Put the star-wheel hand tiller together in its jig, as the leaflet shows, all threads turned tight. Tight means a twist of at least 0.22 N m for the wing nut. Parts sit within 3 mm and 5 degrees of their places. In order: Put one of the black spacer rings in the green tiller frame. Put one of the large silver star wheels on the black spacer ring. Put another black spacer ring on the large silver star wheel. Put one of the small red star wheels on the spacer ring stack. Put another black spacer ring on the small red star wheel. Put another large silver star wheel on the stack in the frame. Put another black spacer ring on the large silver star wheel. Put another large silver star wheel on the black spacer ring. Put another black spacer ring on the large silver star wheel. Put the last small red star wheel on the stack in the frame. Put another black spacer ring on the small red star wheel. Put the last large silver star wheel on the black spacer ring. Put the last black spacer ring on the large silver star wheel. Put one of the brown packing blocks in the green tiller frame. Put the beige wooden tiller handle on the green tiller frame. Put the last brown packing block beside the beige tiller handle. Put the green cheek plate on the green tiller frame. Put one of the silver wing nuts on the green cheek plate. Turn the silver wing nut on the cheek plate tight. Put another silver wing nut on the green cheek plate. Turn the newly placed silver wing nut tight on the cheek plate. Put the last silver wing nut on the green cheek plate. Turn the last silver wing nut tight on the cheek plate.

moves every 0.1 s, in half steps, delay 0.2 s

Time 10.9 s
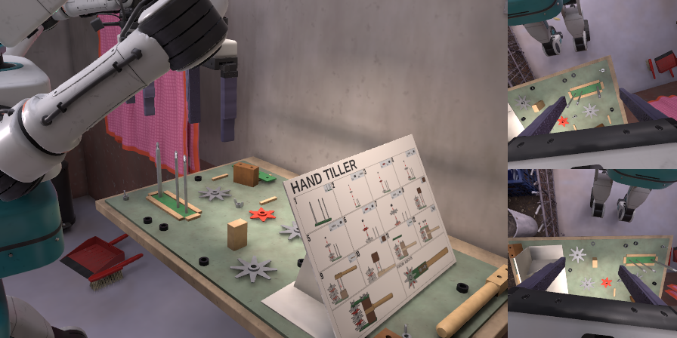C522 R479566466499600500447500585128e479511392 L429573535500600500446500584128e361518565

hold
R500496500 L500496500
R500486500e500486500 L500486500e500486500
R500472500e500470500 L500472500e500470500
R500460500e500460500 L500460500e500460500
R500450500e497456501 L500450500e501456498
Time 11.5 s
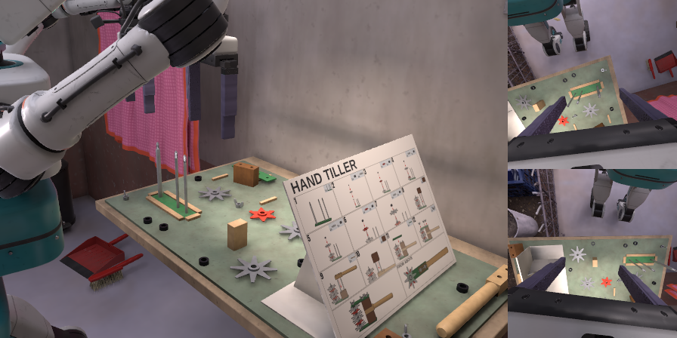C522 R480563466499600500447499585128e479508392 L429570535500600500446500584128e361515565

R500450500e497456501 L500450500e501458498
R498456499e500460500 L500458500e500460500
R500460500e502462501 L500462500e500460500
R500462500e500460500 L500462500e500460500
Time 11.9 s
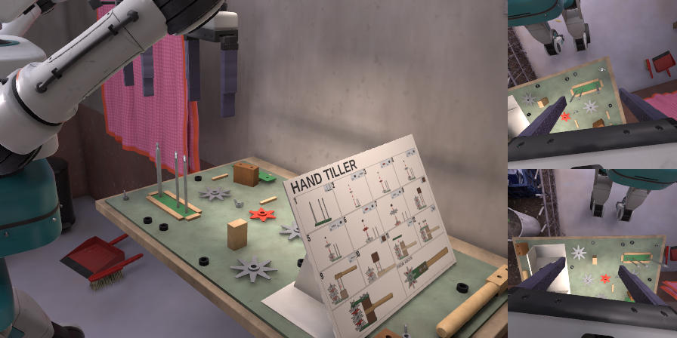C522 R479552466499600500447499585128e478499392 L429560535500600500446500584128e361506564

R500462500e500460500 L500460500e500460500
R500460500e500460500 L500458500e500460500
R500462500e500460500 L500462500e500460500
R500460500e500460500 L500462500e500460500
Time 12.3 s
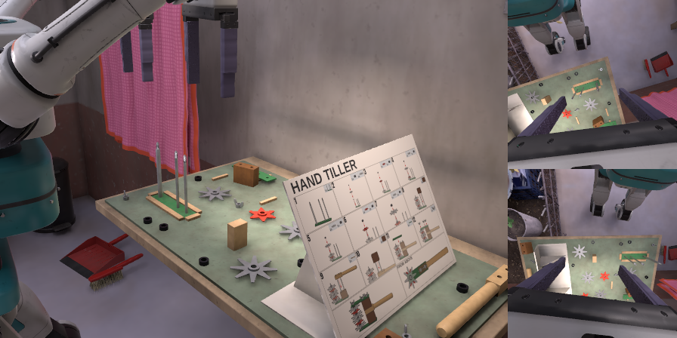C522 R479544466499600500447499585128e478490392 L429551535500600500446500584128e361497564

R500460500e500460500 L500460500e500460500
R500464500e500462500 L500462500e499462502
R500474500e503464499 L500472500e499466502
R500486500e503478499 L500488500e499478502
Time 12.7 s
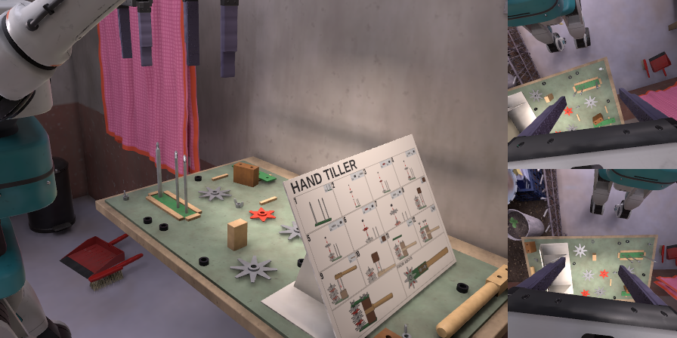C522 R479535466499600500447500585128e478481392 L429542535500600500446500584128e361488564

L500498500
hold
hold
hold
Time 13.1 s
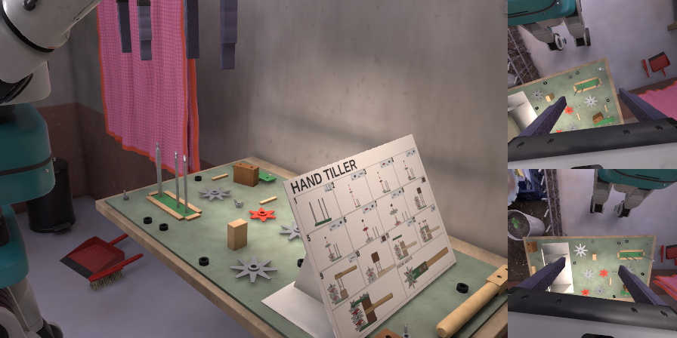C522 R479534466499600500447500585128e479478392 L429541535500600500446500584128e361485565

hold
L500500500
L500504500500498500500
L503508499500494500500e504510506
L504514499498488499500e508518509
L507520498498484499500e509522511
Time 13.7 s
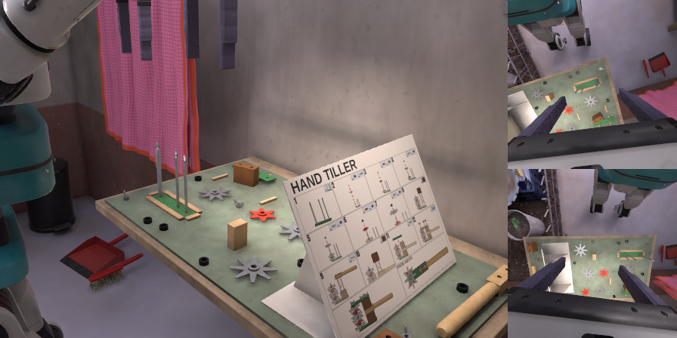C522 R479533466499600500447499585128e479479392 L429541535500600500445500584128e361485565

L508526496498482499500e511528512
L509530497498478499500e512534514
L509536497496472499500e512540516
L511540497497468497500e512546516
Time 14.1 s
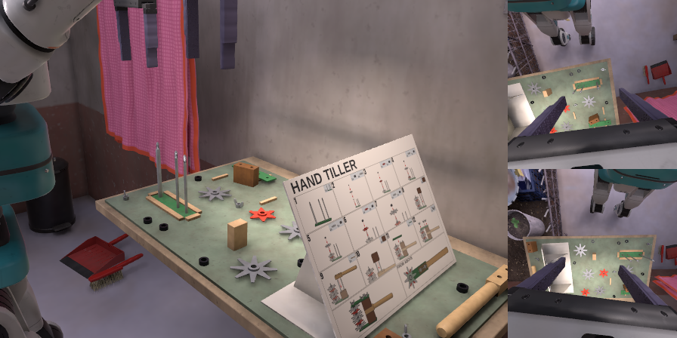C522 R479533466499600500447499585128e479478392 L431547534501600499433501574128e364492568

L511542497495464496500e507552517
L510544495495460496500e505556516
L510546495493456496500e506562514
L509550497492452498500e504568514
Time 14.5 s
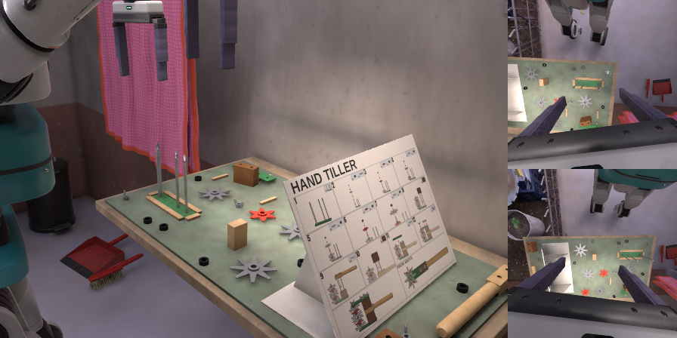C522 R479533466499600500447499585128e479478392 L434556533504600496416505553128e366503571

L509550499490446497500e499564510
L508550501490442497500e491566510
L508550502491440495500e489570507
Re500498500 L504550506490438497500e482572505
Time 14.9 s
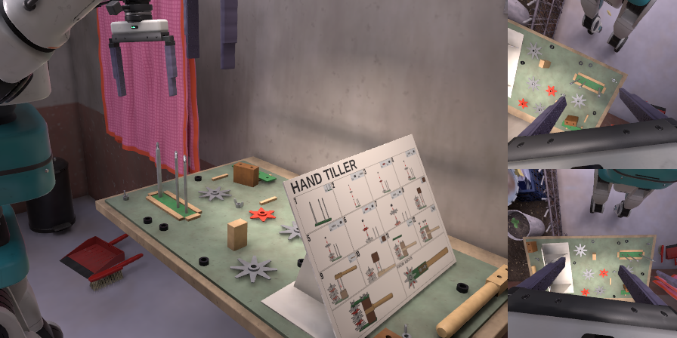C522 R479533466499600500447499585128e479478392 L435566533508599492403509521128e366514573

L499550508489436496500e479570500
L497550510488434498500e473568498
L496548513490432499500e472564495
L493546517490432499500e466558493
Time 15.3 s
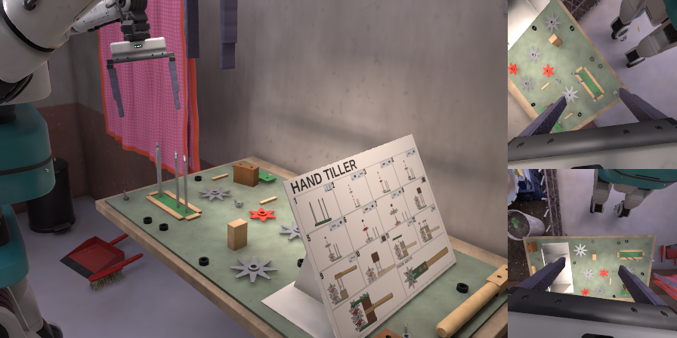C522 R479533466499600500447499585128e479478392 L436577534515598490405511472128e363530574

L489544522490432499500e463554490
L486540523492432499500e461550490
L484538524492434499500e462544488
L481536525492438499500e462538488
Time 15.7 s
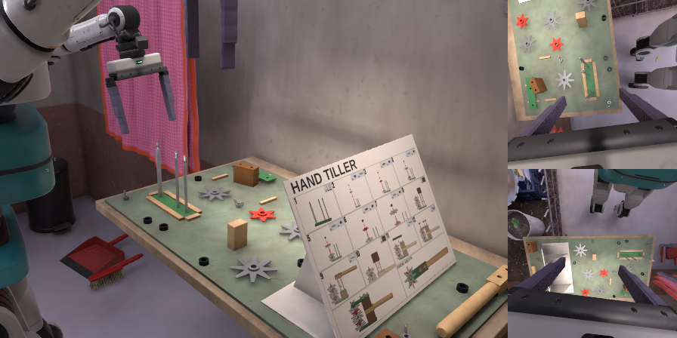C522 R479533466499600500447499585128e479478392 L434588539521597491436507423128e353545572

L479534525494440500500e462534488
L479530525496444499500e464528486
L479526525496450499500e466522487
L479524525496454499500e468520488
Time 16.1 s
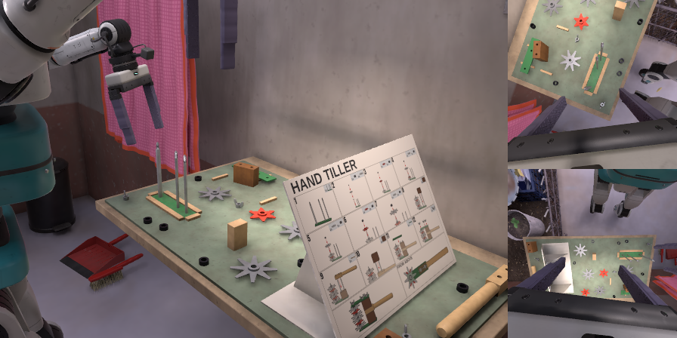C522 R479533466499600500447499585128e479478392 L429595544525597497477503403128e345553569

L480520523498460499500e474516489
L481516519498466499500e478512491
L484514516498472499500e482508492
L487510513500478500500e487506494
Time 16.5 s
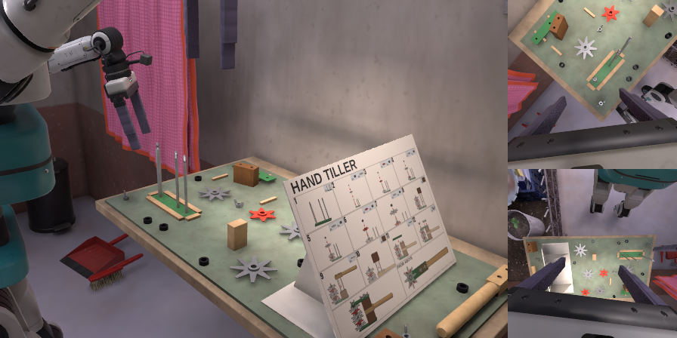C522 R479533466499600500447499585128e479478392 L426599549526597502506501400128e340556568

L491506508500484500500e491504495
L494504504500492500500e492504498
hold
hold
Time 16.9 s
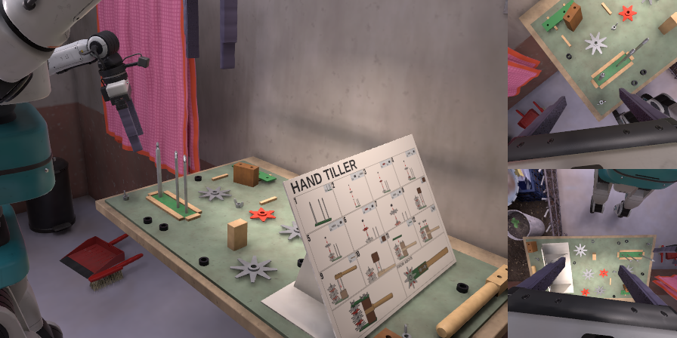C522 R479533466499600500447499585128e479478392 L423601551526597505521500402128e336557566

L501500498500500500500
hold
hold
hold
R502504501500504500500
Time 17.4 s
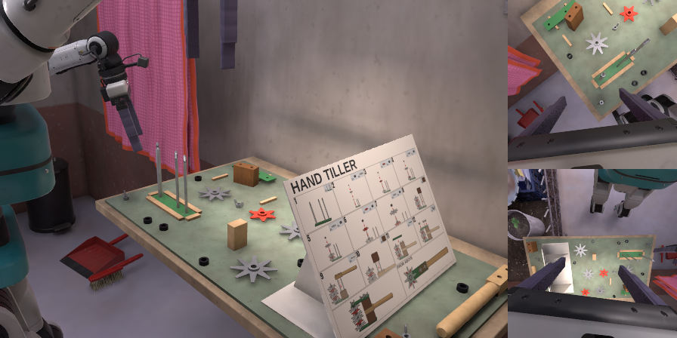C522 R479533466499600500447499585128e479478392 L423601551526597506521500402128e336557566

R504510501500510500500e508510502
R503516503500514500500e514518502
R503522503500520500500e516522503
R505526504500526500500e516526503
R507530504500530500500e518532504
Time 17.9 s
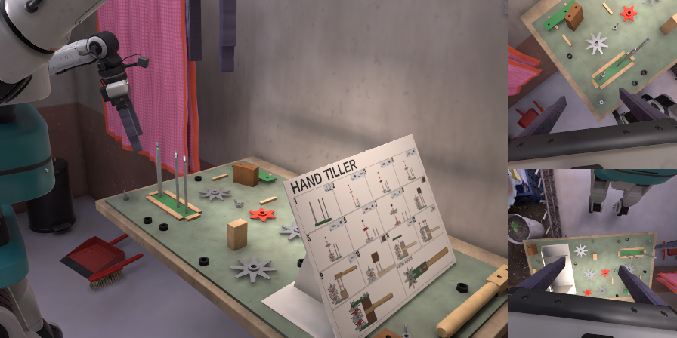C522 R480536467499600500454500589128e481482393 L423601551526597505521500402128e336557566

R507536504502534501500e522540503
R507540504503540499500e523544501
R508542507503546499500e523548501
R508544507504550501500e523554501
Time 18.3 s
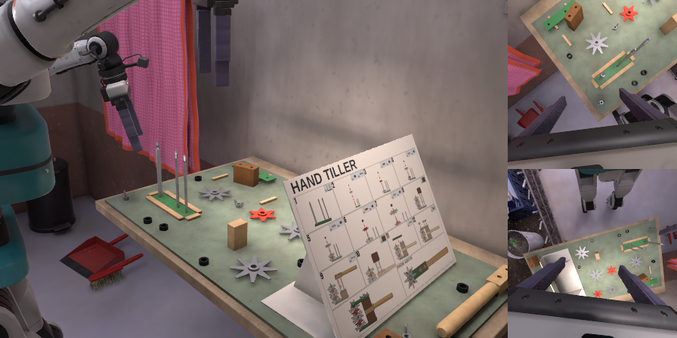C522 R481543468499600501477499597128e485490393 L423601551526597505521500402128e336557566

R509546505506554502500e522558497
R511546506506558500500e520562496
R511546506508562501500e516562495
R511548504508564502500e514564490
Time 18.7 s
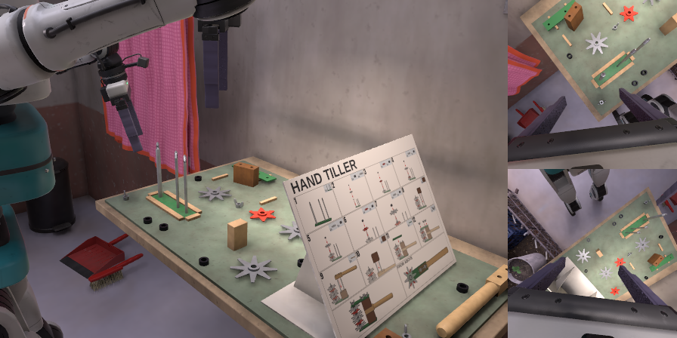C522 R483552469500600503511497599128e489499393 L423601551526597505521500402128e336557566

R512548502510568503500e511568491
R515546500510570503500e508568488
R515544499509572505500e504564487
R516544497511572506500e501564484 Le500502500
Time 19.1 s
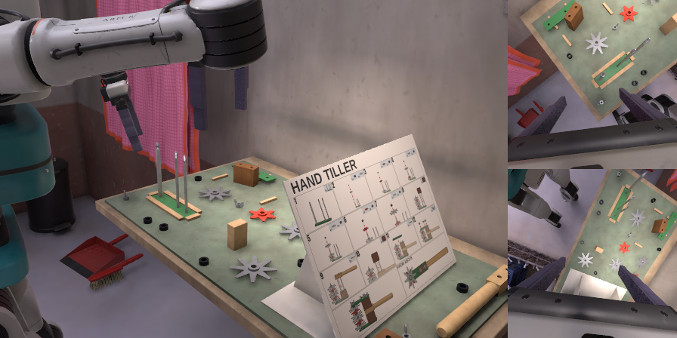C522 R486563470502600509562491578128e493517391 L423601551526597505521500402128e336557566

R516542495511572504500e497566482
R517540493511570506500e495556484
R518536491511568506500e492554479
R519534487511566506500e490550480
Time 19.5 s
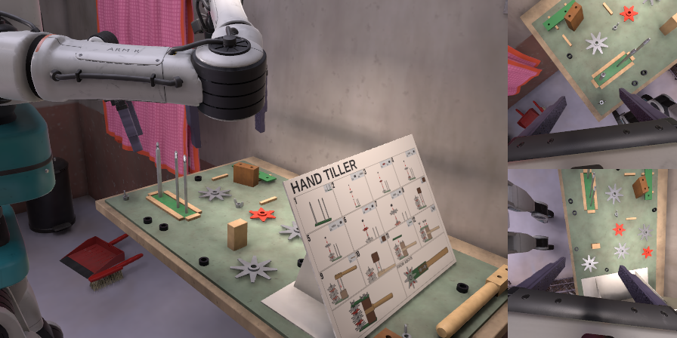C522 R489572469505599514591490539128e493528388 L423601551526597505521500402128e336557566

R519532487509564505500e490546480
R517528487509560505500e489540482
R518524485510554503500e487536481
R516522484508548502500e488530484
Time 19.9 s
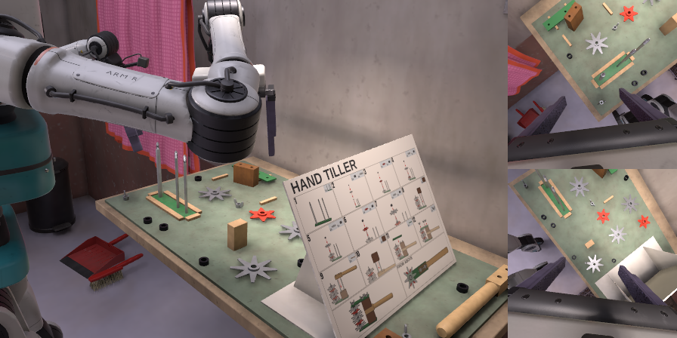C522 R493579467509598519599493489128e491539383 L423601551526597505521500402128e336558566

R513520485505542504500e490526486
R511516487505534504500e491520489
R507512490506526502500e492516487
R507508492504520501500e494512492
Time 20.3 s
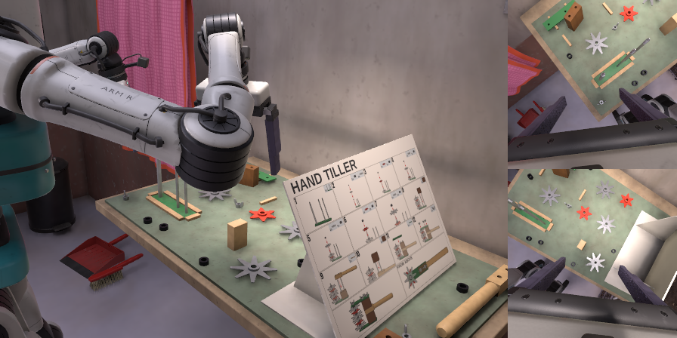C522 R496584463513597520588498453128e488546380 L423601551526597505521500402128e336557566

R506504496502512501500
R501502498500506500500
hold
R500500500
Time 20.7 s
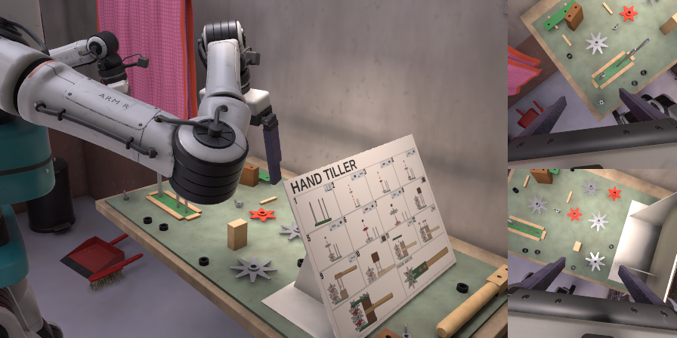C522 R498586462515597521579500439128e487548378 L423601551526597505521500402128e336558566

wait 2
E499498
E496495
E495494
hold
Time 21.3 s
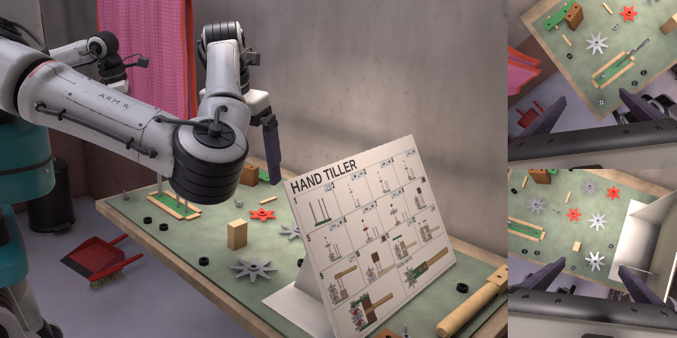C522 R498586461516597520579500439128e487548378 L423601551526597505521500402128e336558566

hold
hold
hold
hold
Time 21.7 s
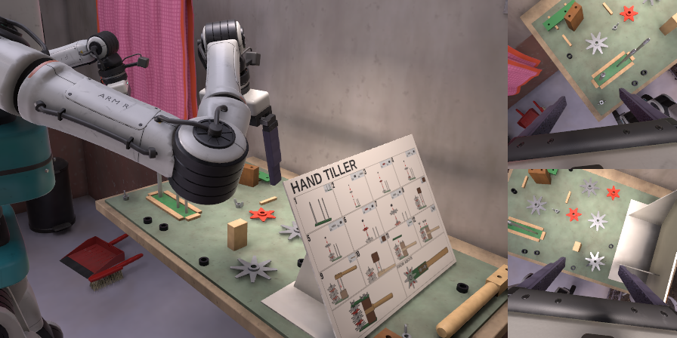C522 R498586461516597520579500439128e487548378 L423601551526597505521500402128e336558566

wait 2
B500500503
B500500510
B500500522
R499500502 L497500501 B500500534
B500500544
R499500502 B500500553
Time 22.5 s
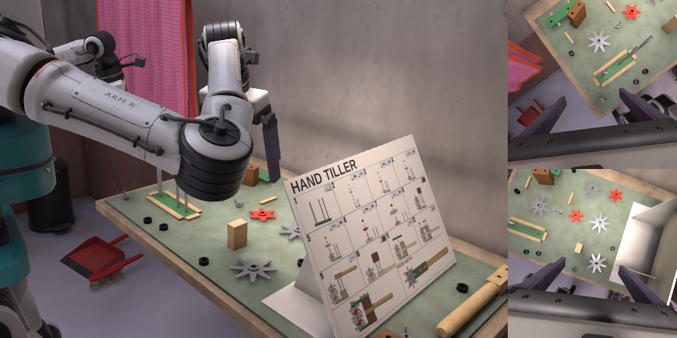C522 R497586467515597521582500443128e490548385 L418601553525597507526500403128e328557563

R499500502 B500500561
L497500501 B500500568
B500500573
R500500500500498500500 L500500500500498500500 B500500576
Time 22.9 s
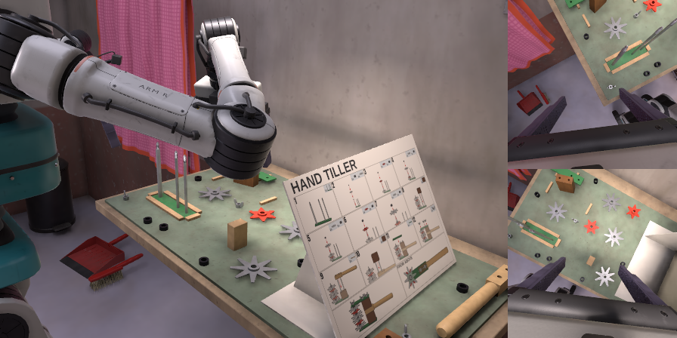C522 R490586488511597523590500457128e498548408 L398601560524597511542500409128e306557553

L500500500 B500500577
B500500577
B500500574
B500500570
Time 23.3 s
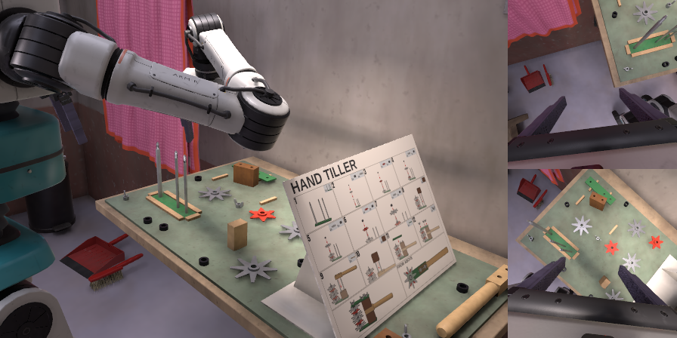C522 R478586511506597525597500477128e502548430 L373601562521596516560500420128e287557540

B500500565
B500500558
B500500549
B500500540
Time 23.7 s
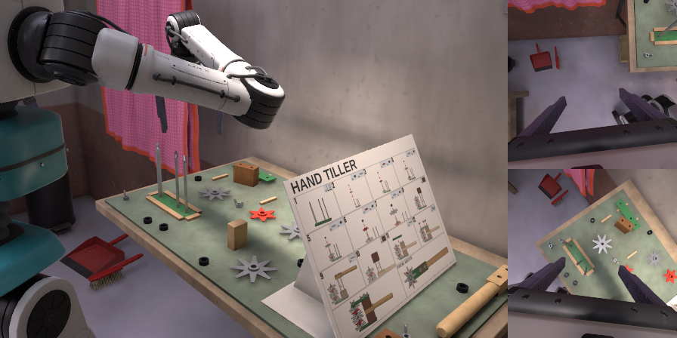C522 R458586534500597525600500501128e500548464 L343601559517596520577500437128e264557514

R502500499 L503500501 B500500529
B500500517
R503500498 L503500501 B501500507
B510500501
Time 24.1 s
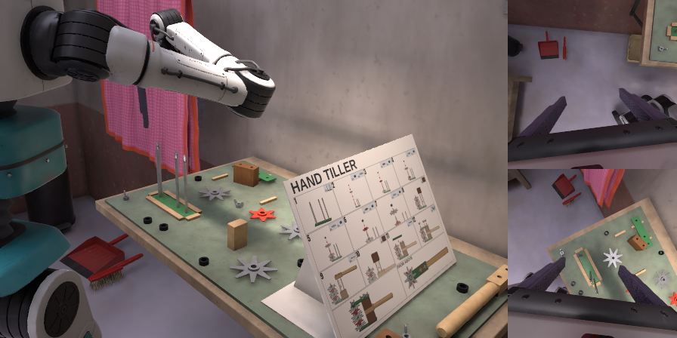C522 R447586543497597525599500512128e498548476 L331601555515596522584500446128e258557504

R500500500500502500500 B525500499
R500502504500502500500 L500502504498502501500 B541500500
B551500501
L501502502 B553500500
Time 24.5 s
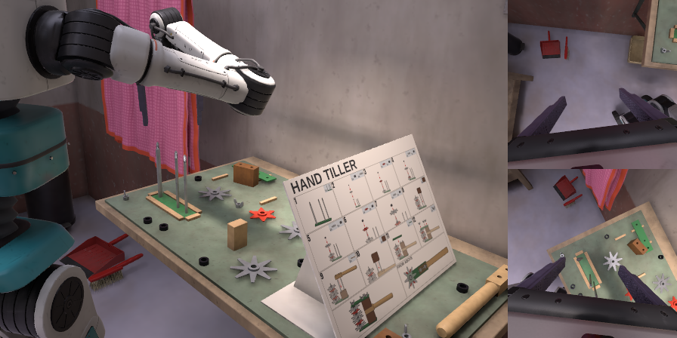C522 R448586547497597526599500512128e499548480 L331601559514596523584500446128e259557509

B549500500
R499500498 B539500500
B524500500
B508500499
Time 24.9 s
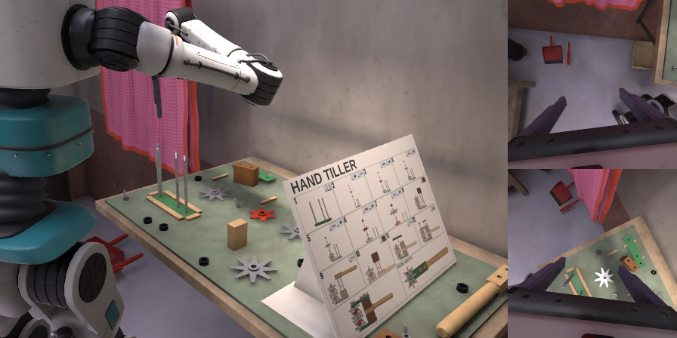C522 R454586572497597526599500512128e505548506 L337602584514597521584500445128e265558535

B499500491
B498500479
L503500501 B499500465
R503502501 B500500453
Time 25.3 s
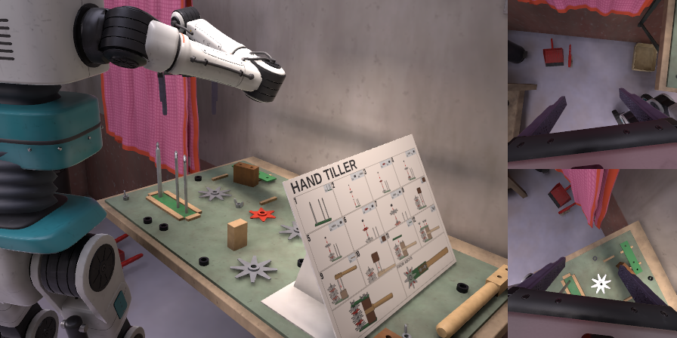C522 R455586575497597526599500511128e506548507 L339601588514597521583500445128e266558538

B500500442
L500500500 B501500435
R502500499 L501500502 B501500430
B500500427
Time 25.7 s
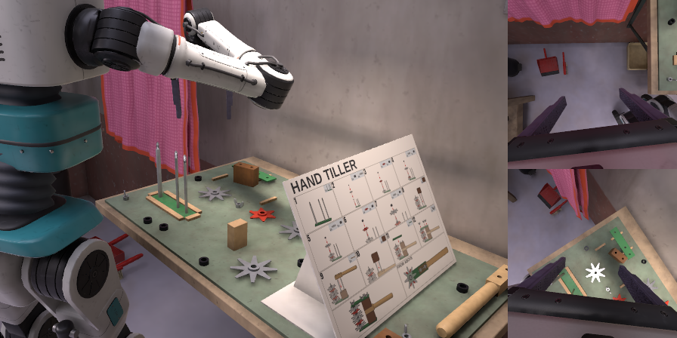C522 R471586561501597526600500495128e510548482 L358601592518597519573500432128e281558558

B500500426
B500500429
B500500434
B500500441
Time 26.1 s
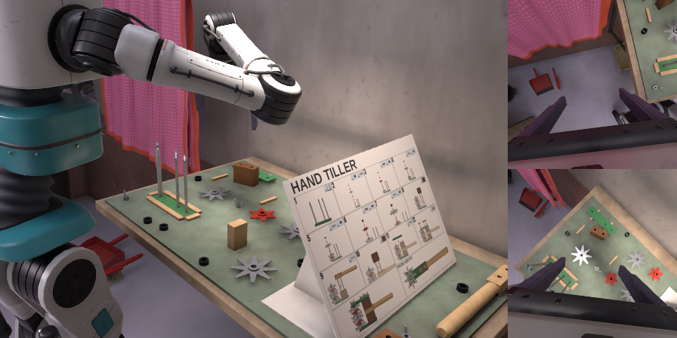C522 R489586538507597525596500473128e509548453 L386601594521597514556500417128e303558578

B500500451
R499500502 B500500463
B500500476
L497500501 B500500489
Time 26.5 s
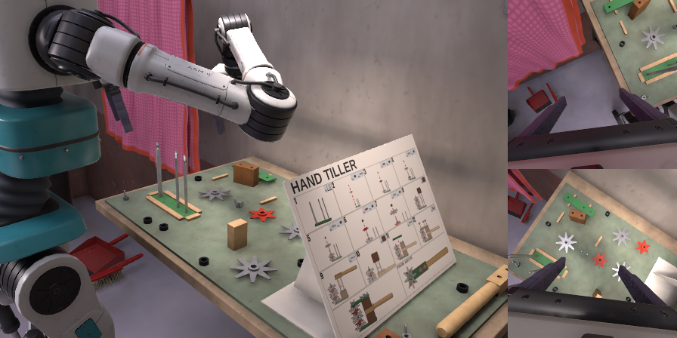C522 R497586521511597524591500458128e505548436 L405601592523597511543500410128e317558587

R499500502
hold
hold
hold
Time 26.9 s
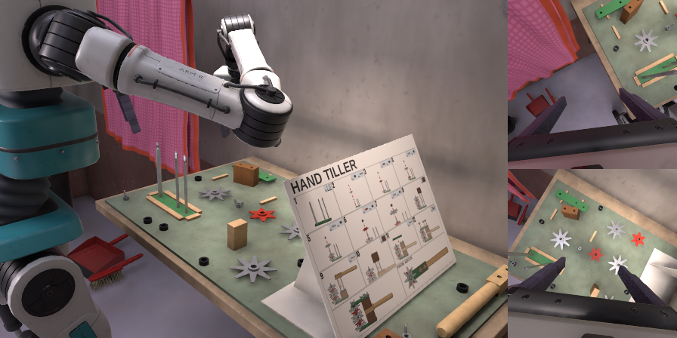C522 R499586516512597523589500454128e503548431 L410601591524597510539500408128e322558590

R512490477499508502500
R526478450496520503500
R537468424495530502500e504460439
R546462407494536503500e500450426
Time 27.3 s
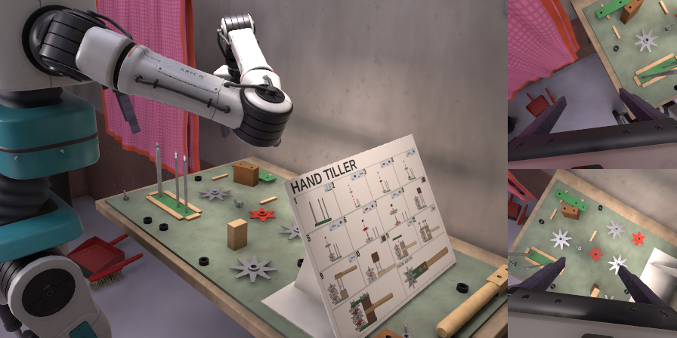C522 R501585513512597522587500450128e504547427 L409601591524597510539500408128e321558590

R551458398495540506500e491454421
R551458398495540506500
R551458398493540505500
R553458397493540505500
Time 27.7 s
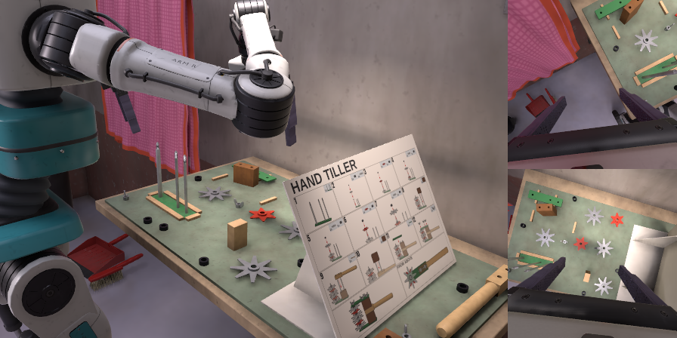C522 R511576492514598515570501428128e502537410 L410601591524597510539500408128e321557590

R559460402495542506500
R567464406496542507500
R574468410496542507500
R582472416496542507500
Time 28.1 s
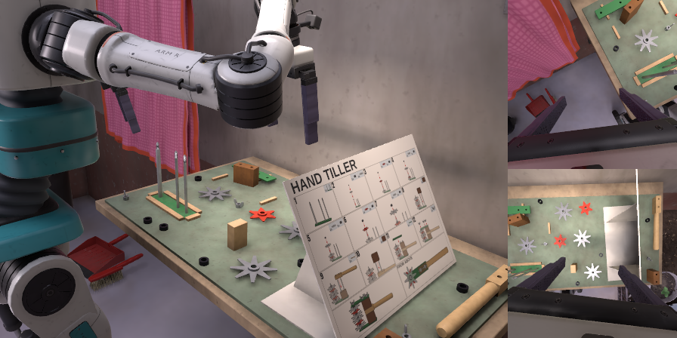C522 R523567470513599507544501410128e497530398 L409601591524597510539500408128e321557590

R587478423496542507500
R593482429496540507500
R597484433496540507500e518486527
R598486436497540505500e521474533
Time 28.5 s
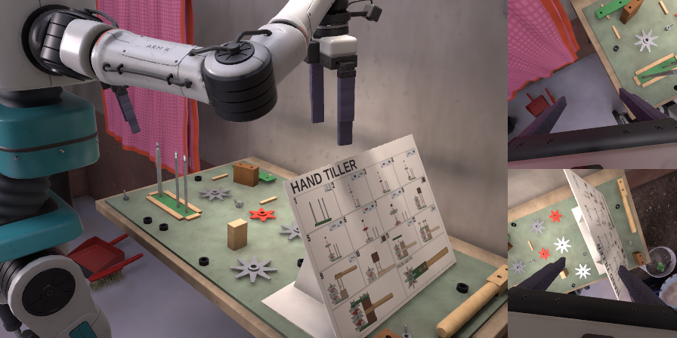C522 R539562454508600503517501401128e496528396 L409601591524597510539500408128e321557590

R596484440498538504500e523470543 Le500502500
R591486446498536504500e524468558
R572490456499530502500
R551494470497520501500
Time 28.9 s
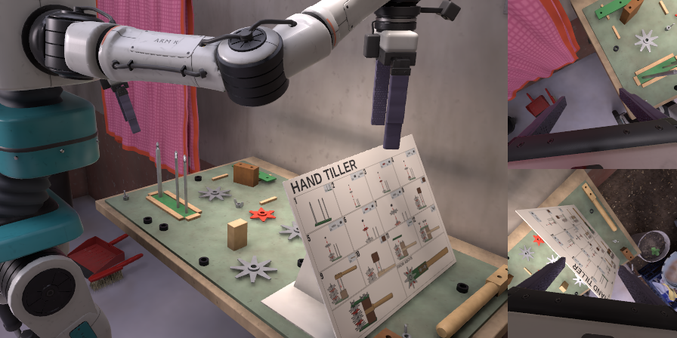C522 R562558438501600501483501401128e502522407 L409601591524597510539500408128e321557589

R529496483498510499500
hold
R504498500497500496500
hold
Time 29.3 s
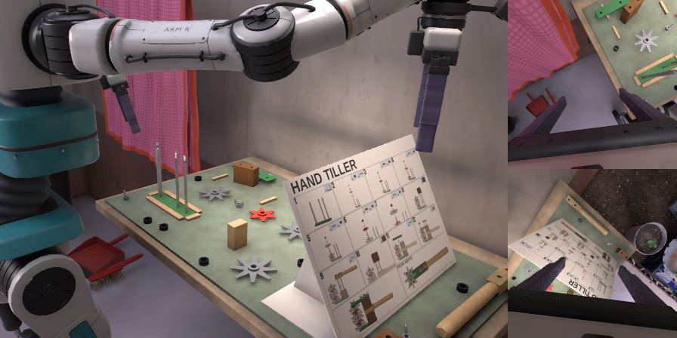C522 R571557432499600501470501405128e504518414 L410602591524597510539500408128e321557589

L501500498500500500460
L510498476500504500460
L524494449501510498460
L537490420502516496500
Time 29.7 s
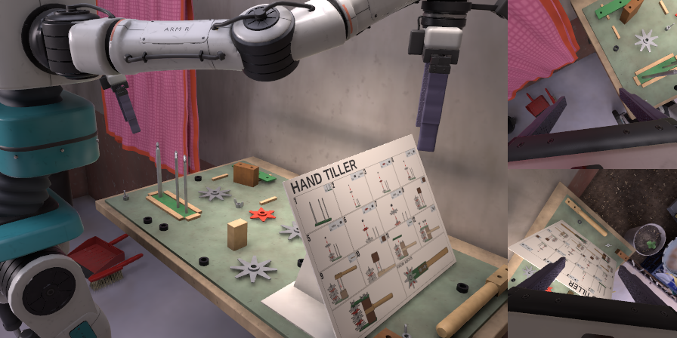C522 R571556432500600500470500404128e504518414 L410601590524597510538500408128e323558589

L546488398502522496500
L552488387500524496460e587518511
L553488384499522497460e595490524
L552488385499522497470e604482520
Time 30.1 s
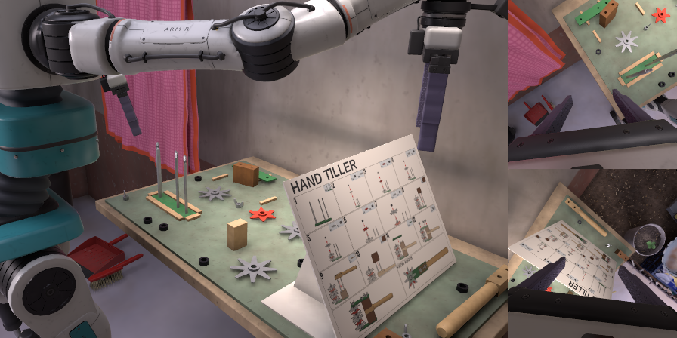C522 R571557432500600500470500404128e504518414 L418599571527596508526501403078e337564590

L552486385500524496500e613482509
L552486383498524495500e617478500
L552488383497524496500e619468492
L552488383497524496500e620474472
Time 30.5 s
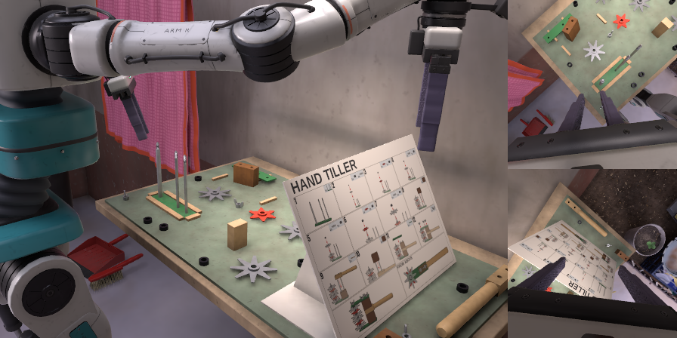C522 R571557432500600500470500404128e504518414 L430596546531595504508501400038e363560592

R500502500 L552490383497524496500e616470463
L551502384497524496500e603480454
L550522391498526495500e583502444
L541556408498524495500
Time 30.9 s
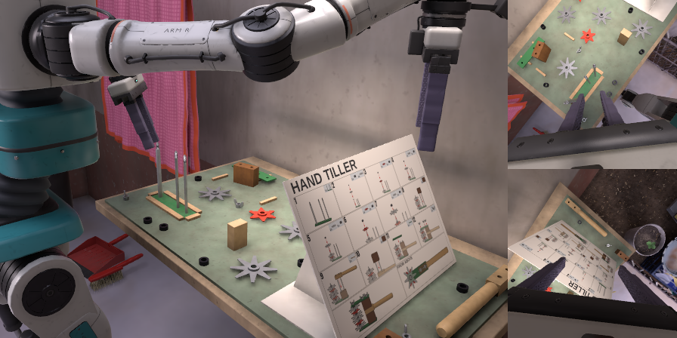C522 R571557432500600500471500404128e504518414 L441594520533594498490501400038e389554584

L530588432496520495500
L517608462496516495500
L506614485497512496500
L500596496498508499500
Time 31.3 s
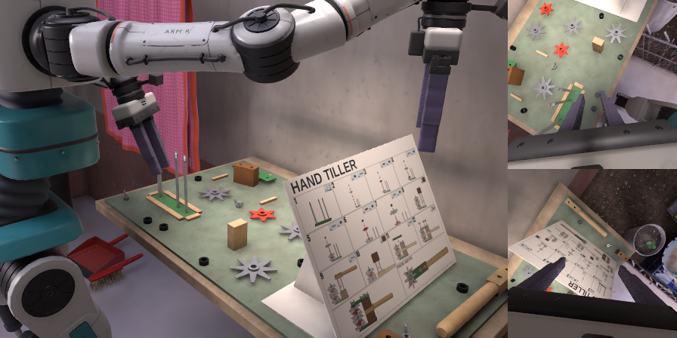C522 R571557432500600500470500404128e504519414 L448609502535593491474501403038e394561575

L500570500498506499500
L499538502
hold
hold
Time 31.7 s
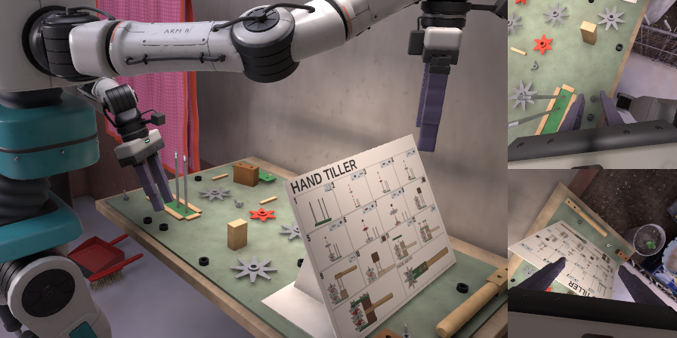C522 R571557432500600500471500404128e504519414 L449627501535593489468500405038e389567575

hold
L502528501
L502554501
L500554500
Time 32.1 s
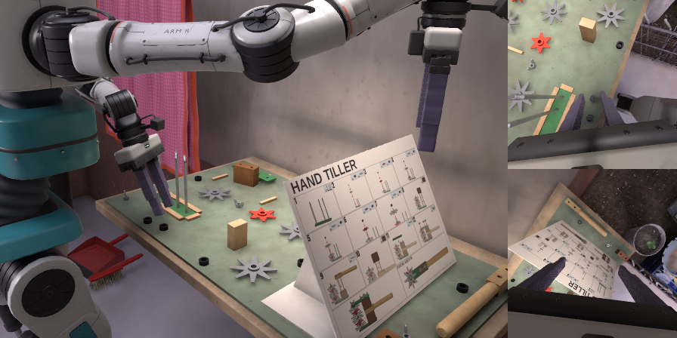C522 R571557432500600500471500404128e504519414 L449628501536593488468500405038e388568574

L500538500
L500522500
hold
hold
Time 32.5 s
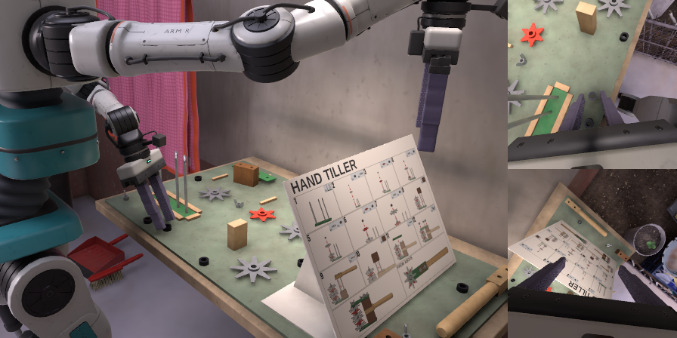C522 R571557432500600500471500404128e504519414 L449638501535593489468500405038e386571573

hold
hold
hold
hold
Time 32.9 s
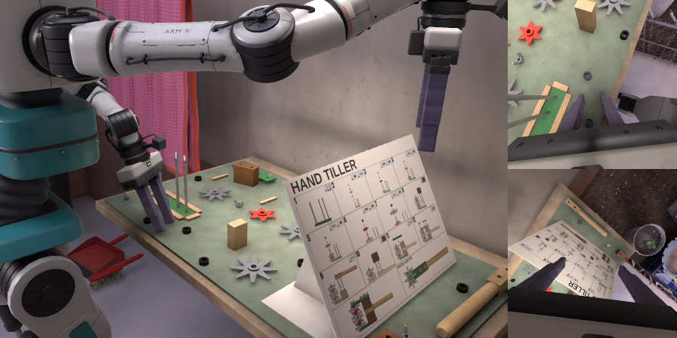C522 R571557432500600500471500404128e504519414 L449639501535593488468500405038e386572573

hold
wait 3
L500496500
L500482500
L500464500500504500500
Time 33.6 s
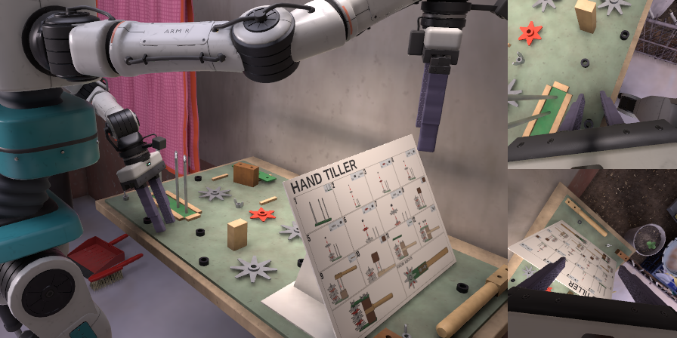C522 R571557432500600500471500404128e504519414 L449639501535593488468500405038e386572573

L501456498500520500500
L499458497500534500500
L499468497500534500500e510460525
L500482500500526500500
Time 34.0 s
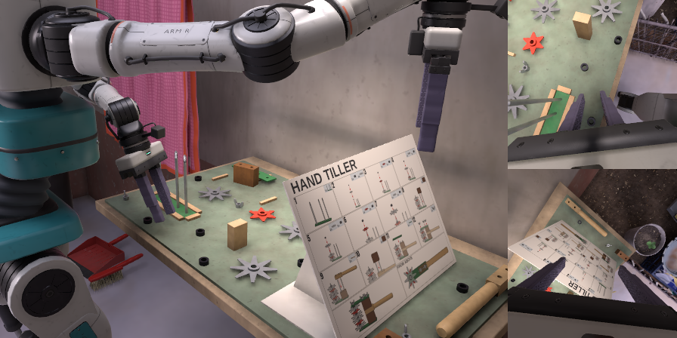C522 R571557432500600500471500404128e504519414 L449630501534593484456500410038e388566576

R500500500 L500492500499514502500
hold
hold
hold
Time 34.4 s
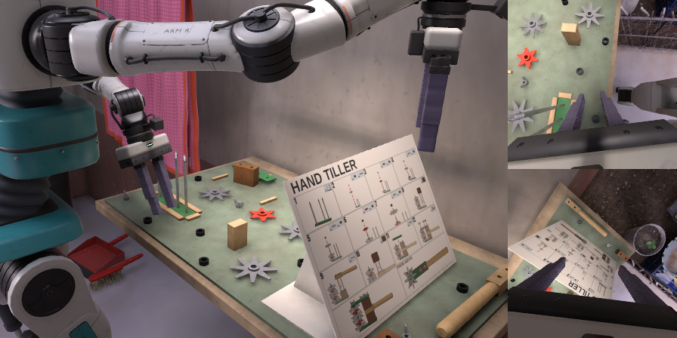C522 R571557432500600500470500404128e504518414 L449627501531593480445500417038e389562579

L508500480500496500500
L521500459500490500500
L543500448500482500500
L564500450500476500500
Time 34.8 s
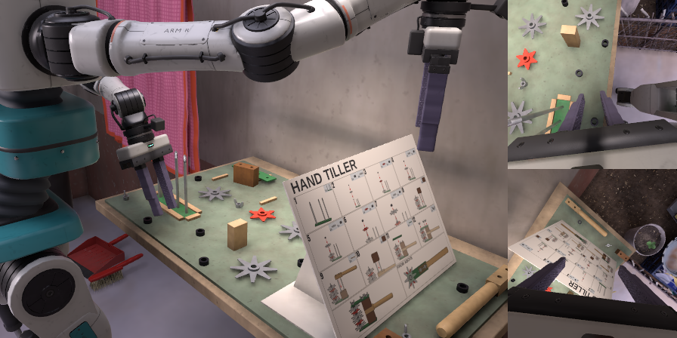C522 R571557432500600500471500404128e504518414 L451627496532593481448500415038e392564575

L575500480501476498500
L579500514501478498500
L564500529498482499500
L541500526498488499500
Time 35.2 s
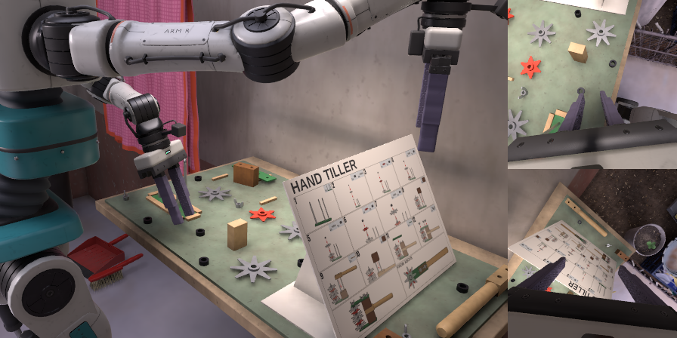C522 R571557432500600500471500404128e504518414 L466628492534593487464500407038e401565563

L521500515
hold
hold
hold
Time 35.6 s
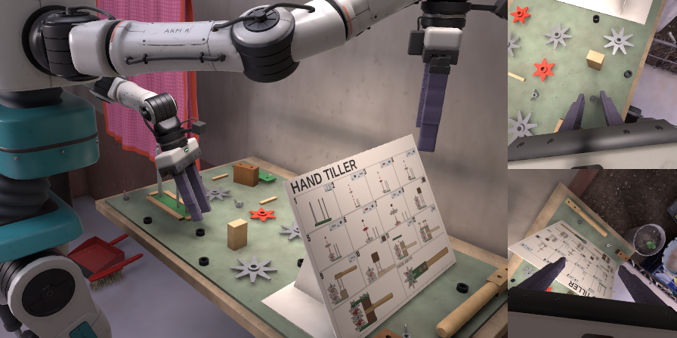C522 R571557432500600500470500404128e504518414 L472628495535593488469500405038e402564563

L499528502
L499554502
L498554499
L498538499
L500520500
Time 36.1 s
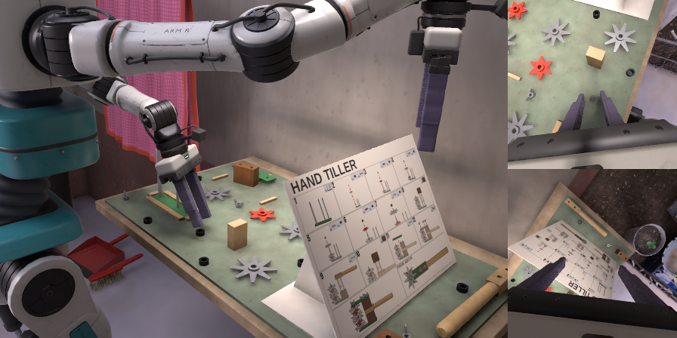C522 R571557432500600500470500404128e504518414 L472633495535593488469500405038e401567562

L500506500
hold
hold
L500500500500500500462
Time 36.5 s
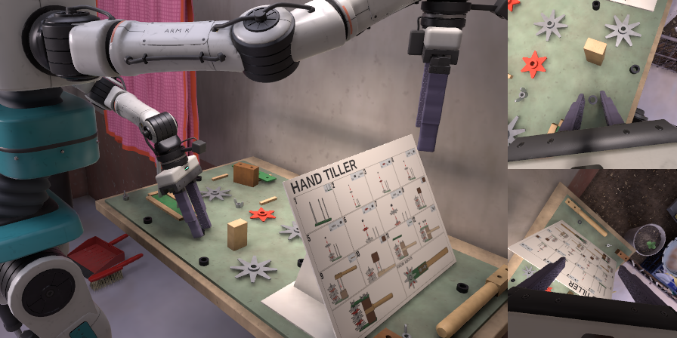C522 R571557432500600500471500404128e504518414 L472639495535593488469500405038e400569561

hold
hold
hold
hold
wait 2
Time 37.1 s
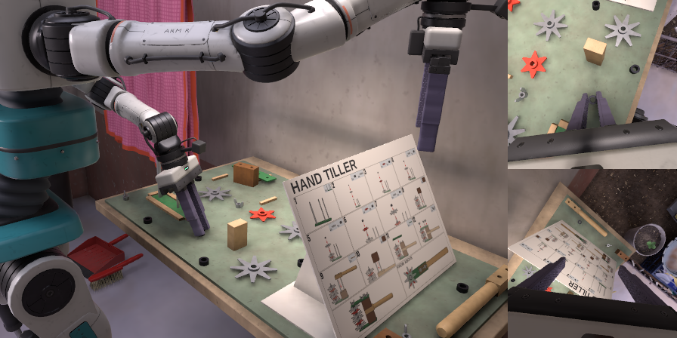C522 R571557432500600500471500404128e504518414 L472639495535593488469500405020e400569561

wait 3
L500486500
L500462500
L500432500500502500500
L500406500502504501500
L499388502502506501500
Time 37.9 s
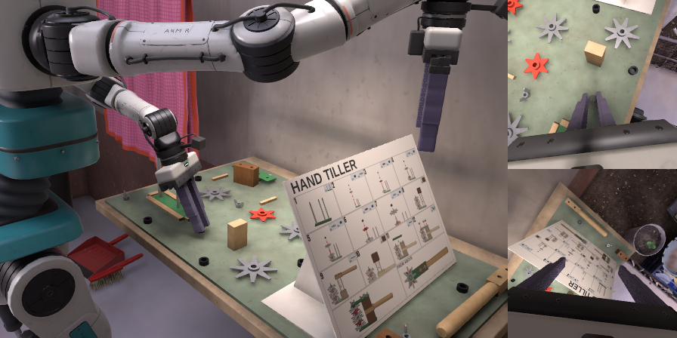C522 R571557432500600500471500404128e504518414 L472633495536593488468500405020e401566563

L495382504500506500500
L489386517500506500500
L477394535499508502500
L462412557499510502500
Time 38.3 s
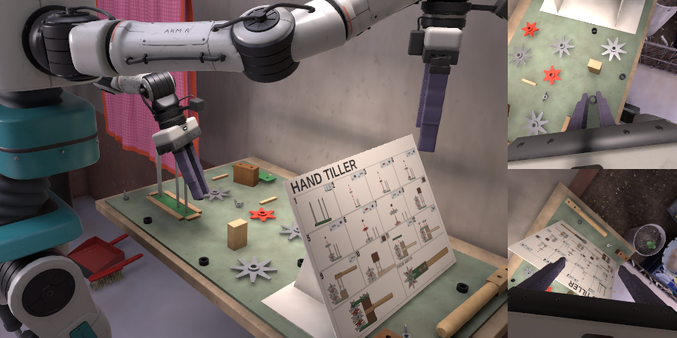C522 R571557432500600500470500404128e504518414 L471608496536592487464500407020e405555567

L447436576500510500500
L438458590502512501500
L434476597501512503500
L433486598499512502500
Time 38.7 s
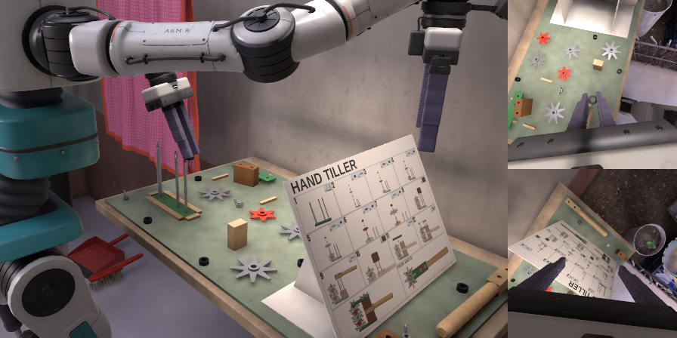C522 R571557432500600500471500404128e504518414 L462591509535592484458500409020e395548582

L431492599499512502500
L432500598501512503500
L435510595501510503500
L450524575499508502500
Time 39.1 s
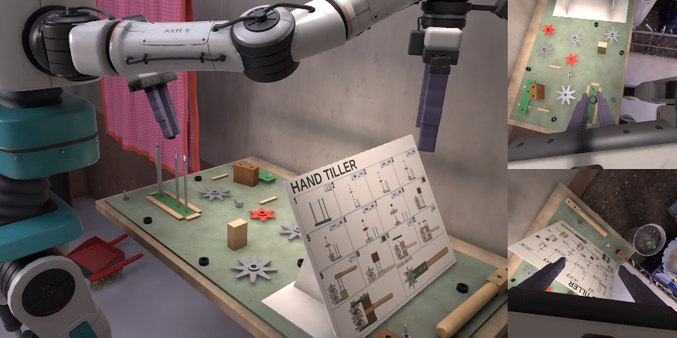C522 R571557432500600500471500404128e504518414 L447588531533592481449500414020e371546596

L472538542
L489534517502502501500
L497516505
hold
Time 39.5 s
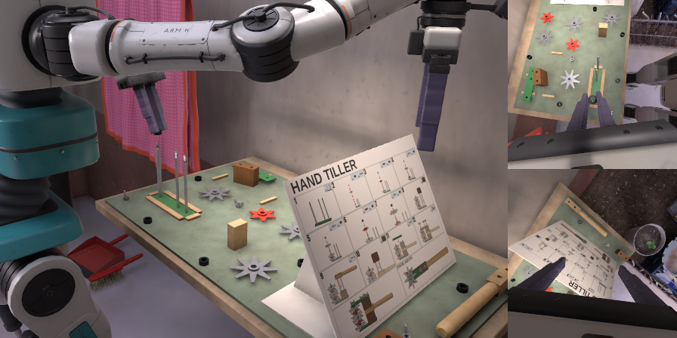C522 R571557432500600500471500404128e504518414 L439593544531593479445499416020e356547599

hold
L500512500
L500524500
L500528500
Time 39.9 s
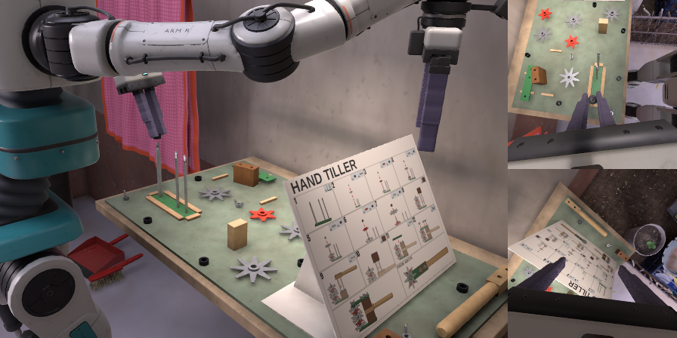C522 R571557432500600500471500404128e504518414 L438594545531593479445500417020e356547599

L500526500
L500524500
L500526500
L500536500
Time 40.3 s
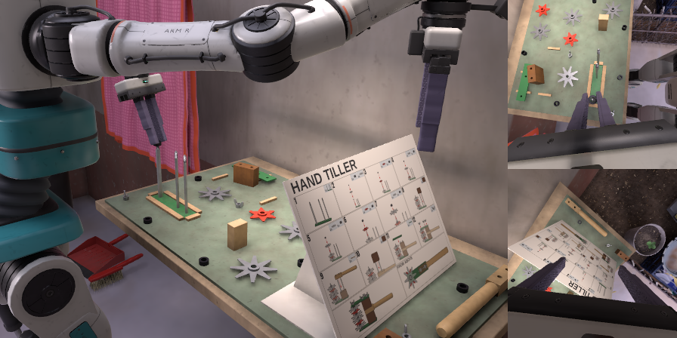C522 R571557432500600500471500404128e504518414 L438600545531593479445500417020e354550598

L500548500
L499566502
L500582500
L500588500
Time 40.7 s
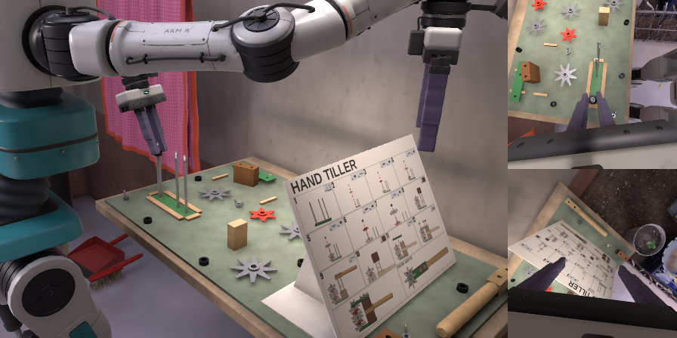C522 R571557432500600500470500404128e504518414 L438610545531593479445500417020e352555596

L500588500
L500578500
L500564500
L498544499e499510493
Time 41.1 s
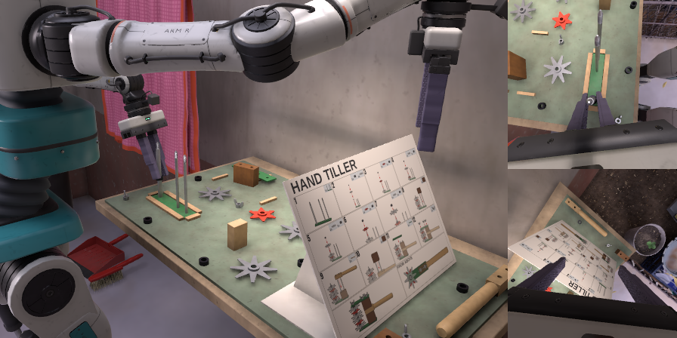C522 R571557432500600500471500404128e504518414 L438629545531593479445500417020e350562592

L499526502
L499512502
hold
hold
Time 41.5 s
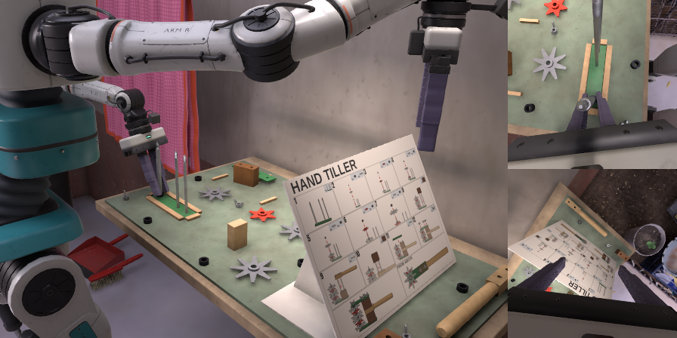C522 R571557432500600500471500404128e504518414 L438637545531593479445500417020e350564591

L500500500500500500510
hold
hold
hold
L500500500
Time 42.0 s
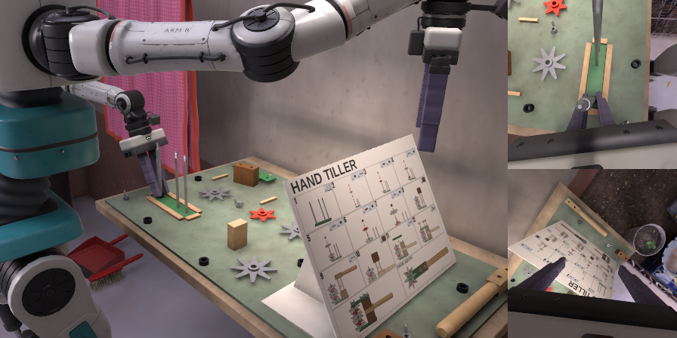C522 R571557432500600500471500404128e504518414 L438637545531593479445500417029e350564591

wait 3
L500488500
L500464500
L500432500500502500500
L501404498499504502500
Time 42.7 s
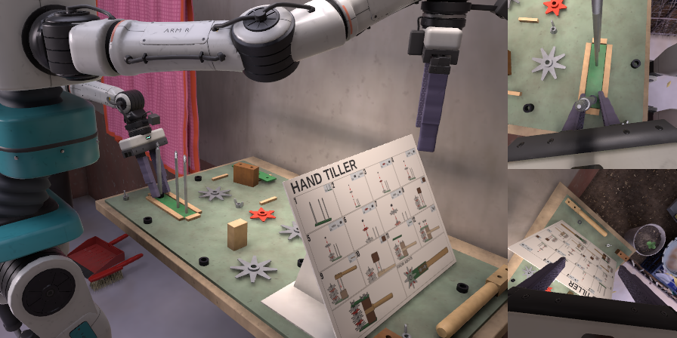C522 R571557432500600500470500404128e504518414 L438636545531593479445500417030e350563592

L501384498499506502500
L500374500500508500500
L500372500500508500500
L502372501499508502500
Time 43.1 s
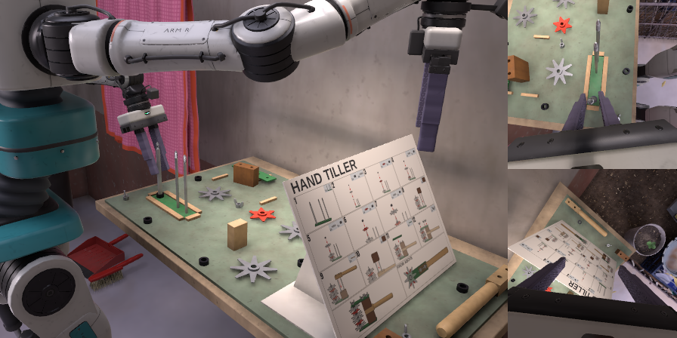C522 R571557432500600500471500404128e504518414 L438617544531593478443500418030e352557595

L512384511499510502500
L527402530499512502500
L546448546499514502500
L564510560500516500500
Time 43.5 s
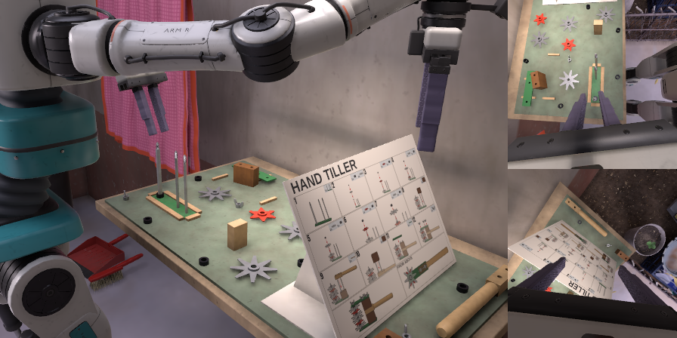C522 R571557432500600500471500404128e504518414 L440587547529593477437500423030e359543600

L574560554500518500500
L576590532500518500500
L572606508501518498500
L567610487502516496500
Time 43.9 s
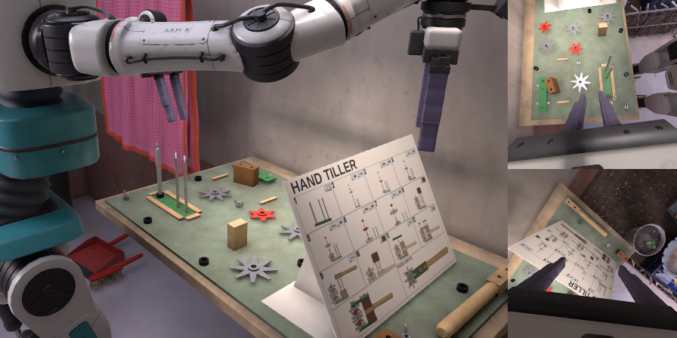C522 R571557432500600500471500404128e504518414 L454591557525593472427499431030e369546597

L564610477502516496500
L560610470501516498500
L550598472501512498500
L538572479504510497500
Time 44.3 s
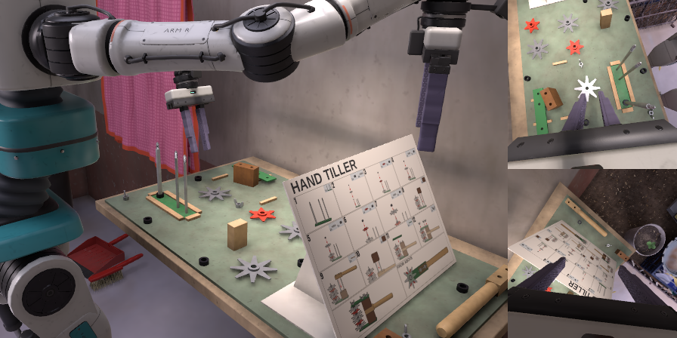C522 R571557432500600500471500404128e504518414 L469614555521593469419499442030e382555587

L523544487
L510520494501502498500
hold
hold
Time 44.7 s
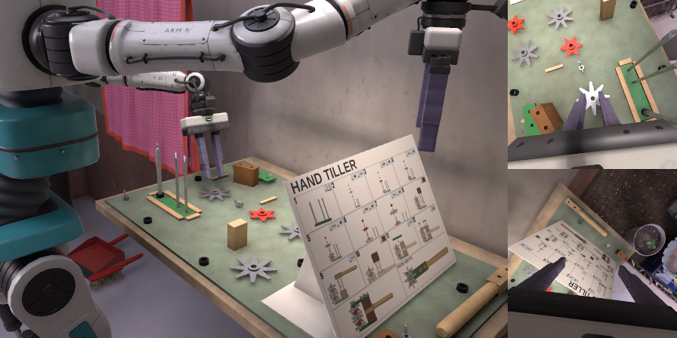C522 R571557432500600500470500404128e504518414 L476628550520593468415500447030e388558582

hold
L500500500500500500540
L500500500500500500540
L500500500500500500540
L500500500500500500540
L500500500500500500540
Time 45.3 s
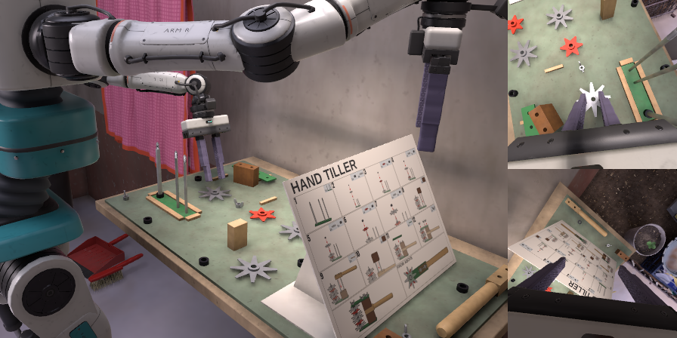C522 R571557432500600500471500404128e504518414 L476628550520593468415500447030e388558582

L500500500500500500540
L500500500500500500540
L500500500500500500540
L500500500500500500540
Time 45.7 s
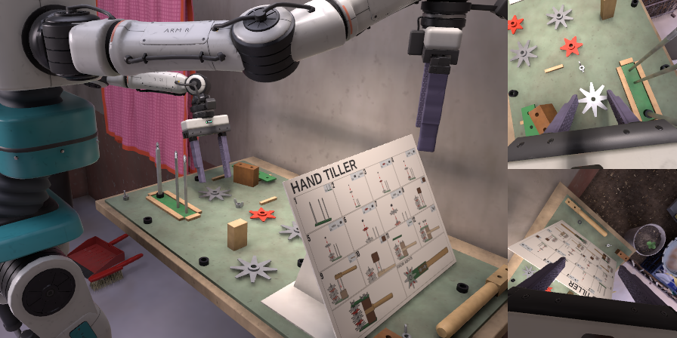C522 R571557432500600500471500404128e504518414 L476628550520593468415500447071e388558582

L500500500500500500524
hold
hold
hold
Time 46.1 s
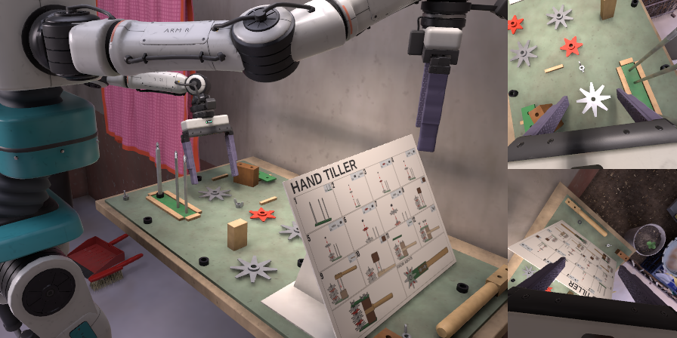C522 R571557432500600500471500404128e504518414 L476628551520593468415500447116e388558582

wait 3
L500516500
L500544500
L500556500
L502546501
L501528498
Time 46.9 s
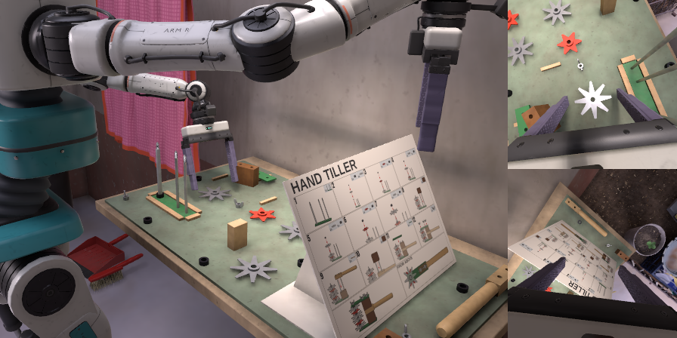C522 R571557432500600500471500404128e504518414 L476634550520593468415500447116e388560580

L500512500
hold
hold
hold
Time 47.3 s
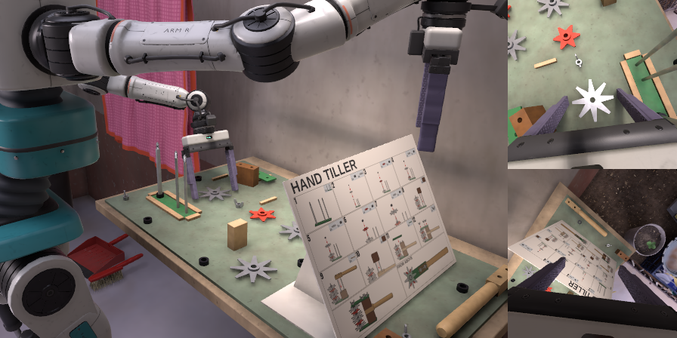C522 R571557432500600500471500404128e504518414 L476639550520593468415500447116e389563578

L500500500500498500460
L500500500500500500460
L500500500500500500460
hold
L500500500500500500460
L500500500500500500490
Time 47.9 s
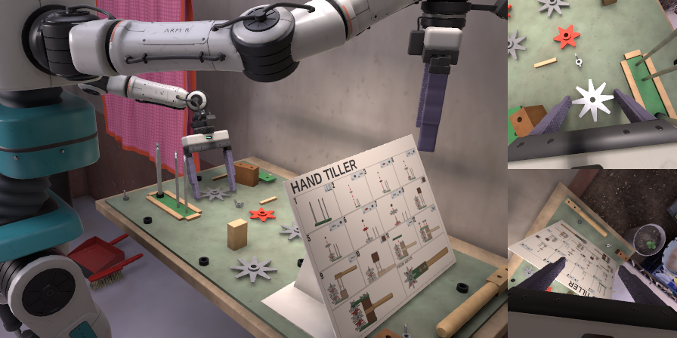C522 R571557432500600500470500404128e504518414 L476639550520593468415500447100e389563578

L500500500500500500490
L500500500500500500490
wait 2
L500486500
L500460500
L500428500500498500500
L500398500500496500500
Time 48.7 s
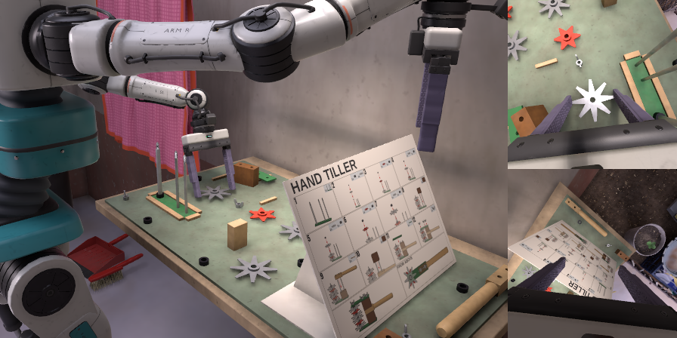C522 R571557432500600500471500404128e504518414 L476635550520593468415500447099e388561580

L498382499500496500500
L496378498499496502500
L479382496499494502500
L456390493500494500500
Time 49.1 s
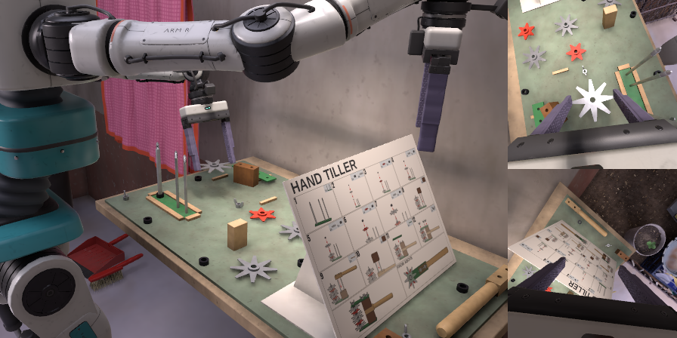C522 R571557432500600500471500404128e504518414 L475611550521593469417501444099e387552586

L428416487500492500500
L401448483497490501500
L387476480497490501500
L383494478498490504500
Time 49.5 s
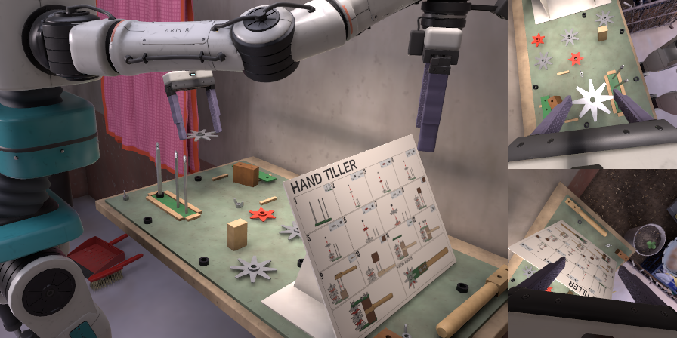C522 R571557432500600500471500404128e504518414 L464594548524593471421502439099e380546592

L402508481498492504500
L432520487
L463520492497498501500
L486510497
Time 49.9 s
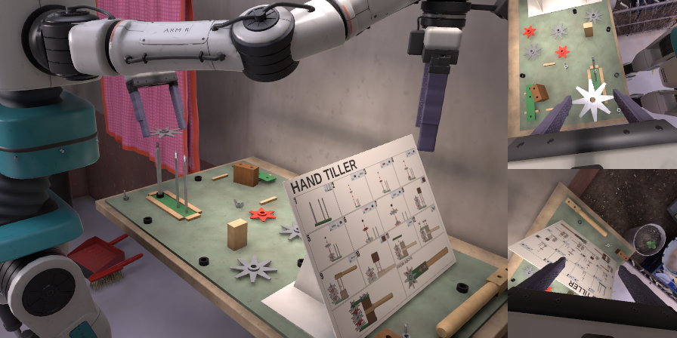C522 R571557432500600500471500404128e504518414 L440593545525593472425501434099e358547598

L496502498
hold
hold
L500514500
L500526500
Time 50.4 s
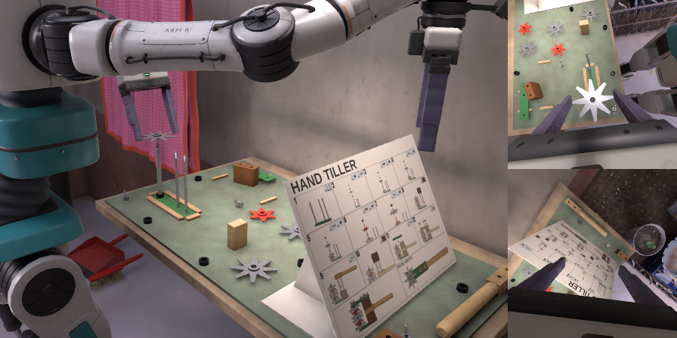C522 R571557432500600500471500404128e504518414 L438595544525592472426500433099e356547599

L500530500
L502528501
L500528500
L500530500
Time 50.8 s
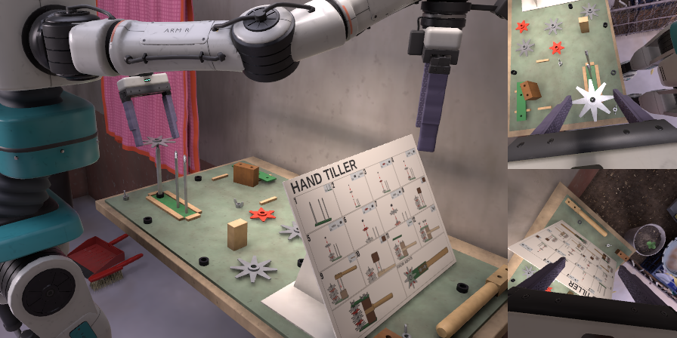C522 R571557432500600500471500404128e504518414 L438599544526592472425500433099e355549598

L499548502
L499570502
L500588500
L500594500
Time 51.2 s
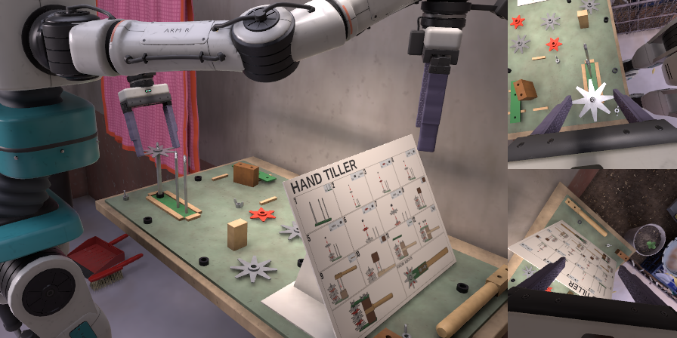C522 R571557432500600500471500404128e504518414 L438610544525592472425500433099e353554596

L500590500
L498578499
L498554499
L500532500
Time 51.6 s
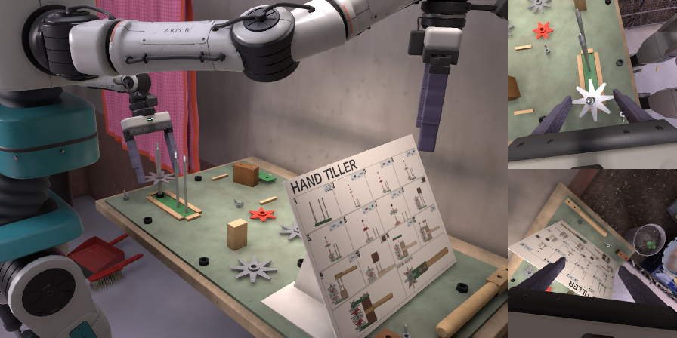C522 R571557432500600500470500404128e504518414 L438629544525592471425500433099e352562592

L500514500
hold
hold
L498502499501500503510
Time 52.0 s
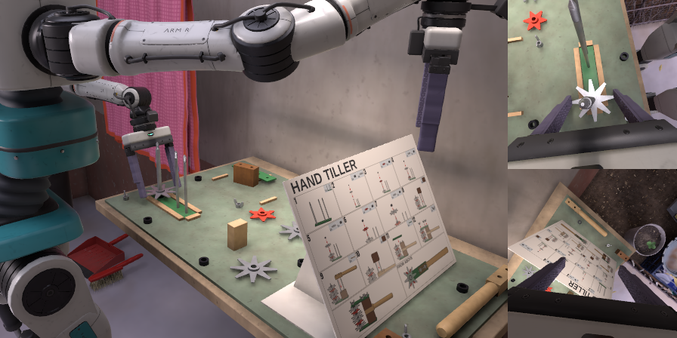C522 R571557432500600500471500404128e504518414 L438635544526592472425500433099e352564591

L498502499501500503509
L500502500500500500500
hold
hold
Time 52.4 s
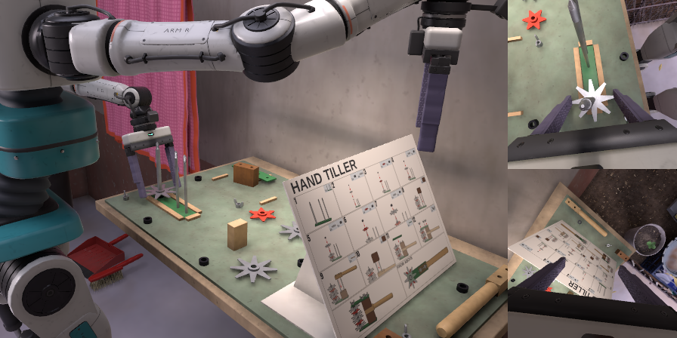C522 R571557432500600500471500404128e504518414 L438635544525593472426500433100e352564591

hold
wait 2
L495488506
L485470515
L466454518
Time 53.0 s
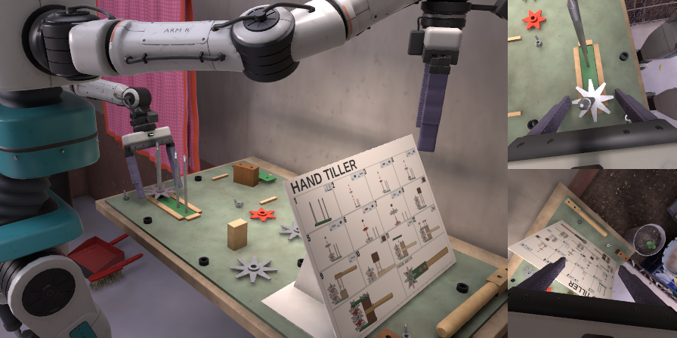C522 R571557432500600500470500404128e504518414 L438636544525593472425500433108e351563592

L437442513e442456522
L413448489
L400472458
L411494429
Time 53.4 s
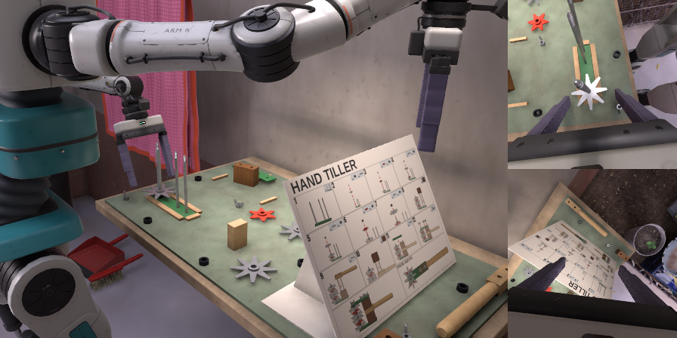C522 R571557432500600500471500404128e504518414 L428625547526593472426501433108e339555595

L439506408
L491512401
L547516405
L583516417
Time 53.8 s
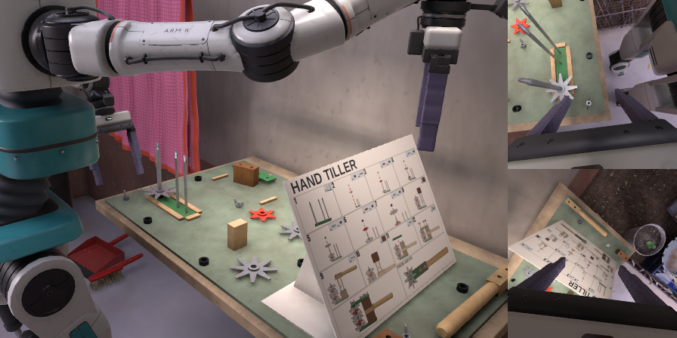C522 R571557432500600500471500404128e504518414 L412623534526593472426501433108e332556594

L598514427
L589512440e612532461
L567508458e579516469
L540504475
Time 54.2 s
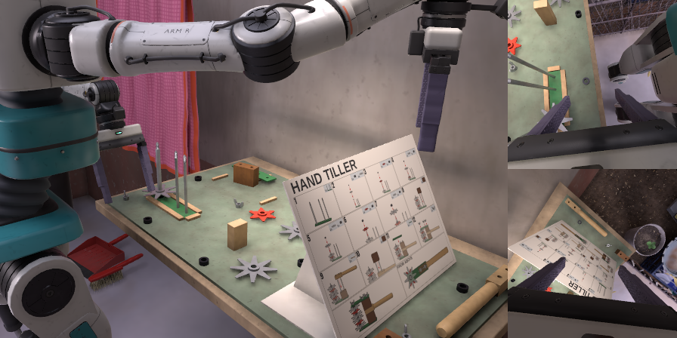C522 R571557432500600500470500404128e504518414 L430627513525593472426500433108e362572584

L516500490
hold
L500500500500500500500
hold
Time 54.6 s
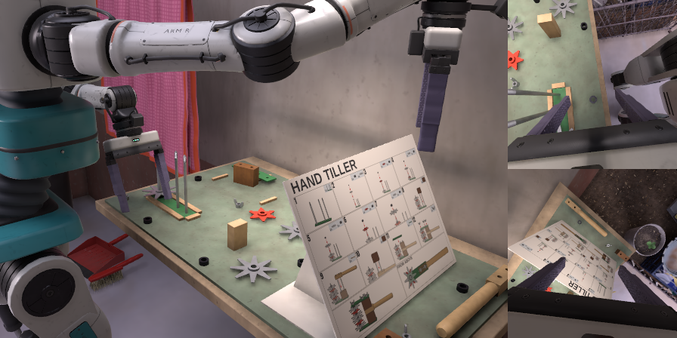C522 R571557432500600500471500404128e504518414 L437628508525593472426500433108e368574581

hold
L499500502500500500460
L499500502500500500460
L500500500500500500460
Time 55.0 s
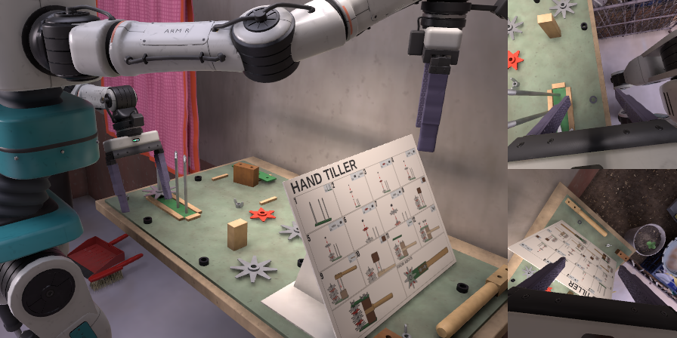C522 R571557432500600500470500404128e504518414 L437628508525593472426500433108e368574581

hold
hold
L500500500500500500460
L500500500500500500465
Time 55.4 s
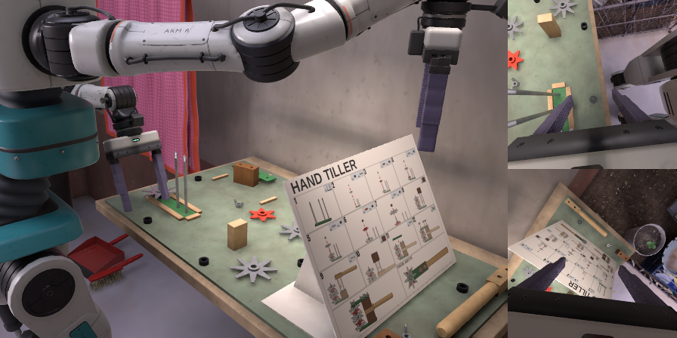C522 R571557432500600500471500404128e504518414 L437628508525593472426500433073e368574581

hold
hold
hold
L500516500
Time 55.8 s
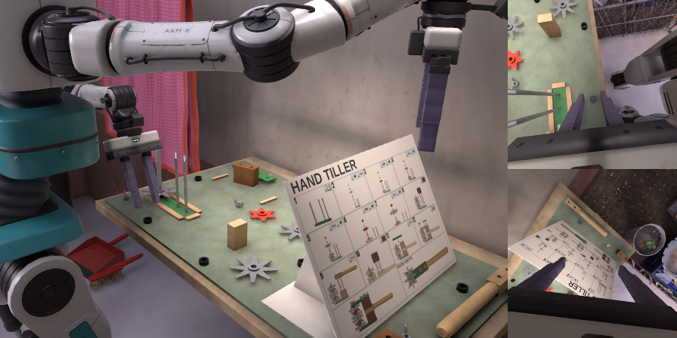C522 R571557432500600500471500404128e504518414 L437628508525593472426500433038e368574581

L500542500
L500554500
L499548502
L499530502
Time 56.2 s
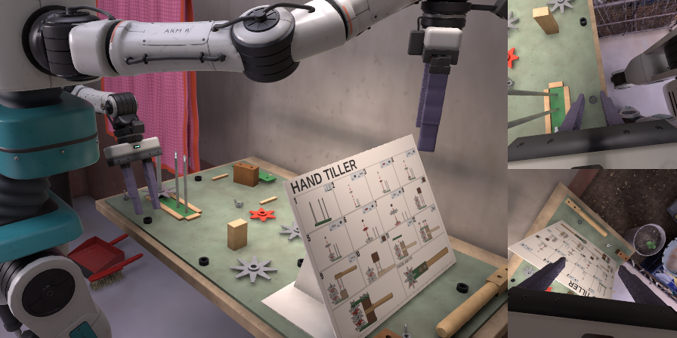C522 R571557432500600500471500404128e504518414 L437635508525593472425500433038e366576580

hold
L500502500
hold
hold
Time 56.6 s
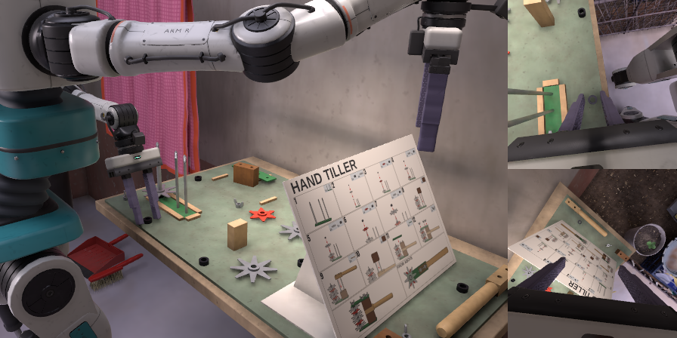C522 R571557432500600500471500404128e504518414 L437639508525593472426500433038e365577579

L500500500500502500462
hold
hold
hold
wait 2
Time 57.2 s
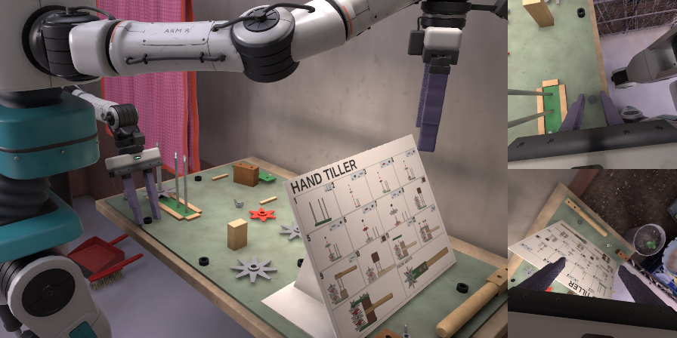C522 R571557432500600500471500404128e504518414 L437639508525593472425500434030e365577579

hold
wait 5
L500484500
L500456500
L500426509
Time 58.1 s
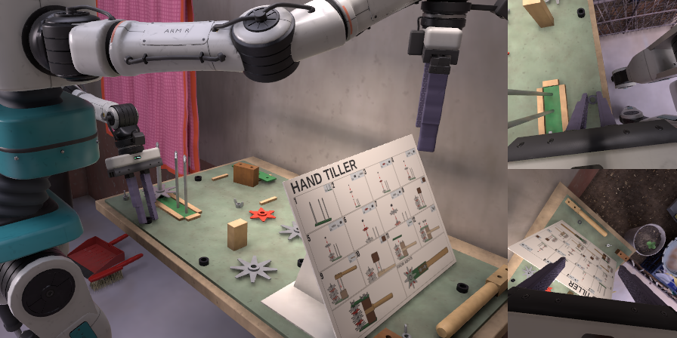C522 R571557432500600500471500404128e504518414 L437639508525593472425500434021e365577579

L501398523
L502388544
L501392564
L503398578
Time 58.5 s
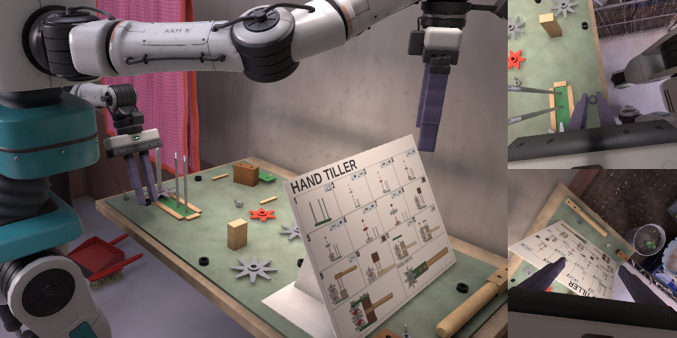C522 R571557432500600500471500404128e504518414 L437621512525593472425500434021e368568585

L503406589
L502418596
L504432597
L504462576500498500500
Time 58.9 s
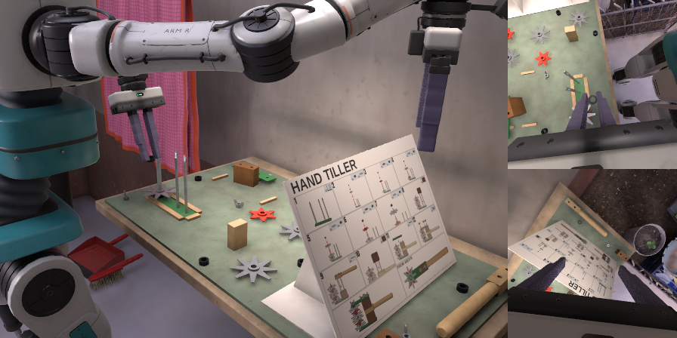C522 R571557432500600500471500404128e504518414 L438599530525593472425500434021e363555595

L501502546
L501522521
L501516507
L501504503
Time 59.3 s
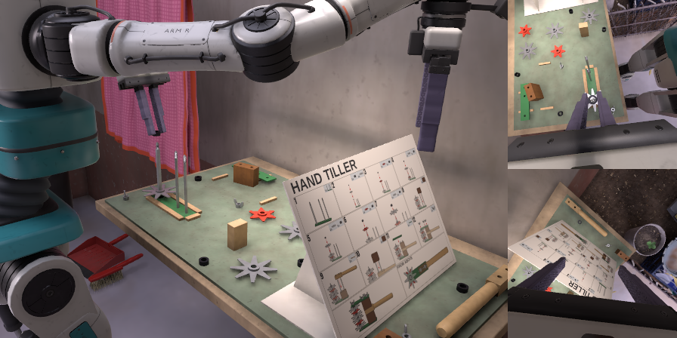C522 R571557432500600500471500404128e504518414 L438594544525593472425500433021e357552597

hold
hold
L500512500
L500524500
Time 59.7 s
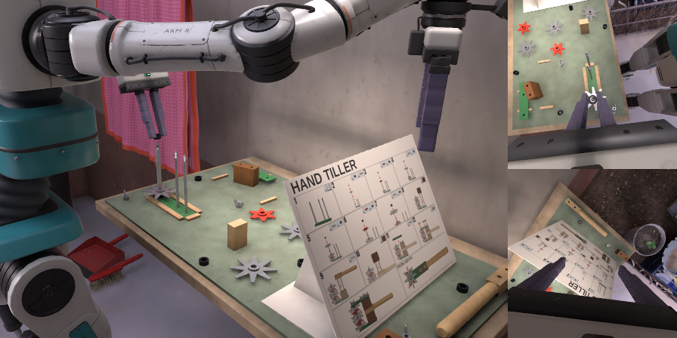C522 R571557432500600500471500404128e504518414 L438595544525593472425500433021e357552597

L500528500
L500528500
L500526500
L498530499
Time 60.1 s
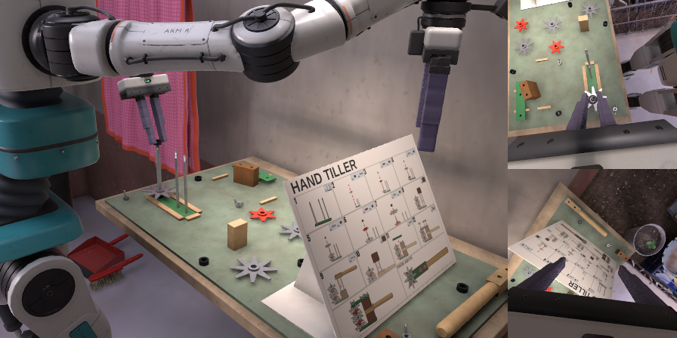C522 R571557432500600500471500404128e504518414 L438600544525593472425500433021e356554596

L500544500
L500562500
L500580500
L499588502
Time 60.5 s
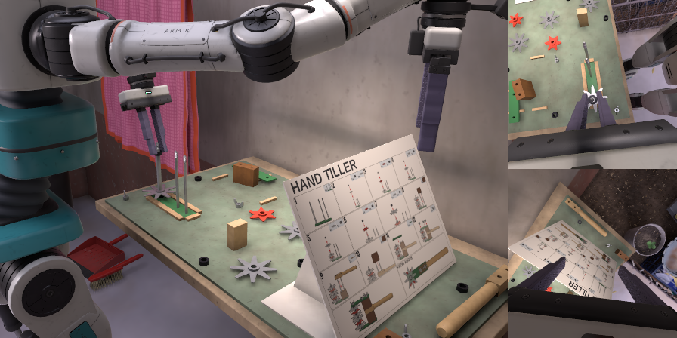C522 R571557432500600500471500404128e504518414 L438610544525593472425500433021e354558594

L499584502
L500574500
L500552500
L500530500
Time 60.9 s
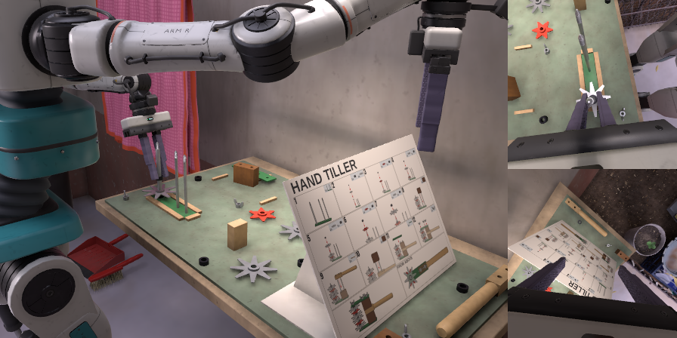C522 R571557432500600500471500404128e504518414 L438629544525593472425500433021e351565591

hold
L500502500
hold
hold
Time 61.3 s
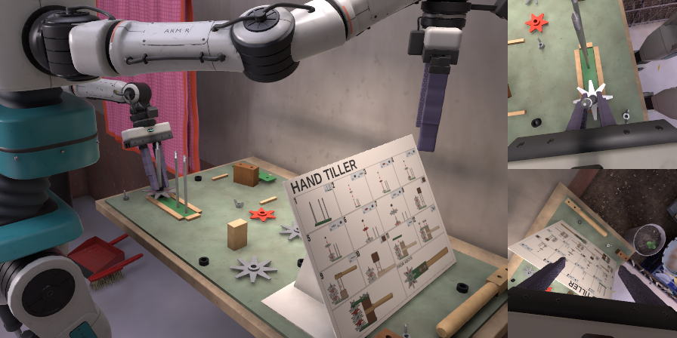C522 R571557432500600500471500404128e504518414 L438633544525593472425500433021e351566590

R500500500500500500464 L500500500500500500510
L500500500500500500509
hold
hold
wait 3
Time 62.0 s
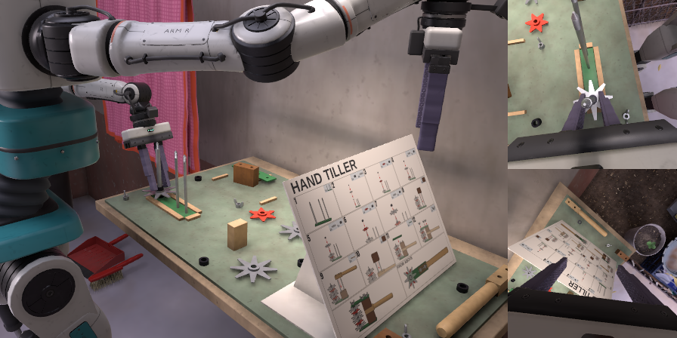C522 R571557432500600500471500404110e504518414 L438633544525593472425500433030e351566590

hold
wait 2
R490504511500502500500 L495492504
R471512526499506497500 L488476514
R448522543497510492500 L476456526500496500500
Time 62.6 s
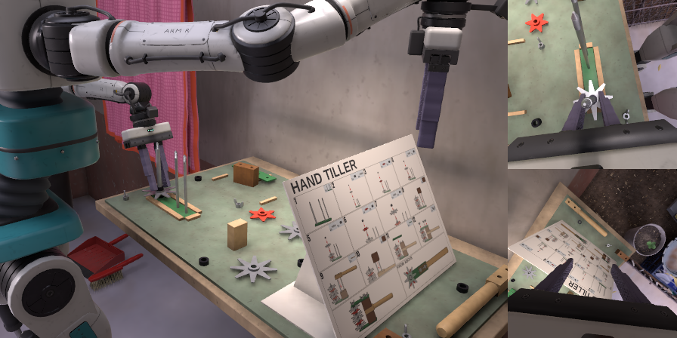C522 R571557433500600500470500405092e504519413 L438632545525593472425500433030e350566590

R428530557497514492500 L462440534502490501500
R414534566497516492500 L447432542501478503500
R411536573497518492500 L431434546503462504500
R409538577499518493500 L422440550502446505500
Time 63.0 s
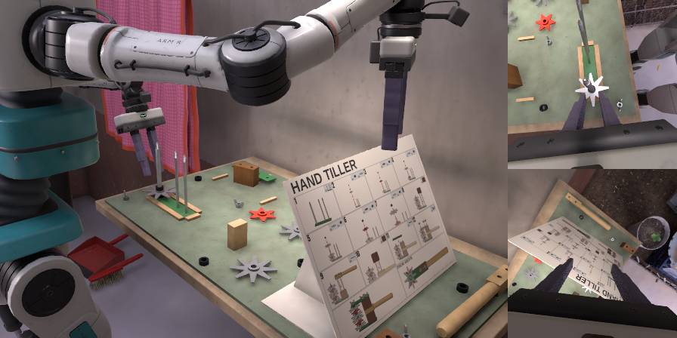C522 R559562443506600497462500407092e501525404 L431622551526593474430501429030e345561593

R410540578498518495500e499504497 L422448554503432506500
R415546578497518494500e509510518 L435456565503426508500
R423554580497518494500 L452464581501424507500
R435564583497518494500 L470470593500426509500
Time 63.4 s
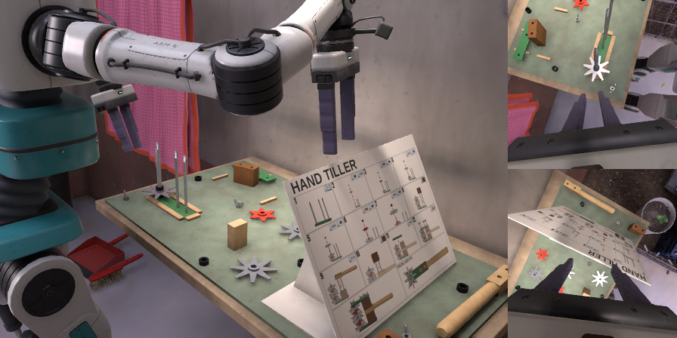C522 R539571459512599493450500413092e498527400 L415609562531594490467501406030e325549595

R444570586495518493500 L484476600500428509500
R451578585495518493500e523526577 L494482594499436506500e504486505
R461582584495518493500e518526583 L496488572500454504500
R469582583495518493500 L499492545501472503500
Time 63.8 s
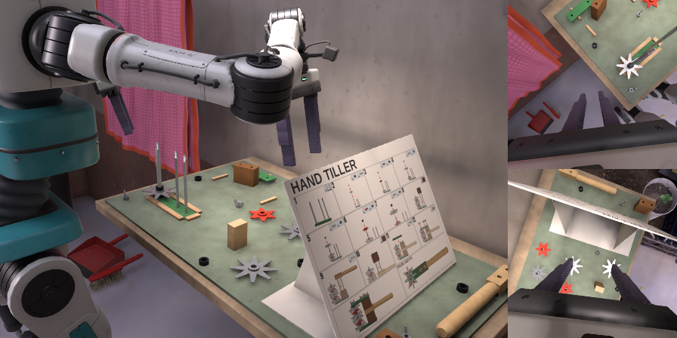C522 R524588479517597486437499422092e504535416 L409602585526596507527500404030e318541594

R469586583495518493500 L502498519
R469586583495516493500 L502500505500496500500
R469584583495516493500 L500500500500500500500
R469582581495516493500
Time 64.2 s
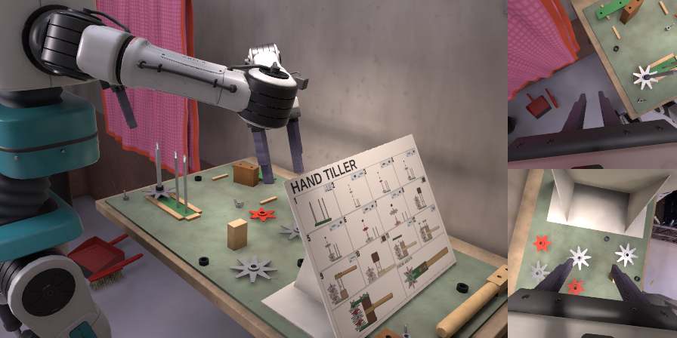C522 R518604495520596479428499431092e506541432 L409601591524597510539500408030e319541595

R470582579495516493500
R473574569496514495500
R479554554497510496500
R488532532499506497500
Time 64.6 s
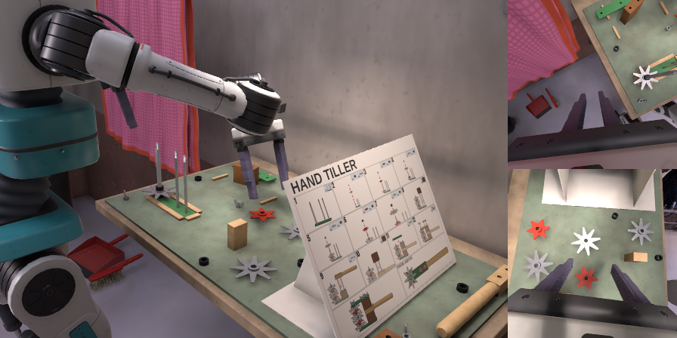C522 R511624515521593470419499441092e498553460 L409601591524597510539500408030e319541595

R495514513501502498500
hold
hold
hold
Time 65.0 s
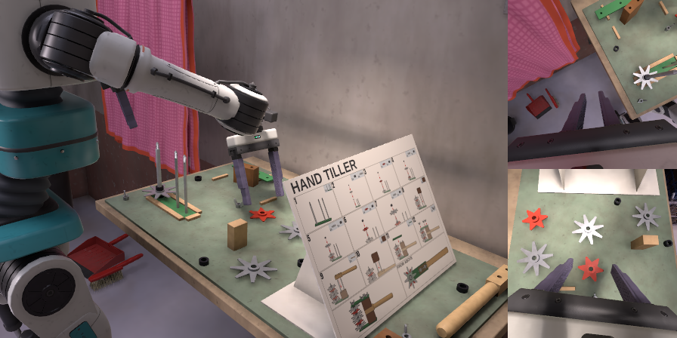C522 R509628519521593469417500444092e495555466 L409601591524597510539500408030e319541595

R502528501500502500500
R499554502
R499554502
R499538502
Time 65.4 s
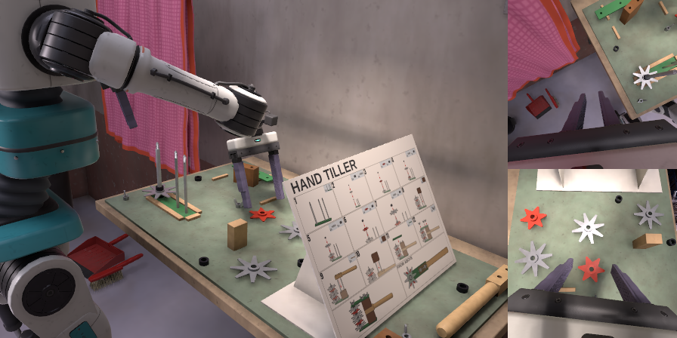C522 R509634519521593468417500445092e493557467 L409601591524597510539500408030e319541595

R500520500
hold
hold
hold
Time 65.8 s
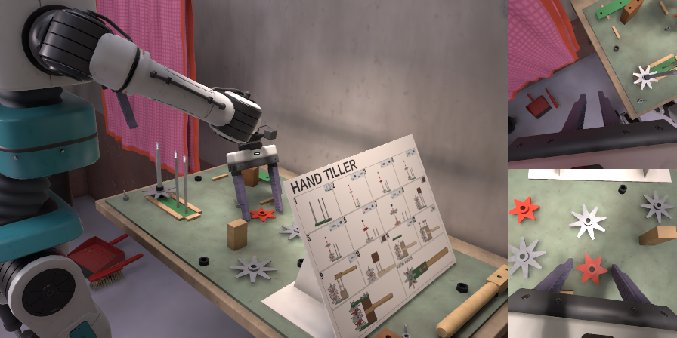C522 R509639519521593469417500444092e492559467 L409601591524597510539500408030e319541595

R500500500500500500460
R500500500500500500460
R500500500500500500460
R500500500500500500460
R500500500500500500490
R500500500500500500490
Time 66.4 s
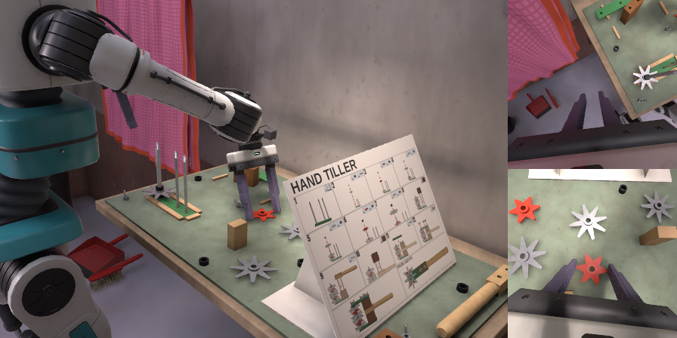C522 R509639519521593469417500444075e492559467 L409601591524597510539500408030e319541595

R500500500500500500490
hold
R500496500
R496476503500496500500
R490452511500490500500
R472432528500474500500
R452420545500456500500
R439416556500446500500
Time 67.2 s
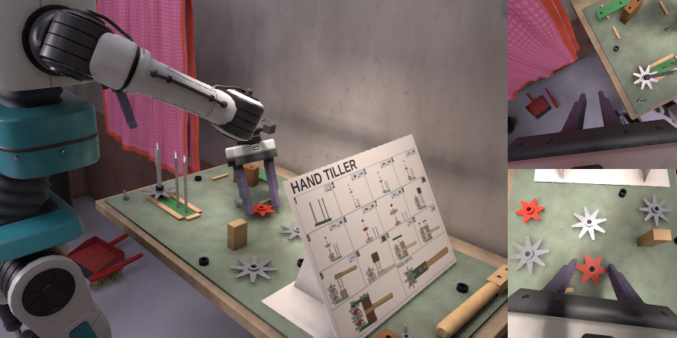C522 R508632521523593470420500439075e494556467 L409601591524597510539500408030e319541595

R436420559498442499500e499458538
R432424562497438501500e499438545
R428424562499436502500e499422545
R418428554500436500500e495422540
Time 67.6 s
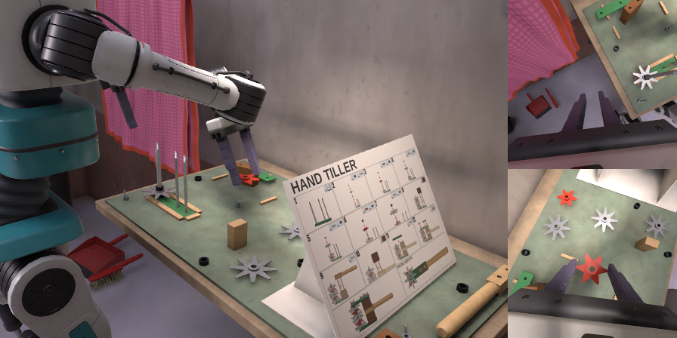C522 R494615533534592482453500412075e494546475 L409601591524597510539500408030e319541595

R409434545500436500500e491428536
R402442533499434502500e485446533
R395448525499434502500
R389456515500436500500
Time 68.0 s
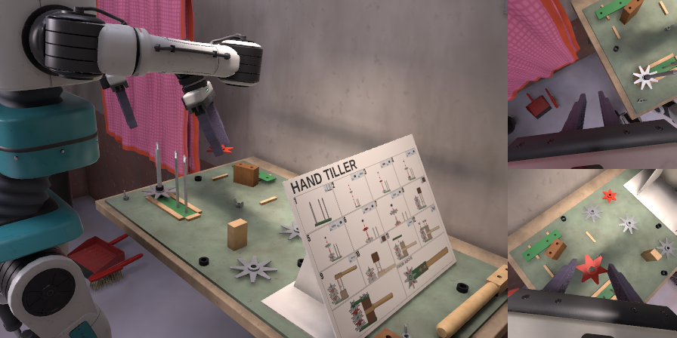C522 R479601544538592498494500400075e493533482 L409601591524597510539500408030e319541595

R385466504500438500500
R386482498499440502500
R395498498499446502500
R430518500499464502500
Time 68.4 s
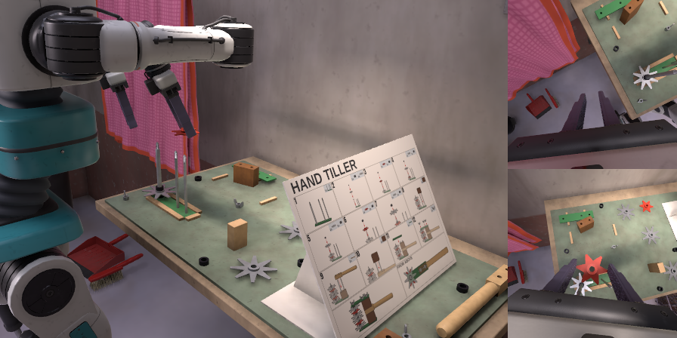C522 R451591547534592518548500412075e487527489 L409601591524597510539500408030e319541595

R467532499499482502500
R489524499
hold
hold
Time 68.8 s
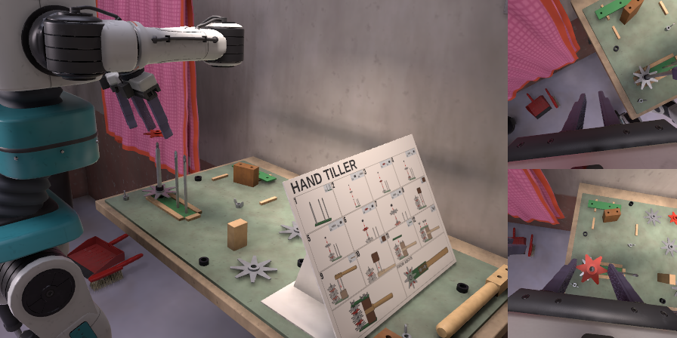C522 R438595547528593525567499426075e484529492 L409601591524597510539500408030e319541595

R502500501
hold
hold
R500512500
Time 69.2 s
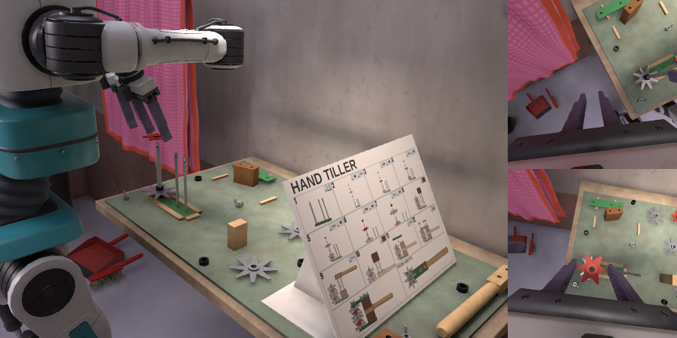C522 R438595547528593525567500426075e484529492 L409601591524597510539500408030e319541595

R500524500
R500526500503502499500
R500524500
R500524500500500500500
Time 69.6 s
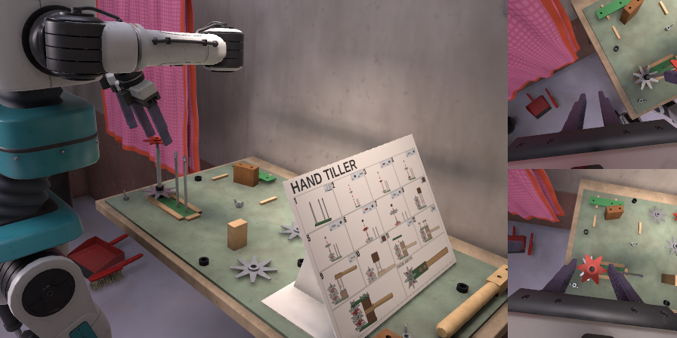C522 R438599547528593525567500425075e484530492 L409601591524597510539500408030e319541595

R500528500
R500540500
R500554500
R500572500
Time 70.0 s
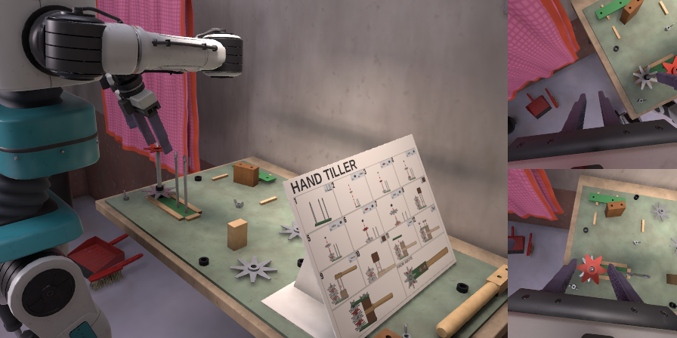C522 R438606547528593525566500425075e484535492 L409601591524597510539500408030e319541595

R500584500
R500580500
R500566500
R500546500
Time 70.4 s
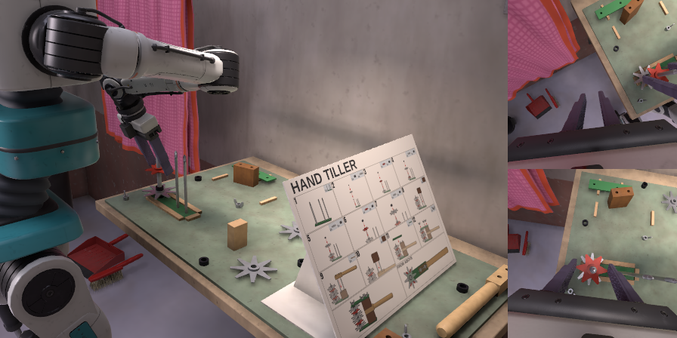C522 R438623547529592525566500425075e481544491 L409601591524597510539500408030e319541595

R500526500
R500512500
hold
hold
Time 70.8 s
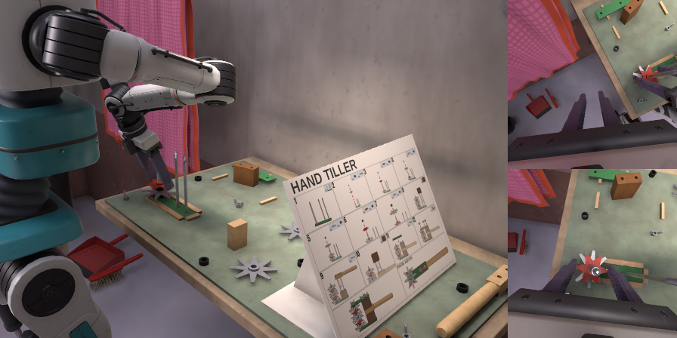C522 R438630547528592525566500425075e480548491 L409601591524597510539500408030e319541595

R500500500500500500510
R500500500500500500509
hold
hold
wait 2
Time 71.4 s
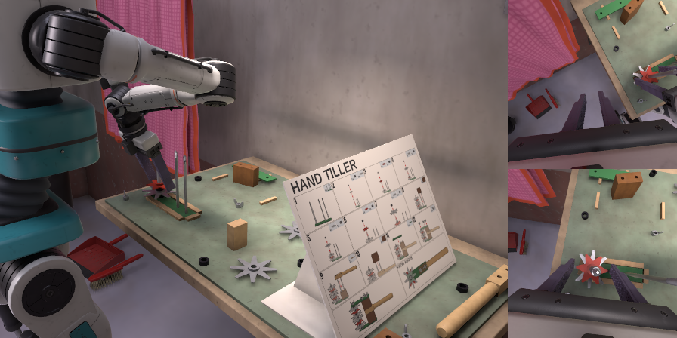C522 R438630547528592525566500425084e480548491 L409601591524597510539500408030e319541595

R500486500e503486504
R500462500
R510446519500488500500
R531446550500468500500
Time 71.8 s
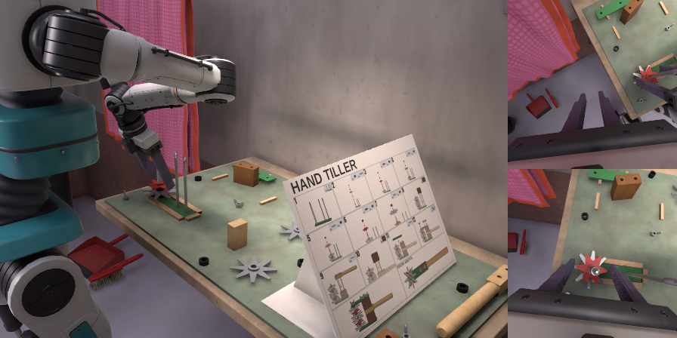C522 R439628547528592525566500425084e481547491 L409601591524597510539500408030e319541595

R549462579498450499500
R561490599498436499500
R565512605499430502500
R566528604499430502500e500500500
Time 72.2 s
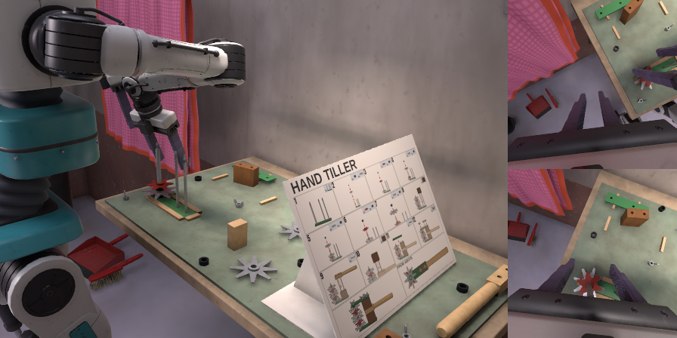C522 R448619562518593533588499452084e486536489 L409601591524597510539500408030e319541595

R554536587502444501500e487508511
R532542555503464499500e484516514
R514536525503482499500
R505520507
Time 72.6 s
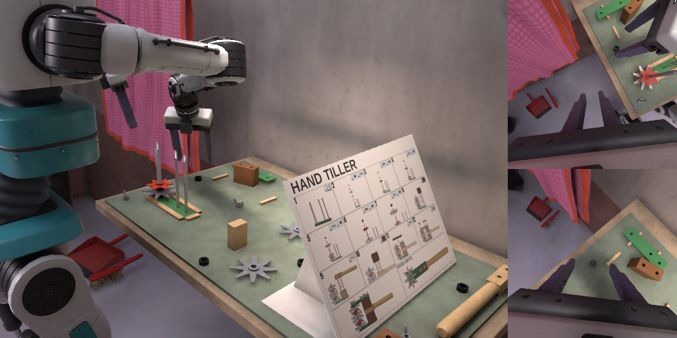C522 R459626580503593537600500491084e485538490 L409601591524597510539500408030e319541595

hold
R500502500
R500500500500500500500
hold
R500500500
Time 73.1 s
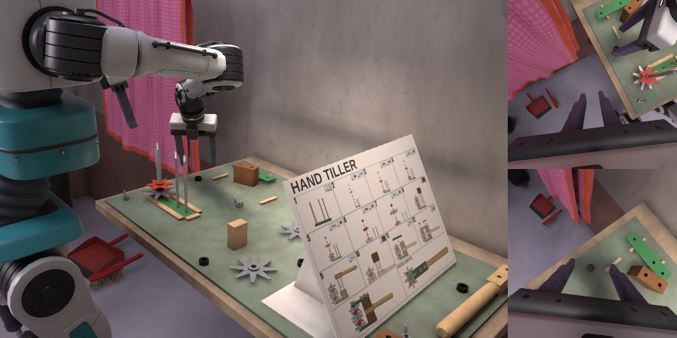C522 R460628581502593538600500494084e484539491 L409601591524597510539500408030e319541595

R500500500500500500460
R500502500500500500460
R498500499500500500460
hold
R500500500500500500464
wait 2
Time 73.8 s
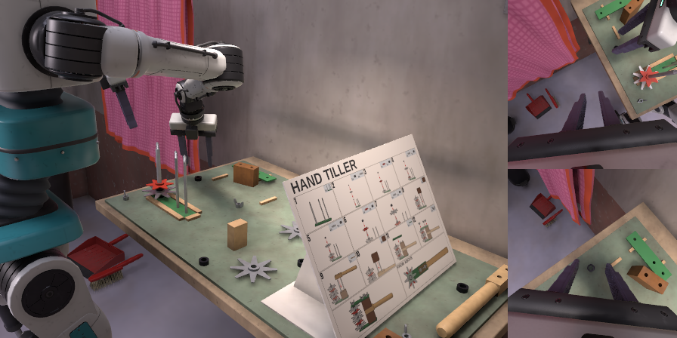C522 R460628581502593538600500494053e484539490 L409601591524597510539500408030e319541595

hold
hold
hold
R499516502
R499542502
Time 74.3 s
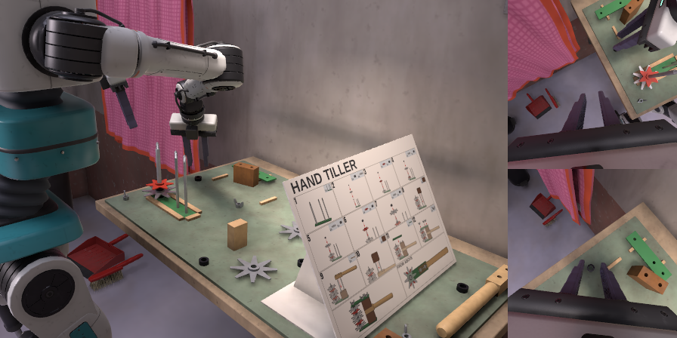C522 R460628581502593538600500494038e484539490 L409601591524597510539500408030e319541595

R498554499
R501546498
R500530500
hold
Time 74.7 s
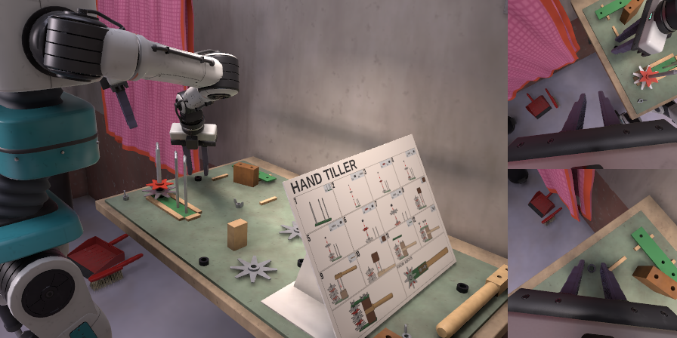C522 R460637581502593537600500494038e482544491 L409601591524597510539500408030e319541595

hold
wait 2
R500500500500500500462
hold
hold
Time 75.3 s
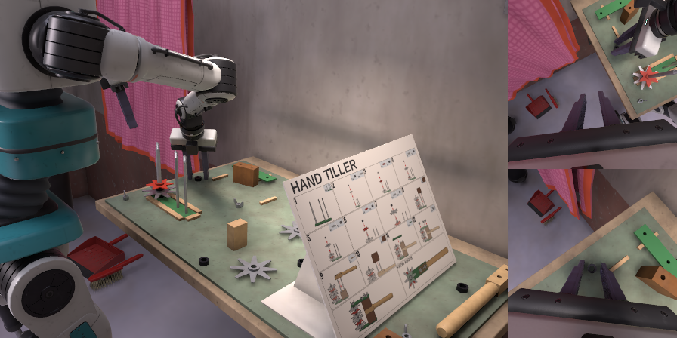C522 R460639581502593538600500494038e481546491 L409601591524597510539500408030e319541595

hold
hold
hold
hold
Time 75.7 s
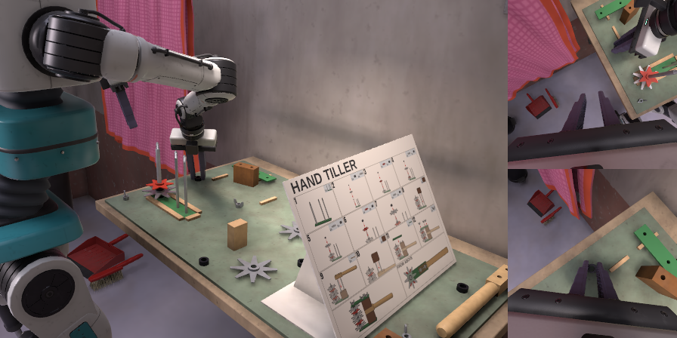C522 R460639581502593538600500494020e481546491 L409601591524597510539500408030e319541595

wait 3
R500496500
R496472495
R491444486500498500500
R477418466500492500500
R464404443500486500500
R454398431497484501500
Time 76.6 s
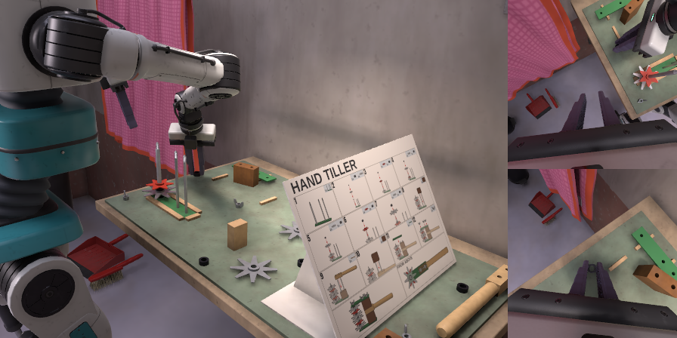C522 R458631579502592538600500495020e486539488 L409601591524597510539500408030e319541595

R450400427497484501500e536428465
R449404424497484501500
R450406422497484501500
R451416425497484501500
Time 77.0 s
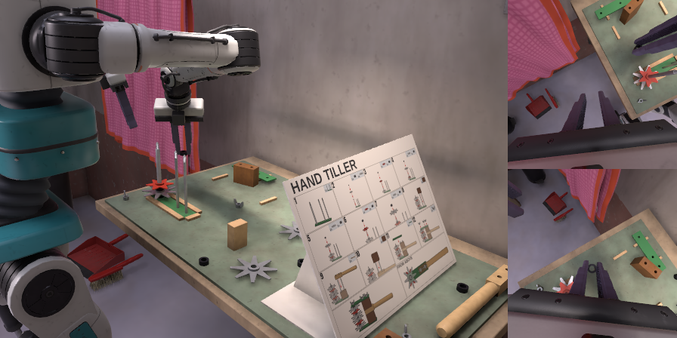C522 R448609564498592539600499507020e495524480 L409601591524597510539500408030e319541595

R454434431498484499500
R467476451497488501500
R482512473497494501500
R492518489
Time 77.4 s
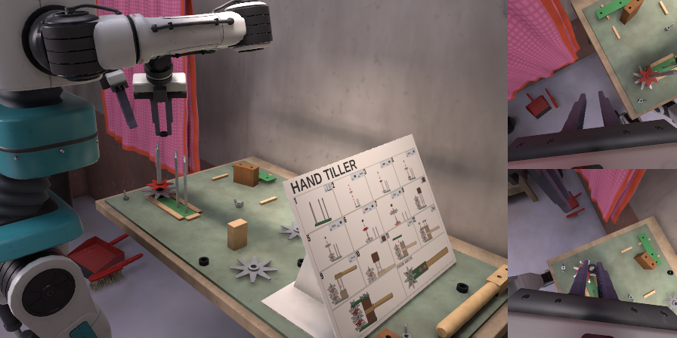C522 R439593551494592538598499517020e497517475 L409601591524597510539500408030e319541595

hold
hold
R500500500
R500502500
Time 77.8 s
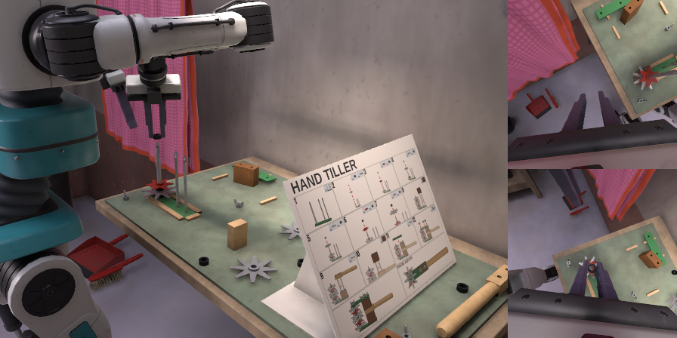C522 R436595547493593537598500520020e498518475 L409601591524597510539500408030e319541595

R500512500
R500522500
R500526500
R500526500e498510504
R500524500e498510504
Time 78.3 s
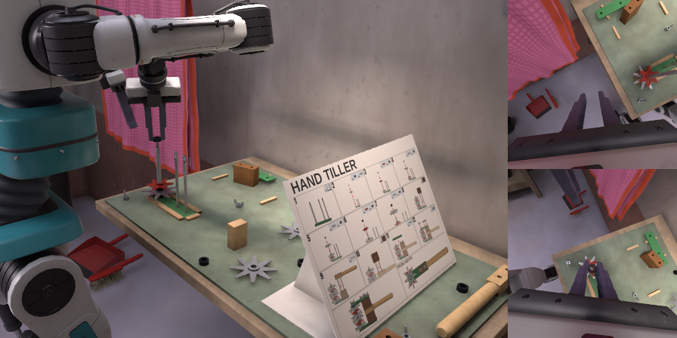C522 R436598547493593537598500520020e498520475 L409601591524597510539500408030e319541595

R500524500e503512499
R498534499e500518504
R500546500
R500564500
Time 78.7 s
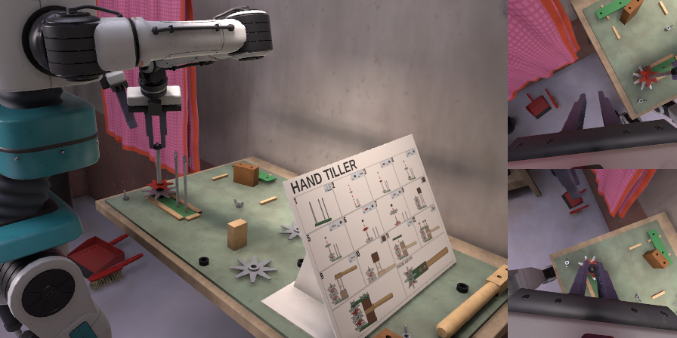C522 R437604547493593537598500520020e497523476 L409601591524597510539500408030e319541595

R500578500502500501500
R500576500
R500562500
R500542500e494522503
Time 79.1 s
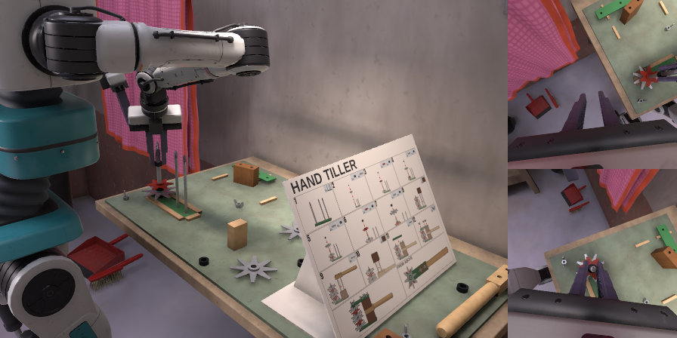C522 R436619547493593537598500520020e496533477 L409601591524597510539500408030e319541595

R500524500
R500510500
hold
hold
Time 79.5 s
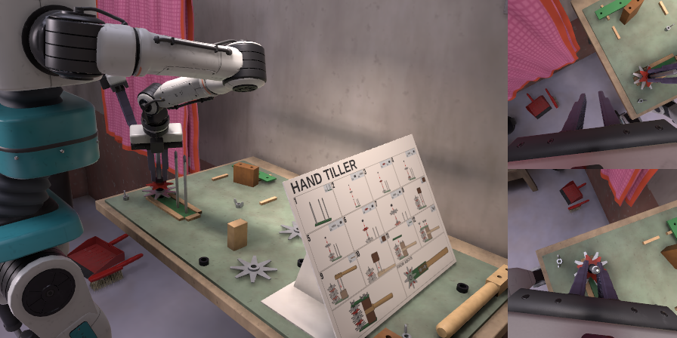C522 R437627547493593537598500520020e495537477 L409601591524597510539500408030e319541595

R500500500500500500540
R500500500500500500540
R500500500500500500540
R500500500500500500540
R500500500500500500540
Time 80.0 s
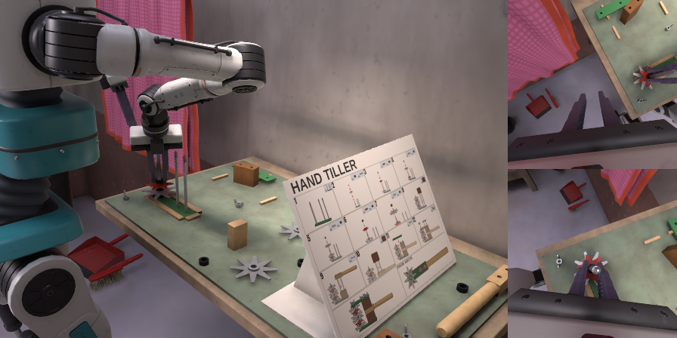C522 R437627547493592537598500520032e495537477 L409601591524597510539500408030e319541595

R500500500500500500540
R500500500500500500540
R500500500500500500540
R500500500500500500540
R500500500500500500540
R500500500500500500540
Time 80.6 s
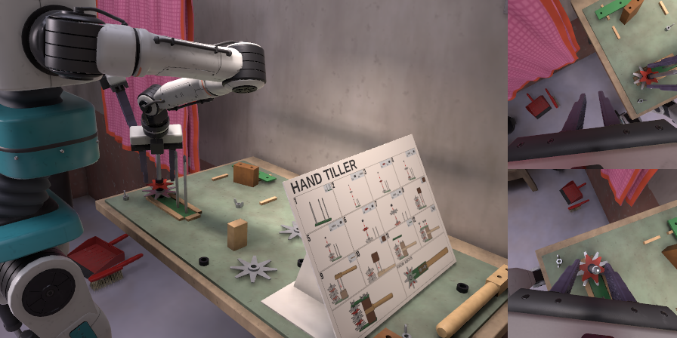C522 R437627547493592537598500520065e495537477 L409601591524597510539500408030e319541595

R500500500500500500529
hold
hold
hold
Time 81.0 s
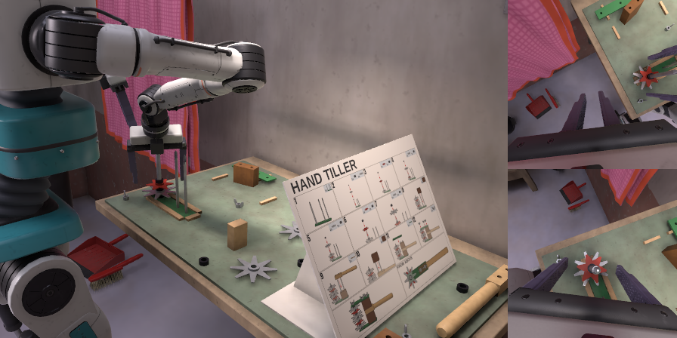C522 R437627547493592537598500520116e495537477 L409601591524597510539500408030e319541595

hold
R499498497
R503480486
R508456472
R510426458500502500500
R512402455498506499500e525436465
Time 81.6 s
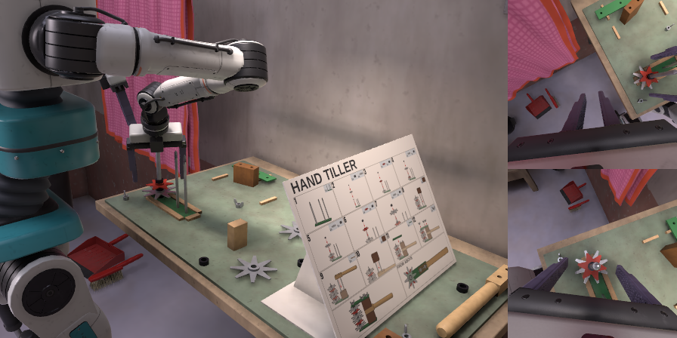C522 R437622544493592537598500520116e497534475 L409601591524597510539500408030e319541595

R517392466498514499500e518424469 Le500500500
R530396482497520501500e514428469
R568426490497526501500
R610462492500528500500
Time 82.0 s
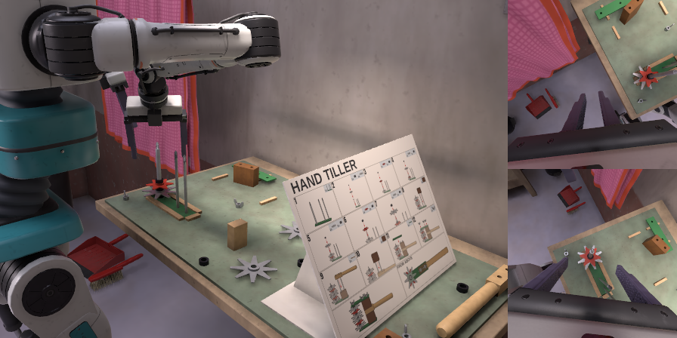C522 R441600537496593538599500511116e502520467 L409601591524597510539500408030e319541595

R631492491500528500500
R633510490498526499500
R632522485498524499500e513504428
R631526478500524500500
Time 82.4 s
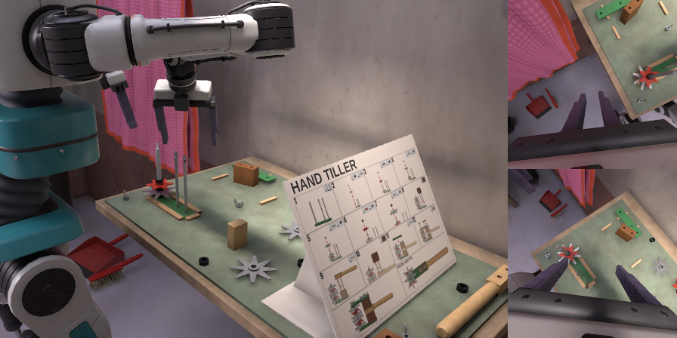C522 R467596534504593538599500490116e507518449 L409601591524597510539500408030e319541595

R627532469500524500500
R620538456500524500500
R613542446501526498500
R607548436499526497500
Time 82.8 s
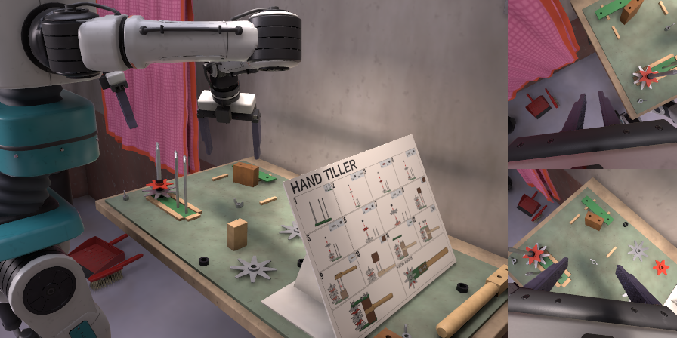C522 R492602529509593536597501475116e508520437 L409601591524597510539500408030e319540595

R602552429499524497500e493512440
R597554426500522500500 L500500500
R591556428500522500500
R584562433500522500500
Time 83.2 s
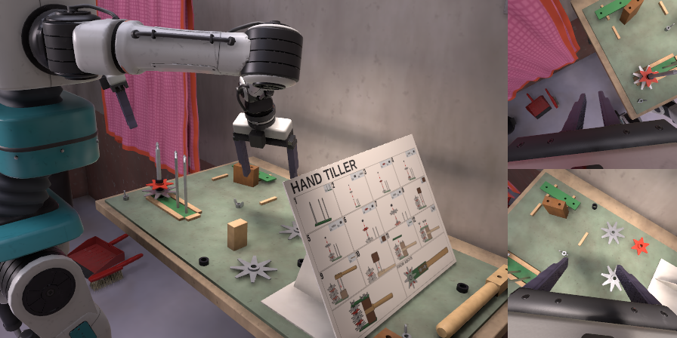C522 R518614512516593534589500455116e506525419 L409601591524597510539500408030e319541595

R559560452501514498500
R532548474499508497500
R512526490
R502508501
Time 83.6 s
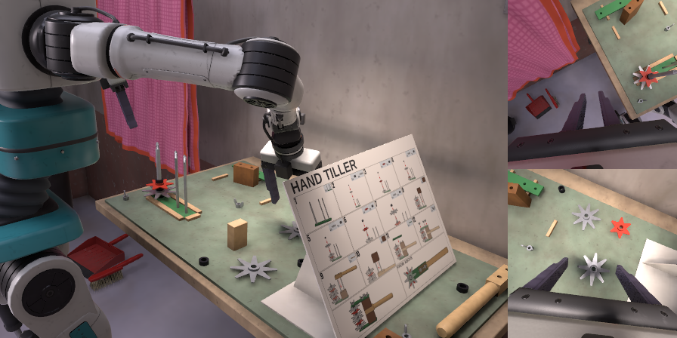C522 R531627501520593531584500445116e504529415 L409601591524597510539500408030e319541595

hold
R500500500
R500504500
R500528500
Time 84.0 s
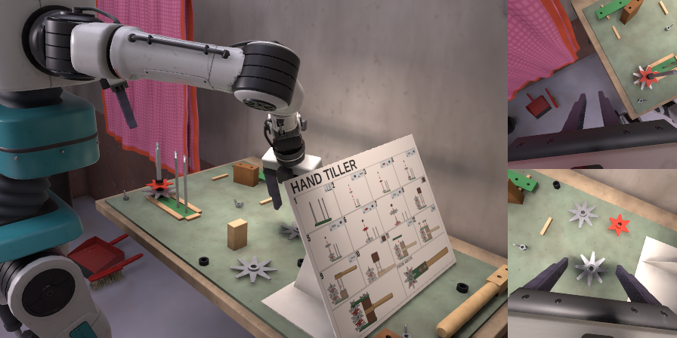C522 R531628501521593531584500445116e505530415 L409601591524597510539500408030e319541595

R500552500e503516520
R500554500e503514520
R500538500
R500520500
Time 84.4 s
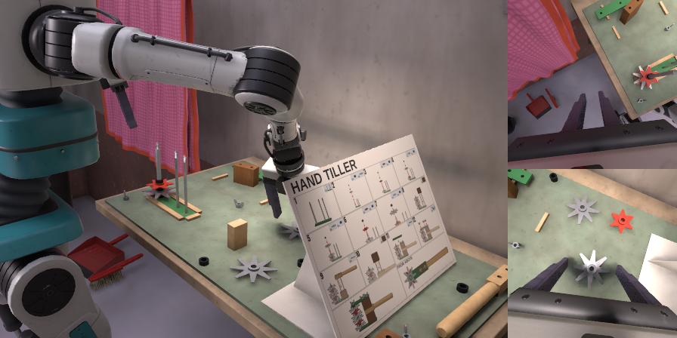C522 R531635501521593531584500445116e505532417 L409601591524597510539500408030e319541595

hold
hold
hold
R501500498500502500460
R501500498502502501460
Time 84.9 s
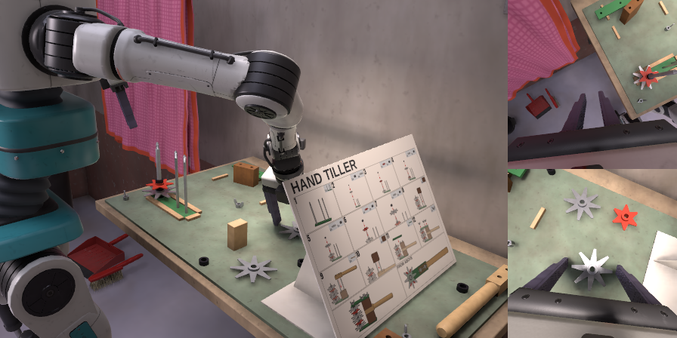C522 R531639501521593531584499445116e505534420 L409601591524597510539500408030e319541595

R500500500499500502460
hold
R500500500500500500500
R500500500501500498460
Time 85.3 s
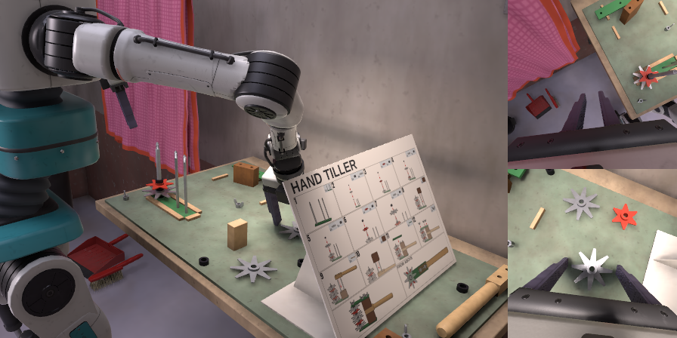C522 R531639501521593531583500445102e505534420 L409601591524597510539500408030e319541595

R500500500500500500490
R500500500500500500490
R500500500500500500490
hold
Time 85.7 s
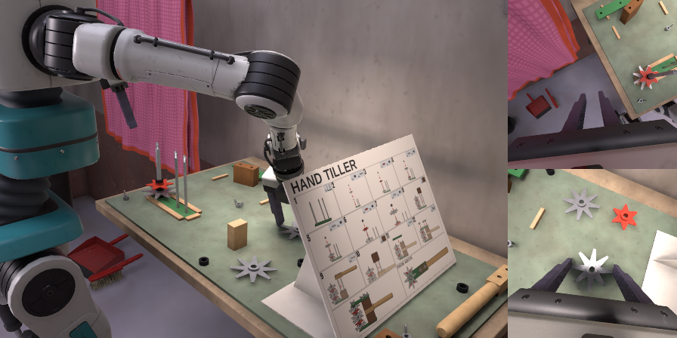C522 R531639501521593531583500444099e505534420 L409601591524597510539500408030e319541595

hold
hold
R496486503
R491460509
R474436525500502500500
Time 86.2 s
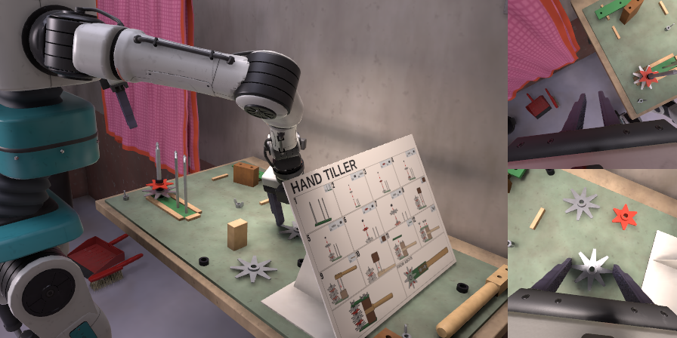C522 R531639501521593531583500445099e505534420 L409601591524597510539500408030e319541595

R448424548500506500500
R429422564500508500500e509476534
R422426572500508500500e512474556
R419430573500508500500
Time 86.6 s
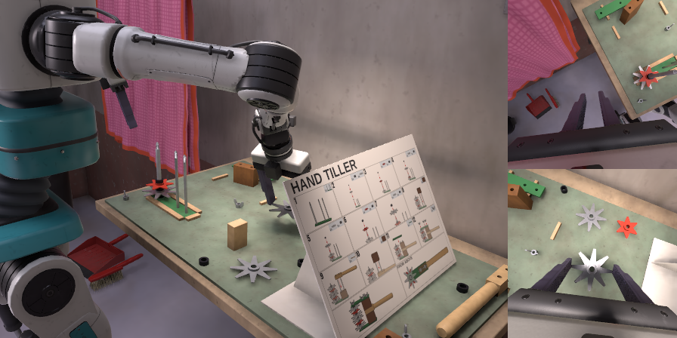C522 R521623510522593530581500441099e506529422 L409601591524597510539500408030e319541595

R417432574500508500500
R415432573500508500500
R411434569502506501500e497474589 Le500500500
R404440560502506501500e491470588
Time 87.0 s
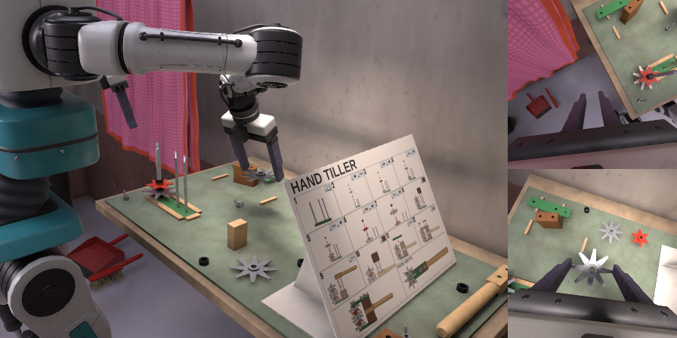C522 R505610525524593529578499437099e508526433 L409601591524597510539500408030e319541595

R395446551500508500500 Le500500500
R388454543500508500500
R381462535500508500500
R376470526499508502500
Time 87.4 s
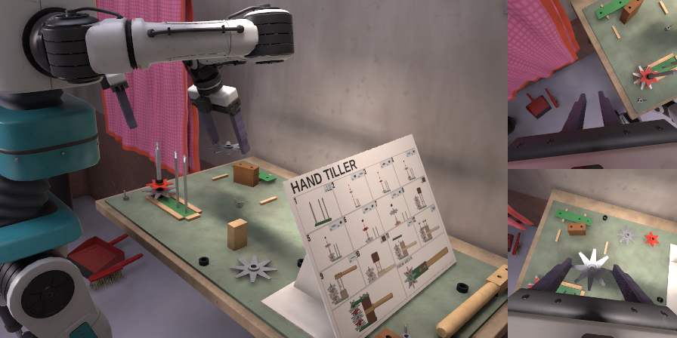C522 R480595538526592527573499432099e504518459 L409601591524597510539500408030e319541595

R377472524502508501500
R376480522502508501500
R376492522499508502500
R400510518499506502500
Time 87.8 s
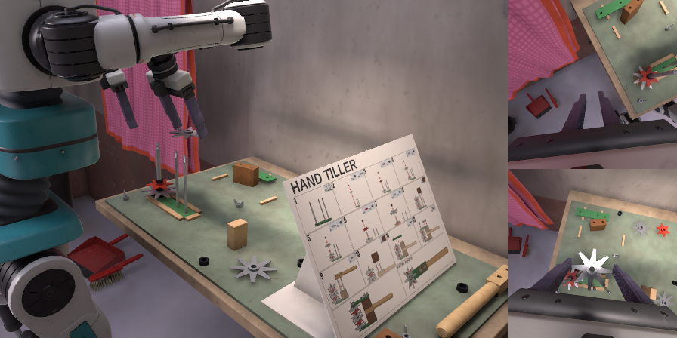C522 R453590544528592526569499427099e493516482 L409601591524597510539500408030e319541595

R441530510
R476532503
R493518501
hold
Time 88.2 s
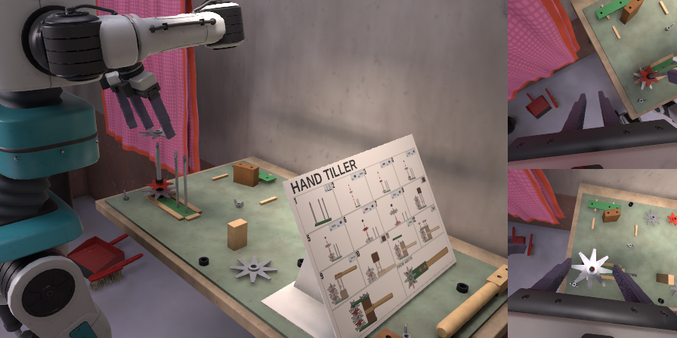C522 R439594547529593524566499425099e484519493 L409601591524597510539500408030e319541595

hold
hold
R502512501
R502524501
R500528500
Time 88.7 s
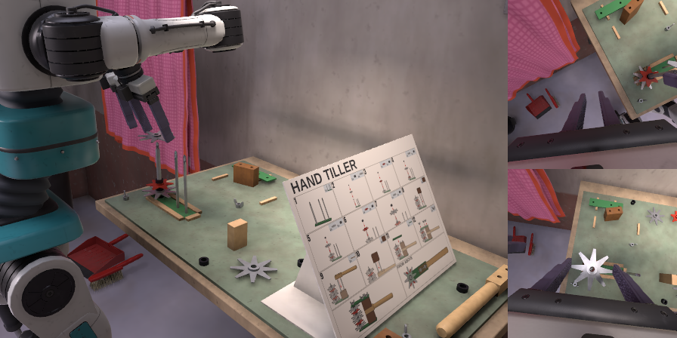C522 R438595547528593525567500425099e483521493 L409601591524597510539500408030e319541595

R500528500
R500528500
R501532498e496510503
R500550500
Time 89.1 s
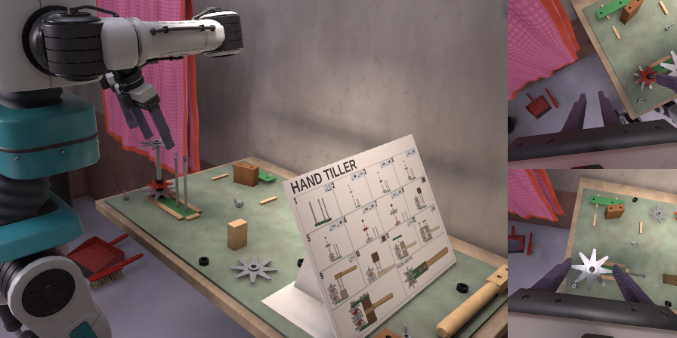C522 R438601547528593525567499425099e483523494 L409601591524597510539500408030e319541595

R500570500
R500578500
R500574500
R500554500
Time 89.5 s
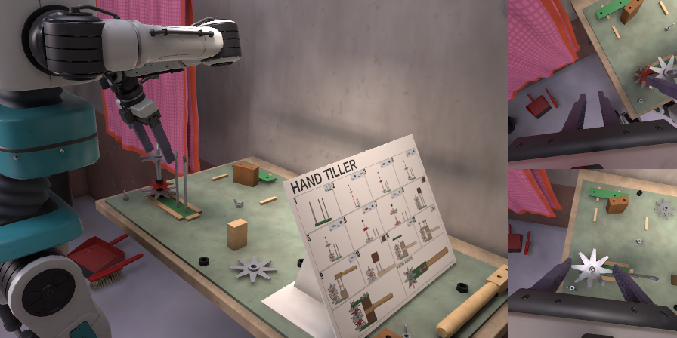C522 R438614547529593524567499425099e481531495 L409601591524597510539500408030e319541595

R500530500
R500512500
hold
hold
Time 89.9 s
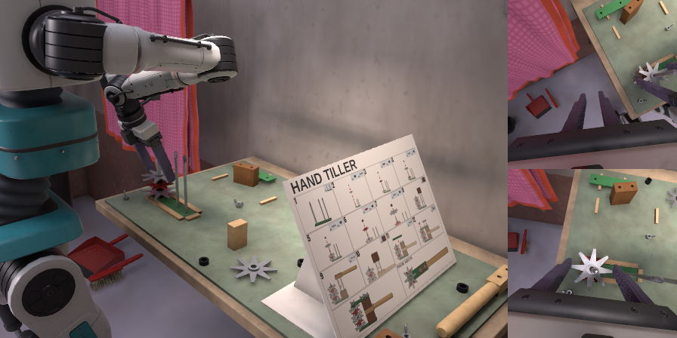C522 R438624547528593525567499425099e480536495 L409601591524597510539500408030e319541595

R500500500500502500510
R500500500500502500509
hold
hold
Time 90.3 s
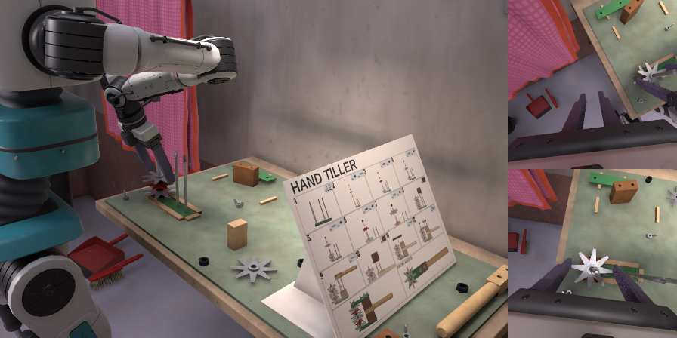C522 R438625547529593524566499425099e480536495 L409601591524597510539500408030e319541595

hold
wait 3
R500496500
R500476500
R500448500500504500500
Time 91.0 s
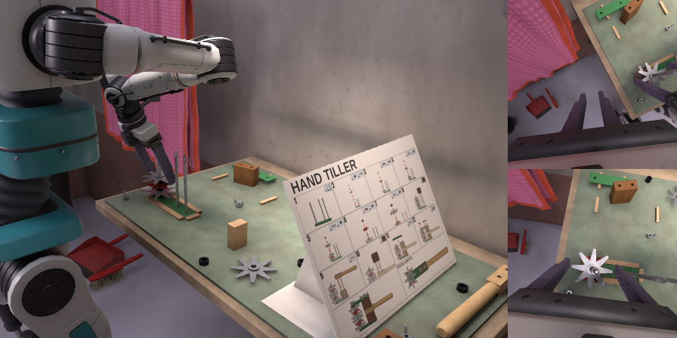C522 R438625547529593524566499425108e480536495 L409601591524597510539500408030e319541595

R501416498500508500500e505450503
R504392497500512500500e506438501
R505378496500516500500e505434498 Le500500500
R510376489499520502500
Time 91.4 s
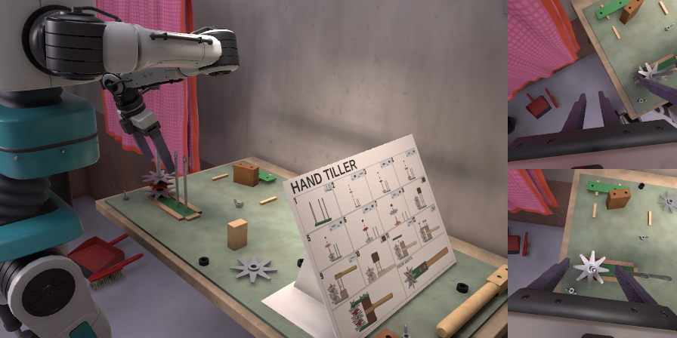C522 R439610547530593524563500422108e482527495 L409601591524597510539500408030e319541595

R533394470497530501500
R561422448498538499500
R580472431500542500500
R593516420500544500500
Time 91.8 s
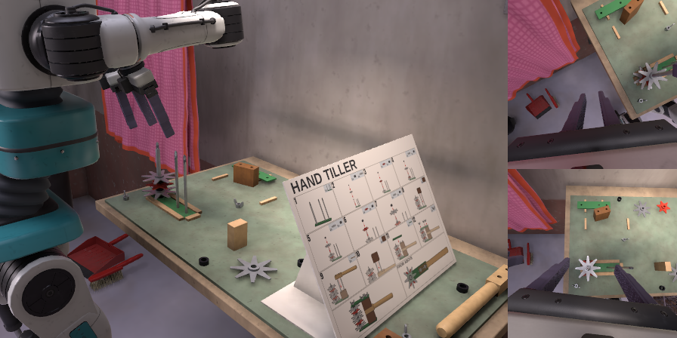C522 R444586542533593518547500412108e487515490 L409601591524597510539500408030e319541595

R596542414498542499500
R593550415498540499500
R591552419498540499500
R591552419498540499500e541520407
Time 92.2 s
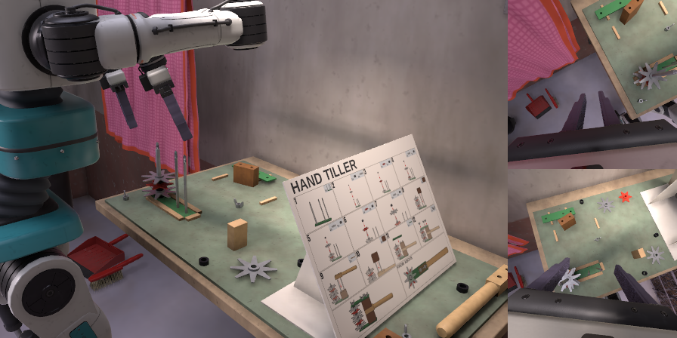C522 R463589524536593507518500402108e499519472 L409601591524597510539500408030e319541595

R592550417498540499500e533518405
R590550418498538499500e525518403
R590550418500538500500
R591550419501540498500
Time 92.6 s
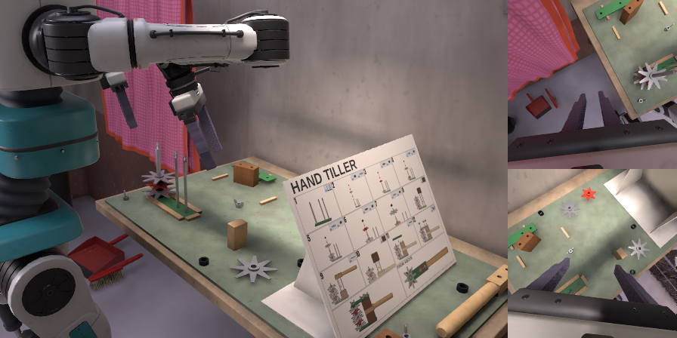C522 R481599509537593497491500400108e505523456 L409601591524597510539500408030e319541595

R590552418498540499500
R589550420498538499500e497514419
R590550418500538500500e492508424
R589550420501538498500e490508432
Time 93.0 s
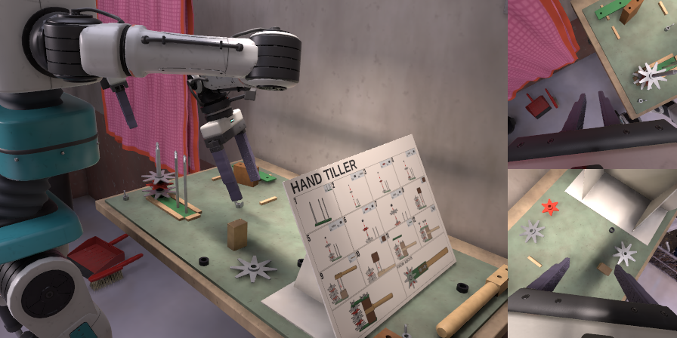C522 R503612488533593484459500409108e507528430 L409601591524597510539500408030e319541595

R586550421501538498500e489510447
R581546425500536500500
R565536439500528500500
R544526458499518497500
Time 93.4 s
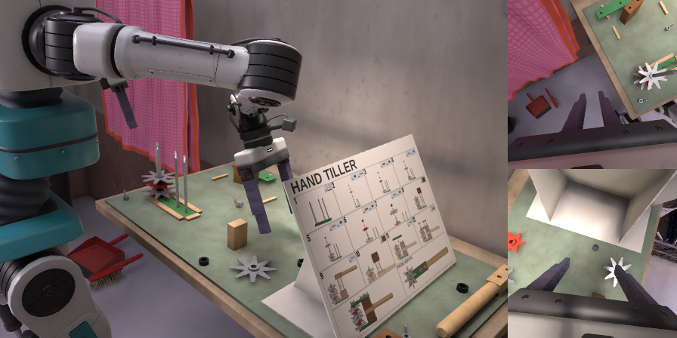C522 R522623470528593475434500425108e505530417 L409601591524597510539500408030e319541595

R524512481499510497500
hold
hold
hold
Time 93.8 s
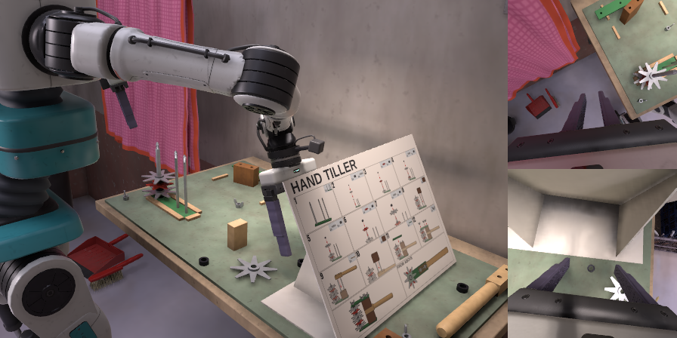C522 R530628463525593472425500434108e504531415 L409601591524597510539500408030e319541595

hold
hold
R499528502500500500460
R499554502500500500460
R500556500500500500460
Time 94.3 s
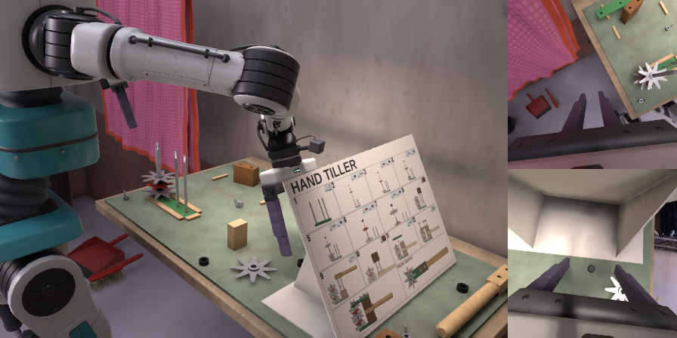C522 R530628463525593472425500434108e505532416 L409601591524597510539500408030e319541595

R500540500
R499520502
R500506500502498501460
R500500500502500501469
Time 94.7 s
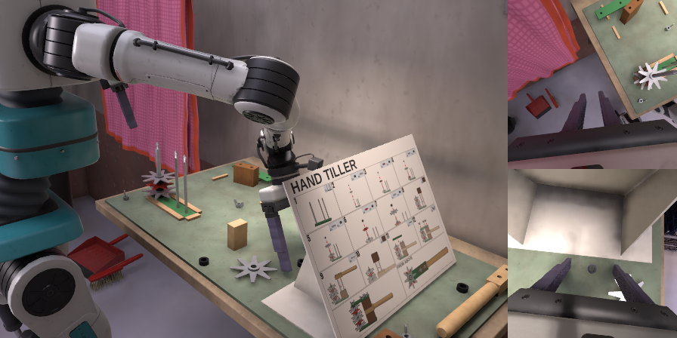C522 R530639463525593471425500434079e505536419 L409601591524597510539500408030e319541595

R500498500500500500500
hold
R500500500
hold
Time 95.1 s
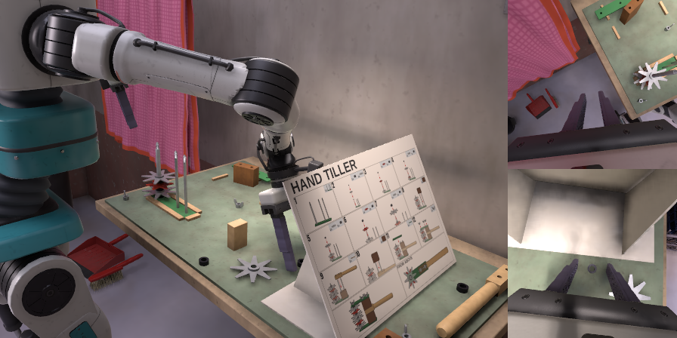C522 R530639463525593472425500434066e505536419 L409601591524597510539500408030e319541595

hold
R500500500500500500462
hold
hold
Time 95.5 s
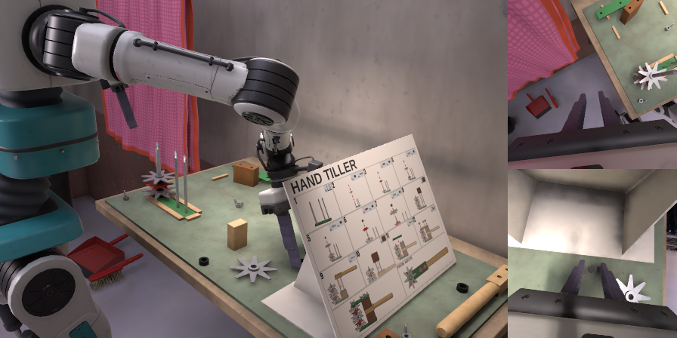C522 R530639463525593472425500433028e505536419 L409601591524597510539500408030e319541595

hold
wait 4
R496486503500498500500
R488460505500496500500
R466438518500486500500e501470485
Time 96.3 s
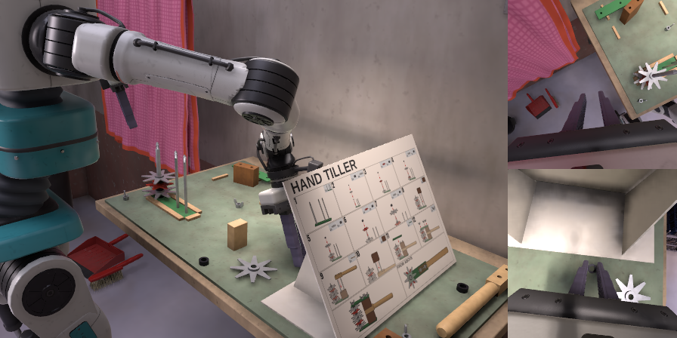C522 R530638463525593472426500433021e505536419 L409601591524597510539500408030e319541595

R434430536500472500500
R413430547498462499500
R403434553497458501500
R401436557499456502500
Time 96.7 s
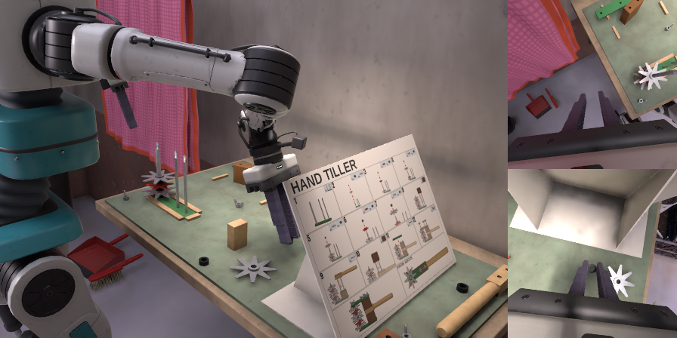C522 R520625469529593477437501423021e505531416 L409601591524597510539500408030e319541595

R399438556499456502500e511480553
R397438560500456500500
R396440561499456502500
R399444565499456502500
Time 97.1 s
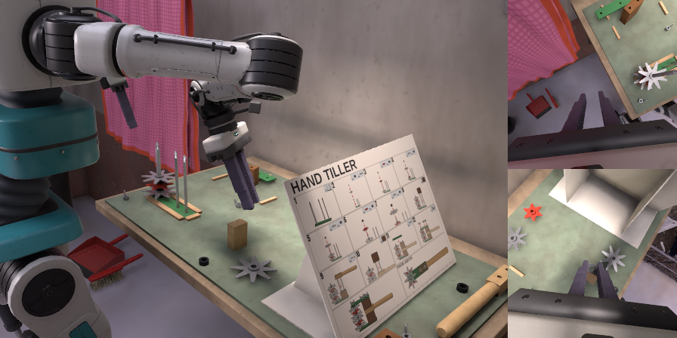C522 R495609483536593489470501405021e507527427 L409601591524597510539500408030e319541595

R402448573499456502500e496478617
R405454584500456500500e485474625
R409460593500454500500e472478625
R415468600499454502500e464482614
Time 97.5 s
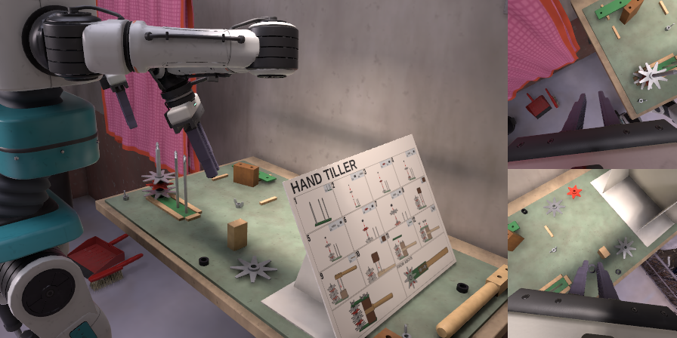C522 R476599496538593500499500400021e507524445 L409601591524597510539500408030e319541595

R419472605501456503500
R422474608502456501500
R421478610502456501500
R423484611502456501500
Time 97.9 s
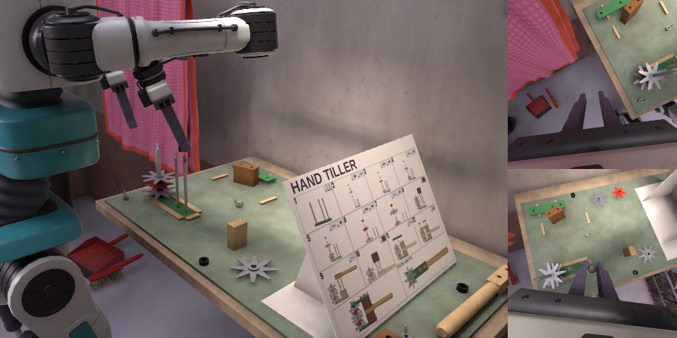C522 R456591521535593513537499407021e497519476 L409601591524597510539500408030e319541595

R423494609502456501500
R439512588502464501500
R464532553504478502500
R486534522504490502500
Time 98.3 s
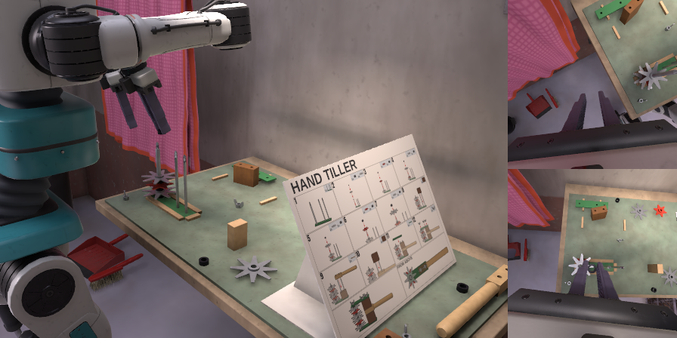C522 R441589542530593522561499421021e487518489 L409601591524597510539500408030e319541595

R499518506
hold
R500502500
hold
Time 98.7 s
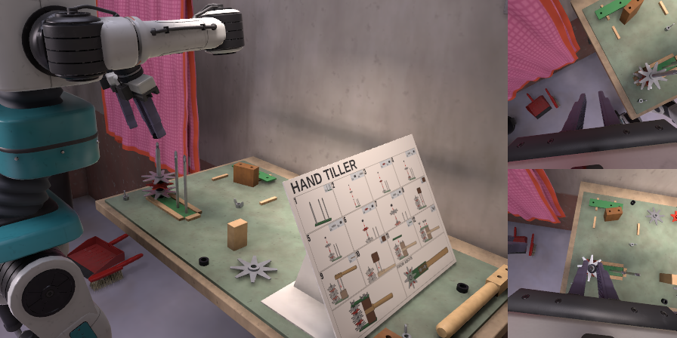C522 R438594547528593525566500425021e484522493 L409601591524597510539500408030e319541595

R500508500
R501520498
R500526500e499508502
R502526501e498504504
R500526500e496508503
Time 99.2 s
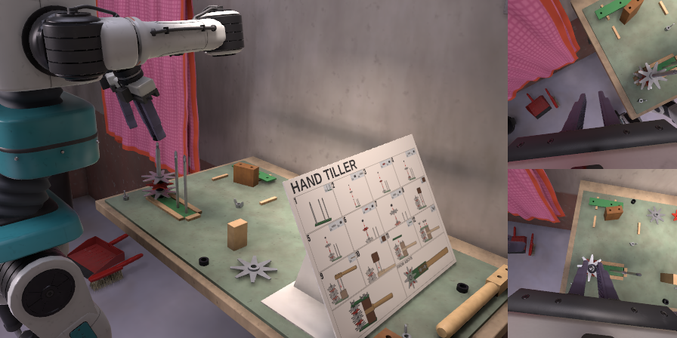C522 R438597546528593525566500425021e484523493 L409601591524597510539500408030e319541595

R500526500e500514500
R500534500
R500550500
R500564500
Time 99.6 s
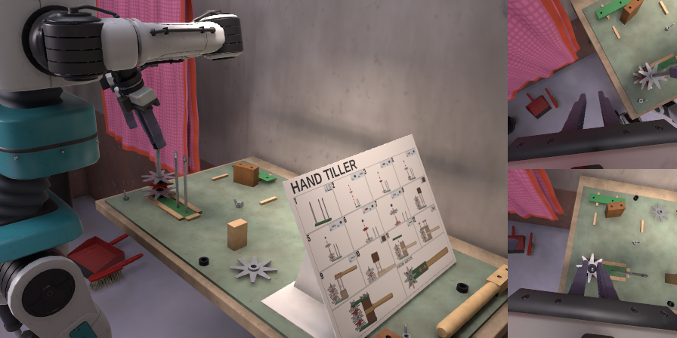C522 R438603547528593525566500425021e483526494 L409601591524597510539500408030e319541595

R500570500
R500560500
R498540499
R498520499
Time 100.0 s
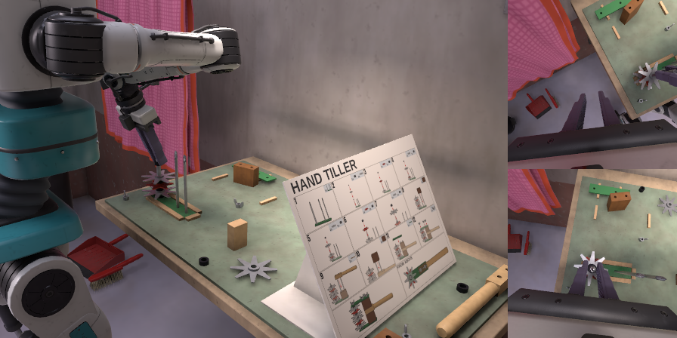C522 R438616547528593525566500425021e482532494 L409601591524597510539500408030e319541595

hold
hold
R500500500
hold
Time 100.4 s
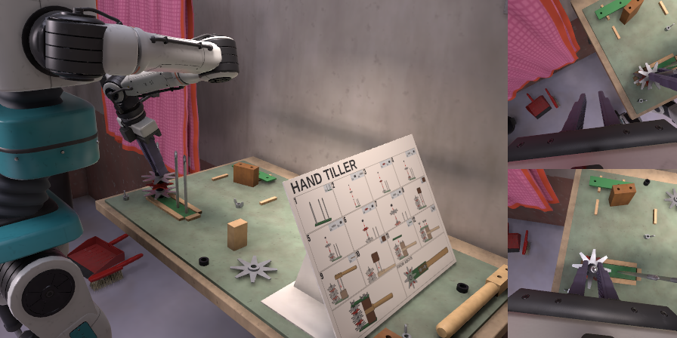C522 R438621546528593525566500425021e481536494 L409601591524597510539500408030e319541595

R500500500500500500540
R500500500500500500540
R500500500500500500540
R500500500500500500540
R500500500500500500540
R500500500500500500540
R500500500500500500540
R500500500500500500540
R500500500500500500540
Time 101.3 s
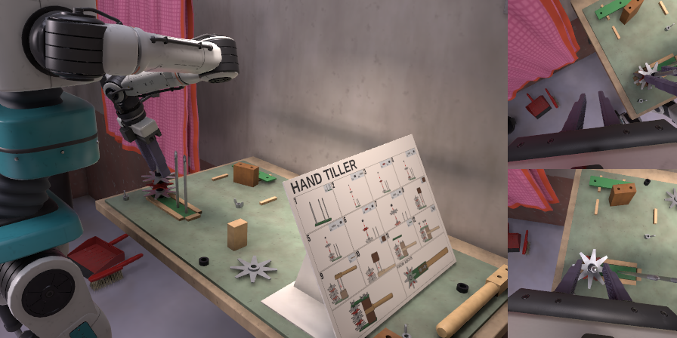C522 R438621546528593525566500425061e481536494 L409601591524597510539500408030e319541595

R500500500500500500540
R500500500500500500522
hold
hold
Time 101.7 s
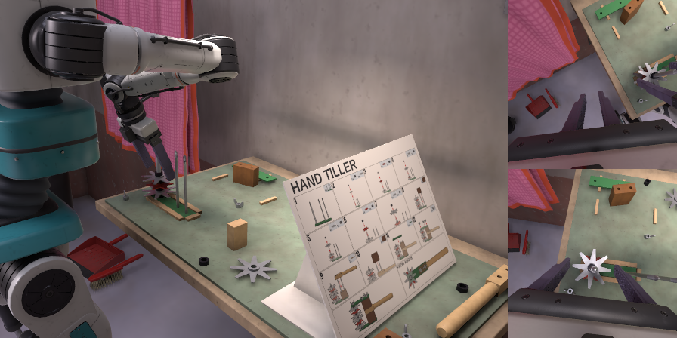C522 R438621546528593525566500425113e481536494 L409601591524597510539500408030e319541595

hold
R500486500
R500462500
R500430500
R502400501500498500500
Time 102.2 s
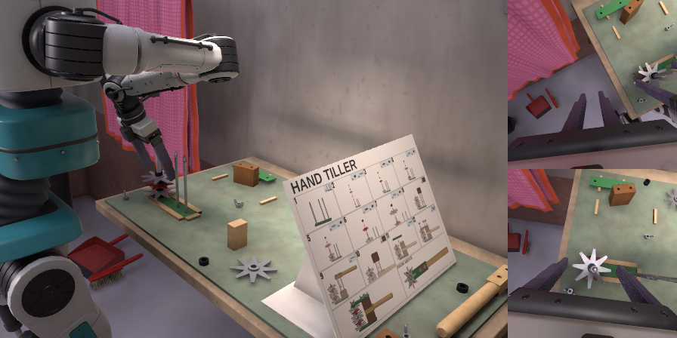C522 R438620546528593525566500425117e481535494 L409601591524597510539500408030e319541595

R506382501e514428491 Le500498500
R514374503498498499500
R537388510498496499500
R576416519498494499500
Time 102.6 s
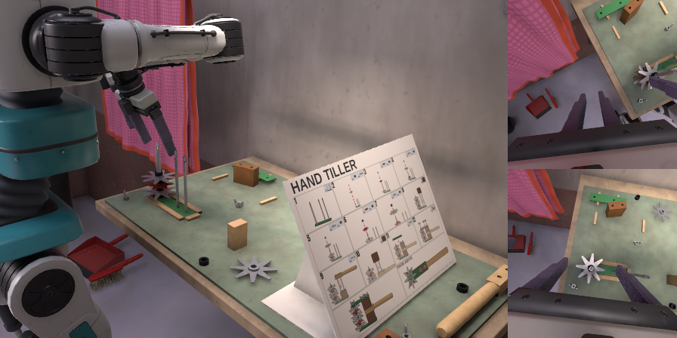C522 R439600547528593526567501426117e484524493 L409601591524597510539500408030e319541595

R606454526500494500500
R619494530500494500500
R624520530500496500500
R625532528500496500500
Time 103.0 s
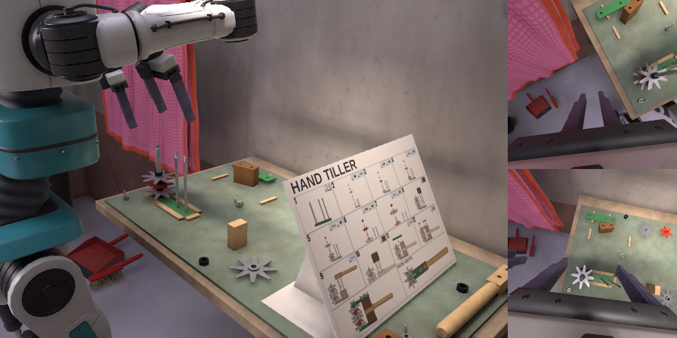C522 R453581550527593526570500429117e492514483 L409601591524597510539500408030e319541595

R625538524501494498500
R623544514501494498500
R620552503501494498500
R616560493501494498500
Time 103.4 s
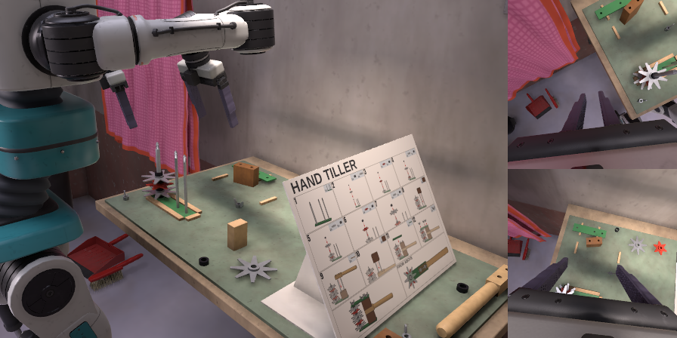C522 R480587556525593527573500432117e499519472 L409601591524597510539500408030e319541595

R611568481500494500500e517528459
R606574474500496500500
R603574470501496498500
R602576467501494498500
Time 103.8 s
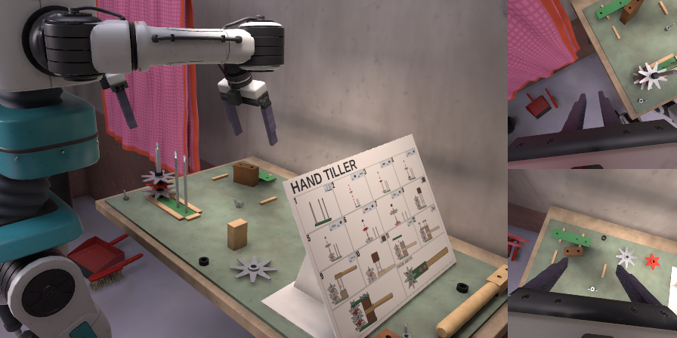C522 R506600555524593528576500435117e503526463 L409601591524597510539500408030e319541595

R602576467501494498500
R600574468500494500500
R586564472502496501500
R564548481503498499500
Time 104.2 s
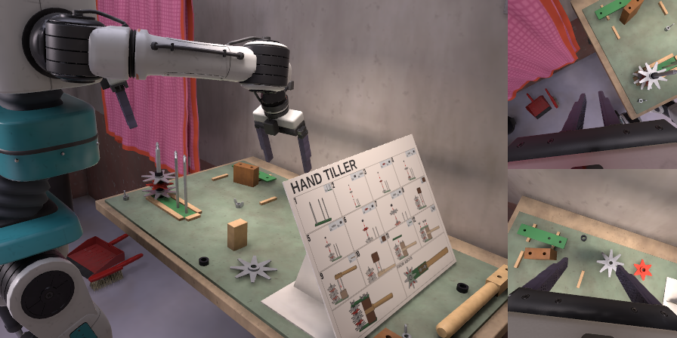C522 R529617548523593529579500438117e505534456 L409601591524597510539500408030e319542595

R538528488501498498500
R513510496
R502502501
hold
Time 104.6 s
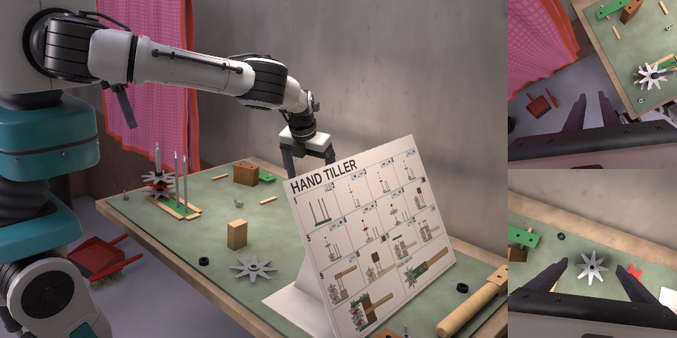C522 R544628542522593530580500441117e504541456 L409601591524597510539500408030e319542595

hold
hold
hold
R499498502
hold
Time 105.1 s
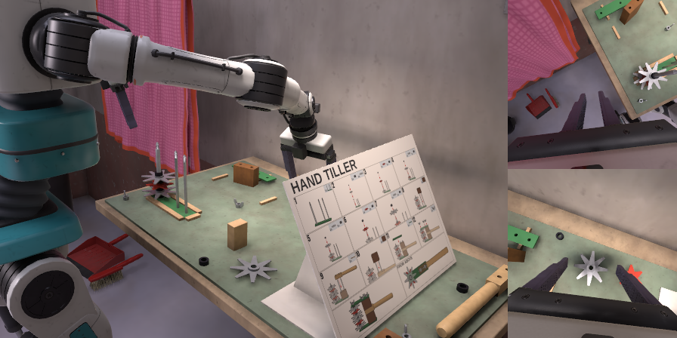C522 R544628543522593530580500441117e504541456 L409601591524597510539500408030e319542595

hold
hold
R501528503
R501556503
R498558499
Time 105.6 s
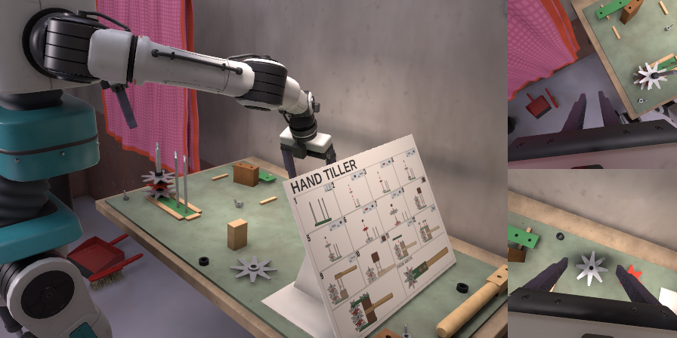C522 R544628543522593530580500440117e503542457 L409601591524597510539500408030e319542595

R500538500
R500520500
hold
hold
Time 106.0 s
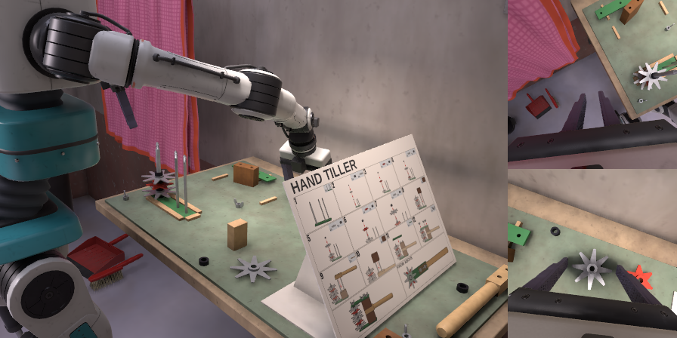C522 R544639543522593530580500441117e501547460 L409601591524597510539500408030e319542595

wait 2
R500500500500500500460
R500500500500500500460
R500500500500500500460
hold
R500500500500500500460
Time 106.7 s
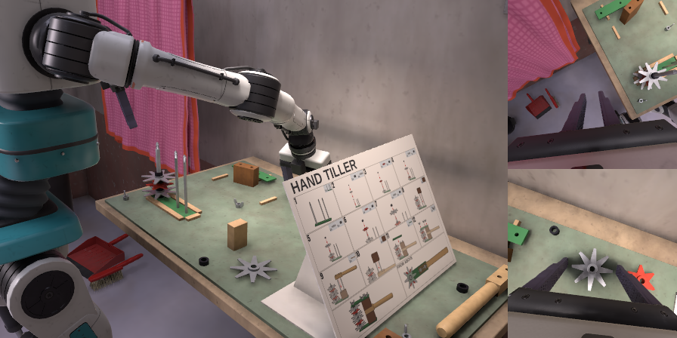C522 R544639543522593530580500441114e501547459 L409601591524597510539500408030e319542595

R500500500500500500490
R500500500500500500490
R500500500500500500490
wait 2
R499496502
R493474501
R479450501500498500500
R443438502500490500500
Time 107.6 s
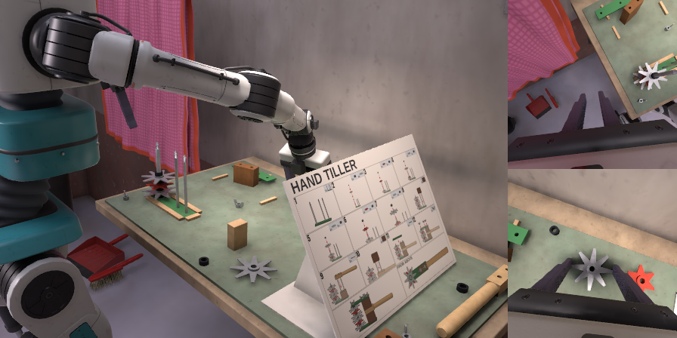C522 R543638543522593530580500441099e502546459 L409601591524597510539500408030e319542595

R409438502500484500500
R390442504500484500500
R383446505499482502500
R380448506499480502500
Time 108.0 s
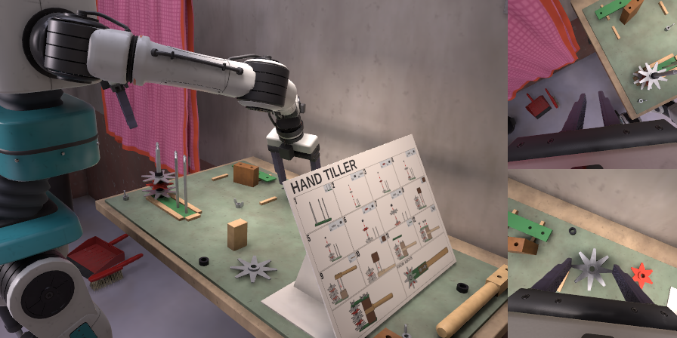C522 R532627544521592532584499446099e505540453 L409601591524597510539500408030e319542595

R380448506499480502500e504472502
R381448504499482502500e502472510
R380450506499482502500e499474520
R380450506499480502500
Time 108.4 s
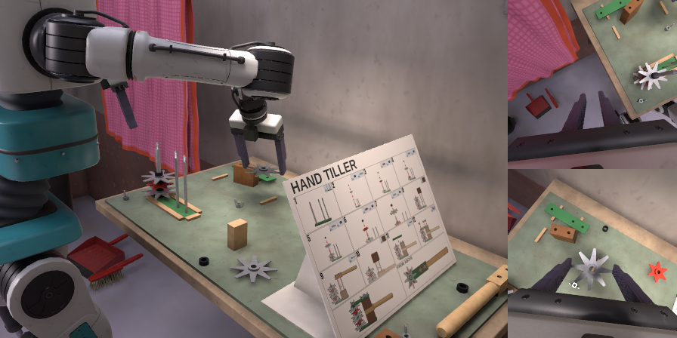C522 R503614545516592535591499459099e506532450 L409601591524597510539500408030e319542595

R378450505499480502500
R378450505499482502500
R380450506499482502500
R380450506500480500500
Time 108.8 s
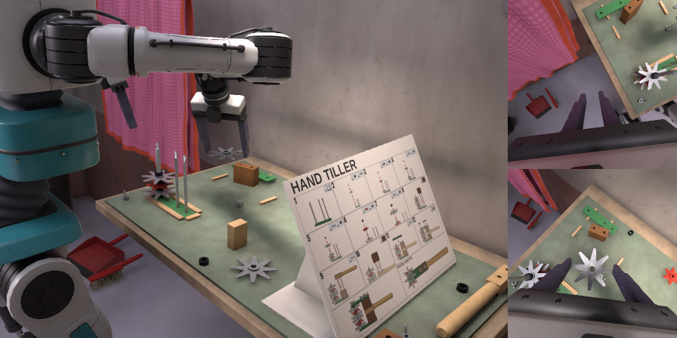C522 R480604546511593536596500471099e506528455 L409601591524597510539500408030e319542595

R381452504502480501500e476474560
R382462502501482503500e468476567
R391478502499484502500
R425506502500488500500
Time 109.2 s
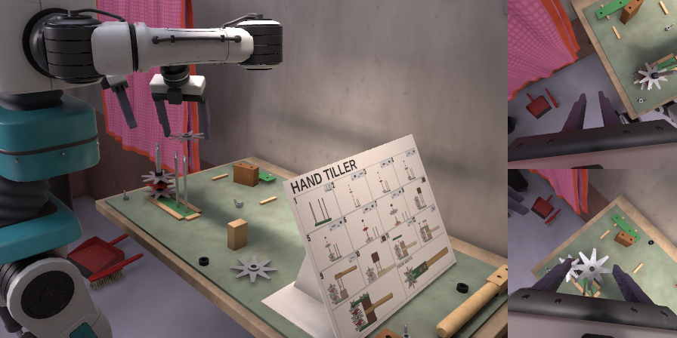C522 R451592547505592538599500487099e500522471 L409601591524597510539500408030e319542595

R462526503
R488524501501496503500
hold
R498500499500500500500
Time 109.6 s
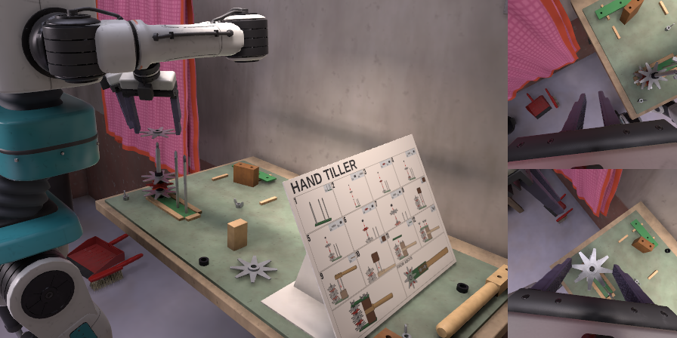C522 R437594547503593537600500494099e496524478 L409601591524597510539500408030e319542595

hold
hold
R502512501
R500524500
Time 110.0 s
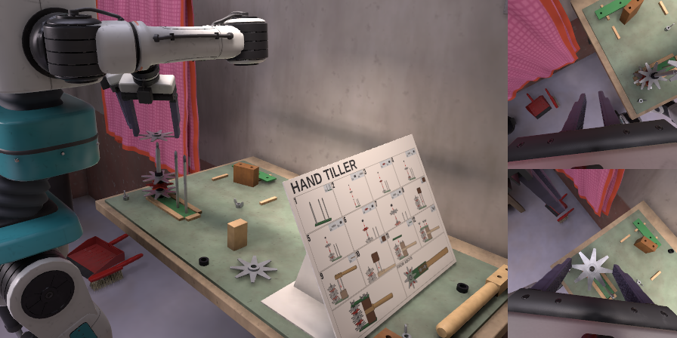C522 R437595547502593538600500494099e496524478 L409601591524597510539500408030e319542595

R500528500
R500524500
R500524500
R500526500
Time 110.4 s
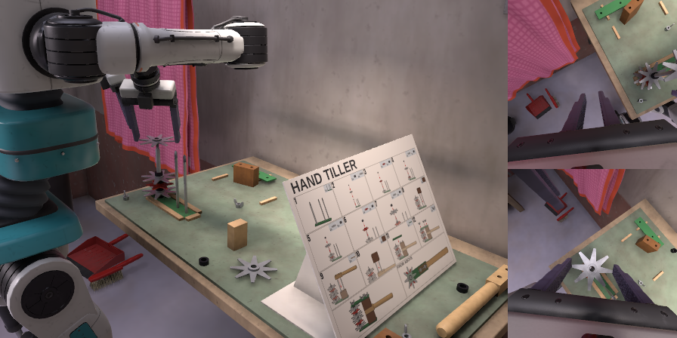C522 R437599547502593538600500494099e496527478 L409601591524597510539500408030e319542595

R500536500
R500548500
R500558500e494528503
R500560500
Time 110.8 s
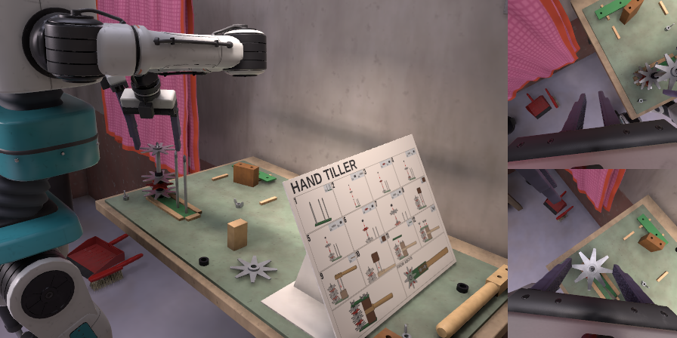C522 R437605547502593538600500494099e495531479 L409601591524597510539500408030e319542595

R500546500
R500528500
hold
R500502500
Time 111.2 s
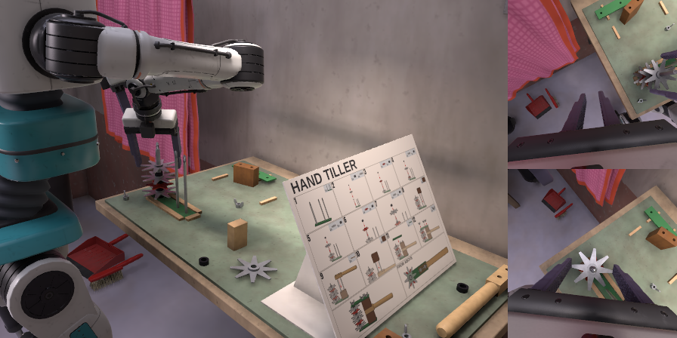C522 R437618547502593538600500494099e494537479 L409601591524597510539500408030e319542595

hold
hold
R500500500500500500510
R500500500500500500509
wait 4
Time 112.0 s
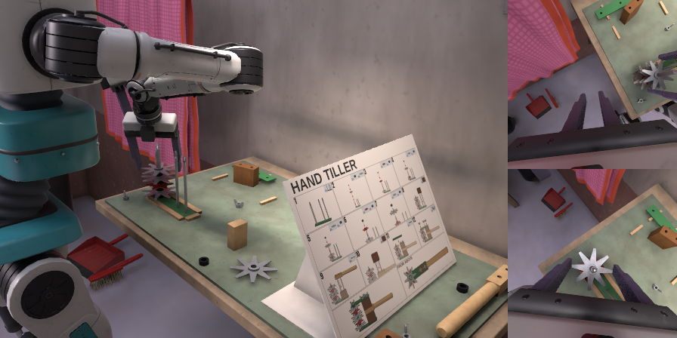C522 R437619547502593538600500494106e494538479 L409601591524597510539500408030e319542595

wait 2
R500488500
R500464500
R506434505500504500500
R519408512502508501500
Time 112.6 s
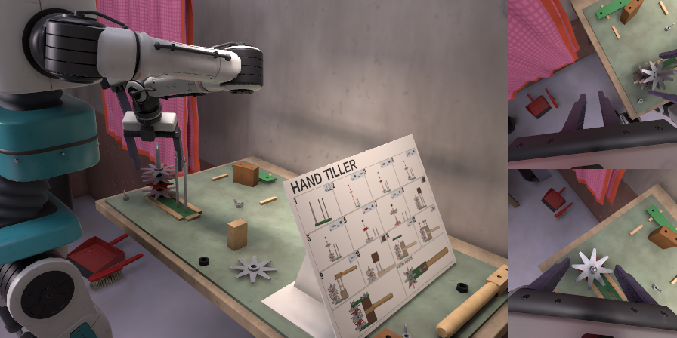C522 R437617547502593538600500494108e495536479 L409601591524597510539500408030e319542595

R546410528504512500500e515446485
R578436549505514498500e515460481
R599472565505516498500e512482481
R607500571505518498500e506504489
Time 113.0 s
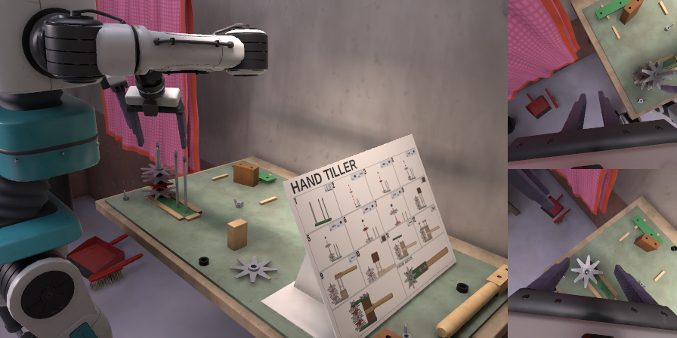C522 R444599552505592540599500487108e497526476 L409601591524597510539500408030e319542595

R611518569505518498500e504512493 Le500502500
R612526562507516499500
R616532553508516497500
R619538544508518497500
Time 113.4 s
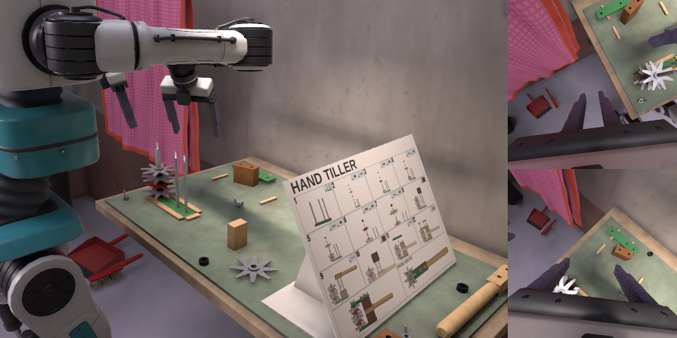C522 R468600567511590542597500475108e498528474 L409602591524597510539500408030e319542595

R620546528506518497500
R621552518506518497500
R620556508506516497500
R618560502506516497500
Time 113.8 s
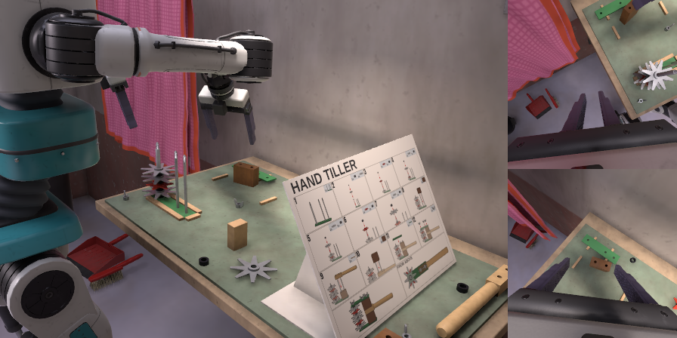C522 R494608575518588544593500462108e498535473 L409601591524597510539500408030e319542595

R617560500507516495500
R615560499507516495500
R600552498505514496500
R575538498504512497500
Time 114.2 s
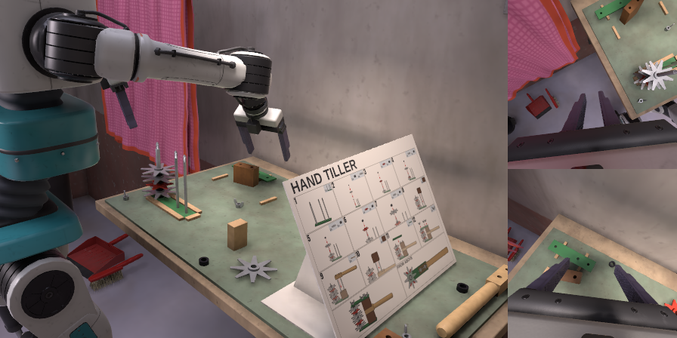C522 R520620575525585545587500451108e496543473 L409601591524597510539500408030e319542595

R545522501
R518510500502502496500
hold
hold
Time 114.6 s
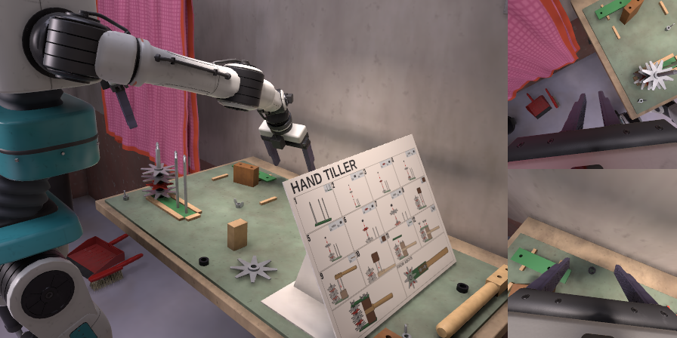C522 R534627575529584545584501445108e493547476 L409601591524597510539500408030e319542595

hold
R500502500500500500460
R500500500500500500460
R498500499500500500460
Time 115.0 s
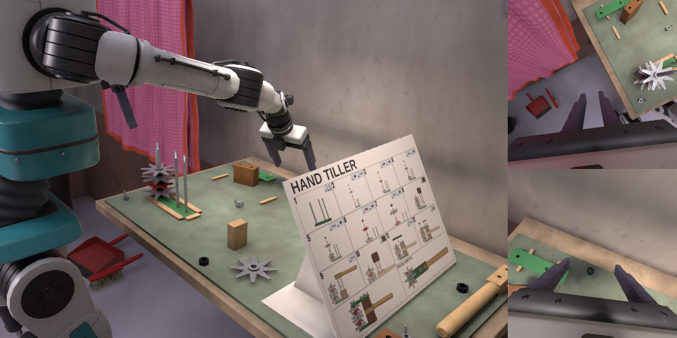C522 R535627575530584546584500445108e493547476 L409601591524597510539500408030e319542595

hold
R500500500500500500460
R502500501500500500460
R499500502500500500470
hold
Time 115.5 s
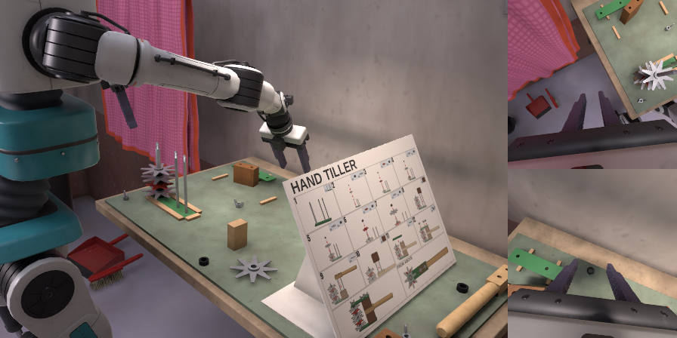C522 R534627575530584546584500445068e493547476 L409601591524597510539500408030e319542595

hold
hold
hold
hold
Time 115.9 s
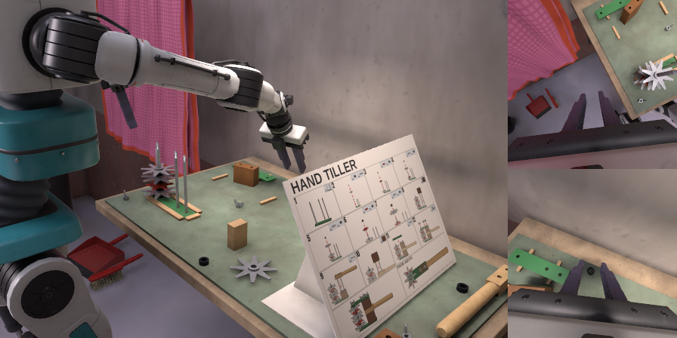C522 R534627575530584546584500445038e493547476 L409601591524597510539500408030e319542595

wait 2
R500516500
R500542500
R500556500
R500548500
R500530500
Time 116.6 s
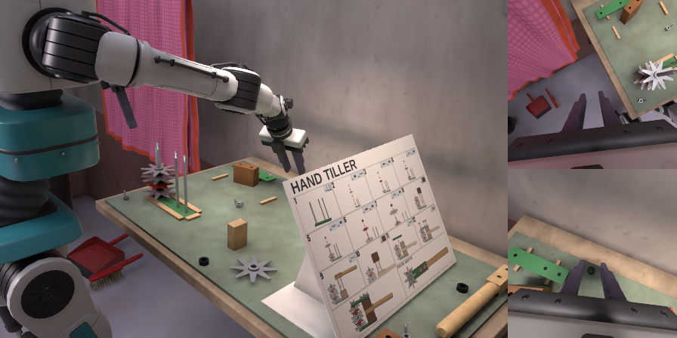C522 R534633575530584545584500445038e490551478 L409601591524597510539500408030e319542595

R500512500
hold
hold
R500500500500500500462
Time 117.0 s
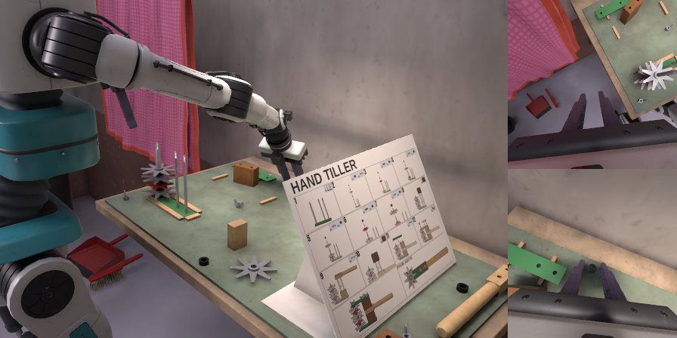C522 R534639575530584546584500445038e488553480 L409601591524597510539500408030e319542595

hold
hold
hold
hold
hold
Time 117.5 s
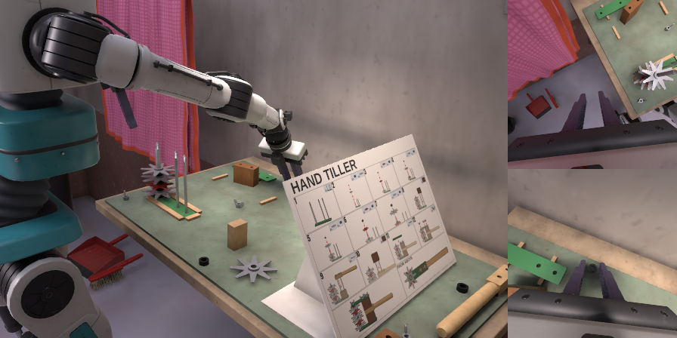C522 R534639575530584546584500445021e488553480 L409601591524597510539500408030e319542595

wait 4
R498488499
R492466498500496500500
R471448492500488500500
R438440484499476502500e552454443
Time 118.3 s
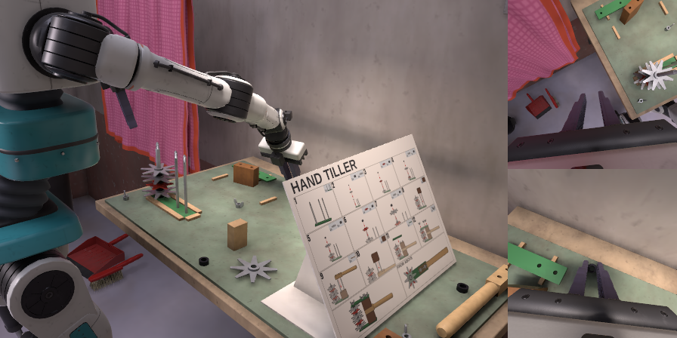C522 R534638575530584546584500445021e489553479 L409601591524597510539500408030e319542595

R414442476499468502500
R399446473499462502500
R391448471499458502500
R388448469499456502500
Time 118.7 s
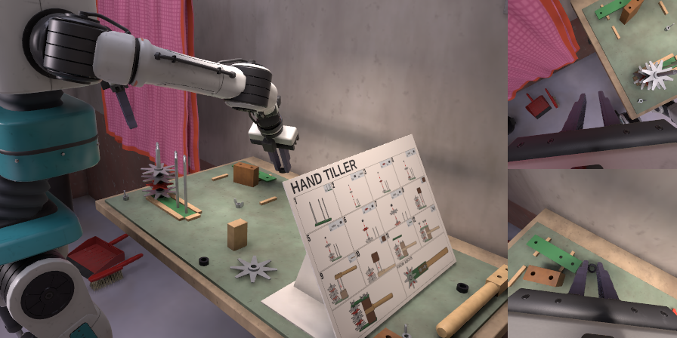C522 R519624571521583551592499462021e501542465 L409601591524597510539500408030e319542595

R386448468499456502500
R386448468499456502500e514468469
R388450469499456502500e510466480
R388450469499456502500
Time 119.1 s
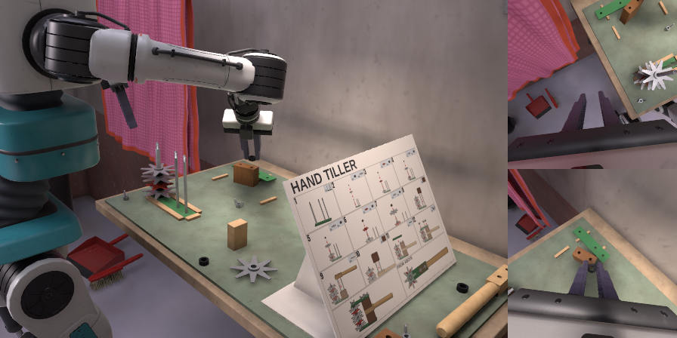C522 R495613565504583555600500493021e505536455 L409601591524597510539500408030e319542595

R386450468499456502500
R386448468500456500500
R387448466498456499500
R387450466499456502500
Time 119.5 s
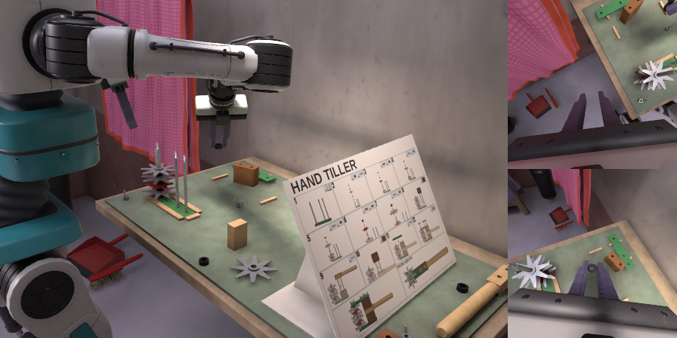C522 R474603559489583554598500521021e506532453 L409601591524597510539500408030e319542595

R388454465499456502500e497474519
R391466466499456502500
R407488470499464502500
R442514481499478502500
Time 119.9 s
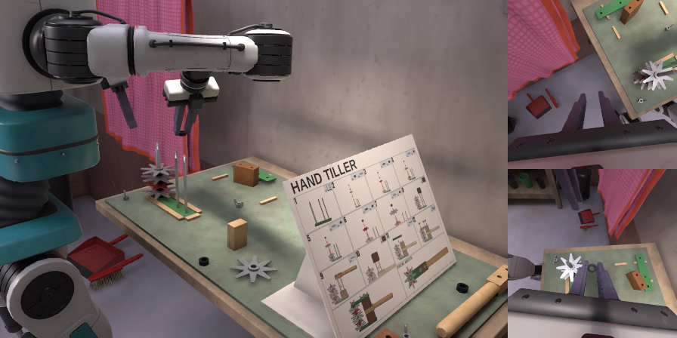C522 R446591550471584546584499555021e505526456 L409601591524597510539500408030e319543595

R475526492500490500500
R492518498
hold
hold
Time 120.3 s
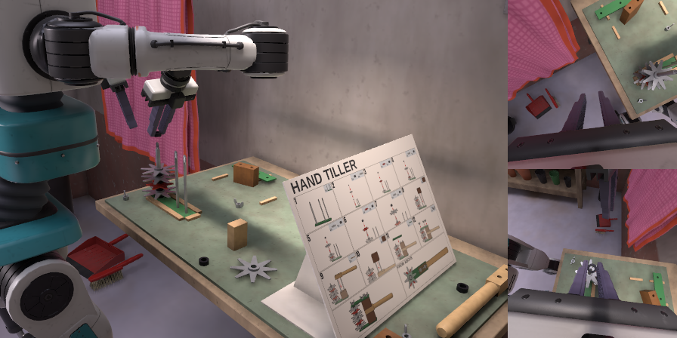C522 R436593547464584541575500566021e505528459 L409601591524597510539500408030e319543595

hold
hold
hold
R503500499
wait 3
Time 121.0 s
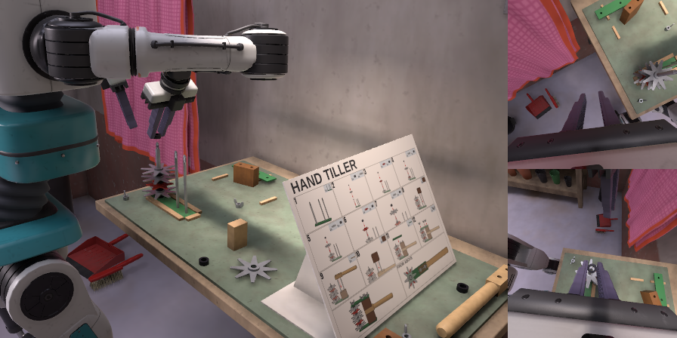C522 R436594547464584541575500566021e505528459 L409601591524597510539500408030e319543595

R500512500
R500524500
R499526502
R499522502
R500524500
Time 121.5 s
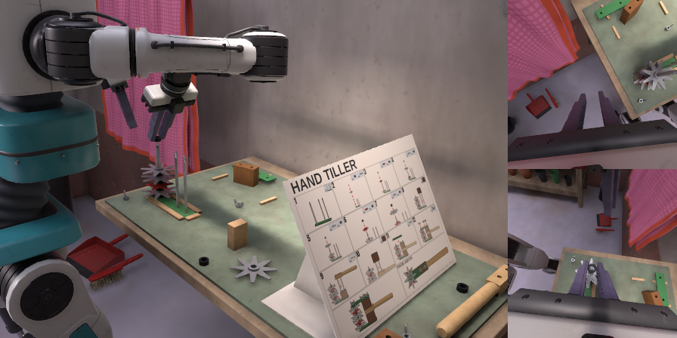C522 R436598547464584541575500566021e504530459 L409601591524597510539500408030e319543595

R500526500
R500530500
R500538500
R500548500
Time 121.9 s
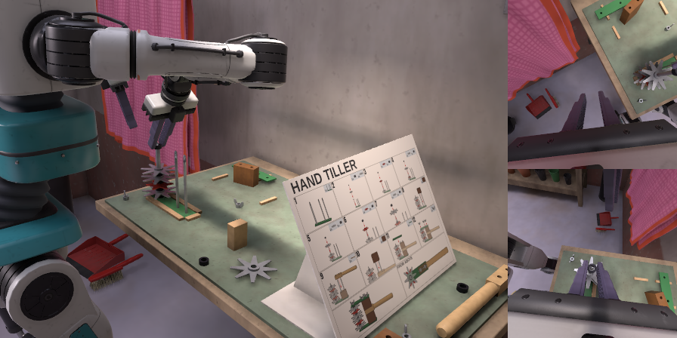C522 R436602547464584541575500566021e504533460 L409601591524597510539500408030e319543595

R500552500
R500540500
R500524500e497506501
R500512500
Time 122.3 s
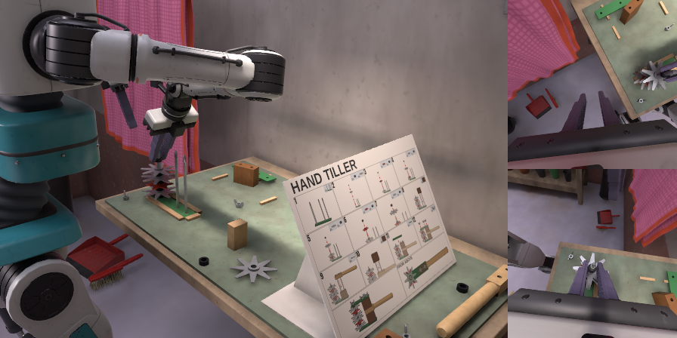C522 R436612547464584541575500566021e503538460 L409601591524597510539500408030e319543595

hold
hold
hold
R501498498499500502540
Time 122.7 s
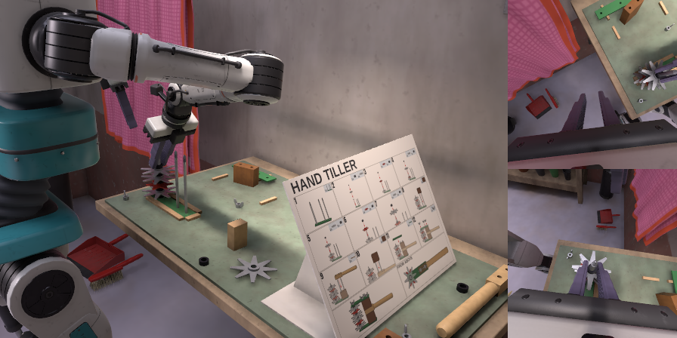C522 R436616547464584541575500566021e503539460 L409601591524597510539500408030e319542595

R501498498499500502540
R502500501500500500540
R500500500501500498540
R500500500500500500540
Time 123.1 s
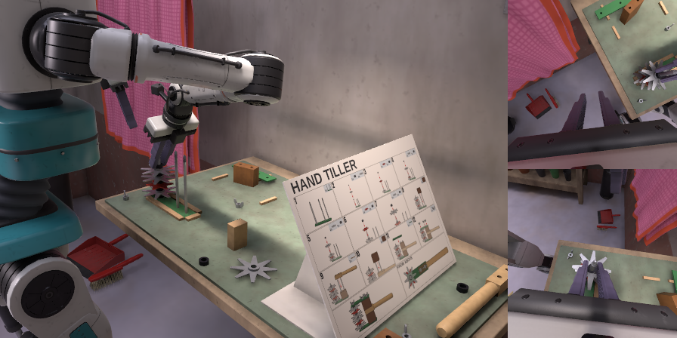C522 R436615547464584541575500566021e503539460 L409601591524597510539500408030e319542595

R500500500500500500540
R500500500500500500532
hold
hold
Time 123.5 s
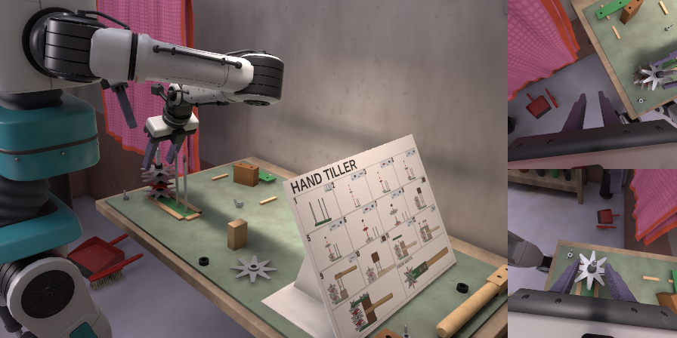C522 R436615547464584541575500566061e503539460 L409601591524597510539500408030e319542595

hold
hold
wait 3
R500496500
R500476500500502500500
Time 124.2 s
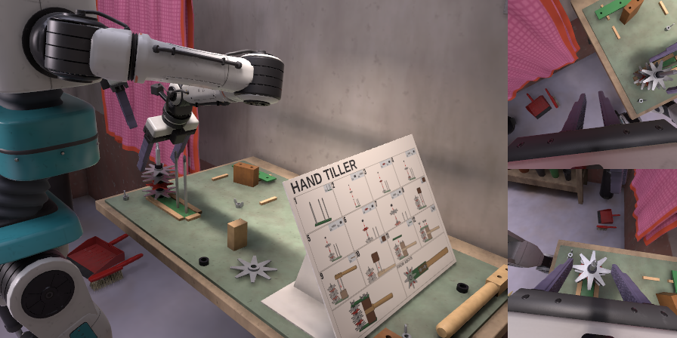C522 R436616547464584541575500566092e503539460 L409601591524597510539500408030e319542595

R504450502500504500500
R511420501498512499500
R526404498496524498500
R564420493496538498500e515446463
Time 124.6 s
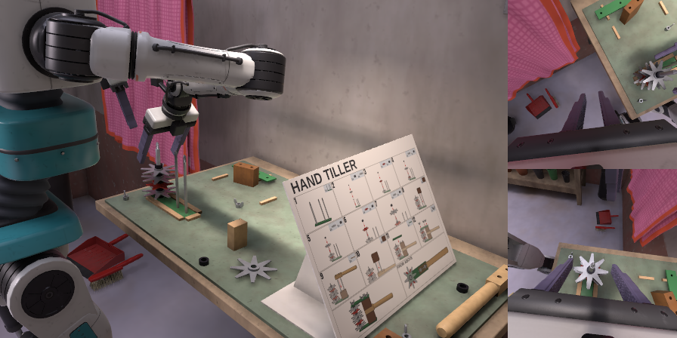C522 R436608547465584542577500564092e503537460 L409601591524597510539500408030e319542595

R599450486496548498500e517456441
R619488483495550497500
R626520482495548497500
R629538481494548499500
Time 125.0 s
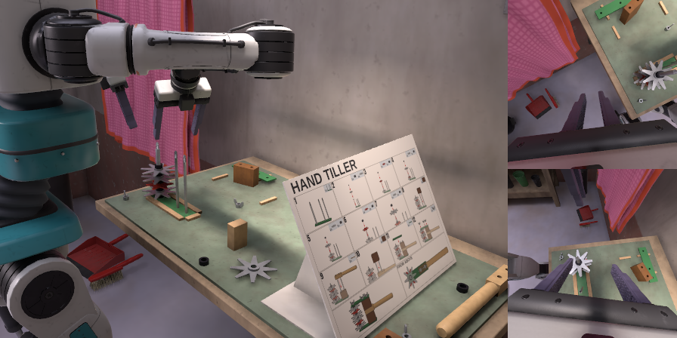C522 R456593544483586548594500534092e507525448 L409601591524597510539500408030e319542595

R628540478494548499500
R626540477496546500500
R626540477496546498500e499506470
R626540477494548499500
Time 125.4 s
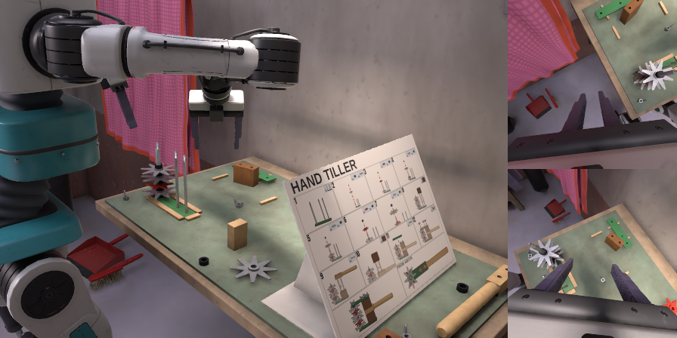C522 R484602539500588548600501499092e508529437 L409601591524597510539500408030e319542595

R626538477496548500500
R626540475496546500500
R624540474496546500500
R623540476495546502500
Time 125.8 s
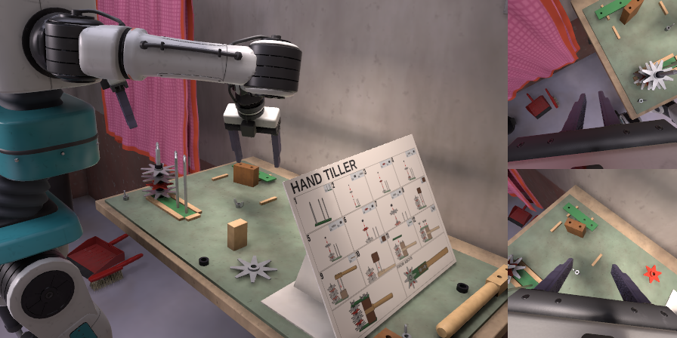C522 R512611534516590542593501463092e507531433 L409601591524597510539500408030e319542595

R622540477495546502500e499510520
R622538477497548501500e499510529
R623536476497548501500
R619538474496546503500
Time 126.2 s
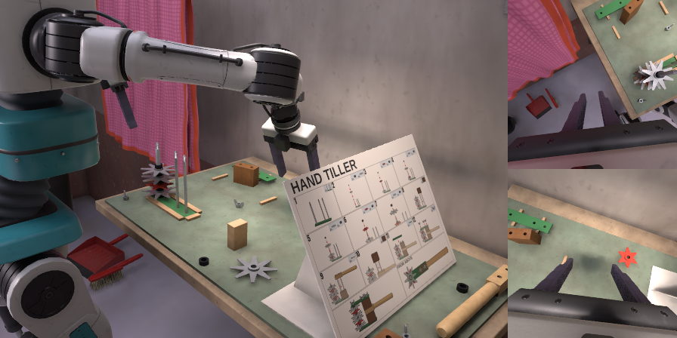C522 R536618529526591532577501437092e507534436 L409601591524597510539500408030e319542595

R613536477496542503500
R590530483497534501500
R560520488498524499500
R530508495500512500500
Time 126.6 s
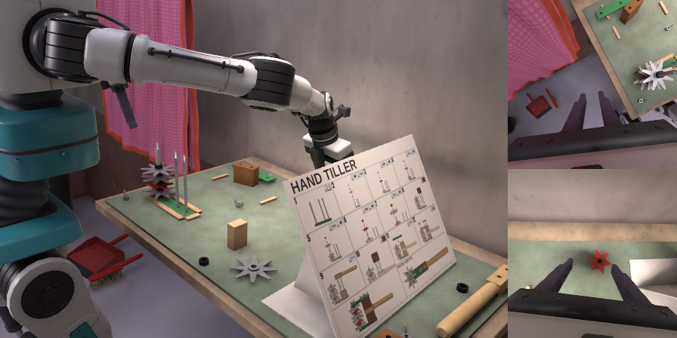C522 R563627523532593519550500413092e505540449 L409601591524597510539500408030e319542595

hold
R501500503
hold
hold
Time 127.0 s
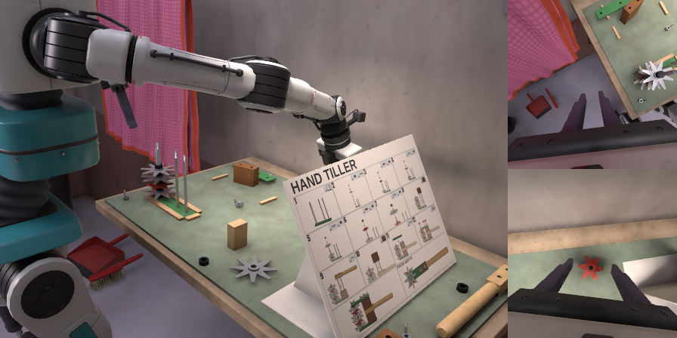C522 R567628522533593517545500411092e505541452 L409601591524597510539500408030e319542595

hold
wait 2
R497500501
hold
hold
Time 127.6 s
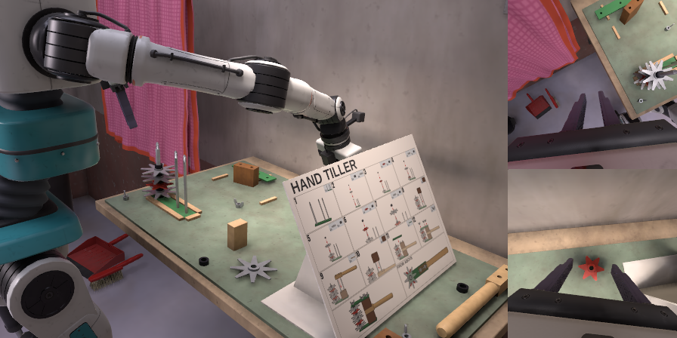C522 R567628522533593517545500411092e505541452 L409601591524597510539500408030e319542595

hold
R503528499
R503554499
R500556500
R502538501
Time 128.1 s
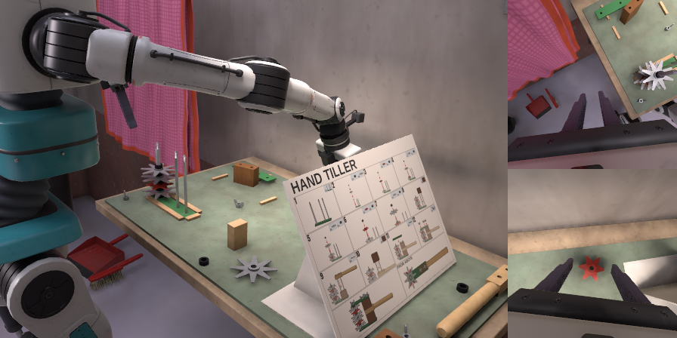C522 R567632522533593517545500411092e503544454 L409601591524597510539500408030e319542595

R500520500
hold
hold
hold
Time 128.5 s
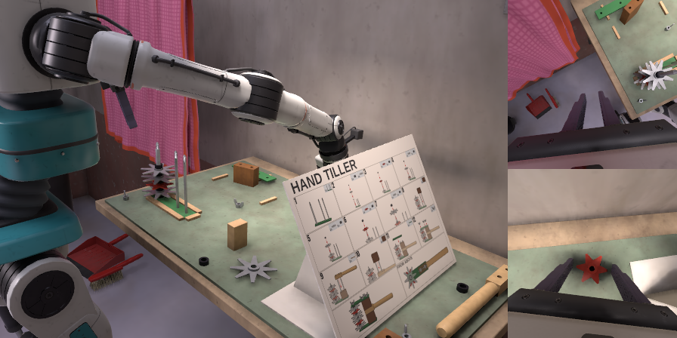C522 R567639522533593517545500411092e502547456 L409601591524597510539500408030e319542595

hold
R500500500500500500460
R500500500500500500460
R500500500500500500460
R500500500500500500460
R500500500500500500490
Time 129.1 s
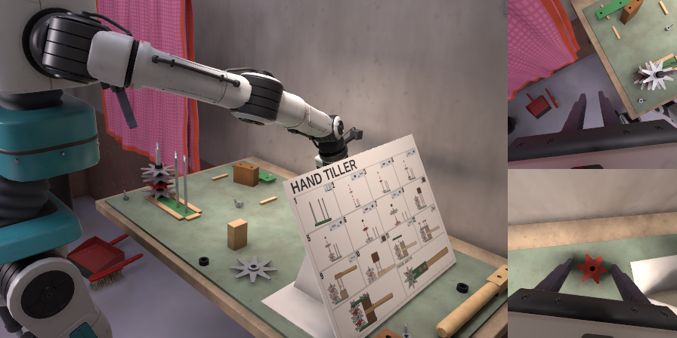C522 R567639522533593517545500411076e502547456 L409601591524597510539500408030e319542595

R500500500500500500490
R500500500500500500490
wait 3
R500496500
R495476502
R480454503
R445444510500496500500
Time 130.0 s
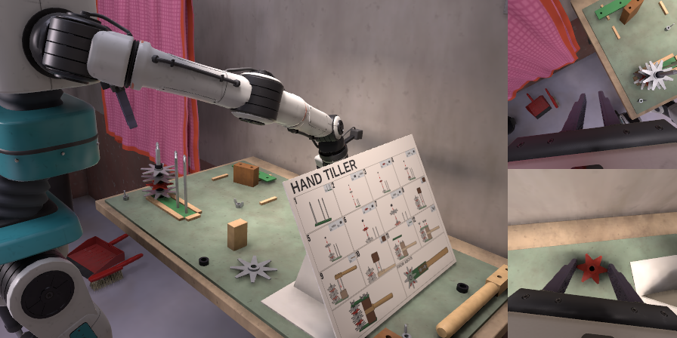C522 R567639522533593517545500411075e502547456 L409601591524597510539500408030e319542595

R412444518500494500500
R393450519500494500500
R386456520499494502500
R385458522499494502500e505472494
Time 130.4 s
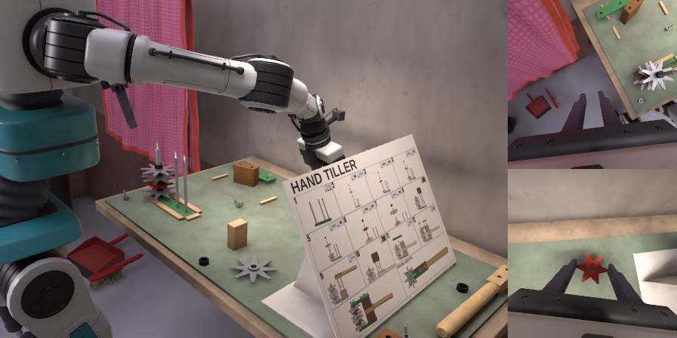C522 R549626525533592518548500412075e506538445 L409601591524597510539500408030e319542595

R384460524499494502500e503476504
R383460523499494502500e501480512
R383458523499492502500e500482518
R383460523499492502500e498482530
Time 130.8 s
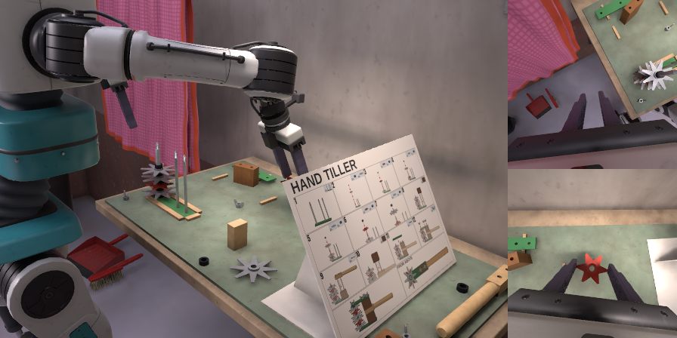C522 R524616530532593520552500415075e507533445 L409601591524597510539500408030e319542595

R384460524499494502500
R383460523499494502500
R383458523500494500500
R383460521500494500500
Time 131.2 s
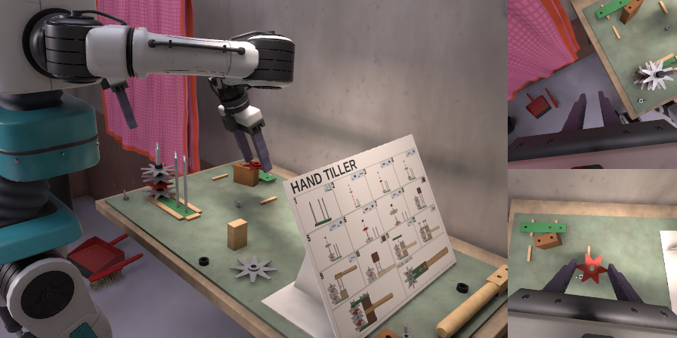C522 R499608535531593521557500418075e506529453 L409601591524597510539500408030e319542595

R385460522499492502500
R385460522499492502500e473480574
R384460524500494500500 Le500498500
R383460523500494500500
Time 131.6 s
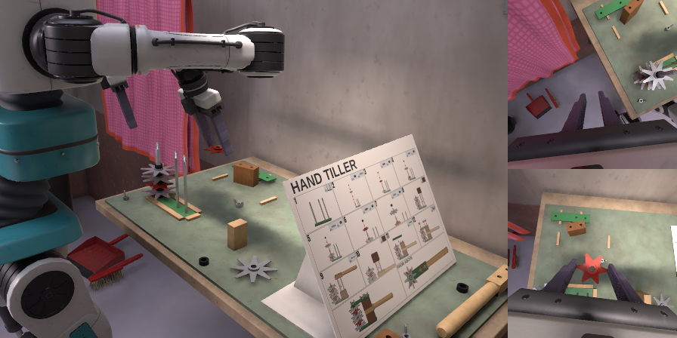C522 R473599540530593523561500421075e501526468 L409601591524597510539500408030e319542595

R383462521501492503500
R386476520501492503500
R395488520500494500500
R428512512
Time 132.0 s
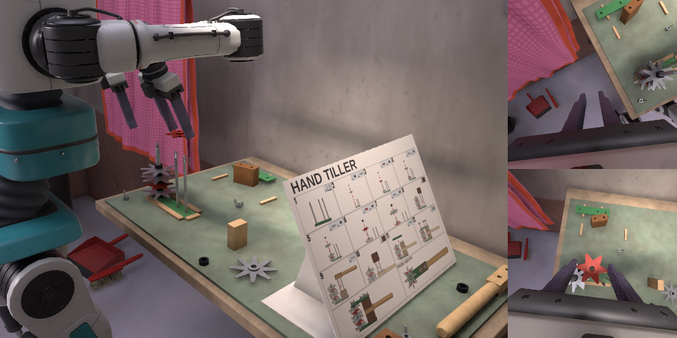C522 R451591544528593524564500424075e494523481 L409601591524597510539500408030e319542595

R465530507
R490524502501498503500
hold
hold
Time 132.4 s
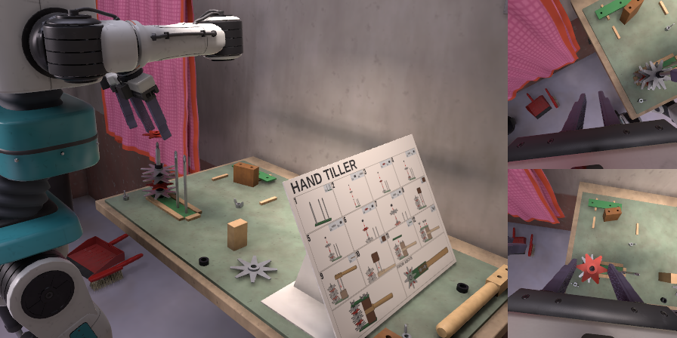C522 R438595547528593525566500425075e484525493 L409601591524597510539500408030e319542595

R500500500
R500502500
R502514501
R503524499
R501528498
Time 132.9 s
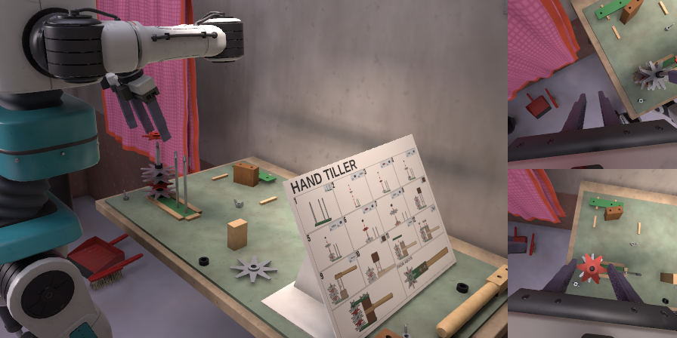C522 R438595547528593525566500425075e484526493 L409601591524597510539500408030e319542595

R500526500
R498528499
R500530500
R500542500
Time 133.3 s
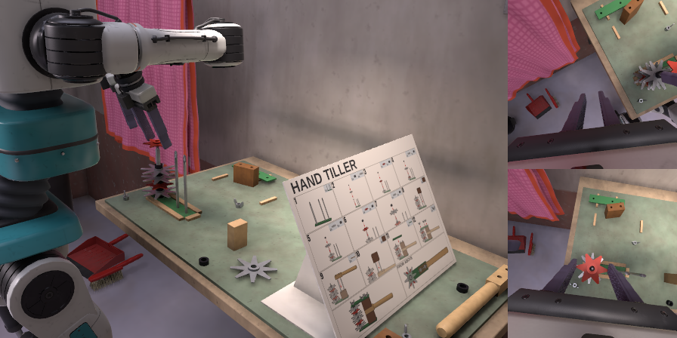C522 R438602547528593525566500425075e484529493 L409601591524597510539500408030e319542595

R499550502
R499542502
R500528500
R500514500
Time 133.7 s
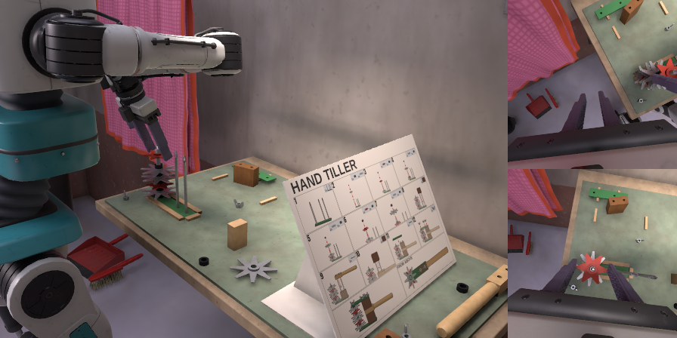C522 R438611547528593525566500425075e483535493 L409601591524597510539500408030e319542595

hold
hold
R500498500500500500510
R500498500500500500509
hold
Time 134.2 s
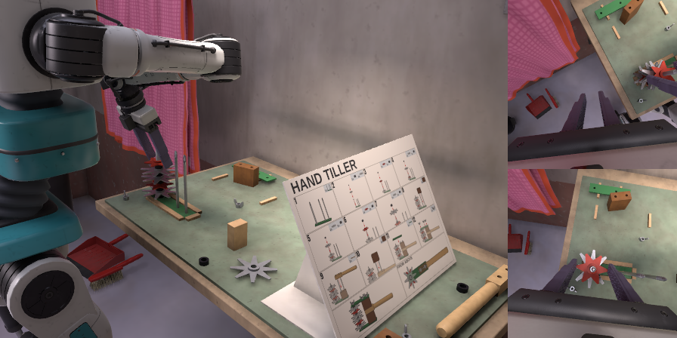C522 R438614547528593525566500425075e483536493 L409601591524597510539500408030e319542595

hold
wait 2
R500498500
R500478500499498502500
R500450500499494502500
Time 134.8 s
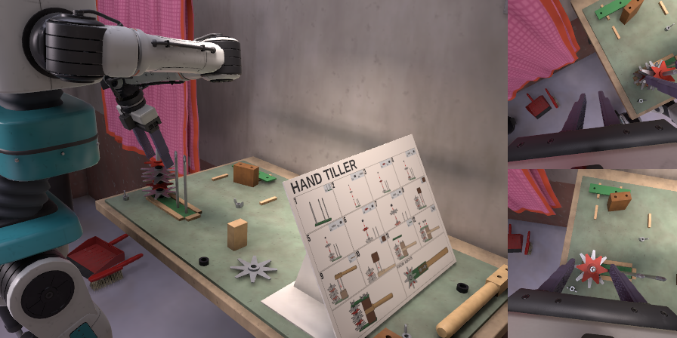C522 R438614547528593525566500425084e483536493 L409601591524597510539500408030e319542595

R505420496497482501500
R514402487497468501500
R537414463496448503500
R560442436494434503500
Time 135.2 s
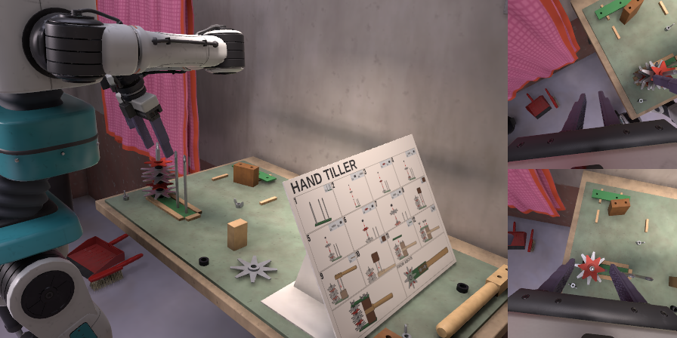C522 R439600546524593526573500432084e488526489 L409601591524597510539500408030e319542595

R575478420492430503500
R582510412493430501500
R577530407491430500500e546510332
R570540403491430500500e524512339
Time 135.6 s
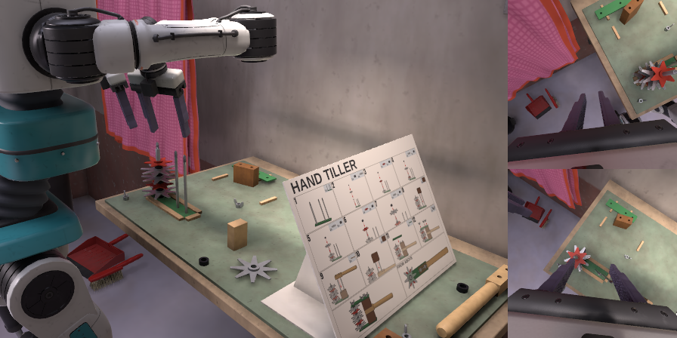C522 R450590534510595531595500468084e502522467 L409601591524597510539500408030e319542595

R561548399492430498500e505514352
R551556393493430496500
R537562393493430496500
R526566392491432495500
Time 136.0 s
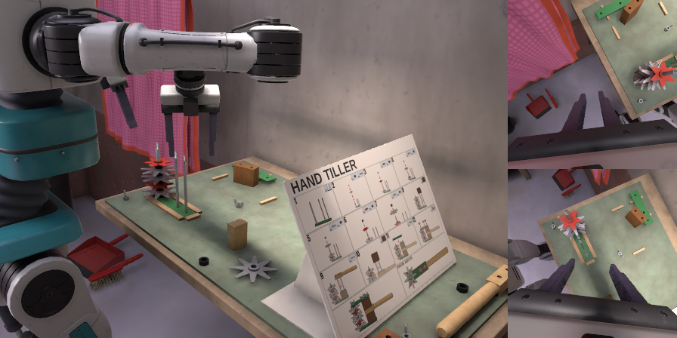C522 R466599510493596526596500527084e507526424 L409601591524597510539500408030e319542595

R520570391491432495500
R516570391494432495500
R515570393494434495500
R514566399495438493500
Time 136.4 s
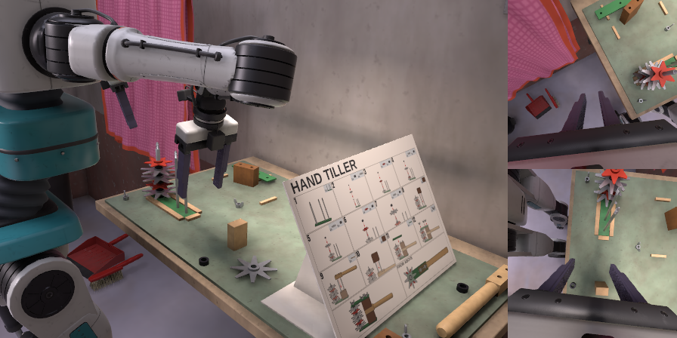C522 R472614486484598516571500571084e500529404 L409601591524597510539500408030e319542595

R512552421497450494500
R509536444497466496500
R506518471498482499500
R502506492
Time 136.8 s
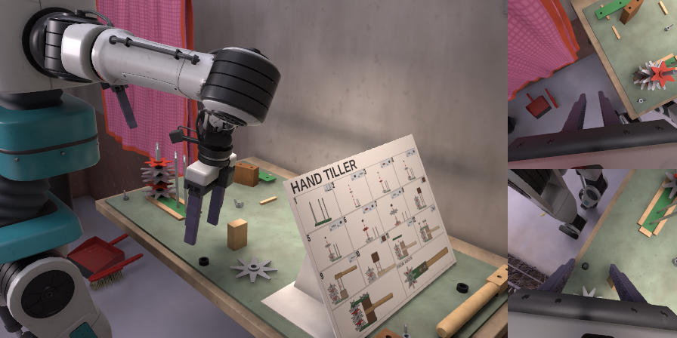C522 R474627467484598507536500593084e494530394 L409601591524597510539500408030e319542595

hold
hold
R500528500500502500460
R499554502500502500460
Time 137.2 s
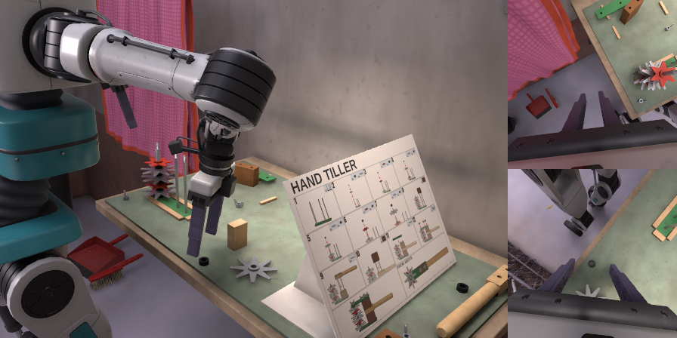C522 R474628464483598505531500595084e494530393 L409601591524597510539500408030e319542595

R497554501500500500460
R500538500e510508519
R500520500501500498460
R502506501501500498479
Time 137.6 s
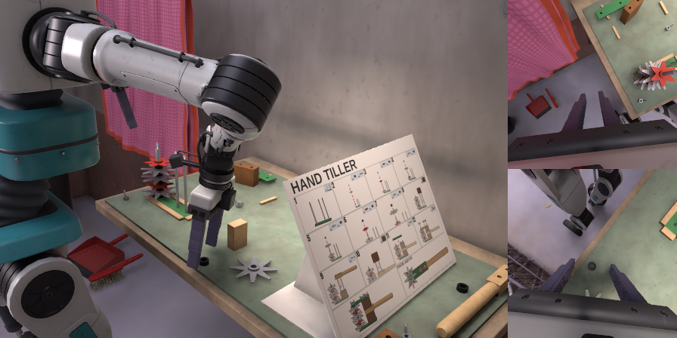C522 R474638464483598505532500595070e497533398 L409601591524597510539500408030e319542595

hold
hold
hold
hold
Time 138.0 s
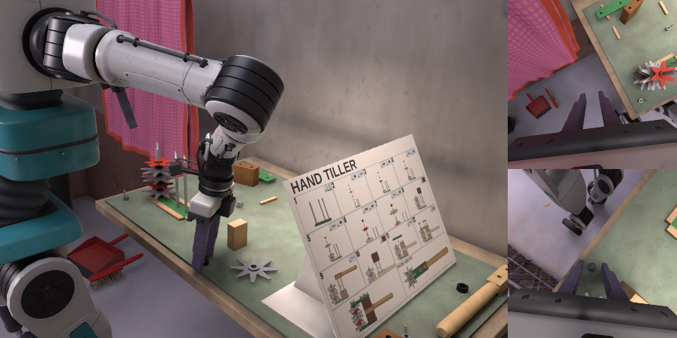C522 R474640464484599506532500595038e497533398 L409601591524597510539500408030e319542595

hold
R500500500500500500462
hold
hold
hold
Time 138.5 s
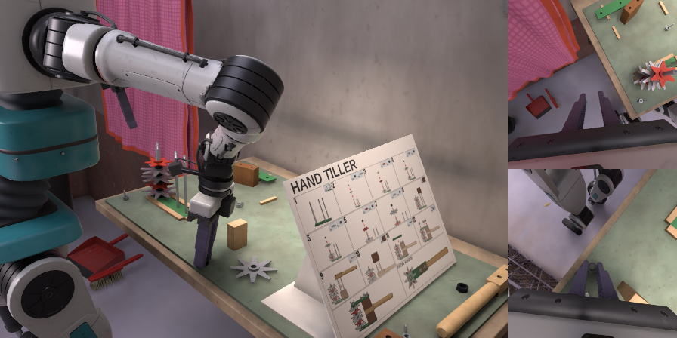C522 R474640464484599506532500595020e497533398 L409601591524597510539500408030e319542595

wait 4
R500484500
R500460500
R497432510
R496406525
R495400549
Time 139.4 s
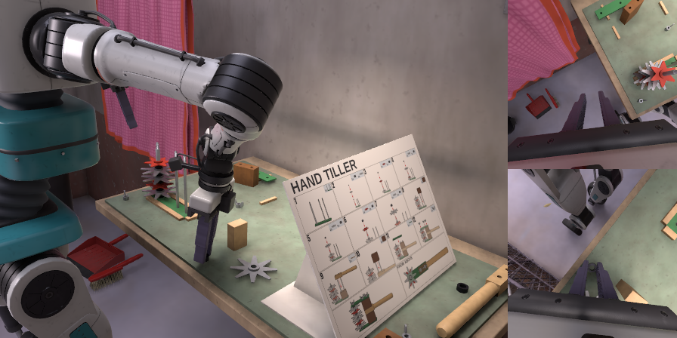C522 R474634465484599506532500595020e495531395 L409601591524597510539500408030e319542595

R492408572
R488422593e546482589
R486434605e547476610
R484442609e540478619
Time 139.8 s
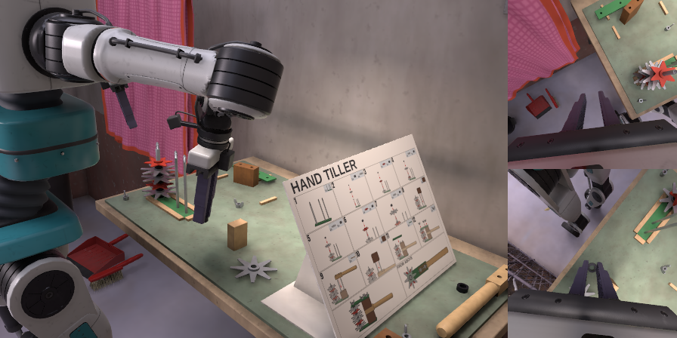C522 R473613477484599506532500595020e501527406 L409601591524597510539500408030e319542595

R479446611e525478621
R468450610e515478618
R458454607e504478619
R449460604
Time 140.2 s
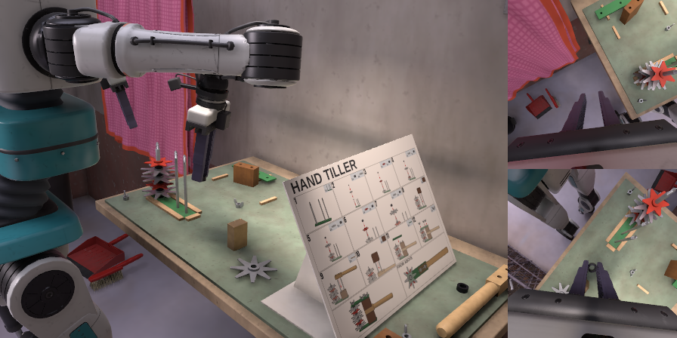C522 R469600501484599505532501595020e508522432 L409601591524597510539500408030e319541595

R437466600
R425472597
R419478591
R417486587e453490609
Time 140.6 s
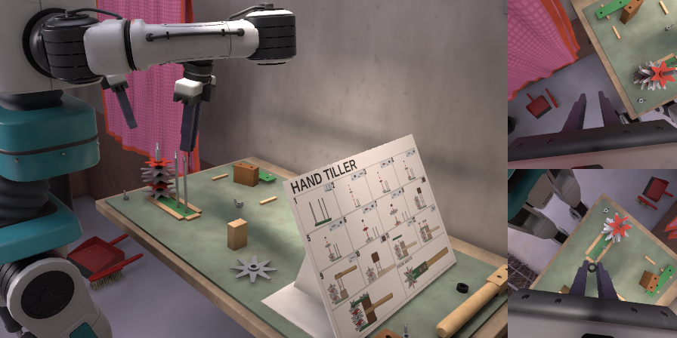C522 R457592524484599504532501595020e504518459 L409601591524597510539500408030e319542595

R418500584e446492600
R436516568e453508577
R464534540e474520541
R487534516
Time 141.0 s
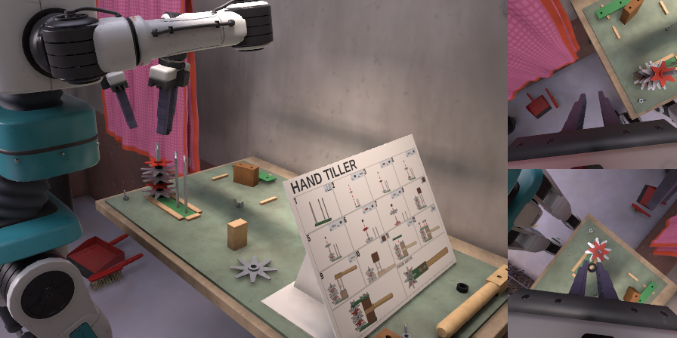C522 R439590542484599504531501595020e493518481 L409601591524597510539500408030e319542595

R498518504
hold
hold
hold
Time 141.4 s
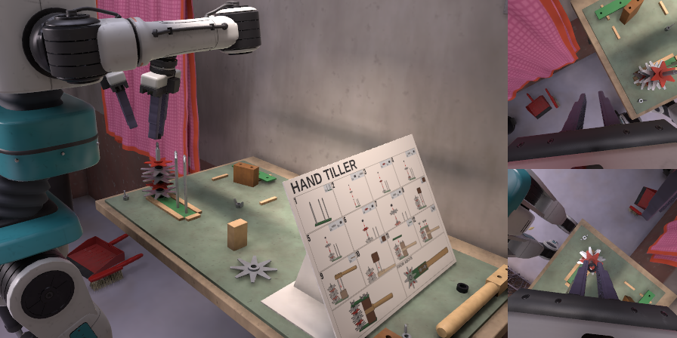C522 R436595546484599505532500595020e492520483 L409601591524597510539500408030e319542595

hold
R501502498
hold
R503500499
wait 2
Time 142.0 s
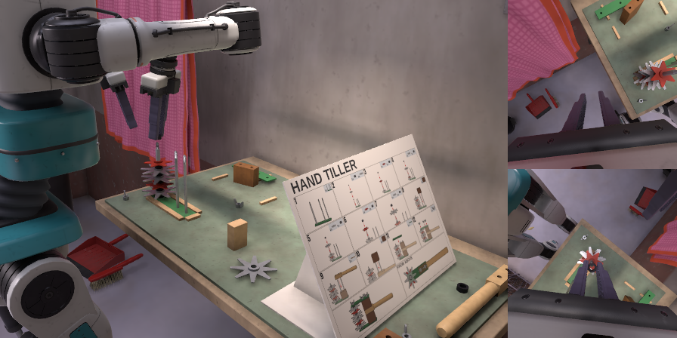C522 R436596546484599505532500595020e492520483 L409601591524597510539500408030e319542595

hold
R498512499
R498524499
R498528499
R500526500
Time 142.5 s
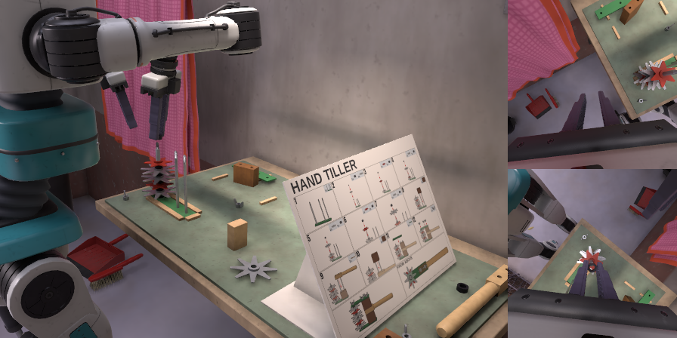C522 R436597546484599505532500595020e492521483 L409601591524597510539500408030e319542595

R500524500
R500526500
R499532502
R500538500
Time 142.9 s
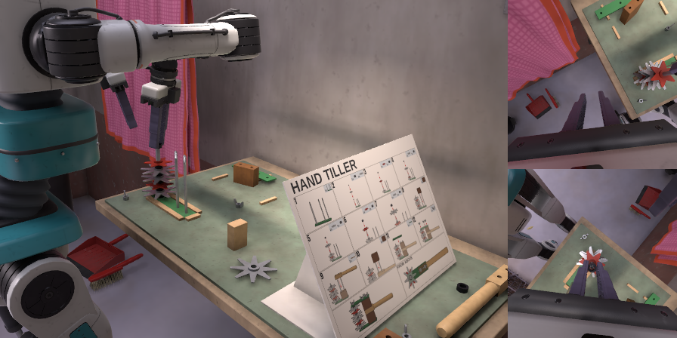C522 R436603546484599505532500595020e492524484 L409601591524597510539500408030e319542595

R500534500
R500524500
R501512498
hold
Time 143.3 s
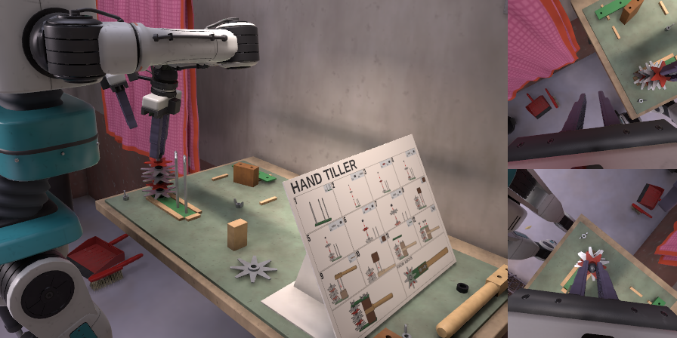C522 R436610546484599505532500595020e492528484 L409601591524597510539500408030e319542595

hold
R500502500500500500540
R500502500500500500540
R500502500500500500540
R500502500500500500540
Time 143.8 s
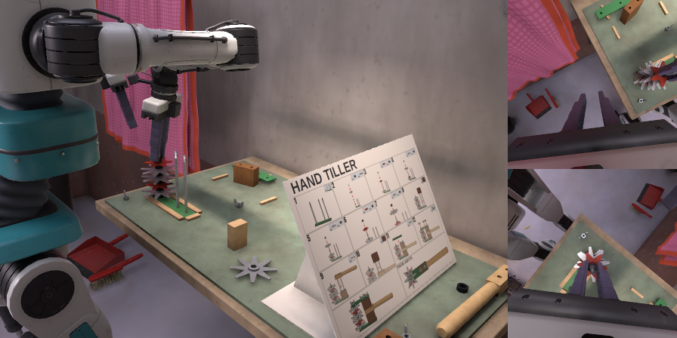C522 R436611546484599506532500595020e492528484 L409601591524597510539500408030e319542595

R500498500500500500540
R500498500500500500540
R500498500500500500540
R500500500500500500540
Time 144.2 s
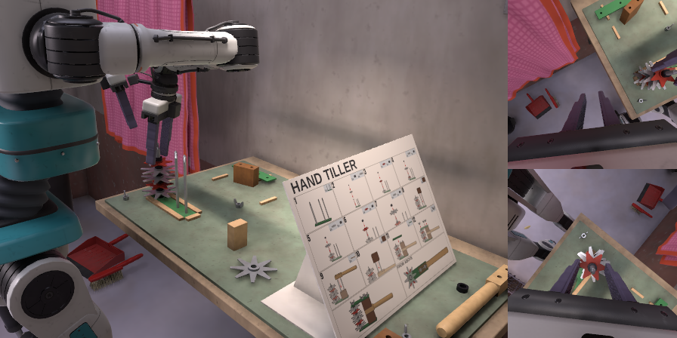C522 R436611546484599505532500595060e492529484 L409601591524597510539500408030e319542595

R500500500500500500540
R500500500500500500532
hold
hold
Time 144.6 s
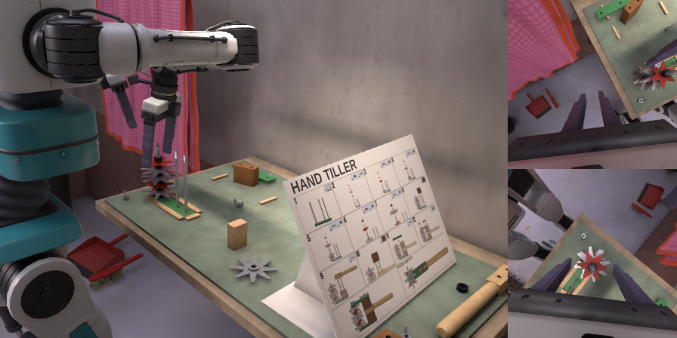C522 R436611546484599505532500595100e492529484 L409601591524597510539500408030e319542595

hold
hold
hold
hold
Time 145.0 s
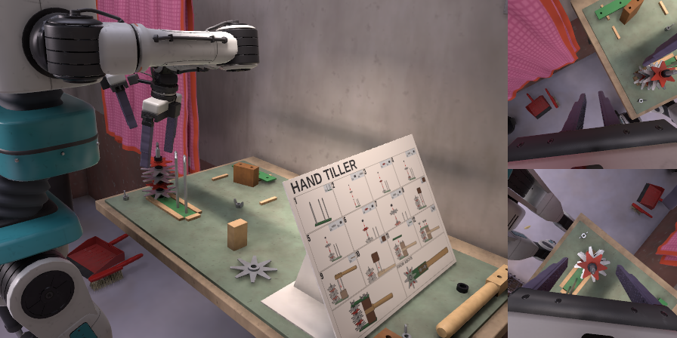C522 R436611546484599505532500595117e492529484 L409601591524597510539500408030e319542595

R508490497
R522470493
R542452479500496500500
R561442455501490503500
R574448430500482504500
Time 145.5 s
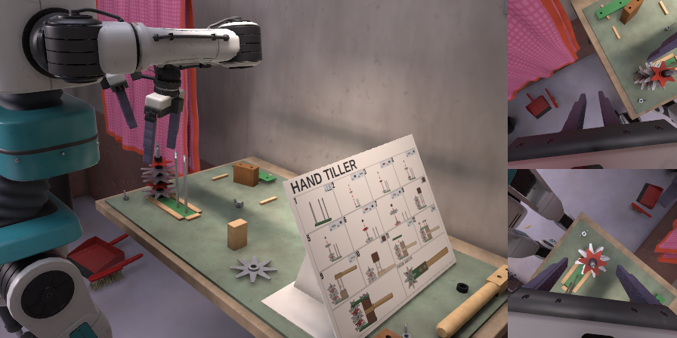C522 R441605543484599505531500595117e495525480 L409601591524597510539500408030e319542595

R578464410500474504500
R576480397499468506500
R572490391498466508500e532496377
R571496388496466507500
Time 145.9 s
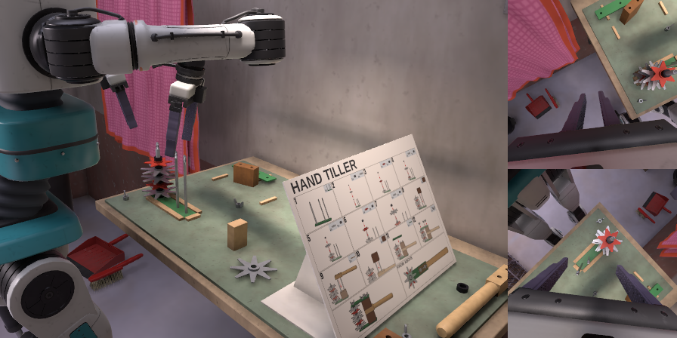C522 R455597528480598504516499599117e503522463 L409601591524597510539500408030e319542595

R572496386497464505500
R572496386496464507500
R572496386496464507500
R572498386496464507500e483498401
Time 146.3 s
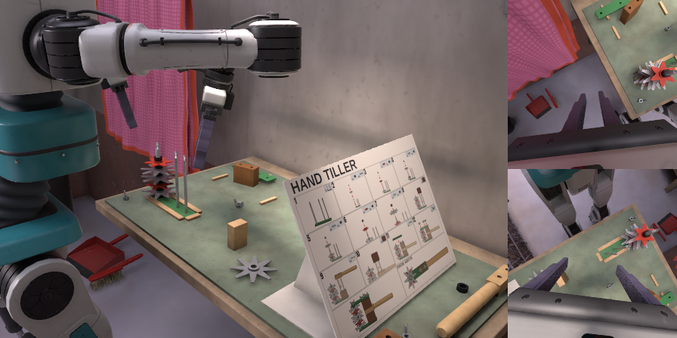C522 R471595504475597499490499599117e508522436 L409601591524597510539500408030e319542595

R573498385495464506500
R575502386493464505500
R574512387493464505500
R567538397495464506500
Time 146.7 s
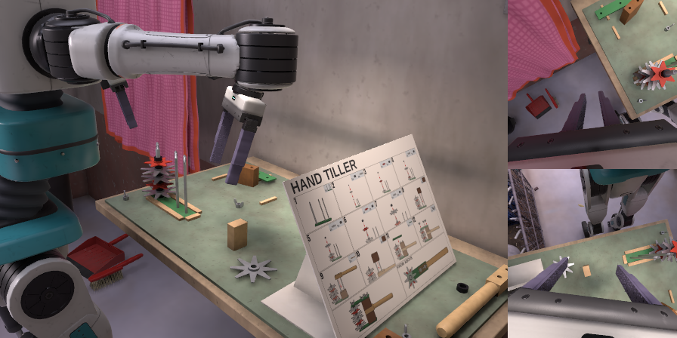C522 R488595476471595489461499592117e503523409 L409601591524597510539500408030e319542595

R553572415495466506500
R537602441494472503500
R521620468495478502500e510520523
R508610488497484501500e514522534
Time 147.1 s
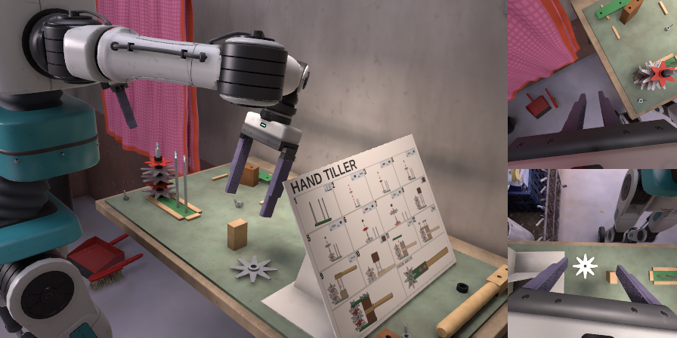C522 R500609458471593479440499580117e500527402 L409601591524597510539500408030e319542595

R504582497498490499500
R499552497498494499500
R501522498
hold
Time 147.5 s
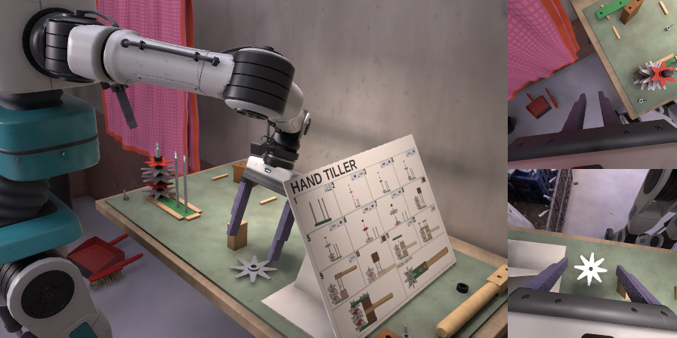C522 R501627456471592474433500574117e502532408 L409601591524597510539500408030e319542595

hold
hold
hold
R501528503
R503554504
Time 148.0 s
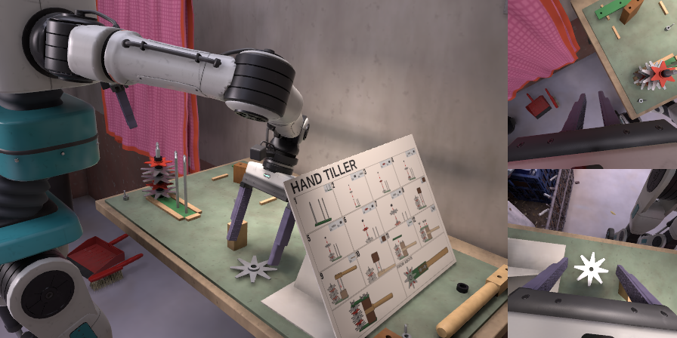C522 R501628456472593474433500574117e502532408 L409601591524597510539500408030e319542595

R502554501
R500538500
R500520500
hold
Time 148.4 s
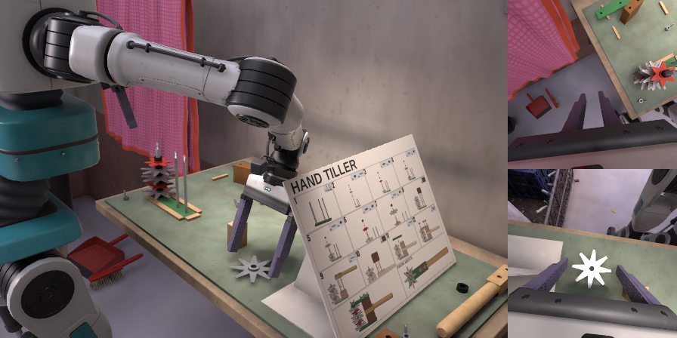C522 R501637456472592474433500574117e503536412 L409601591524597510539500408030e319542595

R500502500
hold
hold
hold
R500498500501500498460
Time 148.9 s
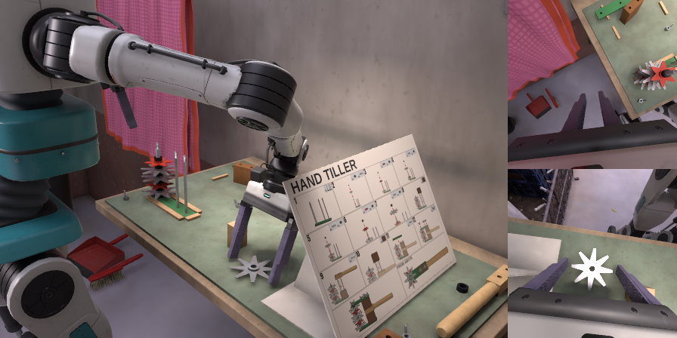C522 R501639457472593474433500574117e503537413 L409601591524597510539500408030e319542595

R500498500501500498460
R500500500500500500460
hold
R500500500500500500460
R500500500500500500490
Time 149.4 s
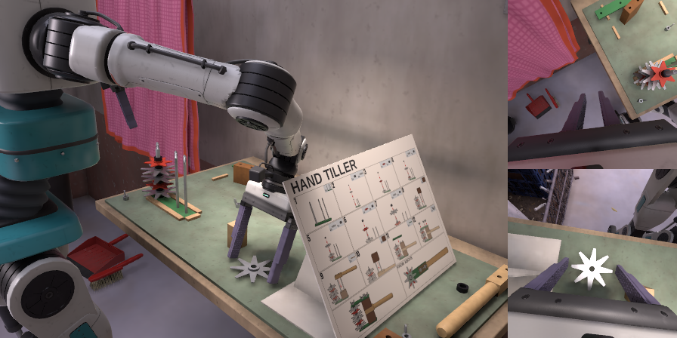C522 R501639457473593475433500574099e503536412 L409601591524597510539500408030e319542595

R500500500500500500490
R500500500500500500490
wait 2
R500486500
R500460500
R500428500
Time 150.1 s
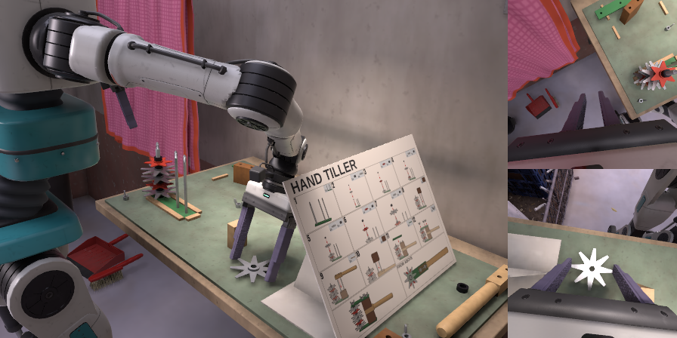C522 R501638457473593475433500574099e503536412 L409601591524597510539500408030e319542595

R500400500
R499382502
R495378506
R482384522e503466499
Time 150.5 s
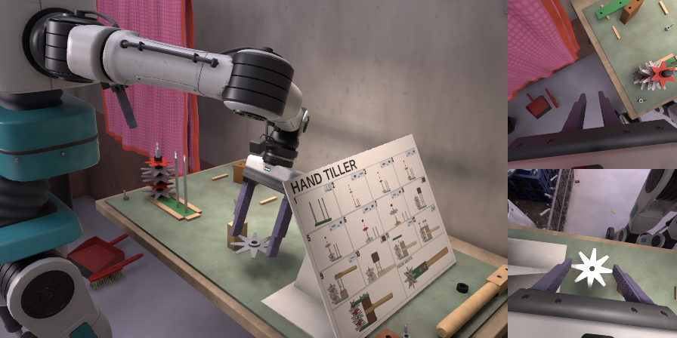C522 R501618457473593475433500574099e501530405 L409601591524597510539500408030e319542595

R465398545
R449422568
R435452586
R428476596
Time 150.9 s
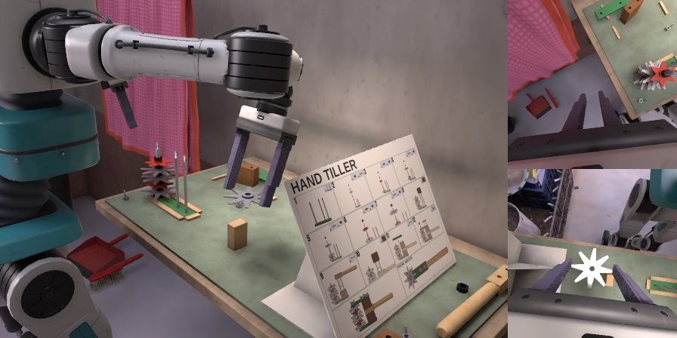C522 R496597464473593475433501574099e501524406 L409601591524597510539500408030e319542595

R424490598e521492599
R424498598e514494604
R425500601e507496609
R425498601e499502607
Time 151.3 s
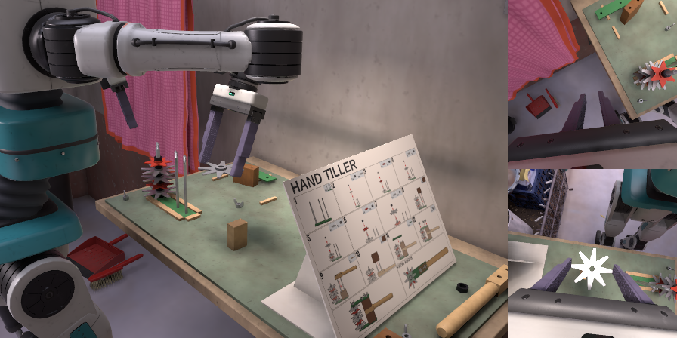C522 R478593487473593474433501574099e508522431 L409601591524597510539500408030e319542595

R424498600e489498609
R424500600
R425498601502502501500
R425498601
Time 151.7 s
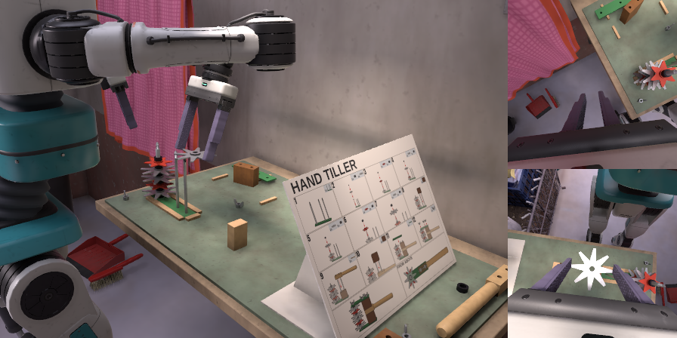C522 R462592509473593473433502574099e505522456 L409601591524597510539500408030e319543595

R425498601
R425500601
R427504597e436504593
R440510582e439504574
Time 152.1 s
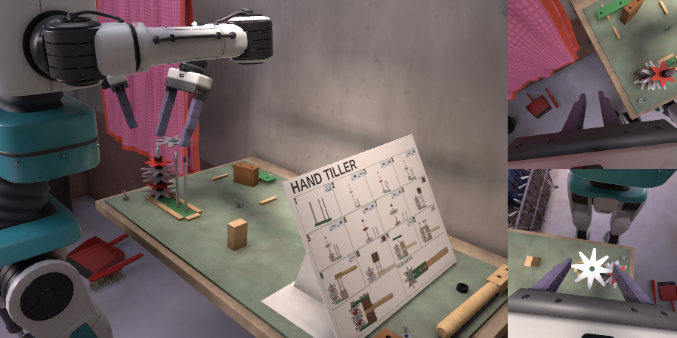C522 R445592531472592473433501574099e495524480 L409601591524597510539500408030e319542595

R459518558e456506550
R479520532
R495510513
R501504503
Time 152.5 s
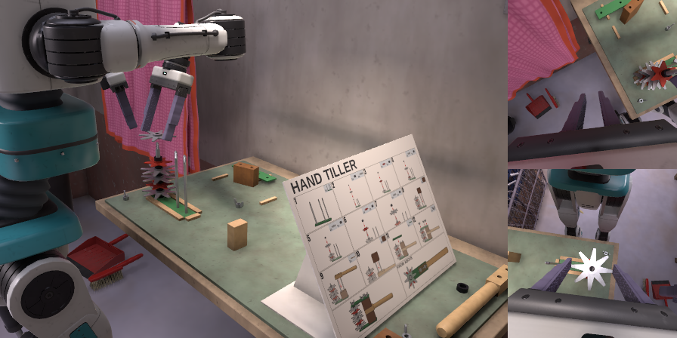C522 R436594543472593474433501574099e485524492 L409602591524597510539500408030e319542595

hold
hold
R501510503
R501522503500502500500
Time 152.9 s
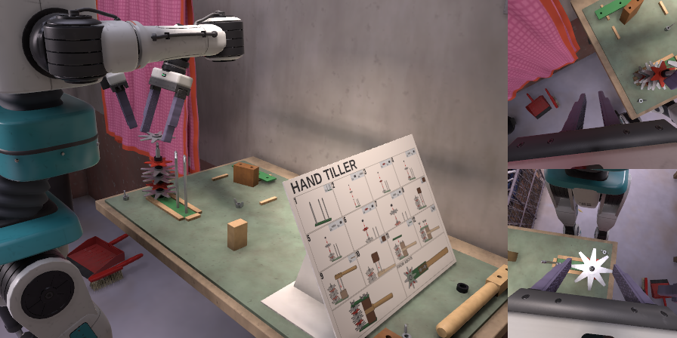C522 R436595544472593475433500575099e484525493 L409601591524597510539500408030e319542595

R499526502
R500524500
R498522499
R500522500
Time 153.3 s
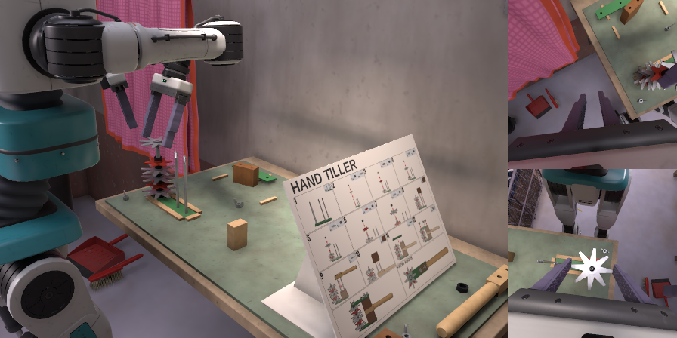C522 R436600545472593475434501575099e484528493 L409601591524597510539500408030e319542595

R500524500
R500524500
R500522500
R500518500
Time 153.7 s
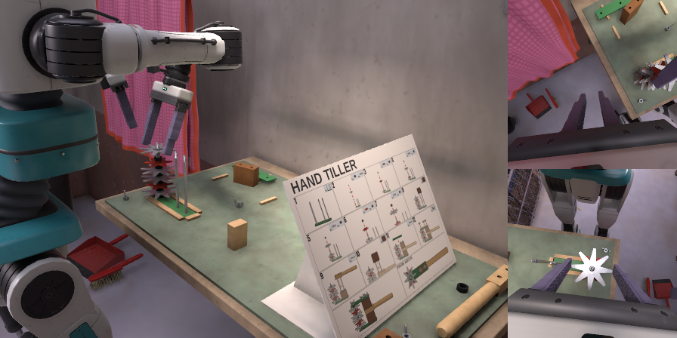C522 R435605544472593475434501575099e483530493 L409601591524597510539500408030e319542595

R500510500
R500504500
hold
hold
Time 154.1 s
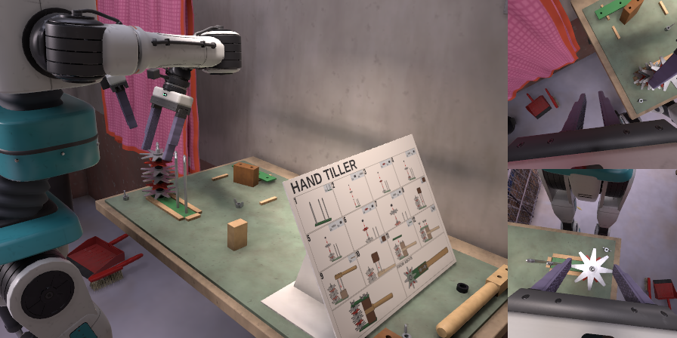C522 R435608544472593475434501575099e483532493 L409601591524597510539500408030e319542595

R500502500500500500510
R500502500500500500509
hold
hold
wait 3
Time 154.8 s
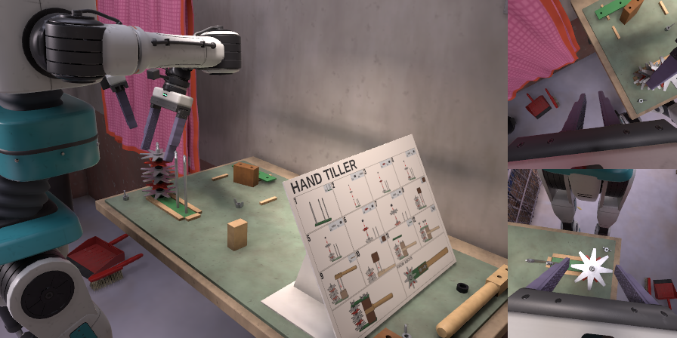C522 R435608545472593475434501575108e483532493 L409601591524597510539500408030e319542595

hold
R500486500500504500500 L494492508
R499464502500512500500 L480478521
R501438503500532500500 L466460536
R504414500500558500500 L453446548
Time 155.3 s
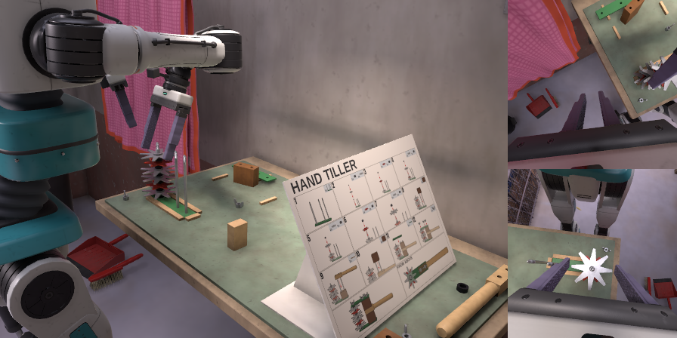C522 R435605545471593476437501578108e484530493 L407599593524597510539500408030e317540594

R511410497500576500500 L456446547
R520424492499584502500e555448425 L466460534
R530444486501586503500e552456417 L480476521e482484491
R537460481499586502500e549466410 L490490511
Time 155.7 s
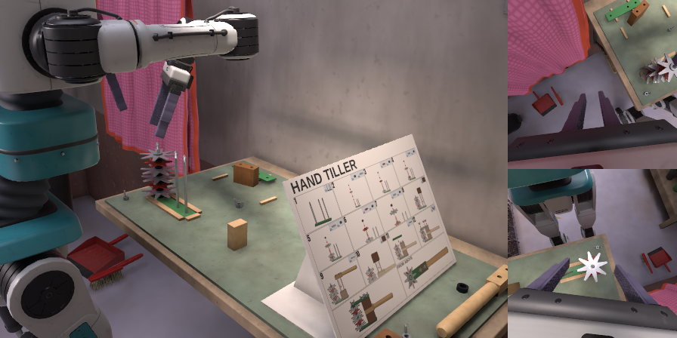C522 R438587544463593494485500599108e494520480 L399589602524596510539500408030e307532591

R541470481499586502500e539466412
R545478478499586502500
R548478477500588500500
R549476476500588500500
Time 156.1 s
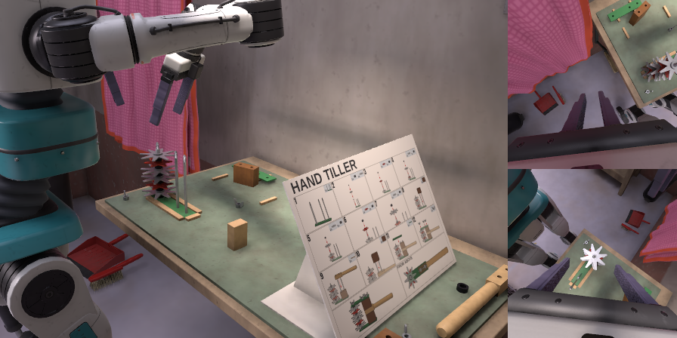C522 R447579540467593518549500587108e503512460 L397587604524597510539500408030e306530590

R550476474499586502500
R551476475499586502500e497456445
R551478475500586500500e492456458
R553478471498586499500e491462469
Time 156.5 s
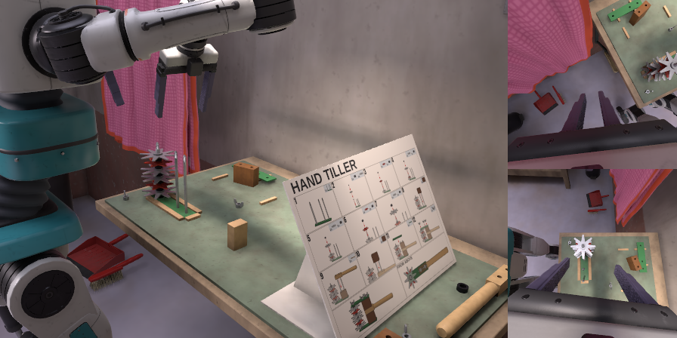C522 R456575535482592534589500546108e505506448 L397587604524597510539500408030e307530590

R552478468497588501500e490466479
R552478468500588500500e487462486
R553478467500588500500
R552476464500588500500
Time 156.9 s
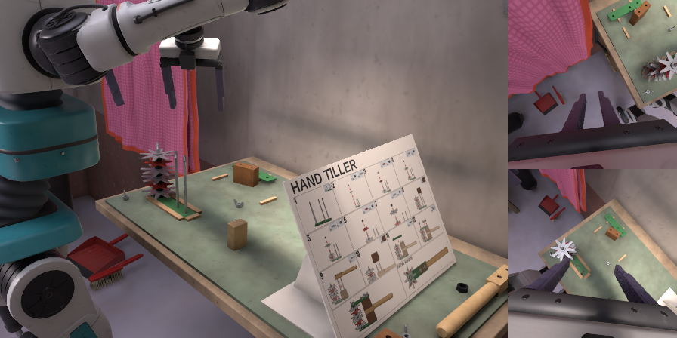C522 R469569527510593537596500474108e502496440 L397587604524597510539500408030e307530590

R551476463500586500500
R549478462498586499500e484466514
R549478462498588499500e482466518
R547478461500588500500e483472516
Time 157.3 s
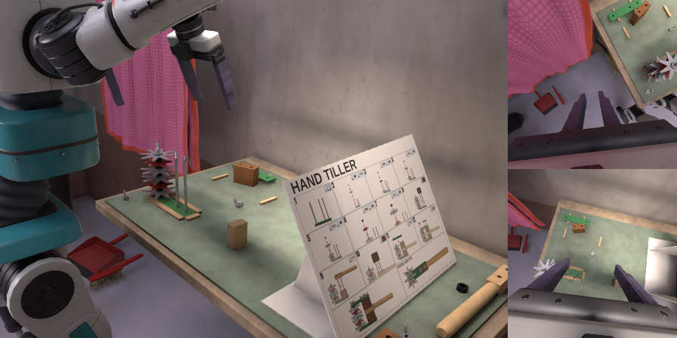C522 R479565520528593526567501425108e500491440 L397587604524597510539500408030e307530590

R545478460500586500500e486476513
R543478459500584500500e487480511
R536482465500574500500
R526486475500556500500
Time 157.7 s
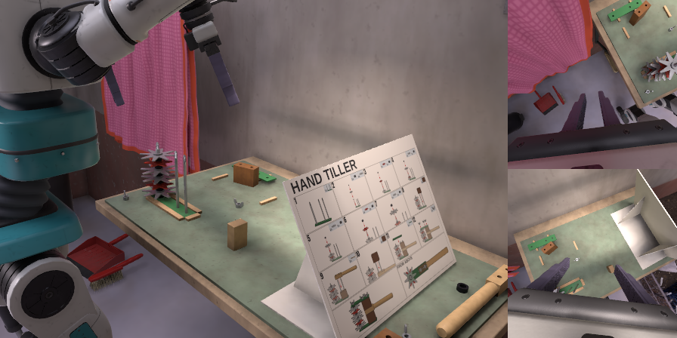C522 R490559510537593500498500400108e496484443 L397587604524597510539500408030e307530591

R515492483498532499500
R506496492498512499500
hold
R499500502500500500500
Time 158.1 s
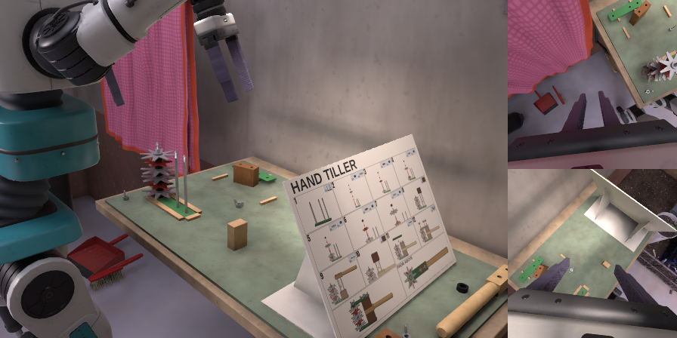C522 R494557506536593489470500404108e495483444 L397587604524597510539500408030e307530591

hold
B497500498
B489500492
B476500482
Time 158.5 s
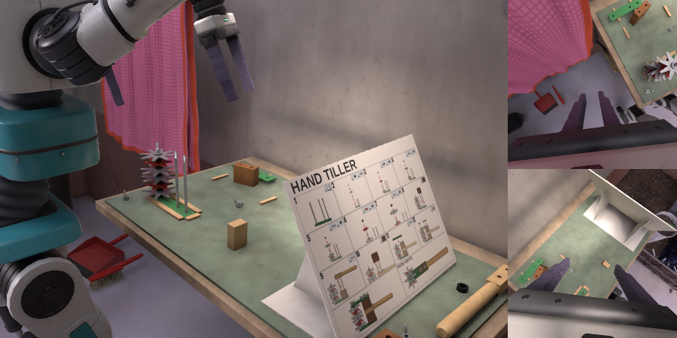C522 R494557506536593489470500405108e495483444 L397587604524597510539500408030e307530590

B464501473
R496498494 L500496496 B453502466
B445502460
R499498497 B440502456
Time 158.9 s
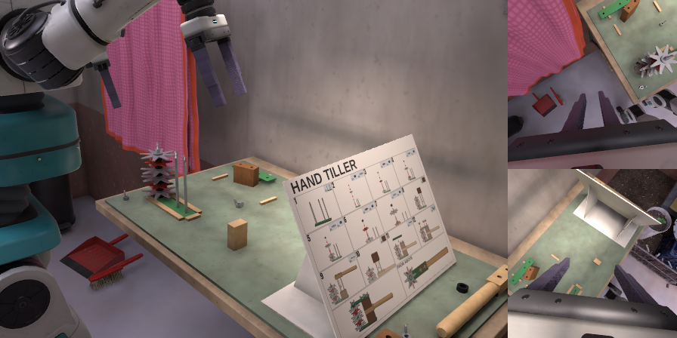C522 R485557488535593486463500407108e481483426 L396587592525597508531500405030e305531586

B438503453
L500500500 B438503453
B440502455
B445502459
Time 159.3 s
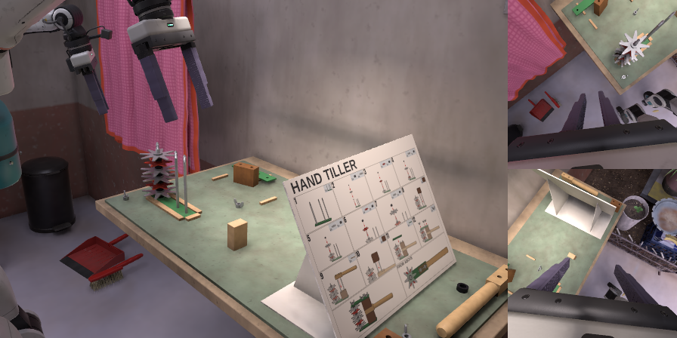C522 R465557455533593482450500413108e453483394 L392587572526597505518500402030e301531579

B452502464
B462501471
B473501479
R504502503 B485500489
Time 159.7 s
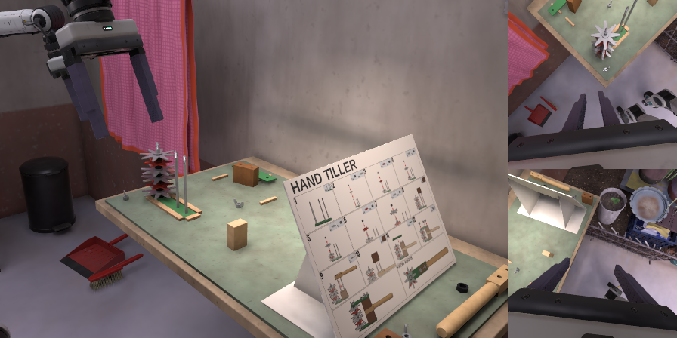C522 R447557434531593479442500419108e432483377 L387587557526597502508500400030e297531574

R503502504 L500502502 B498500494
B509500490
B519500479
L504502500 B528499466
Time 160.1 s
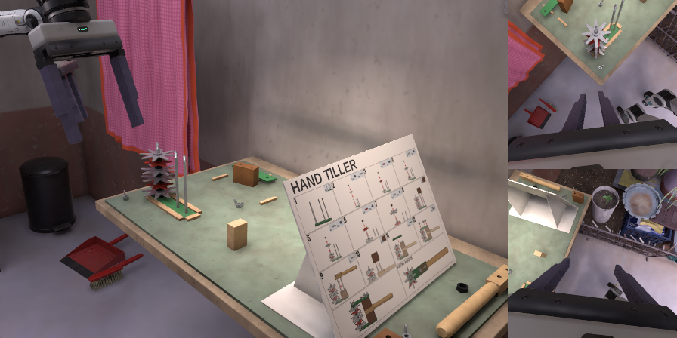C522 R443557428530593477439500421108e423483369 L388587553526596501503500400030e298530573

R502502498 B537498454
B545498444
R502502498 L504500498 B551497436
B556496431
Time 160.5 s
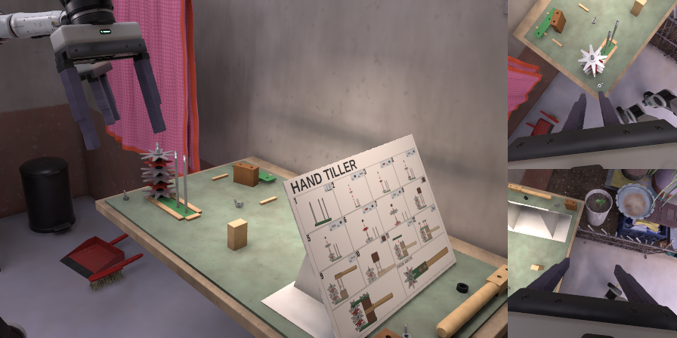C522 R454557419527593474430500428108e426483364 L412587550526596498493500400030e320531578

B560496427
R502500498 B561496424
B561496424
B559496427
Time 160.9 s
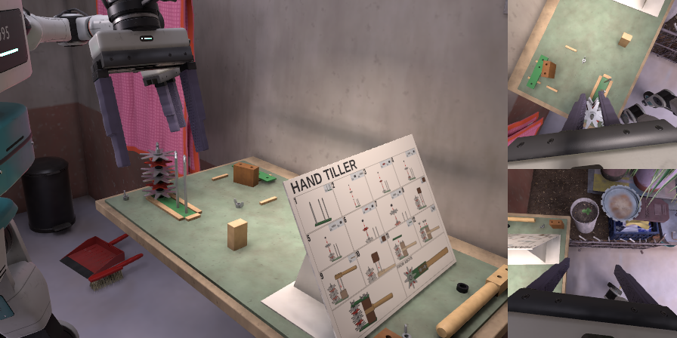C522 R474557396520593468415500447108e433483348 L465587532525597492468500405030e389531582

B556496431
B551496437
B544497445
B536498455
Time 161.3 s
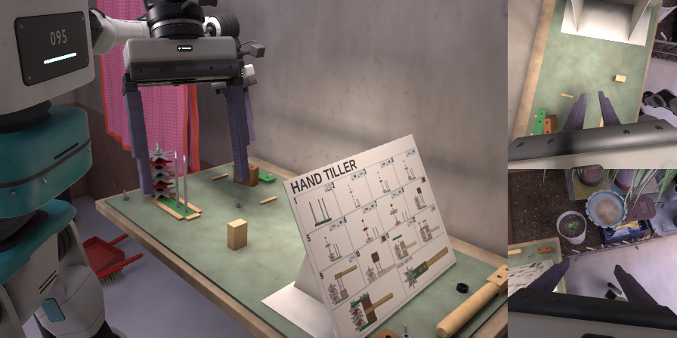C522 R486557372512593465406500467108e436483333 L506587507522597487449500414030e442531572

B528499466
L498500504 B518500478
R499498503 B508501490
R498498504 B502500501
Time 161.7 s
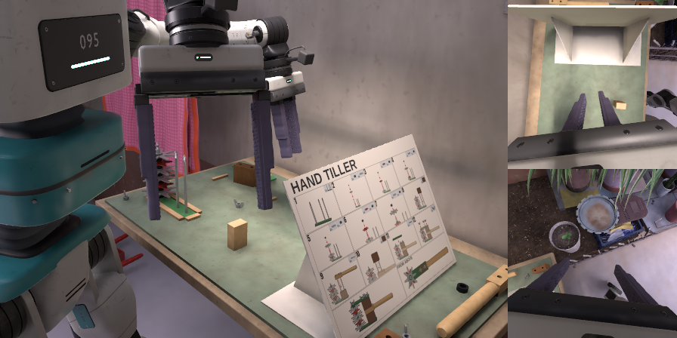C522 R489557359509593464403500477108e436483327 L524587492521597485440500420030e465531564

L497498502 B500500510
B501500518
B502500527
R503500501 L499500503 B503500535
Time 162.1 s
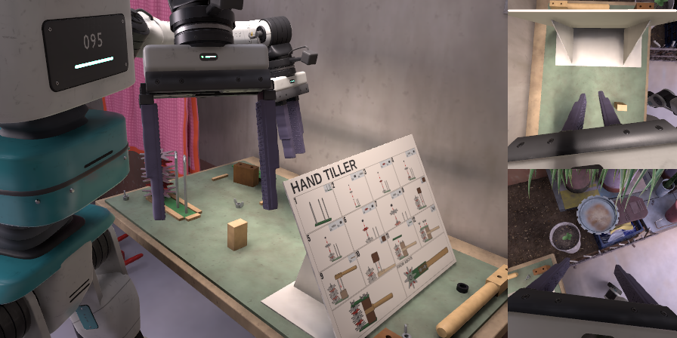C522 R492557361509593464403500475108e440483327 L524587494521597485442500419030e465531564

R501500502 L499500503 B503500542
R501500502 B503500548
B504500555
B504501561
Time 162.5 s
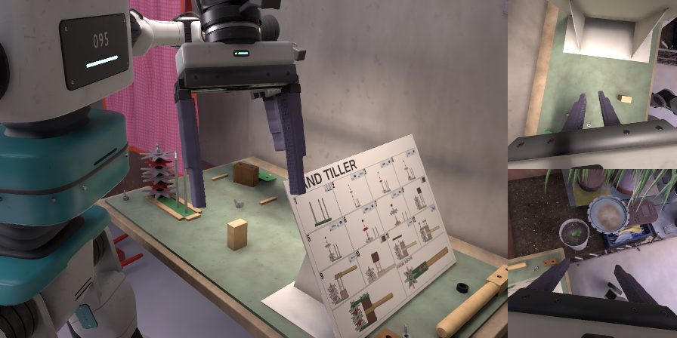C522 R501557370513593465406500465108e450483331 L519587506523597487451500413030e455530569

R501500502 L499500503500498500500 B504501567
B505500571
B505500575
B505500578
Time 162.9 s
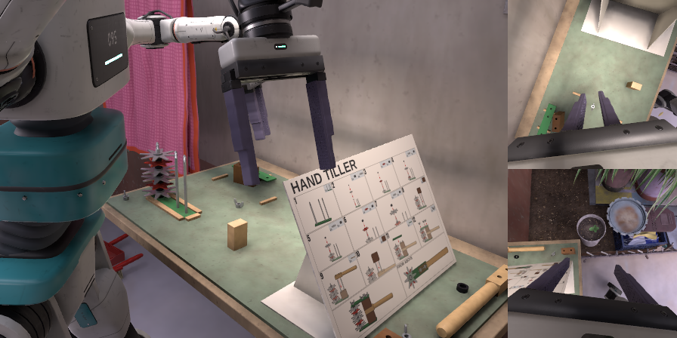C522 R516557394521593469416500445108e478483345 L503587530525596493472500404030e424530578

B505500580
B505501581
R500500500 B505501581
B505500581
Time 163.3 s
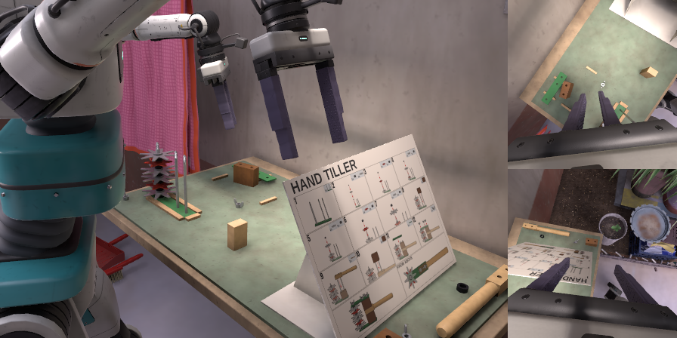C522 R525557418527593474430500429108e495483360 L484587549526596498493500400030e401530579

B505500580
B505500577
B505500574
B505500571
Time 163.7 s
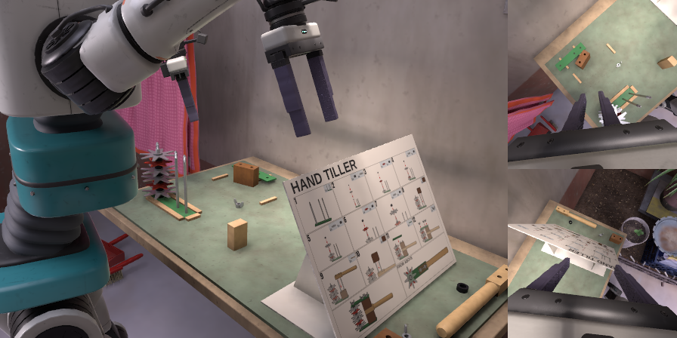C522 R529557452533593482452500412108e518483391 L453587566526596505520500402030e362530571

B504501566
B504501560
B504500554
R501500498 B503500548
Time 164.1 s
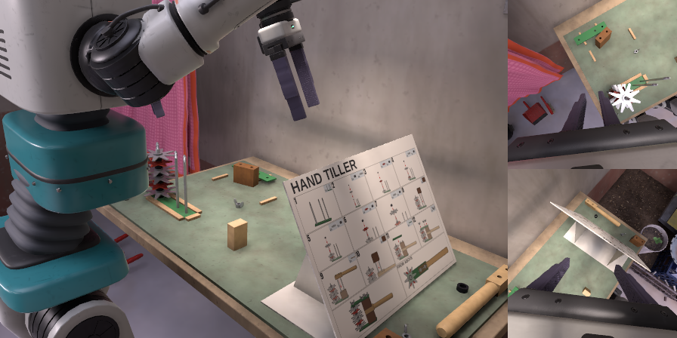C522 R526557477536593489471500404108e528483415 L428587574524596510540500408030e338530560

L503500499 B502500541
B502500534
B502500526
B501500518
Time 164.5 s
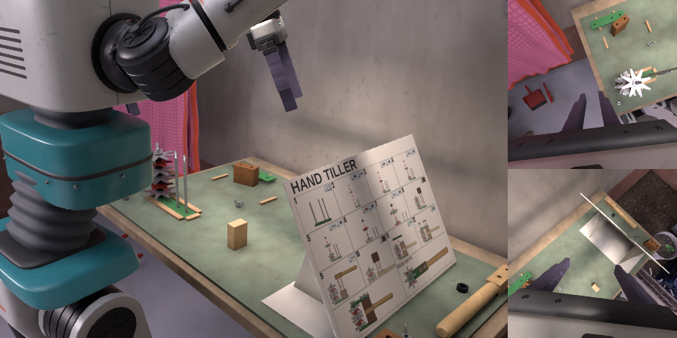C522 R522557491537593493482500402108e531483428 L414587575523596513550500414030e326530552

R501500498 L503500500 B501500509
hold
hold
hold
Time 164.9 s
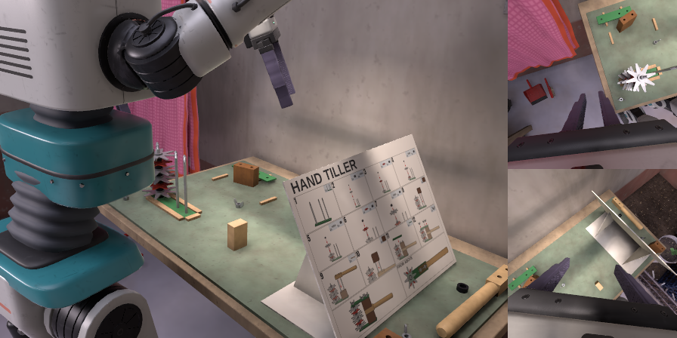C522 R520557496537593495487500401108e532483435 L408587576522596514554500416030e321530547

L500500500500502500500
hold
hold
R502474497500504500460 L500500500
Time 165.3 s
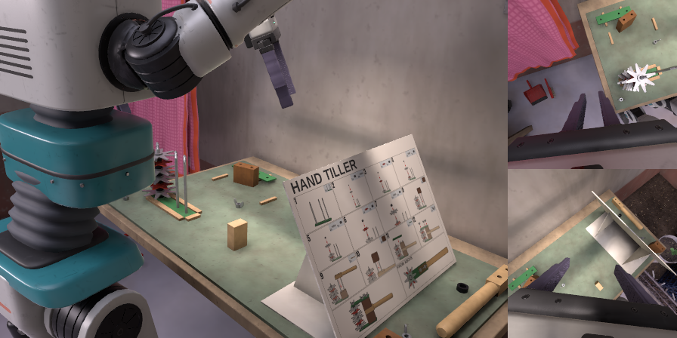C522 R520557496537593495487500401108e532483435 L409587576522597514554500416030e321531548

R511450488500510500460
R535458464500516500460
R560482437500520500500
R577508421500520500500
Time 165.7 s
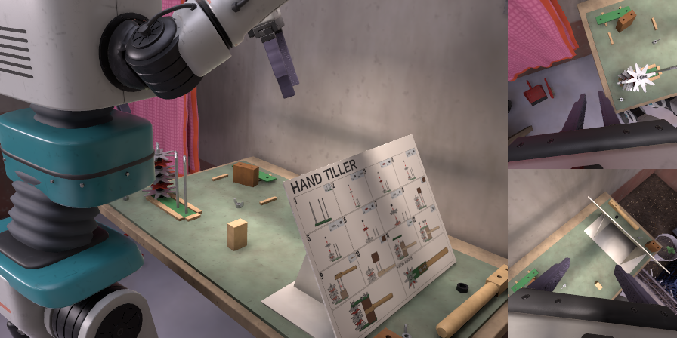C522 R523550493537593493480500402108e532481430 L408587576522596514554500416030e321531548

R581530416498518499460
R580542417498516499468e522544414
R580546420498516499500
R582550424498516499500
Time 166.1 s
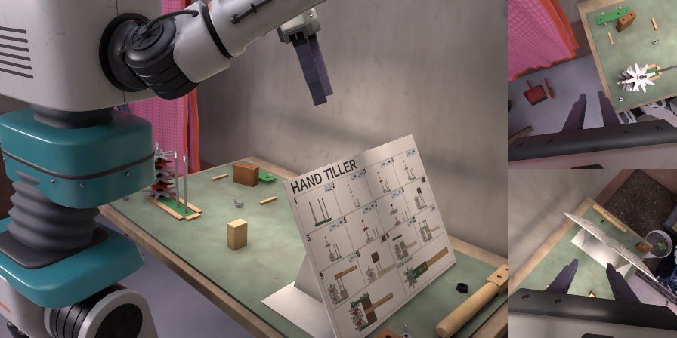C522 R540555475535593488467500406068e538490411 L409587576522597514554500416030e321530547

R583558430498518499500
R583566440498518499500
R583574450498516499500
R582582461498516499500
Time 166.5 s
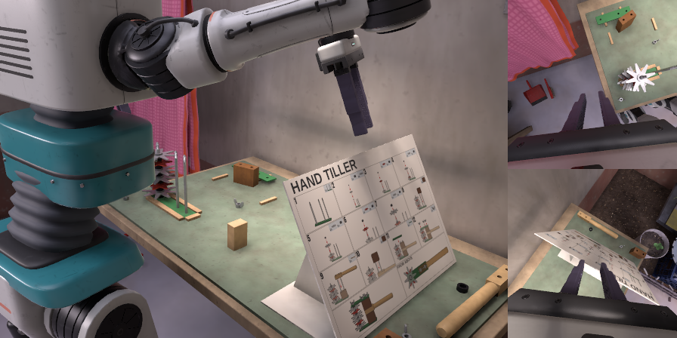C522 R558567459533593483455500411038e540503396 L409587576522596514554500416030e321530547

R580588470500516497500e507546490
R580590477500516497500e509544502
R580592480501516498500e509536512
R578592483501516498500e510530523
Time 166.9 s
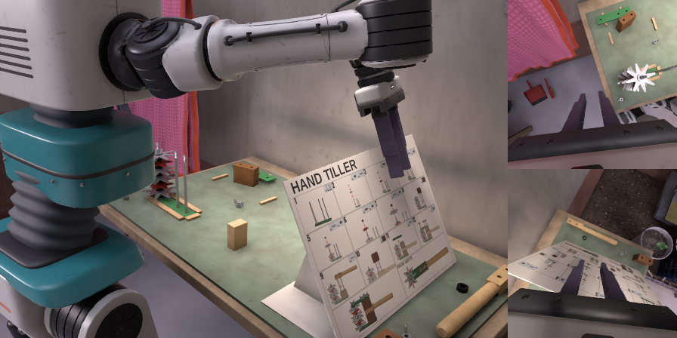C522 R576586452530593479444499417038e542513393 L408587576522596514554500416030e321530547

R576594485501516498500
R578594486501516498500
R578594486501514498500
R575592487501514498500
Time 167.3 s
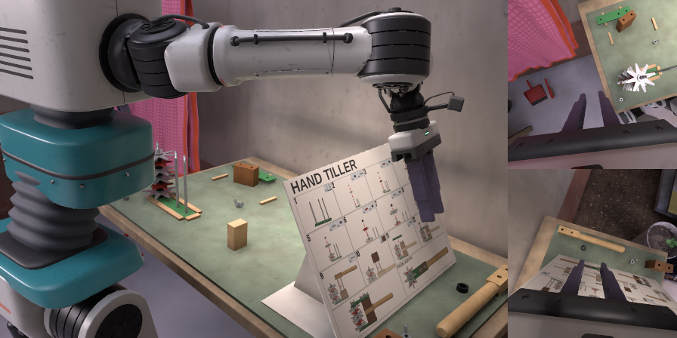C522 R593607447527593474434499425038e544519400 L409587576522596514554500416030e321531548

R570586487501514498500
R556568492502510497500
R540548497502506497500
R519524502
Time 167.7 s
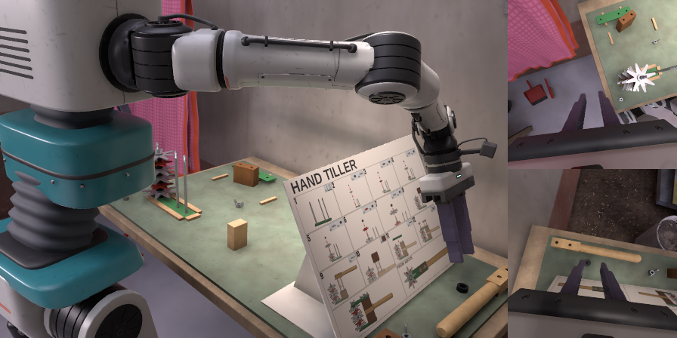C522 R607625443524593472426499433038e546527413 L409587576522597514554500416030e321531548

R505508504
R502500504501500498500
hold
hold
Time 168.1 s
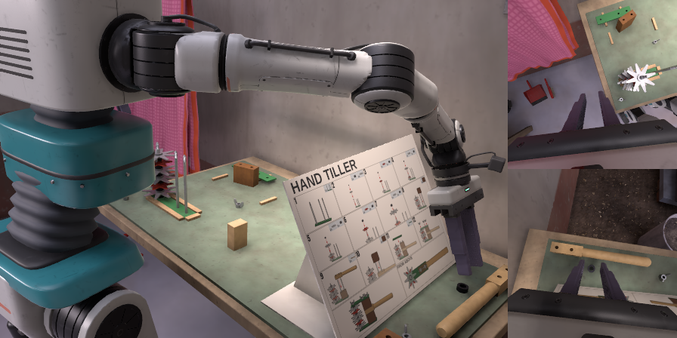C522 R610628443525593472425500434038e546530415 L408587576522597514554500416030e321531548

hold
hold
R497530500
R496556499
R498556499
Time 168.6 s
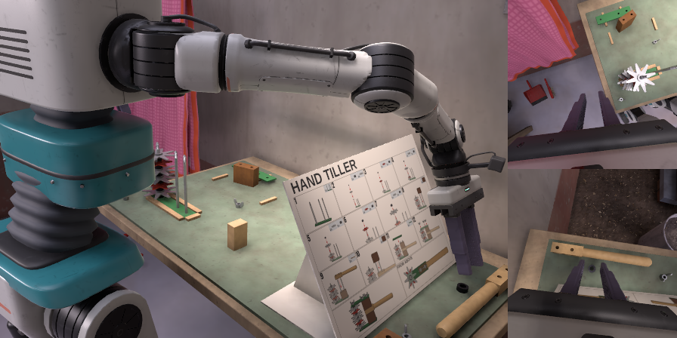C522 R610628443525593472425500434038e546530415 L408587576522597514554500416030e321531548

R500538500
R499520502
hold
hold
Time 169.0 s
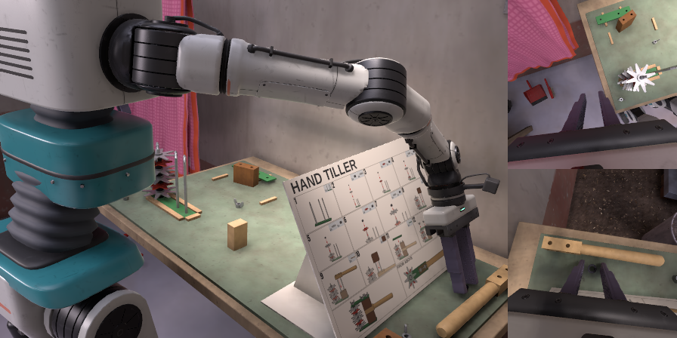C522 R609639443525593472425500434038e546536420 L409587576522597514554500416030e321531548

hold
R501500498500500500462
hold
R500500500
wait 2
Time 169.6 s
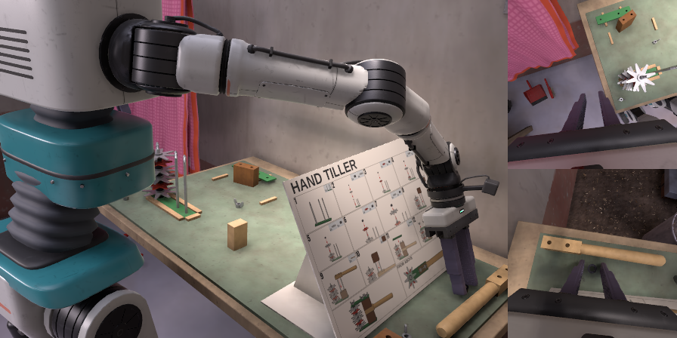C522 R609639443525593472425500434033e546536420 L409587576522597514554500416030e321531548

hold
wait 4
R499484502500498500500
R496456502498494499500
R489432502499482494500
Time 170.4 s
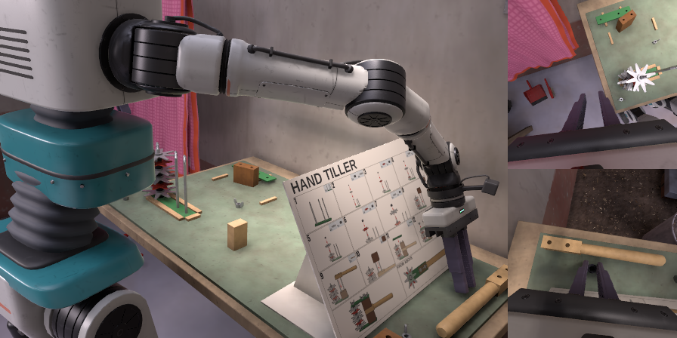C522 R609639443525593472425500433021e546535419 L409587576522597514554500416030e321531548

R481420506500466490500
R473412510500456487500
R466402515502444484500
R458390519503430480500
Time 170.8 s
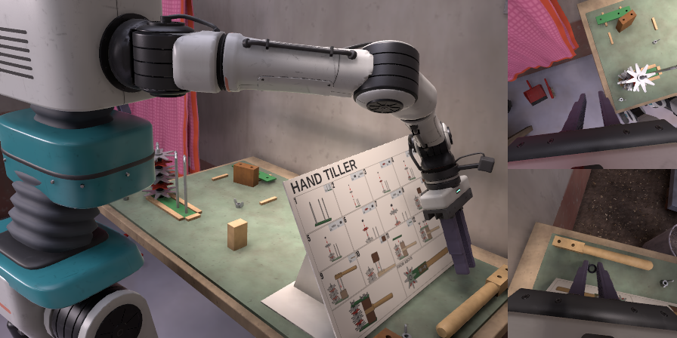C522 R607626444533591476436503423021e546527408 L409587576522597514554500416030e321531548

R450382523506424479500
R446380525507424480500
R445382523510422483500
R441384525512422484500
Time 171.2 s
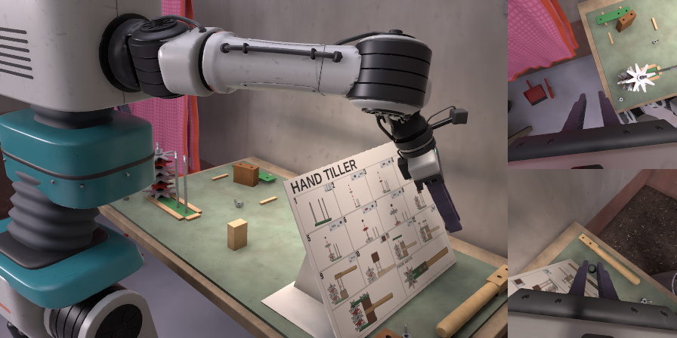C522 R596599449554584505488513402021e533526374 L409587576522597514554500416030e321531548

R426394529512424494500
R406410535508428506500
R389432541498434519500
R376450545491442528500e528490526
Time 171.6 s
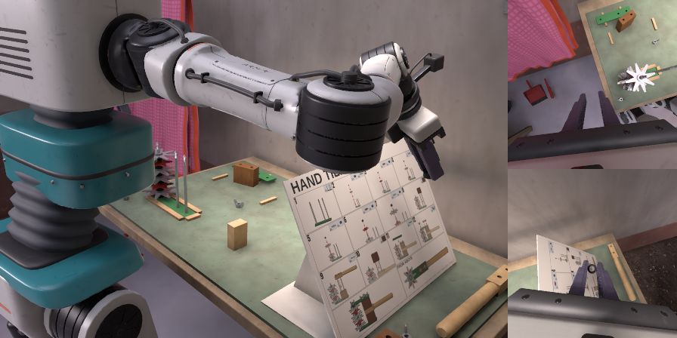C522 R581575455547578542544521413021e519533358 L408587576522597514554500416030e321531548

R369462547485446534500e548476543
R368464543479448534500e558460556
R366466539476450532500
R366464539473450530500
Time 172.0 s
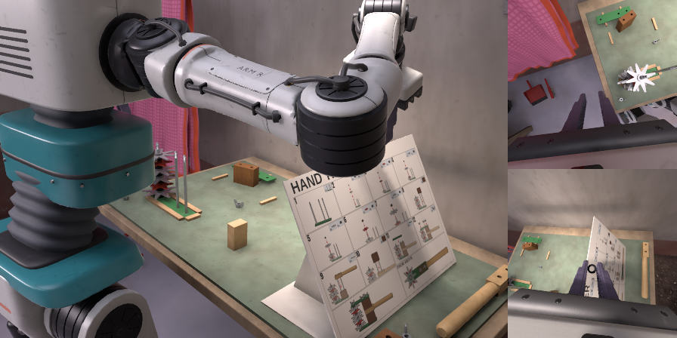C522 R558565463516585550570526433021e524531362 L409587576522597514554500416030e321530548

R370470543472452524500
R376478552475452516500
R383492562480454507500
R391504571487456498500e528438626
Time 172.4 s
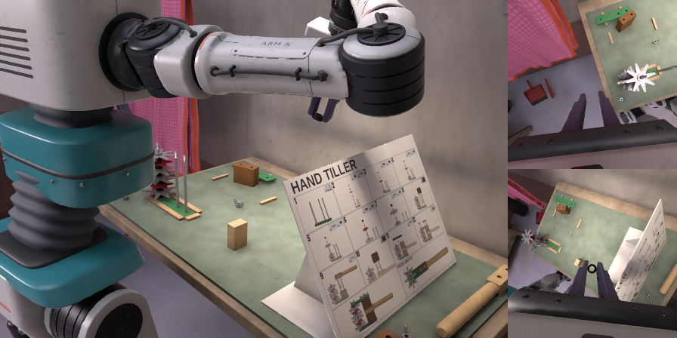C522 R529558472482593531584531456021e537518379 L409587576522597514554500416030e321530548

R397512577495456494500e514444628
R401516581499458492500e502454634
R405518583499458492500e488462642
R403518585500458490500e474468644
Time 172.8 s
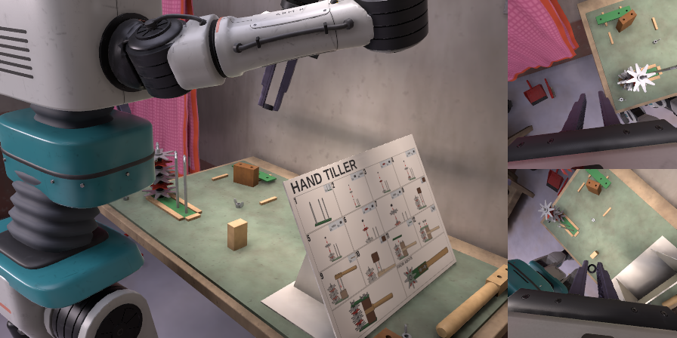C522 R503559489476597511596525487021e543503415 L408587576522597514554500416030e321531548

R402522587504460491500e462476637
R403528585509462492500
R405536586515464494500
R405542586521466496500
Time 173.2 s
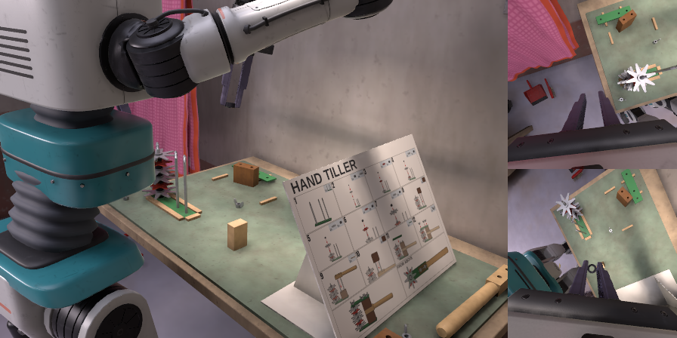C522 R482563507482598504597517518021e536497446 L408587576522597514554500416030e321531548

R403546585523470500500
R403548585524470501500
R405548583524470501500
R403550582525472504500e441530568
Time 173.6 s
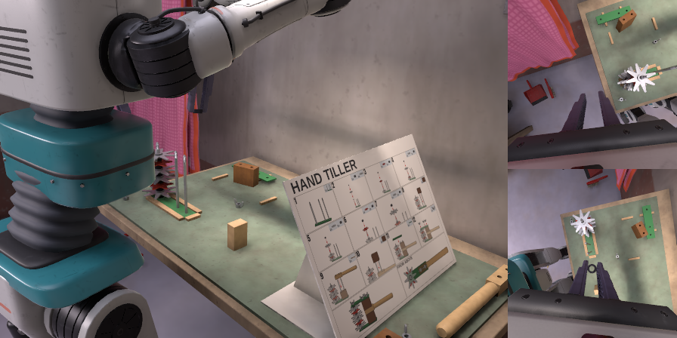C522 R462573525484598513590509543021e524501466 L408587576522597514554500416030e321531548

R407556580524474505500
R415564573522476507500
R441564551515484506500
R472556527508492503500
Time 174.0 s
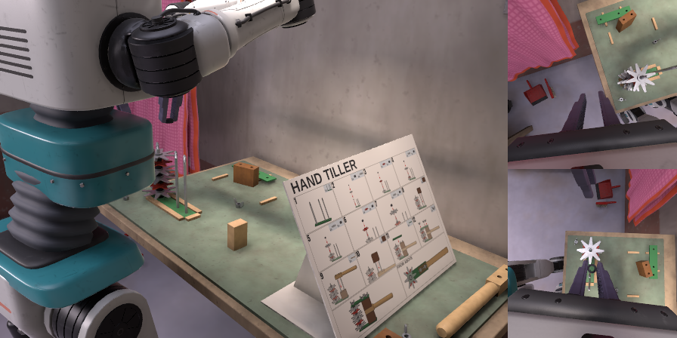C522 R441585542479595524579502562021e512510480 L408587576522597514554500416030e321531548

R493536510
R498514503
R500502500502500501500
hold
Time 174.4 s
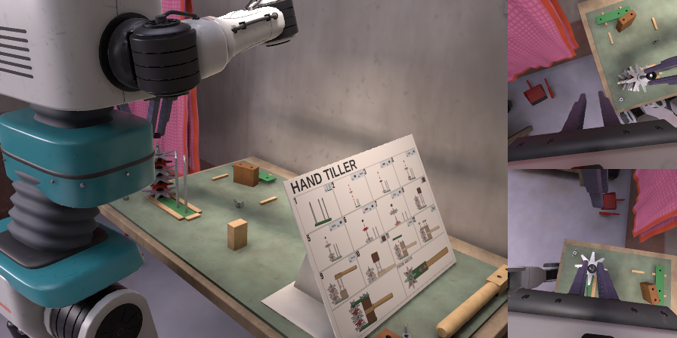C522 R436595547475593527575500566021e509515483 L409587576522597514554500416030e321530548

hold
R502512501
R502522501
R500524500
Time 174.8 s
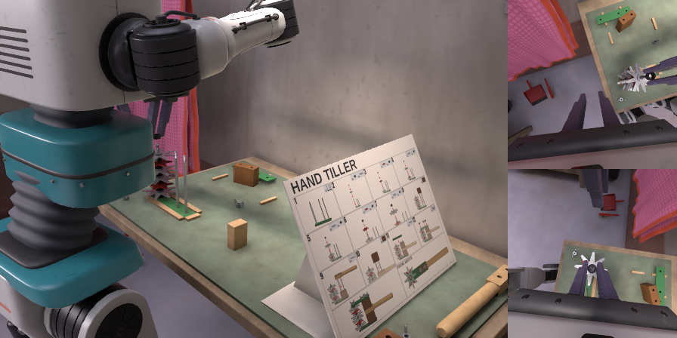C522 R436595547475593528575500567021e510516482 L409587576522597514554500416030e321530548

R500522500
R500522500
R500524500
R500522500
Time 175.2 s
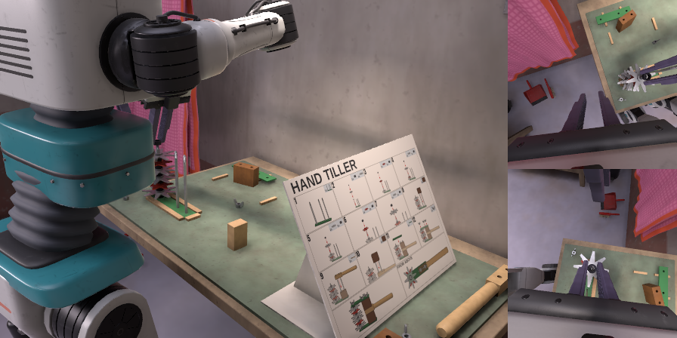C522 R436600547475593528575500566021e509518483 L408587576522597514554500416030e321530548

R500518500
R502510501
hold
hold
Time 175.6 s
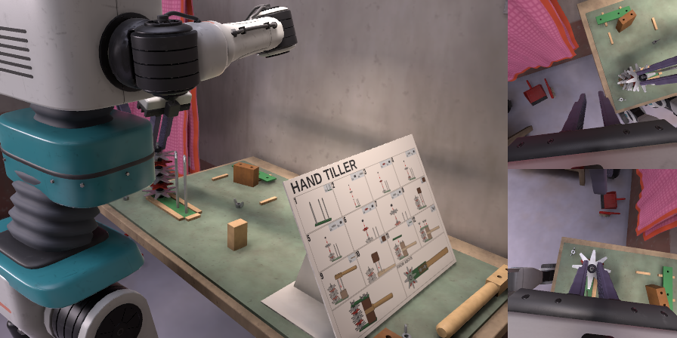C522 R436605547475593528575500567021e509521483 L409587576522597514554500416030e321530548

R500500500
R500500500500500500510 L500500500500500500518
R500500500500500500509
hold
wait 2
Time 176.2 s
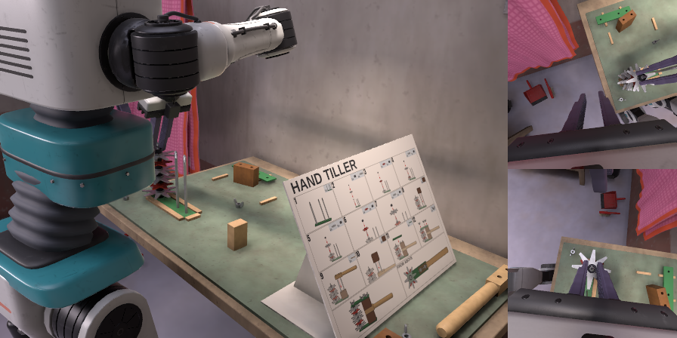C522 R436605547475593528575500566030e509521483 L409587576522597514554500416030e321530548

hold
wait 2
R500496500 L504502501500502500500
R500474500500502500500 L527510500500510500500
R504448498500506500500 L556520499501520498500
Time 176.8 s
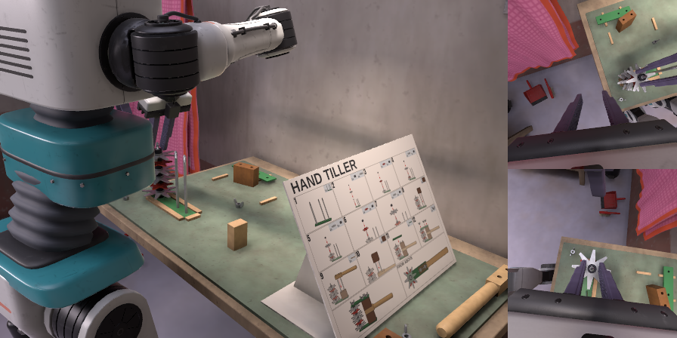C522 R436605547475593528575500566030e509521483 L409587576522597514553500416048e321531548

R524424491498514499500 L584532501501530498500
R550414477497520498500 L606540502502536497500
R580438463497528498500e554444448 L619542502502540497500
R606476449497534498500e568460433 L620542500501542496500
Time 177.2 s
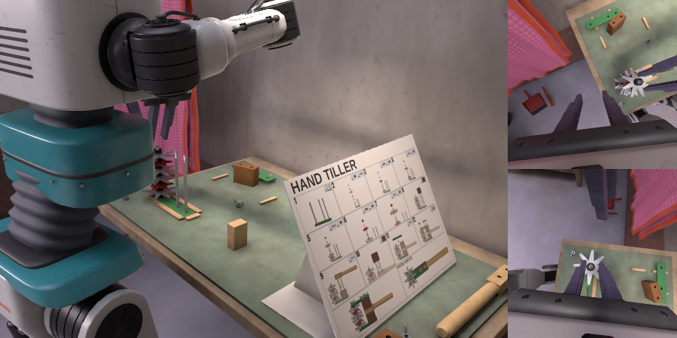C522 R439592546478593529579500561030e513511479 L423593576525596510538500407048e336541556

R618504443496534499500e571478426 L620542500501542496500
R620518440496532499500 L619542502502542497500
R620524440494532498500 L619544502501542496500
R619526442494532498500 L617544501502542494500
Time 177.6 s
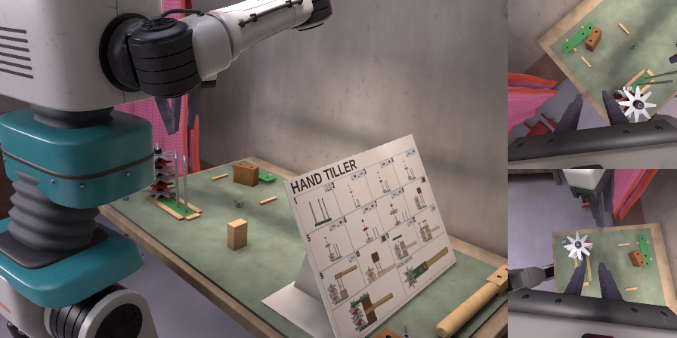C522 R459587536485594532591500542030e525506467 L446601576529596502511499401048e353549561

R619524442494532498500 L616544502502542494500
R617524441494532498500e543504410 L616542502501542496500
R609522445496530499500 L607538501501538496500
R601520449496528499500 L598534503501534496500
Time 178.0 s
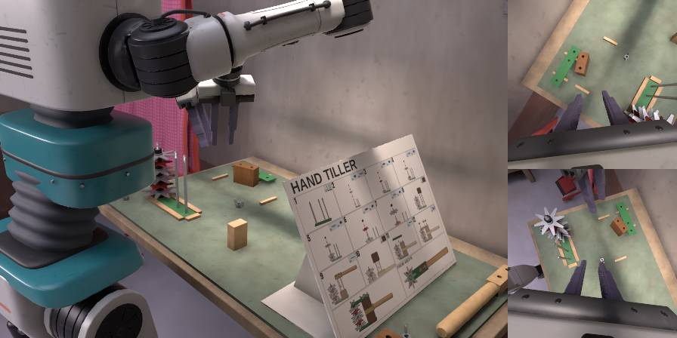C522 R488592521494595531599501516030e540507443 L474612575530595491474499403048e386554561

R604520448496528499500 L582530504501528496500
R612522444496530499500e517514415 L565524504501522496500
R616524442494530498500e510510420 L539514502502514497500
R613522443494530498500 L515504504
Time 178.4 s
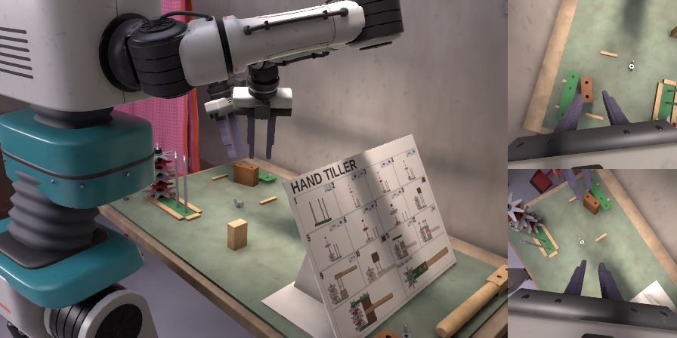C522 R511597509501596529600501494030e545511424 L494619575529594482451498413048e410551553

R596518452496528499500
R570514463498520499500
R541508478498512499500
R518502493
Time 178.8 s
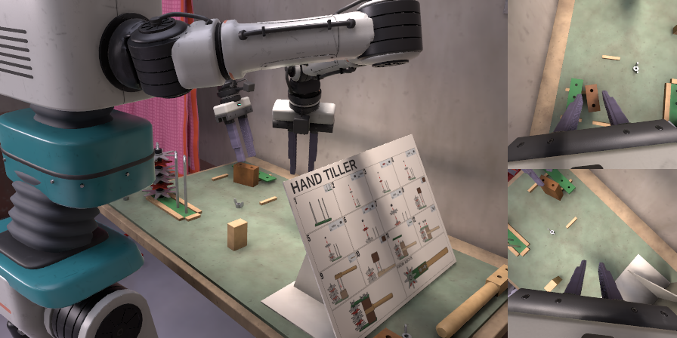C522 R534602498506596525596501473030e546515410 L498620575529594482448500415048e412551552

R503500500
hold
hold
hold
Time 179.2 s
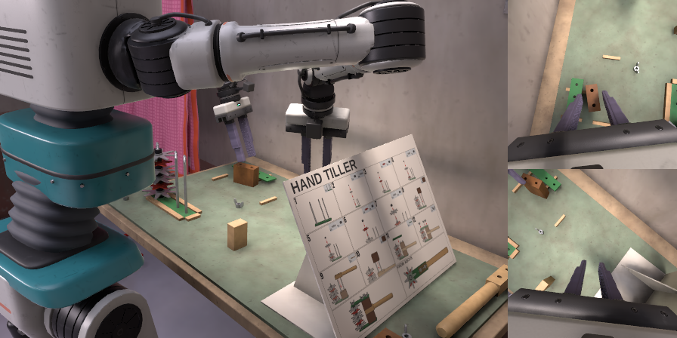C522 R538602496508597525595500470030e545515409 L498621576529594482448500415048e412551552

hold
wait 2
R499500502 L500522500
L500544500
R500500500 L500544500
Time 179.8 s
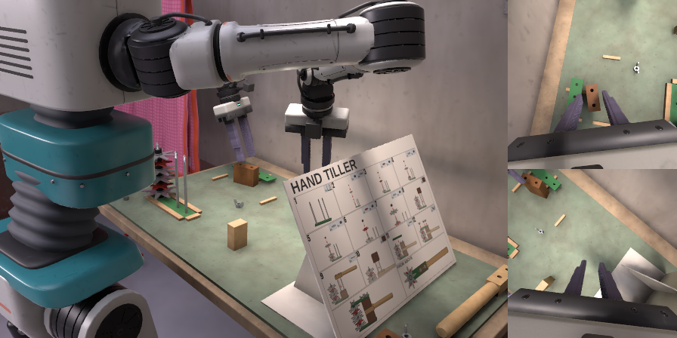C522 R537602496508597525595500470030e545515409 L498621576529594482448500415048e412551552

L500530500
L498516499
L501506498
hold
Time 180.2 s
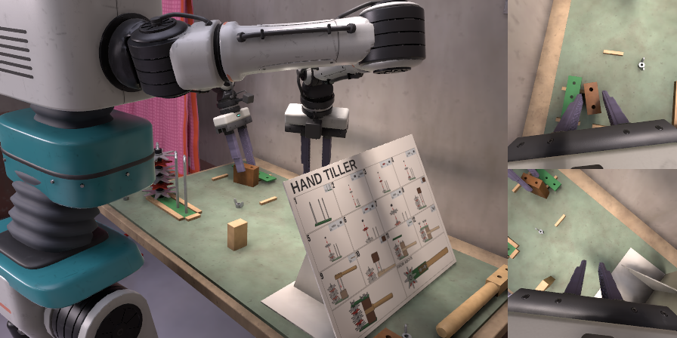C522 R537602496508597525595500470030e545515409 L497629575529594482448500415048e414553549

hold
L500500500500500500460
L499500502500500500460
L500500500500500500460
L500500500500500500460
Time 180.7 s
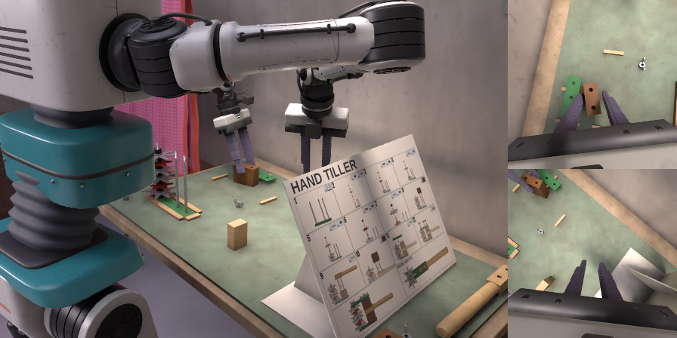C522 R537602496508597525595500470030e545515409 L498630575529594482448500415048e415553549

hold
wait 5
L500496500
L498476496
L493452490500502500500
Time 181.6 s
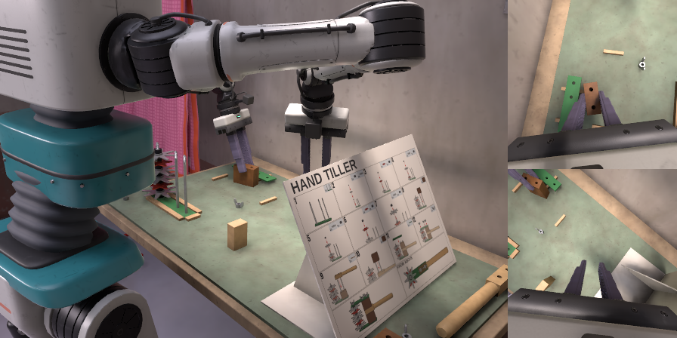C522 R537602496508597525595500470030e545515409 L497630575529594482448500415031e415553549

L476440472500506500500
L460436453498508499500
L449434439497510500500
L443430429497512500500
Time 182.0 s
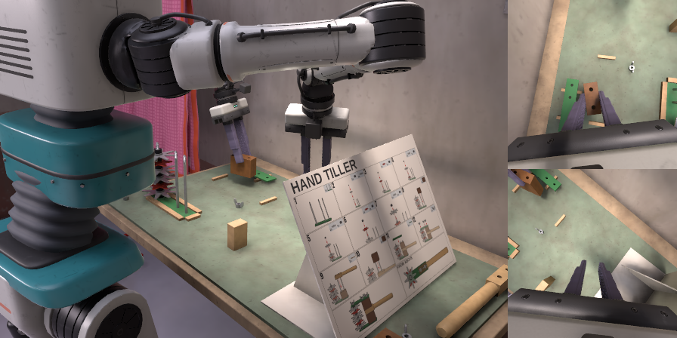C522 R537602496508597525595500470030e545515409 L493618569529594482445501416031e402553556

L439430424497514500500
L436432422497514500500
L436432422498514503500
L437432420498514503500
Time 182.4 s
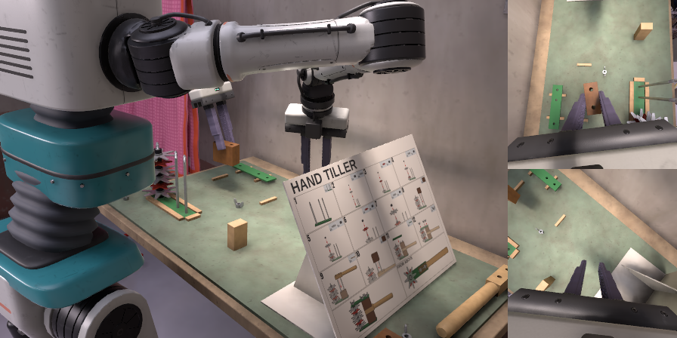C522 R537602496508597525595500470030e545515409 L481604556528594480439501421031e390552560

L439430421497514500500
L439432421497514500500
L438440423499514502500
L441454425498514503500
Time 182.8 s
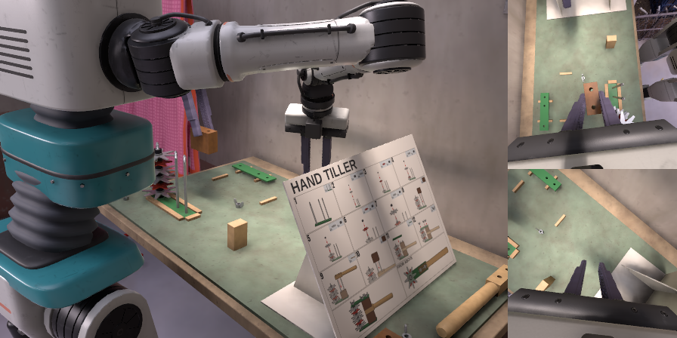C522 R537602496508597525595500470030e545515409 L467590539525594477431501427031e380549563

L455482444496510502500
L476514469497506500500
L491522486
hold
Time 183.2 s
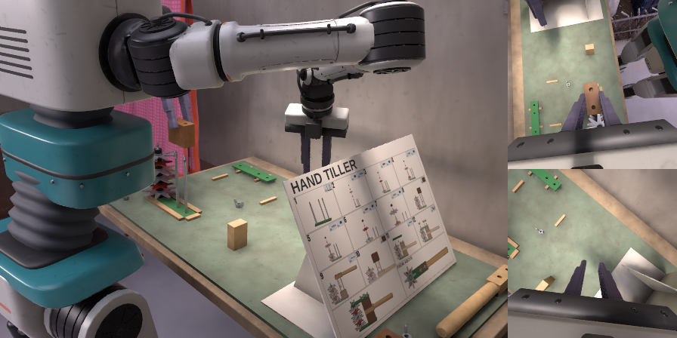C522 R537602496508597525595500470030e545515409 L456583525523594475426500433031e375547564

hold
L502500501
hold
hold
L502500501
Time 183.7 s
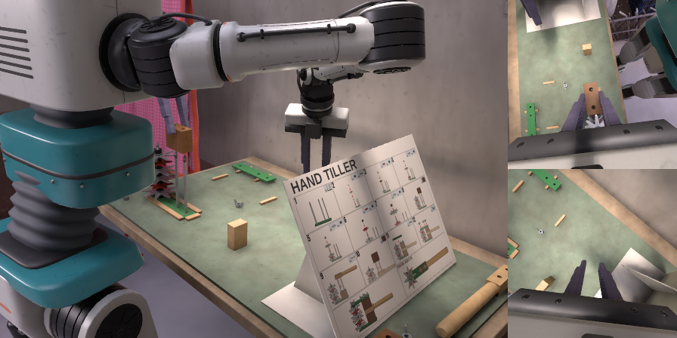C522 R537602496508597525595500470030e545515409 L456585524523594474425500434031e373548564

hold
hold
L500502500
L500512500
L500524500
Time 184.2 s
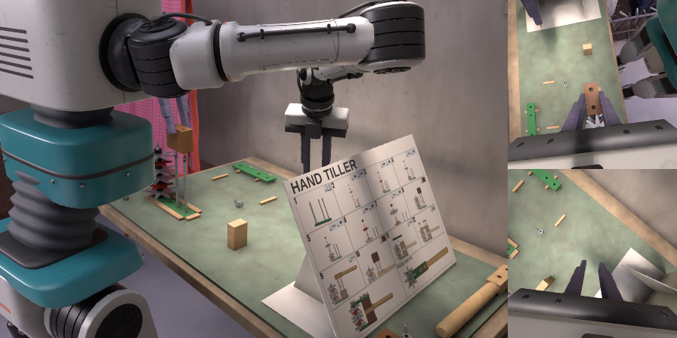C522 R537602496508597525595500470030e545515409 L456585525523594474425500434031e374548564

L500528500
L499530502
L497542500
L500554500
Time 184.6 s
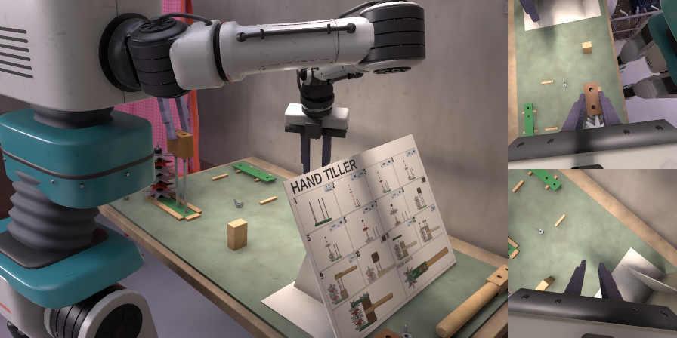C522 R537602496508597525595500470030e545515409 L456590525523594474425500434031e372551563

L500560500
L500564500
L500564500
L500564500
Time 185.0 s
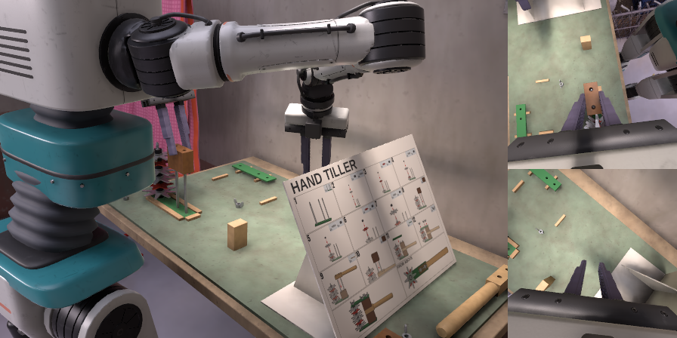C522 R537602496508597525595500470030e545515409 L456603525522594474425500434031e369556561

L500562500
L500562500
L500560500
L500556500
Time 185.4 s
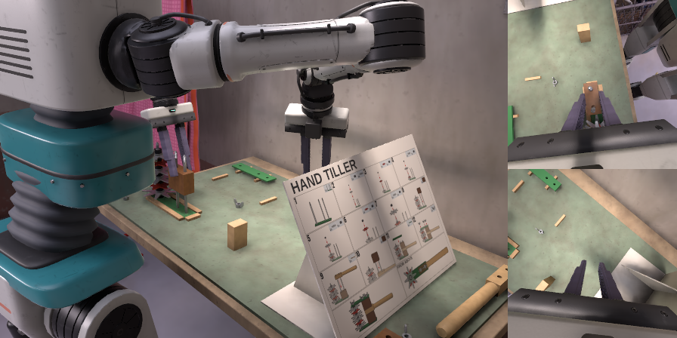C522 R537602496508597525595500470030e545515409 L456615525522594474425500434031e368561559

L498542499
L497526500
L499512502
hold
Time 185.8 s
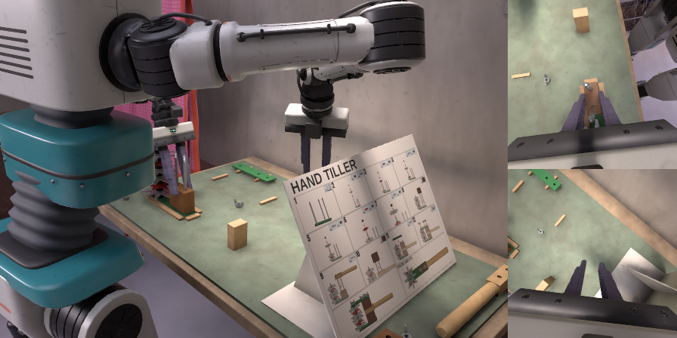C522 R537602496508597525595500470030e545515409 L456627524523594474425500434031e367565556

hold
L500500500
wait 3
R500500500500500500514 L500500500500500500510
L500500500500500500509
hold
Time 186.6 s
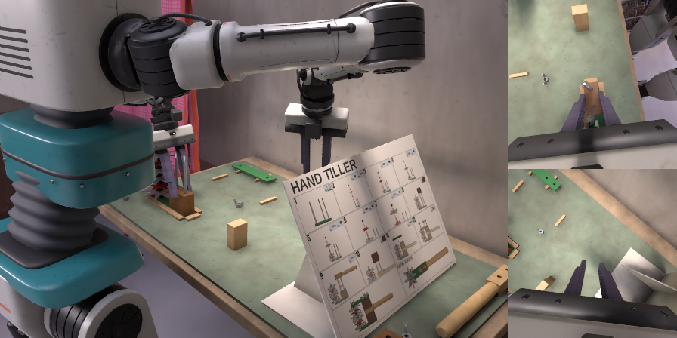C522 R537602496508597525595500470030e545515409 L456628525523594474425500434031e366565556

hold
hold
hold
hold
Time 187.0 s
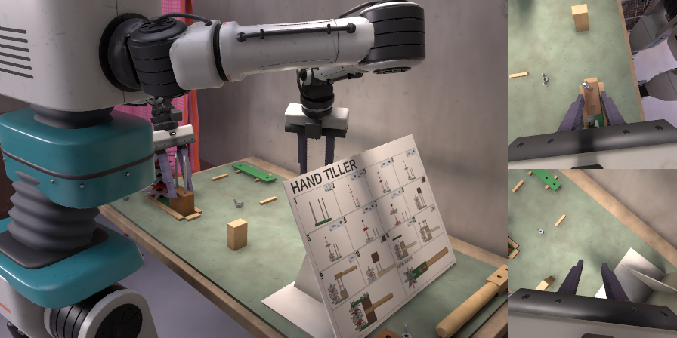C522 R537602496508597525595500470044e545515409 L456628524523594474425500434040e366565556

hold
R505490496502498497500 L500492500
R518468483506496489500 L500474500
R531442468510494480500 L502458501
R544418455516490472500 L500450500
R553402447520490467500 L500446500
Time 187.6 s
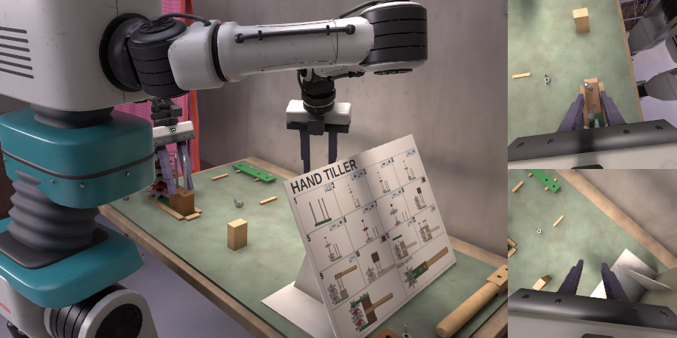C522 R540597493513595528596495472044e545515405 L456625525523594474425500434040e366564556

R556396442520492467500 L501444498
R556398439522492471500 L500432500502498501500
R555406434522490477500 L499410502500492503500
R553430423519484492500e419582404 L494396515500486503500
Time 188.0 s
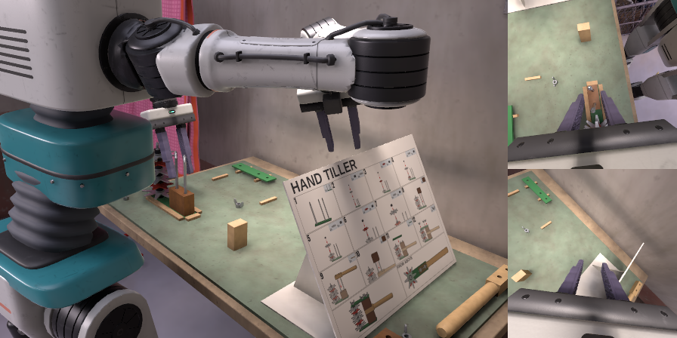C522 R552573480533583545594475477044e534523375 L456610525523594475426500433040e368559560

R550476407512474514500e421580428 L482400541503480502500
R546516399504470531500e444556458 L467426570502476504500
R547538395491480536500e479516484 L455474596502472504500
R554550398474500531500e509486504 L449514611502470504500
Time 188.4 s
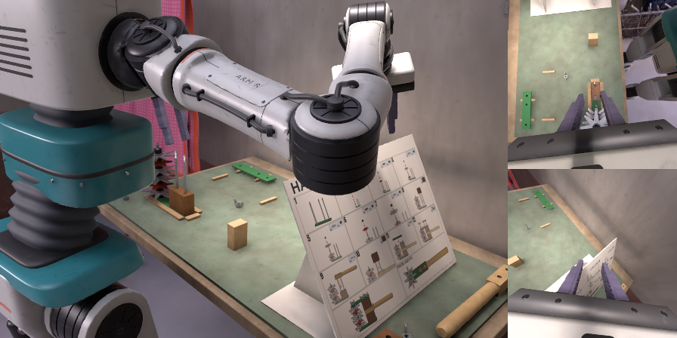C522 R563566460519579559598484491044e518539359 L452590533524595480436500423040e365549563

R566558402456524522500e532466521 L445536613502472504500
R575562404442544517500e548450536 L446544612502472504500
R578560406437554517500e559442552 L447546610504472505500
R580560420442556517500 L451540598504476505500
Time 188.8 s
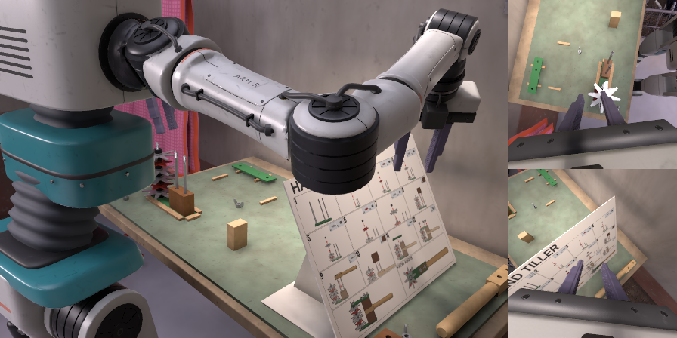C522 R577578439508594533598499479044e523533362 L440595558526596486454500411040e350546561

R587568448456552515500 L463530575502482504500
R590578480477546508500 L477520548502488501500
R590586520501536496500 L490508523
R588588546516526485500
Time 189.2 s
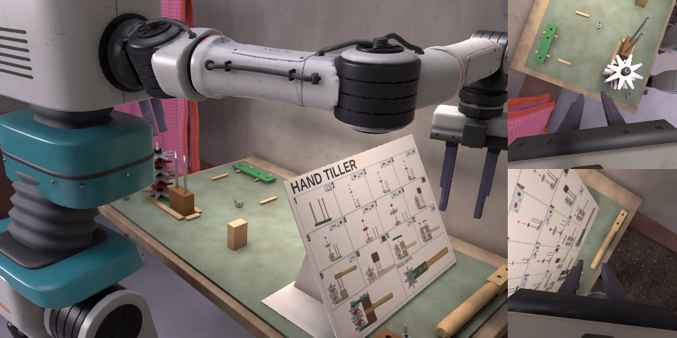C522 R595593427501600502583500444044e536523378 L432602575525596491468499405040e344546559

R588586559523522480500e525500559 L498500499502500501500
R587586561522520477500
R584588558522520477500
R568586549520516480500
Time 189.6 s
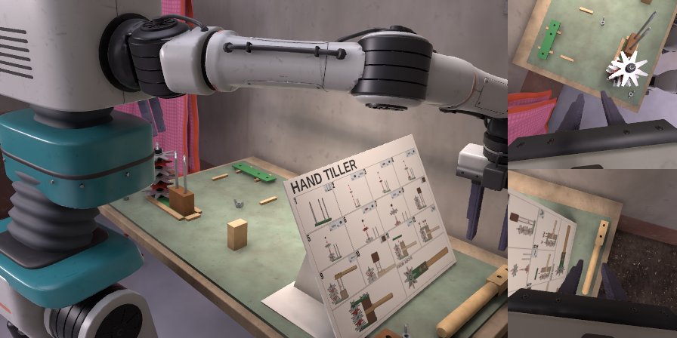C522 R611609436512598513573500432044e541522388 L432602575525597492468500405040e344546559

R543572530511510486500
R521552516506504492500
R506526509504502495500
R502508504
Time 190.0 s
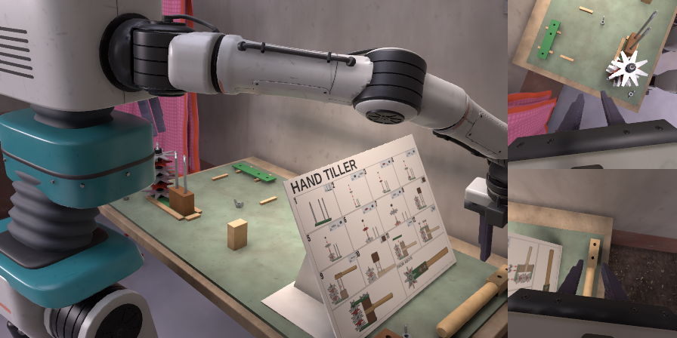C522 R624626444525594522566501425044e545531401 L432603575524597492468500405040e344546559

hold
hold
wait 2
L500498500
hold
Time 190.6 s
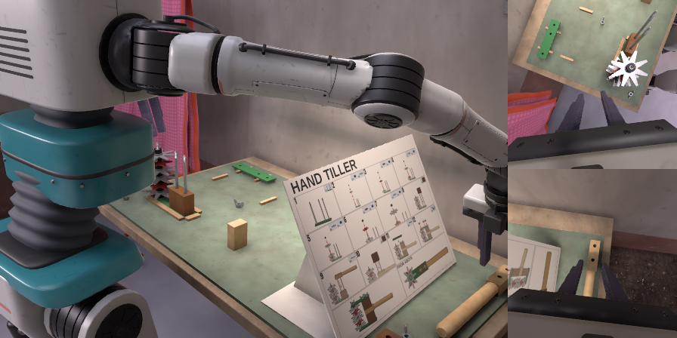C522 R624627444526594523565500424044e545531401 L432603575524597492468500405040e344546559

hold
hold
R502528501
R502556501
R500558500
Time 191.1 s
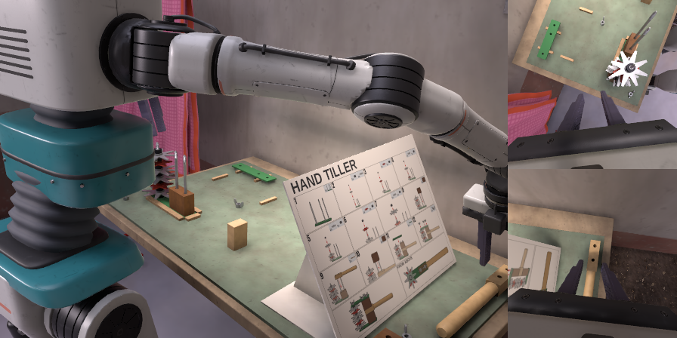C522 R624628444526594523565500424044e545533403 L432602575525597492468500405040e344545559

R501540498
R501520498
hold
hold
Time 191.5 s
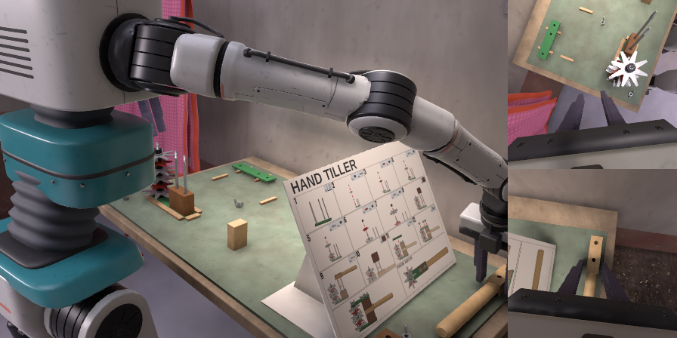C522 R624638444526594523565500424044e545539407 L432602575524597492468500405040e344546559

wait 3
R500500500500500500460
R500500500500500500460
R500500500500500500460
hold
hold
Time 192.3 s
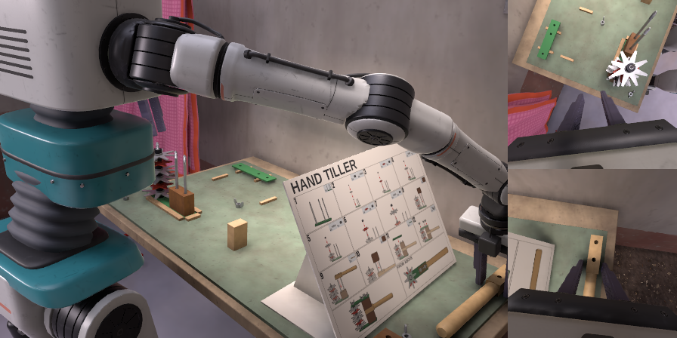C522 R625638444526594523565500424044e544539407 L432602575524597492468500405040e344546559

R499500502500500500490
R500500500500500500490
R500500500500500500490
hold
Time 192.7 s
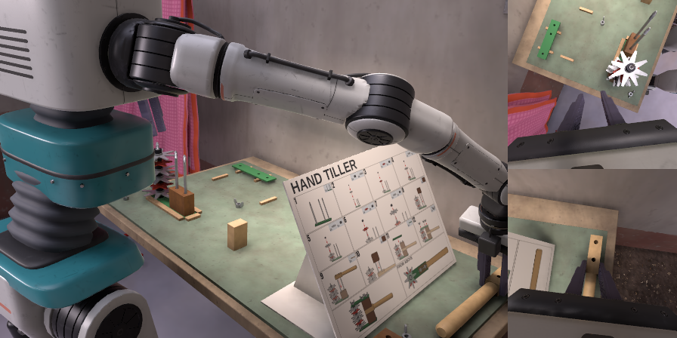C522 R624638444526594523565500424028e544539407 L432602575524597492468500405040e344546559

hold
R500484500500498500500
R500456500
R491422498499494502500
R474394498499488502500
R452384494500482500500
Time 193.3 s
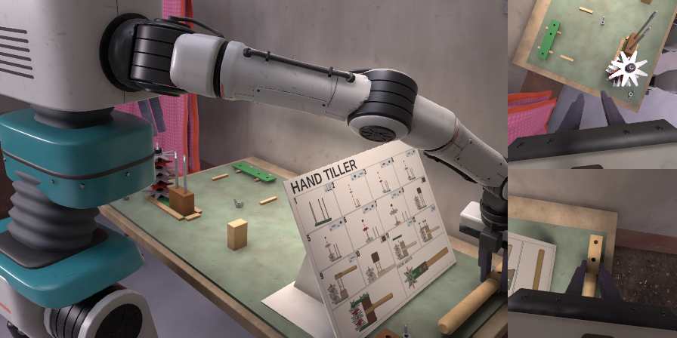C522 R624632444526594523566500425028e545533402 L432602575524597492468500405040e344546559

R428390489500478500500
R411402488502478501500
R401410488500476503500
R397416487500474503500
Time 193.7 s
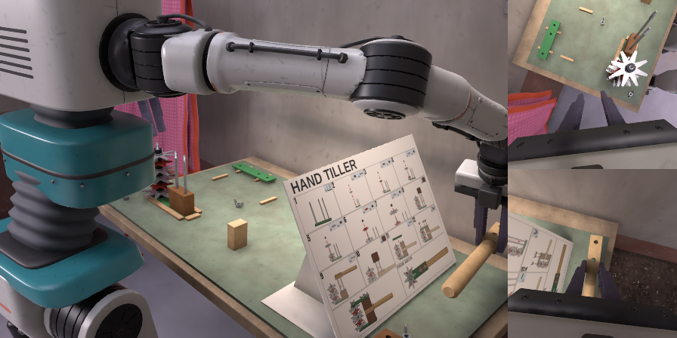C522 R612608443523594526576499435028e537524379 L432602575524597492468500405040e344546559

R395418486499474502500
R394418485499476502500e453528447
R394418488499474504500e458532459
R393422499499472504500e470522473
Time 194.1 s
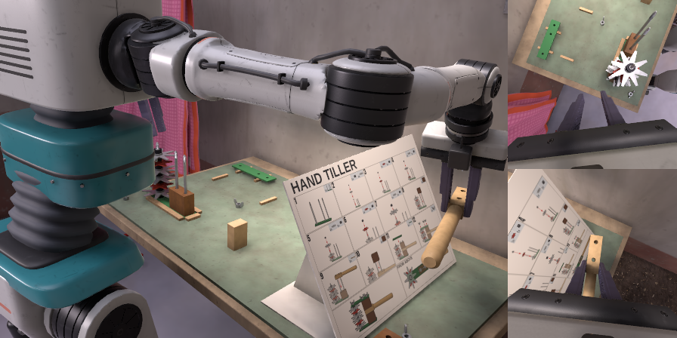C522 R589590440519594530587499450028e525529363 L432602575524597492468500405040e344545559

R392426514499472502500e482510484
R392430534499472502500e500502500
R398436559500472503500
R407448580499470504500
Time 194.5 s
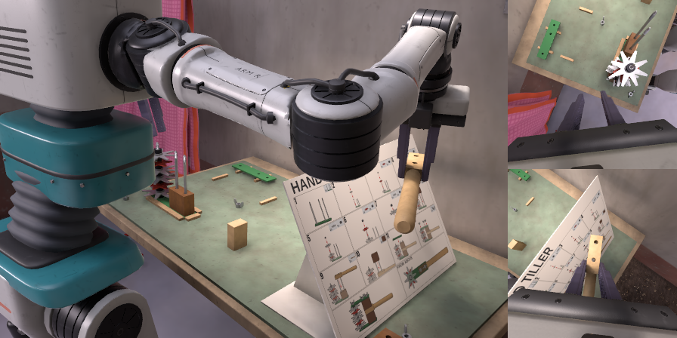C522 R566573442513594533595499468028e520533359 L432602575524597492468500405040e344545559

R415458596498472503500
R419464604499472502500
R422466607502474501500
R424470608502474501500
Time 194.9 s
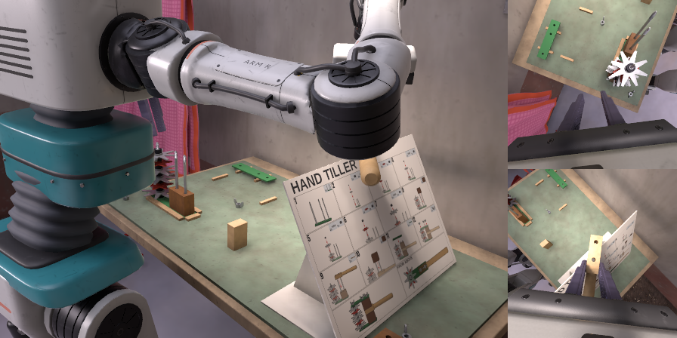C522 R549563457505594533599499486028e528527367 L432602575524597492468500405040e344545559

R425476606502474501500e542440597
R437492590502478501500e530454580
R458512559502486501500
R478520529
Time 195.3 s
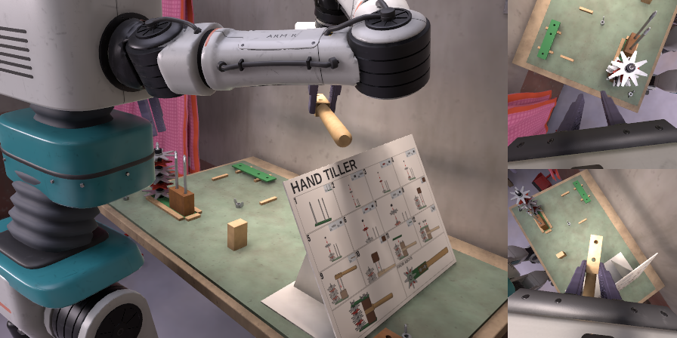C522 R531557483498594533600499507028e541513390 L432602575524597492468500405040e344545559

R493512510502498501500
R499502502
hold
hold
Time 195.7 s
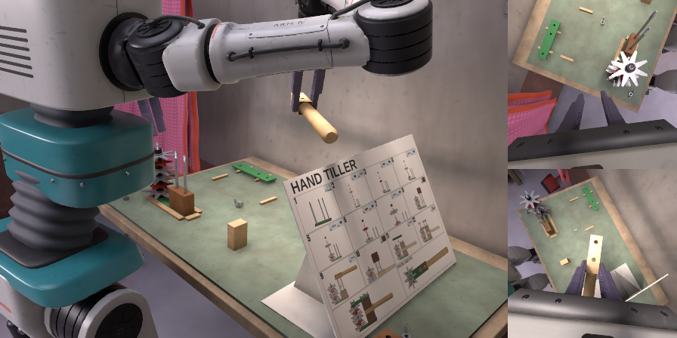C522 R527560488496594534599500511028e542512393 L432602575524597492468500405040e344545559

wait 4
B500500496
B500500484
R503500500 L501500498 B500500468
R504500498 B500500452
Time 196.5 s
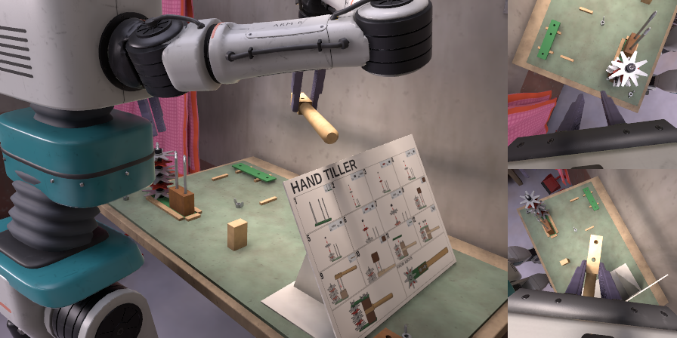C522 R527560487497594534599500510028e541512391 L433602575524597492467500406040e346545560

R502500497 L504500498 B500500441
B500500435
B500500434
B500500438
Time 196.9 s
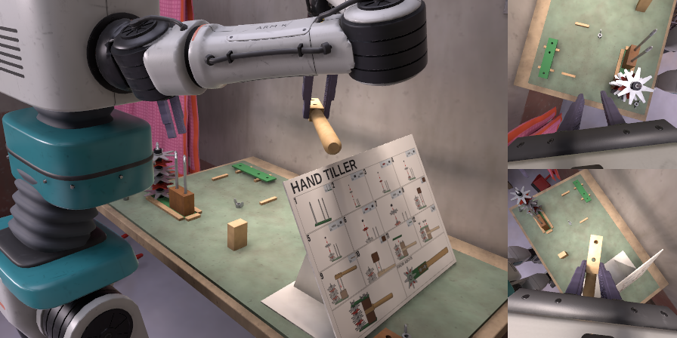C522 R532560472501594534600500498028e534512376 L450602571523597488455500411040e360545567

B500500447
B500500460
B500500475
L498500501
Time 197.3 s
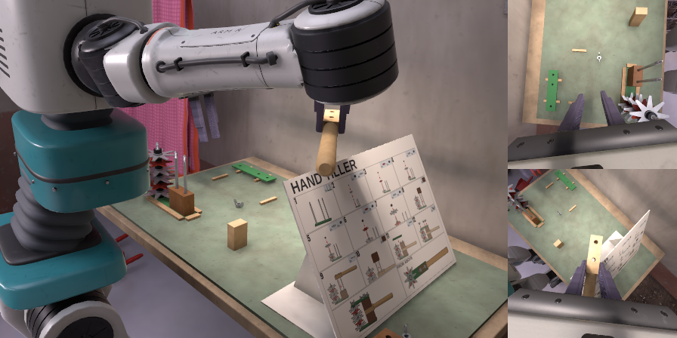C522 R536560447508594534597500478028e516512351 L475602561520597484438500421040e388545576

R499498504
L498500501
hold
R501500498
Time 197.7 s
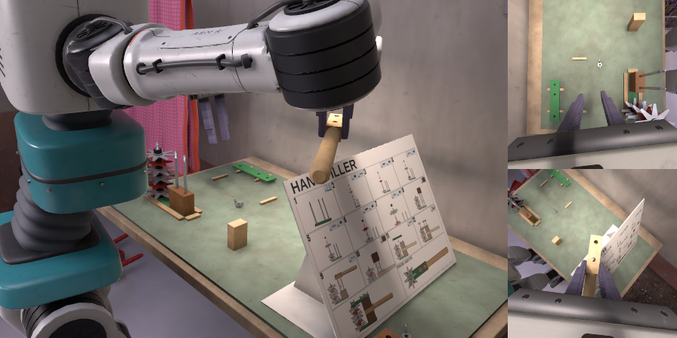C522 R536560444509594533597500475028e515512350 L478602559520597484436500423040e390545576

hold
hold
R473504515500492500500
R443508532500484500500
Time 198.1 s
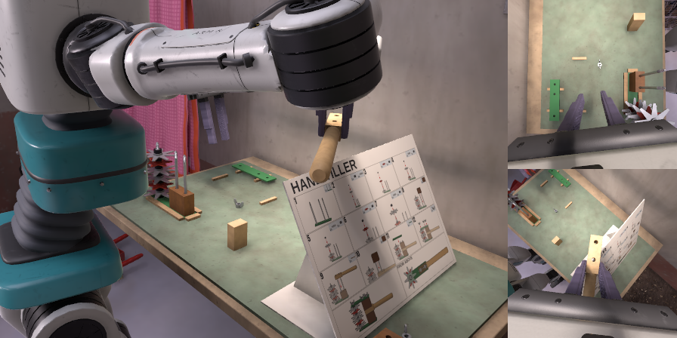C522 R536560444509594533597500475028e515512350 L478602559520597483436500423040e390545576

R414512548500476500500
R394516559499470502500
R384520565499468502500e534472564
R383520567500468500500e536468579
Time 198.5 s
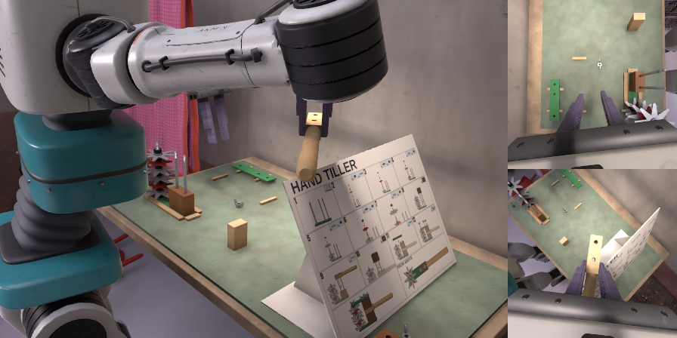C522 R521562452504594534599500488028e519510357 L478602559520597484436500423040e390545576

R389522570500466500500e537470598
R393526576501466502500e532474613
R403532585501466502500e528484629
R412538591501466502500e519494638
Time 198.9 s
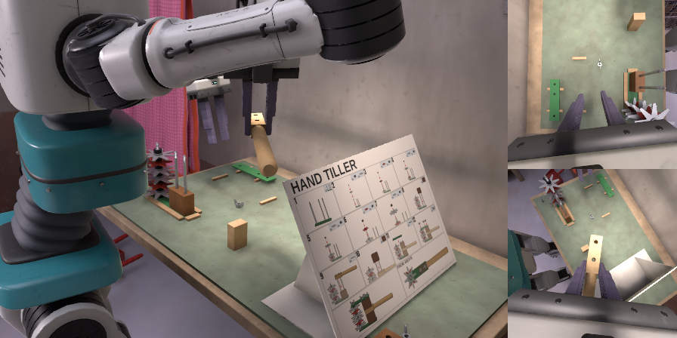C522 R500566465498594534600499510028e526504372 L478602559520597484436500423040e390545576

R422542599501466502500
R429546603502466501500
R437550605502468501500
R441552606502468501500
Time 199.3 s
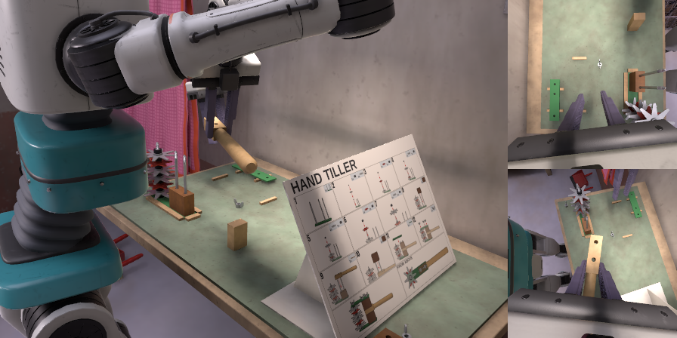C522 R478576488487594531593501538028e530504409 L478602559520597484436500423040e390545576

R443552605502468501500
R447554597502472499500e457538606
R461550572502480499500
R477540545502488501500
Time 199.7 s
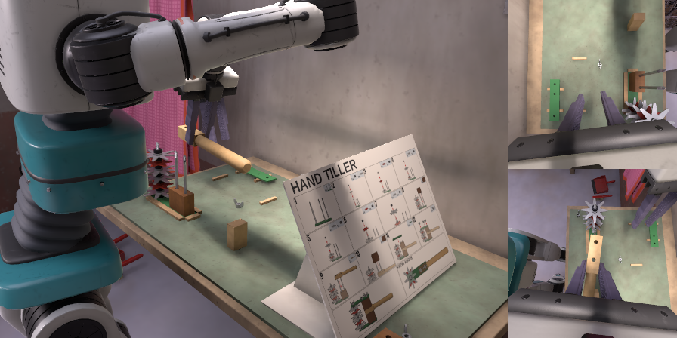C522 R465587510479594527581501559028e523513436 L478602560520597484436500423040e390545576

R494522521502494501500
R502508507
hold
hold
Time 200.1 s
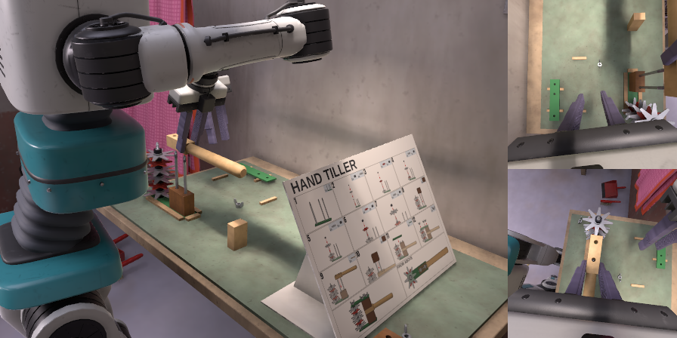C522 R461594518477594526575501566028e520517441 L478602559520597484436500423040e390545576

R502512501
R502524499
R501528498
R500528500
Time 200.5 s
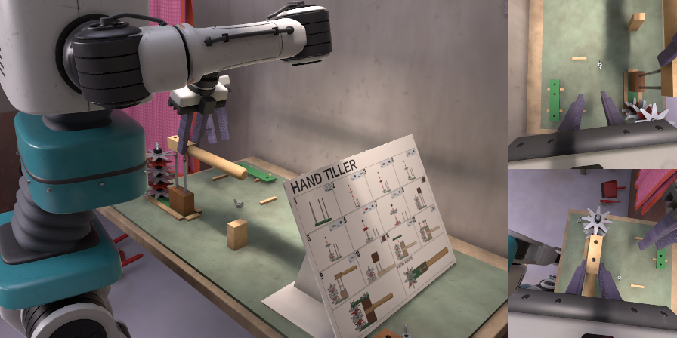C522 R461597519477594526575500566028e520519442 L478602559520597483436500423040e390545576

R500540500
R500554500
R502562501501500498500
R500562500
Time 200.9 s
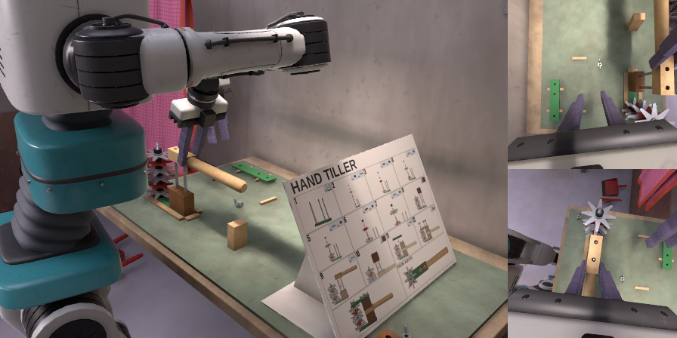C522 R461606519477594526575500566028e519524443 L478602559520597484436500423040e390545576

R500560500
R500556500
R501542498
R500524500
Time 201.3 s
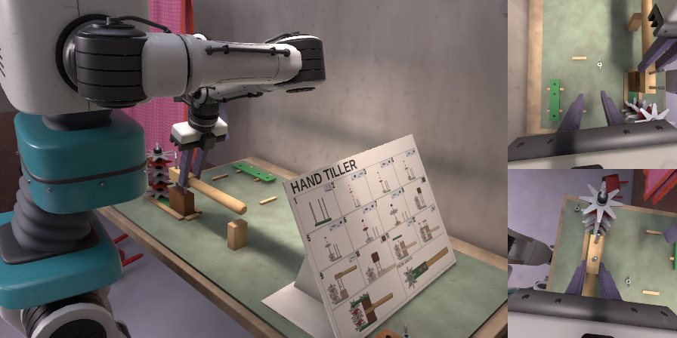C522 R461620519477594526575500566028e518531444 L478602559520597484436500423040e390545576

R501512498
hold
hold
R500498500
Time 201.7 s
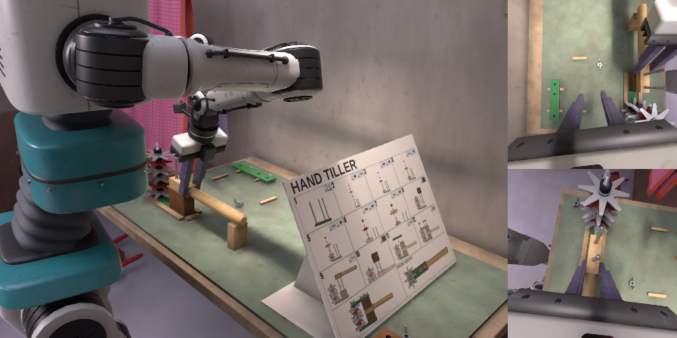C522 R461623518478594526575500566028e518533444 L478602559520597483436500423040e390545576

R500498500500500500520
hold
hold
R500500500
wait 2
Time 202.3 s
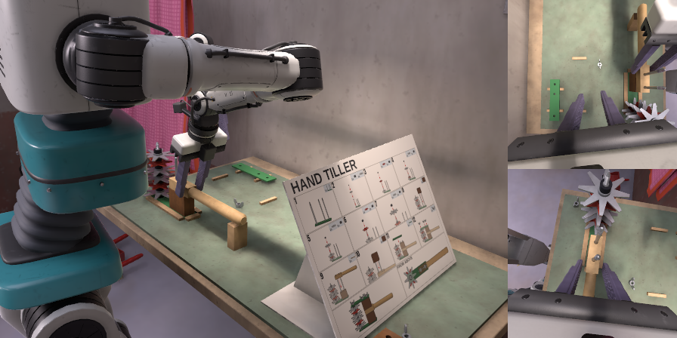C522 R461623519478594526575500566048e518533444 L478602559520597483436500423040e390545576

R500498500
R500480500
R500460500
R500450500
R502444501e505460497
R509426492500504500500
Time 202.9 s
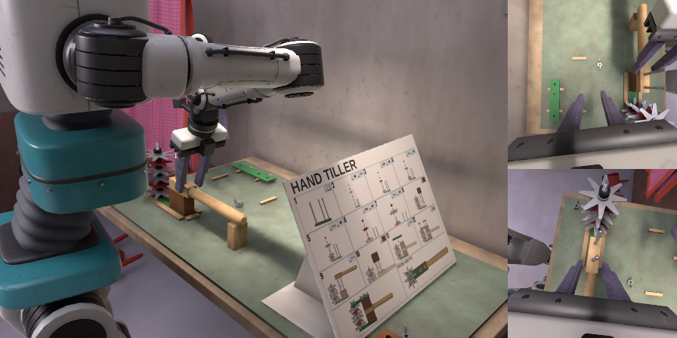C522 R461619518478594526575500566048e518531444 L478602559520597483436500423040e390545576

R519408483500506500500
R540410461498512501500
R560420442498520501500
R576434430500526500500
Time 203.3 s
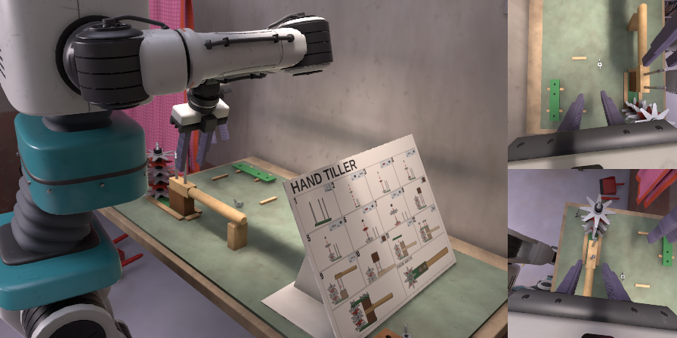C522 R464600516479594527578499563048e523518437 L478602559520597483436500423040e390546576

R584448422500530500500
R588458417498530499500
R588462417498530499500e518474378
R588460417498530501500e508480376
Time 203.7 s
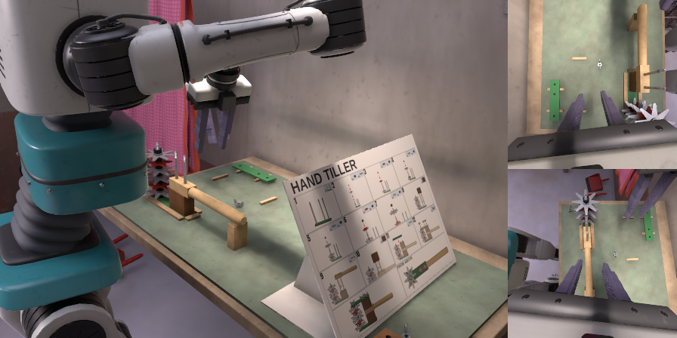C522 R478587502484594531587499549048e529511419 L478602559520597483436500423040e390546576

R589460415498530501500e498488377
R589462415498530499500e487492378
R589464413498530499500e477498383
R584466409498530499500
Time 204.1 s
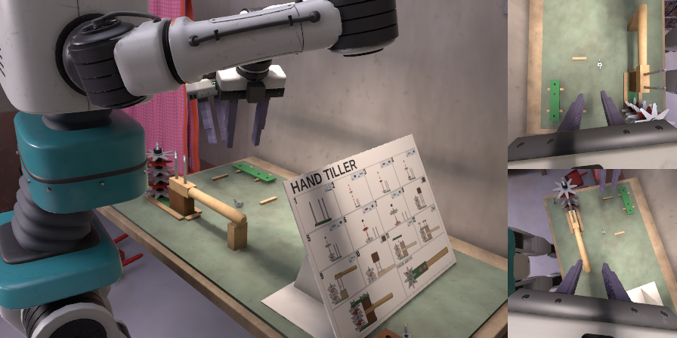C522 R500577482491594534597500525048e530507385 L478602559520597483436500423040e390545576

R579468404498532499500
R575472397498532499500
R570478393498530499500
R565482388498530501500
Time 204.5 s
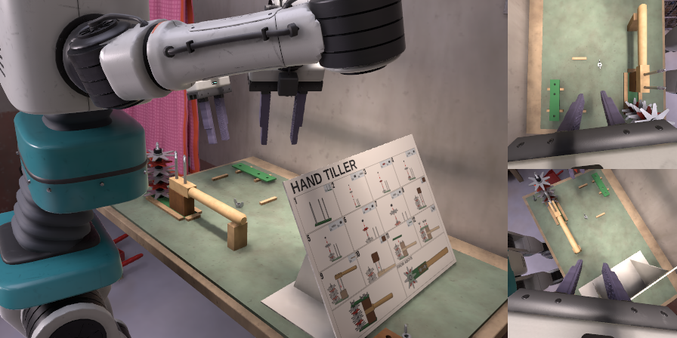C522 R517569461500594535600500502048e521510360 L478602559520597483436500423040e390545576

R560484384498532501500
R556486383496532499500
R554488382496530499500
R554488382498530499500
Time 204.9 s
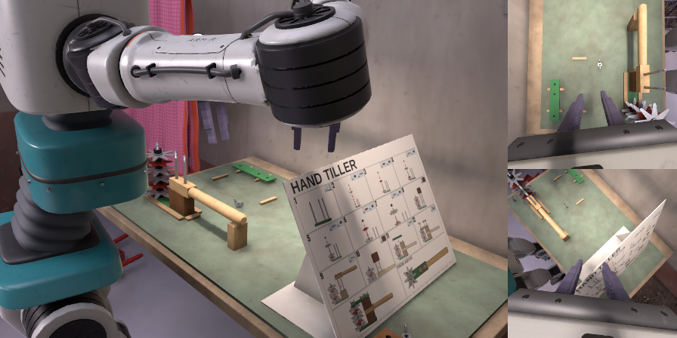C522 R530565437507593535598500479048e507519340 L478602559520597483436500423040e390545576

R555490380498532501500
R555498380498532501500e443536467
R554514384498532499500e447538475
R547548399498532499500e446536476
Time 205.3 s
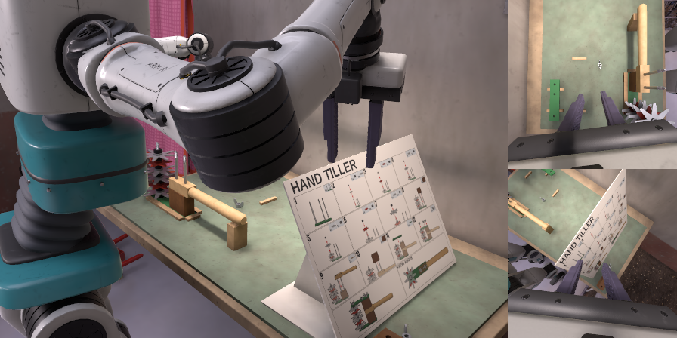C522 R542562412515594532590500457048e492527330 L478602559520597483436500423040e390546576

R537582419498530501500e446530478
R523610448496524501500e453522483
R511622476496518499500e464512488
R505628491498514499500e476502491
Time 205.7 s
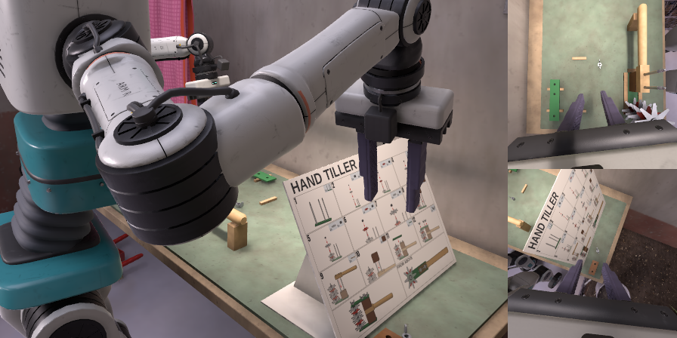C522 R551574392521594528579501438048e481533326 L478602559520597483436500423040e390545576

R503626497501512498500e488498497
R501626498501512498500e500496500
R501618498500512500500e513494504
R501594498500508500500e521488506
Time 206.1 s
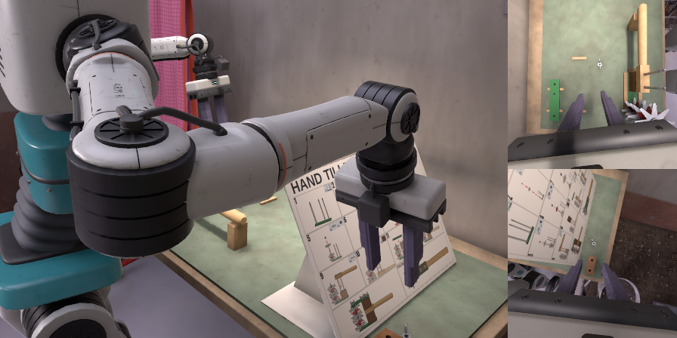C522 R551602390524594525572500430048e479533325 L478602559520597484436500423040e390546576

R501566498501506498500e521482506
R498536499e513486504
R498510499
hold
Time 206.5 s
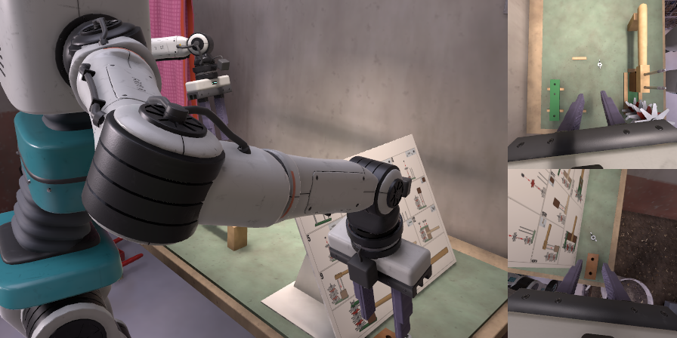C522 R552619390525594524568500426048e482531326 L478602559520597484436500423040e390545576

hold
R502524501
R502544501e534486514
R502544501e534482514
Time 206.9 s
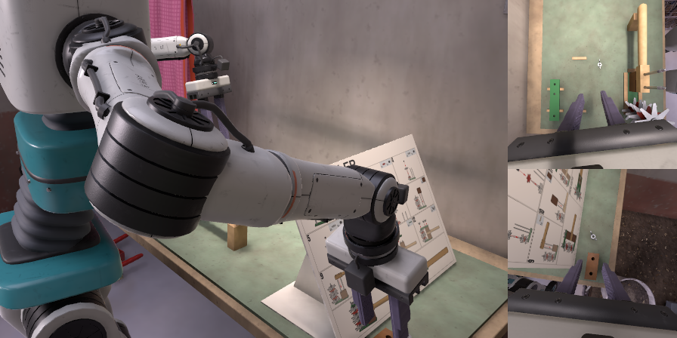C522 R552621390526594524567500426048e484530327 L478602559520597484436500423040e390545576

R499532502
R500516500500500500500
hold
hold
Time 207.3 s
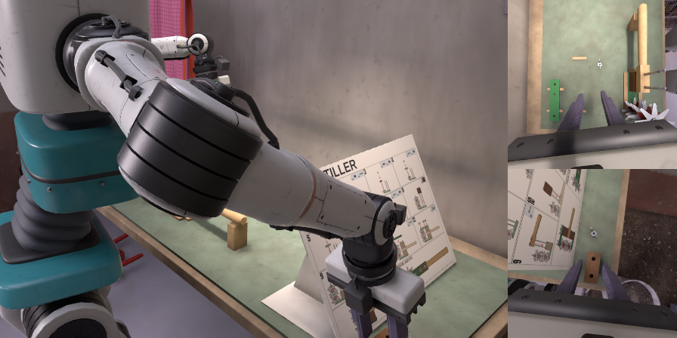C522 R552629390525594523567500426048e489528329 L478602559520597484436500423040e390545576

hold
R500500500500500500460
R500500500500500500460
R500500500500500500460
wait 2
R500500500500500500468
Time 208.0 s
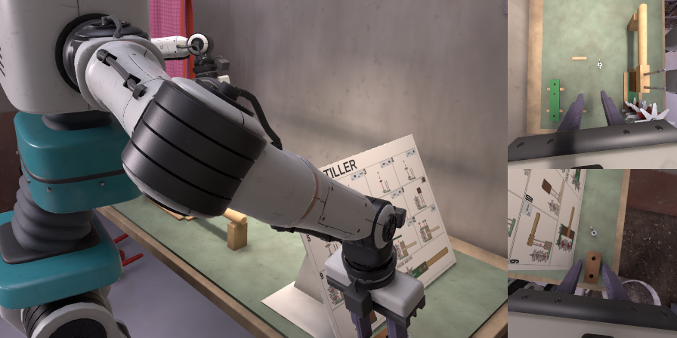C522 R552629390525594523567500426032e489528329 L478602559520597483436500423040e390545576

hold
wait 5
R500484500498498499500
R500456500498496499500
R499422502500494500500
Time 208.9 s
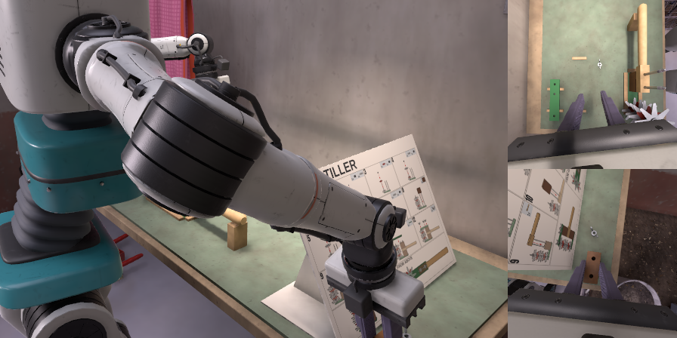C522 R552628390525594523568500427031e489528328 L478602559520597484436500423040e390545576

R499394502500492500500
R499376502500490500500
R499370502499488502500
R499370502499488502500e492510498
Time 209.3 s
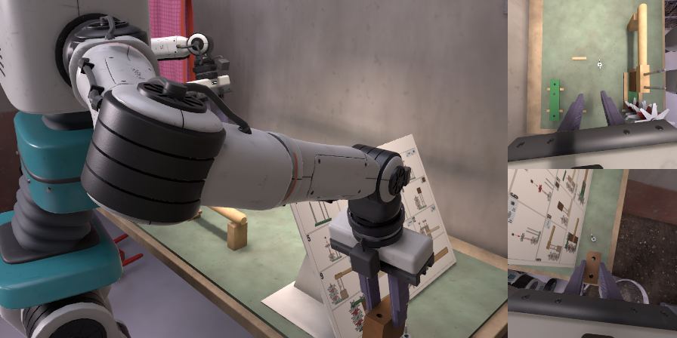C522 R552607390525594524572499431031e480528325 L478602559520597483436500423040e390545576

R498370501499488502500e504510501
R493370510500486500500e515502504
R483374524500484500500e532494511
R467392549499478502500e542490514
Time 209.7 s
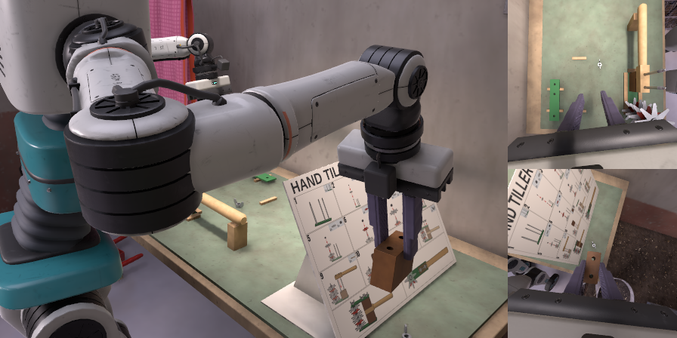C522 R551582391522594526578499437031e479529325 L478602559520597483436500423040e390545576

R449420577501472502500e550486520
R435450596500470500500
R424478605500470500500
R421494611501470502500
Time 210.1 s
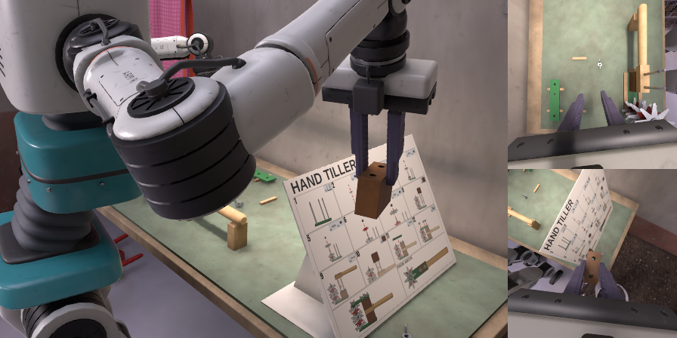C522 R543561403517594530587500452031e488527328 L478602559520597484436500423040e390545576

R423500611501470502500
R423500611502470501500
R421500611502470501500
R421500611502470501500e575458580
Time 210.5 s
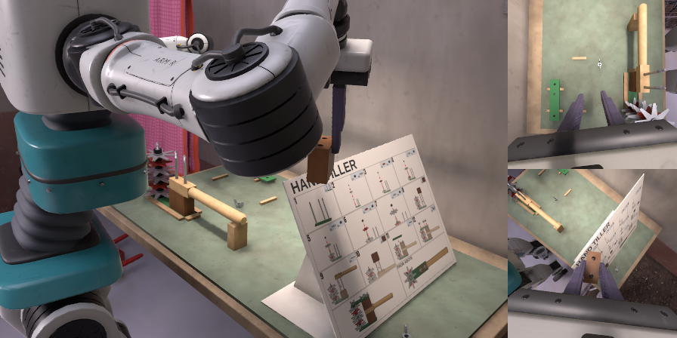C522 R524559430509594532597499475031e505520339 L478602559520597484436500423040e390545576

R421500611503470503500e571452595
R421500611503472503500e566454610
R421500611502472501500e561458621
R421500611502470501500e550462633
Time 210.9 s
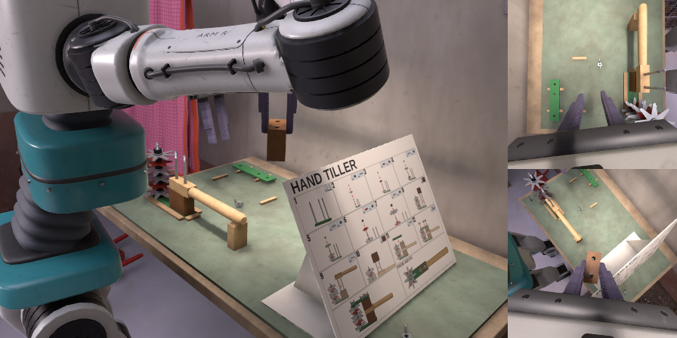C522 R507559454501594533600500497031e521510359 L478602559520597484436500423040e390545576

R420498613504470501500e536468637
R421498611503470503500e523476640
R421500611501472502500e510480642
R421500611502472501500e496484638
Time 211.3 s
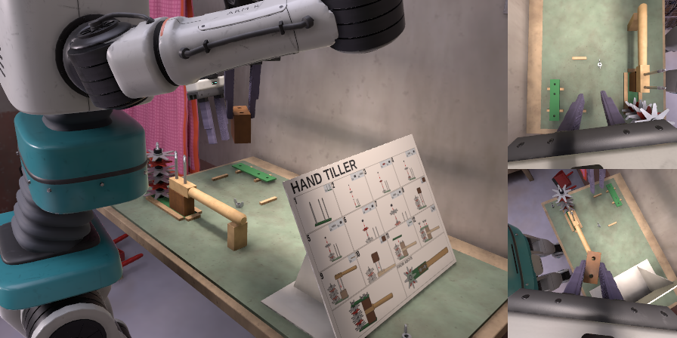C522 R490559477494594532598500519031e530503389 L478602559520597484436500423040e390545576

R421500611502470501500e483488634
R421500611504470501500
R423502609504472501500
R424514605502472501500
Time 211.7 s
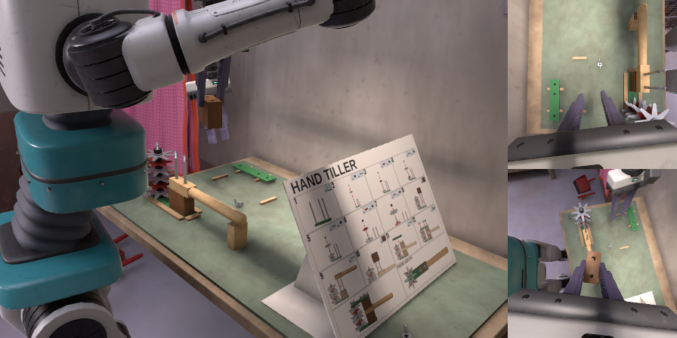C522 R473560501486594530591500540031e526500420 L478602560520597484436500423040e390545576

R427536602502470501500
R441566585504472501500
R459596557504478501500
R479600531502484501500
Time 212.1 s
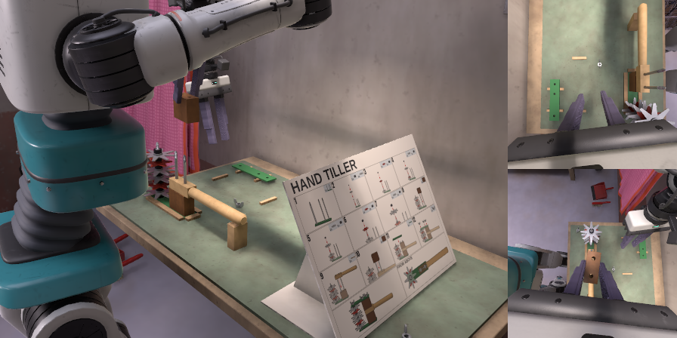C522 R457568522480594526580501559031e516506444 L478602560520597484436500423040e390545576

R492580512502490501500
R499550504502494501500
R502522501
hold
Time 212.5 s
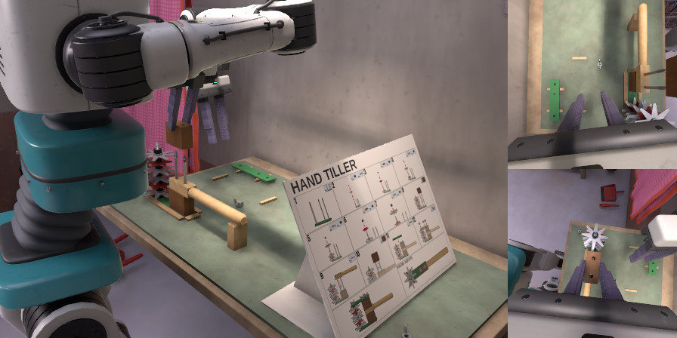C522 R454585525477594525575500566031e515516448 L478602559520597484436500423040e390545576

hold
hold
R500512500
R500524500500502500500
R500528500
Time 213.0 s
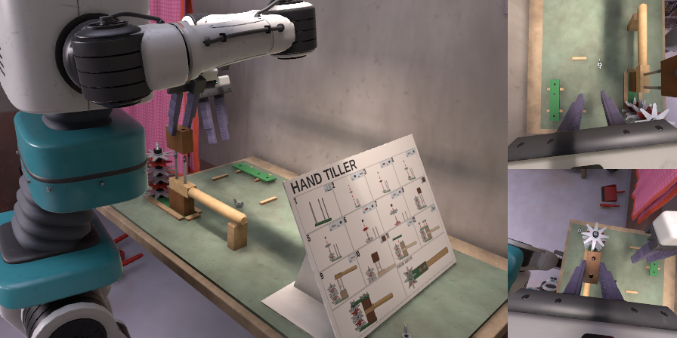C522 R455585526477594525575500567031e515516448 L478602559520597483436500423040e390545576

R500530500
R500542500
R498554499
R500558500
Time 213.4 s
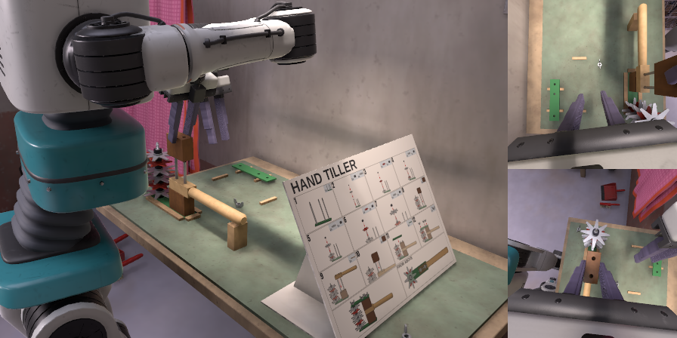C522 R455591526477594526575500566031e515519449 L478602559520597484436500423040e390545576

R500554500
R500542500
R500526500
R500512500
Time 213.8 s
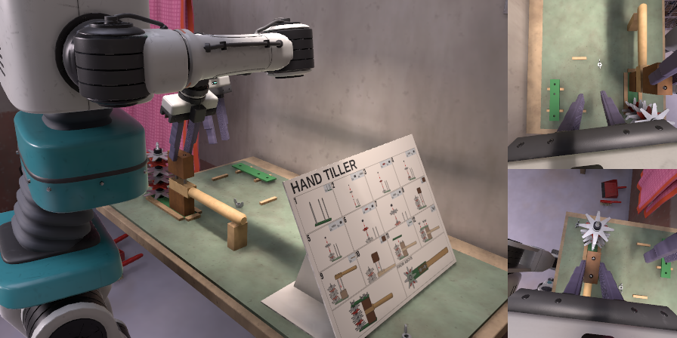C522 R455603526477594525575500566031e514526449 L478602560520597484436500423040e390545576

hold
hold
R500502500500500500510 L500500500500500500516
R500502500500500500509
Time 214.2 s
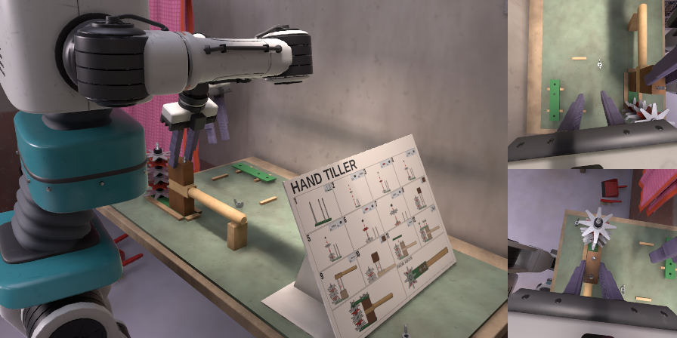C522 R455607526477594526575500566031e514528450 L478602559520597484436500423040e390545576

hold
hold
hold
hold
hold
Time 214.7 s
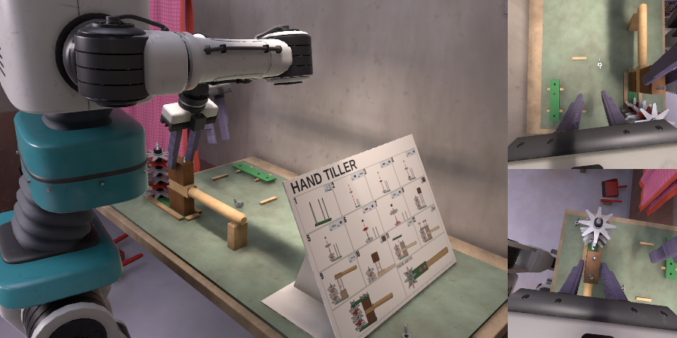C522 R455607526477594526575500566040e514528450 L478602559520597484436500423057e390545576

hold
R500488500 L506508510501502502500
R500468500 L518522526503504505500
R512446489500506500500e513458485 L533538547506506508500
R530432467498518499500e526442466 L545554567510508509500
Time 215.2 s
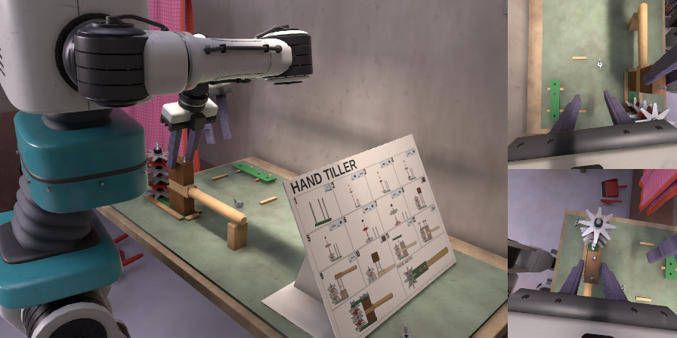C522 R455605526477594526575500566040e514526449 L479604561519597484435500424056e393546576

R553430446498530499500e539446443 L551562577513508512500
R570438428498540499500e548448418 L554564582515510513500
R577450418498546499500 L554564582513510512500
R577458418498546499500 L551560577514508510500
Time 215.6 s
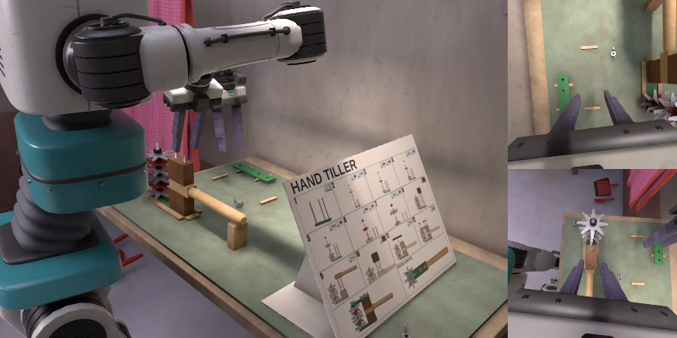C522 R463591517482594529585500552040e522514437 L489616576509599490431499428056e410550572

R577460418496546499500 L544552566514508508500
R580460415496548499500 L535538553511506505500
R583458411496550499500 L523524536508504502500
R586458410496550501500e507470386 L512512518506502502500
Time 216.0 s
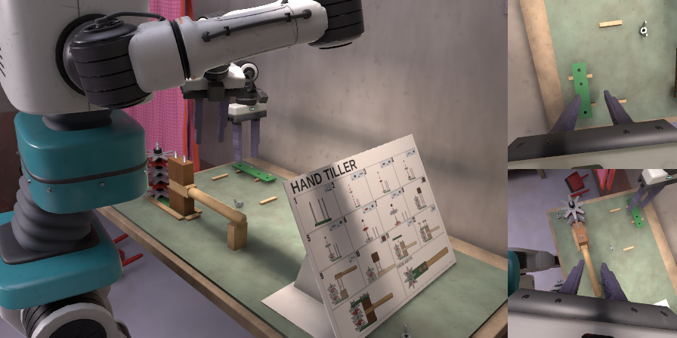C522 R478582501492594532597500524040e528508421 L498627589501600496426498432056e427550566

R588460411496550501500
R593464414496552501500
R600468420496552501500
R606472426496550501500
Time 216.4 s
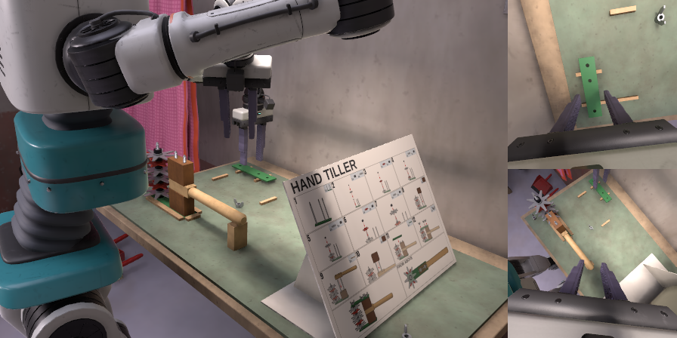C522 R496573482504595531599500487040e530502395 L501630594499600499425499434056e435549561

R613476432496552499500e480502424
R616482437496552499500e481502441
R617484440496550501500e485508456
R619486440496550501500e488508463
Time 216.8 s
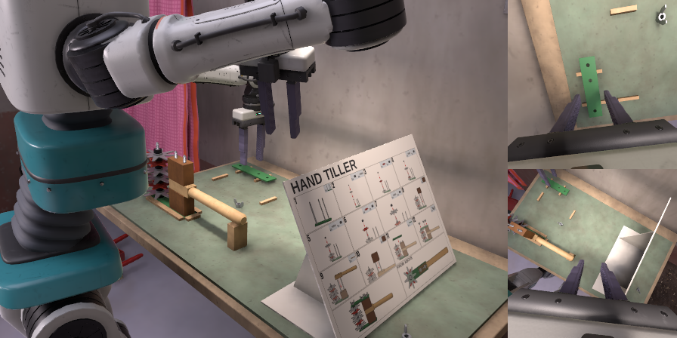C522 R518566466514595526587501450040e526503375 L501630594500600500425500434056e435549562

R620486443498552501500 L500500500
R620488445498552499500
R616502443498552499500
R609528446498554501500
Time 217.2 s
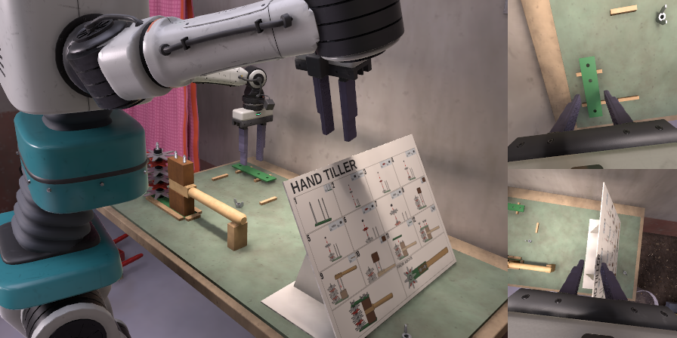C522 R547562451522596517558501419040e523505365 L501630594500600500425500434056e435549562

R592560453498550501500
R563592470498540499500e510524509
R534602483499530498500e510526509
R512584493499520498500e508522509
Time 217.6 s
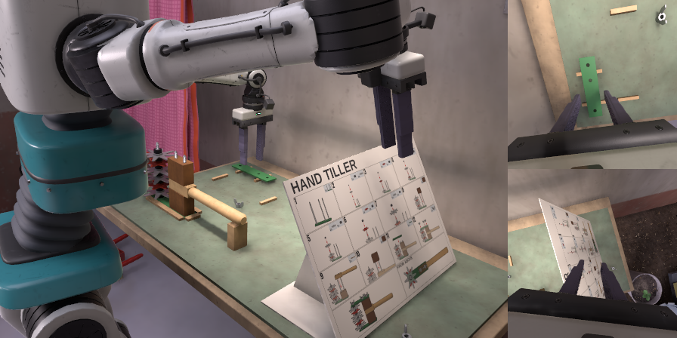C522 R568571440525597507524501403040e525509366 L501630594500600500425500434056e435549562

R502556499500510500500e505514505
R500526500500504500500
hold
hold
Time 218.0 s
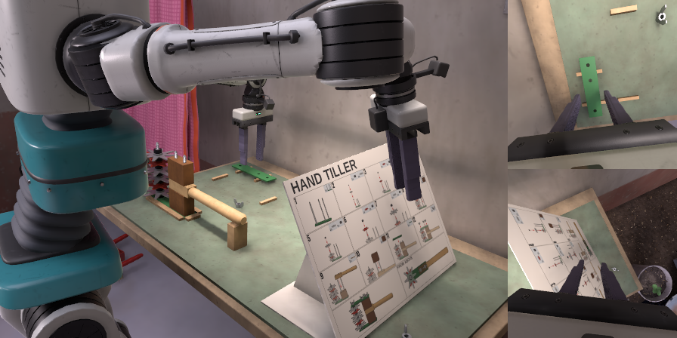C522 R571587439525597503511500401040e526513368 L501630594500600500425500434056e435549562

L500524500
L500546500
R500502500 L501548498
L500534500
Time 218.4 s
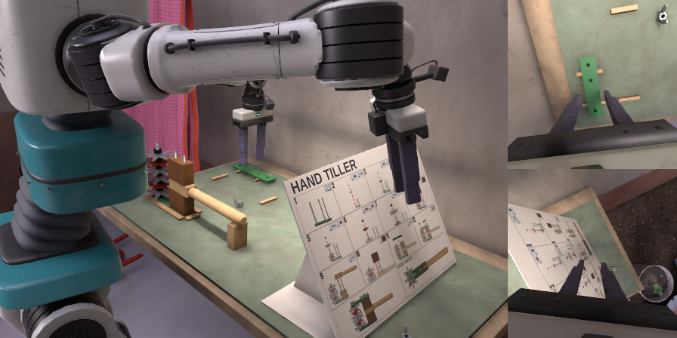C522 R571587439526597503511500401040e526513368 L501632594500600500425500434056e435550561

L500518500
hold
L499500502
hold
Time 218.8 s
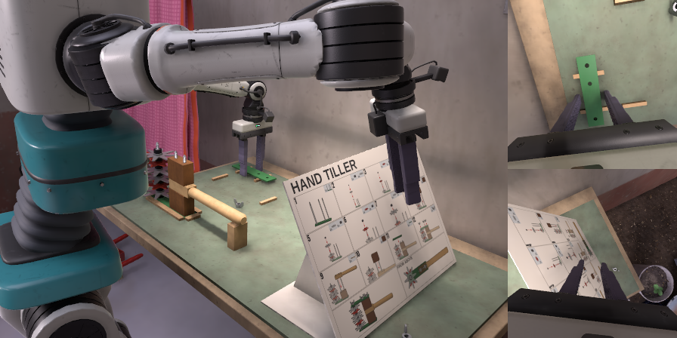C522 R571587439526597503511500401040e526513368 L501640594500600499425499434056e439552557

hold
hold
L500500500501500498460
L500500500501500498460
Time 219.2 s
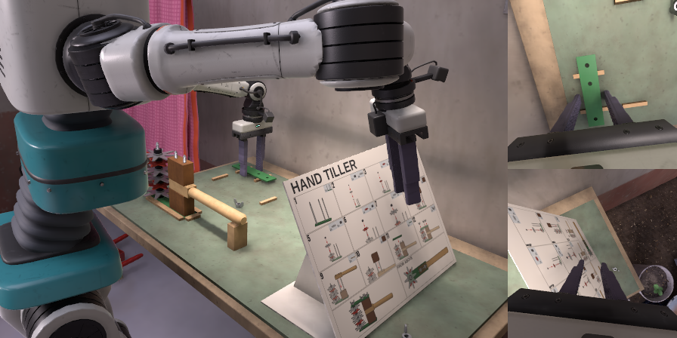C522 R571587439526597503511500401040e526513368 L501640594500600500425500434056e439552557

L500500500500500500460
L501500498500500500460
L501500498500500500490
L500500500500500500490
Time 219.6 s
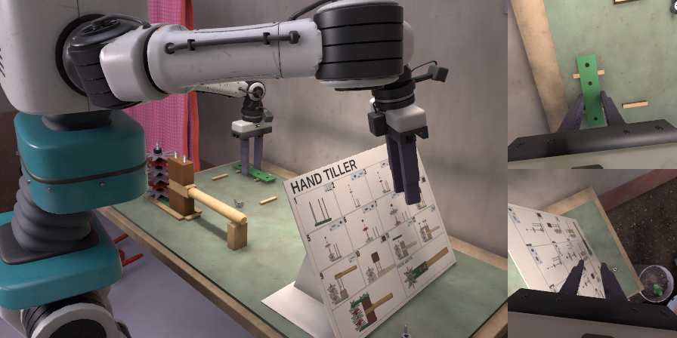C522 R571587439526597503511500401040e526513368 L501640594500600500425500434040e438553558

L500500500499500502490
hold
hold
hold
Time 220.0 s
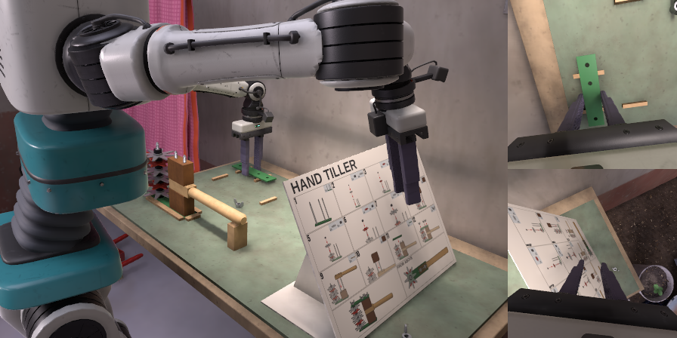C522 R571587439526597503511500401040e526513368 L501640594500600500425500434040e438553558

L497486497
L493460490
L479442478
L463440461
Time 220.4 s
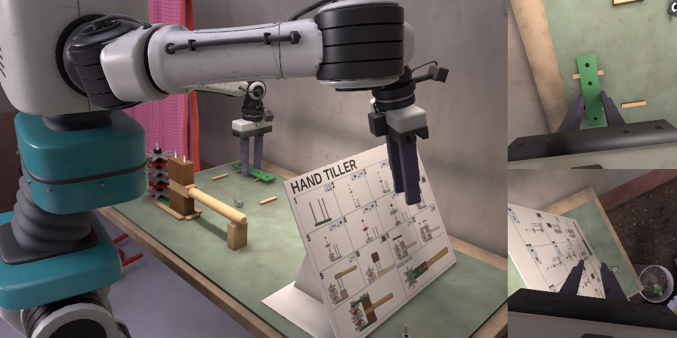C522 R571587439526597503511500401040e526513368 L501638593500600500425500434040e437552559

L452446449
L443446438
L431440427
L422436416
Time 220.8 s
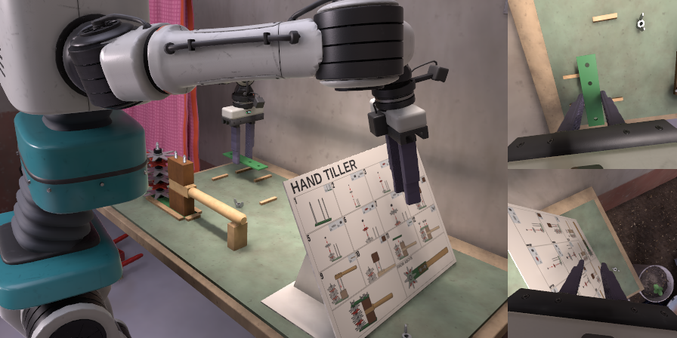C522 R571587439526597503511500401040e526513368 L491624583500600501425501434040e416550571

L419434413
L421436413
L421436413
L421436413
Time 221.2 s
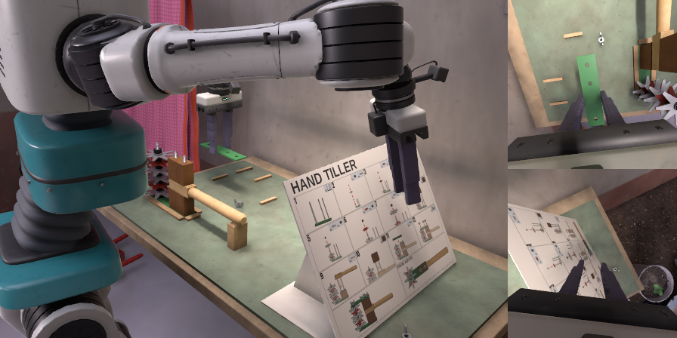C522 R571587439526597503511500401040e526513368 L473610564501600501425501434040e399546576

L419436413
L421442413
L423452414
L437478430
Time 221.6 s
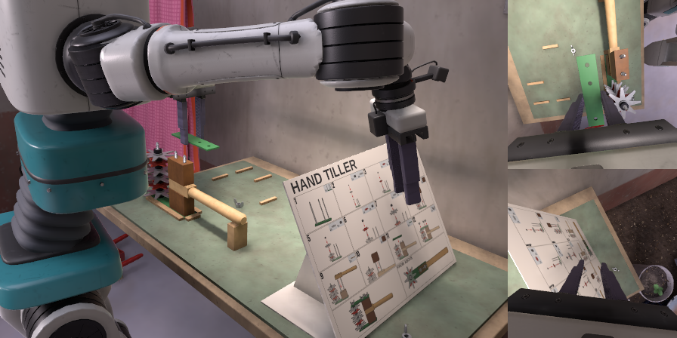C522 R571587439526597503511500401040e526513368 L458598548501600501425501434040e390542577

L462510458
L485524481
L495514495
hold
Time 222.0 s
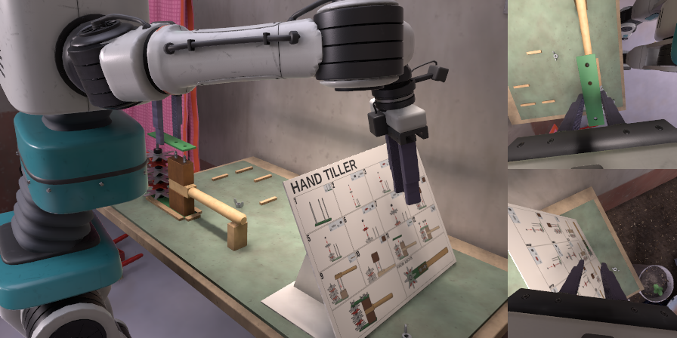C522 R571587439526597503511500401040e526513368 L446596535500600500425500434040e385541577

hold
L502508501
L501520502
L500524500
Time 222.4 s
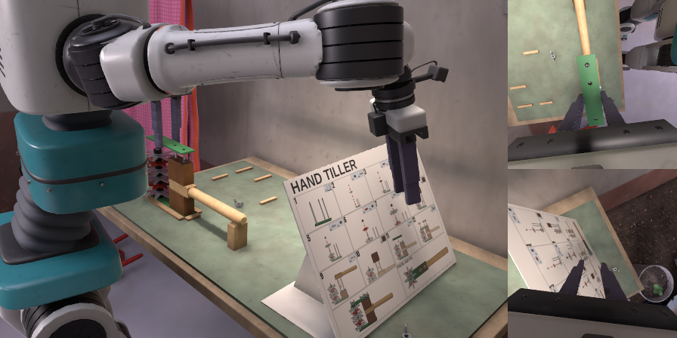C522 R571587439526597503511500401040e526513368 L446598535500600500425500434040e384541577

L500520500499500498500
L500518500
L498518499500500500500
L500510500
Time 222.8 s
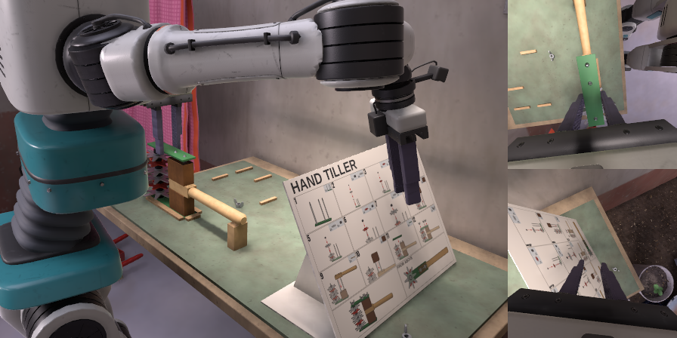C522 R571587439526597503511500401040e526513368 L446603535500600499425500434040e382543576

hold
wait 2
R500500500500500500485 L500500500500500500510
L500500500500500500508
hold
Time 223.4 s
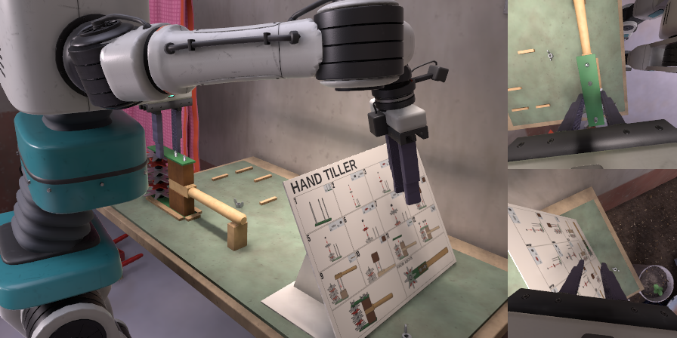C522 R571587439526597503511500401040e526513368 L446605535500600500425500434040e383543576

hold
hold
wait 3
R500508494499490502500 L500488500
R499524483499476504500 L504468501500498500500
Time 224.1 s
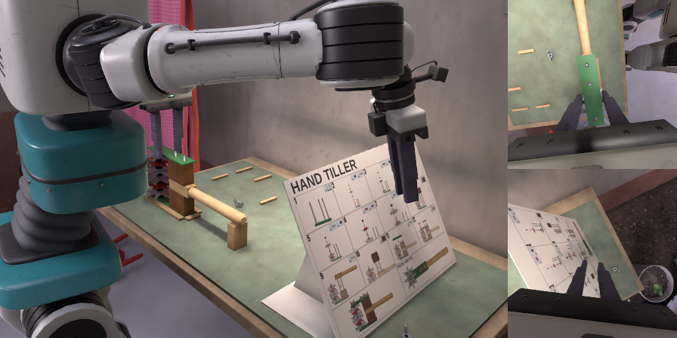C522 R571587439526597503511500401025e526513368 L446605535500600500425500434048e383543576

R497546466498458508500 L524458517497488495500
R497564453497440512500 L556462543490474491500
R496574447494430513500 L580472562487464486500
R495578445492428512500 L594484572488458482500
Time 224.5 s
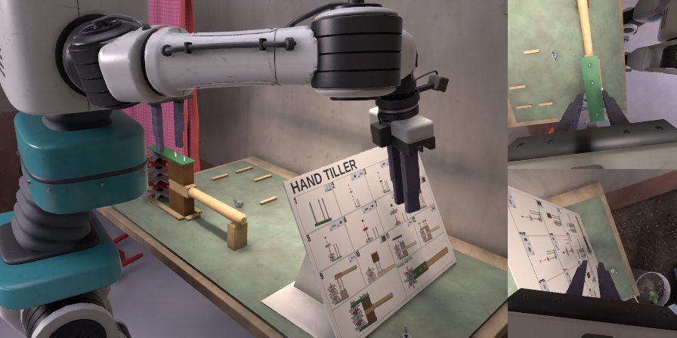C522 R570594434520598507534499406025e523517362 L450598538503600498430500429048e383541577

R496578441491426510500 L597498575489454480500
R497578439489424509500 L597512575491456481500
R497576439487426509500e501516502 L577526559494466484500
R497574443488428507500e504512507 L543540533497480489500
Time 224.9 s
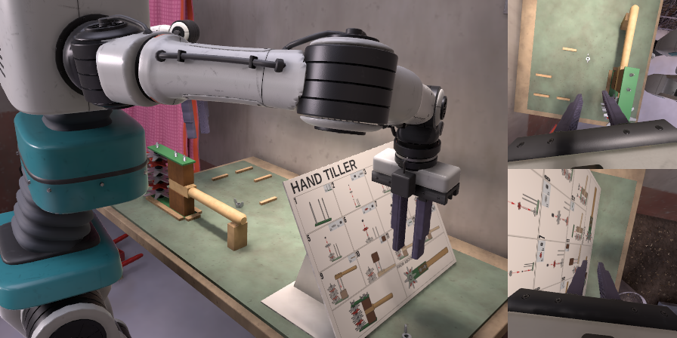C522 R569611421507599508579500438025e521523358 L470595554517598491456499410048e387543577

R497562451489438503500 L517536515500490494500
R498544462491456502500 L503520503
R500526477496474501500 L500504500502500499500
R501512490498488499500 L500500500
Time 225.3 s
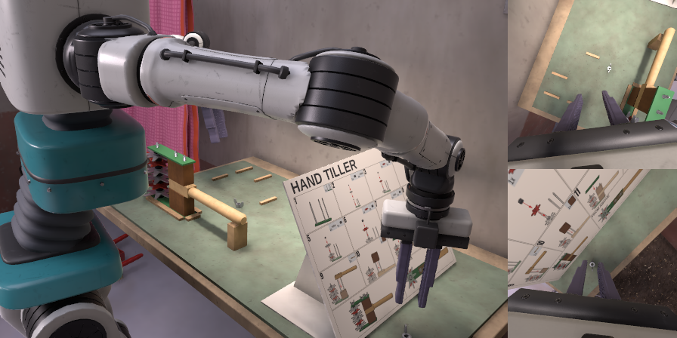C522 R568626409500600501598500483025e522526359 L478602560524597491469499405048e388545576

hold
hold
hold
hold
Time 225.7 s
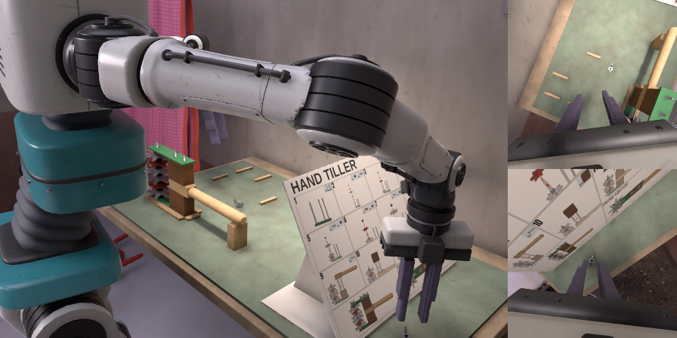C522 R569629407500600500600500491025e522527359 L478602560525597492468500405048e388545576

R498522501
R498542501
R498544499
R500532500
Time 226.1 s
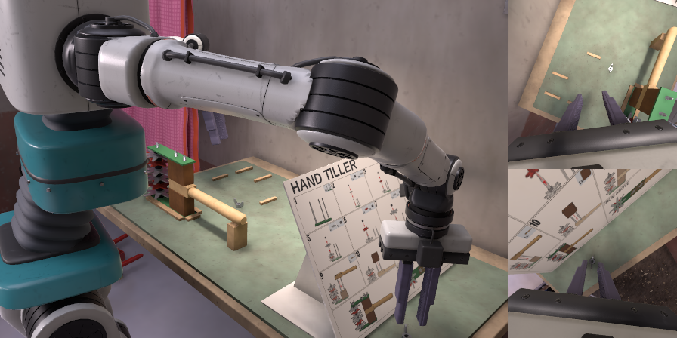C522 R568633407500600500600500491025e523529361 L478602560525597492468500405048e388545576

R500516500
hold
hold
R500500500500500500475
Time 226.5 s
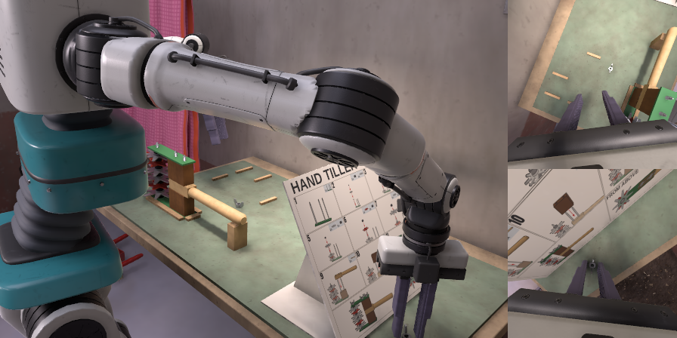C522 R568637407500600500600500491025e524530362 L479602560525597492468500405048e388545576

hold
hold
hold
hold
hold
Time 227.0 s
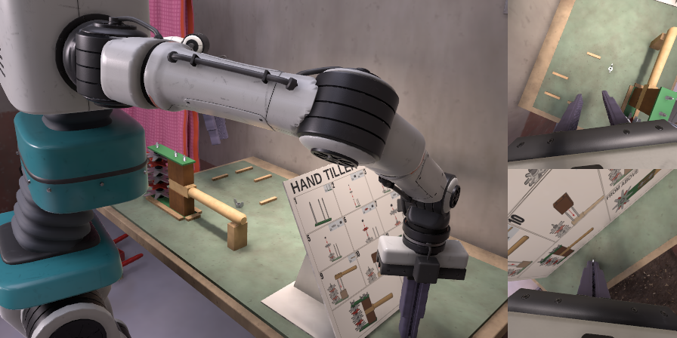C522 R568637407500600500600500491002e524530362 L478602560525597492468500405048e388545576

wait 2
R500496500
R500472500500496500500
R500442500500490500500
R500408500500484500500
R500384500500478500500
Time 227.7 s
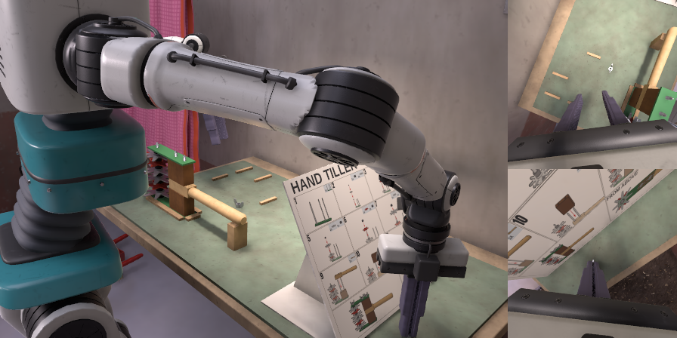C522 R568635407500600500600500492002e523529361 L479602560525597492468500405048e388545576

R501374498499474502500
R501372498498474501500e488464484
R500372500498474501500e487464486
R498370499499474502500e493470494
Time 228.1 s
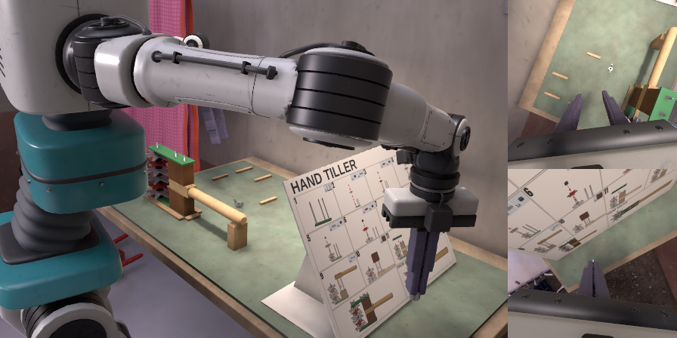C522 R568612407501600501600499508002e519523354 L478602560525597492468500405048e388545576

R495372503499472502500e496472499
R491374510498468501500e502466509
R473386530498454501500
R452406553499442502500
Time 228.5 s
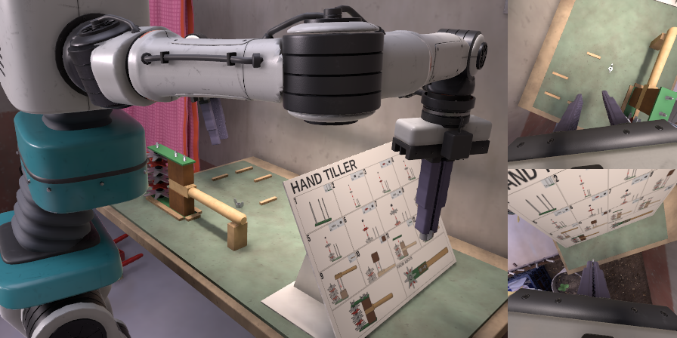C522 R568580408501600501595499531002e517514352 L479602560525597492468500405048e388545576

R431446574499434502500
R417482587498432501500
R414504592500432500500e519484537
R413514594501434502500e521482543
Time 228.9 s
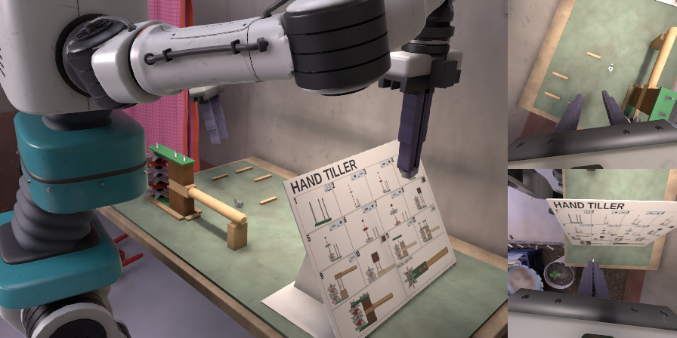C522 R556563421501600500572500569002e520509358 L478602560525597492468500405048e388545576

R411518593501436502500e524484555
R413520594501434502500e527486568
R413518596501434502500e526486576
R413518596502436501500e524486586
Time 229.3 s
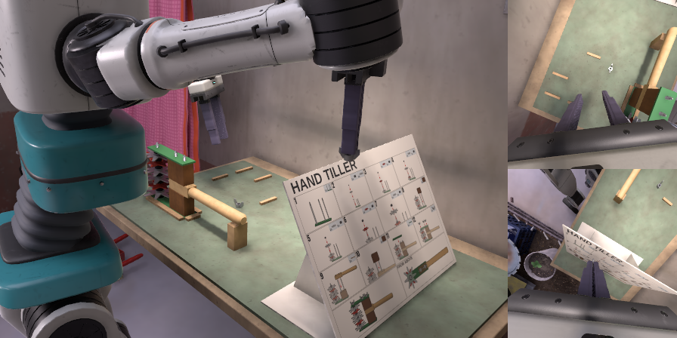C522 R537566441501600499530500595002e525505370 L478602560524597492468500405048e388545576

R411518593502436501500e520492597
R411518593501434502500e514494604
R413518594501434502500e506492610
R413518594502436501500
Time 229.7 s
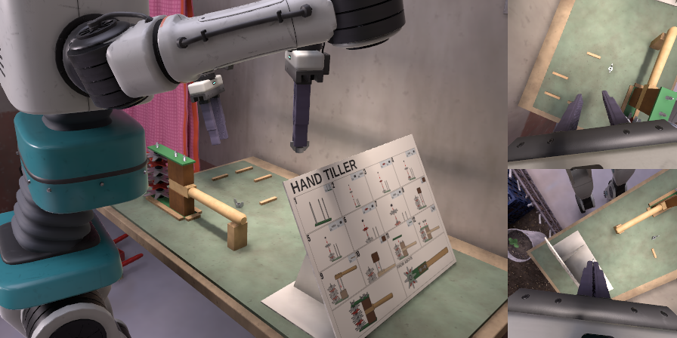C522 R517570462501600499480501598002e530503391 L478602560525597492468500405048e388545576

R411518593502436501500
R413518594502434501500
R415518594502436501500
R419516589502440501500
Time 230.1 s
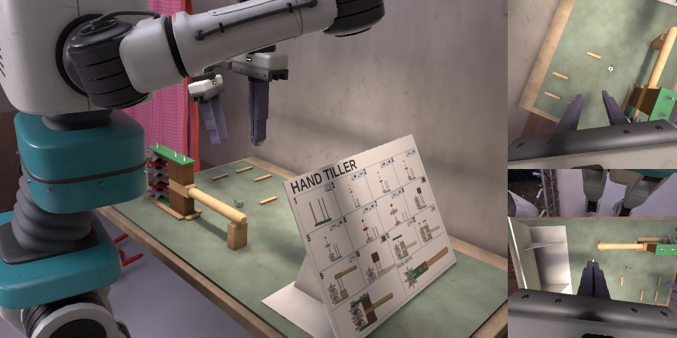C522 R501574480501600499440501580002e529502411 L479602560525597492468500405048e388545576

R435512569502452501500
R457508548502466501500
R480504526502484501500
hold
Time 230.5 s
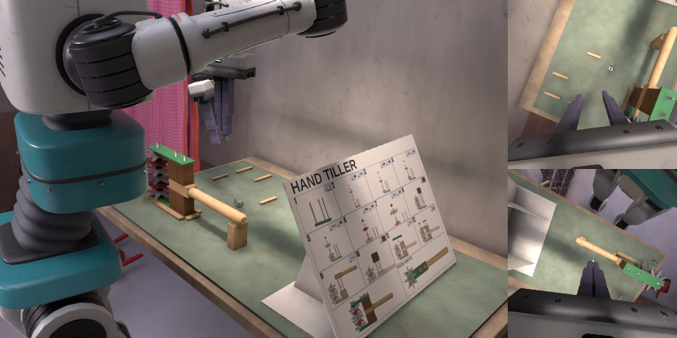C522 R484577498501600499412501547002e522506434 L478602560524597492468500405048e388545576

hold
hold
R500500500 B500500501
B500500509
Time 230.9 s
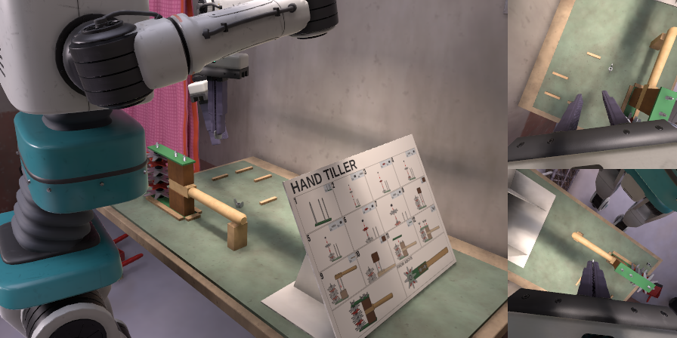C522 R481578501500600500408500540002e520506437 L479602560525597492468500405048e388545576

B500500525
R499500502 L498500501 B500500542
R499500502500498500500 B500500554
R497500501 L497500501 B500500562
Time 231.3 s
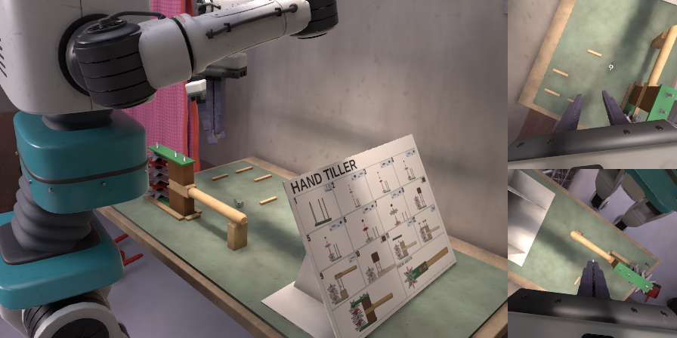C522 R478578504500600500407500536002e521506445 L473602563525597493473500404048e378545574

Re497494501 B500500565
B500500563
B500500555
B500500543
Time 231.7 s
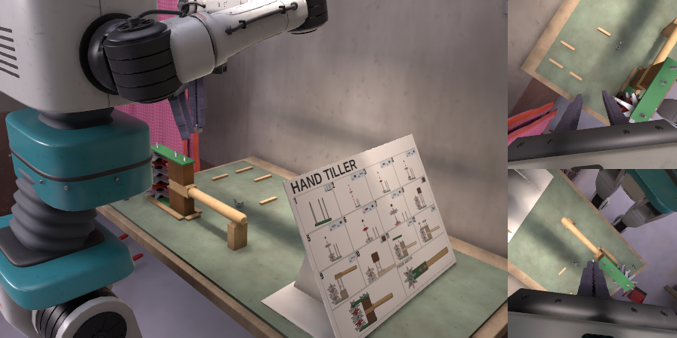C522 R467578514500600500402500519002e519506460 L452602572526597497489500401048e360545567

B500500527
R503500500 L503500500 B500500511
hold
L503500500
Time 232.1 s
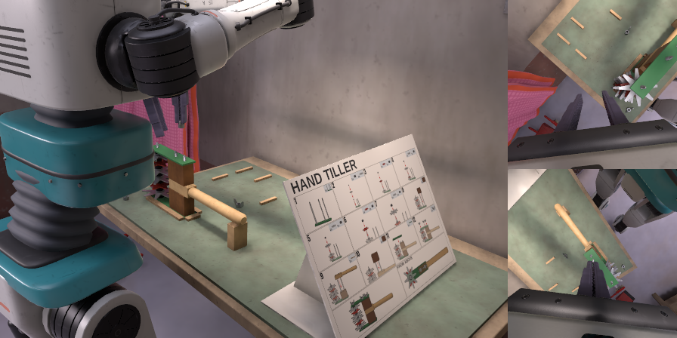C522 R457578521500600500400500506002e516506475 L434602576526597501503500400048e343545559

hold
hold
hold
R500506500
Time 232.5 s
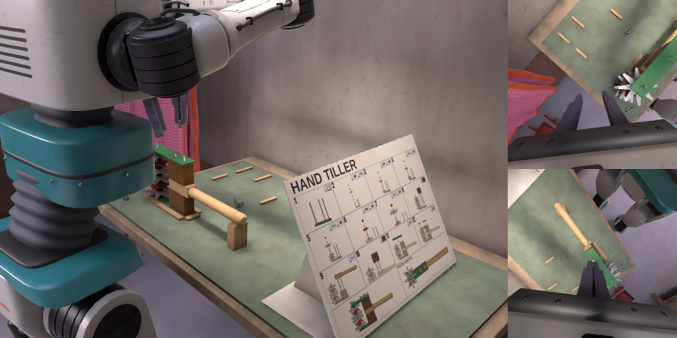C522 R457578521500600500400500506002e516506474 L434602576526597501503500400048e343545559

R504532501
R507560500
R507570500
R506560502
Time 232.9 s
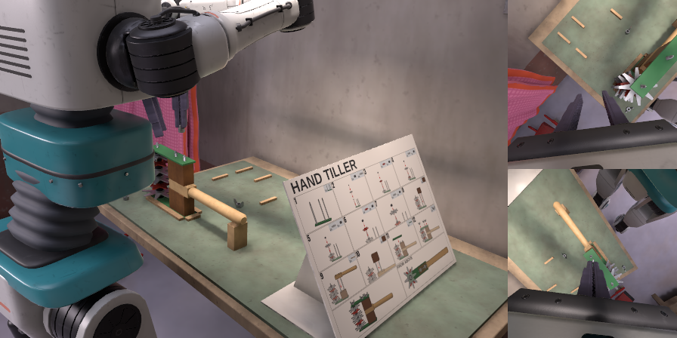C522 R457582521500600500400500505002e516507475 L434602576526597501503500400048e343545559

R502534501
R500512500
hold
hold
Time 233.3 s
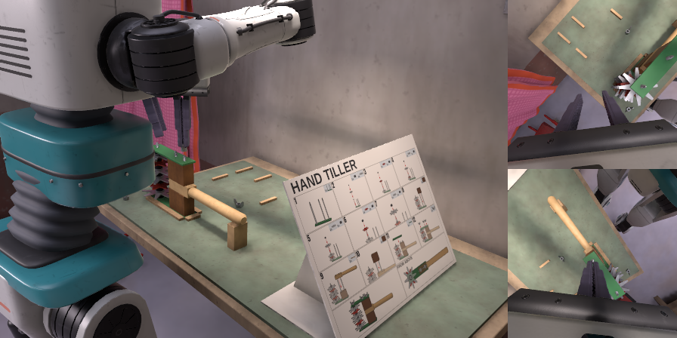C522 R458593521500600500400500505002e517514476 L434602576526597501503500400048e343545559

R500508500
R500516497
R500518497
R498514499
R500514500
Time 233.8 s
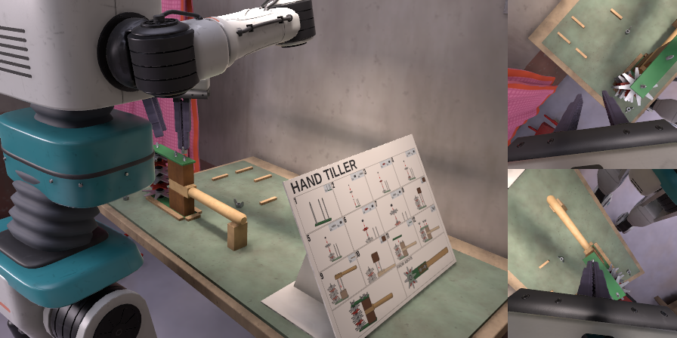C522 R458595521500600500400500506002e517515476 L434602576526597501503500400048e343545559

R500512500499508502500
R500512500499546502500
R498504499499584502500
R500500497500600500500e497488500
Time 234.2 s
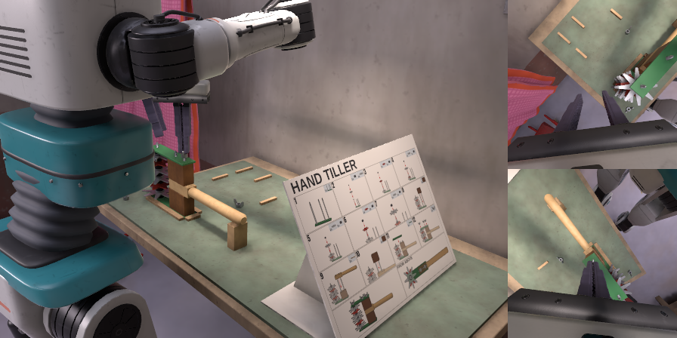C522 R458598521500600500401500513002e517517476 L434602576526597501503500400048e343545559

R500500497500604500500
R500502497499606502500
R500502497499606502500
R500502497499604502500
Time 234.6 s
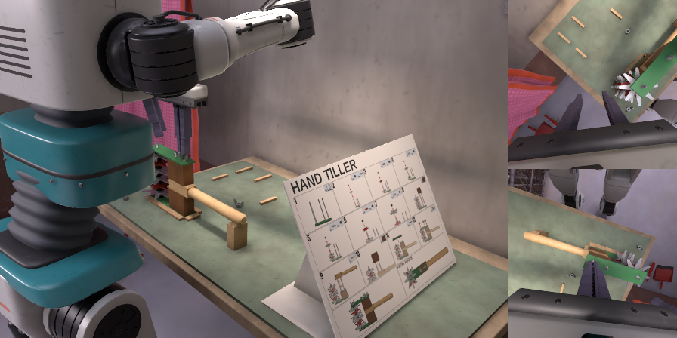C522 R458598521500600500436500577002e517515476 L434602576526597501503500400048e343545559

R500502497500604500500
R500502497499604502500e493486502
R500500497499604502500
R500500497499606502500
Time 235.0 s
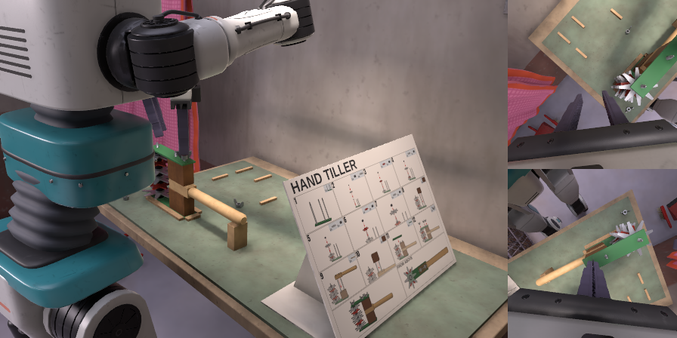C522 R458598521500600501511499599002e516513476 L434602576526597501503500400048e343545559

R500502497499606502500
R500502497500604500500
R500502497500604500500
R500502497502604501500
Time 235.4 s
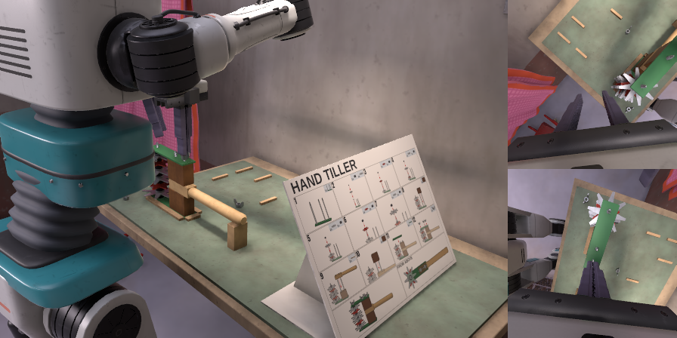C522 R458598521500600500572500569002e515511476 L434602576526597501503500400048e343545559

R500502497500604503500
R500502497499606502500e496484499
R500502497500598500500
R500502497500560500500
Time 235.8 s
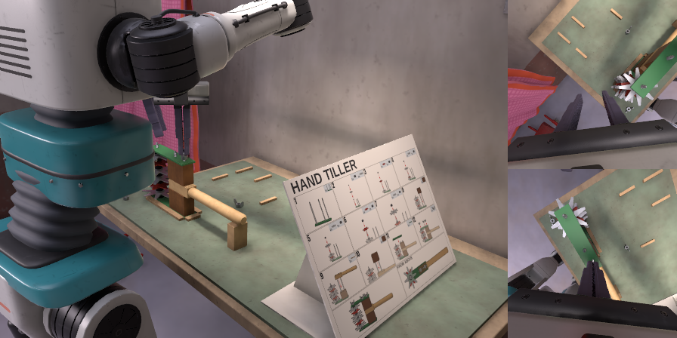C522 R458598521499600500599501488002e514508476 L434602576526597501503500400048e343545559

R500502497500522500500
hold
hold
R500500500500500500500
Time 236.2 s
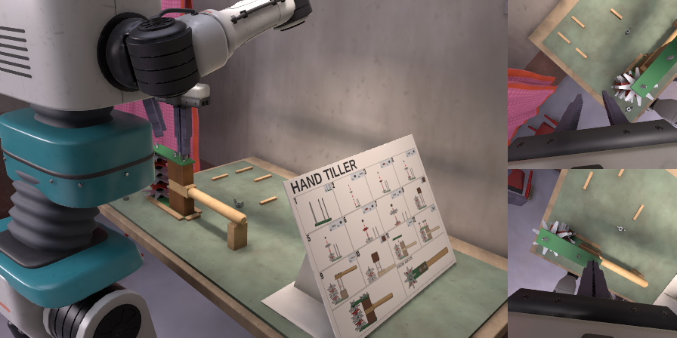C522 R458598521500600500588501452002e514507476 L434602576526597501503500400048e343545559

hold
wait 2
R500500500500500500510
R500500500500500500507
hold
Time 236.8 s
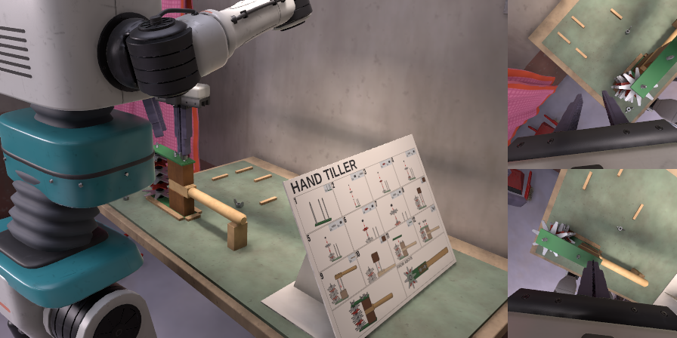C522 R458598521500600500588501452002e514507476 L434602576526597501503500400048e343545559

hold
hold
hold
hold
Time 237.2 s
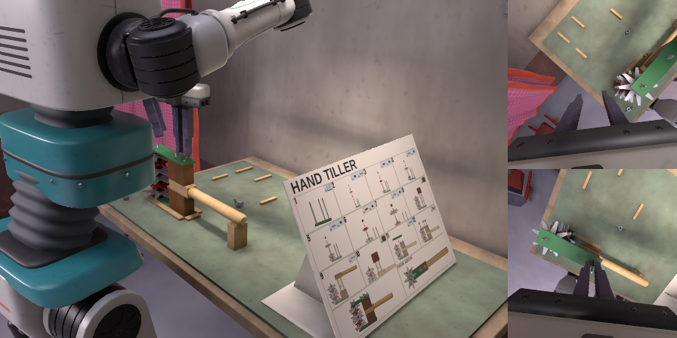C522 R458598521500600500588501452009e514507476 L434602576526597501503500400048e343545559

hold
R500500500500498500500
R500490497500484500500
R500480497498466499500
R500484500500440500500
R500494500500414500500
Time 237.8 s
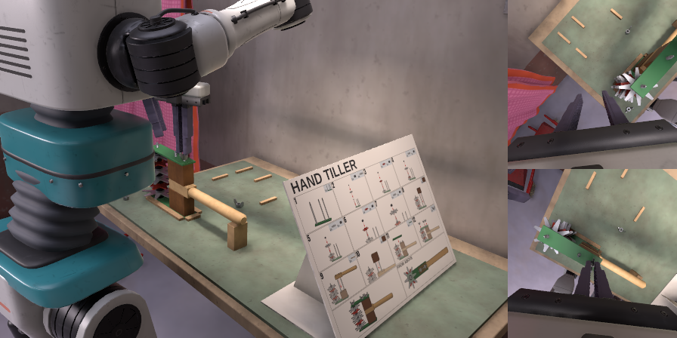C522 R458597521500600500591500460009e514506476 L434602576526597501503500400048e343545559

R501500498500400500500
R500500500500396500500
R500500500500396500500
R499500502501396498500
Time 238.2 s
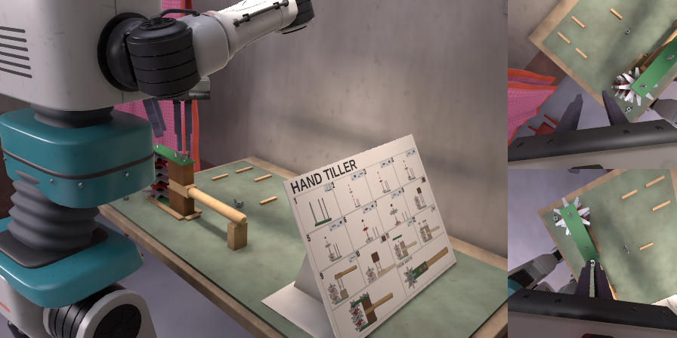C522 R458595521500600500594500533009e516509476 L434602576526597501503500400048e343545559

R500500500501396498500
R498502499498396499500
R500500500498396499500
R500500500500396500500
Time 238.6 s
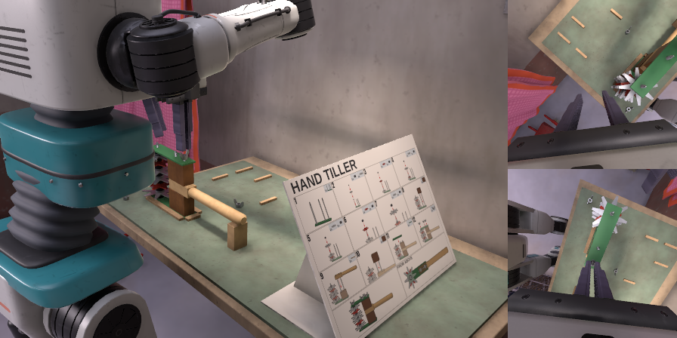C522 R458595521500600500543500590009e516512476 L434602576526597501503500400048e343545559

R500500500500396500500e504504498
R500500500500396500500
R500500500500396500500
R500500500500396500500
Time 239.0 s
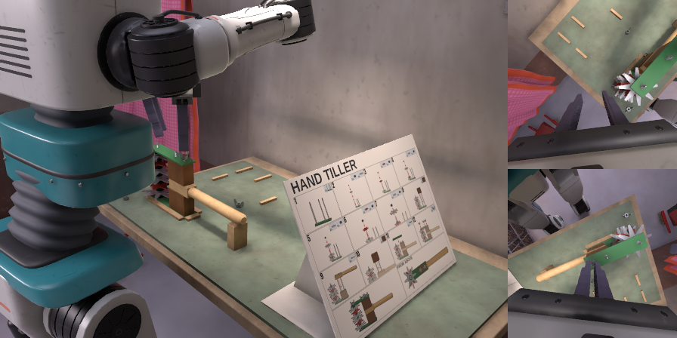C522 R458595521500600500466500594009e517513476 L434602576526597501503500400048e343545559

R502500501498396499500
R500502500498402499500
R500510500500472500500
R500518500500560500500
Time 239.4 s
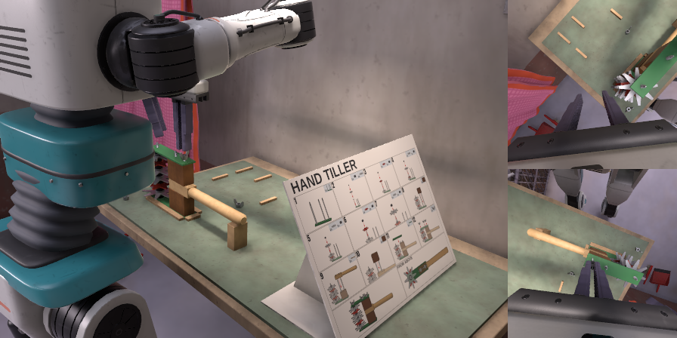C522 R458595521500600500414500551009e517515476 L434602576526597501503500400048e343545559

R500516500500606500500e496494502
R500506500500618500500
R500500500500618500500
R501500498500618500500
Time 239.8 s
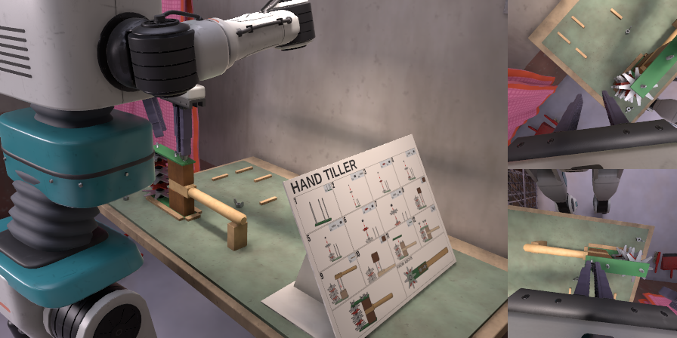C522 R458598521500600500453500588009e517515476 L434602576526597501503500400048e343545559

R501500498500618500500
R501500498500618500500
R502500497500618500500
R502500497500616500500e498486499
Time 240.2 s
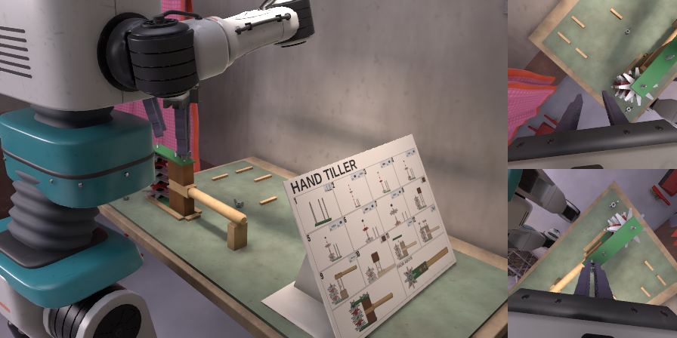C522 R458598521500600500529500596009e516514476 L434602576526597501503500400048e343545559

R500500497500616500500
R500500497499618502500
R500500497499618502500
R498500499500618500500e494484501
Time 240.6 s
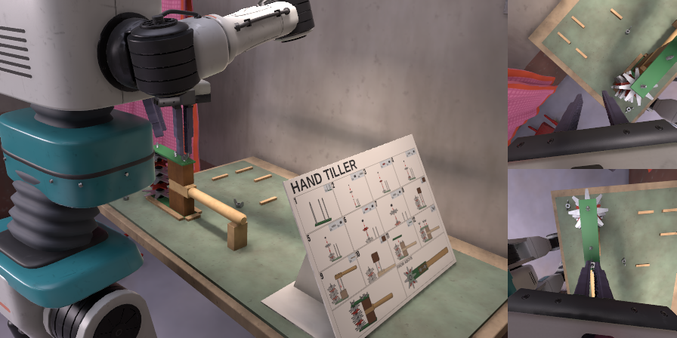C522 R458598521500600500596500527009e516512476 L434602576526597501503500400048e343545559

R498500499500616500500
R498500499500610500500
R500492500500538500500
R500482500500444500500
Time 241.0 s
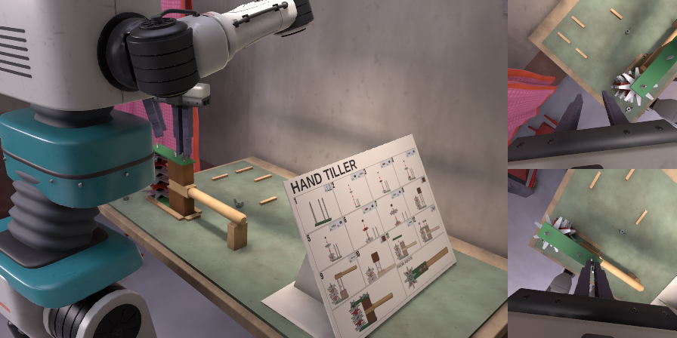C522 R458598521500600500583500444009e515509476 L434602576526597501503500400048e343545559

R500484500500394500500
R500494500500384500500
R500498500500384500500
R500500500498382499500e503506500
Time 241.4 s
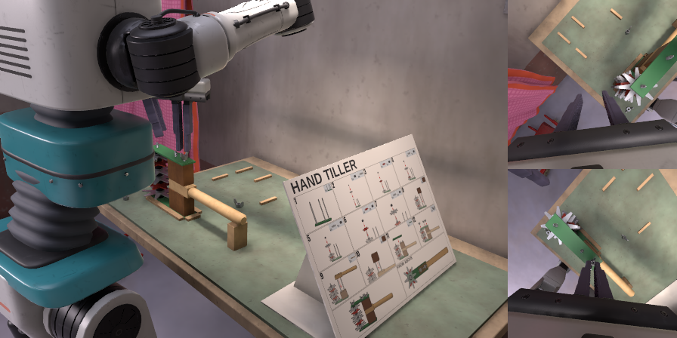C522 R458596521500600500600500491009e516509476 L434602576526597501503500400048e343545559

R500502500498382499500
R502500501500384500500
R502500501500384500500
R500500500500382500500
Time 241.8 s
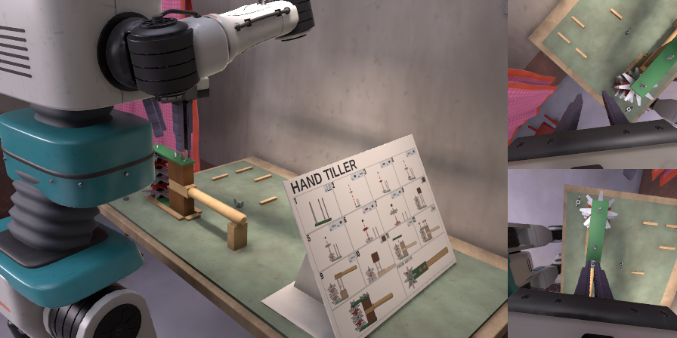C522 R458595521500600500561500579009e516512476 L434602576526597501503500400048e343545559

R498500499500382500500
R500500500500382500500
R502500501500382500500
R500500500500384500500
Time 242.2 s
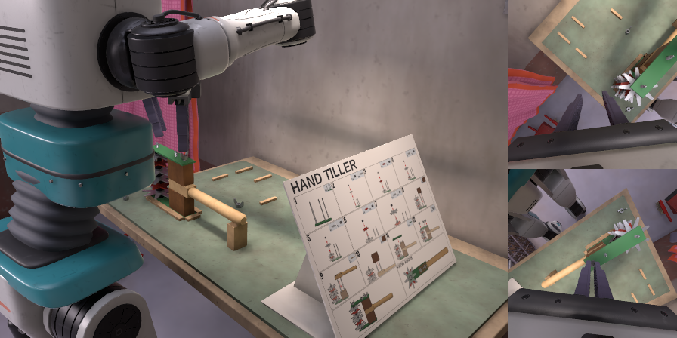C522 R458595521500600500477500597009e517515476 L434602576526597501503500400048e343545559

R500500500500384500500
R500500500501386498500
R500500500501422498500
R500500500500470500500
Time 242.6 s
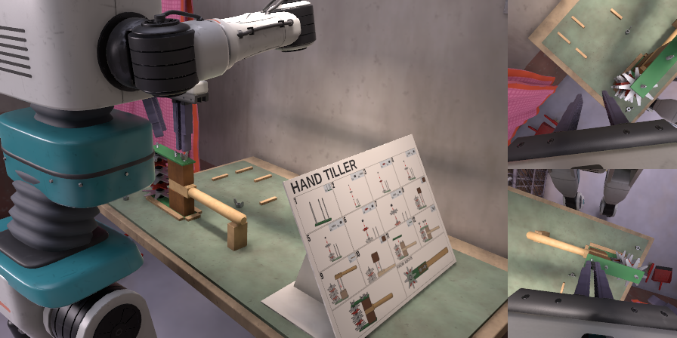C522 R458595521500600500410500544009e518517476 L434602576526597501503500400048e343545559

hold
R500500500500500500500
hold
R500500500500504500500e496492502
R500508500500540500500
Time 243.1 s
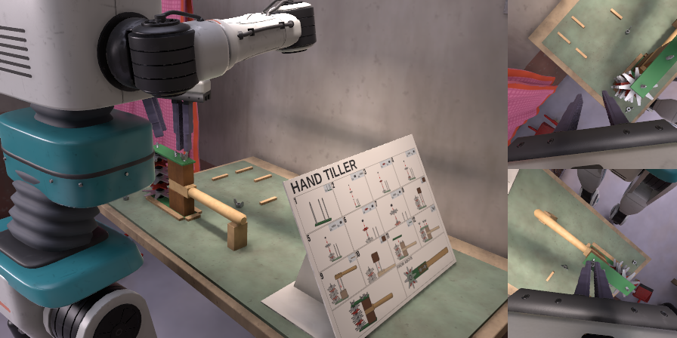C522 R458595521500600500405500532009e518517476 L434602576526597501503500400048e343545559

R500518500500586500500
R500516500500612500500
R500508500500618500500
R500504503502618501500
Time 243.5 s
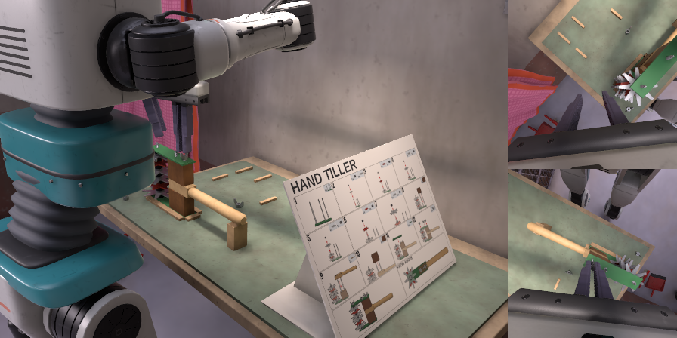C522 R458597521500600500420500560009e517517476 L434602576526597501503500400048e343545559

R500502503502618501500e497488500
R503502502500618500500
R503500502500618500500
R502500501502616501500
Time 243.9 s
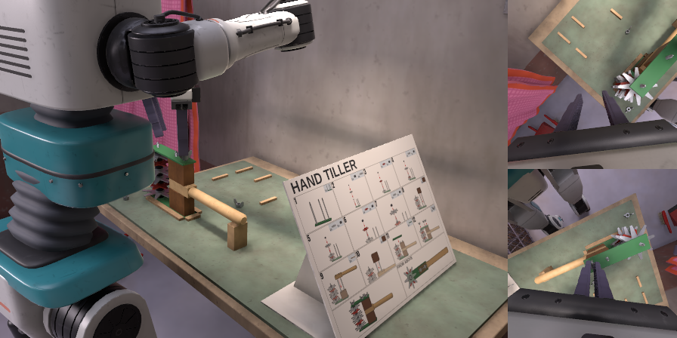C522 R458598521500600500496500600009e517516476 L434602576526597501503500400048e343545559

R502500497500616500500
R505500496500618500500
R505500496498618499500e498486499
R505500496498618499500
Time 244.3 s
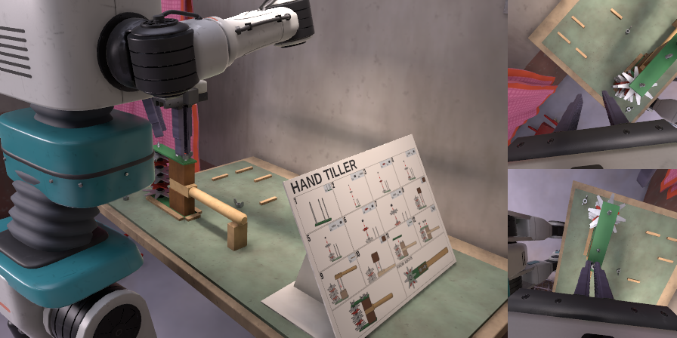C522 R458598521499600500582500558009e516514476 L434602576526597501503500400048e343545559

R506500495498618499500
R508500493498618499500
R506500492496612499500
R504492491496538499500
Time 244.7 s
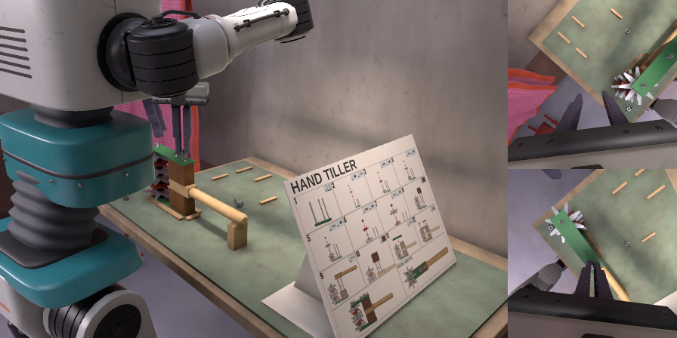C522 R457598522499600501599501483008e516512476 L434602576526597501503500400048e343545559

R503484490497444498500
R503486492500394497500e501496498
R501494498500382497500
R500500500498380499500
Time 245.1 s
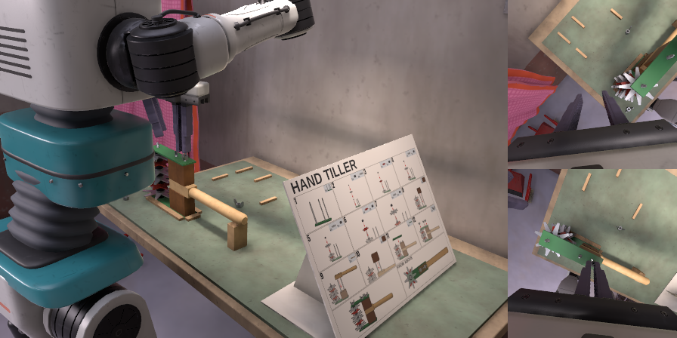C522 R458596521499600500595501469009e516511476 L434602576526597501503500400048e344545559

R500502500500382500500
R500500500500384500500
R498500499500382500500
R500500500500382500500
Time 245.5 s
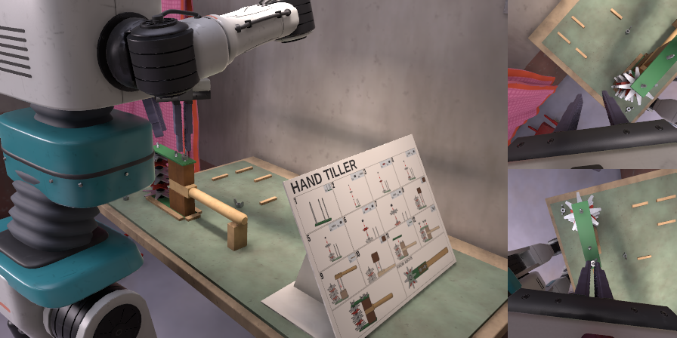C522 R458596521500600500584500555009e517513476 L434602576526597501503500400048e343545559

R502500501500384500500
R500500500500384500500
R500500500500382500500
R500500500500382497500
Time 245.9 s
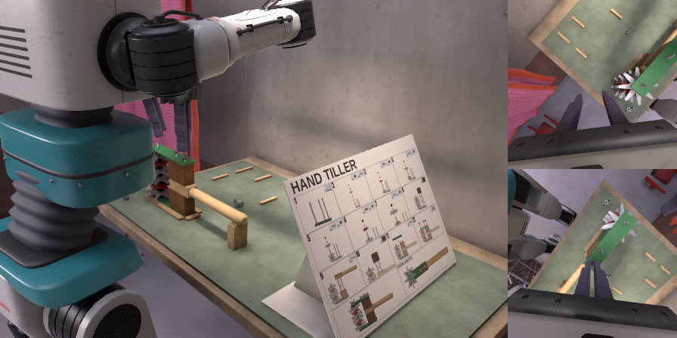C522 R458596521500600500521500598009e517515476 L434602576526597501503500400048e343545559

R500500500500382497500
R500500500500382500500
R500500500500390500500
R500508500500464500500e500500500
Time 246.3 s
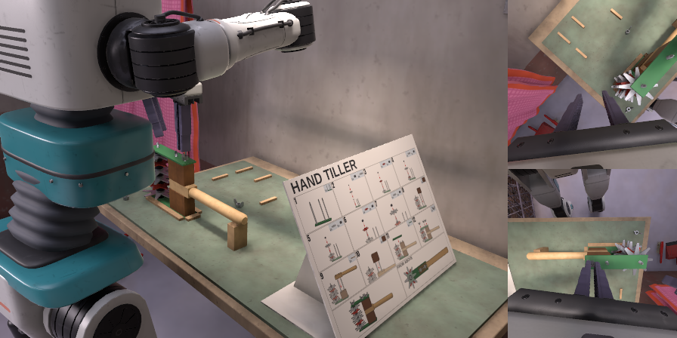C522 R458596521500600500437500578009e517517476 L434602576526597501503500400048e343545559

R500518500500556500500e495498504
R500516500500606500500
R500514500500618500500
R500514500499618502500
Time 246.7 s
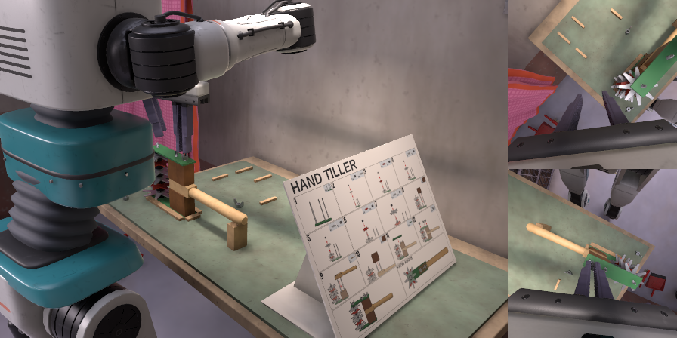C522 R458597521500600500427500568009e517517476 L434602576526597501503500400048e343545559

R500514497499618502500
R500514497500620500500
R500512497500620500500
R500512497500618500500e496492502
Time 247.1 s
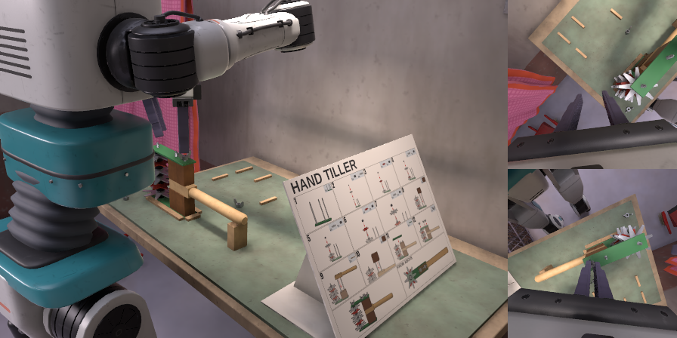C522 R458597521500600500506500600008e517517476 L434602576526597501503500400048e343545559

R500512497500618500500
R498512496499620502500
R498512496499620502500
R498512496499618502500
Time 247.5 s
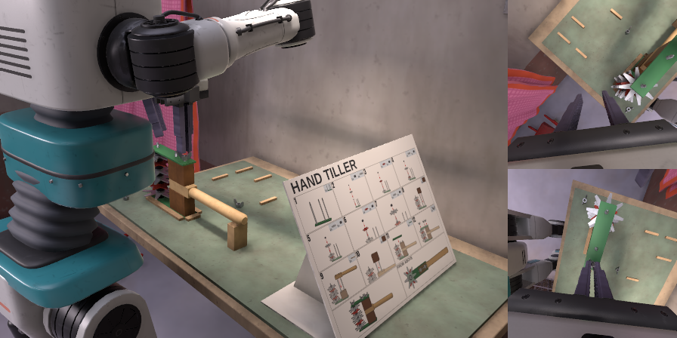C522 R458597521500600501575499567009e517515476 L434602576526597501503500400048e343545559

R498512496499618502500
R498512496499618502500
R498512496499616502500e496494502
R496512495499580502500e496494502
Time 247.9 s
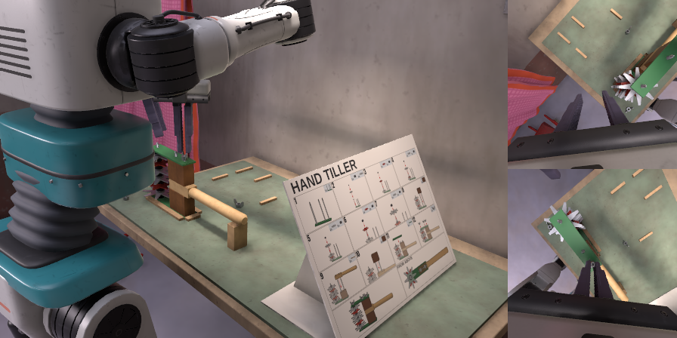C522 R459597521500600501596500473009e517513476 L434602576526597501503500400048e343545559

R495512496e495500504
R495512496497506500500
hold
R497512498499498502500
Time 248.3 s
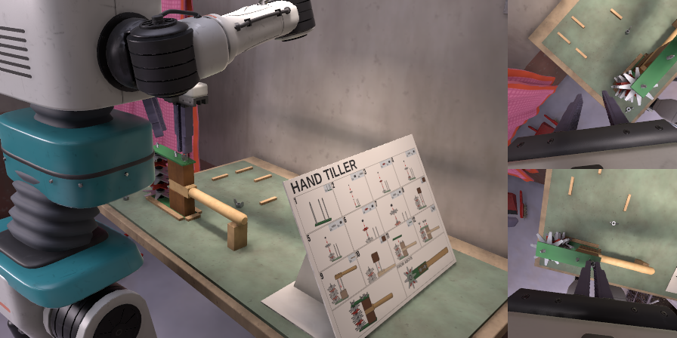C522 R459597521500600501574500433009e516511476 L434602576526597501503500400048e343545559

R495510496499460502500
R492506494499412502500
R492504494497388500500
R495504496497382500500
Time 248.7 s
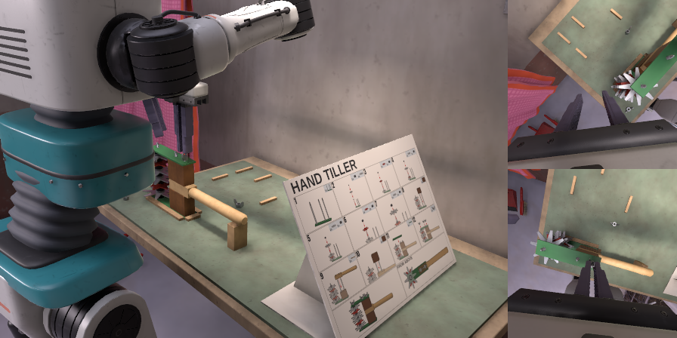C522 R459597521500600501586500449009e516512476 L434602576526597501503500400048e343545559

R497506498499380502500
R500506497499382502500
R500506497499382502500
R498504499499382502500
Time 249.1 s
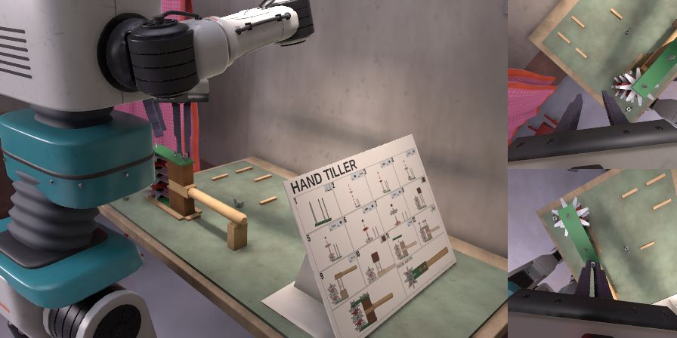C522 R458597521500600500597500524009e516514476 L434602576526597501503500400048e343545559

R500504500500382500500
R498502503502382501500
R495502504500382503500
R493502502500382503500
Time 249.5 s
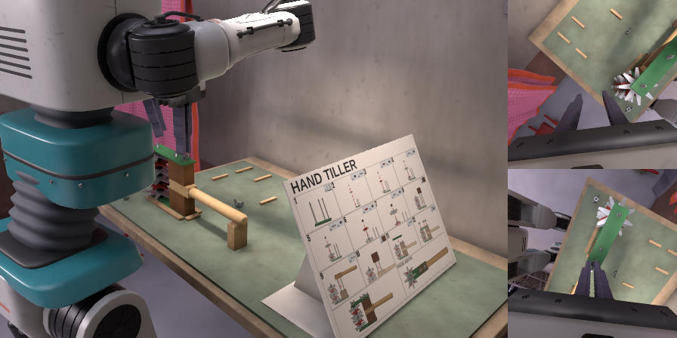C522 R458597520500600499543501590009e517517476 L434602576526597501503500400048e343545559

R493502502502382501500
R492502504502380501500
R492502504500380503500e500500500
R492504504500388503500
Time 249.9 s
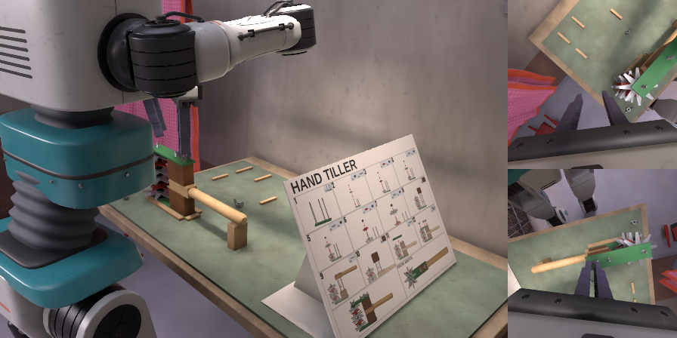C522 R459597520501600499447501585009e518519476 L434602576526597501503500400048e343545559

R496510502500462500500
R496520499500556500500
R498518499500606500500
R500506500500616500500
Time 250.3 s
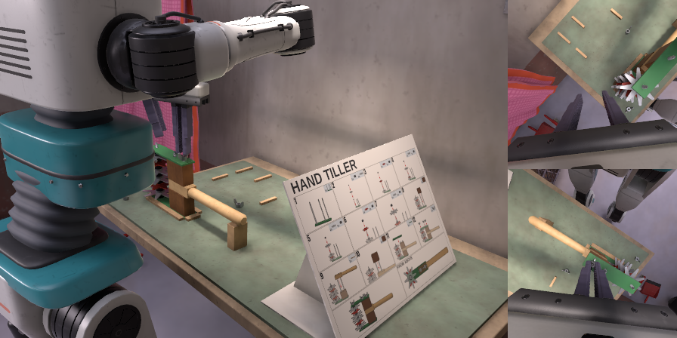C522 R458599520500600499414500552009e517520476 L434602576526597501503500400048e343545559

R501506498500618500500
R502506497500618500500
R502506497499618502500
R502506497499618502500
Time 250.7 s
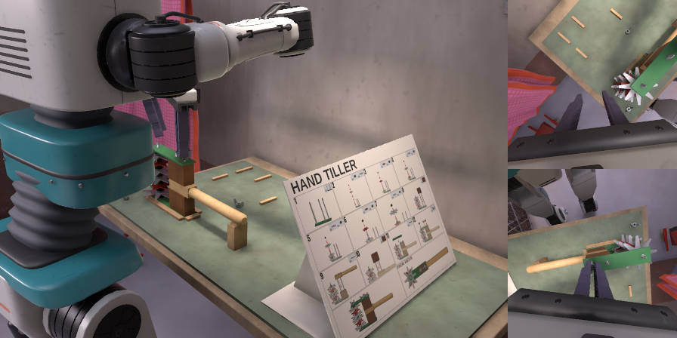C522 R457599521500600500485500599008e517519476 L434602576526597501503500400048e343545559

R501506496497618500500e496490502
R502506494497618500500
R502506494497618500500
R503506492497618500500
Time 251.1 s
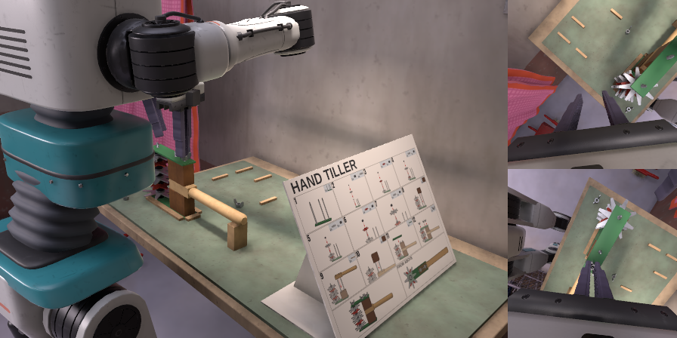C522 R458599521499600500559500581009e517518476 L434602576526597501503500400048e343545559

R503506492496618499500
R500506493496618499500
R500506493498618499500
R500506493498610499500
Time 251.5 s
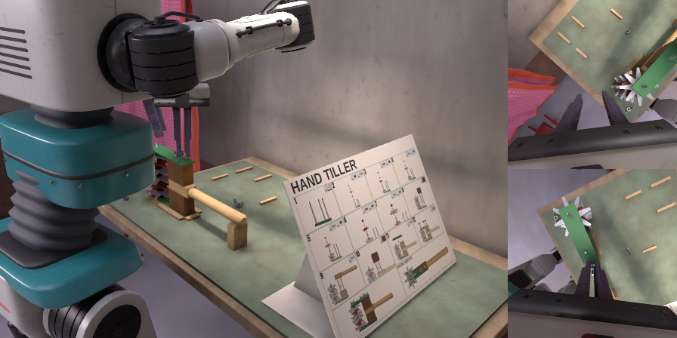C522 R458599521499600500600501494009e517517476 L434602576526597501503500400048e343545559

R501498496497538500500
R500488497497444500500
R500486500500394500500
R500494500500384500500
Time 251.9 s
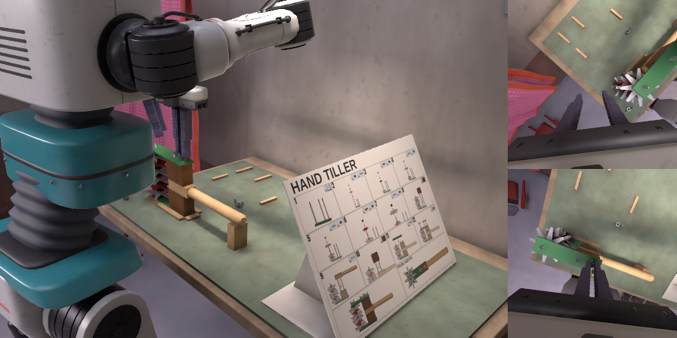C522 R458599521500600500583500444009e516516476 L434602576526597501503500400048e344545559

R501500498500382500500
R501500498500382500500
R502500501500382500500
R500500503502382501500
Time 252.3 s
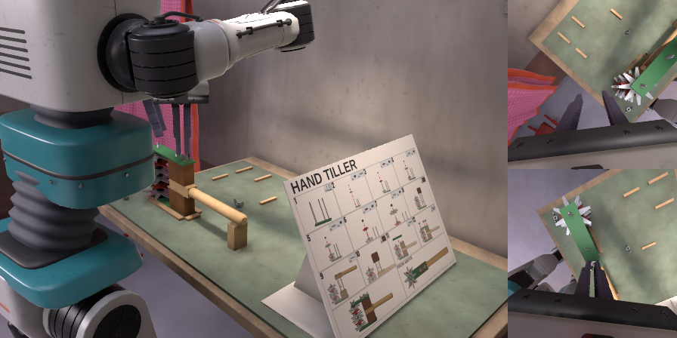C522 R458598520500600499597501524009e517517476 L434602576526597501503500400048e343545559

R499500504502384501500
R496500505502384501500e500498500
R495500504502382501500
R494500505502382501500
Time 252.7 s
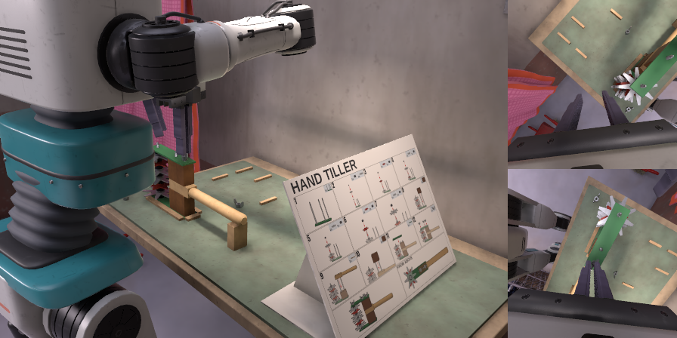C522 R458598520500600499532501595009e517518476 L434602576526597501503500400048e344545559

R495500504500382503500
R492500504500382503500
R492500504500382503500
R493502502502384501500
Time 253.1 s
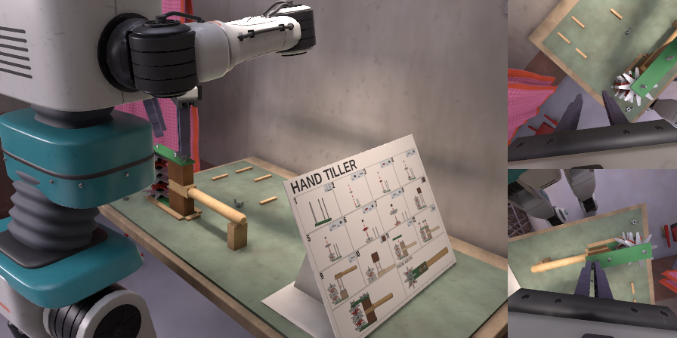C522 R459597520500600499447501585009e518519476 L434602576526597501503500400048e343545559

R493502502502422501500
R493502502500470503500
R494502501500494503500
hold
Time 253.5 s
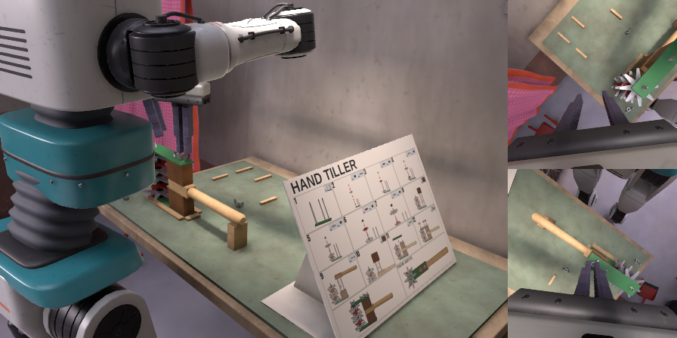C522 R458597520500600499405500533009e518520476 L434602576526597501503500400048e343545559

R496502499500504500500
R497510500500540500500
R497520500500588500500
R500520497499612502500
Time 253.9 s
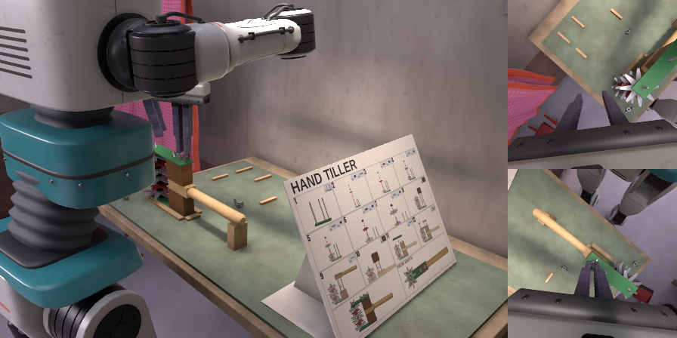C522 R458597521500600500407500536009e517520476 L434602576526597501503500400048e343545559

R500508500500618500500
R503508500498618499500e500496500
R501506498499618502500e501492498
R502506497499618502500
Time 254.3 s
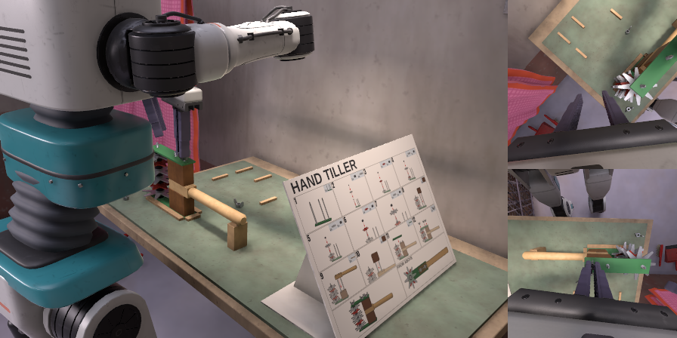C522 R458599521500600500463500593009e517521476 L434602576526597501503500400048e343545559

R501506496498618499500
R501506496498618499500
R502506494497618500500
R502506494497620500500
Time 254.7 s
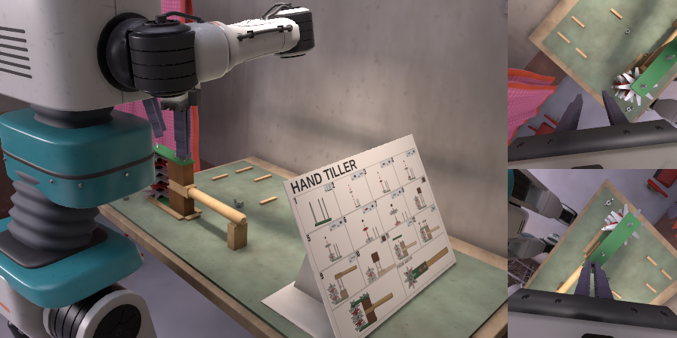C522 R458599521500600500549500587009e517519476 L434602576526597501503500400048e343545559

R502506494497620500500
R500506493498618499500
R500506493498618499500
R502506494497618500500e501492498
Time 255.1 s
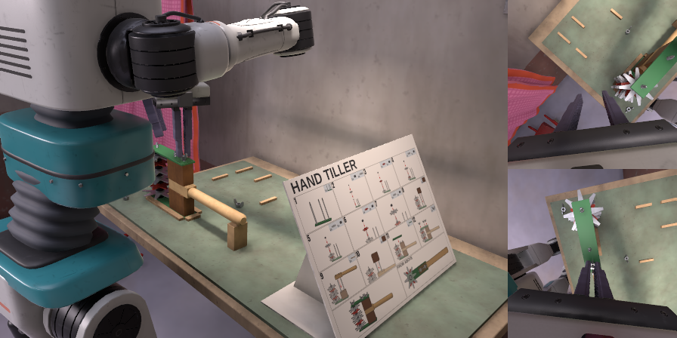C522 R458599521499600500596501527009e517519476 L434602576526597501503500400048e343545559

R502506494497612500500
R501498496497538500500
R499488494497444500500
R498486499500394500500
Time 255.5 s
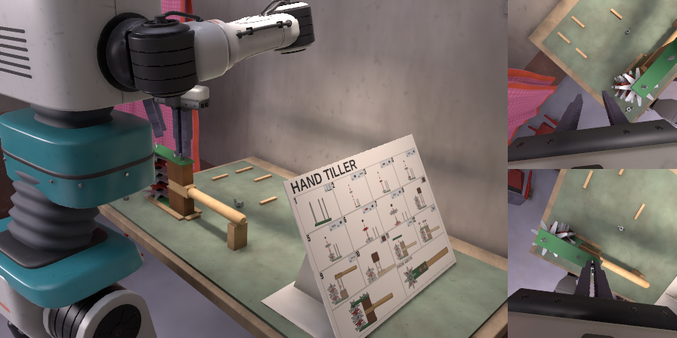C522 R458600521500600500581500441009e517517476 L434602576526597501503500400048e343545559

R500494500500384500500
R500500500500384500500
R503500500500382500500
R503500500500382500500
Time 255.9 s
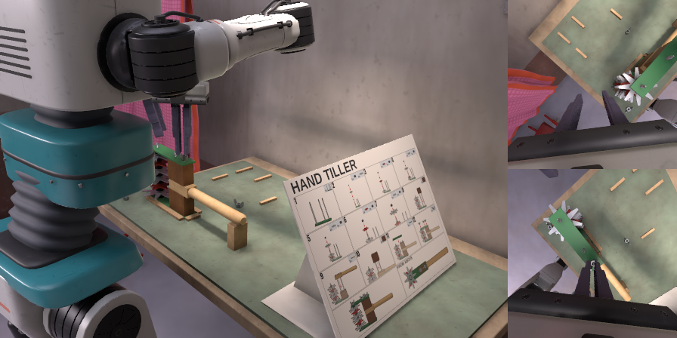C522 R457598520499600499599501513009e517518476 L434602576526597501503500400048e343545559

R502500501500382500500
R500500503502382501500
R499500504502382501500
R498502503502384501500
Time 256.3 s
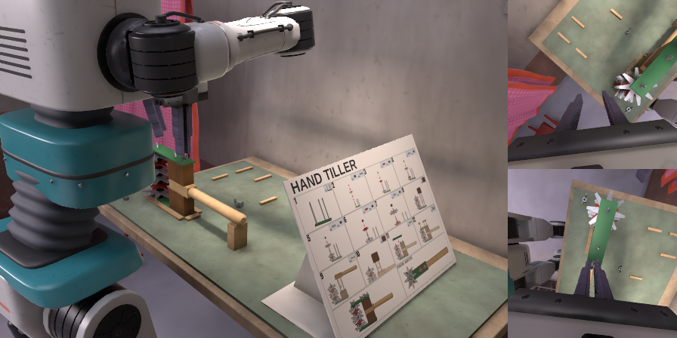C522 R458598520500600499552501585009e518520476 L434602576526597501503500400048e344545559

R495502504500384500500
R495502504499382502500
R493502502500380503500
R493502502500382503500
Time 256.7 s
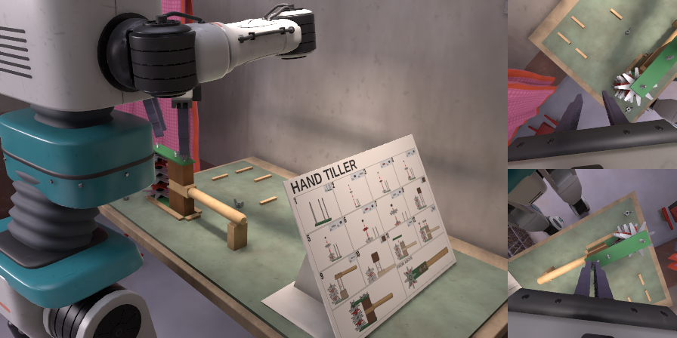C522 R459597520500600499478501598009e518520476 L434602576526597501503500400048e344545559

R492502501500388503500
R492512501500462503500
R492522501502556501500
R494518501500606500500e495500504
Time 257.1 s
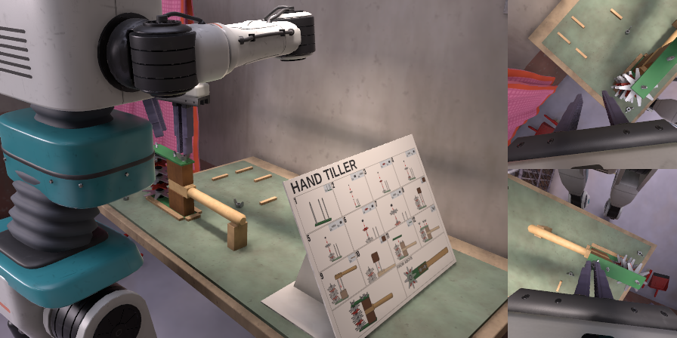C522 R459597520500600499409501542008e518522476 L434602576526597501503500400048e343545559

R497510498500616500500
R498510496499618502500
R498510496499620502500
R497510498499620502500
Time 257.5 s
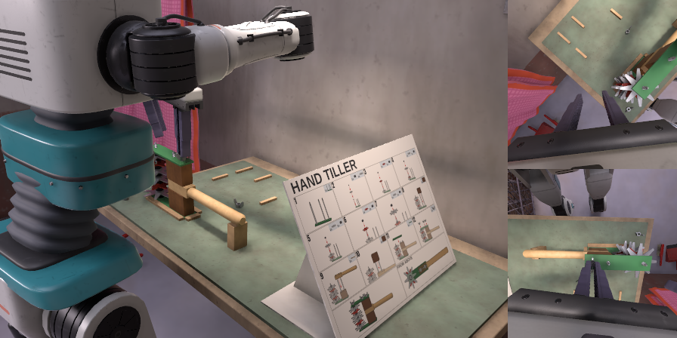C522 R458599521500600500453500588009e517521476 L434602576526597501503500400048e343546559

R494510498499618502500
R494508498499618502500
R494508498500620503500
R493508500500620503500
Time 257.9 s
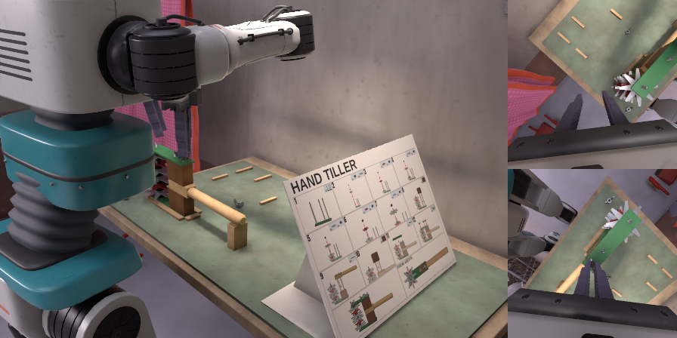C522 R459599520501600500549500587010e517521476 L434602576526597501503500400048e344546559

R494508501499618502500
R494508501499618502500
R493508500500618503500
R494508501502620501500
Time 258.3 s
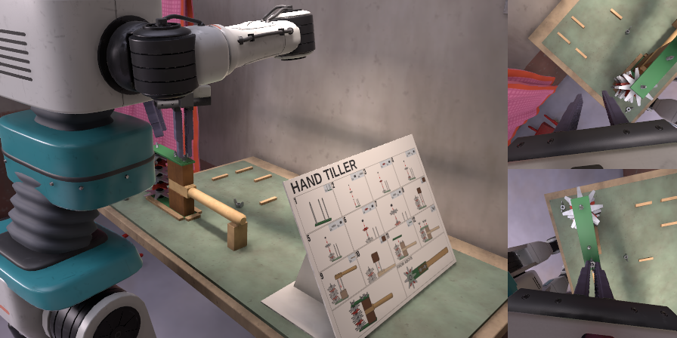C522 R459600520500600499599500517010e517521476 L434602576526597501503500400048e344546559

R494508501500616500500
R497508500499578502500
R497508500499532502500
hold
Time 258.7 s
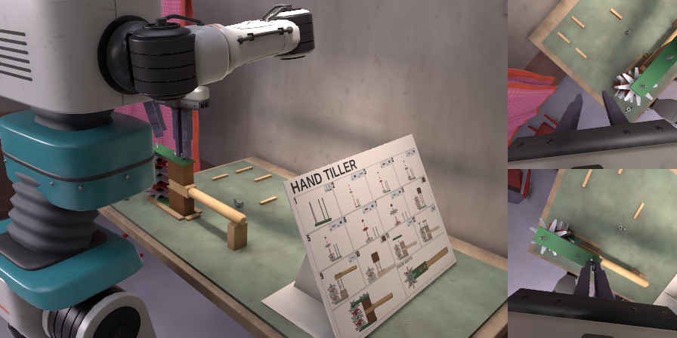C522 R458600520500600500583500444010e517520476 L434602576526597501503500400048e344546559

hold
R498496499500452500500
R498488499500402500500
R499488502502384501500
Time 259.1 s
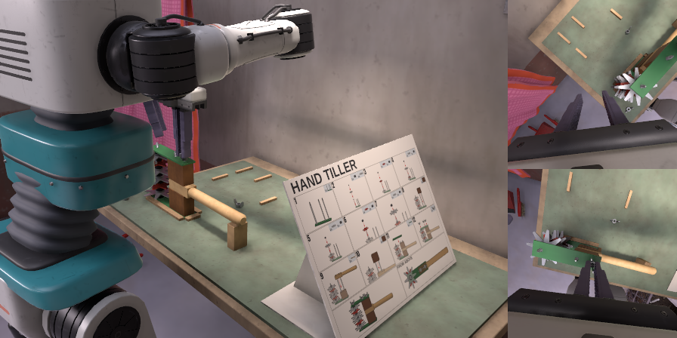C522 R458600520500600499577500436009e517520476 L434602576526597501503500400048e344546559

R500494500500382503500
R500500500500382500500
R502500501500384500500
R502500501500384500500
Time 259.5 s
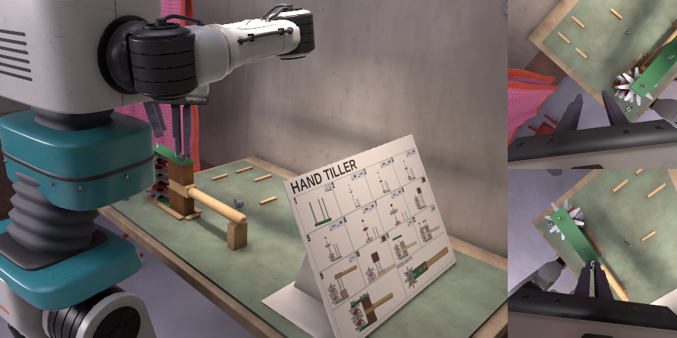C522 R457598520499600500598501518009e517521476 L434602576526597501503500400048e343546559

R502500501500382500500
R500502503502382501500
R498502503502382501500
R496500505502382501500
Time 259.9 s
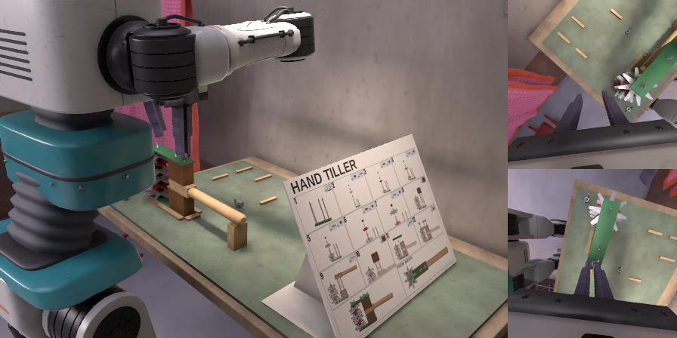C522 R458598520500600499558501582009e518522476 L434602576526597501503500400048e344546559

R495500504502382501500
R493502502500382503500
R493502502499382502500
R493502502502382501500
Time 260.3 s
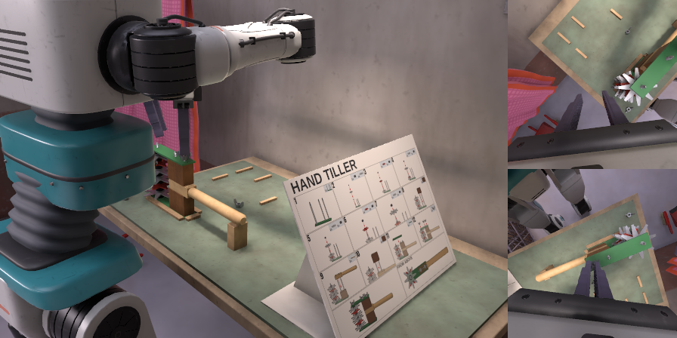C522 R459598520500600499462501593009e518523475 L434602576526597501503500400048e344546559

R492504501500398503500
R492514501500476503500
R493522502502558501500
R496518499500598500500
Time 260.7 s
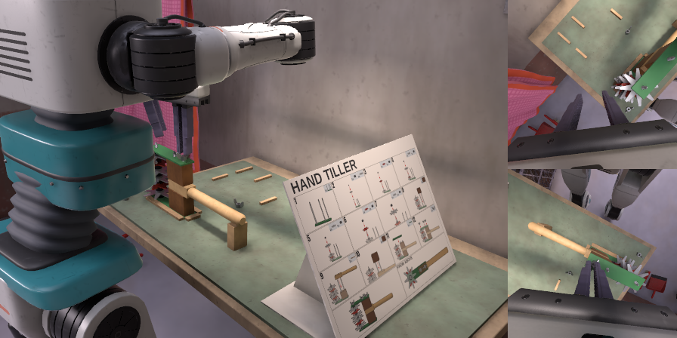C522 R459598520500600499409500542008e518524476 L434602576526597501503500400048e343546559

R498512496499606502500
R498512496499606502500e500502500
R498512496499606502500e500500500
R495510496499608502500e500502500
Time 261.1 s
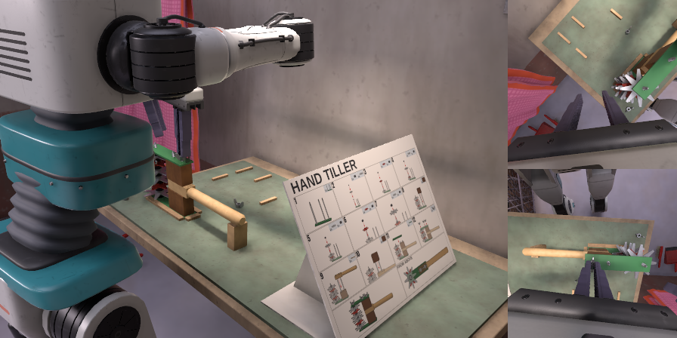C522 R458599521500600500449500586009e518524476 L434602576526597501503500400048e343546559

R494510498499608502500e500502500
R494510498499606502500
R493510500499606502500
R491510499500606503500
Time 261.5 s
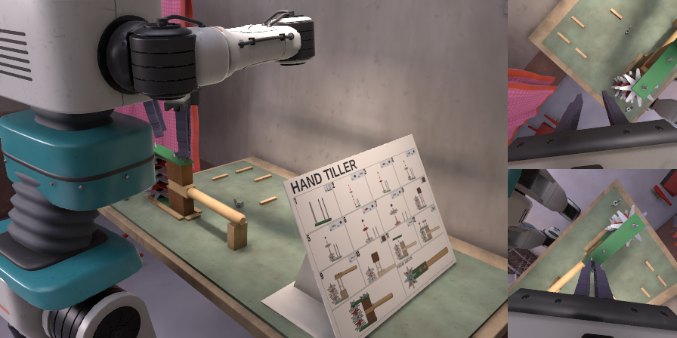C522 R459599520501600500536500593009e518523476 L434602575526597501503500400048e344546559

R492510501500606503500
R492510501500606503500
R492510501500608503500
R493508500500608503500
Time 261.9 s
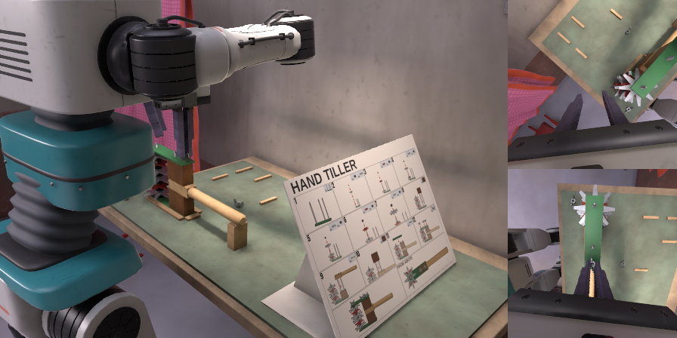C522 R459600520501600499591500541009e518523476 L434602576526597501503500400048e344546559

R494508501499606502500
R494508501499606502500
R496508502500606500500
R497508500500598500500
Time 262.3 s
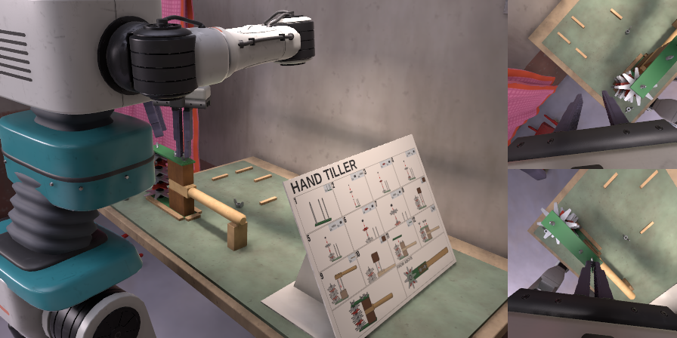C522 R458600520500600499593500463009e518523476 L434602576526597501503500400048e344546559

R500508500500588500500e500498500
R500508500500574500500e500496500
R501508498500558500500e500500500
R501508498500534500500e500502500
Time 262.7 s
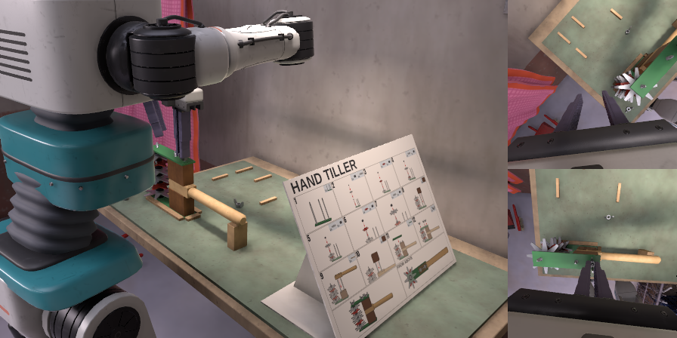C522 R458600521500600500554500416009e517523476 L434602576526597501503500400048e343546559

R501508498498514499500
hold
hold
R502498497499452502500
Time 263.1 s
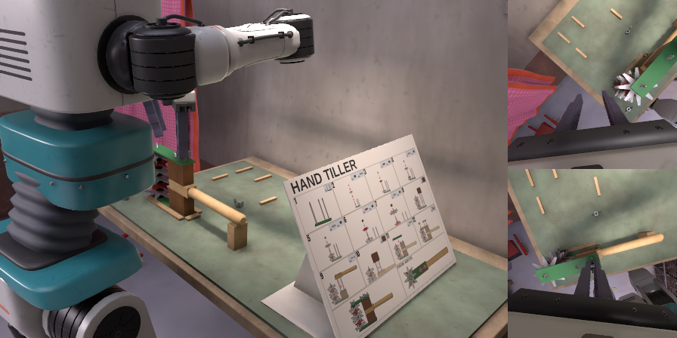C522 R457600521500600500529500404009e517522476 L434602576526597501503500400048e344546559

R502488497499402502500
R500488500500386500500
R500494500500384500500
R500498500500384500500
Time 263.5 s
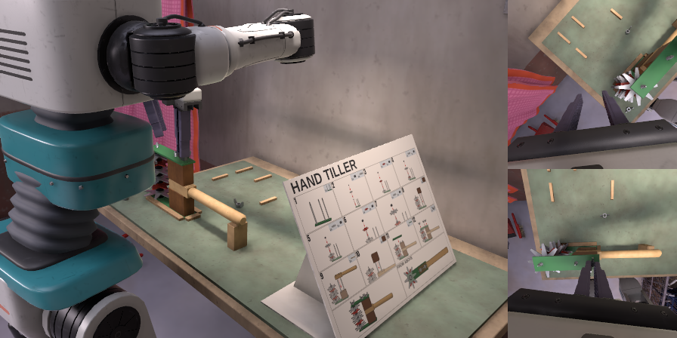C522 R458598520499600499569500428009e518522476 L434602576526597501503500400048e344546559

R501500498500384500500
R501500498500384500500
R500500500500384500500
R502500501500384500500
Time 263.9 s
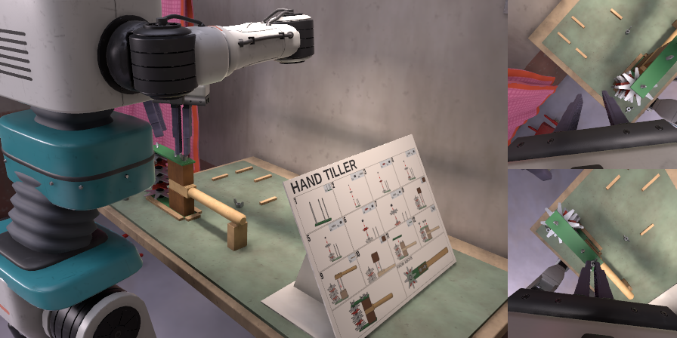C522 R458598520500600499600500496009e518523476 L434602576526597501503500400048e344546559

R502500501500382500500
R500502503502382501500
R499502504502384501500
R498502503502384501500
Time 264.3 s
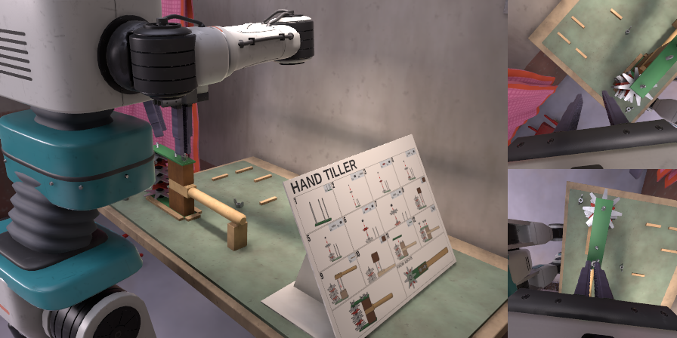C522 R458598520500600499558501582009e518523476 L434602576526597501503500400048e344546559

R495500504500384503500
R495500504499384502500
R493504502502398501500
R493512502502474501500
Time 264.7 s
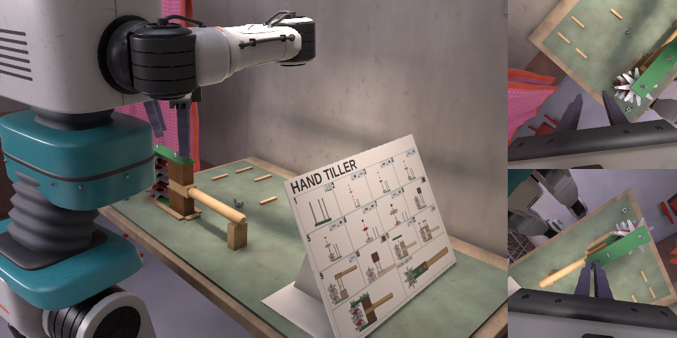C522 R459598520500600499485501599009e518524475 L434602576526597501503500400048e344546559

R493522502500558503500
R490518503500596503500
R488514503500604503500
R488514503500606503500
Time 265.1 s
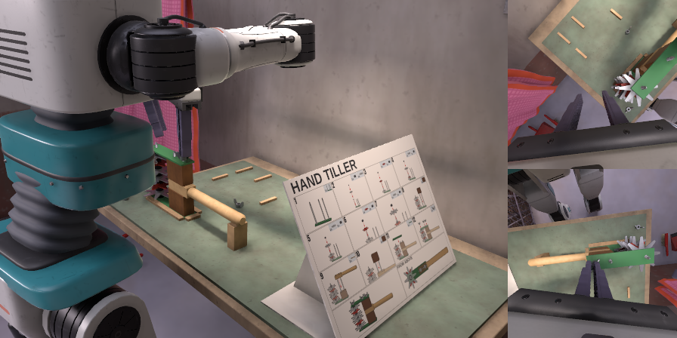C522 R459599520500600499474501597007e518525475 L434602575526597501503500400048e344546559

R489514505502598501500
R494514505502562501500
R495514506500524503500
R495514506
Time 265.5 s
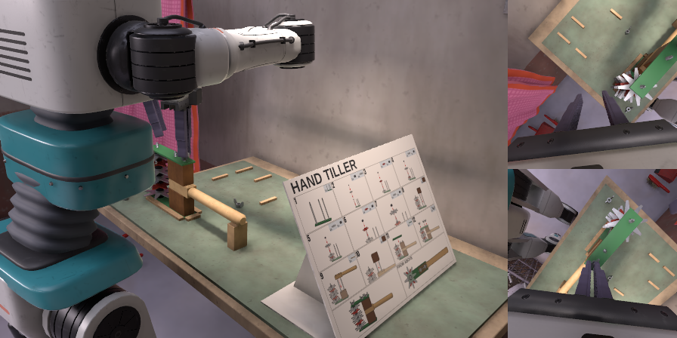C522 R458599520501600499543501590008e518525476 L434602575526597501503500400048e343546559

hold
R495514506502508501500
R495514506502544501500e500502503
R495514506502584501500e499502502
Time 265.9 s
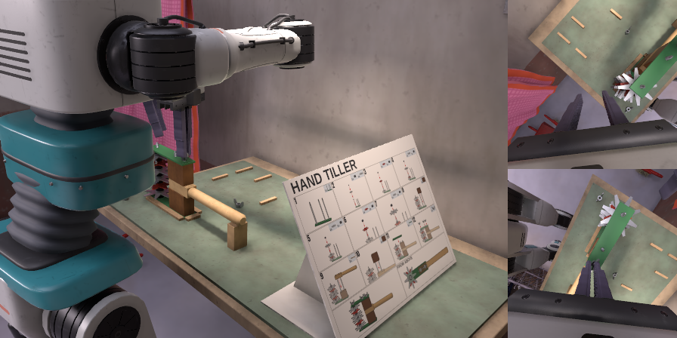C522 R458599520500600499548501588008e518525476 L434602575526597501503500400048e344546559

R498514506502602501500e500504500
R501514506502598501500e500506500
R502514504500564500500e501506498
Re500504500
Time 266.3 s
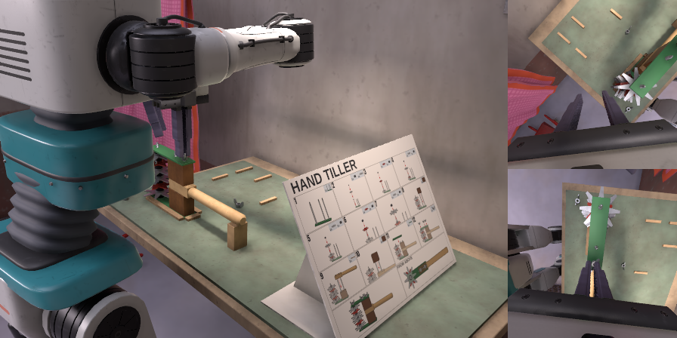C522 R458599520500600499589500546008e518524476 L434602575526597501503500400048e343546559

R502514501500506500500
hold
R503514502
R503514502500508500500
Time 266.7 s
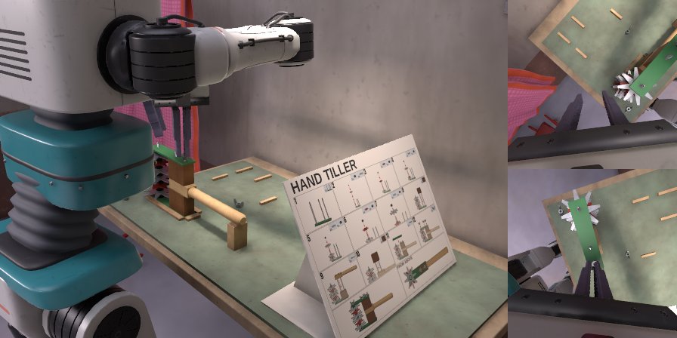C522 R457599520500600500596500529008e518524476 L434602576526597501503500400048e344546559

R503514502500546500500
R503514502497584500500
R504514501497602500500
R502514501500600500500
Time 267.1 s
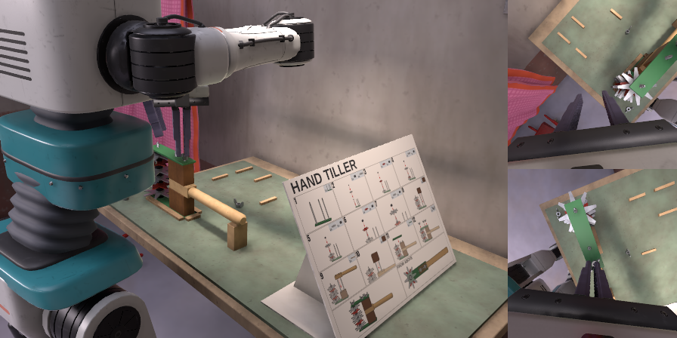C522 R457599520499600500600501507008e518524476 L434602576526597501503500400048e344546559

R500508503500564500500
hold
hold
hold
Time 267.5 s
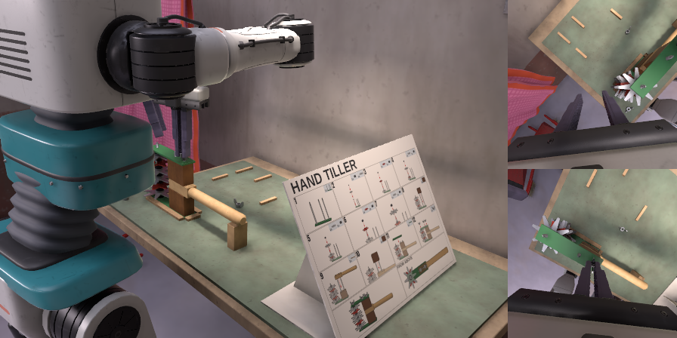C522 R458600521499600500589501454009e518525476 L434602576526597501503500400048e343546559

R501508498498546499500
R501508498498590499500
R502508497500604500500
R502508497500598500500
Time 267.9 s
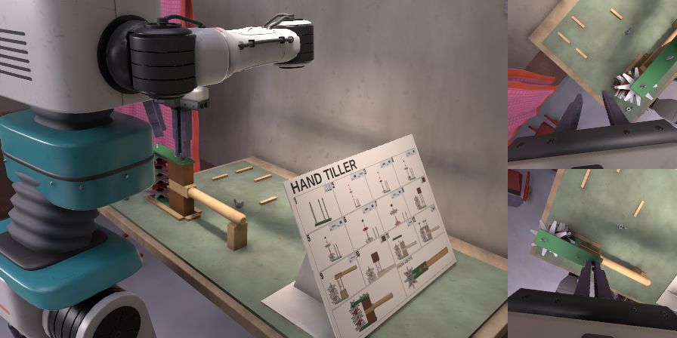C522 R457600521499600500576500434009e518525476 L434602576526597501503500400048e344546559

R502508497497562500500
R501508496497524500500
R502508494498506499500
hold
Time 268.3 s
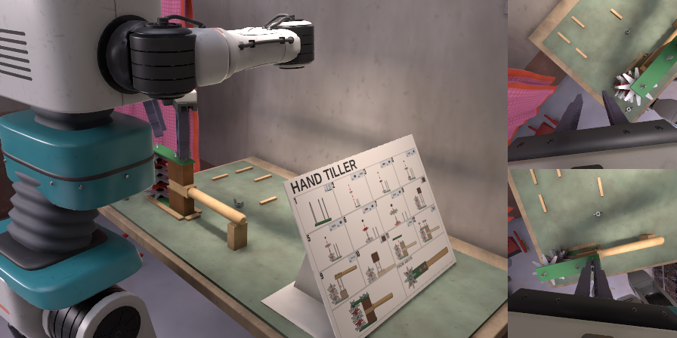C522 R458600521499600500530500405008e518525476 L434602576526597501503500400048e344546559

R501506496498494499500
R501498496498452499500
R501488496498408499500
R501488498499390502500
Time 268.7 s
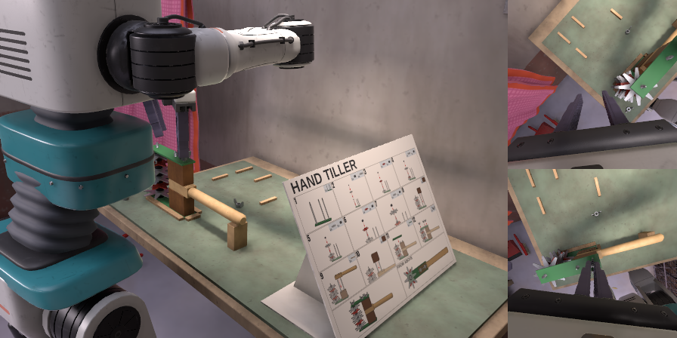C522 R458600521500600500535500406009e518525476 L434602576526597501503500400048e344546559

R500494500499386502500
R500498500500384500500
R500500500500384500500
R501500498500384500500
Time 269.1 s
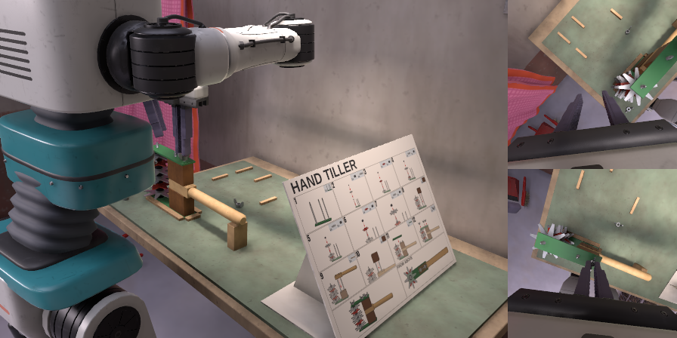C522 R458598521499600499588500453009e518524476 L434602576526597501503500400048e344546559

R501500498502386501500
R502500501502386501500
R502500501500384500500
R500502503500384500500
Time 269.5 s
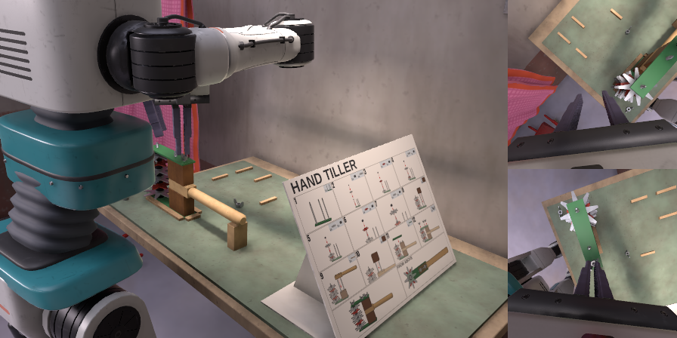C522 R458598520499600500588501547009e518525475 L434602576526597501503500400048e344546559

R499502502500384500500
R498502503502384501500
R495502504502384501500
R495502504502384501500
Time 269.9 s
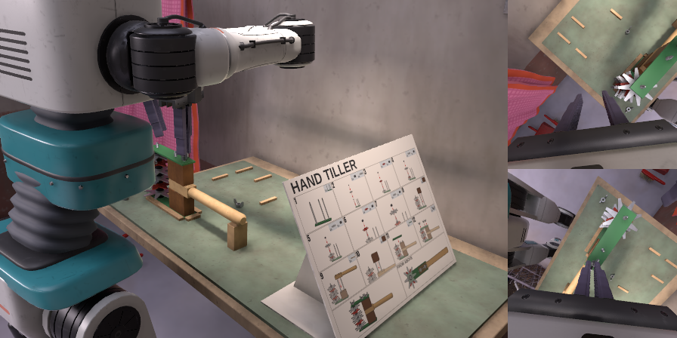C522 R458598520500600499520501598009e518525475 L434602576526597501503500400048e344546559

R493502502502400501500
R492512501500476503500
R492522501499556502500
R490520503499592502500
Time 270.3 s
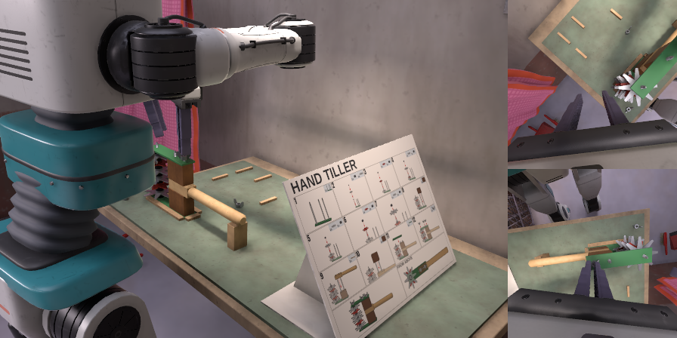C522 R459598520500600500449501586008e518525475 L434602576526597501503500400048e344546559

R490514503502600501500
R490514503502602501500
R492514504500596503500
R494514505500562503500
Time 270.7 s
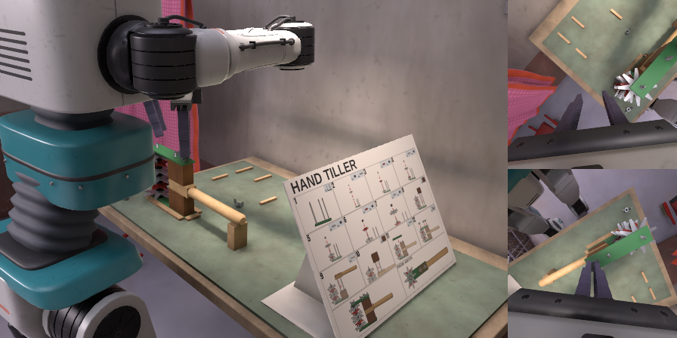C522 R459599520501600499504501600007e518526476 L434602575526597501503500400048e344546559

hold
hold
hold
R495514506502546501500e499498502
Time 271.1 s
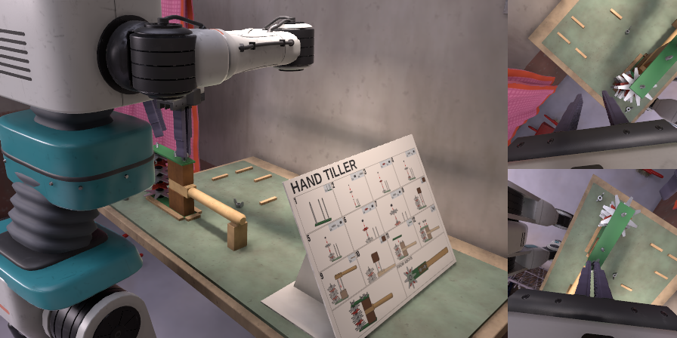C522 R458599520500600499547501588008e518526476 L434602575526597501503500400048e343546559

R495514506502588501500
R498514506502604501500
R499514504502600501500
R500514503500564500500
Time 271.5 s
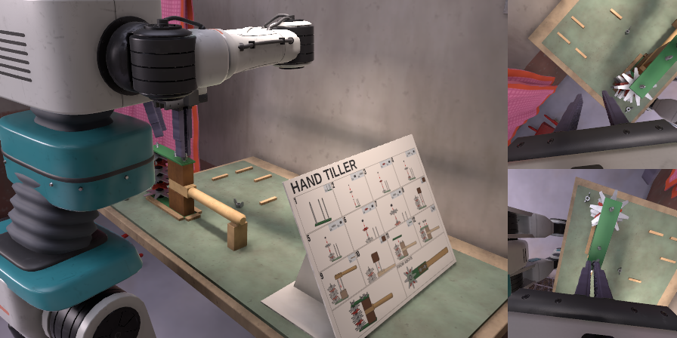C522 R458599520500600499578501562008e518525476 L434602575526597501503500400048e344546559

hold
hold
hold
R503514502500546500500
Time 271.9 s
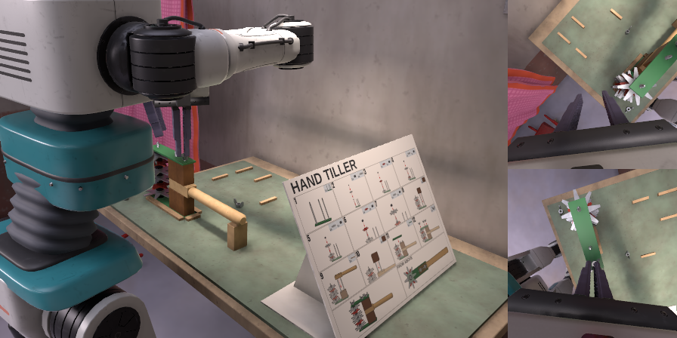C522 R457599520500600500596500529008e518525476 L434602576526597501503500400048e343546559

R503514502500590500500
R503514500500604500500
R502512501499598502500
R500508503500564500500
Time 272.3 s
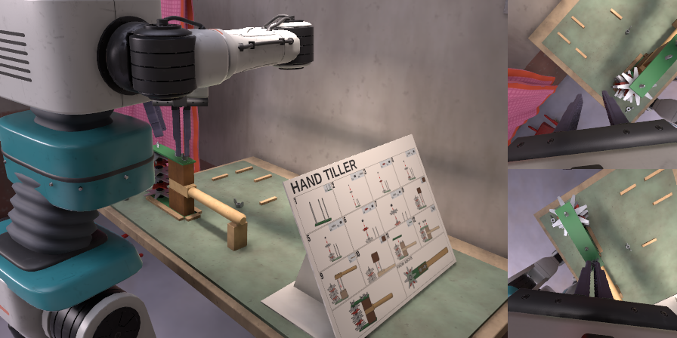C522 R458599520500600500600500498009e518525476 L434602576526597501503500400048e344546559

R500508500
hold
hold
R501508498499544502500
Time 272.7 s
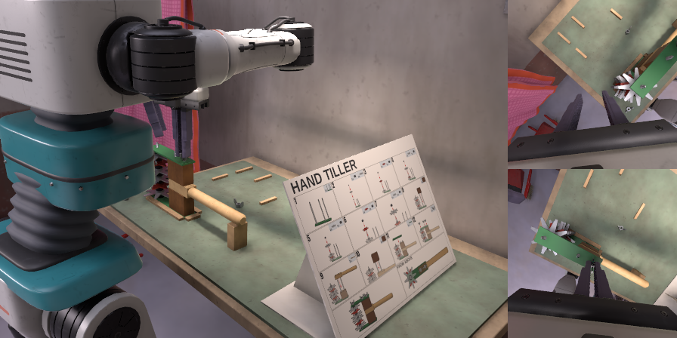C522 R458600521500600500588500453009e518526476 L434602576526597501503500400048e344546559

R501508498499588502500
R498508499497604500500
R500508497498600499500
R500508497498564499500
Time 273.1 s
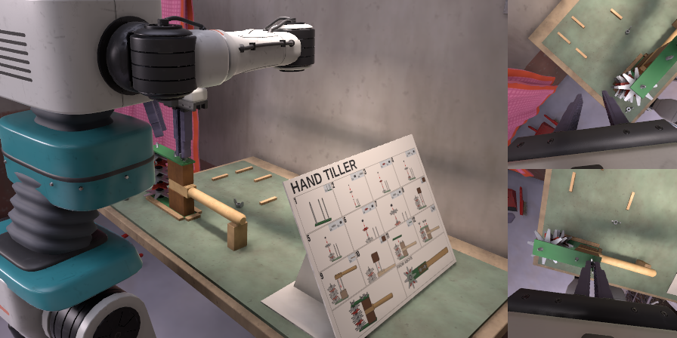C522 R458600521499600500562501422009e518527476 L434602576526597501503500400048e344546559

hold
hold
hold
R501498496499452502500
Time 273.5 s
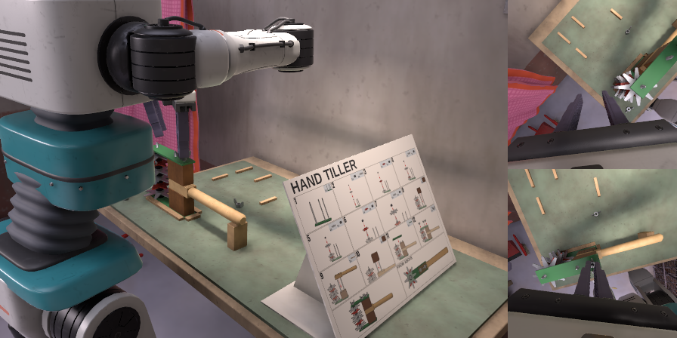C522 R458600521500600500529500404009e518527476 L434602576526597501503500400048e344546559

R501488496500404500500
R500488500500386500500
R498494499500384500500
R500500497500384500500
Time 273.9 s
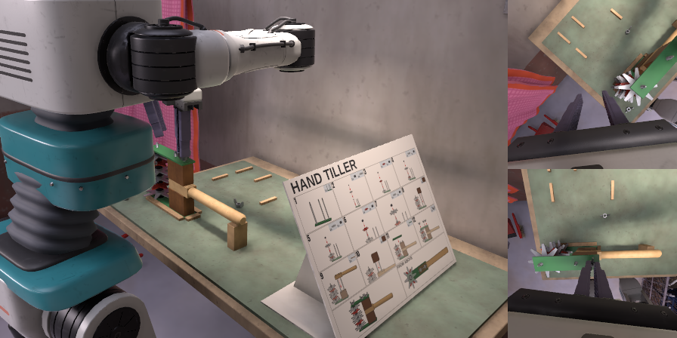C522 R458598521499600500569500427009e518526476 L434602576526597501503500400048e344546559

R501500498500384500500
R501500498500384500500
R501500498500384500500
R500502500500382500500
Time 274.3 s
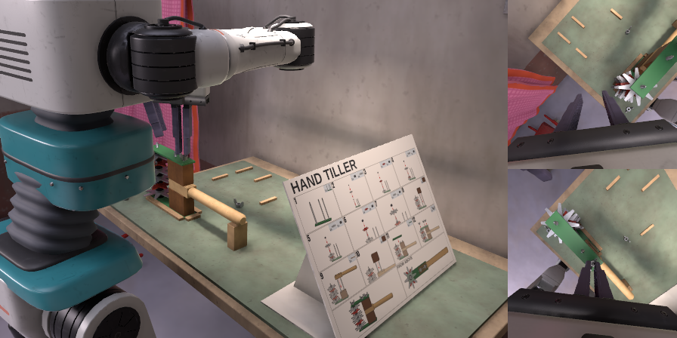C522 R458598521499600500600501507009e518526476 L434602576526597501503500400048e344546559

R502502501500382500500
R502502501500384500500
R500502503500384500500
R498502503502384501500
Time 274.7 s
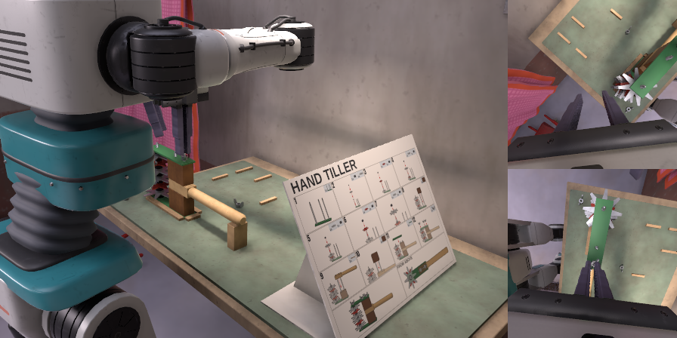C522 R458598520499600499566501575009e518526476 L434602576526597501503500400048e344546559

R495502504502384501500
R493502502502382501500
R493504502500398503500
R493512502500476503500
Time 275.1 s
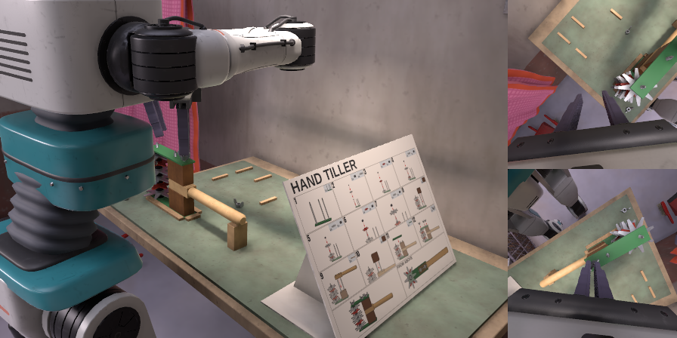C522 R459598520500600499474501597009e518526475 L434602576526597501503500400048e344546559

R493522502499558502500
R493518500500596500500
R497510498500604500500
R495510496499604502500
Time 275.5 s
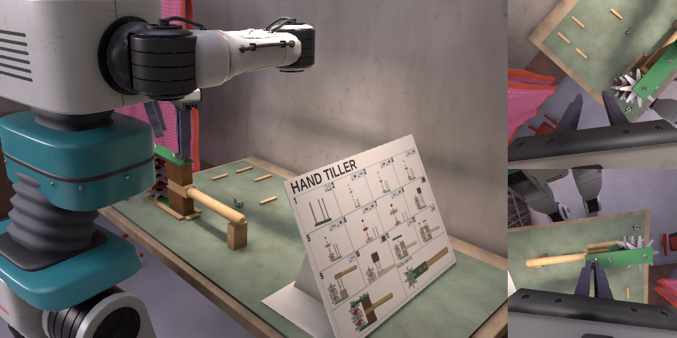C522 R458599521500600499465501594008e518527476 L434602576526597501503500400048e344546559

R498510496499598502500
R498510496499562502500
hold
hold
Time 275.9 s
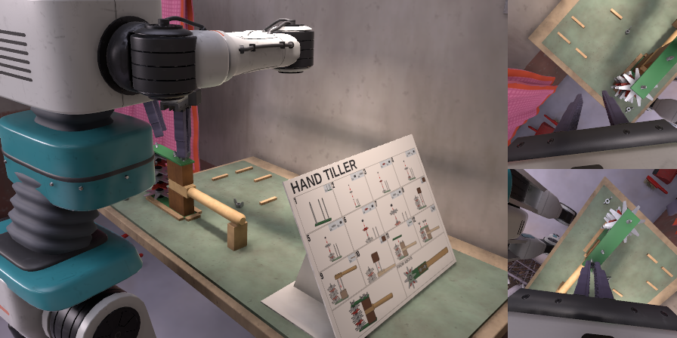C522 R458599521500600500544500590010e518527476 L434602576526597501503500400048e344546559

hold
R498510496497544500500
R498510496497588500500
R496510495499602502500e500500500
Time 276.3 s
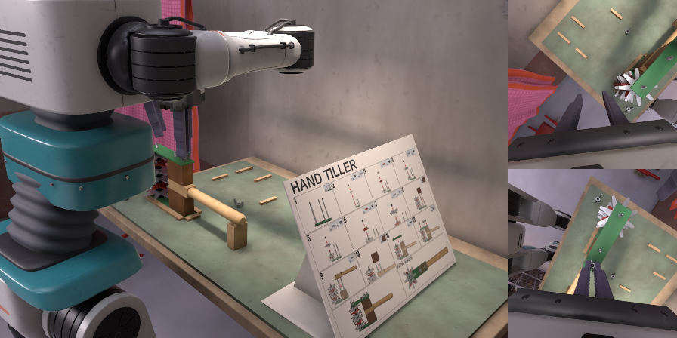C522 R458600521500600500547500588010e518527476 L434602576526597501503500400048e344546559

R496508495499596502500
R498508496499560502500
R498508496497522500500
hold
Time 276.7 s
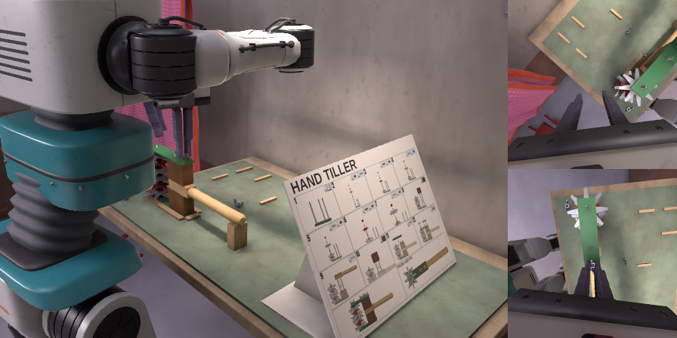C522 R458600521500600500592500539010e518527476 L434602576526597501503500400048e344546559

hold
R498508496499544502500
R498508496499586502500
R498508496499600502500
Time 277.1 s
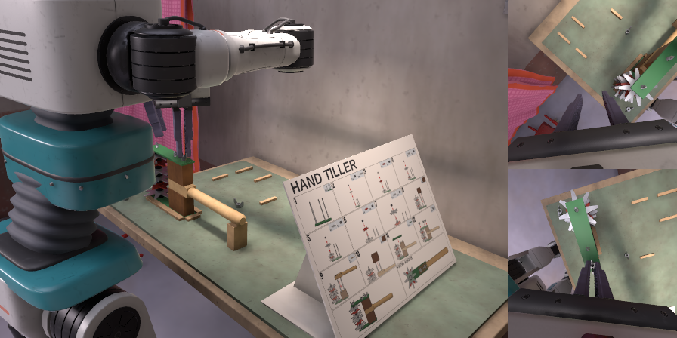C522 R458600521500600500596500526010e518527476 L434602576526597501503500400048e344546559

R498508496497594500500
R498508496497560500500
hold
hold
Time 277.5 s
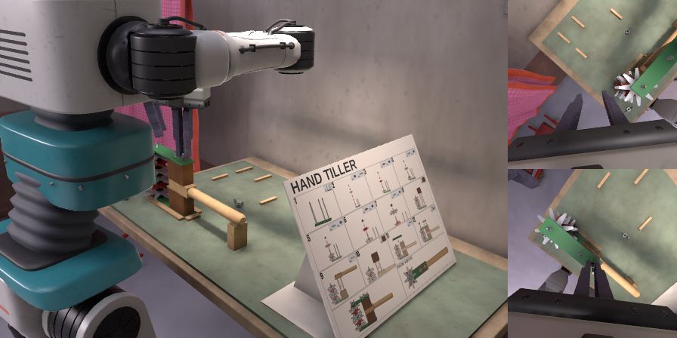C522 R458600521500600500592500460010e518528476 L434602576526597501503500400048e344546559

hold
R498508496499542502500
R498508496499584502500
R498508496497600500500
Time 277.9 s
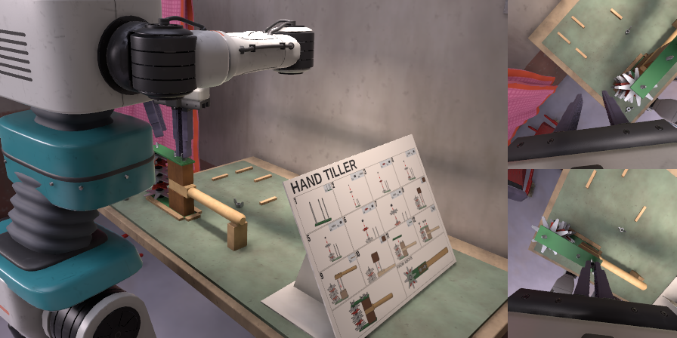C522 R458600521500600500588500453010e518528476 L434602576526597501503500400048e344546559

R498508496497594500500
R498508496497560500500
hold
hold
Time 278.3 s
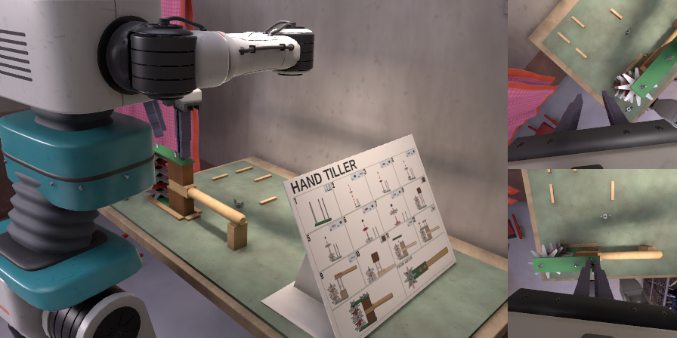C522 R458600521500600500540500408010e518528476 L434602576526597501503500400048e344546559

R499508494500502500500
hold
hold
R499498494497452500500
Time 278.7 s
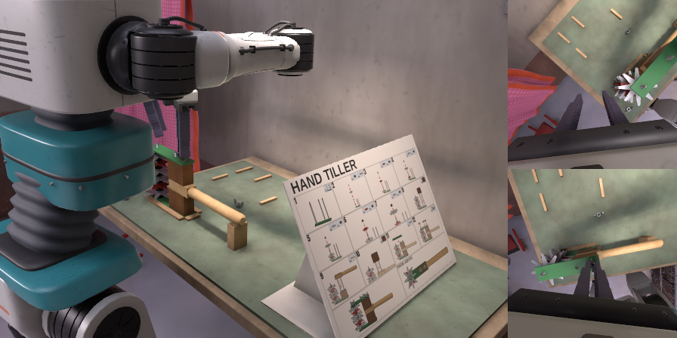C522 R458600521500600501536501407010e518528476 L434602576526597501503500400048e344546559

R498488496497402500500
R498488499500384500500
R500494500500382500500
R501498498500382500500
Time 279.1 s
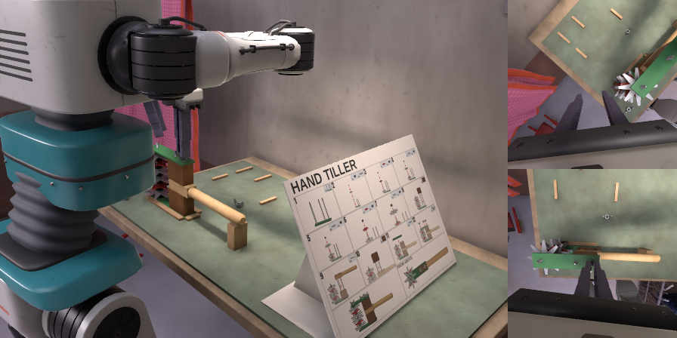C522 R458598521500600500574500433009e518527476 L434602576526597501503500400048e344546559

R501500498500382500500
R501500498500382500500
R502500501500382500500
R502500501500384500500
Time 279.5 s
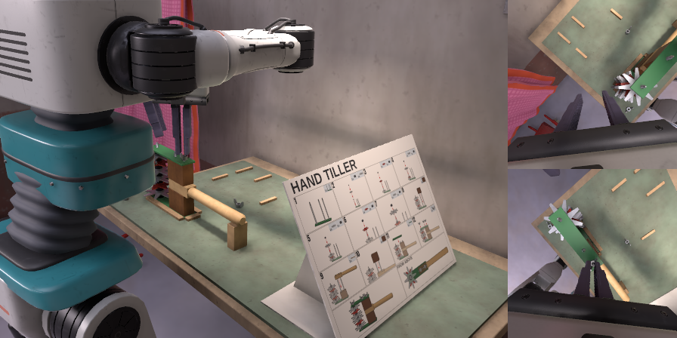C522 R458598520500600500600500505009e518527476 L434602576526597501503500400048e344546559

R502500501500384500500
R500500503500382500500
R499500504502382501500
R498500503502382501500
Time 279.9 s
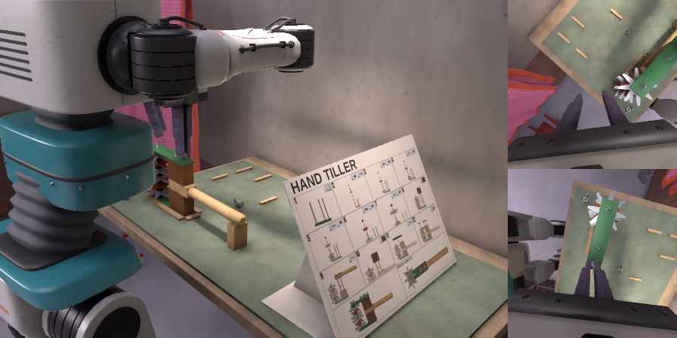C522 R458598520500600499550501586009e518526476 L434602576526597501503500400048e344546559

R495502504502382501500
R495502504500382503500
R493504502500396503500
R493512502502476501500
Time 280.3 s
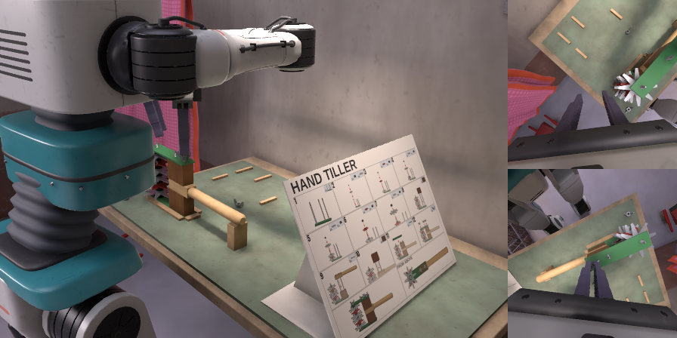C522 R459598520500600499464501593009e518526475 L434602576526597501503500400048e344546559

R492522501500560500500
R490518503500598503500
R490514503500608503500
R489514502500610503500
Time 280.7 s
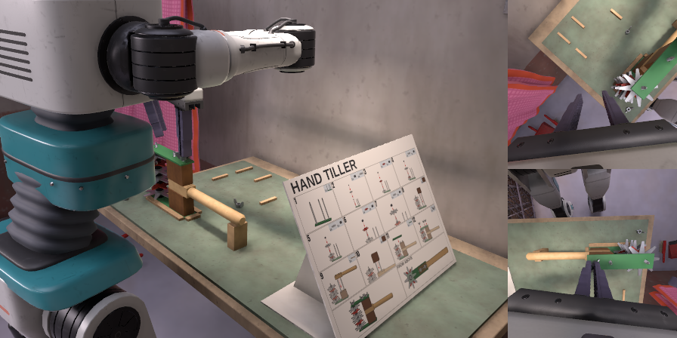C522 R459599520501600499464501593007e518527475 L434602575526597501503500400048e344546559

R490514503500602503500
R492514504500564503500
hold
hold
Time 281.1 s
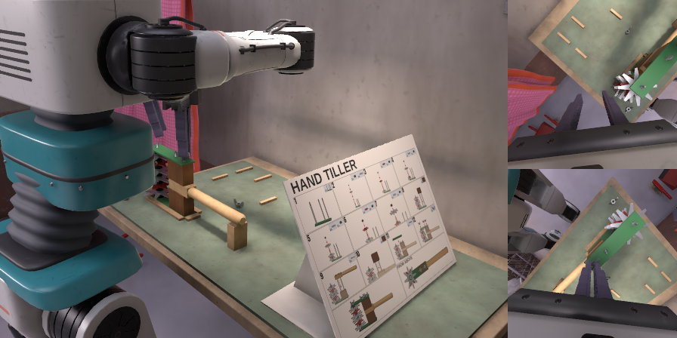C522 R458599520500600499537501593008e518528476 L434602575526597501503500400048e344546559

R495514506502502501500
hold
hold
R495514506500546503500
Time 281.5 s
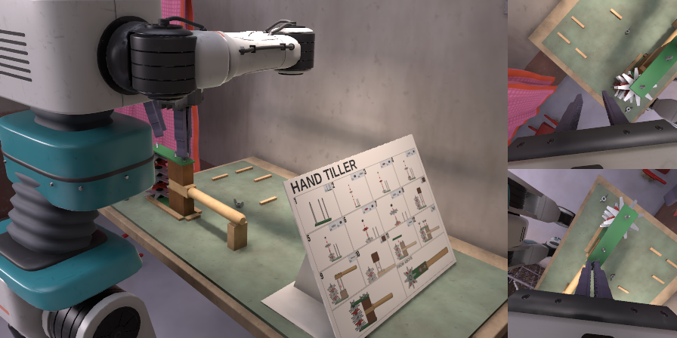C522 R458599520500600499541501591007e518528476 L434602575526597501503500400048e344546559

R495514506502588501500
R496514505502604501500
R498514506502600501500
R501514506500564500500
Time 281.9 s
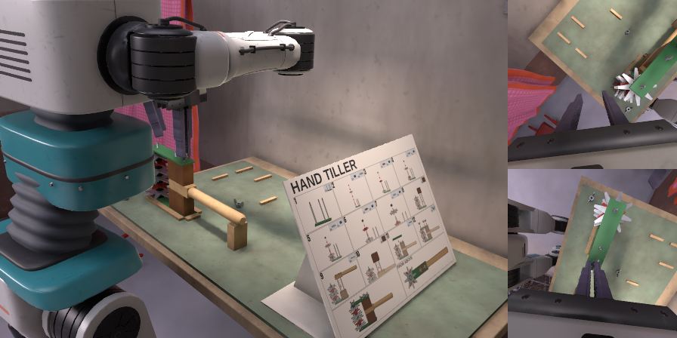C522 R458599520500600499574500568008e518528476 L434602575526597501503500400048e343546559

R502514504500524500500
hold
hold
R503514502500546500500
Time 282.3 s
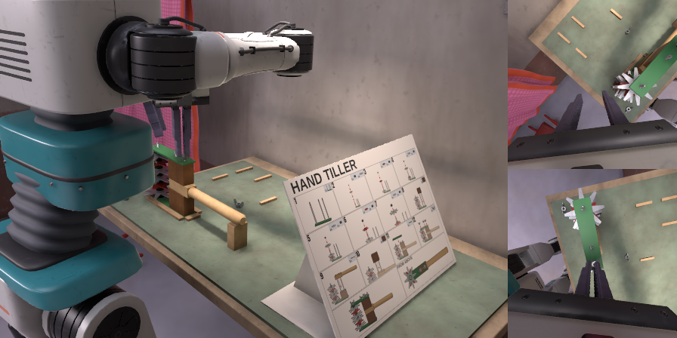C522 R457599520500600499593501536008e518529476 L434602576526597501503500400048e344546559

R503514502500588500500
R504514501498604499500e500502500
R503514500498600499500
R500508503500564500500
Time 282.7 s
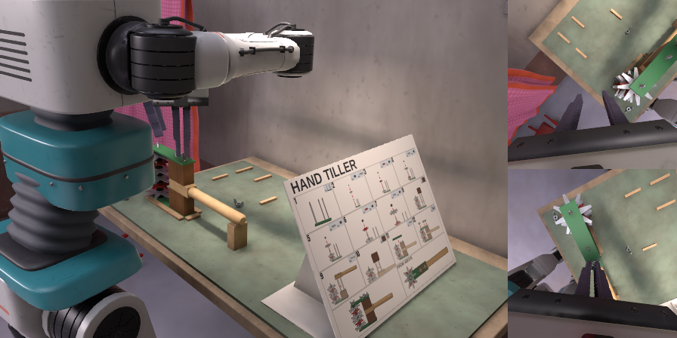C522 R457599520499600500600501505008e518529476 L434602576526597501503500400048e344546559

hold
hold
R502508501500502500500
R502508501500510500500
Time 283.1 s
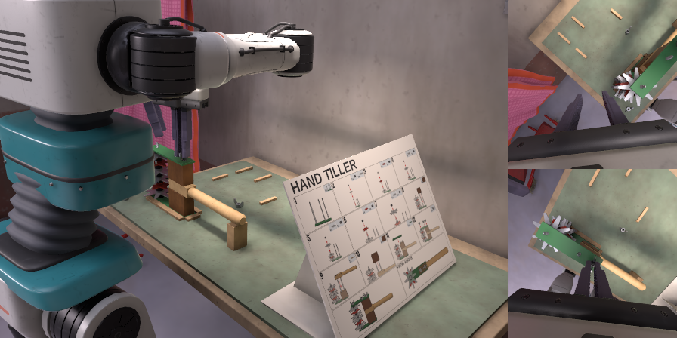C522 R457600520500600499592500460009e518529476 L434602576526597501503500400048e344546559

R502508501500546500500
R502508501500584500500
R503508500500602500500
R502508497498598499500
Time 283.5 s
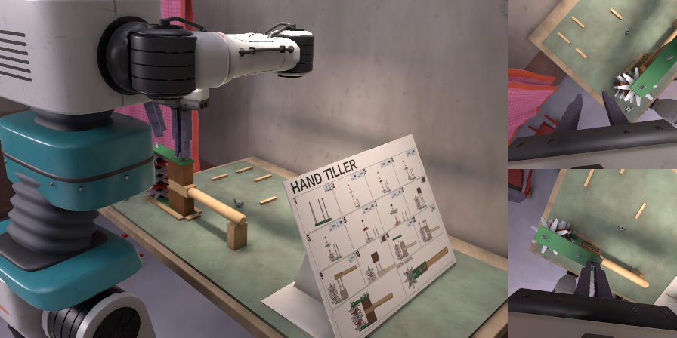C522 R457600521499600500585500447009e518529476 L434602576526597501503500400048e344546559

R502508497497562500500
R501508496497524500500
hold
hold
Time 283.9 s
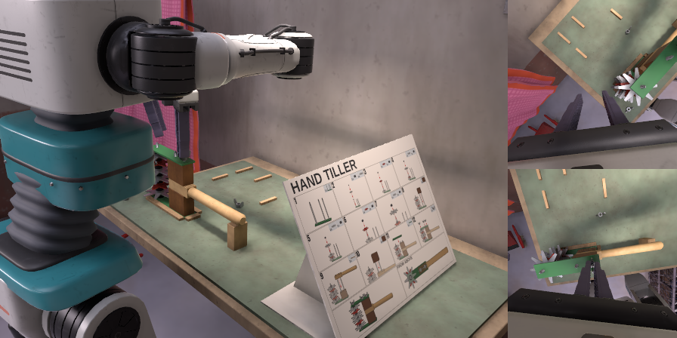C522 R458600521499600500538500407009e518530476 L434602576526597501503500400048e344546559

R501498496500452500500
R501488496500402500500
R500488500500386500500
R499494502500384500500
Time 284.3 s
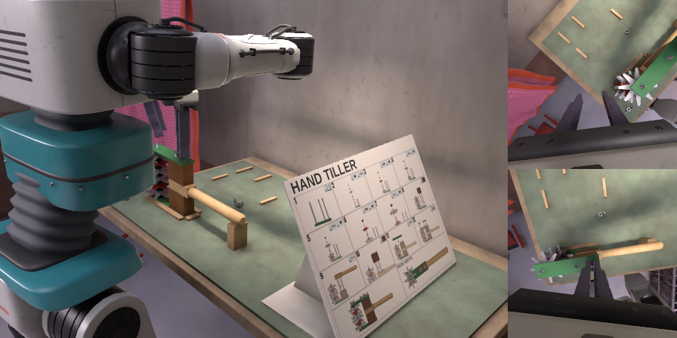C522 R458599520499600500558500418009e518529475 L434602576526597501503500400048e344546559

R500498500500384500500
R501500498500384500500
R501500498500384500500
R501500498500384500500
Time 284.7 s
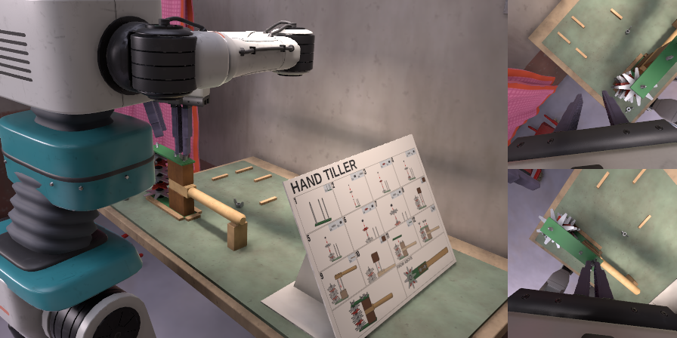C522 R458598521499600500600501492009e518528476 L434602576526597501503500400048e344546559

R500500500500384500500
R502500501500382500500
R500500503500382500500
R500502503502384501500
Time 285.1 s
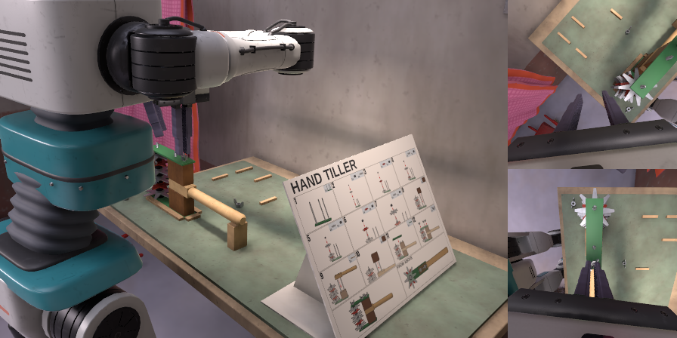C522 R458598520500600499569501572009e518528476 L434602576526597501503500400048e344546559

R498502503502384501500
R496502502500384500500
R493502502500382500500
R493504502500398503500
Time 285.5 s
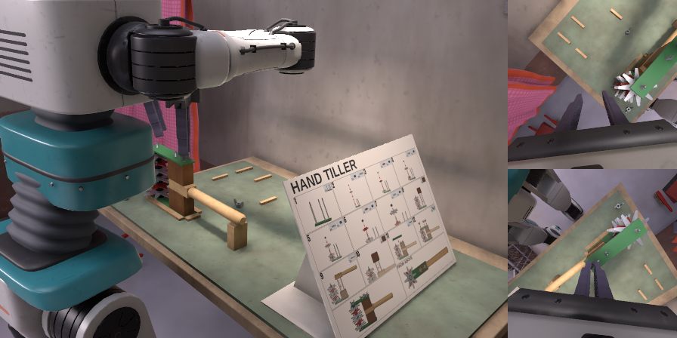C522 R459598520500600499489501599009e518527475 L434602576526597501503500400048e344546559

R493512502500476503500
R493522502500558503500
R492518501502596501500
R490514503502604501500
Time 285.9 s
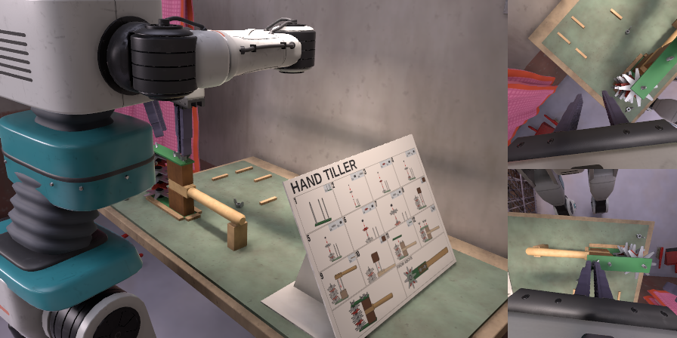C522 R459598520500600499444501583007e518527475 L434602576526597501503500400048e344546559

R489514502500606503500
R490514503500598503500
R492514504500562503500
hold
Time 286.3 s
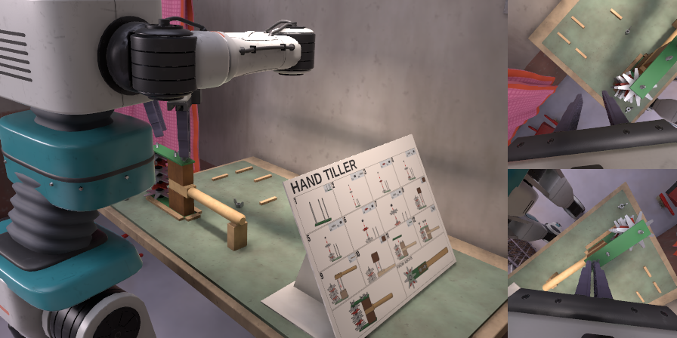C522 R459599520501600499524501597008e518528475 L434602575526597501503500400048e344546559

hold
hold
R495514506502546501500
R495514506502590501500
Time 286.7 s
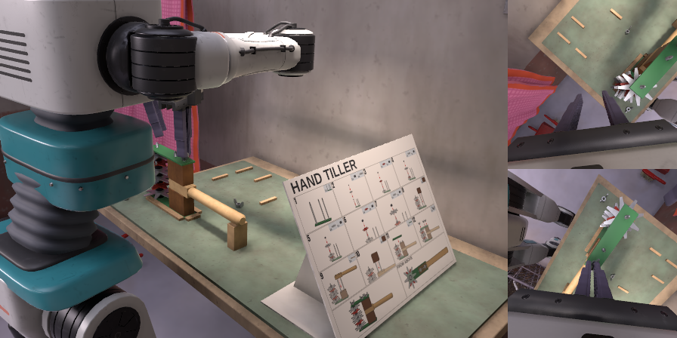C522 R458599520500600499540501592008e518529475 L434602575526597501503500400048e344546559

R496514505502604501500
R498514506500598500500
R501514506500564500500
hold
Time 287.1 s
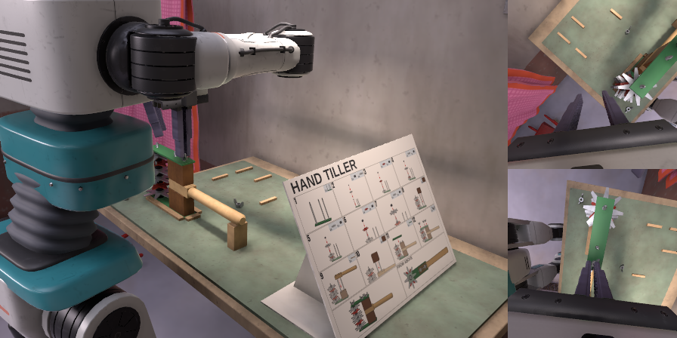C522 R457599520500600500585500553008e518530476 L434602575526597501503500400048e343546559

hold
hold
R503514502499546502500
R503514502499590502500
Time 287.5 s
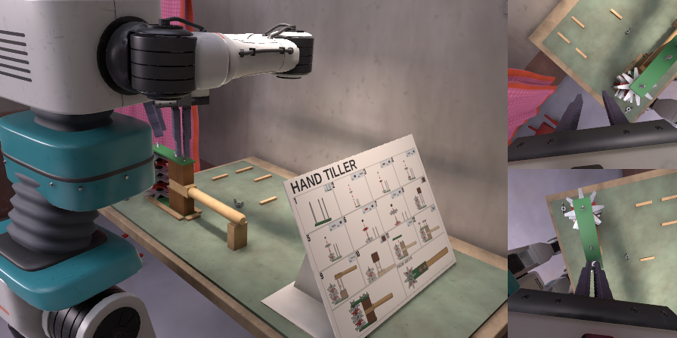C522 R457599520500600500593500536008e518530476 L434602575526597501503500400048e344546559

R503514502500606500500
R502514501500600500500
R500508503500562500500
hold
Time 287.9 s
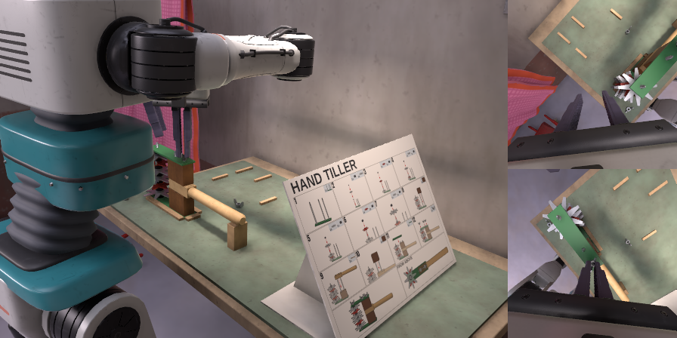C522 R458600520499600500597501476009e518531475 L434602576526597501503500400048e344546559

R501508498500506500500
hold
hold
R501508498498544499500
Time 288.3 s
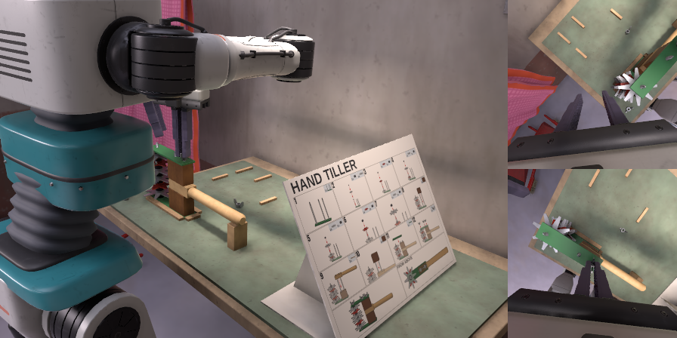C522 R458600521499600500591501459008e518531475 L434602576526597501503500400048e344546559

R501508498498588499500
R501508498497604500500
R500508497499598502500
R500508497500564500500
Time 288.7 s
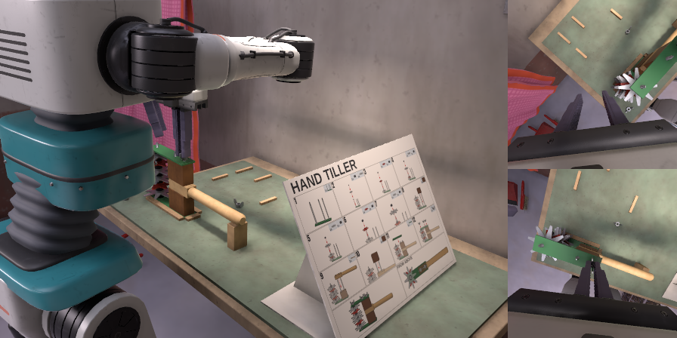C522 R458600521500600500574500433009e518532475 L434602576526597501503500400048e344546559

hold
hold
hold
R501498496497454500500
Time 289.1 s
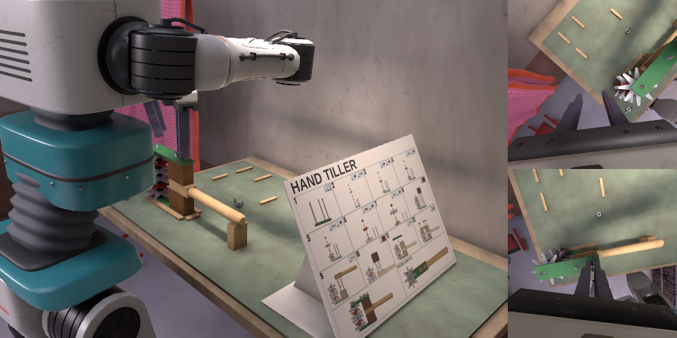C522 R458600521499600500536501407009e518533475 L434602576526597501503500400048e344546559

R501488496498404499500
R500488500500386500500
R500494500500384500500
R500498500500384500500
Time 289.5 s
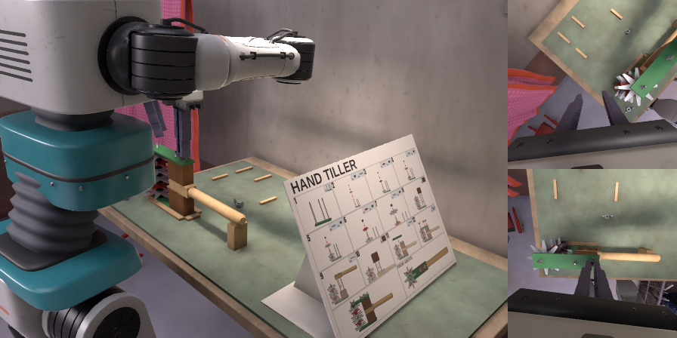C522 R458599520500600499566500425009e518532475 L434602576526597501503500400048e344546559

R501500498500384500500
R501500498500384500500
R501500498500384500500
R500500500500384500500
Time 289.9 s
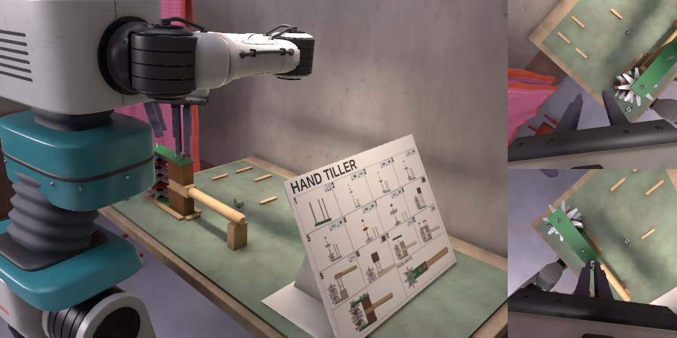C522 R458598520500600500599500514009e518530476 L434602576526597501503500400048e344546559

R502502501500384500500
R500502503500384500500
R500500503500384500500
R498500503502384501500
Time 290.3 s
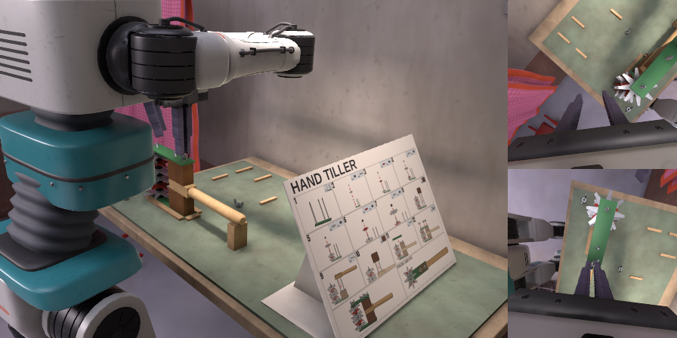C522 R458598520500600499553501585009e518529476 L434602576526597501503500400048e344546559

R495500504500384503500
R493502502500384503500
R493504502502398501500
R493512502502474501500
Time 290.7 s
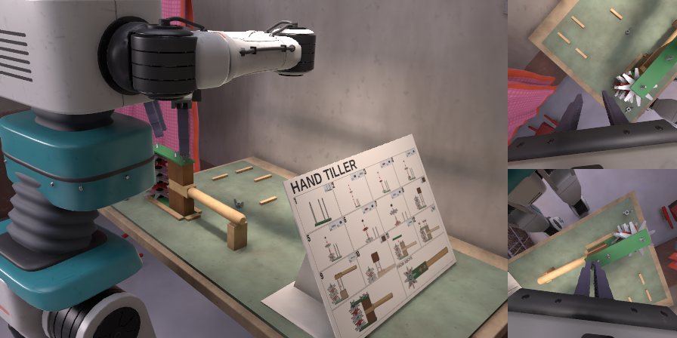C522 R459598520500600499479501598009e518528475 L434602576526597501503500400048e344546559

R492522501499556502500
R492520501499596502500
R490514503500604503500
R489514502500604503500
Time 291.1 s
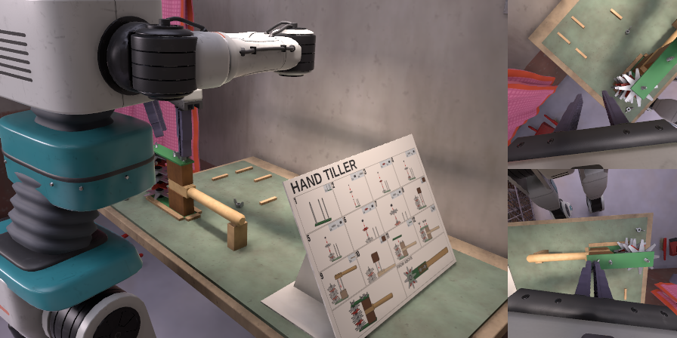C522 R459599520501600499459501591007e518529475 L434602575526597501503500400048e344546559

R490514503502596501500
R492514504502562501500
hold
hold
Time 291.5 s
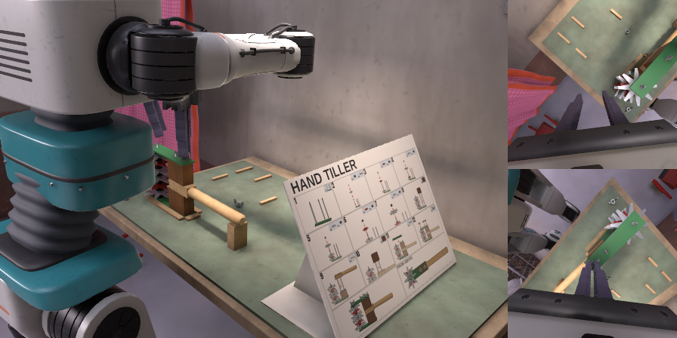C522 R458599520501600499536501593008e518530476 L434602575526597501503500400048e344546559

R495514506500502503500
hold
R495514506500508503500
R495514506502546501500
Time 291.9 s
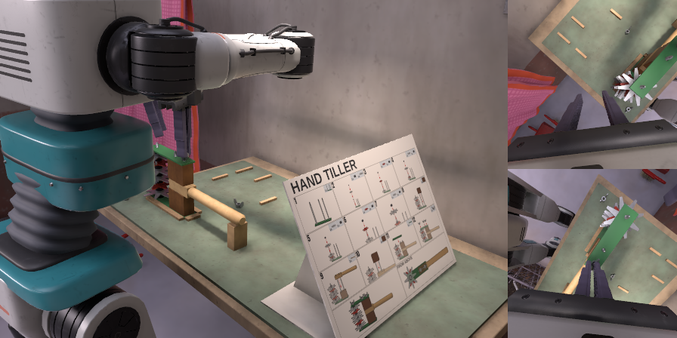C522 R458599520500600499540501591008e518530475 L434602575526597501503500400048e344546559

R495514506502584501500
R496514505502602501500
R499514504502600501500
R501514506500564500500
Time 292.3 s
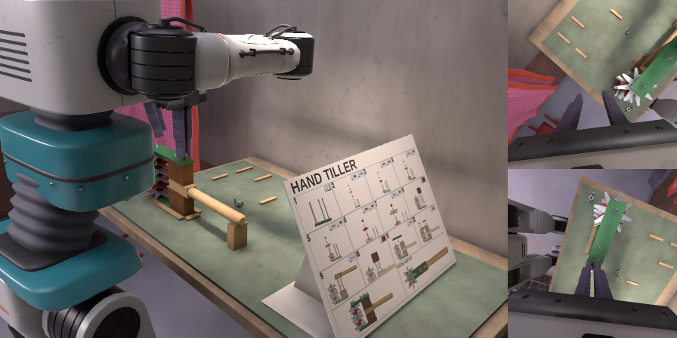C522 R458599520500600499574501568008e518531476 L434602575526597501503500400048e344546559

hold
hold
hold
R502514501500546500500
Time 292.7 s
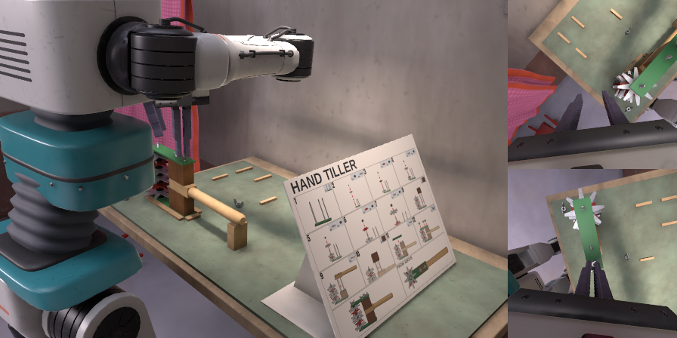C522 R457599520500600499593500536008e518531476 L434602576526597501503500400048e343546559

R502514501500590500500
R504514501499606502500
R503514502499600502500
R500508503500562500500
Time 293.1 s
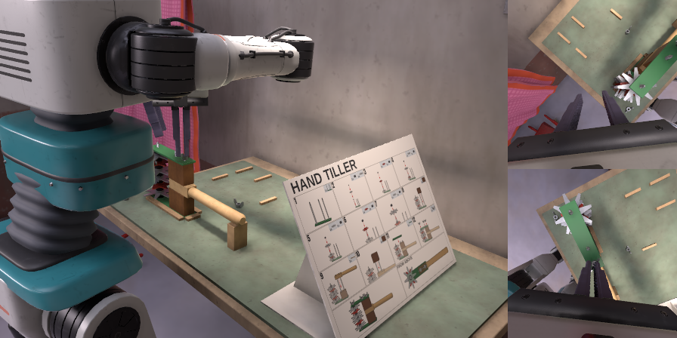C522 R457599520500600500600500495009e518532475 L434602576526597501503500400048e344546559

hold
R501508498500506500500
hold
hold
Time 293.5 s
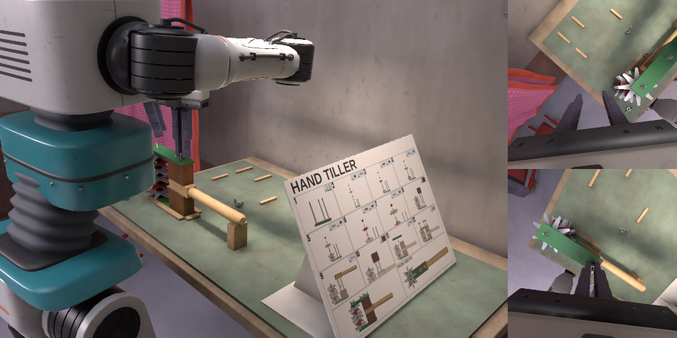C522 R458600521500600500592500460009e518533475 L434602576526597501503500400048e344546559

R501508498498544499500
R501508498497588500500
R501508498499604502500
R500508497500600500500
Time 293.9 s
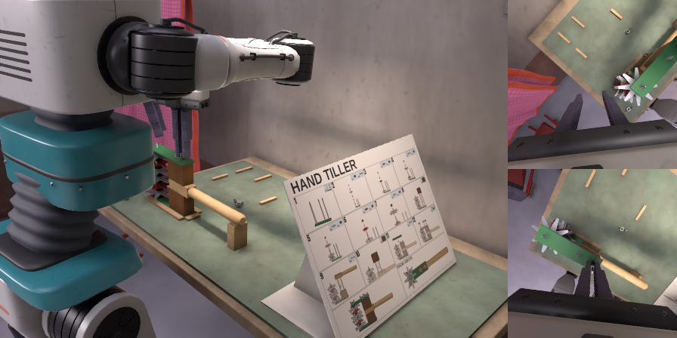C522 R458600521500600500580500441009e518533475 L434602576526597501503500400048e344546559

R500508497498564499500
hold
hold
hold
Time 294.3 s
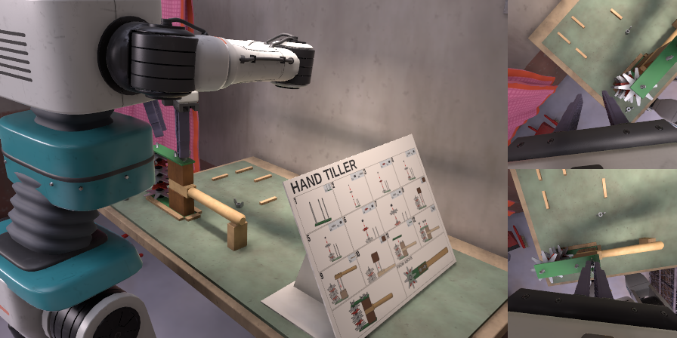C522 R458600521500600500536500407009e518534475 L434602576526597501503500400048e344546559

R504490498498482499500
R506476499498458499500
R504476501500430500500
R500490500500404500500
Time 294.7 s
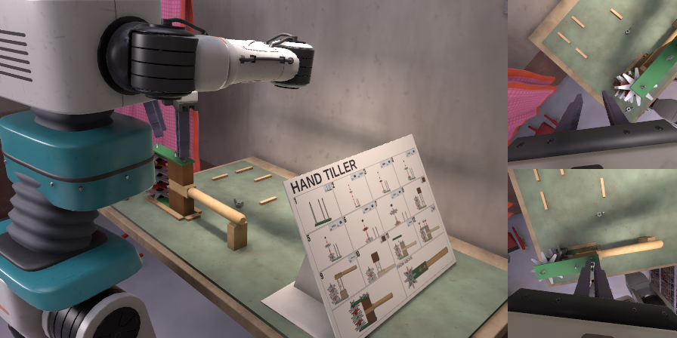C522 R458599521500600500541500409009e518534475 L434602576526597501503500400048e344546559

R499500502500392500500
R499500502500390500500
R500500500500388500500
R500500500499388502500
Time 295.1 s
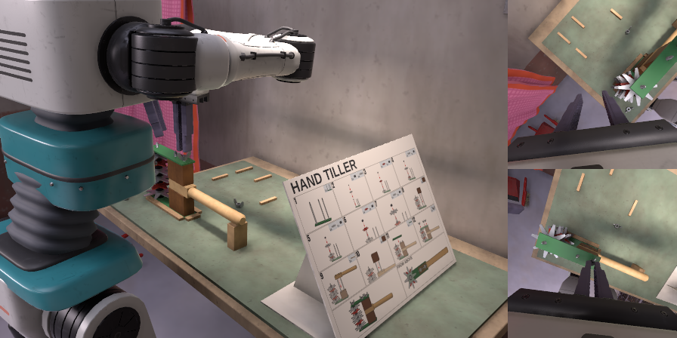C522 R458596521500600500589500454009e518531475 L434602576526597501503500400048e344546559

R500500500497390500500
R500500500500390500500
R500502500500388500500
R501502498500390500500
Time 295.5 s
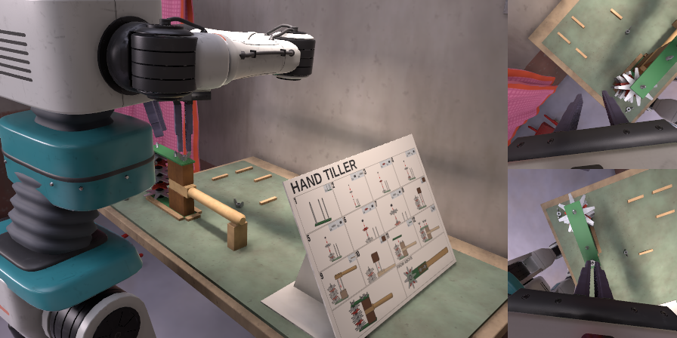C522 R458596521500600499594501535009e518530476 L434602576526597501503500400048e344546559

R500500500500390500500
R500500500500390500500
R500500500499390502500
R500500500499388502500
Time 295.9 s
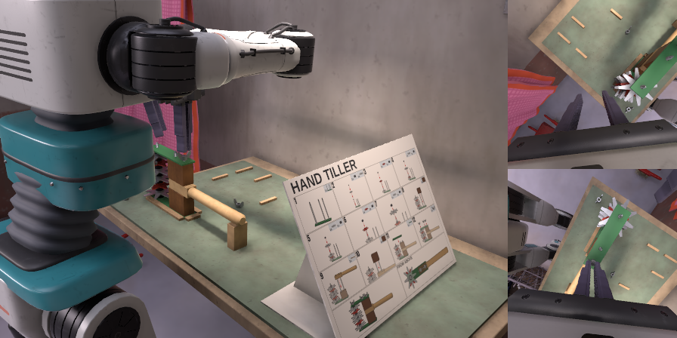C522 R458596521500600499536501593009e518529476 L434602576526597501503500400048e344546559

R502500501500388500500
R500500500500398500500
R500500500500436500500
hold
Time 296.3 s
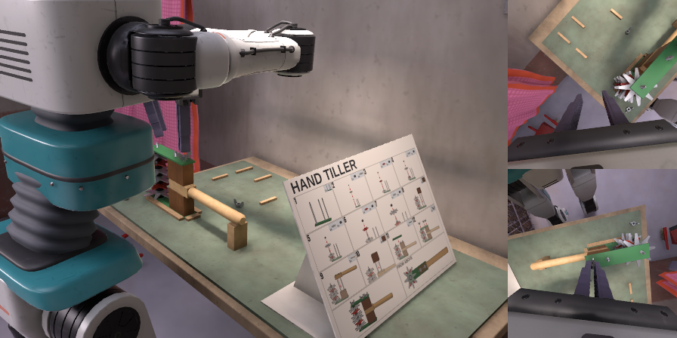C522 R459596521500600499446501584009e518528476 L434602576526597501503500400048e344546559

R500500500
hold
R500500500500504500500
R497500500500518500500
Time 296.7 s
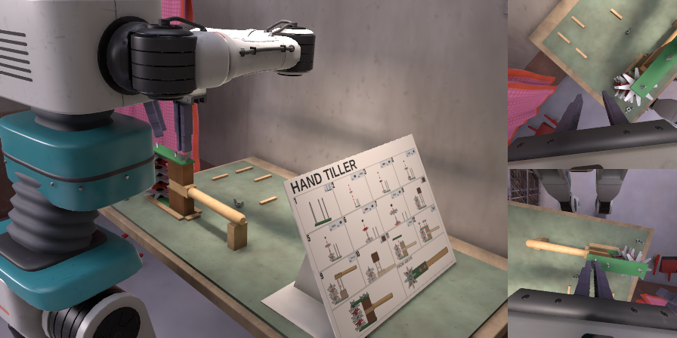C522 R459596521500600499431501573009e518528476 L434602576526597501503500400048e344546559

R496500502502538501500
R498510503502560501500
R500518500500578500500
R500514500500594500500
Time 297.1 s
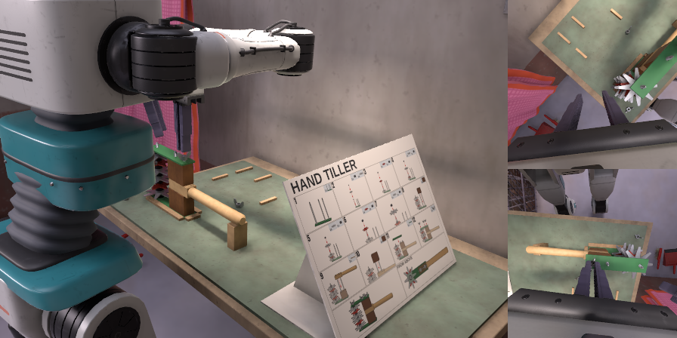C522 R458596521500600500448500585009e518529476 L434602576526597501503500400048e344546559

R500506500500608500500
R500502500500614500500
R500502500500614500500
R500500500502614501500
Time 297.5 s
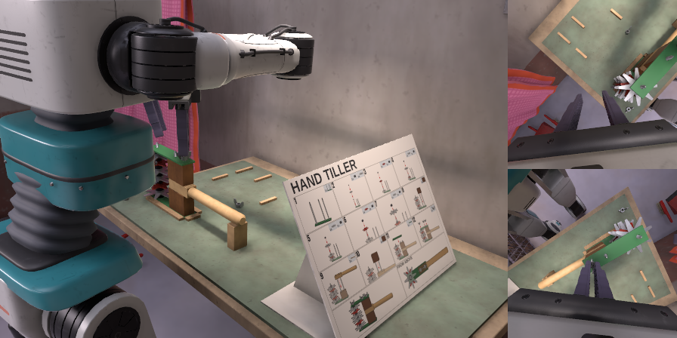C522 R458599521500600500519500598009e518531476 L434602576526597501503500400048e344546559

R500500500502614501500
R500500500500614500500
R501500498500616500500
R500500500500616500500
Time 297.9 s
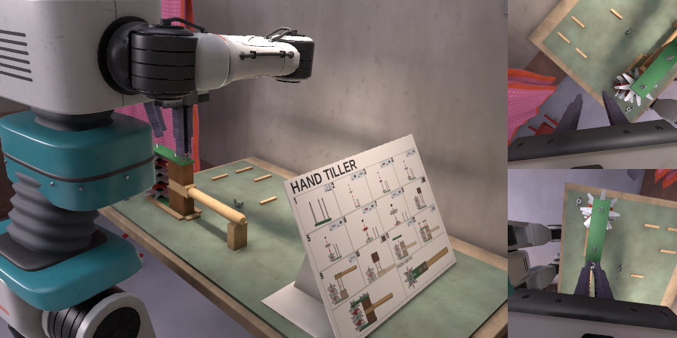C522 R458599521500600500587500549009e518532476 L434602576526597501503500400048e344546559

R500500500500614500500
R500500500500614500500
R498500499500614500500
R498500499502616501500
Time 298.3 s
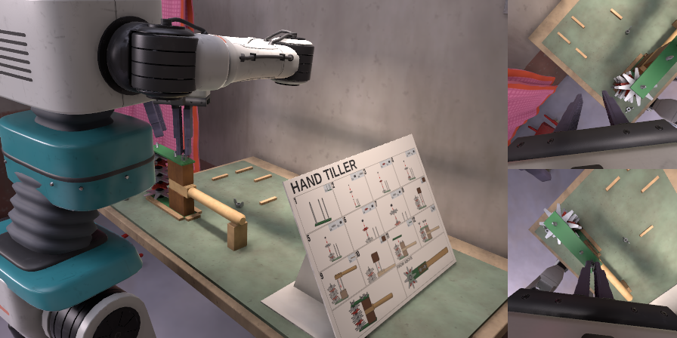C522 R458599521500600500597500475009e517533476 L434602576526597501503500400048e344546559

R500500500502616501500
R500500500500614500500
R500498500499598502500
R500488500500518500500
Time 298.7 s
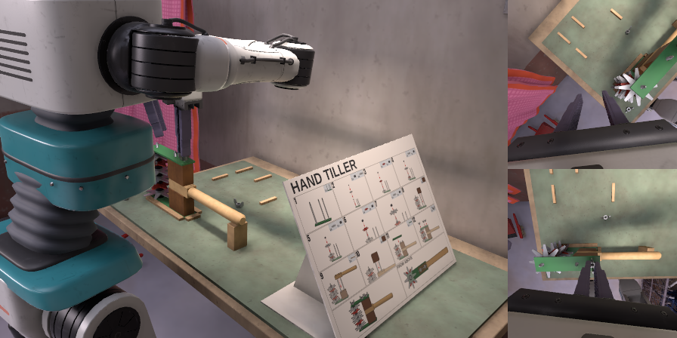C522 R458599521500600500533500406009e517535475 L434602576526597501503500400048e344546559

R500478500500430500500
R500482500500390500500
R500494500500384500500
R500500500498384499500
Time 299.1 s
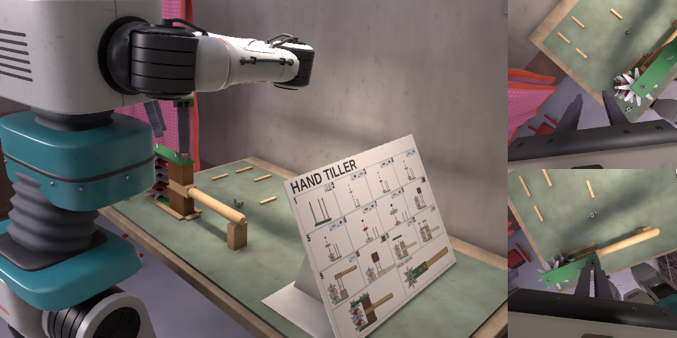C522 R458596521500600500540500408009e518533475 L434602576526597501503500400048e344546559

R500500500500382500500
R500500500500382500500
R500500500500384500500
R500500500500384500500
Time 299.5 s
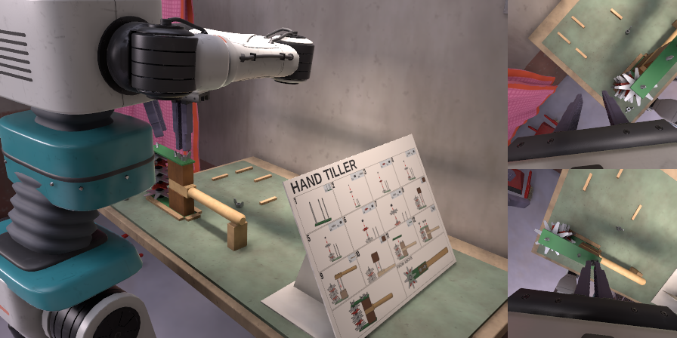C522 R458595521500600500596500473009e518531476 L434602576526597501503500400048e344546559

R500500500500384500500
R500500500500384500500
R500500500500382500500
R500500500500382500500
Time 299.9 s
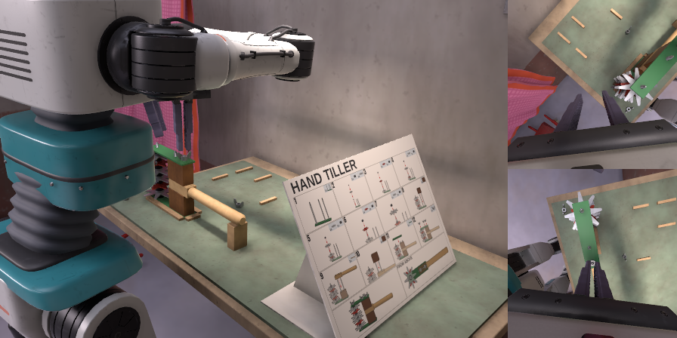C522 R458595521500600500582500557009e518530476 L434602576526597501503500400048e344546559

R500500500500384500500
R500500500500384500500
R500502500500400500500
R500514500500482500500
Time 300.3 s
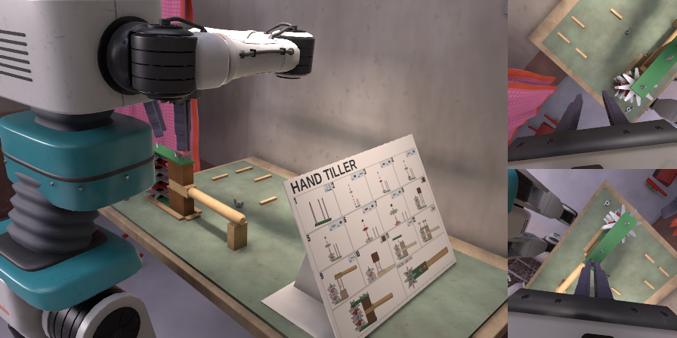C522 R458595521500600500508500600009e518529476 L434602576526597501503500400048e344546559

R500522500500568500500
R500516500500610500500
R500506500500618500500
R500504500500616500500
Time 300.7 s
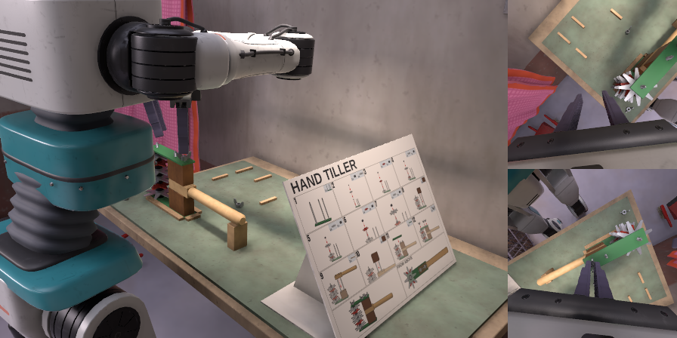C522 R458598521500600500513500599009e518531476 L434602576526597501503500400048e344546559

R500502500500616500500
R500500500500618500500
R500500500502618501500
R500500500502616501500
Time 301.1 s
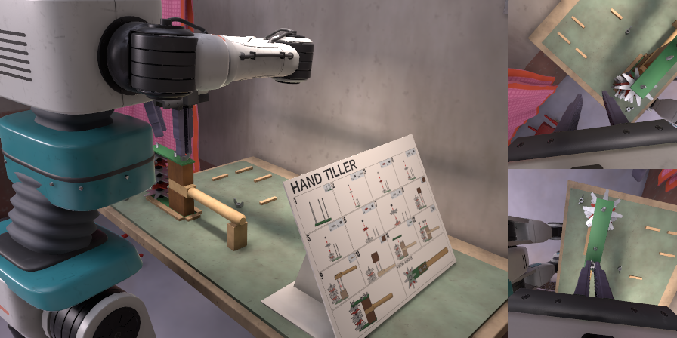C522 R458599521500600500585500552009e517533476 L434602576526597501503500400048e344546559

R500500500500616500500
R500500500500618500500
R500500500500618500500
R500500500500616500500e500518497
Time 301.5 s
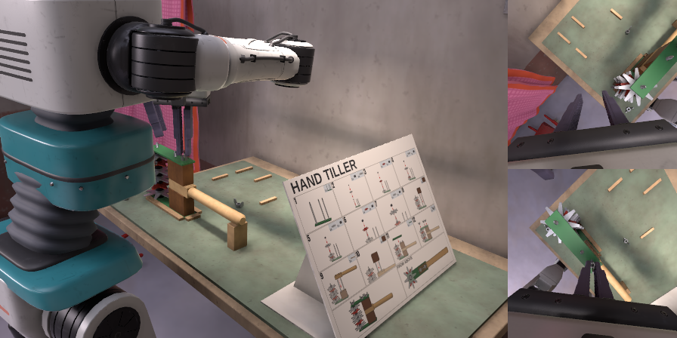C522 R458599521500600500594500467009e517534475 L434602576526597501503500400048e344546559

R498500499500616500500
R498500499500618500500
R500500500500610500500
R500500500500568500500
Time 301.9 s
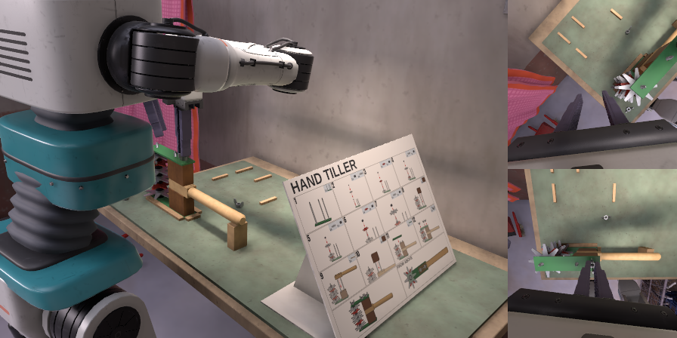C522 R458599521500600500534500406009e517538475 L434602576526597501503500400048e344546559

hold
hold
R500500500500500500500
hold
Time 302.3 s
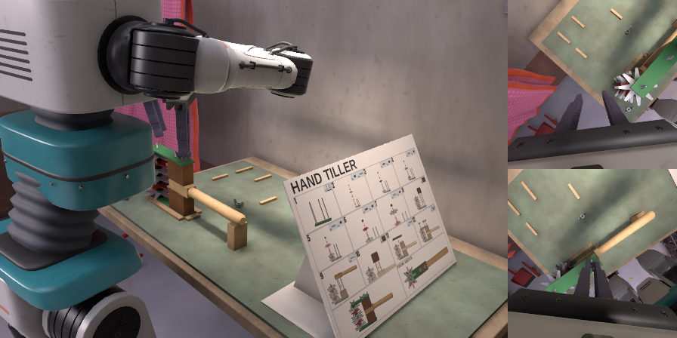C522 R458599521500600500494500400009e517538475 L434602576526597501503500400048e344546559

R500498500500492500500
R500488500500456500500
R500480500500418500500
R500484500500400500500
R500494500500396500500
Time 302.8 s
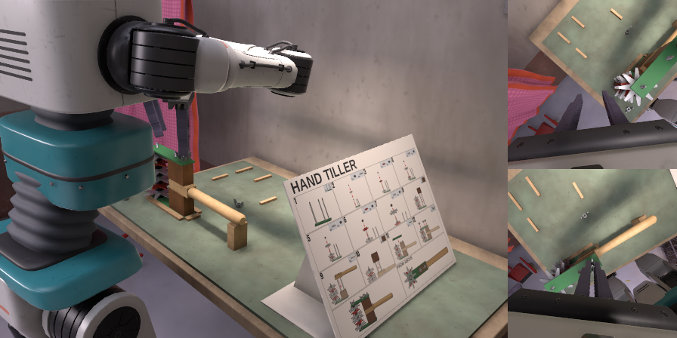C522 R458597521500600500516500401009e517536475 L434602576526597501503500400048e344546559

R500500500500394500500
R500500500500394500500
R500500500500396500500
R500500500500396500500
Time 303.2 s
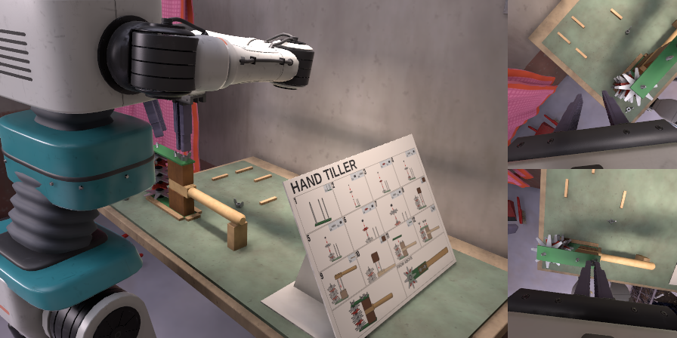C522 R458596521500600500582500443009e517534475 L434602576526597501503500400048e344546559

R500500500500396500500
R500500500500396500500
R500500500500394500500
R500500500500394500500
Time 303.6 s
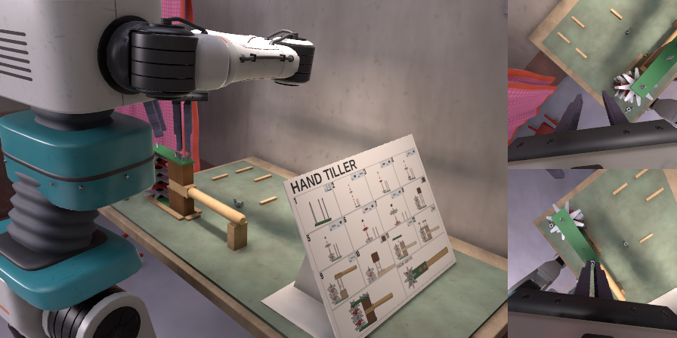C522 R458596521500600500598500518009e518532475 L434602576526597501503500400048e344546559

R500500500500396500500
R500500500500396500500
R500500500500396500500
R500500500500396500500
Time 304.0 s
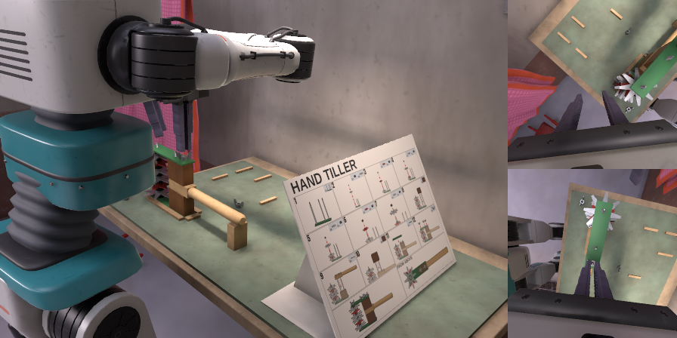C522 R458596521500600500556500583009e518531475 L434602576526597501503500400048e344546559

R500500500498396499500
R500502500498410499500
R500512500500486500500
R500522500500568500500
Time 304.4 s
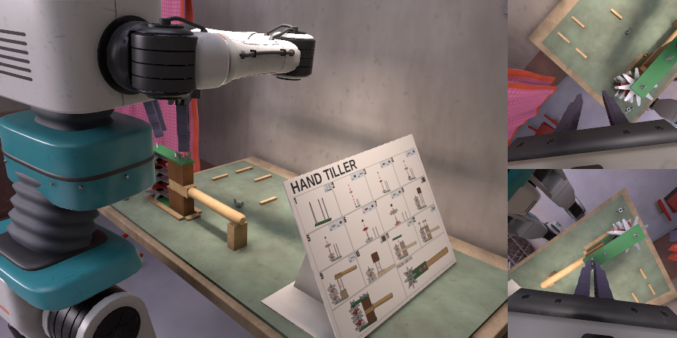C522 R458596521500600500490500600009e518530476 L434602576526597501503500400048e344546559

R500518500500606500500
R500506500502612501500
R500500500502612501500
R500500500500612500500e497514500
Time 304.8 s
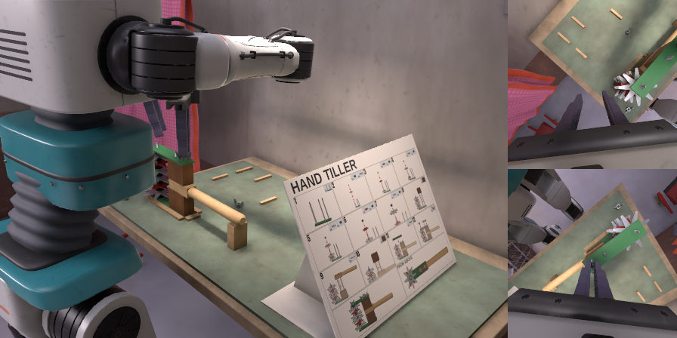C522 R458599521500600499529501596009e518532475 L434602576526597501503500400048e344546559

R500500500500612500500
R500500500500612500500
R500500500500612500500
R500500500500612500500
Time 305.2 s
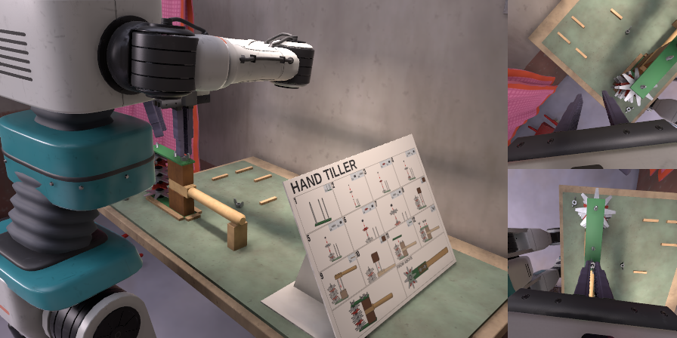C522 R458599521500600500591500541009e518535475 L434602576526597501503500400048e344546559

R500500500500612500500
R500500500500612500500
R500500500500612500500
R500500500500614500500
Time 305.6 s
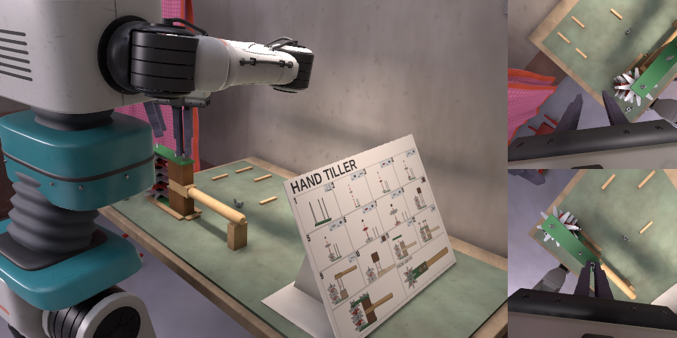C522 R458599521500600500591500459009e517537475 L434602576526597501503500400048e344546559

R500500500500614500500
R500500500500604500500
R500500500500564500500
R500500500500522500500
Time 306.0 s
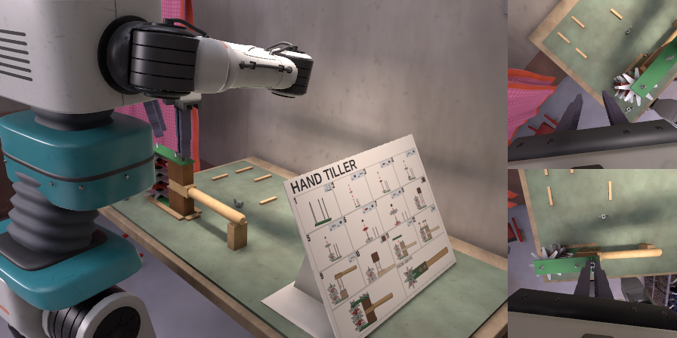C522 R458599521500600500539500408009e517539475 L434602576526597501503500400048e344546559

R500500500500504500500
hold
hold
R500488500500450500500
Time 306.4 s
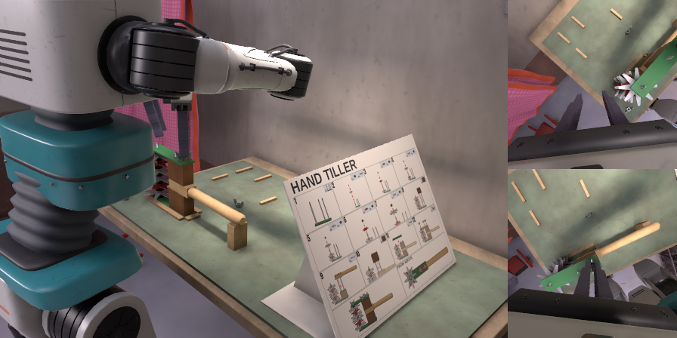C522 R458599521500600500511500401009e517540475 L434602576526597501503500400048e344546559

R500478500500400500500
R500482500500384500500
R500494500500384500500
R500500500500382500500
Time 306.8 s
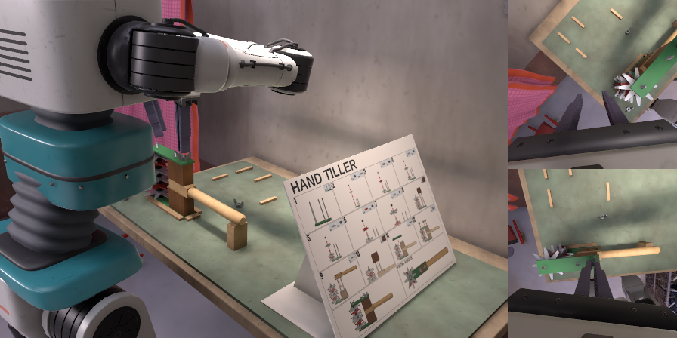C522 R458596521500600500564500423009e517536475 L434602576526597501503500400048e344546559

R500500500500382500500
R500500500500384500500
R500500500500384500500
R500500500500382500500
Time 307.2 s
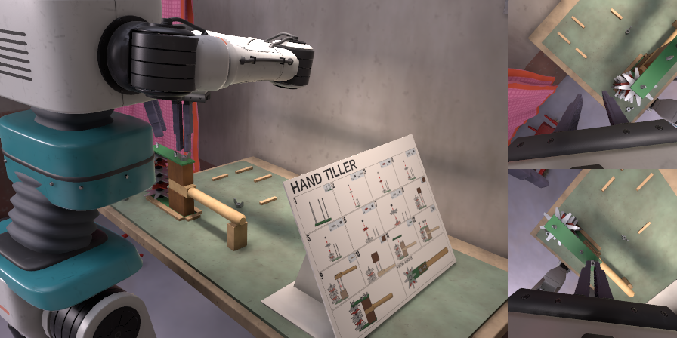C522 R458596521500600500600500501009e517534476 L434602576526597501503500400048e344546559

R500500500500382500500
R500500500500382500500
R500500500500382500500
R500500500500384500500
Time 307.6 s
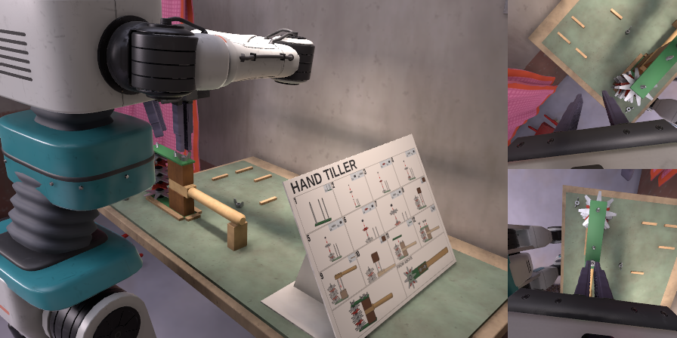C522 R458596521500600500562500579009e518532476 L434602576526597501503500400048e344546559

R500500500500384500500
R500500500500382500500
R500502500500398500500
R500512500500478500500
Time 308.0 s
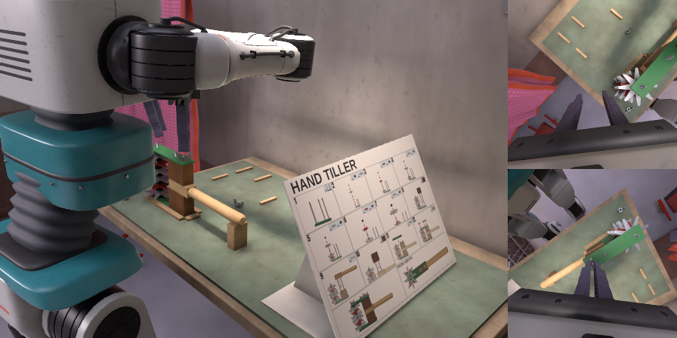C522 R458596521500600500478500597009e518530475 L434602576526597501503500400048e344546559

R500520500500562500500e498522499
R500516500500600500500
R500506500500608500500
R500502500500610500500
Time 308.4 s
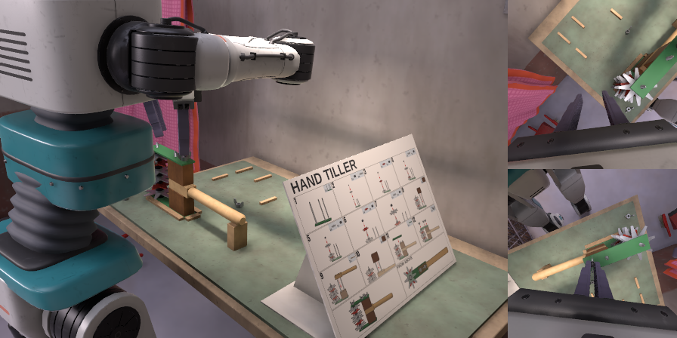C522 R458599521500600500491500600009e518532475 L434602576526597501503500400048e344546559

R500502500500608500500
R500500500500608500500
R500500500500604500500
R500500500500586500500
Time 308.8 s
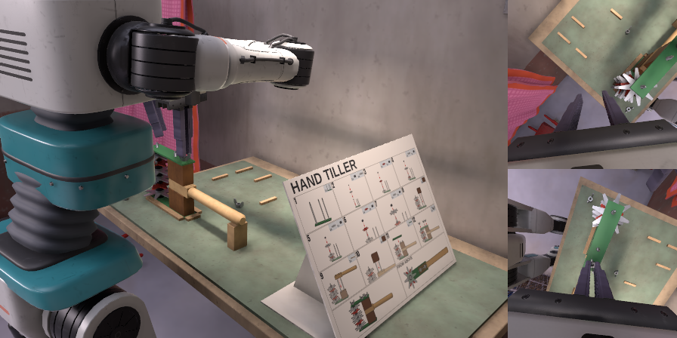C522 R458599521500600500574500568009e517535475 L434602576526597501503500400048e344546559

R500500500500566500500
R500500500500550500500
R500500500502538501500
R500500500502520501500
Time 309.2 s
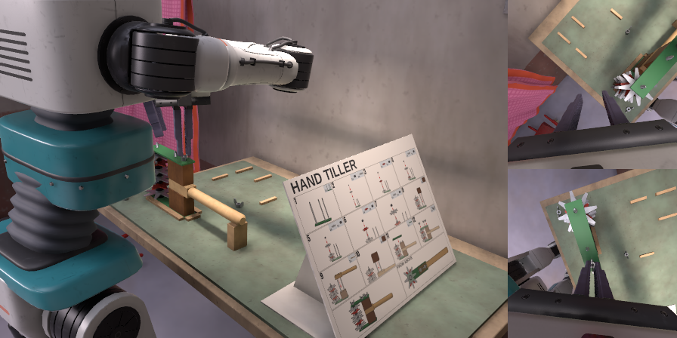C522 R458599521500600499598500520009e517536475 L434602576526597501503500400048e344546559

R500500500500506500500
hold
hold
R500500500500546500500
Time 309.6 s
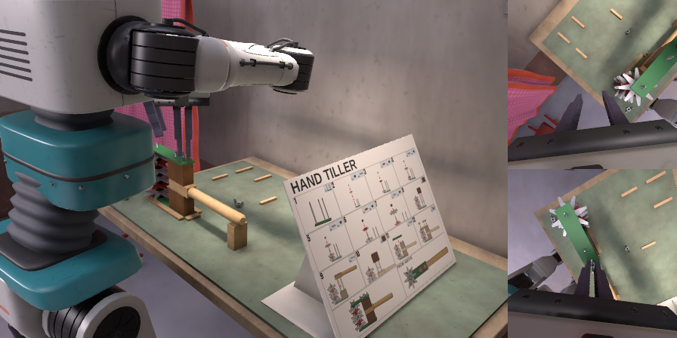C522 R458599521500600500599500511009e517537475 L434602576526597501503500400048e344546559

R500500500500594500500
R500500500500610500500
R500500500500608500500
R500500500500602500500
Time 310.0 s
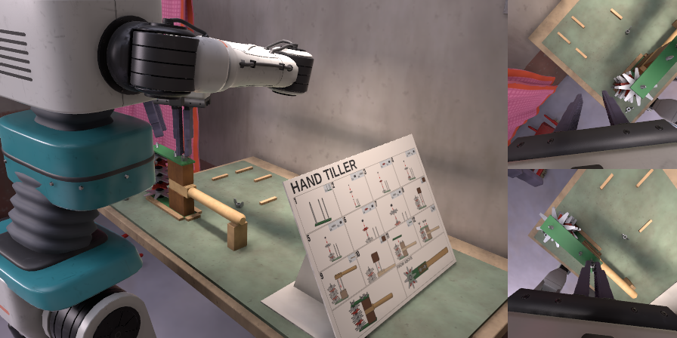C522 R458599521500600500590500457011e517538475 L434602576526597501503500400048e344546559

R500500500500596500500
R500500500500584500500
R500500500500570500500
R500500500500556500500
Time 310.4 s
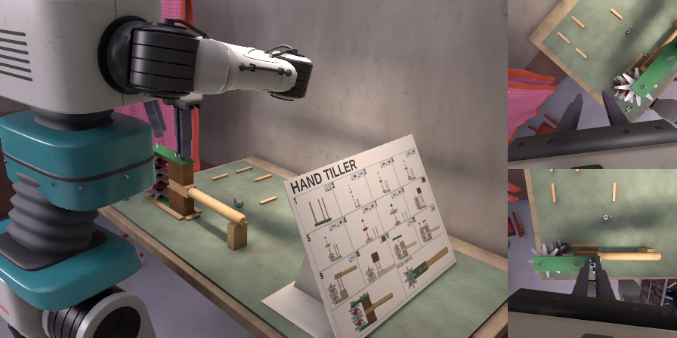C522 R458599521500600500548500412014e517540475 L434602576526597501503500400048e344546559

R500500500500542500500
R500500500500526500504
hold
hold
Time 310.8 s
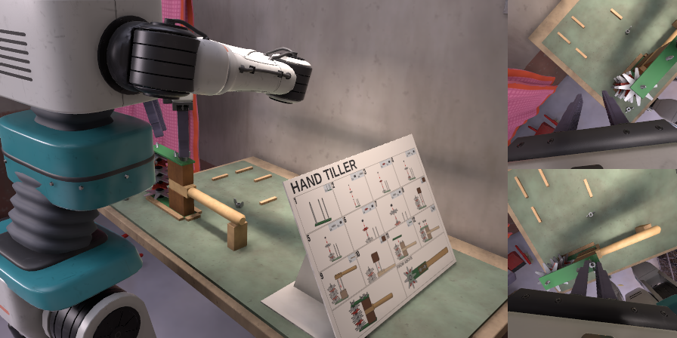C522 R458599521500600500514500401016e516541475 L434602576526597501503500400048e344546559

hold
hold
hold
R500498500500456500510 L500500500500500500486
R500494500500414500503 L496502499500502500500
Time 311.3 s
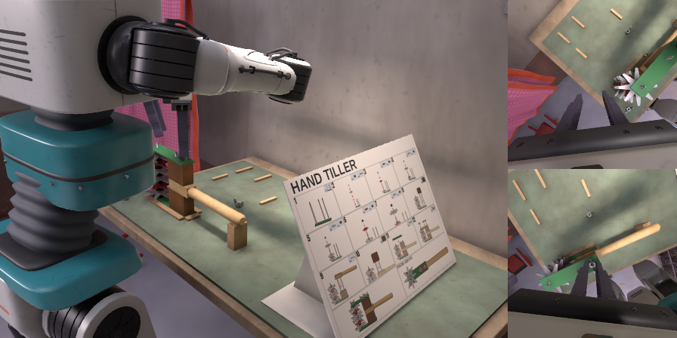C522 R458599521500600500513500401017e516541475 L434602576526597501503500400048e344546559

R505476496500436500500 L475508490500512503500
R515458493501474498500 L452516475500524507500
R543446479504482495500e536450477 L429530455501538513500
R572440466506476492500e559440454 L418544440503550517500
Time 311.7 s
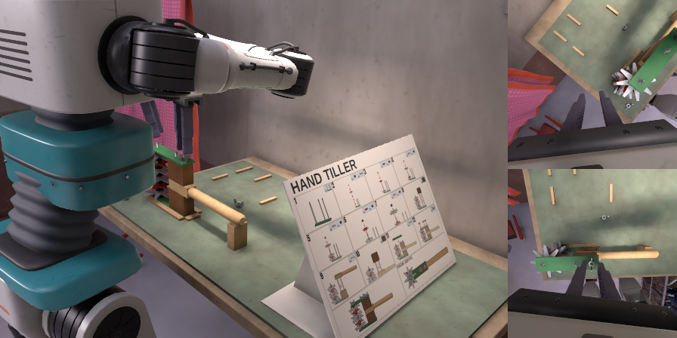C522 R460594520500600500554500416026e518537474 L429604573523597499494500400034e340545558

R589440456506470492500e567448435 L431556425504556518500
R596442453506468492500e569444419 L452564416506558519500
R600442451507466490500e562444409 L476570414507554518500
R600442451507466490500e556458400 L496568418508550513500
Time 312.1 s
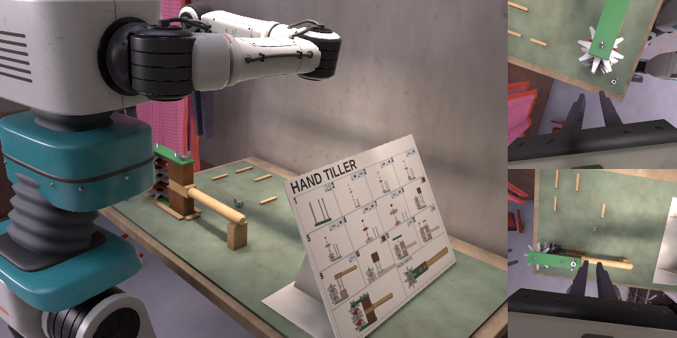C522 R475583513505600506568501427020e528528466 L415614560511599496460501409034e333543554

R597444452509466491500 L501554434506538512500
R597440455510466493500 L506532458505524506500
R596444453509466491500 L504518478502512504500
R589448456508468493500
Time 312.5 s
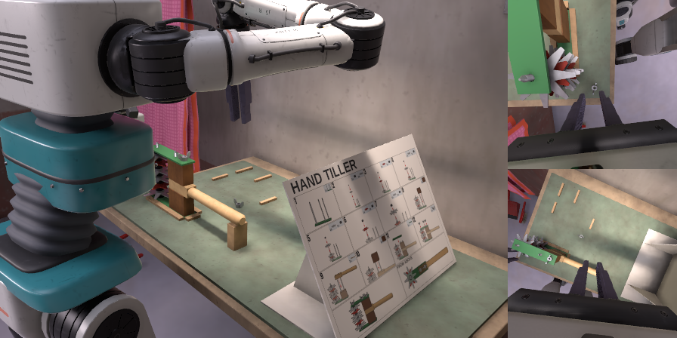C522 R499568501508598517587501450020e543519436 L414628543501600500431500428034e339553555

R570458465506476495500 L500500500
R549472477505484496500
R523486489501492498500
R507496498
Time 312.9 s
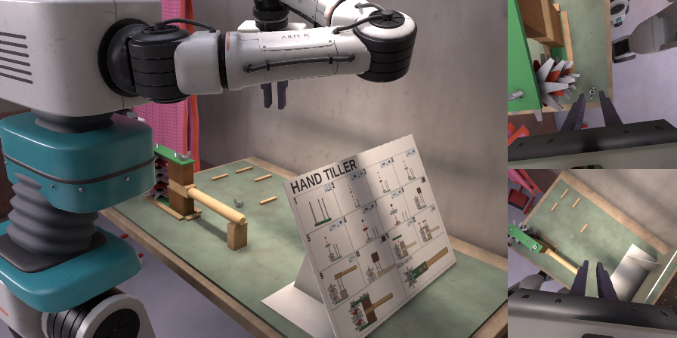C522 R513559494508597524594500466020e546519419 L414628542500600500429500429034e340554555

hold
hold
L499524502
L499544502500498500500
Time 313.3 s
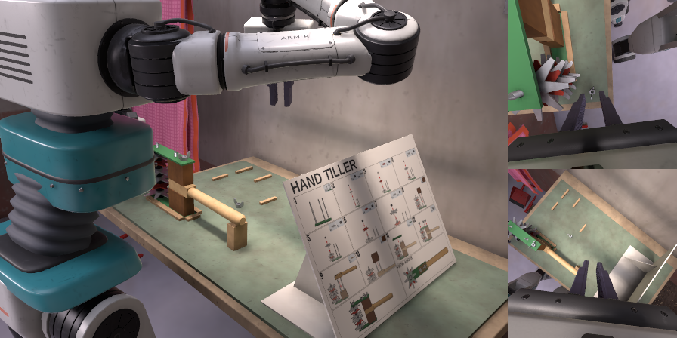C522 R515558493508597524595500468020e546519416 L414628542500600500430500429034e340554555

L500544500
L500532500
L501516498
L500504500
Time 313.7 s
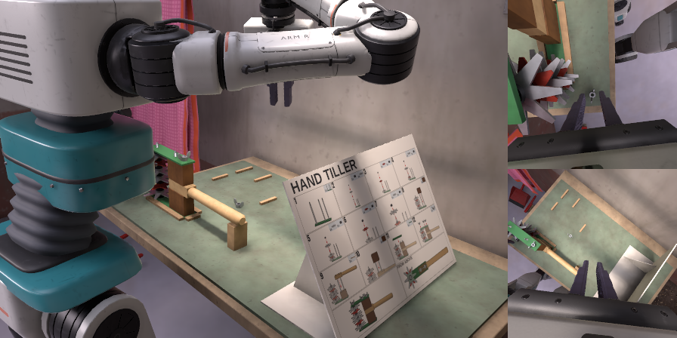C522 R515558493508597524595500468020e546519416 L414637543500600500430500428034e340557554

hold
hold
L500500500500500500466
hold
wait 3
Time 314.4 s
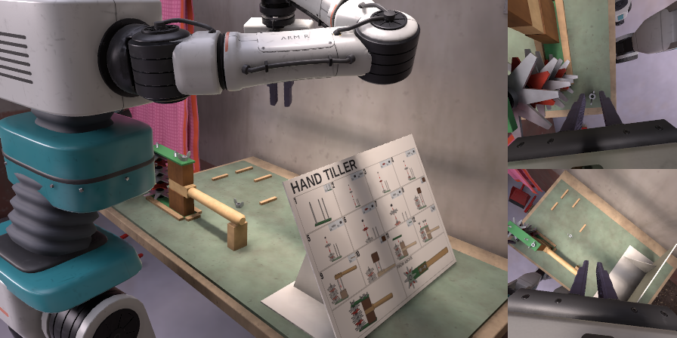C522 R515558493508597524595500468020e546519416 L414637543500600500430500428033e340557554

hold
hold
hold
hold
hold
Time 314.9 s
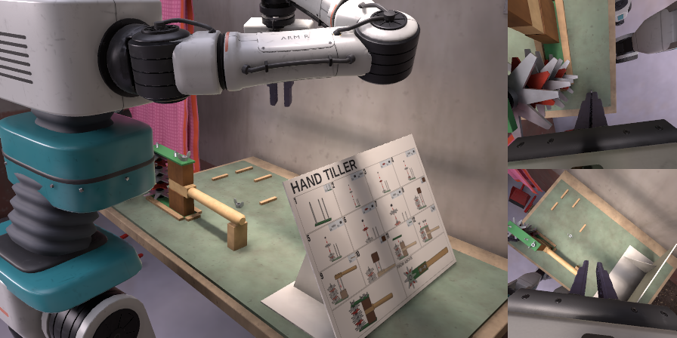C522 R515558493508597524595500468020e546519416 L414637543500600500430500428003e340557554

L500486500500496500500
L500460500500486500500
L500428500500472500500
L500400500500456500500
L503384500500442500500
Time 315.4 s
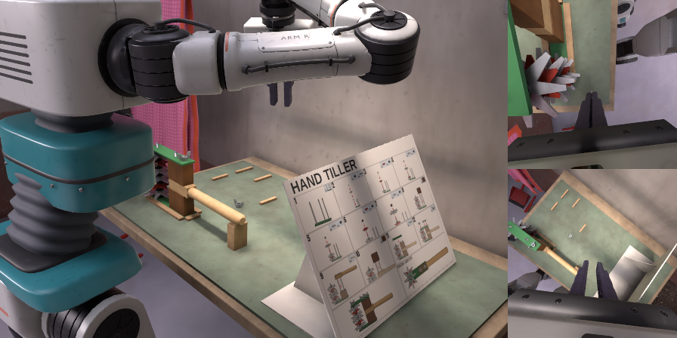C522 R515558493508597524595500468020e546519416 L414631543500600500436500423003e340556554

L511380495499432502500
L521390491499424502500
L535412486499420502500e559486531
L547438483499416502500e570470536
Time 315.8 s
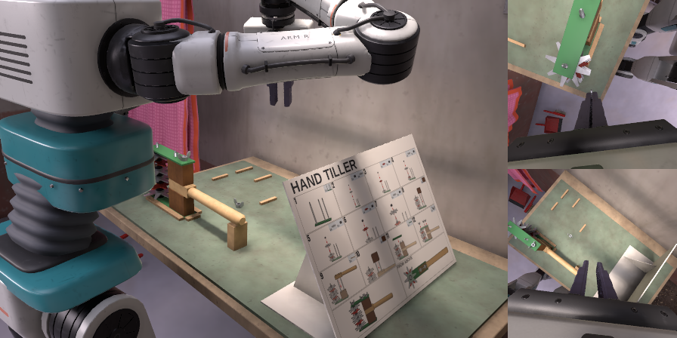C522 R515558493508597524595500468020e546519416 L416604542501600500484500401003e344549558

L559460481500416500500e576458535
L565476478500416500500e578466529
L566484477498416499500e580476519
L566488477498416499500e577474514
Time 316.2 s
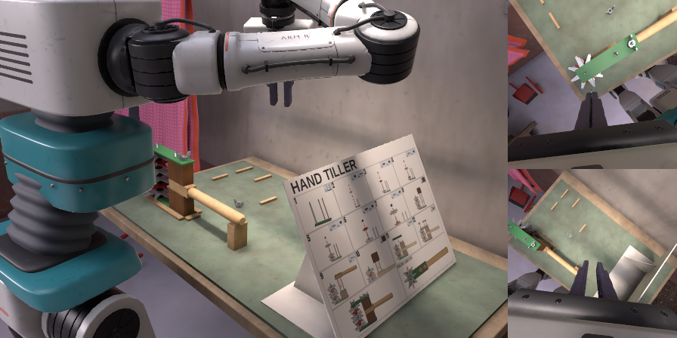C522 R515558493508597524595500468020e546519416 L426594538500600500538500408003e356544564

L566490477501416498500e575474510
L566492477501416498500e578486502
L566494477500418500500e576490498
L554500480498430499500e557484497
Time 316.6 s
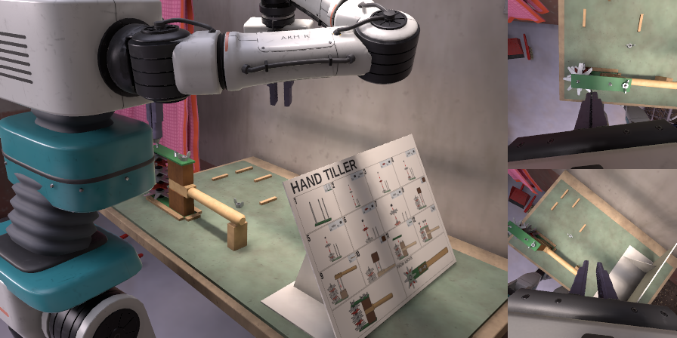C522 R515558493508597524595500468020e546519416 L443591532500600500590500456003e378538567

L538510485500452497500e534484498
L522514494501472498500
L510508497
hold
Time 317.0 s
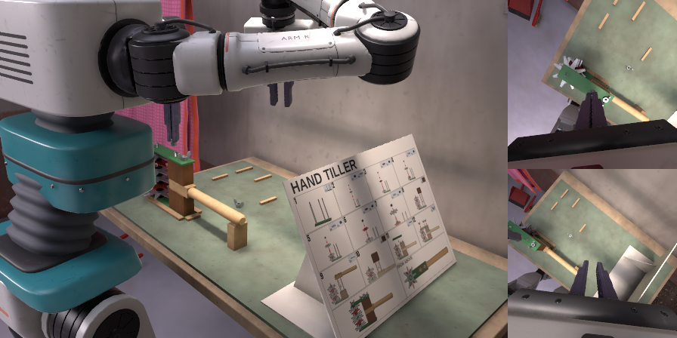C522 R515558493508597524595500468020e546519416 L451593529500600500600500493003e387535567

hold
hold
hold
L499508502
L499516502
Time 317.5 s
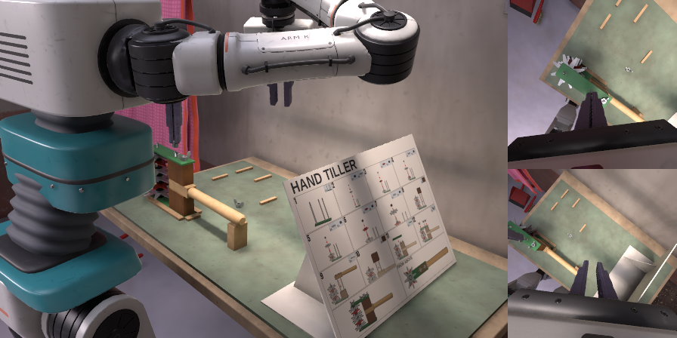C522 R515558493508597524595500468020e546519416 L452593529500600500600500494003e387535567

L500518500
L500516500
L500514500
L500512500498506499500
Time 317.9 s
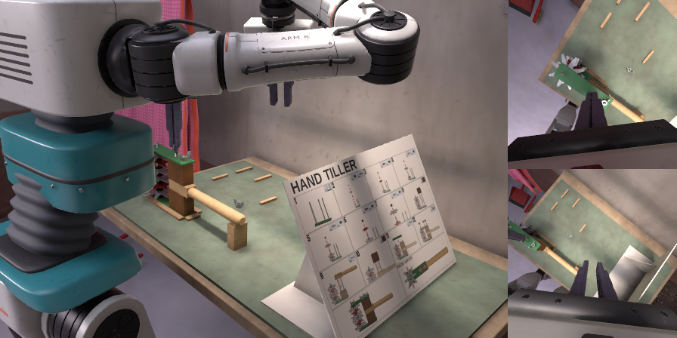C522 R515558493508597524595500468020e546519416 L452597529500600500600500494003e387537566

L500508500498544499500
L500502500500584500500
L499502502500600500500
L499502502500604500500
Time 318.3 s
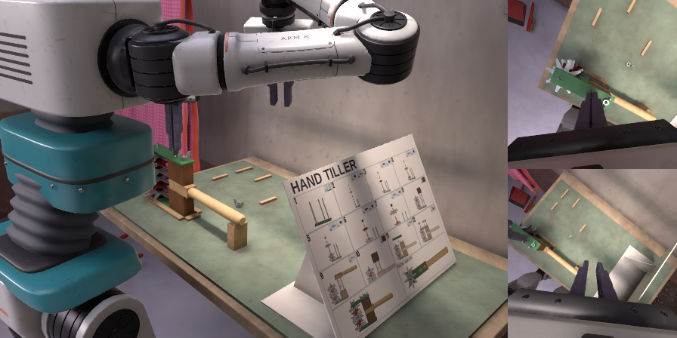C522 R515558493508597524595500468020e546519416 L452598529500600500593500462003e387538566

L499502502500604500500
L499502502500606500500
L499502502500606500500
L499502502500604500500
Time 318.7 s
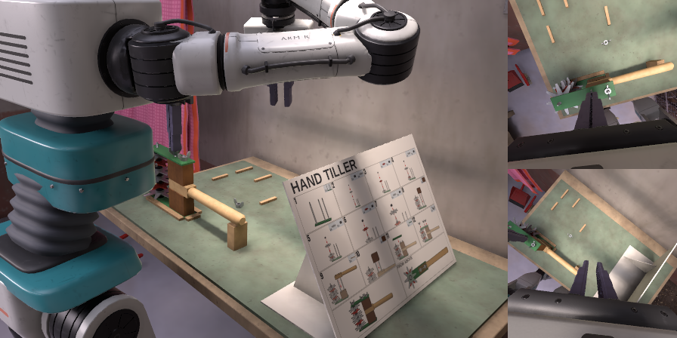C522 R515558493508597524595500468020e546519416 L452598529500600500547500412003e387537567

L502502501500604500500e498486503
L502502501500604500500
L500502500500606500500
L499502502500606500500
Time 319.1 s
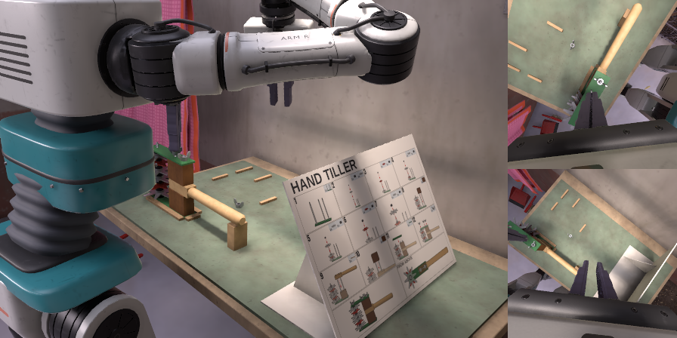C522 R515558493508597524595500468020e546519416 L452598529500600500461500408003e387534567

L500502500500604500500
L502502501500604500500
L502502501500606500500
L500502500500606500500
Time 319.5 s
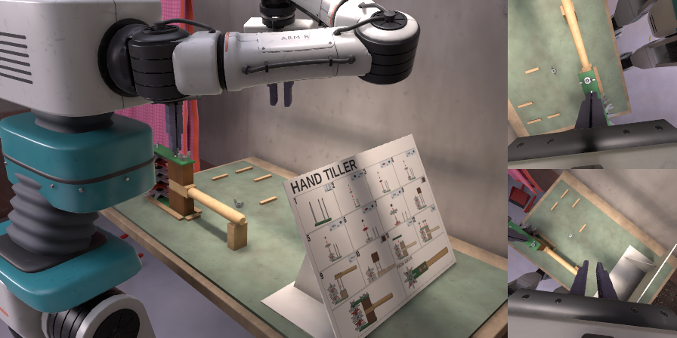C522 R515558493508597524595500468020e546519416 L452598529500600500407500463003e387534567

L500502500500604500500
L500502500500596500500
L500502500500560500500
L500502500500522500500
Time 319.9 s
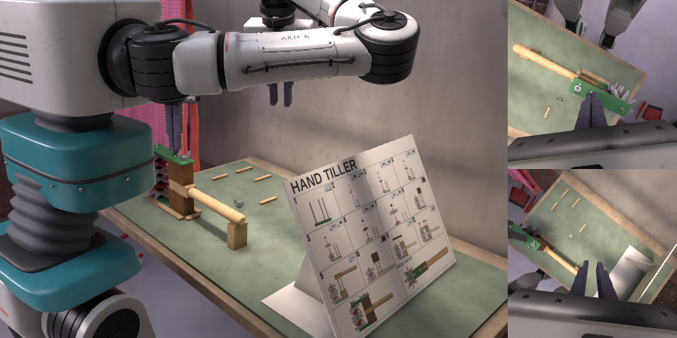C522 R515558493508597524595500468020e546519416 L452598529500600500408500539003e387533567

hold
hold
L500502500500500500510
L500502500500500500507
hold
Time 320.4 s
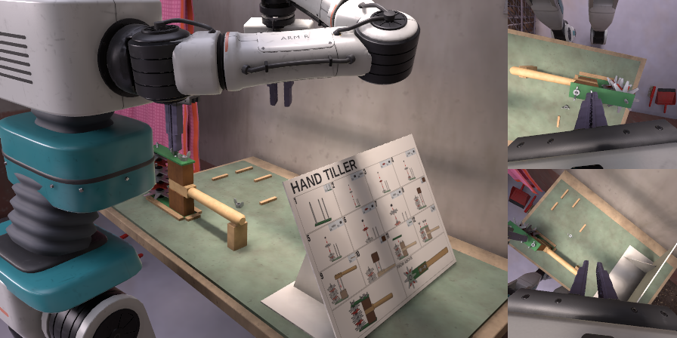C522 R515558493508597524595500468020e546519416 L452598529500600500412500548003e387533567

hold
hold
hold
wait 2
L500498500500496500500
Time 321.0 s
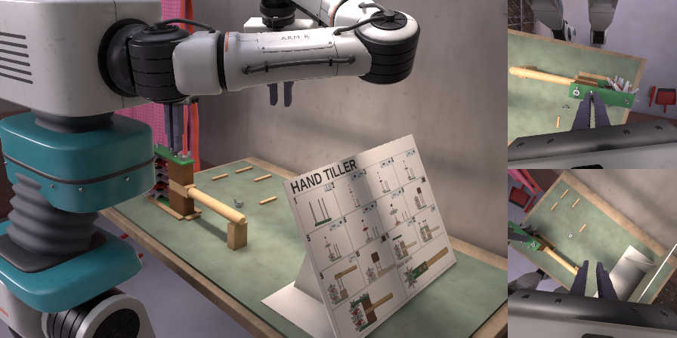C522 R515558493508597524595500468020e546519416 L452599529500600500412500548009e387533567

L500486500500482500500
L500476500500462500500
L500482500498434499500
L500494500498410499500e497494500
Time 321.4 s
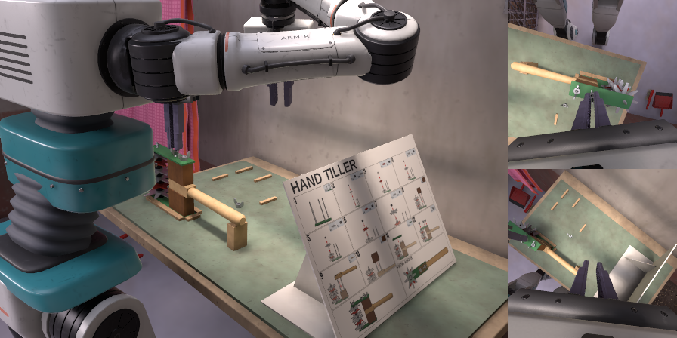C522 R515558493508597524595500468020e546519416 L452596529500600501408500539009e387533567

L500500500500398500500
L500500500500396500500
L500500500500396500500
L500500500500396500500
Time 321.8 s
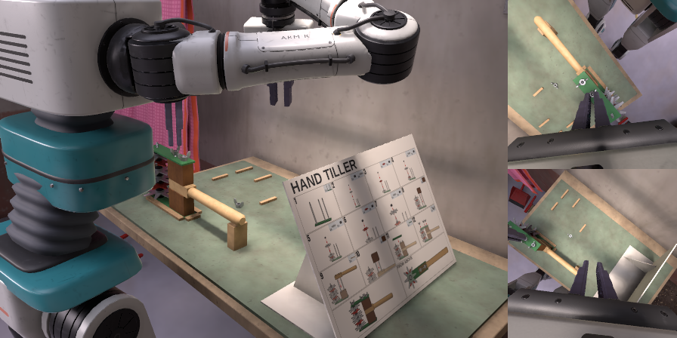C522 R515558493508597524595500468020e546519416 L452595529500600500407500463009e387532567

L500500500500396500500
L500500500500396500500
L500500500500396500500
L500500500500396500500e500500500
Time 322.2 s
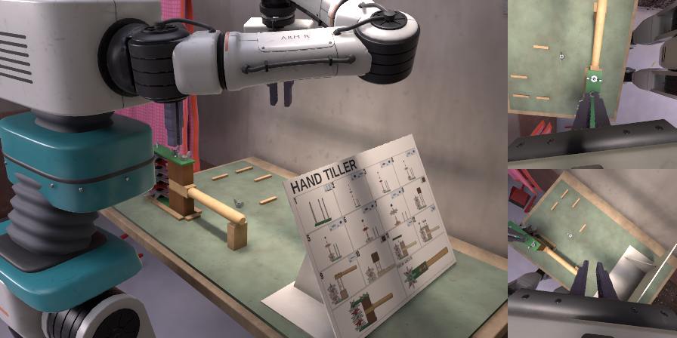C522 R515558493508597524595500468020e546519416 L452595529500600500452500412009e387532567

L500500500500396500500
L500500500500396500500
L500502500500396500500
L500500500500396500500
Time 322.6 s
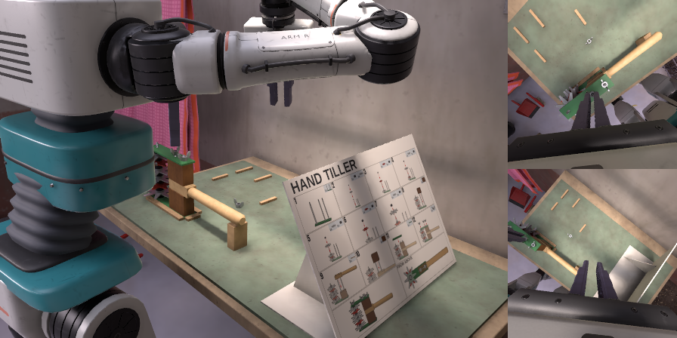C522 R515558493508597524595500468020e546519416 L452595529500600500538500408009e387533567

L500500500500396500500e500500500
L500502500500412500500
L500512500500490500500
L500522500500572500500
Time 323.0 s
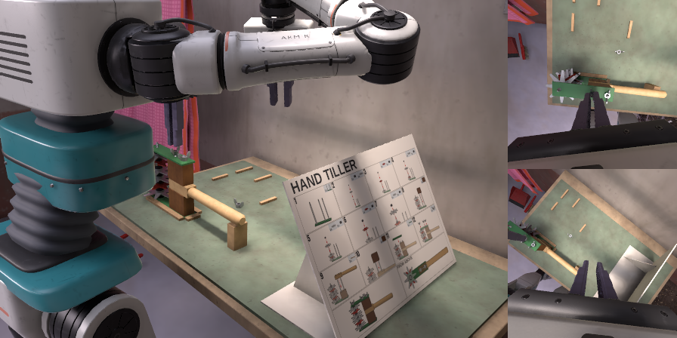C522 R515558493508597524595500468020e546519416 L452595529500600500588500452009e387534567

L500516500500610500500
L500506500500618500500
L500502500500618500500
L500500500500618500500e502488501
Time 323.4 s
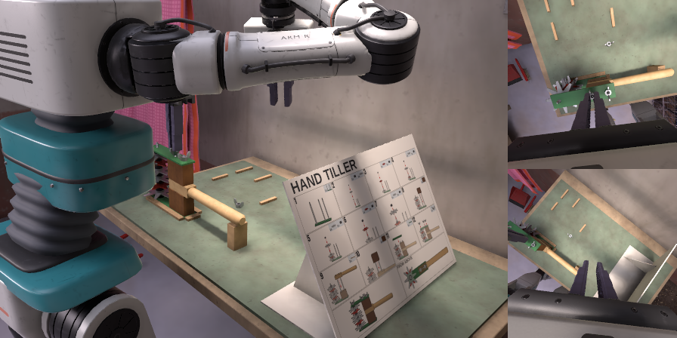C522 R515558493508597524595500468020e546519416 L452598529500600500553500415010e387535567

L500500500500618500500
L500500500500618500500
L499500502498618499500
L499500502498618499500
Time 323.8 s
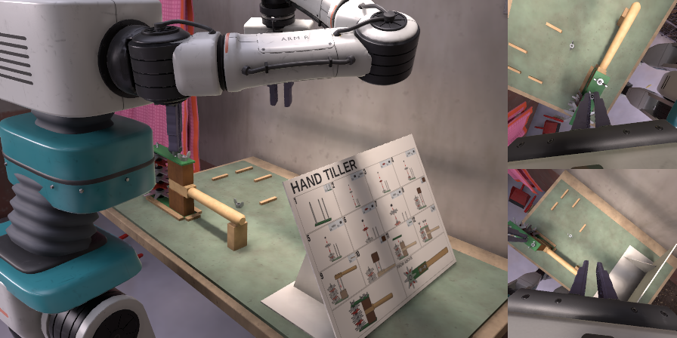C522 R515558493508597524595500468020e546519416 L452598529500600500457500410009e387533567

L499500502500616500500
L500500500502616501500e504486501
L500500500500618500500
L500500500500618500500
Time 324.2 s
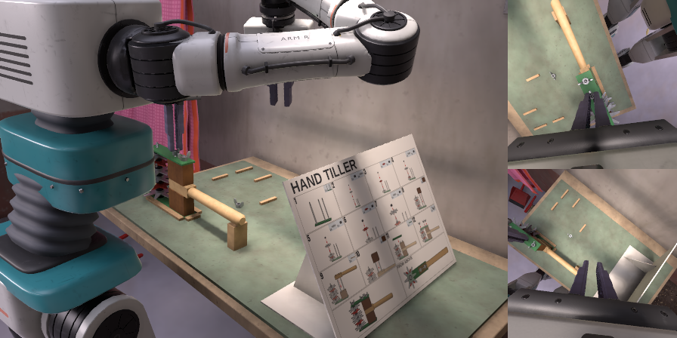C522 R515558493508597524595500468020e546519416 L452598529500600500403500477010e387532567

L500500500500618500500
L500498500500602500500
L500488500500518500500
L500478500500430500500
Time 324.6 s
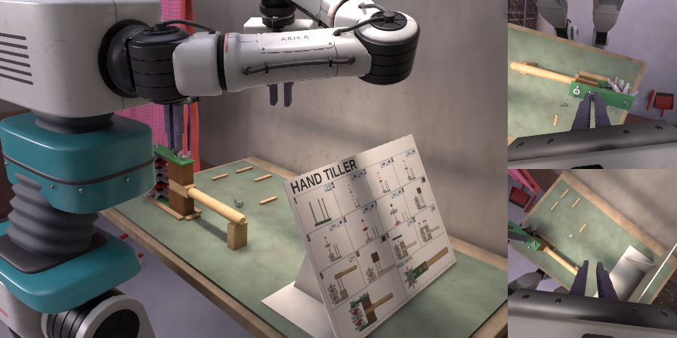C522 R515558493508597524595500468020e546519416 L452598529500600500418500557010e387531567

L500484500500390500500
L500496500500382500500
L500500500500382500500e500498500
L500500500500384500500
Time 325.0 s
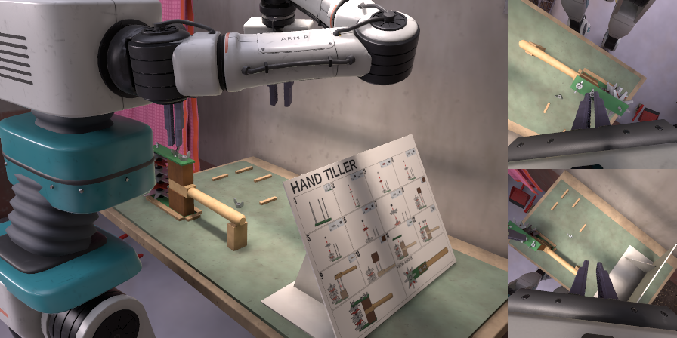C522 R515558493508597524595500468020e546519416 L452595529500600500400500493009e387531567

L500500500500384500500
L500500500500382500500
L500500500500382500500
L500500500500382500500e500500500
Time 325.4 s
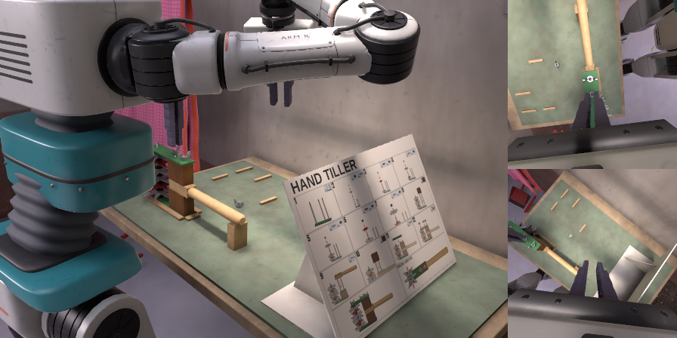C522 R515558493508597524595500468020e546519416 L452595529500600500443500418009e387531567

L500500500500382500500
L500500500500384500500
L500500500500384500500
L500500500500382500500
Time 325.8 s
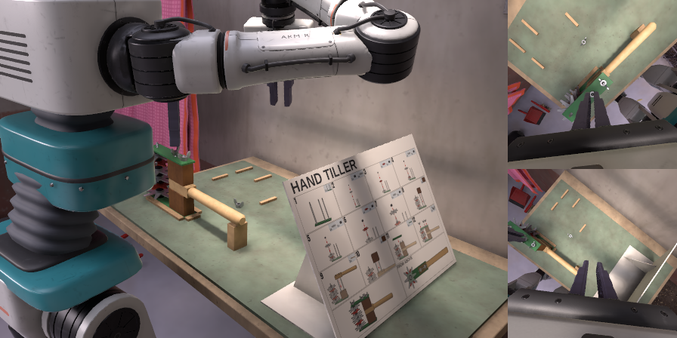C522 R515558493508597524595500468020e546518416 L452595529500600500527500404009e387531567

L500500500500382500500e500500500
L500500500500392500500
L500500500500432500500
hold
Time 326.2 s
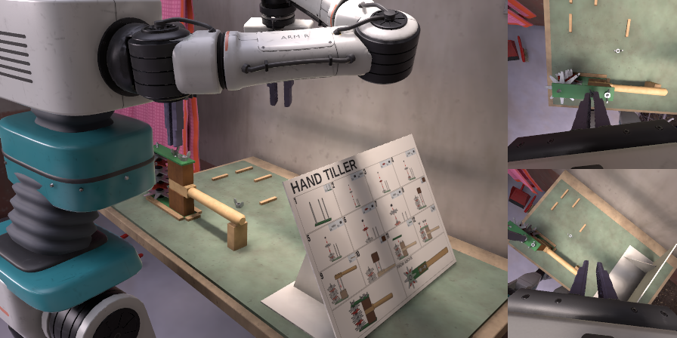C522 R515558493508597524595500468020e546519416 L452595529500600500591500459009e387532567

hold
L500500500500500500500
hold
L500502500500508500500
L500512500500550500500
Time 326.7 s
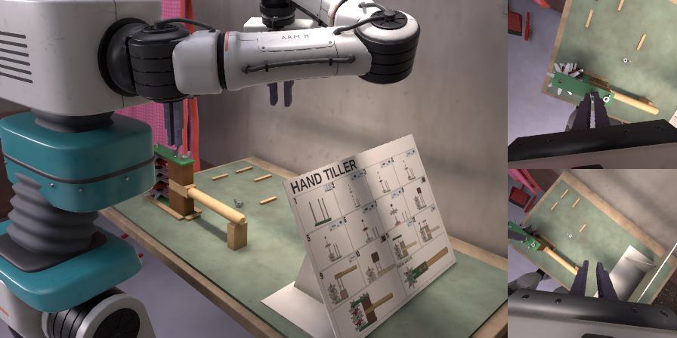C522 R515558493508597524595500468020e546519416 L452595529500600500595500469009e387532567

L500522500500594500500
L500516500500614500500
L500506500500616500500e499492502
L500502500500618500500
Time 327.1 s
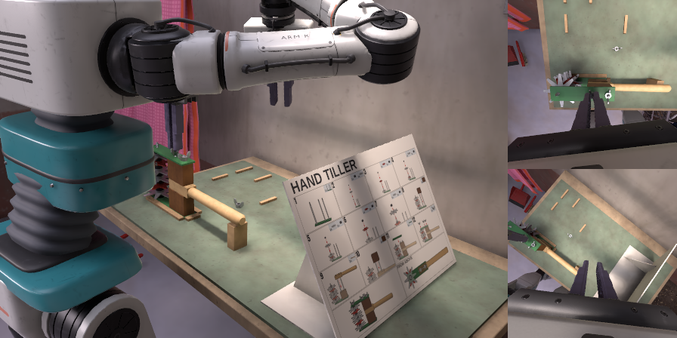C522 R515558493508597524595500468020e546519416 L452598529500600500562500421010e387533567

L500500500500618500500
L500500500500618500500
L500500500500618500500
L500500500500618500500
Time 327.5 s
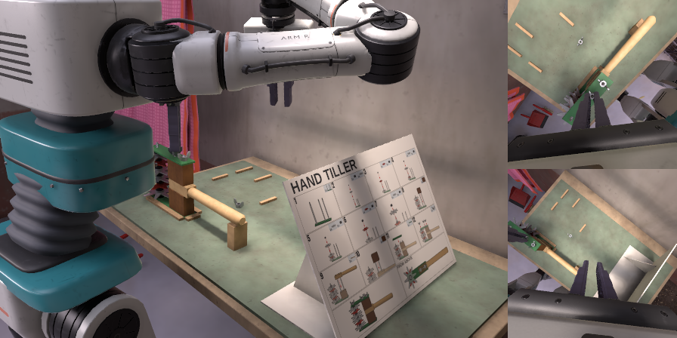C522 R515558493508597524595500468020e546519416 L452598529500600500478500403010e387532567

L499500502498616499500
L499500502498616499500e497488500
L500500500500618500500
L500500500500618500500
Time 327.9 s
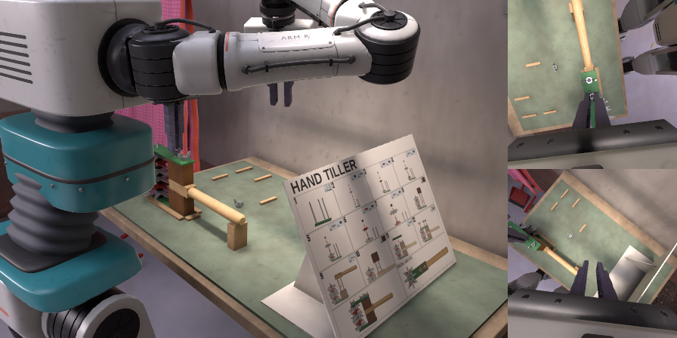C522 R515558493508597524595500468020e546519416 L452598529500600500410500456009e386531567

L500500500500618500500
L500500500500618500500
L500498500500602500500
L500488500500518500500
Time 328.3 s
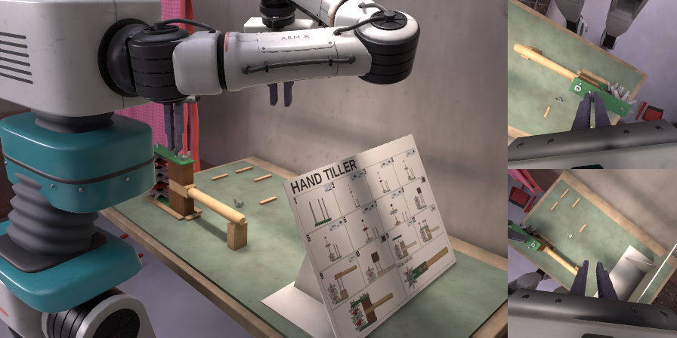C522 R515558493508597524595500468020e546519416 L452598529500600500405500532010e387530567

L500478500500430500500
L500484500502390501500
L500494500500382500500e500492500
L500500500500382500500
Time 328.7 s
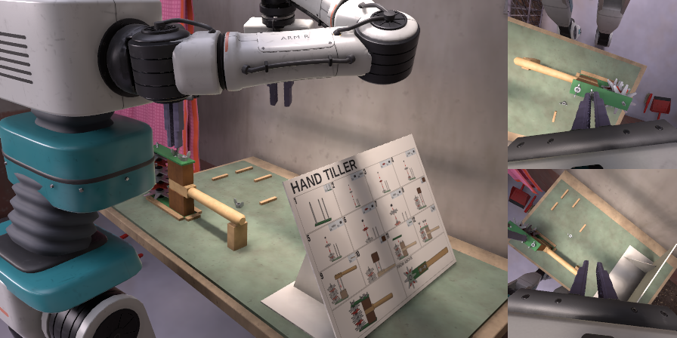C522 R515558493508597524595500468020e546519416 L452595529500600500404500526009e387529567

L500500500500382500500
L500500500500384500500
L500500500500384500500
L500500500500382500500
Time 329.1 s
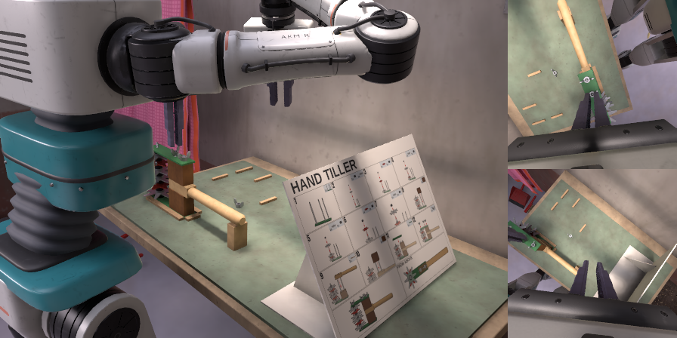C522 R515558493508597524595500468020e546518416 L452595529500600500426500433009e387529567

L500500500500382500500e500500500
L500502500500382500500
L500500500500382500500
L500500500500384500500
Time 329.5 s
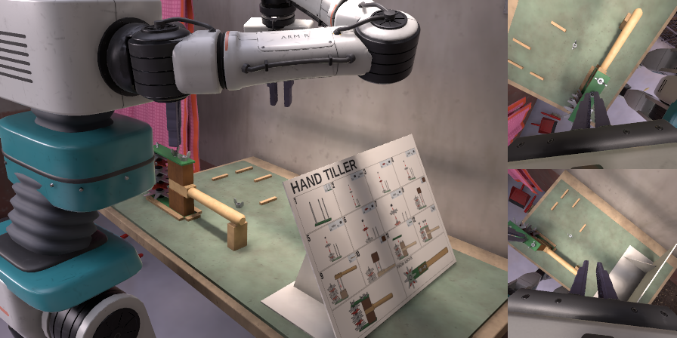C522 R515558493508597524595500468020e546519416 L452595529500600500495500400009e387529567

L500500500500384500500e500496500
L500500500500382500500
L500502500500398500500
L500514500500482500500
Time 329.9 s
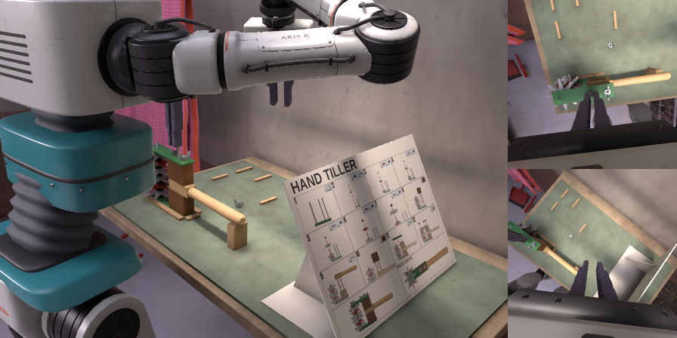C522 R515558493508597524595500468020e546519416 L452595529500600500581500442009e387529567

L500522500500570500500
L500516500500610500500
L500506500500618500500
L500502500500618500500
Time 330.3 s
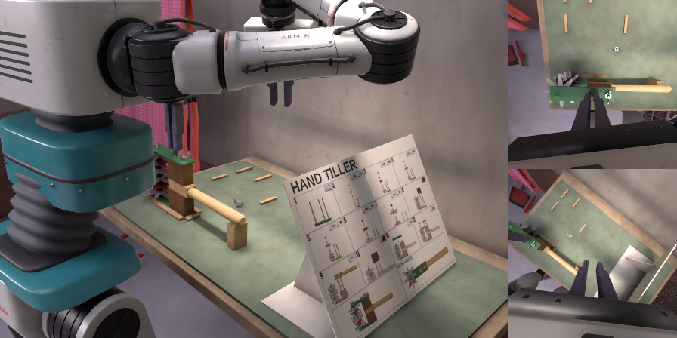C522 R515558493508597524595500468020e546519416 L452598529500600500562500421010e387531567

L500500500500618500500e499492502
L500500500500618500500
L500500500500618500500
L499500502500616500500
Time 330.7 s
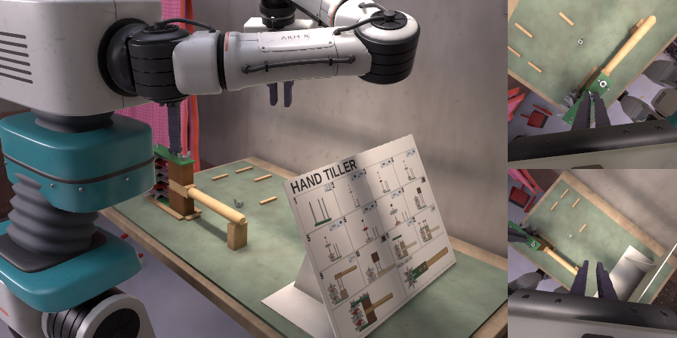C522 R515558493508597524595500468020e546519416 L452599529500600500488500401010e387531567

L499500502498616499500
L499500502500618500500e500490500
L500500500500618500500
L500500500500618500500
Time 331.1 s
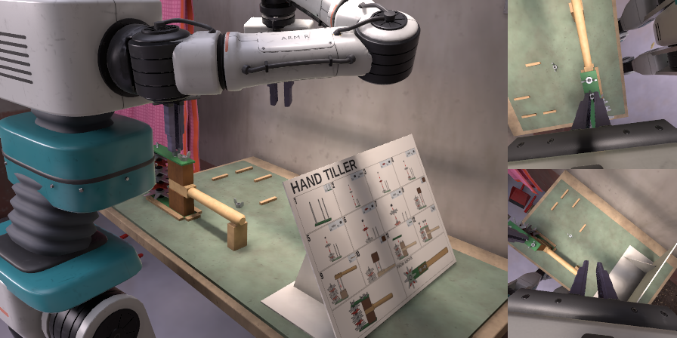C522 R515558493508597524595500468020e546519416 L452599529500600500416500446009e387530567

L500500500500618500500
L500500500500618500500
L500500500500610500500
L500498500500568500500
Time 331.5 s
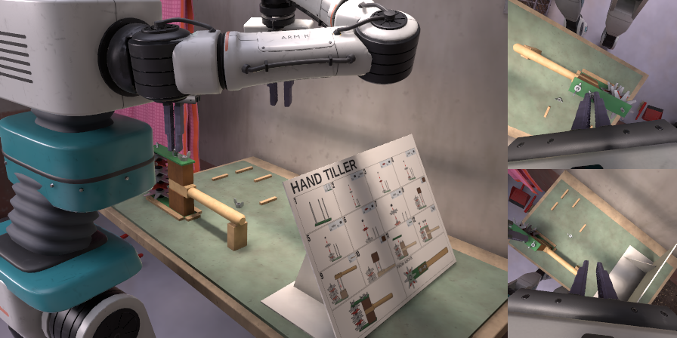C522 R515558493508597524595500468020e546519416 L452599529500600500409500542010e387529567

hold
hold
L500500500500500500500
hold
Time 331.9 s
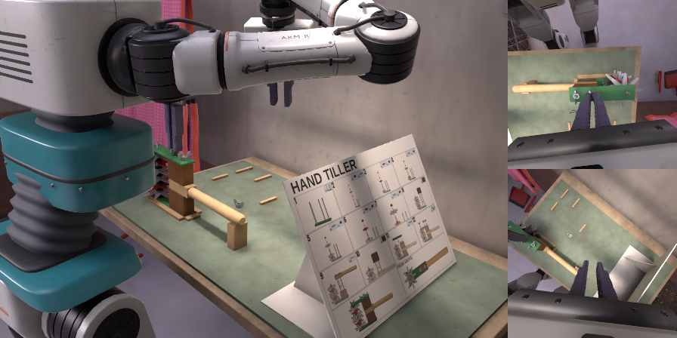C522 R515558493508597524595500468020e546519416 L452598529500600500426500567009e387529567

L500498500500492500500
L500488500500450500500
L500478500500406500500e503484500
L500484500500388500500
L500496500500384500500
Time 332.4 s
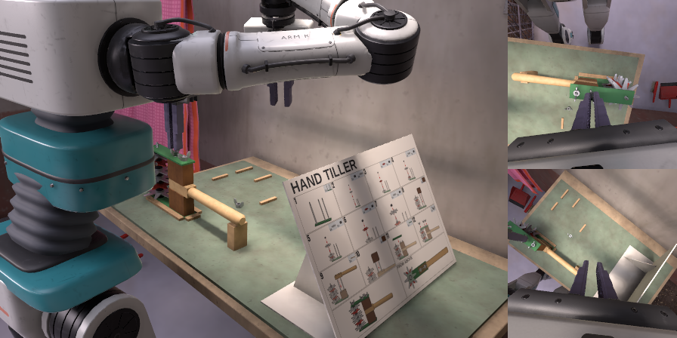C522 R515558493508597524595500468020e546519416 L452597529500600500411500546009e387529567

L500500500500382500500
L500500500500382500500
L500500500500382500500
L500500500500382500500e499494502
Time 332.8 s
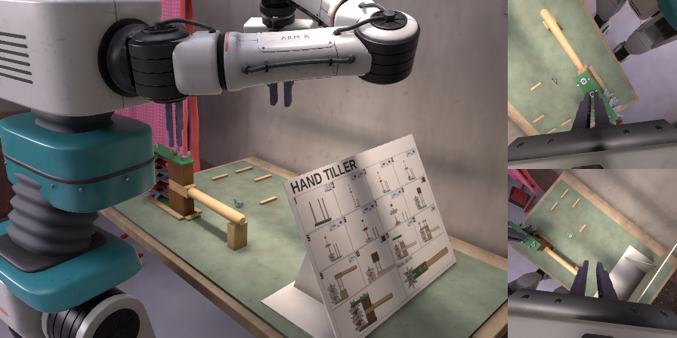C522 R515558493508597524595500468020e546519416 L452595529500600500413500451009e387528567

L500500500500384500500
L500500500500384500500
L500500500500382500500
L500500500500382500500
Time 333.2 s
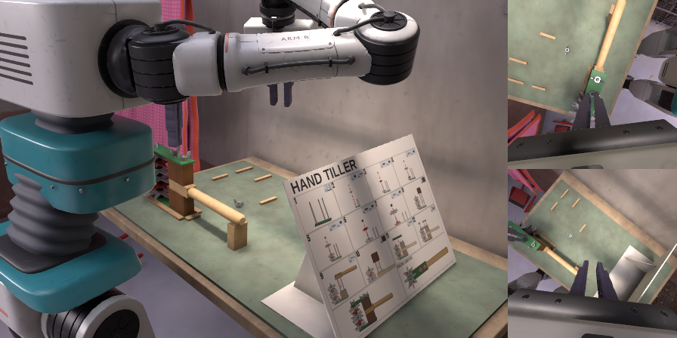C522 R515558493508597524595500468020e546519416 L452595529500600500472500404009e387527567

L500500500500382500500
L500500500500384500500
L500500500500384500500
L500504500500398500500e500494500
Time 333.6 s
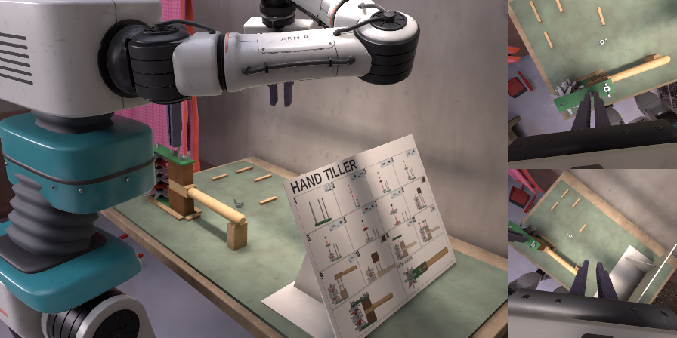C522 R515558493508597524595500468020e546519416 L452595529500600500566500425009e387528567

L500514500500480500500
L500520500500570500500
L500516500500610500500
L500506500500618500500
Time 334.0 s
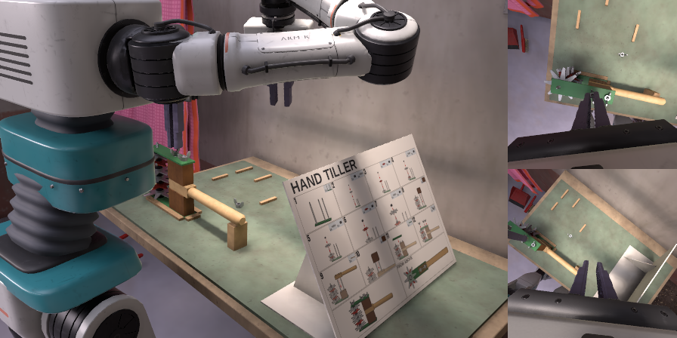C522 R515558493508597524595500468020e546519416 L452597529500600500584500446009e387528567

L500502500500618500500
L500502500500618500500
L500502500500618500500
L499500502498618499500e497490500
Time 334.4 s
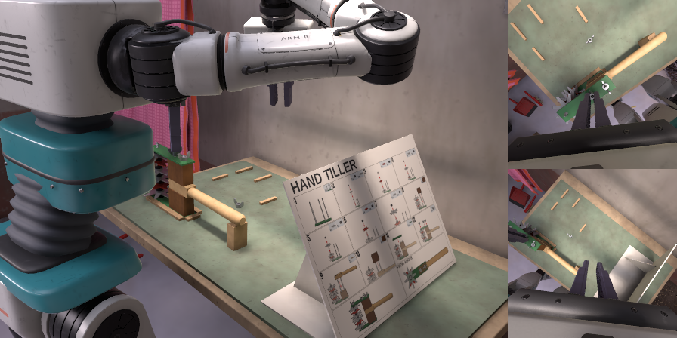C522 R515558493508597524595500468020e546519416 L452599529500600500511500401010e387529567

L499500502498618499500
L499500502501618498500
L500500500501616498500
L500500500500616500500
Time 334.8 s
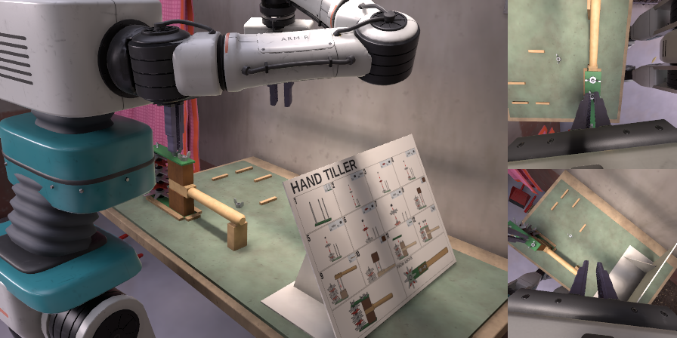C522 R515558493508597524595500468020e546519416 L452599529500600500422500438009e387528567

L500500500500618500500
L500500500500618500500
L500500500500618500500e503490500
L500498500502602501500
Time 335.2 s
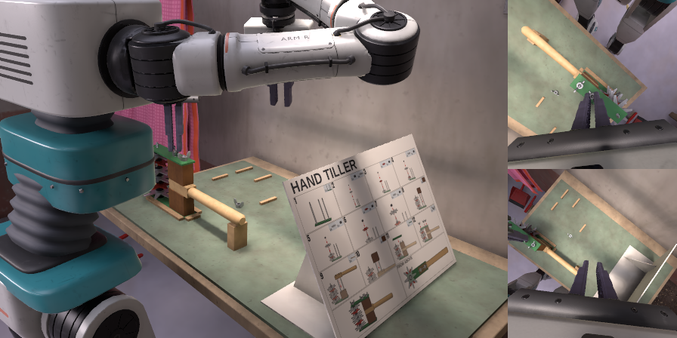C522 R515558493508597524595500468020e546519416 L452599529501600500401501510010e387528567

L500488500502518501500
L500478500500430500500
L500482500500390500500
L499494502500384500500
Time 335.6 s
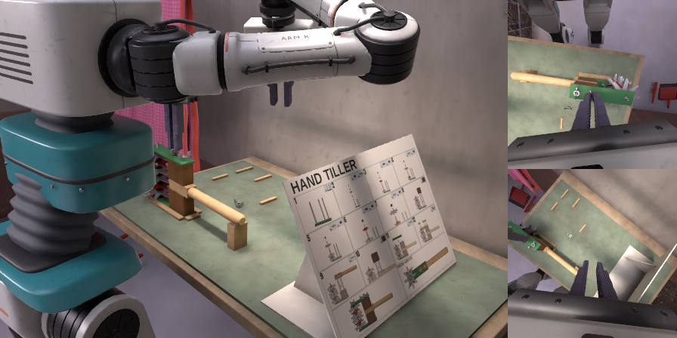C522 R515558493508597524595500468020e546519416 L452596529500600500407500537009e387526567

L500500500500382500500
L500502500500382500500e500496500
L500500500500382500500
L500500500500382500500
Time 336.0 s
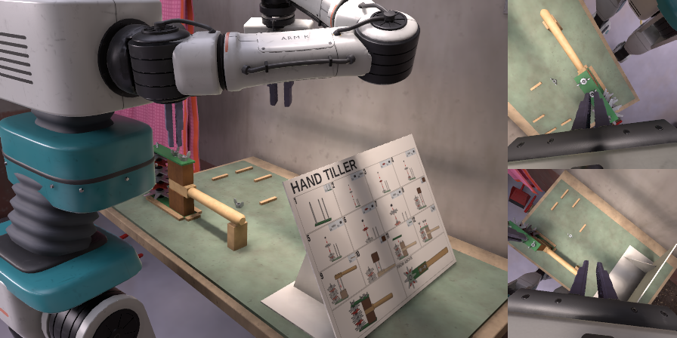C522 R515558493508597524595500468020e546519416 L452596529500600500413500451009e387526567

L500500500500384500500
L500500500500384500500
L500500500500382500500e501496498
L500500500500382500500
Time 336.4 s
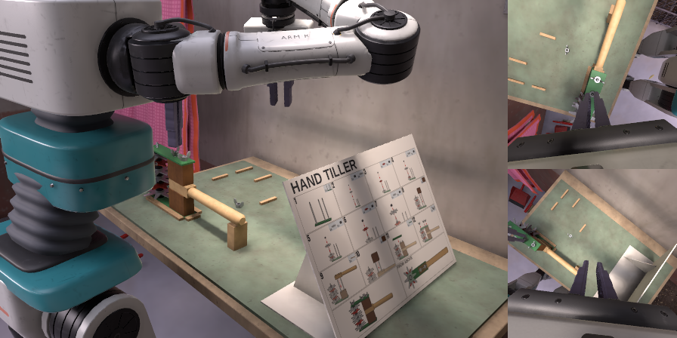C522 R515558493508597524595500468020e546519416 L452595529500600500483500401009e387526567

L500500500500382500500
L500500500500384500500
L500500500500384500500
L500500500500390500500
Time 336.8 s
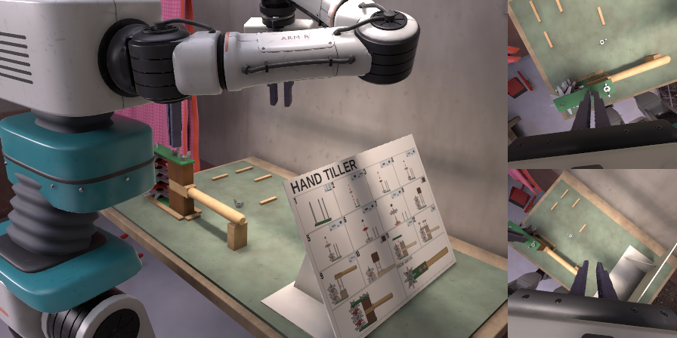C522 R515558493508597524595500468020e546519416 L452596529500600500558500418009e387526567

L500500500500432500500
L500500500500476500500
Le501490498
hold
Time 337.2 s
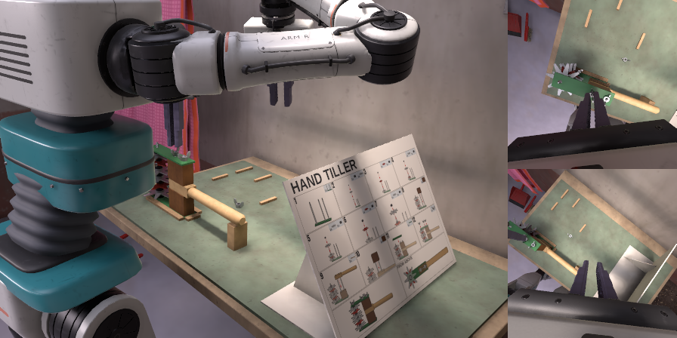C522 R515558493508597524595500468020e546519416 L452596529500600500595500468009e387527567

hold
L500512500500550500500
L500524500500600500500
L500518500500616500500
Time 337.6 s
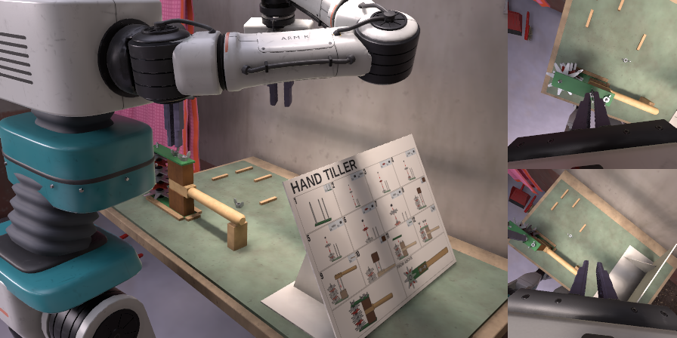C522 R515558493508597524595500468020e546519416 L452596529500600500589500455009e387526567

L500506500500616500500
L500502500500618500500
L500500500500618500500e503494500
L500500500500618500500
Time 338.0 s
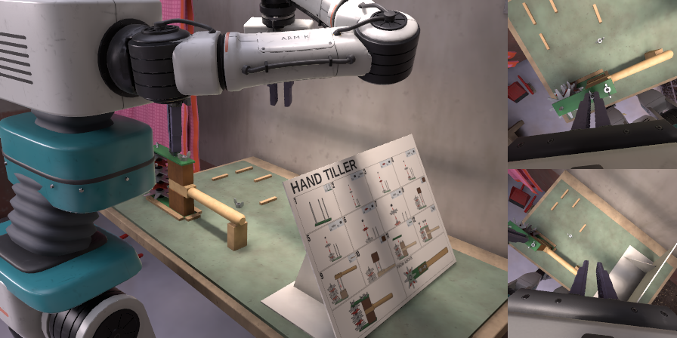C522 R515558493508597524595500468020e546519416 L452599529500600500522500402010e387528567

L500500500498618499500
L500500500498618499500
L499500502500616500500e496496502
L499500502500616500500
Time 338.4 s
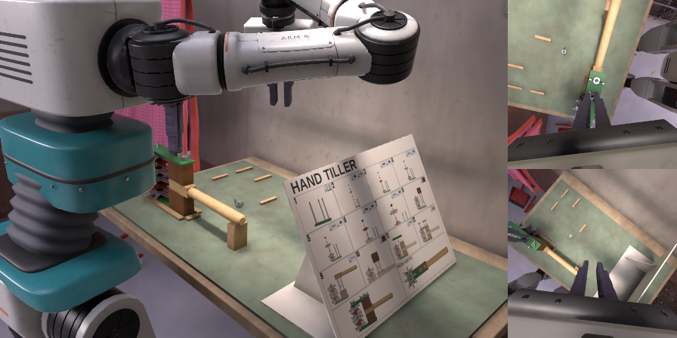C522 R515558493508597524595500468020e546519416 L452599529500600500447500415009e387527567

L500500500500618500500
L500500500500618500500
L500500500500618500500e499494502
L500500500500618500500
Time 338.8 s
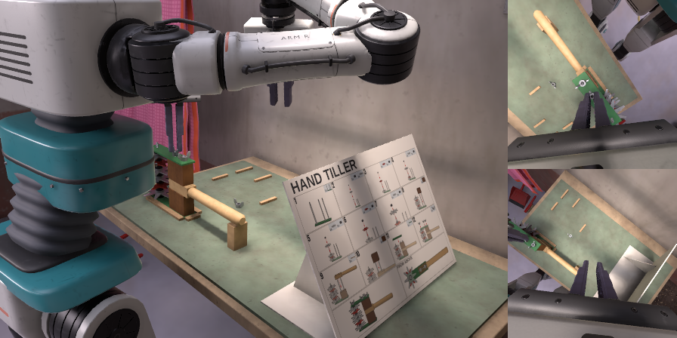C522 R515558493508597524595500468020e546519416 L452599529500600500400500499009e387527567

L500498500500602500500
L500488500500518500500
L500478500500430500500
L500484500500390500500e497486500
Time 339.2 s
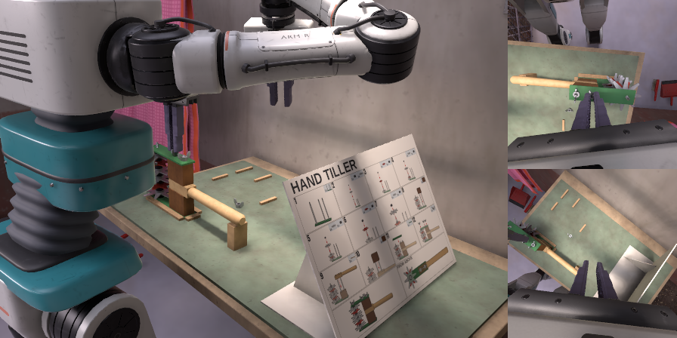C522 R515558493508597524595500468020e546518416 L452599529500600500419500559009e387526567

L500494500500382500500
L500500500500382500500
L500500500500384500500
L500500500500384500500
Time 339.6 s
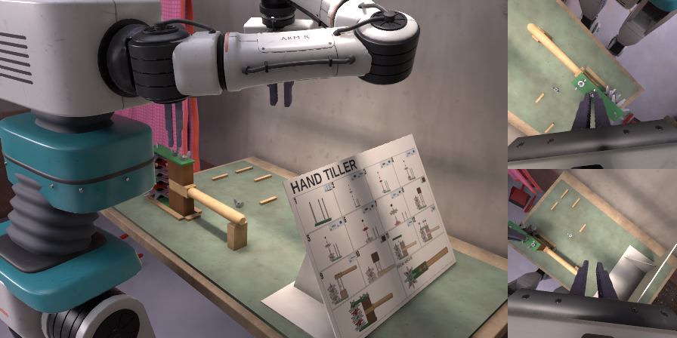C522 R515558493508597524595500468020e546519416 L452596529500600500402500482009e387524567

L500500500500382500500
L500500500500382500500e500496500
L500500500500382500500
L500500500500382500500
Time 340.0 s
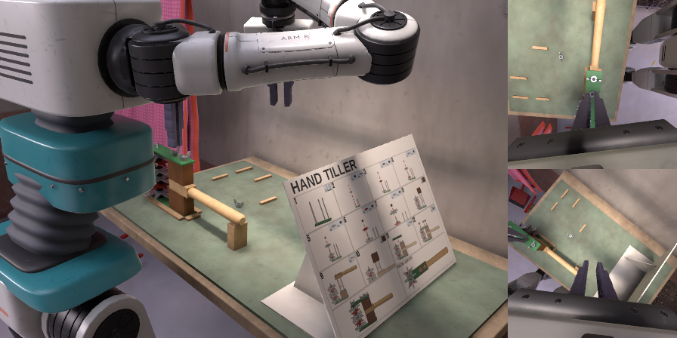C522 R515558493508597524595500468020e546519416 L452596529500600500462500407009e387524567

L500502500500384500500
L502500501500384500500e500496500
L500500500500382500500
L500500500500382500500
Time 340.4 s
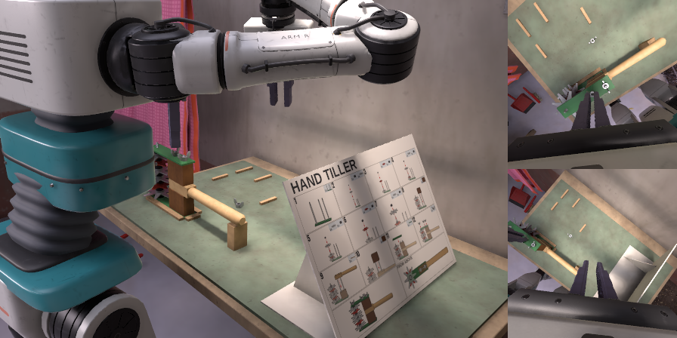C522 R515558493508597524595500468020e546518416 L452596529500600500548500412009e387524567

L500502500500400500500
L500512500500482500500
L500522500500570500500e500504500
L500516500500610500500e503500500
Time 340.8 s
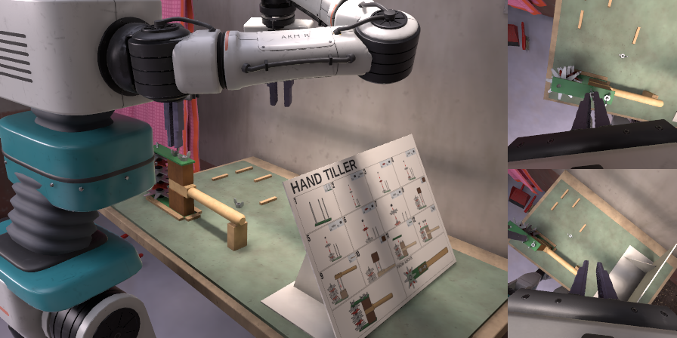C522 R515558493508597524595500468020e546518416 L452597529500600500588500452009e387525567

L500504500500616500500e503500500
L500502500501618498500
L500502500501618498500
L500500500500618500500
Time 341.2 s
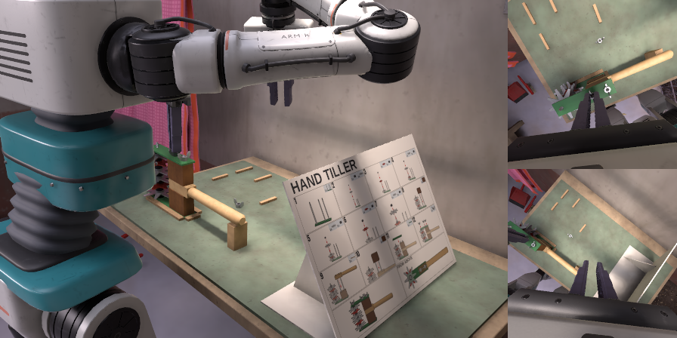C522 R515558493508597524595500468020e546518416 L452599529500600500533500406010e387525567

L500500500499618502500
L500500500500616500500
L499500502500616500500e497492500
L499500502500618500500
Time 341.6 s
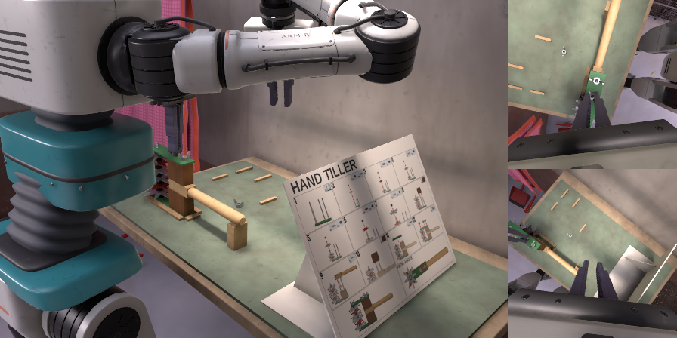C522 R515558493508597524595500468020e546518416 L452599529500600500438500422010e387526567

L500500500500618500500
L500500500500618500500
L500500500500618500500
L500500500500618500500
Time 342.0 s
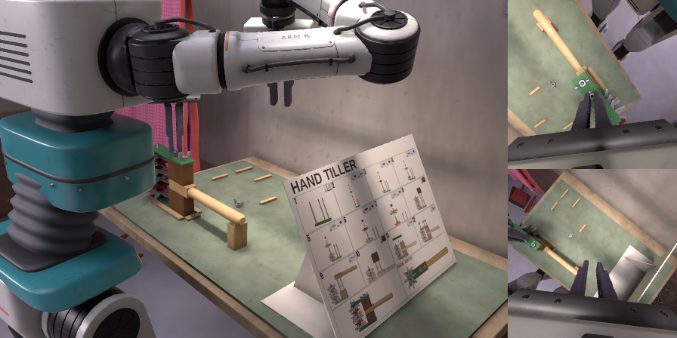C522 R515558493508597524595500468020e546518416 L452599529500600500400500499010e387525567

L500500500500610500500e500492500
L500500500500568500500
hold
hold
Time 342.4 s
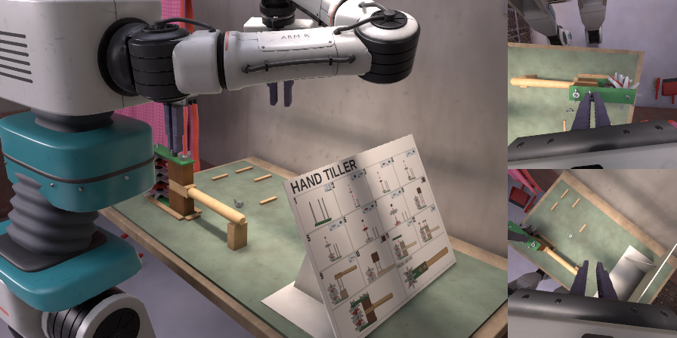C522 R515558493508597524595500468020e546519416 L452599529500600500425500566010e387524567

L500498500500500500500
hold
L500498500500492500500
L500488500500450500500
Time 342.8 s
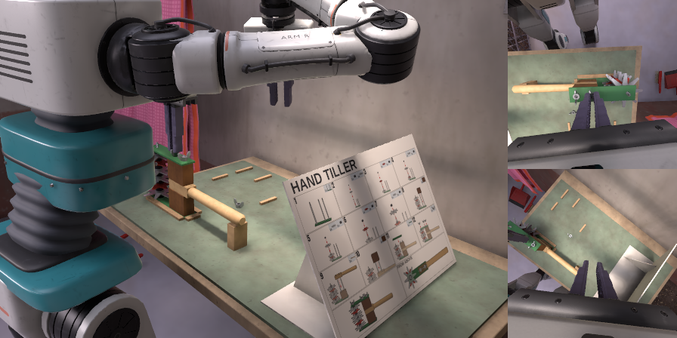C522 R515558493508597524595500468020e546519416 L452599529500600500426500567009e387524567

L500478500500406500500
L500484500500388500500
L500496500500384500500
L500500500500382500500e500496500
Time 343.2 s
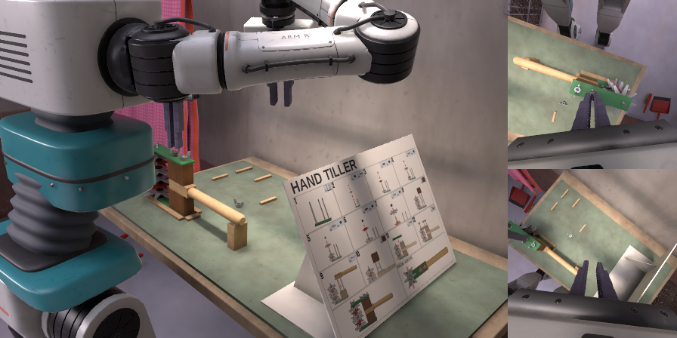C522 R515558493508597524595500468020e546519416 L452596529500600500403500526009e387523567

L500500500500382500500
L500500500500382500500
L500500500500384500500e500496500
L500500500500384500500
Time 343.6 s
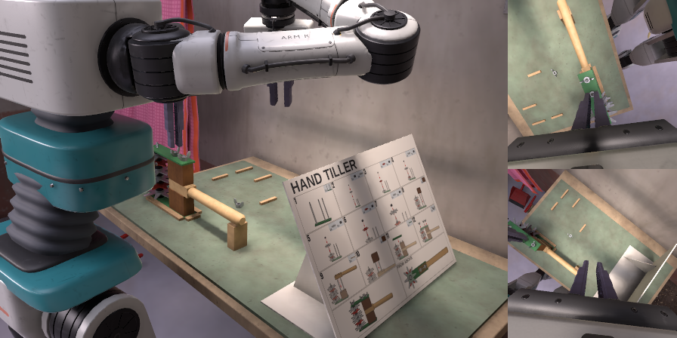C522 R515558493508597524595500468020e546519416 L452596529500600500426500433009e387523567

L500500500500382500500
L500500500500382500500
L500500500500382500500e500498500
L500500500500382500500
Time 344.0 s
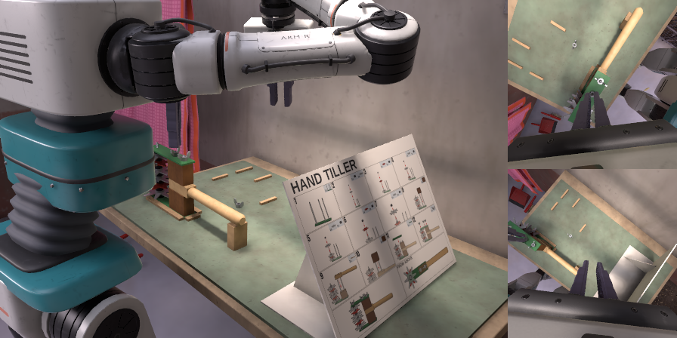C522 R515558493508597524595500468020e546519416 L452596529500600500506500400009e387523567

L502500501500384500500
L500500500500384500500e497494500
L500502500500398500500
L500512500500476500500
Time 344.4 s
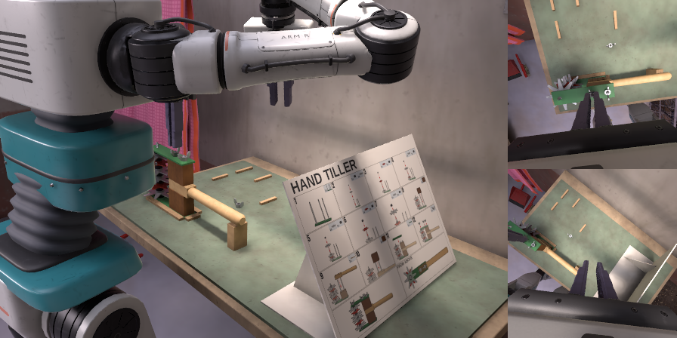C522 R515558493508597524595500468020e546518416 L452596529500600500574500433009e387523567

L500522500500560500500
L500518500500598500500
L500506500500604500500
L500500500500604500500e500492500
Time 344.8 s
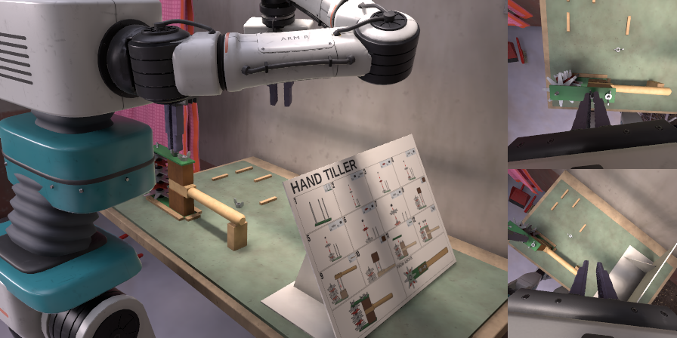C522 R515558493508597524595500468020e546519416 L452599529500600500566500425010e387524567

L500500500500606500500
L500500500500606500500
L500500500500604500500
L500500500500604500500
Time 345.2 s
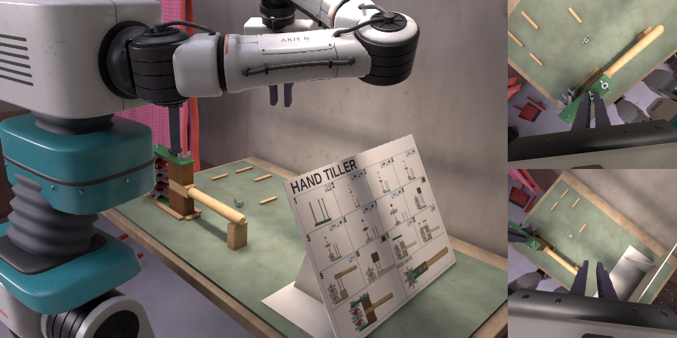C522 R515558493508597524595500468020e546519416 L452599529500600500493500400010e388523567

L499500502500606500500
L499500502498606499500e494494501
L499500502500604500500
L500500500500604500500
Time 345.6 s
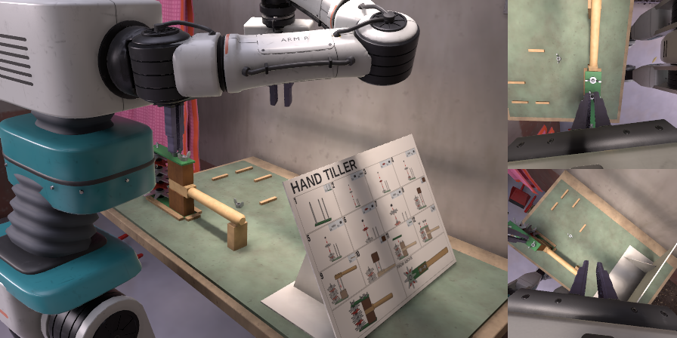C522 R515558493508597524595500468020e546519416 L452599529500600500431500428009e388524567

L500500500500604500500
L500500500500604500500
L500500500500606500500e500494500
L500500500500606500500
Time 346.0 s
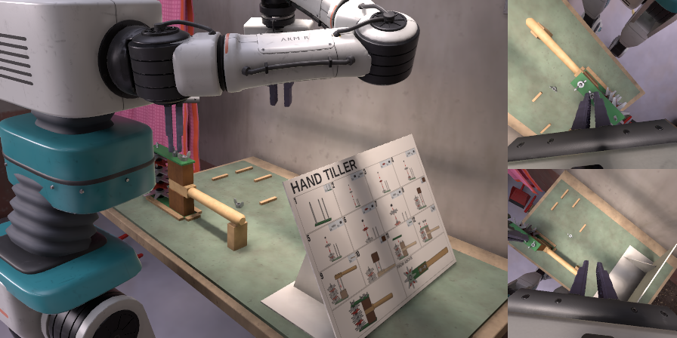C522 R515558493508597524595500468020e546519416 L452599529500600500400500498010e387524567

L500500500500604500500
L500500500500596500500
L500500500500586500500
L500500500500572500500
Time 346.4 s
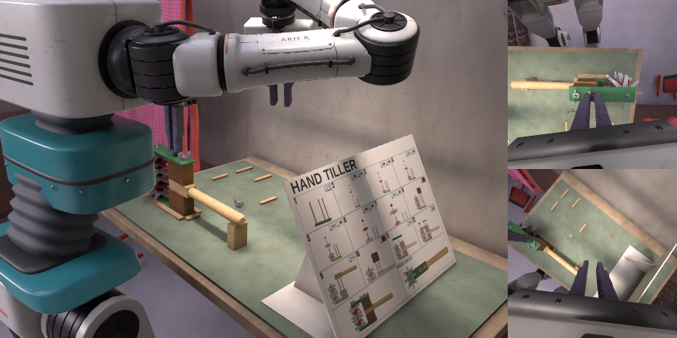C522 R515558493508597524595500468020e546519416 L452599529500600500434500575013e387523567

L500500500500558500500
L500500500500536500500
hold
hold
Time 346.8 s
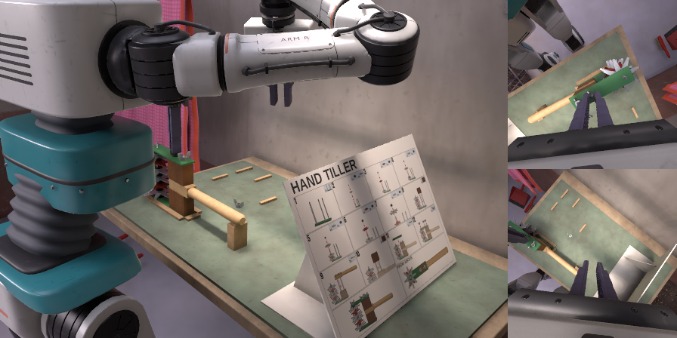C522 R515558493508597524595500468020e546519416 L452599529500600500470500595015e387524567

L500498500500454500510e500492500
L500492500500414500503
L500470500500438500500
L503448500500476500500
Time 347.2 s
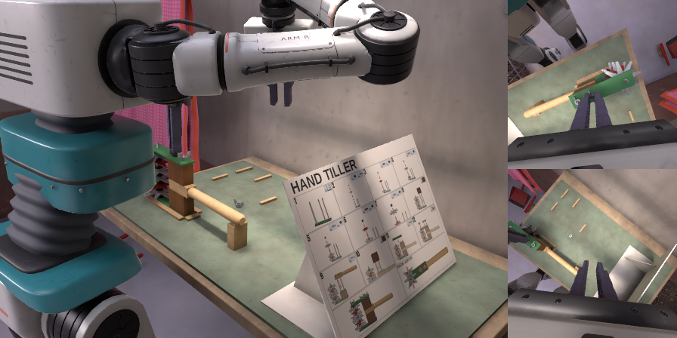C522 R515558493508597524595500468020e546519416 L452599529500600500448500585010e387523567

L518448503500478500500
L535466506500460500500
L554508507499438502500
L569550508499422502500
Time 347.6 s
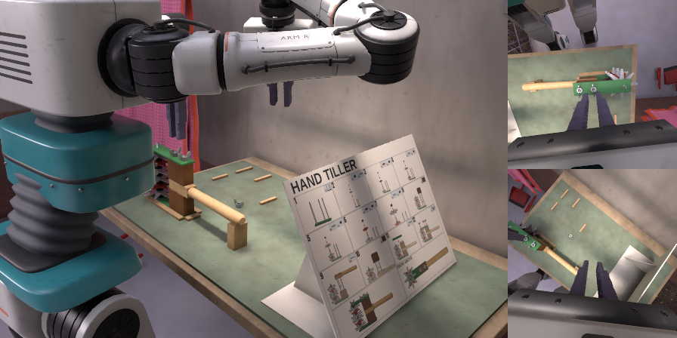C522 R515558493508597524595500468020e546519416 L454589529501600500426501567018e388519567

L573578509500414500500e565530483
L575588510501412498500
L575590510501412498500
L576590508501412498500
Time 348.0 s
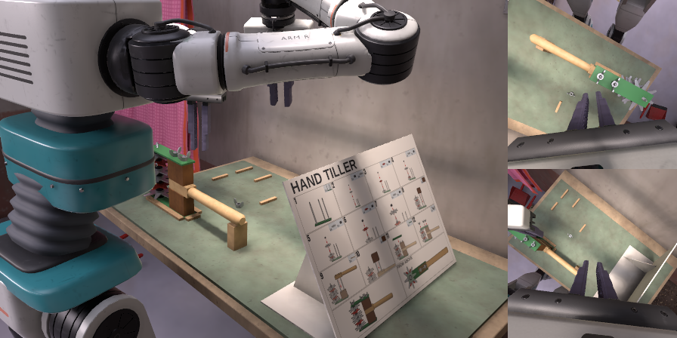C522 R515558493508597524595500468020e546519416 L471603531499600499400499505018e404525562

L575588510501414498500
L572584510501418498500
L559568508502434497500
L540548507502454497500
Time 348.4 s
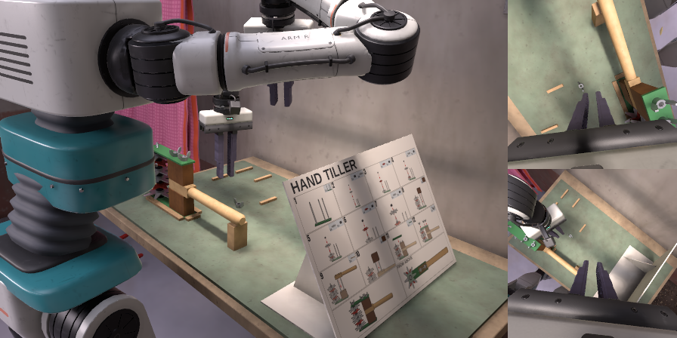C522 R515558493508597524595500468020e546519416 L487622533499600499418498443018e418536554

L520526503501476498500
hold
hold
hold
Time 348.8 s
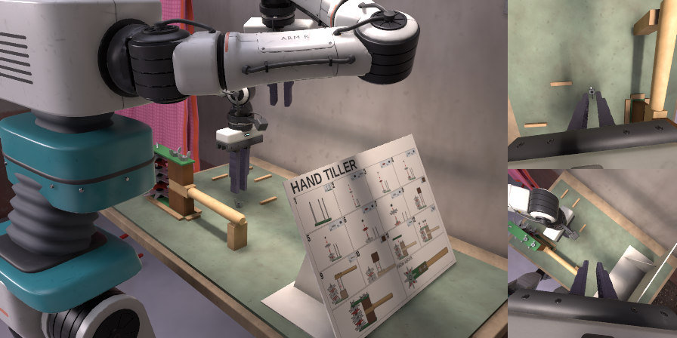C522 R515558493508597524595500468020e546519416 L493628534499600500432499427018e422541550

L500522503501502498507
L500544503501504498500
L500546500
L500532500
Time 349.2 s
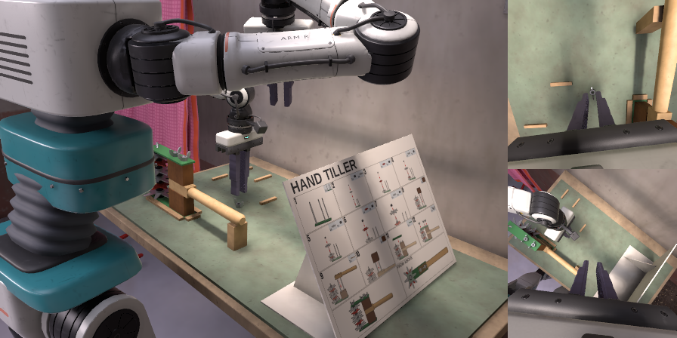C522 R515558493508597524595500468020e546519416 L493632534500600500431500427018e422542550

L500516500
hold
hold
hold
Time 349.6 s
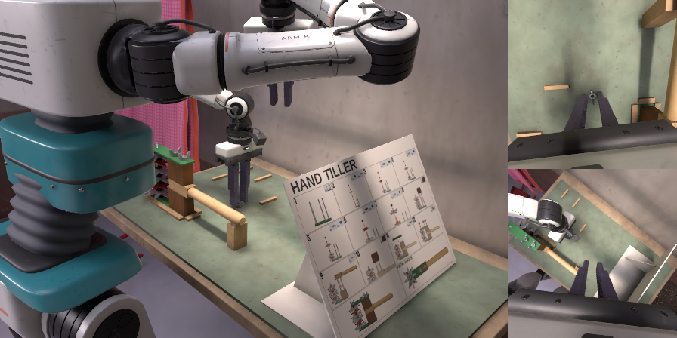C522 R515558493508597524595500468020e546519416 L493637534500600500431500428025e423546548

hold
hold
L500500500500500500475
hold
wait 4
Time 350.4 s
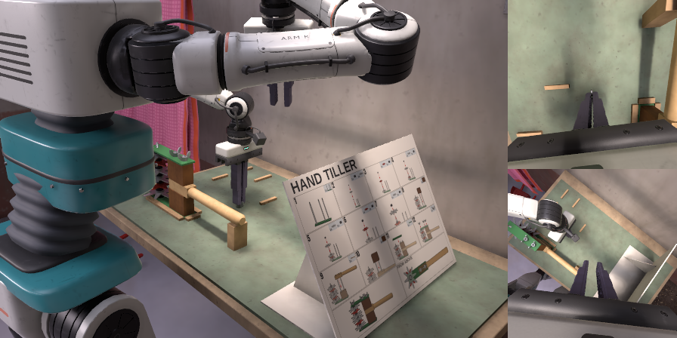C522 R515558493508597524595500468020e546519416 L493637534500600500431500428003e423546548

hold
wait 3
L500486500500496500500
L500460500500488500500
L493432502500472500500
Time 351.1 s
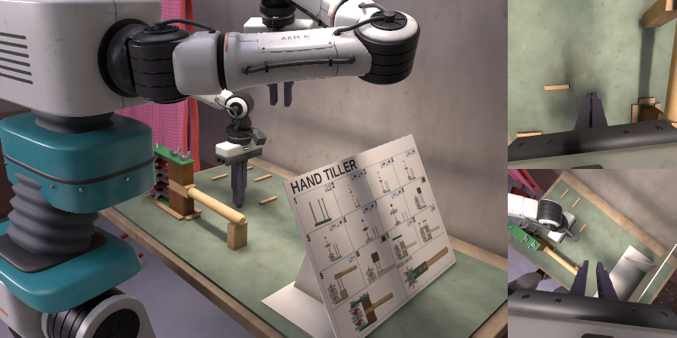C522 R515558493508597524595500468020e546519416 L493636534500600500431500427003e422545548

L482408501500450500500
L466404505499432502500
L451416509499422502500
L441434514499418502500
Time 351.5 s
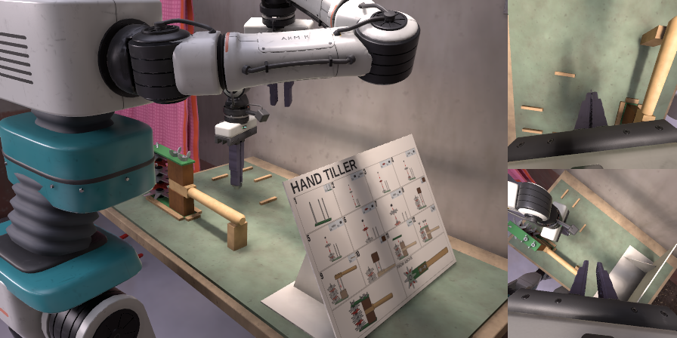C522 R515558493508597524595500468020e546519416 L490621535501600501454501411003e419538552

L433450513499418502500
L431458514499418502500
L429460515499418502500
L428462514499418502500
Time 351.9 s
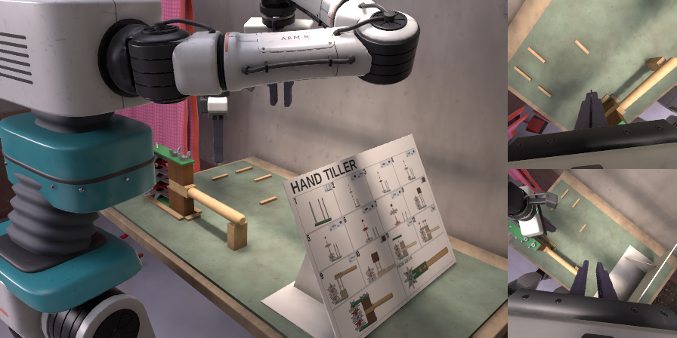C522 R515558493508597524595500468020e546519416 L475606538501600501521501402003e404528562

L428462514499416502500e431472519
L431460514499416502500
L431460514499418502500
L431462514499418502500
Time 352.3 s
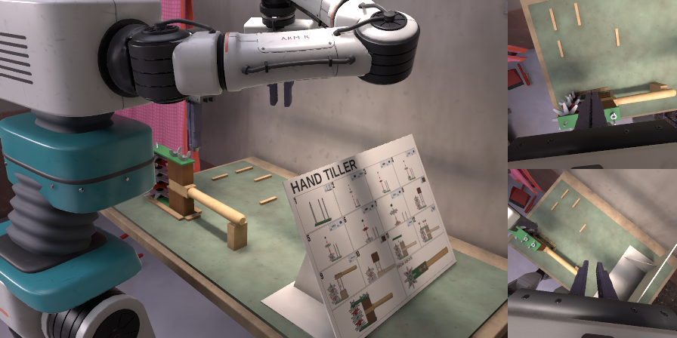C522 R515558493508597524595500468020e546519416 L459597541501600501575500434003e388523567

L428464514499418502500
L431470514499420502500
L436482513499426502500
L451502509499442502500
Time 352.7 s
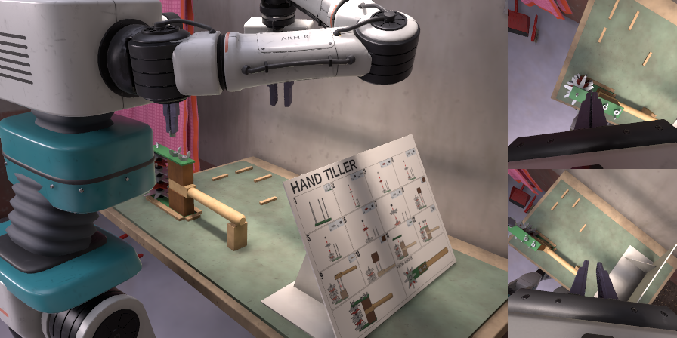C522 R515558493508597524595500468020e546519416 L444589544501600501599499489003e372520568

L471526506499466502500e472502497
L488532503499484502500e494504498
Le500506500
hold
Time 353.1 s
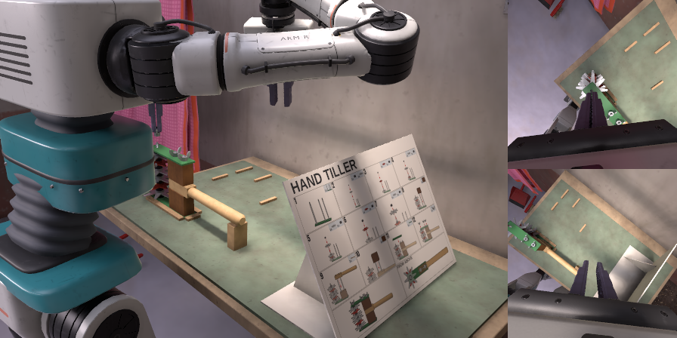C522 R515558493508597524595500468020e546519416 L437593546500600500598500519003e365520568

L500500500
hold
L500504500
L500512500
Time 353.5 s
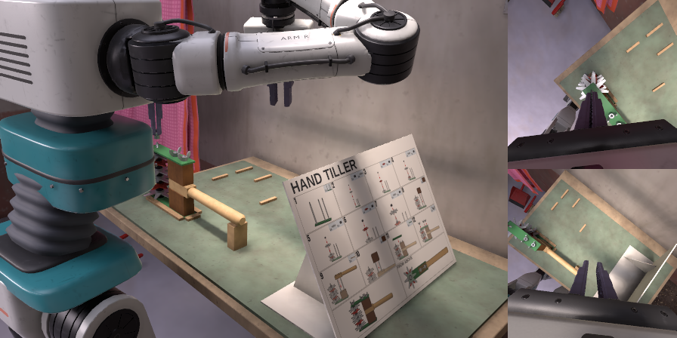C522 R515558493508597524595500468020e546519416 L437593546500600500598500520003e365521568

L500518500
L501518498
L501514498
L502512501
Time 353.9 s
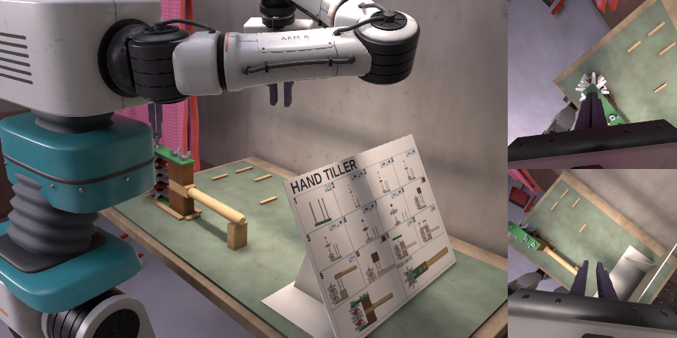C522 R515558493508597524595500468020e546519416 L437596546500600500598500520003e365522568

L500510500500524500500
L500504500500566500500
L500504500502596501500
L500504500502604501500e502498501
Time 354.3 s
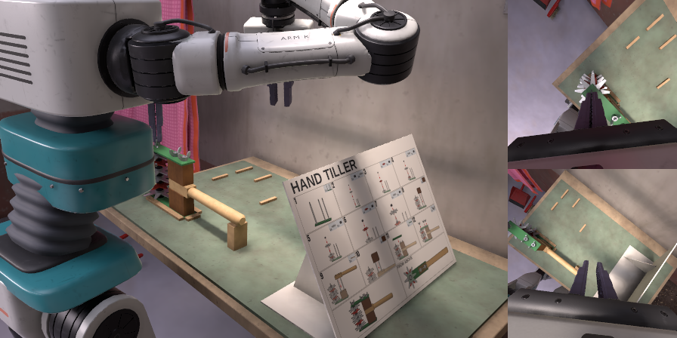C522 R515558493508597524595500468020e546519416 L437598546500600500600500506003e365523568

L500504500500606500500
L500504500500606500500
L500504500500606500500
L500504500498606499500e496494499
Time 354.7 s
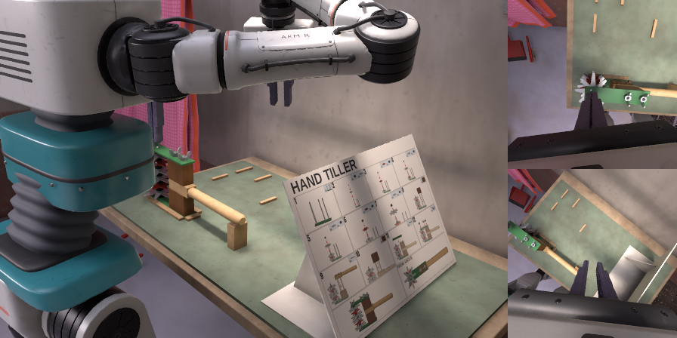C522 R515558493508597524595500468020e546518416 L437598546499600500569501427003e366523568

L500504500498606499500
L500504500500606500500
L500504500500606500500
L500504500500606500500
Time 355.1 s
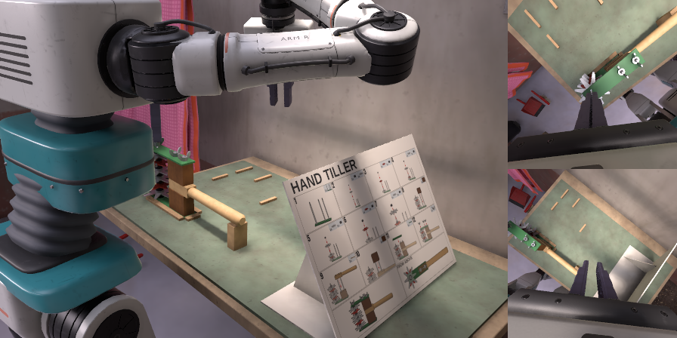C522 R515558493508597524595500468020e546519416 L437598546500600501496501400003e365523568

L500504500500606500500
L500504500498608499500e496498499
L500504500500608500500
L500504500500606500500
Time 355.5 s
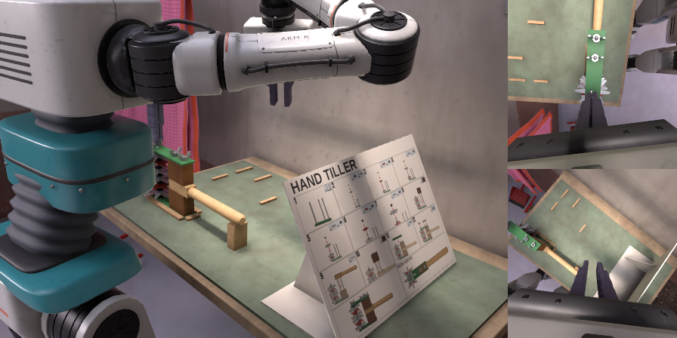C522 R515558493508597524595500468020e546519416 L437598546500600500426501433003e365523568

L500504500500606500500
L500504500500606500500
L499504502500582500500e501494498
L499504502500540500500
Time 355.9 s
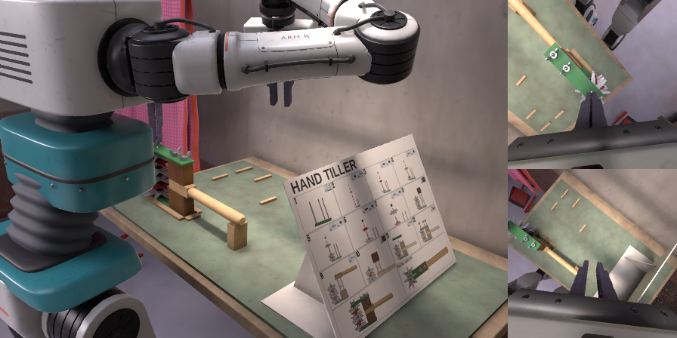C522 R515558493508597524595500468020e546519416 L437598546501600500400501506003e365523568

hold
hold
hold
L500500500
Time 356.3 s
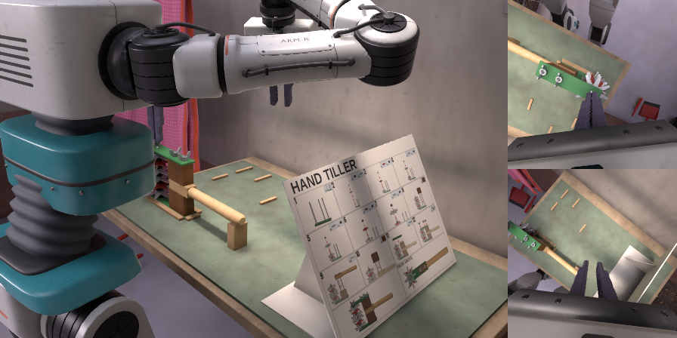C522 R515558493508597524595500468020e546519416 L437598546501600500403501524003e365522568

hold
hold
hold
L500500500500500500510
L500500500500500500507
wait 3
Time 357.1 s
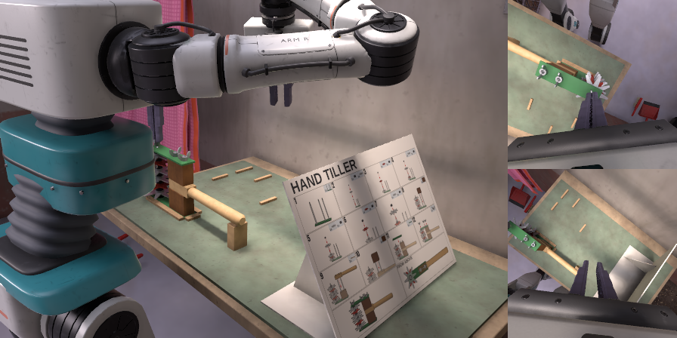C522 R515558493508597524595500468020e546519416 L437598546501600500403501524003e365522568

hold
hold
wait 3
L500496500500494500500
L500484500499478502500
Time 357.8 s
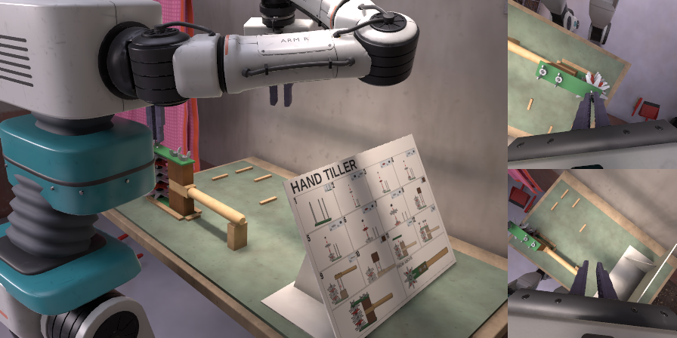C522 R515558493508597524595500468020e546519416 L437598546501600500403501524009e365522568

L500480500499454502500
L500488500500426500500
L500496500500406500500
L500500500500396500500e503496500
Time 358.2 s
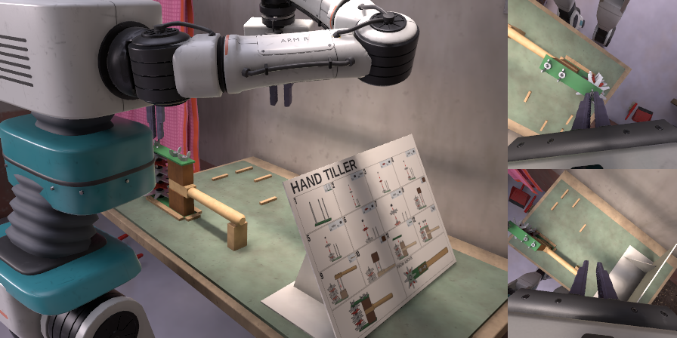C522 R515558493508597524595500468020e546519416 L437595546500600500400500498009e365521568

L500500500500396500500
L500500500500396500500
L500502500500396500500e500498500
L500500500500396500500
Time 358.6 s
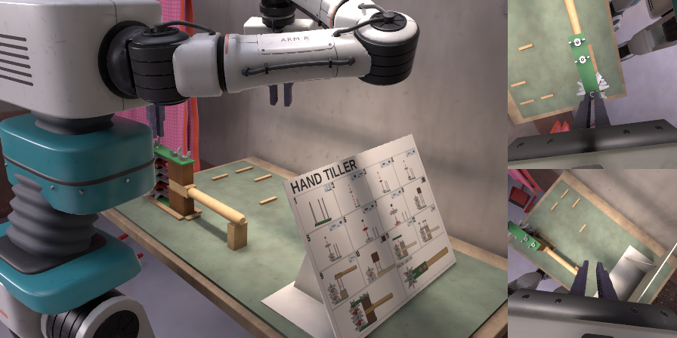C522 R515558493508597524595500468020e546519416 L437595546500600500430500429009e365521568

L500500500500396500500
L500500500500396500500e500496500
L499500502500396500500
L500500500500396500500
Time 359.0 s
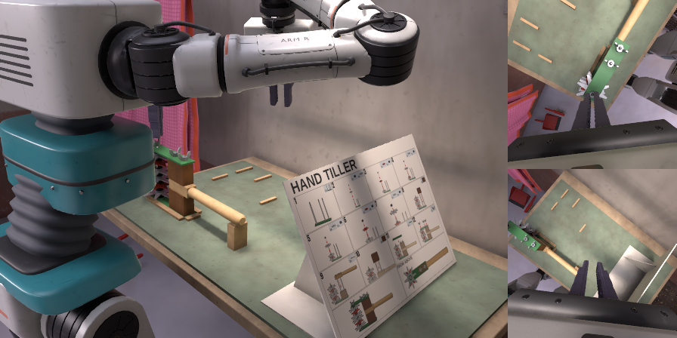C522 R515558493508597524595500468020e546519416 L437595546500600500501500400009e365520568

L500500500500396500500e501492498
L500500500500396500500
L500498500500396500500
L500500500500396500500
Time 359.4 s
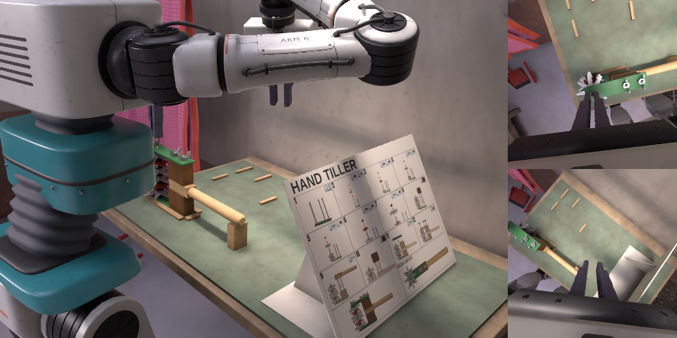C522 R515559493508597524595500468020e546520416 L437595546500600500572500431009e365519567

L500506500500432500500
L500516500500518500500
L500522500500588500500e502504501
L500514500500614500500
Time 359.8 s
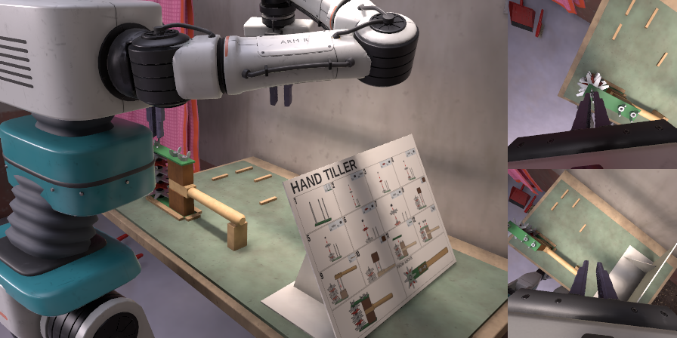C522 R515558493508597524595500468020e546520416 L437595546500600500598500482009e365520567

L500502500500618500500
L500502500500618500500
L500500500500616500500
L499500502500616500500e497500500
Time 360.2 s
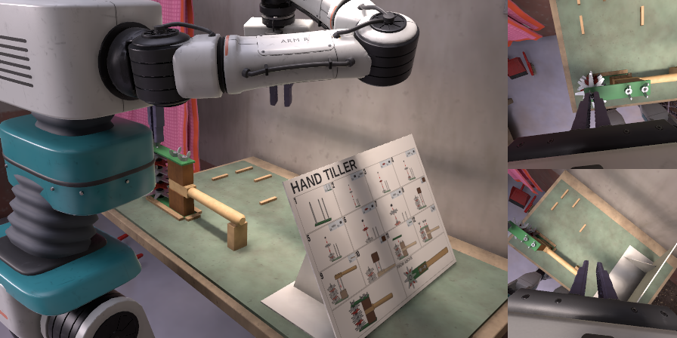C522 R515558493508597524595500468020e546519416 L437598546500600500559500419009e365521568

L499500502500618500500
L499500502500618500500
L499500502500618500500e497498500
L499500502500618500500
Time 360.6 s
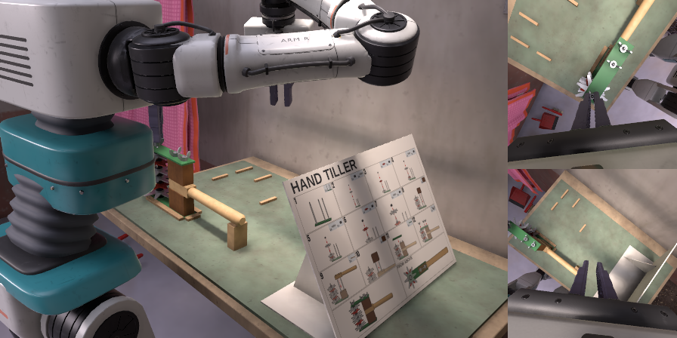C522 R515558493508597524595500468020e546519416 L437598546500600500464500407009e365522568

L499500502500618500500
L500500500500616500500e500500500
L500500500500616500500
L500500500500618500500
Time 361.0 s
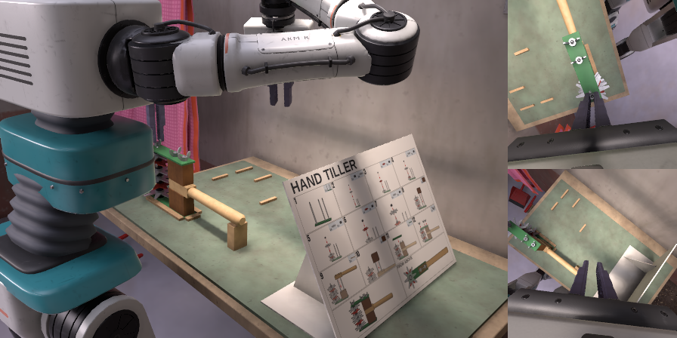C522 R515558493508597524595500468020e546519416 L437598546500600500405500470010e365522568

L500496500500582500500
L500484500500490500500e501488498
L500478500500414500500e498484499
L500486500500386500500e501488498
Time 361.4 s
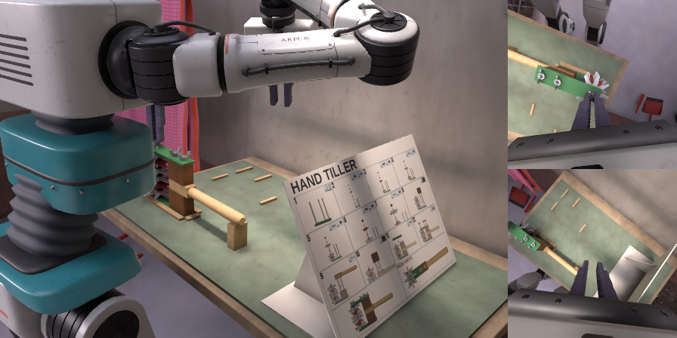C522 R515558493508597524595500468020e546519416 L437598546500600500406500534009e365521568

L500498500500382500500e500496500
L500502500500382500500
L500500500500384500500
L500500500500384500500e501492498
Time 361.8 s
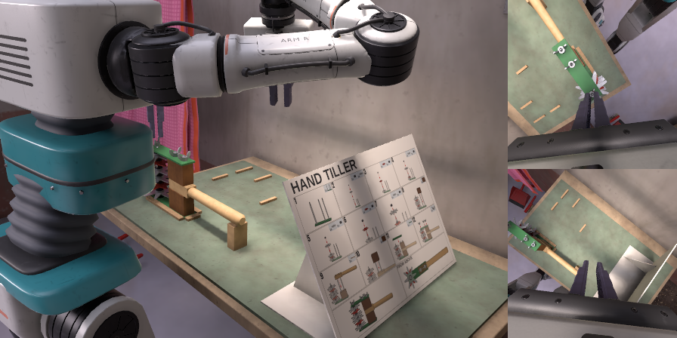C522 R515558493508597524595500468020e546519416 L437595546500600500412500452009e365520568

L501500498500382500500
L501500498500382500500
L500498500500382500500
L499500502500382500500
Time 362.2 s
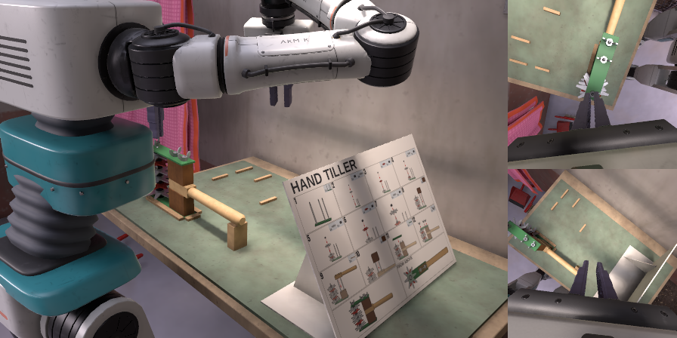C522 R515558493508597524595500468020e546520416 L437595546500600500471500404009e365519567

L500500500500382500500e500496500
L500500500500384500500
L500500500500384500500e501490498
L500502500500382500500
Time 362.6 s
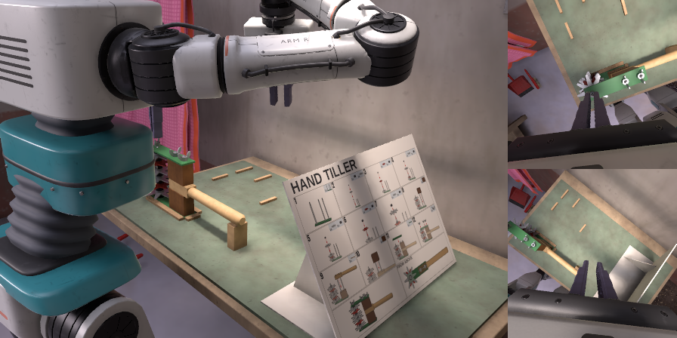C522 R515558493508597524595500468020e546519416 L437595546500600500566500424009e365519567

L500500500500400500500
L500500500500448500500
L500500500500486500500
hold
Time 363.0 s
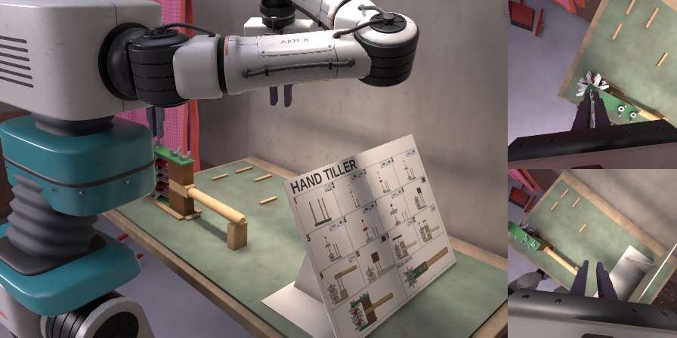C522 R515558493508597524595500468020e546519416 L437595546500600500600500491009e365518567

hold
L500512500500550500500
L500522500500598500500
L500518500500616500500e504504501
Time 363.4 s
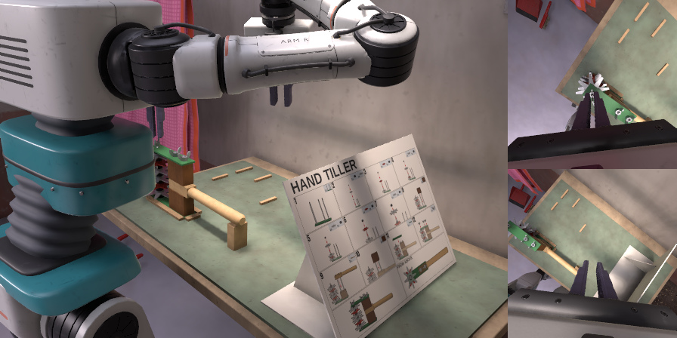C522 R515558493508597524595500468020e546519416 L437595546500600500599500489009e365519567

L500506500500618500500
L500502500500618500500
L500500500501616498500
L499500502501616498500e498498499
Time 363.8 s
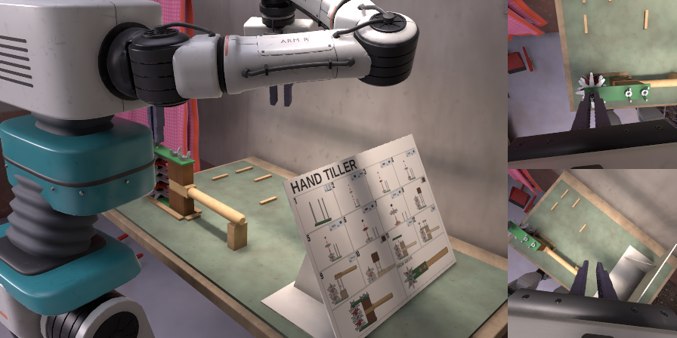C522 R515558493508597524595500468020e546519416 L437598546500600500555500417009e366520568

L499500502500618500500
L499500502500618500500
L499500502500618500500
L499500502502618501500e502500501
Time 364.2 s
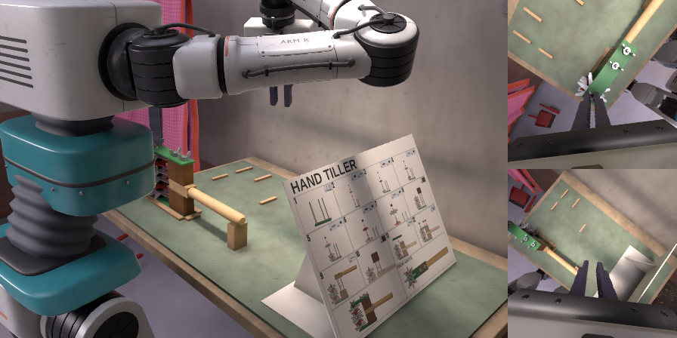C522 R515558493508597524595500468020e546520416 L437598546500600500470500405009e365520568

L499500502502616501500
L502500501500616500500
L500500500500618500500e500500500
L500500500500618500500
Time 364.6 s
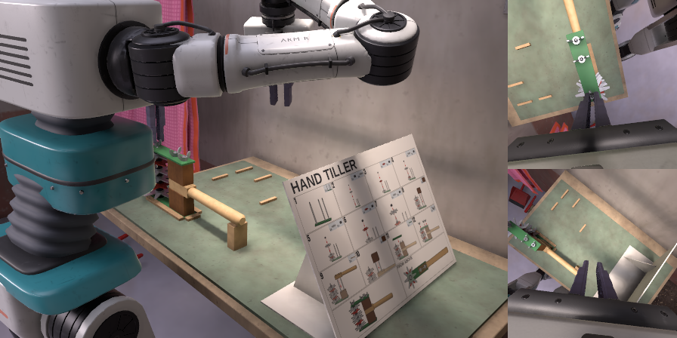C522 R515558493508597524595500468020e546519416 L437598546500600500407500463009e365521568

L500498500500602500500
L500488500500520500500e498492499
L500478500500430500500e500482497
L500484500500390500500
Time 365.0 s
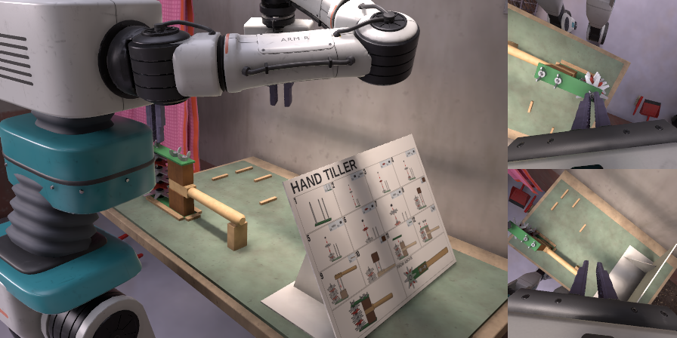C522 R515558493508597524595500468020e546519416 L437598546500600500407500536009e365520568

L500494500500384500500
L500500500500382500500
L500500500500382500500e500492500
L500500500500382500500
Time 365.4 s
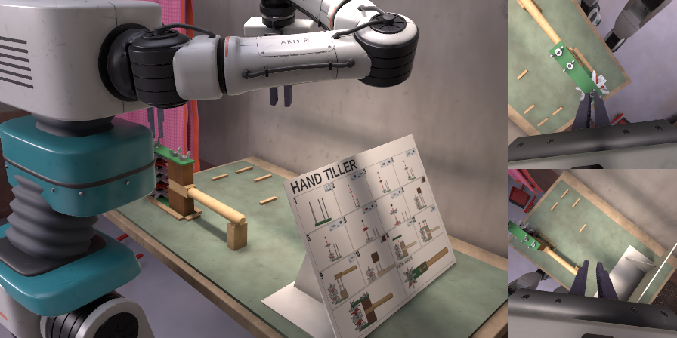C522 R515558493508597524595500468020e546520416 L437595546500600500405500469009e365519567

L500500500500382500500
L500502500498382499500
L500500500500384500500e500498500
L500500500500384500500
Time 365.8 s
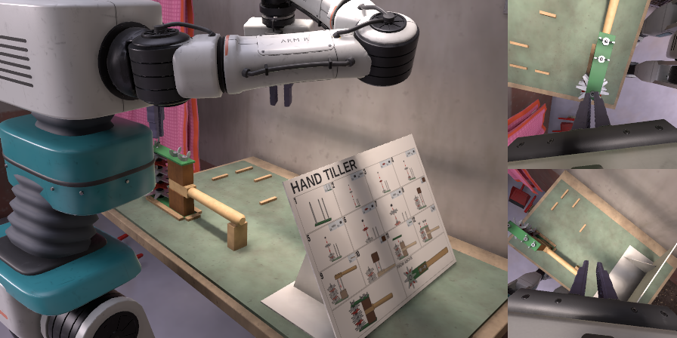C522 R515558493508597524595500468020e546519416 L437595546500600500465500406009e365518567

L501500498500382500500e500494500
L500500500500382500500
L500500500500384500500
L500500500500384500500e501492498
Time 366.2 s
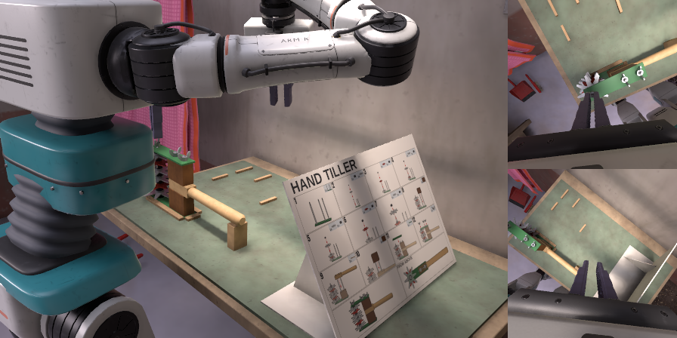C522 R515558493508597524595500468020e546519416 L437595546500600500551500414009e365518567

L500502500500398500500
L500512500500480500500
L500522500500570500500
L500516500500610500500
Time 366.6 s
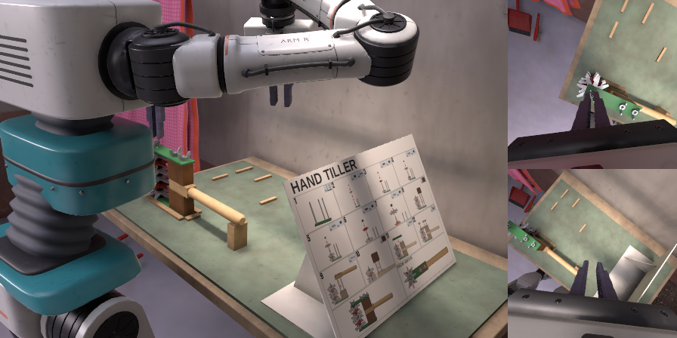C522 R515558493508597524595500468020e546519416 L437596546500600500598500482009e365517567

L500506500500618500500e503498500
L500502500500618500500
L500502500500618500500
L500500500500618500500
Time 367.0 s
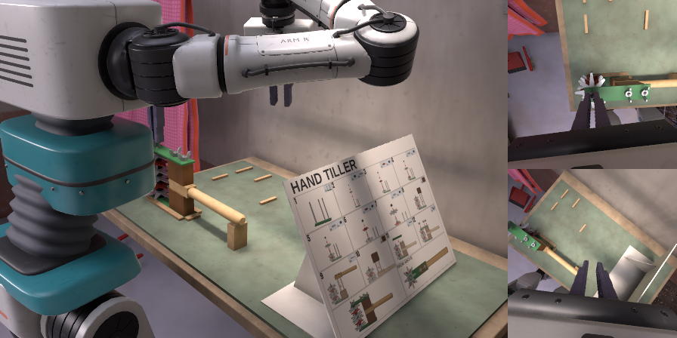C522 R515558493508597524595500468020e546520416 L437598546500600500564500423009e366518567

L499500502501618498500e496500499
L499500502500618500500
L499500502500616500500
L499500502500616500500e500500500
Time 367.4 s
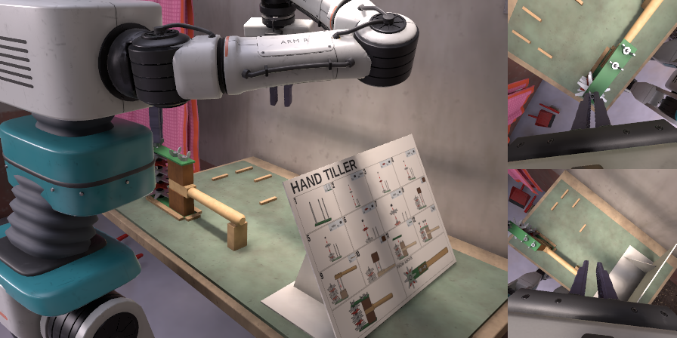C522 R515558493508597524595500468020e546520416 L437599546500600500481500402009e366519567

L499500502500618500500
L502500501500618500500
L500500500500618500500
L500500500500618500500e500498500
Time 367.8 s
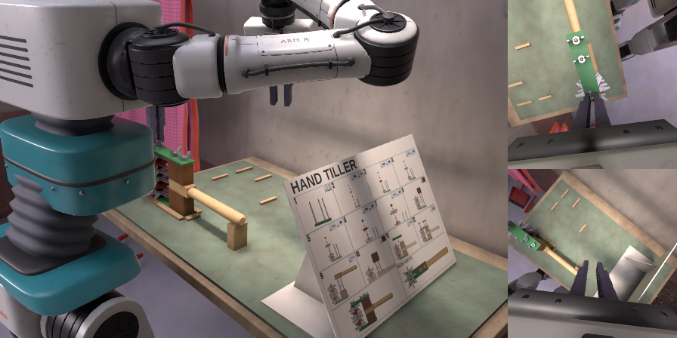C522 R515558493508597524595500468020e546519416 L437599546500600500407500463009e365520568

L500500500500608500500
L500500500500568500500
L500500500500524500500
hold
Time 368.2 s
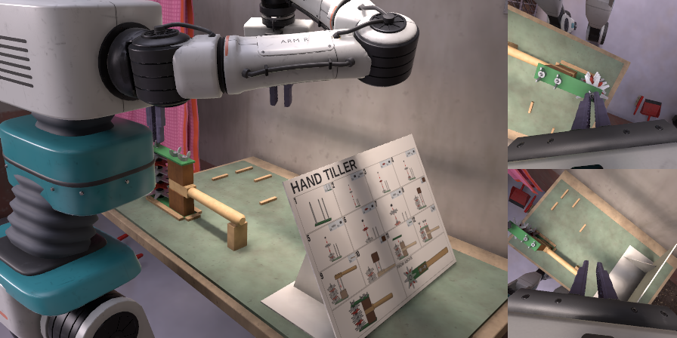C522 R515558493508597524595500468020e546519416 L437599546500600500407500537010e365520568

hold
L500488500500450500500
L500478500500402500500e498486499
L500484500500384500500e498486499
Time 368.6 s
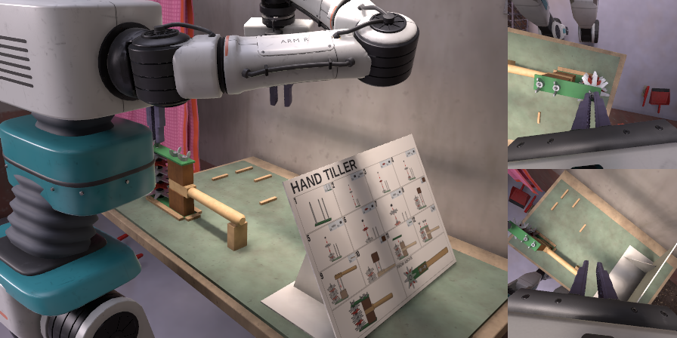C522 R515558493508597524595500468020e546519416 L437598546500600500409500542009e365520567

L500496500500384500500e501490498
L500500500500382500500
L500498500500382500500
L500500500500384500500
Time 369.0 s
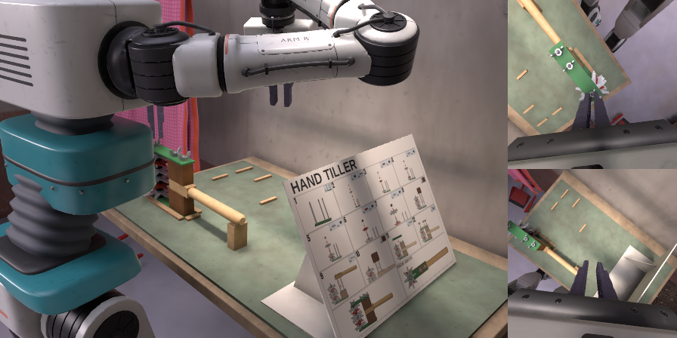C522 R515558493508597524595500468020e546519416 L437596546500600500409500458009e365518567

L500500500500384500500e500496500
L500500500500382500500
L500500500500382500500
L500500500500382500500e501492498
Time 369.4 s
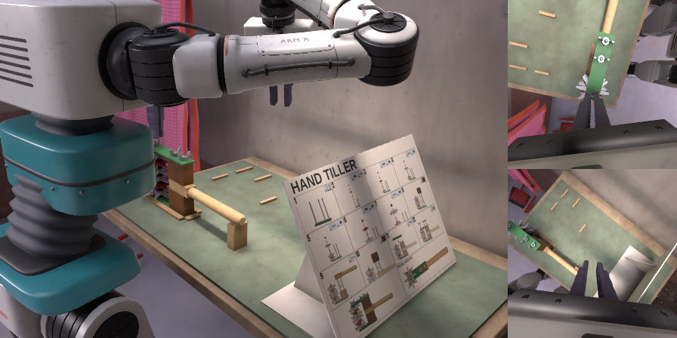C522 R515558493508597524595500468020e546519416 L437596546500600500465500406009e365517567

L500500500500382500500
L500500500500384500500
L500500500500384500500
L500500500500382500500e501490498
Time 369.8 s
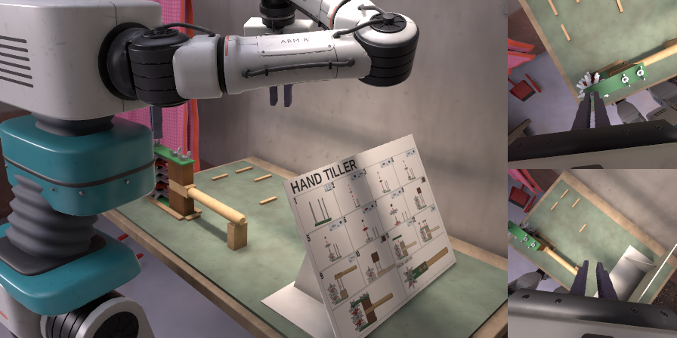C522 R515558493508597524595500468020e546519416 L437595546500600500560500420009e365516567

L500502500500398500500
L500512500500482500500
L500522500500570500500
L500516500500610500500
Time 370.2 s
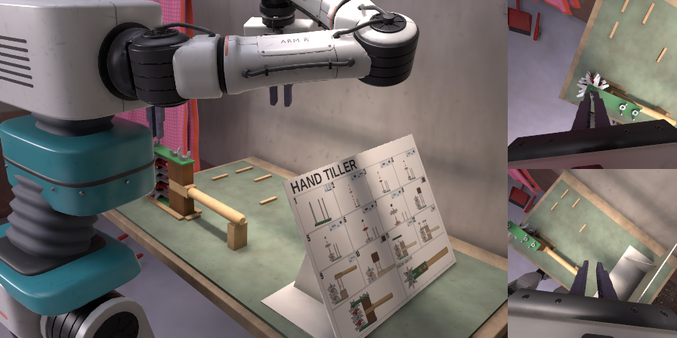C522 R515558493508597524595500468020e546519416 L437596546500600500598500482009e365516567

L500506500500618500500e502502501
L500502500501618498500
L500502500501618498500
L500502500500618500500
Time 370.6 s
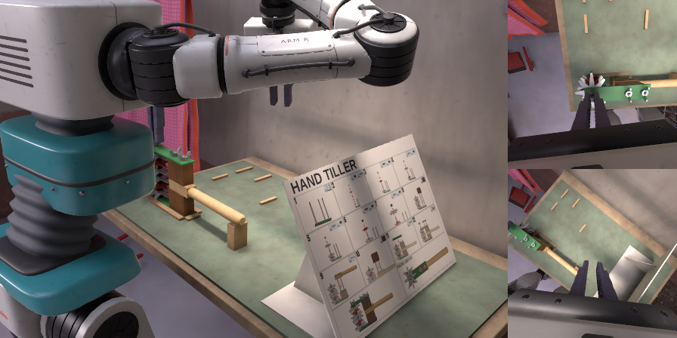C522 R515558493508597524595500468020e546519416 L437599546500600500555500417010e366517567

L499500502500616500500e504496498
L499500502500616500500
L499500502500618500500
L499500502500618500500
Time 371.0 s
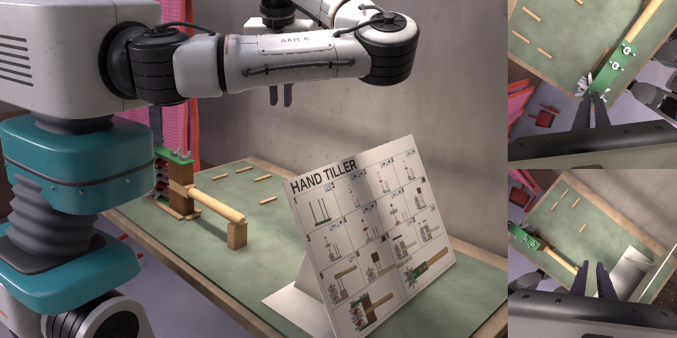C522 R515558493508597524595500468020e546519416 L437599546500600500481500402009e366518567

L499500502500618500500
L500500500501618498500e500500500
L500500500501616498500
L500500500500616500500
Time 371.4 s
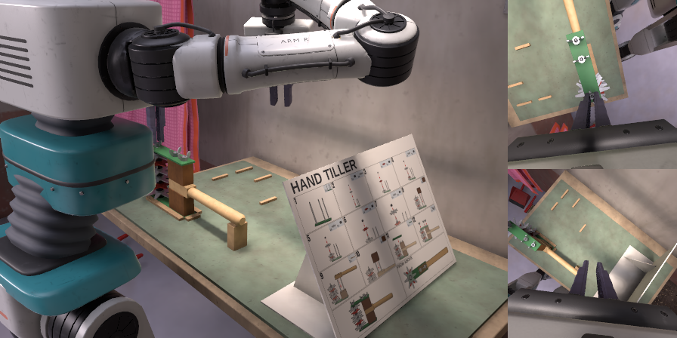C522 R515558493508597524595500468020e546519416 L437599546500600500407500463009e365519567

L500498500502602501500e503496500
L500488500502520501500
L500478500500430500500
L500482500500390500500
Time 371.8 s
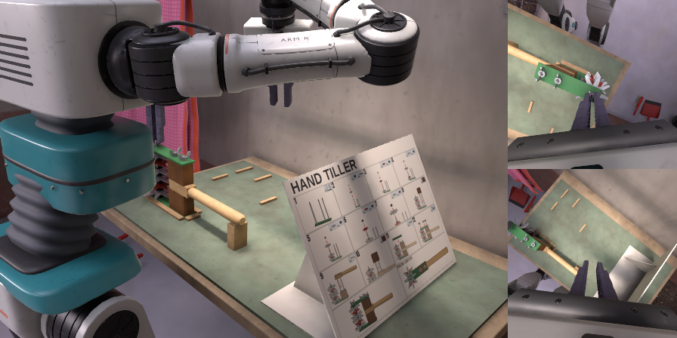C522 R515558493508597524595500468020e546519416 L437599546500600500406500535010e366519567

L500494500499384502500e503492500
L502500501500382500500
L500502500500382500500
L498502499500384500500e498492499
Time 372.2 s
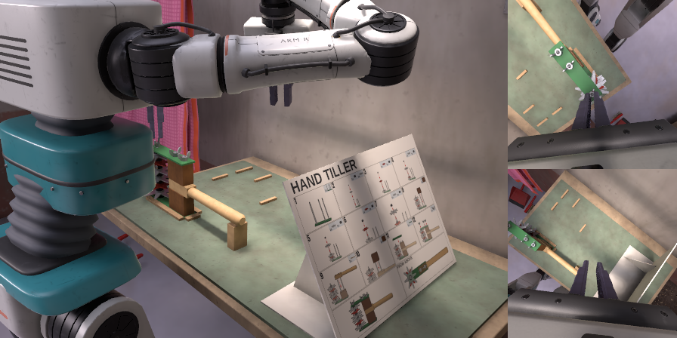C522 R515558493508597524595500468020e546519416 L437596546500600500409500458009e366517567

L500500500500382500500
L500498500500382500500
L500500500500384500500
L500500500501384498500e501492498
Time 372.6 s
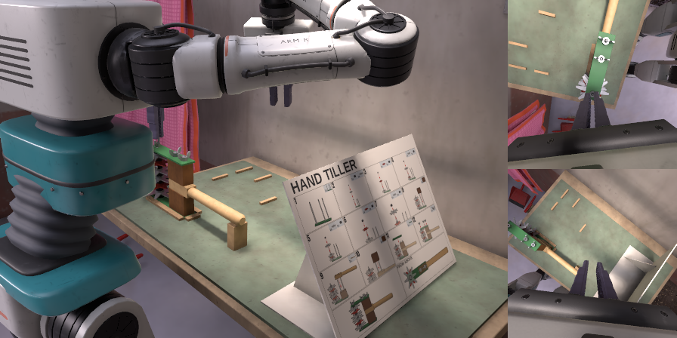C522 R515558493508597524595500468020e546520416 L437596546500600500476500403009e366516567

L500500500501382498500
L500500500500382500500
L500500500500382500500
L502500501500382500500e503494500
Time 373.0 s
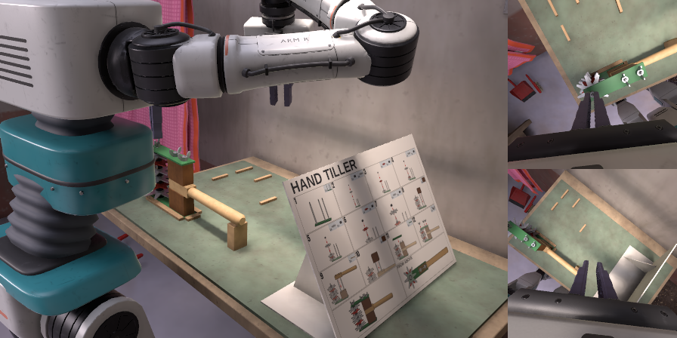C522 R515558493508597524595500468020e546519416 L437596546500600500551500414009e365515567

L500500500500392500500
L500500500500432500500
hold
hold
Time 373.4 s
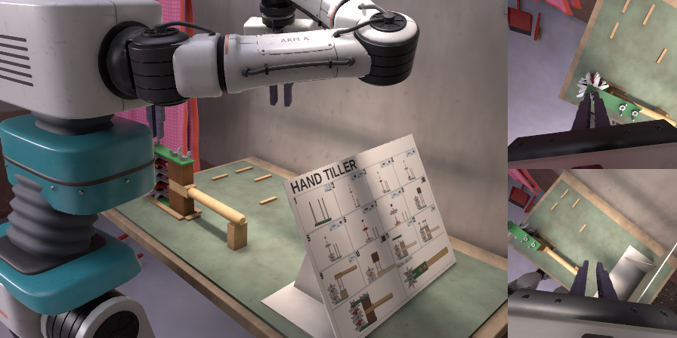C522 R515558493508597524595500468020e546519416 L437596546500600500599500489009e366514567

hold
L500512500500550500500
L500522500500598500500e504506501
L500516500500616500500
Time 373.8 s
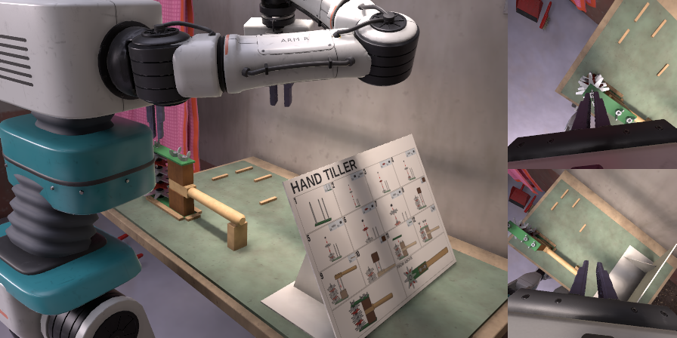C522 R515558493508597524595500468020e546519416 L437596546500600500599500489009e366515567

L500506500500618500500
L498502499500618500500
L500502500500618500500e500500500
L500502500500618500500
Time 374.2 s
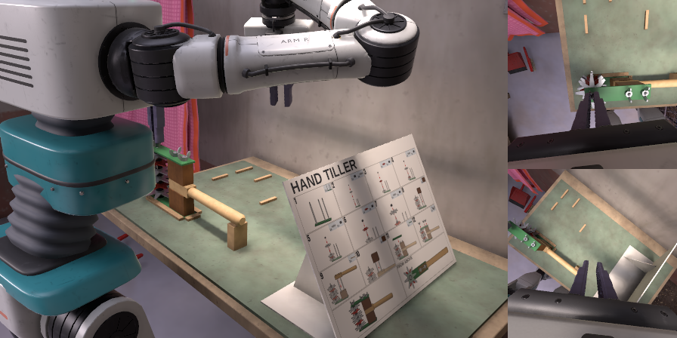C522 R515558493508597524595500468020e546519416 L437599546500600500564500423010e366516567

L499500502500616500500
L499500502500616500500
L499500502500618500500e500500500
L499500502500618500500
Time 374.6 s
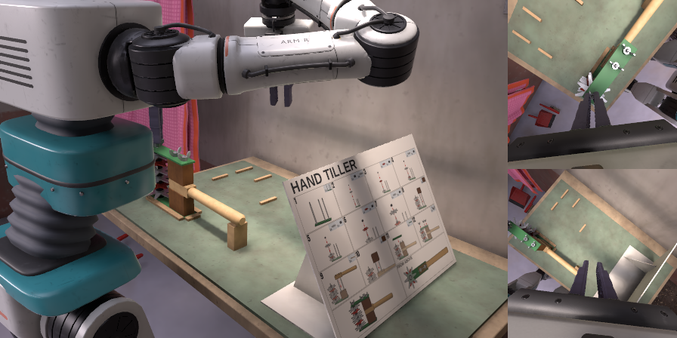C522 R515558493508597524595500468020e546520416 L437599546500600500470500405009e366518567

L499500502500618500500
L500500500500618500500e500498500
L500500500500618500500
L500500500500618500500
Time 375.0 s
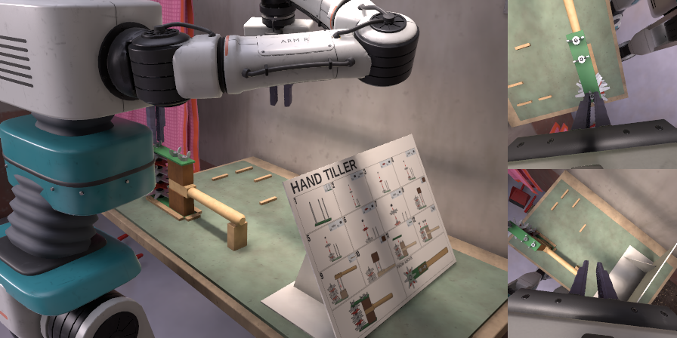C522 R515558493508597524595500468020e546519416 L437599546500600500407500463009e366517567

L500498500500600500500
L500488500500518500500
L500478500500430500500e500482497
L500482500500390500500
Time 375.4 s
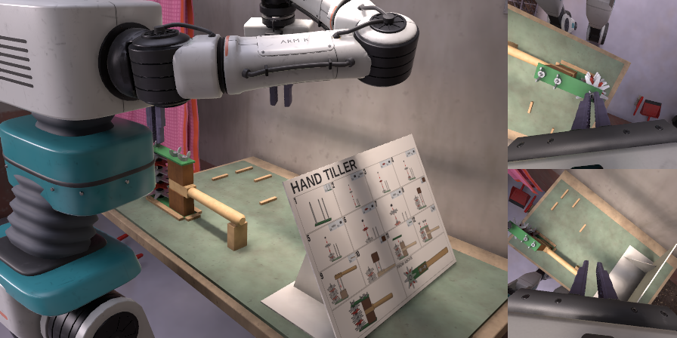C522 R515558493508597524595500468020e546519416 L437599546500600500407500536009e366518567

L500494500500384500500
L500502500500382500500
L500502500500382500500e503496500
L500500500500384500500
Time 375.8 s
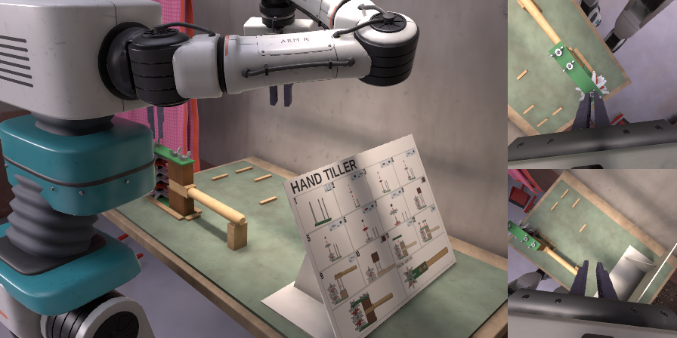C522 R515558493508597524595500468020e546519416 L437596546500600500409500458009e365516567

L500500500500384500500
L500500500500382500500e501492498
L500500500500382500500
L500498500500382500500
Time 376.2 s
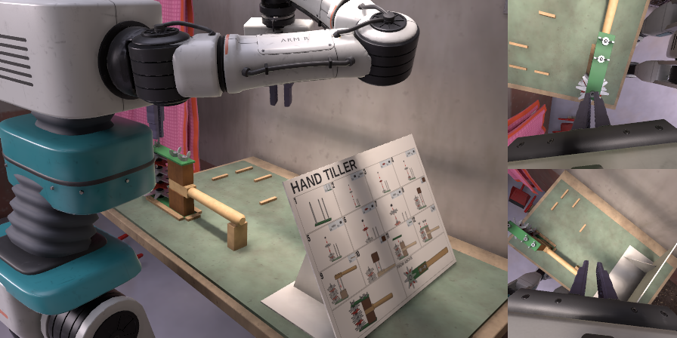C522 R515558493508597524595500468020e546519416 L437596546500600500465500406009e366516567

L500500500500382500500e500496500
L500500500500384500500
L500500500500384500500e501492498
L500500500500382500500
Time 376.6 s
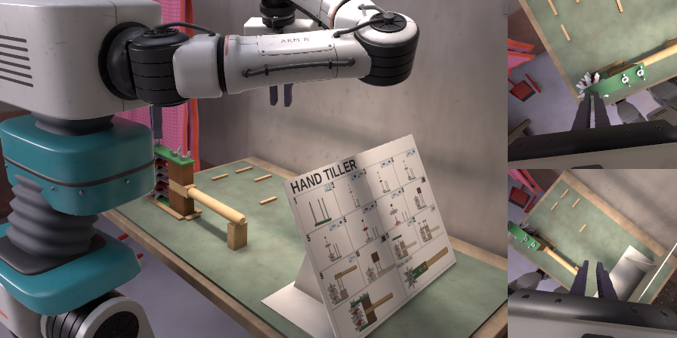C522 R515558493508597524595500468020e546519416 L437596546500600500560500420009e366514567

L501502498500398500500
L500512500500482500500
L500522500500570500500e503510502
L500516500500610500500e504504501
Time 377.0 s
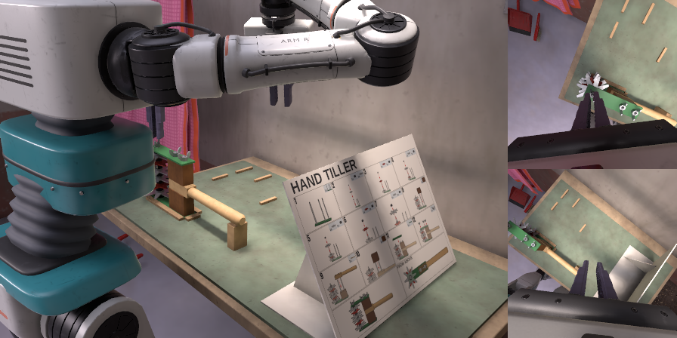C522 R515558493508597524595500468020e546519416 L437596546500600500598500481009e366513567

L500506500500618500500e502504501
L500502500500618500500
L500502500500618500500
L500502500500618500500e500500500
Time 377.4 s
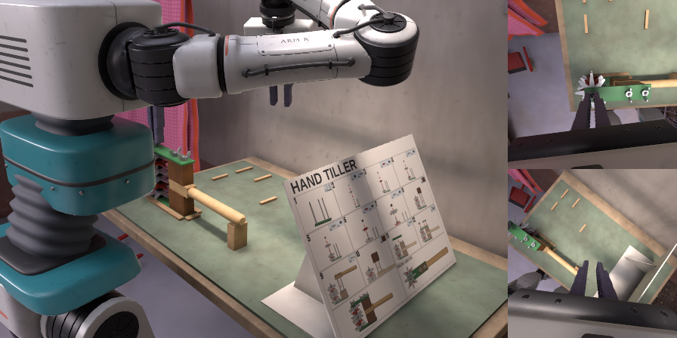C522 R515558493508597524595500468020e546519416 L437599546500600500564500423010e366515567

L499500502500616500500
L499500502500616500500
L499500502500618500500
L499500502500618500500e497500500
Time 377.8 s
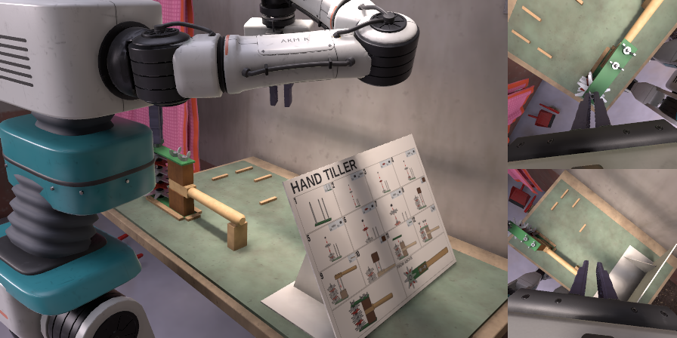C522 R515558493508597524595500468020e546519416 L437599546500600500470500404009e366516567

L499500502500618500500
L502500501500618500500
L500500500500618500500e500500500
L500500500500618500500
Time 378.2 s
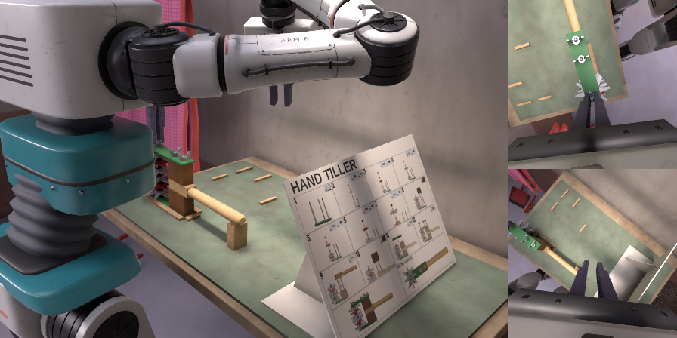C522 R515558493508597524595500468020e546519416 L437599546500600500407500463010e366517567

L500500500500608500500
L500500500500568500500
hold
hold
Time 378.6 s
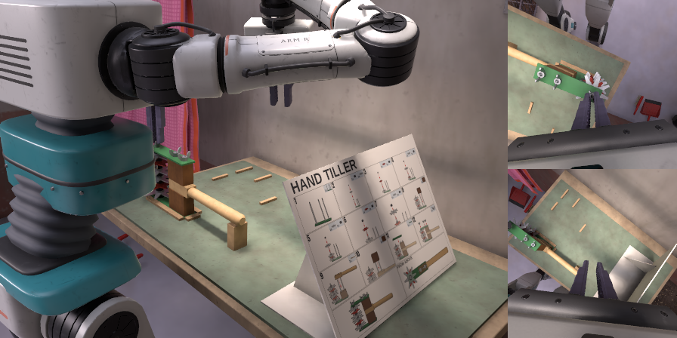C522 R515558493508597524595500468020e546519416 L437599546500600500409500542010e366518567

L500500500500500500500
hold
L500498500500492500500
L500488500500450500500e498490499
L500478500500406500500e500482497
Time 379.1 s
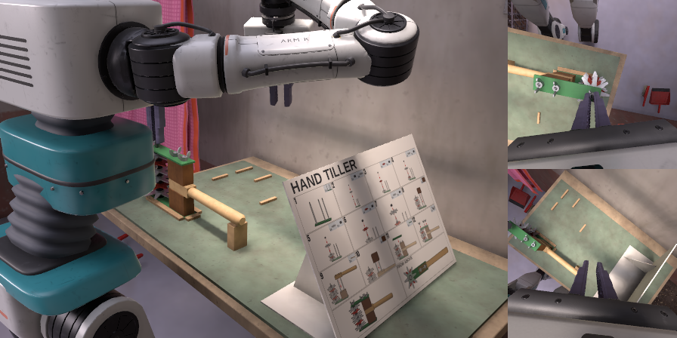C522 R515558493508597524595500468020e546519416 L437599546500600500411500546009e366518567

L500484500500388500500e500484497
L500496500500384500500e501492498
L500500500500382500500
L500500500500382500500
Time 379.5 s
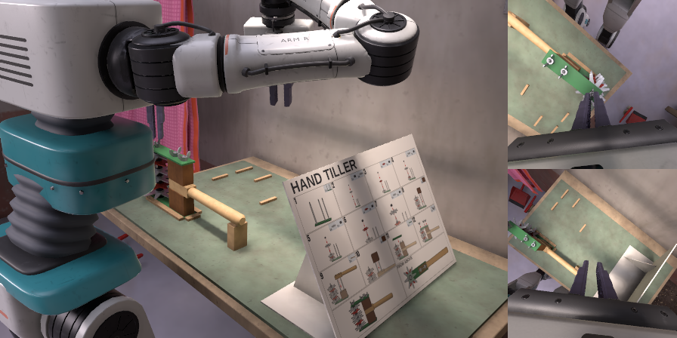C522 R515558493508597524595500468020e546519416 L437596546500600500402500479009e366515567

L500500500500382500500
L500500500500382500500e501490498
L500500500500384500500
L500500500500384500500
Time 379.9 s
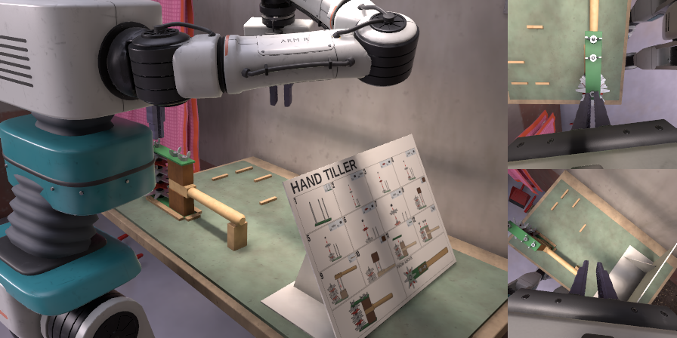C522 R515558493508597524595500468020e546519416 L437596546500600500455500411009e366514567

L500500500500382500500
L500500500500382500500e498490499
L501500498501382498500
L500500500500384500500
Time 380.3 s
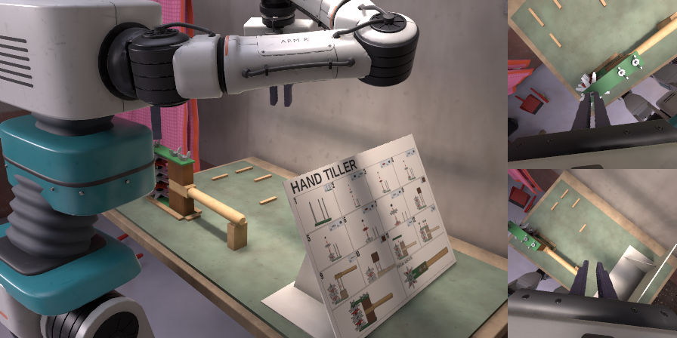C522 R515558493508597524595500468020e546519416 L437596546500600500541500409009e366513567

L500500500500384500500
L500502500500398500500e501490498
L500512500500476500500
L500520500500560500500
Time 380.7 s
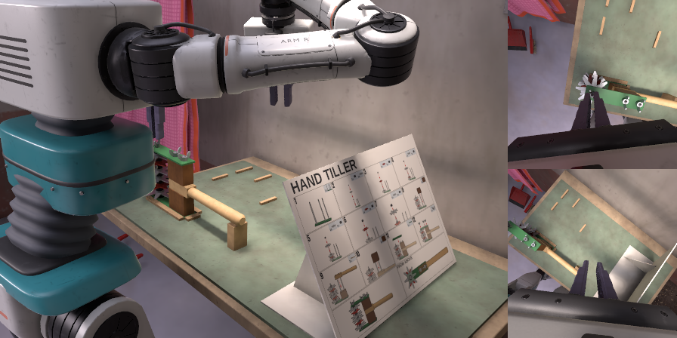C522 R515558493508597524595500468020e546519416 L437596546500600500593500464009e366512566

L500516500500598500500
L500506500500604500500
L500502500500604500500e499504502
L500502500500604500500
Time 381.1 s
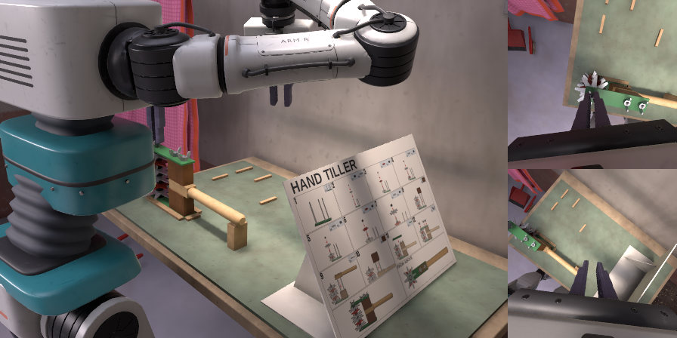C522 R515558493508597524595500468020e546519416 L437599546500600500583500444010e367514567

L500500500500606500500
L500500500500606500500e497502500
L499500502500604500500
L499500502500604500500e498498499
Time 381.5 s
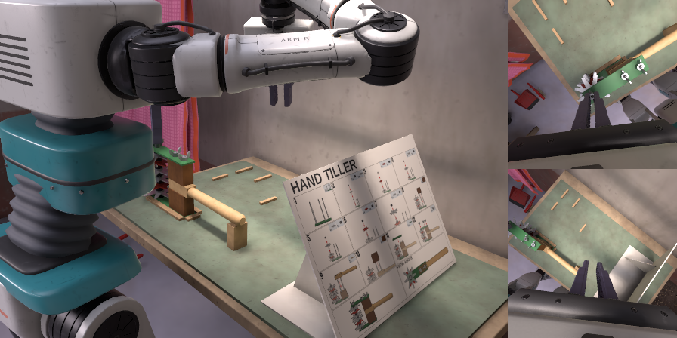C522 R515558493508597524595500468020e546519416 L437599546500600500509500400010e367515567

L499500502500606500500
L499500502500606500500
L500500500500604500500
L500500500500604500500e503496500
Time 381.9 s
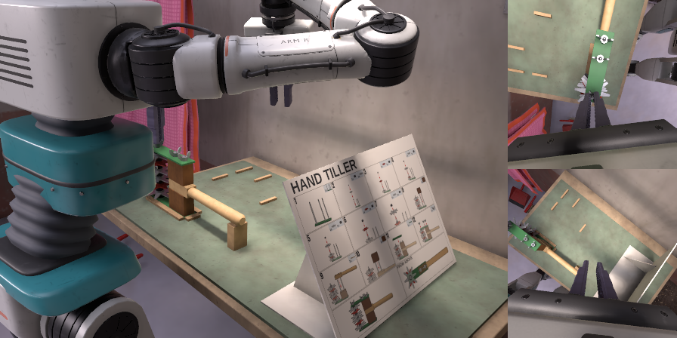C522 R515558493508597524595500468020e546520416 L437599546500600500443500418009e366515567

L500500500500604500500
L500500500500606500500
L500500500500606500500
L500500500500604500500
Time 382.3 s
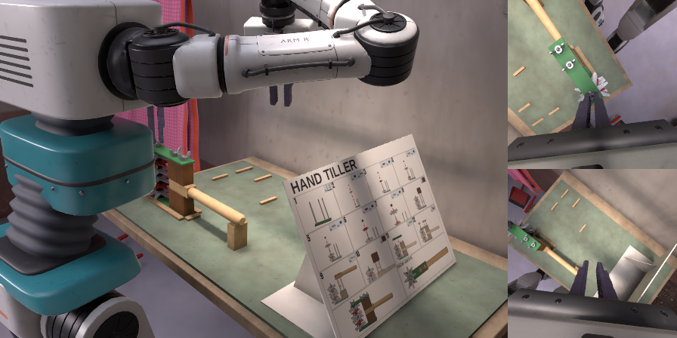C522 R515558493508597524595500468020e546519416 L437599546500600500401500483009e366515567

L500500500500596500500e503498500
L500500500500586500500
L500500500500572500500
L500500500500558500500
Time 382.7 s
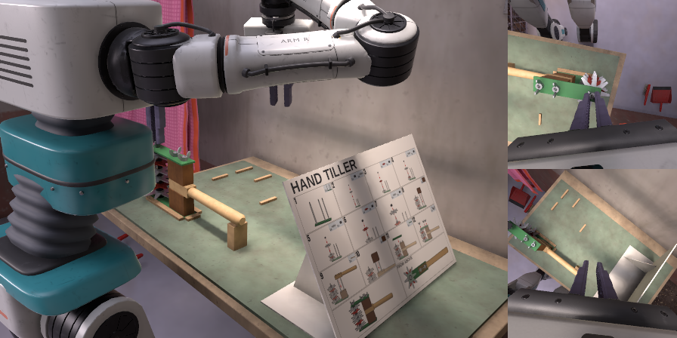C522 R515558493508597524595500468020e546519416 L437599546500600500422500562014e366516567

L500500500500536500500
hold
L500500500500506500504
hold
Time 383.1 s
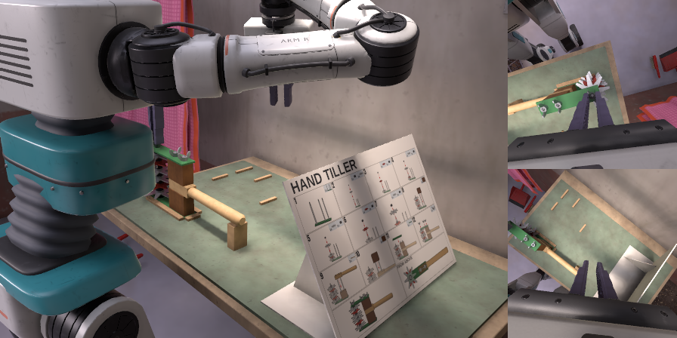C522 R515558493508597524595500468020e546519416 L437599546500600500446500584016e366517567

hold
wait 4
L500500500500524500500
L500500500500542500500
L500500500500534500500
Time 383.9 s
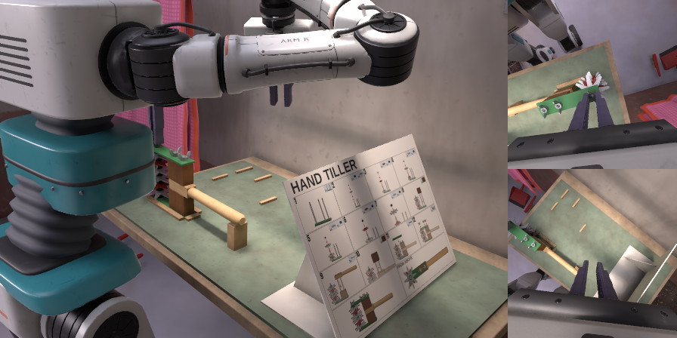C522 R515558493508597524595500468020e546519416 L437599546500600500448500586017e366517567

hold
hold
L500498500500458500532e501490498
L498494499502416501500
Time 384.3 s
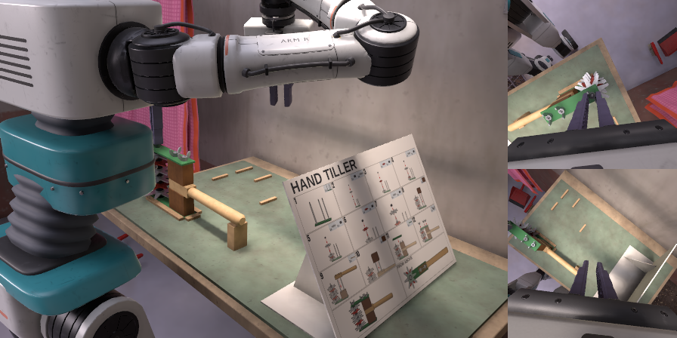C522 R515558493508597524595500468020e546519416 L437599546500600500463500593018e366517567

L497478500502438501500
L491462499500480500500
L467454491
L441452482
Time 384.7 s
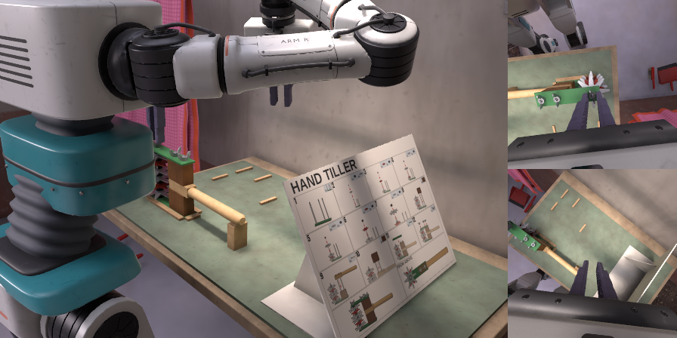C522 R515558493508597524595500468020e546519416 L437596546500600500429500570041e365514567

L428452477
L425454477
L441466482
L459478488
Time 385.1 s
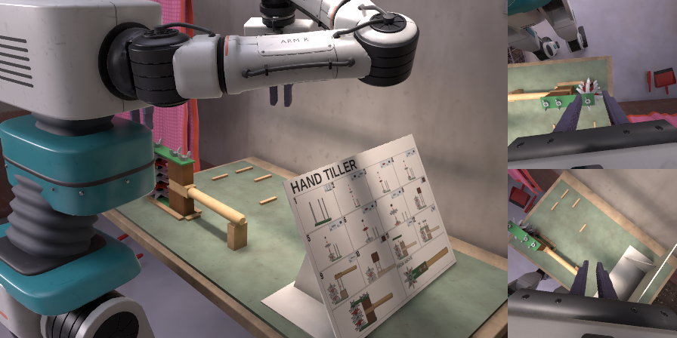C522 R515558493508597524595500468020e546519416 L426587543500600500429500570050e354513564

L479490495
hold
hold
L500500500500500500500
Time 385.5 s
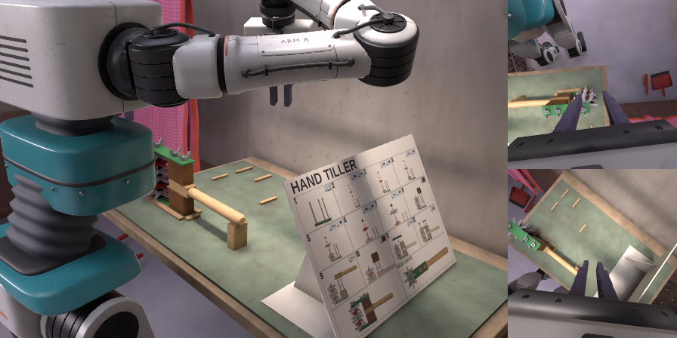C522 R515558493508597524595500468020e546519416 L416581540500600500429500570050e344513561

hold
hold
hold
hold
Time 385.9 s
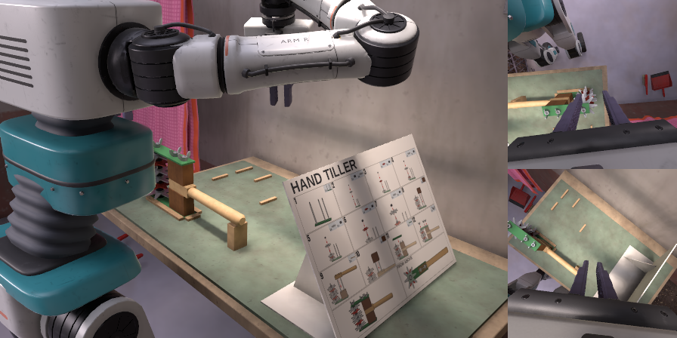C522 R515558493508597524595500468020e546519416 L416581540500600500429500570050e344513561

hold
hold
hold
hold
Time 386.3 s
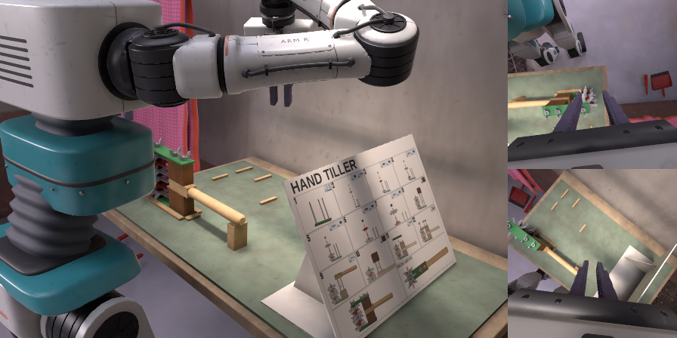C522 R515558493508597524595500468020e546519416 L416581540500600500429500570050e344513561

hold
hold
hold
hold
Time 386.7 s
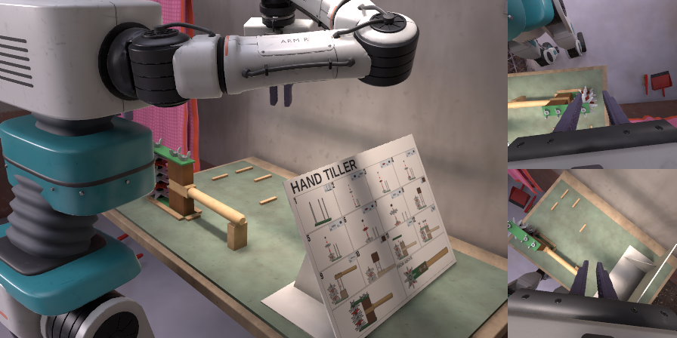C522 R515558493508597524595500468020e546519416 L416581540500600500429500570050e344513561

done
